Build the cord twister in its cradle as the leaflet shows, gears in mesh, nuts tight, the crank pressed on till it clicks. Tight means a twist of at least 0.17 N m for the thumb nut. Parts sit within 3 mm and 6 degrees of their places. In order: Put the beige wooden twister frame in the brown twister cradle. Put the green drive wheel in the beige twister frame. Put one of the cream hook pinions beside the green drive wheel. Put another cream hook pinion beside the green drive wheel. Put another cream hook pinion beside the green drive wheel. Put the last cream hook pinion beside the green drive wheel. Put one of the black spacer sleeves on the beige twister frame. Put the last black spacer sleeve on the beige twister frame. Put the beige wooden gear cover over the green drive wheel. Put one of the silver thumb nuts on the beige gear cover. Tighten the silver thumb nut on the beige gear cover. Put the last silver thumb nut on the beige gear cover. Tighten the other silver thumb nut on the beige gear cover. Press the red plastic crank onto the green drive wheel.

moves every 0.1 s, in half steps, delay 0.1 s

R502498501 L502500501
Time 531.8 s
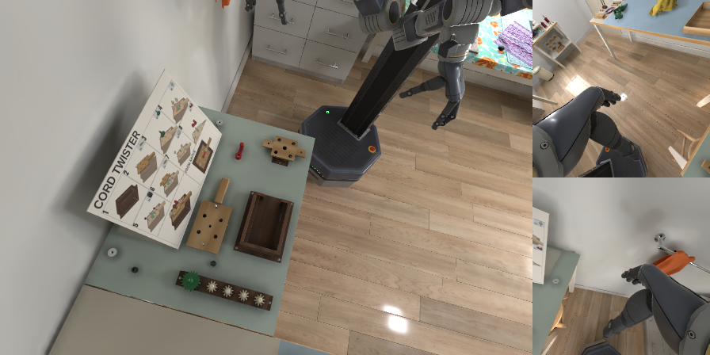C566 R515634434503599486415510552096t515488623i521606624m504606625r487607622l472604602e597628437 L617638362474597497425482563096t515512623i521394624m504394625r487393622l472396602e625638436

hold
L498498499500504500500
L491494497499510502500
L482492492497518503500e501504485
L477490488497524503500e503508478
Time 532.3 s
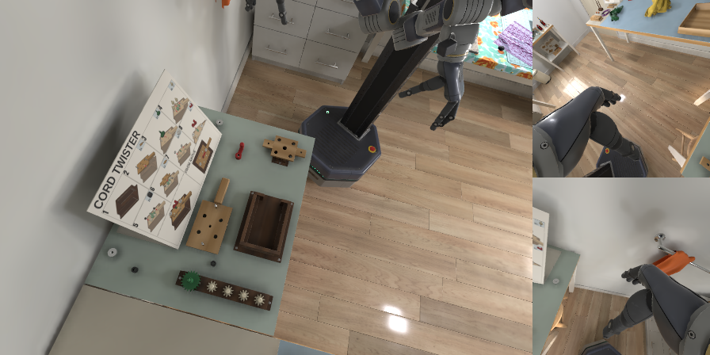C566 R515634434503599486415510552096t515488623i521606624m504606625r487607622l472604602e597628437 L615638361473596498428481567096t515512623i521394624m504394625r487393622l472396602e625637435

L471490486497530503500e503506473
L465486484494534504500e503506473
L462484483494538506500e504508470
L456482485492544506500e505508466
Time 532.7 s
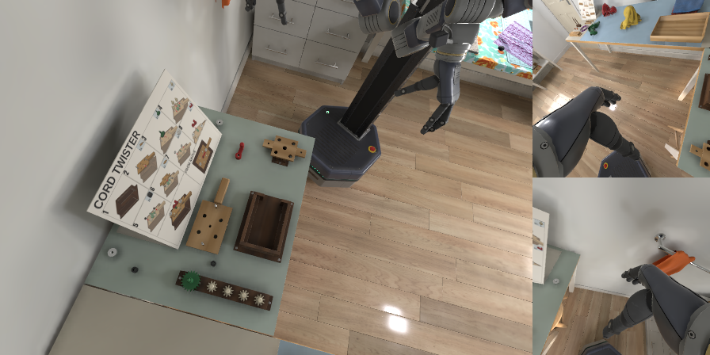C566 R515634434503599486415510552096t515488623i521606624m504606625r487607622l472604602e597628437 L608635358471596501447483583096t515512623i521394624m504394625r487393622l472396602e625639430

L452480486490550505500e509508463
L450478487489556502500e510508459
L449476489487558502500e511508455
L446470490482558504500e515508450
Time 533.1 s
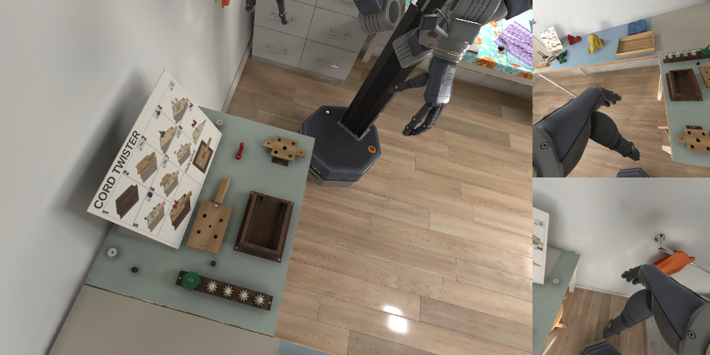C566 R515634434503599486415510552096t515488623i521606624m504606625r487607622l472604602e597628437 L597631355471595506484489598096t515512623i521394624m504394625r487393622l472396602e627640422

L443458487478556509500e515504444
L443446487476554513500e516498436
L446440490474552514500e518496430
L451442496475552512500e525496428
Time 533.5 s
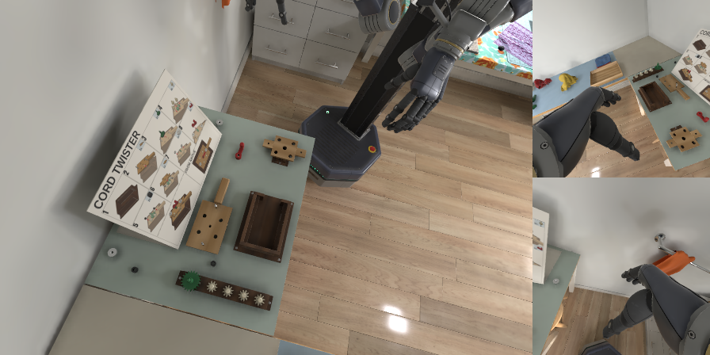C566 R515634434503599486415510552096t515488623i521606624m504606625r487607622l472604602e597628437 L584621352467594503526505596096t515512623i521394624m504394625r487393622l472396602e630641410

L455448502475552511500e531494428
L462452506475552511500e538492426
L470452509477546511500e543488424
L478454507483538511500e548482421
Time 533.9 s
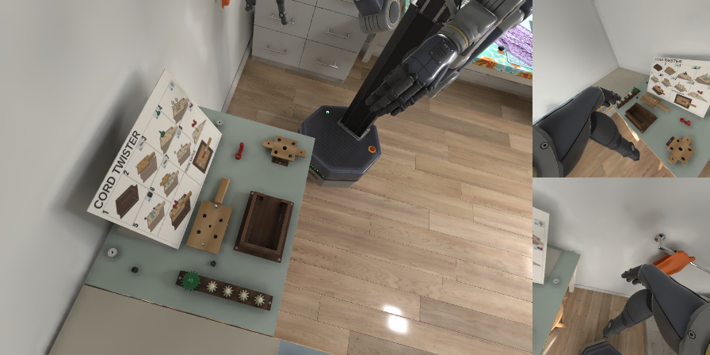C566 R515634434503599486415510552096t515488623i521606624m504606625r487607622l472604602e597628437 L574610352462592500559525576096t515512623i521394624m504394625r487393622l472396602e636640394

L487464508489536509500e556478422
L497478509492534506500e563478426
L505492510495530502500e569478433
L513506513501528498500e575476441
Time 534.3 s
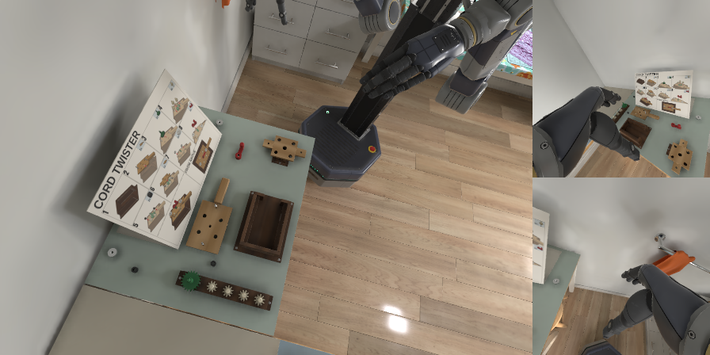C566 R515634434503599486415510552096t515488623i521606624m504606625r487607622l472604602e597628437 L571604354458591502576534556096t515512623i521394624m504394625r487393622l472396602e648635377

L520518511508526496500e579476449
L528526510510522495500e581476456
L533532509515518493500e583476463
L538536507518514491500e579474472
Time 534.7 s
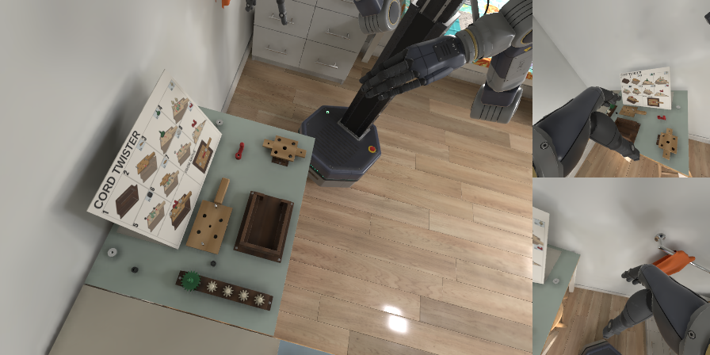C566 R515634434503599486415510552096t515488623i521606624m504606625r487607622l472604602e597628437 L576609356463592514586528542096t515512623i521394624m504394625r487393622l472396602e665630366

L541538503520510490500e577476480
L543538504522508491500e573478485
L543534504523504493500e569480490
L541530503523502493500e563482496
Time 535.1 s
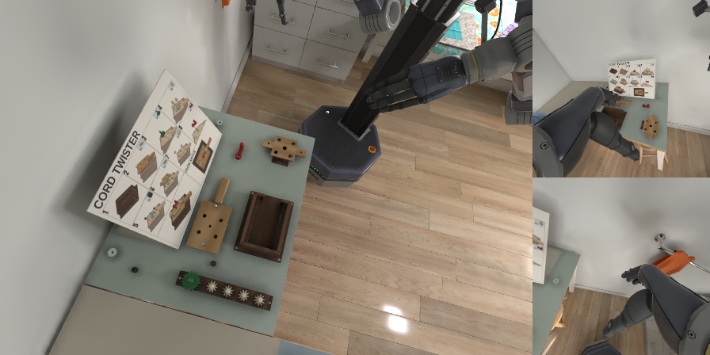C566 R515634434503599486415510552096t515488623i521606624m504606625r487607622l472604602e597628437 L585618358471591531591515539096t515512623i521394624m504394625r487393622l472396602e682625361

L539528503521500494500e555482500
R501500504 L535524502518500496500e548484502
L531520502518498496500e539486503
L525514502516498497500e531488502
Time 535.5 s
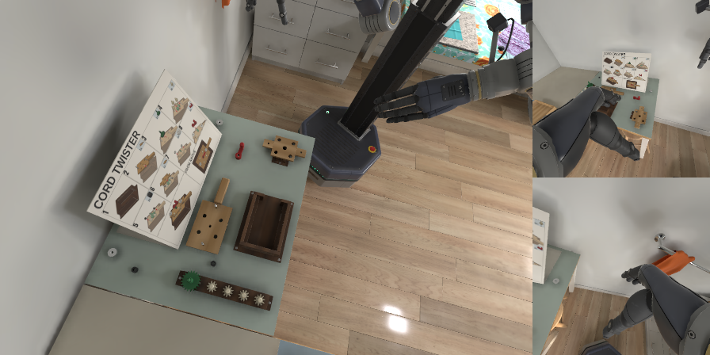C566 R515634434503599486415510552096t515488623i521606624m504606625r487607622l472604602e597628437 L593624358475586545591505541096t515512623i521394624m504394625r487393622l472396602e695622360

L520510503511498498500e523492501
L515506501507498498500e515494501
L508504503504498499500e506494500
Le500498500
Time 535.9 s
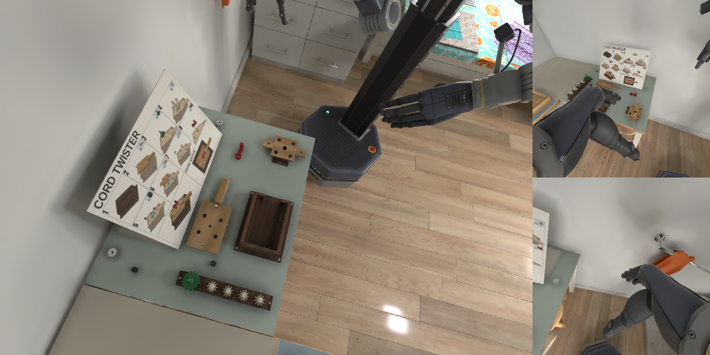C566 R515634434503599486415510552096t515488623i521606624m504606625r487607622l472604602e597628437 L597626358475582552591501542096t515512623i521394624m504394625r487393622l472396602e701620361

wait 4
L501498504
hold
L501498504
L501498504
hold
hold
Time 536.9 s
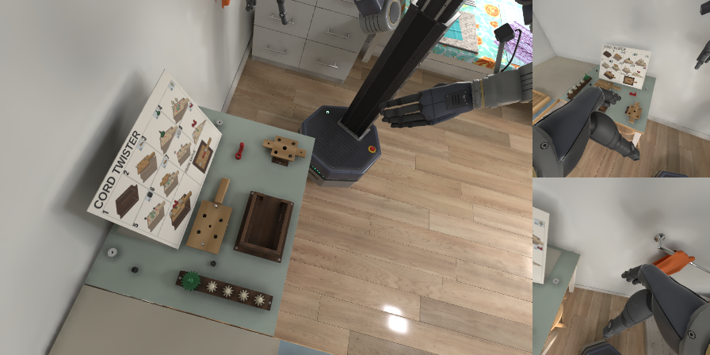C566 R515634434503599486415510552096t515488623i521606624m504606625r487607622l472604602e597628437 L597626358475582552590500543096t515512623i521394624m504394625r487393622l472396602e702620361

R499498502
R496494499497498503500
R492488493496494505500e489502502
R487480487496492507500e481504506
R482474483493490508500e477504507
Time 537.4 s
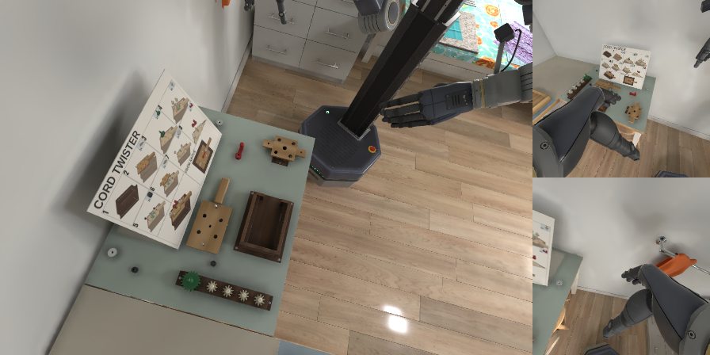C566 R514632433501599485414509550096t515488623i521606624m504606625r487607622l472604602e596628437 L598626358475582552590500543096t515512623i521394624m504394625r487393622l472396602e702620361

R481468476490488511500e472504507
R480464472489484513500e469506511
R481460468491480514500e464506513
R483456464492478516500e460506518
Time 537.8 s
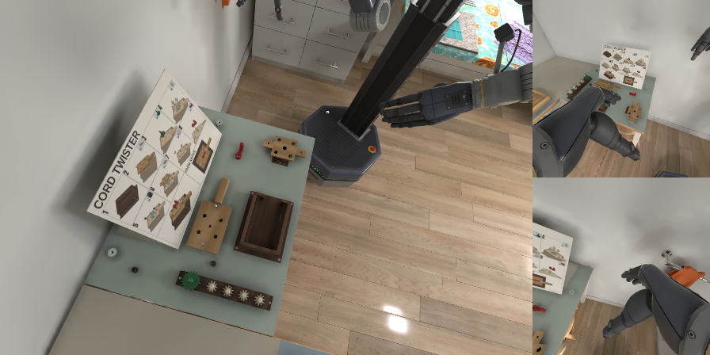C566 R509625426495597478408504540096t515488623i521606624m504606625r487607622l472604602e590629439 L597626358475582552590500543096t515512623i521394624m504394625r487393622l472396602e702620361

R486454459492474516500e457508521
R490456456492470516500e454508522
R497460454495468515500e453508526
R504466453499466515500e451508532
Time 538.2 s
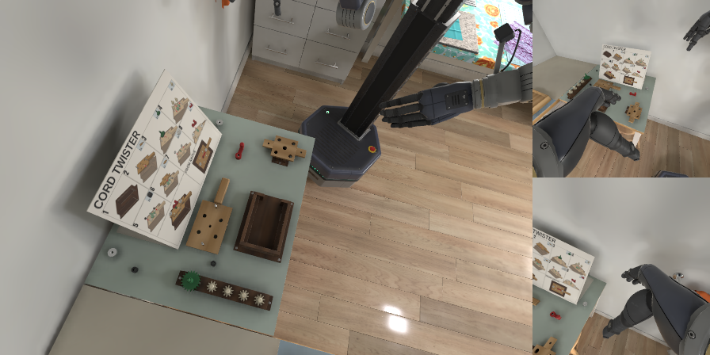C566 R506615416488595472402493520096t515488623i521606624m504606625r487607622l472604602e581631443 L597626358475582552590500543096t515512623i521394624m504394625r487393622l472396602e702620361

R511476451502462513500e449510538
R517488451504460512500e450510540
R523498453508456509500e449508544
R526506456508454507500e446502547
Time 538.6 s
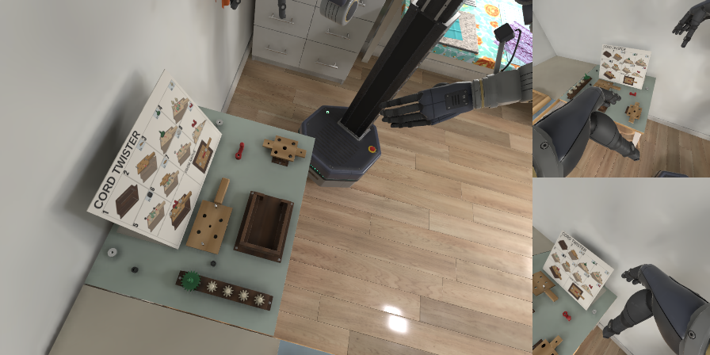C566 R508611404487595472402484491096t515488623i521606624m504606625r487607622l472604602e570633451 L597626358475582552590500543096t515512623i521394624m504394625r487393622l472396602e702620361

R522510459507452504500e445498551
R519510464504450501500e446492551
R515508474503452499500e449488550
R517508482501454496500e451486551
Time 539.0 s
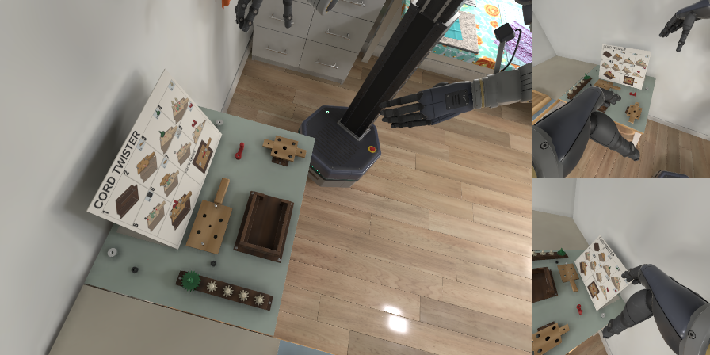C566 R513613395494596474412483455096t515488623i521606624m504606625r487607622l472604602e558632462 L597626358475582552590500543096t515512623i521394624m504394625r487393622l472396602e702620361

R517512489499456496500e454484554
R518514496498460493500e459484558
R520518505498464489500e461484559
R519520513498466487500e465484558
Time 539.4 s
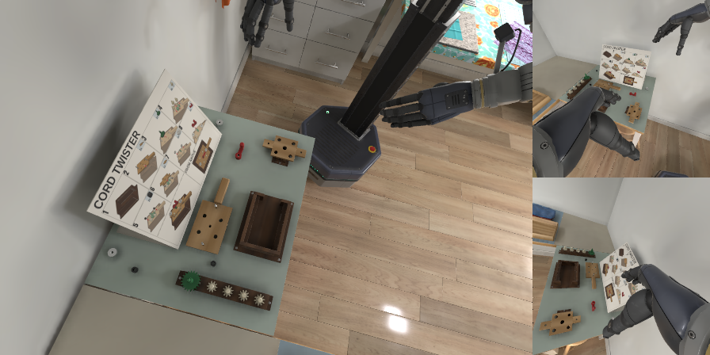C566 R518617393507597475430487430096t515488623i521606624m504606625r487607622l472604602e548629474 L597626358475582552590500543096t515512623i521394624m504394625r487393622l472396602e702620361

R517520518497470484500e470482557
R516518520496474482500e476482557
R515518524496478482500e479484554
R512516527496482482500e482484553
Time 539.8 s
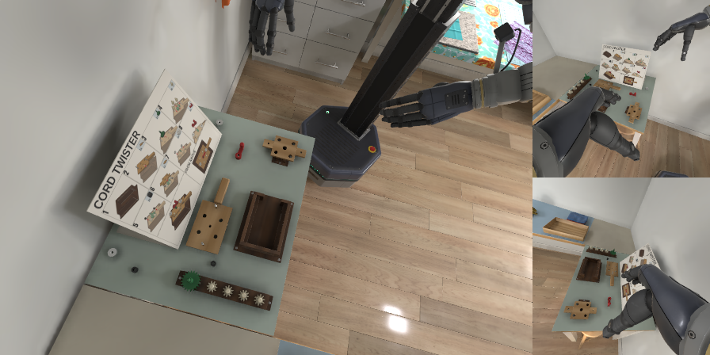C566 R522622396524594477446494416096t515488623i521606624m504606625r487607622l472604602e542625487 L597626358475582552590500543096t515512623i521394624m504394625r487393622l472396602e702620361

R511514529496484480500e487486550
R509512529496488482500e491486545
R507510528496492482500e492488542
R506506525495494484500e494490536
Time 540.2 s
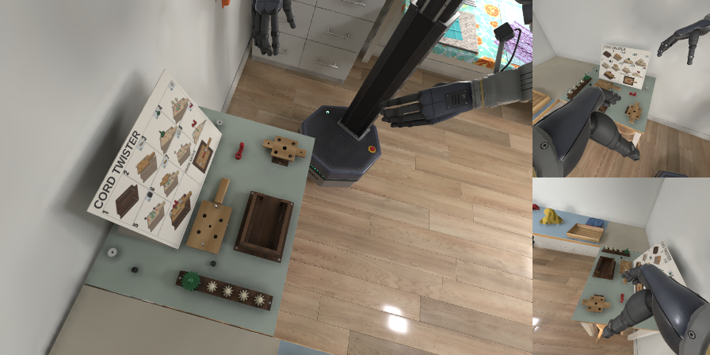C566 R525625402539589478455498411096t515488623i521606624m504606625r487607622l472604602e539622498 L597626358475582552590500543096t515512623i521394624m504394625r487393622l472396602e702620361

R503504522494496485500e496490530
R504504520496496488500e498492525
R503502516495498490500e498492518
R502500513497498490500e499494515
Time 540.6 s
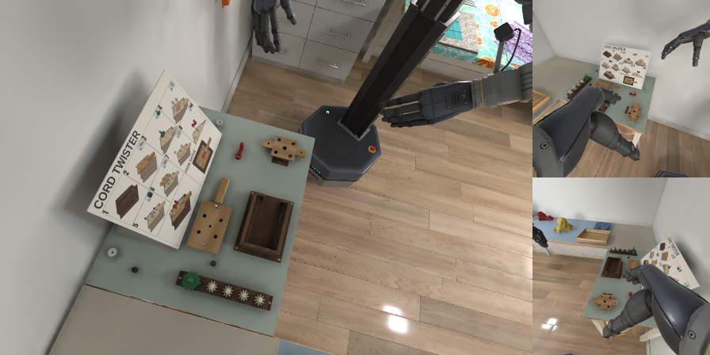C566 R526626407549584477458500409096t515488623i521606624m504606625r487607622l472604602e538620506 L597626358475582552590500543096t515512623i521394624m504394625r487393622l472396602e702620361

R501500509e499496508
R502500505
hold
hold
hold
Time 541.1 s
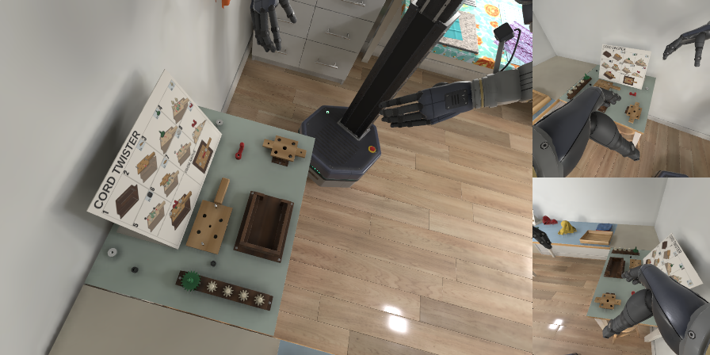C566 R526626408552582476458500409096t515488623i521606624m504606625r487607622l472604602e538620508 L597626358475582552590500543096t515512623i521394624m504394625r487393622l472396602e702620361

hold
hold
R503498503
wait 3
B501502498
B503506495
B505512492
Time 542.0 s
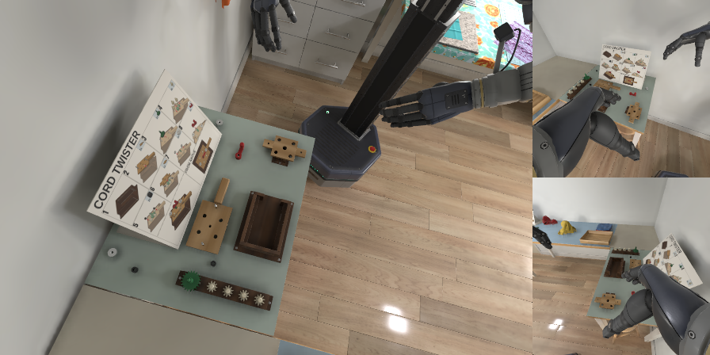C566 R526626408552582476458500409096t515488623i521606624m504606625r487607622l472604602e538620508 L597626358475582552590500543096t515512623i521394624m504394625r487393622l472396602e702620361

B508517488
R506498496500500500500 B510522484
B513526480
B515531477
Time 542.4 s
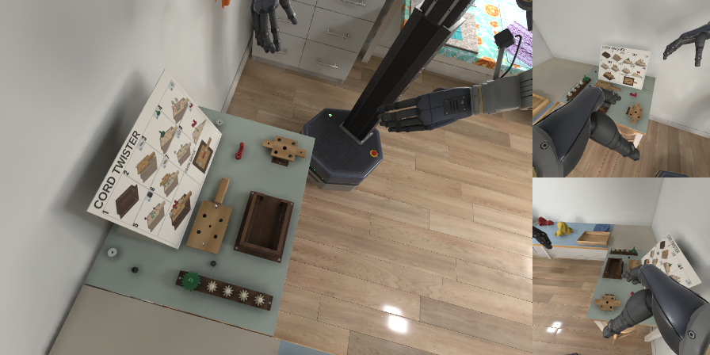C566 R526626406551582474455500411096t515488623i521606624m504606625r487607622l472604602e542620505 L595626354477582553592500539096t515512623i521394624m504394625r487393622l472396602e700620352

B517535474
B519539471
B521543468
B522547465
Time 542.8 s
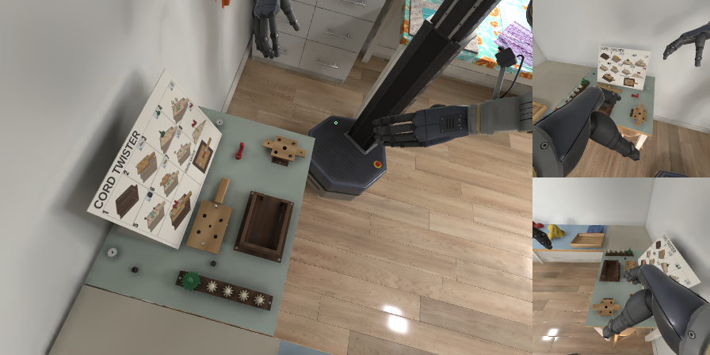C566 R526626400549582470448500415096t515488623i521606624m504606625r487607622l472604602e550620498 L591626343481582554595500532096t515512623i521394624m504394625r487393622l472396602e695620333

B524550463
B526553461
B528556458
B529558456
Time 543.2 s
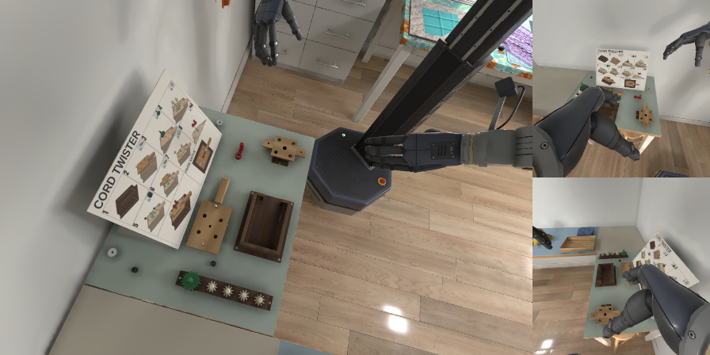C566 R526626392545582465438500421096t515488623i521606624m504606625r487607622l472604602e561620487 L584626328488582556598500521096t515512623i521394624m504394625r487393622l472396602e686620307

B531560455
B532562454
B532564453
B532564452
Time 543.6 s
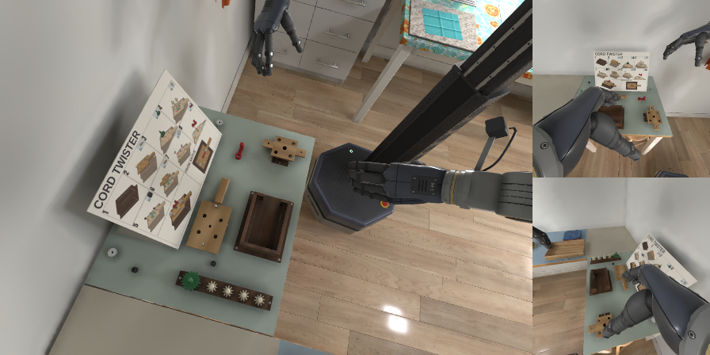C566 R524626382540582459428500430096t515488623i521606624m504606625r487607622l472604602e571620472 L573626311496582557600500507096t515512623i521394624m504394625r487393622l472396602e671620276

B533565451
B533565451
B533565451
B533564451
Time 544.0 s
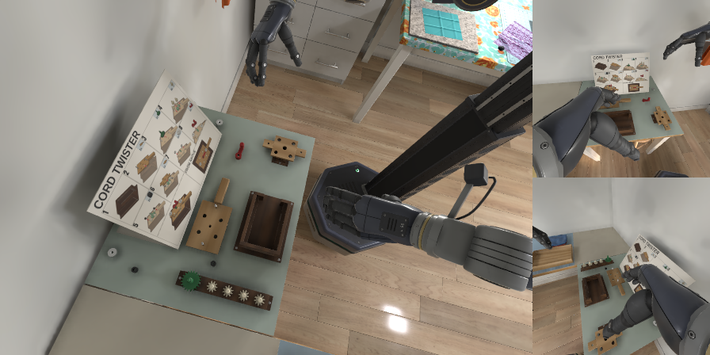C566 R521626372533582453419500442096t515488623i521606624m504606625r487607622l472604602e581620454 L558626294504582557600500492096t515512623i521394624m504394625r487393622l472396602e650620245

B532564452
B531563453
B531561454
B530559456
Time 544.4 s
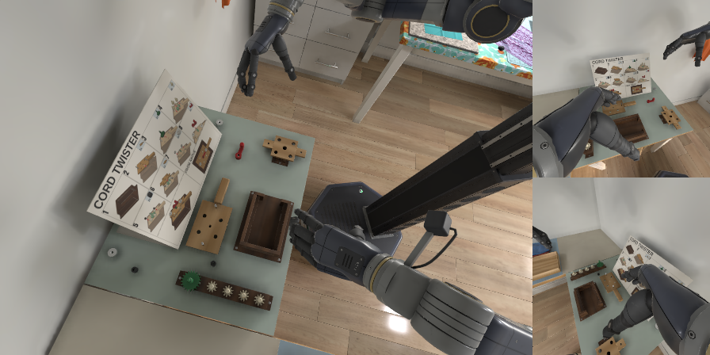C566 R516626363526582449411500455096t515488623i521606624m504606625r487607622l472604602e588620435 L541626280513582556597500478096t515512623i521394624m504394625r487393622l472396602e625620218

B528556458
B526554460
B525551462
B524548464
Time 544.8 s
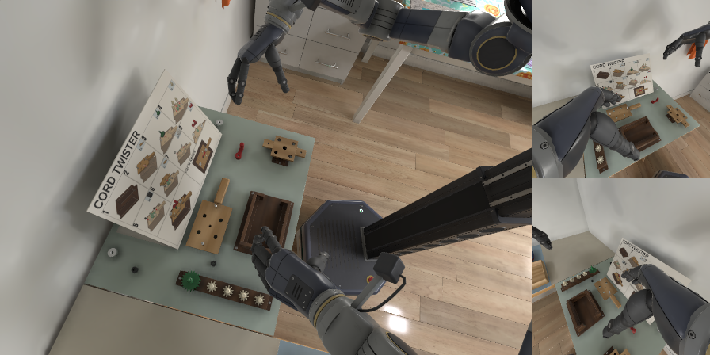C566 R510626355519582446406500467096t515488623i521606624m504606625r487607622l472604602e591620417 L524626270520582554594500465096t515512623i521394624m504394625r487393622l472396602e600620197

B522544467
B520541470
B518537473
B515532476
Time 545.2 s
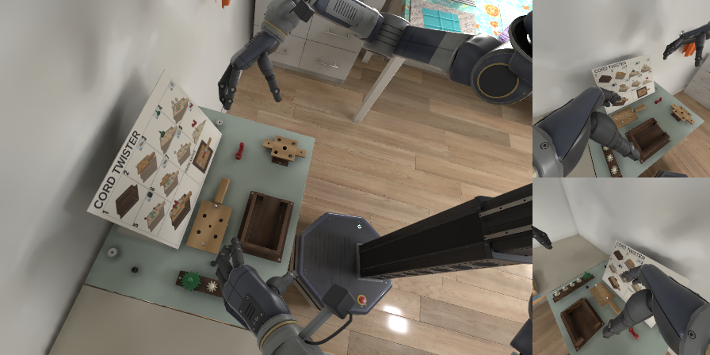C566 R505626350513582444403500477096t515488623i521606624m504606625r487607622l472604602e592620403 L511626263525582552590500456096t515512623i521394624m504394625r487393622l472396602e578620184

B513527479
B511523482
B509519486
B506514490
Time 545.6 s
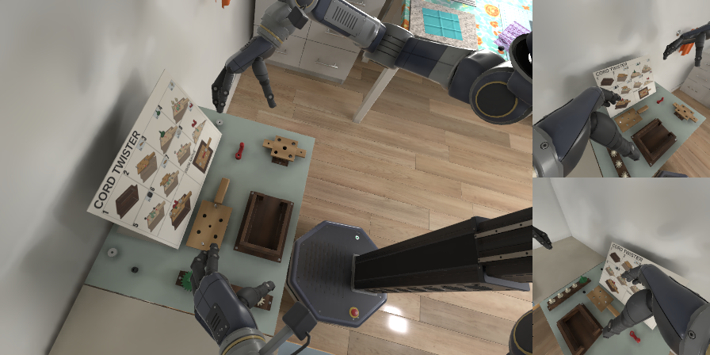C566 R502626347510582444401500483096t515488623i521606624m504606625r487607622l472604602e592620394 L502626260529582550586500450096t515512623i521394624m504394625r487393622l472396602e563620176

B504508494
B502503497
hold
hold
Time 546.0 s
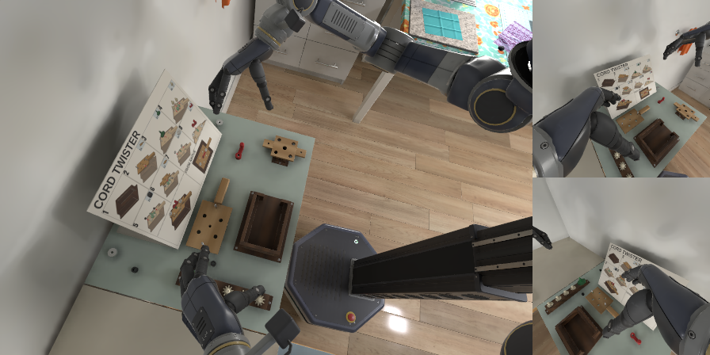C566 R501626346509582443401500485096t515488623i521606624m504606625r487607622l472604602e592620392 L498626259530582549585500448096t515512623i521394624m504394625r487393622l472396602e558620174

hold
hold
hold
R503500499 L503502499
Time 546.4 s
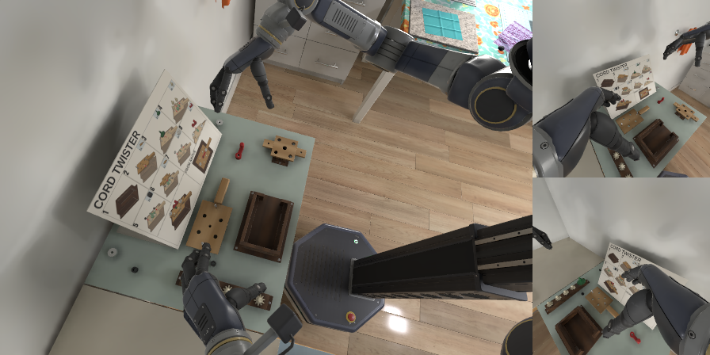C566 R501626347508582443401500485096t515488623i521606624m504606625r487607622l472604602e592620392 L499626260530582549585500448096t515512623i521394624m504394625r487393622l472396602e558620174

R502508501e498508499 L503508499e497508501
R504518501e498520499 L504516501e497518501
R503528499e496530499 L502526501e497530501
R503536499e498536499 L502536501e497538501
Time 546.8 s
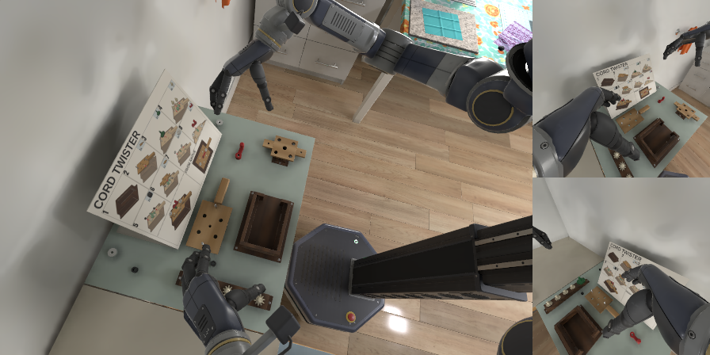C566 R501629347508582443401500485096t515488623i521606624m504606625r487607622l472604602e592622392 L499629260530582549585500448096t515512623i521394624m504394625r487393622l472396602e558622174

R503546499e499544497 L503546499e499544502
R502550501e499546497 L503552499e501548503
R502546501e499544497 L503548499e501546503
R503538499e498540499 L503538499e497540501
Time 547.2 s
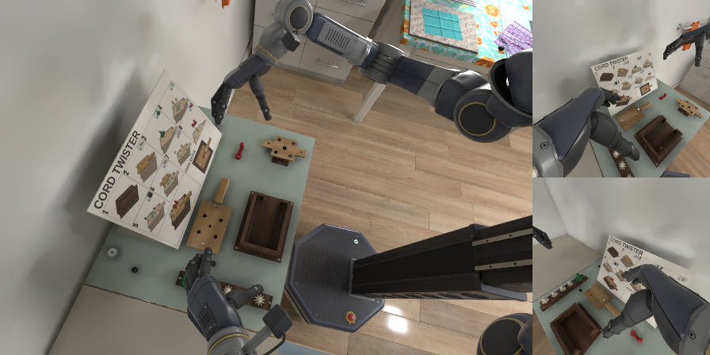C566 R501639347509582443401500485096t515488623i521606624m504606625r487607622l472604602e592631391 L499639260530582549585500448096t515512623i521394624m504394625r487393622l472396602e559632174

R503540499e498540499 L502538501e497540501
R503538499e498540499 L502538501e497540501
R502538501e498540499 L502540501e497540501
R502540501e498540499 L503540499e497540501
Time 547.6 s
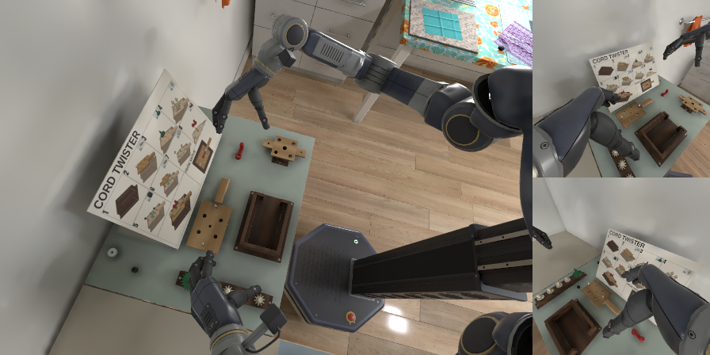C566 R501648347508582443401500485096t515488623i521606624m504606625r487607622l472604602e592641391 L499648260530582549585500448096t515512623i521394624m504394625r487393622l472396602e559641174

R503540499e498540499 L503538499e497540501
R503538499e498540499 L503538499e497540501
R503540499e498540499 L502540501e497540501
R502538501e498540499 L502538501e497538501
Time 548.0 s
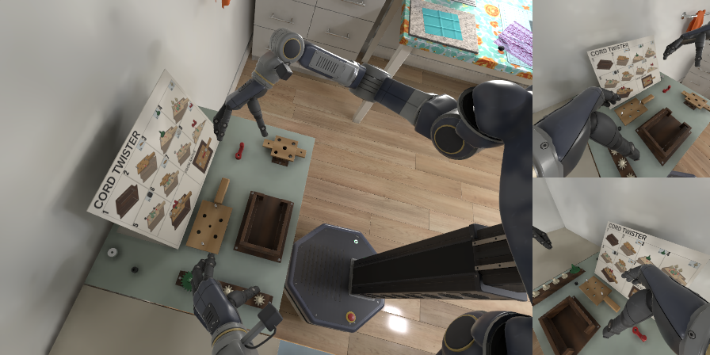C566 R501657347508582443401500485096t515488623i521606624m504606625r487607622l472604602e592650391 L499657260530582549585500448096t515512623i521394624m504394625r487393622l472396602e559650174

R502536501e498538499 L502536501e497538501
R503536499e498538499 L503536499e497538501
R503536499e498538499 L503538499e497538501
R503538499e498538499 L503538499e497538501
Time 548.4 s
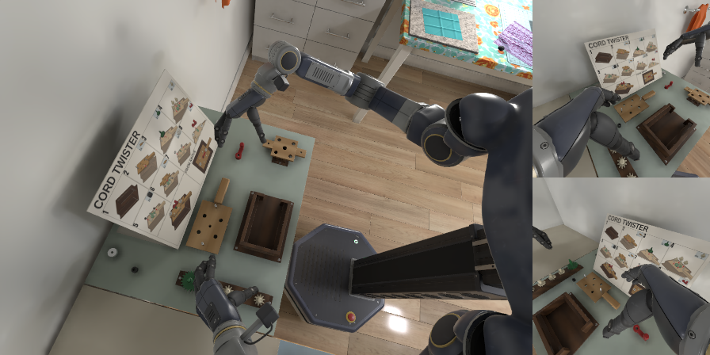C566 R501666347508582443401500485096t515488623i521606624m504606625r487607622l472604602e592658391 L499666260530582549585500448096t515512623i521394624m504394625r487393622l472396602e559658174

R502538501e498540499 L502538501e497540501
R502538501e498540499 L502538501e497540501
R503536499e498538499 L502536501e497538501
R503530499e496534501 L503530499e496534501
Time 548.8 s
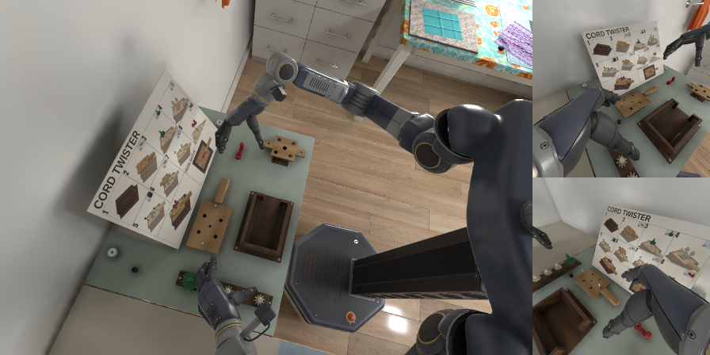C566 R501674347508582443401500485096t515488623i521606624m504606625r487607622l472604602e592667391 L499674260530582549585500448096t515512623i521394624m504394625r487393622l472396602e559667174

R502522501e495526502 L503522499e494526498
R502510501e496514501 Le496514501
L502502501
hold
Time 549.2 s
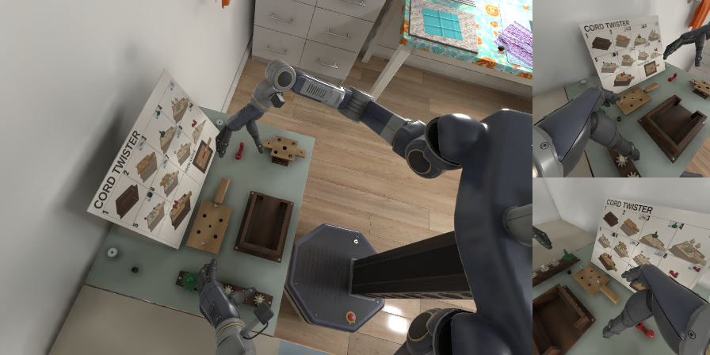C566 R501679347508582443401500485096t515488623i521606624m504606625r487607622l472604602e592673392 L499679260530582549585500448096t515512623i521394624m504394625r487393622l472396602e558673174

hold
hold
L503500499
Ri499500500m500491500r500498500
Ri497500500m500470494r500475500l501490505
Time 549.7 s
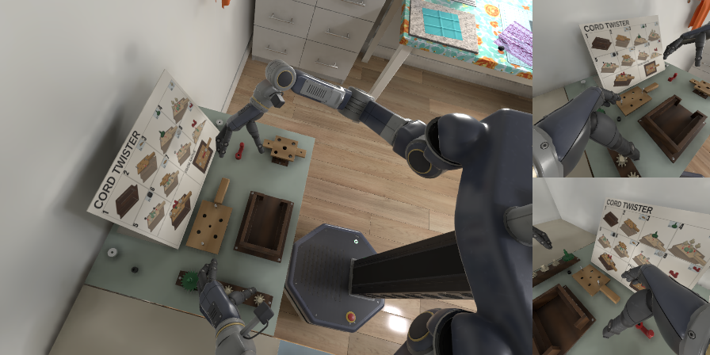C566 R501679347508582443401500485096t515488623i521606624m504606625r487607622l472604602e592673391 L499679260530582549585500448096t515512623i521394624m504394625r487393622l472396602e558673174

Ri495500500m501448474r501445484l504460505
Ri495500500m502451454r502442458l507438483
Rm502472458r502464448l506450456
Rr501489464l503478457
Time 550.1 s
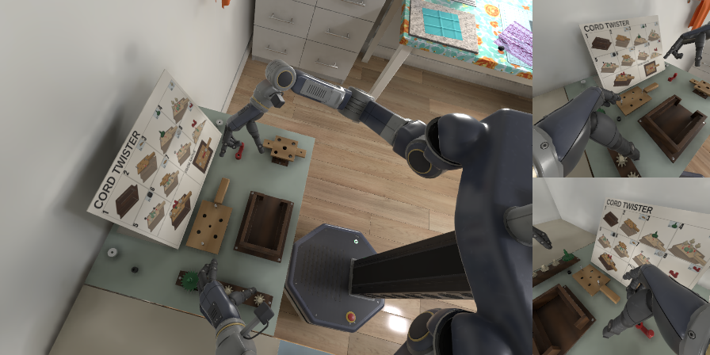C566 R501679347508582443401500485073t515488623i516605624m505547588r489544591l478548597e592673392 L499679260530582549585500448096t515512623i521394624m504394625r487393622l472396602e558673174

Rr501499485l500499478
Rr500501496l500501494
Rr500500499l501500498
Rl501500498
R501502496500502500500t500504501i500491502l500500497
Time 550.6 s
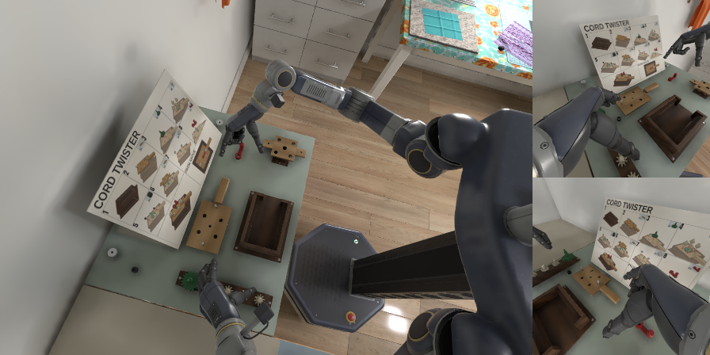C566 R501679347508582443401500485072t515488623i515605624m506543575r490540566l479538562e592673391 L499679260530582549585500448096t515512623i521394624m504394625r487393622l472396602e558673174

R494514485500508500500t500512502i500483502
R484532473499514502500t500511501i500484501
R474550459499522502500t500512500i500489500
R468560451501528503500t500510500i500489500
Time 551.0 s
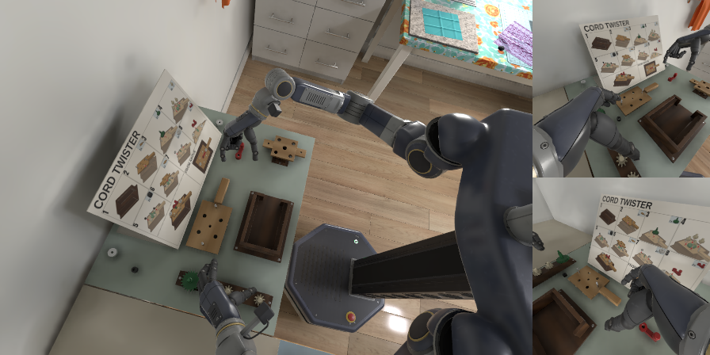C566 R498684343504582443400500493052t515499625i515588626m506543575r490540566l478539560e592675390 L499679260530582549585500448096t515512623i521394624m504394625r487393622l472396602e558673174

R467562449501530503500t500511500i500488500
R469560449499528502500t500512500i500490500e492530474
R471552454499526502500t500510500i500495500e489524475
R477544463501522503500t500499500e489522475
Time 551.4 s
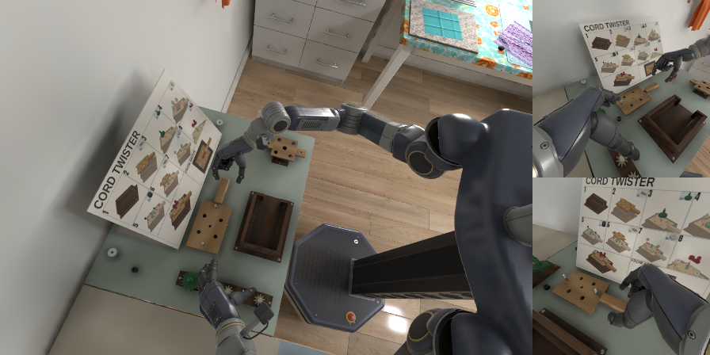C566 R490698332491582443401499514031t515513625i515575626m506543575r490540566l478539560e591683384 L499679260530582549585500448096t515512623i521394624m504394625r487393622l472396602e558673174

R483534471501516503500t500509499i501487498m500500498r500501498l501501499e491518478
R488524479501512503500t500502500i500500499m499500500r500501500l501500500
R495512490t500504500i500503500
Rm500500501r500500501
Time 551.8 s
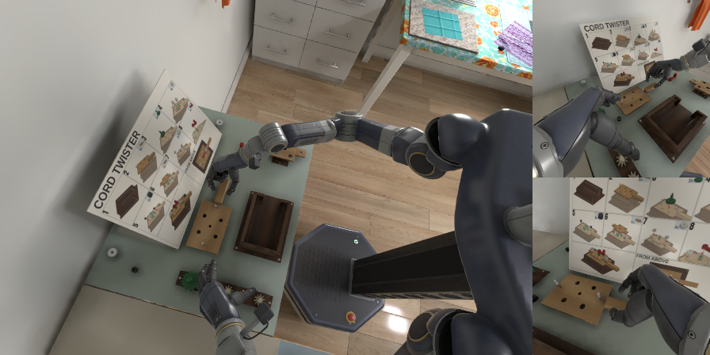C566 R486705326483582445403497525023t515519624i515570625m506543574r490541566l479539559e589687380 L499679260530582549585500448096t515512623i521394624m504394625r487393622l472396602e558673174

R502500501500502500500
hold
hold
hold
R501508496
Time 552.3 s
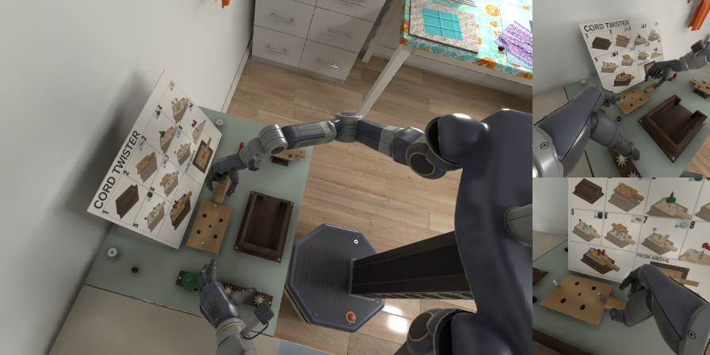C566 R486705326483582446404497526025t515519625i515574625m506543574r490540566l479539560e589687379 L499679260530582549585500448096t515512623i521394624m504394625r487393622l472396602e558673174

R499518489
R498524487
R499524491
R500522494
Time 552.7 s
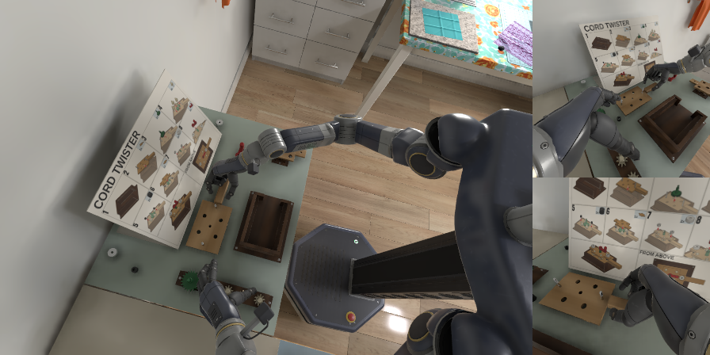C566 R485709324483582445404497526025t515519625i515574625m506543574r490540566l479539560e589689378 L499679260530582549585500448096t515512623i521394624m504394625r487393622l472396602e558673174

R503518499
R502514501
R501512503
hold
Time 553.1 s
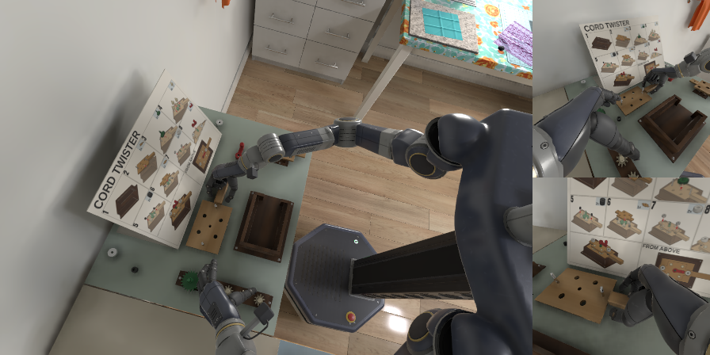C566 R485713323483582445404497526025t515519625i515574625m506543574r490540566l479539560e590691376 L499679260530582549585500448096t515512623i521394624m504394625r487393622l472396602e558673174

hold
R502502501
Rl500501500
Rt499506500i500496500
hold
Rt499506500i500495500
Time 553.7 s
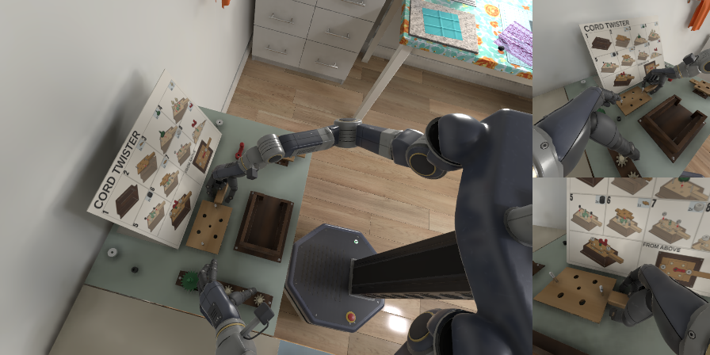C566 R485714323483582446404497526024t516520625i515573625m506543574r490540566l479539560e590691376 L499679260530582549585500448096t515512623i521394624m504394625r487393622l472396602e558673174

Rt499505500i499495500
Rt499505500
Rt499506500i500495500
Rt499501499i501495500
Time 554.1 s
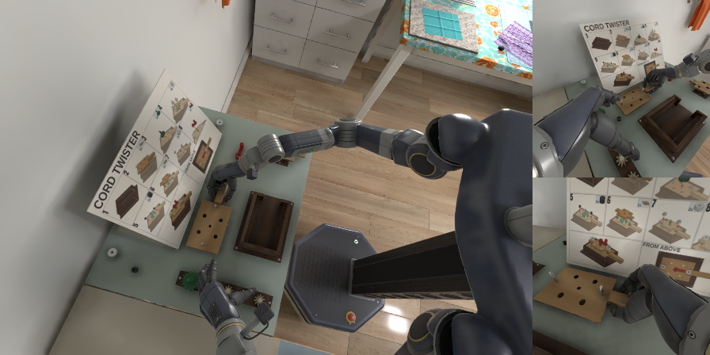C566 R485714323483582446404497526015t516526625i515568625m506543574r490540566l479540560e590691376 L499679260530582549585500448096t515512623i521394624m504394625r487393622l472396602e558673174

Ri501495500
Rt499508498i500494499
Rt501522494i502483494m500500497r500500497l500500498
Rt503534487i505472487
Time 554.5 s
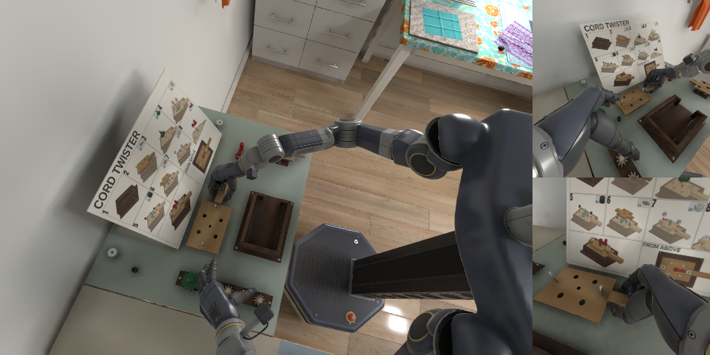C566 R485714323483582446404497526012t516527624i515564626m506543574r490541566l479540560e590691376 L499679260530582549585500448096t515512623i521394624m504394625r487393622l472396602e558673174

Rt503537484i506468484m500500497r500500497l500500497
Rm500500497r500500497
Rm500500497r500500497l501501498
Rt503536485m500500497r500500497l501501498
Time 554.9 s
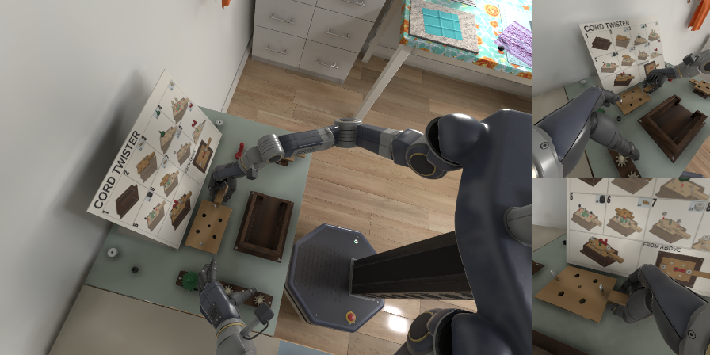C566 R485714323483582446404497526010t517528624i516563625m506544570r490540562l479540557e590691376 L499679260530582549585500448096t515512623i521394624m504394625r487393622l472396602e558673174

R503500499497500501500t502533487i505471487m500500497r500500497l500501498
Rt502534486i505470486m500500497l500500498
Rt503536484i506469484m500500497r500501497l500500498
R503498499m500500497l500500498
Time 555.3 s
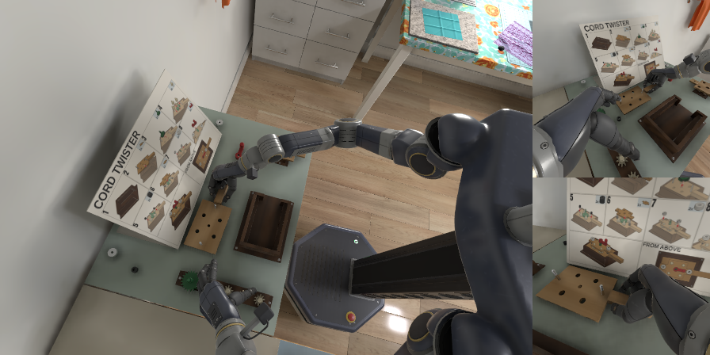C566 R485714323483582445403497526010t517528624i515562625m507544566r490540559l479541554e590691376 L499679260530582549585500448096t515512623i521394624m504394625r487393622l472396602e558673174

R506480500i506469485r500501498l500501498
R515458501e497486514
R528440503t502533487i506471487m500501499r500501499l500501498e504484520
R547432504t501530489i505474489e514488522
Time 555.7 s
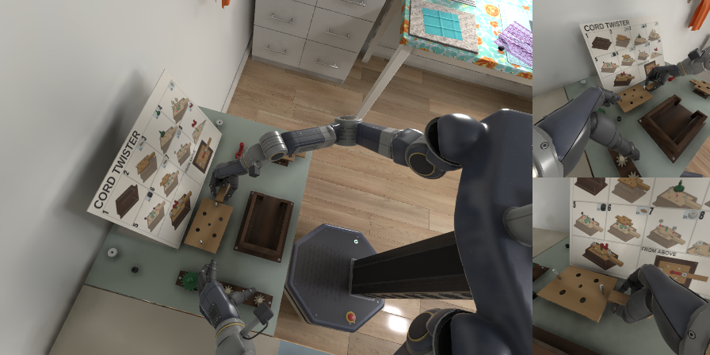C566 R487708323483582445404497526010t517529624i515563625m507544564r490542557l478542552e590690377 L499680260530582549585500448096t515512623i521394624m504394625r487393622l472396602e558673174

R562432504t502533487i506471487m500501499r499501499e523494520
R575440504t502536485i506468485r499501499e532498517
R585462504e549510512
R594484503e564524503
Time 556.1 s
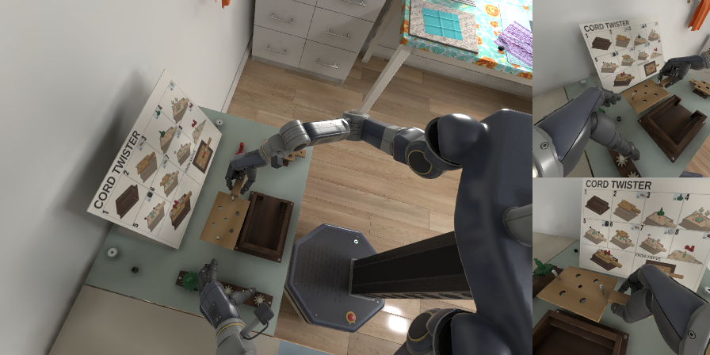C566 R501695324482582445404496527010t516529624i515563625m507545563r490543556l478542551e596689382 L499679260530582549585500448096t515512623i521394624m504394625r487393622l472396602e558673174

R592494504i506468484e569528496
R583498503e566524491
R571502503
R558504503
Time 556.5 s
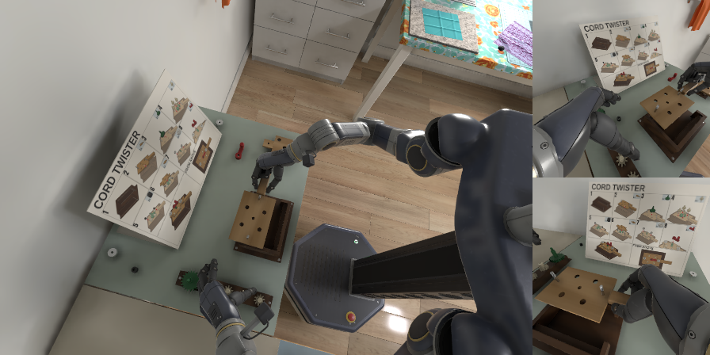C566 R520694325482582445404496527010t516529624i515563625m507545562r490543556l478542550e611695381 L499679260530582549585500448096t515512623i521394624m504394625r487393622l472396602e558673174

R544510500
R530514500
R516508501
R506502500
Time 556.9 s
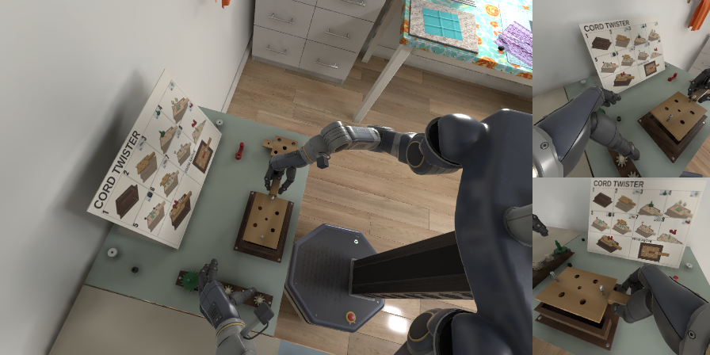C566 R528696325482582445404497526010t515529624i515563625m507545562r490543556l478542550e621699377 L499679260530582549585500448096t515512623i521394624m504394625r487393622l472396602e558673174

hold
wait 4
Rt504535485
R501500503
hold
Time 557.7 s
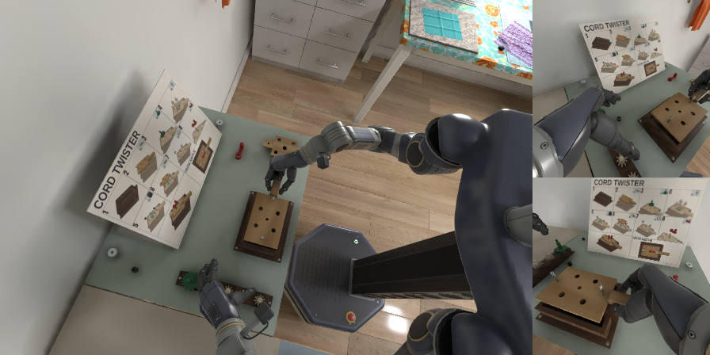C566 R528696325483582445404497526010t516529624i515563625m507545562r490543556l478542550e622699377 L499679260530582549585500448096t515512623i521394624m504394625r487393622l472396602e558673174

hold
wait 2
R502496501502500501500
R502496501506500502500
R502496501506500502500
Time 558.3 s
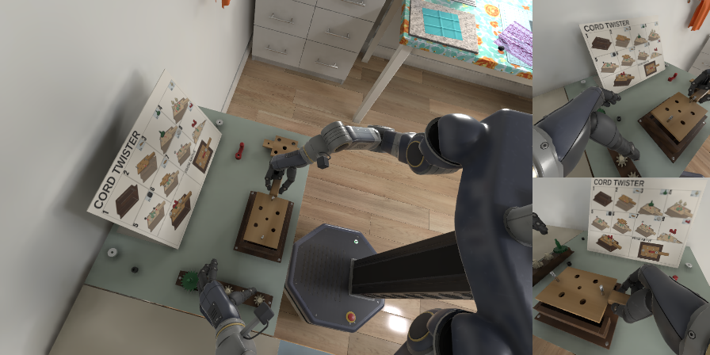C566 R528696326482582446404496526010t516529624i515563625m507545562r490543556l478542550e621699377 L499679260530582549585500448096t515512623i521394624m504394625r487393622l472396602e558673174

R503498499506500502500
R503498499506498502500
R502496501506498502500
R502496501503500503500
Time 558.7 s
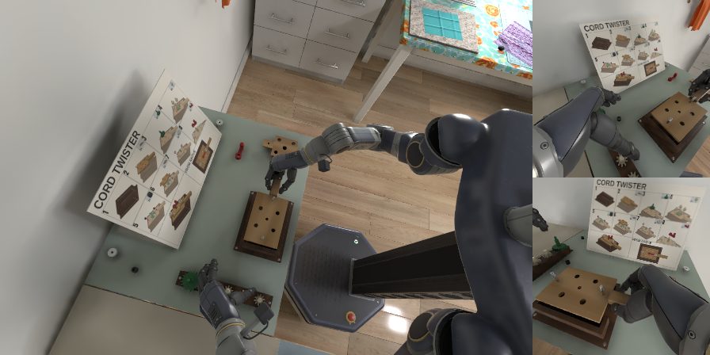C566 R528696326482585450403494525010t516529624i515563625m507545562r490543556l478542550e620698378 L499679260530582549585500448096t515512623i521394624m504394625r487393622l472396602e558673174

R502498501503500503500
R502500501504498501500
R502504501504498501500
R502508501
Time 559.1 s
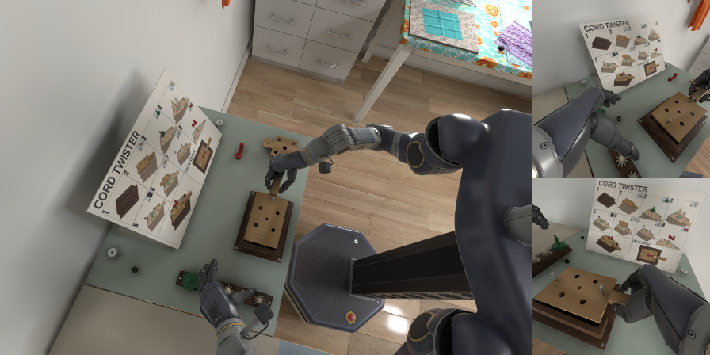C566 R528696326481586453403492524010t516529624i515563625m507545562r490543556l478542550e620698378 L499679260530582549585500448096t515512623i521394624m504394625r487393622l472396602e558673174

R503510499
R503508499498500499500
R503504499497502497500
R503502499498502495500
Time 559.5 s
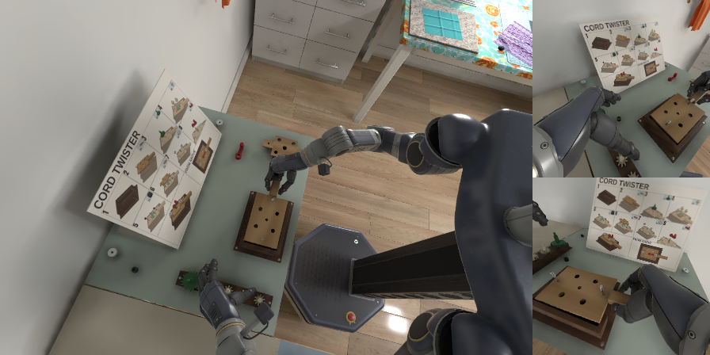C566 R528699326481586453403492524010t516529624i515563625m507545562r490543556l478542550e621699377 L499679260530582549585500448096t515512623i521394624m504394625r487393622l472396602e558673174

R501502498498500495500
R501504498497500497500e496494507
R503506499497500497500t505535485
R504508501494500498500
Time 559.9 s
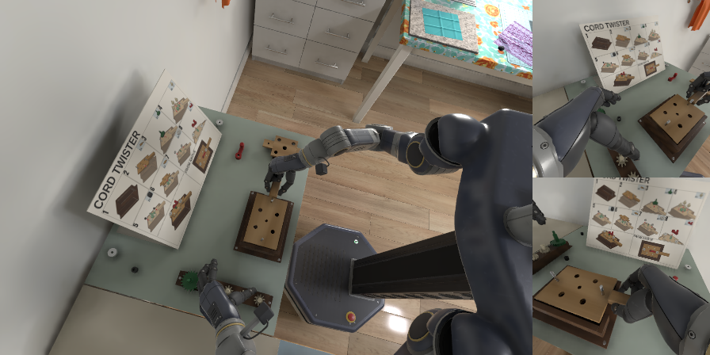C566 R528700325484586451403496525010t516529624i515563625m507545562r490543556l478542550e620698378 L499679260530582549585500448096t515512623i521394624m504394625r487393622l472396602e558673174

R501510503494500500500
R501510503494500500500
R503510503494500500500
R501508503
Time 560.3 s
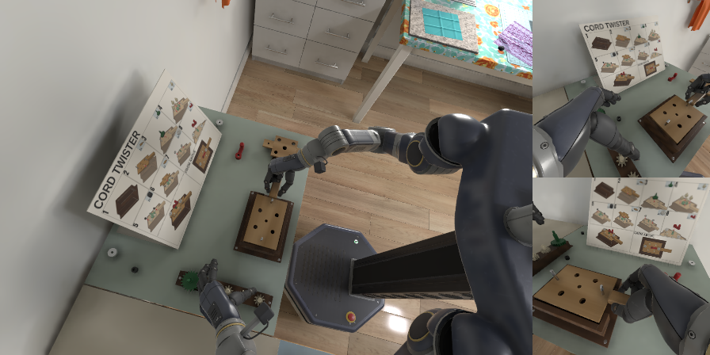C566 R528702325485583447403498525010t516529624i515563625m507545562r490543556l478542550e623700376 L499679260530582549585500448096t515512623i521394624m504394625r487393622l472396602e558673174

R502506501496500499500
R502506501
R502504501498500499500
hold
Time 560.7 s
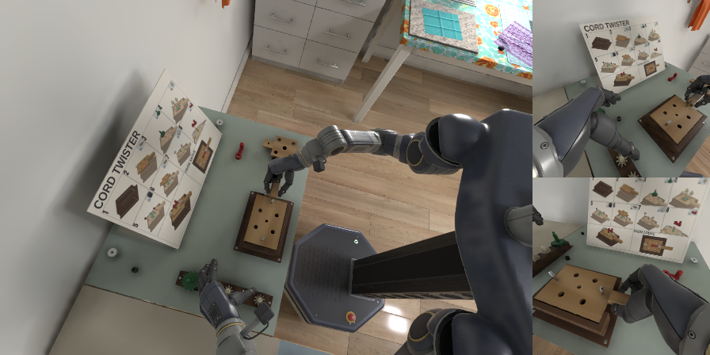C566 R528703326484582445403498525010t516528625i516562625m507545562r490543556l478542550e625701375 L499679260530582549585500448096t515512623i521394624m504394625r487393622l472396602e558673174

hold
R502490501
R502480501
R502474501
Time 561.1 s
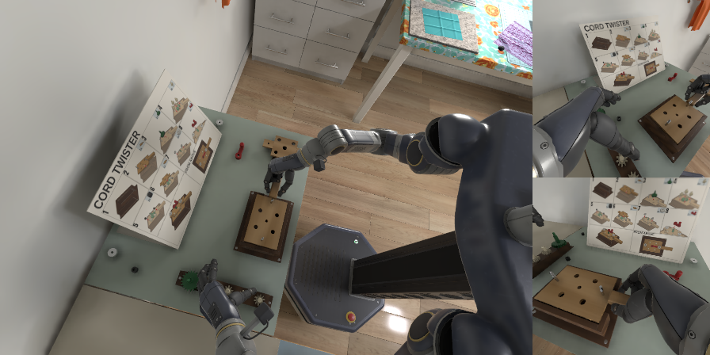C566 R528702325485582445403499525010t516528625i515563625m507545562r490543556l478542550e624700375 L499679260530582549585500448096t515512623i521394624m504394625r487393622l472396602e558673174

R503474499
R504480499
R503484499
R502490501
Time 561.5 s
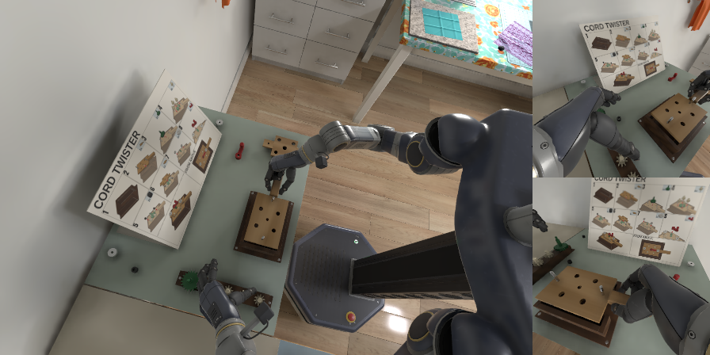C566 R528697326485582445403499525010t516528625i515563625m507545562r490543556l478542550e621699378 L499679260530582549585500448096t515512623i521394624m504394625r487393622l472396602e558673174

R502496501
hold
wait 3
R502498501501500503500
R503498499505500504500
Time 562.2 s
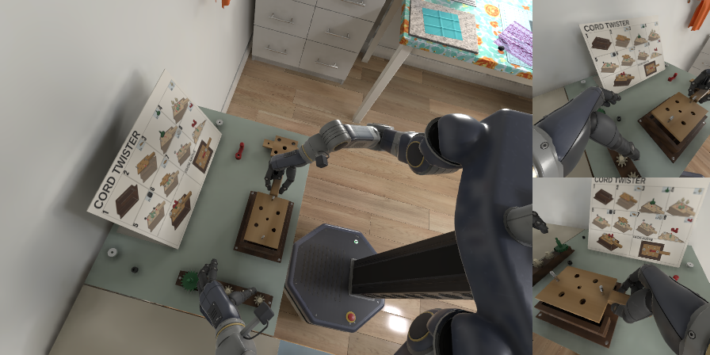C566 R528697326485582445403499525010t516528625i515563625m507545562r490543556l478542550e620698378 L499679260530582549585500448096t515512623i521394624m504394625r487393622l472396602e558673174

R503496499506500502500
R501496498504498501500
R500498500506498502500
R502498501506500502500
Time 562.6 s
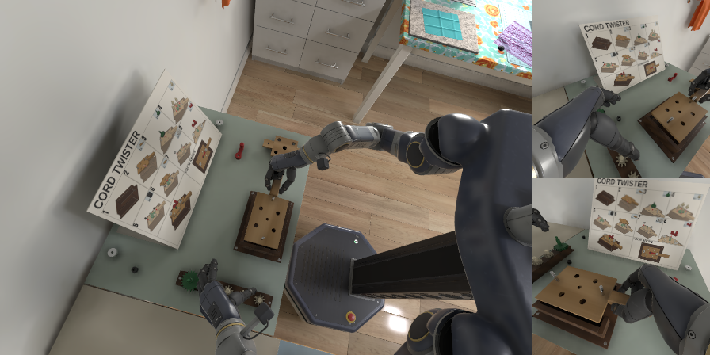C566 R528696325484584448403496524010t516528625i515563625m507545562r490543556l478542550e620698379 L499679260530582549585500448096t515512623i521394624m504394625r487393622l472396602e558673174

R502496501506500502500
R503498499
R500502500501500503500
R500508500501500503500
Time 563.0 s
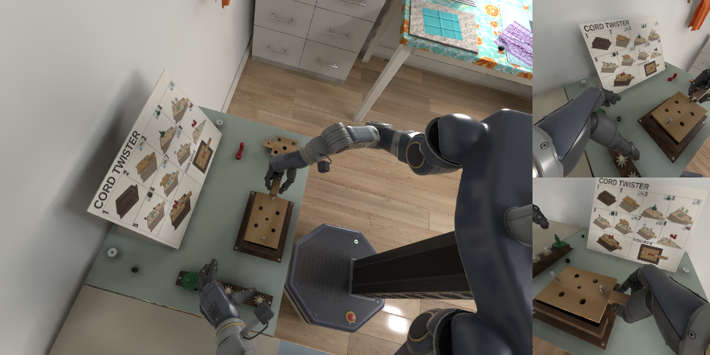C566 R528696326483586452403494524010t516528625i515563625m507545562r490543556l478542550e619697379 L499679260530582549585500448096t515512623i521394624m504394625r487393622l472396602e558673174

R503510499
R503508499
R502506501499500497500
R503504499498500495500
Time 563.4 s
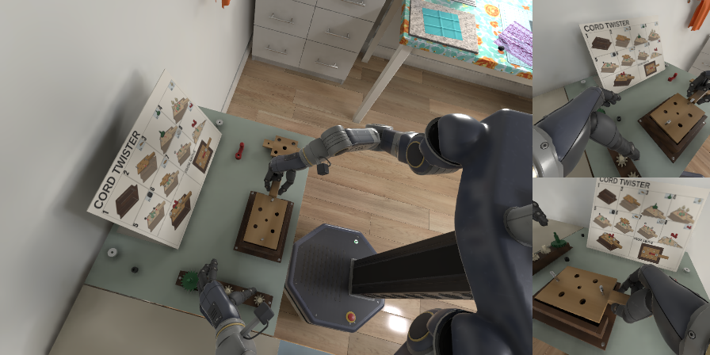C566 R528699325482586452403493524010t516528625i515563625m507545562r490543556l478542550e620698378 L499679260530582549585500448096t515512623i521394624m504394625r487393622l472396602e558673174

R503502499498500495500
R503502499498500495500
R503504499495500496500
R503506499494500498500
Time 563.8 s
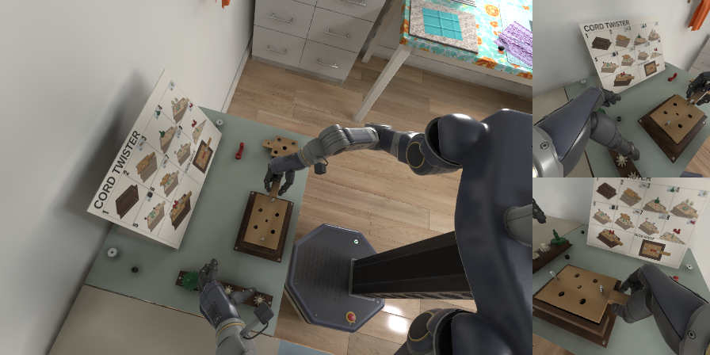C566 R528700325486586451403498524010t516528625i515563625m507545562r490543556l478542550e619698378 L499679260530582549585500448096t515512623i521394624m504394625r487393622l472396602e558673174

R502508501494500500500
R501510503e512502496
R501510503496500501500e511502498
R501508503494500500500
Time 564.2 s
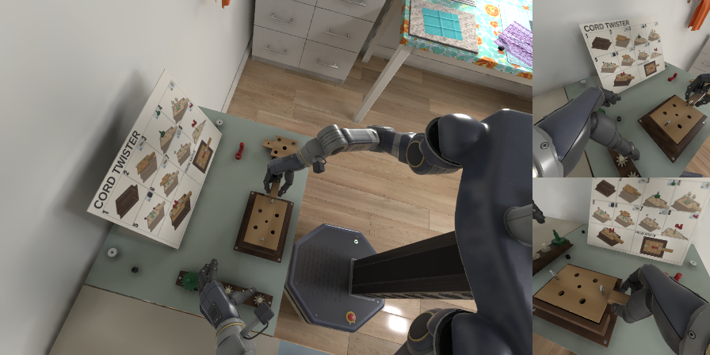C566 R528702325486584448403499524010t516528625i515563625m507545562r490543556l478542550e621699377 L499679260530582549585500448096t515512623i521394624m504394625r487393622l472396602e558673174

R504508501494500500500
R502506501
R502506501t506536485i506469485
hold
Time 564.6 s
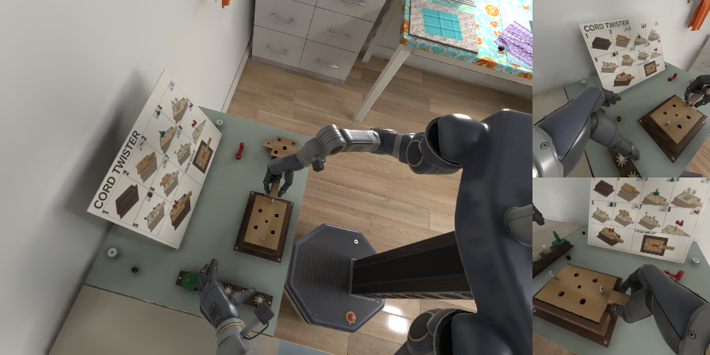C566 R528703325486582445403499524011t516528625i516562625m507545562r490543556l478542550e624700376 L499679260530582549585500448096t515512623i521394624m504394625r487393622l472396602e558673174

R502502501
hold
hold
R502504501
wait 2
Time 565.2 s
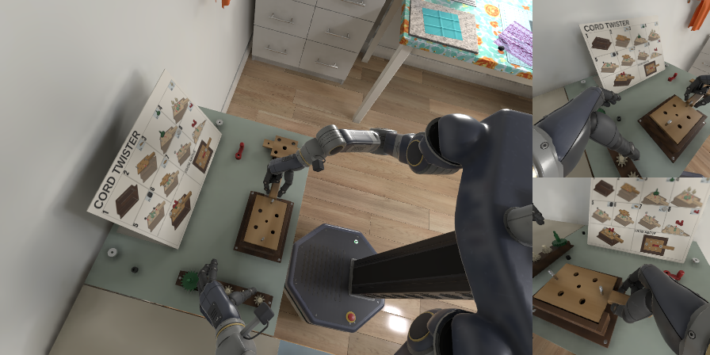C566 R528703325486582445403499524011t516528625i516562625m507545562r490543556l478542550e624700375 L499679260530582549585500448096t515512623i521394624m504394625r487393622l472396602e558673174

R502500501
hold
hold
R504498501
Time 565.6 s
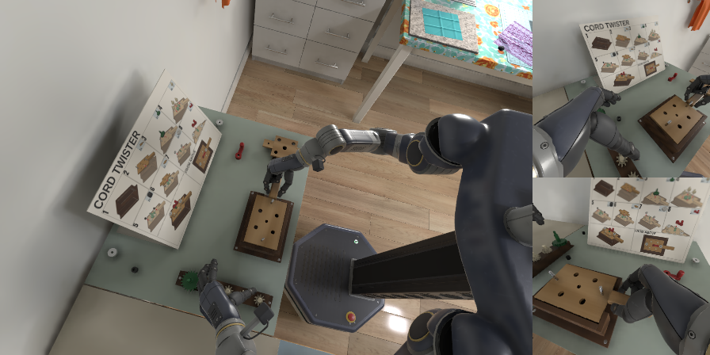C566 R528703325486582445403499524011t516528625i516562625m507545562r490543556l478542550e624700375 L499679260530582549585500448096t515512623i521394624m504394625r487393622l472396602e558673174

R504500499
R503500499
R501498496
hold
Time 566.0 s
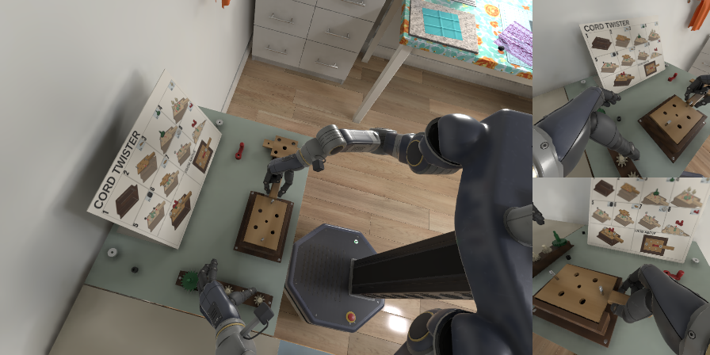C566 R528703325486582445403499524011t516528625i516562625m507545562r490543556l478542550e624700375 L499679260530582549585500448096t515512623i521394624m504394625r487393622l472396602e558673174

R503502499
R503504499498500499500
R501504496
hold
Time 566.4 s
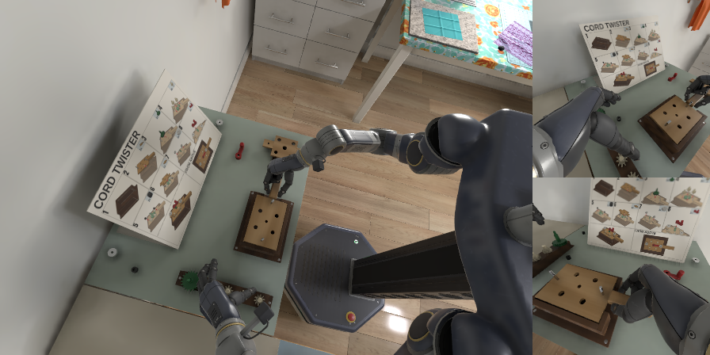C566 R528703325486582444403499524011t516528625i516562625m507545562r490543556l478542550e624700375 L499679260530582549585500448096t515512623i521394624m504394625r487393622l472396602e558673174

R501504498
R501502496
R499500496
R497502497
R499500497
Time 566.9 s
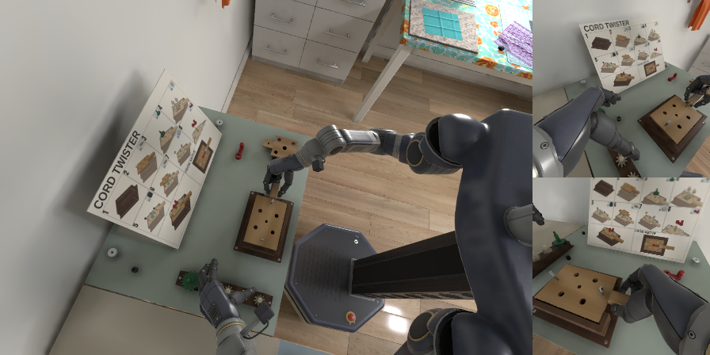C566 R528703325486582444403499524011t516528625i516562625m507545562r490543556l478542550e624700375 L499679260530582549585500448096t515512623i521394624m504394625r487393622l472396602e558673174

R501498498
R503500499
R503504499
Rt507537484i506470486
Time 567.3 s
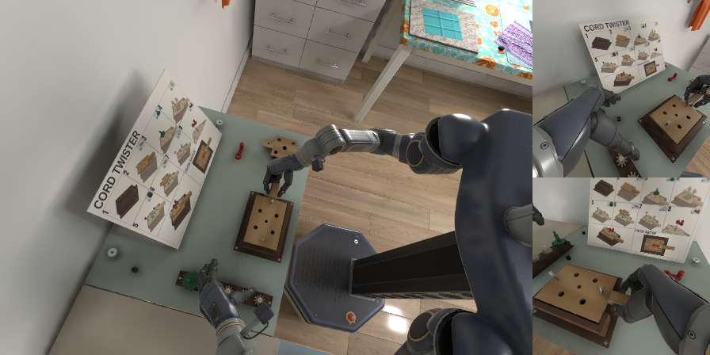C566 R528703325486582444403500524011t516528625i516562625m507545562r490543556l478542550e623700375 L499679260530582549585500448096t515512623i521394624m504394625r487393622l472396602e558673174

R503504499
R502504501
R501502503
hold
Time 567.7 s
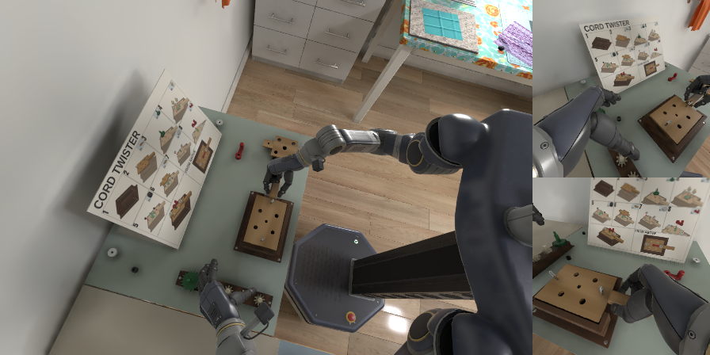C566 R528703325486582444403499524011t516528625i515562625m507545562r490543556l478542550e624701375 L499679260530582549585500448096t515512623i521394624m504394625r487393622l472396602e558673174

R502500505
R504498506
R505500504
R505500504
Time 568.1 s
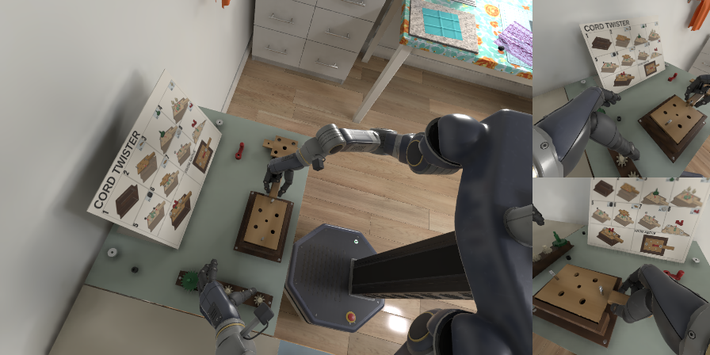C566 R528703326486582444403499524011t517528625i515562625m507545562r490543556l478542550e624700375 L499679260530582549585500448096t515512623i521394624m504394625r487393622l472396602e558673174

R506498502
hold
R504500501
R501504503
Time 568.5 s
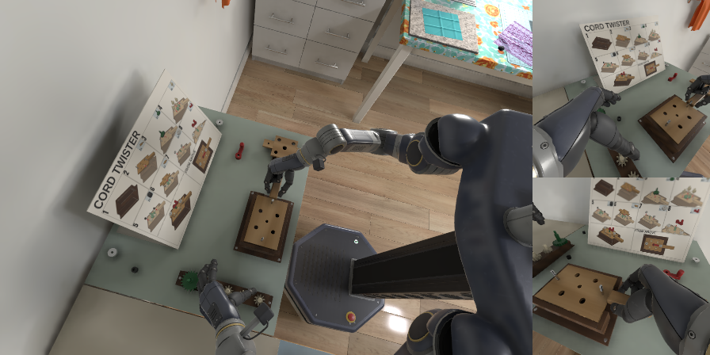C566 R528703325486582444403500524011t517528625i515563625m507545562r490543556l478542550e624700375 L499679260530582549585500448096t515512623i521394624m504394625r487393622l472396602e558673174

R501504503
R503502503
R504502501
R502504501501500496500
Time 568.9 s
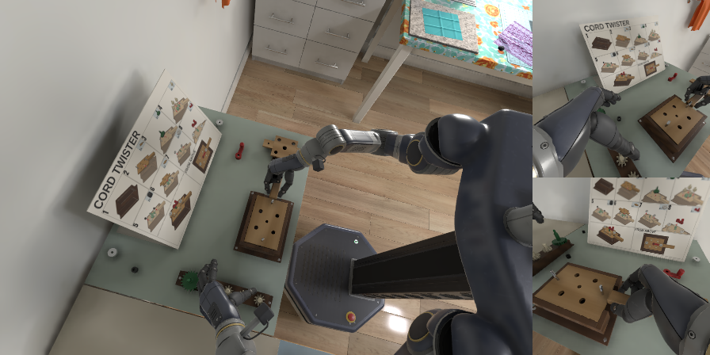C566 R528704326486582444403500524010t517528625i515563625m507545562r490543556l478542550e625701375 L499679260530582549585500448096t515512623i521394624m504394625r487393622l472396602e558673174

R502504501499498496500
R502506501499496496500
R502506501499496496500
R502506501499496496500
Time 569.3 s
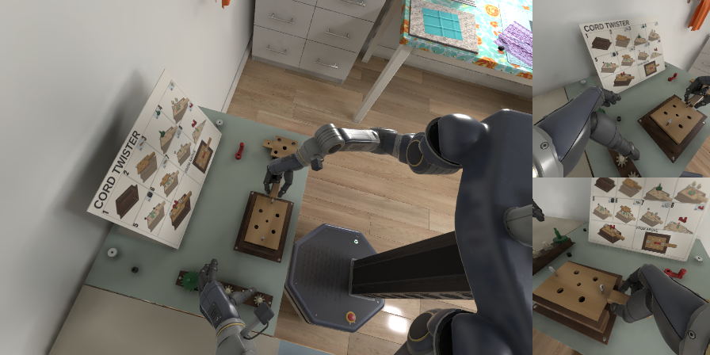C566 R528704326489582444402502521010t518529625i515563625m507545562r490543556l478542550e624700376 L499679260530582549585500448096t515512623i521394624m504394625r487393622l472396602e558673174

hold
R502504501499498497500
R502504501499498497500
R502498501500500500500
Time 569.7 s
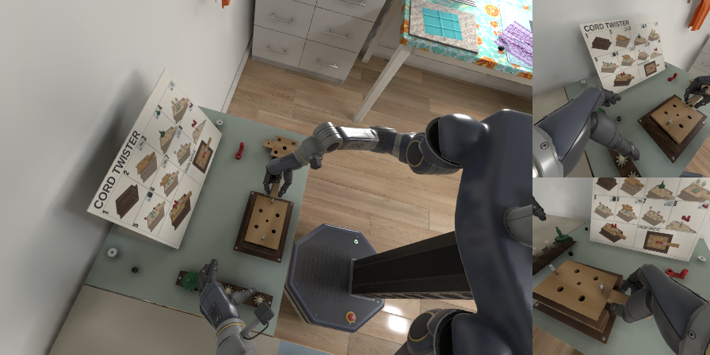C566 R528704326491582443402503519011t518528625i515562625m507545562r490543556l478542550e623699377 L499679260530582549585500448096t515512623i521394624m504394625r487393622l472396602e558673174

Rt503536484
hold
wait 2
R502498501500500500500
hold
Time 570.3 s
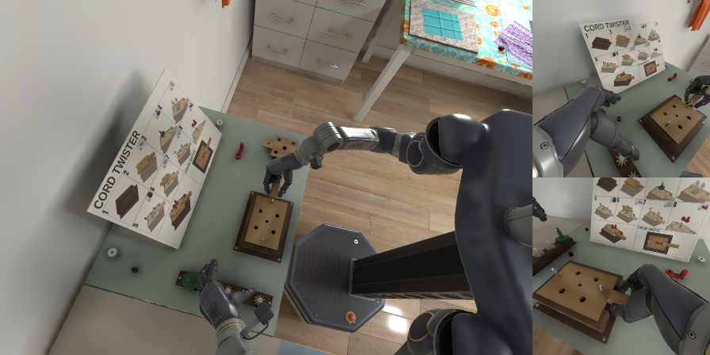C566 R528704326491582443402503520011t518528625i515563625m507545562r490543556l478542550e623699377 L499679260530582549585500448096t515512623i521394624m504394625r487393622l472396602e558673174

hold
hold
R502498501
hold
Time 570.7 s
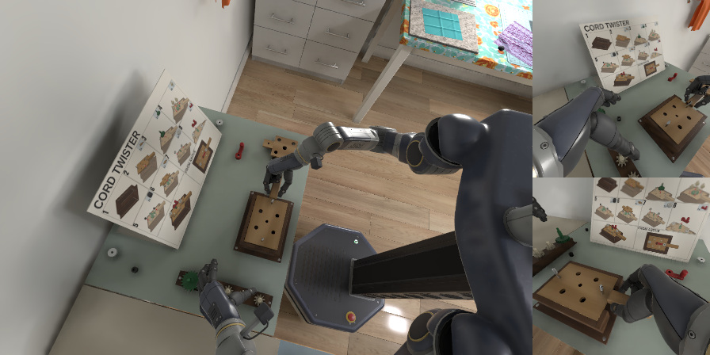C566 R528704326491582443402502520011t517528625i515563625m507545562r490543556l478542550e623699377 L499679260530582549585500448096t515512623i521394624m504394625r487393622l472396602e558673174

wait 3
R502500501t501521493i503482493
Rt500502500i500498500
Rt500499500i500501500
Rt500498500i500502500
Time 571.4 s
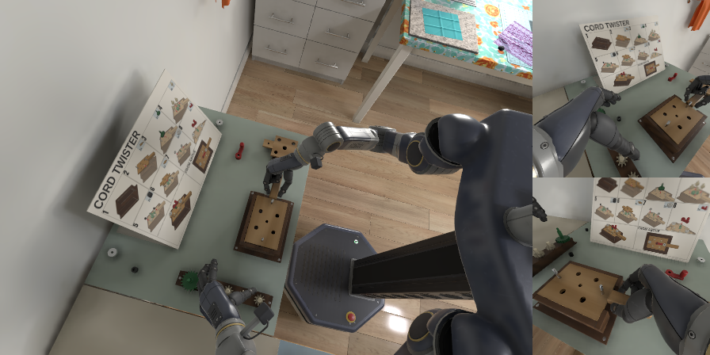C566 R528704326491582443402502520012t517527625i515563625m507545562r490543556l478542550e623699377 L499679260530582549585500448096t515512623i521394624m504394625r487393622l472396602e558673174

Rt500497500i500503500
Rt500493499i500507500m500500502r500499502l500499501
Rt499495499m500499506r500499504l500499504
Rt498498499i500503500l501497508
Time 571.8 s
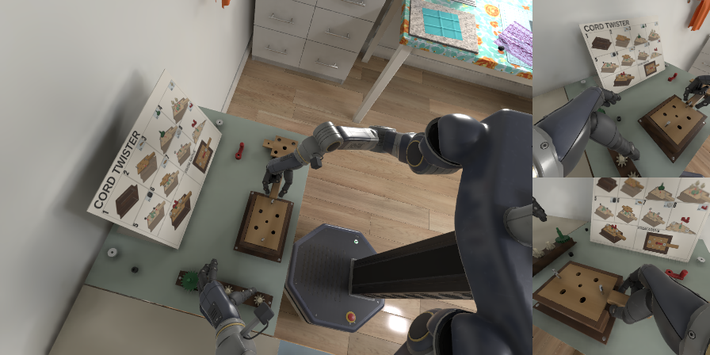C566 R528704326491582443402503520019t517523625i515568625m507545563r490542556l478542551e623699377 L499679260530582549585500448096t515512623i521394624m504394625r487393622l472396602e558673174

Rt498501500m500500506r500499506l501498506
Rm500500506r500500504l501498505
Rr500501503l500500502
Rt500501500r500500502
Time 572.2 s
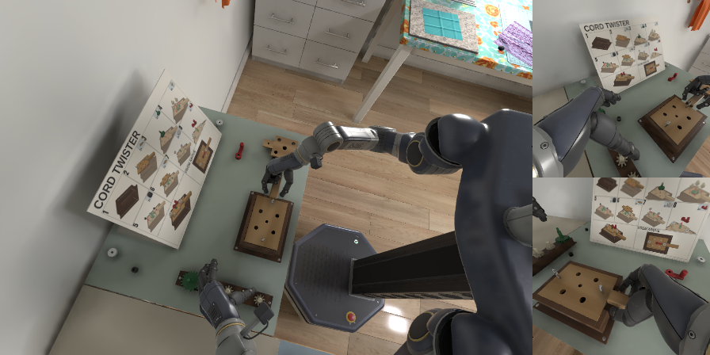C566 R528704326491582443402503520021t515521624i515571625m507544571r490541563l479539558e623699377 L499679260530582549585500448096t515512623i521394624m504394625r487393622l472396602e558673174

R502494501m500500501l500500501
R502480501l501500501
R502468501r500499501
R503468499
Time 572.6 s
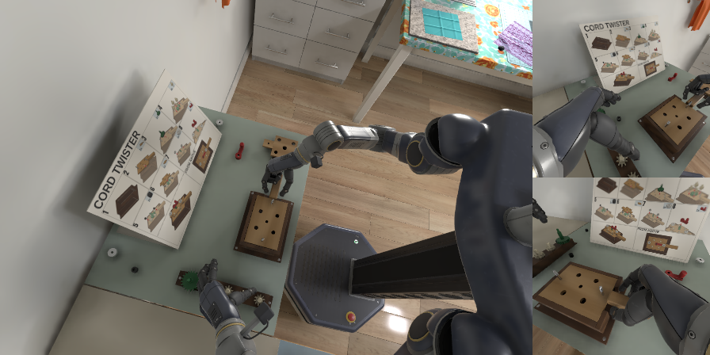C566 R528702326491582443402503520021t515522624i515571625m507544573r490541565l478539560e622699378 L499679260530582549585500448096t515512623i521394624m504394625r487393622l472396602e558673174

R503476499r500499501
R503488499
hold
hold
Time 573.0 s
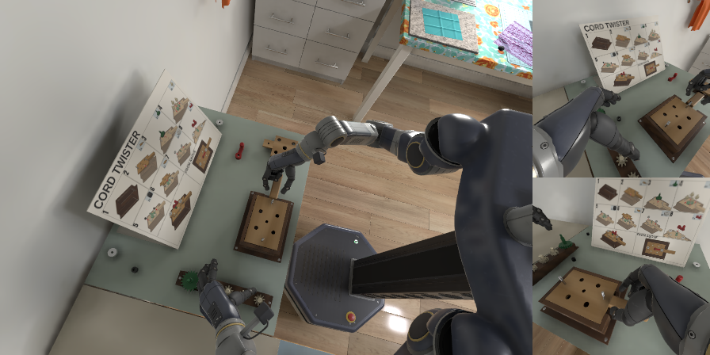C566 R528697326491582443402503520021t515522624i515571625m507544574r490540566l479539560e619696380 L499679260530582549585500448096t515512623i521394624m504394625r487393622l472396602e558673174

hold
Lr500501500
Li501500500m501500500r500518501l500505503
Li502500500r500547490l503533506
Li502500500m502500500r502562461l507560489
Lr503542450l507556459
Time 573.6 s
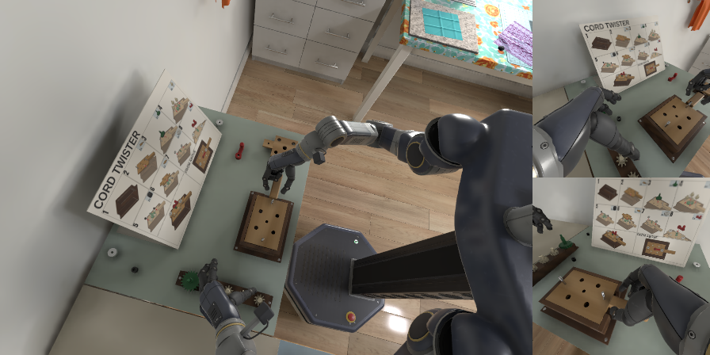C566 R528697326491582443402503520021t515522624i515571625m507544574r490540566l479539560e619697380 L499679260530582549585500448096t515512623i523395624m505394625r487431617l474419609e558673174

Lr501516459l502527455
Lr501502482
Ll500499493
Lt500497501i500506501m500503500r500500498l501500496
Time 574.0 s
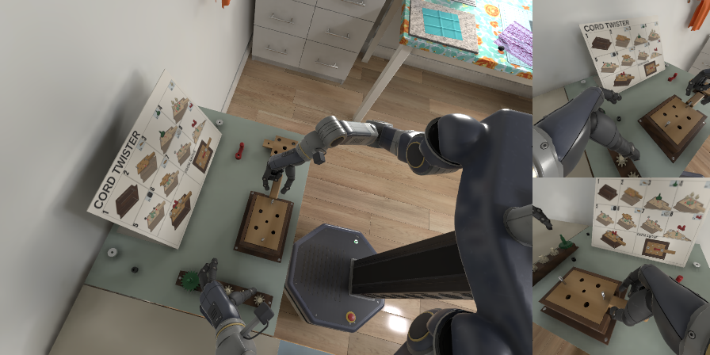C566 R528697326491582443402503520021t515522624i515571625m507544574r490540566l479539560e619697380 L499679260530582549585500448096t515512623i523394624m506394625r490460568l478461563e558673174

L492498499494498504500t500489501i500515501m500512500
L482498498489498509500t500488501i501514501m500512500
L471496499485496512500t500488500i501511500m500512500
L463496498482494517500t500489500i500511500m500512500
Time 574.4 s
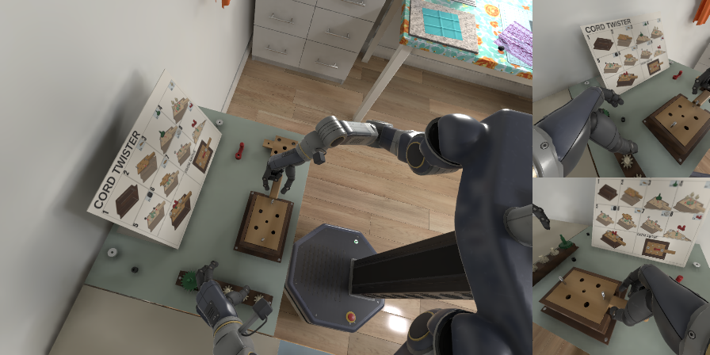C566 R528697326491582443402503520021t515522624i515571625m507544574r490540566l479539560e619697380 L495679259526586545586501449079t515501624i524409626m506405625r490460566l479461560e557671174

L456498498476494519500t500487500i500511500m500512500
L453498496475494519500t500487500i500511500m500512500
L453498496475494519500t500489500i500512500m500512500e469460511
L453502496476494521500t500490500i500511500m500512500e473462510
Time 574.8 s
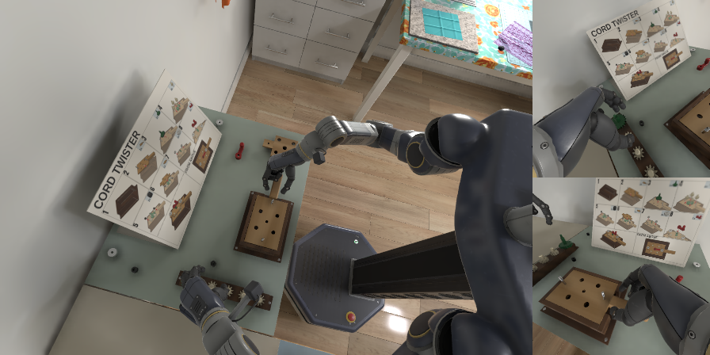C566 R528697326491582443402503520021t515522624i515571625m507544574r490540566l479539560e619697380 L485679258512595530588504452049t515486624i524423626m506421625r490460566l479461560e551664176

L456516498476494519500t500491500i500506500m500507500
L463530498479496518500t500496500i500503500m500505500
L467538497482496515500t500497500m500503500
L471538499485496512500t500498499i500503499
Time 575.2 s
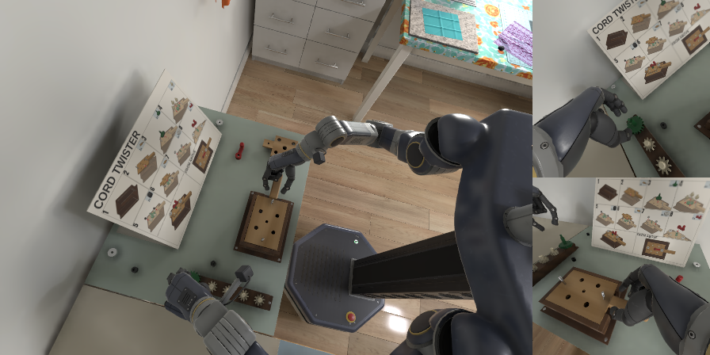C566 R528697326491582443402503520021t515522624i515571625m507544574r490540566l479539560e619697380 L474684257497599513588508454030t515477625i524432626m506431625r490460566l479461560e546659179

L479532499489498509500t501488497i499506498m500506498r500499498l500500498
L485526499491500508500t500498500i500501500m500501500r500500499l501500500
L492514497494500504500t500493499i500503500m500504499r500500498l500500499
Lt499504502i500497501m500498501r500500501l500500501
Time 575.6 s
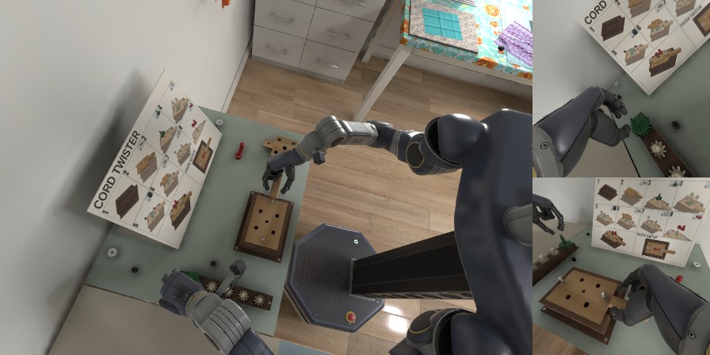C566 R528697326491582443402503520021t515522624i515571625m507544574r490540566l479539560e619697380 L469691256491599505588510454021t516471623i523435625m506435625r490460565l479461559e544661181

hold
Lt500504501m500497501
L502498501t500502500
hold
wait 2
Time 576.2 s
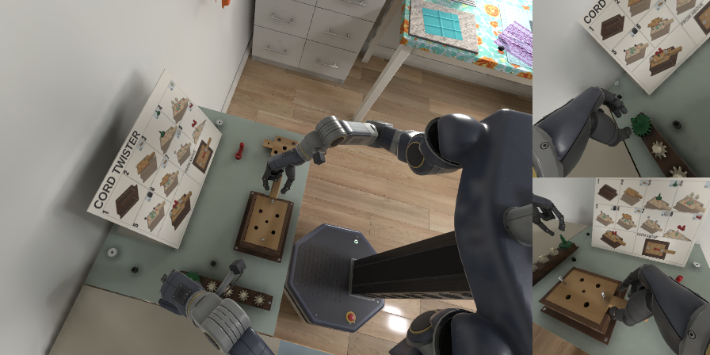C566 R528697326491582443402503520021t515522624i515571625m507544574r490540566l479539560e619697380 L469691256491599505588510455026t515474625i523433625m506433626r490460566l478461560e544661181

hold
hold
L501500498
hold
L503498499
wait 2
L504508506499498502500
L507518511
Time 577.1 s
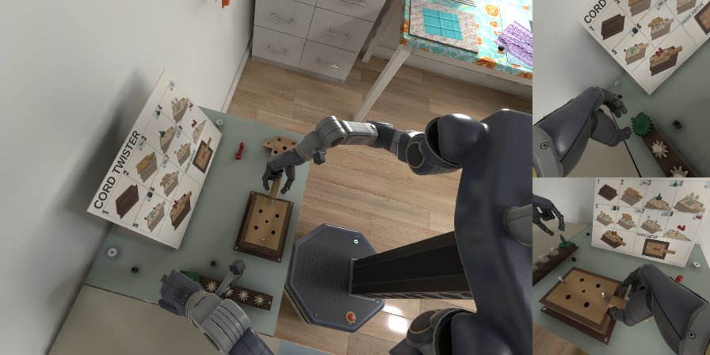C566 R528697326491582443402503520021t515522624i515571625m507544574r490540566l479539560e619697380 L469691256491599505589510455026t515474625i523433625m506433626r490460566l478461560e544661181

L509524511
L509524510e501508503
L506522506
L503520503
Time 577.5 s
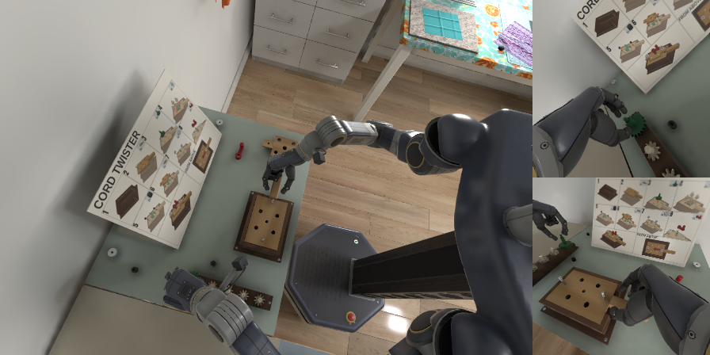C566 R528697326491582443402503520021t515522624i515571625m507544574r490540566l479539560e619697380 L470696258491599504589510455026t515474625i523433625m506433626r490460566l478461560e545663182

L502516501
L503512499
L501506498
hold
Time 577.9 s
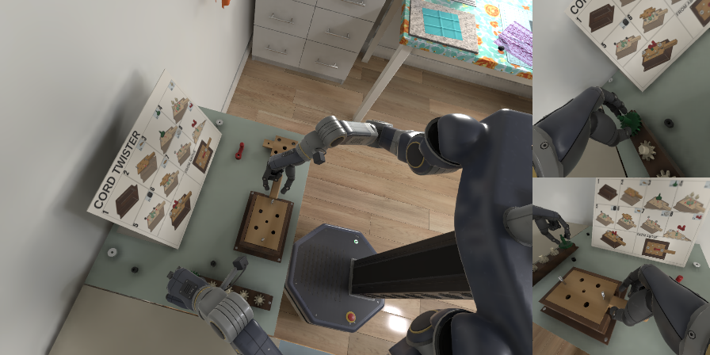C566 R528697326491582443402503520021t515522624i515571625m507544574r490540566l479539560e619697380 L471700259491599504589510455026t515474625i523433625m506433626r490460566l478461560e545665182

L502498501
hold
Lt500495500i500504500m500505500
Lt500494500i500505500
Lt500494500i500505500m500506500
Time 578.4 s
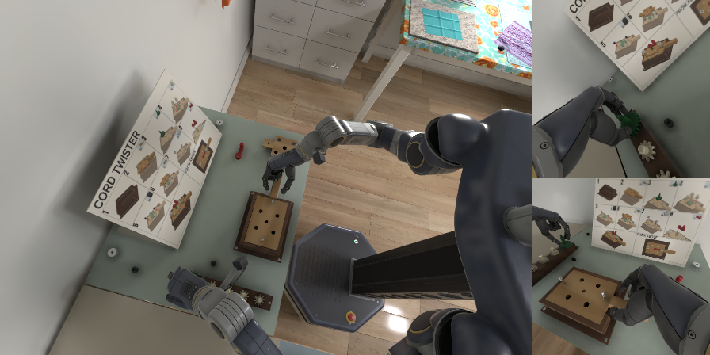C566 R528697326491582443402503520021t515522624i515571625m507544574r490540566l479539560e619697380 L471700259490599504589511455021t515471625i523435626m506435626r490460566l478461560e545665182

Lt500495500i500506500m500506500
Lt500495500i500505500m500506500
Lt500495500i500506500m500506500
Lt500500499i500501500m500506500
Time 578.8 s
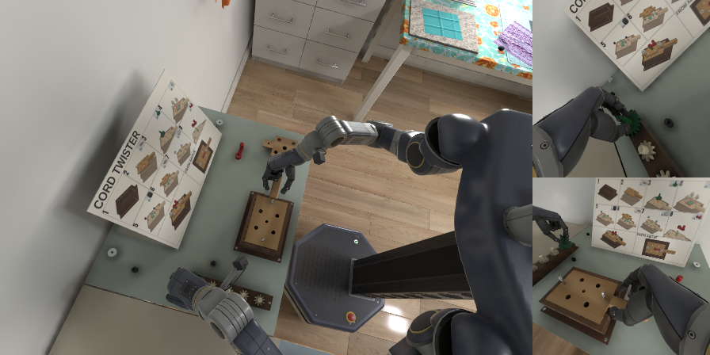C566 R528697326491582443402503520021t515522624i515571625m507544574r490540566l479539560e619697380 L471700259490599504589511455009t515466625i524441626m506443626r490460566l478461560e545665182

Lt500498499i500503499m500501499
Lt501492498i499504498m500502498r500500499l501500499
Lt501486496i499506498m500504497r500500497l501500497
hold
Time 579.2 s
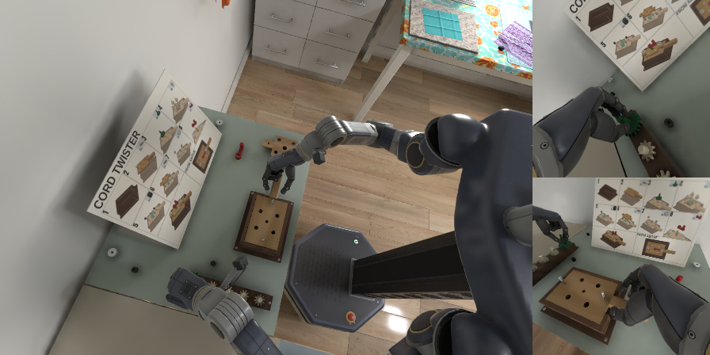C566 R528697326491582443402503520021t515522624i515571625m507544574r490540566l479539560e619697380 L471700259490599504589511455007t515465625i524443626m506444625r490460565l479461559e545665182

Li499506498r500500497l501500497
Lt501489497i499507498r500500497l501499497
hold
Lr500500497l500500498
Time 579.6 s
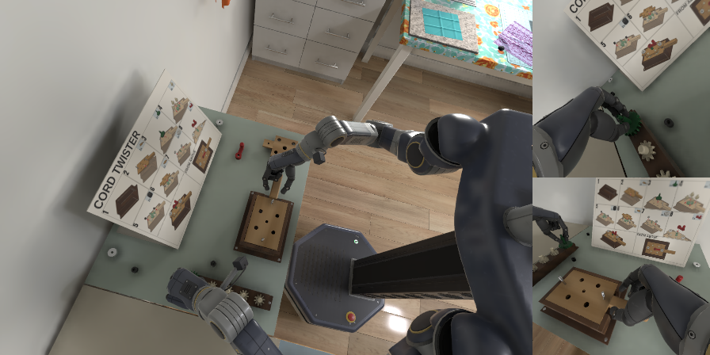C566 R528697326491582443402503520021t515522624i515571625m507544574r490540566l479539560e619697380 L471700259490599504589511455006t515464624i524443626m506444625r490460561l479460555e545665182

L503494499l500500498
L504476501r500499497l500500498
L507454504
L518434515500506500500r500499498l500499499e488466498
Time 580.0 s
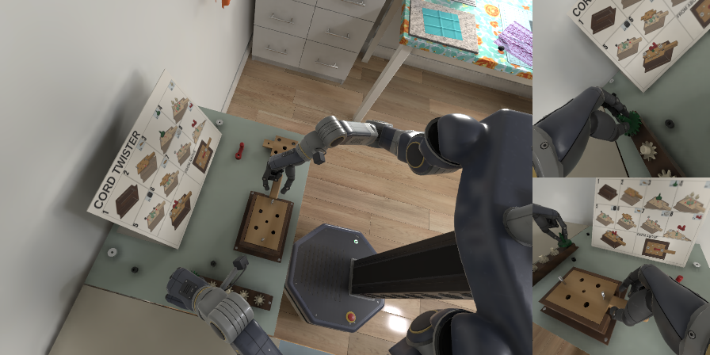C566 R528697326491582443402503520021t515522624i515571625m507544574r490540566l479539560e619697380 L471697259490599504589511455005t515464624i525443626m506445625r490460558l479460553e545664182

L535426527500514500500e489462496
L555442542500520500500e489472502
L572464556500524500500t502489497r500499499l500499499e489484507
L578482563500526500500t502489496i498507497e490496509
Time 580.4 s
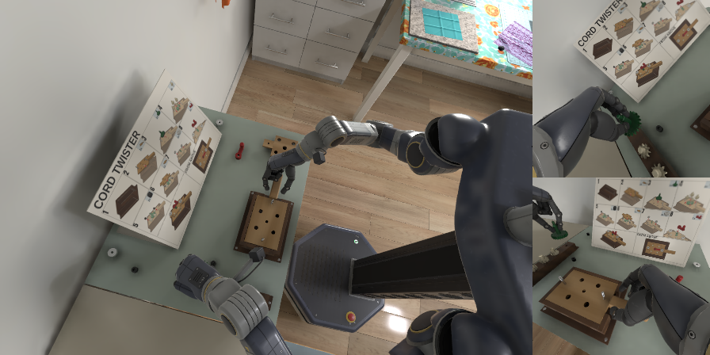C566 R528697326491582443402503520021t515522624i515571625m507544574r490540566l479539560e619697380 L480684266491599506583511445005t515464624i525443626m506445625r490459557l478459552e543658182

L581494566500528500500t502488496i498508497m500505498r499499499e489502513
L583500566500528500500r499499499e487504519
L583500566501528498500e484502522
L582498564501528498500e482504528
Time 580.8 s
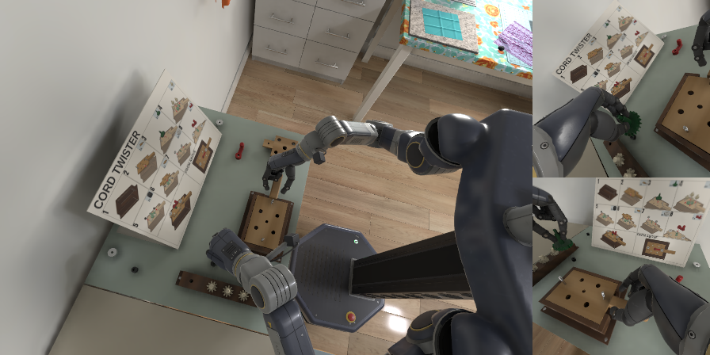C566 R528697326491582443402503519021t515522624i515571625m507544574r490540566l479539560e619697380 L498683281492599507570511429005t515464624i525443626m507445625r490458556l478458551e540657185

L580500563500528500500e479500531
L575506559500526500500
L569516553500524500500
L553528542501520498500
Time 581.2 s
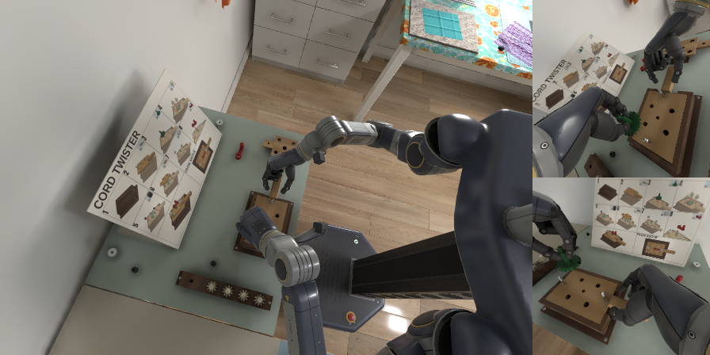C566 R528697326491582443402503520021t515522624i515571625m507544574r490540566l479539560e619697380 L515684294494599508554511417005t515464624i525443626m507445625r490457556l478458551e536657191

L538536530503514499500
L525534519502508501500
L518528510500506500500
L509516505
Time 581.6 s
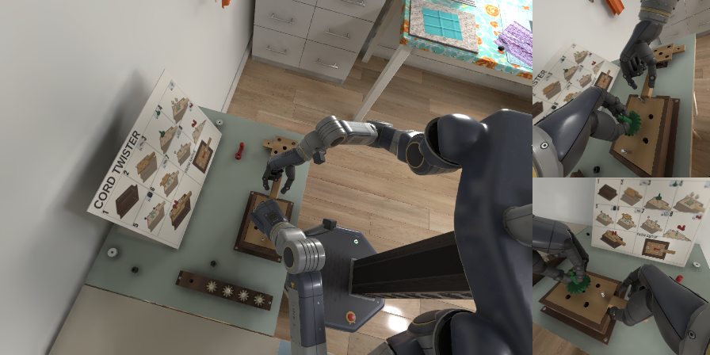C566 R528697326491582443402503520021t515522624i515571625m507544574r490540566l479539560e619697380 L522691300495599509546511412005t515464624i525443626m507445625r490457556l478458551e535662196

hold
L501500498
hold
hold
Lt503488496r500499500
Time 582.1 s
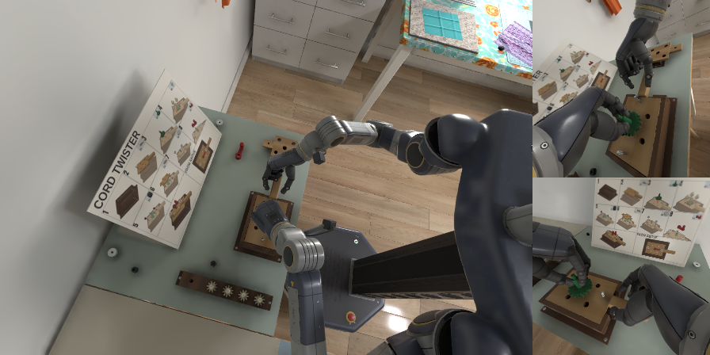C566 R528697326491582443402503520021t515522624i515571625m507544574r490540566l479539560e619697380 L523693301495599509545511411005t515464624i525443626m507445625r490457556l478458551e535663196

hold
hold
L503500499500498500500
L503500499500496500500t502487496
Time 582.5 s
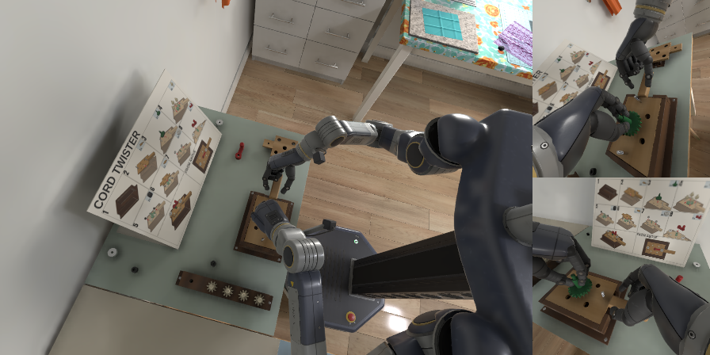C566 R528697326491582443402503520021t515522624i515571625m507544574r490540566l479539560e619697380 L522693301495599510545511412005t516464624i525443626m507445625r490457556l478458551e535663196

L502500501500496500500e497494503
L502502501500494500500i497509497
L502502501499494502500m499505498
L502502501499494502500
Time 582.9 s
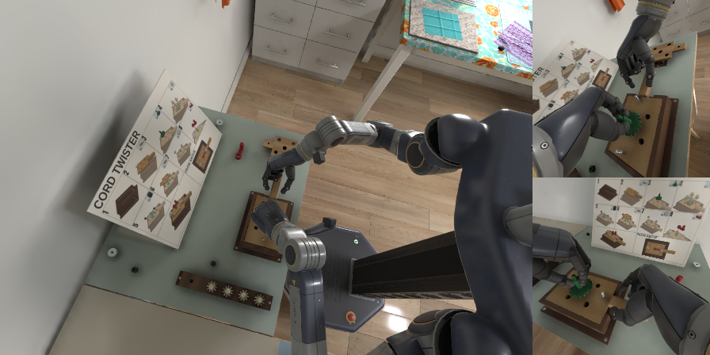C566 R528697326491582443402503520021t515522624i515571625m507544574r490540566l479539560e619697380 L523693301495599509549510413005t516464624i524443626m507445625r490457556l478458551e535663196

L503500499498494499500t503486495
L504502499498496499500
L502504501500496500500t502485495
L502506501
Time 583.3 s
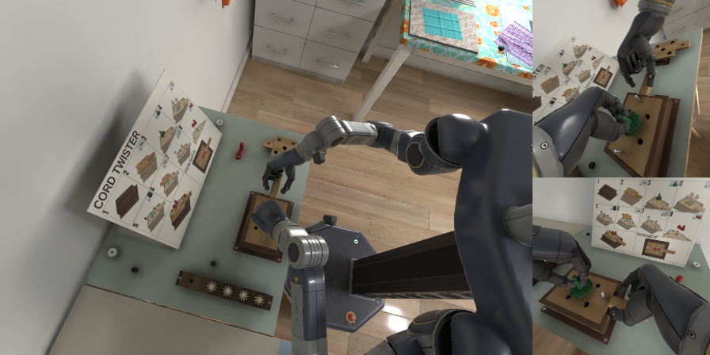C566 R528697326491582443402503520021t515522624i515571625m507544574r490540566l479539560e619697380 L523694301494600508552510415005t516464624i524442626m506445625r490457556l478458551e534663198

L503508499
L503510499
L503510499
hold
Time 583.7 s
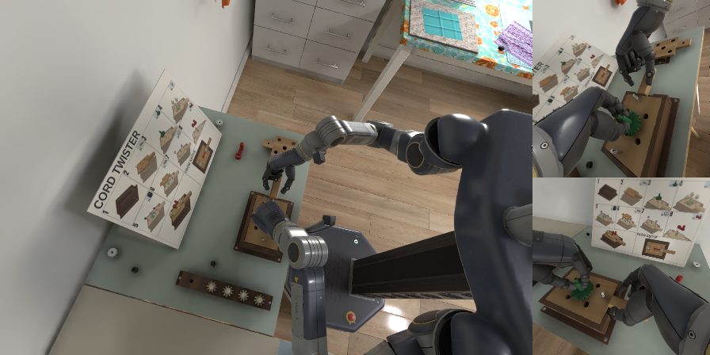C566 R528697326491582443402503520021t515522624i515571625m507544574r490540566l479539560e619697380 L523696301494600508553510416005t516463624i524442626m506445625r490457556l478458551e535664198

L501500498
hold
hold
Lt501489496i499508497m500504498
Lt500496499i500503499m500502499
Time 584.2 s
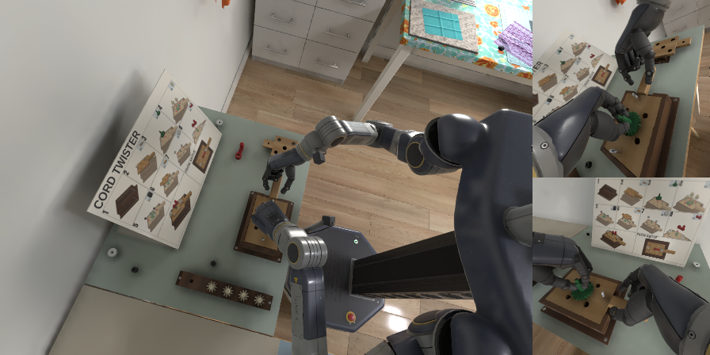C566 R528697326491582443402503520021t515522624i515571625m507544574r490540566l479539560e619697380 L523697301494600508553510416005t516464624i524442626m506445625r490457556l478458551e535665198

Lt500501500i500499500m500499500
Lt500502500i499498500m500498500
Lt500503500i499497500m500497500
Lt500504500i499496500m500496500
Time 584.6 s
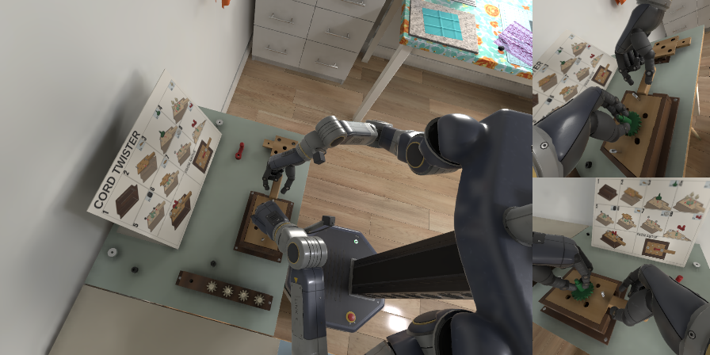C566 R528697326491582443402503520021t515522624i515571625m507544574r490540566l479539560e619697380 L523697301494600508553510416009t515466625i524440626m506444625r490457556l478458551e535665198

Lt500508500i500491500m500489500r500500503l500501501
Lt500506500i500493500m500491500r500502506l501502505
Lr500501504l500501504
Li500500499r500502505l500501503
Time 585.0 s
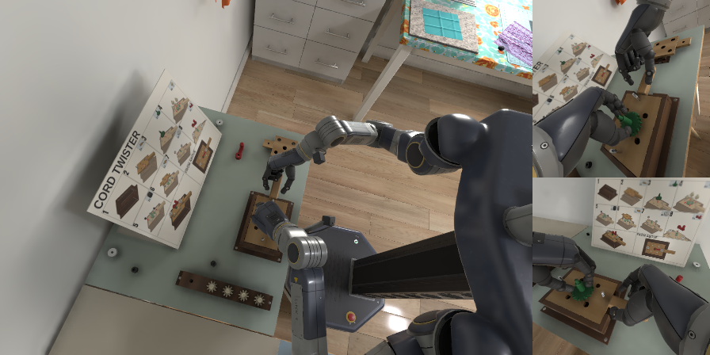C566 R528697326491582443402503520021t515522624i515571625m507544574r490540566l479539560e619697380 L523697301494600508553510416025t515473625i523432626m506434625r490458560l478460554e535665198

Ll501502503
Lr500502503l501501503
Lr500500502
Lr500500502l500500502
L503498499
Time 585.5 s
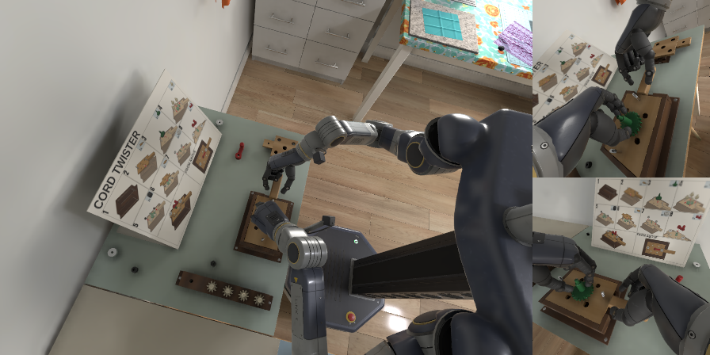C566 R528697326491582443402503520021t515522624i515571625m507544574r490540566l479539560e619697380 L523697301494600508553510416026t515474625i523433625m506433625r490460565l479461558e535665198

L503480499l500500501
L500458494
L499446472500496500500e499468478
L495446446500494500500
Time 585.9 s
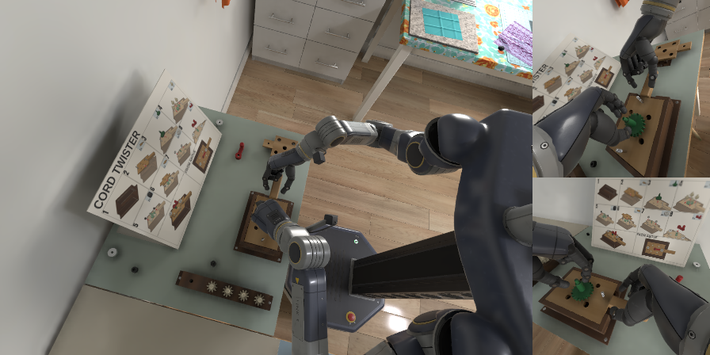C566 R528697326491582443402503520021t515522624i515571625m507544574r490540566l479539560e619697380 L523691300494600508553510416026t515474625i523433625m506433625r490460566l478462559e534663198

L493462422500492500500
L490484406500490500500
L488496399500488500500e568512418
L489498397500488500500e578510421
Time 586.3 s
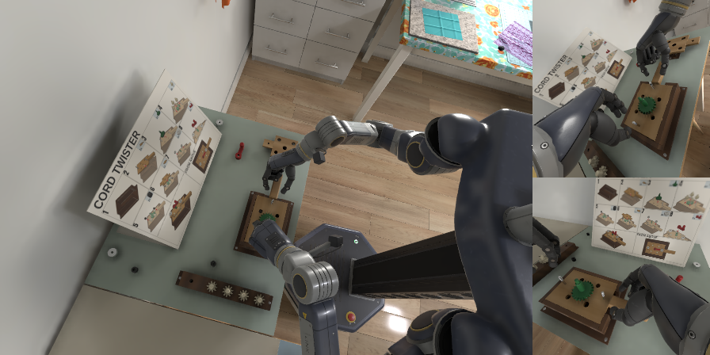C566 R528697326491582443402503520021t515522624i515571625m507544574r490540566l479539560e619697380 L520684282493599508559510420026t515474625i523433625m506433625r490460566l478461559e541660184

L490498399500488500500e582508429
L491500402500488500500
L492506406500490500500
L491512416499492497500
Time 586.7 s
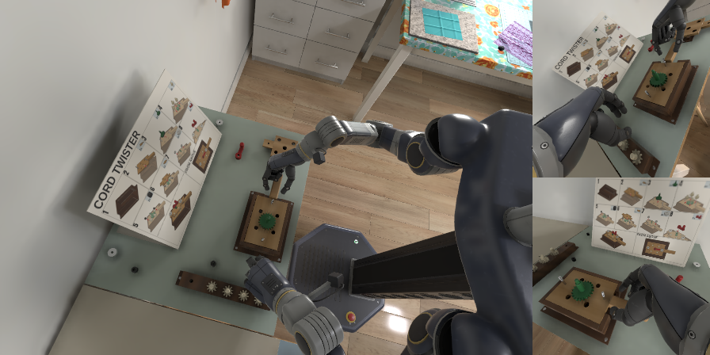C566 R528697326491582443402503520021t515522624i515571625m507544574r490540566l479539560e619697380 L518684260492599508566511426026t515474625i523433625m506433625r490460566l478461559e560663168

L493524434499492497500
L495534452500494500500
L498534468499496502500e545518492
L500528477
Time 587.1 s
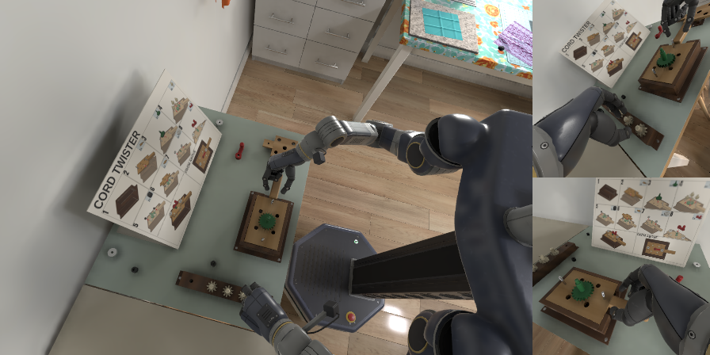C566 R528697326491582443402503520021t515522624i515571625m507544574r490540566l479539560e619697380 L516690247493599508570511429026t515474625i523433625m506433625r490460566l478461559e576669163

L500516487498498499500
hold
hold
hold
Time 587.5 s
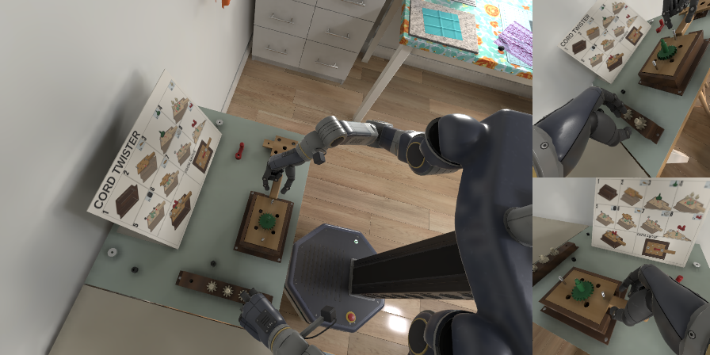C566 R528697326491582443402503520021t515522624i515571625m507544574r490540566l479539560e619697380 L515693244493599507571510430026t515474625i523433625m506433625r490460566l478461559e580671162

hold
L507508504
L512518508
L513522511
L511522510502500501500
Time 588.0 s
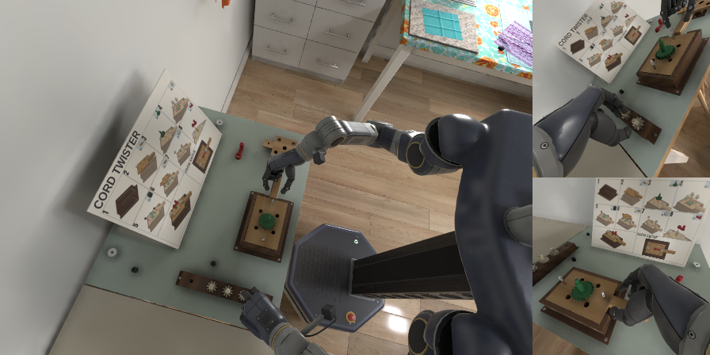C566 R528697326491582443402503520021t515522624i515571625m507544574r490540566l479539560e619697380 L516695245493599507571510430026t515474625i523433625m506433625r490460566l478461559e581672162

L507522504
L504520501
L502516501
L502512501
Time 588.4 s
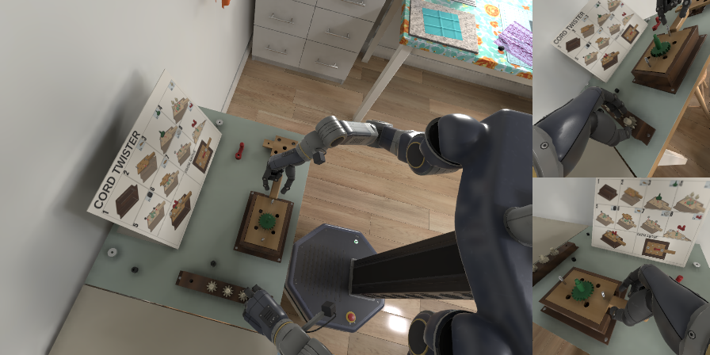C566 R528697326491582443402503520021t515522624i515571625m507544574r490540566l479539560e619697380 L518700247492599508571511430026t515474625i523433625m506433625r490460566l478461559e583676164

hold
L503502499
hold
hold
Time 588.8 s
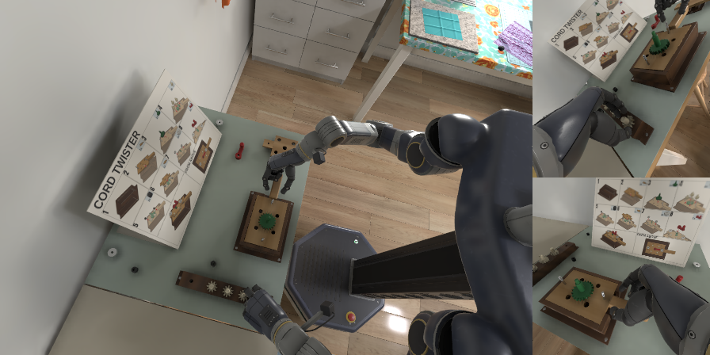C566 R528697326491582443402503520021t515522624i515571625m507544574r490540566l479539560e619697380 L518702247492599508570511430026t515474625i523433625m506433625r490460566l478461559e584677164

Lt500495500i500503500m500504500
Lt500494500i500504500m500505500
Lm500505500
L502498501t500495500i500504500m500505500
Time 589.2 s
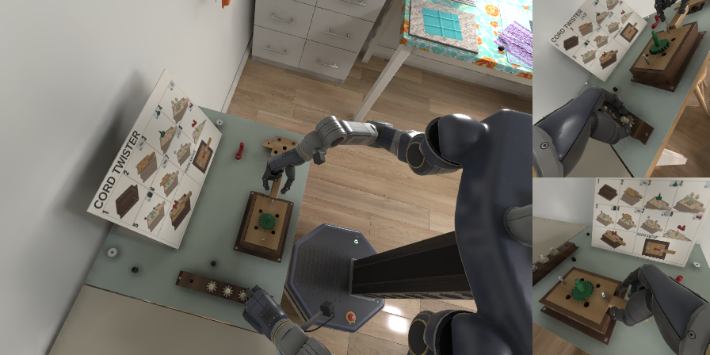C566 R528697326491582443402503520021t515522624i515571625m507544574r490540566l479539560e619697380 L518702246492599508571511430018t515469625i523436625m506437625r490460566l478461559e584677164

Lt500495500i500504500m500505500
Lt500495500i500504500m500505500
Lt500495500i500504500m500505500
Lt500495500i500504500m500505500
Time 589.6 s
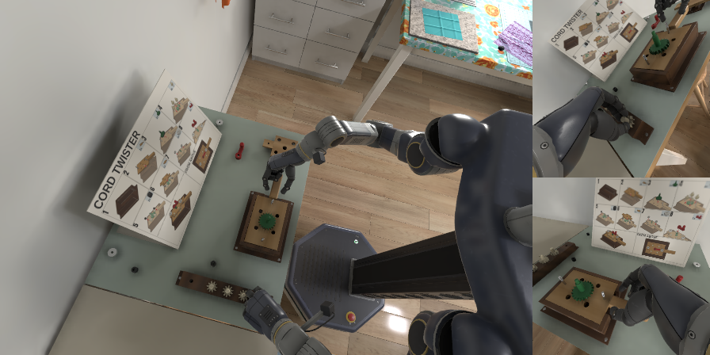C566 R528697326491582443402503520021t515522624i515571625m507544574r490540566l479539560e619697380 L518702247492599508571511430007t515464625i523440625m506443626r490460566l478461559e584677164

Lt500498499i501500500m500501499
Lt500494497i500501499m500502498r500500499
Lt500490496i499504498m500504497r500500497l501499498
Lt501489496i498506498m500505498l501499497
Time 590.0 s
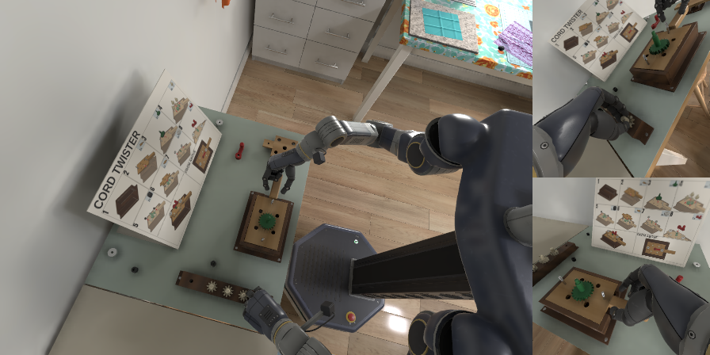C566 R528697326491582443402503520021t515522624i515571625m507544574r490540566l479539560e619697380 L518702247492599508571511430004t516462624i524441625m506444625r490460565l478461559e584677164

Lr500500497
Lr500500497l501499498
Lr500500497l501499498
Lr500500497l500500498
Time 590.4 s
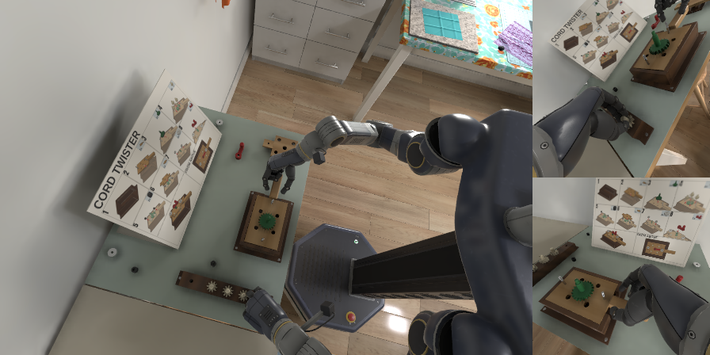C566 R528697326491582443402503520021t515522624i515571625m507544574r490540566l479539560e619697380 L518702247492599508571511430003t516461624i523441625m506445625r490460561l479460555e584677164

Lr500499497l500500498
R501498503 L502496501
R496492518 L502476501r500499497l500499498
R488486536500498500500 L501454504
R481480550500494500500 L501438522500494500500
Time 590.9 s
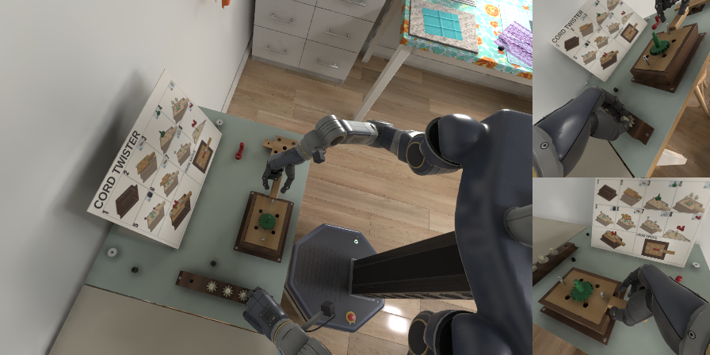C566 R528696327491582443402503520021t515522624i515571625m507544574r490540566l479539560e619696381 L518700247492599508571511430003t516461624i523441625m506445625r490459558l479460553e583676164

R477476560501494503500 L503428541500488500500r500499499l500499499e420454506
R476474564501494503500 L501426558498484499500e394440519
R479474562499494502500 L502430568500480500500e381434540
R481478555499496502500 L503438579500476500500
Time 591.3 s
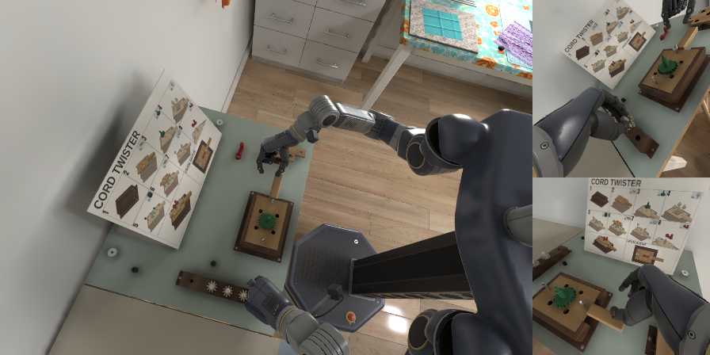C566 R523692340493582443401502515021t515522624i515571625m507544574r490540566l479539560e617690387 L518685254492599507576510436003t516461624i523441625m506445625r490458556l478458551e567666165

R484482545499496502500 L502448585500472500500
R488486536e494480513 L502468594500470500500
R491488526501498503500e496484511 L504488601502468501500
R495492513 L503498602502468501500
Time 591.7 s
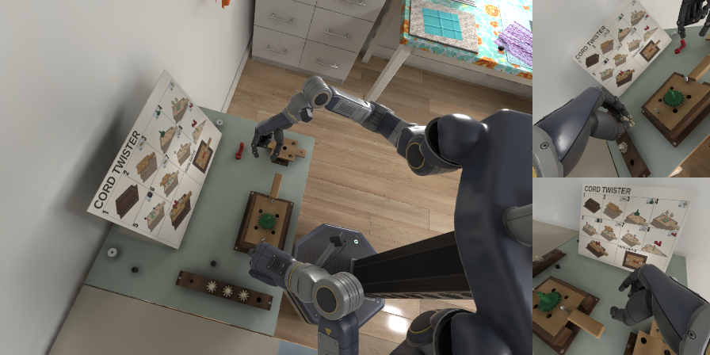C566 R519688350494582443401501512021t515522624i515571625m507544574r490540566l479539560e615685390 L518675273491599505587510452003t516461624i523441625m506445625r490458556l478458551e540652183

L503500602499468502500
R503500499 L504500601499468502500e455466645
L507502597500470500500e473458635
L506518582500476500500e488468608
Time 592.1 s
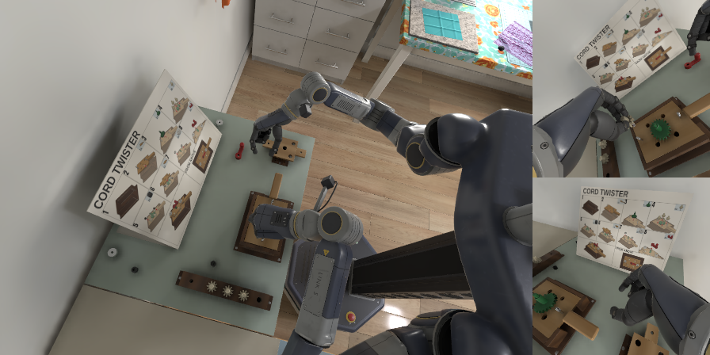C566 R518687352493582443401500512021t515522624i515571625m507544574r490540566l479539560e615684391 L518675296490599502596511475003t516461624i523441625m506445625r490458556l478458551e525644215

L502536562502482501500e498490580
L502548532502490501500
L502554507t500491497i499507498r499499499
L501546498502500501500
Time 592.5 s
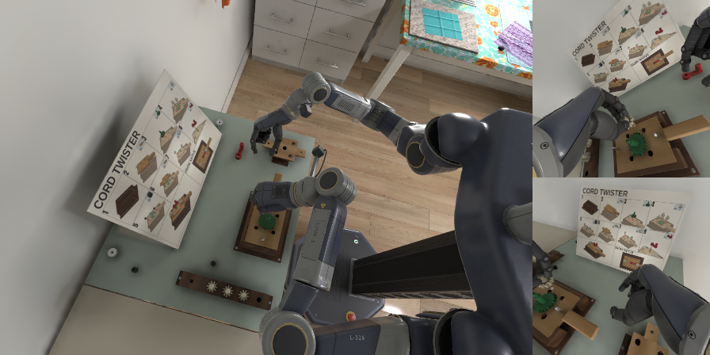C566 R518687352493582443401500512021t515522624i515571625m507544574r490540566l479539560e615684391 L518682310490599501599510489003t516461624i523441625m506445625r490458556l478458551e524641233

L501534496
L503518499
hold
hold
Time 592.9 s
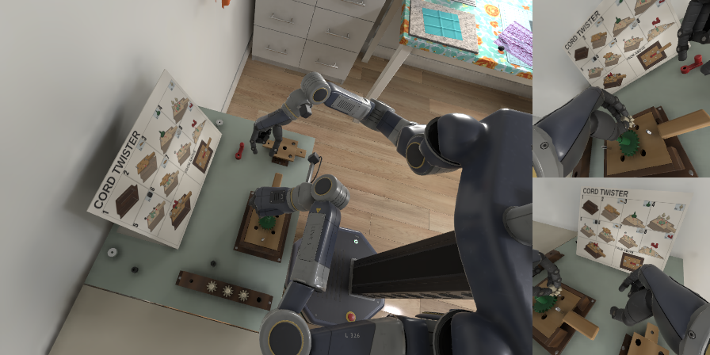C566 R518687352493582443401500512021t515522624i515571625m507544574r490540566l479539560e615684391 L518690310489599501599511489003t516461624i523442625m506445625r489457556l478458551e525646232

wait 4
R501498496 L501498496
hold
R501498496 L501498496
R501498496
hold
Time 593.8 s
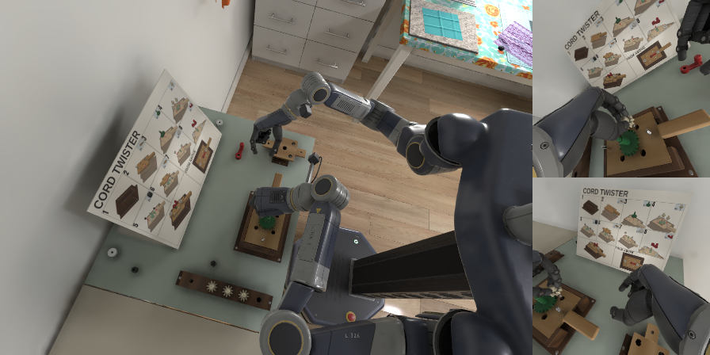C566 R518687352493582443401500512021t515522624i515571625m507544574r490540566l479539560e615684391 L518690310489599501599511489003t516461624i523442625m506445625r489457556l478458551e524646232

hold
L503500497500498500500
L503502497499496502500
L503504497501494503500
L503506499501494503500
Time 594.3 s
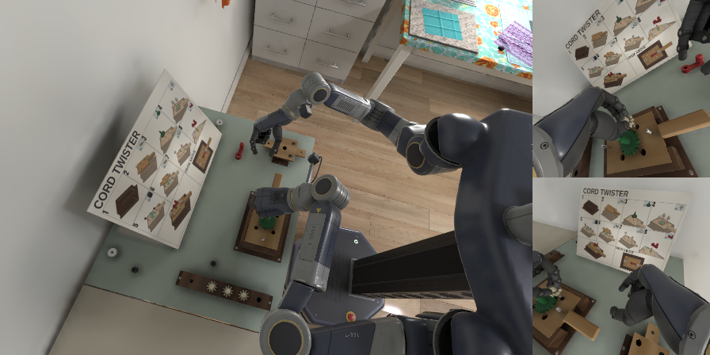C566 R518687352493582443401500512021t515522624i515571625m507544574r490540566l479539560e614684391 L518690309489599501599511491003t516461624i523442625m506445625r489457556l478458551e525646233

L503508499
L503510497500498500500e499498497
L503510497
L501510496
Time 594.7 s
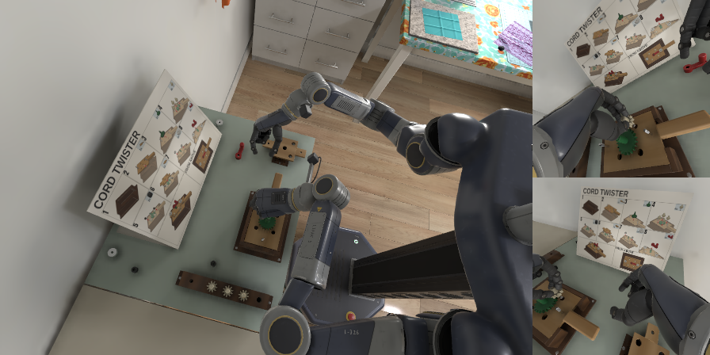C566 R518687352493582443401500512021t515522624i515571625m507544574r490540566l479539560e614684391 L519692309488599501599512494003t516461624i523442625m506445625r489457556l478458551e525646234

L501510498
L501510498
L503510499
L503510499
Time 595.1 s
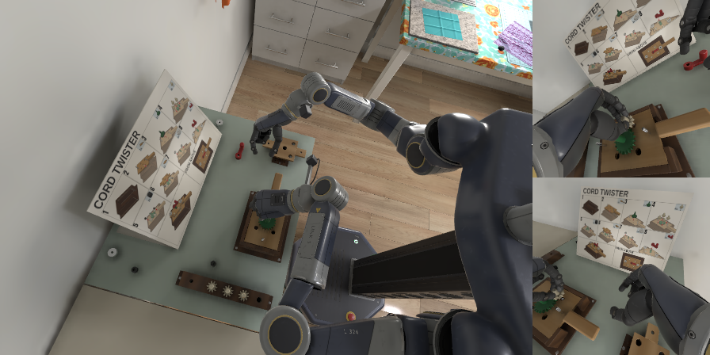C566 R518687352493582443401500512021t515522624i515571625m507544574r490540566l479539560e614684391 L519694309488599501599512494003t516461624i523442625m506445625r489457556l478458551e525647233

L501510498
L501510498
L501510496
L503510497
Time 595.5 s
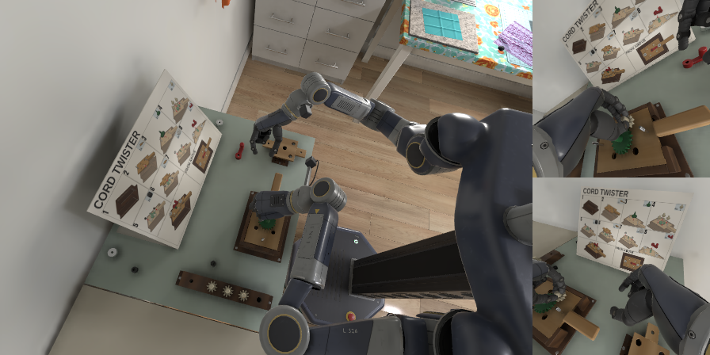C566 R518687352493582443401500512021t515522624i515571625m507544574r490540566l479539560e614684391 L519697309488599501599512494003t516461624i523442625m506445625r489457556l478458551e525649233

L501506498t500491497i499507497m500503499
L501502498
hold
Lt500495499i499504499m500501500
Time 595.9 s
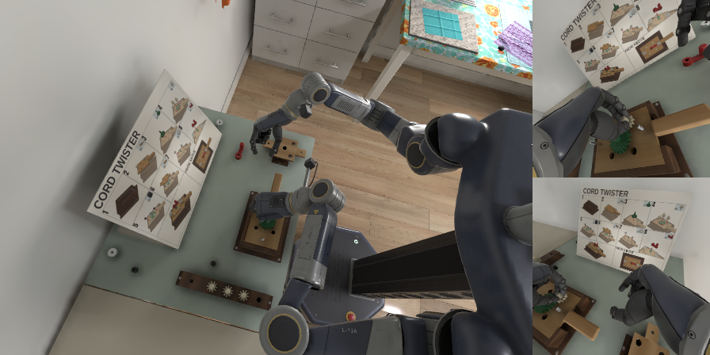C566 R518687352493582443401500512021t515522624i515571625m507544574r490540566l479539560e614684391 L519698309488599501599512494003t515461624i524442625m506445625r489457556l478458551e525650233

Lm500501499
Lt500496499i499502499m500501499
Lt500499500i500501500m500501500
Lt500501499i500499499m500499500
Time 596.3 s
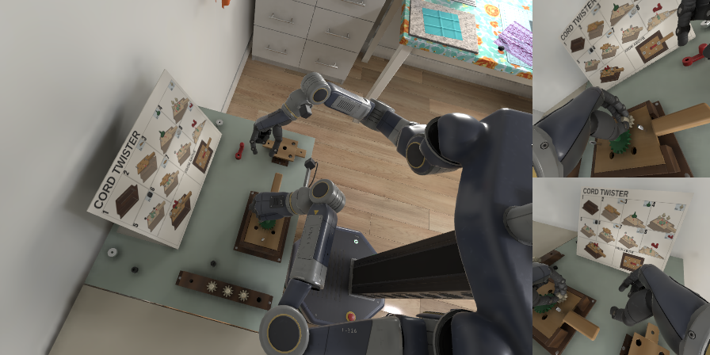C566 R518687352493582443401500512021t515522624i515571625m507544574r490540566l479539560e614684391 L519698309488599501599512494004t515462624i524442625m506445625r489457556l478458551e525650233

Lt500502500i500498500m500498500
Lt500503500i500496500m500496500
Lt500506500i500494500m500491500r500501501l500501501
Lt500506500i500495500r500501502l500500503
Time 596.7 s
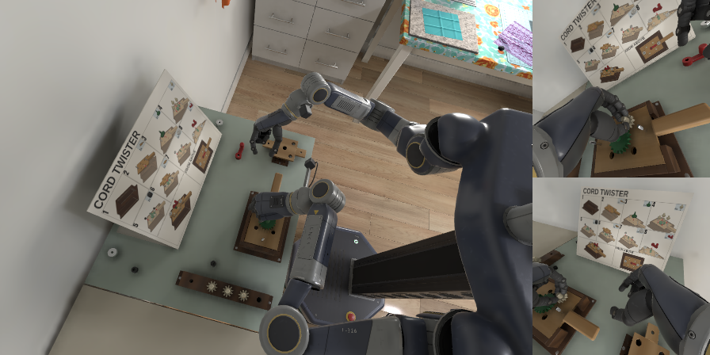C566 R518687352493582443401500512021t515522624i515571625m507544574r490540566l479539560e614684391 L519698309488599501599512494009t515464624i524439625m506443625r489457556l478458551e525650233

Lt500505500i500499500r500502506l500501504
Lr500501504l501503504
Li500501500l501502504
Lr501502503l501501503
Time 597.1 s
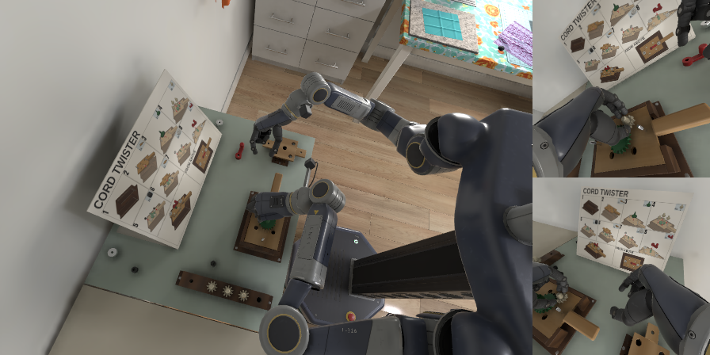C566 R518687352493582443401500512021t515522624i515571625m507544574r490540566l479539560e614684391 L519698309488599501599512494020t515470624i524436625m506435625r490459561l478460555e525650233

Lr501502503
L503490499r500501503l501500502
L503468499
L501444496r500499501e496468499
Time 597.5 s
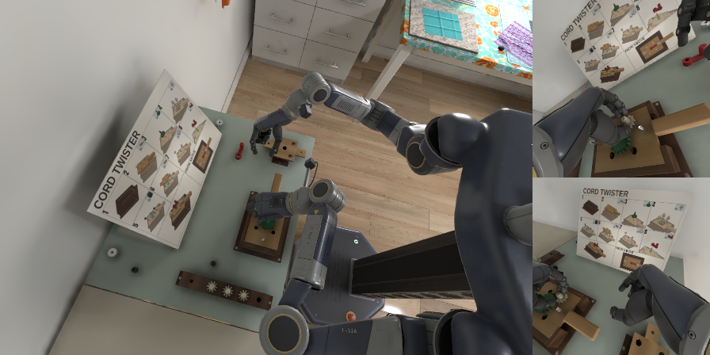C566 R518687352493582443401500512021t515522624i515571625m507544574r490540566l479539560e614684391 L519698309488599501599512494021t515471624i524436625m506435625r490461564l479461559e525650233

L500424494500502500500r500499501e496458494
L498420476500506500500r500499501e496462473
L491446440500518500500e499476417
L480474409500530500500e510496366
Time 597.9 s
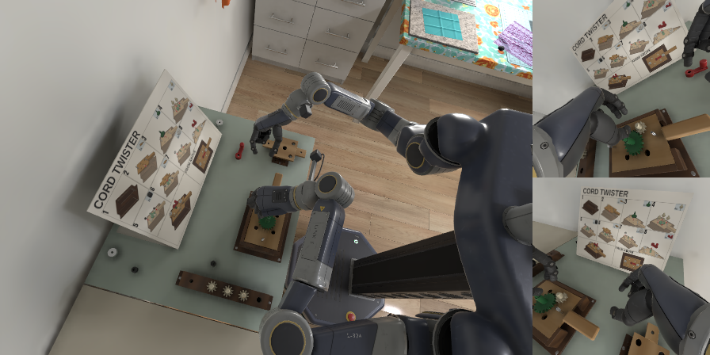C566 R518687352493582443401500512021t515522624i515571625m507544574r490540566l479539560e614685391 L518683308488599501599512492021t515471624i524436625m506435625r490460565l479461559e524642231

L479490395501534498500e528510345
R501498496 L479496394501534498500e549518339
L479500394500534500500e571522342
L479502395500534500500e590530355
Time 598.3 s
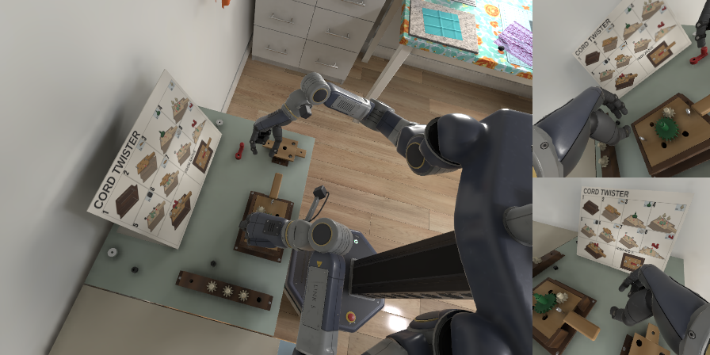C566 R518687351493582443401500512021t515522624i515571625m507544574r490540566l479539560e614684391 L514680286489599504594512468021t515471624i524436625m506435625r490460566l479461559e530643199

L479508395501534498500e605536373
L479518400501532498500e610538394
L482534411500528500500
L484544425497524501500
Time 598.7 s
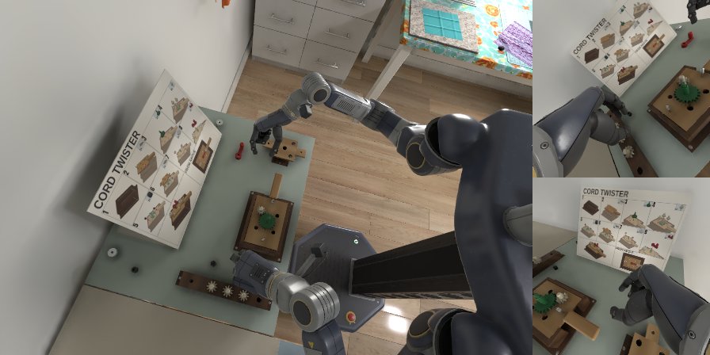C566 R518687351493582443401500512021t515522624i515571625m507544574r490540566l479539560e614684391 L509682264491599507583511446021t515471624i524436625m506435625r490460566l479461559e552650171

L487542439498522499500
L490534450500518500500
L494526462500512500500
L496518473497508501500
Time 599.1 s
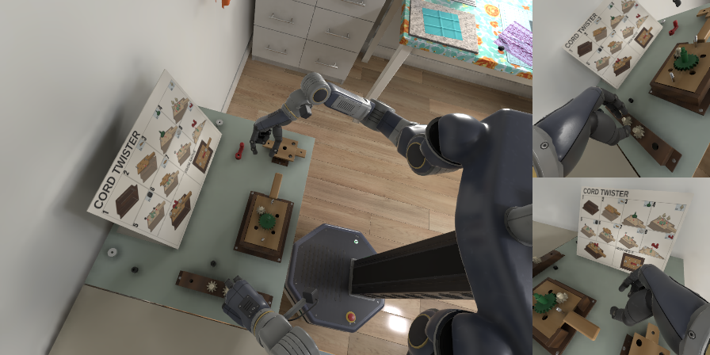C566 R518687351493582443401500512021t515522624i515571625m507544574r490540566l479539560e614684391 L505691250493599508573511433021t515471624i524436625m506435625r490460566l479461559e567658162

L498508487
L501502496500502500500
hold
hold
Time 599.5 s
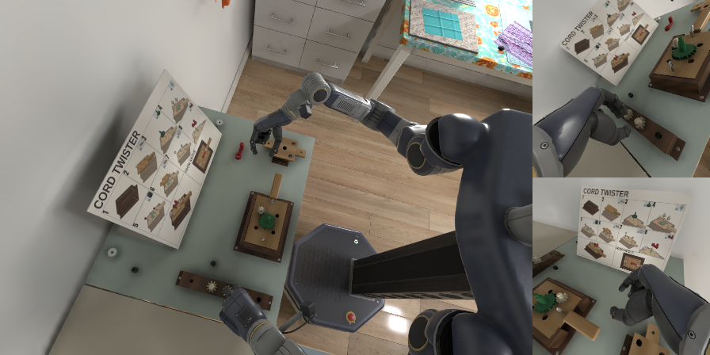C566 R518687351493582443401500512021t515522624i515571625m507544574r490540566l479539560e614684391 L505693247492599508570511430021t515471624i524436625m506435625r490460566l479461559e571659161

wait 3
L504498501
hold
L502500501
hold
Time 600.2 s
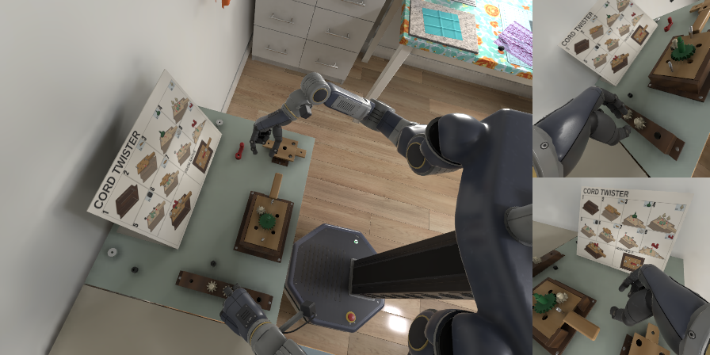C566 R518687351493582443401500512021t515522624i515571625m507544574r490540566l479539560e614684391 L505693247493599508570511430021t515471624i524436625m506435625r490460566l479461559e571659161

hold
L506508506e496496501
L511516510
L511522510
L508524507
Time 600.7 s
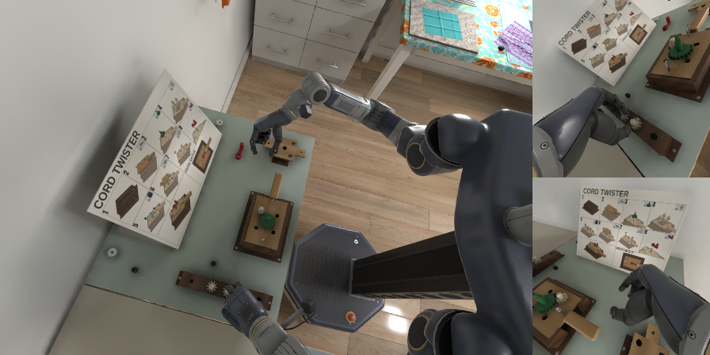C566 R518687351493582443401500512021t515522624i515571625m507544574r490540566l479539560e614684391 L506696249493599508570511430021t515471624i524436625m506435625r490460566l479461559e570660161

L507522504
L504520501
L503516499
L503512499
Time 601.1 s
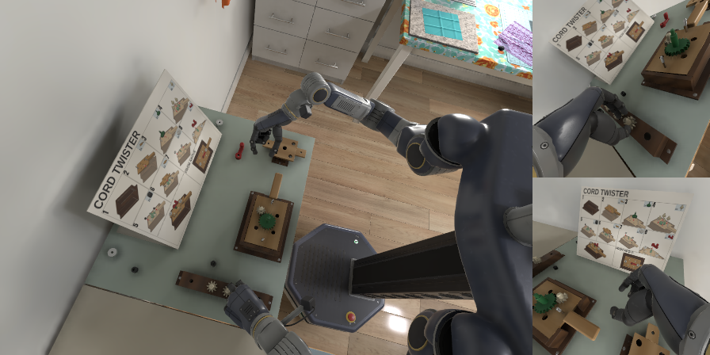C566 R518687351493582443401500512021t515522624i515571625m507544574r490540566l479539560e614684391 L507701249493599508570511430021t515471624i524436625m506435625r490460566l479461559e571663162

hold
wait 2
L500500500t500495500i500503500m500505500
hold
Lt500495500i500503500m500505500
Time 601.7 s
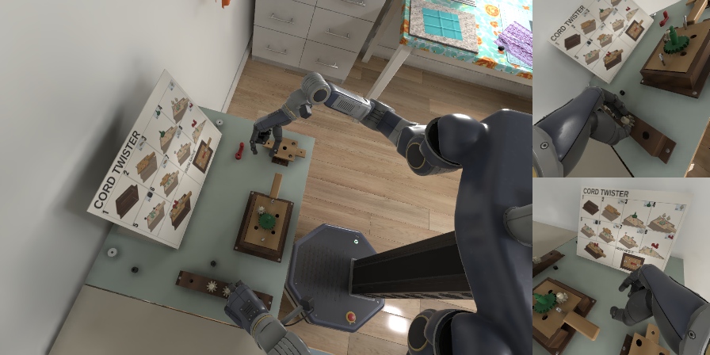C566 R518687351493582443401500512021t515522624i515571625m507544574r490540566l479539560e614684391 L507702249493599508570511430019t515470624i524436625m506436625r490460566l479461559e572664162

L503498499t500496500i500503500m500505500
Lt500496500i500503500m500505500
Lt500496500i500504500m500505500
Lt500495500i500504500m500505500
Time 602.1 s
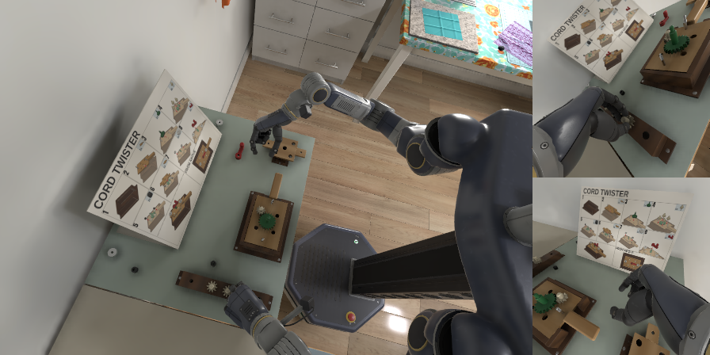C566 R518687351493582443401500512021t515522624i515571625m507544574r490540566l479539560e614684391 L507702249493599508570511430007t515464624i524440625m506443625r490460566l479461559e572664162

Lt500498499i499500500m500501499
Lt500494497i499501499m500502498r500500499l500500499
Lt501490496i499503498m500503497r500500497l500500497
Lt501489496i499505498m500505498
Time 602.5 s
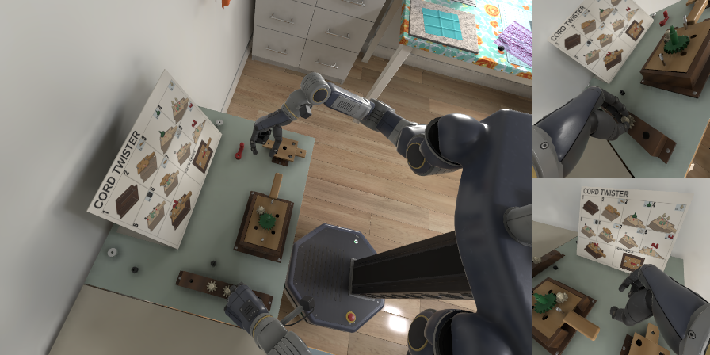C566 R518687351493582443401500512021t515522624i515571625m507544574r490540566l479539560e614684391 L507702249493599508570511430005t515463624i523441625m506445625r490460565l479461559e572664162

Lr500500497l501500497
Lr500500497
Ll501499498
Lm499504498r500500497l500499498
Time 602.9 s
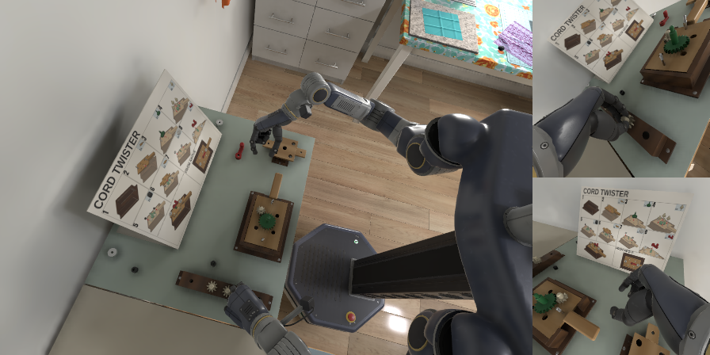C566 R518687351493582443401500512021t515522624i515571625m507544574r490540566l479539560e614684391 L507702249493599508570511430003t515461624i523441625m507446625r490460561l479461555e572664162

L502488501
L502466501r500499497l500500498
L502442505
L506424515i499506498l500499498e468452502
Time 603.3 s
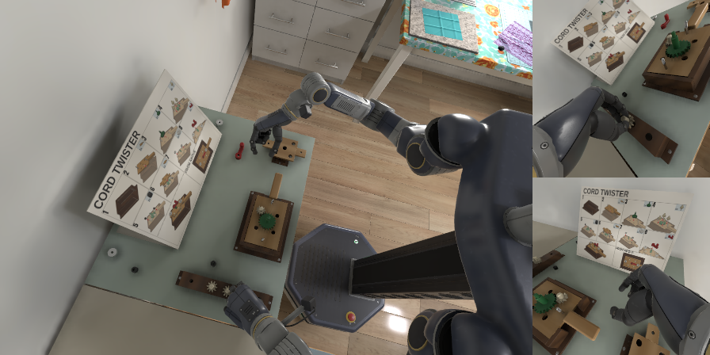C566 R518687351493582443401500512021t515522624i515571625m507544574r490540566l479539560e614684391 L507697249493599508570511430003t515461624i523441625m506446625r491460558l479460553e571662162

L507420534e453444507
L511426554t500491497m500502499r499499499
L513448574
L516476590500502500500
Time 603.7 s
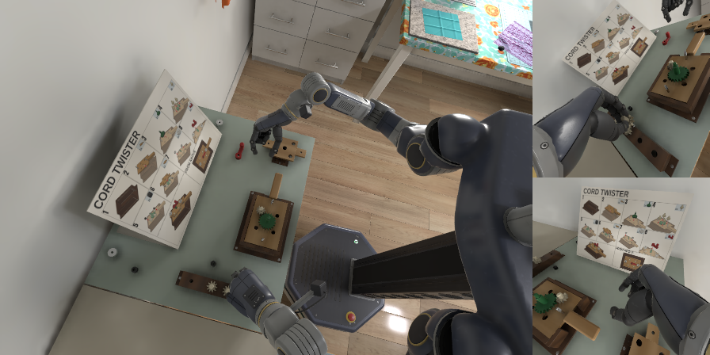C566 R518687351493582443401500512021t515522624i515571625m507544574r490540566l479539560e614684391 L508681259492599508570511430002t515461623i524441625m506447624r490459557l478459551e561652164

L518494597r500498499l500499499e419474563
L519498599500502500500e421476570
L518502595e429484579
L516508588e439494579
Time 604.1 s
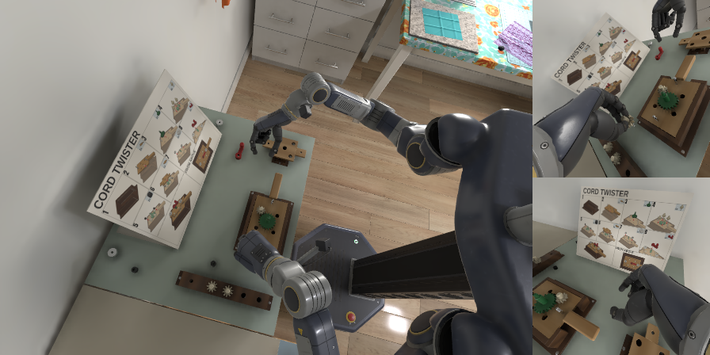C566 R518687352493582443401500512021t515522624i515571625m507544574r490540566l479539560e614684391 L512680280493599507569510428002t514461623i524441625m506446624r490457556l478458551e544646177

L514520570e456504567
L510534550502502501500e474516546
L508538532
L505534516
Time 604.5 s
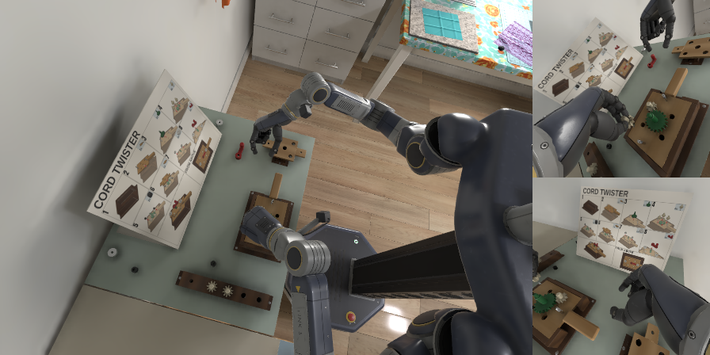C566 R518687352493582443401500512021t515522624i515571625m507544574r490540566l479539560e614684391 L514685294493599508569510428002t514461623i524441625m506446624r490457556l478458550e534646192

L504524508
hold
Lt502492498
hold
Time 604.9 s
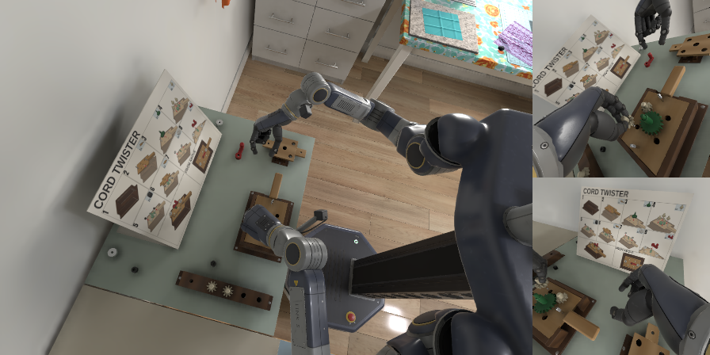C566 R518687352493582443401500512021t515522624i515571625m507544574r490540566l479539560e614684391 L515690296493599508569511428002t514461623i524441625m506446624r490457556l478458550e533649194

hold
hold
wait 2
Li499507498
hold
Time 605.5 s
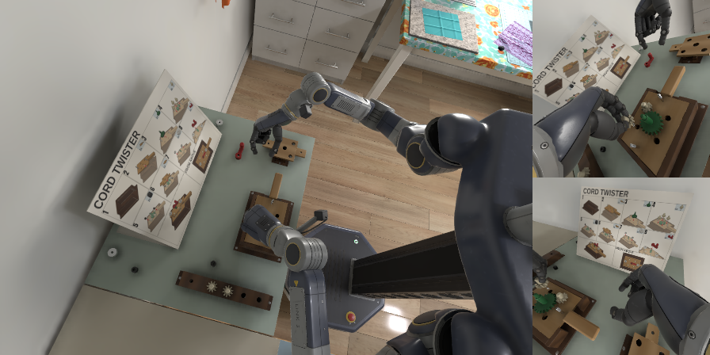C566 R518687352493582443401500512021t515522624i515571625m507544574r490540566l479539560e614684391 L515689296493599508569511428002t515461624i524441625m506446624r490457556l478458550e533649194

hold
L501500496
L501500496500496500500
L503502499500494500500
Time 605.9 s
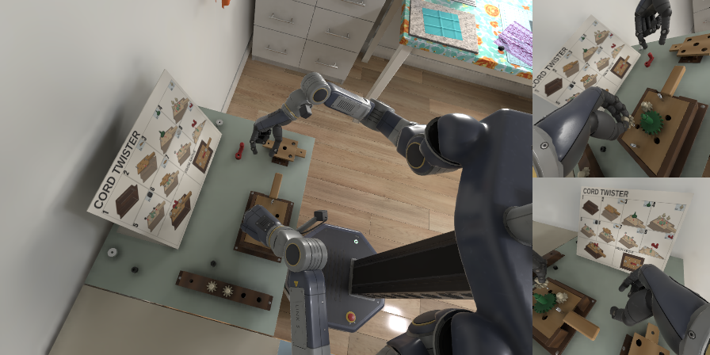C566 R518687352493582443401500512021t515522624i515571625m507544574r490540566l479539560e614684391 L515690296493599508569511428002t515461624i524441625m506446624r490457556l478458550e533649194

L504502499500494500500
L504502499500494500500
L503502499500494500500
L503502499500496500500
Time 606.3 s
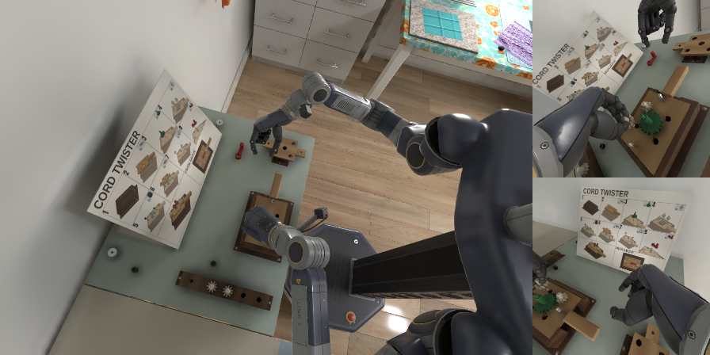C566 R518687352493582443401500512021t515522624i515571625m507544574r490540566l479539560e614684391 L515690296493599508572511432002t515461624i524441625m506446624r490457556l478458550e532650195

L503502497500496500500
L503504497500496500500
L503508499500496500500
L503510499
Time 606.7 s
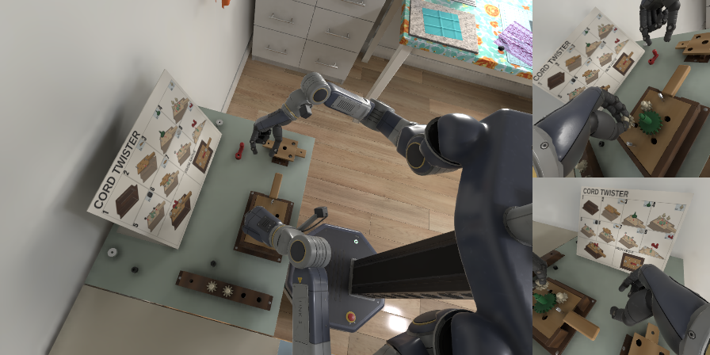C566 R518687352493582443401500512021t515522624i515571625m507544574r490540566l479539560e614684391 L515691296493599507574510434002t515461624i524441625m506446624r490457556l478458550e532651195

L501510498t502491497i498508497
L501510498
L501510498
L503510499
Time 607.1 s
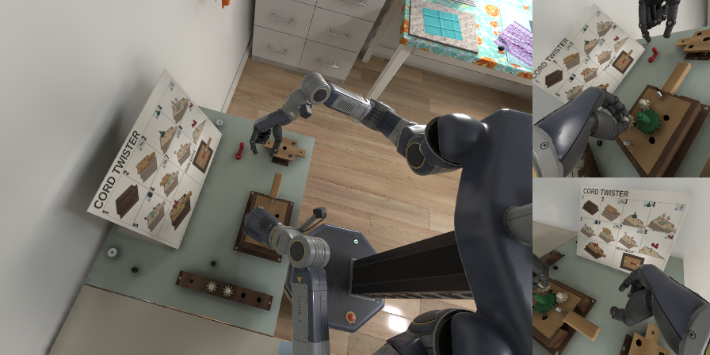C566 R518687352493582443401500512021t515522624i515571625m507544574r490540566l479539560e614684391 L515694296493599507575510434002t515461624i524441625m506446624r490457556l478458550e532652196

L503510499e500500500
L503510499
L501508498
L501510498
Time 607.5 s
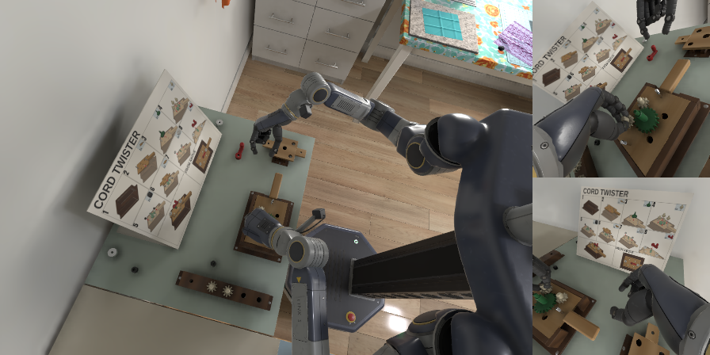C566 R518687352493582443401500512021t515522624i515571625m507544574r490540566l479539560e614684391 L515696296493599507575510434002t515461624i524441625m506446624r490457556l478458550e533653196

L501510498
L503510499t502492497m500501500
L503506499t501495498i499506498m500500501
Ll500500501
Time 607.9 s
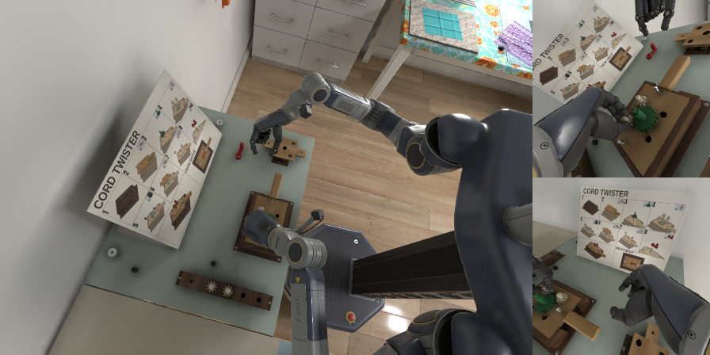C566 R518687352493582443401500512021t515522624i515571625m507544574r490540566l479539560e614684391 L515699296493599507575510434002t515461624i524442625m506446625r490457556l478458550e533654195

hold
hold
Lt501496499i499504499
Lt500499500i500501500
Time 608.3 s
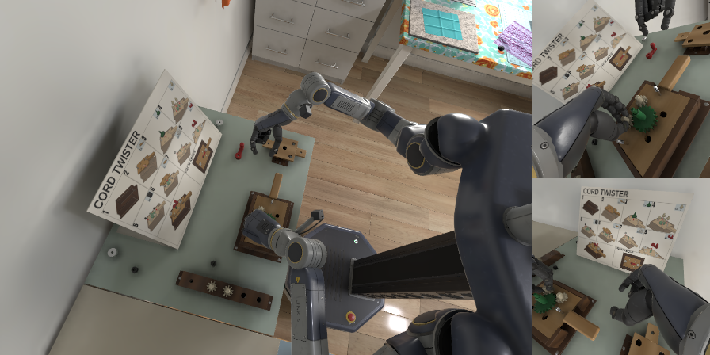C566 R518687352493582443401500512021t515522624i515571625m507544574r490540566l479539560e614684391 L515699296493599507575510434003t515462624i524442625m506446625r490457556l478458551e533655195

Lt500501500i500499500m500499500
Lt500502500i500498500m500497500
Lt500504500i500496500m500496500
Lt500506500i500495500m500492500r500501501
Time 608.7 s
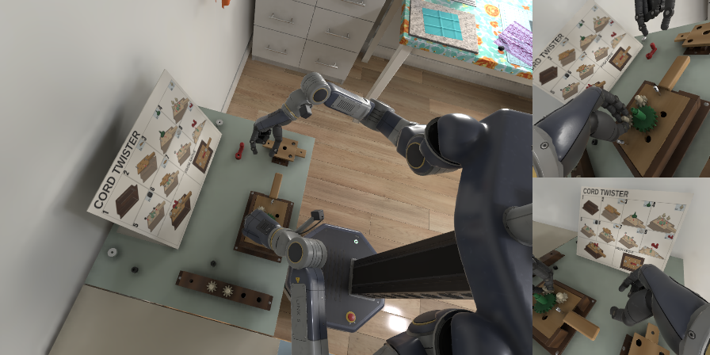C566 R518687352493582443401500512021t515522624i515571625m507544574r490540566l479539560e614684391 L515699296493599507575510434007t514463624i524439625m506444625r490457556l478458551e533655195

Lt500506500i500494500m500491500r500502503l501502503
Lt501505500i500498500r500503504l501503504
Lr500501506l500501504
Lr500501504l500500503
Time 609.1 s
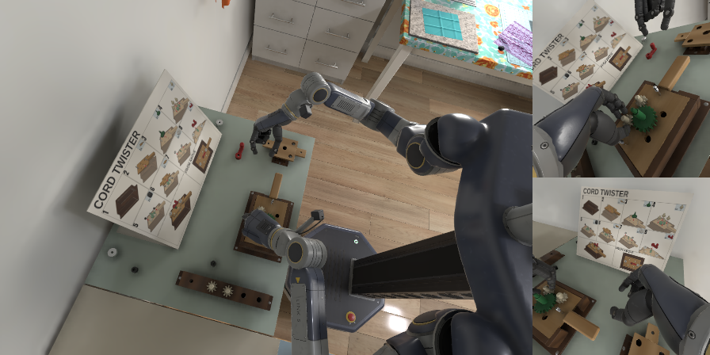C566 R518687352493582443401500512021t515522624i515571625m507544574r490540566l479539560e614684391 L515699296493599507575510434021t515470624i524434625m506435625r490459560l478460554e533655195

Ll500500503
Lr500500502
L501492498r500500502
L501472498r500500502l501500501
L498456489500502500500r500500502l501500501
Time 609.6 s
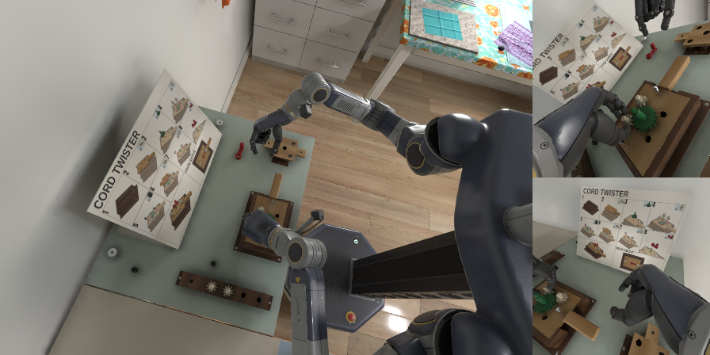C566 R518687352493582443401500512021t515522624i515571625m507544574r490540566l479539560e614684391 L515698296493599507575510434021t515471624i524435625m506435625r490460564l478460558e533654195

L486454466500508500500e515470461
L473462438500514500500l500501501e536474432
L463480417500518500500e554486415
L458494407500522500500
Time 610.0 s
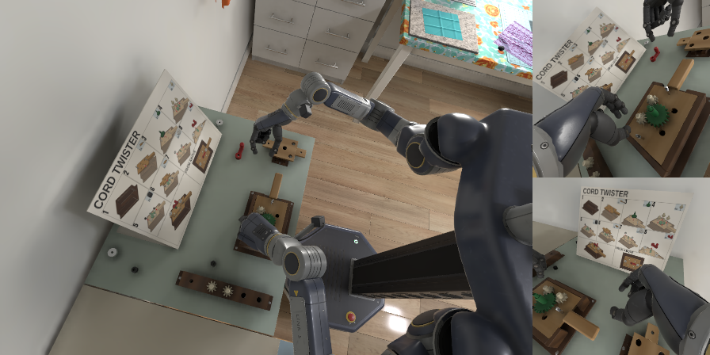C566 R518687352493582443401500512021t515522624i515571625m507544574r490540566l479539560e614684391 L512689289493599507571510430021t515471624i524435625m506435625r490460566l479461559e537649187

L456498405500522500500
L457502409500522500500
L459508416499522502500
L465512424499520502500e539522473
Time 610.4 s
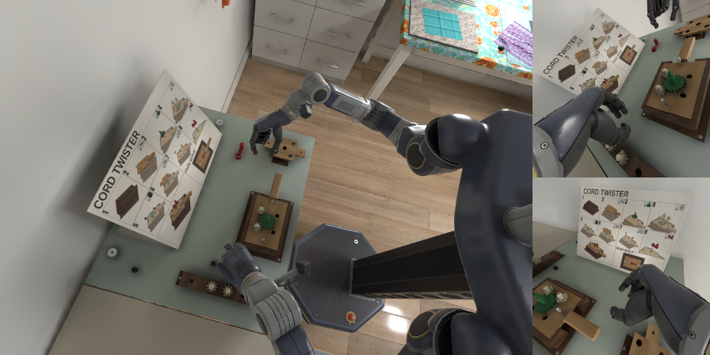C566 R518687351493582443401500512021t515522624i515571625m507544574r490540566l479539560e614685391 L502689269494599508559510420021t515471624i524435625m506435625r490460566l478461560e551650172

L471514435500516500500e530516481
L478516446500512500500
L483512458499510502500
L488508473499508502500
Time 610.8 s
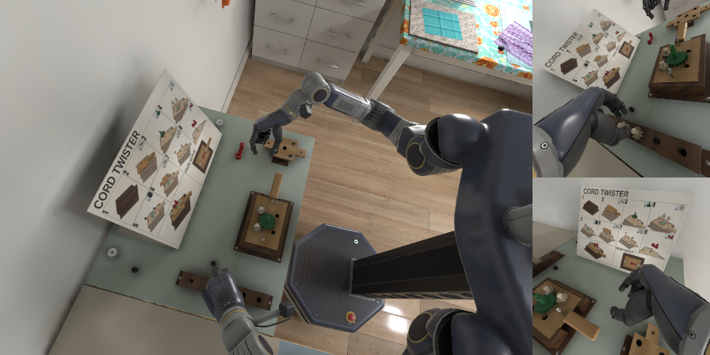C566 R518687351493582443401500512021t515522624i515571625m507544574r490540566l479539560e614684391 L495692254495599510548511413021t515471624i524435625m506435625r490460566l478461560e558655167

L494504487
hold
hold
hold
L503498499
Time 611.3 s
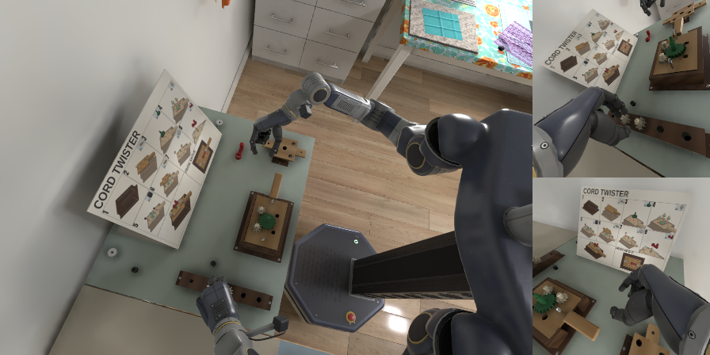C566 R518687351493582443401500512021t515522624i515571625m507544574r490540566l479539560e614684391 L493693250495599510545511412021t515471624i524435625m506435625r490460566l478461560e559657167

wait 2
L508508503
L513518506499500497500
L514524507
L513526506
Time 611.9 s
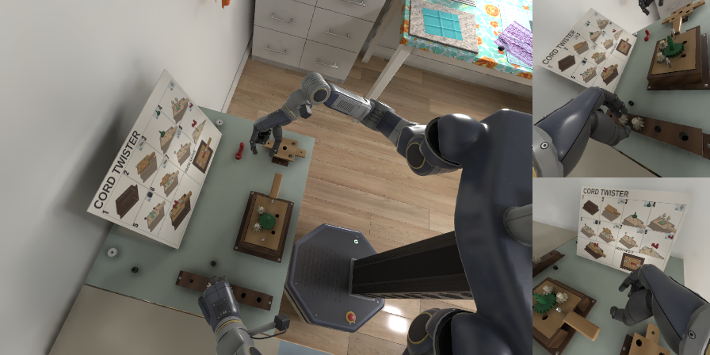C566 R518687351493582443401500512021t515522624i515571625m507544574r490540566l479539560e614684391 L494695251495599509545510411021t515471624i524435625m506435625r490460566l478461560e559658167

L508524503
L504520499
L503516499
L502512501e500500500
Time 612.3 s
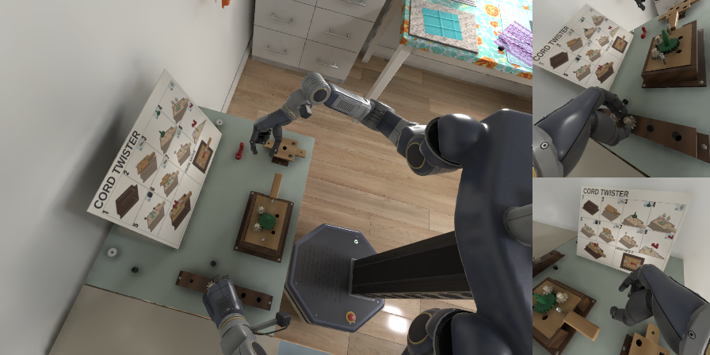C566 R518687351493582443401500512021t515522624i515571625m507544574r490540566l479539560e614684391 L496700252496600509545510411021t515471624i524435625m506435625r490460566l478461560e560661167

L502506501
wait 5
L502498501
hold
hold
Lt500497500i499504500m501504500
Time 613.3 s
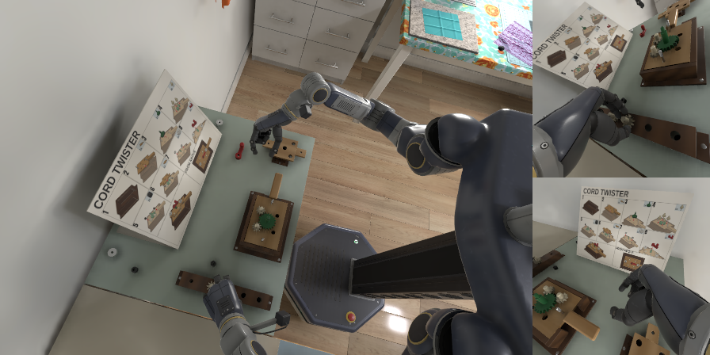C566 R518687351493582443401500512021t515522624i515571625m507544574r490540566l479539560e614684391 L496702252496599509545510411021t515471624i524435625m506435625r490460566l478461560e561661167

L502500501t500496500m501505500
Li500505500m500505500
Lt500497500i500505500m500505500
Lt500497500i500505500m500505500
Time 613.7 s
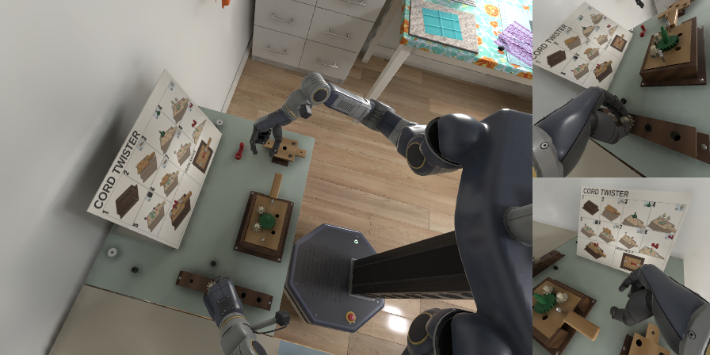C566 R518687351493582443401500512021t515522624i515571625m507544574r490540566l479539560e614684391 L496702252496599509545510411013t515467624i524440625m506440625r490460566l478461560e560661167

Lt500497500i500505500m500505500
Lt500497500i500505500m500506500
Lt500501500i500501500m500506500
Lt500497499i499502499m500501499
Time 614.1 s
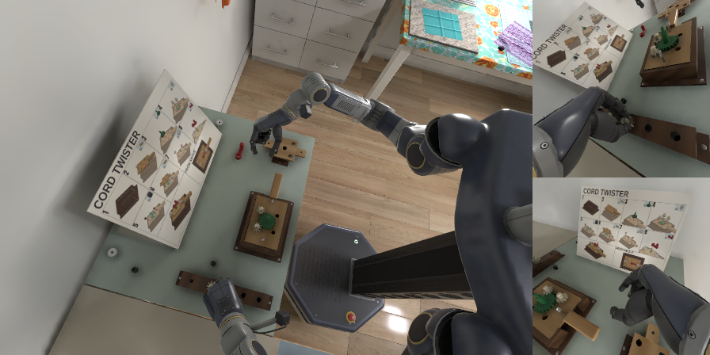C566 R518687351493582443401500512021t515522624i515571625m507544574r490540566l479539560e614684391 L496702252496599509545510411006t515465624i524444626m507446626r490460566l478461560e560661167

Lt500492497i499503498m499502497r500500498l501499498
Lr500500497
Lt501492498i499504499r500500497l501499497
Lm500503499r500500497
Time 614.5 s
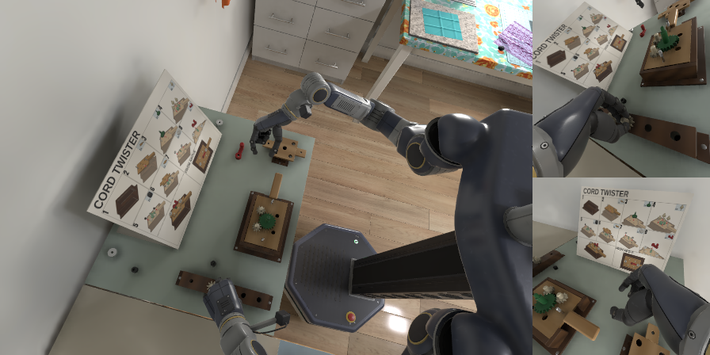C566 R518687351493582443401500512021t515522624i515571625m507544574r490540566l479539560e614684391 L496702252496600509545510411004t515464623i524444625m506446625r490460564l479460558e560661167

Lr500500497l500500498
Li499505498r500500497l500500498
L503494499t501493498r500500497l500500498
L502476501t501492498l500499498
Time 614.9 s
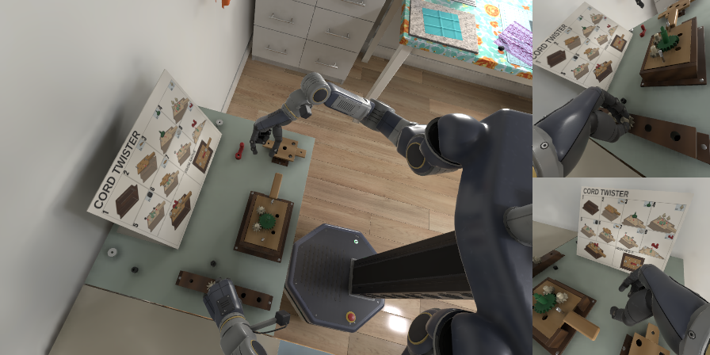C566 R518687351493582443401500512021t515522624i515571625m507544574r490540566l479539560e614684391 L496702252496599509545510411004t515464624i524445625m506446625r490460560l479460555e560661167

L505454504r500499497l500499498
L513436517500502500500l500499498
L523428533500506500500e475460506
L532426549500508500500r499499499l500499498e469454511
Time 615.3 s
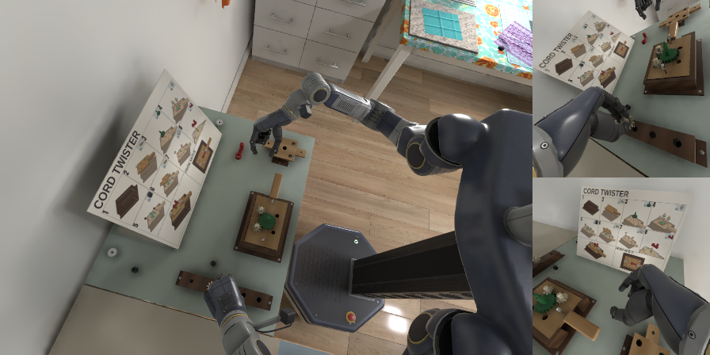C566 R518687351493582443401500512021t515522624i515571625m507544574r490540566l479539560e614684391 L498691255496599509544510411004t515464624i524445625m506446625r490459557l478459552e559657167

L539428560500508500500e465450516
L545436566500510500500
L549450572500512500500i499505498r500498499
L552470577500512500500e459470534
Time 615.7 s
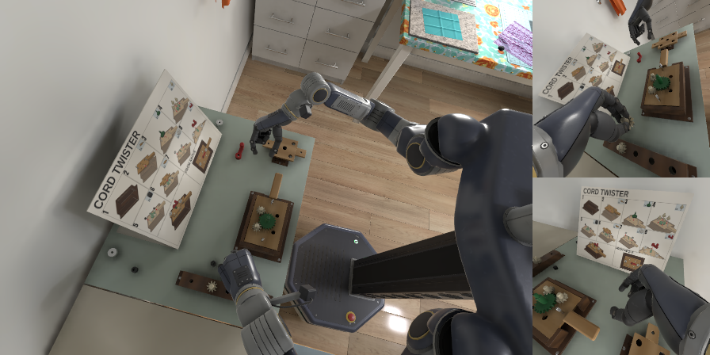C566 R518687351493582443401500512021t515522624i515571625m507544574r490540566l479539560e614684391 L506677268496600509538510408004t515464624i524445625m506446625r490458556l478458551e551646170

L554488582500512500500e454476541
L558498585502512501500e452482549
L558500585503514499500e453486558
L556498585502514501500
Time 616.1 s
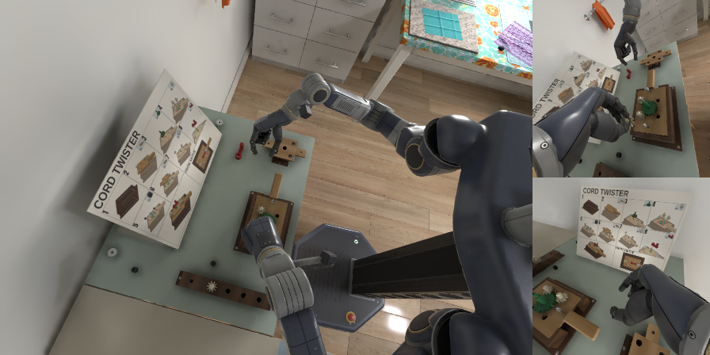C566 R518687352493582443401500512021t515522624i515571625m507544574r490540566l479539560e614685391 L518675286497600510529510405004t515464624i524445625m506446625r490457556l478458550e542641180

L554504582500512500500
L548518569500510500500
L537534553502508501500e476508547
L520548528e487516525
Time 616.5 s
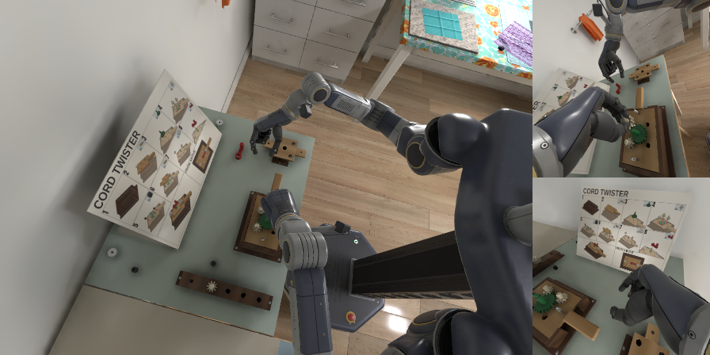C566 R518687352493582443401500512021t515522624i515571625m507544574r490540566l479539560e614684391 L529678303498600509520509403004t515464624i524445625m506446625r490457556l478458550e532638194

L508552507t501492497
L503546497t501491497i499506498
L501534496500500500500
L501520498
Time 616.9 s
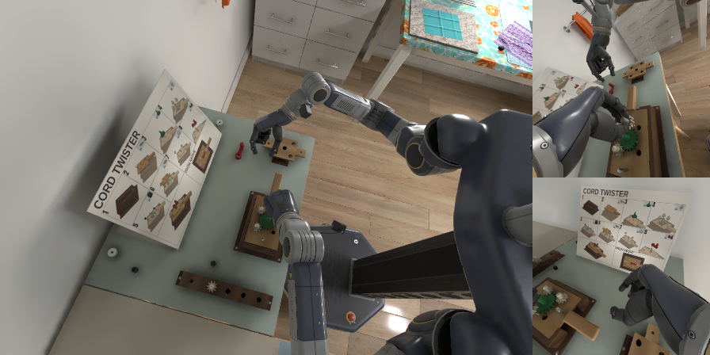C566 R518687352493582443401500512021t515522624i515571625m507544574r490540566l479539560e614685391 L531688305498599510519510402003t515463624i524445625m506446625r490457556l478458550e531643197

hold
hold
hold
Lt502490497i498506498m500504498
hold
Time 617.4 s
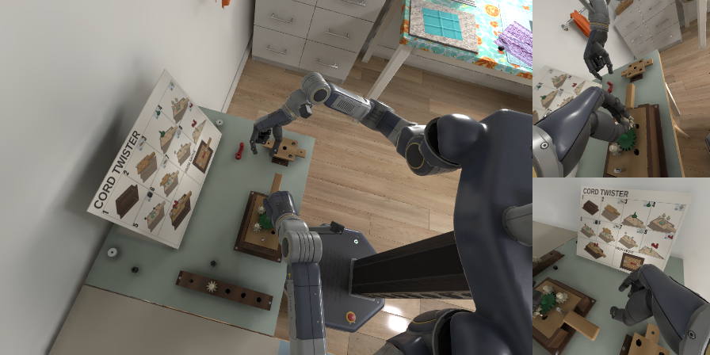C566 R518687352493582443401500512021t515522624i515571625m507544574r490540566l479539560e614685391 L531690306498600510519510402003t515463624i524445625m506446625r490457556l478458550e531645197

Li498507498
hold
hold
L503500499502498501500
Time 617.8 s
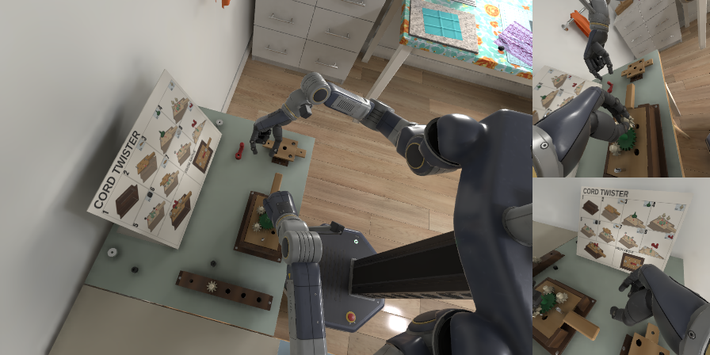C566 R518687352493582443401500512021t515522624i515571625m507544574r490540566l479539560e614685391 L530690306498600510519510402003t515463624i524445626m506446625r490457556l478458550e531645197

L503502499502496501500
L503504499502496501500
L503504499502494501500
L503508499
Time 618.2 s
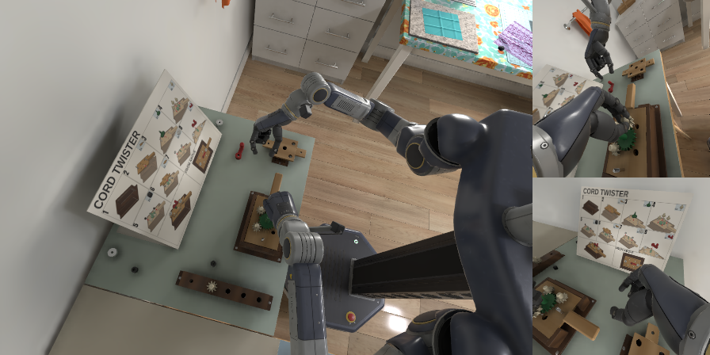C566 R518687352493582443401500512021t515522624i515571625m507544574r490540566l479539560e614685391 L531690306498599511521511403003t515463624i524445626m506446625r490457556l478458550e531645196

L504510499
L502510501500498500500
L503510499
L503510499
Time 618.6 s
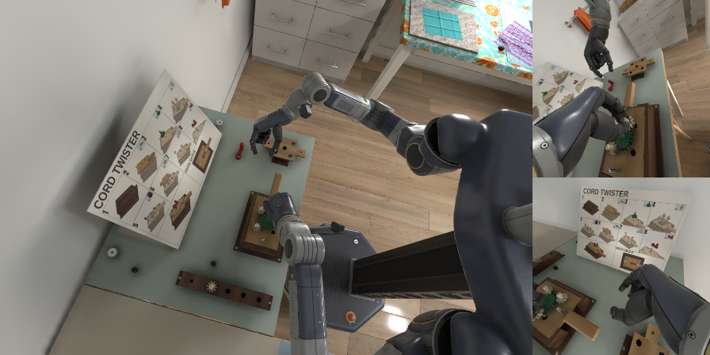C566 R518687352493582443401500512021t515522624i515571625m507544574r490540566l479539560e614685391 L531692306498599511524511404003t515463624i524445626m506446625r490457556l478458550e531647197

L501510498t503490497i498508497m500504499e501502498
L501510498e501500498
L503510499
L503510499
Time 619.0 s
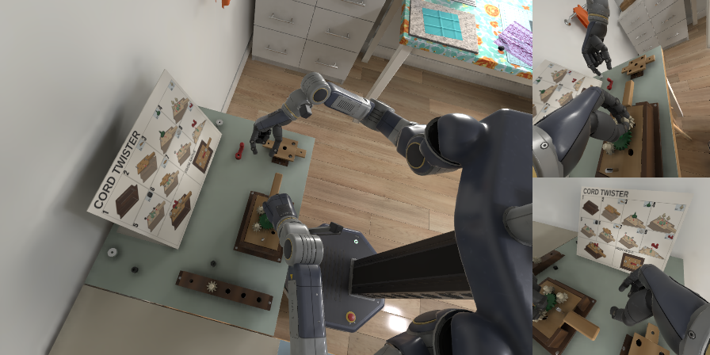C566 R518687352493582443401500512021t515522624i515571625m507544574r490540566l479539560e614684391 L531695306498599511524511404003t515463624i524445626m506446625r490457556l478458550e531647196

L501510498
L501510498
L503510499
L503508499
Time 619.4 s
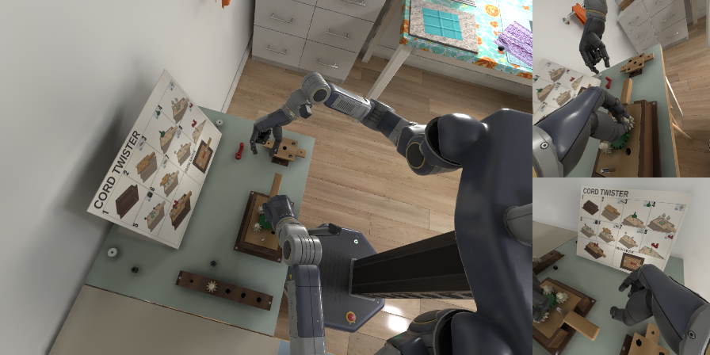C566 R518687352493582443401500512021t515522624i515571625m507544574r490540566l479539560e614684391 L531697306498599511524511404003t515463624i524445626m506446625r490457556l478458550e532649196

hold
hold
hold
Lt501495499i499504499m500501500
Lt500501500i500499500m500499500
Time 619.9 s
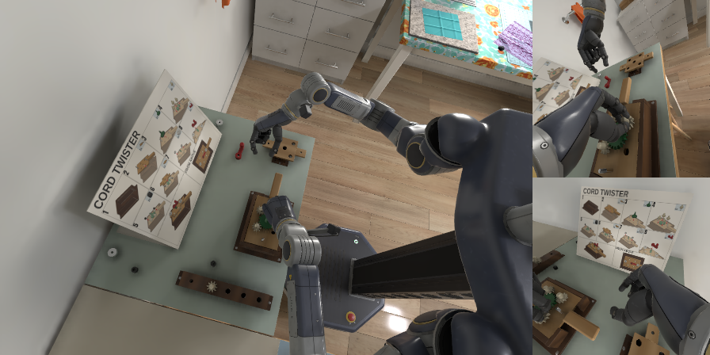C566 R518687352493582443401500512021t515522624i515571625m507544574r490540566l479539560e614684391 L531698306498599511524511404003t515463624i524445626m506446625r490457556l478458550e532650196

Lt500502500i500498500m500498500
Lt500503500i500497500m500497500
Lt500503500i500496500m500496500
Lt500507500i500492500m500490500r500502502l500501502
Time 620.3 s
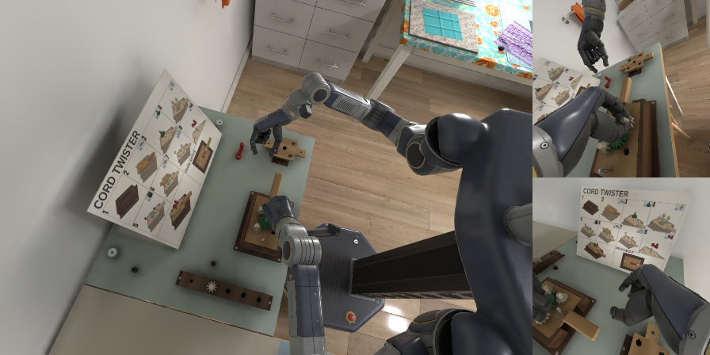C566 R518687352493582443401500512021t515522624i515571625m507544574r490540566l479539560e614684391 L531698306498599511524511404008t515466624i524443626m506444626r490457556l478458550e532650196

Lt500504500m500492500r500501504l500501503
Lr500502507l501502506
Ll501501503
Lr500500504
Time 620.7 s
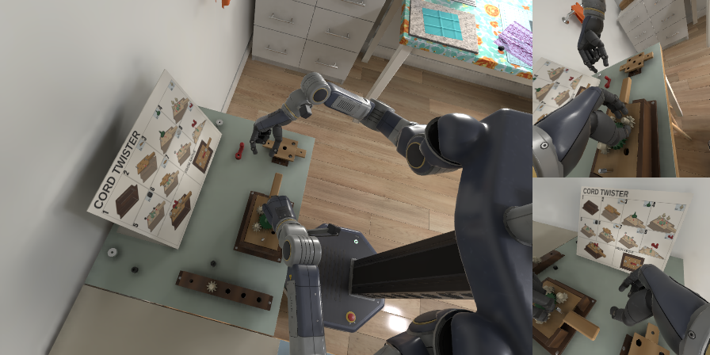C566 R518687352493582443401500512021t515522624i515571625m507544574r490540566l479539560e614684391 L531698306498599511524511404021t515471624i524435626m506435626r490458560l478460554e532650196

Lr500500502l500500502
Lr500500502
L503486499
L503462499r500500501l500500502
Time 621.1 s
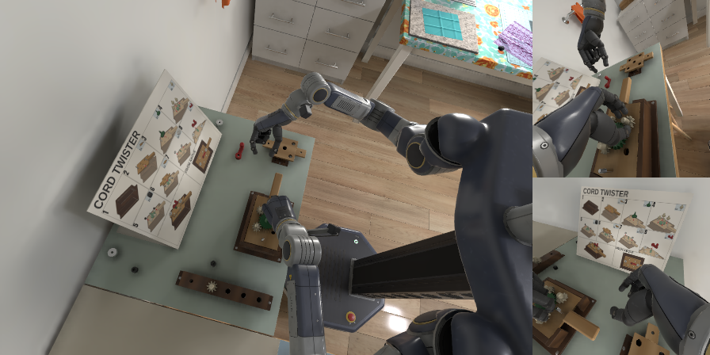C566 R518687352493582443401500512021t515522624i515571625m507544574r490540566l479539560e614684391 L531698306498599511524511404021t515471624i524435626m506435626r490459565l478460557e532650196

L493444489500498500500r500501501
L481436475500492500500e508462477
L461450453500484500500e519470462
L443476432500478500500l501501501e531484445
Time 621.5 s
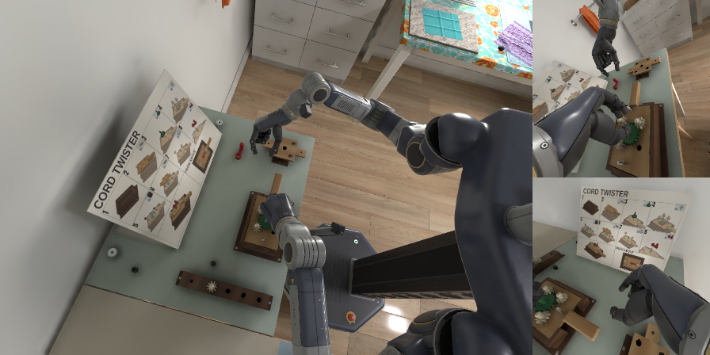C566 R518687352493582443401500512021t515522624i515571625m507544574r490540566l479539560e614684391 L528686302497599511528512405021t515471624i524435626m506435626r490460566l478460559e532644194

L432494420500474500500e540498440
L430500419500472500500e540504444
R503498499500500500500 L432500420500472500500e540504450
L434500420500472500500e538504458
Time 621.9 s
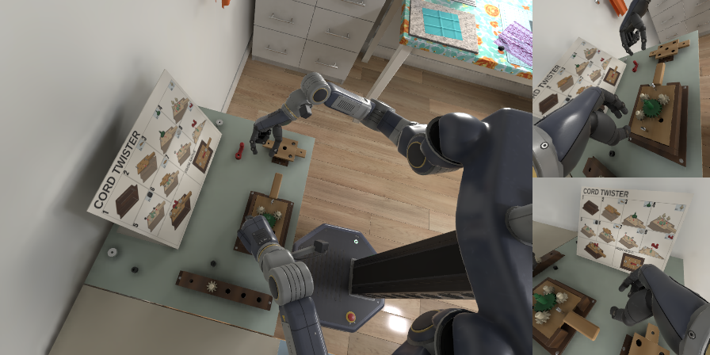C566 R518687351493582443401500512021t515522624i515571625m507544574r490540566l479539560e615684391 L512685285495599510547511412021t515471624i524435626m506435626r490460566l479461560e540642181

L432500420499472502500e536500462
L432506420497472501500e532506469
L435514425498474499500e524510479
L443524432500476500500e520510484
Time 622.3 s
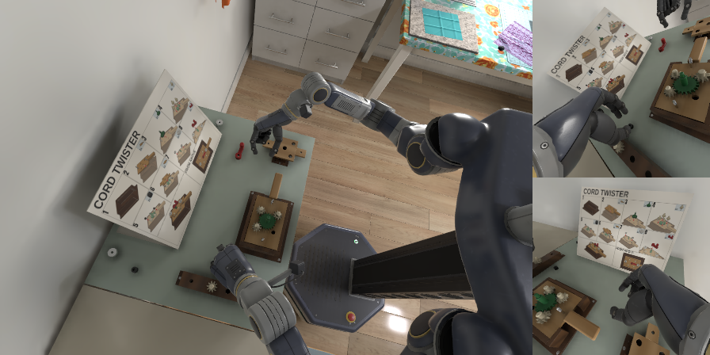C566 R518686351493582443401500512021t515522624i515571625m507544574r490540566l479539560e615684391 L497686268493599509564511424021t515471624i524435626m506435626r490460566l479461560e548643172

L450528441500480500500
L458524450499484502500
L467518461499486502500
L474514470500488500500
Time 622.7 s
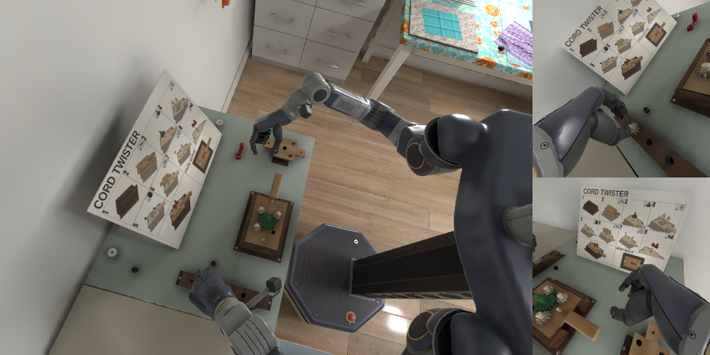C566 R518687351493582443401500512021t515522624i515571625m507544574r490540566l479539560e614685391 L486692256492599508574511434021t515471624i524435626m506435626r490460566l479461560e553646169

L486510480
hold
hold
hold
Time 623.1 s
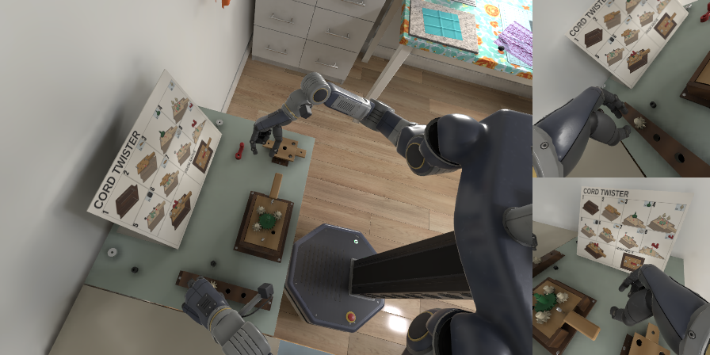C566 R518687351493582443401500512021t515522624i515571625m507544574r490540566l479539560e614685391 L483693252492599507577511437021t515471624i524435626m506435626r490460566l479461560e554648168

hold
L504506506498498499500
L509516511
L511522512e494504506
L509524510
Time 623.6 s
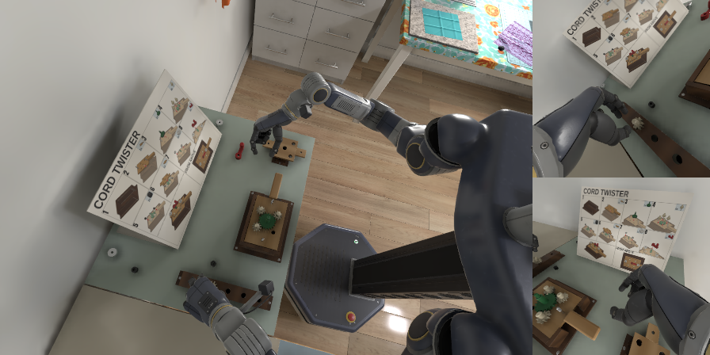C566 R518687351493582443401500512021t515522624i515571625m507544574r490540566l479539560e614685391 L484695253492599506577510438021t515471624i524435626m506435626r490460566l479461560e553648169

L506522506
L506520502
L503516499
L501512498
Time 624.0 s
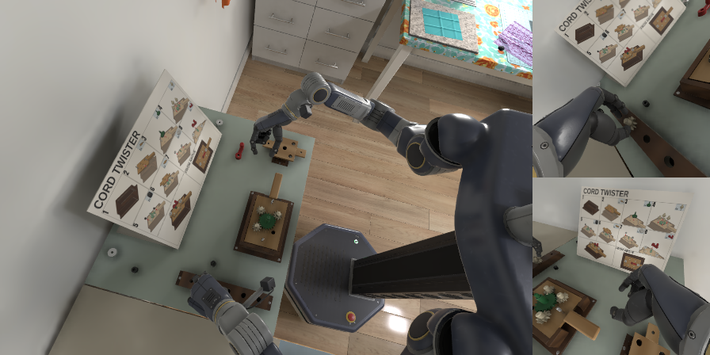C566 R518687351494582443401500512021t515522624i515571625m507544574r490540566l479539560e614684391 L485700255492599506577510438021t515471624i524435626m506435626r490460566l479461560e553650170

hold
hold
hold
Lt500496500i499507499m500506499
hold
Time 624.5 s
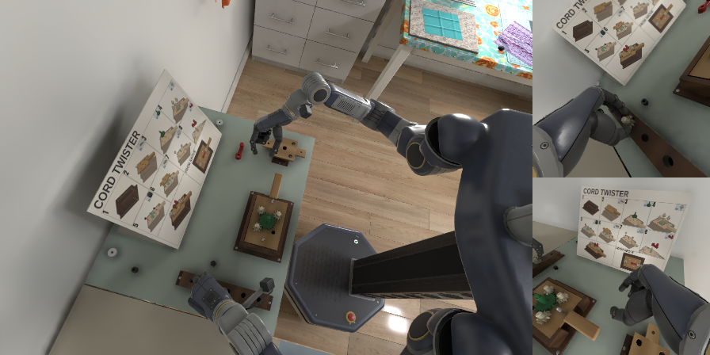C566 R518687351493582443401500512021t515522624i515571625m507544574r490540566l479539560e614684391 L485702255492599506577510438021t515471624i524435626m506435626r490460566l479461560e553651170

Lt500496500i500506500m500506500
L502500501t500496500i500504500m500505500
Lt500496500i500505500m500505500
Lt500496500i500505500m500505500
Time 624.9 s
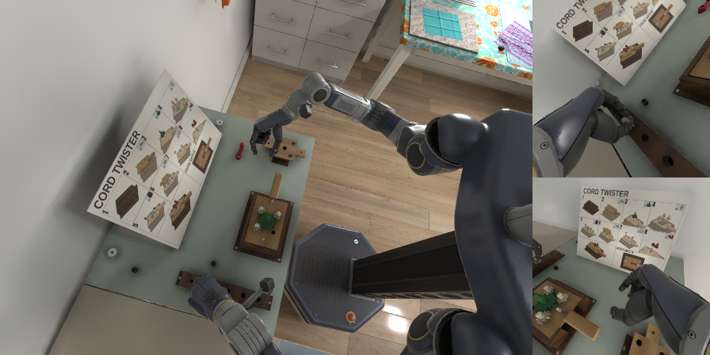C566 R518687351493582443401500512021t515522624i515571625m507544574r490540566l479539560e614684391 L485702255492599506577510438009t515466624i524442626m507442625r490460566l479461560e553651170

Lt500501500i500501500m500505500
Lt500498499i499502499m500501499
Lt501492497i499504498m499501498r500500499l500500499
Lt501490497m499501498r500500497l501500497
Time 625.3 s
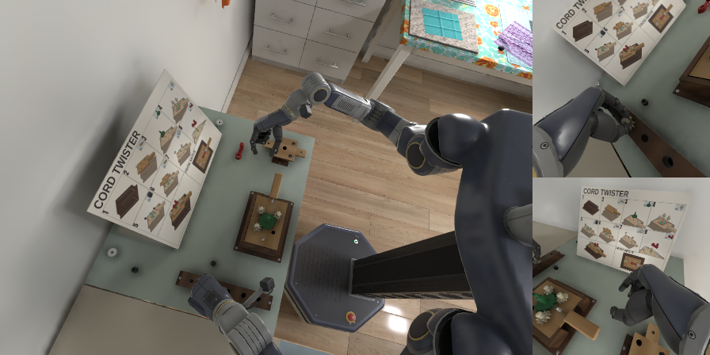C566 R518687351493582443401500512021t515522624i515571625m507544574r490540566l479539560e614684391 L485702255492599506577510438006t515466625i524444626m507447626r490460566l479461560e553652170

Lm500502499
Li499505498r500500497l501500497
Lr500500497l500500497
Li498506498m500503499r500500497
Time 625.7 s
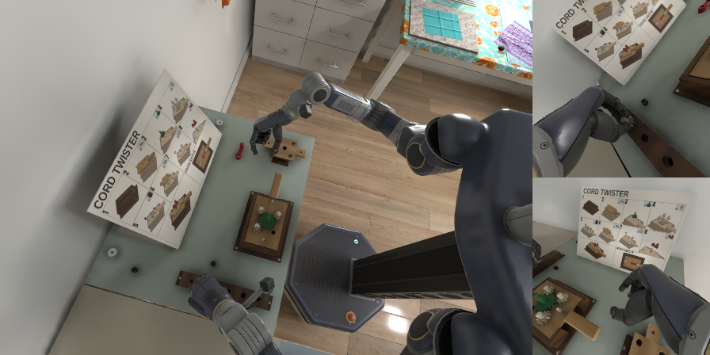C566 R518687351493582443401500512021t515522624i515571625m507544574r490540566l479539560e614684391 L485702255492599506577510438003t515463624i524444625m506446625r490460563l479461557e553652170

Lr500500497l500500498
L503486499r500499497l500499498
L504462501l500499498
L507436504499496502500t502493498m500502499r500499498e494462498
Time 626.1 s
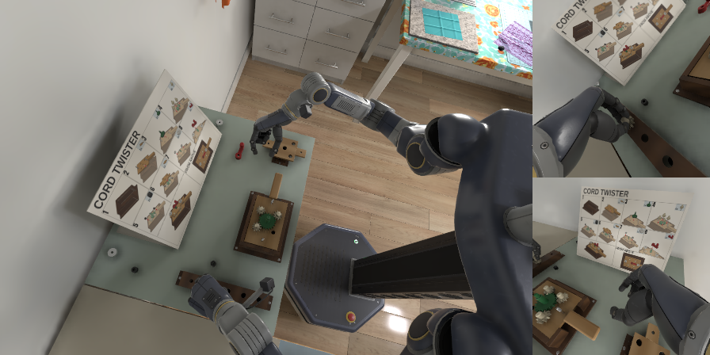C566 R518687351494582443401500512021t515522624i515571625m507544574r490540566l479539560e614684391 L485701255492599506577510438003t515464624i524444626m506447625r490460559l479461554e553651170

L513418511500492500500e488446504
L523408519500488500500r499499499l500499499e485442507
L533406528500482500500e482440515
L544426538500476500500e478440522
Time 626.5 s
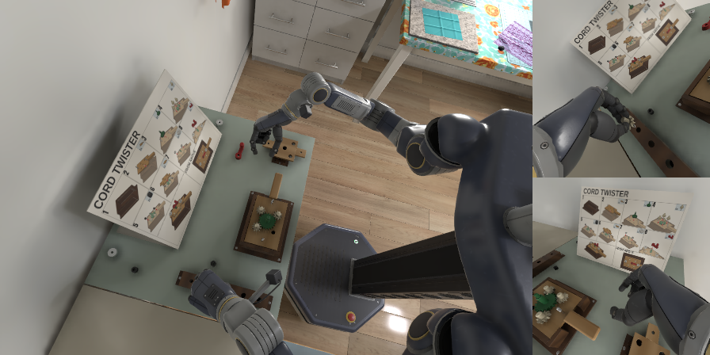C566 R518687351493582443401500512021t515522624i515571625m507544574r490540566l479539560e614684391 L488685257491599506581510442003t515464624i524444626m507447625r490459557l478460552e551641170

L555460548500470500500t501492498r500498499l500499499
L561486557500464500500t501490497i499507497m499503498
R500498500 L562496559500462500500
L565500558500462500500t502490497e442462584
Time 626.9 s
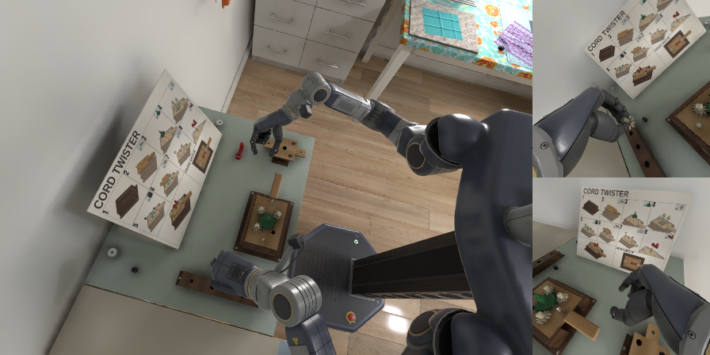C566 R518687351493582443401500512021t515522624i515571625m507544574r490540566l479539560e614684391 L499674267490599504592511461003t515464624i524445625m506447624r490457556l478458551e545630177

L565500556501462498500i498507498m500503499e444464597
L565498556501462498500e447470613
L567500559500462500500e453474625
L562510555500464500500
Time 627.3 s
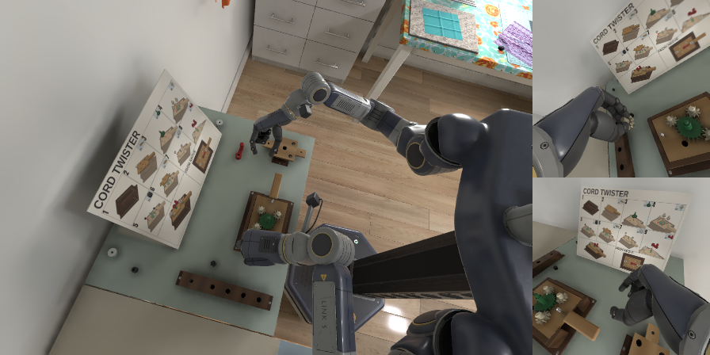C566 R518687352494582443401500512021t515522624i515571625m507544574r490540566l479539560e614684391 L513674280490599501599510489002t514463624i524445626m506447624r490457556l478458551e532622198

L555528548498468499500e474502620
L546544539499474497500e488494602
L533552526500482500500e498492575
L522548516500488500500e501494553
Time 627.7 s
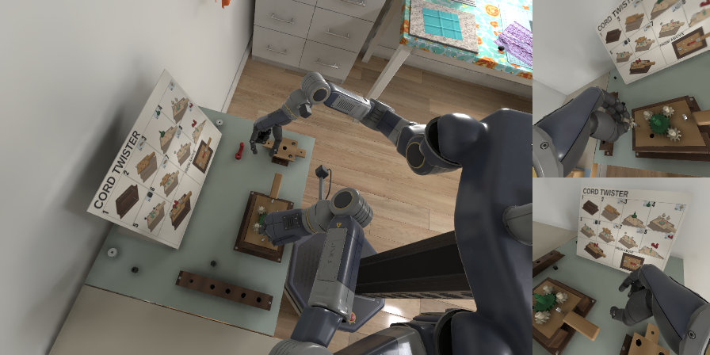C566 R518687352494582443401500512021t515522624i515571625m507544574r490540566l479539560e614684391 L525680291490599498599510513002t514463624i524445626m506447624r490457556l478458551e527620224

L514540509501492498500e501498534
L508528503e500502517
L504512499
hold
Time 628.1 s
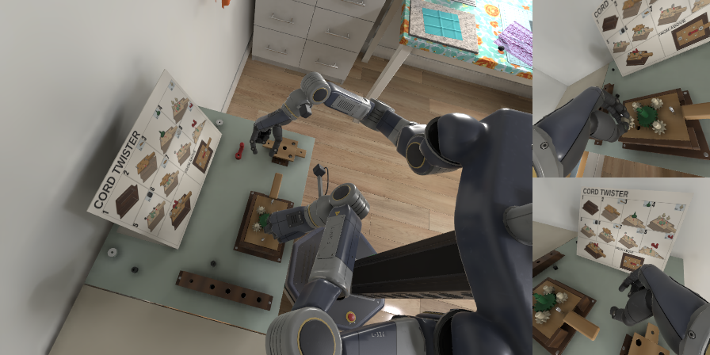C566 R518687352493582443401500512021t515522624i515571625m507544574r490540566l479539560e614684391 L528689293490599497598510519002t514463624i524445626m506447624r490457556l478458551e527620233

hold
hold
Lt503490497i498508497m500502499
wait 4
L501500496
hold
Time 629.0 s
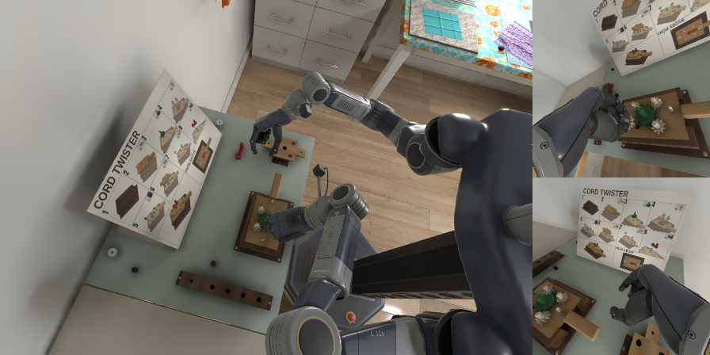C566 R518687352493582443401500512021t515522624i515571625m507544574r490540566l479539560e614684391 L528689293490599497598510519002t514463624i524445626m506447624r490457556l478458551e527620233

hold
hold
L501500498501498503500
L501500498501496503500
L503500499500496500500t504490497i497509496
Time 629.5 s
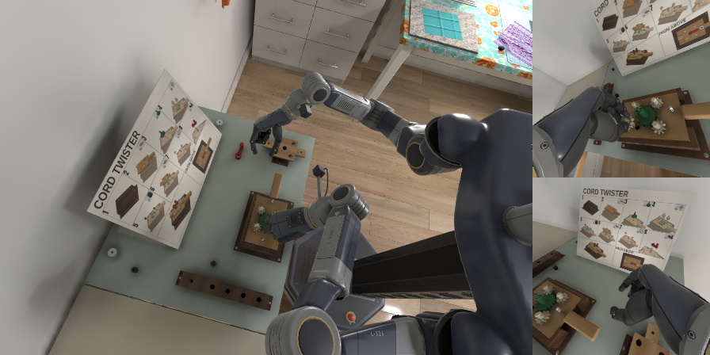C566 R518687352493582443401500512021t515522624i515571625m507544574r490540566l479539560e614684391 L528690293489599498597511520002t514463624i524445626m506447624r490457556l478458551e527620233

L503502499500496500500
L501502496499494502500
L501502496499494502500
L503502499500494500500
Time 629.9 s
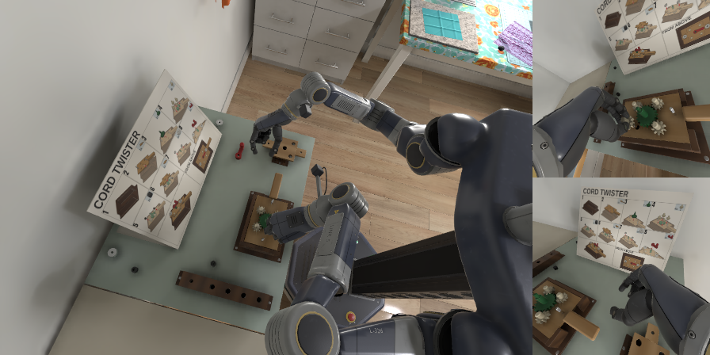C566 R518687352493582443401500512021t515522624i515571625m507544574r490540566l479539560e614684391 L528690293489599497596511524002t515463624i524445625m506447624r490457556l478458551e527620234

L503502499500494500500e503490510
L501502498e507482511
L501506498499496502500e505486510
L503510499t503490497m500501500e502492507
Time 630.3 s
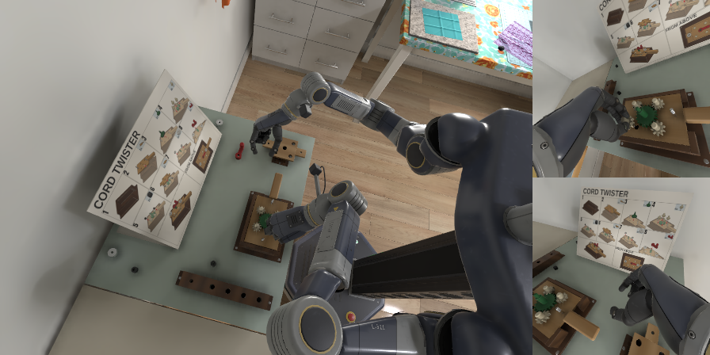C566 R518687352493582443401500512021t515522624i515571625m507544574r490540566l479539560e614684391 L528691293489599496596512527002t515463624i524445625m506447624r490457556l478458551e528619236

L501510498
L501510498
L501510496
L501510496
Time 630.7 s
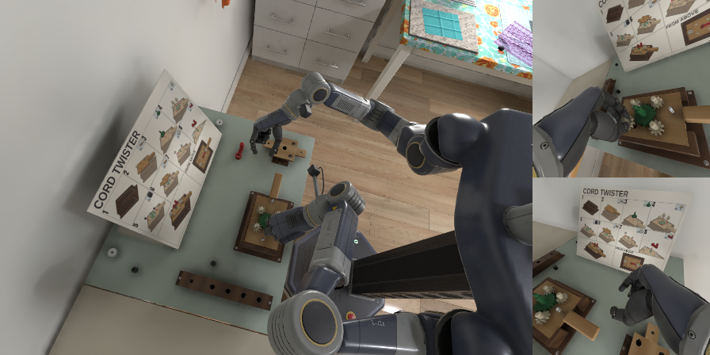C566 R518687352493582443401500512021t515522624i515571625m507544574r490540566l479539560e614684391 L528694293489599496595512528002t515463624i524445625m506447625r490457556l478458551e528619238

L503510499
L503510499
L501510498
L501510498
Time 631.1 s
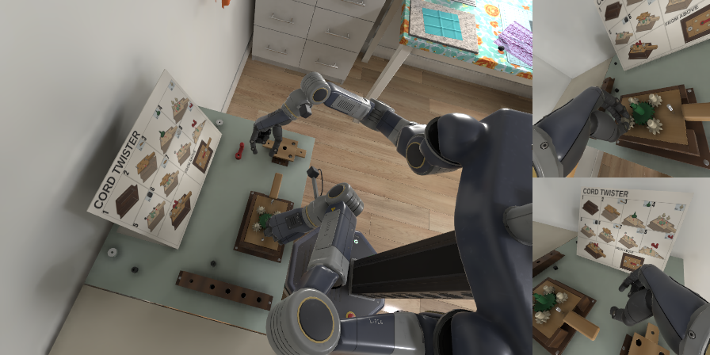C566 R518687352493582443401500512021t515522624i515571625m507544574r490540566l479539560e614684391 L528696293489599496595512528002t515463624i524445625m506447625r490457556l478458551e528620239

L503510499
L503510497
L501506496
hold
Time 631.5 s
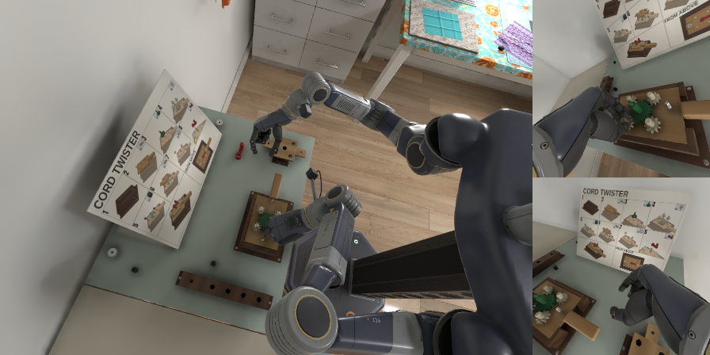C566 R518687352493582443401500512021t515522624i515571625m507544574r490540566l479539560e614684391 L528698293489599496595512528002t515463624i524445625m506447625r490457556l478458551e527622239

hold
Lt502491497i498508497
Lt501496499i499503499
Lt500501500i500499500m500499500
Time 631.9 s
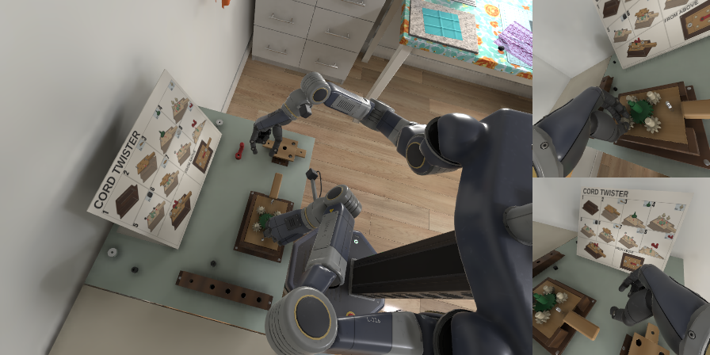C566 R518687352493582443401500512021t515522624i515571625m507544574r490540566l479539560e614684391 L528698293489599496595512528003t515463624i524445625m506447625r490457556l478458551e527622239

Lt500502500i500498500m500498500
Lt500503500i500497500m500496500
Lt500504500i500497500m500495500
Lt500506500i500493499m500490500r500502503l500501503
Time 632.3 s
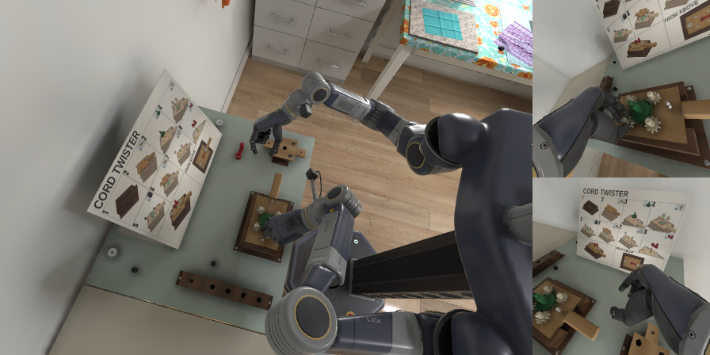C566 R518687352493582443401500512021t515522624i515571625m507544574r490540566l479539560e614684391 L528698293489599496595512528009t514466624i524441626m506444625r490457556l478458551e527622239

Lt501504501i500494500r500503504
Lt501502500i500496500m500495501r500502506l501502506
Ll501501503
Ll500500503
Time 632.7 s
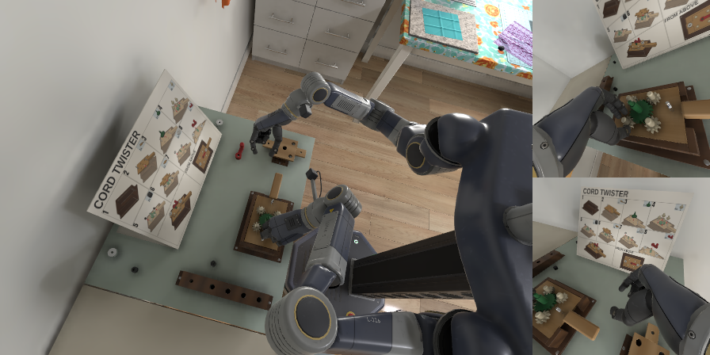C566 R518687352493582443401500512021t515522624i515571625m507544574r490540566l479539560e614684391 L528698293489599496595512528021t515471624i524435625m506435625r490460562l478460556e527622239

Lr500500502l500500502
Lt500501500r500500502
L503488499r500500502
L503474499r500500502l501500501
L501470498e503480491
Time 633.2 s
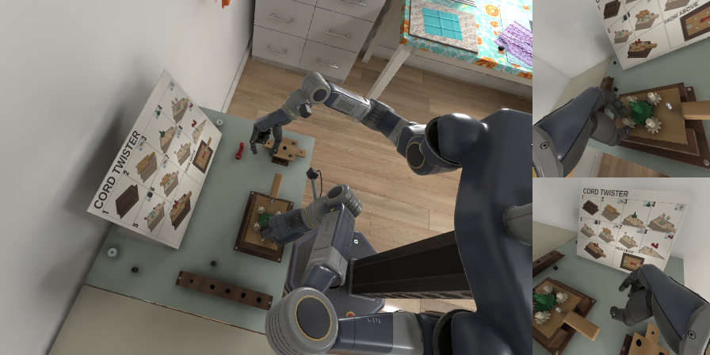C566 R518687352493582443401500512021t515522624i515571625m507544574r490540566l479539560e614684391 L528697293489599496595512528021t515471624i524435625m506435625r490460565l478460558e527622239

L501474498e504480493
L501484498l500501501
hold
hold
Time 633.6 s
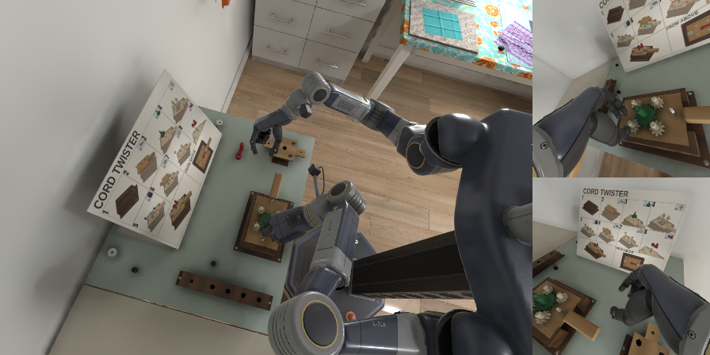C566 R518687352493582443401500512021t515522624i515571625m507544574r490540566l479539560e614684391 L528692293489599496595512528021t515471624i524435625m506435625r490460566l479461560e528618238

hold
Lt500503501i500496501m500502499
Lt499514503i498484503m499512489
Lt500528502i496470502m499521470
Lt500534498i492467497m500516462
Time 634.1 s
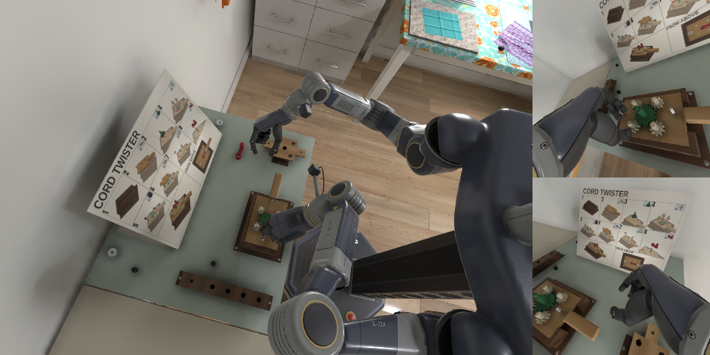C566 R518687352493582443401500512021t515522624i515571625m507544574r490540566l479539560e614684391 L528692293489599496595512528032t514481626i523424628m505445618r490460566l479461560e528618238

Lt500526496i494477495m501506465
Li496489496m501501480
L503498497t500506498
Lm500500497
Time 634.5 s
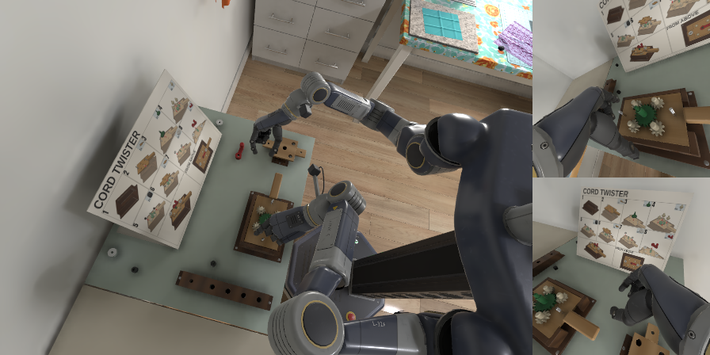C566 R518687352493582443401500512021t515522624i515571625m507544574r490540566l479539560e614684391 L528692293489599496595512528070t515511623i516397625m506456576r490460566l479461560e528618238

hold
Lm500500499
hold
L501498498t500493502i499502501
L487488494503500499500t500483502i499510501
L470476488506498500500t501484501i500511500
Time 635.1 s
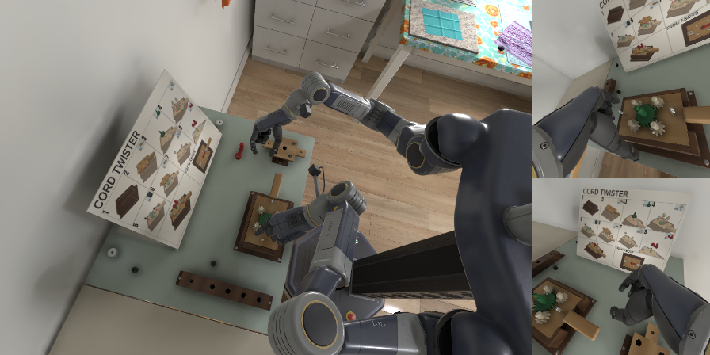C566 R518687352493582443401500512021t515522624i515571625m507544574r490540566l479539560e614684391 L528692293489599496595512528069t515511623i515399625m506456574r490460566l479461560e528618238

L446478479510494501500t500488500i500510499
L423490472514492503500t500490499i500509499e502492433
L410496467516492503500t500487500i500512500e504496427
L404498465516492503500t500487500i500513500e505502430
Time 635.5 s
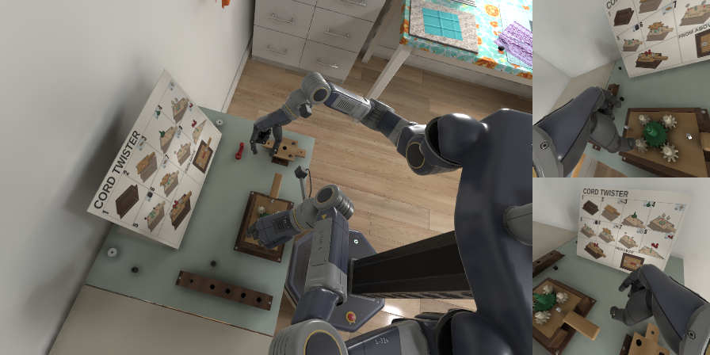C566 R518687352493582443401500512021t515522624i515571625m507544574r490540566l479539560e614684391 L516689290488599502594510532043t515493624i515413625m506457574r490460566l479461560e528616226

L403500463518492504500t500489500i500512500e506510432
L403500463517492506500t500491500i500510500e506516439
L402498464517492506500t500494500i500505500e507518449
L402500464517492506500t500498500i500504500e506518458
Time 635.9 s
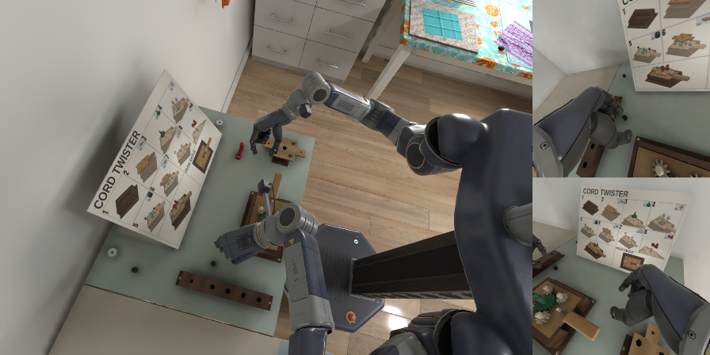C566 R518687352493582443401500512021t515522624i515571625m507544574r490540566l479539560e614684391 L494689283485598514592508539021t515478624i515428625m506457574r490460566l479461560e529618212

L402500464517492506500t500501500e504524463
L402500464517492506500t501496499i501507499m500500499r500500499l500499499e501528471
L403504467516492508500t500499500i500501500m500500501r500499500l501500500e499532478
L403508467516492508500t500495499i500504499m500500499r500500499l500500499e499532485
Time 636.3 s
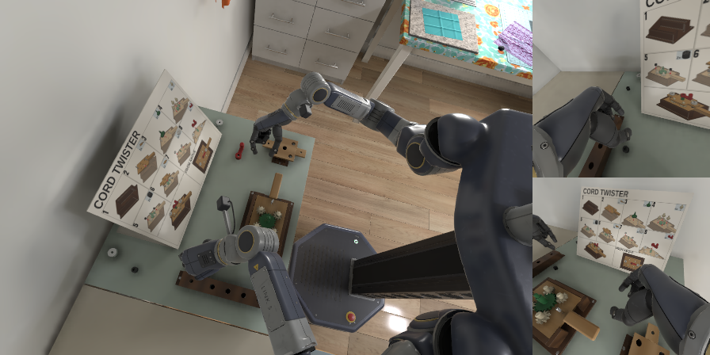C566 R518687352493582443401500512021t515522624i515571625m507544574r490540566l479539560e614684391 L472689276481595525589506546016t515475624i516433625m506457574r490460566l478461560e530622203

L407524468516492508500t500500501i499498500m500500501r500500501l500500501e496540492
L412538468516492508500e491550501
L419544472514494507500e492552506
L426544475513494506500t500501500e492554512
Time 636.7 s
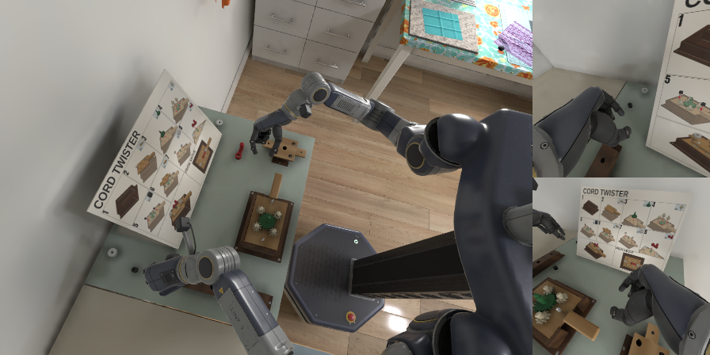C566 R518687352493582443401500512021t515522624i515571625m507544574r490540566l479539560e614684391 L450694269475590534586504551013t515473625i515433625m506457574r490460566l478461560e530631201

L438540479511494506500l500500499e492546516
L448532484509496505500e493538521
L460526488507496504500e492530523
L470520490506496502500
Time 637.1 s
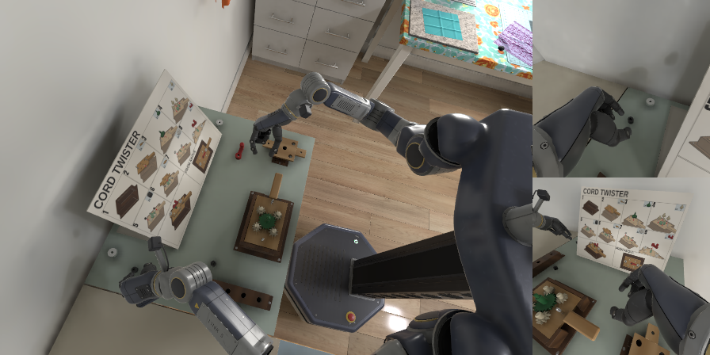C566 R518687352493582443401500512021t515522624i515571625m507544574r490540566l479539560e614685391 L435702264470586541584503554015t515474625i515433625m506457575r490460566l478461559e528640204

L485510495504498501500
L496502499
hold
hold
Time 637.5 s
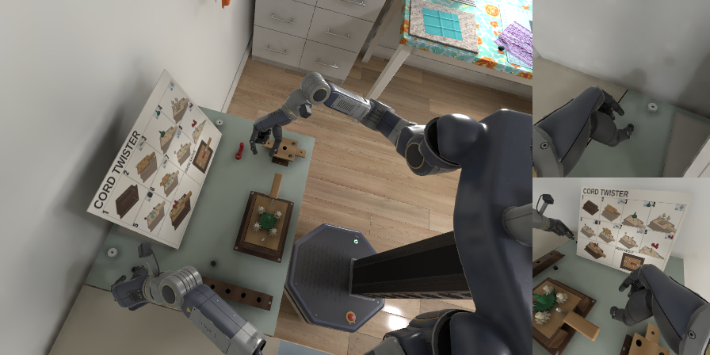C566 R518687352493582443401500512021t515522624i515571625m507544574r490540566l479539560e614685391 L431705263469585542583502556015t515474625i515433625m506457575r490460566l478461559e527643206

hold
hold
hold
L502498501
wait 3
L501508504
L497518509
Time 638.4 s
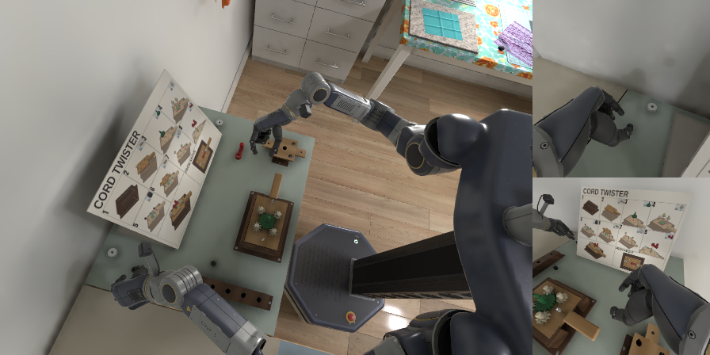C566 R518687352493582443401500512021t515522624i515571625m507544574r490540566l479539560e614685391 L431705263469585542583503556015t515474625i515433625m506457575r490460566l478461559e527643207

L496524511
L497524509501500503500
L499522504
L500520500
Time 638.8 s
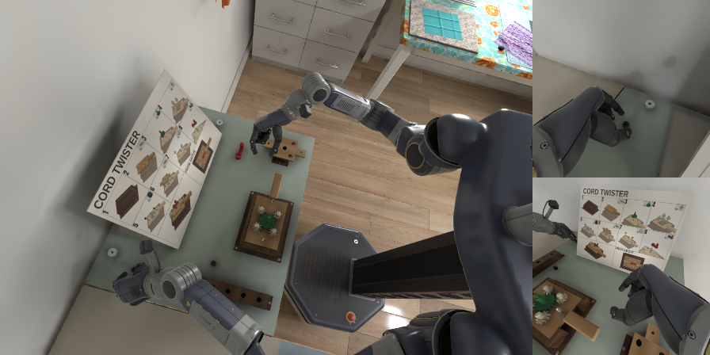C566 R518687352493582443401500512021t515522624i515571625m507544574r490540566l479539560e614685391 L429710266468585543583503556015t515474625i515433625m506457575r490460566l478461559e527647210

L503516499
L503512499
hold
L503502499
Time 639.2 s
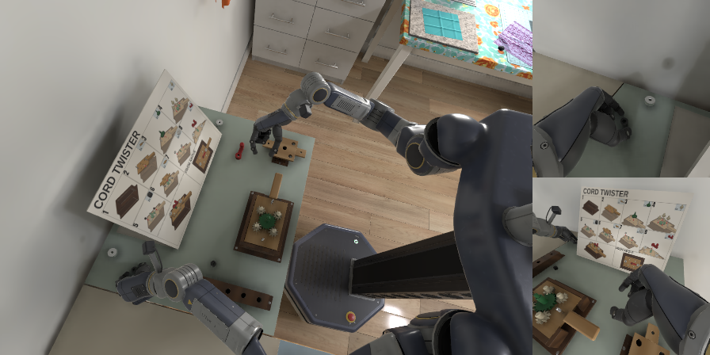C566 R518687352493582443401500512021t515522624i515571625m507544574r490540566l479539560e614685391 L429713266468584543583503556015t515475625i515433625m506457575r490460566l478461559e527649211

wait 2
Lt499495500i500503501
hold
Lt499494500i500505500
L501502498t499494500i501507500
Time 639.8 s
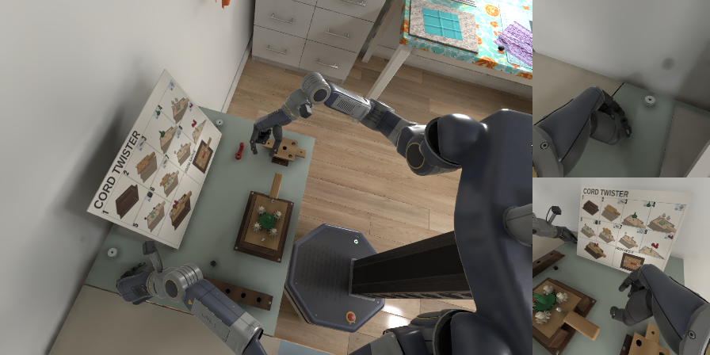C566 R518687352493582443401500512021t515522624i515571625m507544574r490540566l479539560e614685391 L429714266468584543583503556010t516471625i515435626m506457575r490460566l478461559e527650211

Lt499494500i501507500
Lt499494500i501506500
Lt499496499i500504499
Lt499492497i501508497m500500498r500500498l501500499
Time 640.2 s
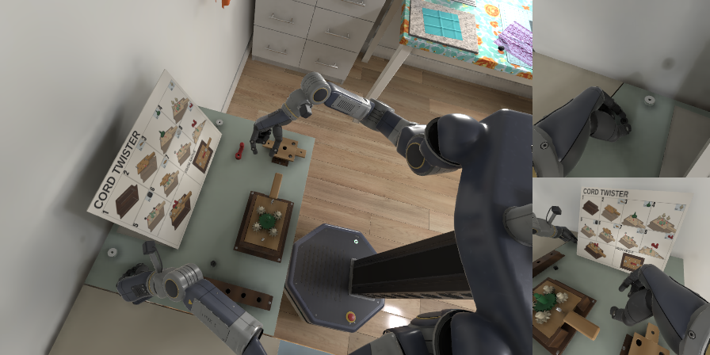C566 R518687352493582443401500512021t515522624i515571625m507544574r490540566l479539560e614685391 L429713266468584543583503556005t517468626i516440627m506457575r490460566l478461559e527650211

Lt499491497i501508497m500500497r500500497l501500497
Lt499489497i501509497m500500497r500500497
Lm500500497r500500497l501500497
Lm500500497r500500497
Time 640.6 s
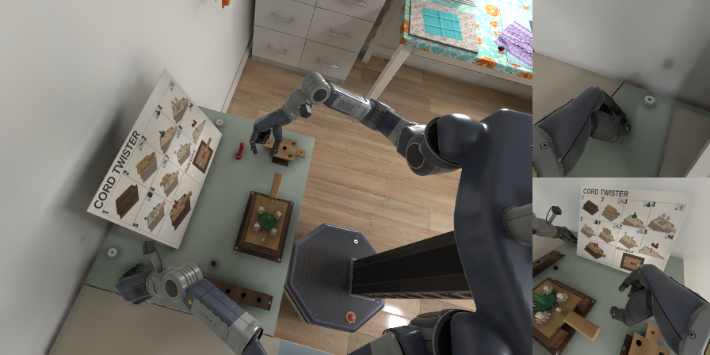C566 R518687352493582443401500512021t515522624i515571625m507544574r490540566l479539560e614685391 L429714266468584543583503556004t517468625i516442626m506457572r490460563l479461557e527650211

Lm500500497r500500497l500500498
L509492499500502500500
L523476501500508500500m500500497r500499497l500499498e503478478
L544464507500514500500t500492498i501508498m500500497e507468462
L571466514500524500500t501493498i501506498r500499499l500499499e514470446
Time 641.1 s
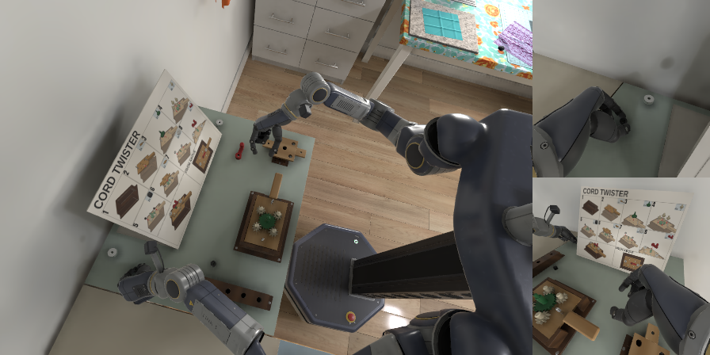C566 R518687352494582443401500512021t515522624i515571625m507544574r490540566l479539560e614684391 L431712267469584544584503554003t515467625i516441626m506456568r490460560l479460554e527647208

L589472518500530500500m500499500l500500501e521476438
L597476518500532500500m500500501r500499501e525474439
L600478522500534500500i501507498e528474444
Re498496499 L602476522500536500500t501492498i501508498e528472450
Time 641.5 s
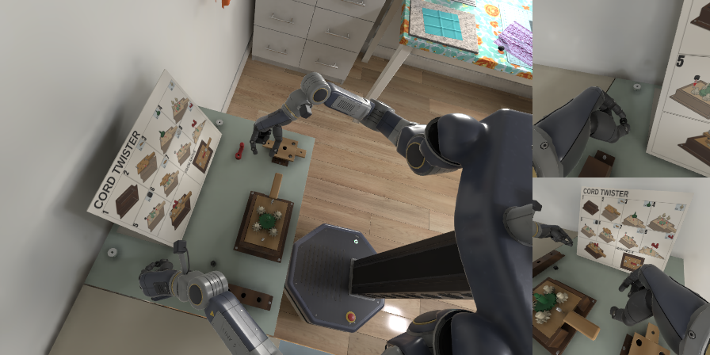C566 R518687351493582443401500512021t515522624i515571625m507544574r490540566l479539560e614685391 L449705270478585549593503536004t515467625i516441626m506456567r490459559l479460554e532641195

L602476522501536498500t502491498i501509498m500500499e528472457
L602476522501534498500i502510497r499500499l500499499e528468461
L600474524500536500500m500499498e526466469
L600474524500536500500r500499498l500499499e523466476
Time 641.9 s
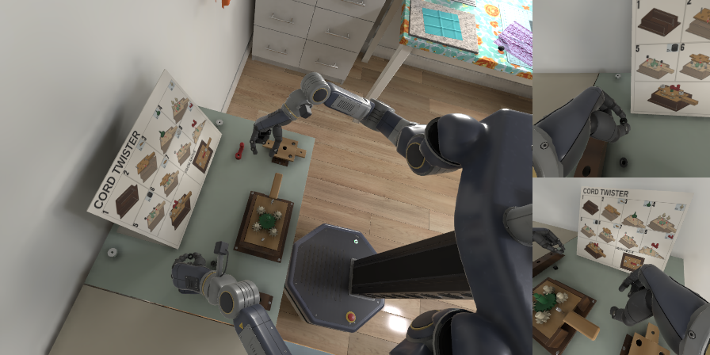C566 R518687352493582443401500512021t515522624i515571625m507544574r490540566l479539560e614685391 L472700275491585553599503511003t516467625i516441626m506456566r490458559l478460554e538635185

L600474524501534498500t501490497i501509497e522462480
L602476522501534498500e522458484
L598476523501534498500e520470484
L592478521501532498500e518488483
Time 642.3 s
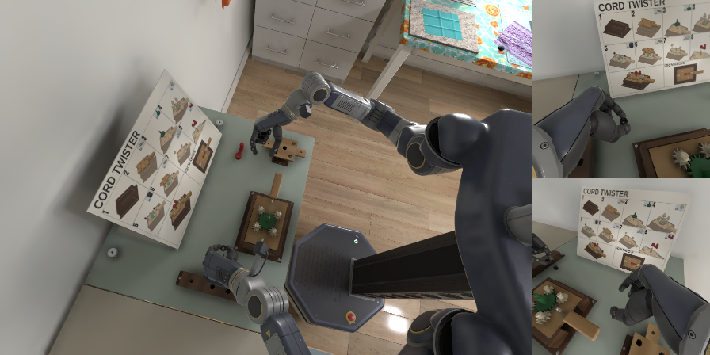C566 R518687351494582443401500512021t515522624i515571625m507544574r490540566l479539560e614684391 L494695280505585553599503485004t516467625i516441626m506455565r490457558l478459553e543627179

L580480519500528500500e514506484
L568486517500524500500
L557494513501520498500t502492498i501508498
L543504510503516499500i501507498
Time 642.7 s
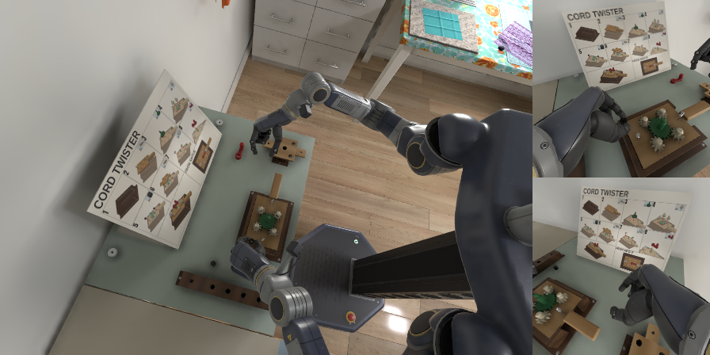C566 R518687351494582443401500512021t515522624i515571625m507544574r490540566l479539560e614684391 L512691284516585550594503465004t516467625i516441626m506455565r490457558l478459553e547626176

L527508507502510501500t501494498m500501501r500501501l501501501
L512504502i501507498m500501502r500501502
hold
Lm500500502l500500501
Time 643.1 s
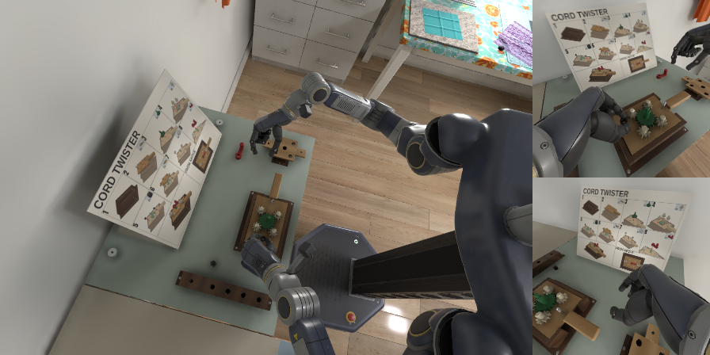C566 R518687352494582443401500512021t515522624i515571625m507544574r490540566l479539560e614684391 L518692286520584550590503458004t517467625i516441626m506456566r490458558l479459553e547627175

hold
hold
L502500501498500499500
L501502503496500499500
L502506505496500499500
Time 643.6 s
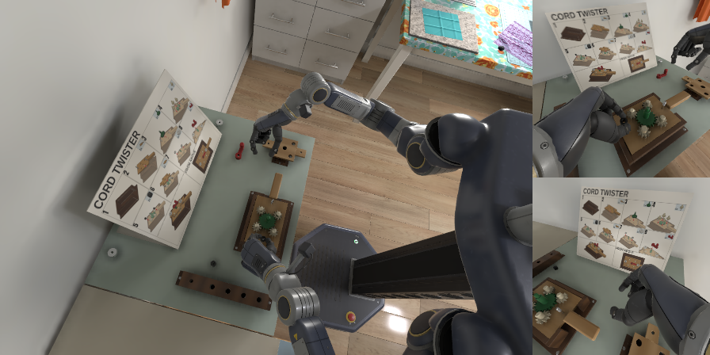C566 R518687351493582443401500512021t515522624i515571625m507544574r490540566l479539560e614684391 L518692286520585549591503458004t517467625i516441626m506456568r490458560l478459554e547626176

L503508503
L502510501
L502510501
L502510501
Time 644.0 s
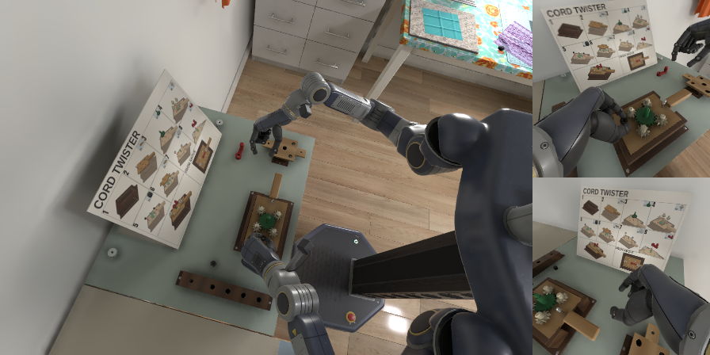C566 R518687352493582443401500512021t515522624i515571625m507544574r490540566l479539560e614684391 L519694286521585548590501457004t517467625i516441626m506456568r490458560l478459554e546628177

L501510498
L503510499
L503510499
L503510499
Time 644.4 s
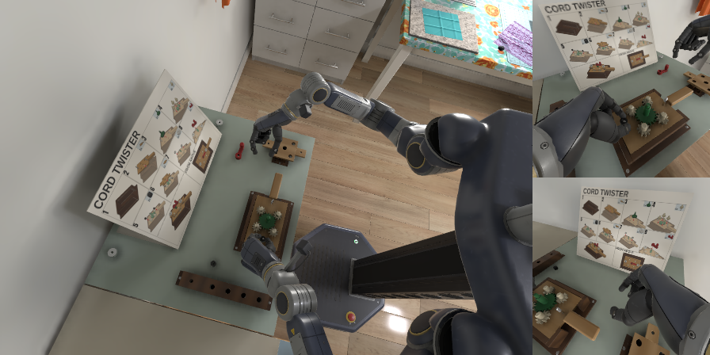C566 R518687352493582443401500512021t515522624i515571625m507544574r490540566l479539560e614684391 L519696287521585548591501457004t517467625i516441626m506456568r490458560l478459554e545630177

L503510499
L503510499
L501510498
L500510500
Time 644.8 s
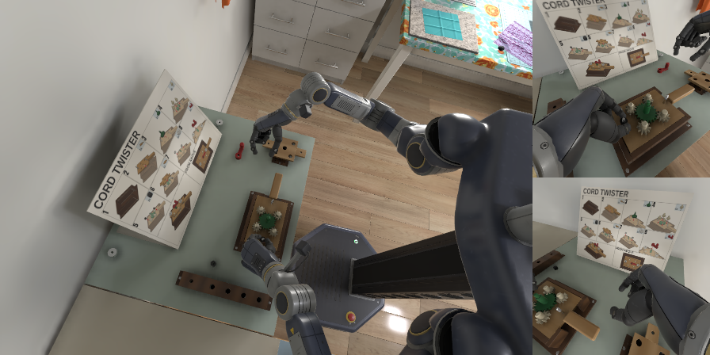C566 R518687352493582443401500512021t515522624i515571625m507544574r490540566l479539560e614684391 L519699287521585548590501457004t516467625i516441626m506456568r490458560l478459554e545633176

L502510501e496504505
L503510499e496502505
L503506499e497500501
Le498500499
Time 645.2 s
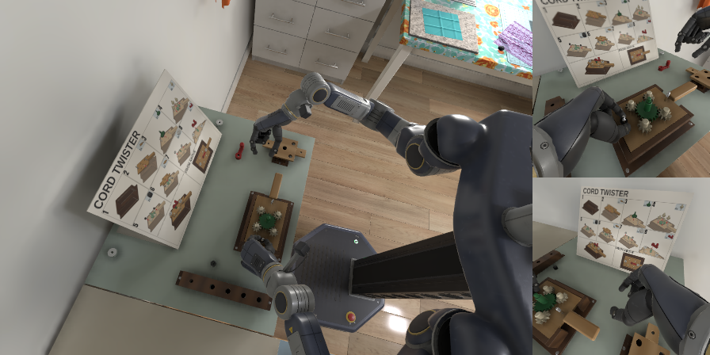C566 R518687352494582443401500512021t515522624i515571625m507544574r490540566l479539560e614685391 L519701287521585548591501458004t516467625i516441626m506456568r490458560l478459554e545635177

hold
hold
hold
R493504478502500501500t500501500i500499500l500500499 Lt500496499i500504499
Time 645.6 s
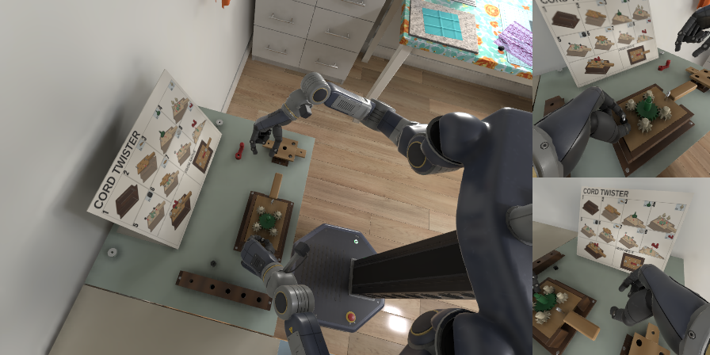C566 R518687351494582443401500512021t515522624i515571625m507544574r490540566l479539560e615684391 L519702286521585548590501457004t516467625i516441626m506456568r490458560l478459554e544635177

R482508454504500499500t500510498i501491498m500500499r500500499l500500498 Lt500499500i500501500
R471514429508498501500t500503500i500497500m499500501r500500501l500500499 Lt500501500i500499500
R468516421510498501500t501509498i501492498m499500500r500500499 Lt500503500i500498500
R480510449t502519494i503482494m500500497r500501498l500500498e465492497 Lt500504500i500496500e503524497
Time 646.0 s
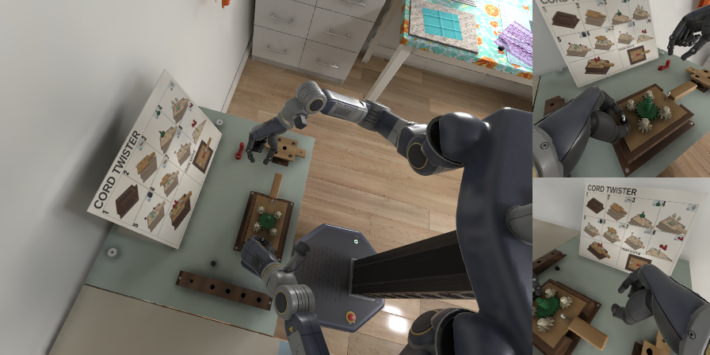C566 R514689343494584446401500511012t515528623i516566624m506544573r490540565l479539559e609684390 L519701287521585548591501458005t516468625i516440626m506456568r490458560l478459554e544635177

R495502484t500502500i500498500m500500501r500501500l500500501 Lt500507500i499492500m500500501r500500501l500500501e511550487
Rt499491503i498509503r500500501 Lt499505500i499493499m500500502r500501503l500500502e517570489
Rm500500502 Lt499502500m500500502r500501505e518572491
Lm500500502l500500502e518570498
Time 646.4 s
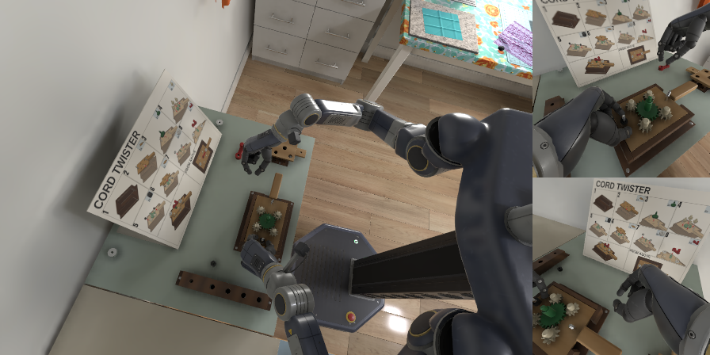C566 R511690336494585448401499511005t516532623i516562624m506543574r490541565l478539559e605683389 L519701287521585548590501457015t516474625i515433626m507456569r490459561l478460555e547644174

R503500499 Lm500500502e521576501
Lm500500502r500500502l500500502e523578506
Li500501500m500500502e523576512
Li500501500m500500502e524574517
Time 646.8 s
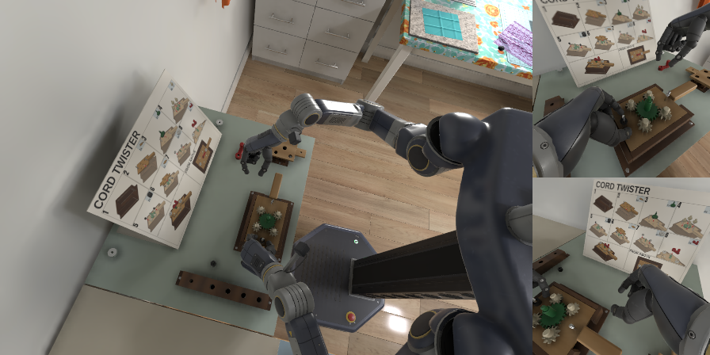C566 R511690336494585448401499511015t515526625i515567625m506544574r490540566l478539560e605683389 L518701286521585548591501458016t515475625i515431625m507456572r490459565l478460558e552661174

R495502484503500499500 L502492501l501501501e518556517
R478512446506500500500 L501474498m500500502e502520511
R464520414508498501500 L498460489500498500500
R458522401511498499500 L485456470501496498500
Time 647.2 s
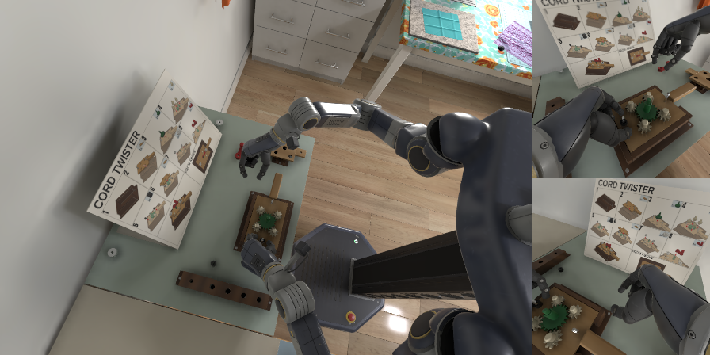C566 R509691331494586450401499511015t515526625i515567625m506544574r490540566l478539560e600682389 L518699286521585548591501458016t515475625i515432625m507456574r490459566l479460559e555672177

R458520399513498500500 L473460449501494498500
R460520400512498502500e417480459 L463472430503494499500
R462520402510500501500e419480451 L460484421503492497500
R459520404510500501500e421482441 L458488418503490497500
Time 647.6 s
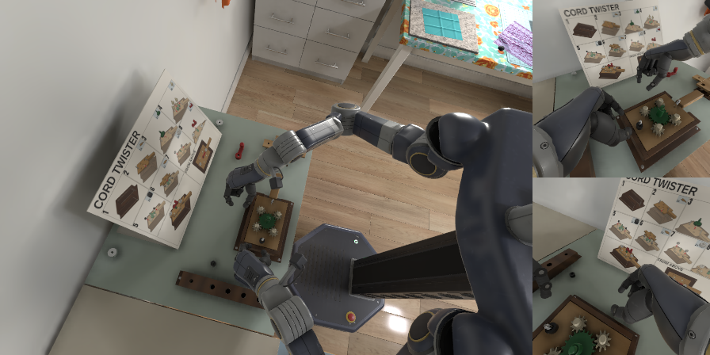C566 R499697310496590457400499508015t515526625i515567625m506544574r490540566l478539560e582679381 L513691276520585549592501461015t515475625i515432625m507456575r490459566l479461559e559667171

R460520406510498501500e427482435 L459488423503492499500
R463518411509498503500e437480432 L461488429503492499500
R466518419509500503500e445480433 L468490438503494499500
R473514431508500503500 L473492449503494499500
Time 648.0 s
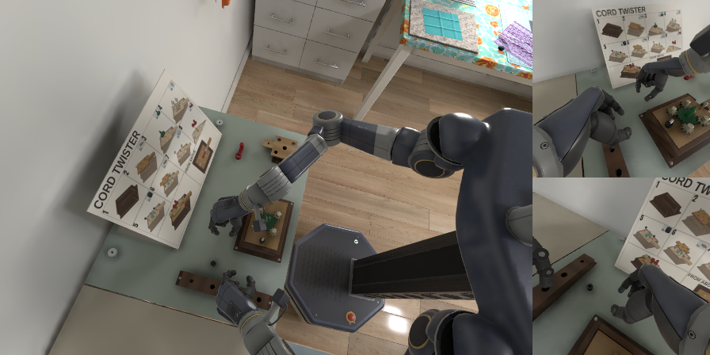C566 R490701289496593464400498507015t515526625i515567625m506544574r490540566l478539560e566675367 L503689259518583552595500468015t515475625i515432625m507456575r490459566l479461559e568666165

R478512446506500502500 L478494459503494499500
R482508460504500501500 L483494469
R488504473504500501500 L488494479500498500500
L497496490
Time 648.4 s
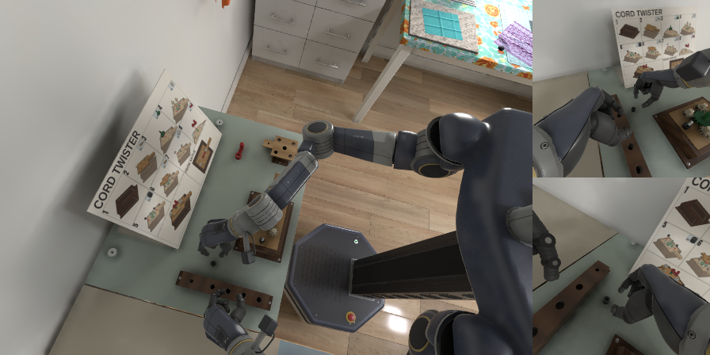C566 R484705276495595469400497507015t515526625i515567625m506544574r490540566l478539560e558672355 L497687249517582555596500471015t515475625i515432625m507456575r490459566l479461559e571667164

R502500501
hold
hold
R502498501
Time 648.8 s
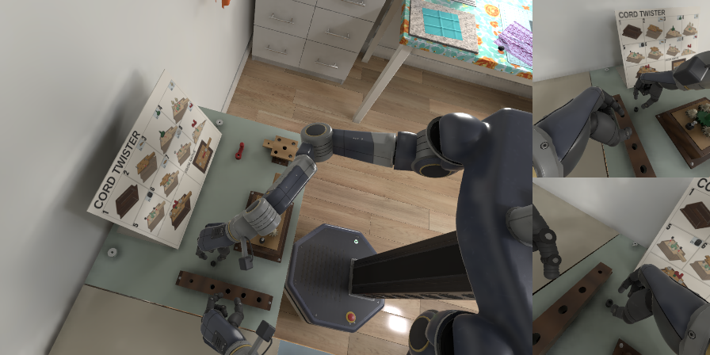C566 R484705275495595470400497507015t515526625i515567625m506544574r490540566l478539560e557672353 L497687248517582555596500471015t515475625i515432625m507456575r490459566l479461559e572667164

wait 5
R503498503 L503498503
R502498505
L501498503
hold
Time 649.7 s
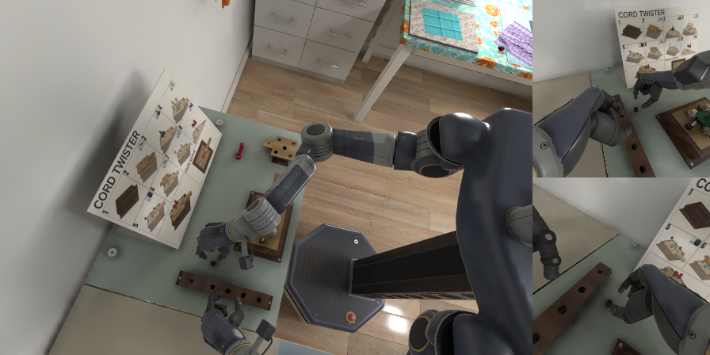C566 R483705275495595470400497507015t515526625i515567625m506544574r490540566l478539560e557672354 L497687248517582555596500471015t515475625i515432625m507456575r490459566l479461559e572667164

hold
R502508494
R502518488498498499500
R503524486
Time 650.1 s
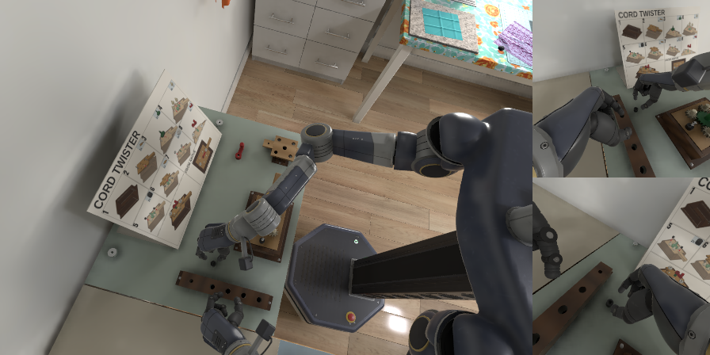C566 R483706274495595469400497507015t515526625i515567625m506544574r490540566l478539560e557672353 L496687248517582555596500471015t515475625i515432625m507456575r490459566l479461559e571667164

R502524488
R502522494e499504496
R503520499 Le499494497
R501514503
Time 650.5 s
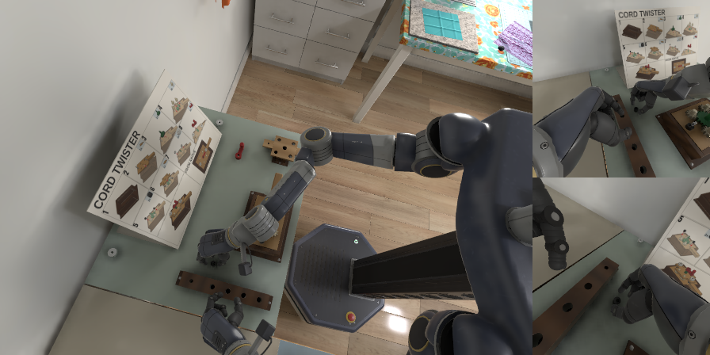C566 R484711272495595469400497506015t515526625i515567625m506544574r490540566l478539560e557674352 L496687248517582555596500471015t515475625i515432625m507456575r490459566l479461559e571667164

R503512503
hold
hold
hold
Rt499506500i500496500
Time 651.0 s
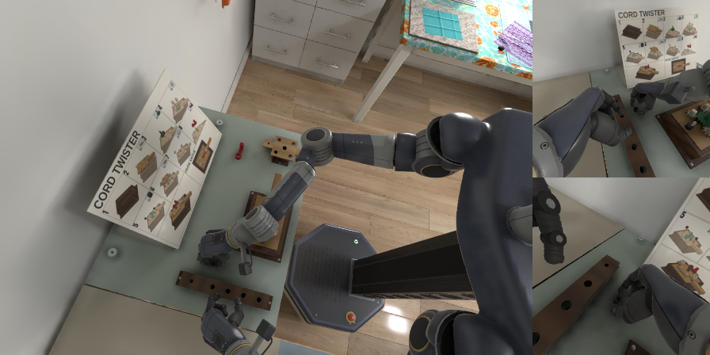C566 R484713272495595469400497506014t516526625i515567625m506544574r490540566l478539560e558675352 L497687248517582555596500471015t515475625i515432625m507456575r490459566l479461559e571666163

Ri500495500
Rt499507500i500495500
Rt499507499i500494500
Rt500507499i501495500
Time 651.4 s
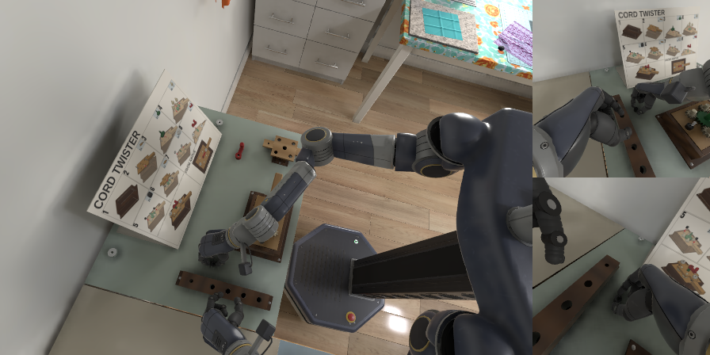C566 R484713272495595469400497506008t515530625i515562626m506544574r490540566l478539560e558675352 L497687248517582555596500471015t515475625i515432625m507456575r490459566l479461559e571666163

Rt500506499i501494500
Ri501496498l500500499
Rt500508497i501492497m500500497r500500497l501500497
Ri501493497
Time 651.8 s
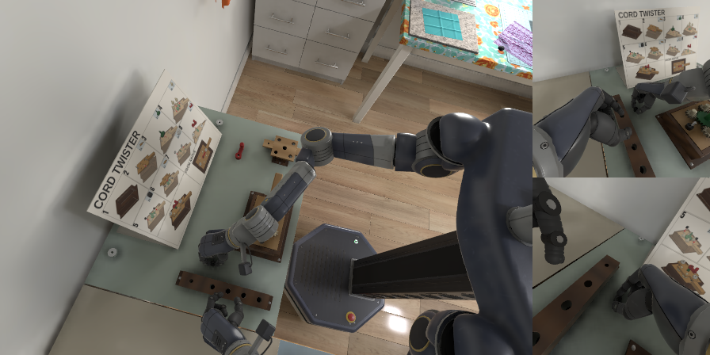C566 R484713272495595469400497506004t516532625i516560626m506544574r490540566l478539559e558675352 L497687248517582555596500471015t515475625i515432625m507456575r490459566l479461559e571666163

Rt500510497i501492498m500500497r500500497l501501497
Rm500500497r500500497l501500498
Rm500500497l500500498
Rm500500497r500500497l500500498
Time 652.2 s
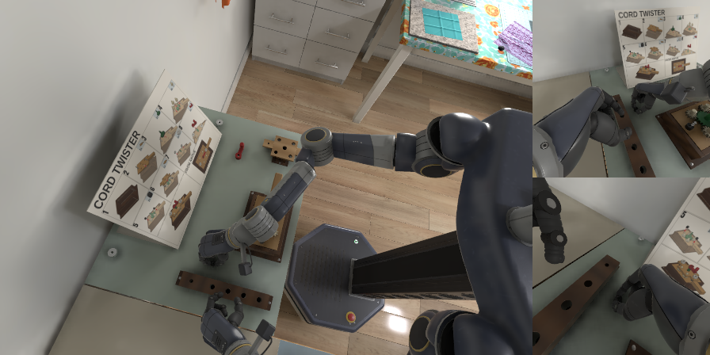C566 R484713272495595469400497506004t516533624i516559626m506544570r490540561l479539556e558675352 L497687248517582555596500471015t515475625i515432625m507456575r490459566l479461559e571666163

R501498503
R506480506m500500497r500501498l500501498
R513458513t500508498i501493498
R524438523500502500500t501506499i501494498r500502499
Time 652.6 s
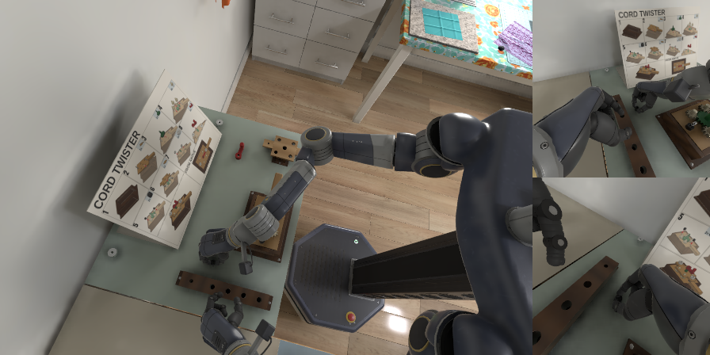C566 R484711273495595469400497506004t515533624i516560626m506544566r490541559l479540553e558674352 L496687248517582555596499471015t515475625i515432625m507456575r490459566l479461559e571666163

R535426533m500500501r500501501l500500501e502478537
R541420541500502500500e505476542
R543422547500502500500m500500502e507474542
R550430553500502500500t500507498
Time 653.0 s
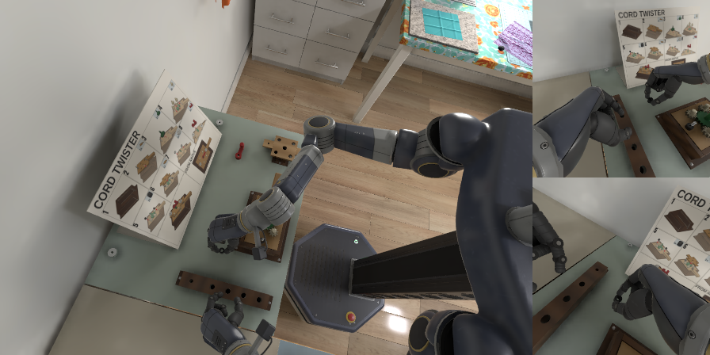C566 R491695280494595469400497508004t516533625i516560626m507544567r490542559l478540554e559671359 L497687248517582555596500471015t515475625i515432625m507456575r490459566l479461559e571666163

R558444560501504498500t501508498i501493498
R565468569501504498500i501492498m500500499
R570488575500504500500t501509498m500500498r500500499l500500499
R573498576i501491497e563520562
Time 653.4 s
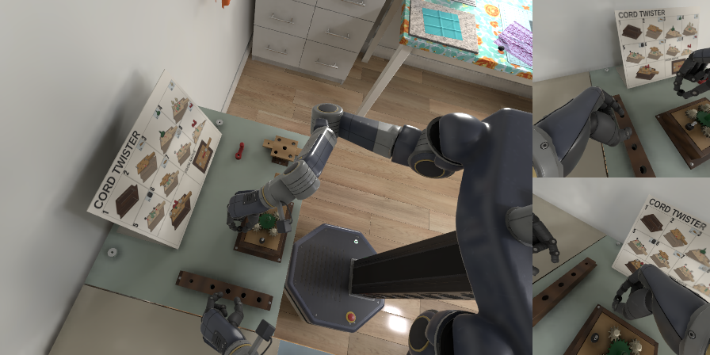C566 R504685294493595469401496511004t516533625i516560626m507544567r490542559l478540554e564669370 L496687248517582555596500471015t515475625i515432625m507456575r490459566l479461559e571666163

R574500574501504498500m500501498r499501498l500501499e567518559
R567500569501504498500e568520549
R561504563e571520541
R552512552501502498500
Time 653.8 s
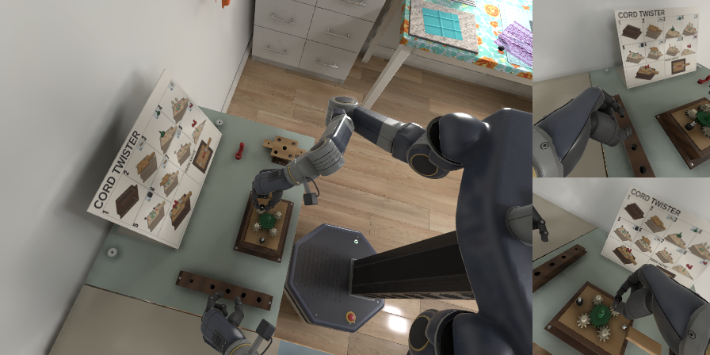C566 R519685309492595469401496513004t516533625i516559625m507545565r490543558l478541553e579674383 L497687248517582555596500471015t515475625i515432625m507456575r490459566l479461559e571666163

R540520539
R524526523t501508497i501493498 L502500501
R509526510t501506498i501495499m500499501r500499501
R503518503m500499502l501499501
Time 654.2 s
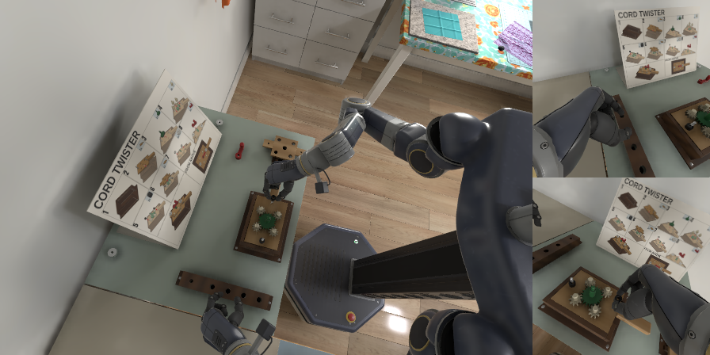C566 R526690316493595469401497514004t516533625i516559626m507545565r489543558l478541553e592680387 L497687248517582555596500471015t515475625i515432625m507456575r490459566l479461559e571666163

R502506501r500499502
Rt500506499m500500502l501499502
hold
hold
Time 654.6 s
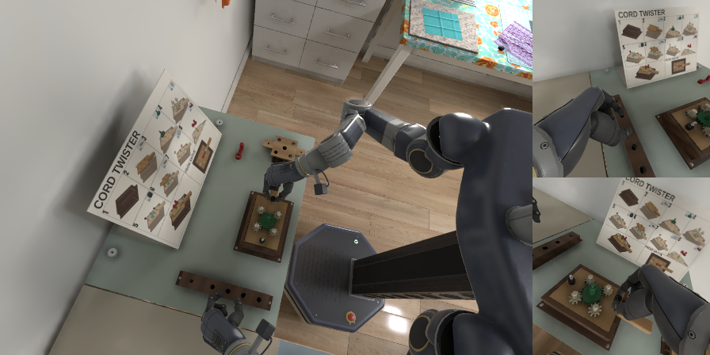C566 R526692316493595470401497514004t516533625i516560626m507544567r490541560l479540554e594681387 L497687248517582555596500471015t515475625i515432625m507456575r490459566l479461559e571666163

R504502501
R504506501499502502500
R504508501
R504510501497500501500
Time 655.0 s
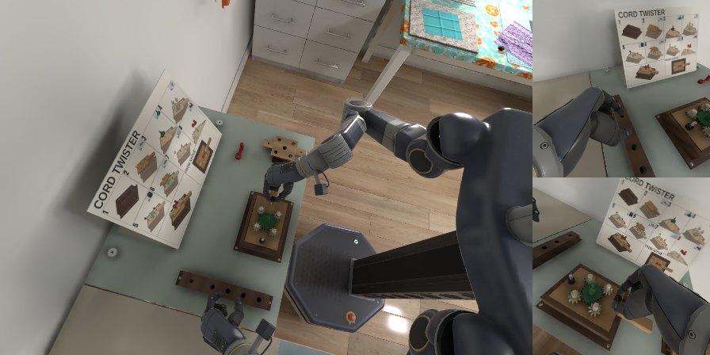C566 R526693317492595469401496515004t516533625i516560626m507544568r490541560l479540555e595682387 L497687248517582555596500471015t515475625i515432625m507456575r490459566l479461559e571666163

R504512499
R502512501
R502510501
R502510501
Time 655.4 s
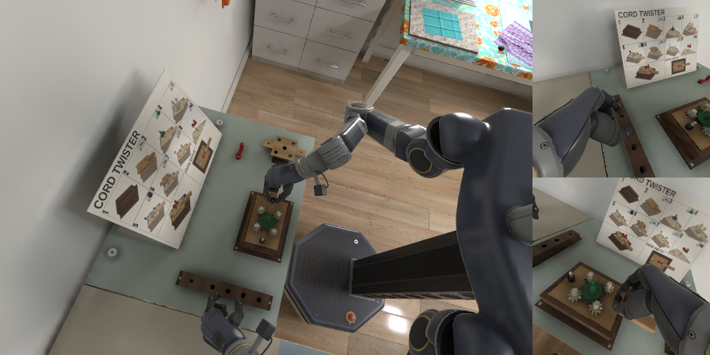C566 R526695317492595468401496515004t516533625i516560626m507544568r490541560l479540555e598684386 L497687248517582555596500471015t515475625i515432625m507456575r490459566l479461559e571666163

R502510501
R502510501e506500502
R502510501
R502510501
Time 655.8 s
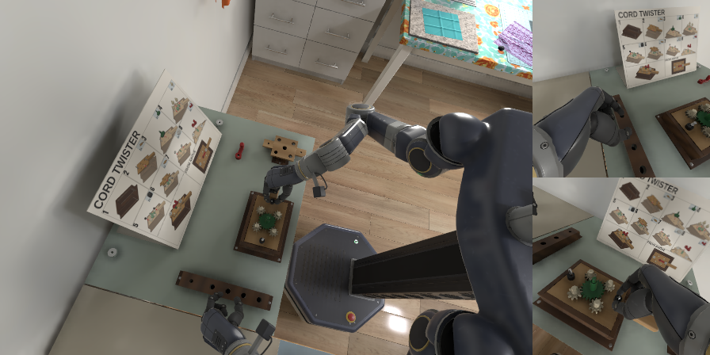C566 R526698316492595469401496515004t516533625i516560626m507544568r490541560l479540555e599685386 L497687248517582555596500471015t515475625i515432625m507456575r490459566l479461559e571666163

R502510501
R502510501
R502510501
R502510501
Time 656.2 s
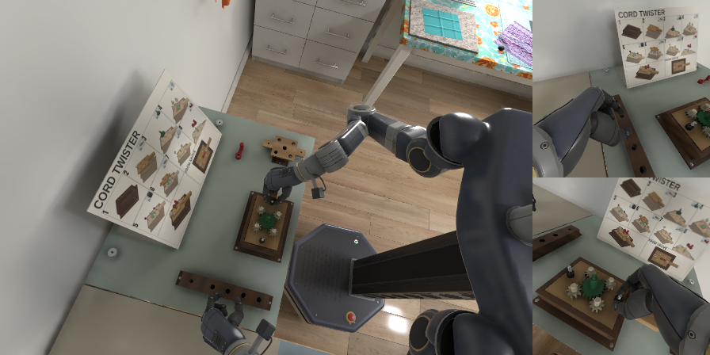C566 R526700317492595469401497515004t516533625i516560626m507544568r490541560l479540555e601686386 L497687248517582555596500471015t515475625i515432625m507456575r490459566l479461559e571666163

R502506501
hold
hold
Rt500503499i500496499
Rt500501500i500499500
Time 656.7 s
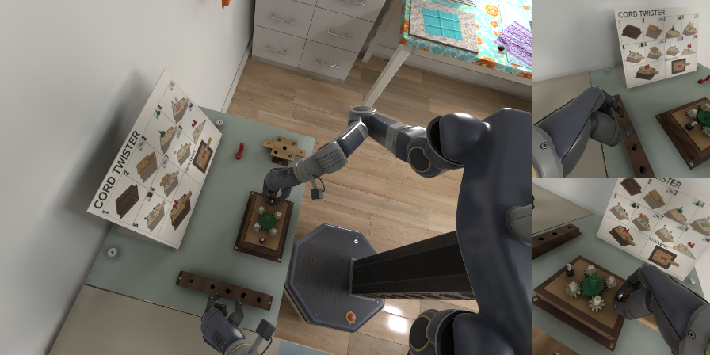C566 R526701317492595469401496515004t516533625i516560626m507544568r490541560l479540555e602687385 L497687248517582555596500471015t515475625i515432625m507456575r490459566l479461559e571666163

Rt500499500i500501500
Rt500498500i500502500
Rt500496500i500504500
Rt500494500i500506500m500500501r500500501l500500501
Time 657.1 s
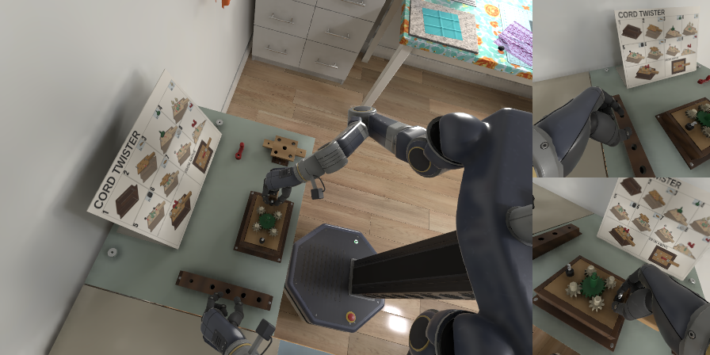C566 R526701317492595469401496515007t516531625i516562626m507544568r490541560l479540555e602687385 L497687248517582555596500471015t515475625i515432625m507456575r490459566l479461559e571666163

Rt500494499i500506499m500500502r500499503l500500502
Ri499504499l500499503
Ri499501500m500500502r500499503
Rt499500500m500500502l501499502
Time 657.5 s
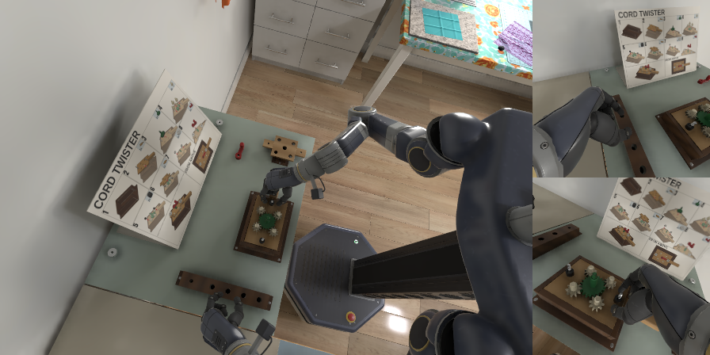C566 R526701317492595469401496515016t516525624i515568625m507544570r490540563l478539558e602687385 L497687248517582555596500471015t515475625i515432625m507456575r490459566l479461559e571666163

Rr500500502l501500502
Rm499500502r500500502
R502490501m499500502
R502470501m500500502
R504456508502494501500m500500502
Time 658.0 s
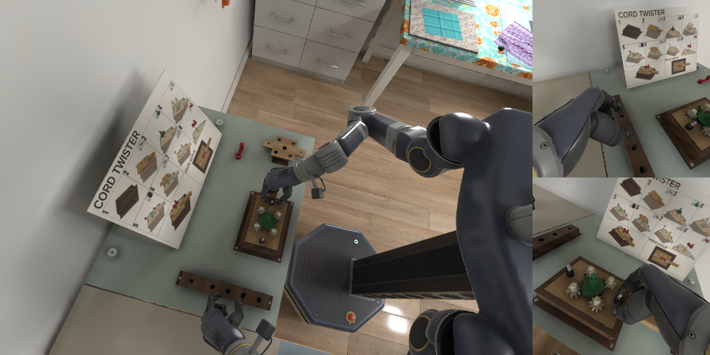C566 R526700317492595468401497515016t515525624i515568626m506544573r490540566l479539559e601687385 L497687248517582555596500471015t515475625i515432625m507456575r490459566l479461559e571666163

R505460523504482499500
R505472529504478499500
R504486520502486501500e511480518
Re504490508
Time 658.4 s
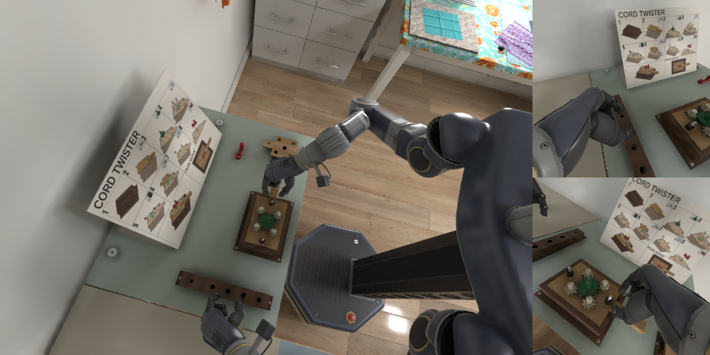C566 R527692321496595470400496503016t515525624i515568626m506544574r490540566l479539560e600681389 L497687248517582555596500471015t515475625i515432625m507456575r490459566l479461559e571666163

R502500501500500500500
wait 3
R503498499
hold
R503500499
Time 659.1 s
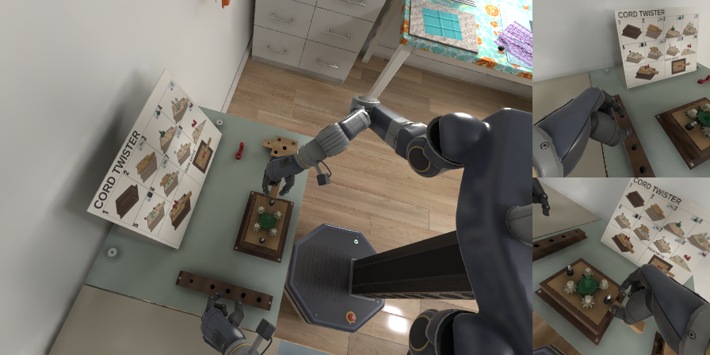C566 R527692321496595470400496502016t515525624i515568626m506544574r490540566l479539560e601680390 L497687248517582555596500471015t515475625i515432625m507456575r490459566l479461559e571666163

hold
hold
R504498520504484499500t500499500i500501499
R508498539506470500500t500490500i500510499
R509498548508466501500t500482500i500518500
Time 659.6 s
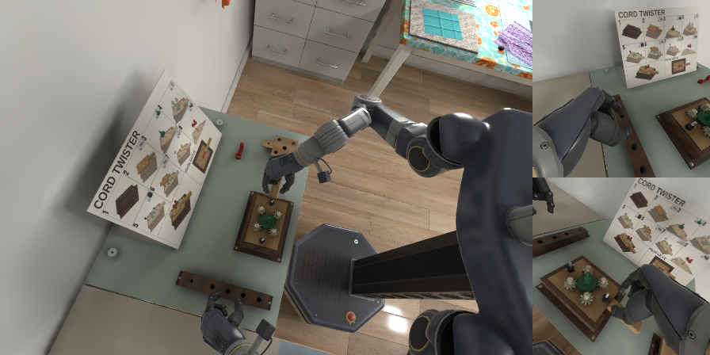C566 R528692324499596472400497494017t515525624i515569625m506544574r490540566l479539560e602679391 L496687248517582555596500471015t515475625i515432625m507456575r490459566l479461559e571666163

R509498548508464501500t500476500i500524500
R508498545508464501500t500475499i500522500
R508498545508464503500t500482499i500517499
R508500545508464503500
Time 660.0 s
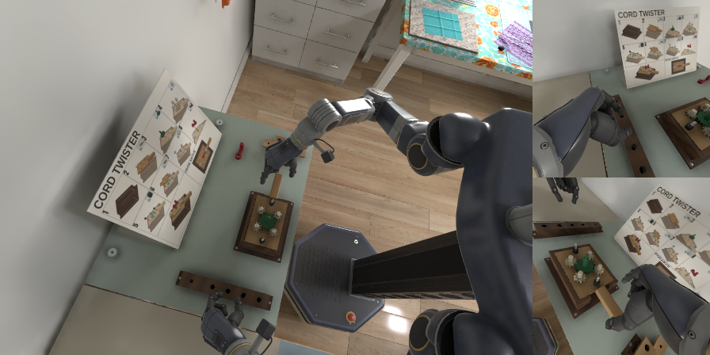C566 R529692334505598479405497468060t515496624i515598626m506544574r490540566l479539560e609676395 L497687248517582555596500471015t515475625i515432625m507456575r490459566l479461559e571666163

R510500546508464503500
R510498546507464504500e509484510
R510498546507464504500
R510500546507464504500
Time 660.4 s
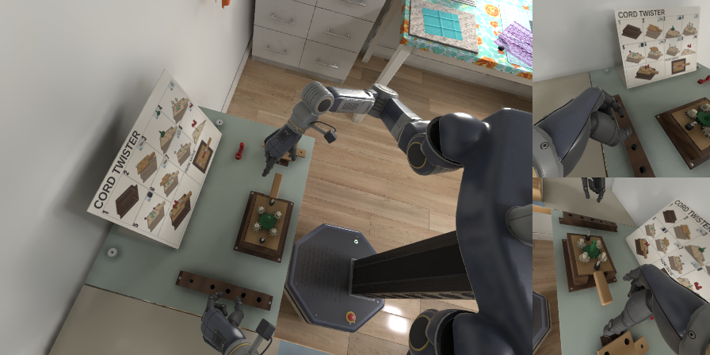C566 R531692344507599485418497443068t515490624i515602625m506544574r490540566l479539560e613674397 L497687248517582555596500471015t515475625i515432625m507456575r490459566l479461559e571666163

R510500544507464504500
R510504544507464504500
R510512544506464506500
R510520546506464506500
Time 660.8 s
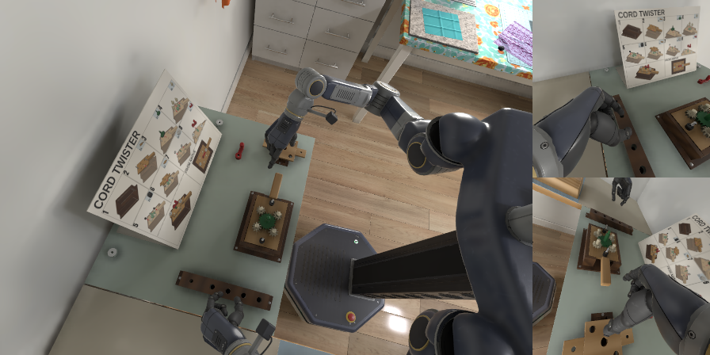C566 R533693354506599492437498423068t515490624i515602625m506544574r490540566l479539560e613672398 L497687248517582555596500471015t515475625i515432625m507456575r490459566l479461559e571666163

R510526546506464506500e499496502
R509528541504466506500e499496502
R510526539504470506500e498498499
R508522532504474506500e496500499
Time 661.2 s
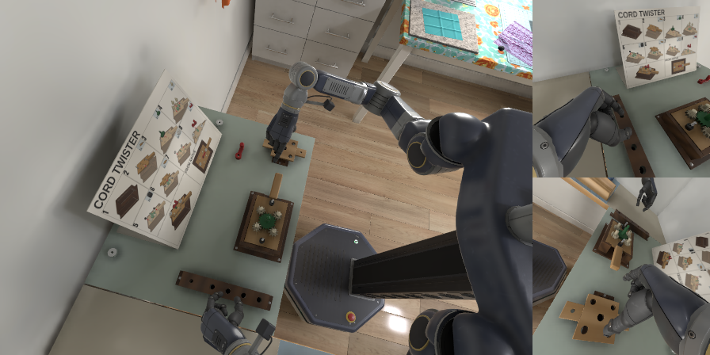C566 R535699364503600497459498409068t515490624i515602625m506544574r490540566l479539560e613672398 L497687248517582555596500471015t515475625i515432625m507456575r490459566l479461559e571666163

R507518528502478505500e496498501
R506514521501482503500
R506510515501488503500
R504506508501494503500
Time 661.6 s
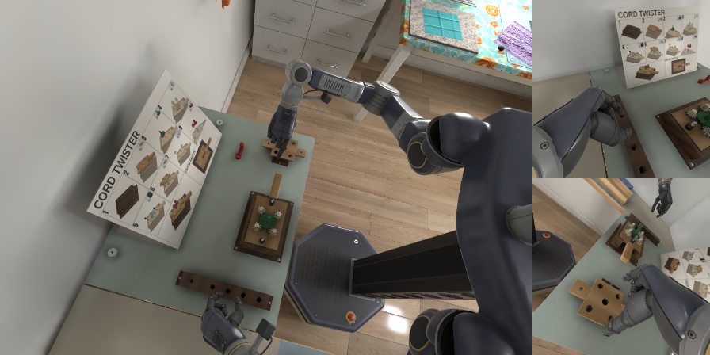C566 R536703370500600499474499404068t515490624i515602625m506544574r490540566l479539560e613672398 L497687248517582555596500471015t515475625i515432625m507456575r490459566l479461559e571666163

hold
hold
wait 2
R507508498
R511516498
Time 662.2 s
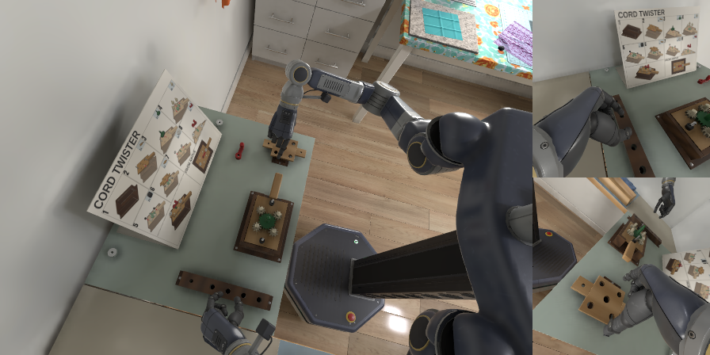C566 R536704371500600499475499403068t515490624i515602625m506544574r490540566l479539560e613672398 L497687248517582555596500471015t515475625i515432625m507456575r490459566l479461559e571666163

R512522496
R510524497503498499500
R507522498
R503518499500500500500
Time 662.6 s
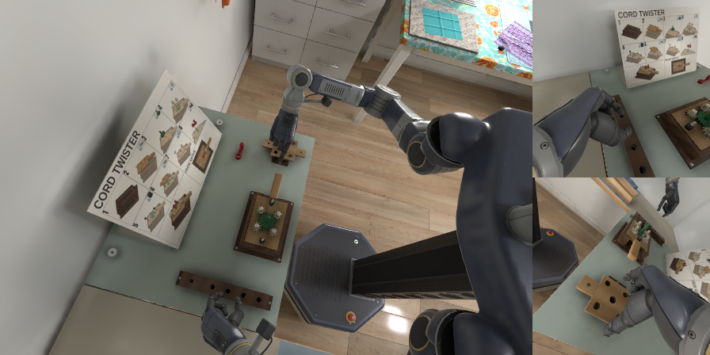C566 R538708370500600500476500403068t515490624i515602625m506544574r490540566l479539560e615674397 L497687248517582555596500471015t515475625i515432625m507456575r490459566l479461559e571666163

R502514501
R502512501
hold
hold
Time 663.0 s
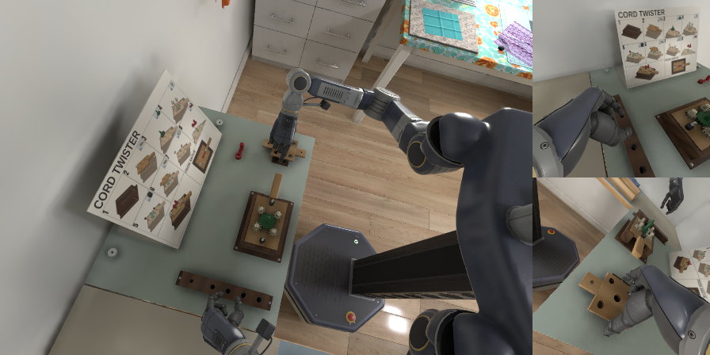C566 R538712370500600500475500403068t515490624i515602625m506544574r490540566l479539560e616676396 L497687248517582555596500471015t515475625i515432625m507456575r490459566l479461559e571666163

hold
Rt500507501i500495501
hold
Ri500497500
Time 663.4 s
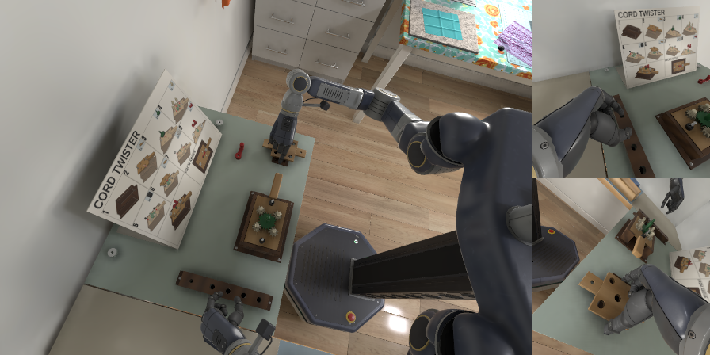C566 R538712370500600500476500403061t515494625i515597626m506544574r490540566l479539560e616676396 L497687248517582555596500471015t515475625i515432625m507456575r490459566l479461559e571666163

Rt501500500i500505499
Rt500504501i500502500m500500499r500500499
Rt500509502i500497501m500500497r500500497l500500497
Rl501500497
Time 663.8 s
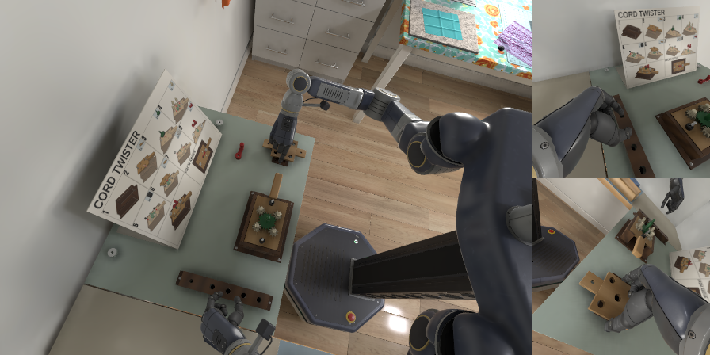C566 R538712370500600500476500403058t515497625i515597626m506544574r490540565l479539559e616676396 L497687248517582555596500471015t515475625i515432625m507456575r490459566l479461559e571666163

Ri500495501m500500497r500500497
Rm500500497r500500497l501501497
Rm500500497
Rm500500497r500500497l500500498
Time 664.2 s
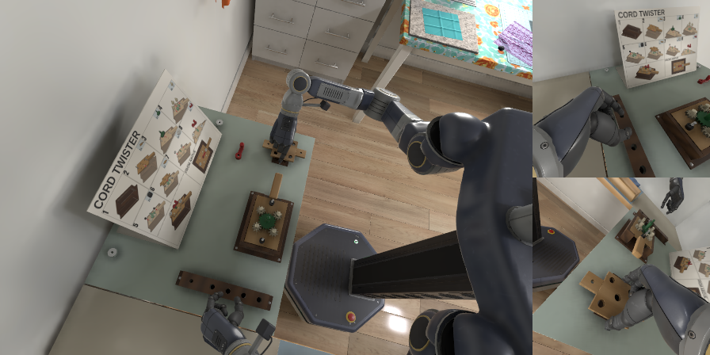C566 R538712370500600500476500403057t515498625i515596627m506544569r490540561l479540555e616676396 L497687248517582555596500471015t515475625i515432625m507456575r490459566l479461559e571666163

R501488498500502500500m500500497r500501497l500500498
R501466492500506500500e499482510
R499442478500514500500m500500497r500501498l500501498
R493428464500524500500
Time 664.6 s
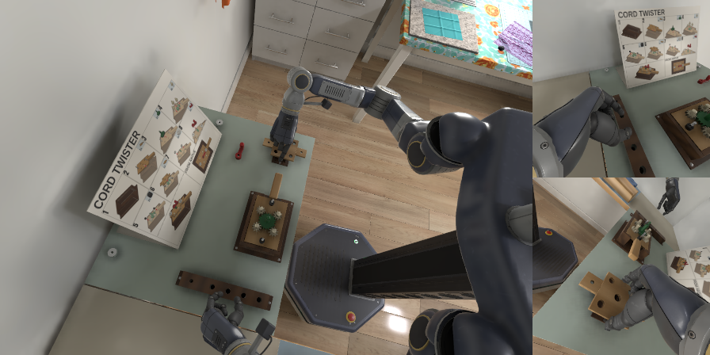C566 R538707369500600500472500404057t515498625i515595627m506544566r490541558l479540553e616675397 L496687248517582555596499471015t515475625i515432625m507456575r490459566l479461559e571666163

R490422450500532500500
R490422444500536500500m500501498r500501499l500501499
R490424444500536500500e485470512
R488424443500538500500e478462514
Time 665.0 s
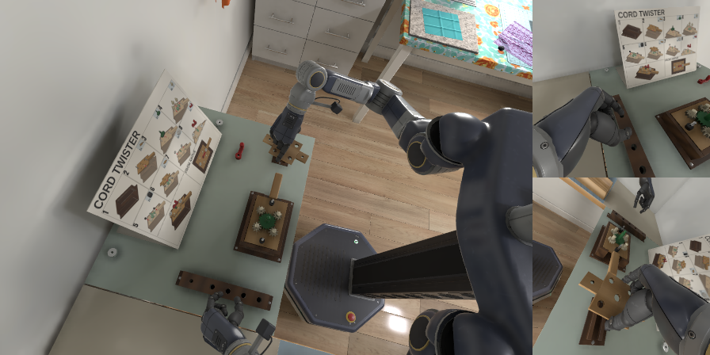C566 R536690358500600500450500413057t515498625i515595627m506545563r490541557l478541551e614671399 L497687248517582555596500471015t515475625i515432625m507456575r490459566l479461559e571666163

R488438443499538502500r500501499e475464511
R488462441497538501500e477474507
R488482443498538499500
R490492444500538500500
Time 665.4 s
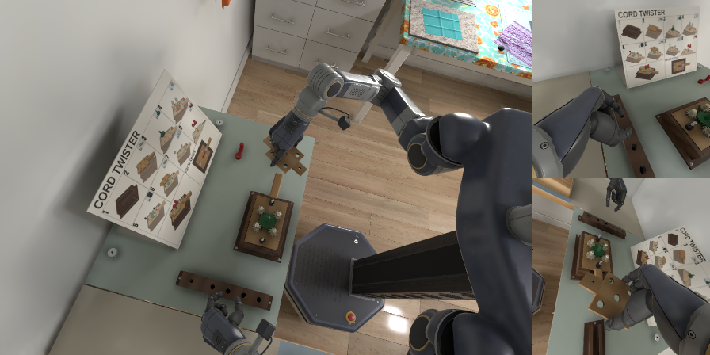C566 R532679345500600500427500431057t515498625i515595627m506545563r490542556l478542551e609663401 L497687248517582555596500471015t515475625i515432625m507456575r490459566l479461559e571666163

R490498444500538500500
R490500444500538500500
R490498442499538502500
R490498442499538502500
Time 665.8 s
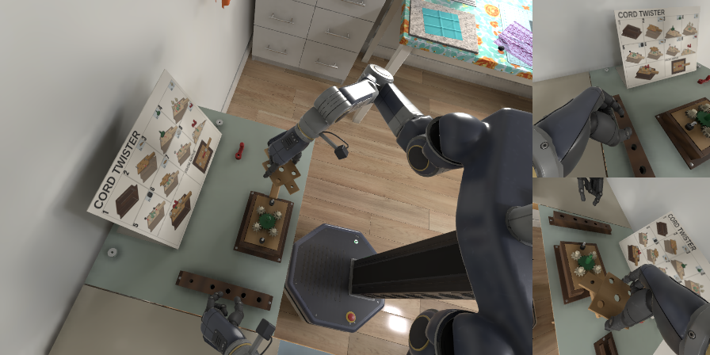C566 R529679333500600501411500455057t515498625i515595627m506545563r490542556l478542551e601659400 L497687248517582555596500471015t515475625i515432625m507456575r490459566l479461559e571666163

R488502443498538499500e429470478
R488506443498538499500
R490510444500538500500
R490516444500538500500
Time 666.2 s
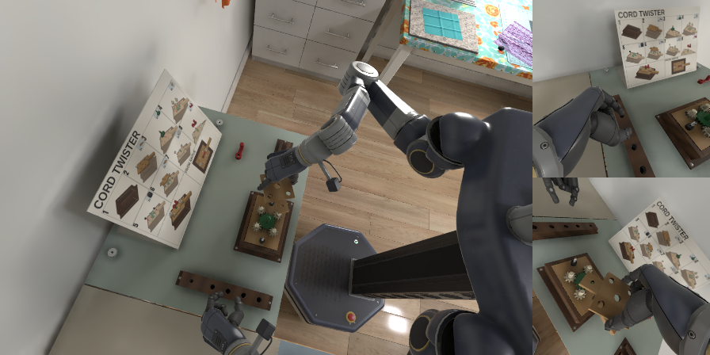C566 R527680320500600500402500482057t515498625i515595627m506545563r490542556l478542551e585653396 L497687248517582555596500471015t515475625i515432625m507456575r490459566l479461559e571666163

R489518446500536500500
R490518448500534500500
R490516454499532502500e438488439
R494514462499526502500
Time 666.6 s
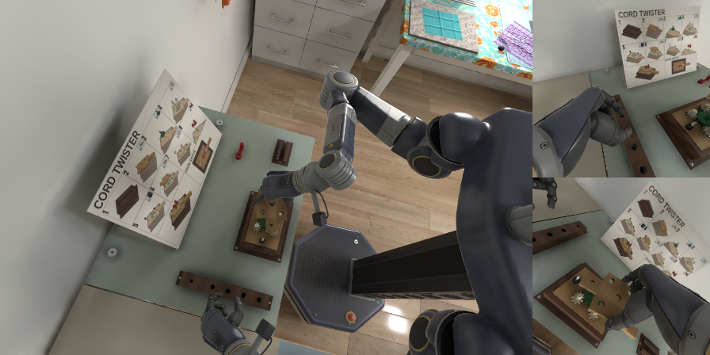C566 R524684308500600500400500509057t515498625i515595627m506545563r490542556l478542551e568650383 L496687248517582555596500471015t515475625i515432625m507456575r490459566l479461559e571666163

R496516469500520500500
R497522478500516500500
R500518487500510500500
R501508496
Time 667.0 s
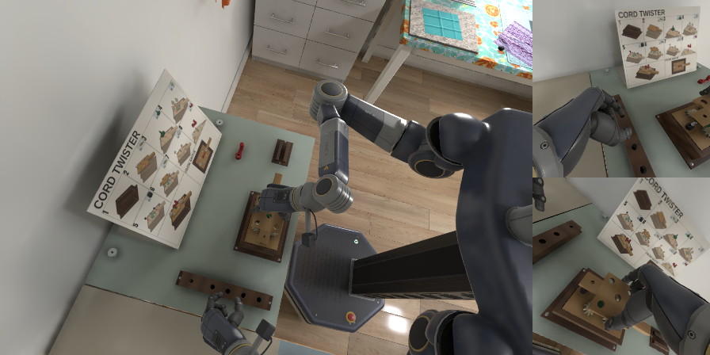C566 R522688302500600500403500523057t515498625i515595627m506545563r490542556l478542551e560650373 L497687248517582555596500471015t515475625i515432625m507456575r490459566l479461559e571666163

hold
hold
hold
Rt501507501i500498501r499501500
hold
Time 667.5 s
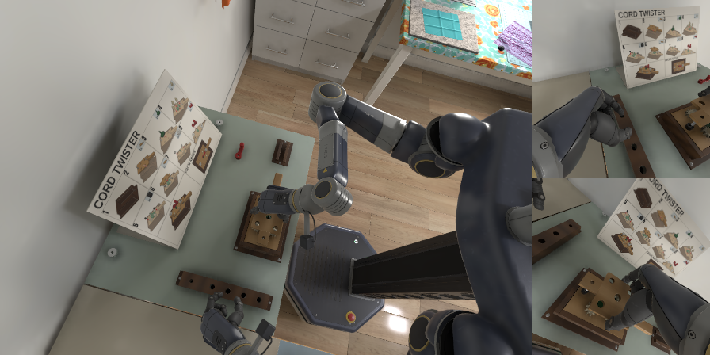C566 R522689302500600500403500524057t515498625i515595627m506545563r490542556l478542551e559651372 L497687248517582555596500471015t515475625i515432625m507456575r490459566l479461559e571666163

hold
R504502501t501505500i500495501
R505506504497500501500
R506508506
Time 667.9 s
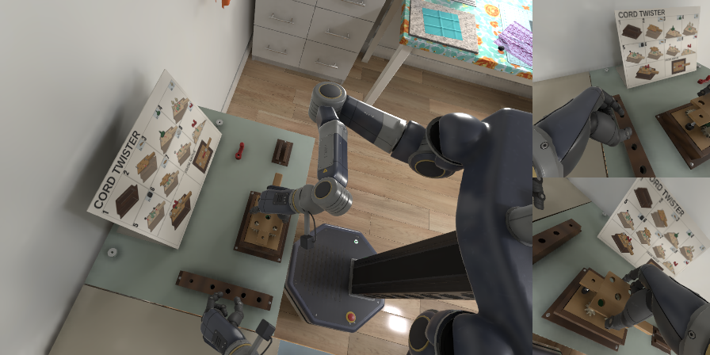C566 R522689302500600500403500524056t516500625i515597626m506545563r490543556l478542551e559651372 L497687248517582555596500471015t515475625i515432625m507456575r490459566l479461559e571666163

R504508506497502501500
R503510503t499506500i500494501
R502510501
R502510501
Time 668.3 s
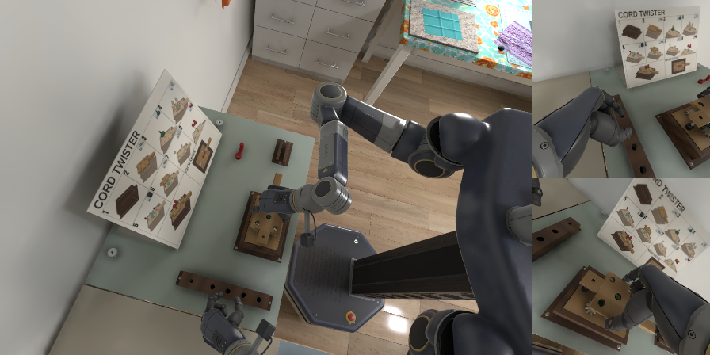C566 R523692303499600498403500525056t516500625i515596627m506545563r490543556l478542551e561653374 L497687248517582555596500471015t515475625i515432625m507456575r490459566l479461559e571666163

R502510501t500507501i500494501
R501510503
R501510503
R504510501
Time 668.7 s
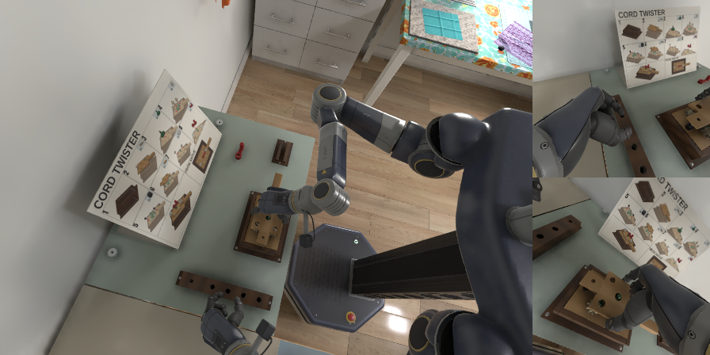C566 R523694303499600498403500525056t515500625i515595627m506545563r490543556l478542551e561654374 L497687248517582555596500471015t515475625i515432625m507456575r490459566l479461559e571666163

R504510501
R502510501
R502510501
R502510501
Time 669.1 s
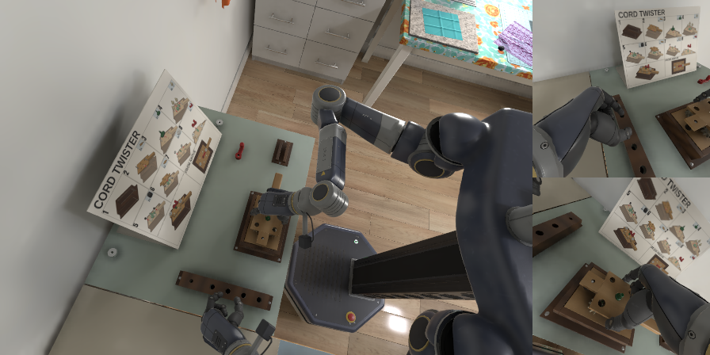C566 R523697303499600498403500525056t515500625i515595627m506545563r490543556l478542551e562656374 L497687248517582555596500471015t515475625i515432625m507456575r490459566l479461559e571666163

R502510501e501500503
R501510503e502498505
R501508503
R504506501
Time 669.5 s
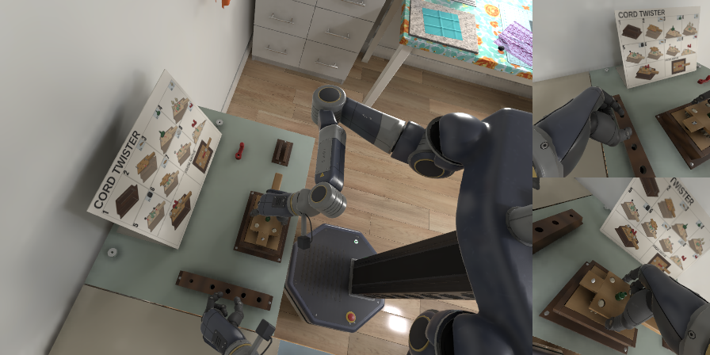C566 R523699303499600498403500525056t515500625i515595627m506545563r490543556l478542551e562656374 L497687248517582555596500471015t515475625i515432625m507456575r490459566l479461559e571666163

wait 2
R502498501
hold
Rt500504500i500497500
Rt501500500i500499500
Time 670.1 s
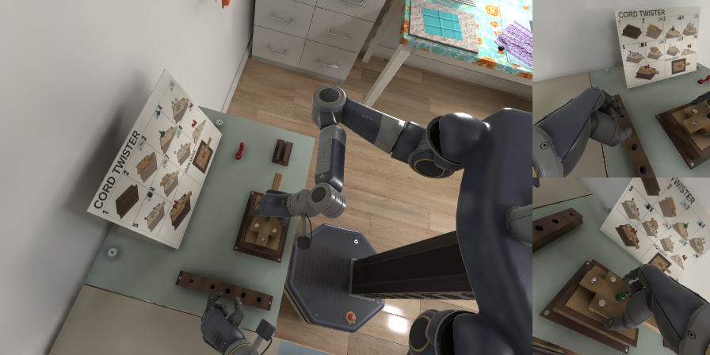C566 R523700303499600498403500525056t515500625i515595626m506545563r490543556l478542551e562657374 L497687248517582555596500471015t515475625i515432625m507456575r490459566l479461559e571666163

Rt500498500i500501500
Rt500497500i500503500
Rt500497500i500503499
Rt500495500m500499502r500499501l500499501
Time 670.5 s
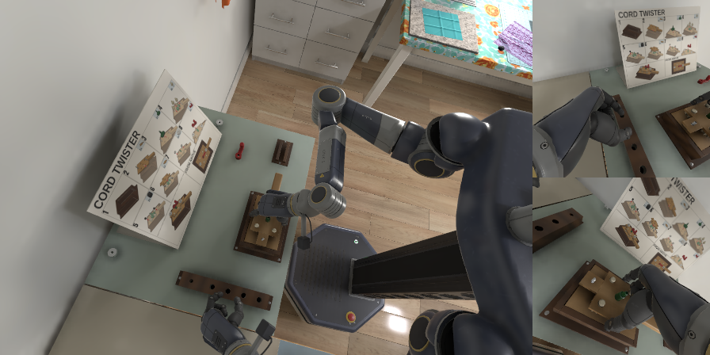C566 R523700303499600498403500525060t515497625i515599626m506545563r490543556l478542551e562657374 L497687248517582555596500471015t515475625i515432625m507456575r490459566l479461559e571666163

Ri500503499m500499505r500500503l500499504
Rt500497500m500499505
Ri500505499r500500502l501499502
Rt500499500m500500504r500500502l501500502
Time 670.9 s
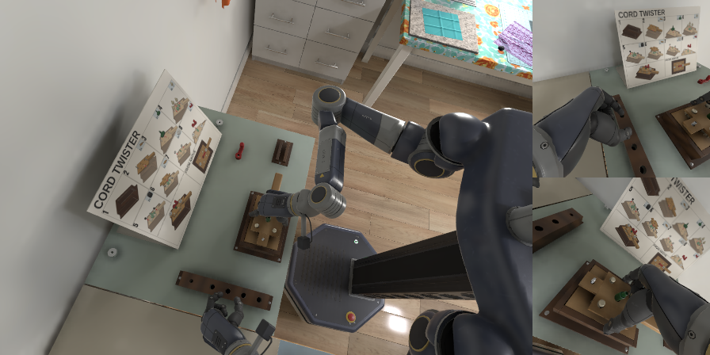C566 R523700303499600498403500525064t515492624i515598626m506544567r490543559l478540555e562657374 L497687248517582555596500471015t515475625i515432625m507456575r490459566l479461559e571666163

Rt500499500i500504499m500500505r500497504
Rl500500503
R501488503m500500503r500500502l500500502
R500466506r500500502l500500502
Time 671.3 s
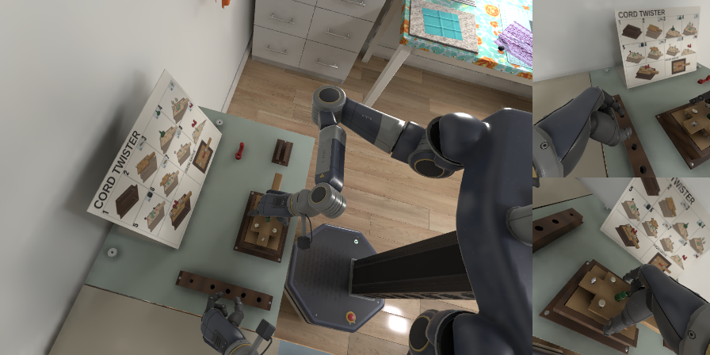C566 R523700303499600498403500525067t515491624i515603625m506544572r490540563l478540557e562657374 L497687248517582555596500471015t515475625i515432625m507456575r490459566l479461559e571666163

R492452523499502502500t500499500r500500502
R481454550500508500500m500500501
R470464574500512500500r500500502l501499501e532482543
R463480589500514500500r500500501e541486548
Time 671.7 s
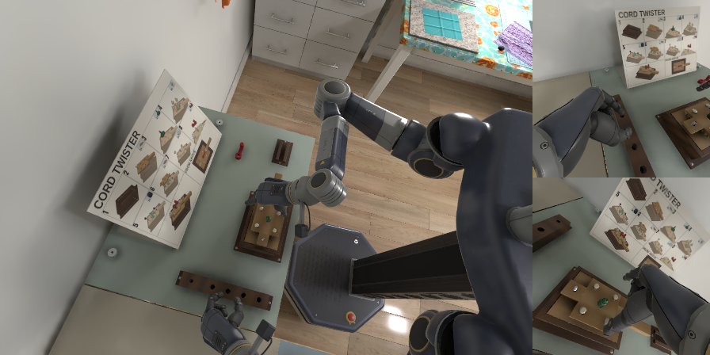C566 R519690310499600498404499529068t515490624i515603625m506544574r490540565l478540559e564653378 L497687248517582555596500471015t515475625i515432625m507456575r490459566l479461559e571666163

R461490595500516500500e545494547
R461496596500516500500e545500541
R461498595501516503500e540498533
R461500595501516503500e535498527
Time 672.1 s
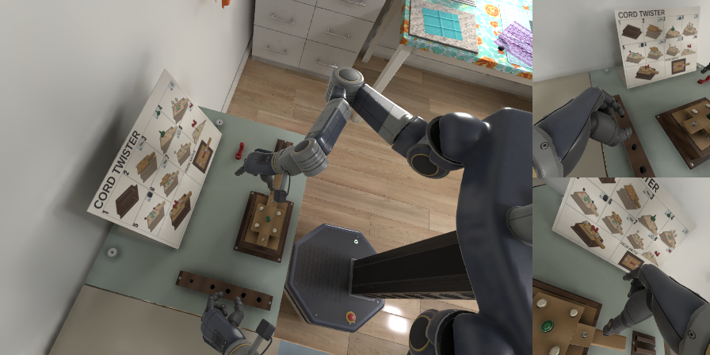C566 R510689331499600499408500539068t515490624i515603625m506544574r490540566l479539559e573652388 L497687248517582555596500471015t515475625i515432625m507456575r490459566l479461559e571666163

R461500595502514501500e532498524
R461498595502514501500e526500517
R461498595502516501500e519496513
R461500595499516502500e516498510
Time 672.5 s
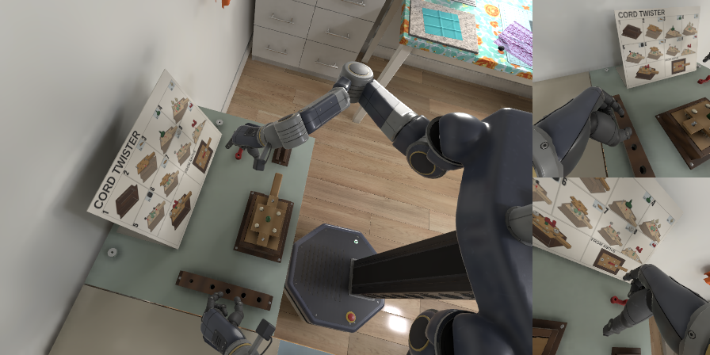C566 R501689352499600500413499550068t515490624i515603625m506544574r490540566l479539559e581651393 L497687248517582555596500471015t515475625i515432625m507456575r490459566l479461559e571666163

R459498594501516503500e512496508
R459498594502516501500e503494503
R461500595502516501500e498496499
R462506593501516503500e493500496
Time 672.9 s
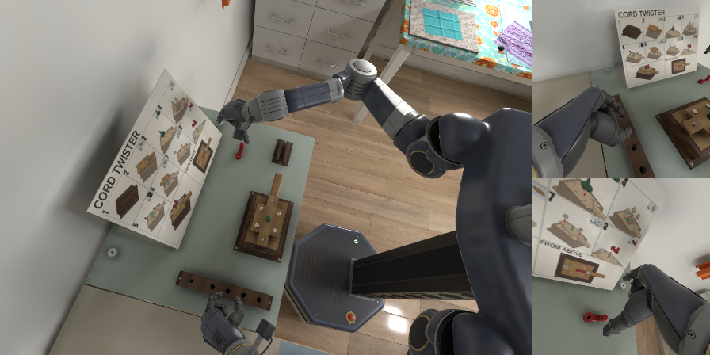C566 R492689373499600500420499560068t515490624i515603625m506544574r490540566l479539559e583650395 L497687248517582555596500471015t515475625i515432625m507456575r490459566l479461559e571666163

R465520583501514503500e493502496
R472542569502510501500
R478552552502508501500
R483552538502508501500
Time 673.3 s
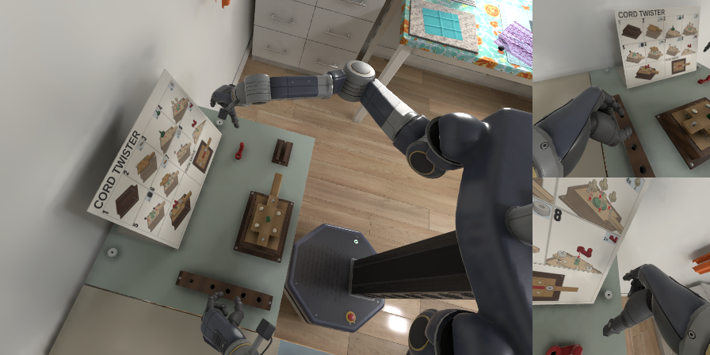C566 R485695390499600501426499567068t515490624i515603625m506544574r490540566l479539559e582651394 L497687248517582555596500471015t515475625i515432625m507456575r490459566l479461559e571666163

R490544530
R492534523501504503500
R495522513
hold
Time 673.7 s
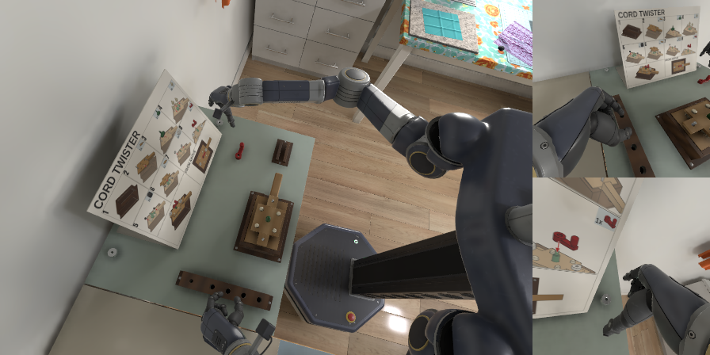C566 R482704397498600501429498570068t515490624i515603625m506544574r490540566l479539559e581655392 L497687248517582555596500471015t515475625i515432625m507456575r490459566l479461559e571666163

hold
hold
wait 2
Rt500510501i500492501
Rt500514501i500488501
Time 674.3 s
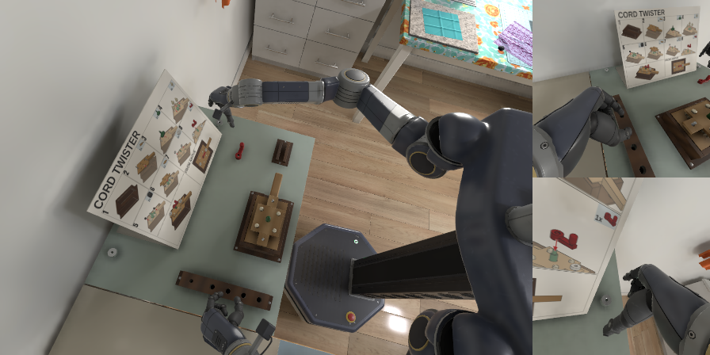C566 R482705397498600502429497570067t515491624i515602625m506544574r490540566l479539559e581656392 L497687248517582555596500471015t515475625i515432625m507456575r490459566l479461559e571666163

Rt500512500i500488500
Rt500509499i500490499
Rt500510500i500490500
Rt500513500i500488500
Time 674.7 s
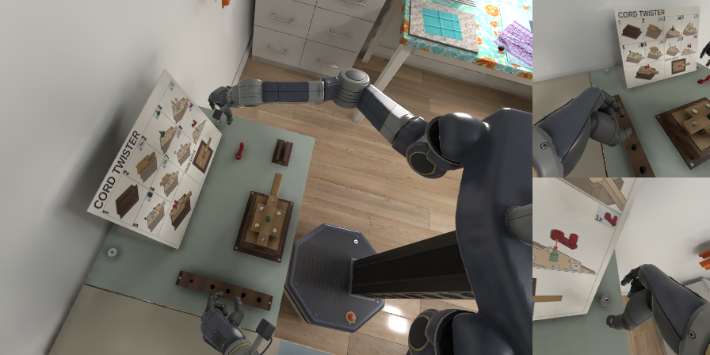C566 R482705397498600502429497570043t515507624i515586625m506544574r490540566l479539559e581656392 L497687248517582555596500471015t515475625i515432625m507456575r490459566l479461559e571666163

Rt500512500i500488500
Rt500509500i500495500
Rt500502500i500496500
Rt500502500
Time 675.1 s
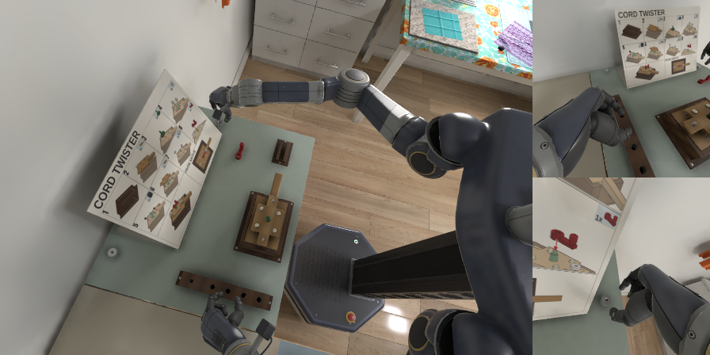C566 R482705397498600501429497570024t515520625i515575625m506544574r490540566l479539559e581656392 L497687248517582555596500471015t515475625i515432625m507456575r490459566l479461559e571666163

Ri500495499m500500499
Ri500499500m501500500
Rm500500501
Rm500500501
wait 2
R498508495
R494518492498502499500
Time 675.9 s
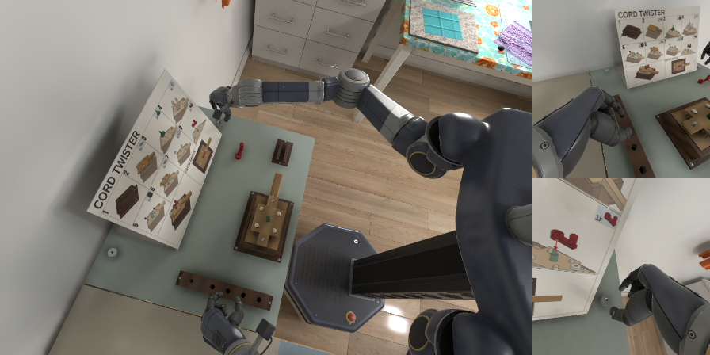C566 R482705397498600501429497570022t515521625i515572626m506543575r490540566l479539559e581656392 L497687248517582555596500471015t515475625i515432625m507456575r490459566l479461559e571666163

R493524489499502497500
R492524491
R496522494
R501520498e498506495
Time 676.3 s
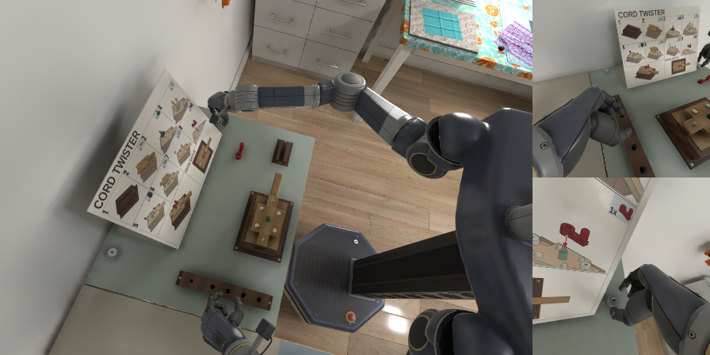C566 R480710395499600501429499571022t515521625i515572626m506543575r490540566l479539559e578658390 L496687248517582555596500471015t515475625i515432625m507456575r490459566l479461559e571666163

R503516499e499502497
R503510499
R502506501
hold
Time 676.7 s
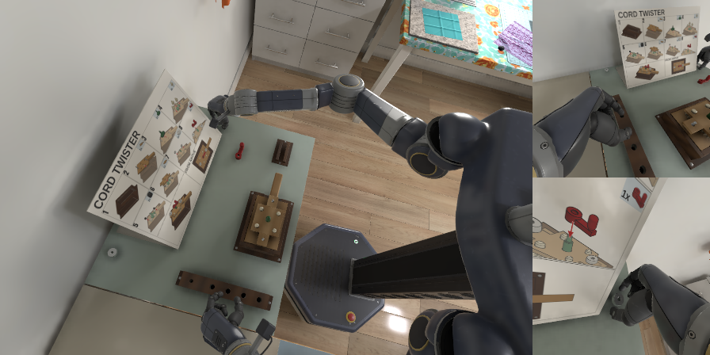C566 R480713395499600501429499571022t515521625i515572626m506543575r490540566l479539559e578659389 L497687248517582555596500471015t515475625i515432625m507456575r490459566l479461559e571666163

hold
Rt500505500i500495500
hold
Rt500506500i500494500
Rt500506500i500494500
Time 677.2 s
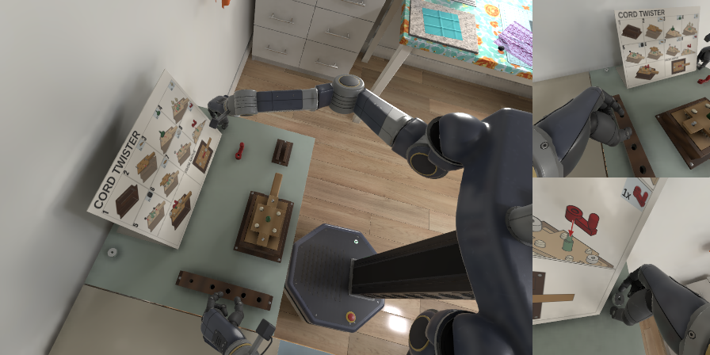C566 R480713395499600501429499571018t515523625i515569626m506543575r490540566l479539559e578659389 L497687248517582555596500471015t515475625i515432625m507456575r490459566l479461559e571666163

Rt500506500i500494500
Rt499506500i500494500
Rt500502499i500498499
Rt500507498i501495498m500500499
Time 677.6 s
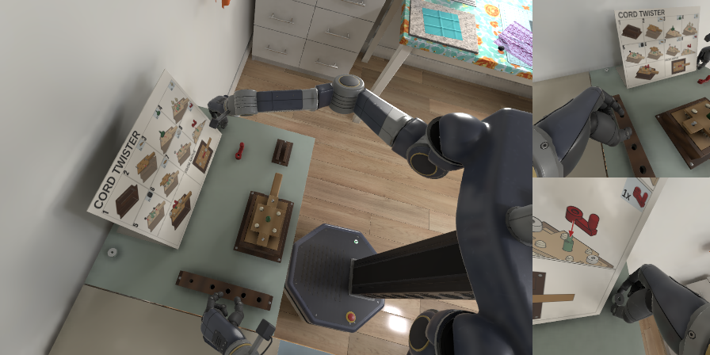C566 R480713395499600501429499571012t515526625i515563626m506543575r490540566l479539559e578659389 L497687248517582555596500471015t515475625i515432625m507456575r490459566l479461559e571666163

Rt501511497i502491497m500500497r500500497l500500498
Rt501514497i502489497l501500497
Rm500500497r500500497
Rt501513497m500500497r500500497l501501498
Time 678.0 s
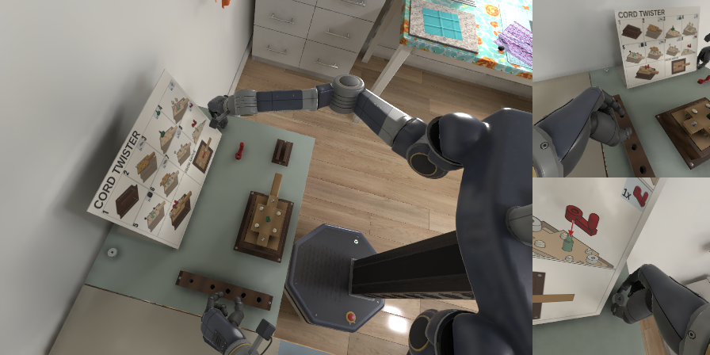C566 R480713395499600501429499571011t515527625i516562625m507544572r490540564l479539558e578659389 L497687248517582555596500471015t515475625i515432625m507456575r490459566l479461559e571666163

Ri501489497m500500497l500500498
Rm500500497r500500497l500500498
hold
R503496499m500500497r500501497l500501498
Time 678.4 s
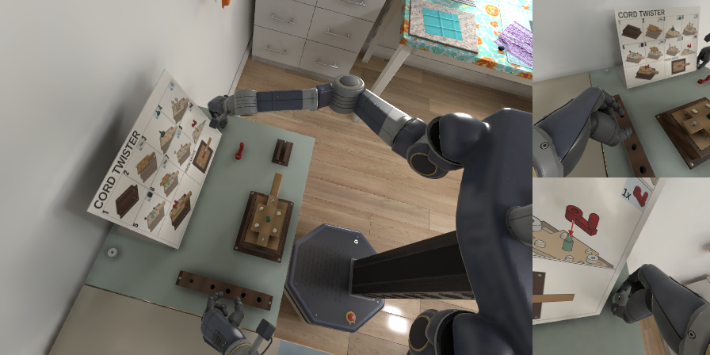C566 R480713395499600501429499571011t515528625i516562625m507544569r490540561l479540555e578659389 L497687248517582555596500471015t515475625i515432625m507456575r490459566l479461559e571666163

R504476495
R505452491500496500500m500500497r500501498l500501498
R509428480500492500500
R514412471499488502500m500501498r500501498l500501498e506462515
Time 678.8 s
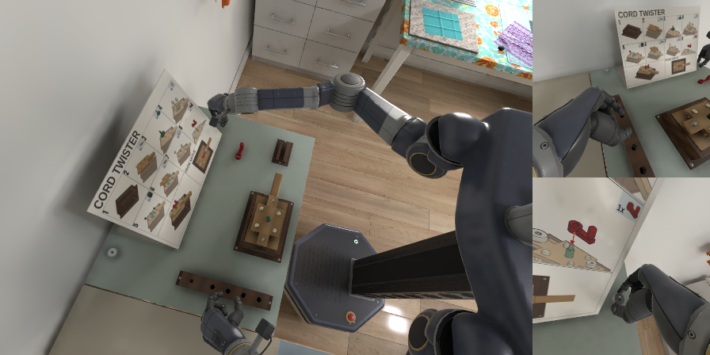C566 R480709394499600501429499570010t515528625i515562626m507544565r490541558l478541553e578657390 L496687248517582555596499471015t515475625i515432625m507456575r490459566l479461559e571666163

R516404465500486500500e507452515
R515402461500486500500
R518406453500484500500m500500499r499502499
R522416442500480500500
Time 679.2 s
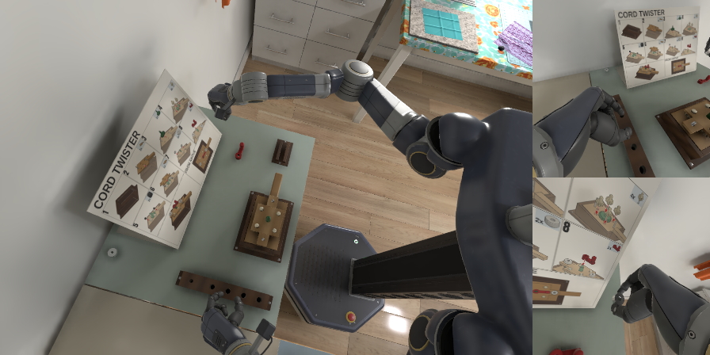C566 R483688386498600501422498563011t515528625i515562626m507545564r490542556l478542551e580648393 L497687248517582555596500471015t515475625i515432625m507456575r490459566l479461559e571666163

R528448423498472499500e506476506
R535480409499466497500
R538496401501462498500
R539500399500462500500
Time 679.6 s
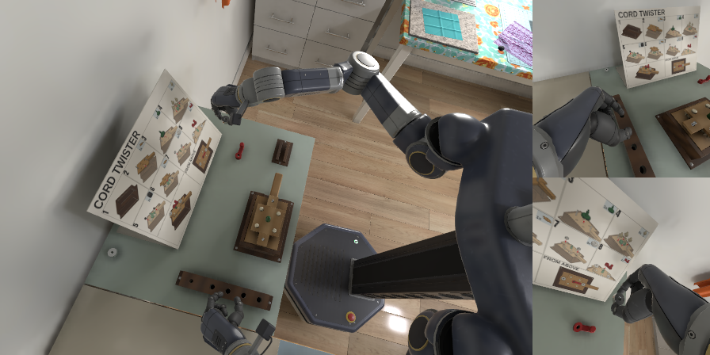C566 R489677370499600501411498546011t515528625i515562626m507545563r489543555l478542551e581644395 L497687248517582555596500471015t515475625i515432625m507456575r490459566l479461559e571666163

R539500399498464499500e497510497
R539498399498462499500e490506492
R539500399498462499500e488506492
R539500399500462500500e481504487
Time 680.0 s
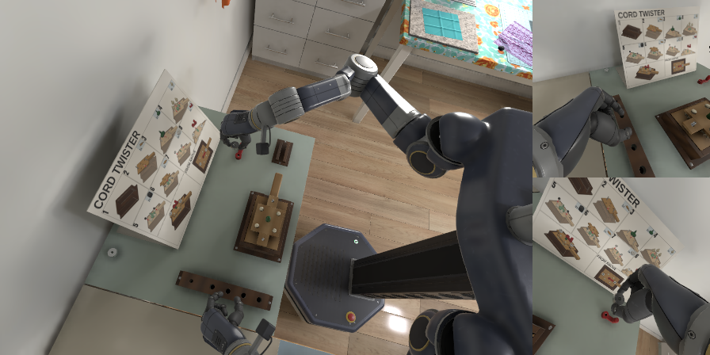C566 R497677348499600501402498518011t515528625i515562626m507545563r489543555l478542551e581646394 L497687248517582555596500471015t515475625i515432625m507456575r490459566l479461559e571666163

R539498399500462500500e476502483
R539498399498464499500e474502483
R539498399498464499500e467502474
R538500401500462500500e465502471
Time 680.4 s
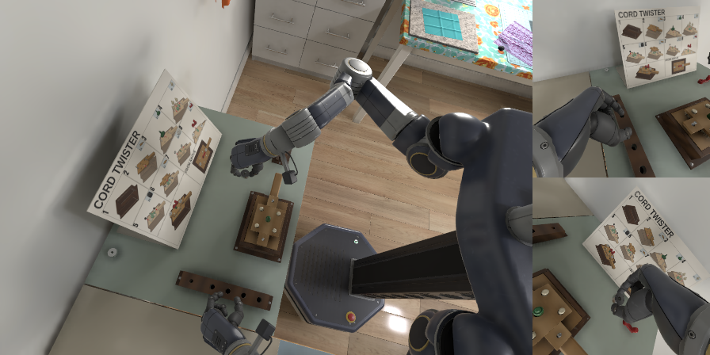C566 R505677325498600500401498490011t515528625i515562626m507545563r489543555l478542551e576646391 L496687248517582555596500471015t515475625i515432625m507456575r490459566l479461559e571666163

R538502401500462500500e464502469
R537508403498464499500e464506464
R534524412498468499500e467514466
R530540426500472500500
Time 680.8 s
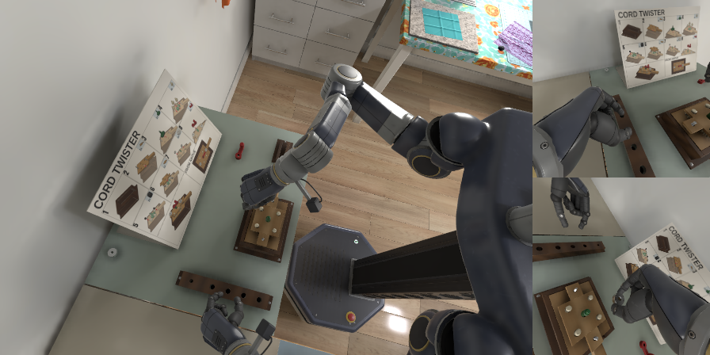C566 R513678303499600500407499463011t515528625i515562626m507545563r489543555l478542551e568646384 L497687248517582555596500471015t515475625i515432625m507456575r490459566l479461559e571666163

R524548443500478500500
R519544456497484501500
R514540471498490499500
R508532484500494500500
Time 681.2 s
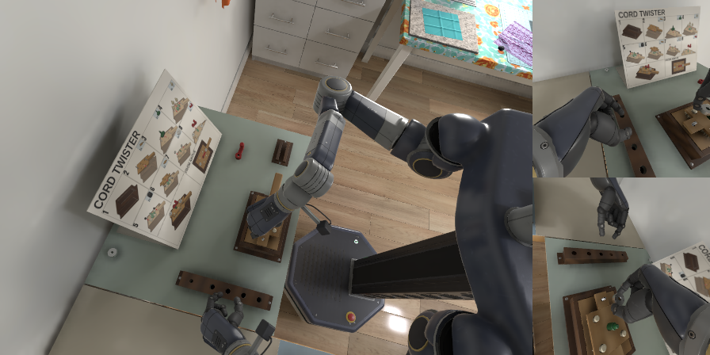C566 R518687289499600499415499447011t515528625i515562626m507545563r489543555l478542551e563652378 L496687248517582555596500471015t515475625i515432625m507456575r490459566l479461559e571666163

R504516493499496502500
hold
hold
hold
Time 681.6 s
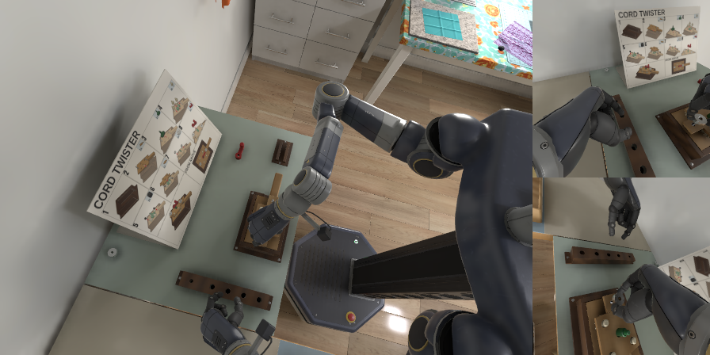C566 R519692287499600499417498444011t515528625i515562626m507545563r489543555l478542551e563655377 L497687248517582555596500471015t515475625i515432625m507456575r490459566l479461559e571666163

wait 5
R501500503501500498500
R502502501501500496500
R502502501
R502504501501500498500
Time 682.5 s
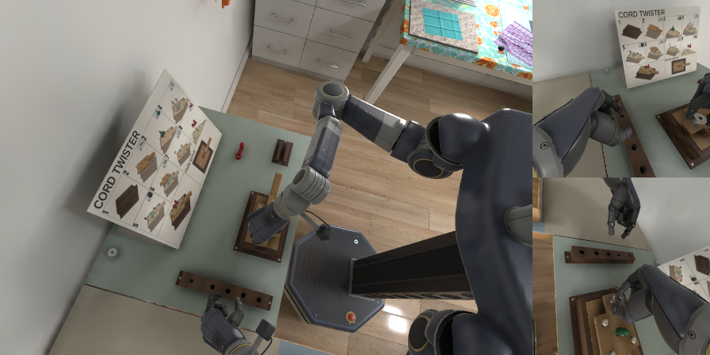C566 R518692287500600500417500444011t515528625i515562626m507545563r489543555l478542551e563655376 L497687248517582555596500471015t515475625i515432625m507456575r490459566l479461559e571666163

R502508501
R502510501
R502510501e502500501
R502510501
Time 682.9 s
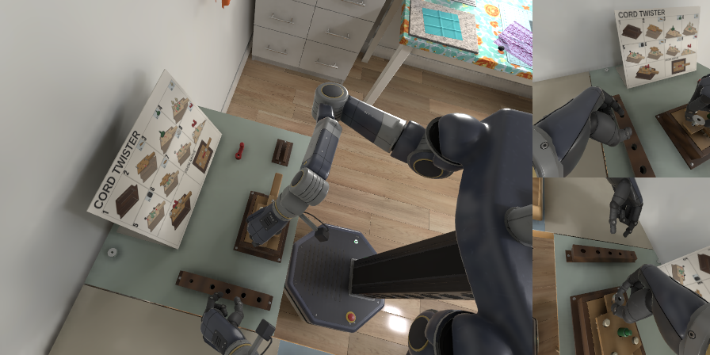C566 R518694287501600500417501444011t515528625i515562626m507545563r489543555l478542551e563655376 L497687248517582555596500471015t515475625i515432625m507456575r490459566l479461559e571666163

R502508501
R502504501
hold
hold
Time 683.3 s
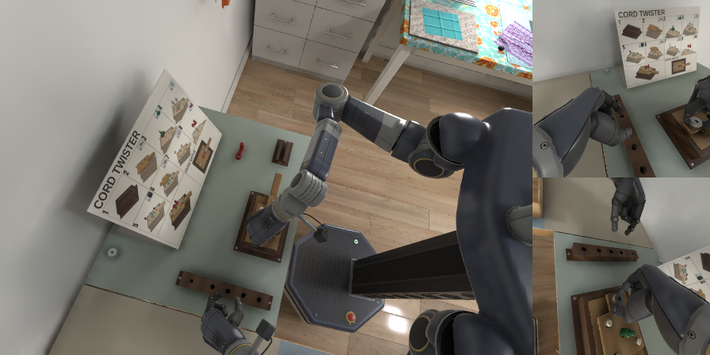C566 R518696287501600500417501444011t515528625i515562626m507545563r489543555l478542551e563656376 L497687248517582555596500471015t515475625i515432625m507456575r490459566l479461559e571666163

Rt501510498i502490498
Rt500503499i500497499m500500501r500500501l500500501
Rt500496500i500505500m500500502r500499502l500499502
Rt498496500i502504500m500500503r500499502
R503500503501500498500t492498500i507502500m500500503r500499502l501499502
Rt487502500i512497500r500500502
R502498501t486506500i513494500m500500502
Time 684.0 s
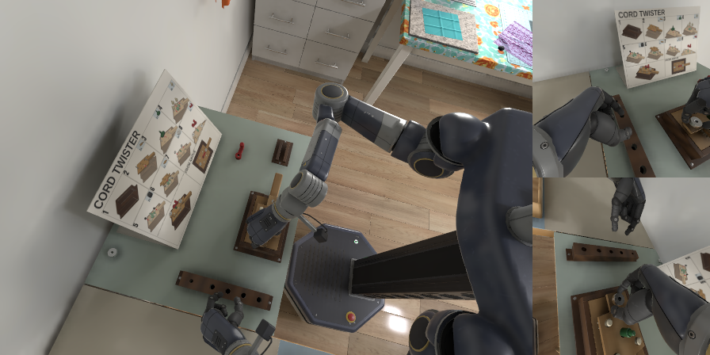C566 R519696287502600500417501444017t512524625i518566626m507545566r490542558l478541553e563656376 L497687248517582555596500471015t515475625i515432625m507456575r490459566l479461559e571666163

Rt492508500i508493500r500500501l500500501
Rt500509500i501492499r500500501l500500501
Rt506510500i495490498m500500501
Rt508510499i494490497r500500501
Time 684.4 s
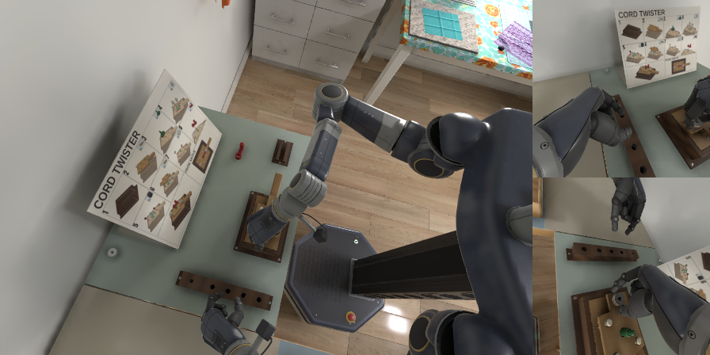C566 R519695287502600500417502444005t500532625i530558626m507545568r490542560l478541554e563655376 L497687248517582555596500471015t515475625i515432625m507456575r490459566l479461559e571666163

Rt508506500i495493498m500500501l501500501
Rt509506499i496494497
Rt509505499i495494497
Rt510506498i494494497m500500501
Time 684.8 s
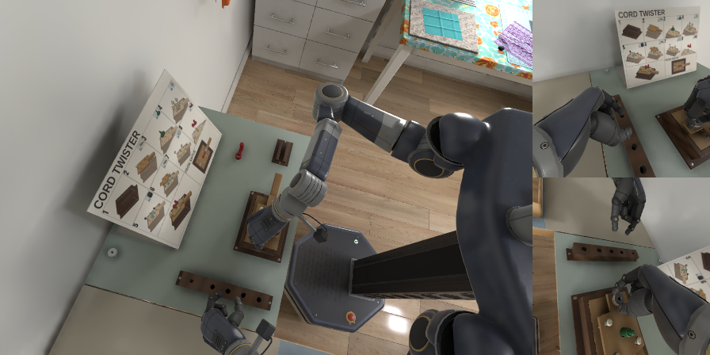C566 R519695287502600500417502444003t503533625i527557626m507544569r490542561l478540555e563655376 L497687248517582555596500471015t515475625i515432625m507456575r490459566l479461559e571666163

Rt511506498i494494497
Rt511507498i494493497
Rt511509498i495492497r500500501
Ri495492497
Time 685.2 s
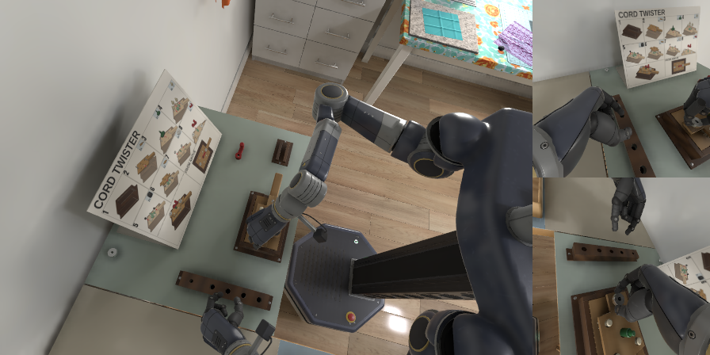C566 R518696287502600500417502444009t509528625i521561626m507544569r490542561l478540555e563656376 L496687248517582555596500471015t515475625i515432625m507456575r490459566l479461559e571666163

Rt507511497
Rt502499499i498501500
Rt501496499i500504500
Rt500496500i501504500
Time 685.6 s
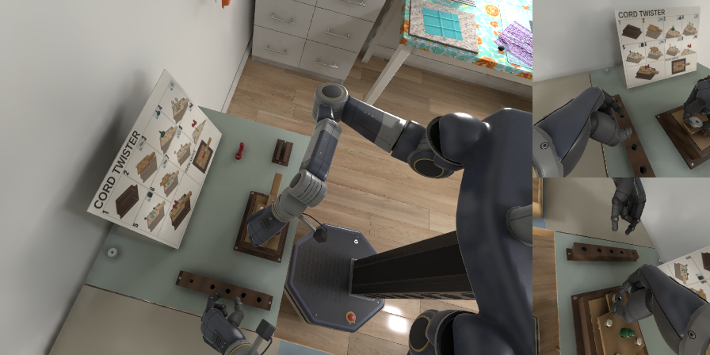C566 R519696287502600500417502444012t515527625i515563626m507544570r490542561l479540555e563656376 L497687248517582555596500471015t515475625i515432625m507456575r490459566l479461559e571666163

Rt495498500i505503500
Rt489502500i510499500
Rt486506500i513495500
Rt488507500i511493500
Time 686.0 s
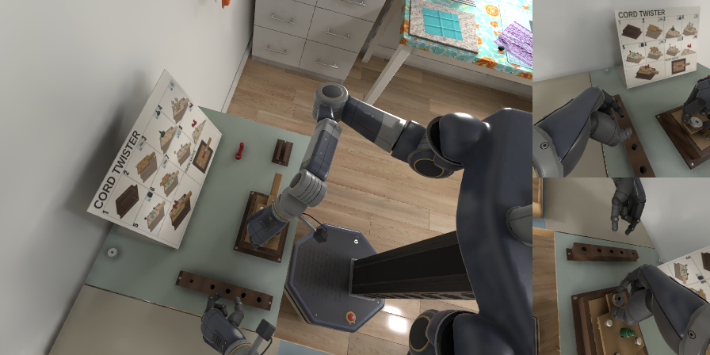C566 R519695287502600500417502444017t510524625i521566626m507545570r490542561l479540555e563655376 L497687248517582555596500471015t515475625i515432625m507456575r490459566l479461559e571666163

Rt496508500i504492499
Rt504510499i497491498
Rt509511499i494489497
Rt509506500i495493499
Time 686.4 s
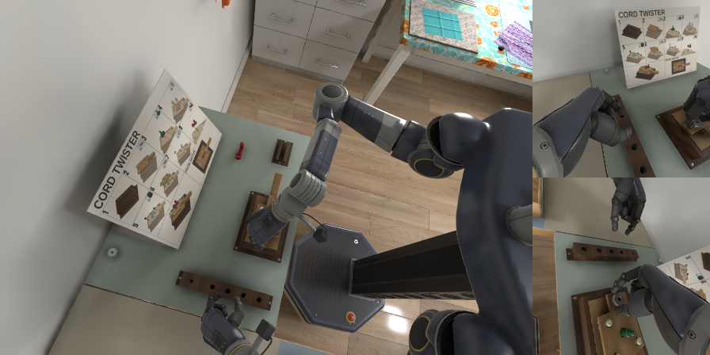C566 R519695287502600500417502444003t500533625i530557625m507545570r490542561l479540555e563655376 L497687248517582555596500471015t515475625i515432625m507456575r490459566l479461559e571666163

Rt509505500
Ri495494498
Rt509506499i494494497
Rt510506498i494494496
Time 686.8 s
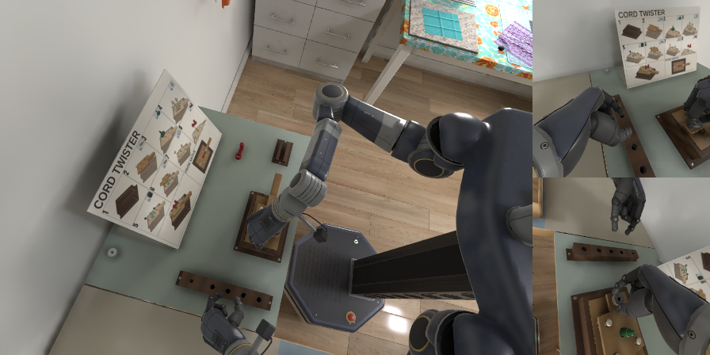C566 R518695287502600500417502444004t503532625i527557626m507545570r490542561l479540555e563655376 L497687248517582555596500471015t515475625i515432625m507456575r490459566l479461559e571666163

Rt511507498i494494497
Rt511508498i495493497
Rt510509497i495492497
Rt509510497
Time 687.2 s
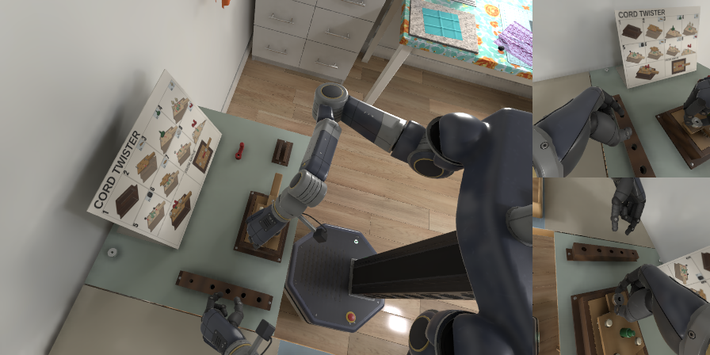C566 R518695287502600500417502444010t509528625i520561626m507545570r490542561l479540555e563656376 L496687248517582555596500471015t515475625i515432625m507456575r490459566l479461559e571666163

Rt504500500i497501500
Rt502497500i499503500
Rt501496500i499504500
Rt498497500i503503500
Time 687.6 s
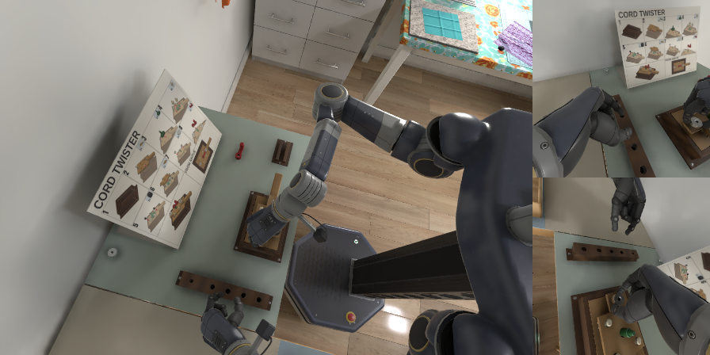C566 R519696287502600500417502444013t515526625i516564626m507545570r490542561l479540555e563656376 L497687248517582555596500471015t515475625i515432625m507456575r490459566l479461559e571666163

Rt491500500i508500500
R501500503t487504500i513496500
Rt487507500i513493500
Rt493508500i507493500
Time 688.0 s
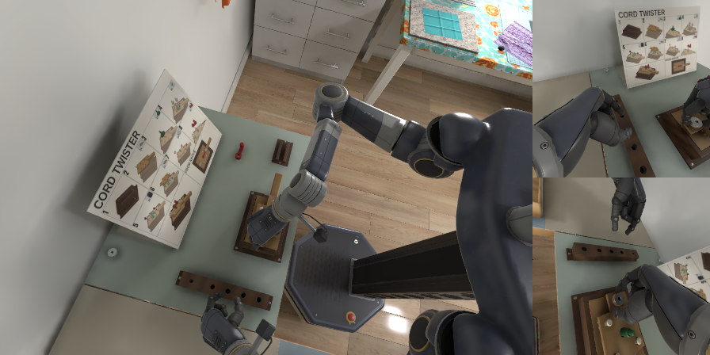C566 R519696287502600500417502444015t507525625i524565626m507545570r490542561l479540555e563656376 L497687248517582555596500471015t515475625i515432625m507456575r490459566l479461559e571666163

Rt501509499i499492498
Rt507510499i494490497
Rt508509499i494490497
Rt508505500i495493498
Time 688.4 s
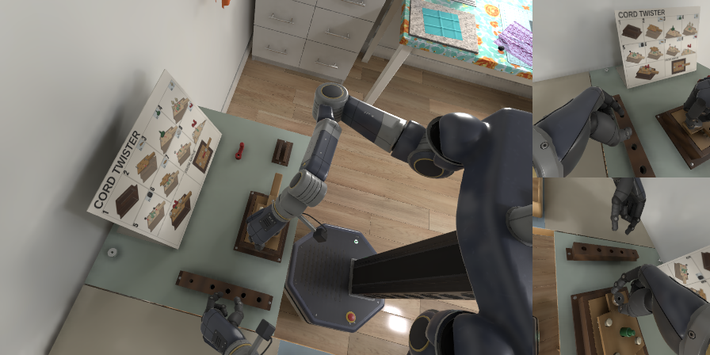C566 R519696287502600500417502444002t501534625i529557625m507545570r490542561l479540555e563656376 L497687248517582555596500471015t515475625i515432625m507456575r490459566l479461559e571666163

Rt509505500
Rt510505499i495494497
Rt510506498i494494497
Rt511506498i494494497
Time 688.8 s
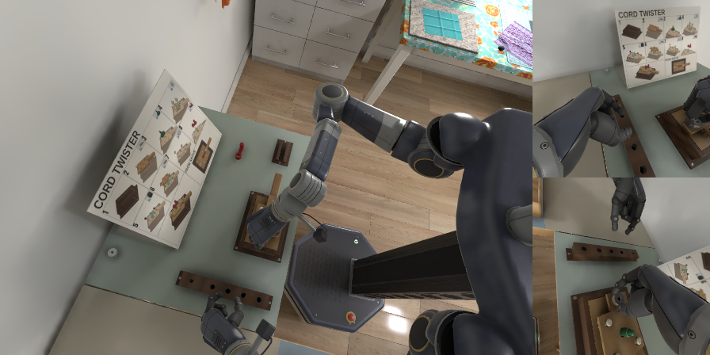C566 R518696287502600500417502444004t504532625i527558626m507545570r490542561l479540555e563656376 L496687248517582555596500471015t515475625i515432625m507456575r490459566l479461559e571666163

Rt511507498i494493497
Rt511508498i495492497
Ri495491497
Rt507511497
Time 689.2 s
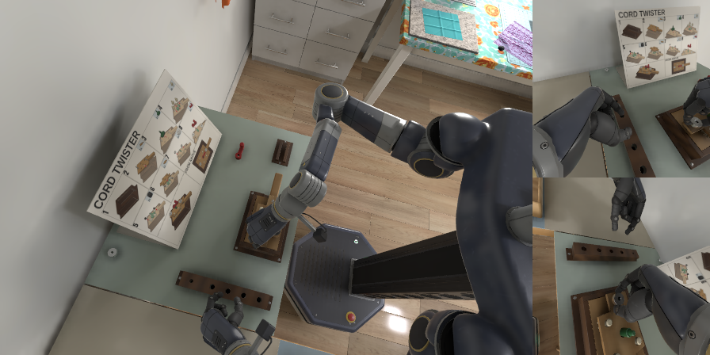C566 R518696287502600500417502444010t511528625i520562626m507545570r490542561l479540555e563656376 L496687248517582555596500471015t515475625i515432625m507456575r490459566l479461559e571666163

Rt502498500i498502500
Rt501496500i500505500
Rt499496500i501504500
Rt494498500i506502500
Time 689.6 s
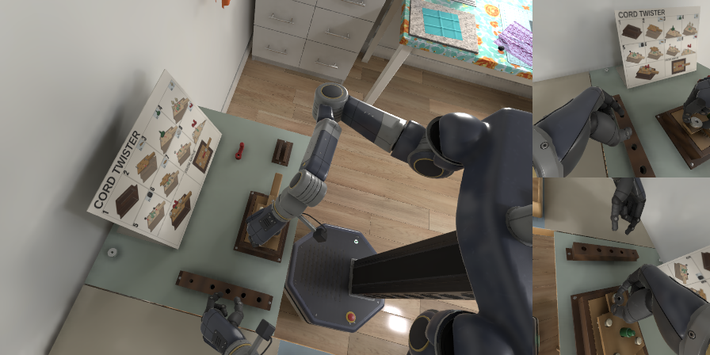C566 R518696287502600500417502444014t515526625i516565626m507545570r490542561l479540555e563656376 L497687248517582555596500471015t515475625i515432625m507456575r490459566l479461559e571666163

Rt488502500i511498500
Rt486506500i513494500
Rt490508500i509492500
Rt498508499i503492499
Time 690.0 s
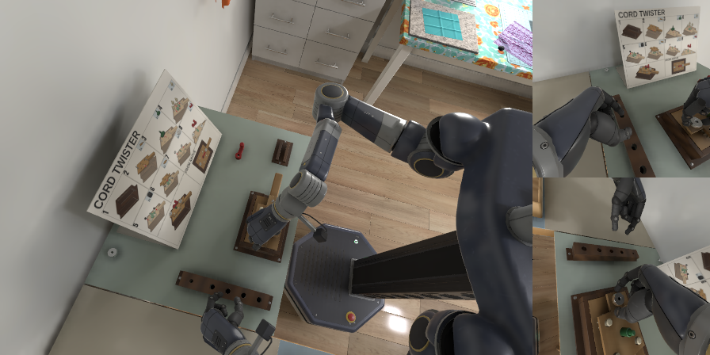C566 R519696287502600500417502444014t503526625i527564626m507545570r490542561l479540555e563656376 L497687248517582555596500471015t515475625i515432625m507456575r490459566l479461559e571666163

Rt505510499i496491498
Rt509510499i494490497
Rt509506500i495493498
hold
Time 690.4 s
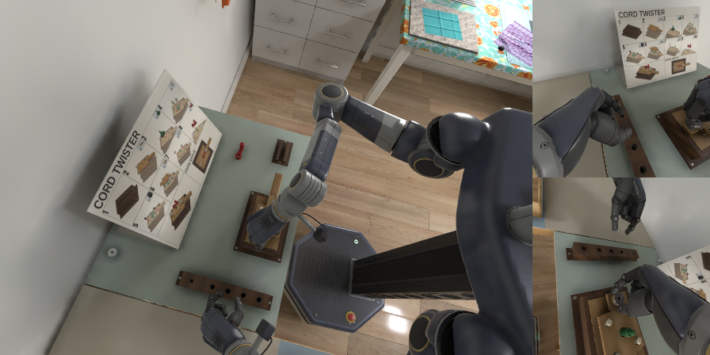C566 R519696287502600500417502444002t502534625i528557625m507545570r490542561l479540555e563656376 L497687248517582555596500471015t515475625i515432625m507456575r490459566l479461559e571666163

Rt509505499i495494497
Rt509505498i494494497
Rt511506498i494494497
Rt511507498i494493497
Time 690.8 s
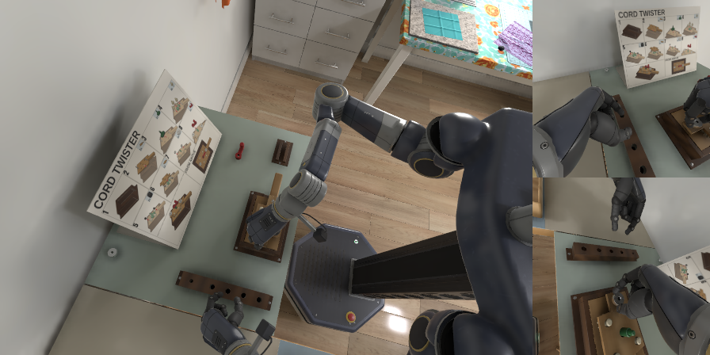C566 R518696287502600500417502444006t504531625i525559625m507545570r490542561l479540555e563656376 L496687248517582555596500471015t515475625i515432625m507456575r490459566l479461559e571666163

Rt511508498i495492497
Ri495491497
Rt508510497i497491497
Rt503500500i497501500
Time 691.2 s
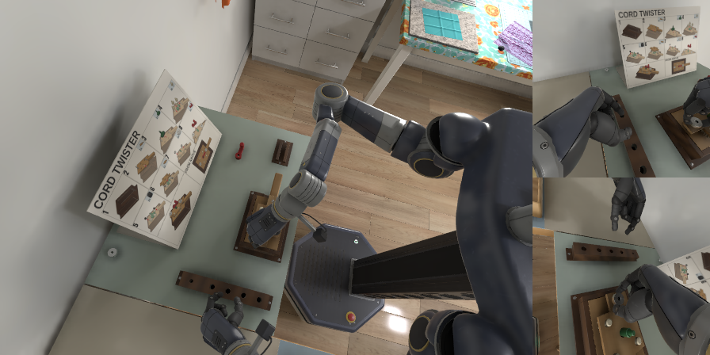C566 R518696287502600500417502444011t512528625i518562626m507545570r490542561l479540555e563656376 L496687248517582555596500471015t515475625i515432625m507456575r490459566l479461559e571666163

Rt502497500i499504500
Rt501496500i500504500
Rt497497500i504502500
Rt490500500i509499500
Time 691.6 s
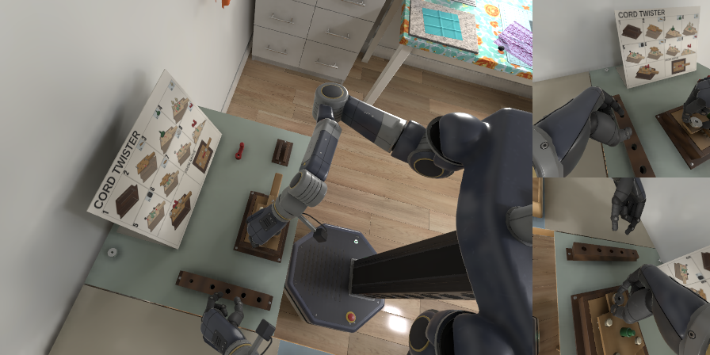C566 R519696287502600500417502444014t515526625i515565626m507545570r490542561l479540555e563656376 L497687248517582555596500471015t515475625i515432625m507456575r490459566l479461559e571666163

Rt486505500i513495500
Rt487507500i512493500
Rt495508499i506493499
Rt503509499i499492498
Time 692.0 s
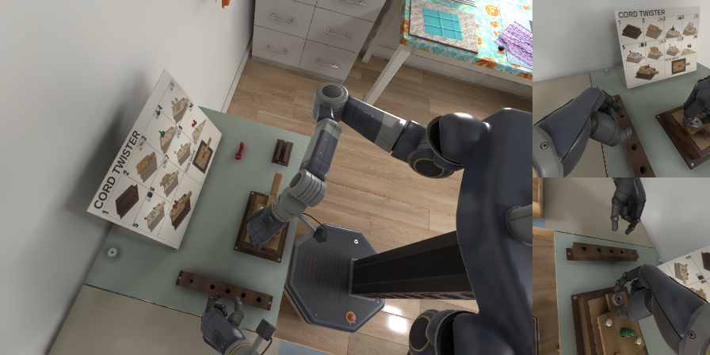C566 R519696287502600500417502444011t501527625i529562626m507545570r490542561l479540555e563656376 L497687248517582555596500471015t515475625i515432625m507456575r490459566l479461559e571666163

Rt508511499i494490498
Rt509506500i494492498
hold
Rt509505499i495494497
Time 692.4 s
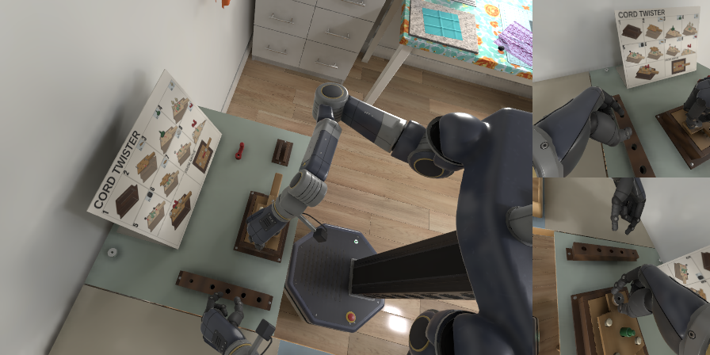C566 R519696287502600500417502444002t502533625i528556626m507545570r490542561l479540555e563656376 L497687248517582555596500471015t515475625i515432625m507456575r490459566l479461559e571666163

Rt509506499i495494497
Rt510506498i494494497
Rt511507498i494494497
Rt511508498i494493497
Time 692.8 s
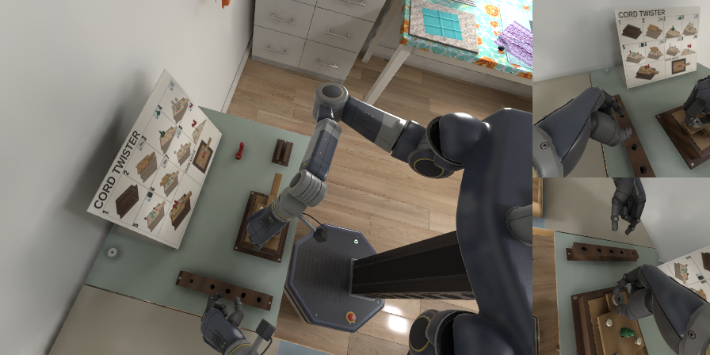C566 R518696287502600500417502444007t505530625i525559626m507545570r490542561l479540555e563656376 L497687248517582555596500471015t515475625i515432625m507456575r490459566l479461559e571666163

Rt510509498i495492497
Rt508510497i496491497
Rt503500500i496500500
Rt502498500i498502500
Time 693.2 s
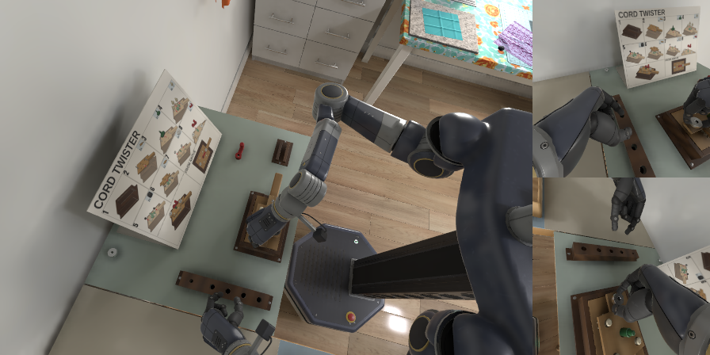C566 R518696287502600500417502444011t514528625i517562626m507545570r490542561l479540555e563656376 L496687248517582555596500471015t515475625i515432625m507456575r490459566l479461559e571666163

Rt501496500i500504500
Rt499497500i502503500
Rt493499500i507501500
Rt487503500i512497500
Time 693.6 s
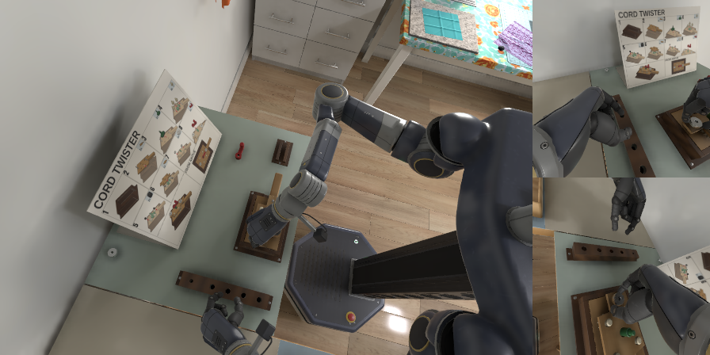C566 R519696287502600500417502444016t515524625i516566626m507545570r490542561l479540555e563656376 L497687248517582555596500471015t515475625i515432625m507456575r490459566l479461559e571666163

Rt486507500i513494500
Rt491508499i508493499
Rt500509499i501492499
Rt506510499i495490498
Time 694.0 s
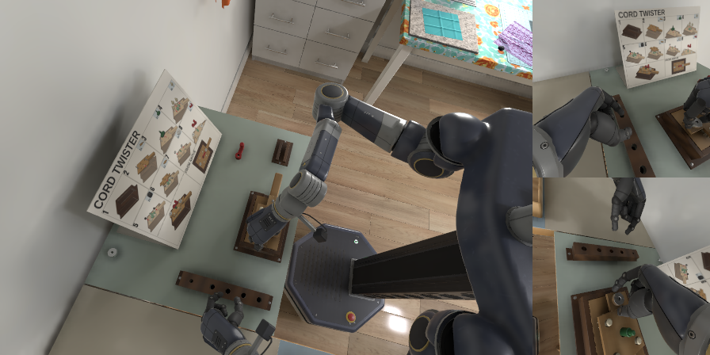C566 R519696287502600500417502444008t500529625i530561626m507545570r490542561l479540555e563656376 L497687248517582555596500471015t515475625i515432625m507456575r490459566l479461559e571666163

Rt508509499i494490498
Rt509506500i496493498
Rt509505500i496494498
Rt510505499i495494497
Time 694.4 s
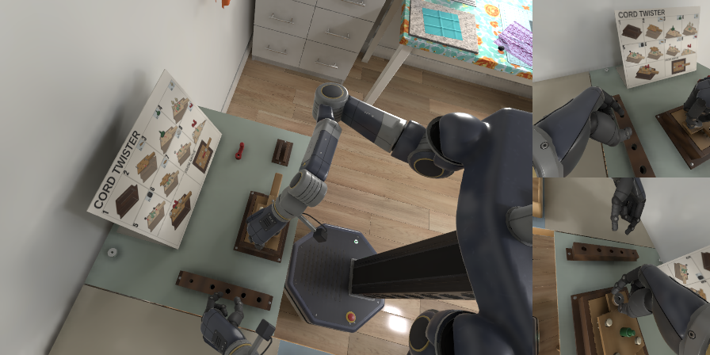C566 R519696287502600500417502444002t502534625i528557626m507545570r490542561l479540555e563656376 L497687248517582555596500471015t515475625i515432625m507456575r490459566l479461559e571666163

Rt510505499i494494497
Rt511506498i494494497
Rt511507498i494493497
Rt510508498i494492497
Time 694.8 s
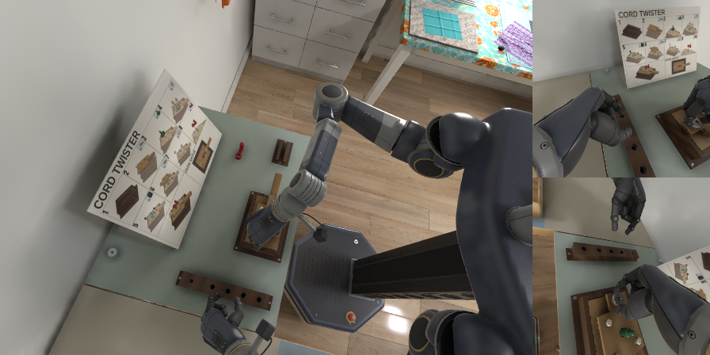C566 R518696287502600500417502444007t506530625i524560626m507545570r490542561l479540555e563656376 L496687248517582555596500471015t515475625i515432625m507456575r490459566l479461559e571666163

Rt510509498i495491497
hold
Rt503499500i498501500
Rt502496499i500504499
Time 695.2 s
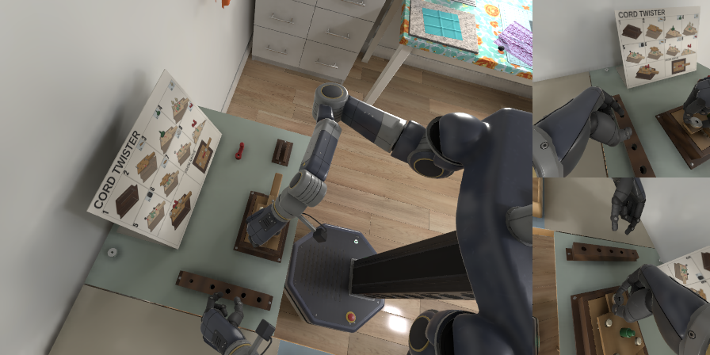C566 R518696287502600500417502444011t514527625i516562626m507545570r490542561l479540555e563656376 L496687248517582555596500471015t515475625i515432625m507456575r490459566l479461559e571666163

Rt501496499i501504499
Rt496498500i505502500
Rt489501500i510499500
Rt486506500i513495500
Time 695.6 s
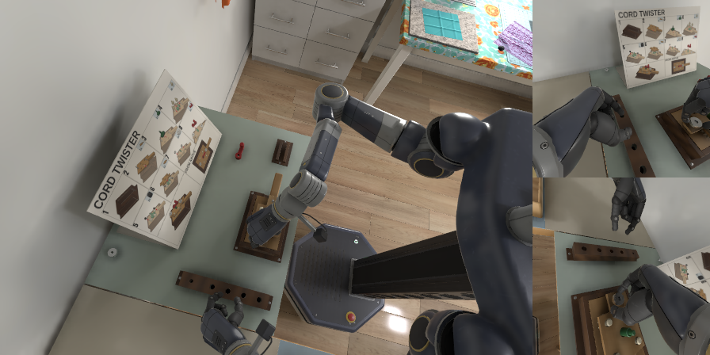C566 R519696287502600500417502444017t514523625i517566625m507545570r490542561l479540555e563656376 L497687248517582555596500471015t515475625i515432625m507456575r490459566l479461559e571666163

Rt488507500i511493500
Rt496508500i504492500
Rt504510500i497491499
Rt508511499i493489497
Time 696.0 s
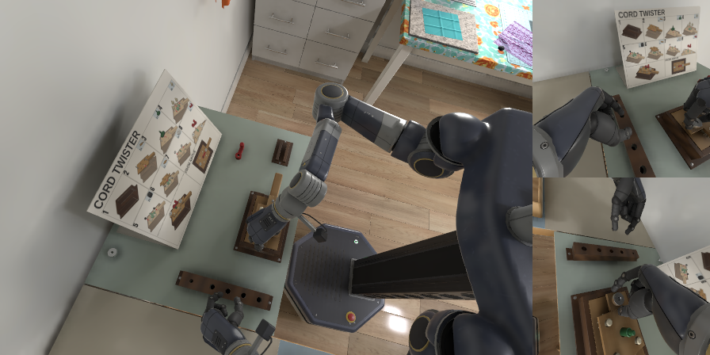C566 R519696287502600500417502444007t499530625i531560626m507545570r490542561l479540555e563656376 L497687248517582555596500471015t515475625i515432625m507456575r490459566l479461559e571666163

Rt509507500i495493498
hold
Rt509505499i496494497
R502500501t509506498i494494497
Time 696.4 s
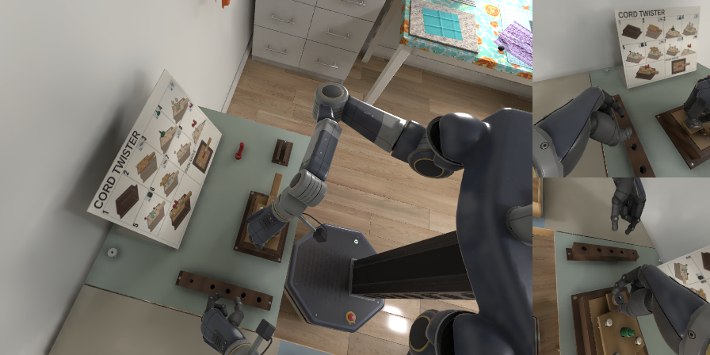C566 R519696287502600500417502444003t503533625i528557626m507545570r490542561l479540555e563656376 L497687248517582555596500471015t515475625i515432625m507456575r490459566l479461559e571666163

Rt510506498i493494497
Rt511507498i494494497
Rt511508498i494493497
Rt510509497i495492497
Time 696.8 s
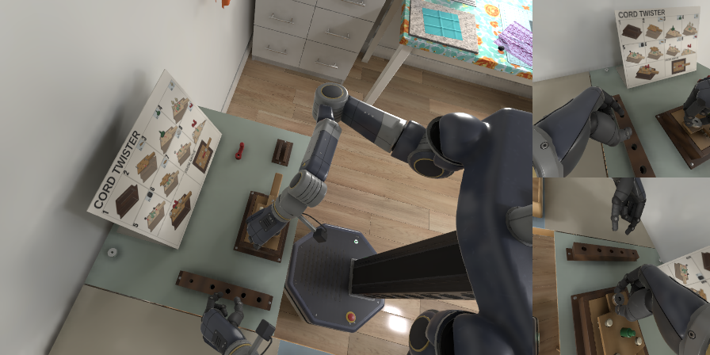C566 R518696287502600500417502444009t507529625i522561626m507545570r490542561l479540555e563656376 L497687248517582555596500471015t515475625i515432625m507456575r490459566l479461559e571666163

Rt508510497
Rt503500500i497501500
Rt502497500i499503500
Rt501496500i499505500
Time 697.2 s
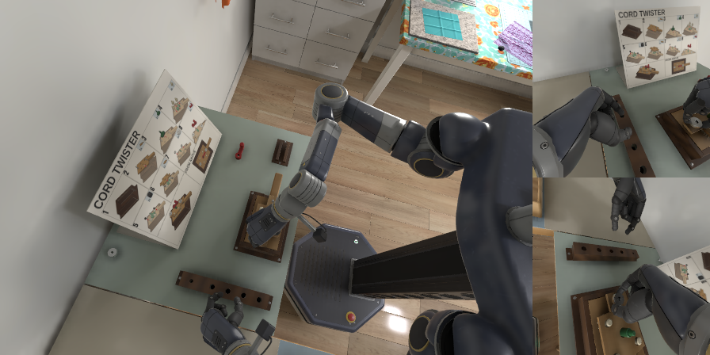C566 R518696287502600500417502444012t514527625i516563626m507545570r490542561l479540555e563656376 L496687248517582555596500471015t515475625i515432625m507456575r490459566l479461559e571666163

Rt498497500i503503500
Rt491500500i508500500
Rt487504500i513496500
Rt486507500i512493500
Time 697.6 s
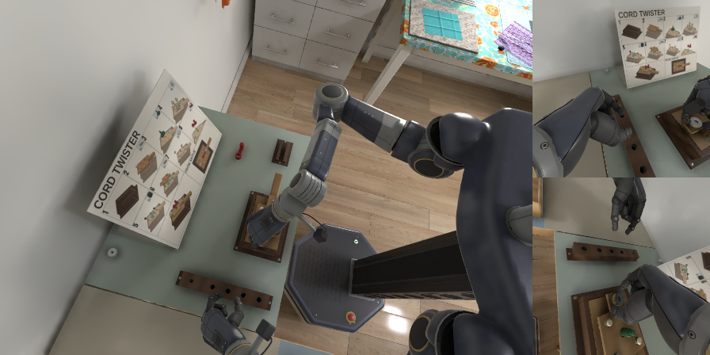C566 R519696287502600500417502444017t512524625i519567626m507545570r490542561l479540555e563656376 L497687248517582555596500471015t515475625i515432625m507456575r490459566l479461559e571666163

Rt493508500i507493500
Rt501509499i500492499
Rt507510499i495490498
Rt508509499i494490497
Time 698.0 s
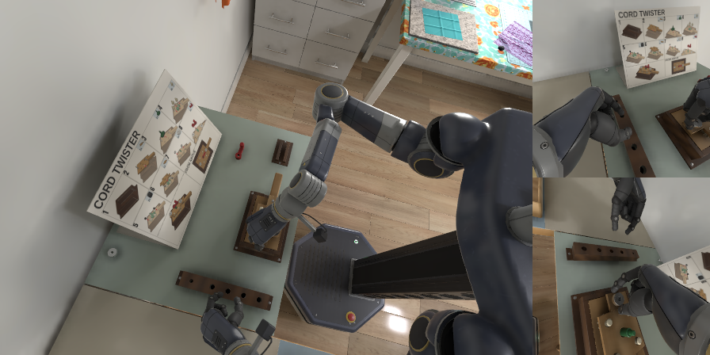C566 R518696287502600500417502444004t500532625i530558626m507545570r490542561l479540555e563656376 L497687248517582555596500471015t515475625i515432625m507456575r490459566l479461559e571666163

Rt509506500i495493498
Rt509505499i495494497
Rt510505499i495494497
Rt510506499i494494497
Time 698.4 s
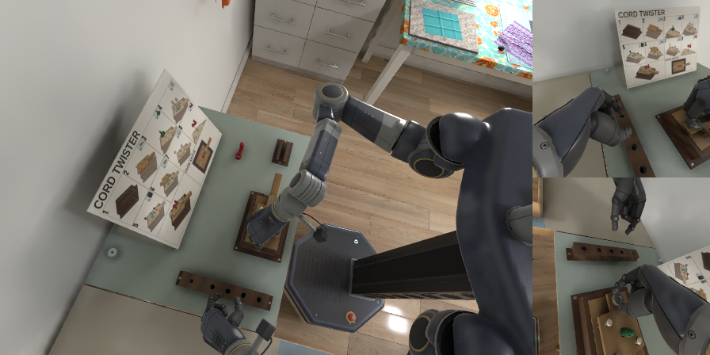C566 R518696287502600500417502444003t503533625i527557626m507545570r490542561l479540555e563656376 L497687248517582555596500471015t515475625i515432625m507456575r490459566l479461559e571666163

Rt511506498i494494497
Rt511507498i494493497
Rt511509497i495492497
Ri496491497
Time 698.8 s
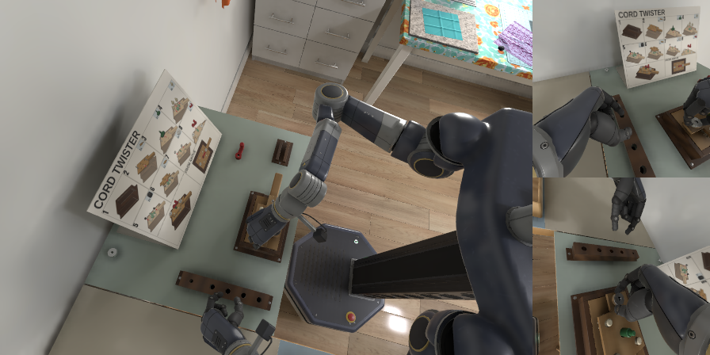C566 R518696287502600500417502444009t509529625i521561626m507545570r490542561l479540555e563656376 L496687248517582555596500471015t515475625i515432625m507456575r490459566l479461559e571666163

Rt507511497
Rt503499500i498502500
Rt502496500i499504500
Rt500496500i501504500
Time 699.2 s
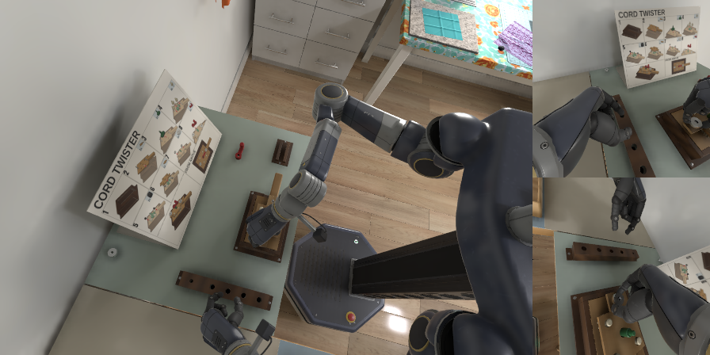C566 R518696287502600500417502444012t515527625i516563626m507545570r490542561l479540555e563656376 L496687248517582555596500471015t515475625i515432625m507456575r490459566l479461559e571666163

Rt494498500i506502500
Rt488502500i511498500
Rt486506500i513494500
Rt490508500i509492500
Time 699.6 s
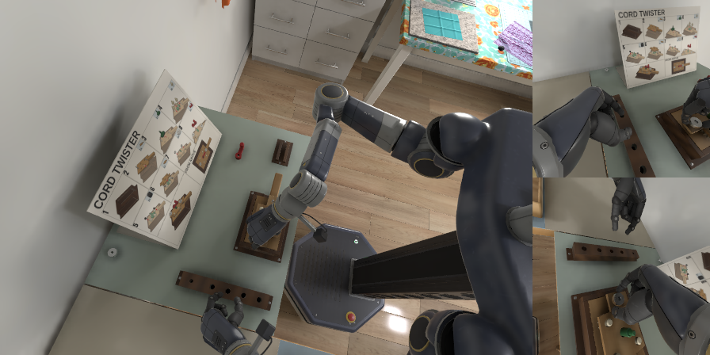C566 R519696287502600500417502444016t509524625i522566626m507545570r490542561l479540555e563656376 L497687248517582555596500471015t515475625i515432625m507456575r490459566l479461559e571666163

Rt497509500i502492499
Rt504510499i496491498
Rt508510499i494490497
Rt509506499i495493498
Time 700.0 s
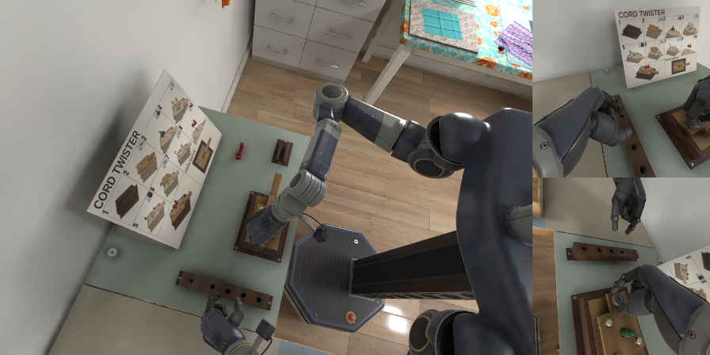C566 R518696287502600500417502444002t501533625i529557625m507545570r490542561l479540555e563656376 L497687248517582555596500471015t515475625i515432625m507456575r490459566l479461559e571666163

Rt509505500
Rt509505499i495494497
Rt510506499i495494497
Rt511506498i494494497
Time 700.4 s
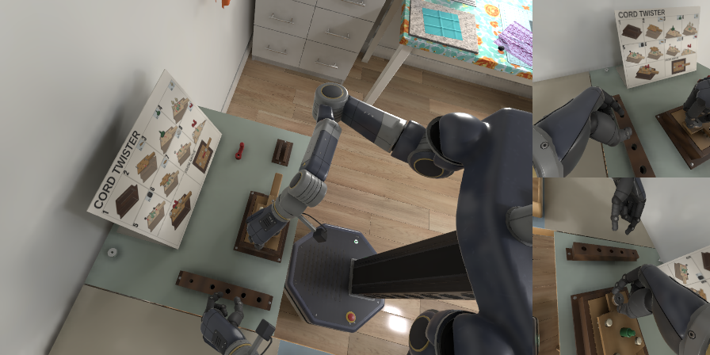C566 R518696287502600500417502444004t503532625i527558626m507545570r490542561l479540555e563656376 L496687248517582555596500471015t515475625i515432625m507456575r490459566l479461559e571666163

Rt511507498i494493497
Rt510508498i494492497
Rt509509497i495491497
Rt508510497i497491497
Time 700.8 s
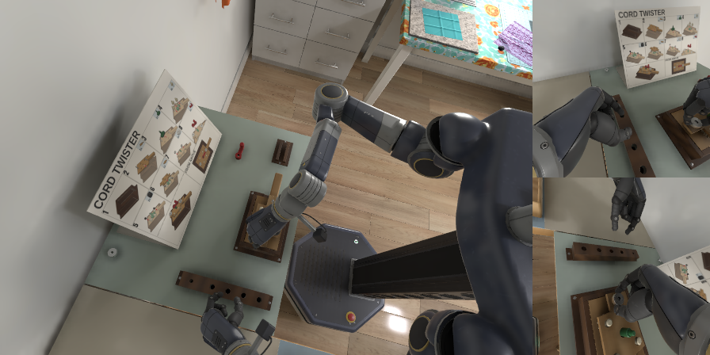C566 R518696287502600500417502444010t510528625i520562626m507545570r490542561l479540555e563656376 L496687248517582555596500471015t515475625i515432625m507456575r490459566l479461559e571666163

Rt503500500i498501500
Rt502497500i500504500
Rt501496500i500504500
Rt497497500i504503500
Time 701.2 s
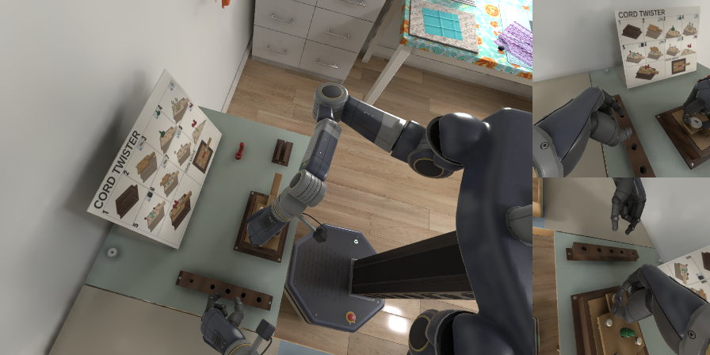C566 R518696287502600500417502444013t515526625i515564626m507545570r490542561l479540555e563656376 L497687248517582555596500471015t515475625i515432625m507456575r490459566l479461559e571666163

Rt490500500i509500500
Rt486505500i513495500
Rt487507500i512493500
Rt494508499i505492499
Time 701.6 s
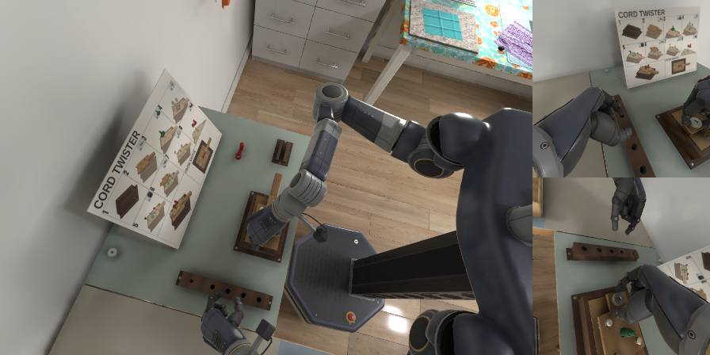C566 R519696287502600500417502444015t506525625i525565626m507545570r490542561l479540555e563656376 L497687248517582555596500471015t515475625i515432625m507456575r490459566l479461559e571666163

Rt502509499i498491498
Rt508511499i494490497
Rt510506500
Ri496493498
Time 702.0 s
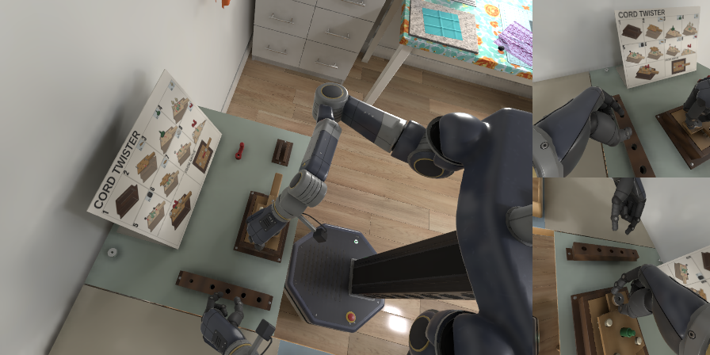C566 R518696287502600500417502444002t501534625i529556625m507545570r490542561l479540555e563656376 L497687248517582555596500471015t515475625i515432625m507456575r490459566l479461559e571666163

Ri495494498
Rt509505499i494494498
Rt510506498i494494497
Rt511507498i494493497
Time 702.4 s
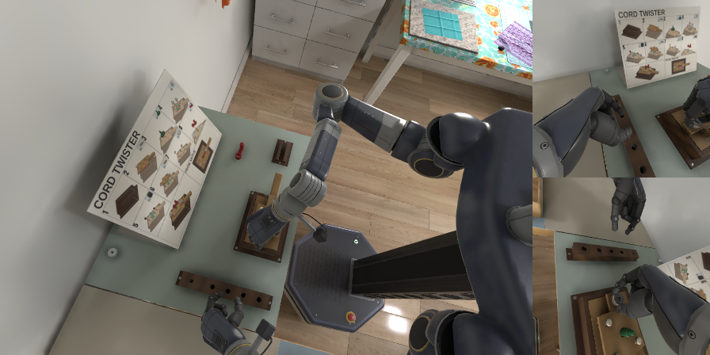C566 R518696287502600500417502444005t504532625i526558626m507545570r490542561l479540555e563656376 L497687248517582555596500471015t515475625i515432625m507456575r490459566l479461559e571666163

Rt511508498i494493497
Rt511509498i495492497
Rt510510497i497491497
Rt504500500i497500500
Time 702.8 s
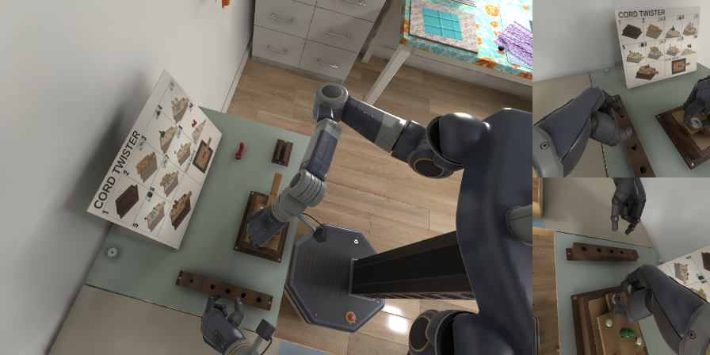C566 R518696287502600500417502444010t511528625i518562626m507545570r490542561l479540555e563656376 L496687248517582555596500471015t515475625i515432625m507456575r490459566l479461559e571666163

Rt502498500i498502500
Rt501496500i499504500
Rt499497499i502503499
Rt493499500i507501500
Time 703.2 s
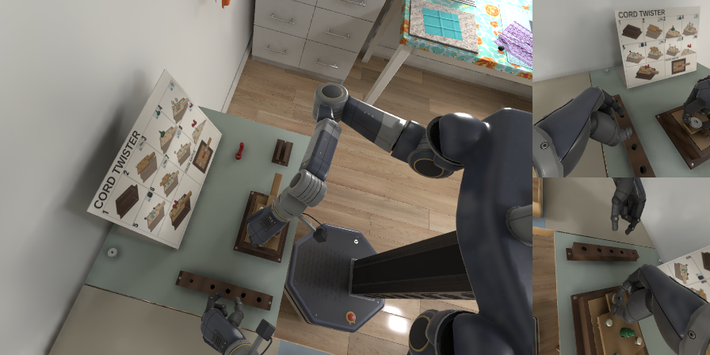C566 R519696287502600500417502444014t515525625i515565626m507545570r490542561l479540555e563656376 L497687248517582555596500471015t515475625i515432625m507456575r490459566l479461559e571666163

Rt488503500i512497500
Rt486507500i513494500
Rt491508500i508493500
Rt499508500i501492499
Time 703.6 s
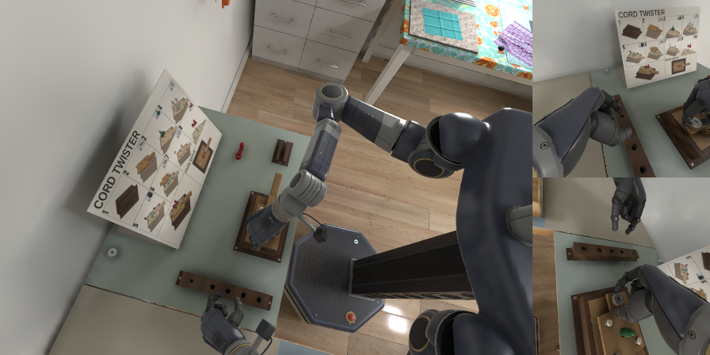C566 R519696287502600500417502444012t503527625i528563626m507545570r490542561l479540555e563656376 L497687248517582555596500471015t515475625i515432625m507456575r490459566l479461559e571666163

Rt506510499i495490498
Rt509510499i494490497
Rt509506500i495493498
Rt509505500i496494498
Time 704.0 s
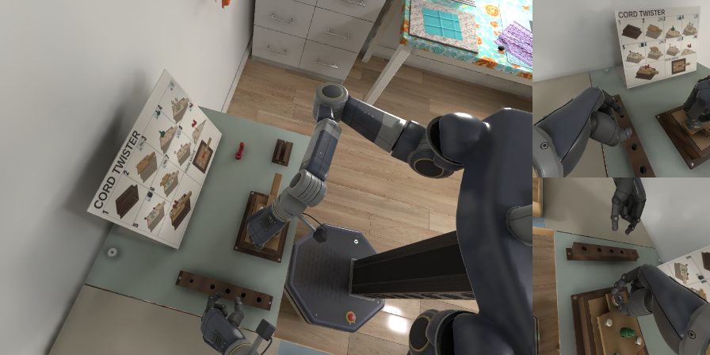C566 R518696287502600500417502444002t501534625i528556625m507545570r490542561l479540555e563656376 L497687248517582555596500471015t515475625i515432625m507456575r490459566l479461559e571666163

Rt509505499i495494497
Rt510506498i495494497
Rt511506498i494494497
Rt511507498i494493497
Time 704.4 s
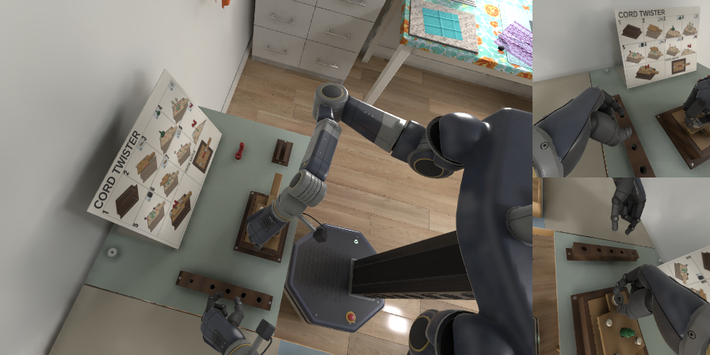C566 R518696287502600500417502444006t505531625i525559626m507545570r490542561l479540555e563656376 L496687248517582555596500471015t515475625i515432625m507456575r490459566l479461559e571666163

Rt510508498i494492497
Rt509509497i495491497
Rt508510497
Rt503499500i498501500
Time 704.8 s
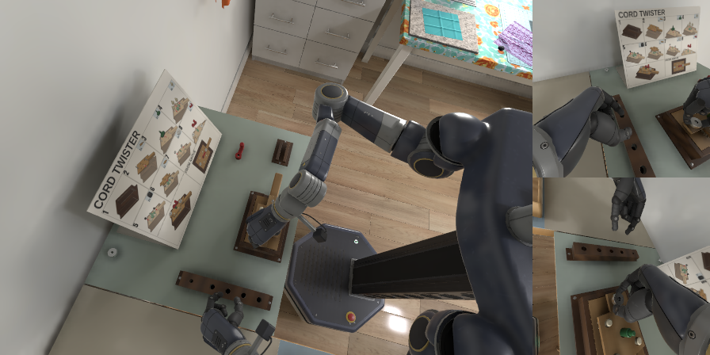C566 R518696287502600500417502444011t512528625i517562626m507545570r490542561l479540555e563656376 L496687248517582555596500471015t515475625i515432625m507456575r490459566l479461559e571666163

Rt502496500i500504500
Rt500496500i501504500
Rt495498500i505502500
Rt489502500i510499500
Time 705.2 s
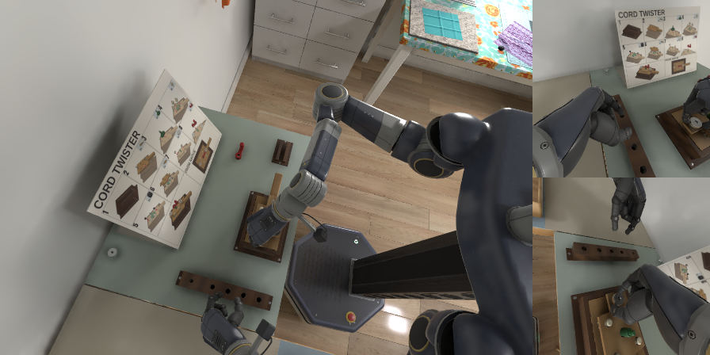C566 R519696287502600500417502444016t515524625i516565626m507545570r490542561l479540555e563656376 L497687248517582555596500471015t515475625i515432625m507456575r490459566l479461559e571666163

Rt486506500i513495500
Rt488507500i511494500
Rt496508499i504493499
Rt504510499i497491498
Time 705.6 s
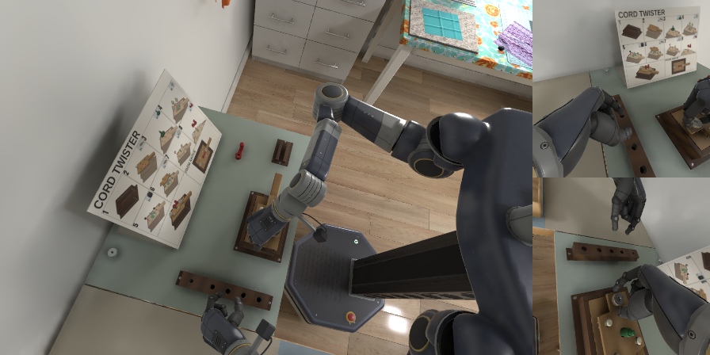C566 R518696287502600500417502444010t500528625i530562626m507545570r490542561l479540555e563656376 L497687248517582555596500471015t515475625i515432625m507456575r490459566l479461559e571666163

Rt509511499i494489497
Rt509506500i495492498
Rt509505500
Ri495494498
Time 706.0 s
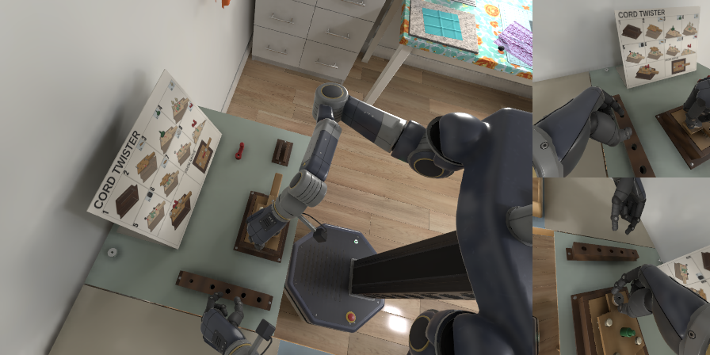C566 R518696287502600500417502444002t502534625i528557625m507545570r490542561l479540555e563656376 L497687248517582555596500471015t515475625i515432625m507456575r490459566l479461559e571666163

Rt510505499i494494497
Rt511506498i494494497
Rt512507498i494493497
Rt511508498i494492497
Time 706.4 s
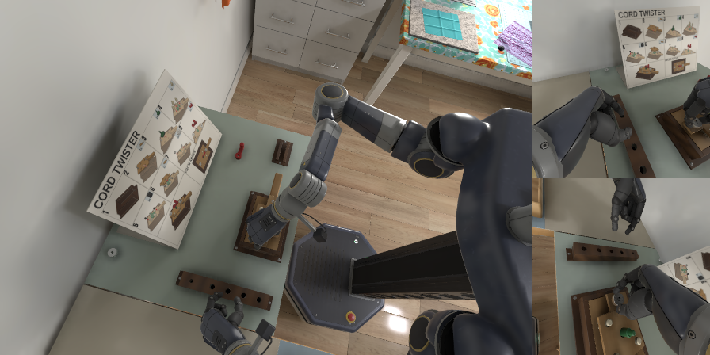C566 R518696287502600500417502444007t505530625i524560626m507545570r490542561l479540555e563656376 L497687248517582555596500471015t515475625i515432625m507456575r490459566l479461559e571666163

Rt510509498i495492497
Rt508510497i496491497
Rt504500500i497501500
Rt502497500i499503500
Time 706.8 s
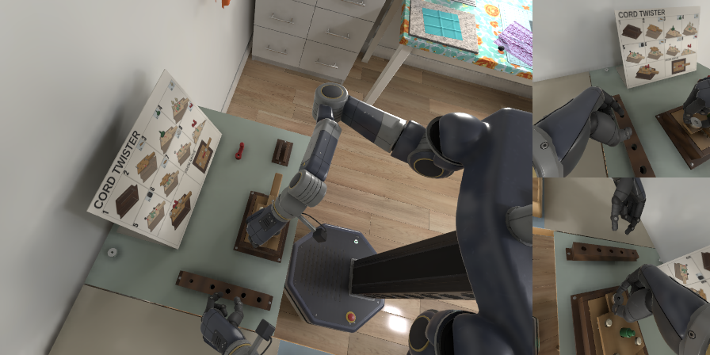C566 R518696287502600500417502444011t513528625i517562626m507545570r490542561l479540555e563656376 L496687248517582555596500471015t515475625i515432625m507456575r490459566l479461559e571666163

Rt501496500i500504500
Rt498497499i503503499
R502500501t491500500i508500500
Rt487504500i513496500
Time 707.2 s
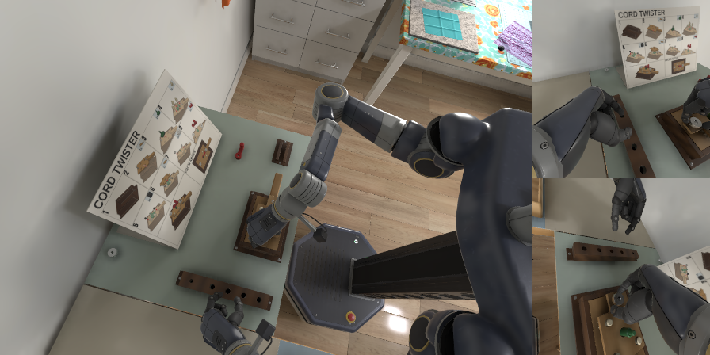C566 R519696287502600500417502444016t515524625i516566626m507545570r490542561l479540555e563656376 L497687248517582555596500471015t515475625i515432625m507456575r490459566l479461559e571666163

Rt487507500i513493500
Rt493508500i507493500
Rt500509500i499492499
Rt507510499i494490498
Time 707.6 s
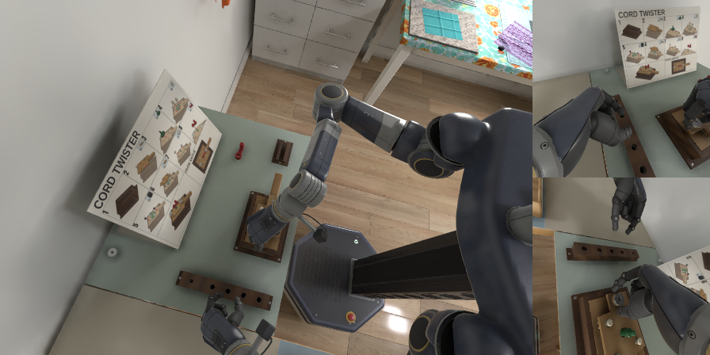C566 R519696287502600500417502444008t500530625i531560626m507545570r490542561l479540555e563656376 L497687248517582555596500471015t515475625i515432625m507456575r490459566l479461559e571666163

Rt509510499i494490497
Rt509506499i496494498
Rt509505499i495494497
Rt510505499
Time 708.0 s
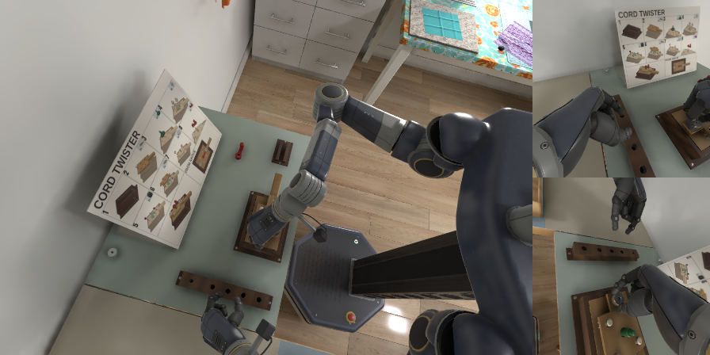C566 R519696287502600500417502444002t502533625i528556626m507545570r490542561l479540555e563656376 L497687248517582555596500471015t515475625i515432625m507456575r490459566l479461559e571666163

Rt510506499i494494497
Rt511507498i494494497
Rt511508498i494493497
Rt511509497i495492497
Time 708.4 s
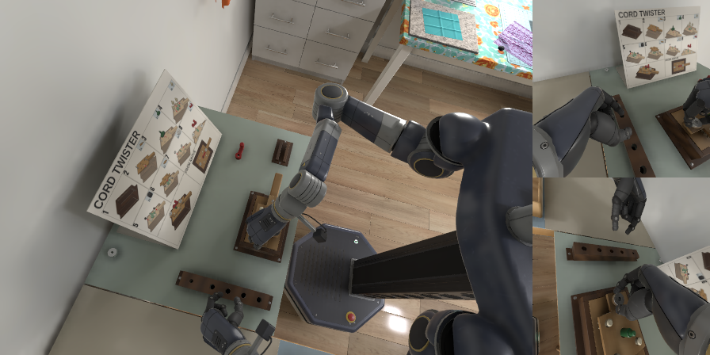C566 R518696287502600500417502444008t507530625i523560626m507545570r490542561l479540555e563656376 L496687248517582555596500471015t515475625i515432625m507456575r490459566l479461559e571666163

Ri496491497
Rt508510497
Rt503499500i498502500
Rt501496500i499505500
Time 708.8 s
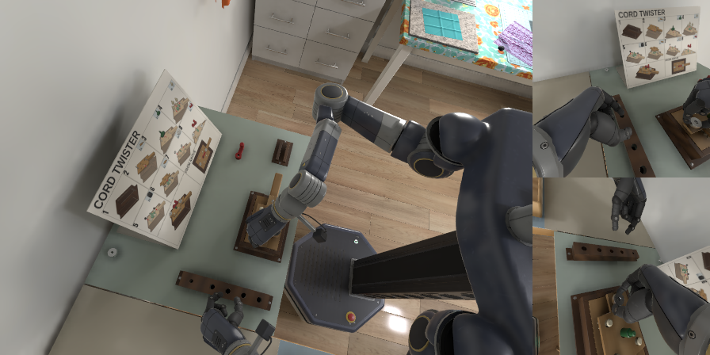C566 R518696287502600500417502444011t514527625i516562626m507545570r490542561l479540555e563656376 L496687248517582555596500471015t515475625i515432625m507456575r490459566l479461559e571666163

Rt499496500i501504500
Rt494498500i506502500
Rt488502500i511498500
Rt486506500i513494500
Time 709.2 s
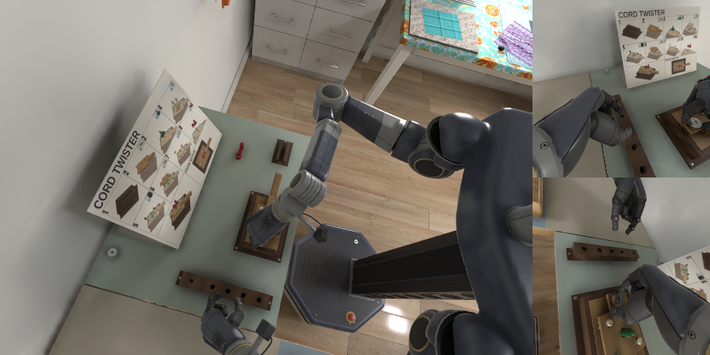C566 R519696287502600500417502444017t514524625i516566626m507545570r490542561l479540555e563656376 L497687248517582555596500471015t515475625i515432625m507456575r490459566l479461559e571666163

Rt490508500i509492500
Rt498509500i503492499
Rt505510499i496491498
Rt508510499i494490497
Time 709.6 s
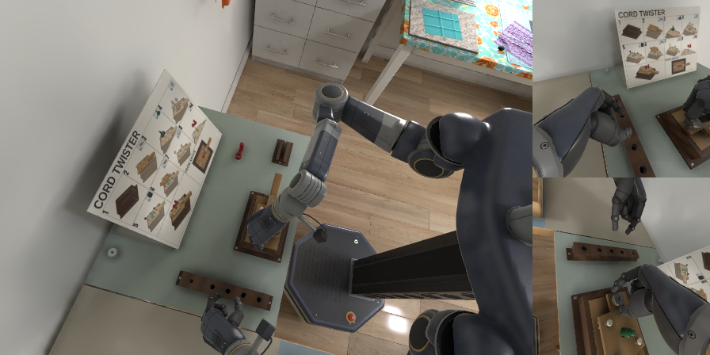C566 R519696287502600500417502444006t500531625i531559626m507545570r490542561l479540555e563656376 L497687248517582555596500471015t515475625i515432625m507456575r490459566l479461559e571666163

Rt509506499i495493498
hold
Rt509505499i495494497
Rt509506499i494494497
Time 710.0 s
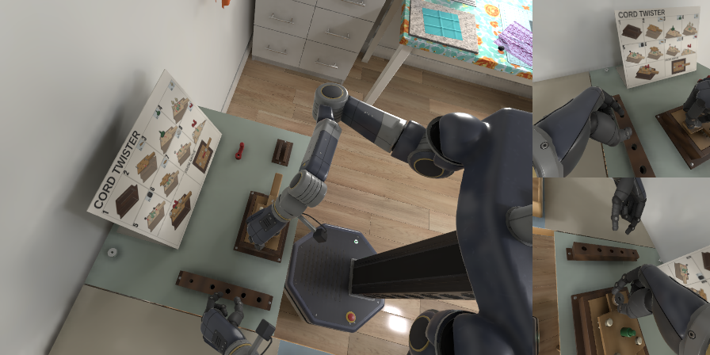C566 R518696287502600500417502444003t503533625i528557626m507545570r490542561l479540555e563656376 L497687248517582555596500471015t515475625i515432625m507456575r490459566l479461559e571666163

Rt511506498i494494497
Rt511507498i494493497
Rt511508498i494493497
Rt509510498i495492497
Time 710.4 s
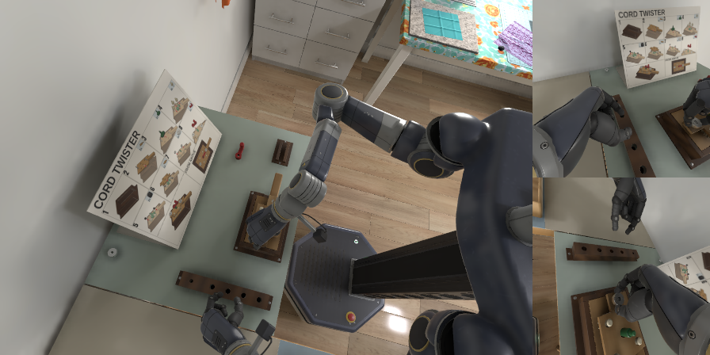C566 R518696287502600500417502444009t508529625i522561626m507545570r490542561l479540555e563656376 L496687248517582555596500471015t515475625i515432625m507456575r490459566l479461559e571666163

Rt508510497
Rt503500500i498501500
Rt502496500i499504500
Rt501496500i500504500
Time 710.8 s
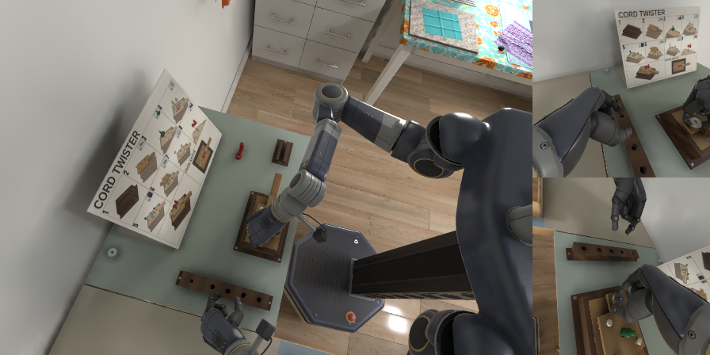C566 R518696287502600500417502444012t515527625i516563626m507545570r490542561l479540555e563656376 L496687248517582555596500471015t515475625i515432625m507456575r490459566l479461559e571666163

Rt497497500i504503500
Rt490501500i509499500
Rt486505500i513495500
Rt487507500i512493500
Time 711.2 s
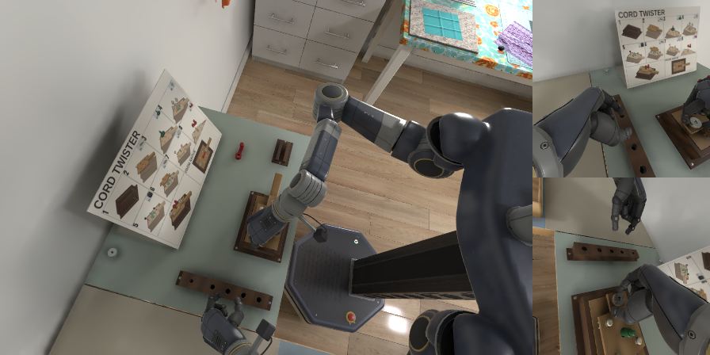C566 R519696287502600500417502444017t511524625i520566626m507545570r490542561l479540555e563656376 L497687248517582555596500471015t515475625i515432625m507456575r490459566l479461559e571666163

Rt494508499i505493499
Rt502509499i498491498
Rt508511499i494490498
Rt510506500
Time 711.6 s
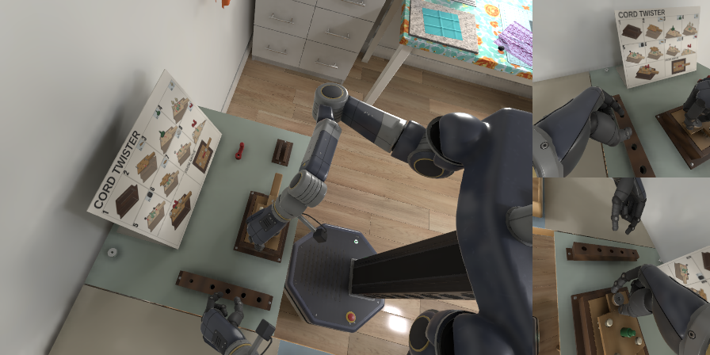C566 R519696287502600500417502444003t500533625i530557625m507545570r490542561l479540555e563656376 L497687248517582555596500471015t515475625i515432625m507456575r490459566l479461559e571666163

Ri496494498
Rt509505499i495494497
Rt509506499i494494497
Rt510506498i494494497
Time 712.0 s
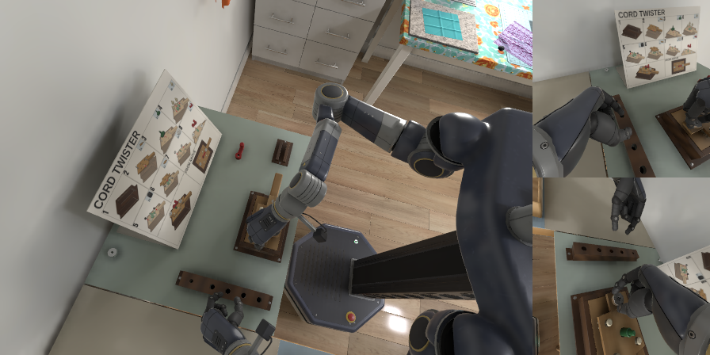C566 R518696287502600500417502444004t503532625i527557625m507545570r490542561l479540555e563656376 L496687248517582555596500471015t515475625i515432625m507456575r490459566l479461559e571666163

Rt511507498i494494497
Rt511508498i494493497
Rt511509498i495492497
Ri496491497
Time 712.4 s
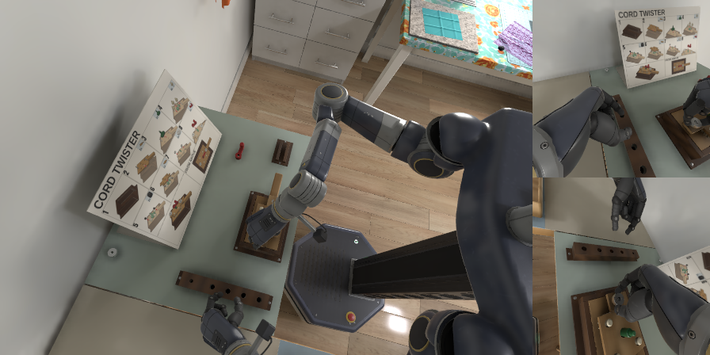C566 R518696287502600500417502444010t509529625i520561626m507545570r490542561l479540555e563656376 L496687248517582555596500471015t515475625i515432625m507456575r490459566l479461559e571666163

Rt504500500i497500500
Rt502498499i499502500
Rt501496499i500504500
Rt499497500i502503500
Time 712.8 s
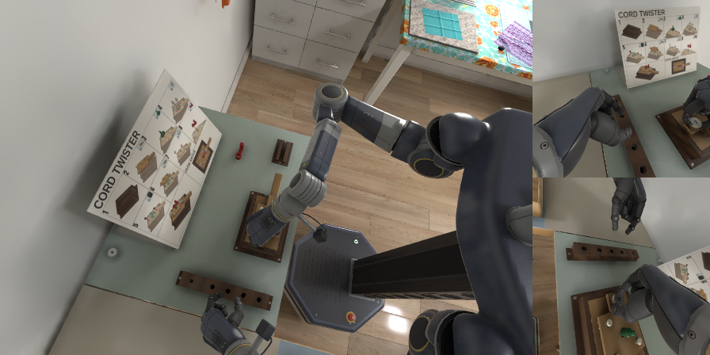C566 R518696287502600500417502444013t514526625i515564626m507545570r490542561l479540555e563656376 L497687248517582555596500471015t515475625i515432625m507456575r490459566l479461559e571666163

Rt493499500i507501500
Rt487503500i512497500
Rt486507500i513494500
Rt491508500i508493500
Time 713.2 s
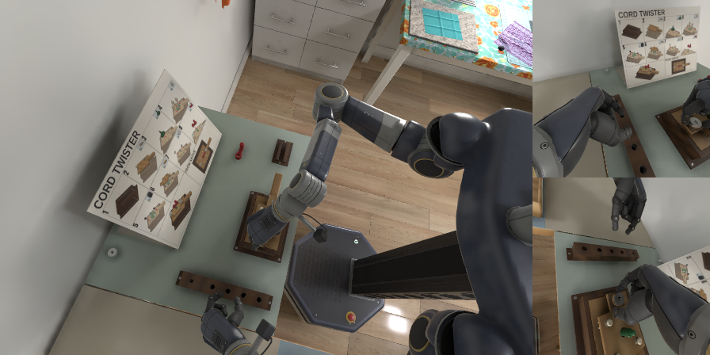C566 R519696287502600500417502444016t508524625i523566626m507545570r490542561l479540555e563656376 L497687248517582555596500471015t515475625i515432625m507456575r490459566l479461559e571666163

Rt499509500i501492499
Rt506510499i495490498
Rt509510499i494490497
Rt509506500i495493498
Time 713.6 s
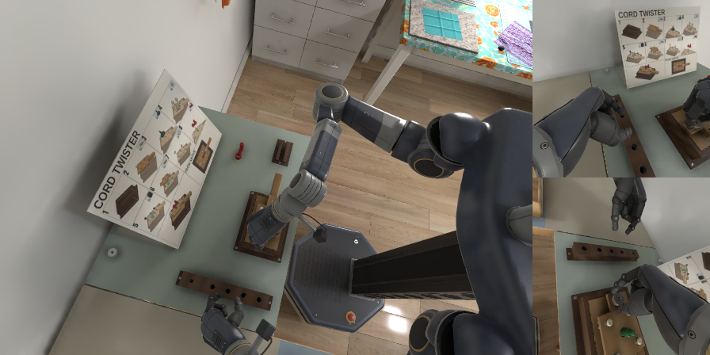C566 R519696287502600500417502444002t501534625i529557625m507545570r490542561l479540555e563656376 L497687248517582555596500471015t515475625i515432625m507456575r490459566l479461559e571666163

Rt509505500i496494498
Rt510505499i496494497
Rt510506498i495494497
Rt511506498i494494497
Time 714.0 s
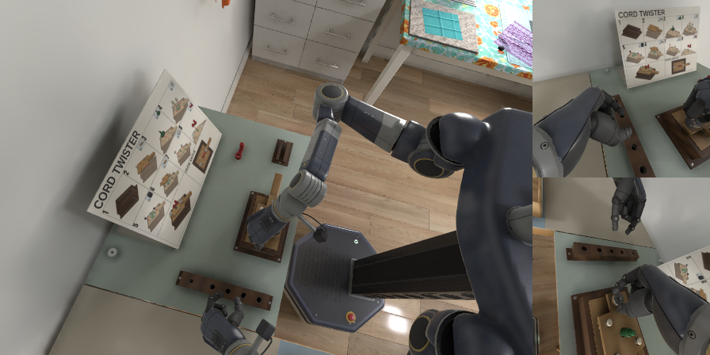C566 R518696287502600500417502444004t503532625i527558626m507545570r490542561l479540555e563656376 L497687248517582555596500471015t515475625i515432625m507456575r490459566l479461559e571666163

Rt511507498i493493497
Rt511508498i494492497
Rt510509498i496491497
Ri498491497
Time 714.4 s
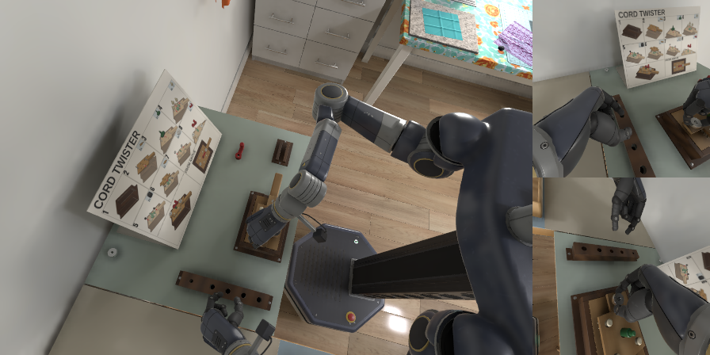C566 R518696287502600500417502444010t510528625i519562626m507545570r490542561l479540555e563656376 L496687248517582555596500471015t515475625i515432625m507456575r490459566l479461559e571666163

Rt503499500i498501500
Rt502496500i499504500
Rt500496500i500504500
Rt495498500i505502500
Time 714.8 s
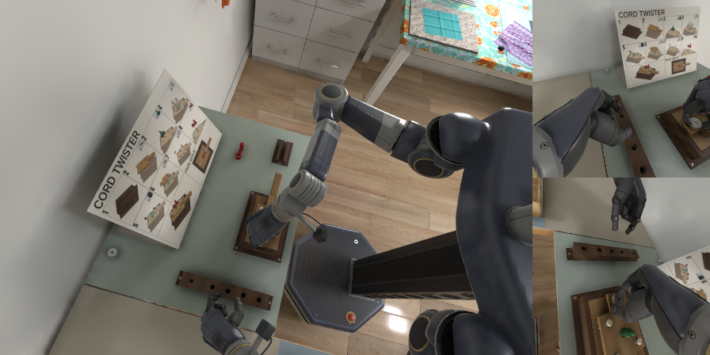C566 R518696287502600500417502444014t515526625i515564626m507545570r490542561l479540555e563656376 L497687248517582555596500471015t515475625i515432625m507456575r490459566l479461559e571666163

Rt489501500i510499500
Rt486506500i514495500
Rt488507499i511493499
Rt496508499i504492499
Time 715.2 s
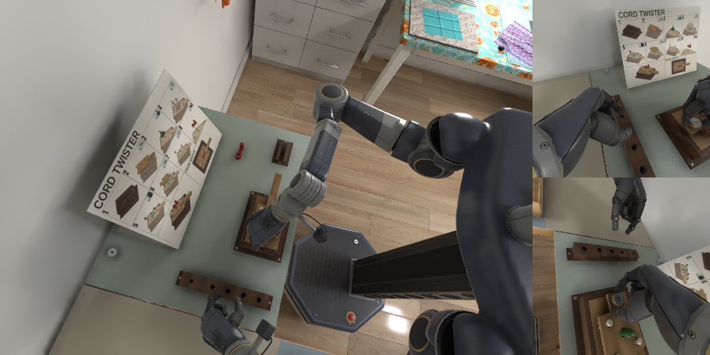C566 R519696287502600500417502444016t507524625i523565626m507545570r490542561l479540555e563656376 L497687248517582555596500471015t515475625i515432625m507456575r490459566l479461559e571666163

Rt504509499i497491498
Rt509510499i494490498
Rt509507500
Ri495494498
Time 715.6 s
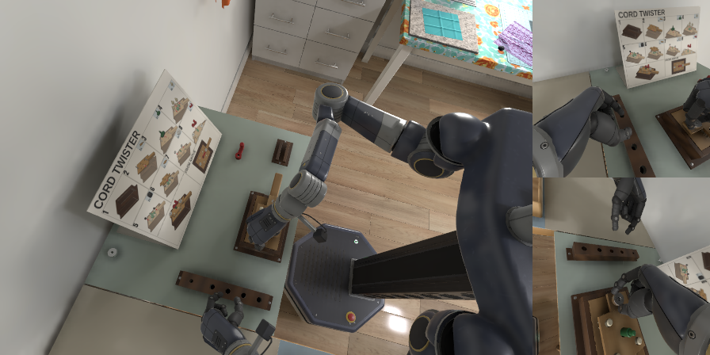C566 R519696287502600500417502444002t502533624i529556625m507545570r490542561l479540555e563656376 L497687248517582555596500471015t515475625i515432625m507456575r490459566l479461559e571666163

Rt509506500
Rt510506499i495494497
Rt510506498i494494497
Rt511507498i493494497
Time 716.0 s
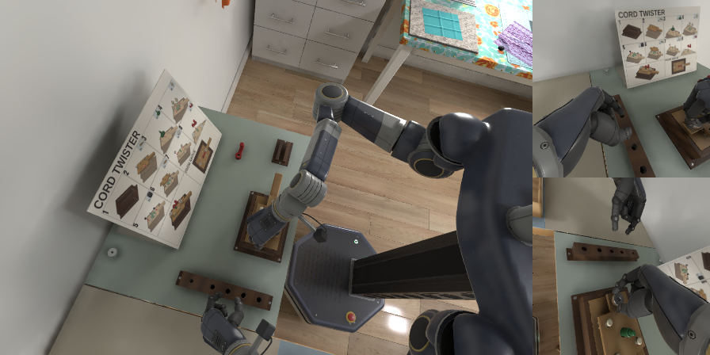C566 R519696287502600500417502444005t504532625i526558626m507545570r490542561l479540555e563656376 L497687248517582555596500471015t515475625i515432625m507456575r490459566l479461559e571666163

Rt511508498i494493497
Rt510509497i495492497
Rt509510497i497491497
Rt503500500i497500500
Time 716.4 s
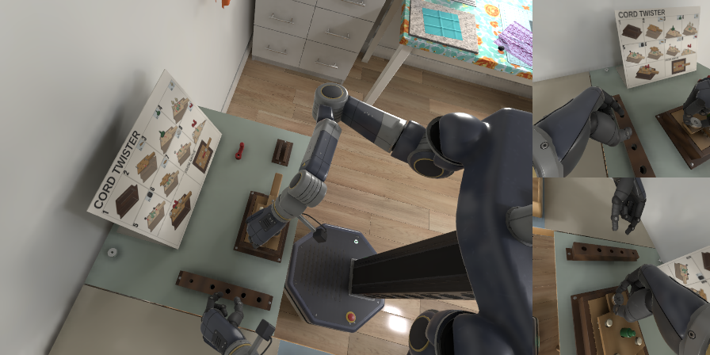C566 R518696287502600500417502444011t512528625i518562626m507545570r490542561l479540555e563656376 L496687248517582555596500471015t515475625i515432625m507456575r490459566l479461559e571666163

Rt502497500i499503500
Rt501496500i500504500
Rt498497500i503503500
Rt491500500i508500500
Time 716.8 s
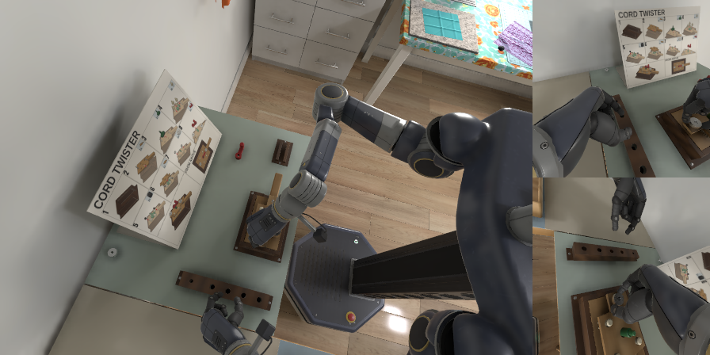C566 R519696287502600500417502444015t515525625i515565626m507545570r490542561l479540555e563656376 L497687248517582555596500471015t515475625i515432625m507456575r490459566l479461559e571666163

Rt486504500i512496500
Rt486507500i512493500
Rt493508499i507493499
Rt501509499i500492499
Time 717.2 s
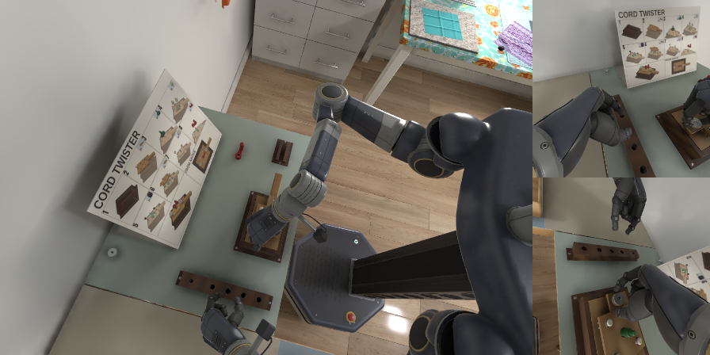C566 R519696287502600500417502444012t501527625i528563626m507545570r490542561l479540555e563656376 L497687248517582555596500471015t515475625i515432625m507456575r490459566l479461559e571666163

Rt507510499i495490498
Rt508509499i494490497
Rt509506500i495494498
Rt509505500
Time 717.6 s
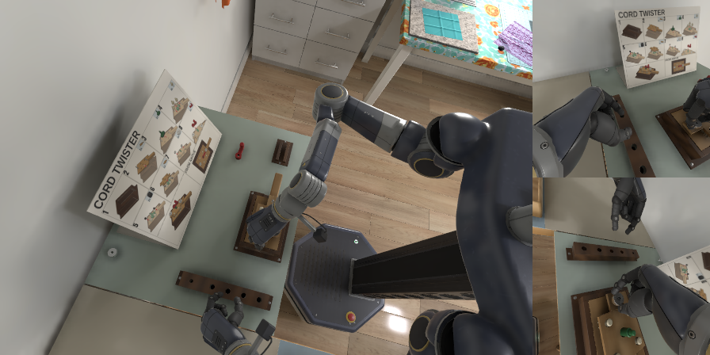C566 R519696287502600500417502444001t501534625i528556625m507545570r490542561l479540555e563656376 L497687248517582555596500471015t515475625i515432625m507456575r490459566l479461559e571666163

Rt510505499i495494497
Rt511506499i495494497
Rt511506498i494494497
Rt511507498i494493497
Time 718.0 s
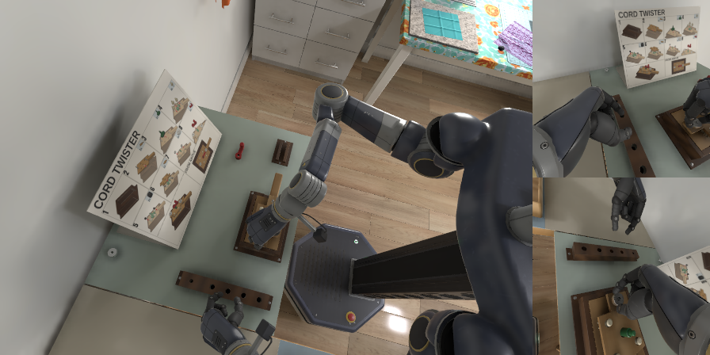C566 R518696287502600500417502444006t505531625i525559626m507545570r490542561l479540555e563656376 L496687248517582555596500471015t515475625i515432625m507456575r490459566l479461559e571666163

Rt511508498i494492497
hold
Rt508510497i497491497
Rt503499500i498502500
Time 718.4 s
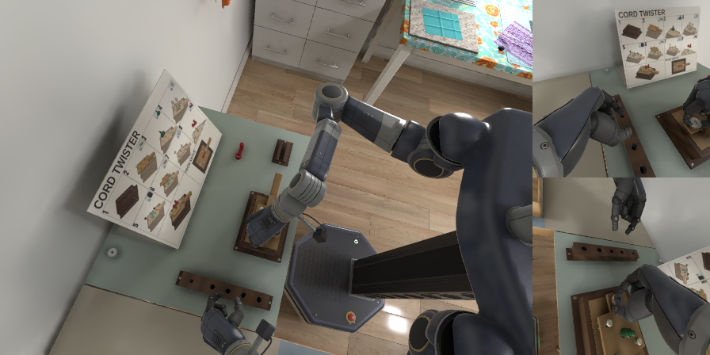C566 R518696287502600500417502444011t512527625i517562626m507545570r490542561l479540555e563656376 L496687248517582555596500471015t515475625i515432625m507456575r490459566l479461559e571666163

Rt502496500i499505500
Rt499496500i501504500
Rt494498500i506502500
Rt488502500i511498500
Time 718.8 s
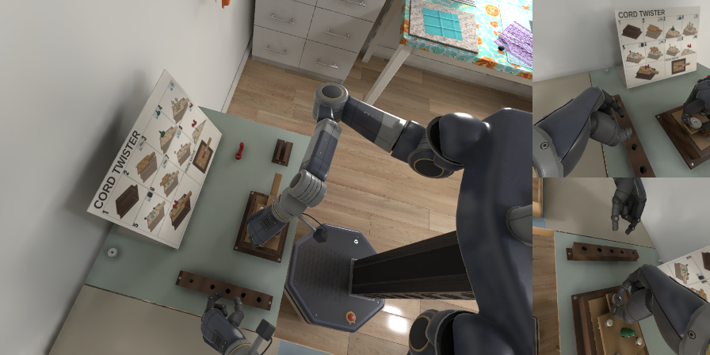C566 R519696287502600500417502444016t515524625i516566626m507545570r490542561l479540555e563656376 L497687248517582555596500471015t515475625i515432625m507456575r490459566l479461559e571666163

Rt486506500i513494500
Rt490508499i509492499
Rt498509499i503492499
Rt505510499i497491498
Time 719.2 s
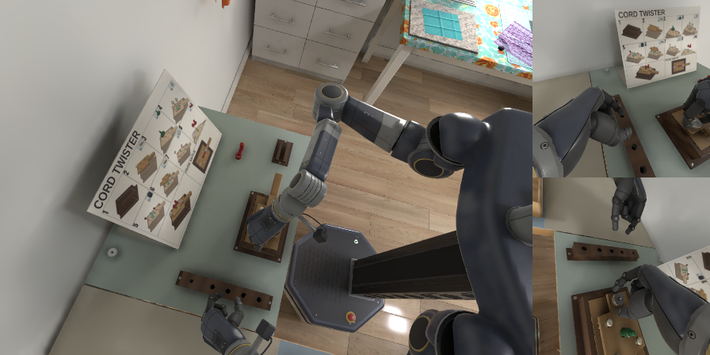C566 R519696287502600500417502444010t500528625i530561626m507545570r490542561l479540555e563656376 L497687248517582555596500471015t515475625i515432625m507456575r490459566l479461559e571666163

Rt508510499i494490498
Rt509505500i495493498
hold
Rt509504500i496495498
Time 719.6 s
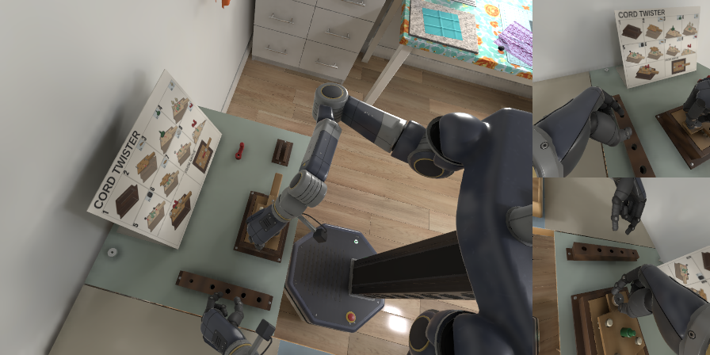C566 R519696287502600500417502444001t503535624i528556625m507545570r490542561l479540555e563656376 L497687248517582555596500471015t515475625i515432625m507456575r490459566l479461559e571666163

Rt509505499i495495497
Rt510506498i494495497
Rt511506498i494494497
Rt511507498i494493497
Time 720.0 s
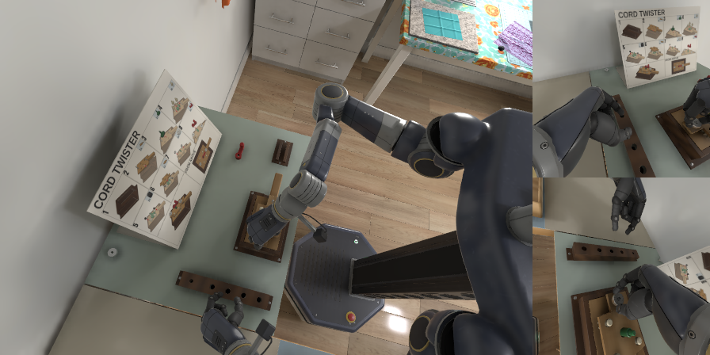C566 R519696287502600500417502444006t506531625i524560626m507545570r490542561l479540555e563656376 L497687248517582555596500471015t515475625i515432625m507456575r490459566l479461559e571666163

Ri495492497
Rt508510497i496491497
Rt503499500i497501500
Rt502496500i499504500
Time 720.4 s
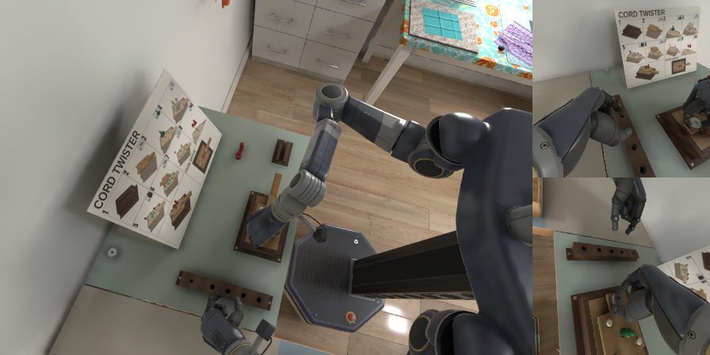C566 R518696287502600500417502444011t513528625i517562625m507545570r490542561l479540555e563656376 L496687248517582555596500471015t515475625i515432625m507456575r490459566l479461559e571666163

Rt501496500i500504500
Rt497497500i504503500
Rt490501500i509500500
Rt486505500i513495500
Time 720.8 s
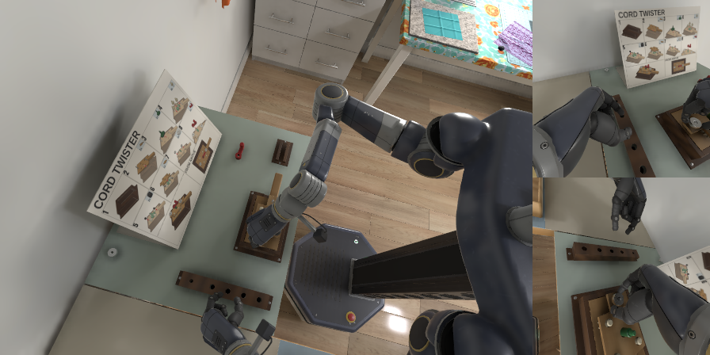C566 R519696287502600500417502444017t514524625i517566626m507545570r490542561l479540555e563656376 L497687248517582555596500471015t515475625i515432625m507456575r490459566l479461559e571666163

Rt487507500i512493500
Rt495508499i506492499
Rt503509499i499491498
Rt508511499i494490498
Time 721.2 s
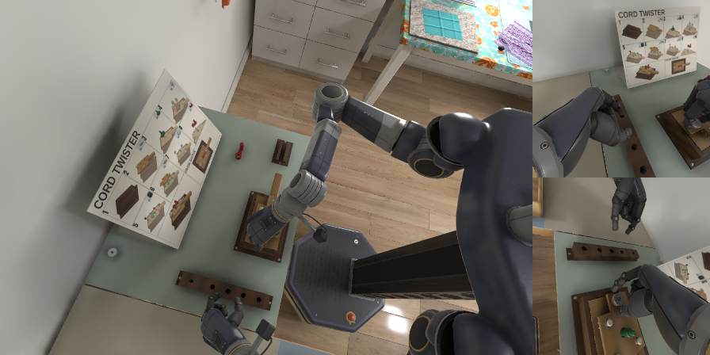C566 R519696287502600500417502444007t499530625i531560625m507545570r490542561l479540555e563656376 L497687248517582555596500471015t515475625i515432625m507456575r490459566l479461559e571666163

R502500501t509507500i494492498
Ri495494498
Rt509506500i495494498
Rt510506499i495494498
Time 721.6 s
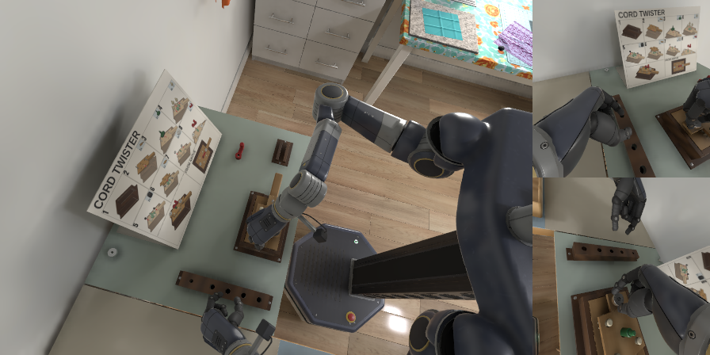C566 R519696287502600500417502444003t502533625i528556625m507545570r490542561l479540555e563656376 L497687248517582555596500471015t515475625i515432625m507456575r490459566l479461559e571666163

Rt511506498i494494497
Rt511507498i494494497
Rt511508498i494493497
Rt511509497i495492497
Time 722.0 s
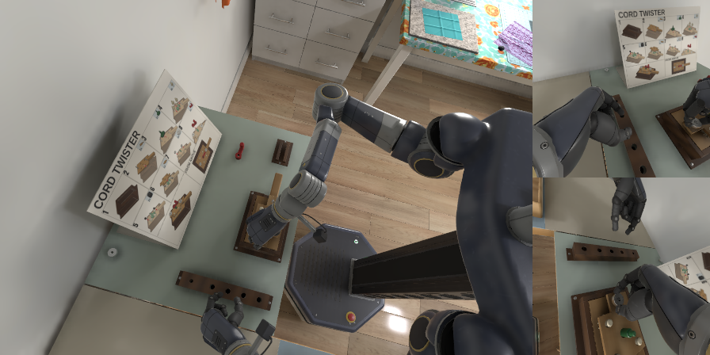C566 R518696286502600500417502444008t507529625i523560626m507545570r490542561l479540555e563656376 L497687248517582555596500471015t515475625i515432625m507456575r490459566l479461559e571666163

Ri496492497
Rt504500500i497501500
Rt502498500i499503500
Rt501496500i500505500
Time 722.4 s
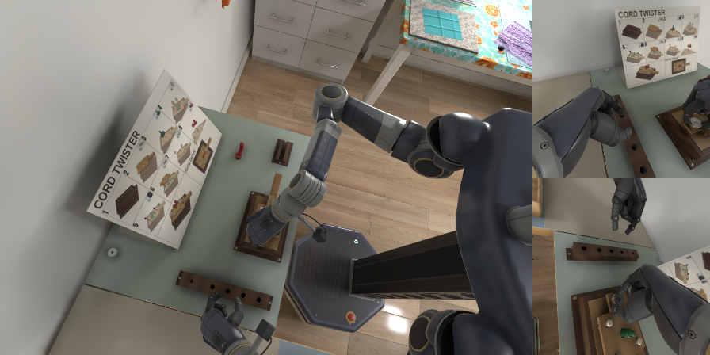C566 R518696287502600500417502444012t514527625i516562626m507545570r490542561l479540555e563656376 L496687248517582555596500471015t515475625i515432625m507456575r490459566l479461559e571666163

Rt499497500i502503500
Rt493499500i507501500
Rt487503500i512497500
Rt486507500i513494500
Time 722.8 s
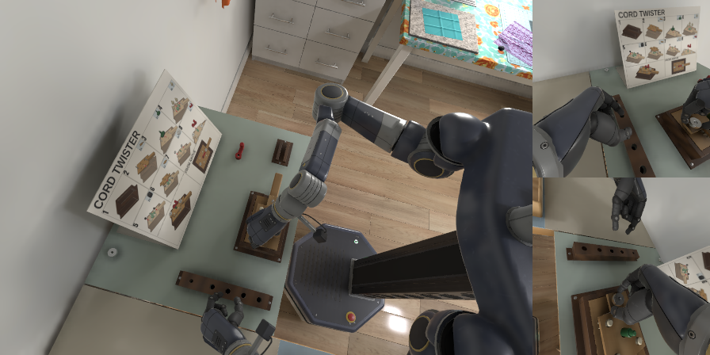C566 R519696287502600500417502444017t513523625i519567626m507545570r490542561l479540555e563656376 L497687248517582555596500471015t515475625i515432625m507456575r490459566l479461559e571666163

Rt491508500i508493500
Rt500509500i501492499
Rt506510499i495490498
Rt509510499i494490497
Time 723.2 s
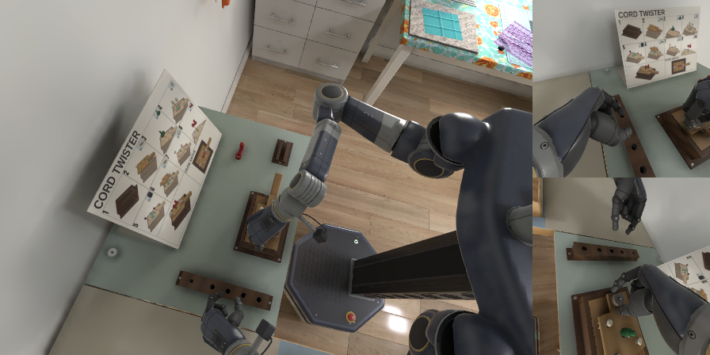C566 R518696287502600500417502444005t500531625i531559626m507545570r490542561l479540555e563656376 L497687248517582555596500471015t515475625i515432625m507456575r490459566l479461559e571666163

Rt509506499i495493498
hold
Rt509505499i495494497
Rt509506499i494494497
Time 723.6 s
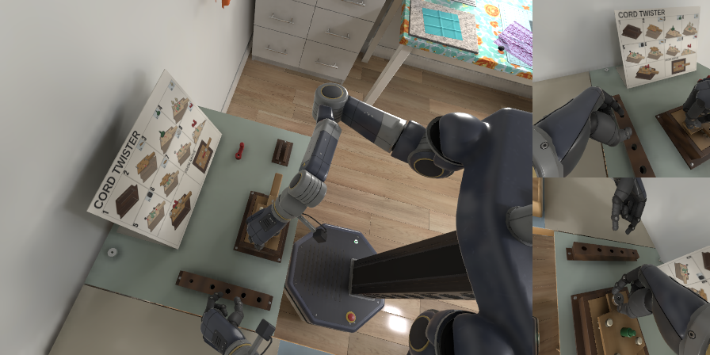C566 R518696287502600500417502444003t503533625i528557626m507545570r490542561l479540555e563656376 L497687248517582555596500471015t515475625i515432625m507456575r490459566l479461559e571666163

Rt511506498i494494497
Rt511507498i494493497
Rt511509498i495492497
Ri495491497
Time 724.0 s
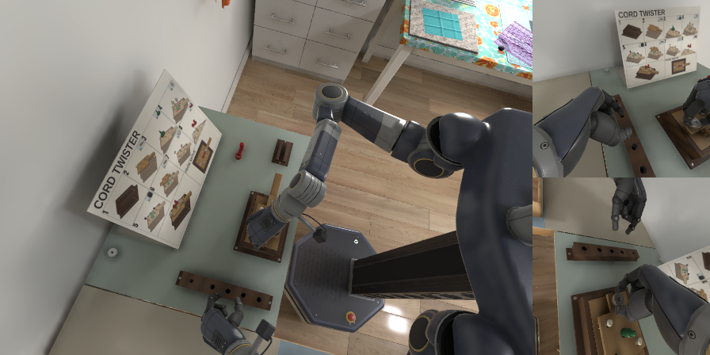C566 R518696287502600500417502444009t508529625i522561626m507545570r490542561l479540555e563656376 L496687248517582555596500471015t515475625i515432625m507456575r490459566l479461559e571666163

Rt508510497i497491497
Rt503499499i498501499
Rt502496500i500504500
Rt500496500i501504500
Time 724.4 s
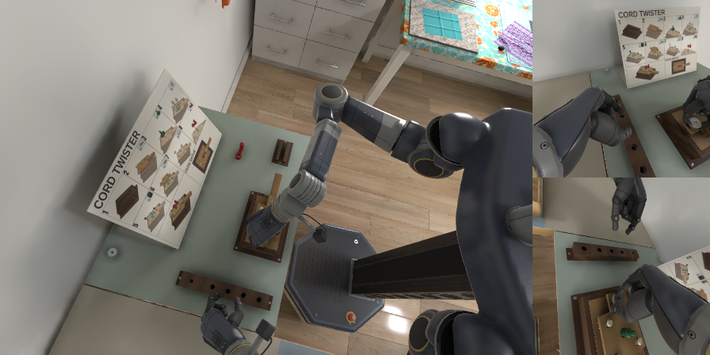C566 R518696287502600500417502444012t515527625i515563626m507545570r490542561l479540555e563656376 L496687248517582555596500471015t515475625i515432625m507456575r490459566l479461559e571666163

Rt495498500i505502500
Rt489501500i510499500
Rt486505500i513495500
Rt488507500i511493500
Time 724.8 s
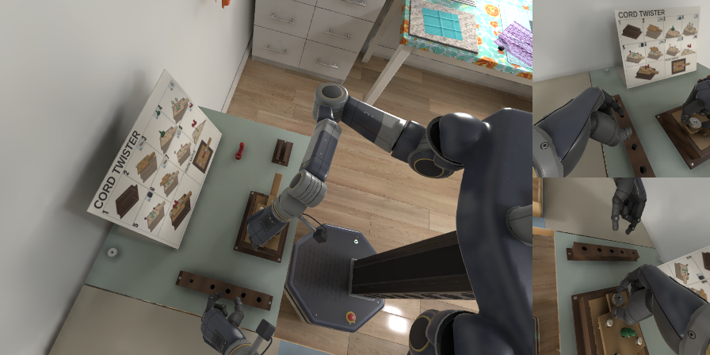C566 R519696287502600500417502444016t510524625i521566626m507545570r490542561l479540555e563656376 L497687248517582555596500471015t515475625i515432625m507456575r490459566l479461559e571666163

Rt496508499i504492499
Rt504510499i497491498
Rt508511499i493490498
Rt509506500
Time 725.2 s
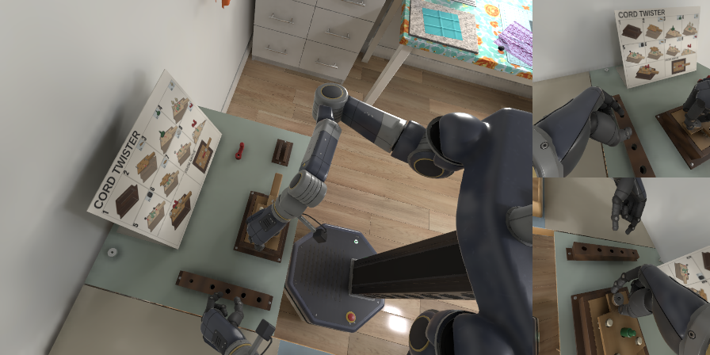C566 R518696287502600500417502444003t501533625i530557625m507545570r490542561l479540555e563656376 L497687248517582555596500471015t515475625i515432625m507456575r490459566l479461559e571666163

hold
Rt509506499i496494497
Rt510506499i495494497
Rt511506499i494494497
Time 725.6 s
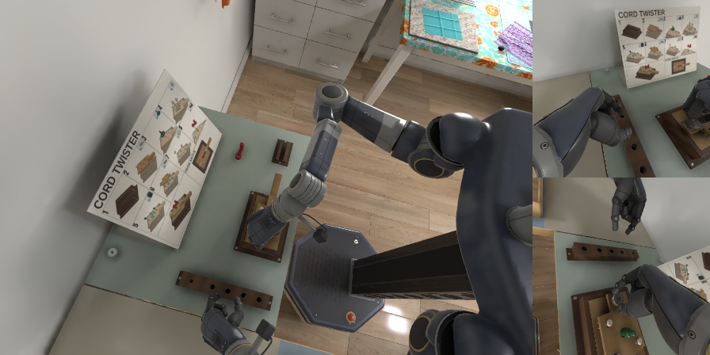C566 R518696287502600500417502444004t503532625i527557626m507545570r490542561l479540555e563656376 L497687248517582555596500471015t515475625i515432625m507456575r490459566l479461559e571666163

Rt511507498i494494497
Rt511508498i494493497
Rt510509497i495492497
Rt508510497
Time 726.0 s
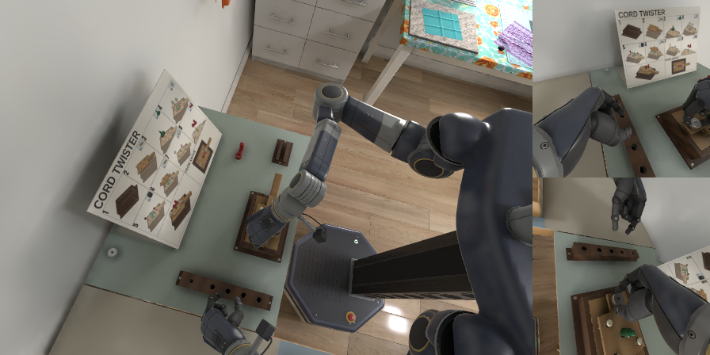C566 R518696287502600500417502444010t510528625i520562626m507545570r490542561l479540555e563656376 L496687248517582555596500471015t515475625i515432625m507456575r490459566l479461559e571666163

Rt503500500i497500500
Rt502497500i499503500
Rt501496500i499504500
Rt498497499i503503499
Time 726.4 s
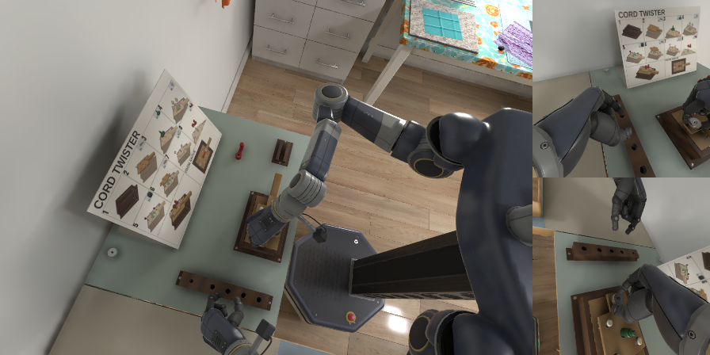C566 R518696287502600500417502444013t515526625i516564626m507545570r490542561l479540555e563656376 L497687248517582555596500471015t515475625i515432625m507456575r490459566l479461559e571666163

Rt491500500i508500500
Rt487504500i513496500
Rt486507500i512494500
Rt493508500i507493500
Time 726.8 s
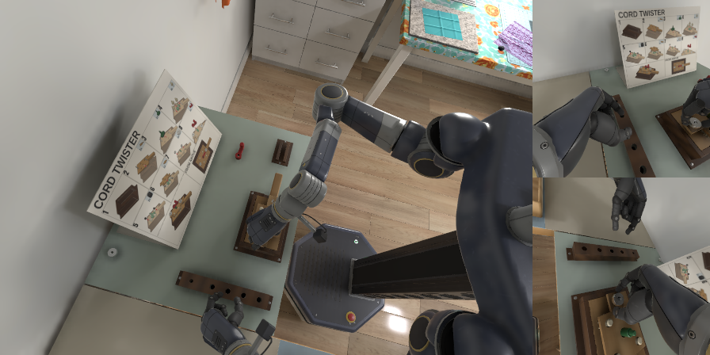C566 R519696287502600500417502444015t507525625i524565626m507545570r490542561l479540555e563656376 L497687248517582555596500471015t515475625i515432625m507456575r490459566l479461559e571666163

Rt501509500i500492499
Rt507510499i494490498
Rt508510499i493490497
Rt509506500i496493498
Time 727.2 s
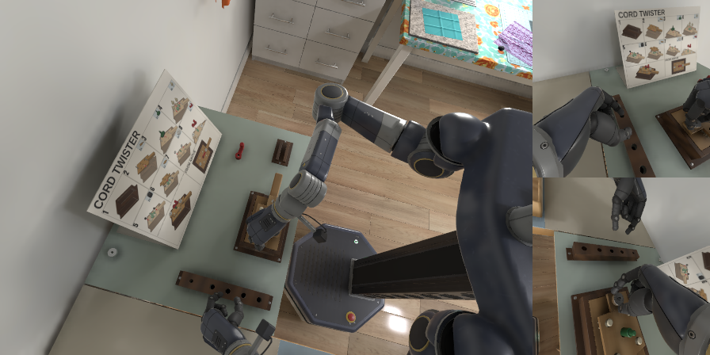C566 R518696287502600500417502444002t501534625i529556625m507545570r490542561l479540555e563656376 L497687248517582555596500471015t515475625i515432625m507456575r490459566l479461559e571666163

Rt509505500i496494498
Rt510505499i495494497
Rt510506498i494494497
Rt511506498i494494497
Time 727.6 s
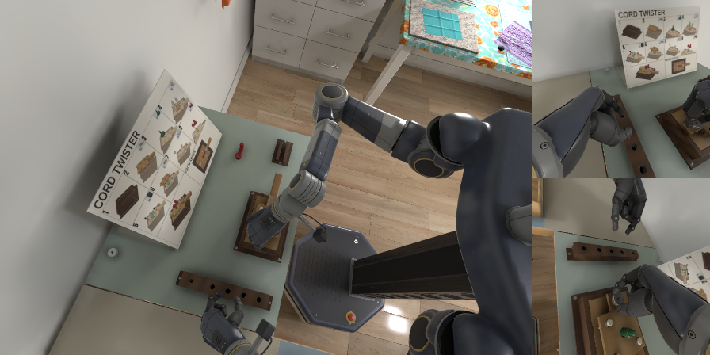C566 R518696287502600500417502444004t503532625i526558626m507545570r490542561l479540555e563656376 L496687248517582555596500471015t515475625i515432625m507456575r490459566l479461559e571666163

Rt511507498i494493497
Rt511509498i495492497
Rt509510497i496491497
Rt508511497
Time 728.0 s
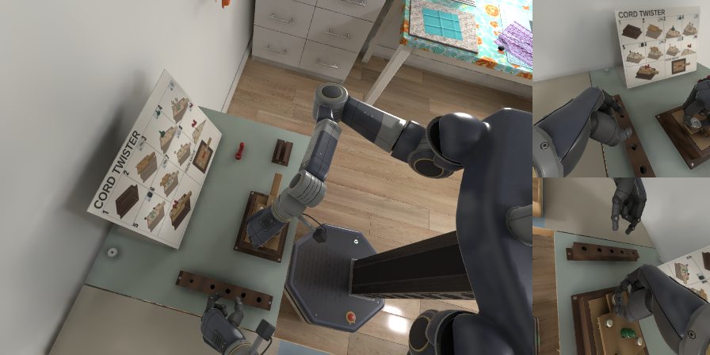C566 R518696287502600500417502444010t511528625i519562626m507545570r490542561l479540555e563656376 L496687248517582555596500471015t515475625i515432625m507456575r490459566l479461559e571666163

Rt503499500i498502500
Rt501496500i499505500
Rt499496500i501504500
Rt494498500i506502500
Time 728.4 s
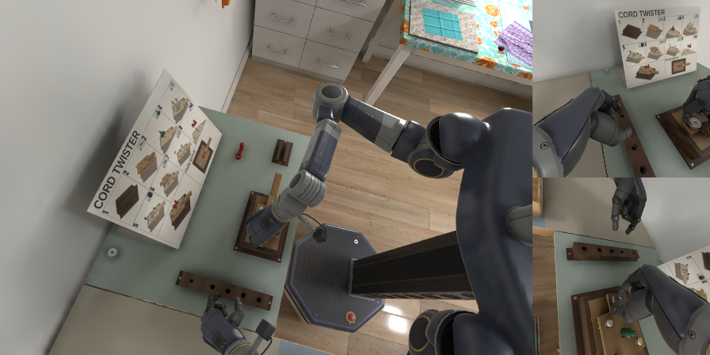C566 R518696287502600500417502444014t515526625i515565626m507545570r490542561l479540555e563656376 L497687248517582555596500471015t515475625i515432625m507456575r490459566l479461559e571666163

Rt488502500i511498500
Rt486506500i513494500
Rt490508499i509492499
Rt498509499i503492499
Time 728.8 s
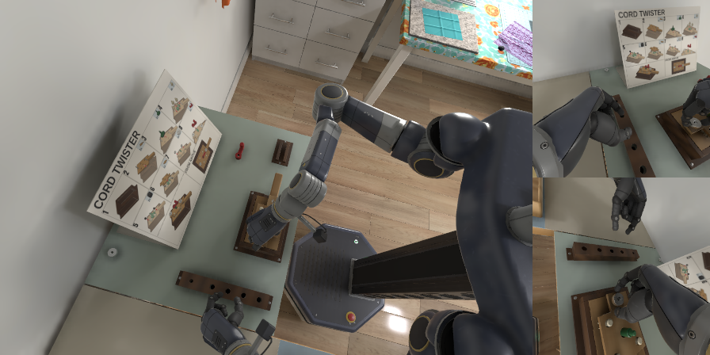C566 R518696287502600500417502444014t503526625i527564626m507545570r490542561l479540555e563656376 L497687248517582555596500471015t515475625i515432625m507456575r490459566l479461559e571666163

Rt505510499i496491498
Rt508510500i494490498
Rt509506500i495493498
Ri496494498
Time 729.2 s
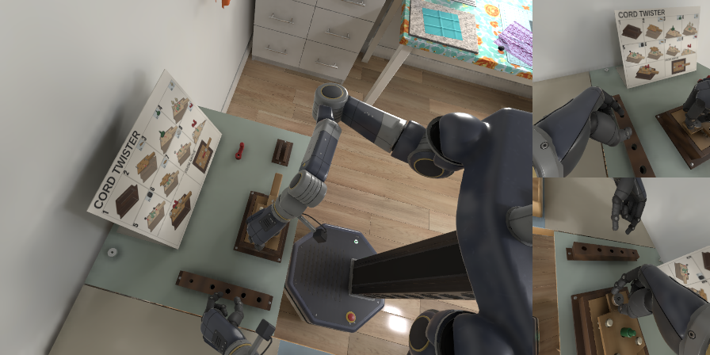C566 R519696287502600500417502444002t501534625i528556625m507545570r490542561l479540555e563656376 L497687248517582555596500471015t515475625i515432625m507456575r490459566l479461559e571666163

Rt509505499i495494497
Rt510506499i495494497
Rt511506498i494494497
Rt511507498i494493497
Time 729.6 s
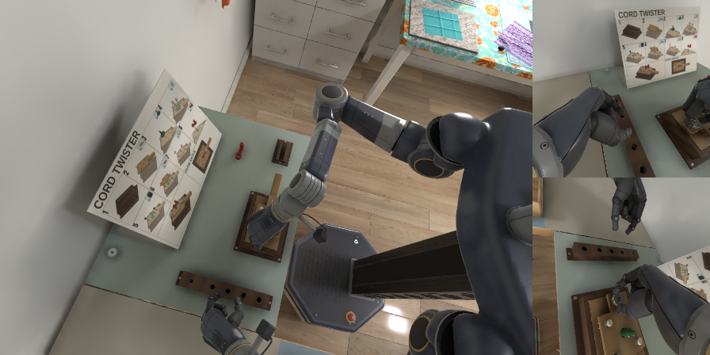C566 R518696287502600500417502444006t504531625i525558626m507545570r490542561l479540555e563656376 L497687248517582555596500471015t515475625i515432625m507456575r490459566l479461559e571666163

Rt511508498i494493497
Rt510510497i496492497
Ri497491497
Rt503500500i498501500
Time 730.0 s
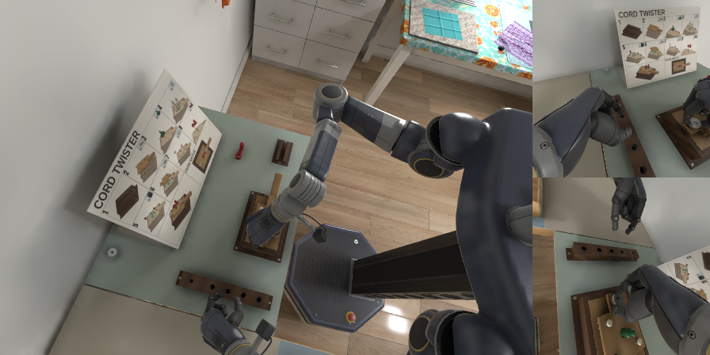C566 R518696287502600500417502444011t512528625i518562626m507545570r490542561l479540555e563656376 L496687248517582555596500471015t515475625i515432625m507456575r490459566l479461559e571666163

Rt502496500i499504500
Rt501496500i500504500
Rt497497500i504503500
Rt490501500i509500500
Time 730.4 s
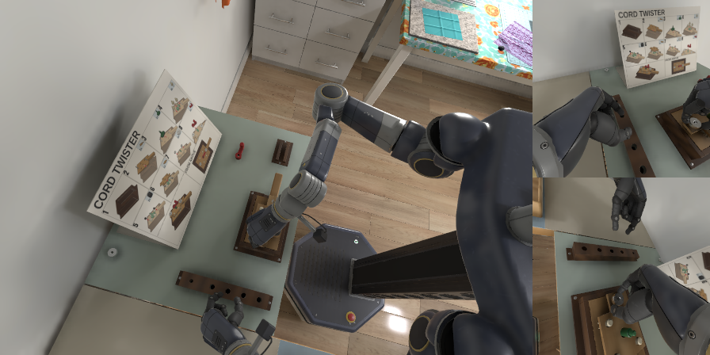C566 R519696287502600500417502444016t515525625i516566626m507545570r490542561l479540555e563656376 L497687248517582555596500471015t515475625i515432625m507456575r490459566l479461559e571666163

R501500503t486505500i513495500
Rt487507500i512493500
Rt494508499i505492499
Rt502509499i498491498
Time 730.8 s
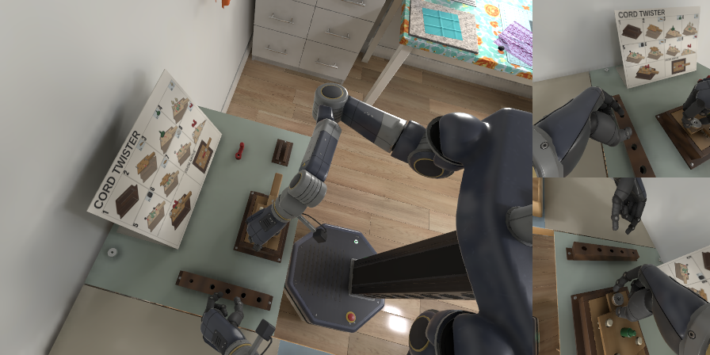C566 R518696287502600500417502444011t501527625i530562626m507545570r490542561l479540555e563656376 L497687248517582555596500471015t515475625i515432625m507456575r490459566l479461559e571666163

Rt508510499i494490498
Rt509506500
Ri495493498
Rt509505499i495494497
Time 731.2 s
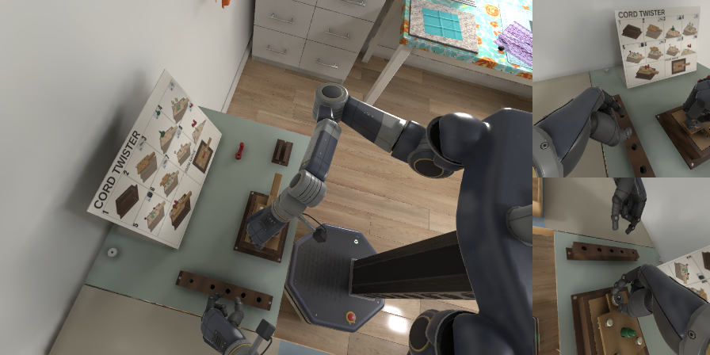C566 R518696287502600500417502444002t502534625i528556626m507545570r490542561l479540555e563656376 L497687248517582555596500471015t515475625i515432625m507456575r490459566l479461559e571666163

Rt510505499i495494497
Rt510506499i494494497
Rt511507498i494494497
Rt511508498i494493497
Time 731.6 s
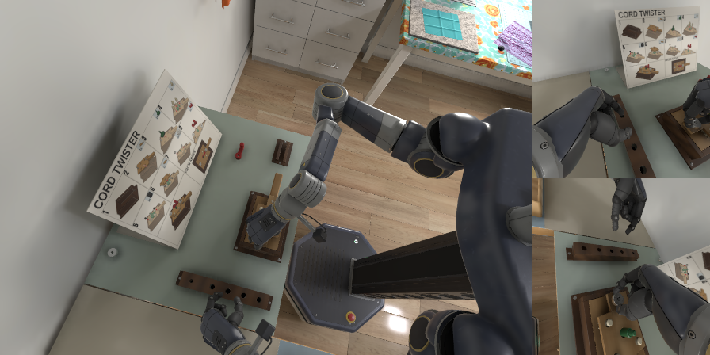C566 R518696287502600500417502444006t505531625i525559626m507545570r490542561l479540555e563656376 L496687248517582555596500471015t515475625i515432625m507456575r490459566l479461559e571666163

Rt511509498i495492497
Ri496491497
Rt505500500i497500500
Rt503498500i498502500
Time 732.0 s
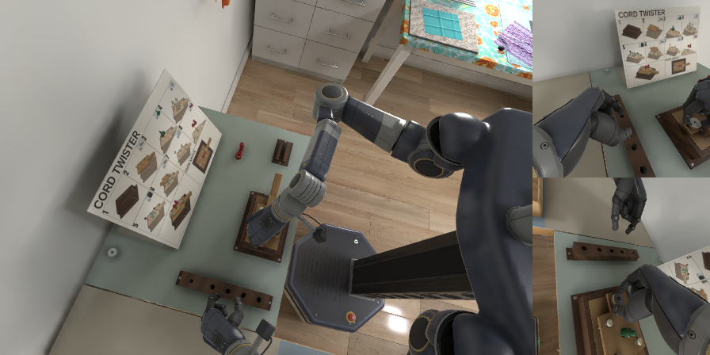C566 R518696287502600500417502444011t512528625i517562626m507545570r490542561l479540555e563656376 L496687248517582555596500471015t515475625i515432625m507456575r490459566l479461559e571666163

Rt502496500i499504500
Rt499497499i502503499
Rt493499499i507501499
Rt488503500i512497500
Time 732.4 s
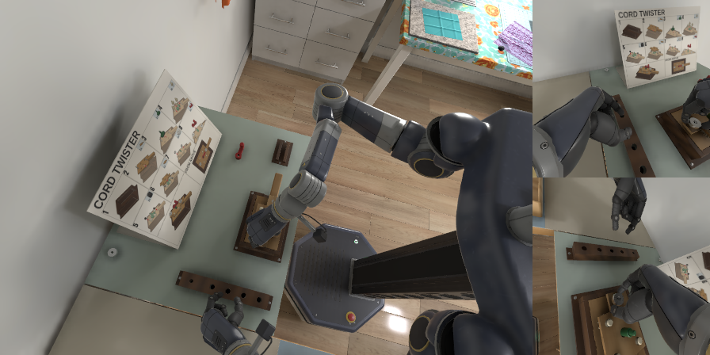C566 R518696287502600500417502444016t515524625i516566626m507545570r490542561l479540555e563656376 L497687248517582555596500471015t515475625i515432625m507456575r490459566l479461559e571666163

Rt486506500i513494500
Rt491508500i508493500
Rt499509499i501492499
Rt506510499i495490498
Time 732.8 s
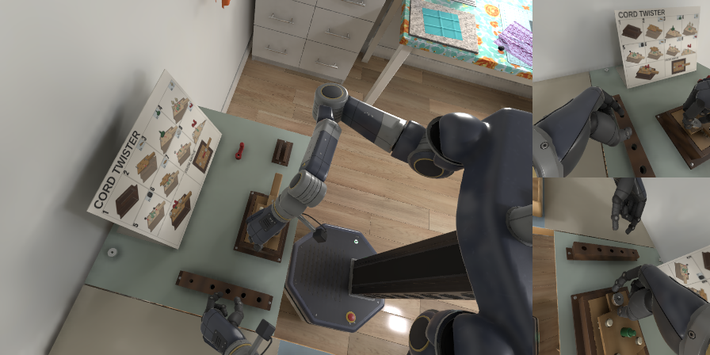C566 R518696287502600500417502444009t500529625i531561625m507545570r490542561l479540555e563656376 L497687248517582555596500471015t515475625i515432625m507456575r490459566l479461559e571666163

Rt509510499i494490498
Rt509506500i495493498
Rt509505500
Rt509505499i495494497
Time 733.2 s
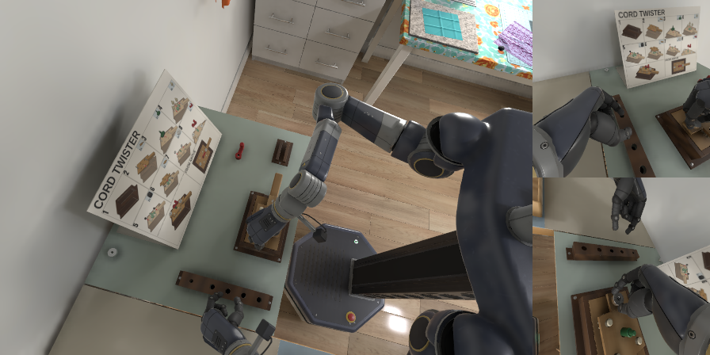C566 R518696287502600500417502444002t502534625i528557626m507545570r490542561l479540555e563656376 L497687248517582555596500471015t515475625i515432625m507456575r490459566l479461559e571666163

Rt510505499i494494497
Rt512506498i494494497
Rt512507498i494493497
Rt512508498i494492497
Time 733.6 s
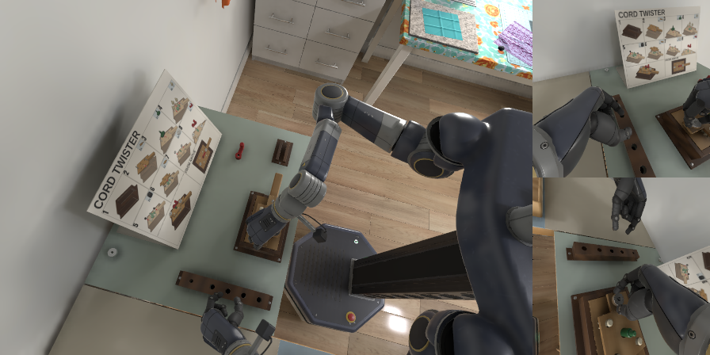C566 R518696287502600500417502444007t505531624i523560626m507545570r490542561l479540555e563656376 L496687248517582555596500471015t515475625i515432625m507456575r490459566l479461559e571666163

Rt511509498
Rt510510498i497491497
Rt506508498i499493498
Rt505501499i499499499
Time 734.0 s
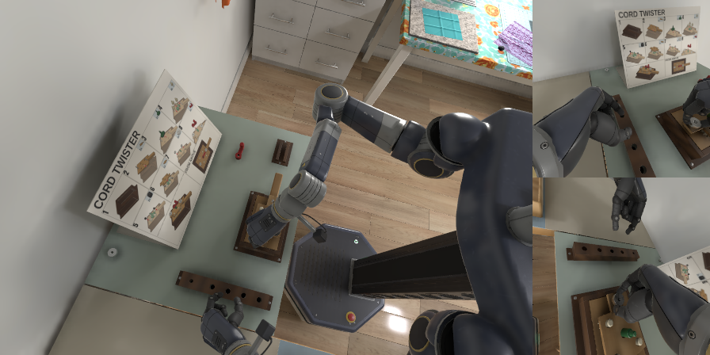C566 R518696286502600500417502444010t511528625i517562626m507545570r490542561l479540555e563656376 L496687248517582555596500471015t515475625i515432625m507456575r490459566l479461559e571666163

Rt504496500i499504500
Rt504496500i500504500
Ri500503500
Rt500498500
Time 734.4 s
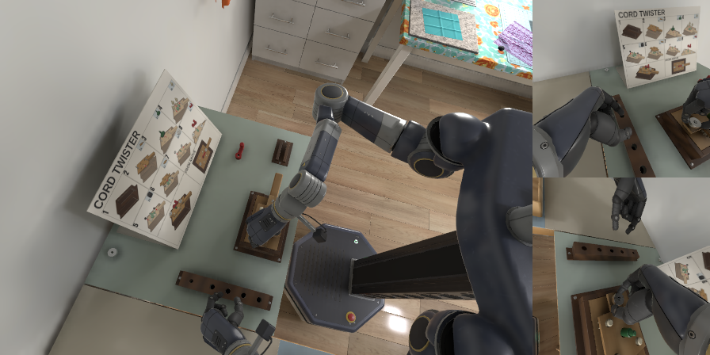C566 R518696287502600500417502444015t515525625i515565626m507545570r490542561l479540555e563656376 L497687248517582555596500471015t515475625i515432625m507456575r490459566l479461559e571666163

hold
Rt500501500
Rt500501500i500501500m500500502r500500501
Ri499502500m499499504r500500502l500499503
Rl500498503
R502494501t500499500i500503500r500500502l501499503
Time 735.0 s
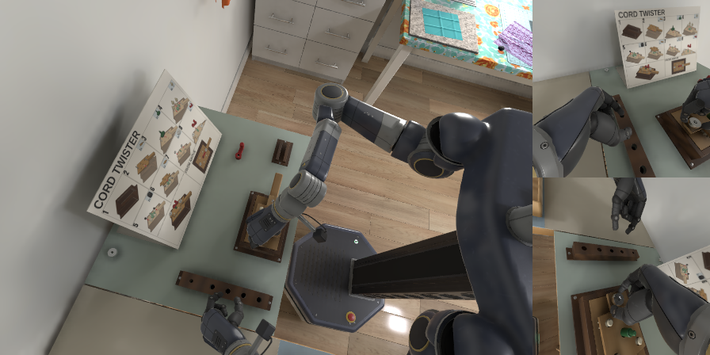C566 R518696287502600500417502444017t516524625i515568626m506544573r490542563l478540557e563656376 L497687248517582555596500471015t515475625i515432625m507456575r490459566l479461559e571666163

R504476501499496502500t499499500i500502500m500500501l501500502
R504460501499492502500r500499501
R505462504499490504500r500499501
R505472504499490504500
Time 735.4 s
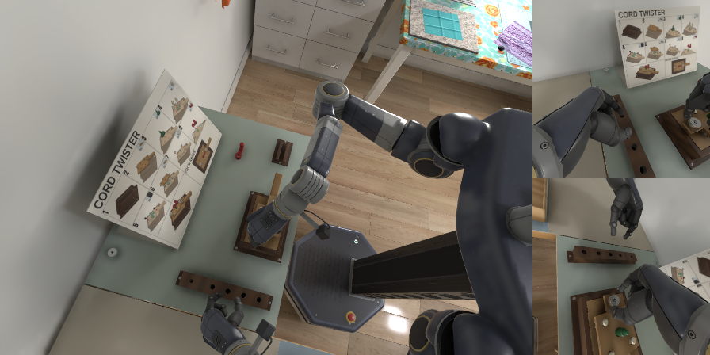C566 R519690287501600500419500441019t515523625i515570626m506544574r490542565l479539560e563654376 L497687248517582555596500471015t515475625i515432625m507456575r490459566l479461559e571666163

R504486501r500499501
R502494501500498500500
hold
hold
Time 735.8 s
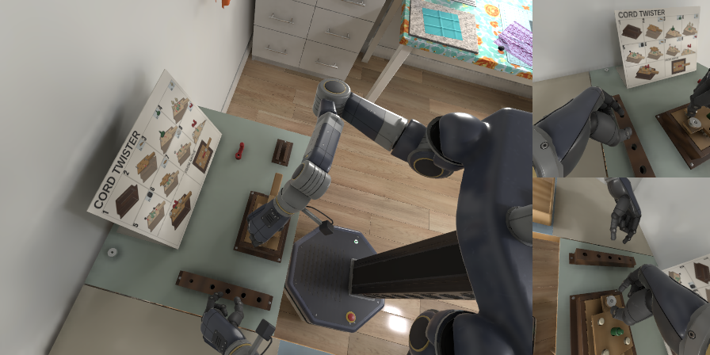C566 R519688287499600500422499438019t515523625i515570626m506544574r490540566l479539560e563653377 L497687248517582555596500471015t515475625i515432625m507456575r490459566l479461559e571666163

Rt500499500i500501500
Rt500494501i500508501m500500507
Rt500483502i500519502m499504525
Rt500473500i503527500m498528544
Rt500472497i507522498m497551540
Ri507515497m501555523
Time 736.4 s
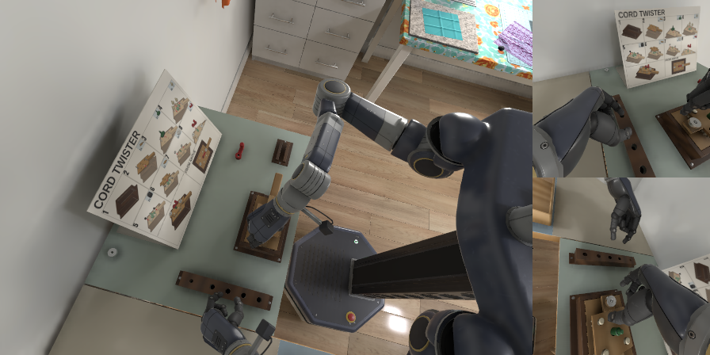C566 R519688287500600500421499438049t515506626i516591627m505550603r490540566l479539560e563653377 L497687248517582555596500471015t515475625i515432625m507456575r490459566l479461559e571666163

Ri505508498m502533505
Rm503516500
hold
hold
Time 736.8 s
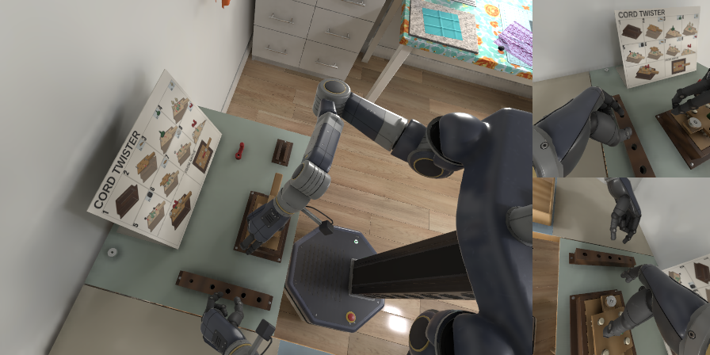C566 R519688287500600500421499438096t515488623i523606624m506603625r490540566l479539560e563653377 L497687248517582555596500471015t515475625i515432625m507456575r490459566l479461559e571666163

Rt500512501i500493501m500491500
Rt500517501i500488501m500488500
Rt500515501i500487501m500489500
Rt500513500i500489500m500488500
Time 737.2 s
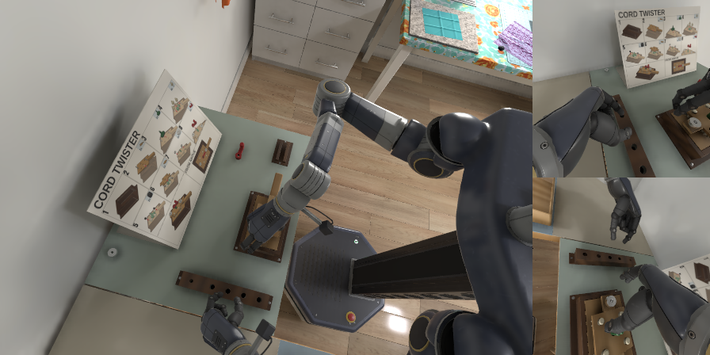C566 R519688287500600500421499438084t515499624i523598626m507598625r490540566l479539560e563653377 L497687248517582555596500471015t515475625i515432625m507456575r490459566l479461559e571666163

Rt500514500i500489500m500488500
Rt500514500i500490500m500488500
Rt500511500i500489500m500488500
Rt500502500i500489500m500488500
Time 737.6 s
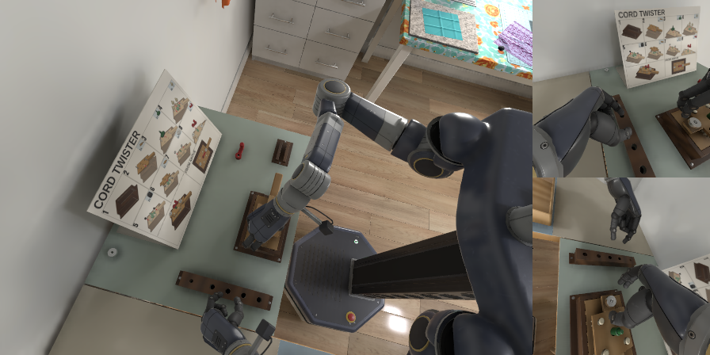C566 R519688287500600500421499438052t515516624i523583626m507583625r490540566l479539560e563653377 L497687248517582555596500471015t515475625i515432625m507456575r490459566l479461559e571666163

Rt500501500i500495500m500495500
Rt500502500i500495500m500495500
hold
Ri500497499m500497499l500500499
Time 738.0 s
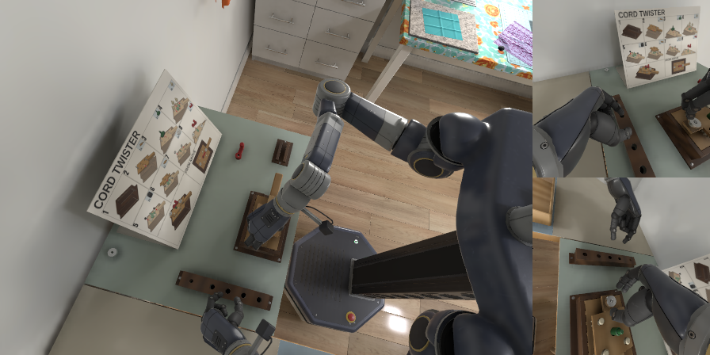C566 R519688287500600500421499438038t515520624i523574626m507573626r490540566l479539560e563653377 L497687248517582555596500471015t515475625i515432625m507456575r490459566l479461559e571666163

Ri500499500m500499500l500499500
Rl500499500
Rm500501500l500500501
Rl500501500
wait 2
R502514501e501500503
R502528501e504510501
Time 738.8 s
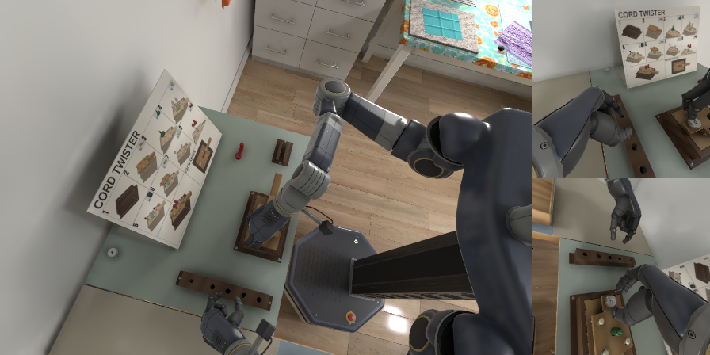C566 R519688287500600500421499438034t515522624i523571626m507571625r490540566l478539560e563653377 L497687248517582555596500471015t515475625i515432625m507456575r490459566l479461559e571666163

R501530503
R503526503
R501522503500500500500
R502518501
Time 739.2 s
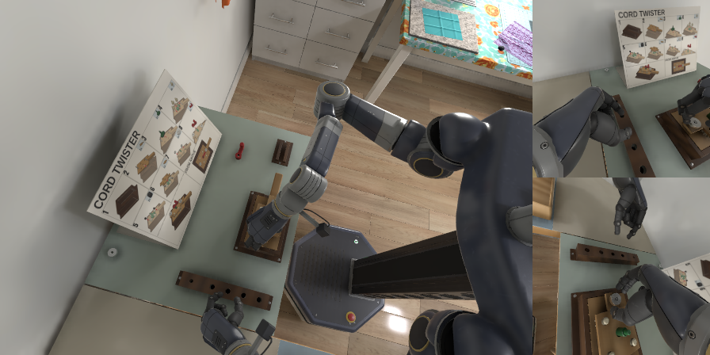C566 R519694287500600500421500438034t515522624i523571626m507571625r490540566l478539560e564656378 L497687248517582555596500471015t515475625i515432625m507456575r490459566l479461559e571666163

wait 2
Rt500501500
hold
R501500503t500504500i500495500m500496500
Rt500505500i500494500m500495500
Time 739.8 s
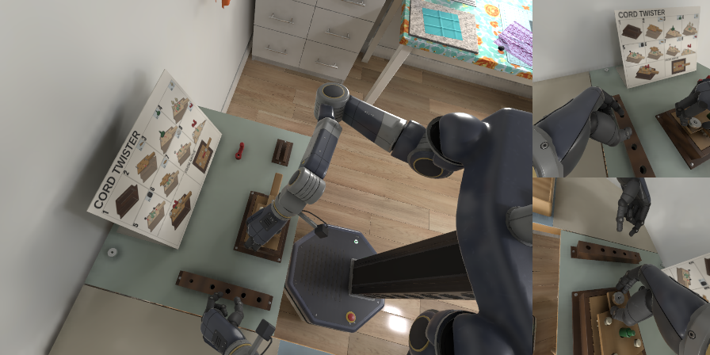C566 R519697287500600500421500438033t515523624i523571626m507571625r490540566l478539560e565657378 L497687248517582555596500471015t515475625i515432625m507456575r490459566l479461559e571666163

R501498503t500505500i500494500m500495500
Rt500505500i500494500m500495500
Rt500504500i500494500m500495500
Rt500502500i500499499m500495500
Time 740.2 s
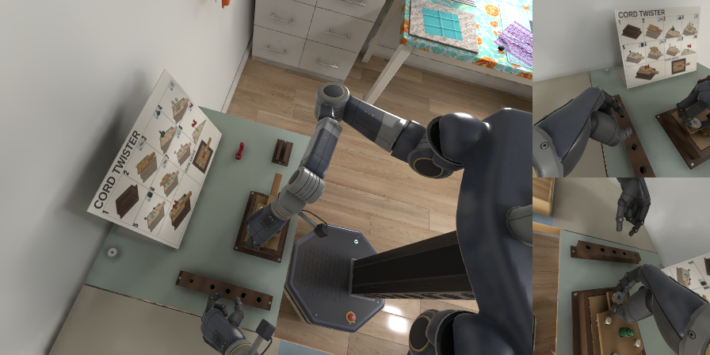C566 R519697287500600500422500438022t515528624i523565626m506565625r490540566l478539560e565657378 L497687248517582555596500471015t515475625i515432625m507456575r490459566l479461559e571666163

Rt500499500m500495500
Rt501509498i499492498m500497499r500500499l500500499
Rt502517495i499488497m499494497r500500497l501500497
Rt502519494i499488497m499494496
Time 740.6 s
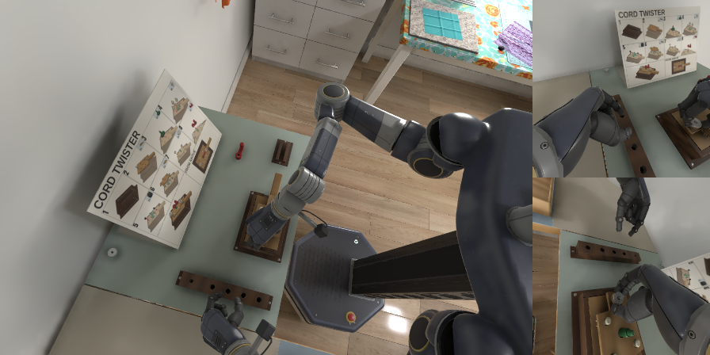C566 R518696287500600500421500438018t515529625i524563626m507562626r490540565l478539559e565657378 L496687248517582555596500471015t515475625i515432625m507456575r490459566l479461559e571666163

Rm500493497r500500497l501501497
Rr500500497
Ri497488497m500494498l500500498
Rr500500497l500500498
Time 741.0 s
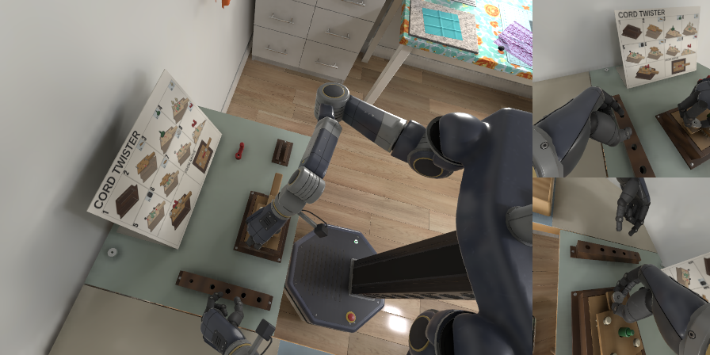C566 R518697287500600500421500438017t515530624i525562626m507561625r490540561l479540556e565657378 L497687248517582555596500471015t515475625i515432625m507456575r490459566l479461559e571666163

hold
Ri498488496r500501497l500501498
hold
Rr500501498l500501498
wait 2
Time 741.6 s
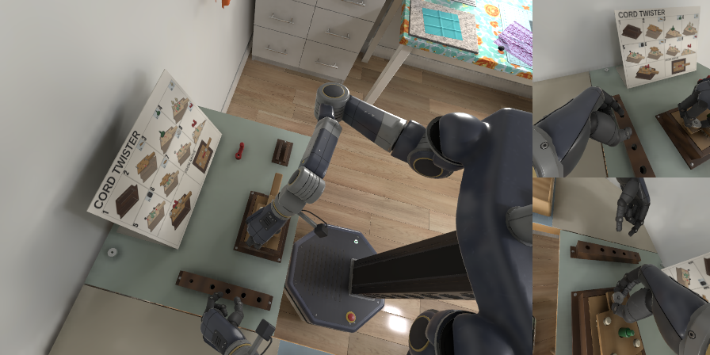C566 R518696287500600500421500438017t515530624i524562626m506561625r490541557l478541552e565657378 L496687248517582555596500471015t515475625i515432625m507456575r490459566l479461559e571666163

R504500501500516500500r500501499
R504500501500532500500
R502500501500536500500e485494482
R501500503501538498500
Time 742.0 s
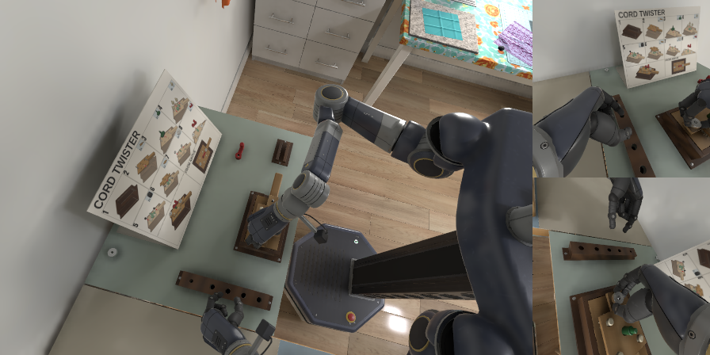C566 R519697287500600499413499451017t513530624i525562626m506561625r490542556l478541551e564657376 L497687248517582555596500471015t515475625i515432625m507456575r490459566l479461559e571666163

R501500503502538501500t505519494r499501499
R501500503502538501500t506521493i497487496m500491496
R503500503500538500500t507523492i497486495m499490495
R503500503500538500500t508525491m499489495
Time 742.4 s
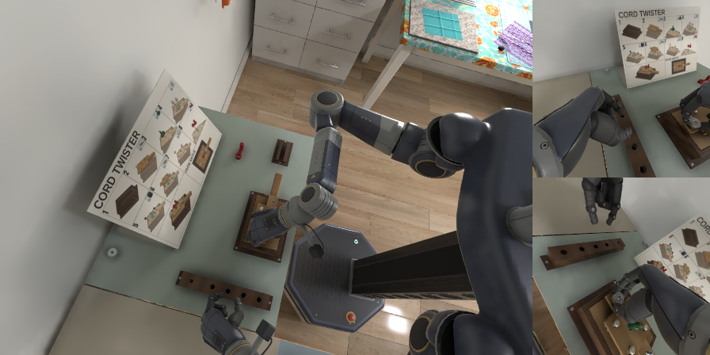C566 R518697287500600500403500477016t511530624i525561626m507562625r490543556l478541551e560657371 L497687248517582555596500471015t515475625i515432625m507456575r490459566l479461559e571666163

R503500503501538498500t509525491e479496468
R502500501501540498500t510524492i496485495m500491496
R502500501502540501500
R502500501502536501500t512524492
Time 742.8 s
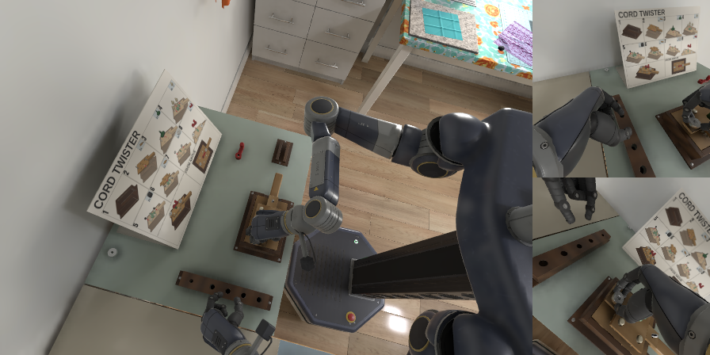C566 R518697287500600500400500507015t510531624i525561626m506561624r490543556l478541551e556657364 L497687248517582555596500471015t515475625i515432625m507456575r490459566l479461559e571666163

R502500501500522500500
Rt513525491i496485494
R503500503
Rt514525491
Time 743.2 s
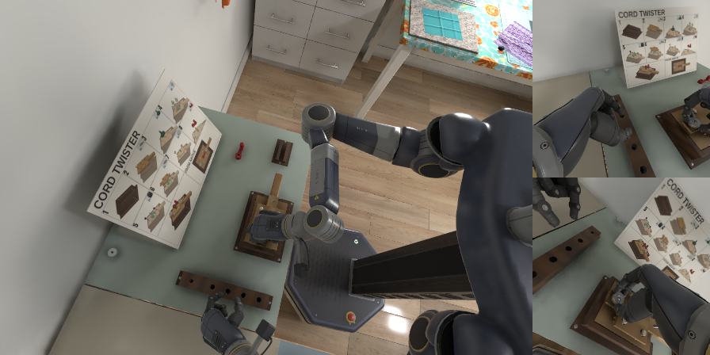C566 R518697287499600500402500520015t510531624i524561626m506561625r490543556l478541551e554658360 L497687248517582555596500471015t515475625i515432625m507456575r490459566l479461559e571666163

hold
hold
Rt507513496i498492497m500495498
Rt499500500i500499500m500499500
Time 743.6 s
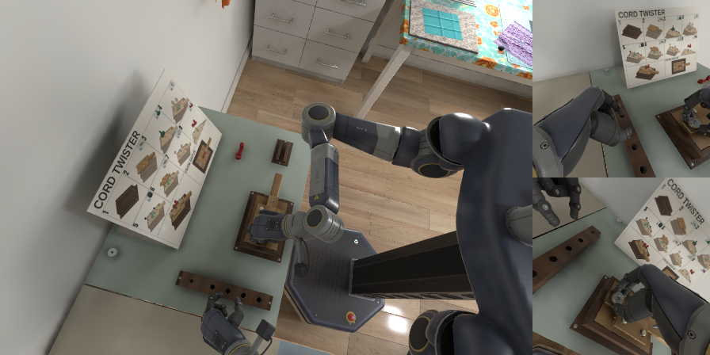C566 R518697287500600500402500519016t512530624i524561626m506561625r490543556l478541551e554658360 L497687248517582555596500471015t515475625i515432625m507456575r490459566l479461559e571666163

Rt498499500i500501500m500501500
Rt499498500i500502500m500503500
Rt500497500i499503500m500504500
Rt501493500i500509499m500508500r500499502l500500502
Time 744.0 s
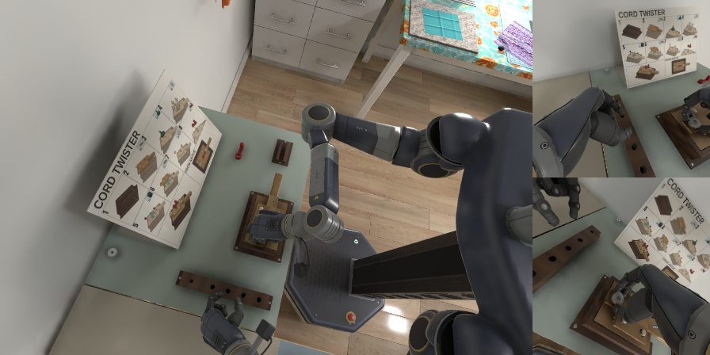C566 R519697287500600500402500520021t511528624i524564626m506563625r490543556l478541551e554658360 L496687248517582555596500471015t515475625i515432625m507456575r490459566l479461559e571666163

R502498501t503495500i499508499r501497503l500499504
R502498501500500500500i500505499r500498506l500499503
Rt503500500i500501500r500499504l501497504
Ri500499500l501498503
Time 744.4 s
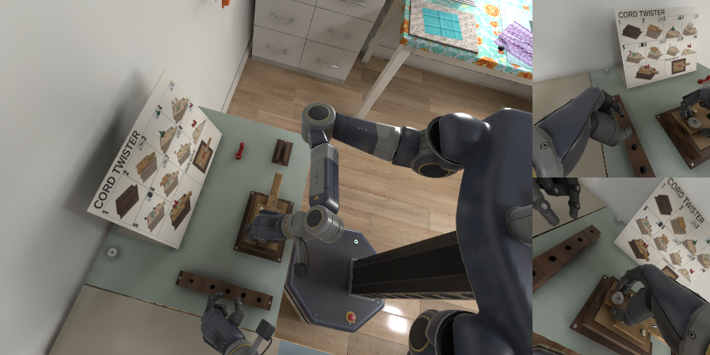C566 R519697287500600500402500520034t513522624i524572625m506570625r490540561l478540555e554658359 L497687248517582555596500471015t515475625i515432625m507456575r490459566l479461559e571666163

Rr500500502l501499504
Rr500500502l501500502
Rr500500502
Rr500500502l500501501
Rr500500502
R502498501500482500500e506494519
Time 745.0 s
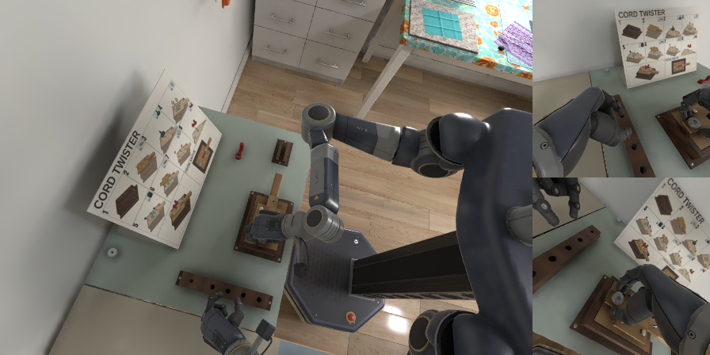C566 R519697287500600500402500520033t515523624i524571625m506571625r490540564l479539559e554658359 L497687248517582555596500471015t515475625i515432625m507456575r490459566l479461559e571666163

R502498501500452500500r500500501
R503498503500432500500e532494566
R503500503500424500500
R501498503498424499500
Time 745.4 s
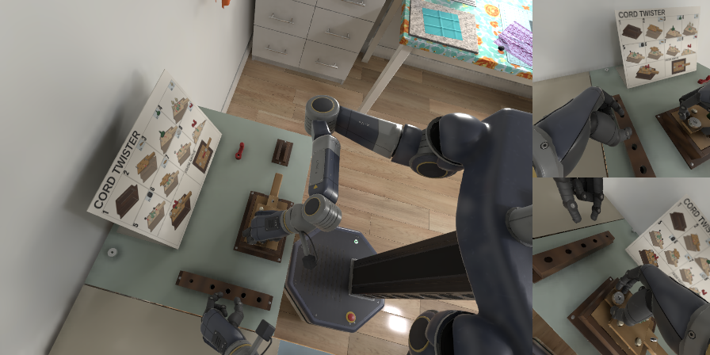C566 R519697287500600500401500489033t515523624i524571625m506571625r490540566l478539560e558657368 L496687248517582555596500471015t515475625i515432625m507456575r490459566l479461559e571666163

R502498501498424499500e534500548
R502498501497440501500
R501498503497472501500
hold
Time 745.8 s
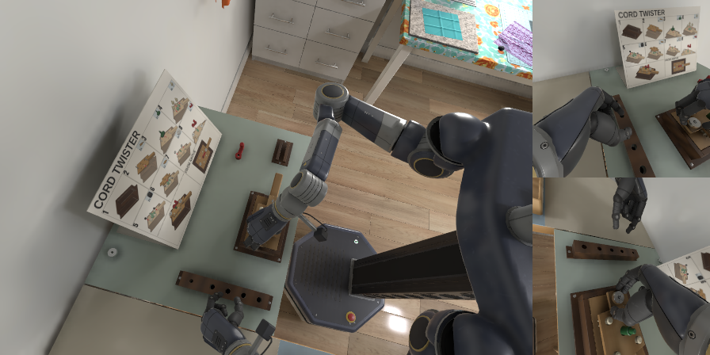C566 R519697287500600501420501440033t515523624i524571625m506571625r490540566l478539560e564656377 L497687248517582555596500471015t515475625i515432625m507456575r490459566l479461559e571666163

hold
hold
Rt500505500i500495500m500496500
R500500500
Rt500505500i500495500m500496500
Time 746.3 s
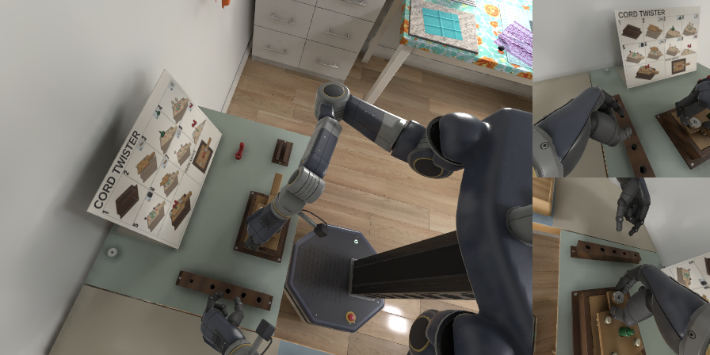C566 R519697287500600500421500438031t515524624i524570625m506570625r490540566l478539560e565657378 L497687248517582555596500471015t515475625i515432625m507456575r490459566l479461559e571666163

Rt500504500i500495500m500496500
Rt500504500i500495500m500496500
Rt500502500i500497500m500496500
Rt500499500i500501500m500496501
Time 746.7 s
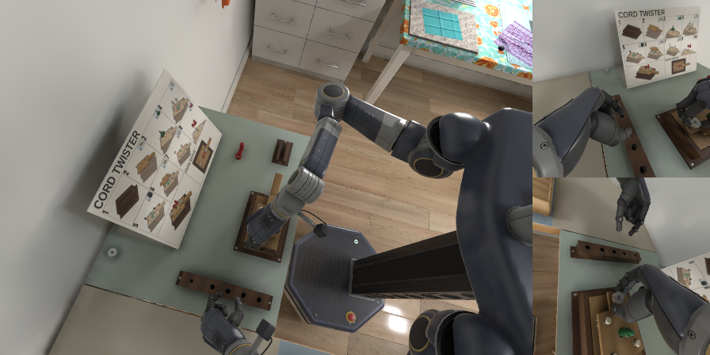C566 R518697287500600500421500438021t515528625i524564626m506564625r490540566l478539560e565657378 L497687248517582555596500471015t515475625i515432625m507456575r490459566l479461559e571666163

Rt500502499i500498499m500501500
Rt501511497i499493498m500497498r500500499l500500499
Rt502519495i499490498m500494497r500500497l501500497
Ri498490497m499493497
Rt502517495r500500497l501501497
Rt502517494m500493497r500500497
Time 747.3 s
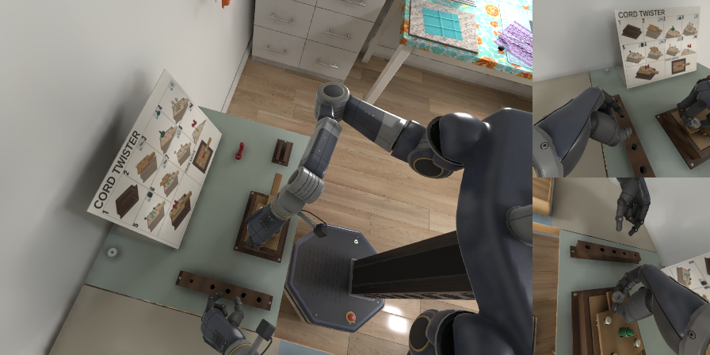C566 R518697287500600500421500438017t515530624i524563626m506562625r490540563l479539557e565657378 L497687248517582555596500471015t515475625i515432625m507456575r490459566l479461559e571666163

R502498501t502518494i499489497l500500498
Rm500493497r500500497l500500498
Rt502519494l500500498
Rr500501497l500501498
Ri497489496l500501498
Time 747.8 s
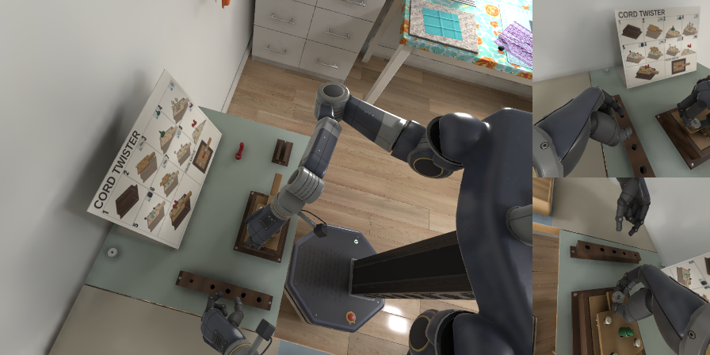C566 R518697287500600500421500438017t515531624i525563626m506562624r490540559l479540554e565657378 L496687248517582555596500471015t515475625i515432625m507456575r490459566l479461559e571666163

Rt502520493i497488496m500492497r500501498l500501498
Rr500501499
Rt503521493
R502498501500506500500t503522493r499501499
R502498501500522500500t503522492m499491496r499501499
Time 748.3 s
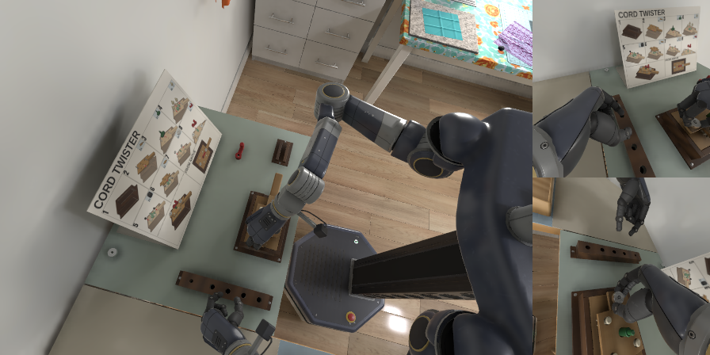C566 R518697287500600500421500439017t515531624i524563626m506562625r490541557l478542551e565657378 L497687248517582555596500471015t515475625i515432625m507456575r490459566l479461559e571666163

R502498501500534500500t503523492i498487495r500502499e487494487
R502498501500536500500t504523492
R501498503502536501500t506523492
R501498503502538501500
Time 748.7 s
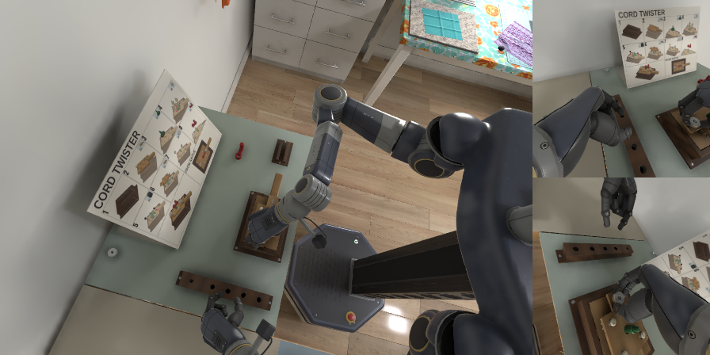C566 R518697287500600499409500459016t511531624i524562625m506562625r490543556l478542551e563656375 L497687248517582555596500471015t515475625i515432625m507456575r490459566l479461559e571666163

R501498503500538500500
R502498501500536500500t510523492
R502498501500536500500e479494468
R502498501502538501500
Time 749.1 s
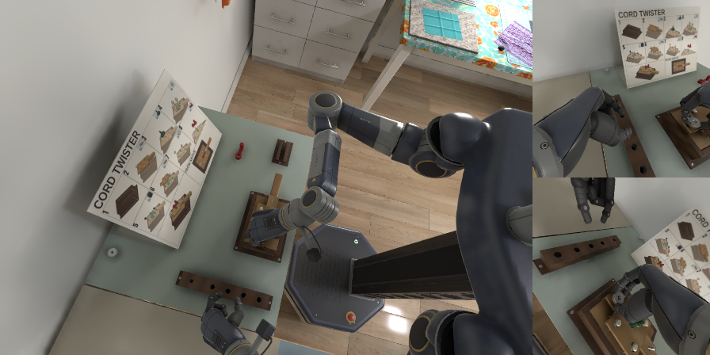C566 R518697287500600500401500486015t510531624i525561625m505561624r490543556l478542551e559657369 L497687248517582555596500471015t515475625i515432625m507456575r490459566l479461559e571666163

R501498503502530501500t512523492i497488496m500491496
R501498503500514500500
Rt513524492
hold
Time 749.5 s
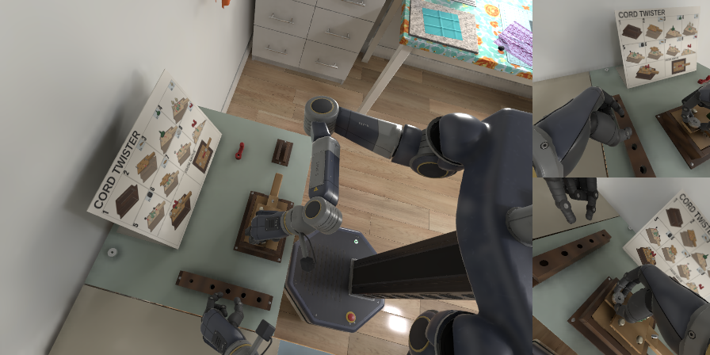C566 R518697287500600500400500502015t510531624i525561625m506561624r490543556l478542551e556656364 L497687248517582555596500471015t515475625i515432625m507456575r490459566l479461559e571666163

Rt514524491
hold
hold
Rt507512497i498493498m500495498
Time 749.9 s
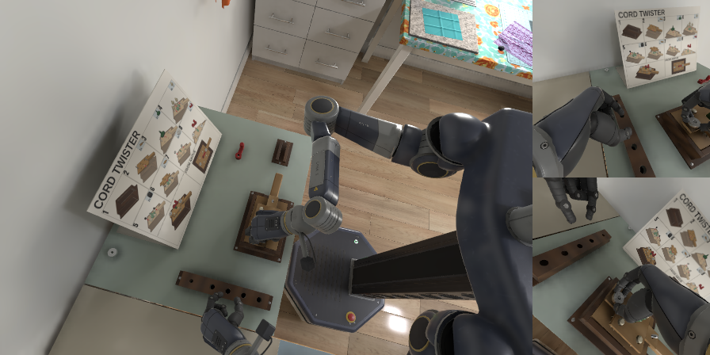C566 R518697287500600500400500502015t512531624i525562625m506561624r490543556l478542551e556656364 L497687248517582555596500471015t515475625i515432625m507456575r490459566l479461559e571666163

Rt499500500i500499500m500499500
Rt499499500i500501500m500501500
Rt500498500i500503500m500503500
R504500501t501497500i500504500m500504500
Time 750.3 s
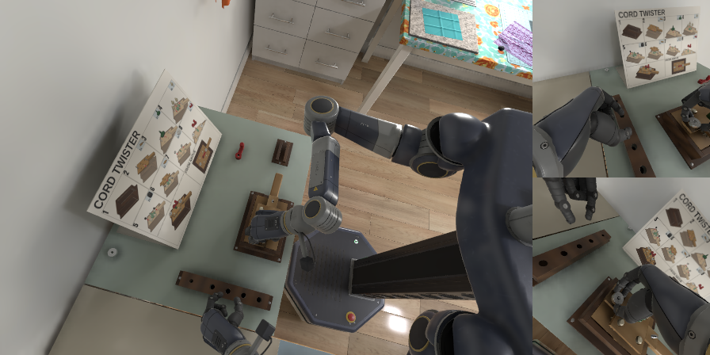C566 R518696287500600500400500502019t510528624i525563625m506562625r490543556l478542551e556656364 L496687248517582555596500471015t515475625i515432625m507456575r490459566l479461559e571666163

Rt502494500i500507500m500507500r500499502l500499501
Rt503495500i499506500r500496504l500499504
Rt503497500m500504501r500499505l500499503
Rr500499503l501499505
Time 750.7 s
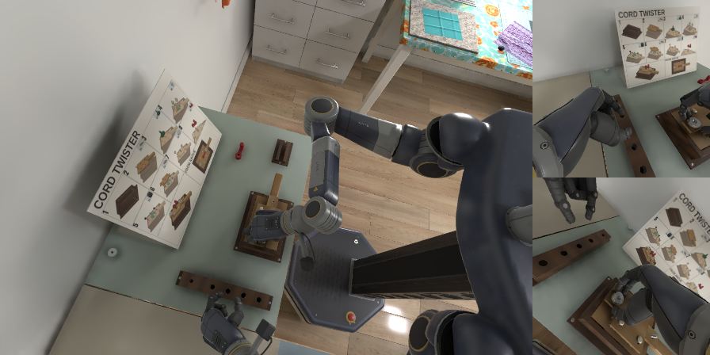C566 R518697287500600500400500503032t513523624i524570625m506569625r490541559l478540554e556656364 L497687248517582555596500471015t515475625i515432625m507456575r490459566l479461559e571666163

Rr500501504
Rt501500500l501499504
Rr500500503l500500502
hold
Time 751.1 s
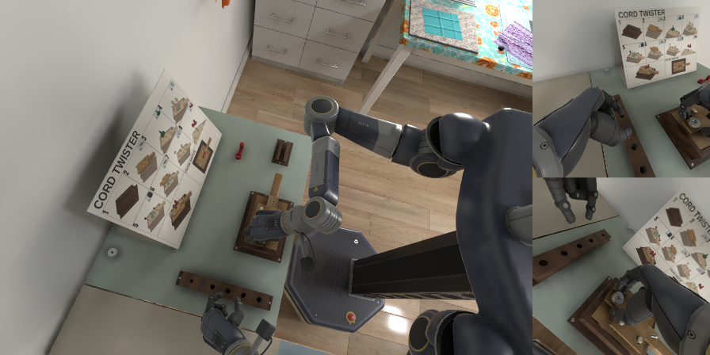C566 R518697287500600500400500503033t514523624i524571625m506570626r490541564l479539559e556656364 L497687248517582555596500471015t515475625i515432625m507456575r490459566l479461559e571666163

Rr500500502l500500501
Rr500499501
R502498501500480500500r500499501
R502498501500442500500e527496550
R503500503500416500500
R503500503498408499500
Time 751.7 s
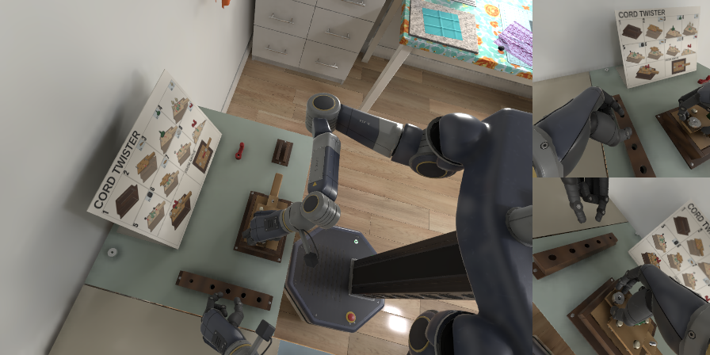C566 R518697287501600501402501482033t515523624i524571625m506570626r490540566l479539560e558656369 L496687248517582555596500471015t515475625i515432625m507456575r490459566l479461559e571666163

R502498501497430501500e529498539
R500498500497466501500
R502498501
R502498501
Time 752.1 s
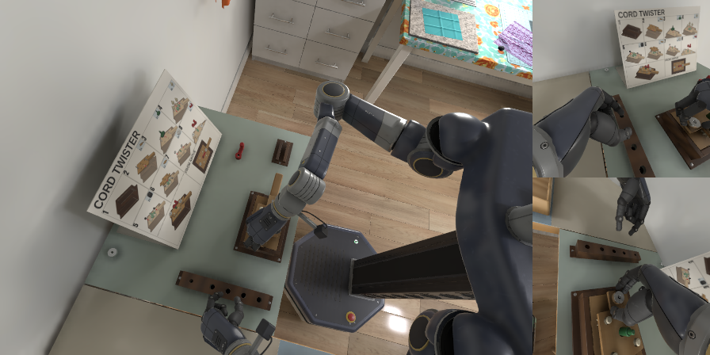C566 R518697287500600501421500439033t515523624i524571625m506570626r490540566l479539560e564655378 L497687248517582555596500471015t515475625i515432625m507456575r490459566l479461559e571666163

hold
Rt500505500i500495500m500494500
hold
R500498500i500495500m500494500
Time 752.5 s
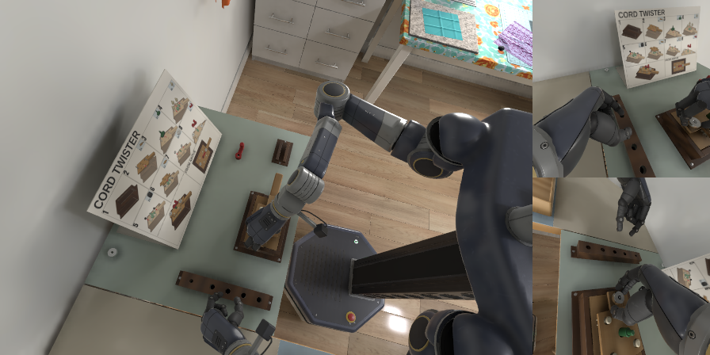C566 R518697287500600500422500438028t515525624i524568625m506567626r490540566l479539560e564656378 L497687248517582555596500471015t515475625i515432625m507456575r490459566l479461559e571666163

Rt500504500i500495500m500494500
Rt500504500i500495500m500494500
Rt500499500i500494500m500497500
Rt500504499i499498499m500497498
Rt501514496i499494498m500493496r500500498l500500498
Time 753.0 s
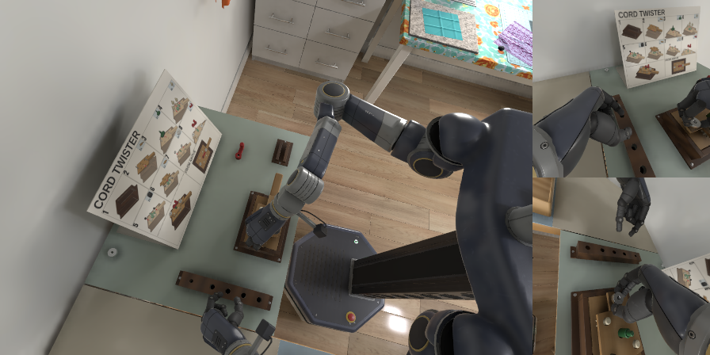C566 R518696287500600500422500438020t515527625i524563626m506562626r490540566l479539560e564656378 L496687248517582555596500471015t515475625i515432625m507456575r490459566l479461559e571666163

Rt502523492i498491496m500490495r500500497l501500497
Rt501518495i499493498m500492497
Ri498492498r500500497l501501497
Rt501518495m500491497r500500497
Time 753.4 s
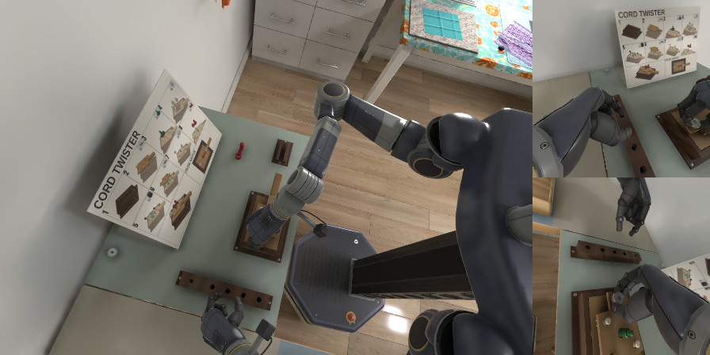C566 R518697287500600500422500438017t515529624i524562625m506561625r491540563l479539557e564656378 L497687248517582555596500471015t515475625i515432625m507456575r490459566l479461559e571666163

Ri498491497l500500498
Rm499491496r500500497l500500498
Rt501519494l500500498
Rt502520494i499491497m499490496r499501497l500501498
Rm500491496l500501498
hold
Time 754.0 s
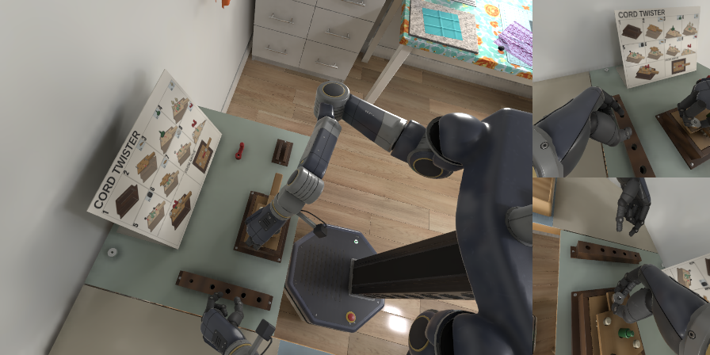C566 R518697287500600500422500438017t515529624i524562625m505560625r490540558l479541553e564656378 L497687248517582555596500471015t515475625i515432625m507456575r490459566l479461559e571666163

Rt502521493i498490497m500491496r500501499l500501499
Rr500502499l500501499
Rm500490495
R502498501500508500500t501522492i498489496
R502498501499524502500t501523492
R504498501499534502500t502523492m500489495
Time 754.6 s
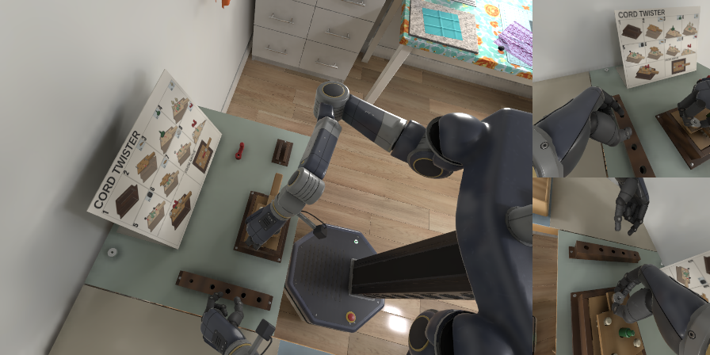C566 R518697287500600500419500442017t515530624i524562625m506560625r490542556l478542551e564656377 L496687248517582555596500471015t515475625i515432625m507456575r490459566l479461559e571666163

R502498501500536500500i498489496
R502498501500536500500t505523492e482494477
R501498503502536501500
R501498503502538501500t508523492m499487494
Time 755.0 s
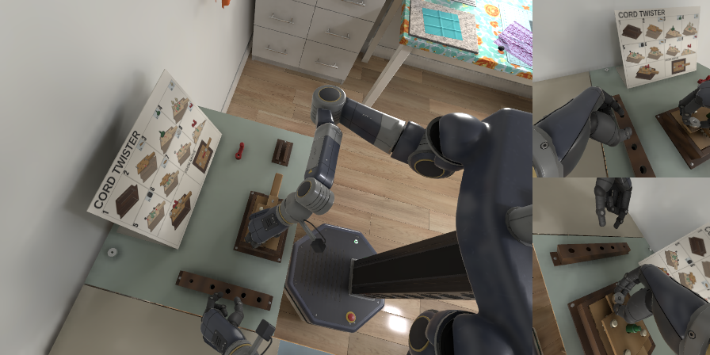C566 R518696287500600499406500466016t510530624i524561625m506561626r490542556l478542551e561656374 L497687248517582555596500471015t515475625i515432625m507456575r490459566l479461559e571666163

R501500503500538500500
R501500503500538500500t511523492
R502498505500538500500e481496468
R503498503500528500500t513524492
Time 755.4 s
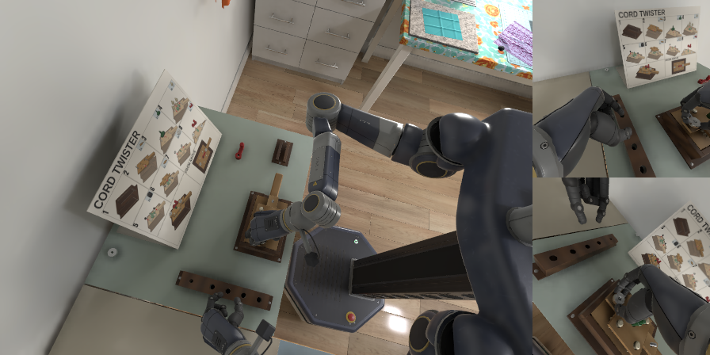C566 R518696287500600500400500493016t509530623i524560625m506562626r490542556l478542551e557656367 L497687248517582555596500471015t515475625i515432625m507456575r490459566l479461559e571666163

R501500503500514500500
R502498501500504500500
hold
R503498499t513523492i498488496m500490496
hold
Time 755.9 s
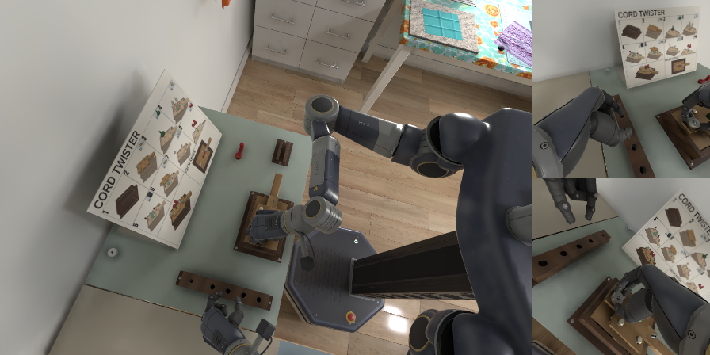C566 R518697287500600500400500502015t511531624i524562625m506559625r490542556l478542551e556656365 L497687248517582555596500471015t515475625i515432625m507456575r490459566l479461559e571666163

hold
Rt507512497i498494498m499495498
Rt499500500i499500500m499500500
Rt500499500i500502500m500502500
Rt500498500i500503500m500503500
Rt501497500i500504500m500504500
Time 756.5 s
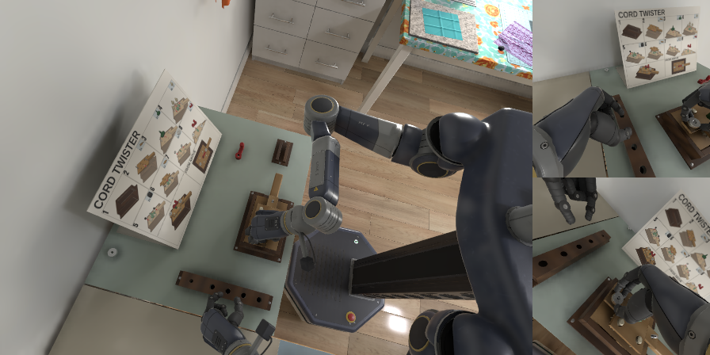C566 R518696287500600500400500503019t510528624i525563625m506561625r490542556l478542551e556656364 L496687248517582555596500471015t515475625i515432625m507456575r490459566l479461559e571666163

Rt502493500i500507500m500509500r500499502l500499501
Rt504494500m501508500r500497503l501498505
Rt503497500i499503500r500498506l500499503
Rt502500500i499501500r500499504l501498503
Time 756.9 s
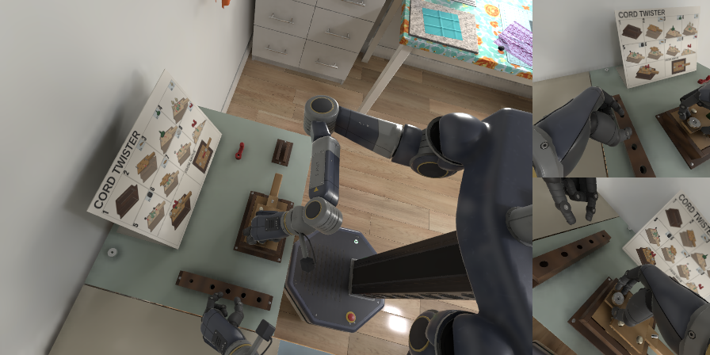C566 R518696287500600500400500503033t513522624i525570625m506570625r490540559l478540554e555656364 L497687248517582555596500471015t515475625i515432625m507456575r490459566l479461559e571666163

Rt501501500r500500503l501498503
Rr500500502
Rt501500500r500500502l500500502
Rr500500502
Rr500500502l500500501
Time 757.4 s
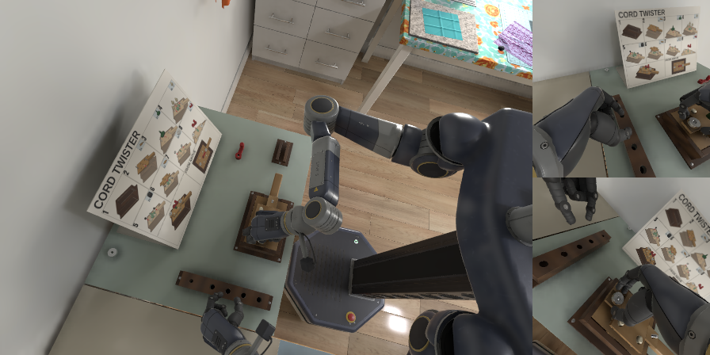C566 R518696287500600500400500503033t514523624i524571625m507571625r490540564l479539558e555656364 L497687248517582555596500471015t515475625i515432625m507456575r490459566l479461559e571666163

Rl500500502
R502500501500482500500
R502500501500448500500r500501501
R503498503500424500500e537498559
R503498503500418500500
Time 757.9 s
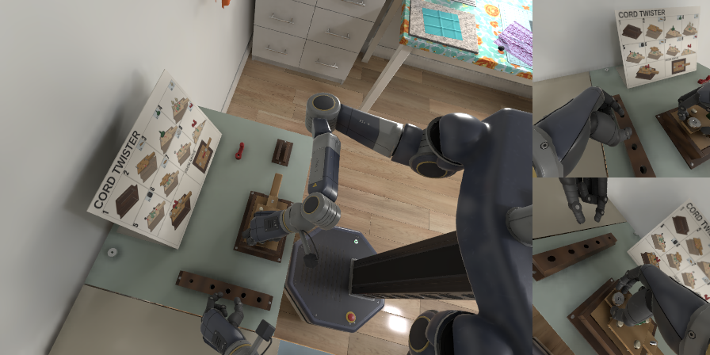C566 R518697287500600500401500485033t515523624i524571625m507571625r490540566l478539560e558656369 L496687248517582555596500471015t515475625i515432625m507456575r490459566l479461559e571666163

R501498503497436501500e529496539
R500496500497470501500
hold
hold
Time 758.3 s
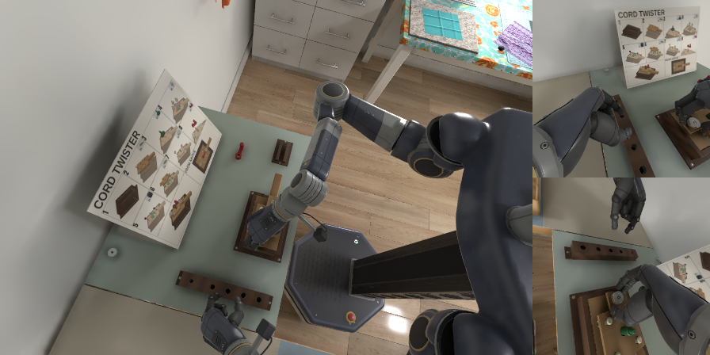C566 R518696287500600500417500444033t515523624i524571625m507571625r490541566l478539560e564655377 L497687248517582555596500471015t515475625i515432625m507456575r490459566l479461559e571666163

hold
R504500501t500504500i500495500m500495500
hold
Rt500504500i500495500m500495500
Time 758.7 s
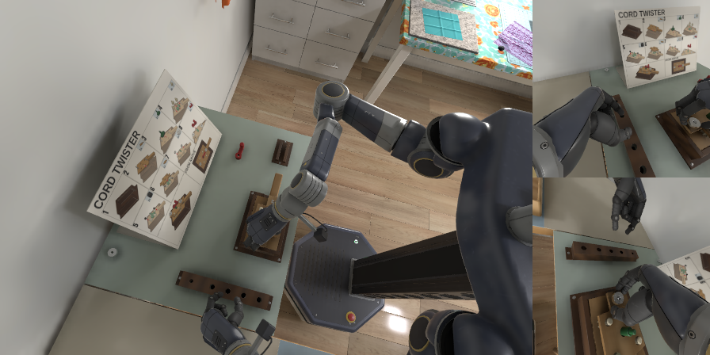C566 R518696287500600500417500444029t515525624i524568625m507568625r490541566l478539560e564655377 L497687248517582555596500471015t515475625i515432625m507456575r490459566l479461559e571666163

R502500501500498500500t500503500i500495500m500495500
Rt500503500i500495500m500495500
R502500501500500500500t500503500i500495500m500495500
Ri500498499m500498499
Rt501512497i499494498m499494497r500500498l501501498
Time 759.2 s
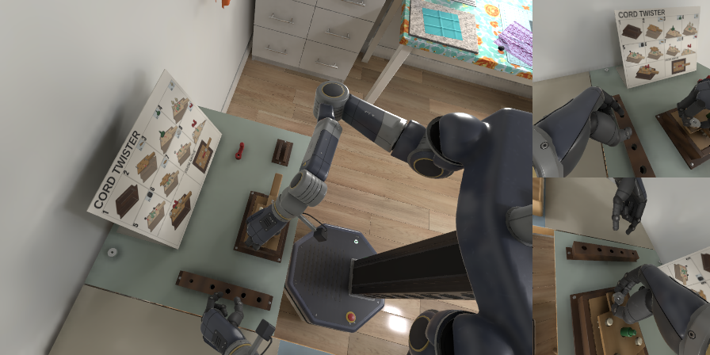C566 R518697287500600500418500443020t515527624i524563626m507562626r490541566l478539560e564655377 L496687248517582555596500471015t515475625i515432625m507456575r490459566l479461559e571666163

Rt502521493i498490496m499491495r500500497
Rt502523492i498489496m499489495r500500497l501500497
Rt502523492i498488496m500488495r500500497l501500497
Rr500500497
R502498501500502500500r500500497l500500498
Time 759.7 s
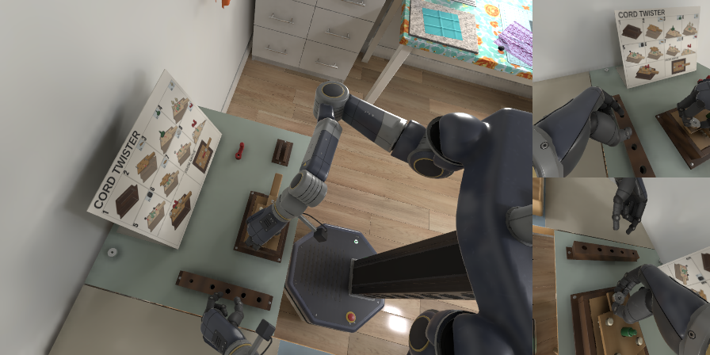C566 R518697287500600500418500443017t515530624i524562625m506561625r490540563l479539556e564655377 L497687248517582555596500471015t515475625i515432625m507456575r490459566l479461559e571666163

R502498501500514500500r500500497l500500498
R502498501500526500500
R504498501500532500500r500501497l500501498
R504498501500534500500
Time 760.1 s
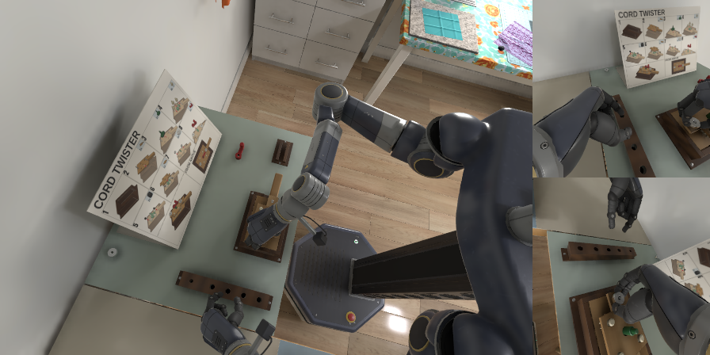C566 R518697287500600500412500452017t514530624i524561625m507562625r490540559l479539554e562655375 L496687248517582555596500471015t515475625i515432625m507456575r490459566l479461559e571666163

R502498501500534500500
R502498501500534500500t507523492r499501499l500501499e482494477
R501498503500532500500
R503498503502532501500t510523492l500501499
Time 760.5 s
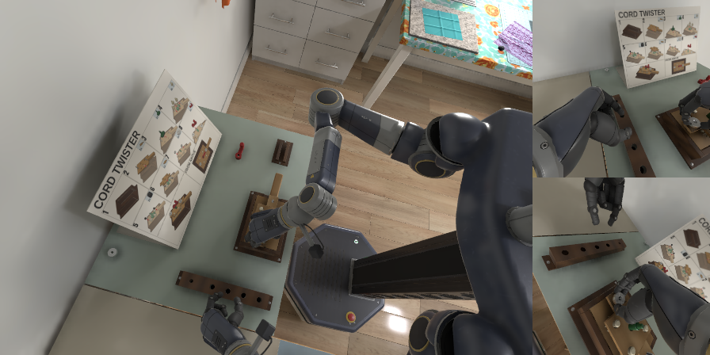C566 R518697287500600500403500476016t510530623i524560625m507562625r490541557l479541552e559655371 L496687248517582555596500471015t515475625i515432625m507456575r490459566l479461559e571666163

R504498501502534501500t511523492m498486494r500501499
R502500501500532500500
R501500503500520500500t513522493r500501499
R503498503t515523492
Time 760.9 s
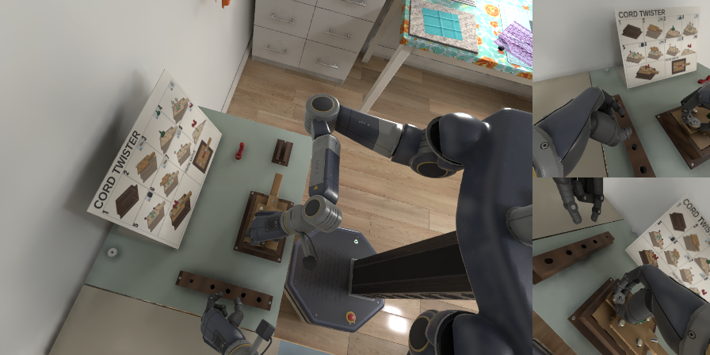C566 R518697287500600500400500499015t508531623i524560625m506562625r490542556l478542551e556656365 L496687248517582555596500471015t515475625i515432625m507456575r490459566l479461559e571666163

hold
hold
Rt512517495i498492498m500490496
Rt504506499i499497499m500497499
Rt500499500i500501500m500501500
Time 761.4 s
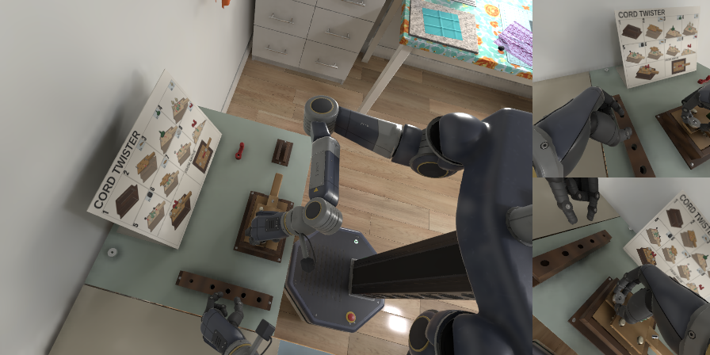C566 R518697287500600500400500502016t509530623i525560625m505562626r490543556l478542551e555656364 L497687248517582555596500471015t515475625i515432625m507456575r490459566l479461559e571666163

Rt500498500i500502500m500502500
Rt500497500i500503500m500503500
Rt500496500i500503500m500504500
Rt503494501i499508500m500506500r500498504l501498502
Rt505496501r500499504l501497503
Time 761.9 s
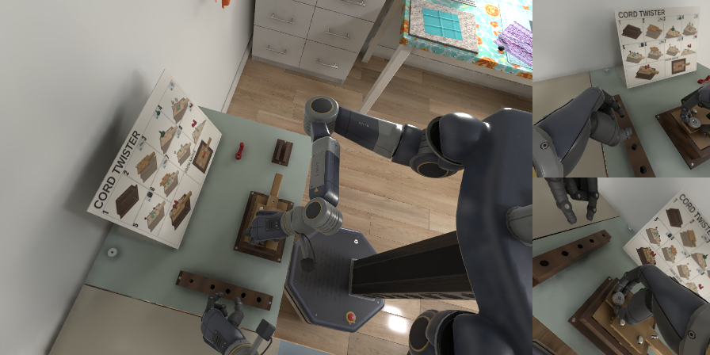C566 R518697287500600500400500502023t509527623i525564625m505566626r490543556l478542551e555656364 L497687248517582555596500471015t515475625i515432625m507456575r490459566l479461559e571666163

Ri499504500m501503500r500498507l500498505
Rt503499500
Rr500499505l500500502
Rr500500502l501500502
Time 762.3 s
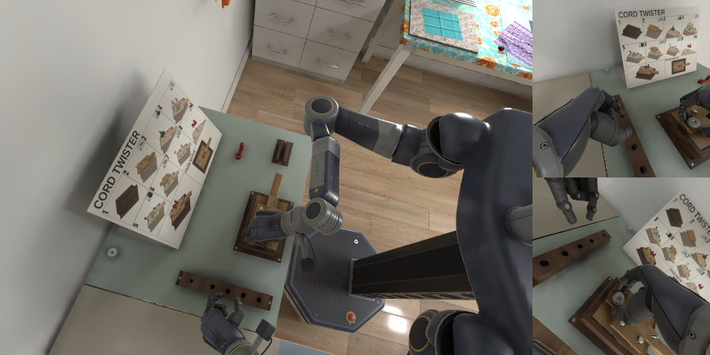C566 R518697287500600500400500503033t513523624i524570625m506571626r490540563l478539556e555656364 L497687248517582555596500471015t515475625i515432625m507456575r490459566l479461559e571666163

Rt501500500r500500502
Rl500500502
Rl500500502
R501496503
R498478506497500501500
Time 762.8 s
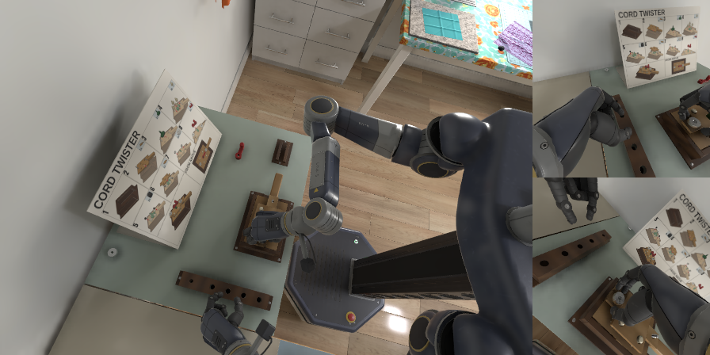C566 R518697287500600500400500502033t515523624i524570625m506571626r490540566l478539559e555656364 L497687248517582555596500471015t515475625i515432625m507456575r490459566l479461559e571666163

R492458510494498500500e504482518
R477456524484494499500e521490543
R461464540475490500500
R453470550468490500500
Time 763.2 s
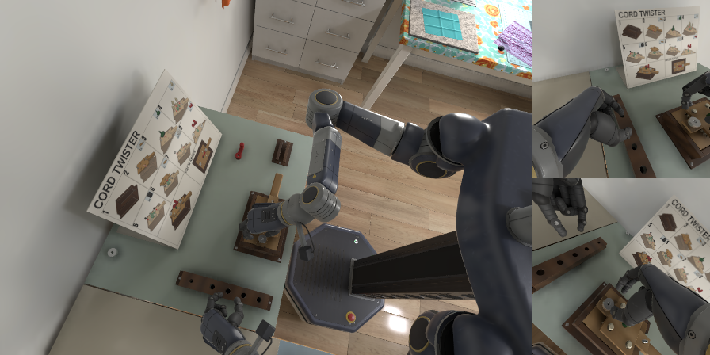C566 R514689290500600492400500499033t515523624i524570625m506571626r490540566l479539560e557653368 L497687248517582555596500471015t515475625i515432625m507456575r490459566l479461559e571666163

R451472551466490499500
R452474547467490497500
R455478544471490499500
R462482538475492500500e529520520
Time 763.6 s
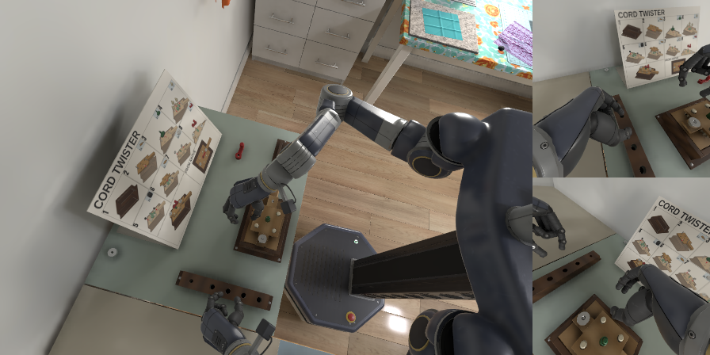C566 R504683300504595468400501491033t515523624i524570625m506571626r490540566l479539560e568660380 L497687248517582555596500471015t515475625i515432625m507456575r490459566l479461559e571666163

R470484532479494499500
R477486524484494499500
R483490518487496500500
R492494510494498500500
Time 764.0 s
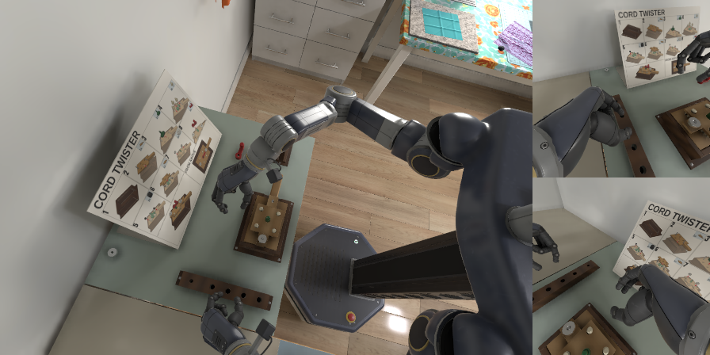C566 R497680305506589455401500486033t515523624i524570625m506571626r490540566l479539560e573664383 L497687248517582555596500471015t515475625i515432625m507456575r490459566l479461559e571666163

hold
hold
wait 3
R503500499
hold
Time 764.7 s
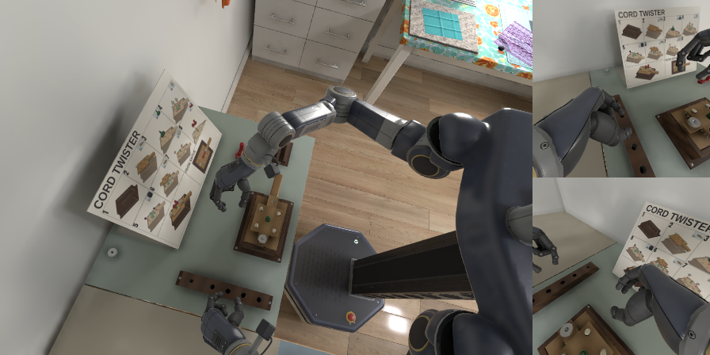C566 R496679306507588454401500486033t515523624i524570625m506571626r490540566l479539560e573665383 L497687248517582555596500471015t515475625i515432625m507456575r490459566l479461559e571666163

R503500499
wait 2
B500500499
B502500490
B504499474
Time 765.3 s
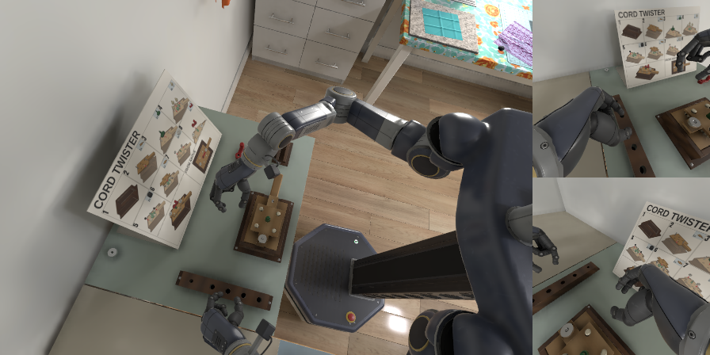C566 R496680306507588454401500486033t515523624i524570625m506571626r490540566l479539560e573665383 L496687248517582555596500471015t515475625i515432625m507456575r490459566l479461559e571666163

B507498458
B509497445
B511497438
B511497437
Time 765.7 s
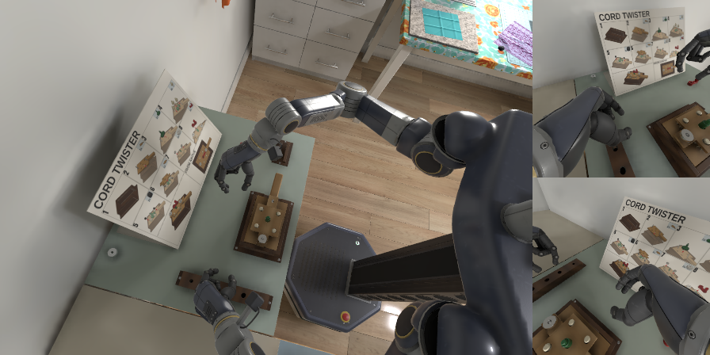C566 R498680322501588453400500497033t515523624i524570625m506571626r490540566l479539560e584665390 L492687265523582552592500460015t515475625i515432625m507456575r490459566l479461559e556666172

B510497443
B508497453
B505498468
B502499485
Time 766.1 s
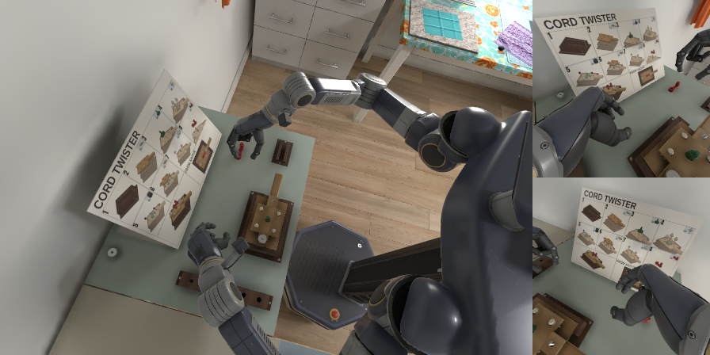C566 R504680347493588454401500515033t515523624i524570625m506571626r490540566l479539560e600665399 L488687292532582547583499445015t515475625i515432625m507456575r490459566l479461559e536666189

hold
hold
hold
hold
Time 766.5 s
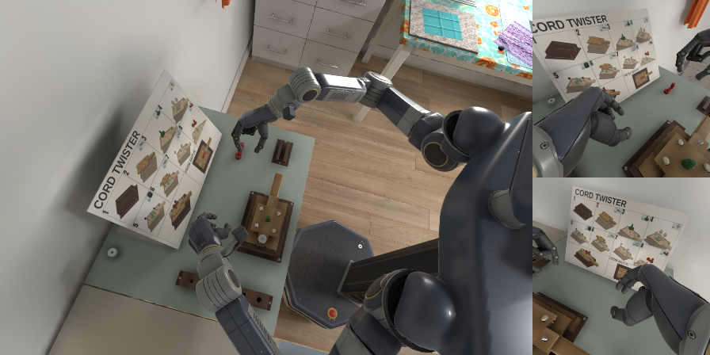C566 R506679350492588454402500517033t515523624i524570625m506571626r490540566l479539560e603665400 L488687296533582547582500443015t515475625i515432625m507456575r490459566l479461559e533666192

hold
hold
hold
L489480496500494500500t500503500i500497500
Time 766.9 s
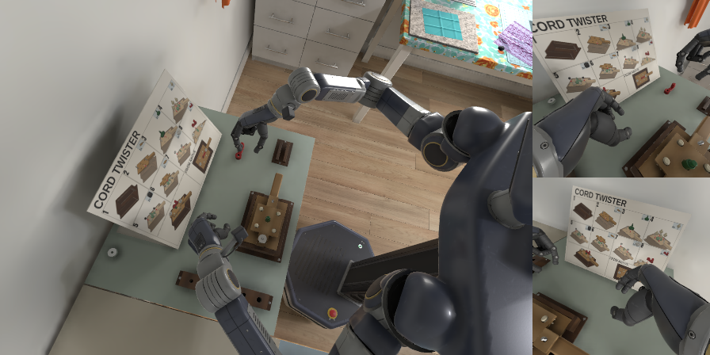C566 R506680351492588454401500517033t515523624i524570625m506571626r490540566l479539560e603665400 L488687296533582547582499443015t515475625i515432625m507456575r490459566l479461559e533666192

L472458490503488499500t500504500i500496500
L458440486503484499500
L451428483503480499500i500498500e478454501
L443418481504478499500e479446499
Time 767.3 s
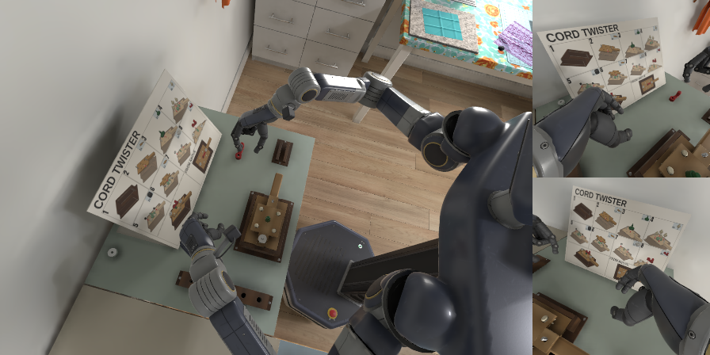C566 R506680350492588454401500517033t515523624i524570625m506571626r490540566l479539560e603665400 L482679294530581550586499449021t515478625i515429625m507456575r490459566l479461559e531662192

L439416479504476499500
L433424479504472499500
L427436477504470499500
L418462474504466499500
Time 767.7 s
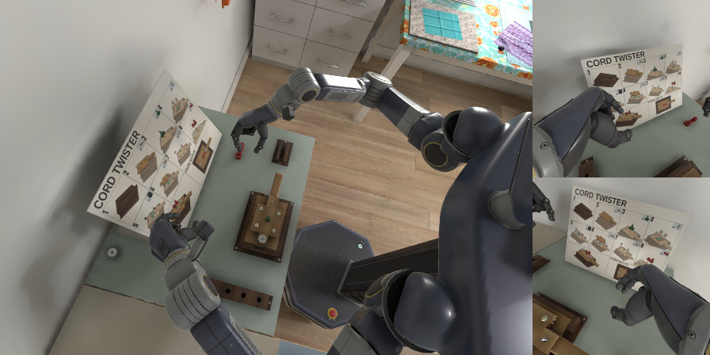C566 R506680350492588454401500517033t515523624i524570625m506571626r490540566l479539560e603665400 L468662290520579557594500466021t515478625i515428625m507456575r490459566l479461559e526651193

L410486471506464500500e485482514
L409498471506464502500e484486516
L410506471506462502500e483490518
L420528475506466502500e485504518
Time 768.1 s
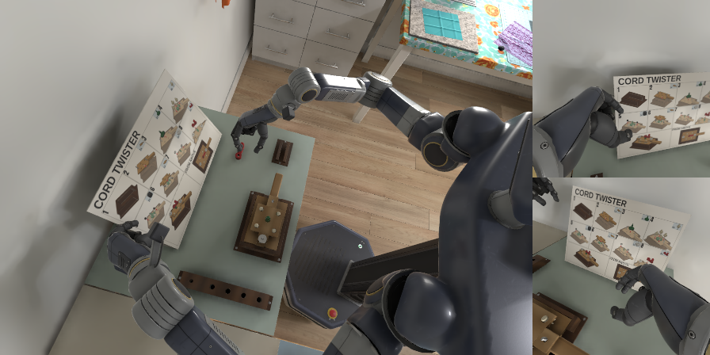C566 R506680350492588454402500517033t515523624i524570625m506571626r490540566l479539560e603665400 L447657284505577564600500492021t515478625i515428625m507456575r490459566l479461559e523646195

L429554478504470501500e487518519
L443578482504474501500e492534516
L454594486503480503500e497546516
L460600488501482503500e498550518
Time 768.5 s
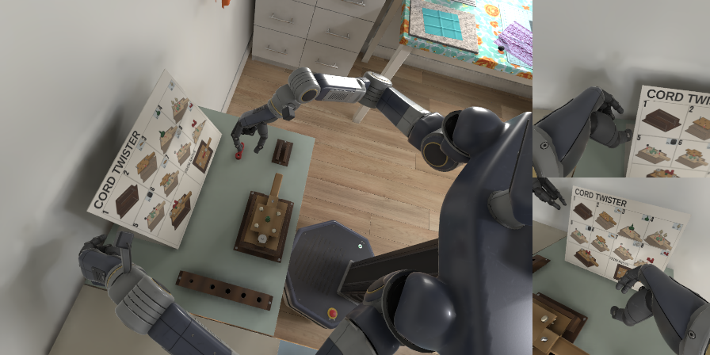C566 R506680350492588454401500517033t515523624i524570625m506571626r490540566l479539560e603665400 L430667279490574566599500515021t515478625i515428625m507456575r490459566l479461559e520649199

L460598486502482501500e497546522
L462592487502482501500e495544526
L465584490501484503500e494540530
L471572492501486503500e495534528
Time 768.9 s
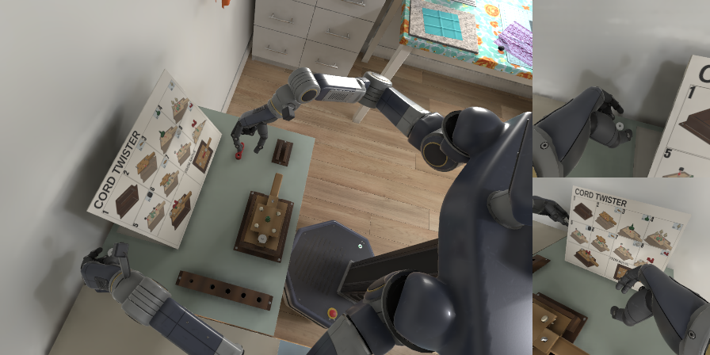C566 R506680350492588454401500517033t515523624i524570625m506571626r490540566l479539560e603665400 L420689276481573565596500527021t515478625i515428625m507456575r490459566l479461559e520659203

L477560492501488503500e493526525
L483546494502492501500
L487532495502494501500
L494518498
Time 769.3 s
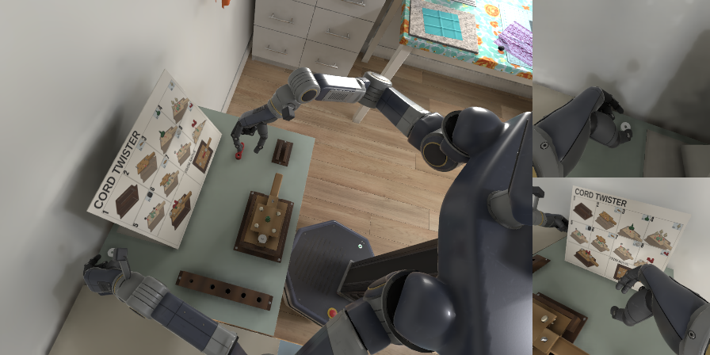C566 R506680350492588454401500517033t515523624i524570625m506571626r490540566l479539560e603665400 L414703275475572565594501535021t515478625i515428625m507456575r490459566l479461559e519665208

L500504500
hold
hold
hold
hold
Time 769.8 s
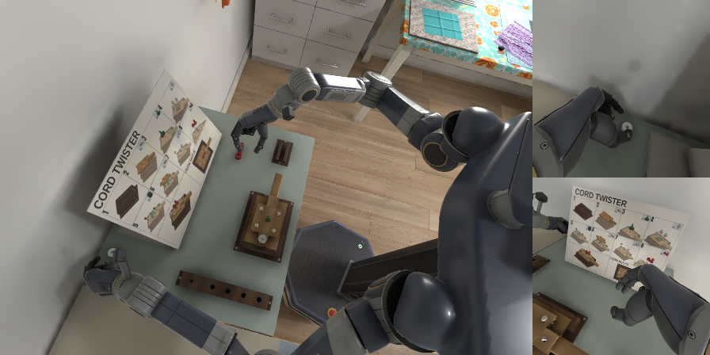C566 R506680350492588454401500517033t515523624i524570625m506571626r490540566l479539560e603665400 L413705274474572564593501537021t515478625i515428625m507456575r490459566l479461559e519667210

hold
L500506506
L498516512
L497522514499498502500
L498524512
L500522506
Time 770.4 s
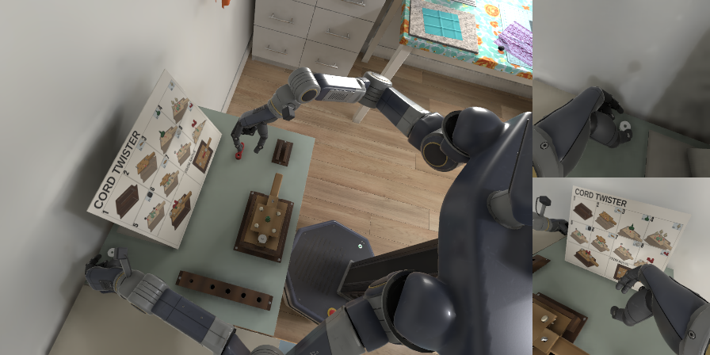C566 R506680350492588454401500517033t515523624i524570625m506571626r490540566l479539560e603665400 L412708276473572564593501537021t515478625i515428625m507456575r490459566l479461559e518668212

L502518501
L504514501
L502510501
L502504501
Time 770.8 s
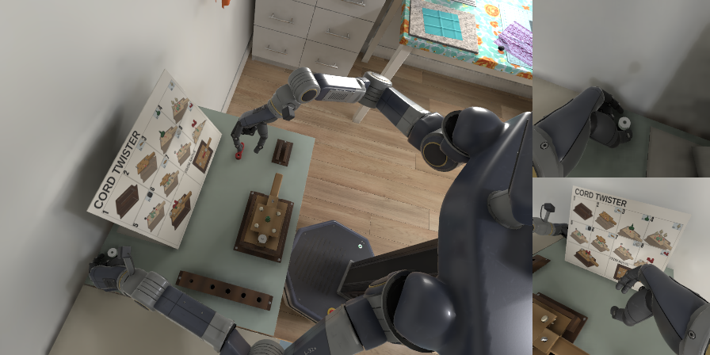C566 R506680350492588454401500517033t515523624i524570625m506571626r490540566l479539560e603665400 L412713277473572564593502537021t515478625i515428625m507456575r490459566l479461559e518670214

hold
L504500499
hold
Lt499501499
Lt498501499
Lt499495500i500505500
Lt499496500
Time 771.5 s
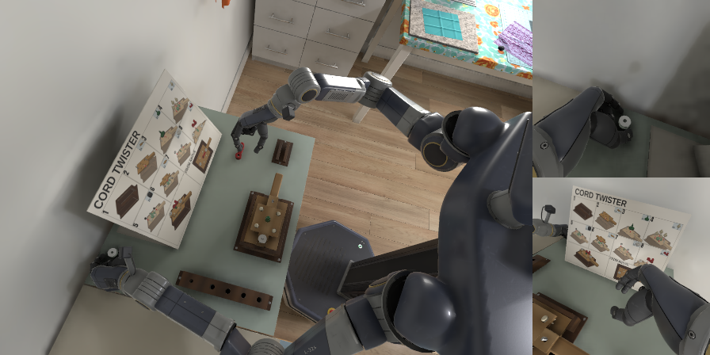C566 R506680350492588454401500517033t515523624i524570625m506571626r490540566l479539560e603665400 L412714277473572564593502538021t516478624i515428625m507456575r490459566l479461559e518671214

Li500505500
Lt499496500i500505500
Li500505500
Lt498496500i500505500
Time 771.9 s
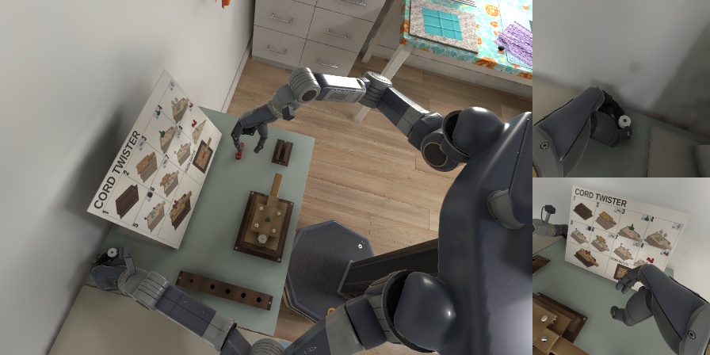C566 R506680350492588454401500517033t515523624i524570625m506571626r490540566l479539560e603665400 L412714277473572564593502538015t516474624i515434626m507456575r490459566l479461559e518671214

Lt499500500i500501500
Lt499495499i501505499m500500499r500500499
Lt499491498i501509497m500500497r500500497l500500498
hold
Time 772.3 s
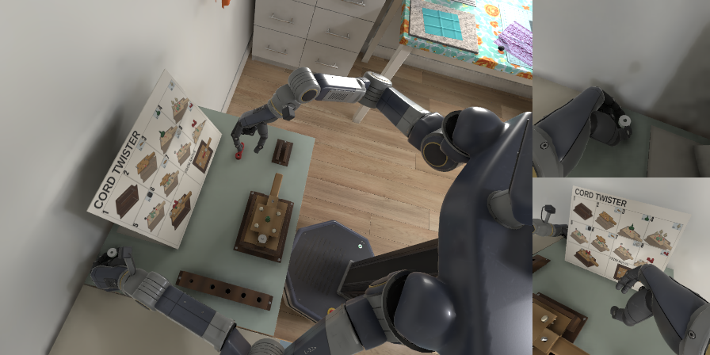C566 R506680350492588454401500517033t515523624i524570625m506571626r490540566l479539560e603665400 L412714277473572564593502538012t516473625i515437626m507456574r490460566l479461559e518671214

Lt499495499i500504499m500500497r500500497l500500497
Lm500500497r500500497
Lm500500497l500500498
Lm500500497r499499498l500499498
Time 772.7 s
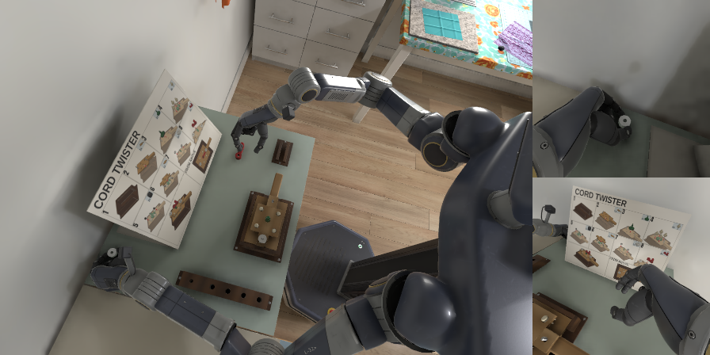C566 R506680350492588454401500517033t515523624i524570625m506571626r490540566l479539560e603665400 L412714277473572564593502538012t516473625i515437626m507456570r491460561l479460556e518671214

hold
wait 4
L504476501498502499500e493482496
L508450503e494472487
L511424504500506500500t501494498i501505498m500500499r500500499e496468482
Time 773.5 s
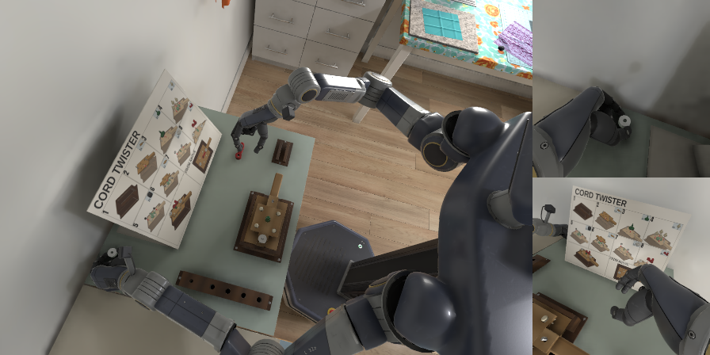C566 R506680350492588454401500517033t515523624i524570625m506571626r490540566l479539560e603665400 L412712277473572564593501537012t515473625i515437626m507456568r490459560l478459554e518669213

L519410506502510501500t501495499e497464478
L521402505500510500500e497458478
L523398508500512500500e496456482
L522396510500512500500t501494499e494454485
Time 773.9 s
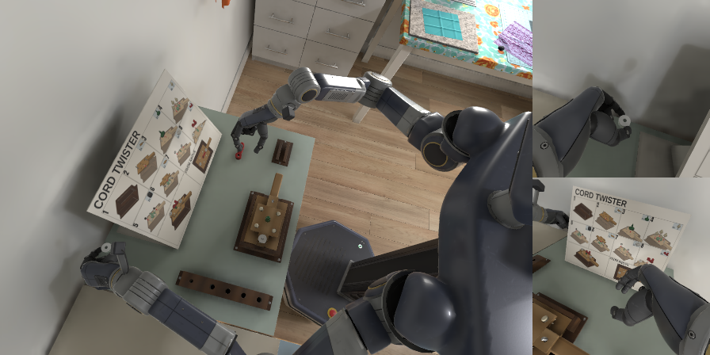C566 R506679350492588454401500517033t515523624i524570625m506571626r490540566l479539560e603665400 L415694278477572565595502532012t516473624i515437625m507456567r490459560l478459554e518661208

L525396508500512500500e494452487
L525396508500512500500t500495499i500504500r500499499e494456492
L523394508500512500500i500505499e492452497
L523396508500514500500e494452500
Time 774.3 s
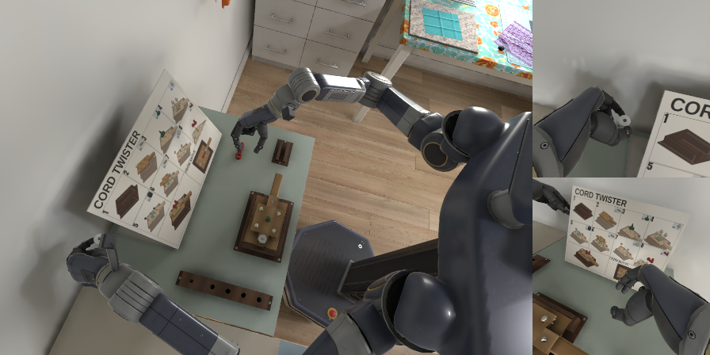C566 R506680350492588454401500517033t515523624i524570625m506571626r490540566l479539560e603665400 L420672280483572567597502524011t516472624i515436625m507456567r490459559l478459554e517651204

L526400509500514500500e492454504
L536418512500520500500t501495499e497472501
L549440517502528501500e498486499
L559466520502532501500t501493498i501506498m499500499l501500499e504502493
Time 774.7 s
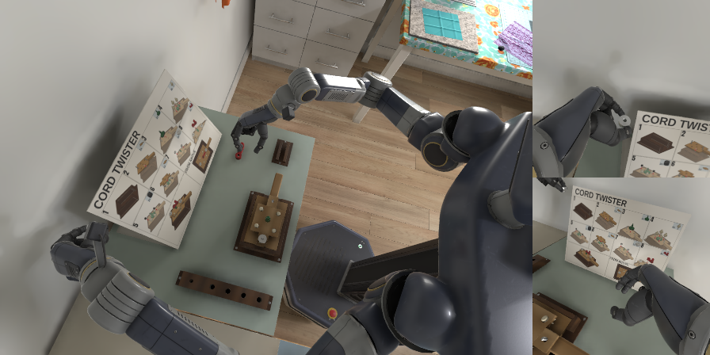C566 R506680350492588454401500517033t515523624i524570625m506571626r490540566l479539560e603665400 L426651282491572568599502512011t516472624i515437625m507456567r490458559l478459554e516642204

L564488522500534500500t500495499i500505499
L567498525500536500500t500494499i501506499
L567500525500538500500t500493498i501507498m500500499r500500499
L566500525501538498500t500491498i501509498m500499498r500499498l500499499
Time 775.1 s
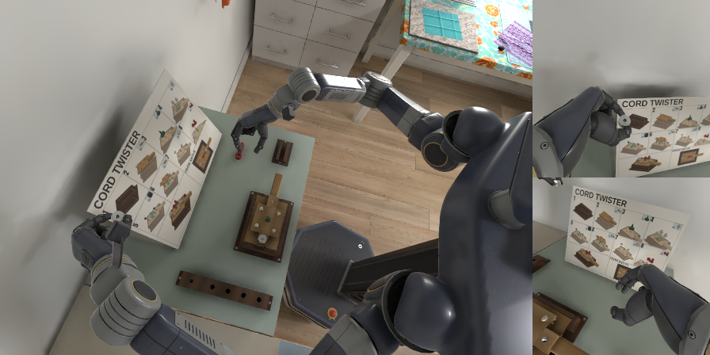C566 R506680350492588454401500517033t515523624i524570625m506571626r490540566l479539560e603665400 L440647287508572569599502486011t516472624i515437625m506456566r490458559l479459553e518644202

L566498525501536498500t501490497i502510497l500499498
L567498525500536500500t501489497i502511497m500500498r500499498e498512506
L567498525500536500500t501493498i501507498e496504507
L566498525500536500500t500494499i500506498
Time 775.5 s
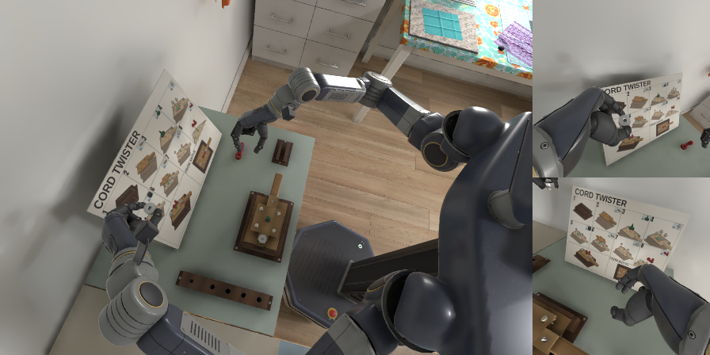C566 R506680350492588454401500517033t515523624i524570625m506571626r490540566l479539560e603665400 L455647292527572564591502460011t516472624i516437625m506455564r490457557l478458552e518648202

L567498527500538500500t500495499i500505499
L567498527500538500500t501496499i501504499m500500502r500501502l500501501
L563498526500534500500t501495499m500500503l500501502
L540498514500520500500r500501502
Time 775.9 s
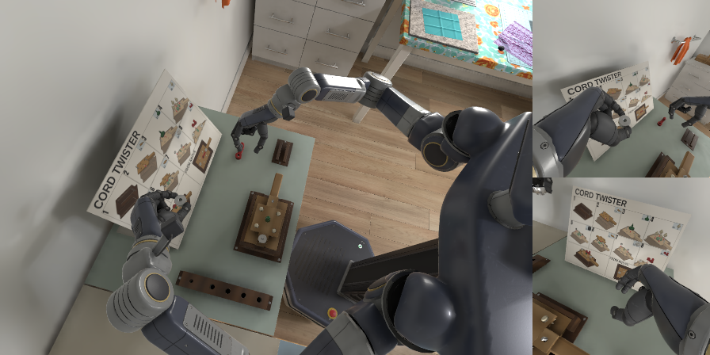C566 R506680350492588454401500517033t515523624i524570625m506571626r490540566l479539560e603665400 L470647297543572554577502436011t516472624i515437626m506456563r490458557l478459551e516650205

hold
L504498499
hold
L506500502500504500500
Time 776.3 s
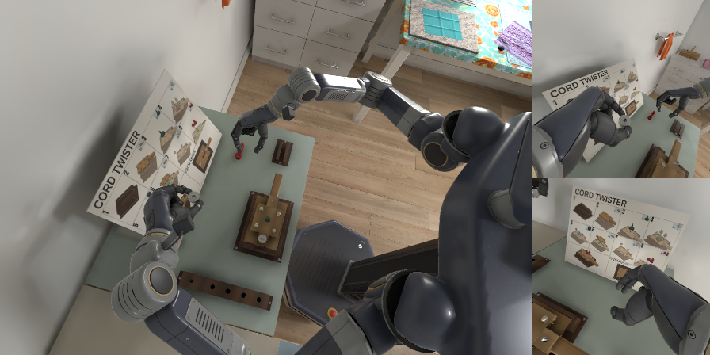C566 R506680350492588454401500517033t515523624i524570625m506571626r490540566l479539560e603665400 L475647299548572550571502429011t516472624i516436626m506456566r490459559l478459553e516651206

L530500512500516500500
L555498523500528500500e490500518
L567498527500536500500e488500521
L569498528500536500500e487502527
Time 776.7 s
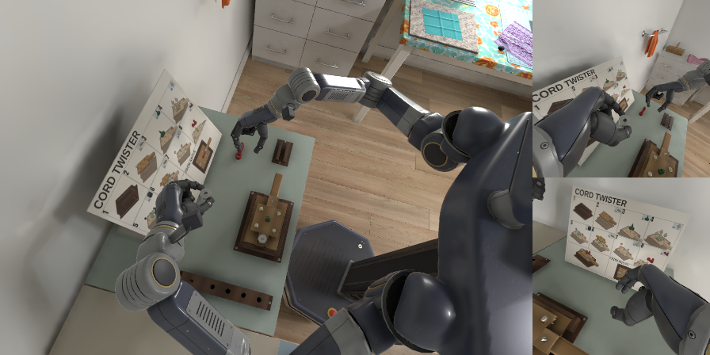C566 R506680350492588454401500517033t515523624i524570625m506571626r490540566l479539560e603665400 L481647301554572544562502422011t516472624i516436626m506456566r490459559l478459553e515652208

L569498528500536500500e485502531
L569498528500536500500
L569498528500536500500
L569500526500536500500
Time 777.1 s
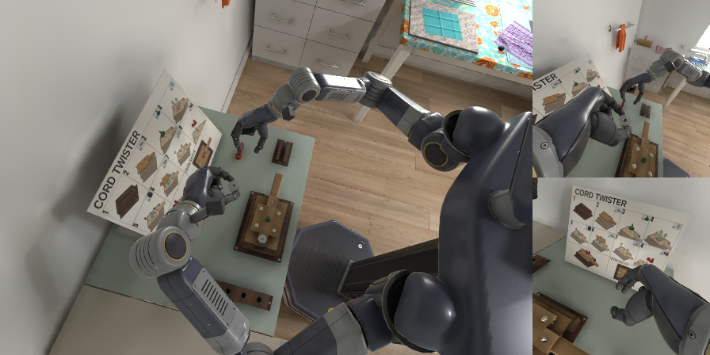C566 R506680350492588454401500517033t515523624i524570625m506571626r490540566l479539560e603665400 L498647307564572526535502406011t516472624i516436626m506456566r490459559l478459553e512652214

L567514525500536500500
L563532526500534500500e490514535
L552560520500528500500e499528523
L539584515500520500500
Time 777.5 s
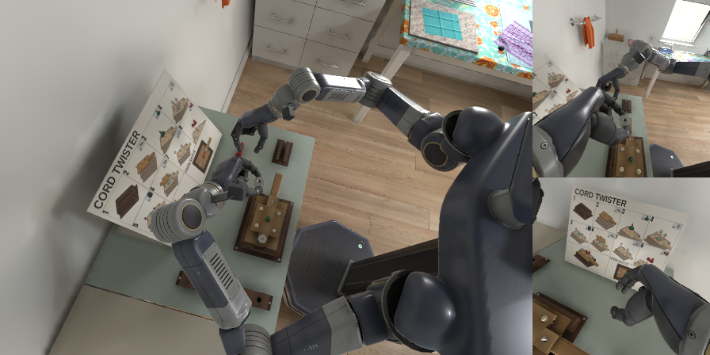C566 R506680351492588454401500517033t515523624i524570625m506571626r490540566l479539560e603665400 L512652312569572508509502400011t517472624i516436626m506456566r490459559l478459553e509654222

L534596512500516500500
L534598512500516500500
L532590511500516500500t501495499i500506498e514544513
L528582510500514500500t501496499i500505499m500500501e513534513
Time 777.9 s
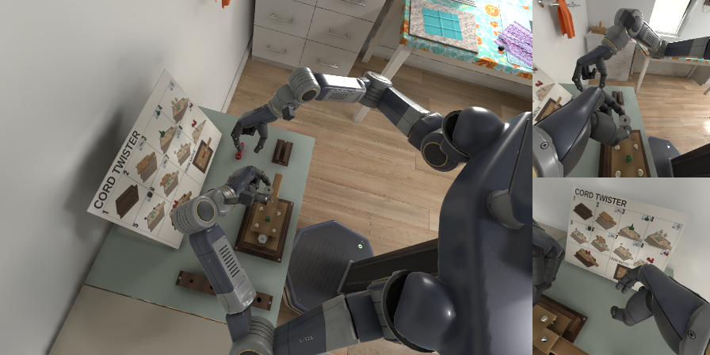C566 R506680350492588454401500517033t515523624i524570625m506571626r490540566l479539560e603665400 L520673315570572498496502400011t517472624i516436626m506456566r490459559l478459553e512666225

L525572508500512500500t501494499i500506499e511532512
L519560506500508500500t500496499i500505499e509526511
L513546505499506502500
L508534503r500500501l501500501
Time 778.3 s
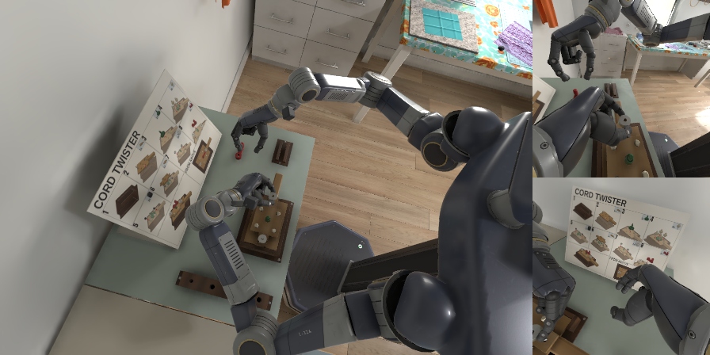C566 R506680351492588454401500517033t515523624i524570625m506571626r490540566l479539560e603665400 L524688316569572492488502401011t517472624i515436626m506456567r490459559l478459553e515673227

L506518500
Lt500495499
hold
L500498500
hold
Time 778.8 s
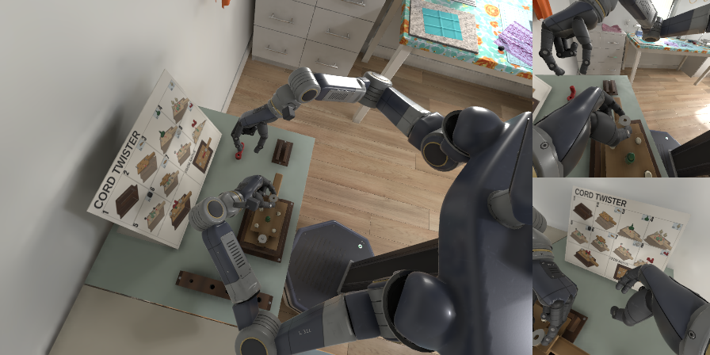C566 R506680351492588454401500517033t515523624i524570625m506571626r490540566l479539560e603665400 L525692316569572492487501401011t517473624i515437626m506456567r490459560l479459554e516676227

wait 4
L501498498
hold
hold
L503500499
hold
hold
L503502499501500498500
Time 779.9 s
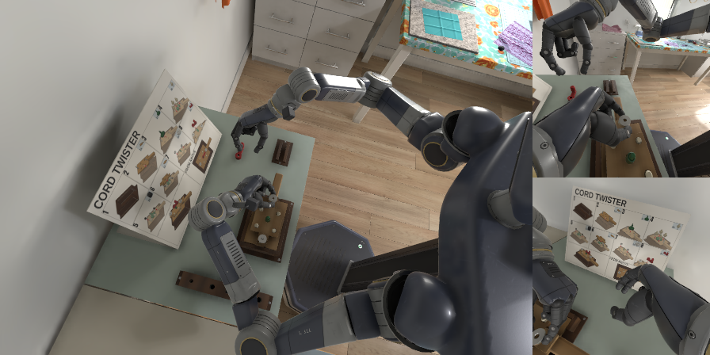C566 R506680351492588454401500517033t515523624i524570625m506571626r490540566l479539560e603665400 L525692316569572492487501401011t517473624i515437626m506456567r490459560l479459554e516676227

L503504499503500497500
L503508499
L503510499501500498500
L503510499
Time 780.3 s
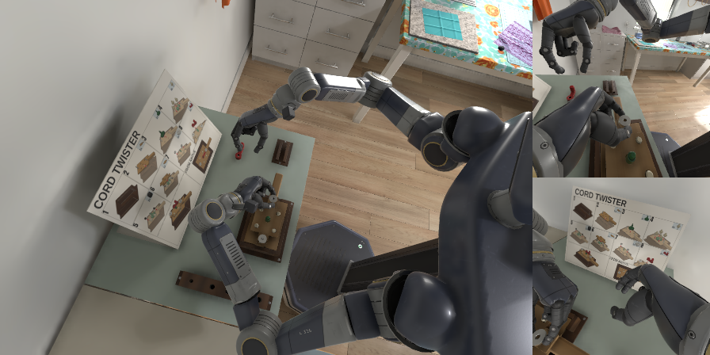C566 R506680351492588454401500517033t515523624i524570625m506571626r490540566l479539560e603665400 L525693316570571493487503401011t517473624i515437626m506456567r490459560l479459554e517677227

L503510499
L503510499
L503510499
hold
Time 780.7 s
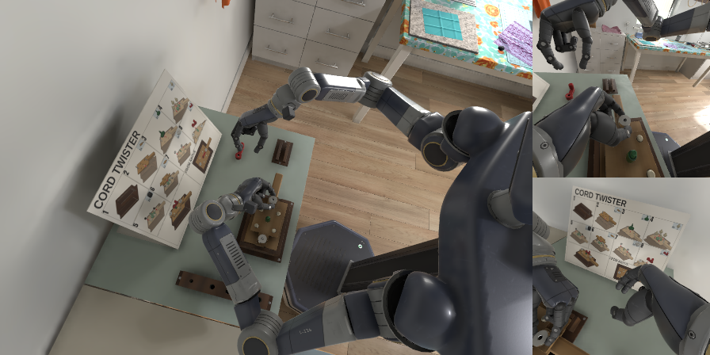C566 R506680351492588454401500517033t515523624i524570625m506571626r490540566l479539560e603665400 L525696316570571493487503401011t517472624i515436626m506456567r490459560l479459554e518678227

Lt499496499i501505498
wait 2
Lt500497499
Lt500499500i500502500
Lt500501500i500499500
Lt500502500i500498500
Lt500503500i500497500
Lt500504500i500496500
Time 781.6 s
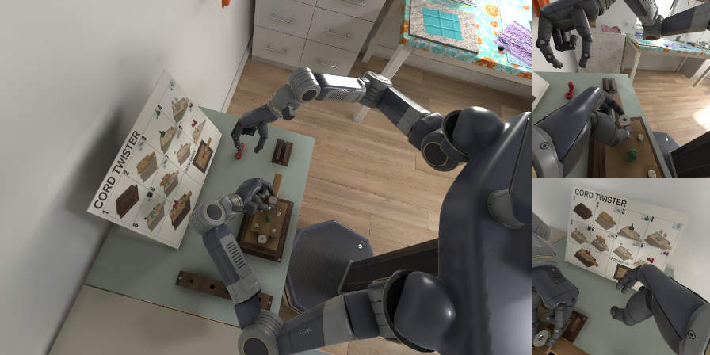C566 R506680351492588454401500517033t515523624i524570625m506571626r490540566l479539560e603665400 L525696316570571493487503401014t516474624i515434625m506456567r490459560l479459554e518679227

Li500496500m500500502r500500501l500500501
Lt499502500m500501503r500501503l500500502
Li500498500m500501505r500502503
Lm500501504r500502503l500500502
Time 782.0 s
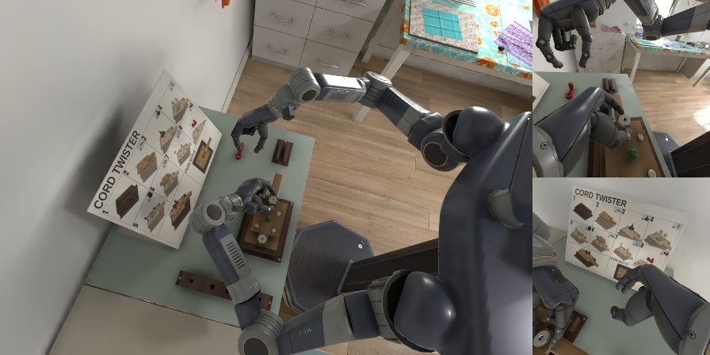C566 R506680351492588454401500517033t515523624i524570625m506571626r490540566l479539560e603665400 L525696316570571493487503401019t516477624i515430625m506456569r490459562l479460555e518679227

Lm500500502r500500502
L503500499501496504500m500500502r500500502l500500502
L503498499501490509500
L503496497501484515500r500500502
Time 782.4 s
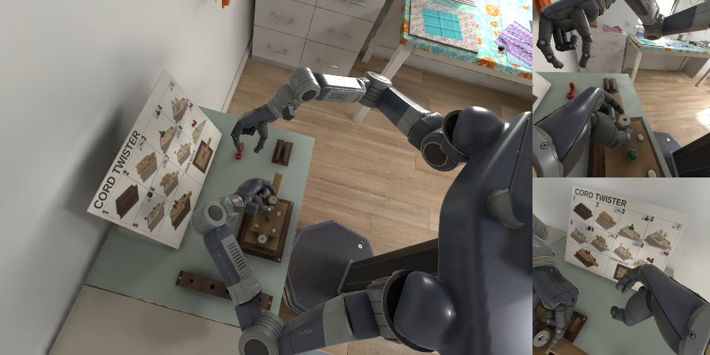C566 R506680351492588454401500517033t515523624i524570625m506571626r490540566l479539560e603665400 L525696316569572494489503401020t516477624i515429625m506457573r490460564l478460558e518679227

L503496497500478519500m500499501l501501502
L506496496499476521500e513498462
L506496496499474523500l500501501
L505496498497474522500
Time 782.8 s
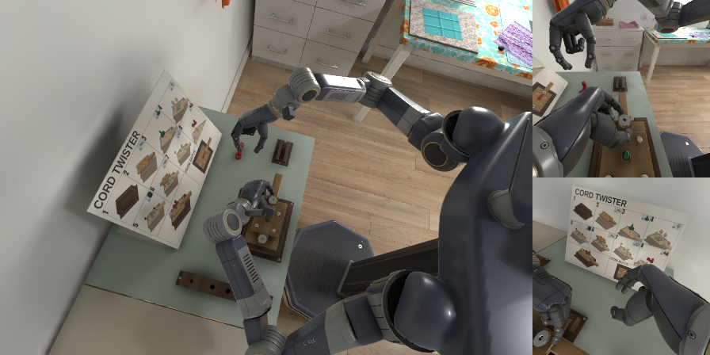C566 R506680351492588454401500517033t515523624i524570625m506571626r490540566l479539560e603665400 L525696316558581505505502400020t516477624i515429625m506456574r490460566l479461560e521679220

L505498498497474522500
L505498498497474522500
L505496498495474521500
L507496498492474523500e494478485
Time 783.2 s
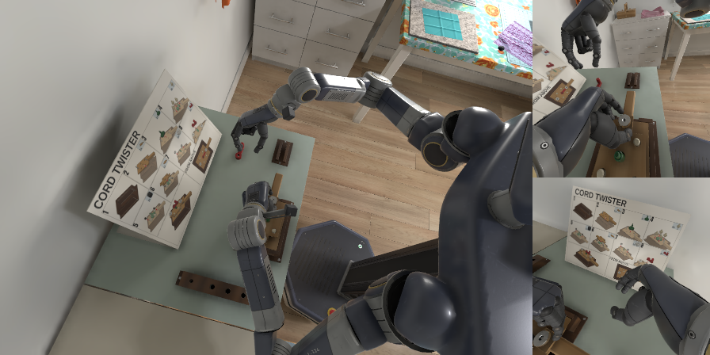C566 R506680351492588454401500517033t515523624i524570625m506571626r490540566l479539560e603665400 L525696316542590512525502403020t515477624i515429625m506456574r490460566l478461560e524678213

L506498500490472522500
L506498500491472520500
L506498500489474520500
L504498499487474519500
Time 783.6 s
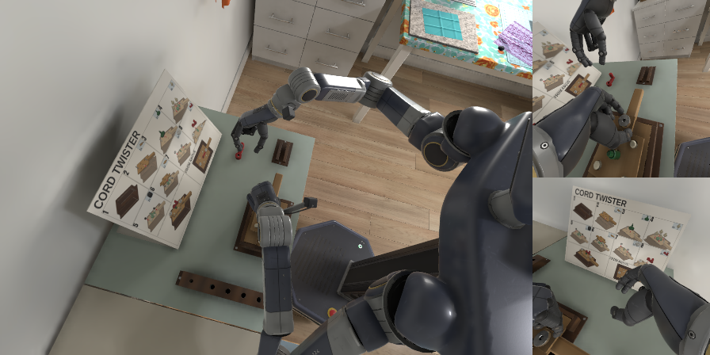C566 R506680351492588454401500517033t515523624i524570625m506571626r490540566l479539560e603665400 L526696316524596513544501410020t515477624i515429625m506456574r490460566l478461560e522674211

L506498500487474519500
L506498500488476517500
L504498501488478515500
L504498501489480513500
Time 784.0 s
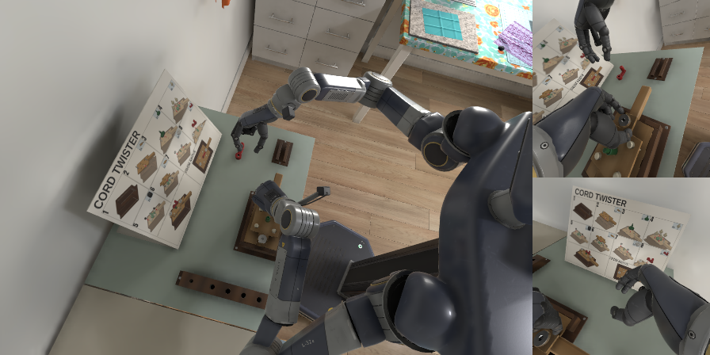C566 R506680351492588454401500517033t515523624i524570625m506571626r490540566l479539560e603665400 L526696316509599507560500420020t515477624i515429625m506456574r490460566l478461560e516670218

L504498501490482511500e475478542
L504498501493486508500
L502498501494490506500
L503498499
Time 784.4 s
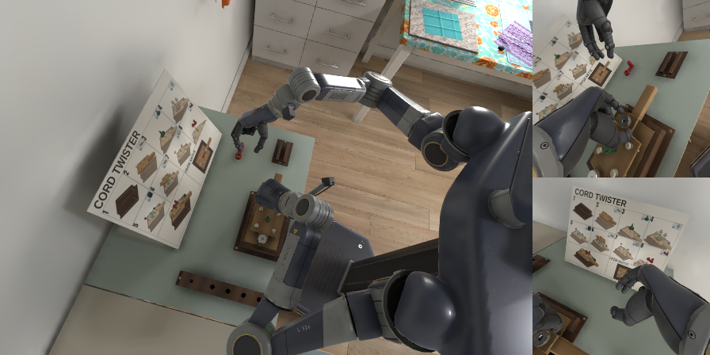C566 R506680351492588454401500517033t515523624i524570625m506571626r490540566l479539560e603665400 L526696316501600501570500428020t515477624i515429625m506456574r490460566l478461560e512666226

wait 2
Lt500498500i500502500
Lt500496500i500504500
hold
Lt499496500i499504500
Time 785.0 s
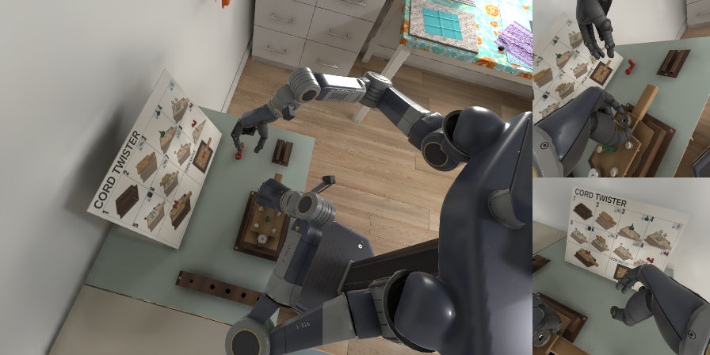C566 R506680351492588454401500517033t515523624i524570625m506571626r490540566l479539560e603665400 L526695316500600500570500429017t516476624i516431625m506456574r490460566l478461560e511665229

Li499504500
Lt500497500i500505500
Lt500502500i501505500
Lt500499500i500502500
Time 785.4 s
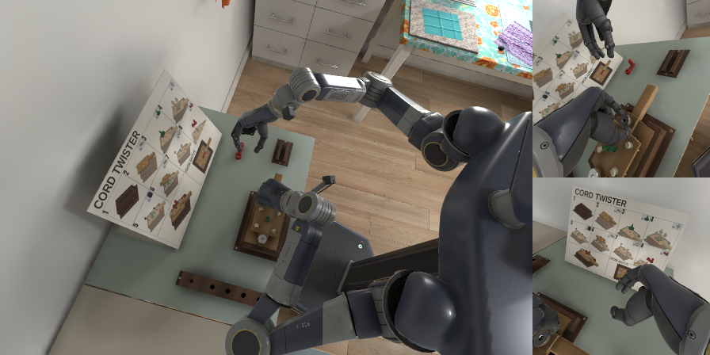C566 R506680351492588454401500517033t515523624i524570625m506571626r490540566l479539560e603665400 L526695316500600500570500429012t515473624i515435626m506456574r490460566l478461560e511665229

Lt500494499i500505499m500500499r500499499l500500499
L503500499t501490498i501508497m500500497r500500497l501500497
hold
Lt501491498i502510497m500500497r500500497l501499497
Lm500500497r500500497
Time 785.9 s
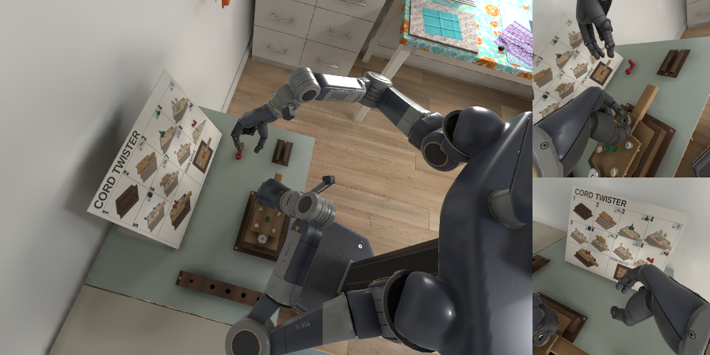C566 R506680351492588454401500517033t515523624i524570625m506571626r490540566l479539560e603665400 L526696316500600500570500429011t515472624i515437625m507456572r491460564l479461557e511665228

Lm500500497l500500498
Li501509498m500500497r500500497l500500498
hold
Lm500500497r499500497l500499498
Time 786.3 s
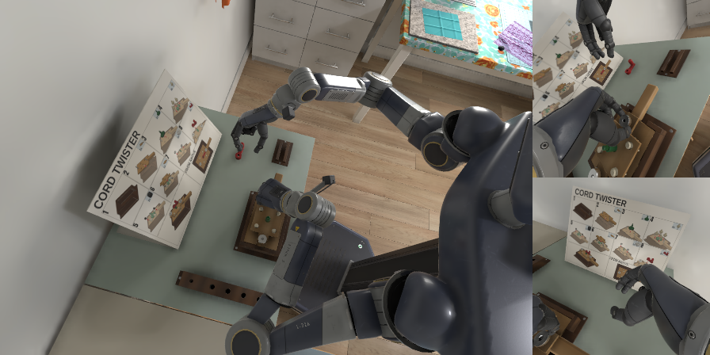C566 R506680351492588454401500517033t515523624i524570625m506571626r490540566l479539560e603665400 L526696316500600500570500429011t515472624i516437625m507456568r491460560l479460555e511665228

hold
Lm500500497r500499498l500499498
hold
hold
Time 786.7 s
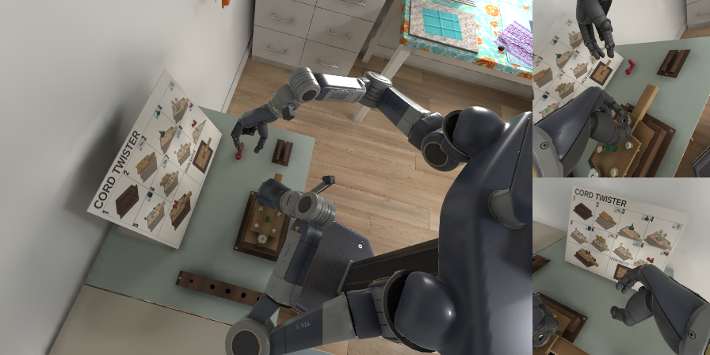C566 R506680351492588454401500517033t515523624i524570625m506571626r490540566l479539560e603665400 L526695316500600500570500429011t515472624i515437626m507456564r490460557l478459552e511665228

Lm500499498r499499499l500499499
hold
hold
Lr500498499
hold
L503500499
L503502499
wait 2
Lt501494499i501506499m500500501r500500501l500500501
Lt500503500i500497500m500500502r500501502
Lt500505500i500495500m500500503r500501502l500501502
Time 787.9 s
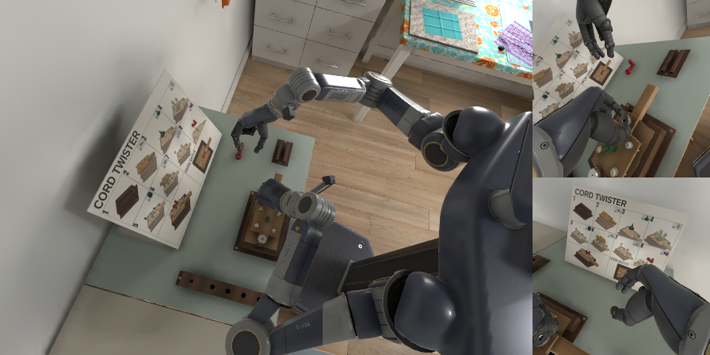C566 R506680351492588454401500517033t515523624i524570625m506571626r490540566l479539560e603665400 L526696316500600500570500429011t515472624i515437626m507455562r490457556l478458551e511666228

Lr500501502
Lt501502500i499498500m500500502r500500502l501501502
Lt502501500m500501502
Lt502499500i500501500r500500501
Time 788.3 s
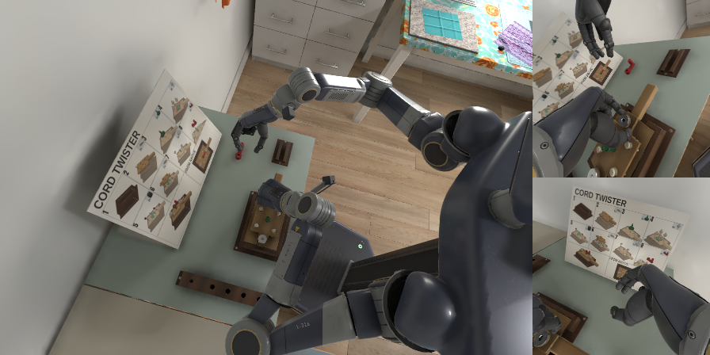C566 R506680351492588454401500517033t515523624i524570625m506571626r490540566l479539560e603665400 L526696316500600500570500429018t516476624i515432626m507455566r490458559l478459554e511666228

Lt501496500i501504500r500500501l500500501
Lt500491499i501510499m500500501r500500501
Lt500487498i502513498r500500501
Lt497489498i501512497
Lm500500501l501500501
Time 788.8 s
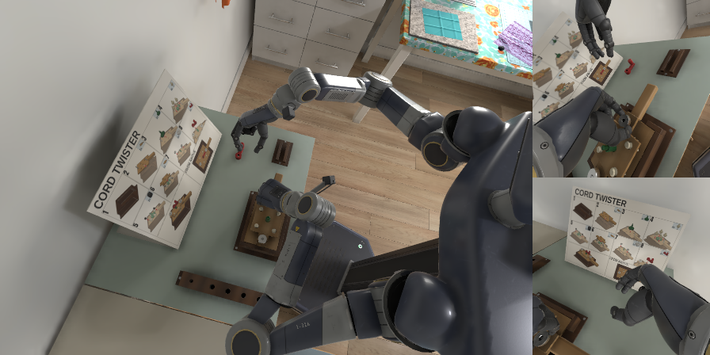C566 R506680351492588454401500517033t515523624i524570625m506571626r490540566l479539560e603665400 L526696316500600500570500429011t517472624i516437626m507456567r490458560l478459555e511666228

Lt497490498i503511497r500500501
Lt496489498i504511497
Lt495488497i505512496
Lt495487497i505513496
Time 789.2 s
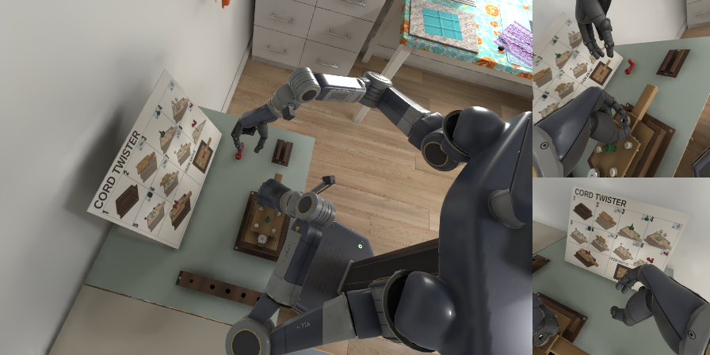C566 R506680351492588454401500517033t515523624i524570625m506571626r490540566l479539560e603665400 L526696316500600500570500429010t513471625i518437626m507456568r490458561l479459555e511666228

Lt496486498
Lt498486498i502513497
Lt500487498i500513497m500500501
Lt496498500i503503500
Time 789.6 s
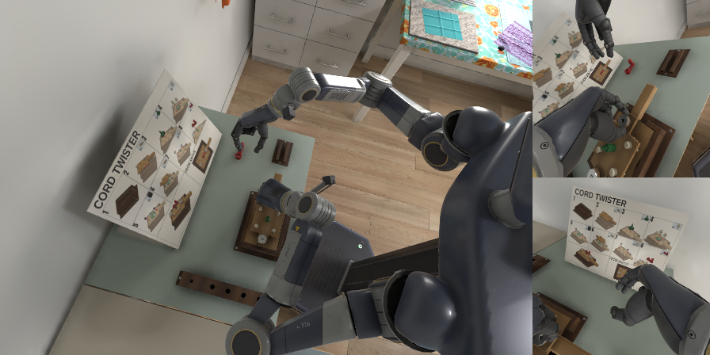C566 R506680351492588454401500517033t515523624i524570625m506571626r490540566l479539560e603665400 L526696316500600500570500429004t504467624i526440626m507456568r490458561l479459556e511666228

Lt496501500i504500499
Lt496502500i504499499
Lt499505500i500496500
Lt506508500i493493500
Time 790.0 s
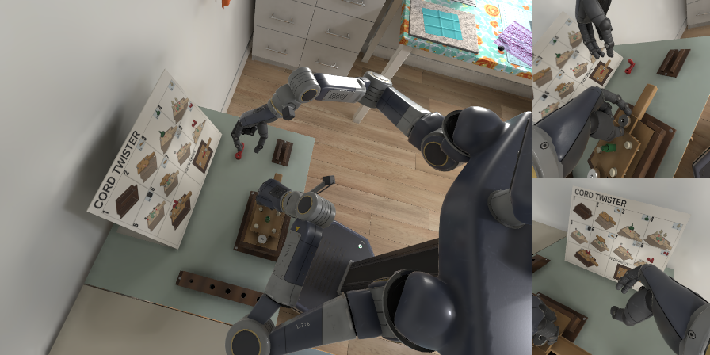C566 R506680351492588454401500517033t515523624i524570625m506571626r490540566l479539560e603665400 L526696316500600500570500429004t499468624i531441625m507456569r490458561l479459556e511666228

Lt514508500i487492500
Lt516506500i486495500
Lt510500500i491500500
Lt505494499i497507499
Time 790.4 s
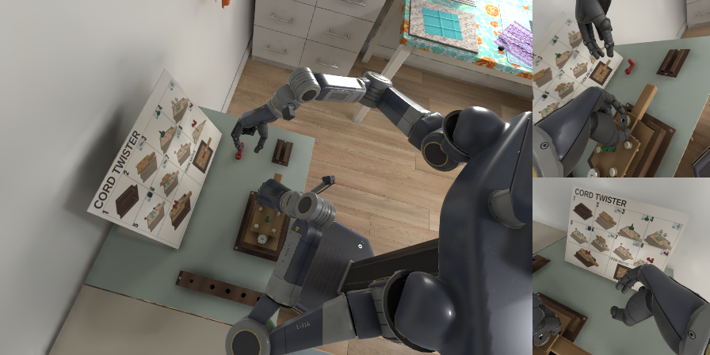C566 R506680351492588454401500517033t515523624i524570625m506571626r490540566l479539560e603665400 L526696316500600500570500429017t514476624i517432626m507456569r490458561l479459556e511666228

Lt501488498i501512498
Lt501488498i502512498
Lt498490498
Lt497490498i502511497
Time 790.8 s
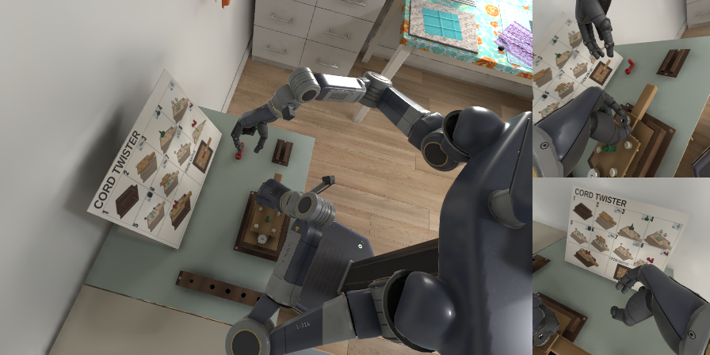C566 R506680351492588454401500517033t515523624i524570625m506571626r490540566l479539560e603665400 L526696316500600500570500429010t516471624i515436626m507456569r490458561l479459556e511666228

Lt496490498i503511497
Lt495489498i504512497
Lt495488498i505512497
Lt496487498i505513497
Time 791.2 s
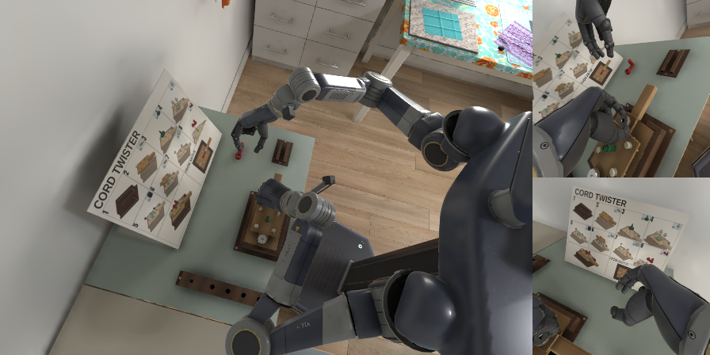C566 R506680351492588454401500517033t515523624i524570625m506571626r490540566l479539560e603665400 L526696316500600500570500429010t511471625i519437626m507456569r490458561l479459556e511666228

Lt497486498i503514497
Lt499486498i501514496
hold
Lt496500499i503501499
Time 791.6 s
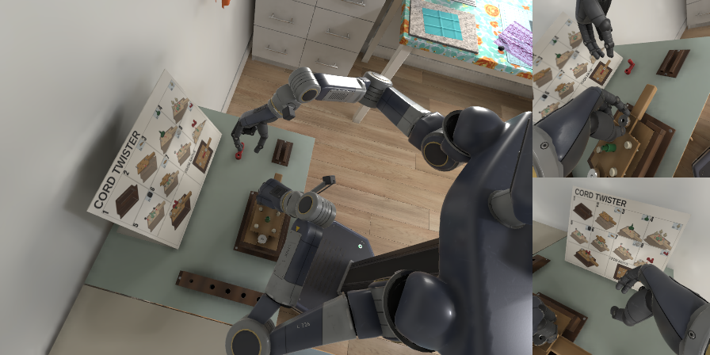C566 R506680351492588454401500517033t515523624i524570625m506571626r490540566l479539560e603665400 L526696316500600500570500429002t503466624i528442626m507456569r490458561l479459556e511666228

Lt495503500i504498500
Lt497505500i502497500
Lt504507500i497494500
Lt511508500i489492500
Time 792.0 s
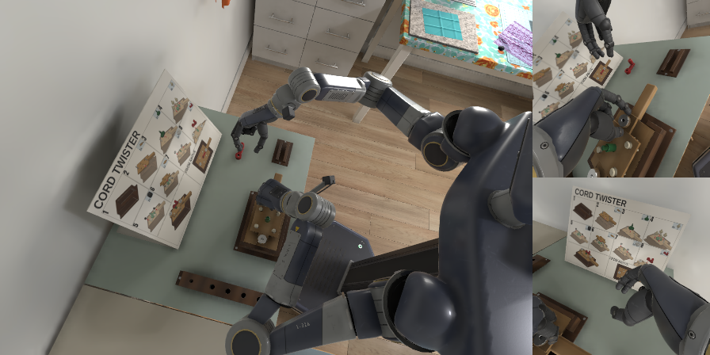C566 R506680351492588454401500517033t515523624i524570625m506571626r490540566l479539560e603665400 L526696316500600500570500429006t499469624i531440626m507456569r490458561l479459556e511666228

Lt515507500i485493500
Lt513503500i489498500
Lt507497499i495504499
Lt503490498i500510498
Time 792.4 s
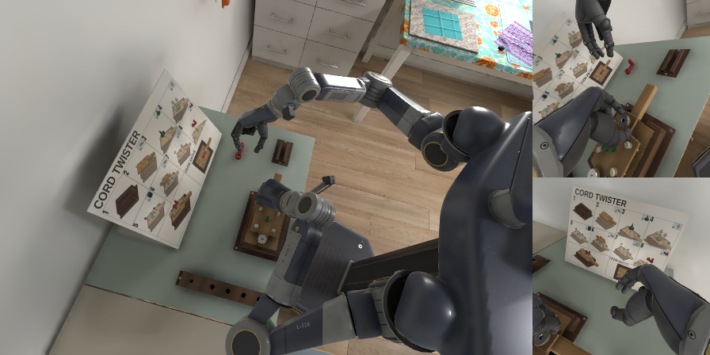C566 R506680351492588454401500517033t515523624i524570625m506571626r490540566l479539560e603665400 L526696316500600500570500429016t515476624i516433626m507456569r490458561l479459556e511666228

Lt501487498i501513498
Lt498490499
Lt497490498i502511497
Lt496490498i503511497
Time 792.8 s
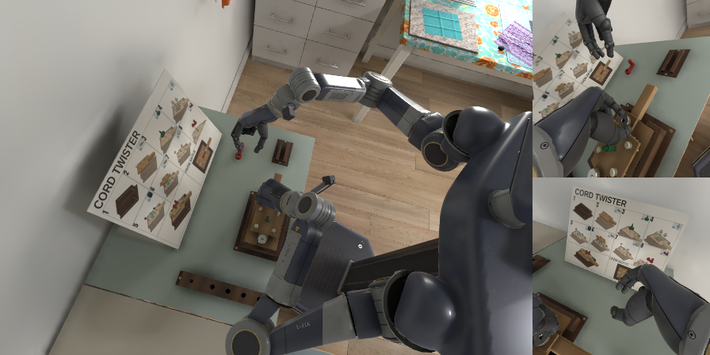C566 R506680351492588454401500517033t515523624i524570625m506571626r490540566l479539560e603665400 L526696316500600500570500429011t516472624i515436626m507456569r490458561l479459556e511666228

Lt496489497i505512496
Lt496488498i505512497
Lt496487498i504513497
Lt497486498i503513497
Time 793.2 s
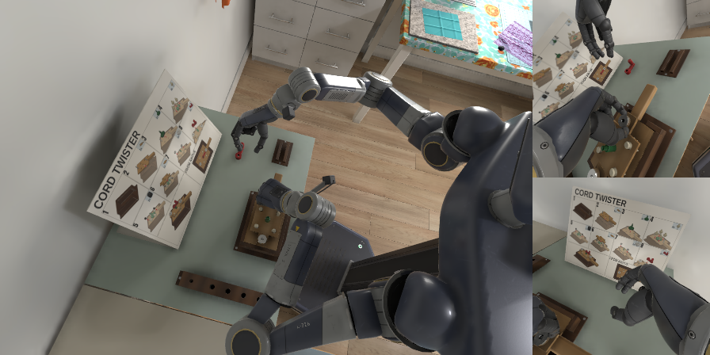C566 R506680351492588454401500517033t515523624i524570625m506571626r490540566l479539560e603665400 L526696316500600500570500429009t509470624i521438626m507456569r490458561l479459556e511666228

Lt499486498i502514496
hold
Lt497499500i503502500
Lt495502500i504499500
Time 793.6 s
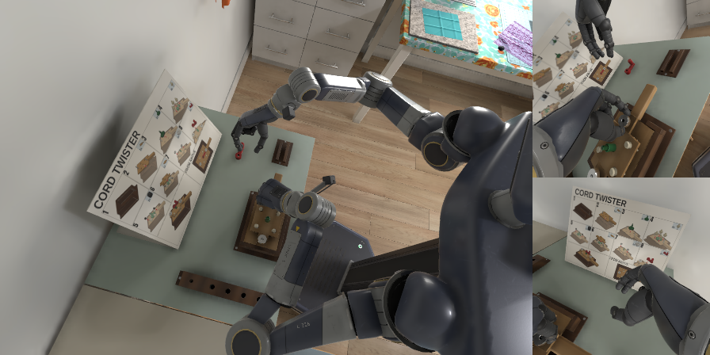C566 R506680351492588454401500517033t515523624i524570625m506571626r490540566l479539560e603665400 L526696316500600500570500429002t503466624i528442626m507456569r490458561l479459556e511666228

Li503498500
Lt501505500i499495500
Lt509507500i492493500
Lt514508500i486493500
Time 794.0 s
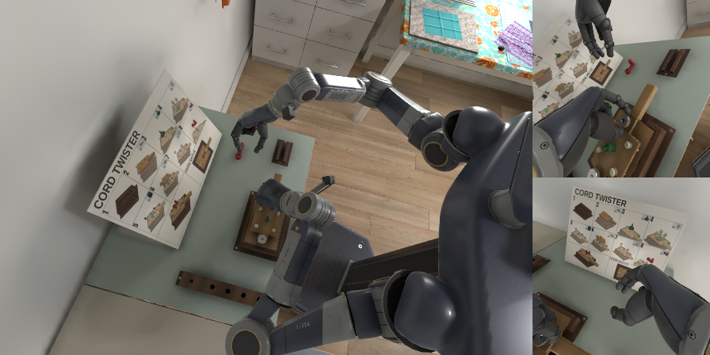C566 R506680351492588454401500517033t515523624i524570625m506571626r490540566l479539560e603665400 L526696316500600500570500429008t501470624i530438626m507456569r490458561l479459556e511666228

Lt514506500i486495500
Lt509500499i492501499
Lt504492499i498508499
Lt501488498i501513498
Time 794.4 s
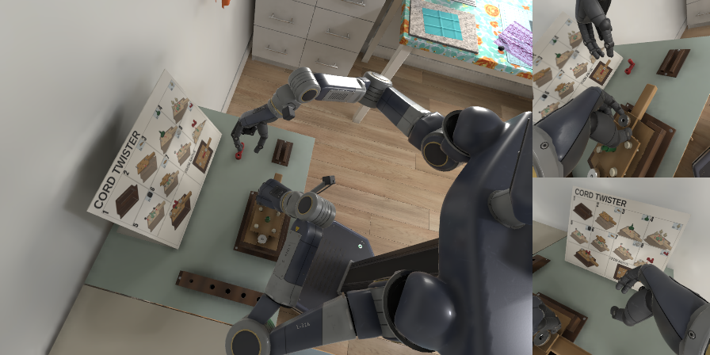C566 R506680351492588454401500517033t515523624i524570625m506571626r490540566l479539560e603665400 L526696316500600500570500429015t516475624i515434625m507456569r490458561l479459556e511666228

Lt498489498i502512498
Li502511497
Lt497490498i503511497
Lt496489498i503511497
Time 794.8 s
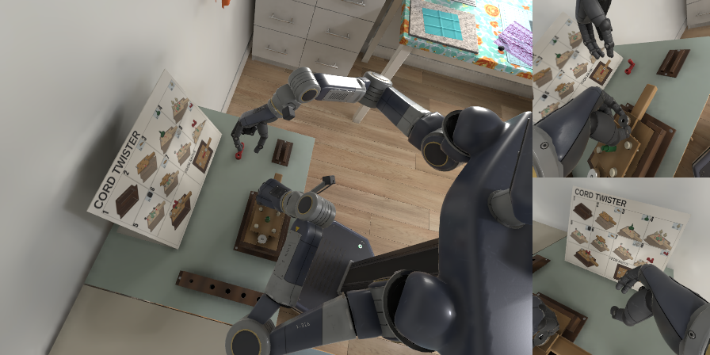C566 R506680351492588454401500517033t515523624i524570625m506571626r490540566l479539560e603665400 L526696316500600500570500429010t515471624i516437626m507456569r490458561l479459556e511666228

Lt496488498i505512497
Lt496487497i505513496
Lt496487497i504513496
Lt498486498i502514496
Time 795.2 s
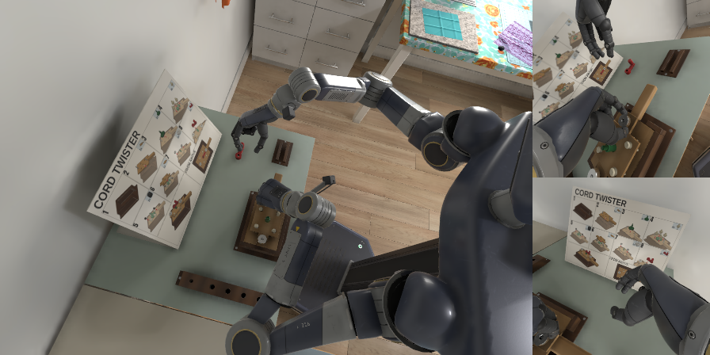C566 R506680351492588454401500517033t515523624i524570625m506571626r490540566l479539560e603665400 L526696316500600500570500429008t509470624i523438626m507456569r490458561l479459556e511666228

Lt499486499
Lt496497500i503504500
Lt496500500i504501500
Lt495502500i504499500
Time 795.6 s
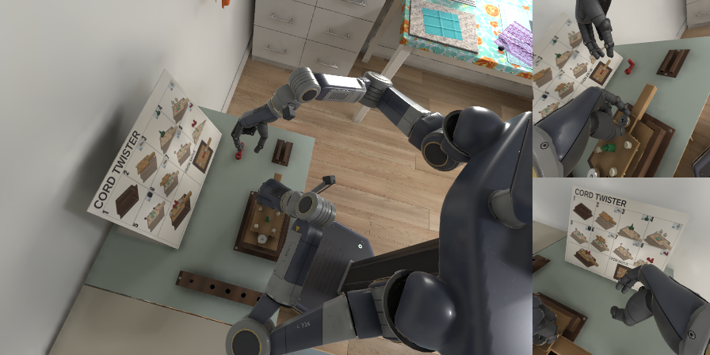C566 R506680351492588454401500517033t515523624i524570625m506571626r490540566l479539560e603665400 L526696316500600500570500429003t502466624i529441626m507456569r490458561l479459556e511666228

Lt499504500i501497500
Lt505507500i494493500
Lt513508500i488492500
Lt515507500i485494500
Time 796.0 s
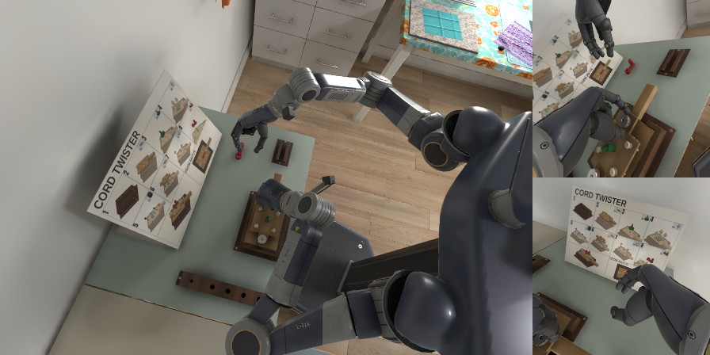C566 R506680351492588454401500517033t515523624i524570625m506571626r490540566l479539560e603665400 L526696316500600500570500429011t503472625i527436626m507456569r490458561l479459556e511666228

Lt512502499i490499499
Lt506495499i496506499
Lt502489498i501511498
Lt501488498i502513498
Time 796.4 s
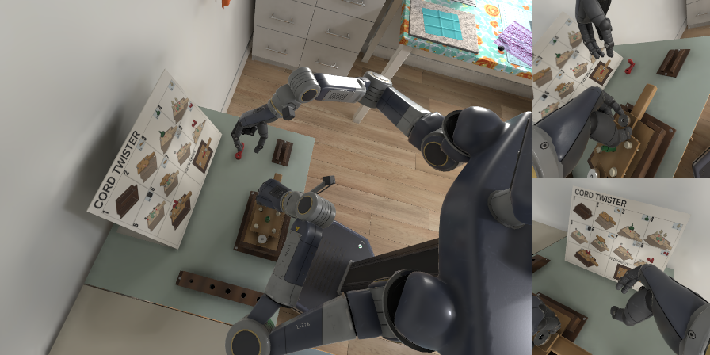C566 R506680351492588454401500517033t515523624i524570625m506571626r490540566l479539560e603665400 L526696316500600500570500429012t517473624i515435625m507456569r490458561l479459556e511666228

Lt498490498
Lt497490498i502511497
Lt496490498i503511497
Lt495489498i504512497
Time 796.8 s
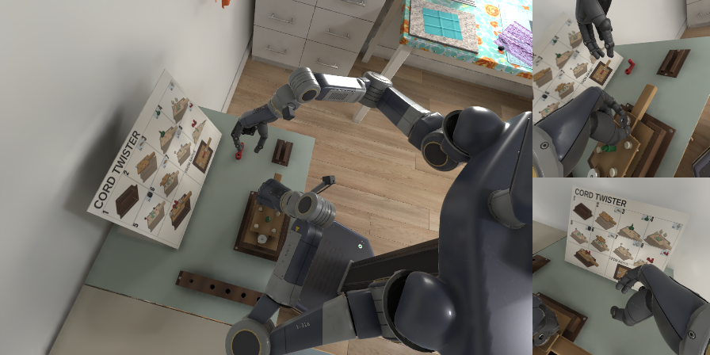C566 R506680351492588454401500517033t515523624i524570625m506571626r490540566l479539560e603665400 L526696316500600500570500429010t515471624i516436626m507456569r490458561l479459556e511666228

Lt496488498i505512497
Lt496487498i504513496
Lt497487498i503514496
Lt499486498i501514496
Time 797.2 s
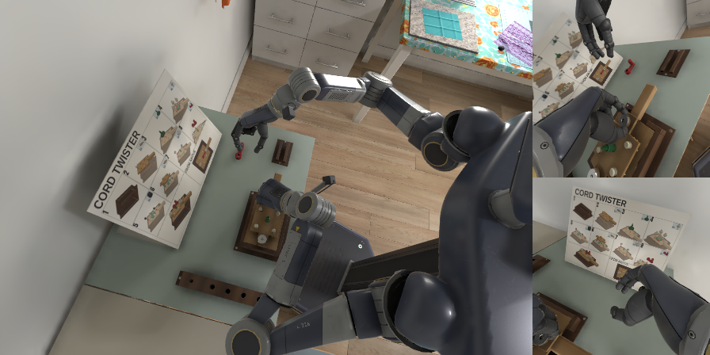C566 R506680351492588454401500517033t515523624i524570625m506571626r490540566l479539560e603665400 L526696316500600500570500429007t507469625i524438626m507456569r490458561l479459556e511666228

hold
Lt496499500i503502500
Lt495503500i504499500
Lt496504500i503497500
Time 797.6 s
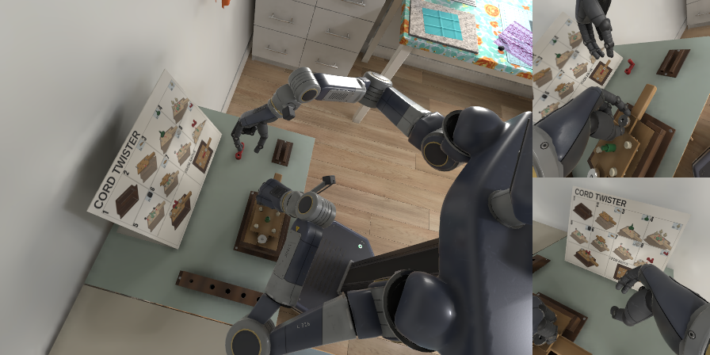C566 R506680351492588454401500517033t515523624i524570625m506571626r490540566l479539560e603665400 L526696316500600500570500429002t501466624i529442626m507456569r490458561l479459556e511666228

Lt502506500i498494500
Lt510508500i491492500
Lt515507500i485493500
Lt514504500i488497500
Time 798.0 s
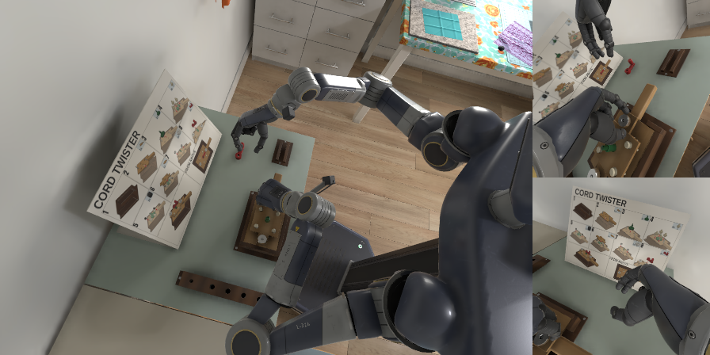C566 R506680351492588454401500517033t515523624i524570625m506571626r490540566l479539560e603665400 L526696316500600500570500429013t506473625i525434626m507456569r490458561l479459556e511666228

Lt508498499i493503499
Lt503491498i499509498
Lt501488498i501513498
Lt498490498i502512498
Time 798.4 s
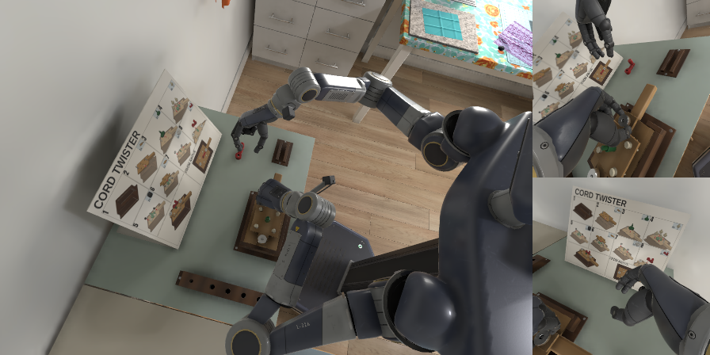C566 R506680351492588454401500517033t515523624i524570625m506571626r490540566l479539560e603665400 L526696316500600500570500429011t516472624i515435625m507456569r490458561l479459556e511666228

hold
L503500499t497490498i503511497
Lt496489498i504512497
Lt495488498i505512496
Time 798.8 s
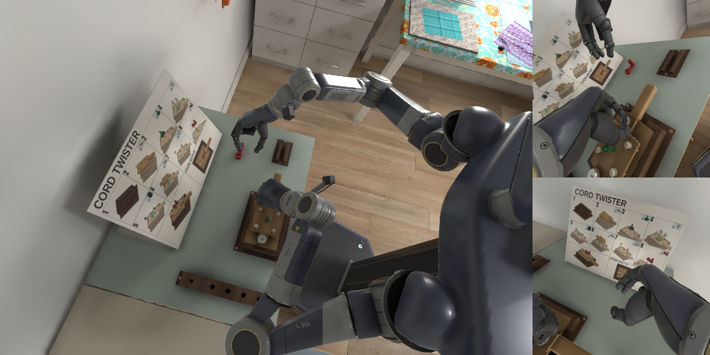C566 R506680351492588454401500517033t515523624i524570625m506571626r490540566l479539560e603665400 L526696316500600500570500429010t514471624i517436626m507456569r490458561l479459556e511666228

Lt495487498i504513496
Lt496487498i503514496
Lt499487498i502514497
Lt501487498
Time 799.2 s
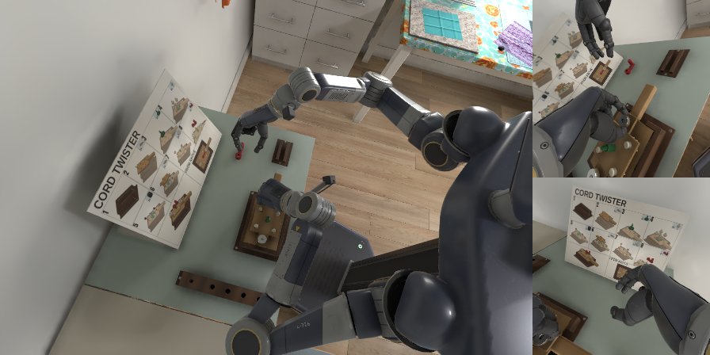C566 R506680351492588454401500517033t515523624i524570625m506571626r490540566l479539560e603665400 L526696316500600500570500429006t505468624i525439626m507456569r490458561l479459556e511666229

Lt497498500i503503500
Lt496501500i504500499
Lt495502500i504498499
Lt499504500i500496500
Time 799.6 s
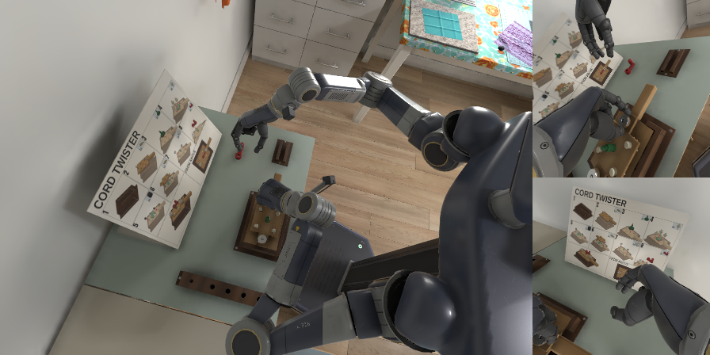C566 R506680351492588454401500517033t515523624i524570625m506571626r490540566l479539560e603665400 L526696316500600500570500429004t500467624i530441626m507456569r490458561l479459556e511666228

Lt507507500i494493500
Lt514508500i487493500
Lt516506500i486495500
Lt511501500i491500500
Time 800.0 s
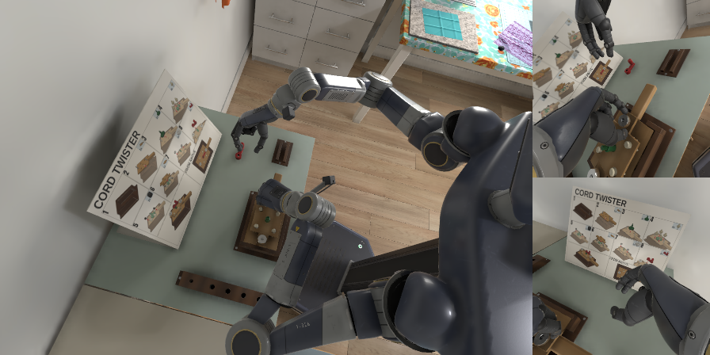C566 R506680351492588454401500517033t515523624i524570625m506571626r490540566l479539560e603665400 L526696316500600500570500429015t509474624i521433626m507456569r490458561l479459556e511666228

Lt505494499i497506499
Lt501488498i501512498
Lt500488498i501512498
Lt497491498
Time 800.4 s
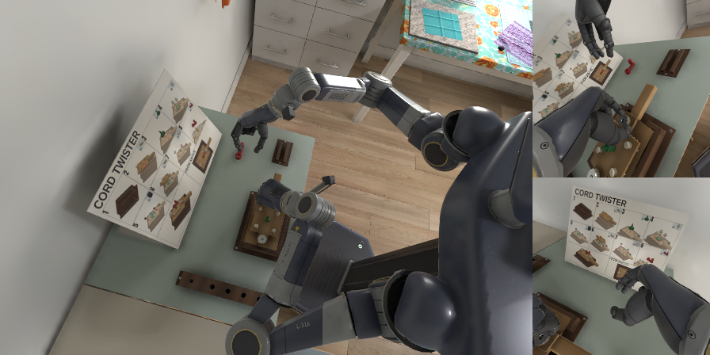C566 R506680351492588454401500517033t515523624i524570625m506571626r490540566l479539560e603665400 L526696316500600500570500429010t517471624i515436626m507456569r490458561l479459556e511666228

Lt496491498i502511497
Lt496490498i504512497
Lt495489497i505512496
Lt495488497i505513496
Lt496487498i504513497
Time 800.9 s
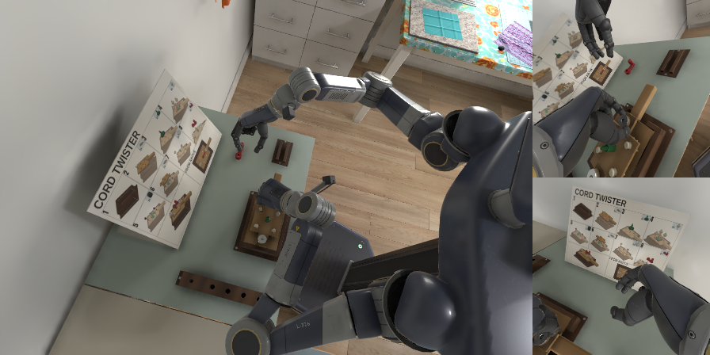C566 R506680351492588454401500517033t515523624i524570625m506571626r490540566l479539560e603665400 L526696316500600500570500429010t512471624i519437626m507456569r490458561l479459556e511666228

Lt498486499i503513497
Lt499486499i501513497
Lt501487498i499513496
Lt496499499i503501499
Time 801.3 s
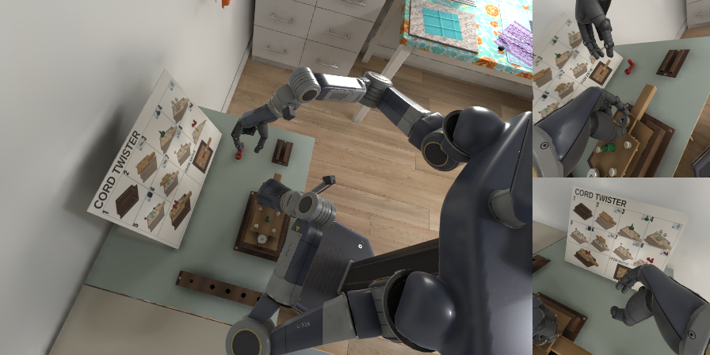C566 R506679351492588454401500517033t515523624i524570625m506571626r490540566l479539560e603665400 L526696316500600500570500429004t504467625i527441626m507456569r490458561l479459556e511666229

Lt495502500i504498500
Lt497504500i502496500
Lt503507500i496494500
Lt511508500i489492500
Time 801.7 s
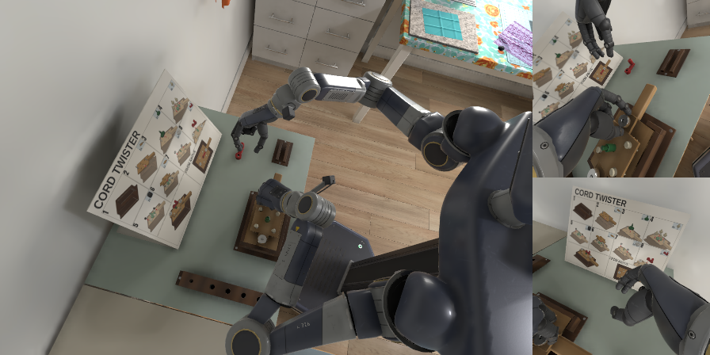C566 R506680351492588454401500517033t515523624i524570625m506571626r490540566l479539560e603665400 L526696316500600500570500429005t499468625i531440626m507456569r490458561l479459556e511666228

Lt515507500i485494500
Lt513503499i489498500
Lt507497499i495504499
Lt503490498i500510498
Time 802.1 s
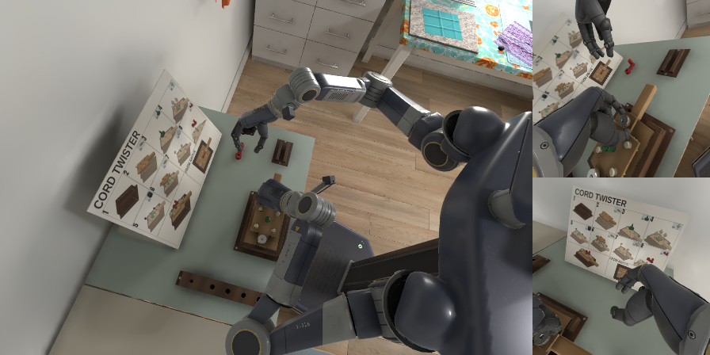C566 R506680351492588454401500517033t515523624i524570625m506571626r490540566l479539560e603665400 L526696316500600500570500429017t514476624i516433626m507456569r490458561l479459556e511666228

Lt501487498i502513498
Lt498490498
Lt497491498i502511497
Lt496490498i503511497
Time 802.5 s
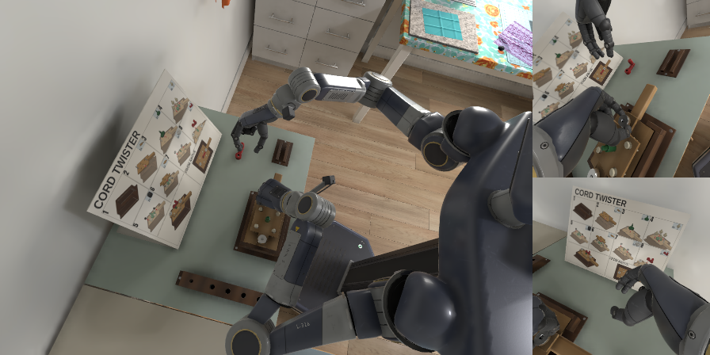C566 R506680351492588454401500517033t515523624i524570625m506571626r490540566l479539560e603665400 L526696316500600500570500429010t516471624i516436626m507456569r490458561l479459556e511666228

Lt496489498i504512497
Lt496488498i505512497
Lt496487498i504513497
Lt497487498i503513496
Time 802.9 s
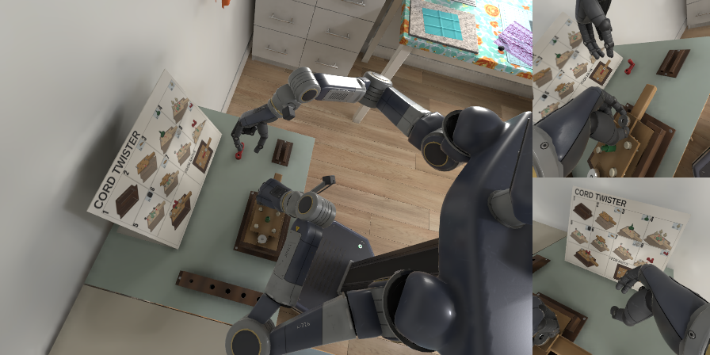C566 R506680351492588454401500517033t515523624i524570625m506571626r490540566l479539560e603665400 L526696316500600500570500429009t511470624i520437626m507456569r490458561l479459556e511666228

Lt499486498i501514496
hold
Lt497498500i503502500
Lt495501500i504499500
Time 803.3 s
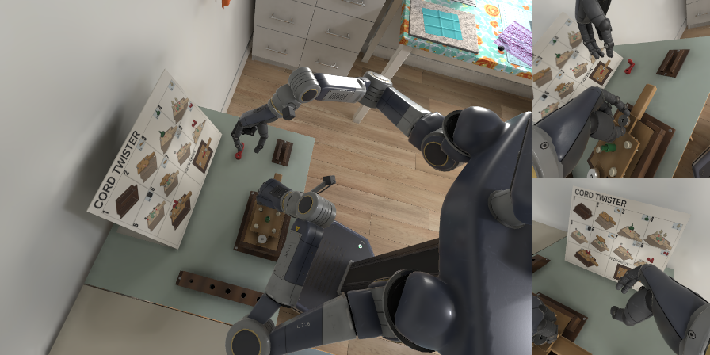C566 R506680351492588454401500517033t515523624i524570625m506571626r490540566l479539560e603665400 L526696316500600500570500429003t503466624i527441626m507456569r490458561l479459556e511666228

Lt496502500i504498500
Lt500505500i499495500
Lt508508500i492493500
Lt515508500i486493500
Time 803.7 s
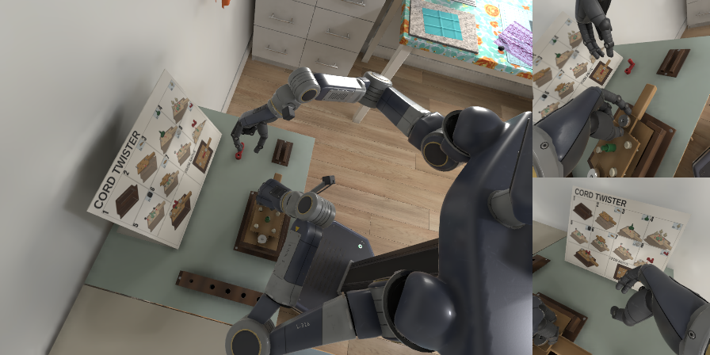C566 R506680351492588454401500517033t515523624i524570625m506571626r490540566l479539560e603665400 L526696316500600500570500429006t499469624i531439626m507456569r490458561l479459556e511666228

Lt515505500i487495500
Lt509499499i492501499
Lt504493499i498508499
Lt501488498i501513498
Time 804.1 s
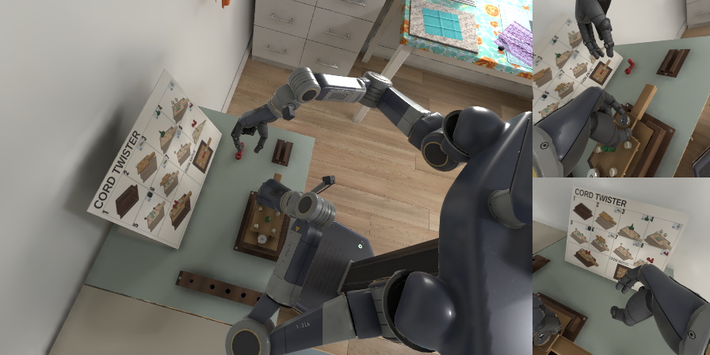C566 R506680351492588454401500517033t515523624i524570625m506571626r490540566l479539560e603665400 L526696316500600500570500429016t516475624i515433626m507456569r490458561l479459556e511666228

Lt498489498i502513498
L503500499
Lt497490498i503511497
Lt496490497i503512496
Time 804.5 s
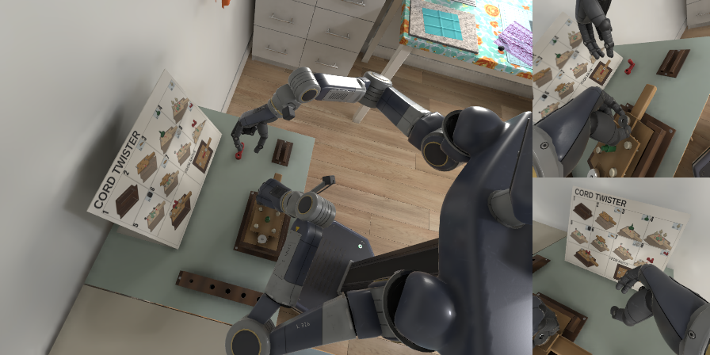C566 R506680351492588454401500517033t515523624i524570625m506571626r490540566l479539560e603665400 L526696316500600500570500429010t515471624i516436626m507456569r490458561l479459556e511666228

Lt495489498i504512496
Lt496488498i505513496
Lt496487498
Lt498486498i503514497
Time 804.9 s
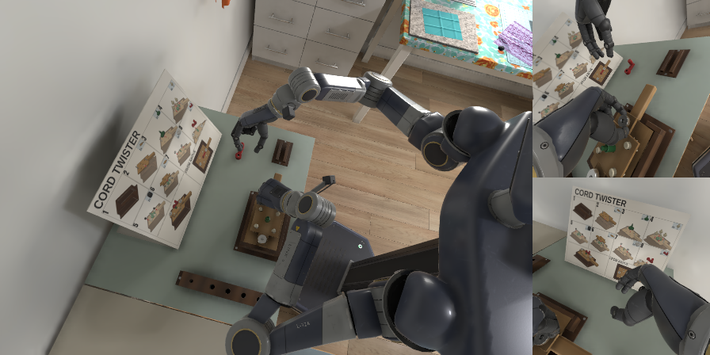C566 R506680351492588454401500517033t515523624i524570625m506571626r490540566l479539560e603665400 L526696316500600500570500429009t509470624i521437626m507456569r490458561l479459556e511666229

hold
Lt496498500i503504500
Lt496501500i503500499
Lt495502500i504498499
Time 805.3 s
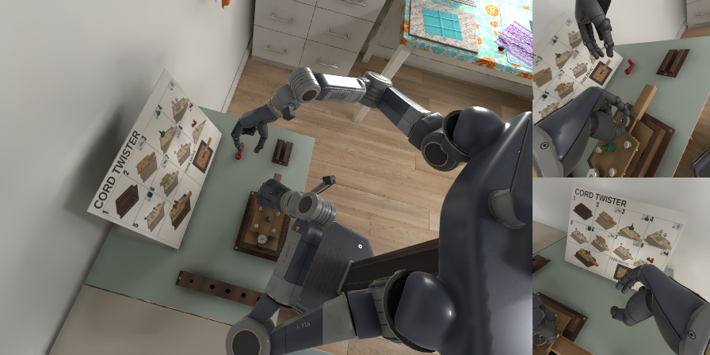C566 R506680351492588454401500517033t515523624i524570625m506571626r490540566l479539560e603665400 L526696316500600500570500429003t502466624i528442626m507456569r490458561l479459556e511666228

Lt499504500i501497500
Lt505507500i495493500
Lt513508500i488492500
Lt515506500i485494500
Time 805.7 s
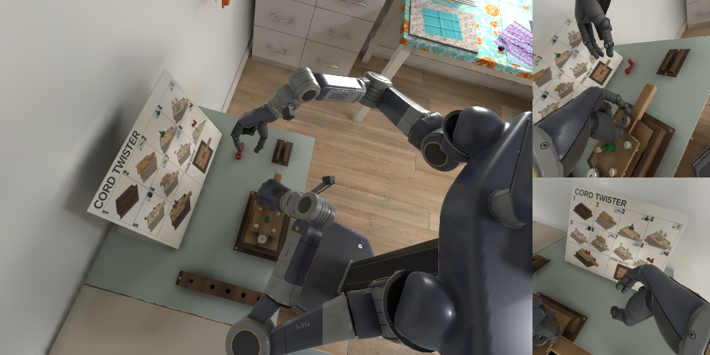C566 R506680351492588454401500517033t515523624i524570625m506571626r490540566l479539560e603665400 L526696316500600500570500429009t501471624i529438626m507456569r490458561l479459556e511666228

Lt512501500i490499500
Lt506495499i496506499
Lt502489498i500511498
Lt500488498i501513498
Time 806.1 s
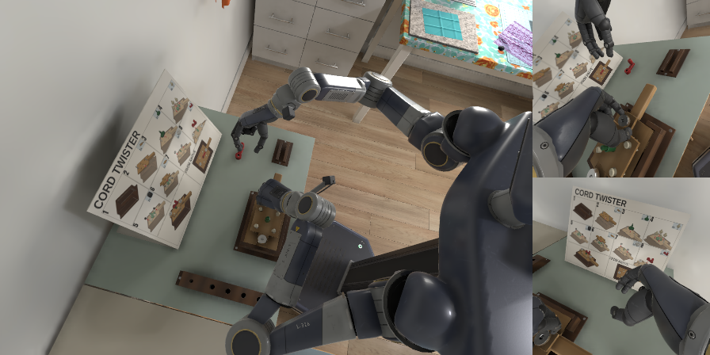C566 R506680351492588454401500517033t515523624i524570625m506571626r490540566l479539560e603665400 L526696316500600500570500429014t516474624i515434625m507456569r490458561l479459556e511666228

Lt498490498i502512498
Lt497491498
Lt496490498i503511497
Lt496489497i505512496
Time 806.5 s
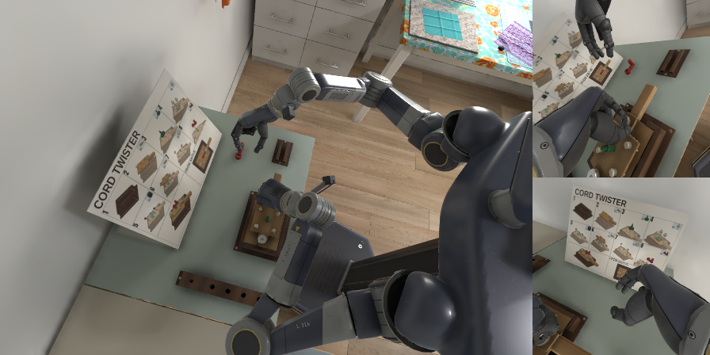C566 R506680351492588454401500517033t515523624i524570625m506571626r490540566l479539560e603665400 L526696316500600500570500429010t515471624i515436626m507456569r490458561l479459556e511666228

Lt495488497i505512496
Lt496487498i505513496
Lt497486499i503513497
Li501514497
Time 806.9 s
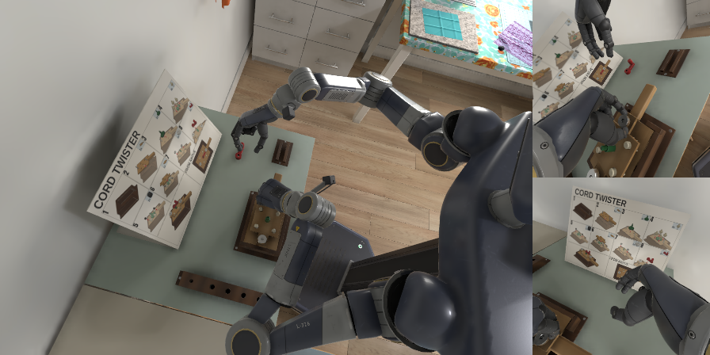C566 R506680351492588454401500517033t515523624i524570625m506571626r490540566l479539560e603665400 L526696316500600500570500429008t508470624i523438626m507456569r490458561l479459556e511666228

Lt501487498
Lt496499499i503502499
Lt494502500i504499500
Lt496503500i503497500
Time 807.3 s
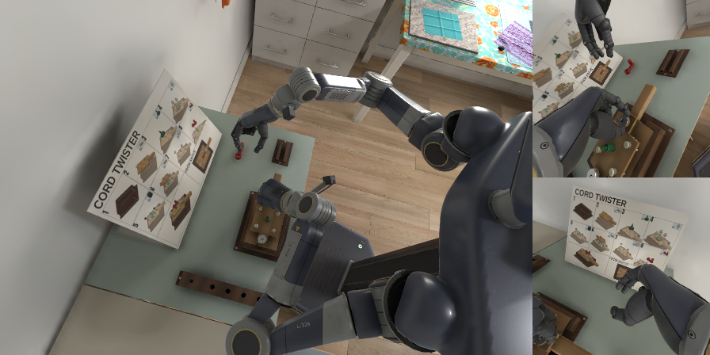C566 R506680351492588454401500517033t515523624i524570625m506571626r490540566l479539560e603665400 L526696316500600500570500429003t502466624i528442626m507456569r490458561l479459556e511666229

Lt502506500i498494500
Lt510507500i490492500
Lt515507500i485493500
Lt514504500i488497500
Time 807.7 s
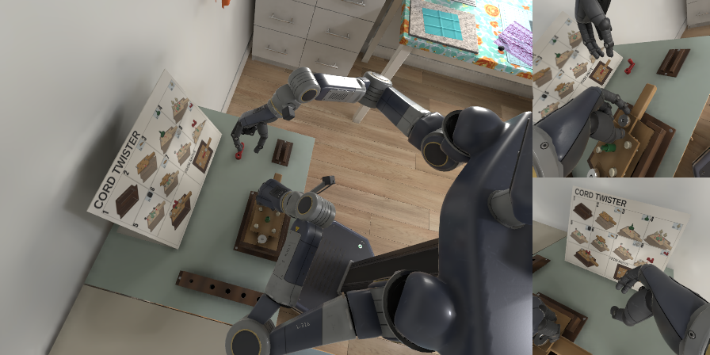C566 R506680351492588454401500517033t515523624i524570625m506571626r490540566l479539560e603665400 L526696316500600500570500429011t503472625i527436626m507456569r490458561l479459556e511666228

Lt508498499i494503499
Lt503492498i499509498
Lt501488498i501513498
Lt498490498i502512498
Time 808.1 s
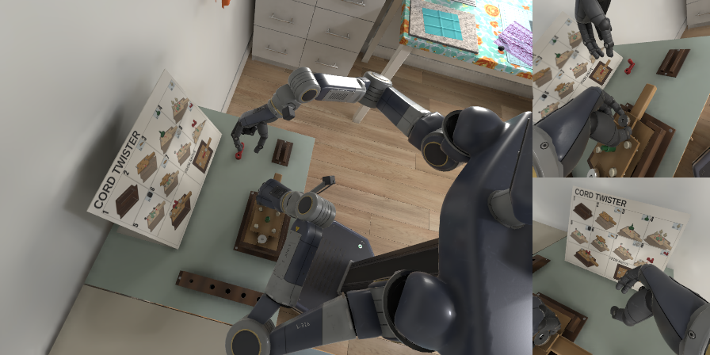C566 R506680351492588454401500517033t515523624i524570625m506571626r490540566l479539560e603665400 L526696316500600500570500429012t516472624i515435625m507456569r490458561l479459556e511666228

hold
Lt497490498i503511497
Lt496490498i504512497
Lt496489498i505512496
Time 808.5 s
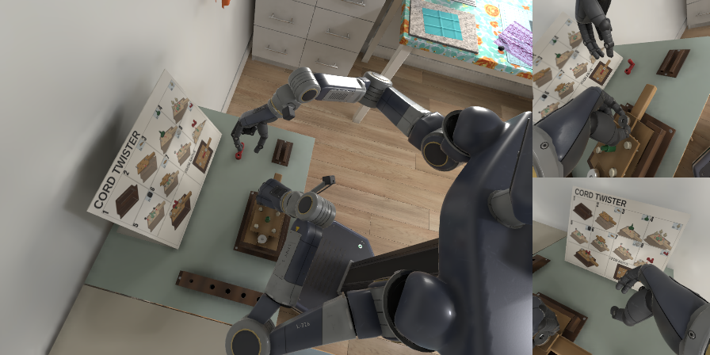C566 R506680351492588454401500517033t515523624i524570625m506571626r490540566l479539560e603665400 L526696316500600500570500429010t515471624i516436626m507456569r490458561l479459556e511666228

Lt496488498i505513496
Lt497487498i504513496
Lt498486498i502513497
Li500513497
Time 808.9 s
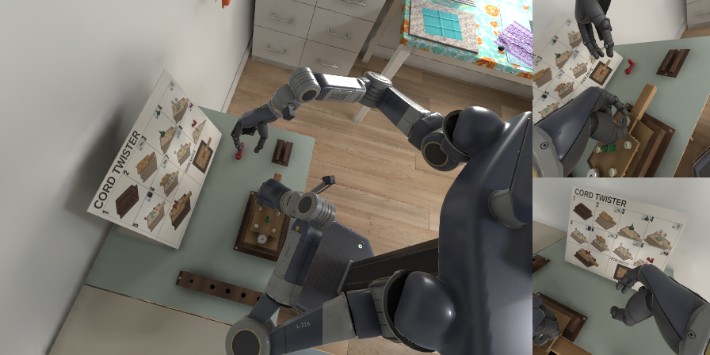C566 R506680351492588454401500517033t515523624i524570625m506571626r490540566l479539560e603665400 L526696316500600500570500429007t507469624i525439626m507456569r490458561l479459556e511666228

Lt496498500i502503500
Lt495501500i503499500
Lt495503500i503498499
Lt500505500i500496500
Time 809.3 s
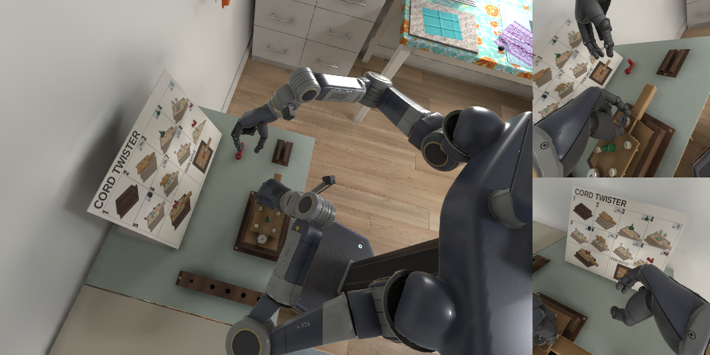C566 R506680351492588454401500517033t515523624i524570625m506571626r490540566l479539560e603665400 L526696316500600500570500429003t500466624i529442626m507456569r490458561l479459556e511666228

Lt507508500i494493500
Lt514508500i487492500
Lt515506500i486495500
Lt511500500i491500500
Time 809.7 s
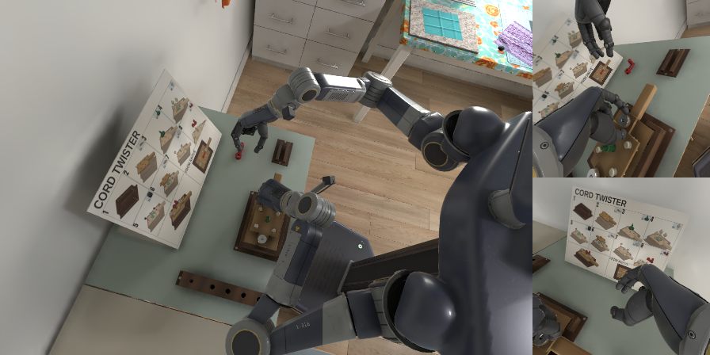C566 R506680351492588454401500517033t515523624i524570625m506571626r490540566l479539560e603665400 L526696316500600500570500429014t506474624i524434626m507456569r490458561l479459556e511666228

Lt505494499i497507499
Lt502488498i501512498
Lt501488498i502512498
Lt498490498i502512497
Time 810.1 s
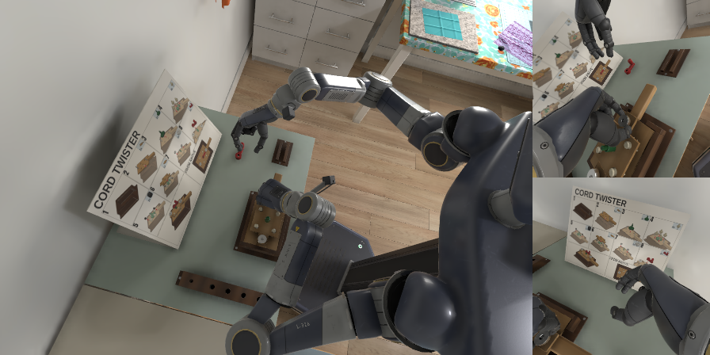C566 R506680351492588454401500517033t515523624i524570625m506571626r490540566l479539560e603665400 L526696316500600500570500429011t517472624i515436626m507456569r490458561l479459556e511666228

Lt496490498
Li503512497
Lt495489498i504512497
L501500498t495488498i505513497
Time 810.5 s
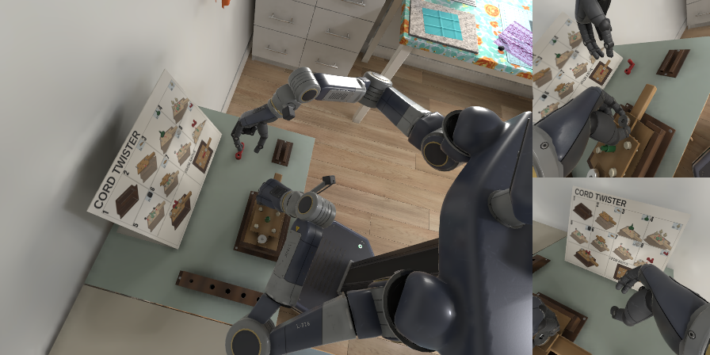C566 R506680351492588454401500517033t515523624i524570625m506571626r490540566l479539560e603665400 L526696316500600500570500429010t514471624i517436626m507456569r490458561l479459556e511666228

Lt496487498i505513497
Lt497486498i503514496
Lt499486498i501514496
hold
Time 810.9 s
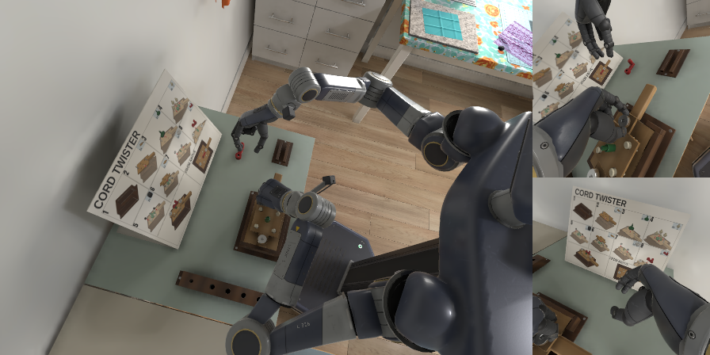C566 R506680351492588454401500517033t515523624i524570625m506571626r490540566l479539560e603665400 L526696316500600500570500429005t505468625i526440626m507456569r490458561l479459556e511666228

Lt496499500i503501500
Lt495502500i504498500
Lt497504500i503497500
Lt504507500i497494500
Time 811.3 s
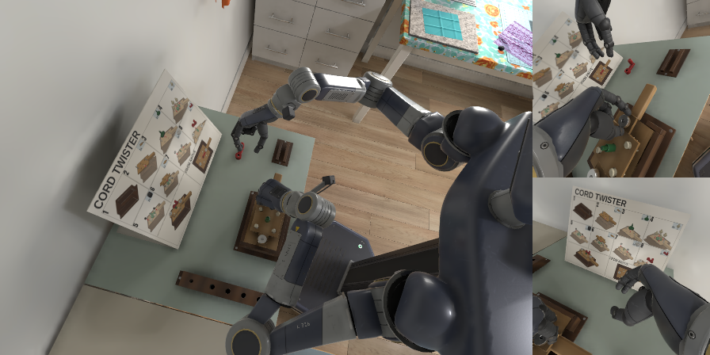C566 R506680351492588454401500517033t515523624i524570625m506571626r490540566l479539560e603665400 L526696316500600500570500429004t499467625i531441626m507456569r490458561l479459556e511666228

Lt511508500i489492500
Lt515507500i485493500
Lt513503499i489498499
Lt507496499i495504499
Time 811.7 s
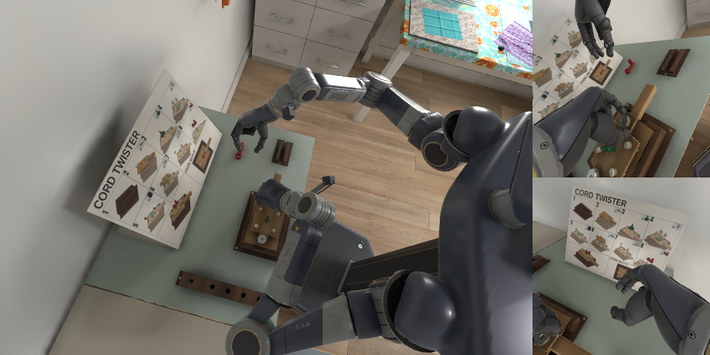C566 R506680351492588454401500517033t515523624i524570625m506571626r490540566l479539560e603665400 L526696316500600500570500429017t512476625i518432626m507456569r490458561l479459556e511666228

Lt503490498i500510498
Lt500487498i501513498
Lt498490498
Lt497490498i502511497
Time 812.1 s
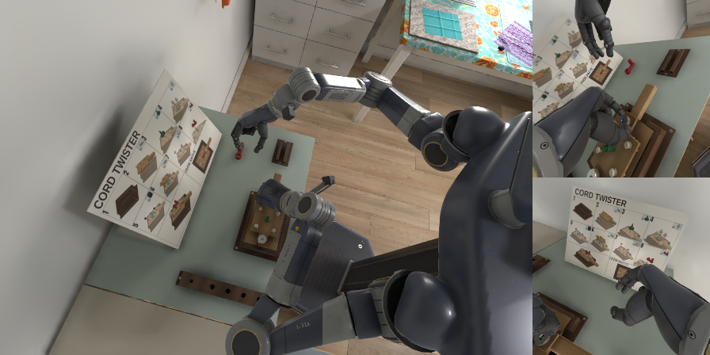C566 R506680351492588454401500517033t515523624i524570625m506571626r490540566l479539560e603665400 L526696316500600500570500429010t516471624i515436626m507456569r490458561l479459556e511666228

Lt496490498i503511497
Lt496489498i505512497
Lt496488498i505512497
Lt496487498i505513497
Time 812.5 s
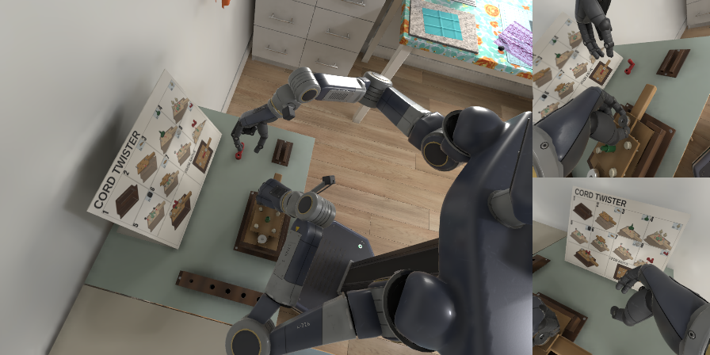C566 R506680351492588454401500517033t515523624i524570625m506571626r490540566l479539560e603665400 L526696316500600500570500429010t512471624i519437626m507456569r490458561l479459556e511666228

Lt497486498i503513497
Lt498486498i501513496
Lt500487498i499513496
Lt496498500i503502500
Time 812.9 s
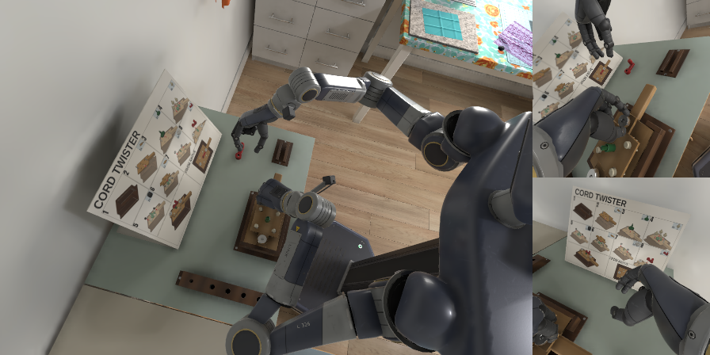C566 R506680351492588454401500517033t515523624i524570625m506571626r490540566l479539560e603665400 L526696316500600500570500429004t504467625i527441626m507456569r490458561l479459556e511666228

Lt495501500i504499500
Lt496502500i504498500
Lt501505500i499495500
Lt508508500i492493500
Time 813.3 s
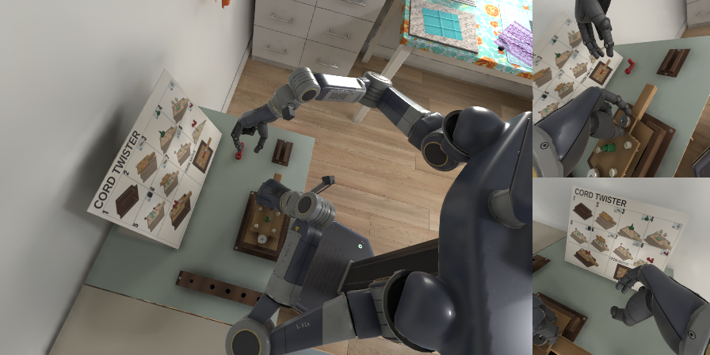C566 R506680351492588454401500517033t515523624i524570625m506571626r490540566l479539560e603665400 L526696316500600500570500429005t499468625i531440626m507456569r490458561l479459556e511666228

Lt515508500i486493500
Lt515505500i487495500
Lt509499499i492501499
Lt504492498i498508498
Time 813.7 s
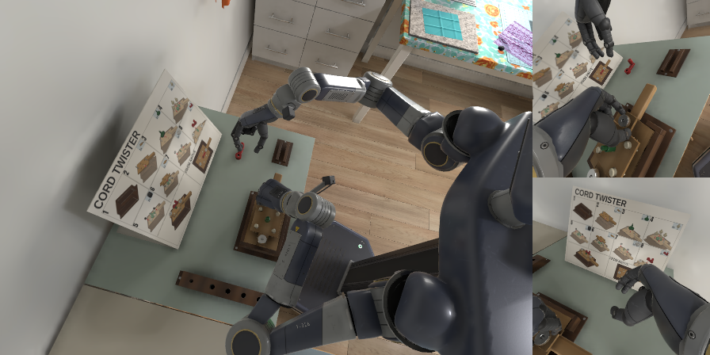C566 R506680351492588454401500517033t515523624i524570625m506571626r490540566l479539560e603665400 L526696316500600500570500429017t515476625i516433626m507456569r490458561l479459556e511666228

Lt501488498i501512498
Lt498489498i502512498
hold
L503500499t497490498
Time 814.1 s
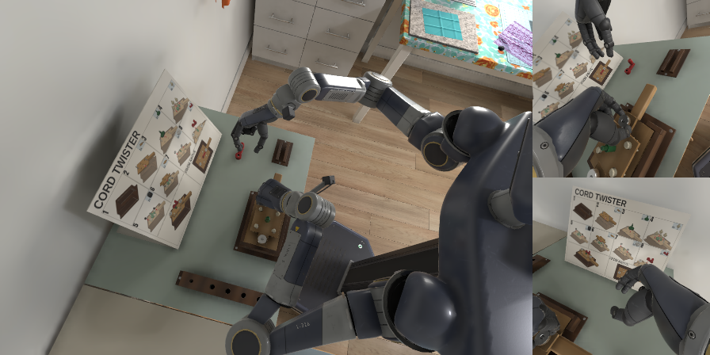C566 R506680351492588454401500517033t515523624i524570625m506571626r490540566l479539560e603665400 L526696316500600500570500429010t516471624i516436626m507456569r490458561l479459556e511666228

Lt496490498i503512497
Lt496489498i505512497
Lt495488498i505513497
Lt496487498i504513497
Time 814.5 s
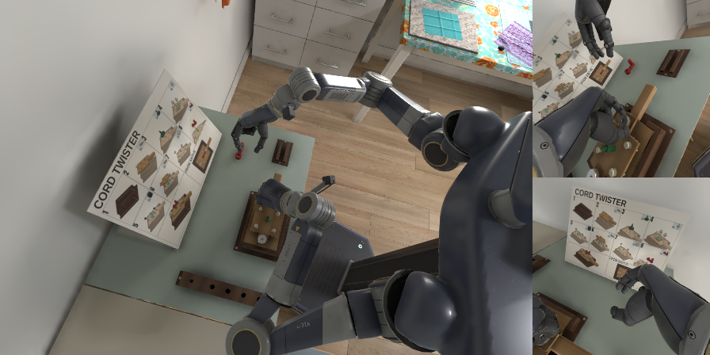C566 R506680351492588454401500517033t515523624i524570625m506571626r490540566l479539560e603665400 L526696316500600500570500429009t511471625i520437626m507456569r490458561l479459556e511666228

Lt498486498i502514496
Li501513496
Lt496497500i503503500
Lt496500500i504500500
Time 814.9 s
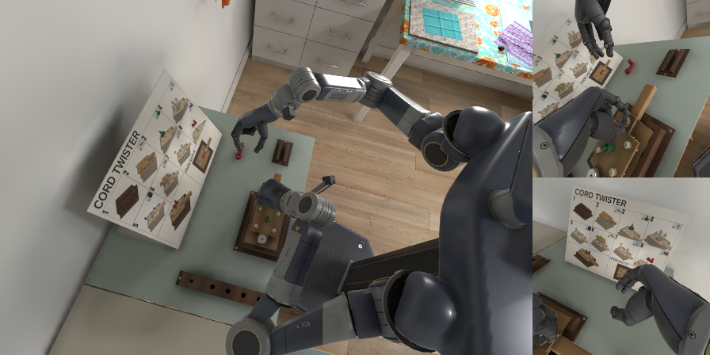C566 R506680351492588454401500517033t515523624i524570625m506571626r490540566l479539560e603665400 L526696316500600500570500429003t503466624i528442626m507456569r490458561l479459556e511666228

Lt495502500i504498500
Lt499504499i501497499
Lt505507500i495494500
Lt513508500i488492500
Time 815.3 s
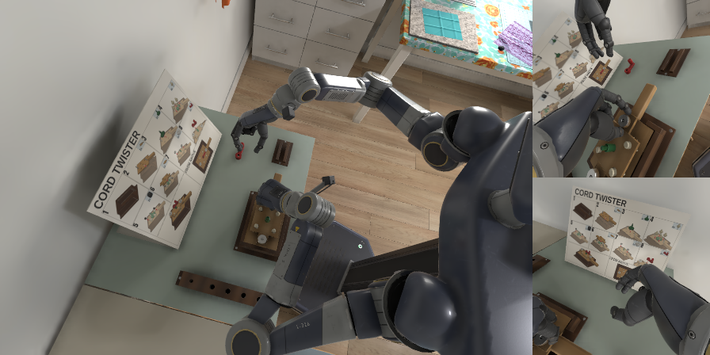C566 R506680351492588454401500517033t515523624i524570625m506571626r490540566l479539560e603665400 L526696316500600500570500429006t499469624i531439625m507456569r490458561l479459556e511666228

Lt515507500i485494500
Lt512502500i490499500
Lt506495499i496505499
Lt502489498i501511498
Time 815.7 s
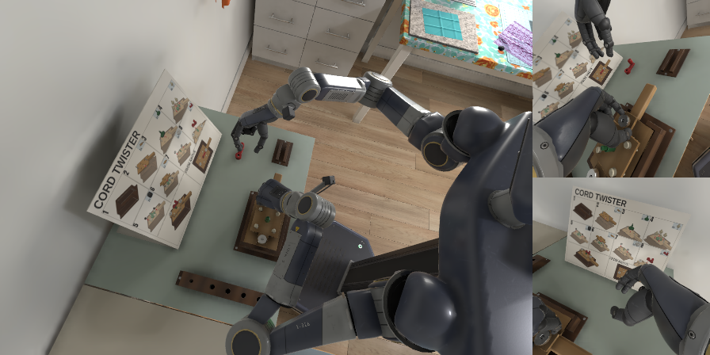C566 R506680351492588454401500517033t515523624i524570625m506571626r490540566l479539560e603665400 L526696316500600500570500429016t516476624i515433626m507456569r490458561l479459556e511666228

Lt500487498i501513498
Lt497490498
Li502511497
Lt497490497i504512496
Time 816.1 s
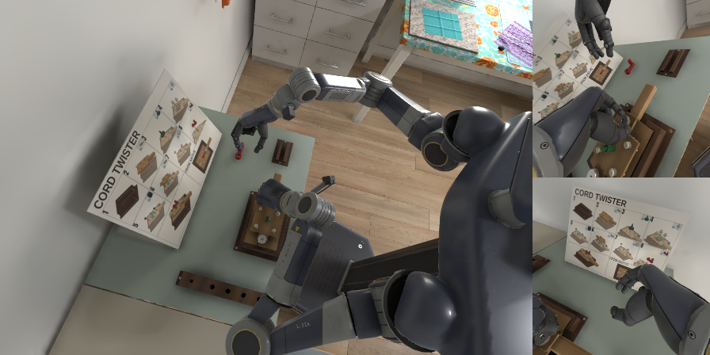C566 R506680351492588454401500517033t515523624i524570625m506571626r490540566l479539560e603665400 L526696316500600500570500429010t515471624i515436626m507456569r490458561l479459556e511666228

Lt496489497i505512496
Lt495488498i505512497
Lt495487498i504513497
Lt497486498i503513496
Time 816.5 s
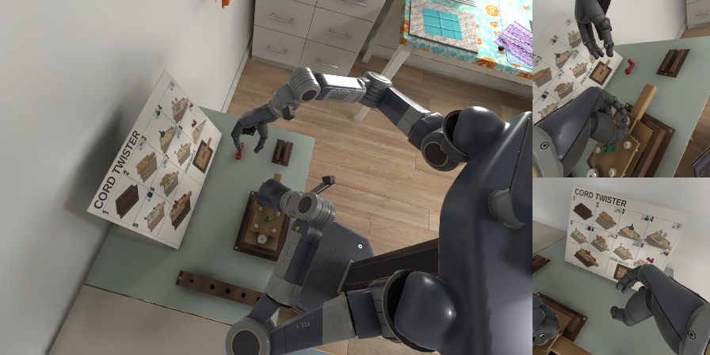C566 R506680351492588454401500517033t515523624i524570625m506571626r490540566l479539560e603665400 L526696316500600500570500429009t510470624i522438626m507456569r490458561l479459556e511666228

Lt499486498i501513496
Li499513496
Lt496499500i503502500
Lt495502500i504499500
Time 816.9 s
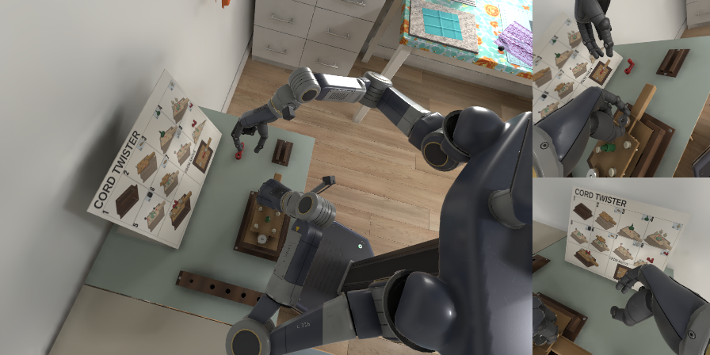C566 R506680351492588454401500517033t515523624i524570625m506571626r490540566l479539560e603665400 L526696316500600500570500429002t503466624i528442626m507456569r490458561l479459556e511666228

Lt496503500i503497500
Lt502506500i498494500
Lt509508500i490492500
Lt515507500i485493500
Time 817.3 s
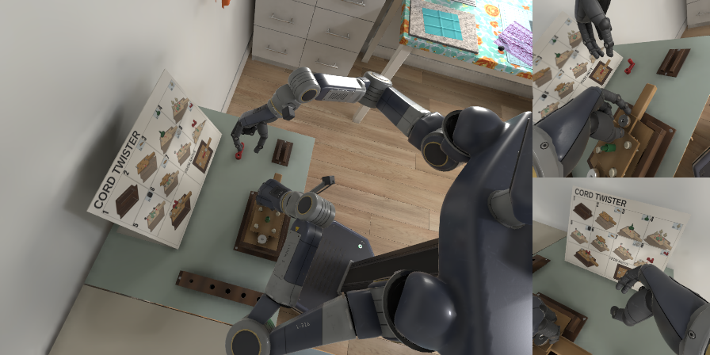C566 R506680351492588454401500517033t515523624i524570625m506571626r490540566l479539560e603665400 L526696316500600500570500429009t501471624i529437626m507456569r490458561l479459556e511666228

Lt514503500i488497500
Lt508498499i493503499
Lt503492499i499509499
Lt501488498i501513498
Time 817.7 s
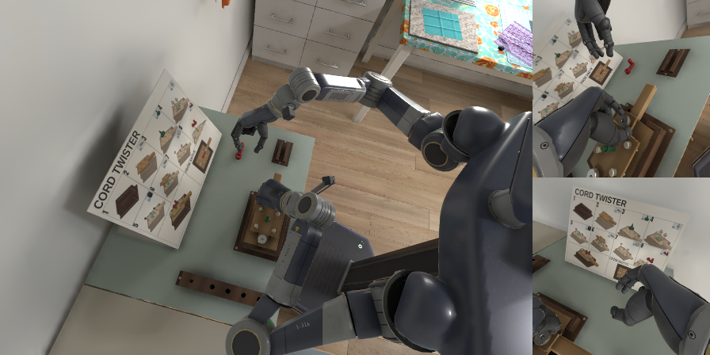C566 R506680351492588454401500517033t515523624i524570625m506571626r490540566l479539560e603665400 L526696316500600500570500429014t516474624i515434625m507456569r490458561l479459556e511666228

Lt498490498i502512498
Li502511497
Lt497490498i503511497
Lt496489498i504512497
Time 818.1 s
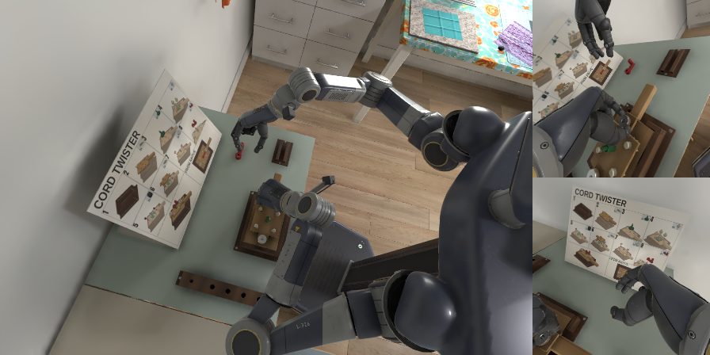C566 R506680351492588454401500517033t515523624i524570625m506571626r490540566l479539560e603665400 L526696316500600500570500429010t515471624i516437626m507456569r490458561l479459556e511666228

Lt496488498i505512497
Lt496487497i505513496
Lt497487498i504513496
Lt498486498i501514496
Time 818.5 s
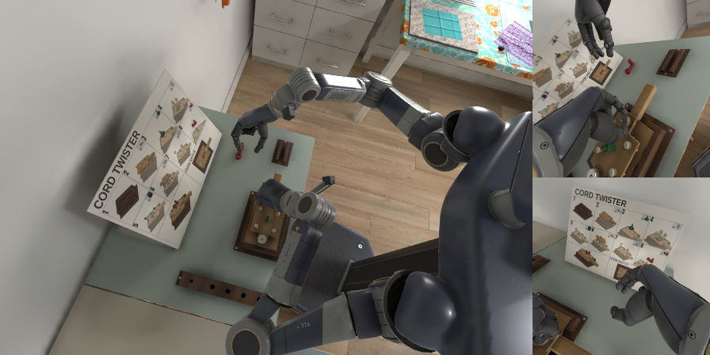C566 R506680351492588454401500517033t515523624i524570625m506571626r490540566l479539560e603665400 L526696316500600500570500429007t508469624i524438626m507456569r490458561l479459556e511666228

Li499513497
Lt496498500i502503500
Lt495501500i504500500
Lt495502500i504498500
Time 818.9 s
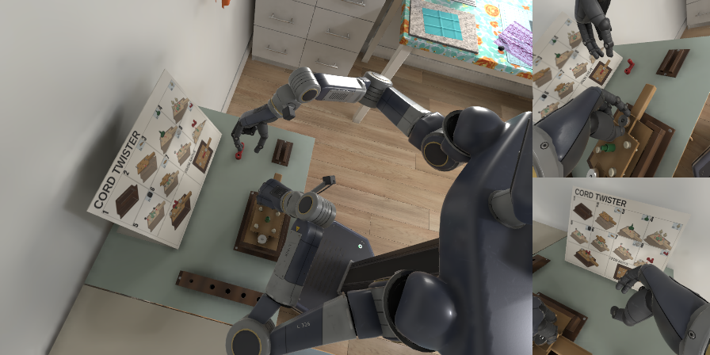C566 R506680351492588454401500517033t515523624i524570625m506571626r490540566l479539560e603665400 L526696316500600500570500429003t502467624i529442626m507456569r490458561l479459556e511666228

Lt500504500i501496500
Lt507507500i493493500
Lt514508500i487493500
Lt515506500i486495500
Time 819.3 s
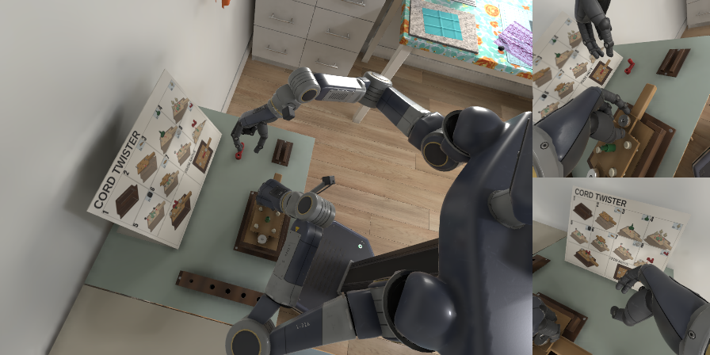C566 R506680351492588454401500517033t515523624i524570625m506571626r490540566l479539560e603665400 L526696316500600500570500429011t504472625i526436626m507456569r490458561l479459556e511666228

Lt510501499i491500499
Lt505494499i497506499
Lt502488498i501511498
Lt501488498i502512498
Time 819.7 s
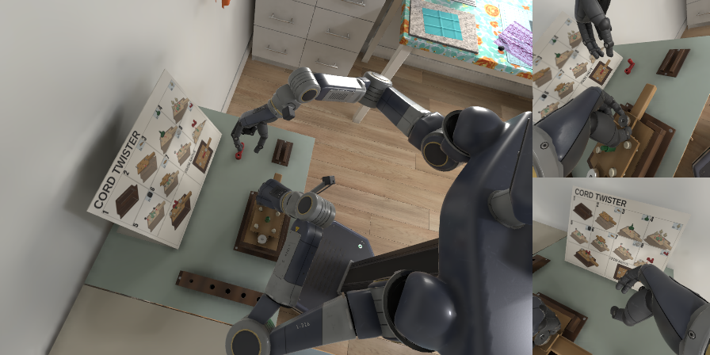C566 R506680351492588454401500517033t515523624i524570625m506571626r490540566l479539560e603665400 L526696316500600500570500429012t516472624i515435626m507456569r490458561l479459556e511666228

Lt498490498i502512497
Lt497490498
Lt496490498i503512497
Lt495489498i504512497
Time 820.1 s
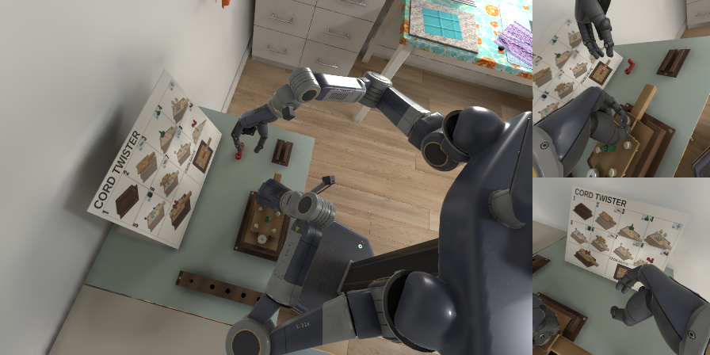C566 R506680351492588454401500517033t515523624i524570625m506571626r490540566l479539560e603665400 L526696316500600500570500429010t515471624i516436626m507456569r490458561l479459556e511666228

Lt495488498i505513497
Lt496487498i504513497
Lt498486498i503514496
Li501514496
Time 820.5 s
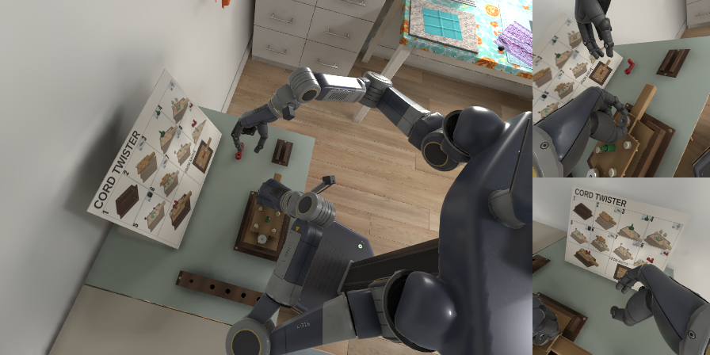C566 R506680351492588454401500517033t515523624i524570625m506571626r490540566l479539560e603665400 L526696316500600500570500429007t506469625i524439626m507456569r490458561l479459556e511666228

Lt501487498
Lt496500500i503501500
Lt495502500i505498500
Lt497504500i502497500
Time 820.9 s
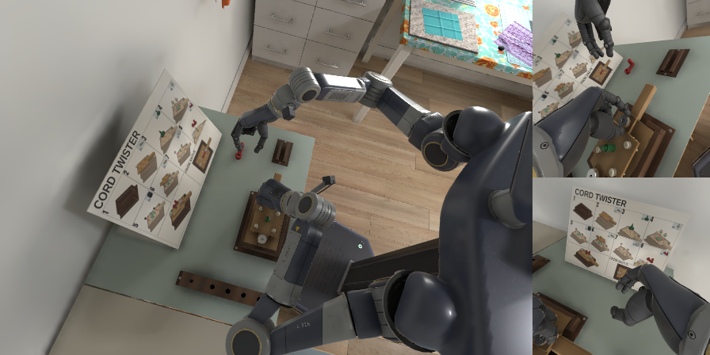C566 R506680351492588454401500517033t515523624i524570625m506571626r490540566l479539560e603665400 L526696316500600500570500429003t501466624i529442626m507456569r490458561l479459556e511666228

Lt504507500i497494500
L503500499t511508500i489492500
Lt515507500i485494500
Lt513503500i489498500
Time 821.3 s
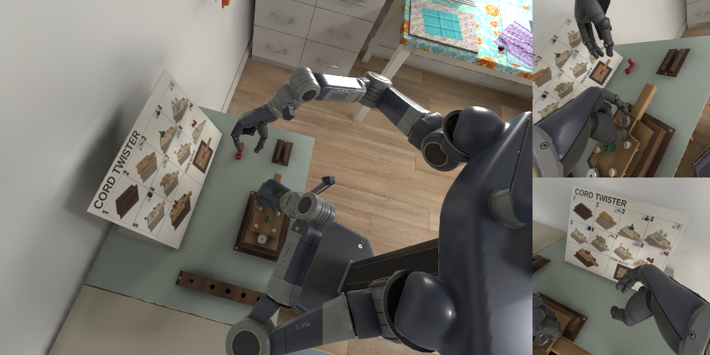C566 R506680351492588454401500517033t515523624i524570625m506571626r490540566l479539560e603665400 L526696316500600500570500429014t507474625i523434626m507456569r490458561l479459556e511666228

Lt507497499i495504499
Lt503490498i500510498
Lt500487498i501513498
Lt498490498i502512497
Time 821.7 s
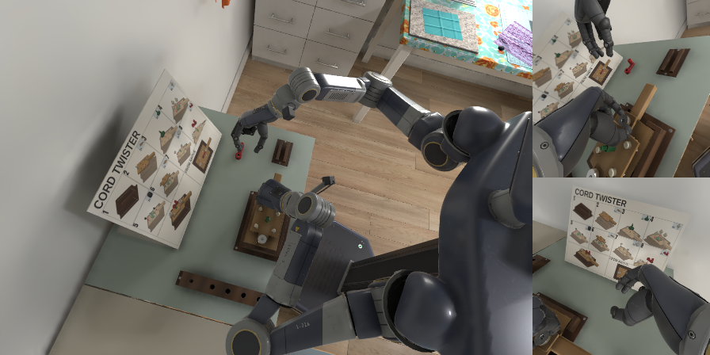C566 R506680351492588454401500517033t515523624i524570625m506571626r490540566l479539560e603665400 L526696316500600500570500429011t517472624i515436626m507456569r490458561l479459556e511666228

Lt497490498
Lt497490498i503511497
Lt496489498i504512497
Lt496488498i505512497
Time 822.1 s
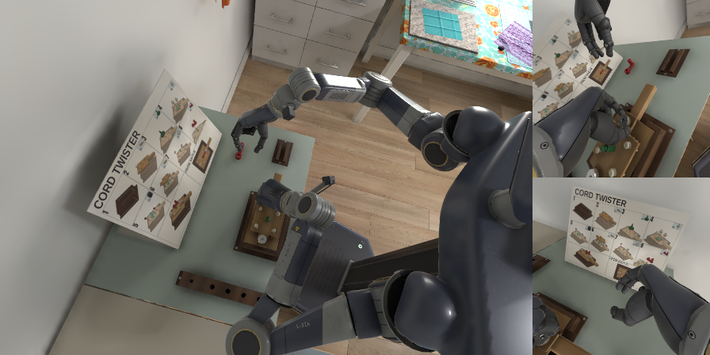C566 R506680351492588454401500517033t515523624i524570625m506571626r490540566l479539560e603665400 L526696316500600500570500429010t514471624i517436626m507456569r490458561l479459556e511666228

Lt495487497i504513496
Lt496487497i503514496
Lt498486498i501514496
Li500513497
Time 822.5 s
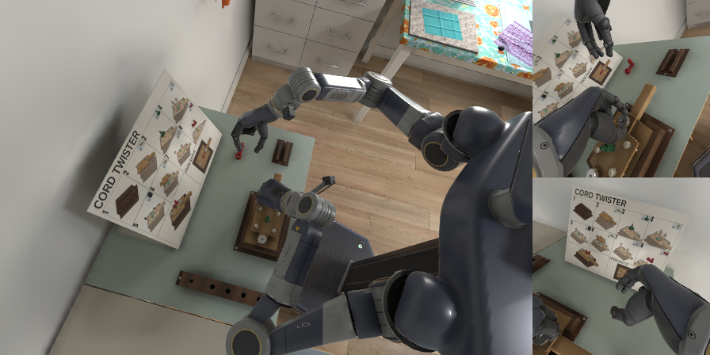C566 R506680351492588454401500517033t515523624i524570625m506571626r490540566l479539560e603665400 L526696316500600500570500429006t506468624i525440626m507456569r490458561l479459556e511666228

Lt496498500i503502500
Lt495501500i504499500
Lt495502500
Lt501505500i499496500
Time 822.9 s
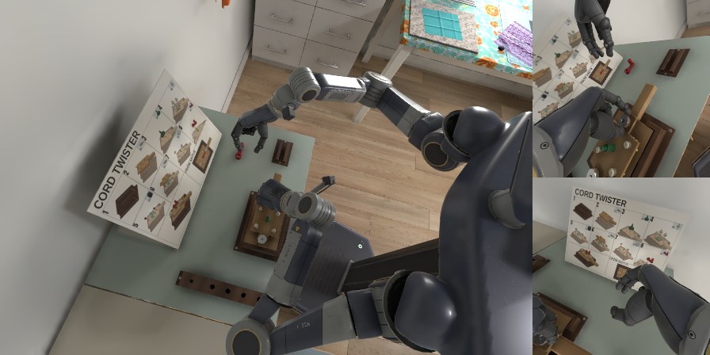C566 R506680351492588454401500517033t515523624i524570625m506571626r490540566l479539560e603665400 L526696316500600500570500429004t500467624i530441626m507456569r490458561l479459556e511666228

Lt508508500i492493500
Lt515508500i487492500
Lt515506500i487495500
Lt509499499i492501499
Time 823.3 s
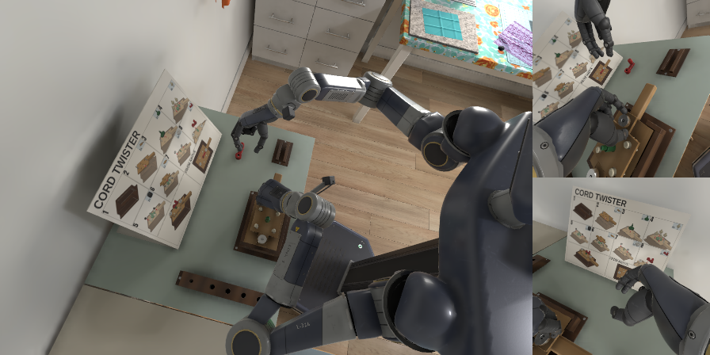C566 R506680351492588454401500517033t515523624i524570625m506571626r490540566l479539560e603665400 L526696316500600500570500429016t510475625i520433626m507456569r490458561l479459556e511666228

Lt504492499i498508499
Lt501488498i501513498
Lt498489498i502512498
hold
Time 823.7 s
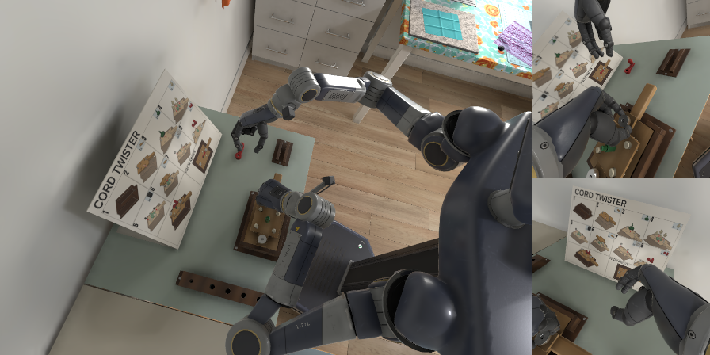C566 R506680351492588454401500517033t515523624i524570625m506571626r490540566l479539560e603665400 L526696316500600500570500429010t516471624i515436626m507456569r490458561l479459556e511666228

Lt497490498i503511497
Lt496490498
Lt496489498i504512496
Lt496488498i505513496
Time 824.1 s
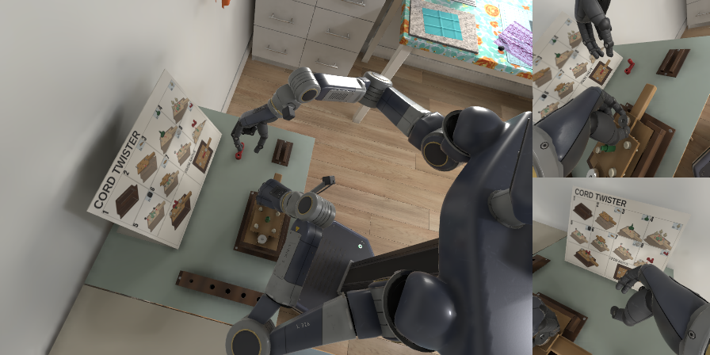C566 R506680351492588454401500517033t515523624i524570625m506571626r490540566l479539560e603665400 L526696316500600500570500429010t512471624i518436626m507456569r490458561l479459556e511666228

Lt496487498
Lt498486498i503514497
Lt500487498
Lt496497500i503504500
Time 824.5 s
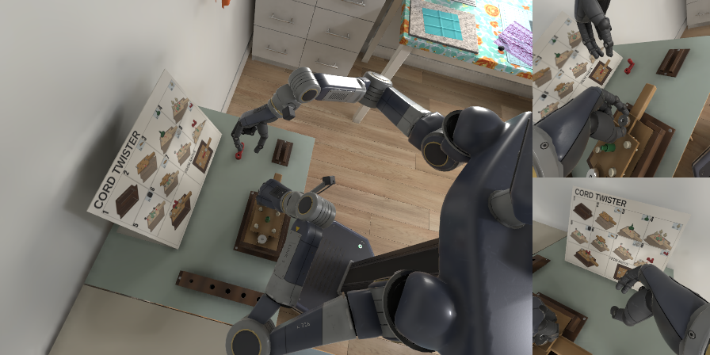C566 R506680351492588454401500517033t515523624i524570625m506571626r490540566l479539560e603665400 L526696316500600500570500429004t504467624i527440626m507456569r490458561l479459556e511666228

Lt496500500i503500500
Lt495502500i504499500
Lt498504499i501497499
Lt505507500i495493500
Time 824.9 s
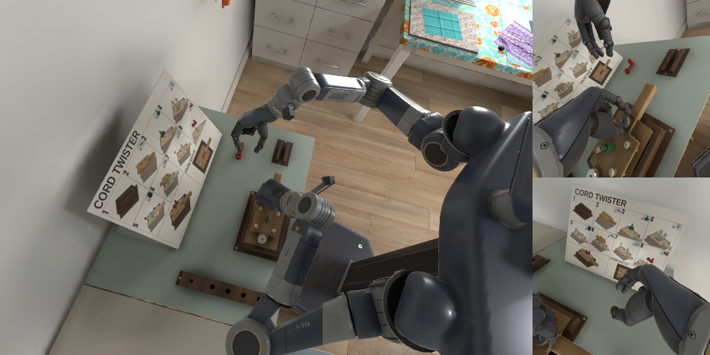C566 R506680351492588454401500517033t515523624i524570625m506571626r490540566l479539560e603665400 L526696316500600500570500429004t499468624i531441626m507456569r490458561l479459556e511666228

Lt513508500i488492500
Lt516506500i485494500
Lt512502499i490499499
Lt506495499i496505499
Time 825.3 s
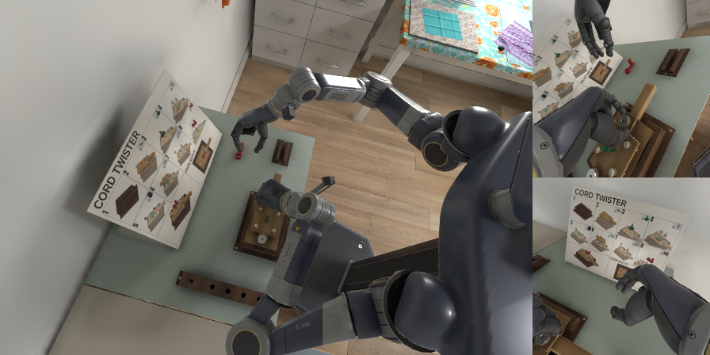C566 R506680351492588454401500517033t515523624i524570625m506571626r490540566l479539560e603665400 L526696316500600500570500429016t513475624i517433626m507456569r490458561l479459556e511666228

Lt502490498i501511498
Lt500488498i501513498
Lt498490499i502512498
Lt497490498i502511497
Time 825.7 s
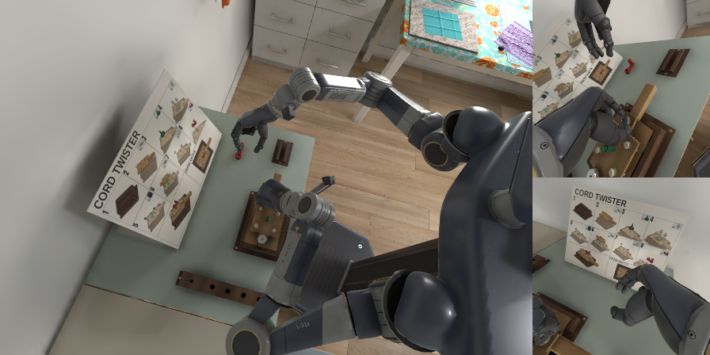C566 R506680351492588454401500517033t515523624i524570625m506571626r490540566l479539560e603665400 L526696316500600500570500429011t516471624i515436626m507456569r490458561l479459556e511666228

Lt496490498i503512497
Lt495489497i504512496
Lt495488498i505513497
Lt496487498i505513496
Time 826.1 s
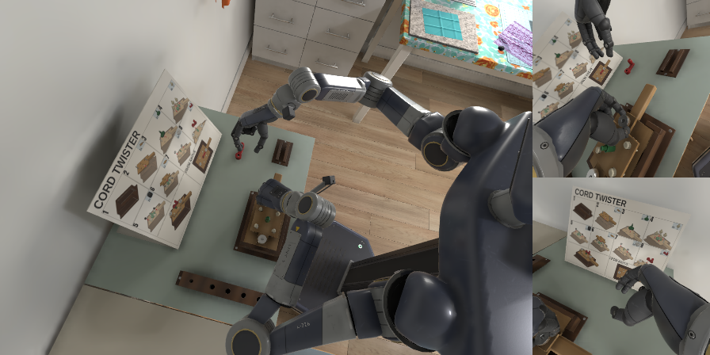C566 R506680351492588454401500517033t515523624i524570625m506571626r490540566l479539560e603665400 L526696316500600500570500429010t512471624i519437626m507456569r490458561l479459556e511666228

Lt497486498i503514496
Li501514496
Lt501487498
Lt496499500i503502500
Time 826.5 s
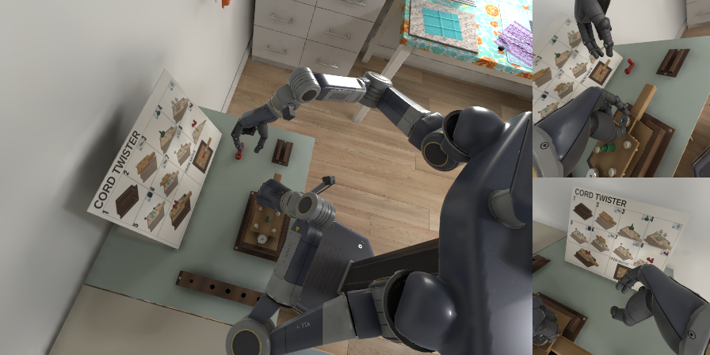C566 R506680351492588454401500517033t515523624i524570625m506571626r490540566l479539560e603665400 L526696316500600500570500429003t504467624i527441626m507456569r490458561l479459556e511666228

Lt495502500i505499500
Lt496503500i503498500
Lt502506500i498495500
Lt510508500i490492500
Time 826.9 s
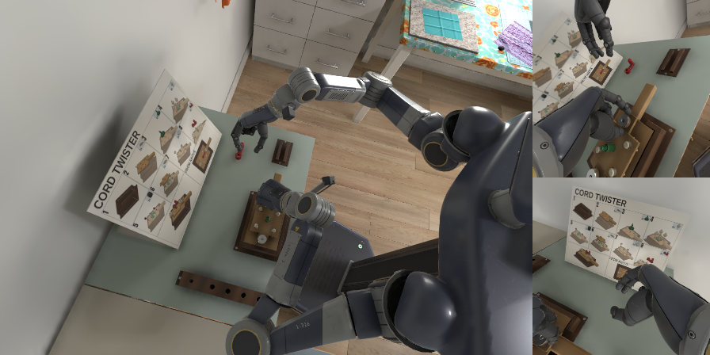C566 R506680351492588454401500517033t515523624i524570625m506571626r490540566l479539560e603665400 L526696316500600500570500429005t499468624i531441626m507456569r490458561l479459556e511666228

Lt515507500i485493500
Lt514504500i488497500
Lt508498499i494503499
Lt503492498i499509498
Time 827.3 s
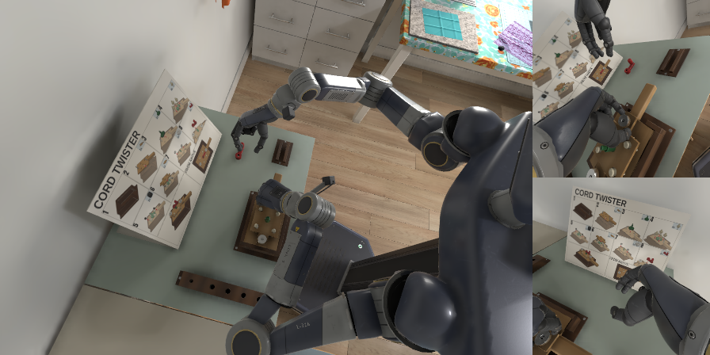C566 R506680351492588454401500517033t515523624i524570625m506571626r490540566l479539560e603665400 L526696316500600500570500429016t515475624i516433626m507456569r490458561l479459556e511666228

Lt501488498i501512498
Lt498490499i502512498
hold
Lt497490498i503511497
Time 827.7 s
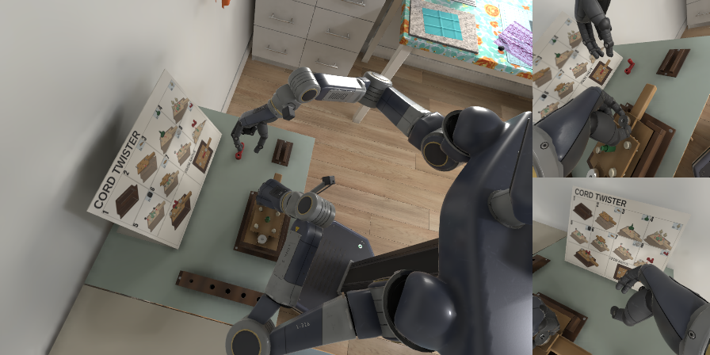C566 R506680351492588454401500517033t515523624i524570625m506571626r490540566l479539560e603665400 L526696316500600500570500429010t516471624i516436626m507456569r490458561l479459556e511666228

Lt496490497i504512496
Lt495489497i504512496
Lt495488498i504513497
Lt496487498i503513497
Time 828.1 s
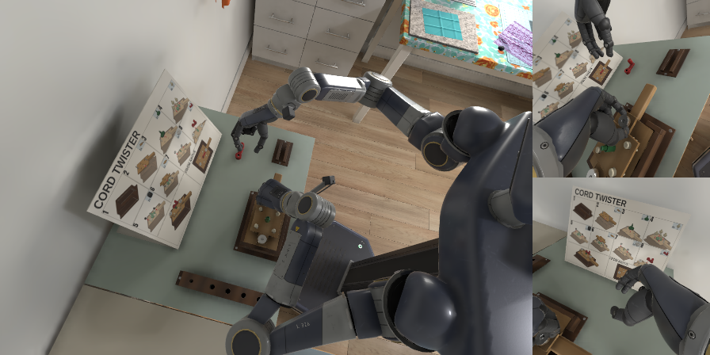C566 R506680351492588454401500517033t515523624i524570625m506571626r490540566l479539560e603665400 L526696316500600500570500429009t510470624i520437626m507456569r490458561l479459556e511666228

Lt498486499i502514497
Li501513496
Lt496498500i503503499
Lt495501499i504500499
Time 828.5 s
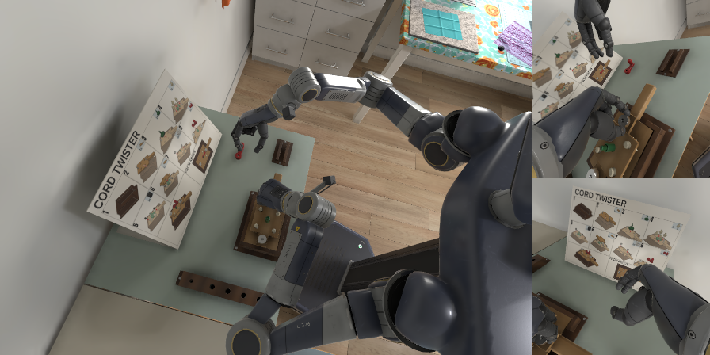C566 R506680351492588454401500517033t515523624i524570625m506571626r490540566l479539560e603665400 L526696316500600500570500429003t503466625i528442626m507456569r490458561l479459556e511666228

Lt495502500i503498500
Lt500504500i500496500
Lt507507500i493493500
Lt514508500i487492500
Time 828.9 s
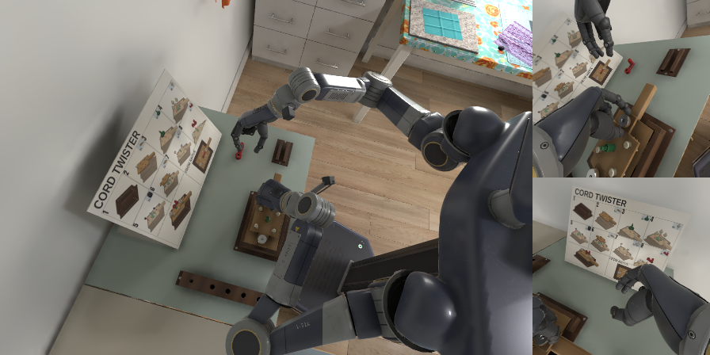C566 R506680351492588454401500517033t515523624i524570625m506571626r490540566l479539560e603665400 L526696316500600500570500429007t500469625i530439626m507456569r490458561l479459556e511666228

Lt515506500i486495500
Lt510501499i491500500
Lt505494499i497507499
Lt502489498i501512498
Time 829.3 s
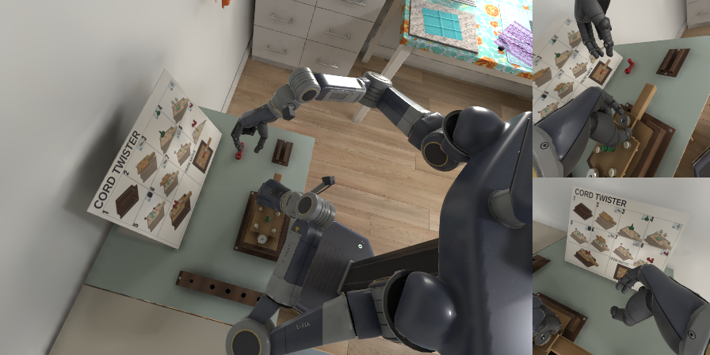C566 R506680351492588454401500517033t515523624i524570625m506571626r490540566l479539560e603665400 L526696316500600500570500429016t515475624i515433626m507456569r490458561l479459556e511666228

Lt501488498i502513498
Lt498490498
Lt497490498i503511497
Lt496490498
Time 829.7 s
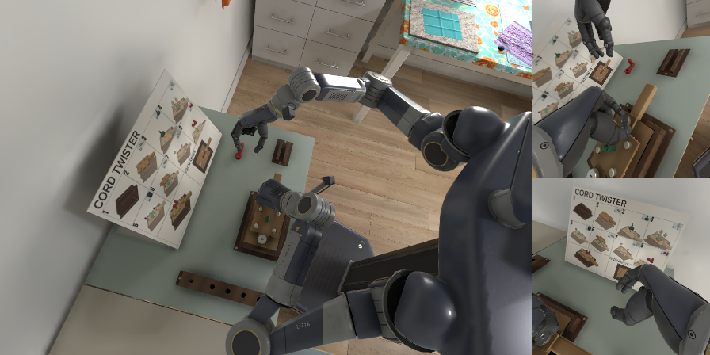C566 R506680351492588454401500517033t515523624i524570625m506571626r490540566l479539560e603665400 L526696316500600500570500429010t516471624i515436626m507456569r490458561l479459556e511666228

Lt495489497i504512496
Lt496488498i505513497
Lt496487498i505513497
Lt498486498i503514496
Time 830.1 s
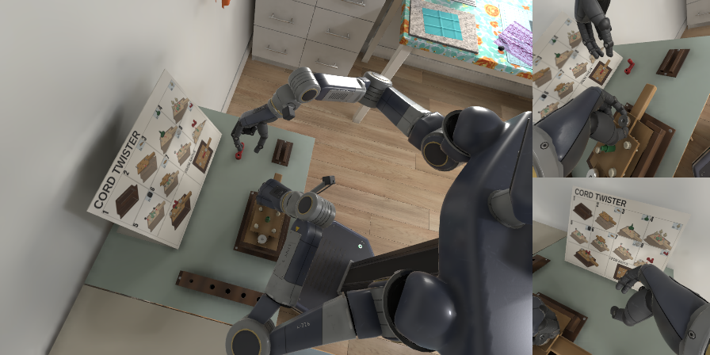C566 R506680351492588454401500517033t515523624i524570625m506571626r490540566l479539560e603665400 L526696316500600500570500429008t509470624i522438626m507456569r490458561l479459556e511666228

Lt500486498
Lt501487498i498513496
Lt496500500i503501500
Lt495502500i505499500
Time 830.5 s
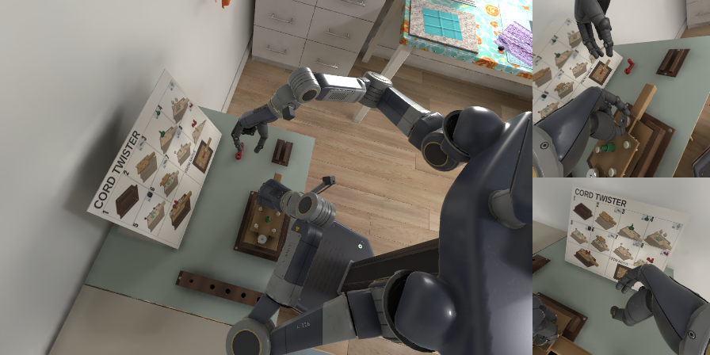C566 R506680351492588454401500517033t515523624i524570625m506571626r490540566l479539560e603665400 L526696316500600500570500429002t502466624i528441626m507456569r490458561l479459556e511666228

Lt497504500i503497500
Lt504507500i497494500
Lt511508500i489492500
Lt516507500i485494500
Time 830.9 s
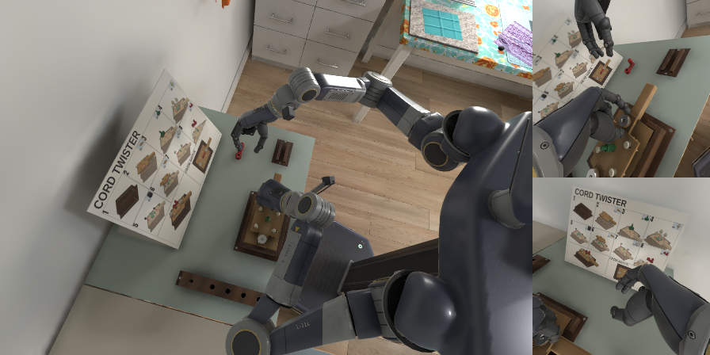C566 R506680351492588454401500517033t515523624i524570625m506571626r490540566l479539560e603665400 L526696316500600500570500429010t502471624i528437626m507456569r490458561l479459556e511666228

Lt513503500i489498500
Lt507497499i495504499
Lt502490498i500510498
Lt500487498i501513498
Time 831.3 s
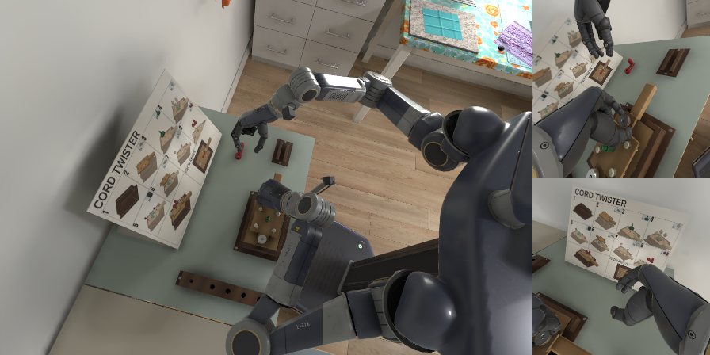C566 R506680351492588454401500517033t515523624i524570625m506571626r490540566l479539560e603665400 L526696316500600500570500429014t517474624i515435626m507456569r490458561l479459556e511666228

Lt498490498
Lt497490498i502511497
Lt496490498i503512497
Lt496489498i504512496
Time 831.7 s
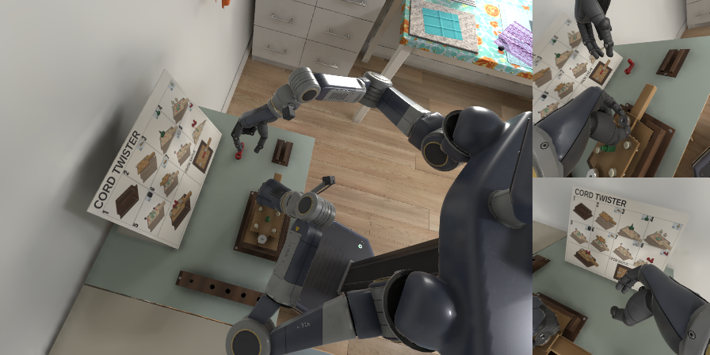C566 R506680351492588454401500517033t515523624i524570625m506571626r490540566l479539560e603665400 L526696316500600500570500429010t515471624i516436626m507456569r490458561l479459556e511666228

Lt496488498i505512497
Lt496487497i505513496
Lt497486498i504514497
Lt498486498
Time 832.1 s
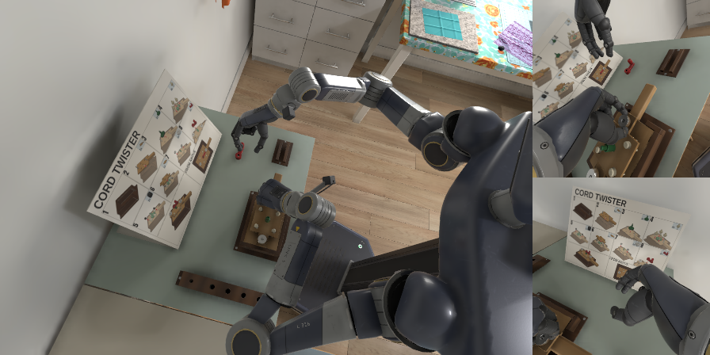C566 R506680351492588454401500517033t515523624i524570625m506571626r490540566l479539560e603665400 L526696316500600500570500429007t508469624i524438626m507456569r490458561l479459556e511666228

Li499513496
Lt496498500i503502499
Lt495501500i504500499
Lt496502500i504498500
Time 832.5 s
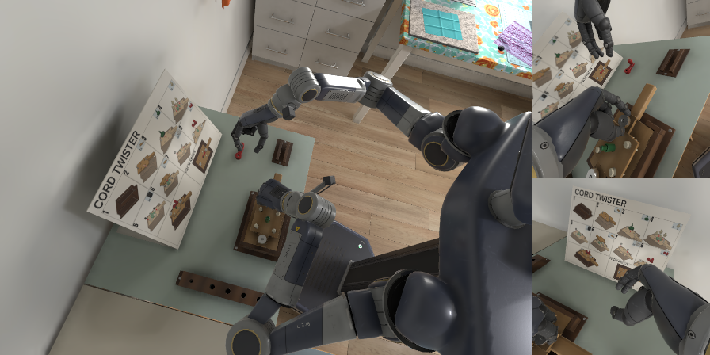C566 R506680351492588454401500517033t515523624i524570625m506571626r490540566l479539560e603665400 L526696316500600500570500429003t502467624i529441626m507456569r490458561l479459556e511666228

Lt501505500i499495500
Lt508508500i492493500
Lt514508500i486493500
Lt515505500i487495500
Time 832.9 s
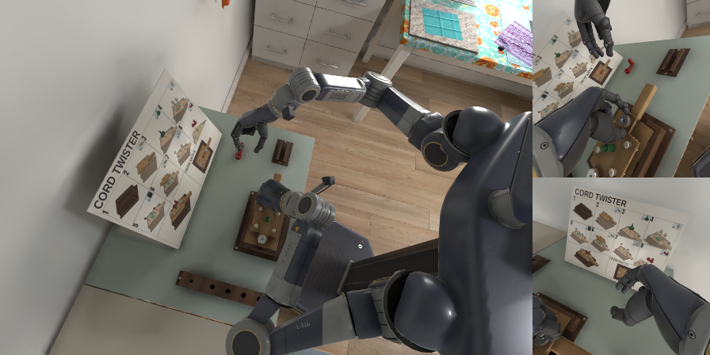C566 R506680351492588454401500517033t515523624i524570625m506571626r490540566l479539560e603665400 L526696316500600500570500429010t503471625i528437626m507456569r490458561l479459556e511666228

Lt509499499i492501499
Lt504493499i498508499
Lt501488498i501513498
Lt498489498i502512498
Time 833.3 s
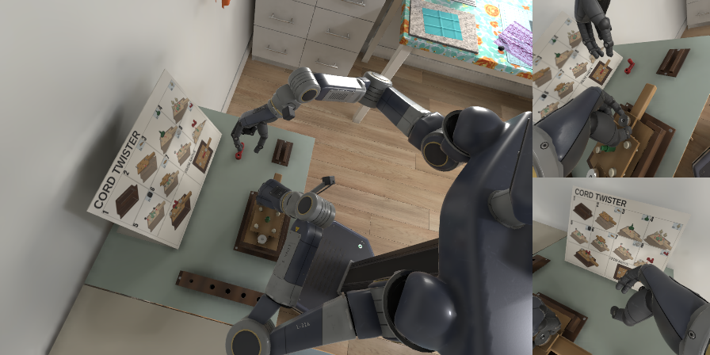C566 R506680351492588454401500517033t515523624i524570625m506571626r490540566l479539560e603665400 L526696316500600500570500429013t516473624i515435625m507456569r490458561l479459556e511666228

L503500499
Lt497490498
Lt496490498i503512497
Lt496489498i505512497
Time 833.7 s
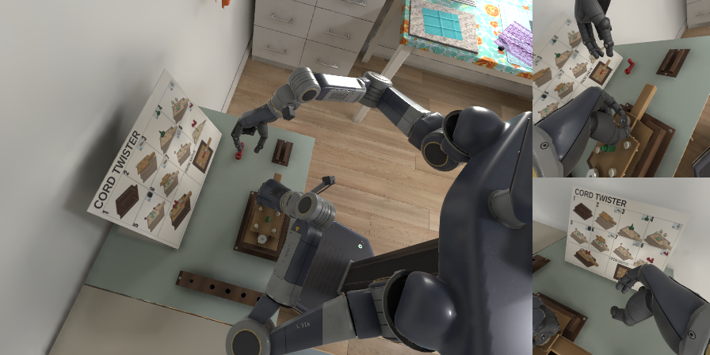C566 R506680351492588454401500517033t515523624i524570625m506571626r490540566l479539560e603665400 L526696316500600500570500429010t514471624i516436626m507456569r490458561l479459556e511666228

Lt495488498i505513497
Lt496487498i504513497
Lt498486498i502514496
Li501514496
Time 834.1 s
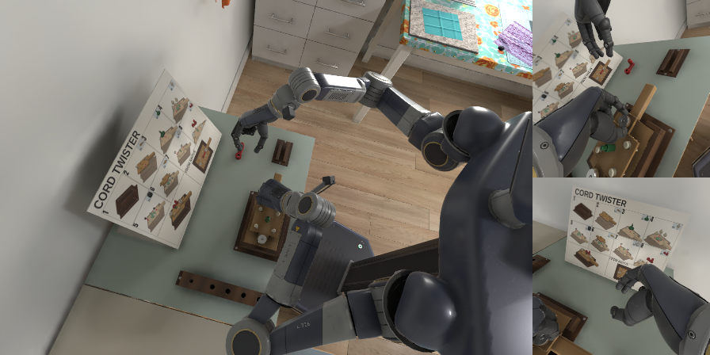C566 R506680351492588454401500517033t515523624i524570625m506571626r490540566l479539560e603665400 L526696316500600500570500429006t506469625i524439626m507456569r490458561l479459556e511666228

Lt496497500i503503500
Lt495500500i503500500
Lt495502500i504498500
Lt499504499i501497499
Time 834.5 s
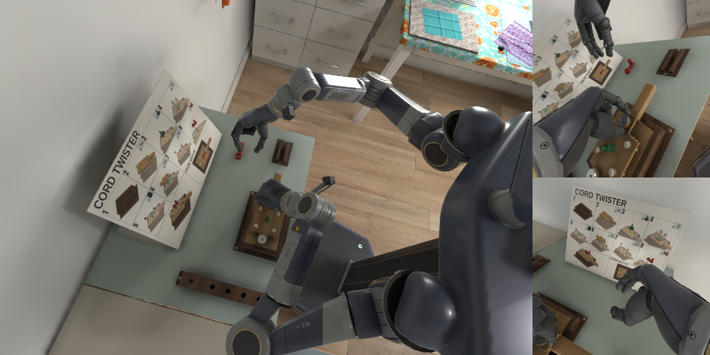C566 R506680351492588454401500517033t515523624i524570625m506571626r490540566l479539560e603665400 L526696316500600500570500429003t500467625i530441626m507456569r490458561l479459556e511666228

Lt506507500i495493500
Lt513508500i488492500
Lt515506500i485494500
Lt511502500i490499500
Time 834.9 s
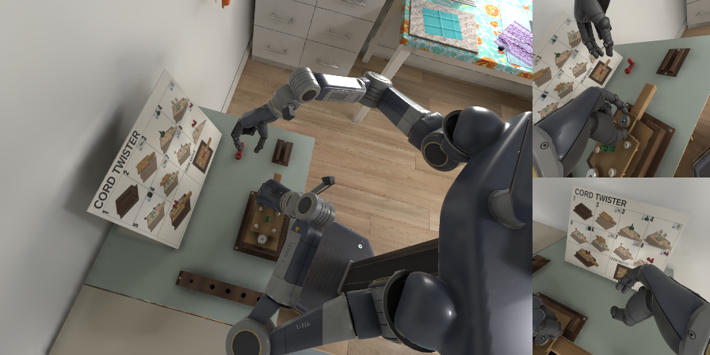C566 R506680351492588454401500517033t515523624i524570625m506571626r490540566l479539560e603665400 L526697316500600500570500429015t508474625i522433626m507456569r490458561l479459556e511666228

Lt506495499i496505499
Lt502489498i500511498
Lt501488498i502513498
Lt498490498
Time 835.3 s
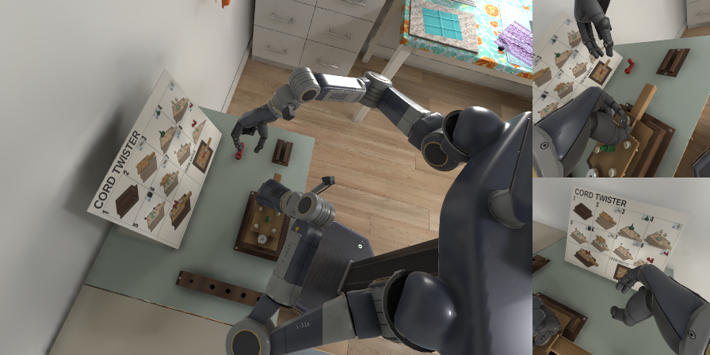C566 R506680351492588454401500517033t515523624i524570625m506571626r490540566l479539560e603665400 L526697316500600500570500429011t516471624i515436626m507456569r490458561l479459556e511666228

Lt497491498i502512497
Lt496490497i503512496
Lt495489497i504512496
Lt495488498i505513497
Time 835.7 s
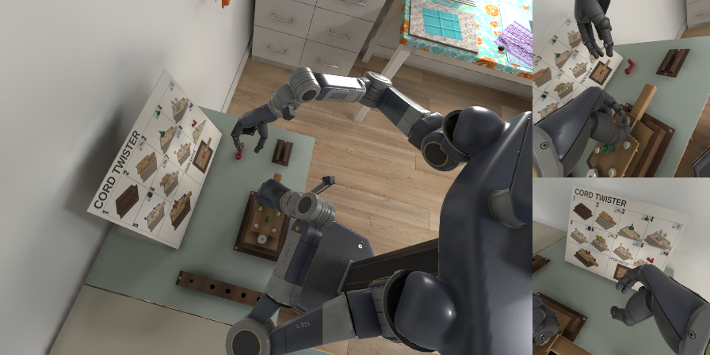C566 R506680351492588454401500517033t515523624i524570625m506571626r490540566l479539560e603665400 L526696316500600500570500429010t514471624i517436626m507456569r490458561l479459556e511666228

Lt496487498i505513497
Lt497486498i503514496
Li501514496
Lt500487498
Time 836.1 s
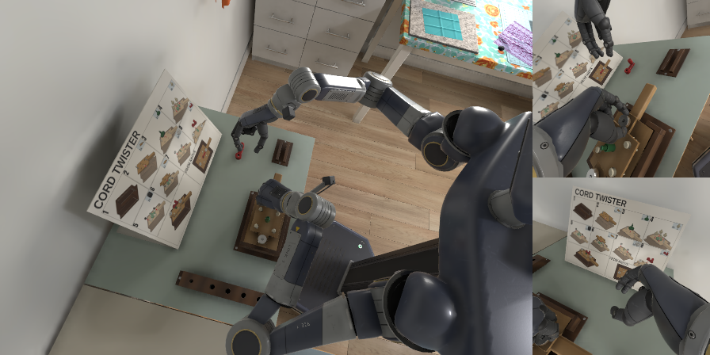C566 R506680351492588454401500517033t515523624i524570625m506571626r490540566l479539560e603665400 L526696316500600500570500429006t506468624i526439626m507456569r490458561l479459556e511666228

Lt495498500i503502500
Lt493501500i504500500
Lt495502500i503498500
Lt502506500i498495500
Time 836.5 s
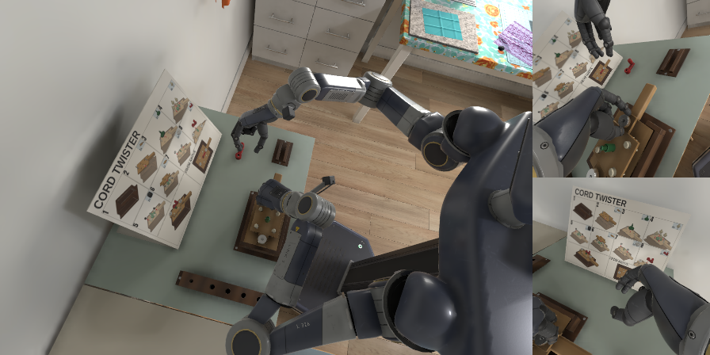C566 R506680351492588454401500517033t515523624i524570625m506571626r490540566l479539560e603665400 L526696316500600500570500429004t499467625i530441626m507456569r490458561l479459556e511666228

Lt510508500i491493500
Lt516507500i486493500
Lt514504499i488497499
Lt508498499i493503499
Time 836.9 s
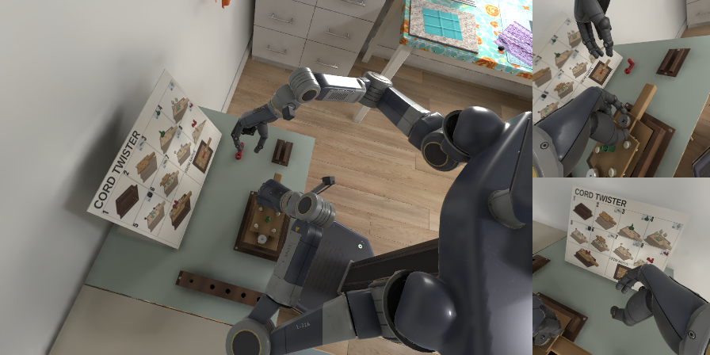C566 R506680351492588454401500517033t515523624i524570625m506571626r490540566l479539560e603665400 L526696316500600500570500429016t512475625i519433626m507456569r490458561l479459556e511666228

Lt503492498i499509498
Lt500488498i501512498
Lt498490498i502512497
Lt497490498
Lt497490498i503511497
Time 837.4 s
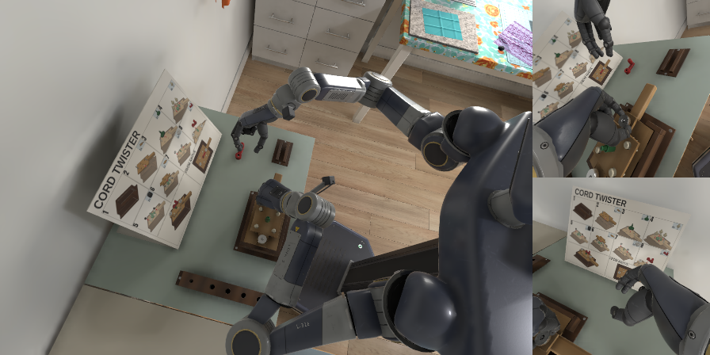C566 R506680351492588454401500517033t515523624i524570625m506571626r490540566l479539560e603665400 L526696316500600500570500429010t516471624i515436626m507456569r490458561l479459556e511666228

Lt496490498i504512497
Lt495489498i505512497
Lt494488498i505513497
Lt494487498i504514497
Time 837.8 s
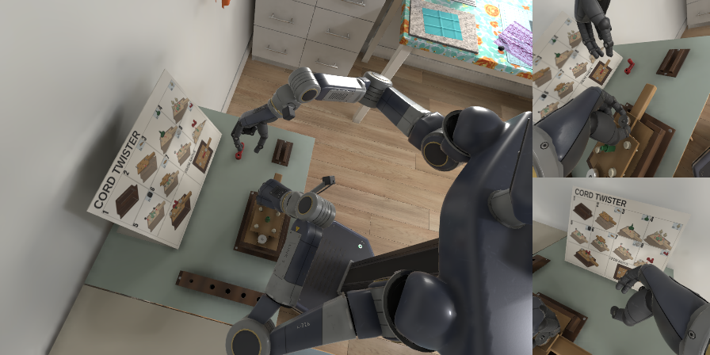C566 R506680351492588454401500517033t515523624i524570625m506571626r490540566l479539560e603665400 L526696316500600500570500429010t514471624i519437626m507456569r490458561l479459556e511666228

Lt494486498i502514497
Lt496486498
Lt498489498i499509497
Lt495494498i501504498
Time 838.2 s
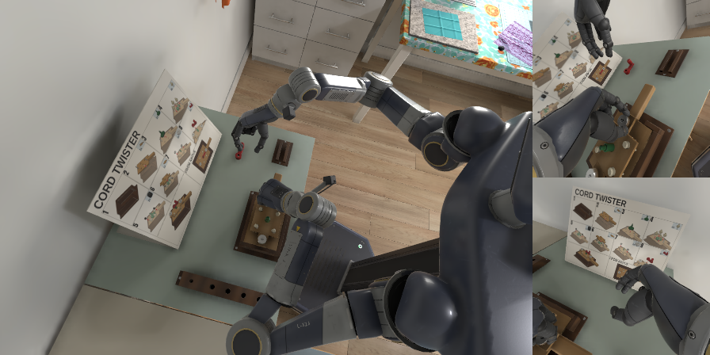C566 R506679351492588454401500517033t515523624i524570625m506571626r490540566l479539560e603665400 L527696316500600500570500429005t509469626i527442626m507456569r490458561l479459556e511666229

Lt490498498i504499499
Lt490500499i504497500
Lt498504499i500495500
Lt507507500i493492501
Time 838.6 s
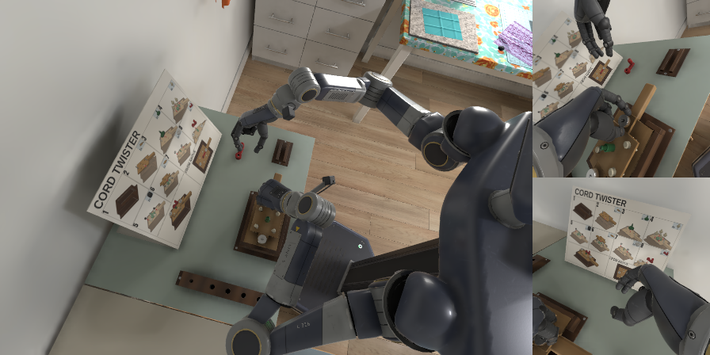C566 R506680351492588454401500517033t515523624i524570625m506571626r490540566l479539560e603665400 L526697316500600500570500429004t500468624i531441625m507456569r490458561l479459556e511666228

Lt513508500i487493500
Lt513506500i487495500
Lt499499500i501500500m500500501
Lt502499500i497498500m499501504r500500502l500501502
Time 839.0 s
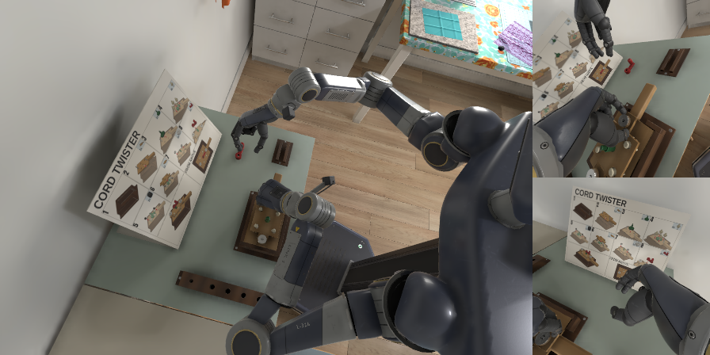C566 R506680351492588454401500517033t515523624i524570625m506571626r490540566l479539560e603665400 L526696316500600500570500429017t511476625i519433626m507456569r490458561l479459556e511666228

Lt504500500m499501505l500502503
Lt505503500i496497500r500500502
L503486499500496500500i498498500r500500502l500500502
L503472499500494500500l500500501
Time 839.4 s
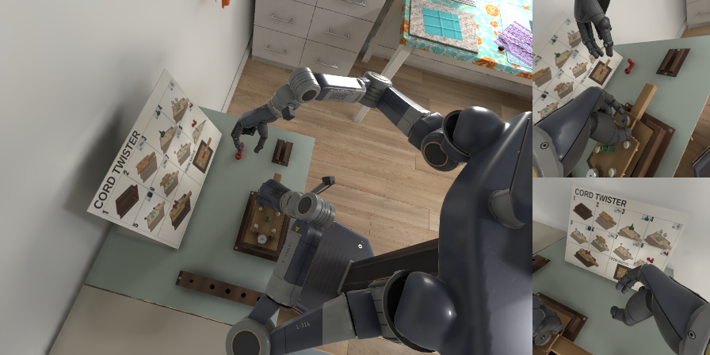C566 R506680351492588454401500517033t515523624i524570625m506571626r490540566l479539560e603665400 L526696316500600500570500429017t514476625i516431626m506457574r490458563l479461558e511666228

L502474501499488502500r500501501
L502484501499480502500r500501501
L502488501500474500500
L501490498500474500500r500501501e492486535
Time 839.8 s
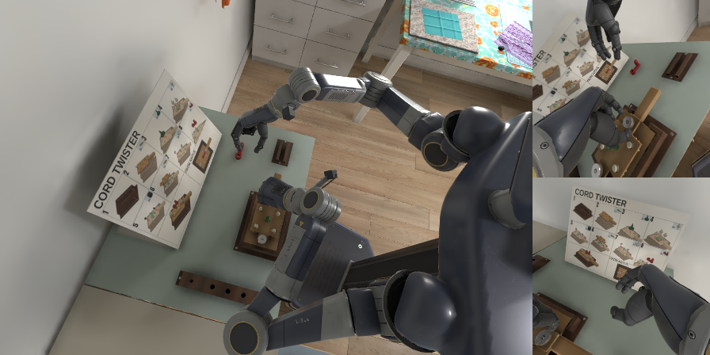C566 R506680351492588454401500517033t515523624i524570625m506571626r490540566l479539560e603665400 L526692316500600500577500436019t514477625i516430626m506457574r490459565l478461559e509664233

L503490499500474500500e487472532
L503490499500474500500e487462532
L503490499500476500500e488458528
L503490499500478500500e491458526
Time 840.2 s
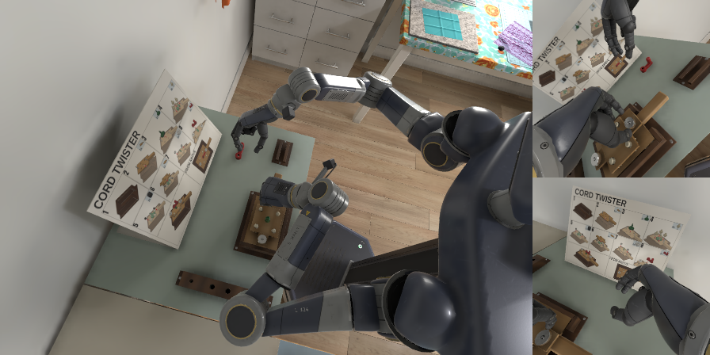C566 R506680351492588454401500517033t515523624i524570625m506571626r490540566l479539560e603665400 L526690316500600500588500453019t514477625i516430626m506457574r490460566l478461559e507659240

L503492499498482499500e491464520
L503494499497488501500e494474517
L500496500499494502500
hold
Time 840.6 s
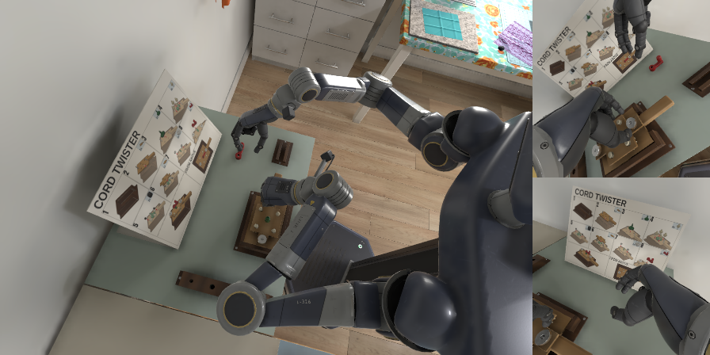C566 R506680351492588454401500517033t515523624i524570625m506571626r490540566l479539560e603665400 L526688316500600499594500465019t514477625i516430626m506457574r490460566l478461559e505651245

hold
hold
Li500498500
Lt500507501i500490501m500499510
Lt500519501i502481501m499490530
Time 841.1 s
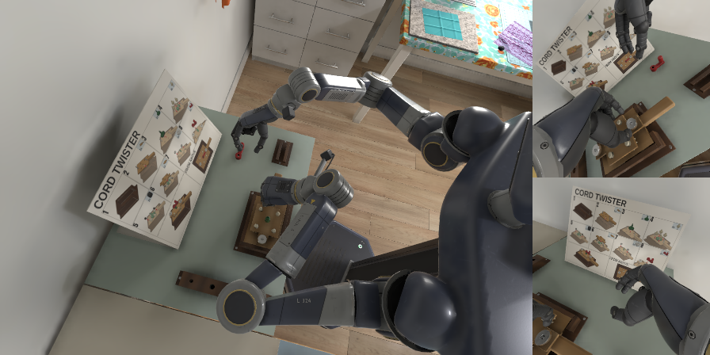C566 R506680351492588454401500517033t515523624i524570625m506571626r490540566l479539560e603665400 L526688316499600499594500466020t514478625i516428626m506457575r490460566l478461559e505651246

Lt501529499i505472499m498462546
Lt501527497i507476497m499447538
Lm501451518
Li503494499m502472503
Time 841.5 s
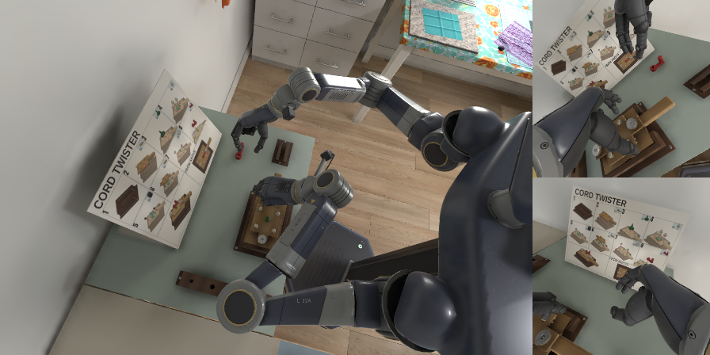C566 R506680351492588454401500517033t515523624i524570625m506571626r490540566l479539560e603665400 L526688316499600499594500466088t515508624i522398625m504413625r490460566l478461559e505651246

Lm502488499
Lt500501500
Lt500496501i500504501m500501499
Lt500484502i500514501m500510500
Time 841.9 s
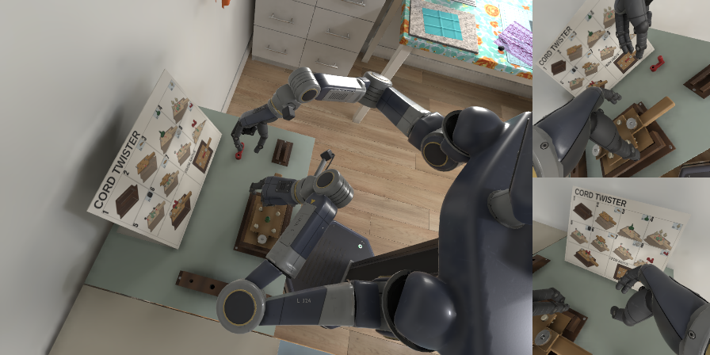C566 R506680351492588454401500517033t515523624i524570625m506571626r490540566l479539560e603665400 L526688316499600499594500466096t515512623i523394624m507394625r490460566l478461559e505651246

Lt500483501i500514501m500513500
Lt500487500i501512500m500513500
Lt500489500i501511500m500512500
Lt500486500i500511500m500512500
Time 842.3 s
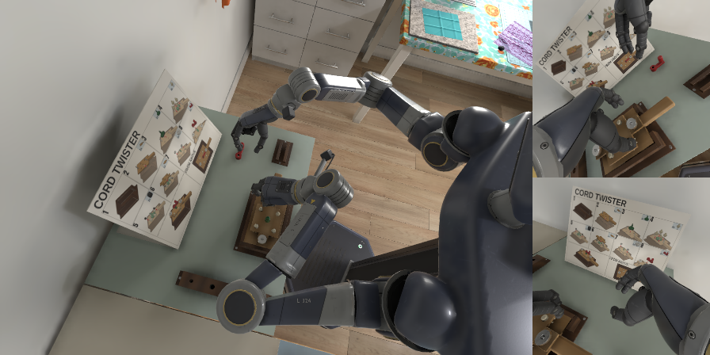C566 R506680351492588454401500517033t515523624i524570625m506571626r490540566l479539560e603665400 L526688316499600499594500466069t515494624i524411626m506409625r490460566l478461559e505651246

Lt500485500i500512500m500512500
Li500512500m500512500
Lt500501500i500501500m500501500
Lt500496499i500503499m500503499r500500499l501500499
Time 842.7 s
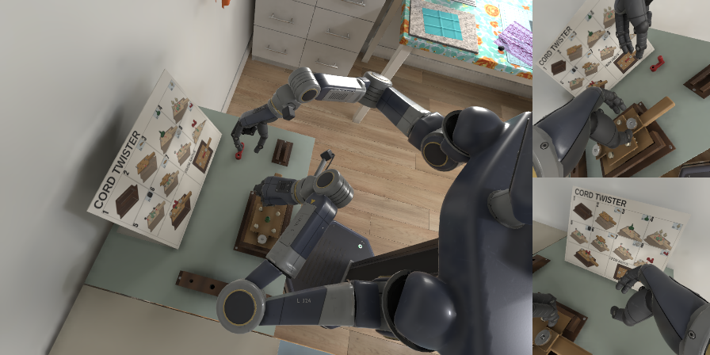C566 R506680351492588454401500517033t515523624i524570625m506571626r490540566l479539560e603665400 L526688316499600499594500466038t515479624i524426626m506425625r490460566l478461559e505651246

Lt500498500i500503500m500505500r499500500l501500500
Lt500498500i500504500m500502500
Lt500501500i500500501l500500501
Lt500499500i500501500m500501500
Lt500495499i500503499m500504499r501500499l500500499
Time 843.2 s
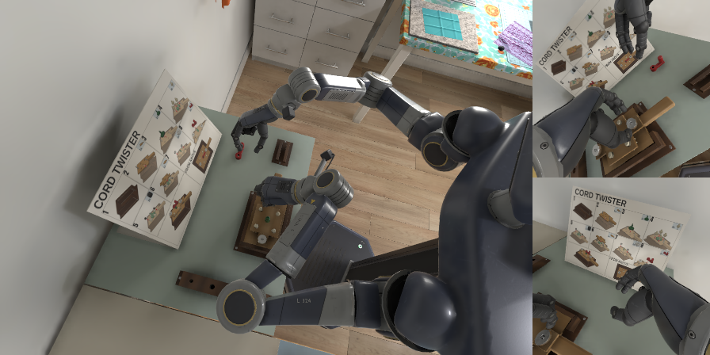C566 R506680351492588454401500517033t515523624i524570625m506571626r490540566l479539560e603665400 L526688316499600499594500466036t515478624i524428626m506426625r489460566l479461559e505651246

Lt500499500i500501499m500503500r501500500l501500500
Lt500497500i500502500m500501500
Lt500502501i500499501m500500501l500500501
hold
L503500499i500499500
L503508499e496490492
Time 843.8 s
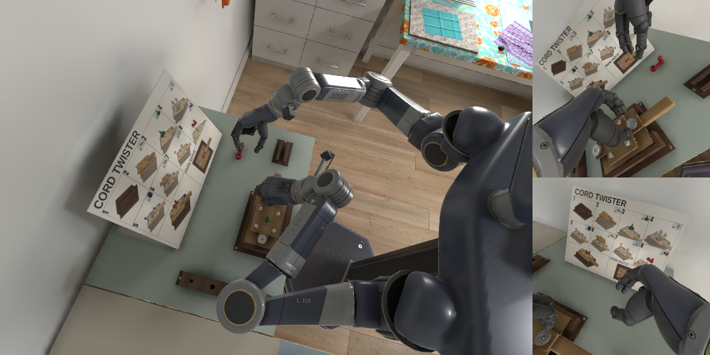C566 R506680351492588454401500517033t515523624i524570625m506571626r490540566l479539560e603665400 L526688316499600499594500466032t515476625i524429626m506429625r490460566l479461560e505651246

L503522499501500498500e496480488
L501528496e499490489
L501528496e501504492
L503524499
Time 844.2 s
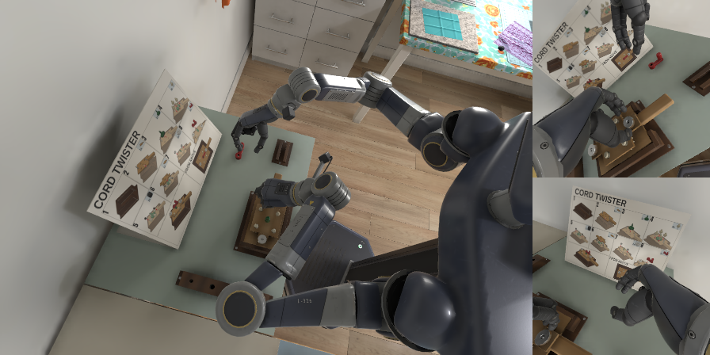C566 R506680351492588454401500517033t515523624i524570625m506571626r490540566l479539560e603665400 L526692316500600499594500466033t515477625i524429625m506429625r490460566l479461560e505648244

L501518498502500501500
L501510498
hold
hold
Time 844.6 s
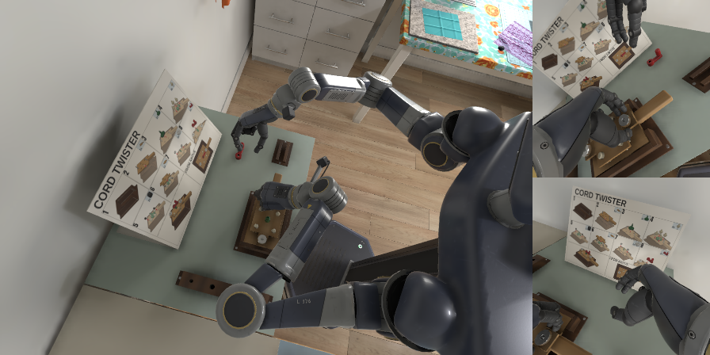C566 R506680351492588454401500517033t515523624i524570625m506571626r490540566l479539560e603665400 L526696315500600500594500466033t515477625i524429625m506429625r490460566l479461560e505650243

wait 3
L500498500
hold
hold
Lt500497500i500502500m500502500
L500500500t500494500i500505500m500505500
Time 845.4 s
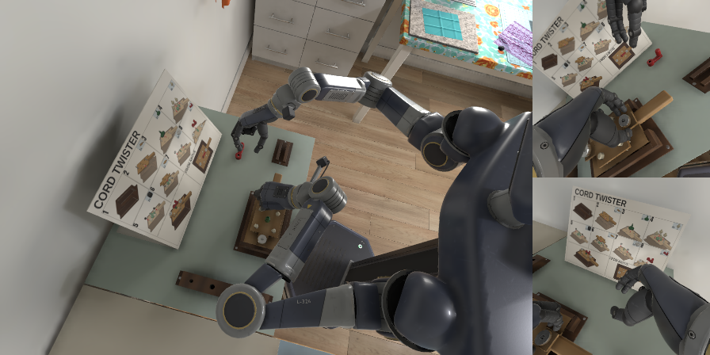C566 R506680351492588454401500517033t515523624i524570625m506571626r490540566l479539560e603665400 L526696316500600500594500466033t515477625i524429625m506429625r490460566l479461560e505650243

Lt500494500i500505500m500505500
Lt500494500i500505500m500505500
Lt500500499i500505500m500505500
Lt500500499i500505500m500505500
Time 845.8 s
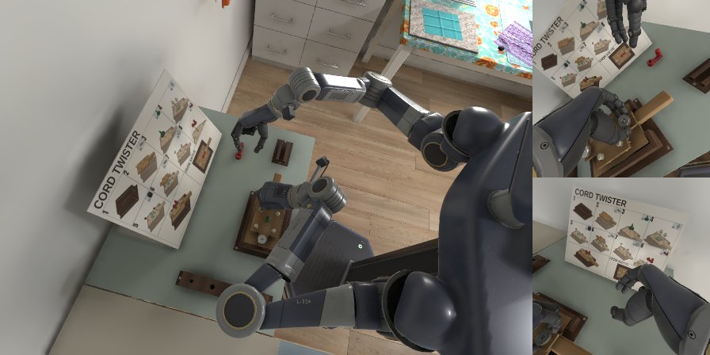C566 R506680351492588454401500517033t515523624i524570625m506571626r490540566l479539560e603665400 L526697316500600500594500466023t515472625i524435625m506434625r490460566l479461560e505650243

Li500506500m500506500
Lt500493499i499502499m500502499
Lt501483496i499505498m500505497r500500498l500500498
Lt502474492i498509496m499508495r500500497l501500497
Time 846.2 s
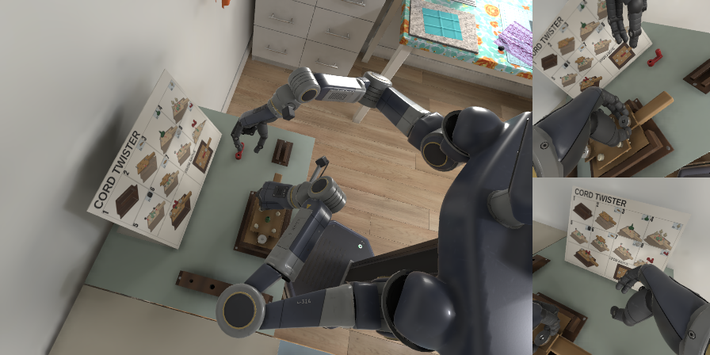C566 R506680351492588454401500517033t515523624i524570625m506571626r490540566l479539560e603665400 L525697316500600500594500466020t515473624i524439626m506439626r490460566l479461560e505650243

Lt503475491i498511496m499510495
Lt503475491i498512496m499511495r500500497l501499497
L501498498500502500500r500500497
L501498498500514500500l500500498
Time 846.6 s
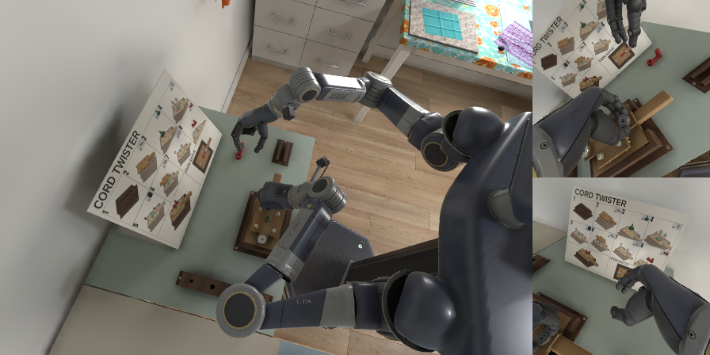C566 R506680351492588454401500517033t515523624i524570625m506571626r490540566l479539560e603665400 L526697316500600500594500466017t515470624i524438625m506439625r491460563l479461556e505650243

L500498500500530500500r500500497l500500498
L500498500500538500500e502490450
L503498499500538500500t501476491r499500497l500499498
L503498499500538500500
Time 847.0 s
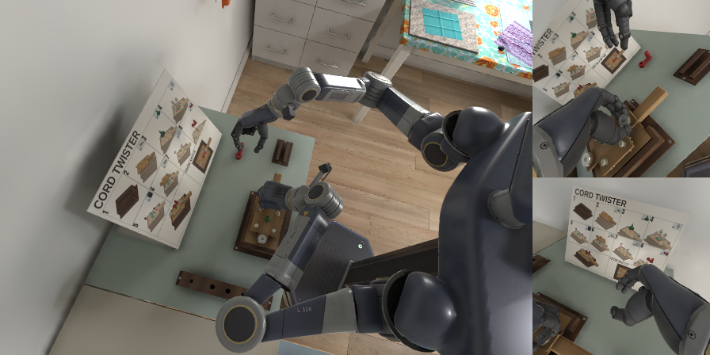C566 R506679351492588454401500517033t515523624i524570625m506571626r490540566l479539560e603665400 L526697316500600500586499449016t518470624i524438625m505440624r491460559l479460554e505649236

L502498501502538501500t497476491i498514495m501508496r500499498l500499498
L500498500502538501500e511492451
L503498499501538498500
L503498499500540500500t496476491r499498499l500499499
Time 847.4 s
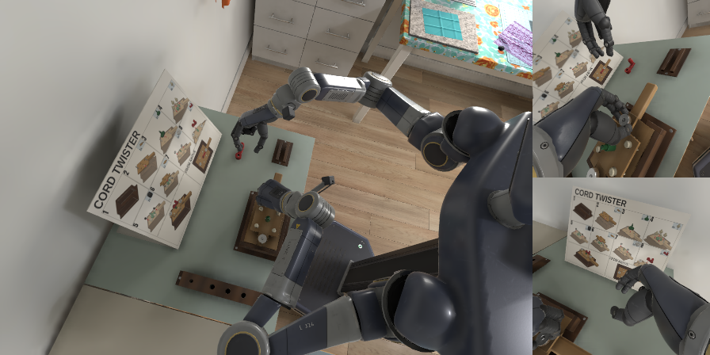C566 R506680351492588454401500517033t515523624i524570625m506571626r490540566l479539560e603665400 L526697316500600500568500427016t519470624i525438626m506440624r490459557l478459552e507648226

L502498501500540500500
L500498500500538500500
L501498498502536501500e510488470
L501498498502522501500t494476491m499508497r500499500
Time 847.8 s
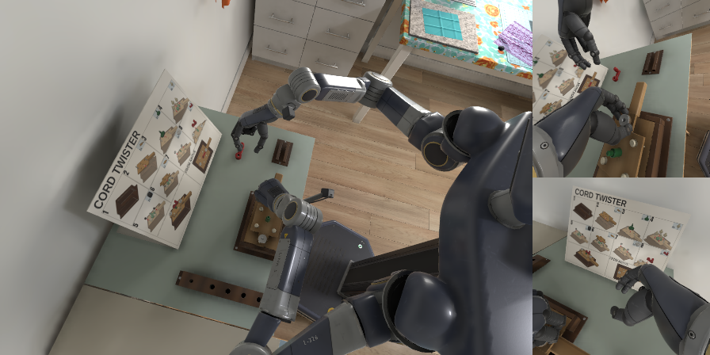C566 R506680351492588454401500517033t515523624i524570625m506571626r490540566l479539560e603665400 L526697316501600499547499412016t519470624i525438625m506440624r490458556l478458551e510647218

L501498498500508500500
Lt492477491
hold
hold
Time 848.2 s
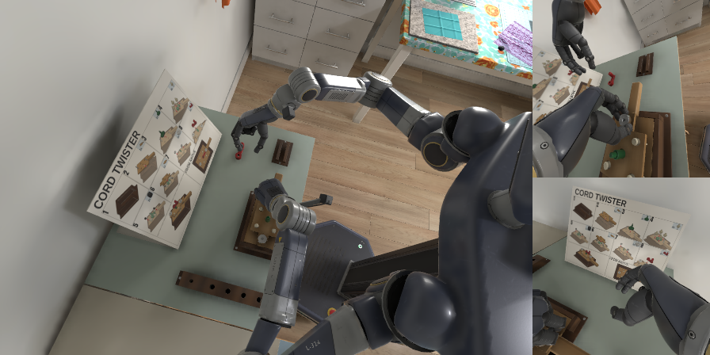C566 R506680351492588454401500517033t515523624i524570625m506571626r490540566l479539560e603665400 L526697316500600500535500406015t520469624i525438625m505440625r490457556l478458551e510646216

Lt495488497i498507498m501504499
Lt501500500i500501500m500501500
L502498501t500502500i500499500m500499500
Lt499502500i500498500m500497500
Lt499503500i500496500m500496500
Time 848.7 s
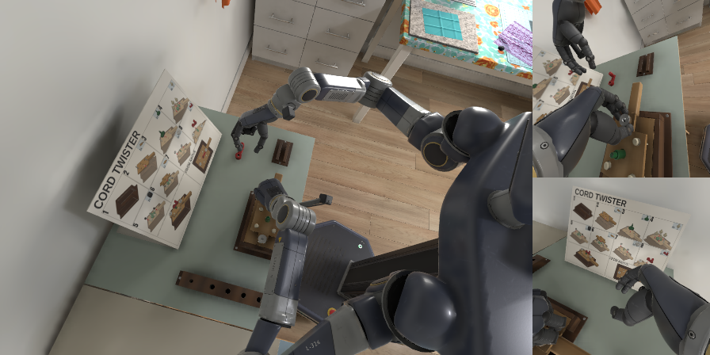C566 R506680351492588454401500517033t515523624i524570625m506571626r490540566l479539560e603665400 L526696316500600500535500406019t521472624i525436626m505440625r490457556l478458551e510646216

Lt498506500i500493500m500491500r500501502l500501501
Lt496506500i499494500r500500504l501503503
Lt496503500m501495500r500501504l500501504
Lt497500500m501498500r500503504l500501503
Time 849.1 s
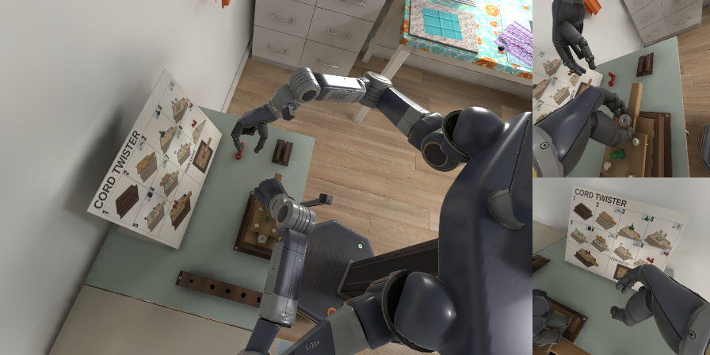C566 R506680351492588454401500517033t515523624i524570625m506571626r490540566l479539560e603665400 L526696316500600500535500406032t519477624i525430626m505431625r490458558l478459552e510646216

Lt498499500r500502504l501501505
Lr500502503
Li500501500r500500502l501500504
Lr500500502
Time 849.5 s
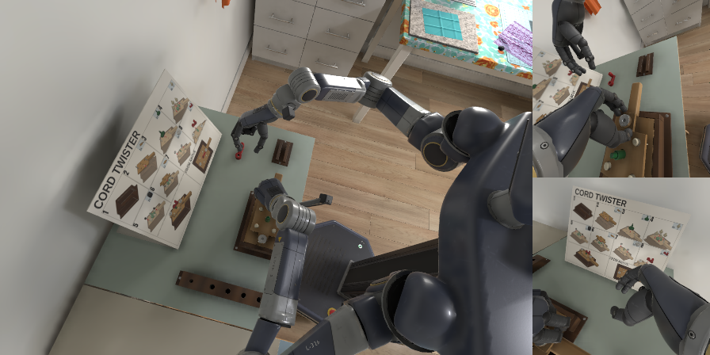C566 R506680351492588454401500517033t515523624i524570625m506571626r490540566l479539560e603665400 L526696316500600500535500406033t516477624i524429626m506429625r490460563l479461558e510646216

Ll500500501
Lr500500502
L503500499500482500500
L503500499500452500500
L503500499500432500500
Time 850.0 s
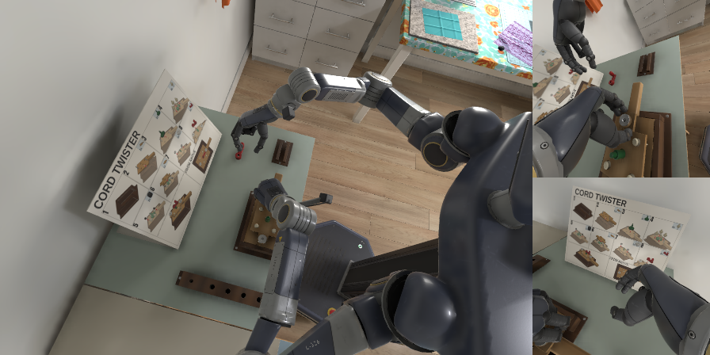C566 R506680351492588454401500517033t515523624i524570625m506571626r490540566l479539560e603665400 L526697316501600500540500408033t515477624i524430626m506429625r490460566l479461560e510646217

L502498501500424500500
L502498501500422500500e482508597
L502498501499422502500
L502498501499440502500
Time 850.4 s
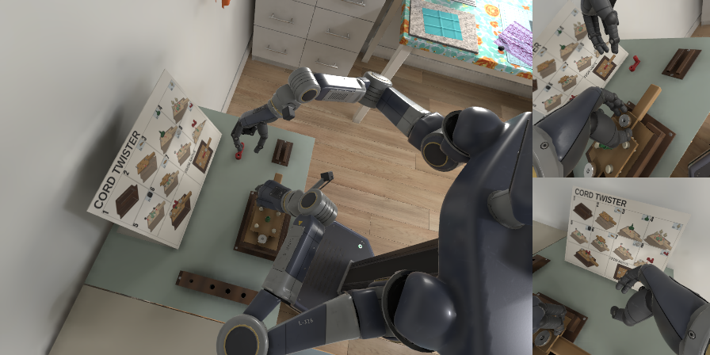C566 R506680351492588454401500517033t515523624i524570625m506571626r490540566l479539560e603665400 L526697316501600501582499442033t515477624i524430626m506429625r490460566l479461560e506649232

L503498499499472502500
hold
hold
L503500499
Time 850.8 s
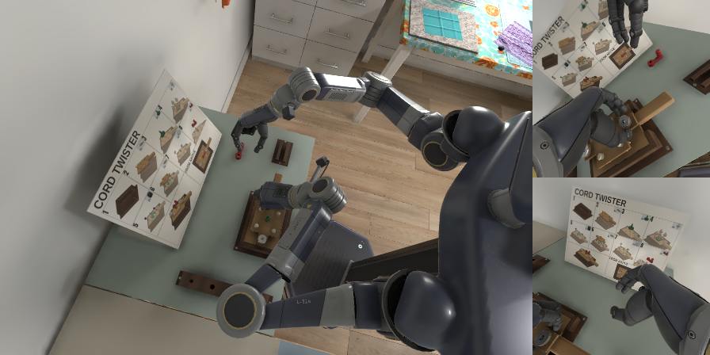C566 R506680351492588454401500517033t515523624i524570625m506571626r490540566l479539560e603665400 L526696316500600501594500467033t515477624i524430626m506429625r490460566l479461560e505651243

Lt500495500i500507500m500505500
L504502499
L505502498t500495500i500507499m500505500
Lt500495500i500507499m500505500
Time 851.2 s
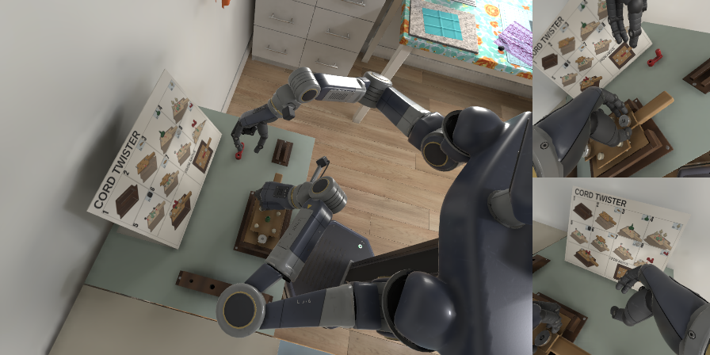C566 R506680351492588454401500517033t515523624i524570625m506571626r490540566l479539560e603665400 L526697316500600501594500466025t515474624i524435626m506433625r490460566l479461560e505651243

Li500502500m500505500
Lt499501500m500505500
Lt500495499i499504499m500502499
Lt501486496i498509497m500505497r500499498l500500498
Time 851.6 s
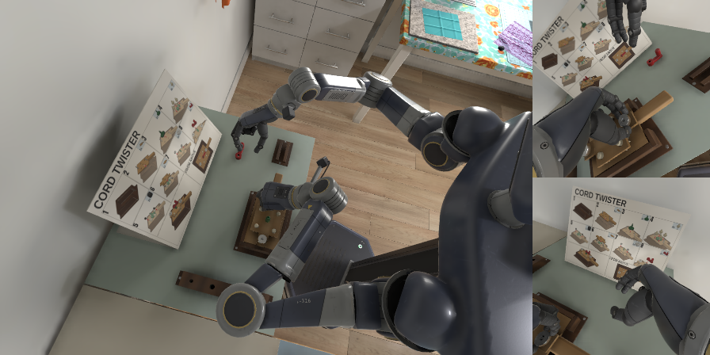C566 R506680351492588454401500517033t515523624i524570625m506571626r490540566l479539560e603665400 L526697316500600501594500466019t515472625i524437626m506438625r490460566l479461560e505651243

Lt502481494i498511497m500507497r500500497l501500497
Li498510497r500500497
Li498511497m499507497r500500497l501499497
Lr500500497
Lr500500497l500500498
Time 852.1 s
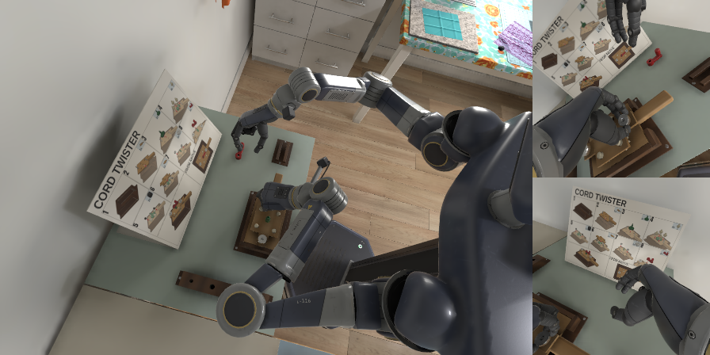C566 R506680351492588454401500517033t515523624i524570625m506571626r490540566l479539560e603665400 L526697315500600501594500466017t515470624i524437626m506438625r490460562l479460556e505651243

L501498498500508500500r500500497l500500498e499490489
L501498498500524500500e500488468
L503498499500534500500i498511496r500499497l500499498
L503498499500538500500t501482495i498512496l500499498
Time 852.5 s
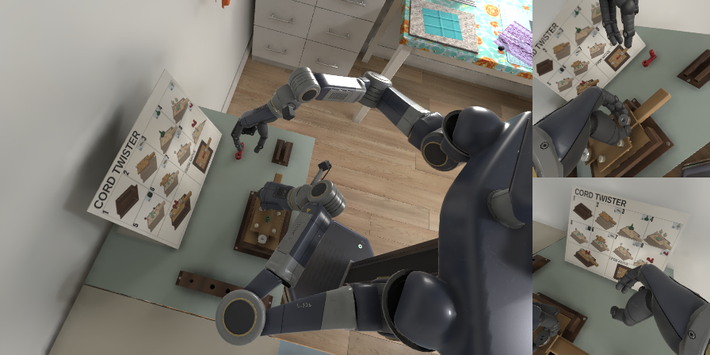C566 R506680351492588454401500517033t515523624i524570625m506571626r490540566l479539560e603665400 L526697315500600500590500456017t517470624i524437626m506439625r490460559l479460553e505649240

L503498499500538500500t499479493i498515495m500507497
L504498501501538498500t498477492i498517494r500499499l500499499e507490449
L504498501501540498500t496476491
L506498502500540500500t494476491r499499499
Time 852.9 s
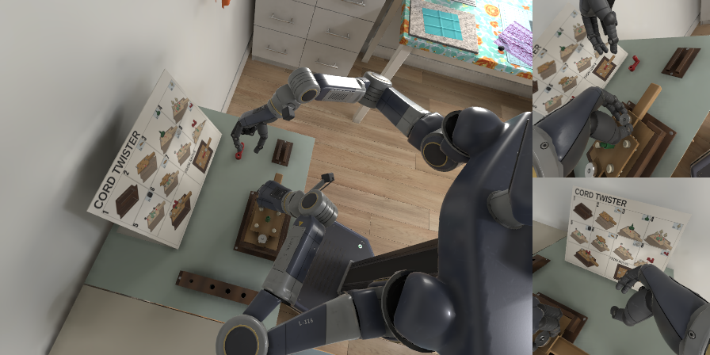C566 R506680350492588454401500517033t515523624i524570625m506571626r490540566l479539560e603665400 L526697315500600500574500433017t521470624i522435627m506442624r490459557l478459551e506648230

L506498502500532500500t492476491i500517494m500504498r499499499
hold
Lt503479492m500504498r500498499
hold
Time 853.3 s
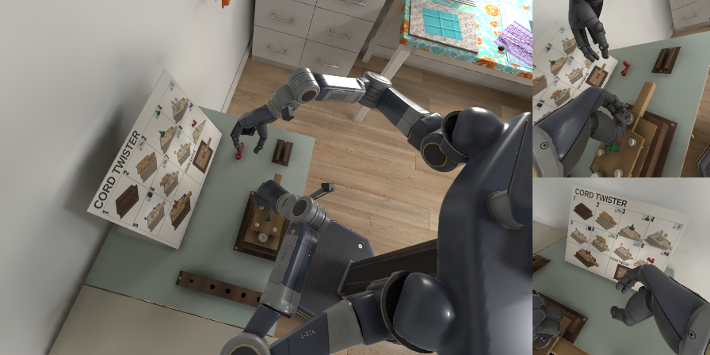C566 R506680350492588454401500517033t515523624i524570625m506571626r490540566l479539560e603665400 L525697315499600500562500421005t508459621i523434627m506445622r490458556l478458551e508647223

Lt508488496
hold
L514500503
hold
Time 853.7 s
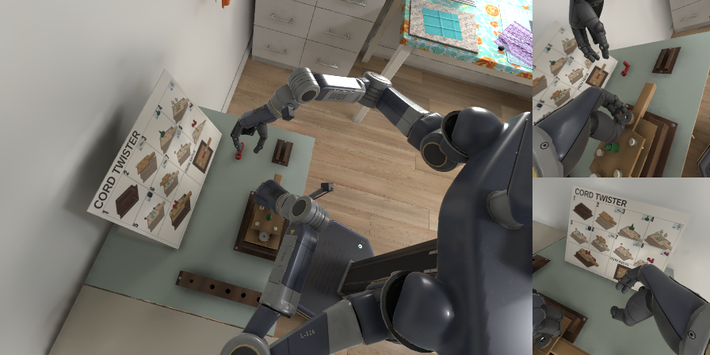C566 R506680350492588454401500517033t515523624i524570625m506571626r490540566l479539560e603665400 L525697315499600500562500421003t509458621i524434626m506446622r490457556l478458551e508647223

L514488503t507491497i498516495m500501500r500501501
L514472503t506499501i499511497m500497502r500500503l500500503
L514472503t506508503i500505499m500493503r500502508l501502506
Lt505509503i500500499m501492503r500502508l501502507
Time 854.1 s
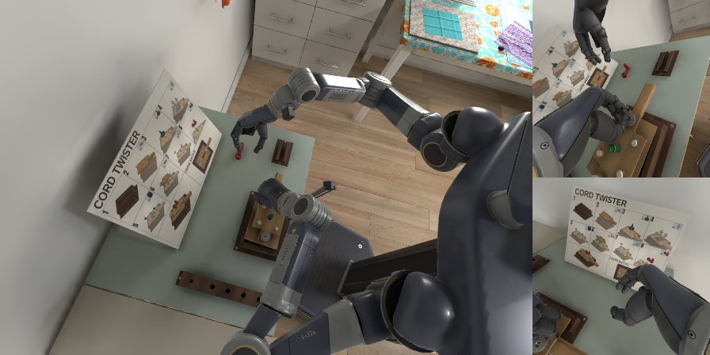C566 R506680350492588454401500517033t515523624i524570625m506571626r490540566l479539560e603665400 L526693315500600500561500421004t510461622i523439626m506444623r490457558l478459553e508646223

Lt505508502i500499500r500502506
L504498501501500498500t506506502m500498501r500501503l500501502
L504498501t507505501l500500501
Lt508503501l500500501
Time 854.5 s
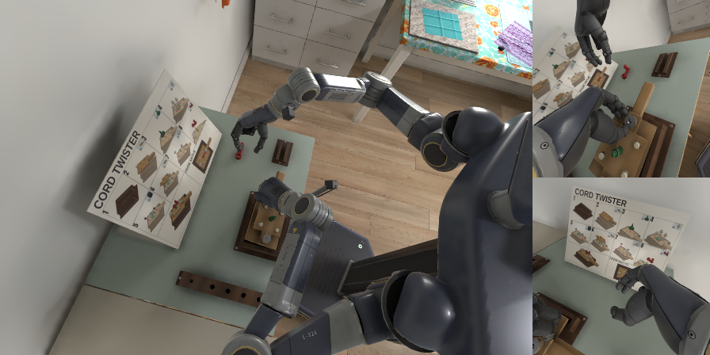C566 R506680350492588454401500517033t515523624i524570625m506571626r490540566l479539560e603665400 L526692315500600500560500420017t511470624i524438625m506437625r490460566l479461559e508645223

Lt507500500
Lt500498500
Lt497497500
hold
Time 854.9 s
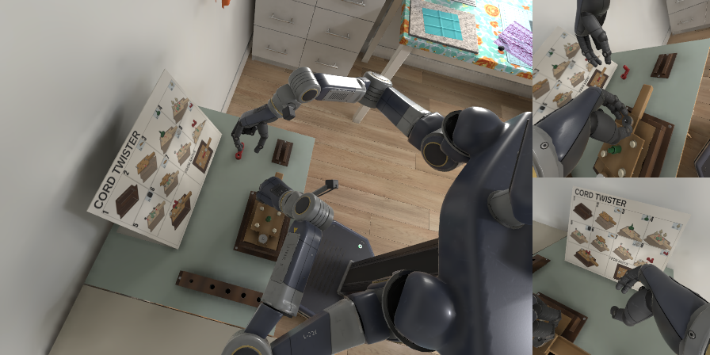C566 R506680351492588454402500517033t515523624i524570625m506571626r490540566l479539560e603665400 L526692316501600500561500421018t518471625i524438625m506437626r490460566l479461560e508645223

L498500499
L497502501e500496500
L497504501
L496504501
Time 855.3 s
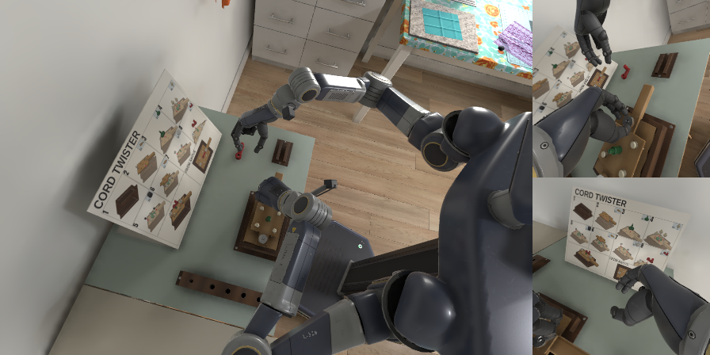C566 R506679351492588454401500517033t515523624i524570625m506571626r490540566l479539560e603665400 L526693316501600500561500421017t515469625i524438625m506437626r490460566l479461560e508645223

L496504499t500500499
L496506499t499499499
L494506500
L494508500t498498499
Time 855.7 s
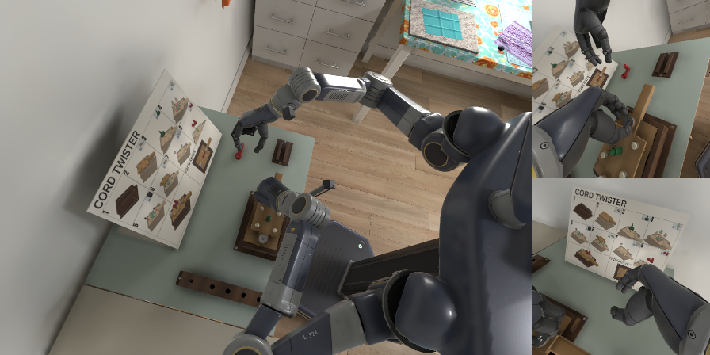C566 R506679351492588454401500517033t515523624i524570625m506571626r490540566l479539560e603665400 L525693316501600500561500421018t516471625i524438625m506437626r490460566l479461560e508645222

L492508499t498497499
L492510499t498496499
L492510499t497495500
L492512497t497493499
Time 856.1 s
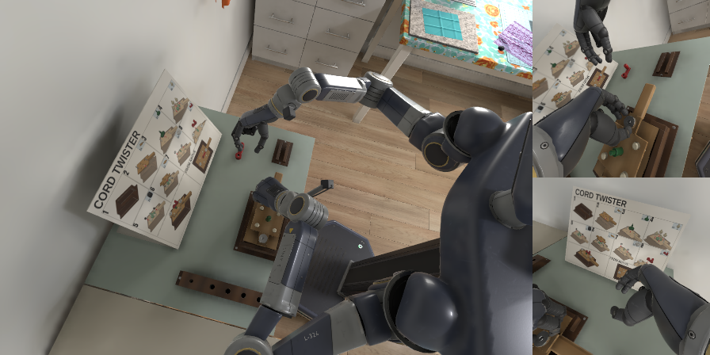C566 R506679350492588454401500517033t515523624i524570625m506571626r490540566l479539560e603665400 L524694316501600500561499421020t515473624i524438625m506437626r490460566l479461560e508646222

Lt499493499
L502500501t501494499
hold
Lt502495499
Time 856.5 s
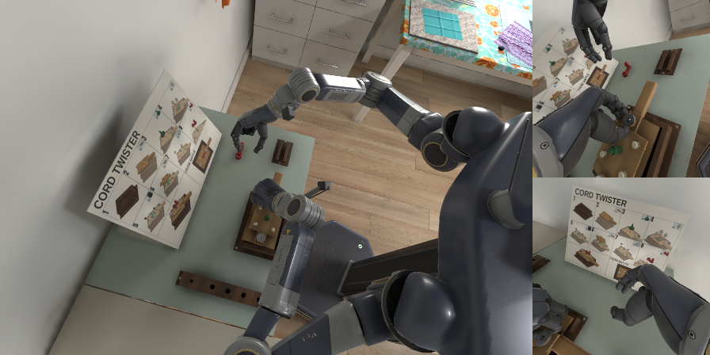C566 R506680350492588454401500517033t515523624i524570625m506571626r490540566l479539560e603665400 L523695315501600500561500421016t512469624i524438625m506437626r490460566l479461560e508647221

Lt503496499
hold
Lt504497500
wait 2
Lt504499499i500498500m500498500
Lt504507499i500491500m500491500
Lt504509499
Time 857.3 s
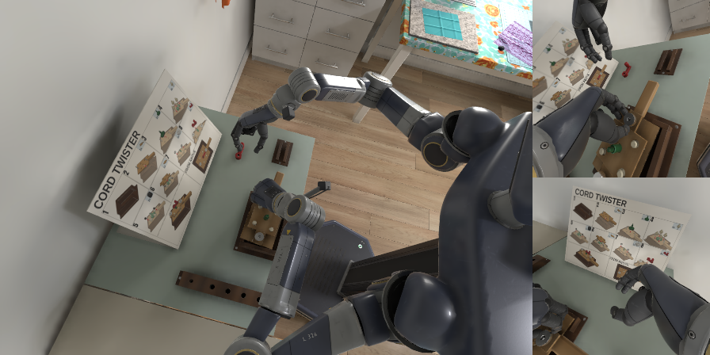C566 R506680350492588454401500517033t515523624i524570625m506571626r490540566l479539560e603665400 L523695315501600500561500421016t514468624i524437625m506437626r490460566l479461560e508647221

Lt504509500
Lt502506500
Lt498502501
hold
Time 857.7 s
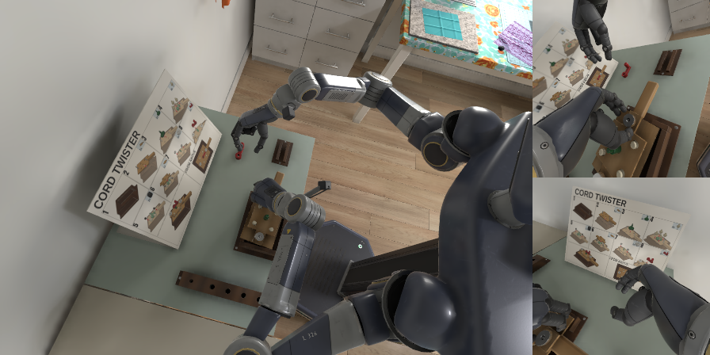C566 R506680351492588454402500517033t515523624i524570625m506571626r490540566l479539560e603665400 L523695316501600500561500421035t518478624i524429626m506429626r490460566l479461560e508647221

Lt498499500
Lt499499500
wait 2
L499476497500502500500
L495456496501506496500
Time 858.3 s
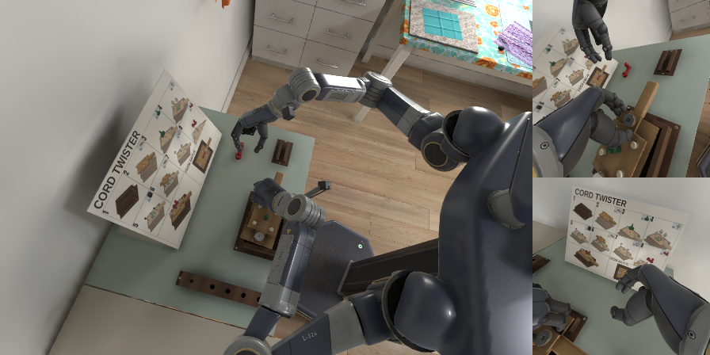C566 R506680351492588454401500517033t515523624i524570625m506571626r490540566l479539560e603665400 L523695316501600500561500421035t515478624i524429626m506429626r490460566l479461560e508647221

L488464492505516491500e514488460
L479480487508526488500
L474490485510530484500
L474494485510532482500
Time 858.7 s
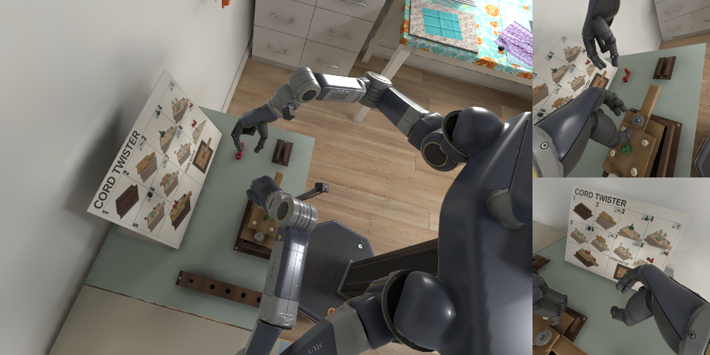C566 R506680351492588454401500517033t515523624i524570625m506571626r490540566l479539560e603665400 L520688314506600503551499414034t515478624i524429626m506429626r490460566l479461560e511645214

L471498486508532484500
L471500486506532483500
L473504487506532481500
L475508487506532483500
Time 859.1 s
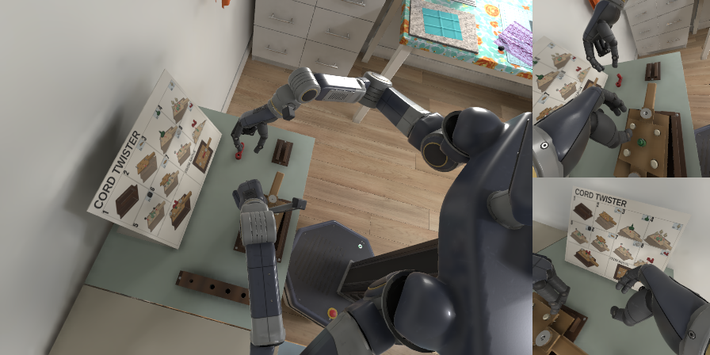C566 R506680350492588454401500517033t515523624i524570625m506571626r490540566l479539560e603665400 L514688311521598505529499404034t515478624i524429626m506429626r490460566l479461560e516652207

L475510487503530484500
L479508488501528484500
L482508492501526485500
L486506493501522490500e490504524
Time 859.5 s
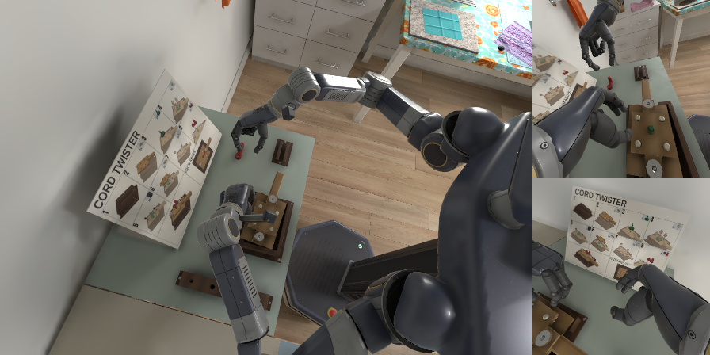C566 R506680350492588454401500517033t515523624i524570625m506571626r490540566l479539560e603665400 L509690309535594502507500400034t515478624i524429626m506429626r490460566l479461560e515659210

L489504494501516492500e491500520
L491504495498510493500e492500518
L497502497499506496500e494498513
hold
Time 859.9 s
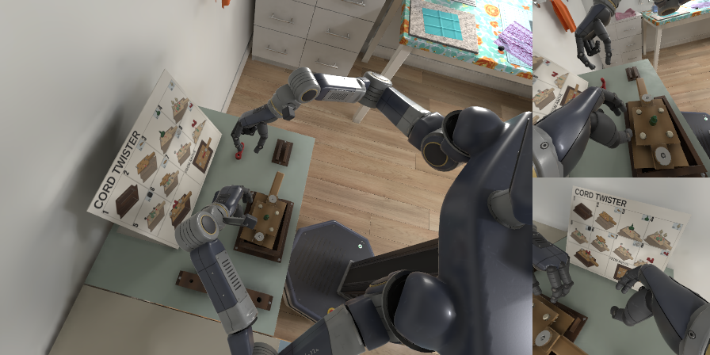C566 R506680350492588454401500517033t515523624i524570625m506571626r490540566l479539560e603665400 L506691307542591498494500400034t515478624i524429626m506429626r490460566l479461560e514659214

hold
L502498501
hold
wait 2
L503512499499500502500
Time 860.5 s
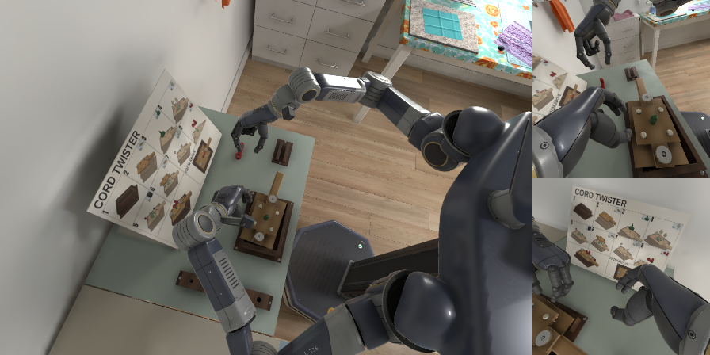C566 R506680351492588454401500517033t515523624i524570625m506571626r490540566l479539560e603665400 L506691307542591497493500400034t515478624i524429626m506429626r490460566l479461560e513659215

L503524499
L502528501
L502526501498498499500
L504522499
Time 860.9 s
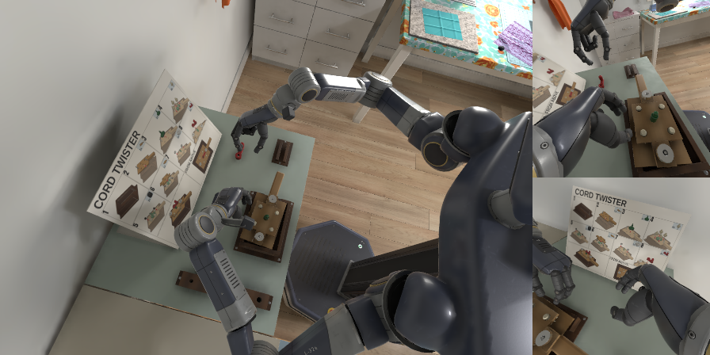C566 R506680351492588454401500517033t515523624i524570625m506571626r490540566l479539560e603665400 L506695307542591497493500400034t515478624i524429626m506429626r490460566l479461560e514661215

L504516499
L505508498
L506500496
L508498496
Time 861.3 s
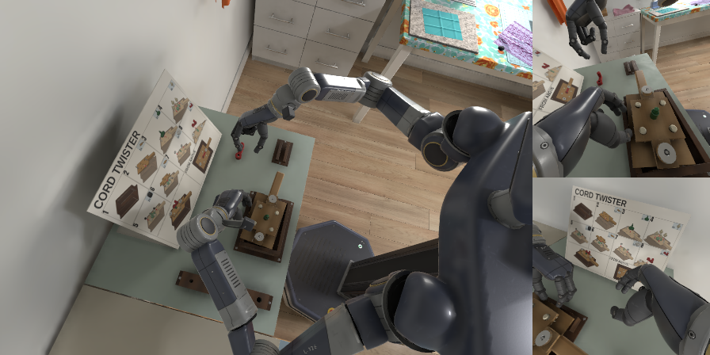C566 R506680351492588454401500517033t515523624i524570625m506571626r490540566l479539560e603665400 L506699307542591496494499400034t515478624i524429626m506429626r490460566l479461560e515663215

L508498496
L508500496
L508500494
L508498494
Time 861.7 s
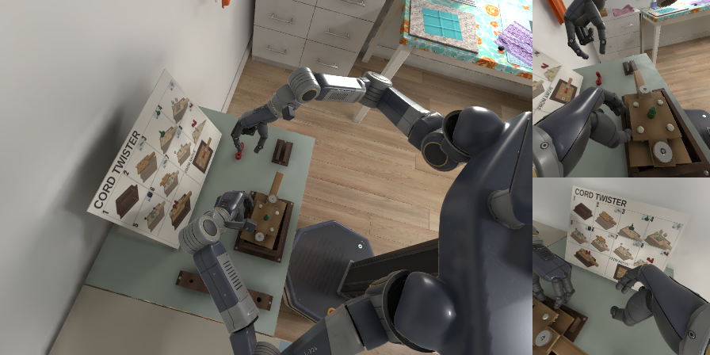C566 R506680351492588454401500517033t515523624i524570625m506571626r490540566l479539560e603665400 L507699306542591497494499400034t515478624i524429626m506429626r490460566l479461560e515664214

L510498495
hold
L508500496t502501500
L508500496t502501500
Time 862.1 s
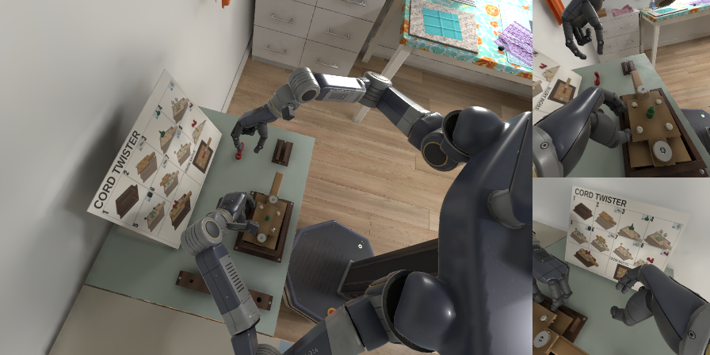C566 R506680351492588454401500517033t515523624i524570625m506571626r490540566l479539560e603665400 L509699305542591497493499400034t514477624i524429626m506429626r490460566l479461560e516664213

hold
Lt502501500
L503498499
hold
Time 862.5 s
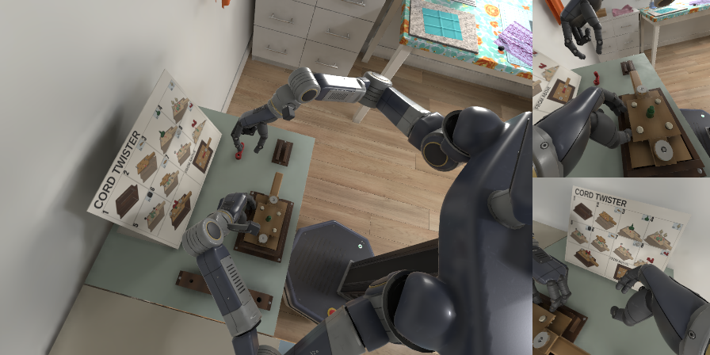C566 R506680350492588454401500517033t515523624i524570625m506571626r490540566l479539560e603665400 L509699305542591497494499400034t515478624i524429626m506429626r490460566l479461560e516664212

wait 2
L503500499
L503500497
L504500495
L504500495t501500501
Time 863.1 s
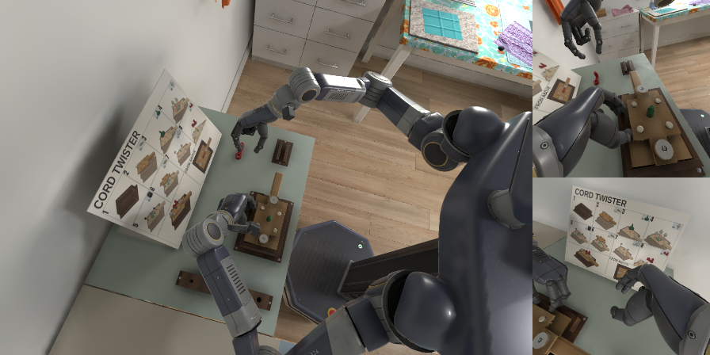C566 R506680351492588454401500517033t515523624i524570625m506571626r490540566l479539560e603665400 L509699305542591497494499400034t515478624i524429626m506429626r490460566l479461560e517664212

L504498495
L506498496
hold
Lt503502500
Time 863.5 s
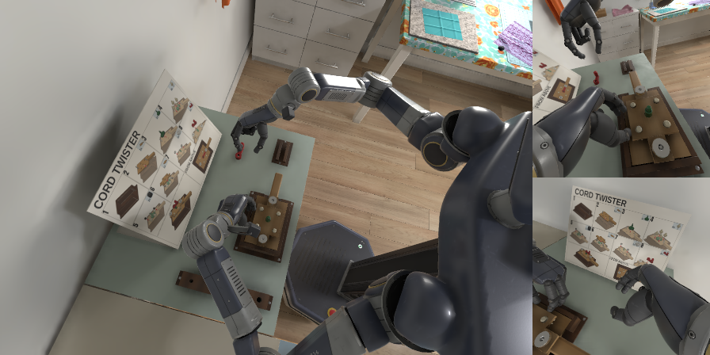C566 R506680351492588454401500517033t515523624i524570625m506571626r490540566l479539560e603665400 L509699304542591497494499400033t514476624i523429626m506429626r490460566l479461560e517664211

Lt504503500
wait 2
L500486500t504504501e493486502
L496474501t505504501
L497460501
L501454503501496503500t500500499
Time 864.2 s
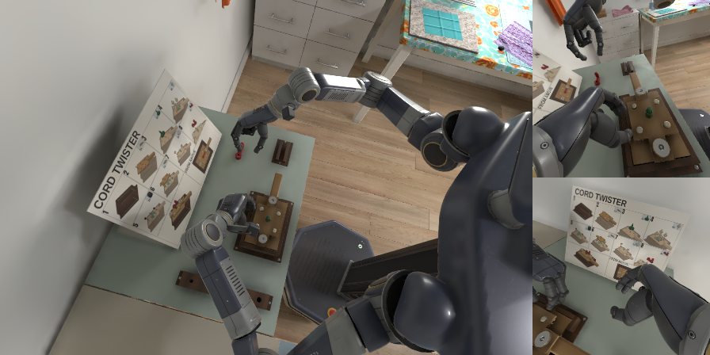C566 R506680350492588454401500517033t515523624i524570625m506571626r490540566l479539560e603665400 L509696304542591497493499400036t517479625i524429626m506429626r490460566l479461560e516662211

L507466504500486506500t497498500
L513486505499478508500t497498500
L517496506499472510500t498499500e513492473
L518498508501470511500e513488473
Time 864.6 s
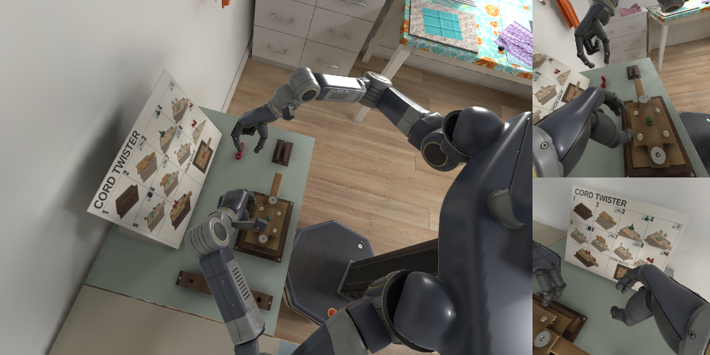C566 R506680351492588454401500517033t515523624i524570625m506571626r490540566l479539560e603665400 L510690305539592500503499400035t516478625i524429626m506429626r490460566l479461560e517659208

L520496509499468510500e510484476
L520496509499468510500e506478481
L520496509498470512500
L520496509496470511500
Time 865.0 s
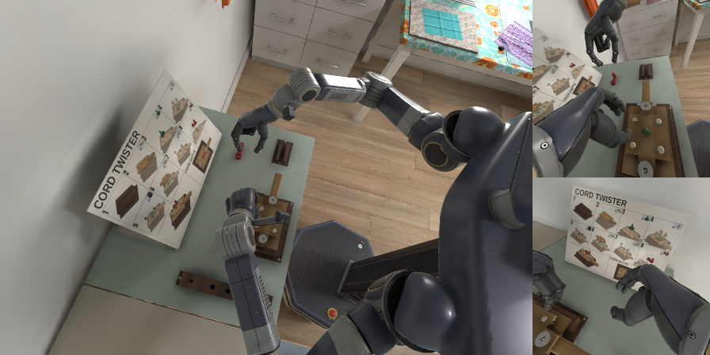C566 R506680350492588454401500517033t515523624i524570625m506571626r490540566l479539560e603665400 L513690307530595507527499404034t515478625i524429626m506429626r490460566l479461560e519655203

L520498509497468509500
L522498510495468509500
L522496510495468509500
L520496511494468511500
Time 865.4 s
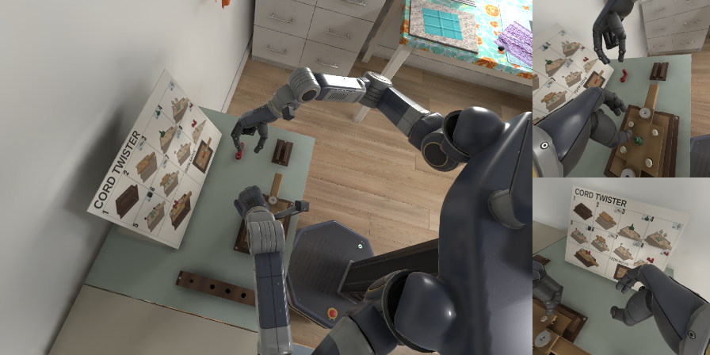C566 R506680350492588454401500517033t515523624i524570625m506571626r490540566l479539560e603665400 L517689309521597510548499412035t515478625i524429626m506429626r490460566l479461560e518649202

L520496511493468508500e472470543
L520496511493468508500e470472551
L520498511493470508500e470474562
L520498511493470508500
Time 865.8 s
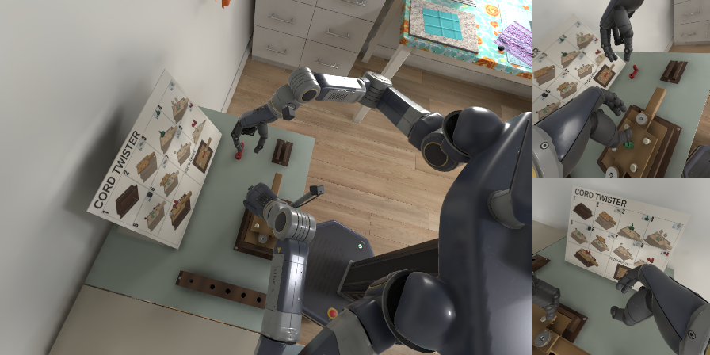C566 R506680351492588454401500517033t515523624i524570625m506571626r490540566l479539560e603665400 L520689311511599509568499427035t515478625i524429626m506429626r490460566l479461560e512643211

L518496510492470506500
L518496510492472506500
L516496510494476506500
L514498509494478504500
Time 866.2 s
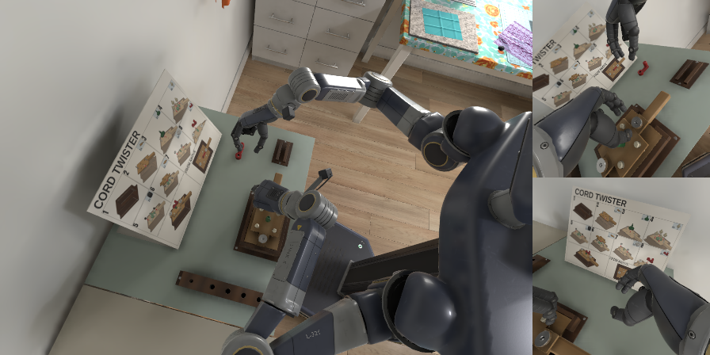C566 R506680351492588454401500517033t515523624i524570625m506571626r490540566l479539560e603665400 L524688314504600506583500444035t515478625i524429626m506429626r490460566l479461560e507639226

L513498506492478504500
L513502506492482504500e493488557
L509512505495488502500e497494539
L506524502497492501500e499506523
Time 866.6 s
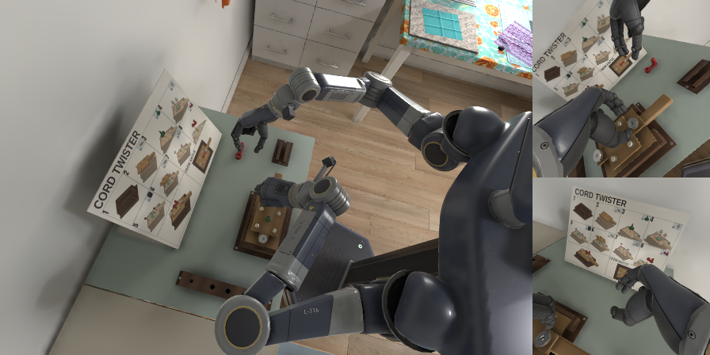C566 R506680351492588454401500517033t515523624i524570625m506571626r490540566l479539560e603665400 L526688315500600501590500457035t515478625i524429626m506429626r490460566l479461560e505636239

L504528499e499516510
L503528499e499516502
L503524499500500500500e499510502
L503518499
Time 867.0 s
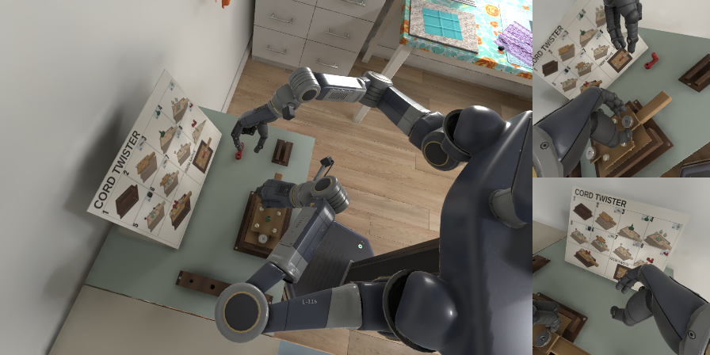C566 R506680351492588454401500517033t515523624i524570625m506571626r490540566l479539560e603664400 L527694316500600500592500461035t515478625i524429626m506429626r490460566l479461560e504638243

hold
hold
hold
hold
hold
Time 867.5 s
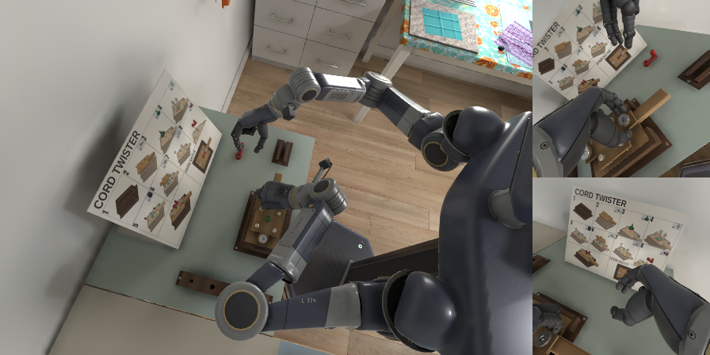C566 R506680351492588454401500517033t515523624i524570625m506571626r490540566l479539560e603665400 L527696316500600500592500461035t515478625i524429626m506429626r490460566l479461560e504639243

L500500500t500495500i500505500m500506500
L498500499
Lt500495500i500506500m500506500
Lt500495500i500506500m500506500
Lt500495500i500506500m500506500
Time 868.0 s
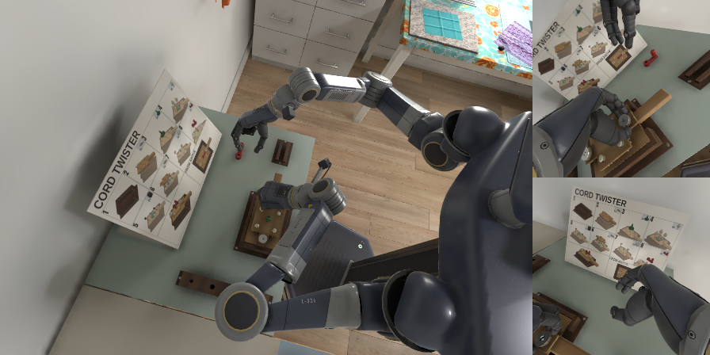C566 R506680351492588454401500517033t515523624i524570625m506571626r490540566l479539560e603665400 L526696316500600500592500461023t515473625i524435626m506435626r490460566l479461560e504639243

Lt500500499i500504500m500506500
L503500499t500495499i500503499m500503499
Lt501485495i499507497m500506496r500500498l500500498
Lt502476492i498511496m500509494r500500497l501500497
Lt502482494i498508497m500507496r500500497
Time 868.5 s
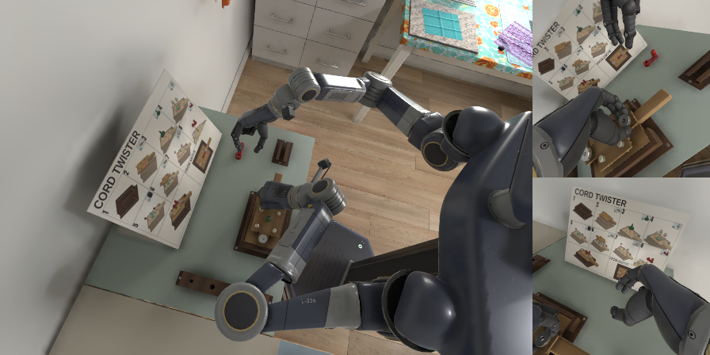C566 R506680351492588454401500517033t515523624i524570625m506571626r490540566l479539560e603665400 L526697316500600500592500461018t515471624i524438626m506439626r490460565l479461559e504639242

Lt502484495r500500497l501499497
Li499509497r500500497
Lr500500497l500500498
Lr500500497l500500498
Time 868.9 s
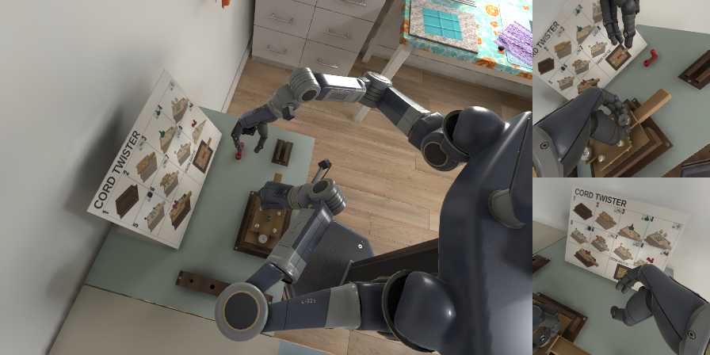C566 R506680351492588454401500517033t515523624i524570625m506571626r490540566l479539560e603665400 L526697316500600500592500461017t515470624i524437625m506438625r490460561l479460555e504639243

hold
L502498501500504500500r500499497l500499498
L502498501500520500500
L503498499500534500500i498509497m499508497l500499498
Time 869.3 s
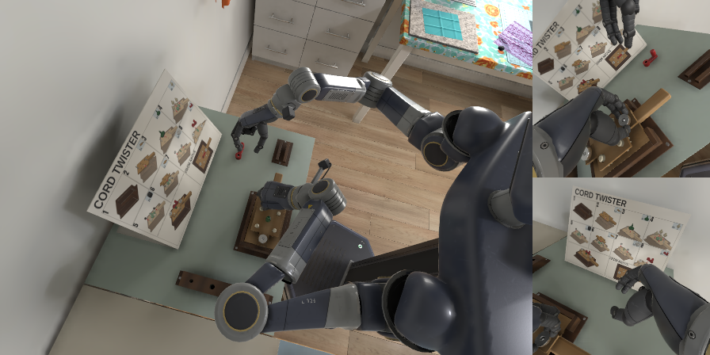C566 R506680351492588454401500517033t515523624i524570625m506571626r490540566l479539560e603665400 L526697316500600500592500460017t515470624i525437625m506438625r490460558l479460553e504639242

L503498499500538500500t502481494i498510497m499509497r500499499
L502498501500534500500t501479493i498512496m500509496l500499499e506490458
L504498501502520501500t499477492i498513496m500509496r499498499
L504498501
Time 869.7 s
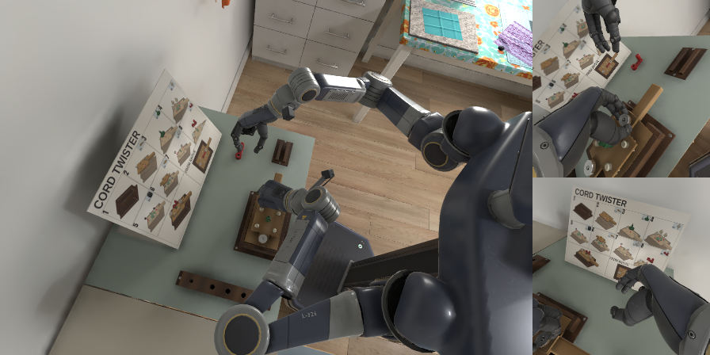C566 R506680350492588454401500517033t515523624i524570625m506571626r490540566l479539560e603665400 L526697316500600499578500438016t519470624i524437625m506440625r490459556l478459551e505638233

Lt497477492
L504498501
L504498501500504500500
L504498501500520500500t496478492
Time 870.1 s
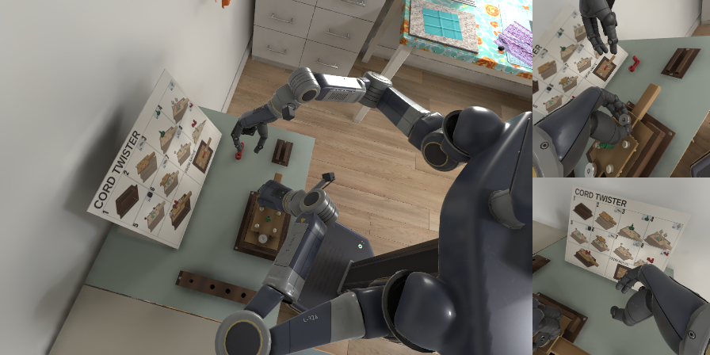C566 R506680350492588454401500517033t515523624i524570625m506571626r490540566l479539560e603665400 L526697316500600500577500436016t519469624i524437625m505440625r490457556l478458551e505638231

L504498501500534500500
L503498499500538500500
L503498499500534500500
L502498501500520500500t493478492e505490479
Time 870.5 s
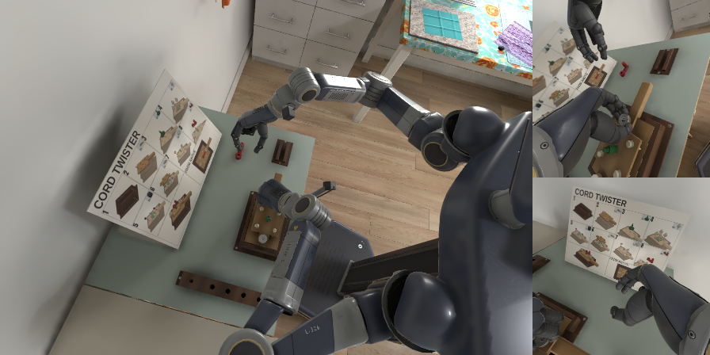C566 R506680351492588454401500517033t515523624i524570625m506571626r490540566l479539560e603665400 L526697316500600500560500420016t520469624i524437626m505440625r490457556l478458551e507637225

hold
Lt494478492i497514495m501507497
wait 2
Lt496485495i499509497m500504498
Lt499496499i500502499m500501499
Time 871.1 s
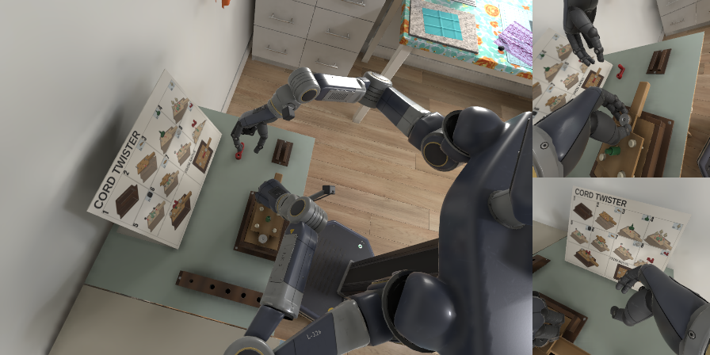C566 R506680350492588454401500517033t515523624i524570625m506571626r490540566l479539560e603665400 L526697315500600500555500416017t517470624i524436626m506441625r490457556l478458551e508636222

Lt500501500i500499500m500499500
Lt500502500i500498500m500498500
Lt500503500i500497500m500497500
Lt500505500i500495500m500493500r500500501l500500501
Lt499507500i500494500m500490500r500500503l500502504
L503500499t498504500i500496500r500501503l500501503
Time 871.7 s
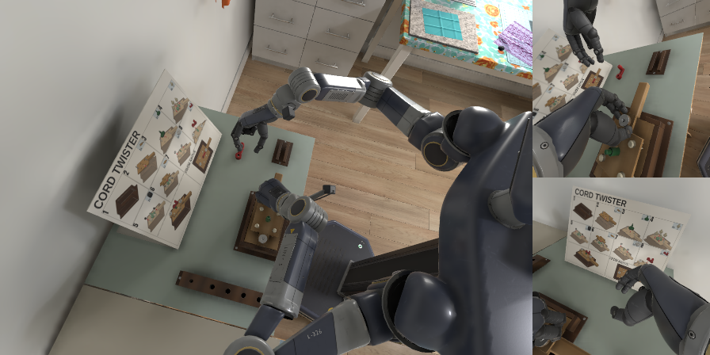C566 R506680351492588454401500517033t515523624i524570625m506571626r490540566l479539560e603665400 L526696316500600500555500416025t518474624i524432626m506436625r490457556l478458551e508636222

Lm501496500r500502506l501502505
Lr500501504l500500503
Lt499500500r500500504l500500502
Lr500500502l500500502
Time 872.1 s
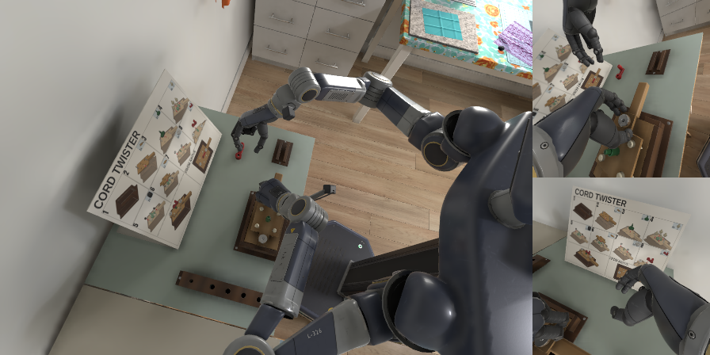C566 R506680351492588454401500517033t515523624i524570625m506571626r490540566l479539560e603665400 L526697316500600500555500416035t516478624i524428626m506428625r490459562l478460556e508636222

Lr500500502
Lr500500502
Ll501500501
R500502500502500501500t500501500m500499499 L501492498r500501501
R498512506509500499500 L499476497501500498500
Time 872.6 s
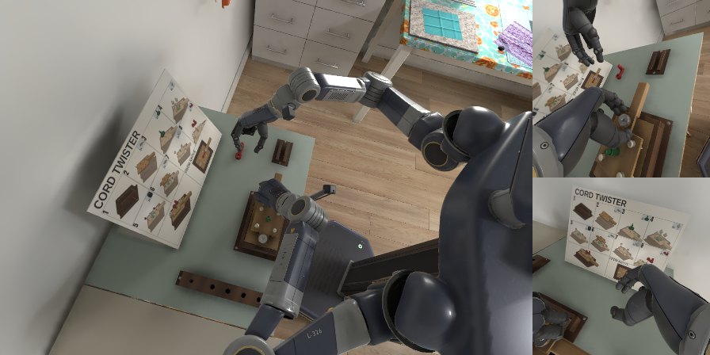C566 R506680351492588454401500517033t515523624i524570625m506571626r490540566l479539560e603665400 L526696316500600500555500416035t515478624i524428626m507428625r490459565l478460559e508636222

R494526513516500497500m500499500 L489462496503500497500l500501501
R492536518520500496500 L460458493508502490500
R488544521525500496500 L434462488510502482500
R486548523529502495500 L417466484514502477500
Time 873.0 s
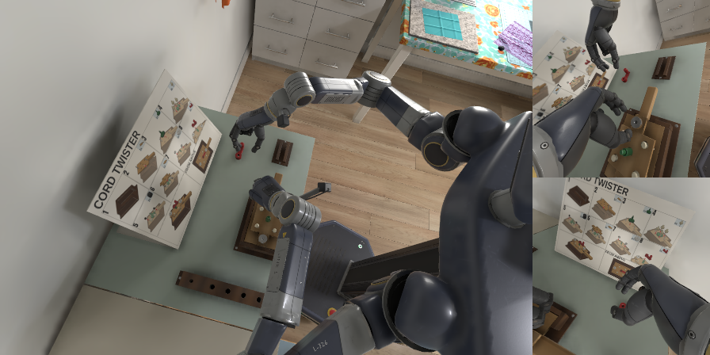C566 R504686354494594465401500517032t515524624i524570625m506570625r490540566l479539560e602664399 L520689315506600503554500416035t515478624i524428626m507428625r490460566l478461560e510634216

R485550525531502496500 L408472483517502476500l501500500
R488548523529502495500e482488496 L407474483517502476500
R490542522525500496500e482488496 L408476483517504476500
R492534518522500497500 L408476485517504476500
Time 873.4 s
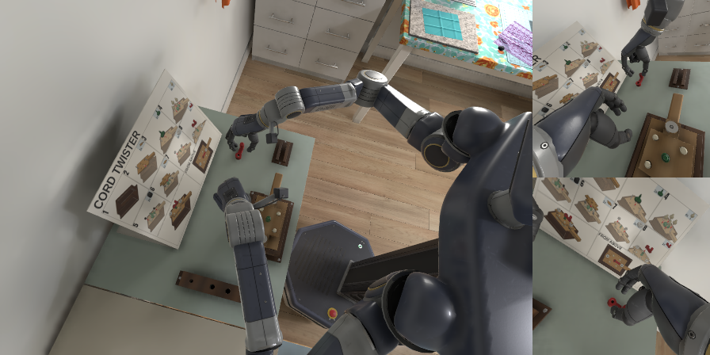C566 R501698360498599486402500518032t515524624i524570625m506570625r490540566l479539560e598662398 L501682312524596515553500415035t515478624i524428626m507428625r490460566l479461560e515641205

R493530514518500498500 L412476485514502477500
R494524511513500498500 L422478486513502479500e486520529
R497516508509500499500 L430482489513502481500e485512531
R501506503504500499500 L440484490510502484500
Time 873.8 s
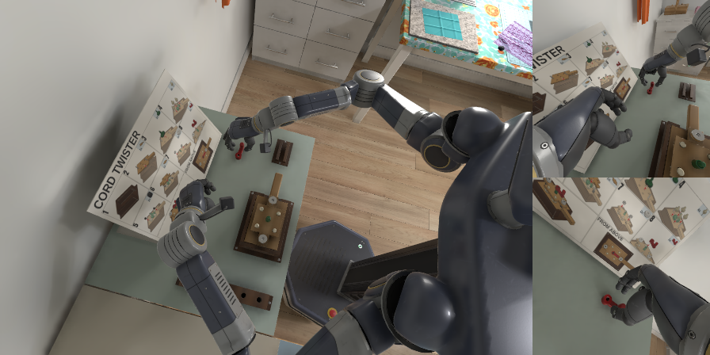C566 R499704364500600499402500518032t515524624i524570625m506570625r490540566l479539560e595661397 L482677309541588524551500414035t515478624i524428626m507428625r490460566l479461560e514648208

L452486492506502487500
L464490494506500489500
L474492495504500493500
L488494498
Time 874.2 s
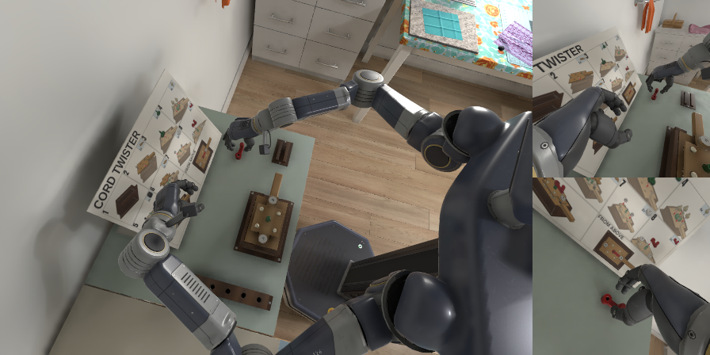C566 R499705364500600500402500518032t515524624i524570625m506570625r490540566l479539560e595661397 L472675308549582529550500414035t515478624i524428626m507428625r490460566l479461560e511650214

hold
hold
hold
hold
hold
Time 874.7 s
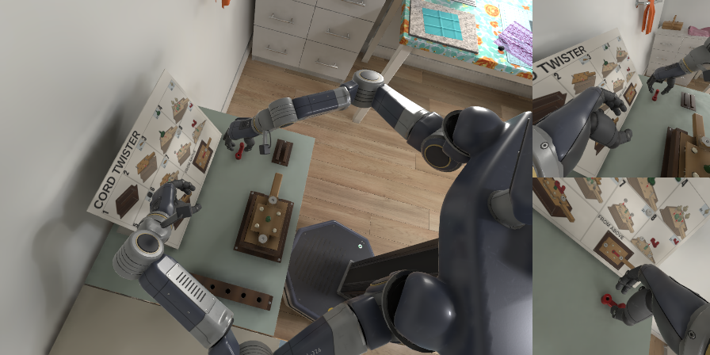C566 R499704364500600500402500518032t515524624i524570625m506570625r490540566l479539560e595661397 L471674308550582529550500414035t515478624i524428626m507428625r490460566l479461560e511650216

hold
hold
R501498503
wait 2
R502508494
R502518488
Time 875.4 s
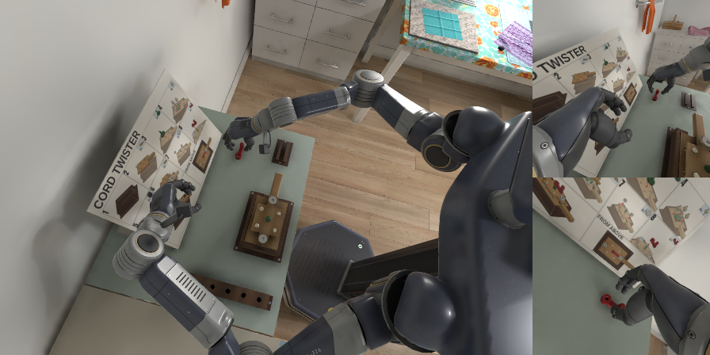C566 R499704365500600500402500518032t515524624i524570625m506570625r490540566l479539560e595661397 L471674308550582529550500414035t515478624i524428626m507428625r490460566l479461560e511650216

R501524485
R500524487
R503524492
R503522499
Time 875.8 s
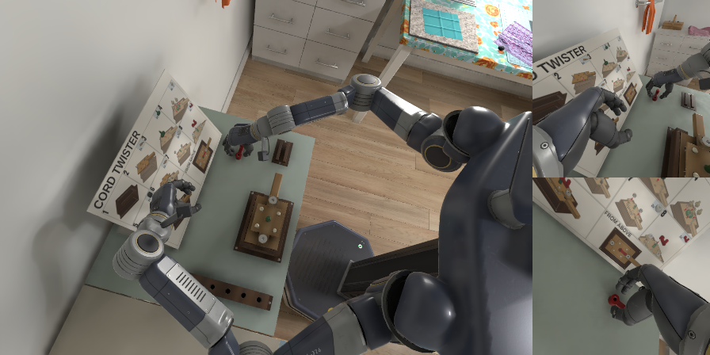C566 R499710362500600500402500518032t515524624i524570625m506570625r490540566l479539560e594664395 L471674308550582529550500414035t515478624i524428626m507428625r490460566l479461560e511650216

R502516501501500503500
R503512499
hold
R502500501
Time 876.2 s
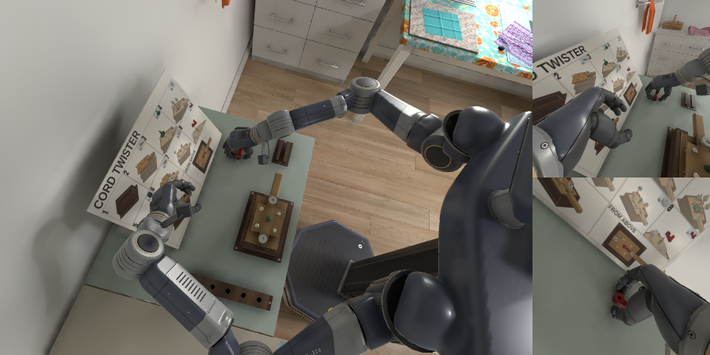C566 R499714361499600500402499518032t515524624i524570625m506570625r490540566l479539560e595666395 L471674308550582529550500414035t515478624i524428626m507428625r490460566l479461560e511650216

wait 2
Rt500504500i500495500m500495500
hold
Rt500504500i500495500m500494500
Rt500504500i500495500m500494500
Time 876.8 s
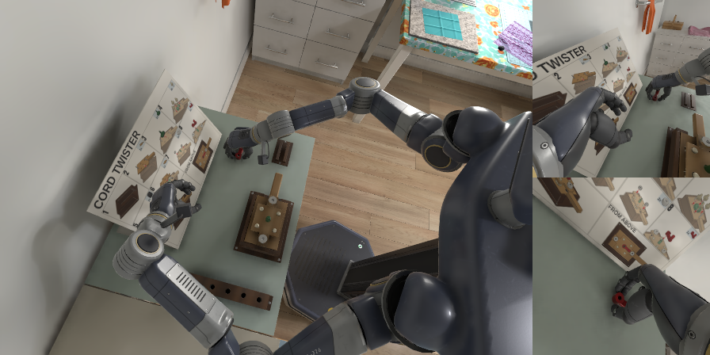C566 R499714362499600500402499518024t515527624i524566625m506565626r490540566l479539560e595666395 L471674308550582529550500414035t515478624i524428626m507428625r490460566l479461560e511650216

Rt500504500i500495500m500494500
Rt500504500i500495500m500494500
Rt500499500i500495500m500500499
Ri500494500
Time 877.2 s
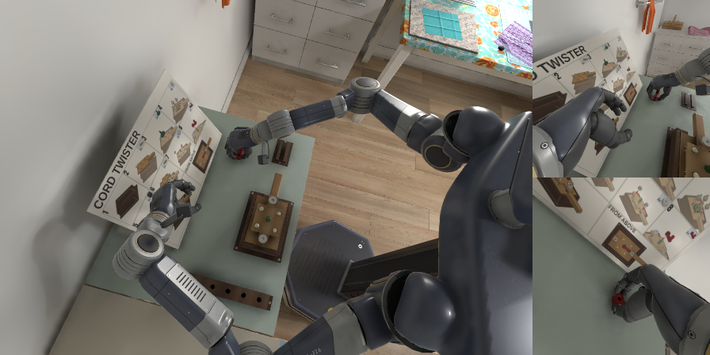C566 R499713362499600500402499518017t515529625i524561626m506561626r490540566l479539560e595666395 L471674308550582529550500414035t515478624i524428626m507428625r490460566l479461560e511650216

Rt500507498i499498499m500495498
Rt501516496i498496498m499491498r500500498l500501498
Rr500500497l501500497
Rt502516496i499494498m500492497r500500497l501501497
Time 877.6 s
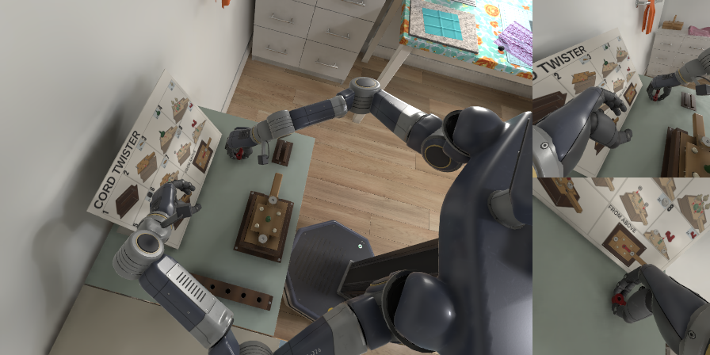C566 R499713362499600500402499518015t515529624i523559625m506559626r490540565l478539558e595666395 L471674308550582529550500414035t515478624i524428626m507428625r490460566l479461560e511650216

Rt502516495m500492496r500500497l501501497
Rt502517495i499493497r500500497
Rt501517495r500500497l500500498
Rt501517495m500491496r500500497l500500498
Rl500500498
R503488497t501518494i498492497r500501497l500501498
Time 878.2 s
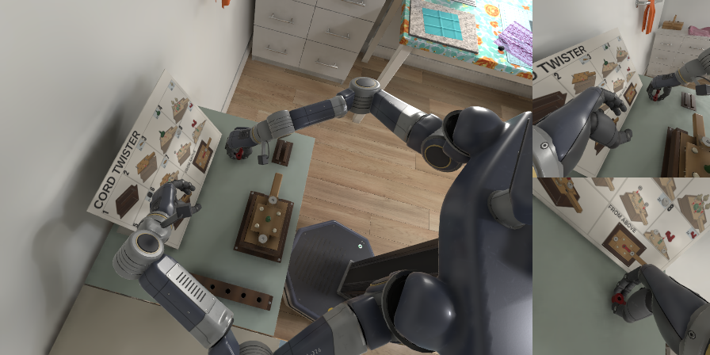C566 R499714362499600500402499518014t516530624i524559625m506559625r490540560l479540554e595666395 L471674308550582529550500414035t515478624i524428626m507428625r490460566l479461560e511650216

R504466493t501519494l500501498e492478506
R510446482m499490496
R518432466r500501499l500501499
R521424450t501520493m499490495
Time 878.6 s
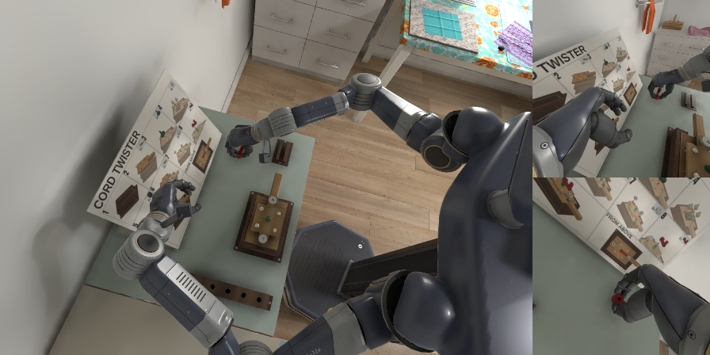C566 R500707360499600500402499518014t515530624i523559625m507559625r490541557l478541551e594662396 L471674308550582529550500414035t515478624i524428626m507428625r490460566l479461560e511650216

R524420443r499502499e474460495
R528426436501498498500t501522493i499491497m499489495e468458489
R530434430t501521493i499490497e465462484
R534454421e465472479
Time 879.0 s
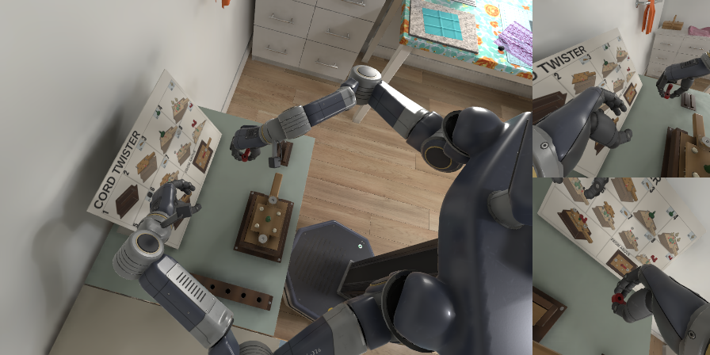C566 R504691347499600501402499518014t515531624i524560625m506559625r490543556l478542551e589655395 L471674308550582529550500414035t515478624i524428626m507428625r490460566l479461560e511650216

R539478412
R541494406500498500500
R539498405
R539500410498498499500e458492456
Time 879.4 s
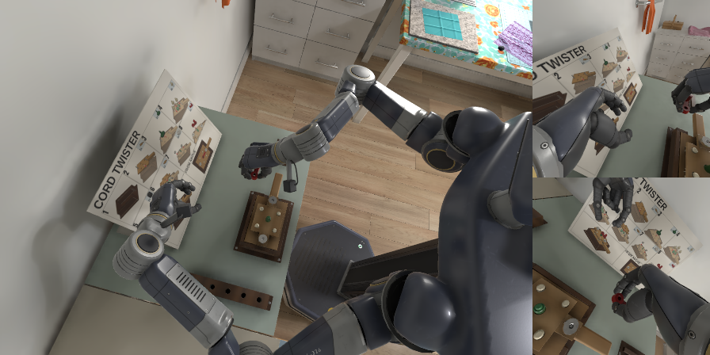C566 R512684328499600501401499517013t515531624i524559625m506559625r490543556l478542551e580651389 L471674308550582529550500414035t515478624i524428626m507428625r490460566l479461560e511650216

R537500417
R532500426500498500500
R528500438m500488494
R523506451
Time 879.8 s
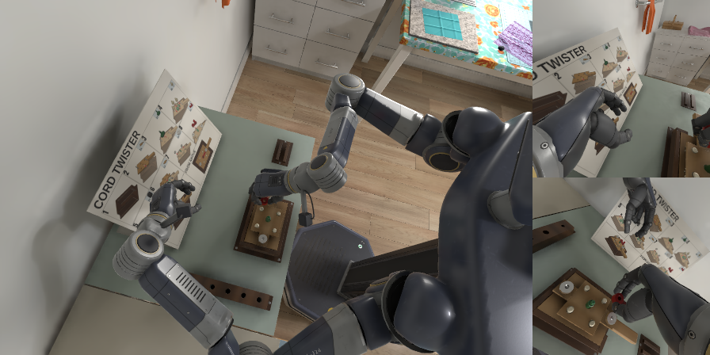C566 R519685310499600500401499516013t515531624i524559625m506559625r490543556l478542551e571650379 L471674308550582529550500414035t515478624i524428626m507428625r490460566l479461560e511650216

R518512466
R511512480
hold
R503502499
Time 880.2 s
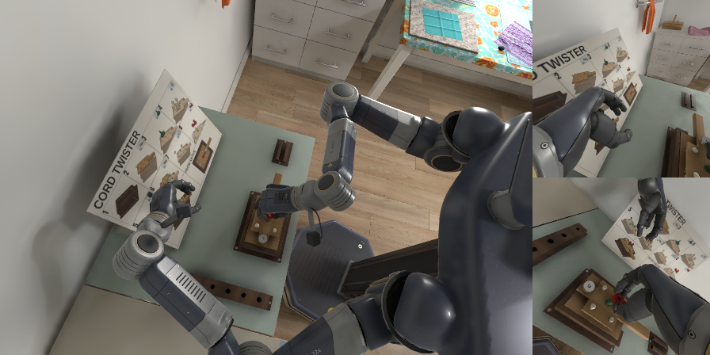C566 R523687301499600500401499515013t515531624i524559625m506559625r490543556l478542551e568651373 L471674308550582529550500414035t515478624i524428626m507428625r490460566l479461560e511650216

hold
hold
hold
hold
R504498501500502500500
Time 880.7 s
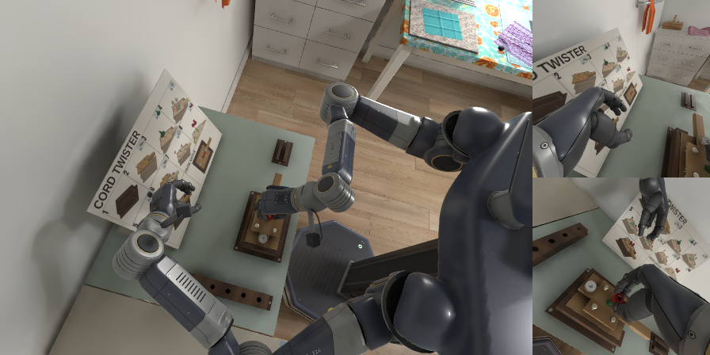C566 R523687301499600500401499515013t515531624i524559625m506559625r490543556l478542551e568651372 L471674308550582529550500414035t515478624i524428626m507428625r490460566l479461560e511650216

R504500501500504500500
R502500501500504500500
R502500501500504500500
R502500501502506501500
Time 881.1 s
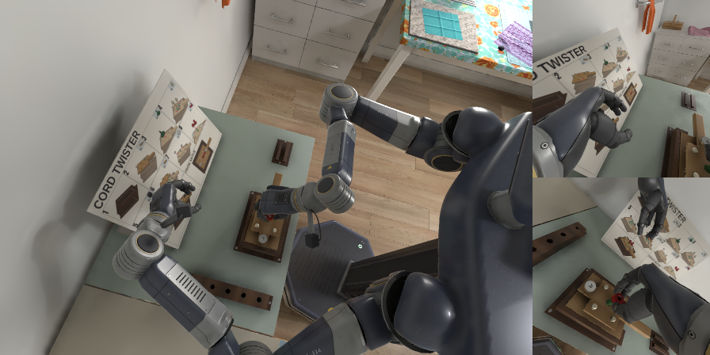C566 R523687301500600500402500518013t515531624i524559625m506559625r490543556l478542551e567651372 L471674308550582529550500414035t515478624i524428626m507428625r490460566l479461560e511650216

R502500501502506501500
R504500501500504500500
R504500499500504500500
R503500499500504500500
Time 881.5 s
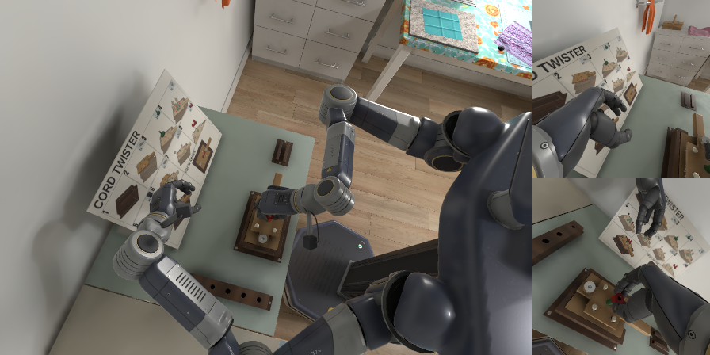C566 R523688301500600501402500522013t515531624i524559625m506559625r490543556l478542551e567651371 L471674308550582529550500414035t515478624i524428626m507428625r490460566l479461560e511650216

R502502501500504500500
R504502501500504500500
R504504501
R502508501e500498500
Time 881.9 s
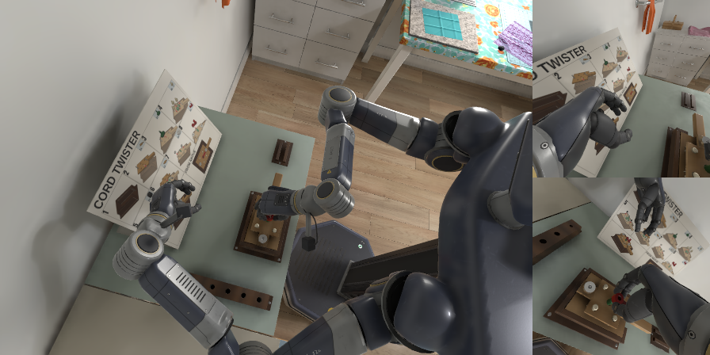C566 R523688301500600501403500524013t515531624i524559625m506559625r490543556l478542551e566651370 L471674308550582529550500414035t515478624i524428626m507428625r490460566l479461560e511650216

R502510501
R504512501
R502498501500500500500
R504496499
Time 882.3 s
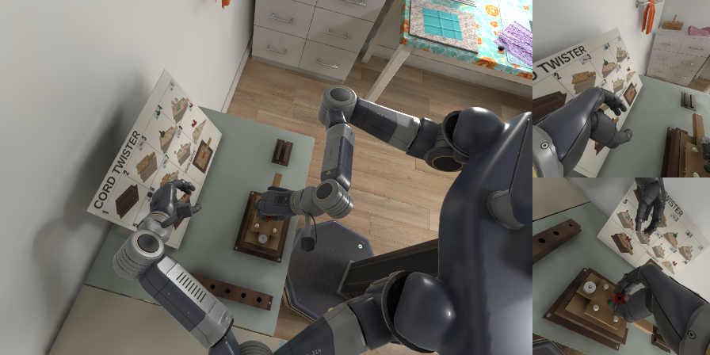C566 R523690301500600501403499525013t515531624i524559625m506559625r490543556l478542551e566651370 L471674308550582529550500414035t515478624i524428626m507428625r490460566l479461560e511650216

hold
hold
hold
hold
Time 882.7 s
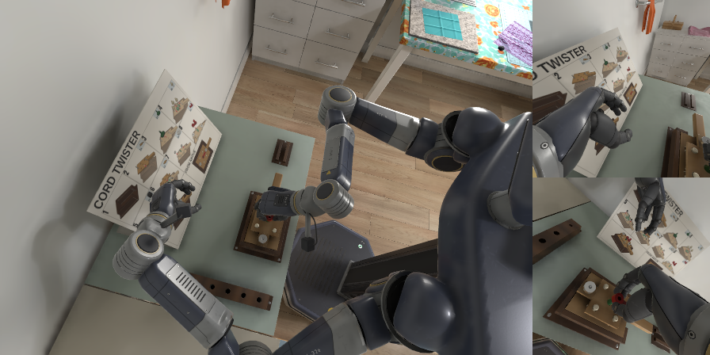C566 R523689301500600501403499525013t515531624i524559625m506559625r490543556l478542551e566651370 L471674308550582529550500414035t515478624i524428626m507428625r490460566l479461560e511650216

hold
R502502501
R502506501
R504506501
R504506501
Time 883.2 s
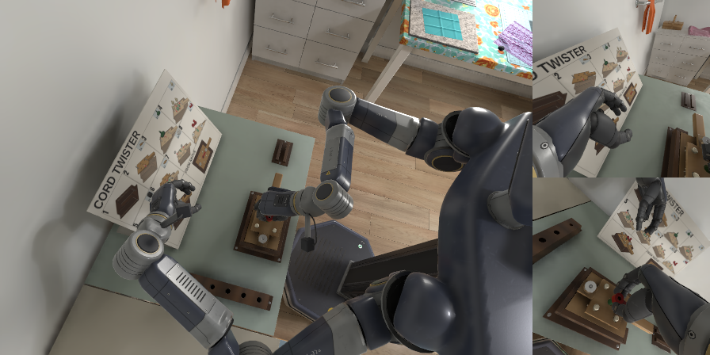C566 R523690301500600501403499525013t515531624i524559625m506559625r490543556l478542551e566652370 L471674308550582529550500414035t515478624i524428626m507428625r490460566l479461560e511650216

R502506501
R502506501
R502506501
R504506499
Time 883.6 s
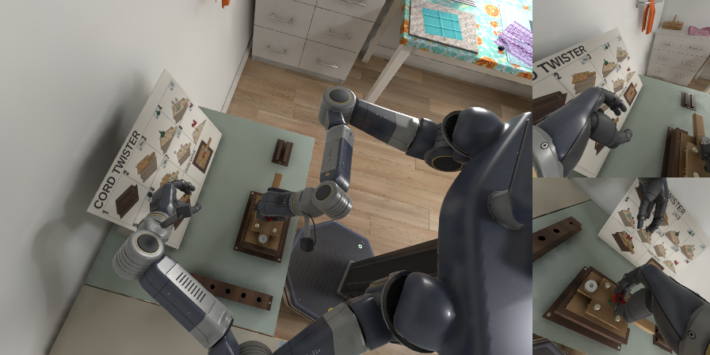C566 R523691301499600501403499525013t515531624i524559625m506559625r490543556l478542551e567653370 L471674308550582529550500414035t515478624i524428626m507428625r490460566l479461560e511650216

R504508499
R504506499
hold
R504504499
R504502501
hold
R506500500
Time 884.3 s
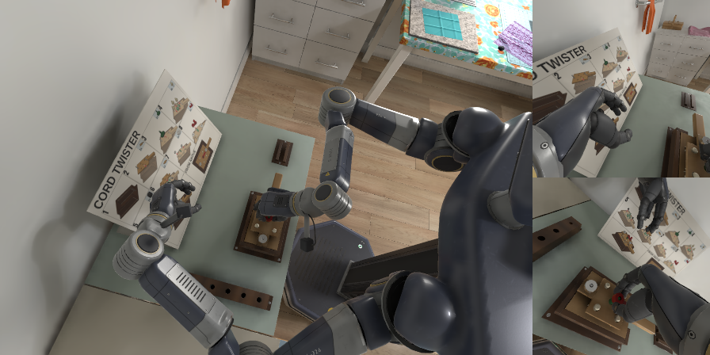C566 R522691301499600501403499525013t515531624i524559625m506559625r490543556l478542551e567653370 L471674308550582529550500414035t515478624i524428626m507428625r490460566l479461560e511650216

hold
Rt501520493m499487493
R505498498
R504498495
R503502497
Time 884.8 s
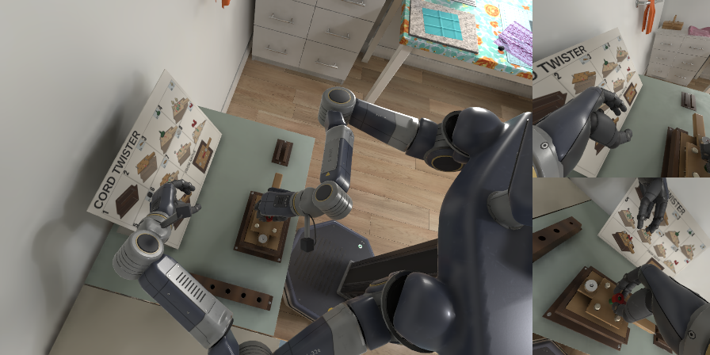C566 R523691301499600501403499525013t515531624i524559625m505559625r490543556l478542551e567653370 L471674308550582529550500414035t515478624i524428626m507428625r490460566l479461560e511650216

R504504501
R504504501
R504506499
hold
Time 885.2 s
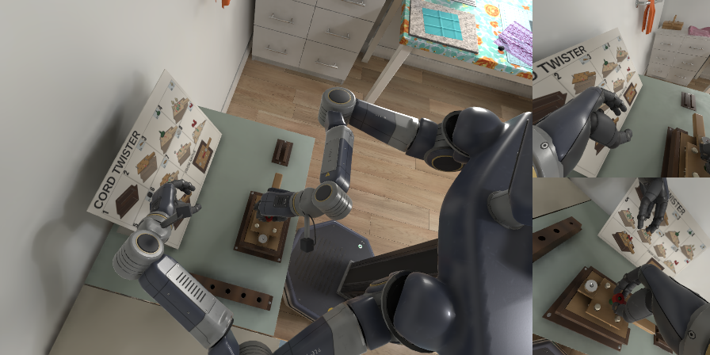C566 R523691301499600501403499525013t515531624i524559625m505559625r490543556l478542551e567653370 L471674308550582529550500414035t515478624i524428626m507428625r490460566l479461560e511650216

R505504498
R503502499
R500502500
R503500499
R502498501
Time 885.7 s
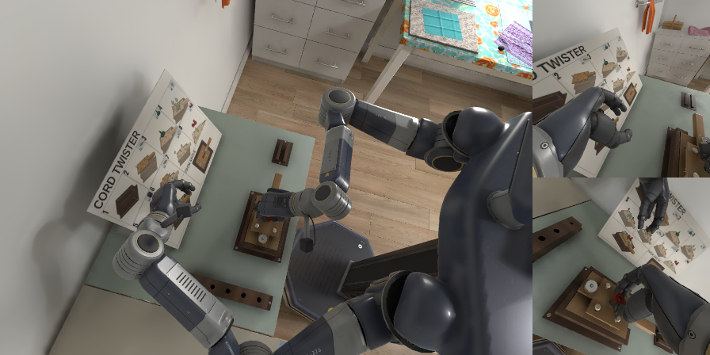C566 R522691301499600501403499525013t515531624i524558625m505559624r490543556l478542551e567653370 L471674308550582529550500414035t515478624i524428626m507428625r490460566l479461560e511650216

R501500504
R501502504
R501504503
hold
R504506501
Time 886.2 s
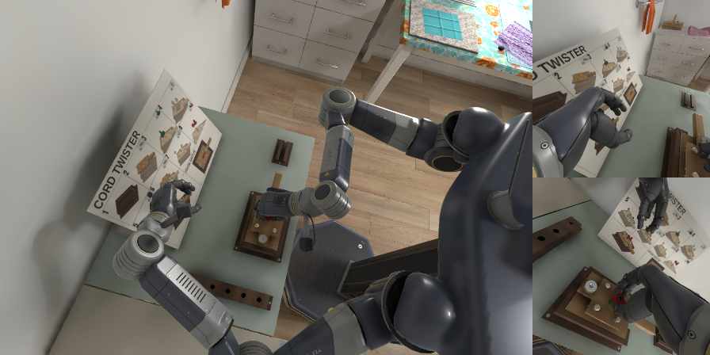C566 R522691301499600501403499525013t515531624i524558625m505558624r490543556l478542551e567653370 L471674308550582529550500414035t515478624i524428626m507428625r490460566l479461560e511650216

R503506503
R503502503
R505502504
hold
R504504501
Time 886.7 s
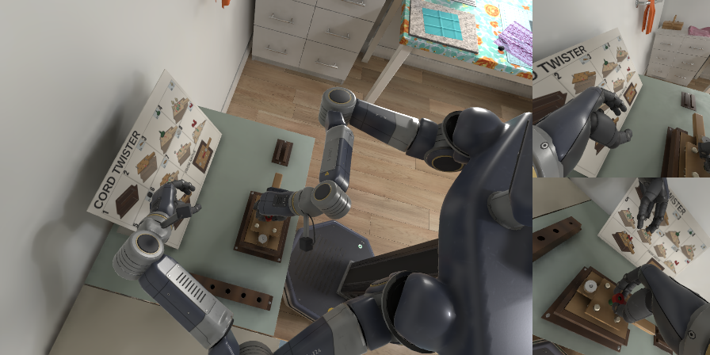C566 R522691302499600501403499525013t515531624i524558625m505558624r490543556l478542551e567653370 L471674308550582529550500414035t515478624i524428626m507428625r490460566l479461560e511650216

R504506501
R504508501
R504506501
R508504503i497490496
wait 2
R504506501
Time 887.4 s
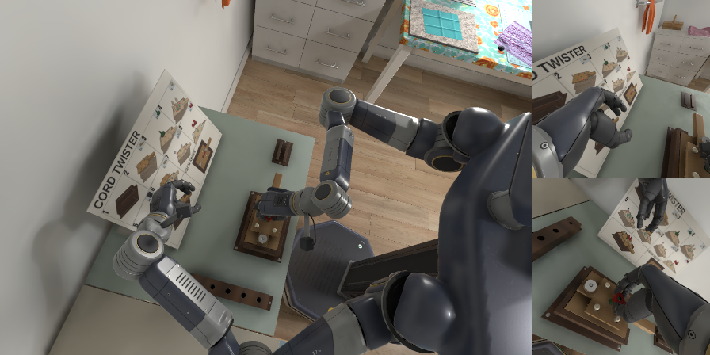C566 R522691302499600501403499525013t515531624i524559625m505558624r490543556l478542551e567654370 L471674308550582529550500414035t515478624i524428626m507428625r490460566l479461560e511650216

hold
R504508501
R506506502
R508504501
R506504500
R504506499
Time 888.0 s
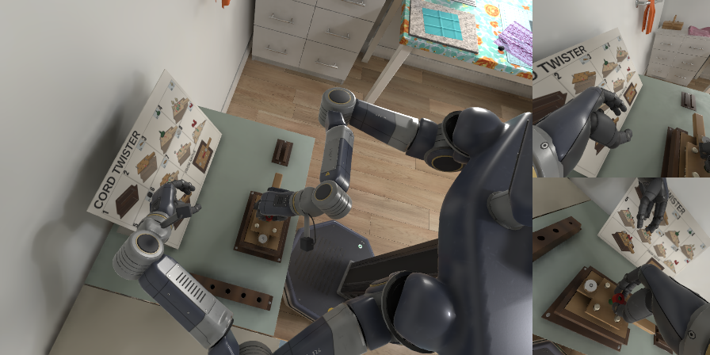C566 R523692302499600501403499525013t515531624i523559625m505558624r490543556l478542551e567654370 L471674308550582529550500414035t515478624i524428626m507428625r490460566l479461560e511650216

hold
Rt500520494m501488495
hold
R507504498
R510504497
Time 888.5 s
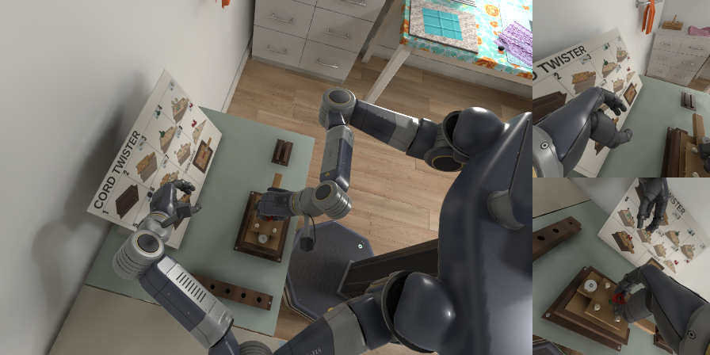C566 R522692302499600501403499525014t515530624i523559625m506559625r490543556l478542551e567654370 L471674308550582529550500414035t515478624i524428626m507428625r490460566l479461560e511650216

R510504497
R508502494
R505502498
R504504499
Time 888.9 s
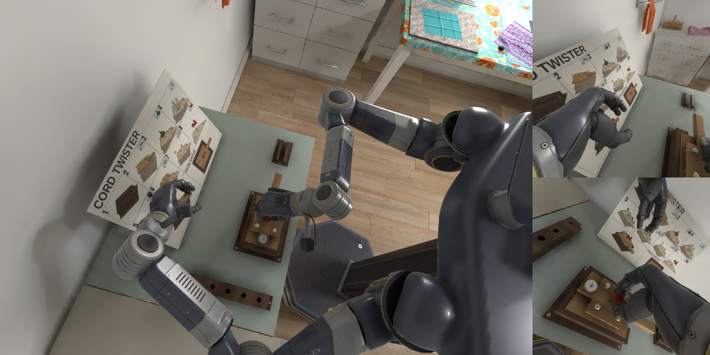C566 R523691301499600501403499525014t514530624i523559625m507559625r490543556l478542551e567654370 L471674308550582529550500414035t515478624i524428626m507428625r490460566l479461560e511650216

R504506499
R504506499
R504508499
R504506499
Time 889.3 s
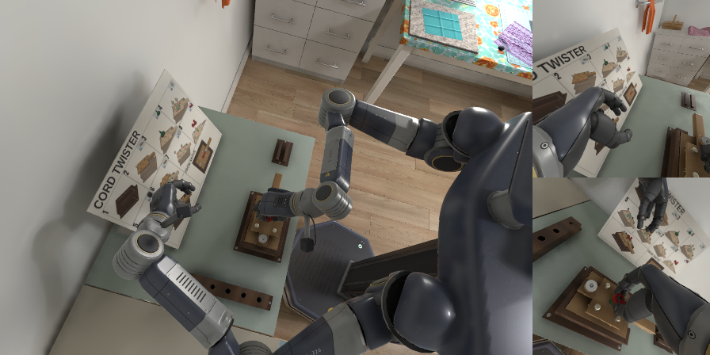C566 R523691301499600501403499525014t514530624i523559625m507559625r490543556l478542551e567654370 L471674308550582529550500414035t515478624i524428626m507428625r490460566l479461560e511650216

R506502496
R506504494
R504502495t502521493i499491497
R503500497
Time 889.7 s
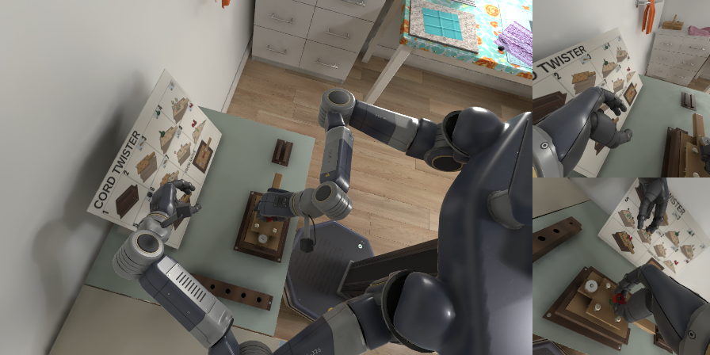C566 R522691301499600501403499525014t514530624i523559625m507559625r490543556l478542551e566654369 L471674308550582529550500414035t515478624i524428626m507428625r490460566l479461560e511650216

R503502499500500500500
R503504499
R504506499
R504506499
R504506499
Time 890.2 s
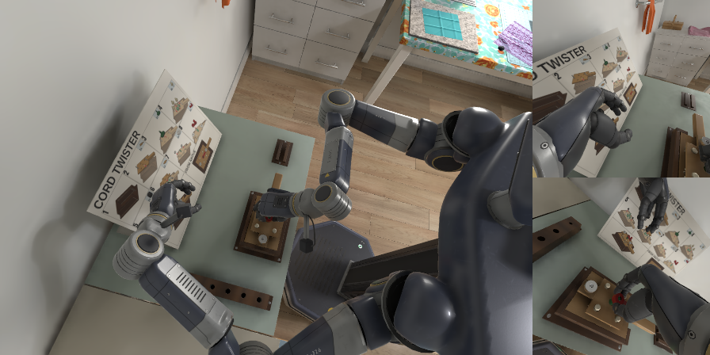C566 R522691301499600501403499525014t514530624i524558625m507559625r490543556l478542551e566654369 L471674308550582529550500414035t515478624i524428626m507428625r490460566l479461560e511650216

R503504499
R500504500
R501502498
R500500500
R499500502t504521493
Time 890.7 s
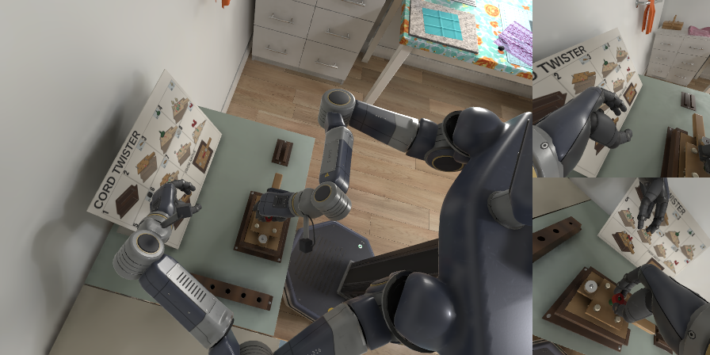C566 R522691301499600501403499525014t514530624i524558625m507559625r490543556l478542551e566654369 L471674308550582529550500414035t515478624i524428626m507428625r490460566l479461560e511650216

hold
R501498504
R502500505
R502502505
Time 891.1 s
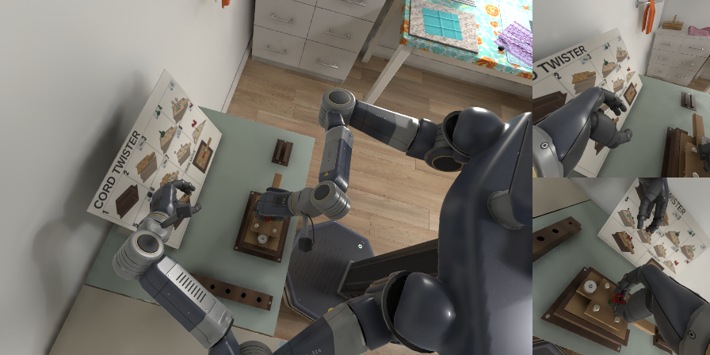C566 R522691302500600501403499525014t515530624i524559625m507559625r490543556l478542551e567654370 L471674308550582529550500414035t515478624i524428626m507428625r490460566l479461560e511650216

R501504503
R502506501
R504506501
hold
R503504503
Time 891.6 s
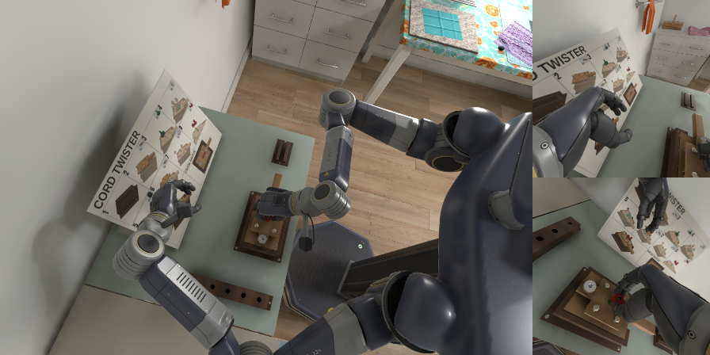C566 R522691302499600501403499525014t516530624i524559625m507558625r490543556l478542551e567654370 L471674308550582529550500414035t515478624i524428626m507428625r490460566l479461560e511650216

R505502504
R505502504
R507500504
hold
R508500503
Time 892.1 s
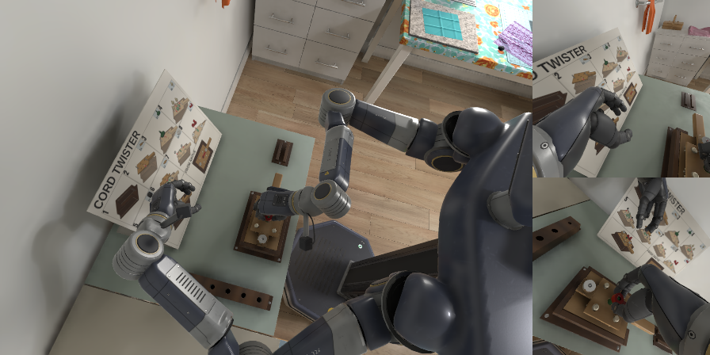C566 R522691302499600501403499525014t516530624i524559625m507559625r490543556l478542551e567654370 L471674308550582529550500414035t515478624i524428626m507428625r490460566l479461560e511650216

R508500501
R508500501
R506504500
R504504501
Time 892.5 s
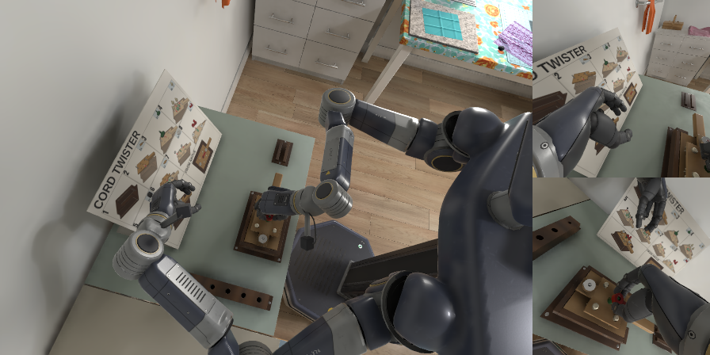C566 R523691302499600501403499525014t516530624i524559625m507559625r490543556l478542551e567654371 L471674308550582529550500414035t515478624i524428626m507428625r490460566l479461560e511650216

R504506501
R504506499
R506502500
R508502501
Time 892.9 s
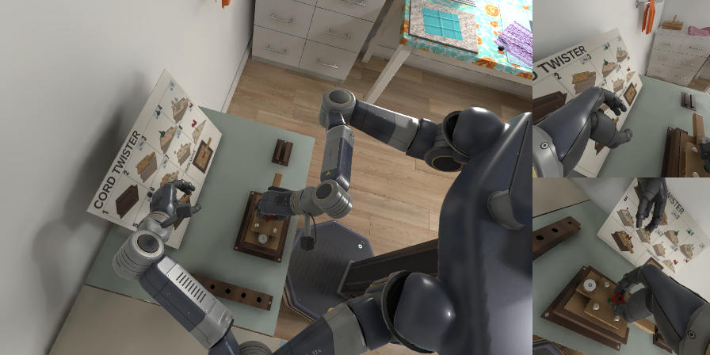C566 R523691302499600501403499525014t516530624i524559625m507559625r490543556l478542551e567654370 L471674308550582529550500414035t515478624i524428626m507428625r490460566l479461560e511650216

R509502499
R508500496
R506500500t500521493m498487493
R504502501
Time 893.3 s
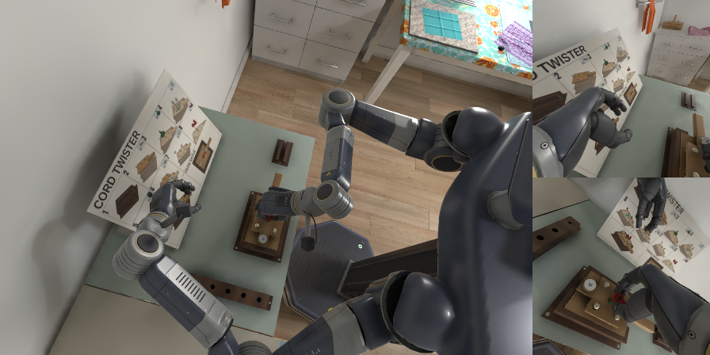C566 R523691302499600501403499525014t516530624i524559625m507559625r490543556l478542551e567654370 L471674308550582529550500414035t515478624i524428626m507428625r490460566l479461560e511650216

R504504501
R504506501
hold
R506506502
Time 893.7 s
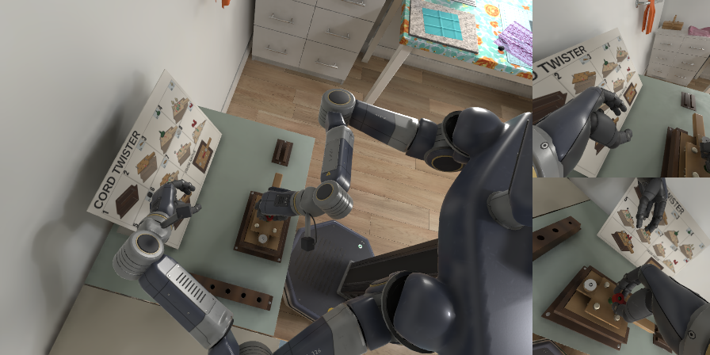C566 R523691302499600501403499525013t515531624i524559625m505559625r490543556l478542551e567655370 L471674308550582529550500414035t515478624i524428626m507428625r490460566l479461560e511650216

R509504499
R508502496
R506504500
R506506502
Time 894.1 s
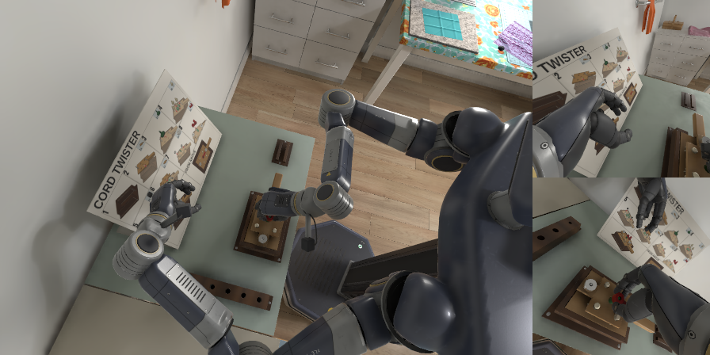C566 R523691302499600501403499525013t515531624i524559625m505559625r490543556l478542551e567655370 L471674308550582529550500414035t515478624i524428626m507428625r490460566l479461560e511650216

R504506501
hold
R506508502
R506506502
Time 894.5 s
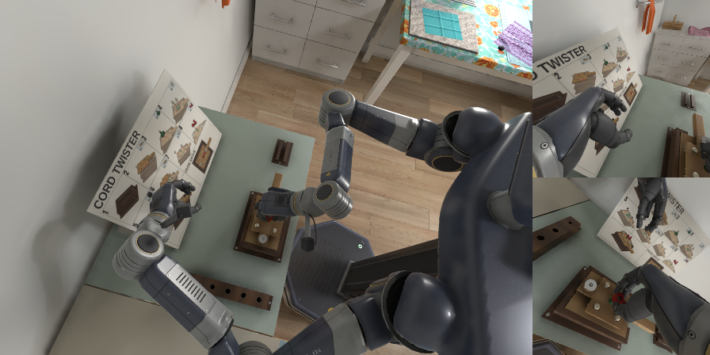C566 R523691302499600501403499525013t515531624i524559625m505559624r490543556l478542551e567655370 L471674308550582529550500414035t515478624i524428626m507428625r490460566l479461560e511650216

R507504498
R505502498
R504504499
hold
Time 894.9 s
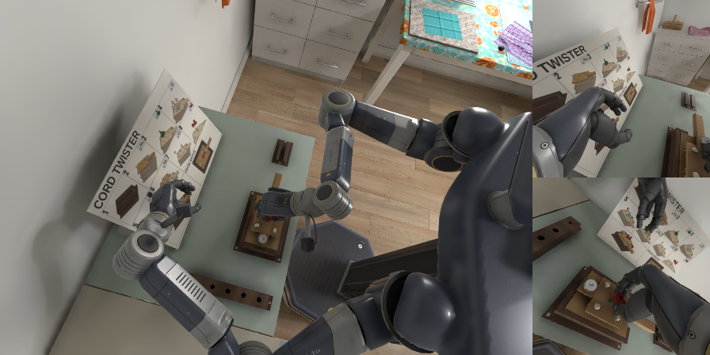C566 R523691302499600501403499525013t515531624i524559625m505559624r490543556l478542551e567655370 L471674308550582529550500414035t515478624i524428626m507428625r490460566l479461560e511650216

R504506499
hold
hold
R506504496
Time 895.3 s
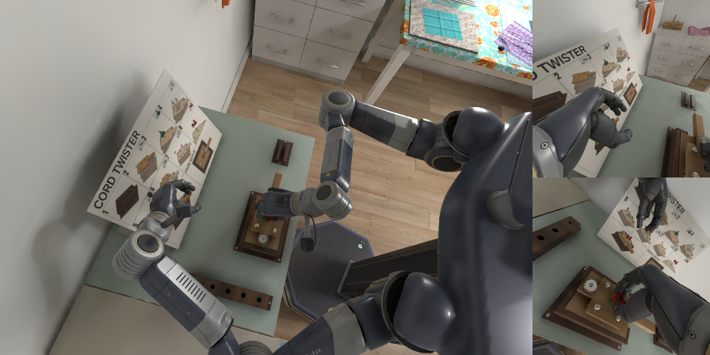C566 R523692302499600501403499525013t515531624i524559625m505559624r490543556l478542551e567655370 L471674308550582529550500414035t515478624i524428626m507428625r490460566l479461560e511650216

R505504498
R503504499
hold
R504506499
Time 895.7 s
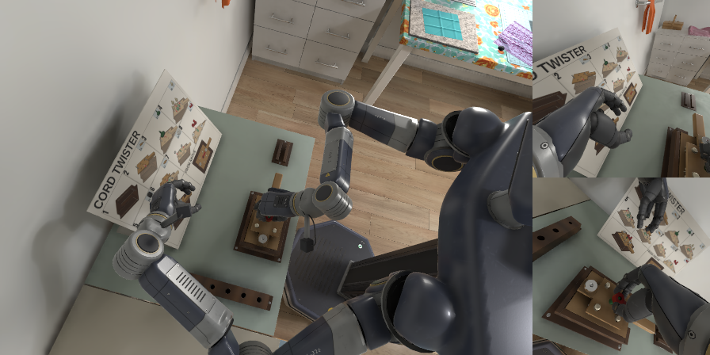C566 R523692301499600501403499525013t515531624i524559625m505559624r490543556l478542551e567655369 L471674308550582529550500414035t515478624i524428626m507428625r490460566l479461560e511650216

Rt500520493i497490496
R503504497
R503502497
hold
R504504499
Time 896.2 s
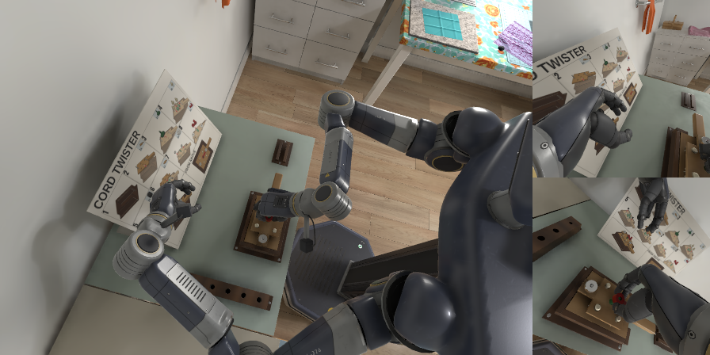C566 R522692301499600501403499525013t514531624i523559625m505559624r490543556l478542551e567655369 L471674308550582529550500414035t515478624i524428626m507428625r490460566l479461560e511650216

R504506499
R502506501
R503508499
R503504497
R503504499
R502504501
hold
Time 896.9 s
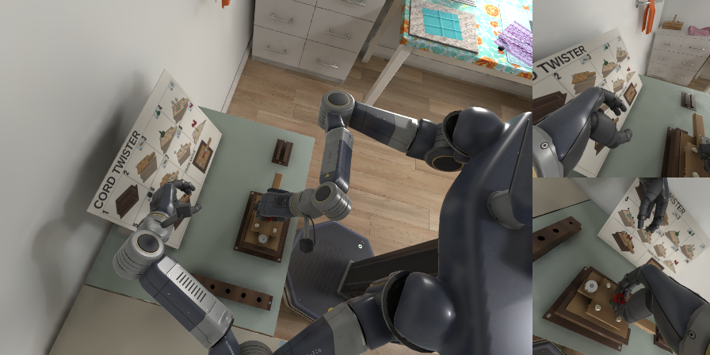C566 R522692301499600501403499525013t514530624i523559625m505558624r490543556l478542551e567655369 L471674308550582529550500414035t515478624i524428626m507428625r490460566l479461560e511650216

hold
R502506501
hold
R501502498
hold
R502504501
hold
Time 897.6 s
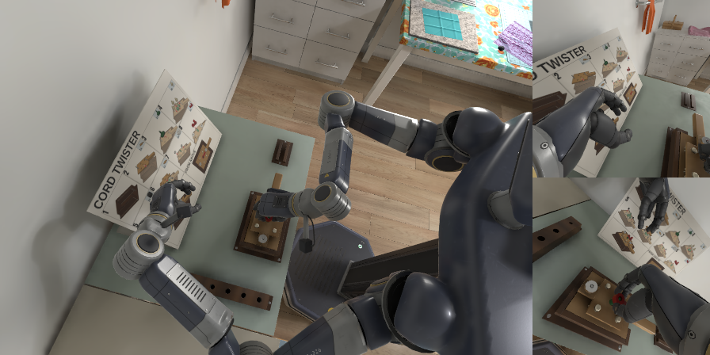C566 R522692301499600501403499525013t514530624i523559625m505558624r490543556l478542551e567655369 L471674308550582529550500414035t515478624i524428626m507428625r490460566l479461560e511650216

R502506501
hold
R503504499
R500502500
hold
R499504502
R501506503
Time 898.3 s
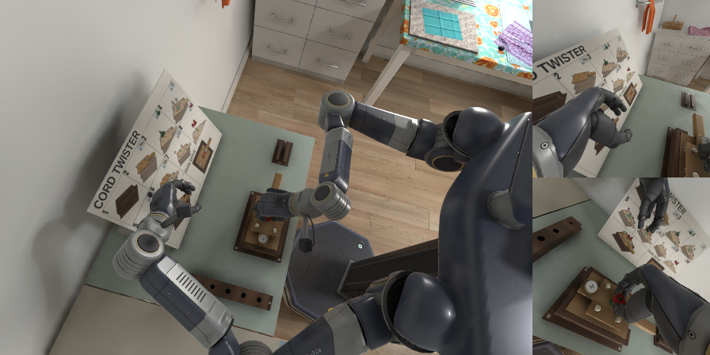C566 R522692301499600501403499525013t514530624i523558625m505558624r490543556l478542551e567655369 L471674308550582529550500414035t515478624i524428626m507428625r490460566l479461560e511650216

hold
R502506501
R499504502
R499502502
Rt502521493i499492497
R502504501
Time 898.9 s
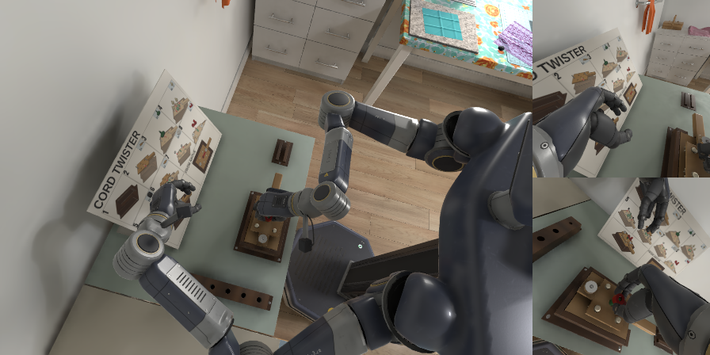C566 R522692301499600501403499525013t514530624i523558625m505558624r490543556l478542551e567655369 L471674308550582529550500414035t515478624i524428626m507428625r490460566l479461560e511650216

hold
R502506501
hold
R499502504
R501502503
R502504501
hold
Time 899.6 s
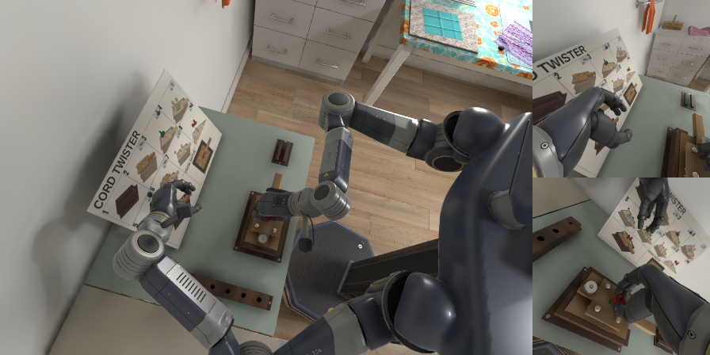C566 R522692301499600501403499525013t514530624i523558625m505558624r490543556l478542551e567655369 L471674308550582529550500414035t515478624i524428626m507428625r490460566l479461560e511650216

R504506501
hold
R501504503
R501502504
hold
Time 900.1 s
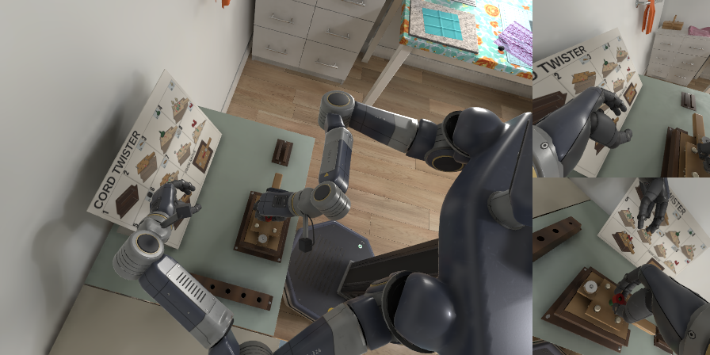C566 R522692301499600501403499525013t514530624i523558625m505558624r490543556l478542551e567656369 L471674308550582529550500414035t515478624i524428626m507428625r490460566l479461560e511650216

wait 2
R501506503t503531487i498487495m500484492
R501510503t504534485i498485494m500483491
R501512503t504535485
R499516502t503534485
R499520502m498483492
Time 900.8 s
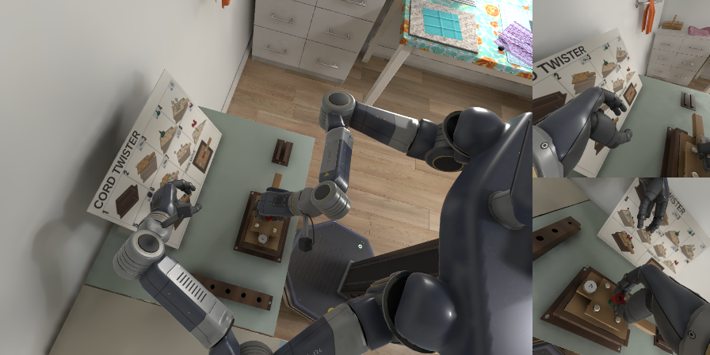C566 R522692302499600501403499525013t515530624i524558624m507558624r490543556l478542551e567656370 L471674308550582529550500414035t515478624i524428626m507428625r490460566l479461560e511650216

R502522501t505535484m498484493
R501524503
R500524506
R501524504
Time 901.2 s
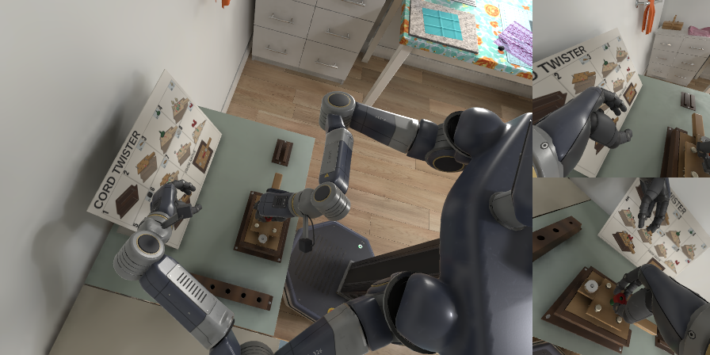C566 R522693301499600501403498525011t513531624i524557624m503556623r490543556l478542551e567656370 L471674307550582529550500414035t515478624i524428626m507428625r490460566l479461560e511650216

hold
hold
R499518504t502518494i498493497m501493497
R499514504t500501500i500500501m500499500
R501510503t500499500i500502500m500502500
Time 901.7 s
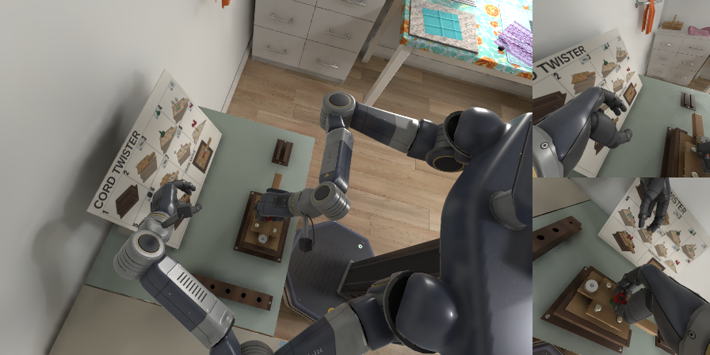C566 R522693302499600501403498525012t514530624i524557624m504556623r490543556l478542551e567657370 L471674308550582529550500414035t515478624i524428626m507428625r490460566l479461560e511650216

R501504503t500499500i500503500m499503501
Rt500498499i500504499m499504500
Rt501495500i500509501m500509501r500499502l500499501
Rt501487500i500516501m501517501r501497503l501498505
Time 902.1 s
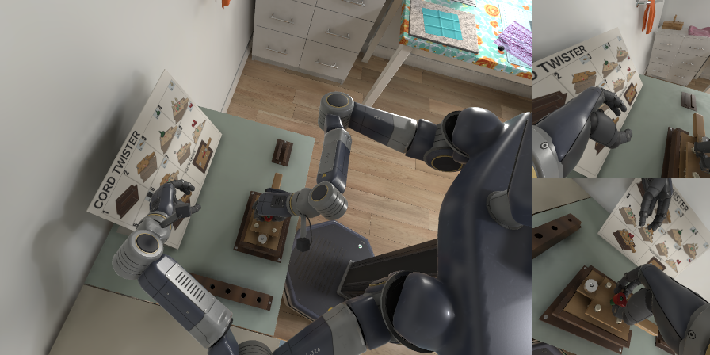C566 R521694302500600501403499525019t513526624i525560624m504559624r490543556l478542551e567657370 L471674308550582529550500414035t515478624i524428626m507428625r490460566l479461560e511650216

Rt501490500m502515501r500498506l500499503
Rt501495500i499508500r500499504l501499505
R503496499i499503500l501499504
R504478499m501501500r500500502
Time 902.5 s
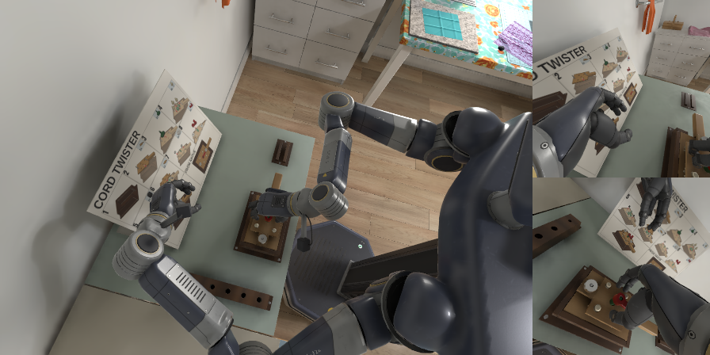C566 R521694302499600501403499525045t515515624i524576625m505576625r490540561l478540555e567657370 L471674308550582529550500414035t515478624i524428626m507428625r490460566l479461560e511650216

R506458502i500501500r500500502l500499502
R517442506493500502500r500500502e501474511
R530434512486500504500r500500502l500500501
R550440521477500505500r500500502
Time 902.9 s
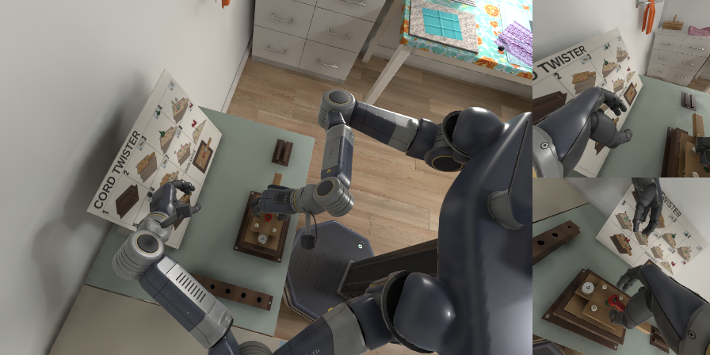C566 R523686302499600499403499525046t515516624i524577625m506577625r490540564l478539559e567653370 L471674308550582529550500414035t515478624i524428626m507428625r490460566l479461560e511650216

R565452526471500505500
R571458528468500506500
R571460526468500506500e555518563
R566464523470500507500e557502562
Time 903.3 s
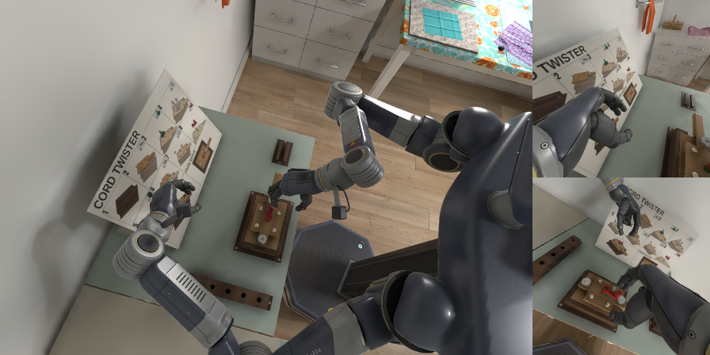C566 R535674307494598479403500525046t515516624i524577625m506577625r490540566l478539559e575657381 L471674308550582529550500414035t515478624i524428626m507428625r490460566l479461560e511650216

R559468520473500505500e555514548
R551474517478498503500e550528534
R541478516480498502500e545530524
R532482511484500503500
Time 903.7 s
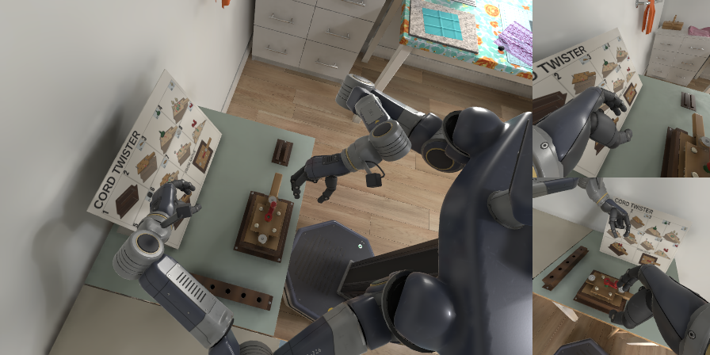C566 R548667310490591460403500525046t515516624i524577625m506577625r490540566l478539559e586660391 L471674308550582529550500414035t515478624i524428626m507428625r490460566l479461560e511650216

R526486509489500502500
R515492505
hold
hold
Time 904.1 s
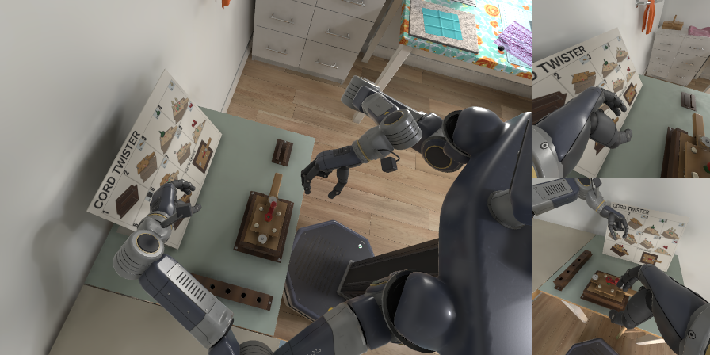C566 R553664312488587452403501525046t515516624i524577625m506577625r490540566l478539559e592664394 L471674308550582529550500414035t515478624i524428626m507428625r490460566l479461560e511650216

hold
hold
R485510499
R465520498
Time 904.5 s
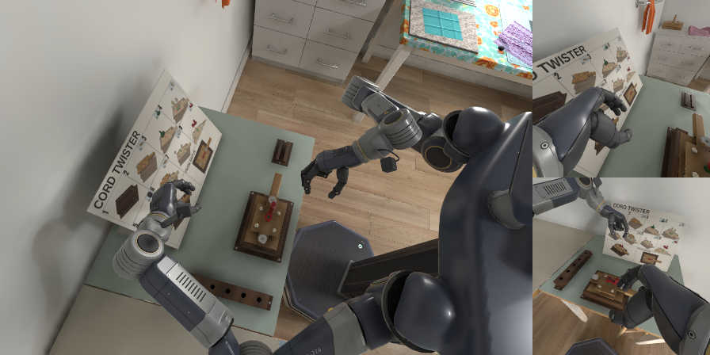C566 R552664312489587452403501525046t515516624i524577625m506577625r490540566l478539559e592664394 L471674308550582529550500414035t515478624i524428626m507428625r490460566l479461560e511650216

R443530500497500501500
R432536500
R430538499e503522491
R433536498e499516491
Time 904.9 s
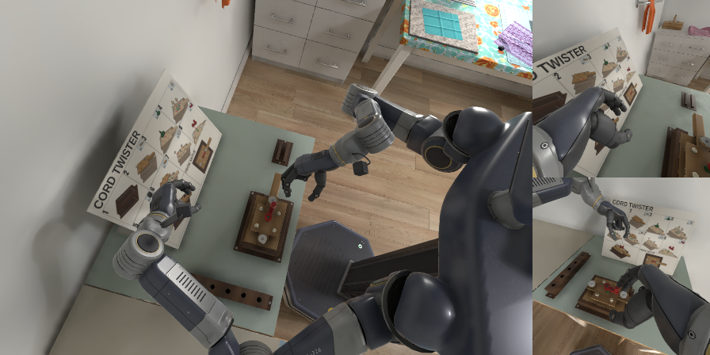C566 R539671312489587451403501524046t515516624i524577625m506577625r490540566l478539559e593670392 L471674308550582529550500414035t515478624i524428626m507428625r490460566l479461560e511650216

R437534498e496516488
R446532498499502502500e496516488
R458534500e501516490
R470536500e505518491
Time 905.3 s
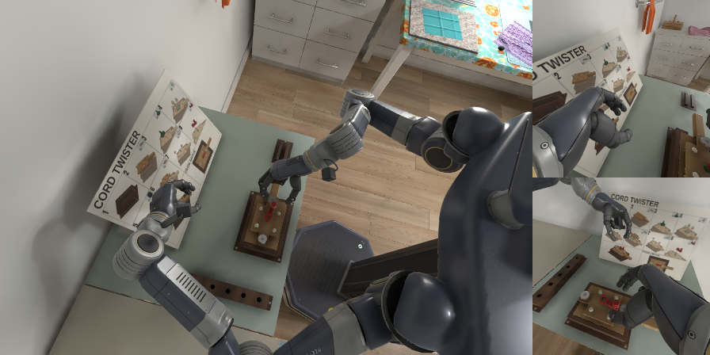C566 R525679311488587451403501525046t515516624i524577625m506577625r490540566l478539559e592673390 L471674308550582529550500414035t515478624i524428626m507428625r490460566l479461560e511650216

R487534500
R498532499
R502528501
R501520503
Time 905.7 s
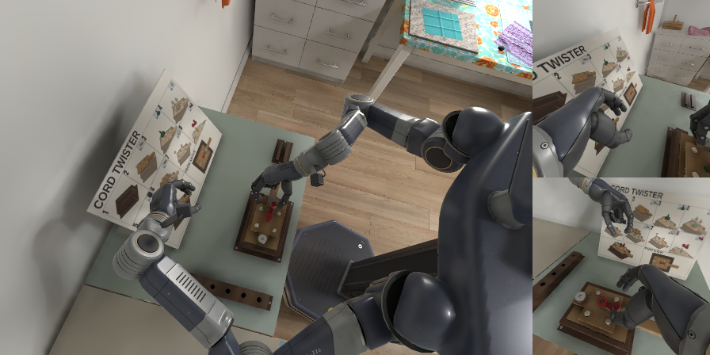C566 R522687311488586451403501525046t515516624i524577625m506577625r490540566l478539559e594677388 L471674308550582529550500414035t515478624i524428626m507428625r490460566l479461560e511650216

R499510502
R497502503
R495500502
R495498502t500501500
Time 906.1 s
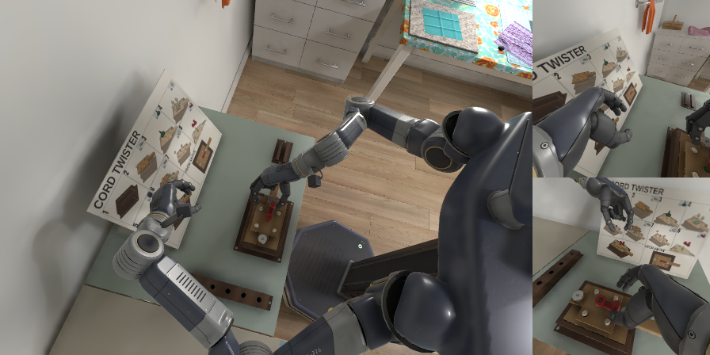C566 R521689312488586451403501525046t515516624i524577625m506577625r490540566l478539559e596679388 L471674308550582529550500414035t515478624i524428626m507428625r490460566l479461560e511650216

R497498501
R497498501
hold
hold
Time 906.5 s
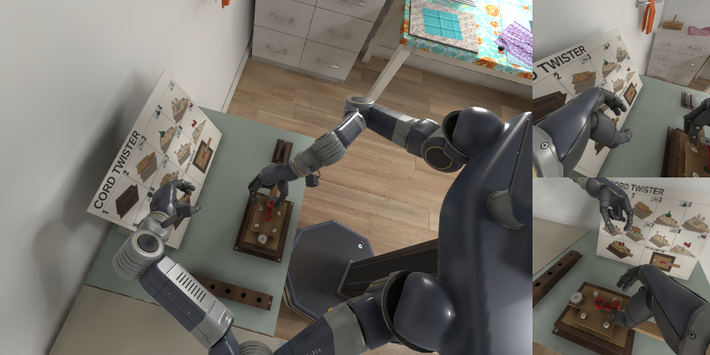C566 R520689312488586451403501525046t515516624i524577625m506577625r490540566l478539559e595679388 L471674308550582529550500414035t515478624i524428626m507428625r490460566l479461560e511650216

hold
R507490498
R511480498
R511470498
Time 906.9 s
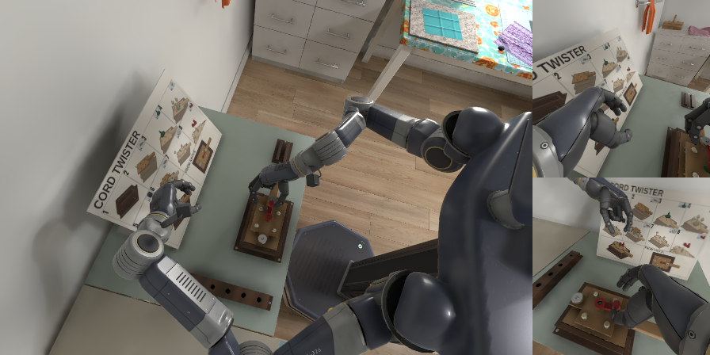C566 R521687312488586451403501525046t515516624i524577625m506577625r490540566l478539559e595678388 L471674308550582529550500414035t515478624i524428626m507428625r490460566l479461560e511650216

R511464499e489476509
R516460508499500502500e495476513
R526460515497500501500
R541464529496500501500
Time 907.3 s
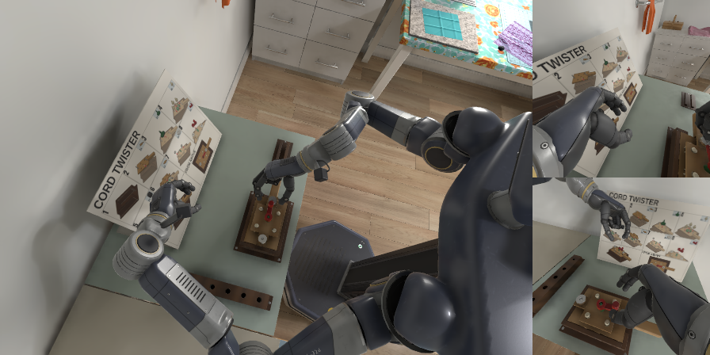C566 R523680313487586451403500525046t515516624i524577625m506577625r490540566l478539559e593674389 L471675308550582529550500414035t515478624i524428626m507428625r490460566l479461560e511650216

R554472540495500502500
R561476544493500502500
R559476543493500502500e566510525
R552480539
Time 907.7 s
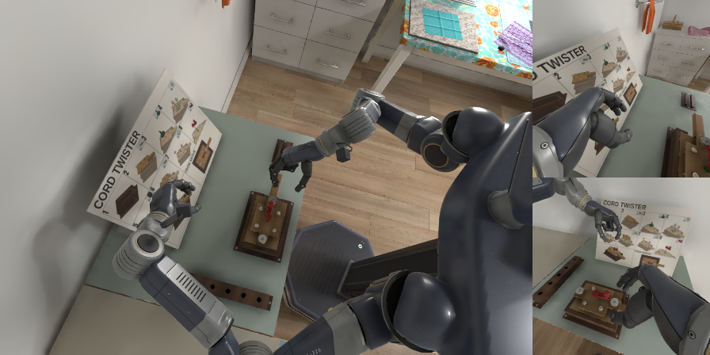C566 R535673321486584447403500526046t515516624i524577625m506577625r490540566l478539559e603676394 L471674308550582529550500414035t515478624i524428626m507428625r490460566l479461560e511650216

R544482532497498501500
R536486525496498501500
R528490518
R516494510
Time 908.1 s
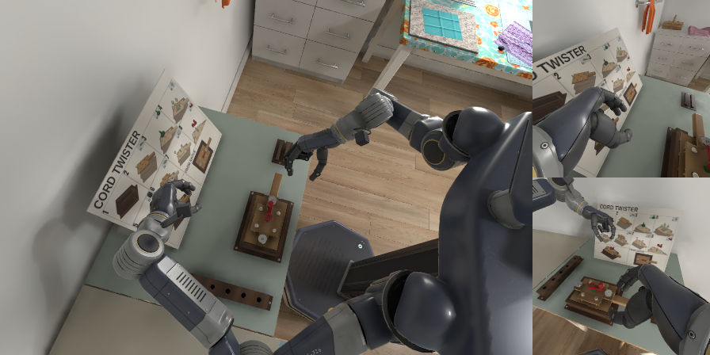C566 R544670327485582445403499525046t515516624i524577625m506577625r490540566l478539559e614678397 L471674308550582529550500414035t515478624i524428626m507428625r490460566l479461560e511650216

hold
hold
hold
hold
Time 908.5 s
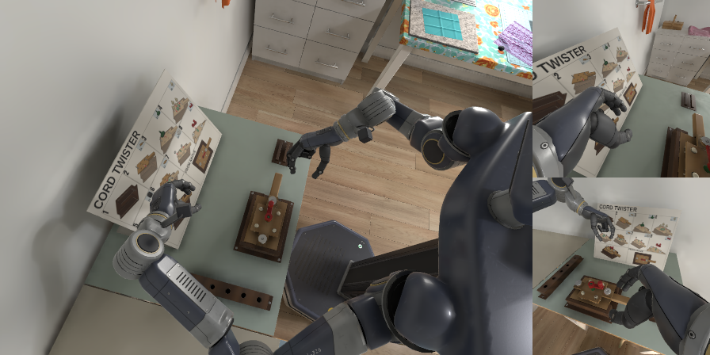C566 R545669328485582445403500525046t515516624i524577625m506577625r490540566l478539559e616678397 L471674308550582529550500414035t515478624i524428626m507428625r490460566l479461560e511650216

hold
hold
hold
hold
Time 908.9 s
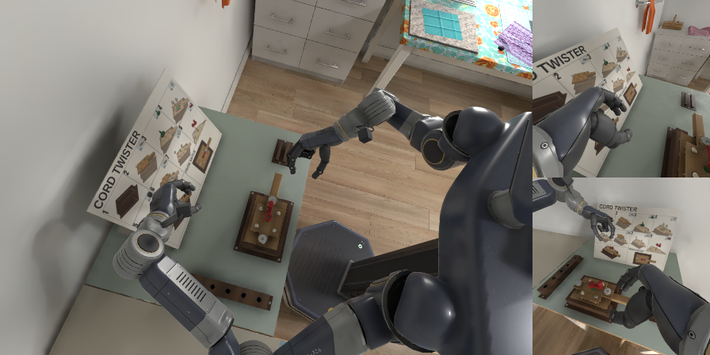C566 R545669328485582445403500525046t515516624i524577625m506577625r490540566l478539559e616678397 L471674308550582529550500414035t515478624i524428626m507428625r490460566l479461560e511650216

hold
hold
hold
hold
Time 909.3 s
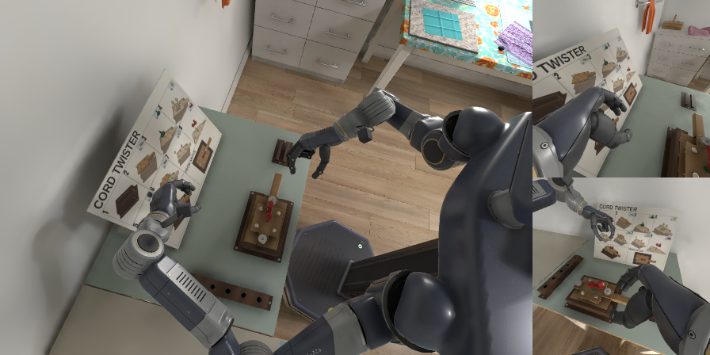C566 R545669328485582445403500525046t515516624i524577625m506577625r490540566l478539559e616678397 L471674308550582529550500414035t515478624i524428626m507428625r490460566l479461560e511650216

done
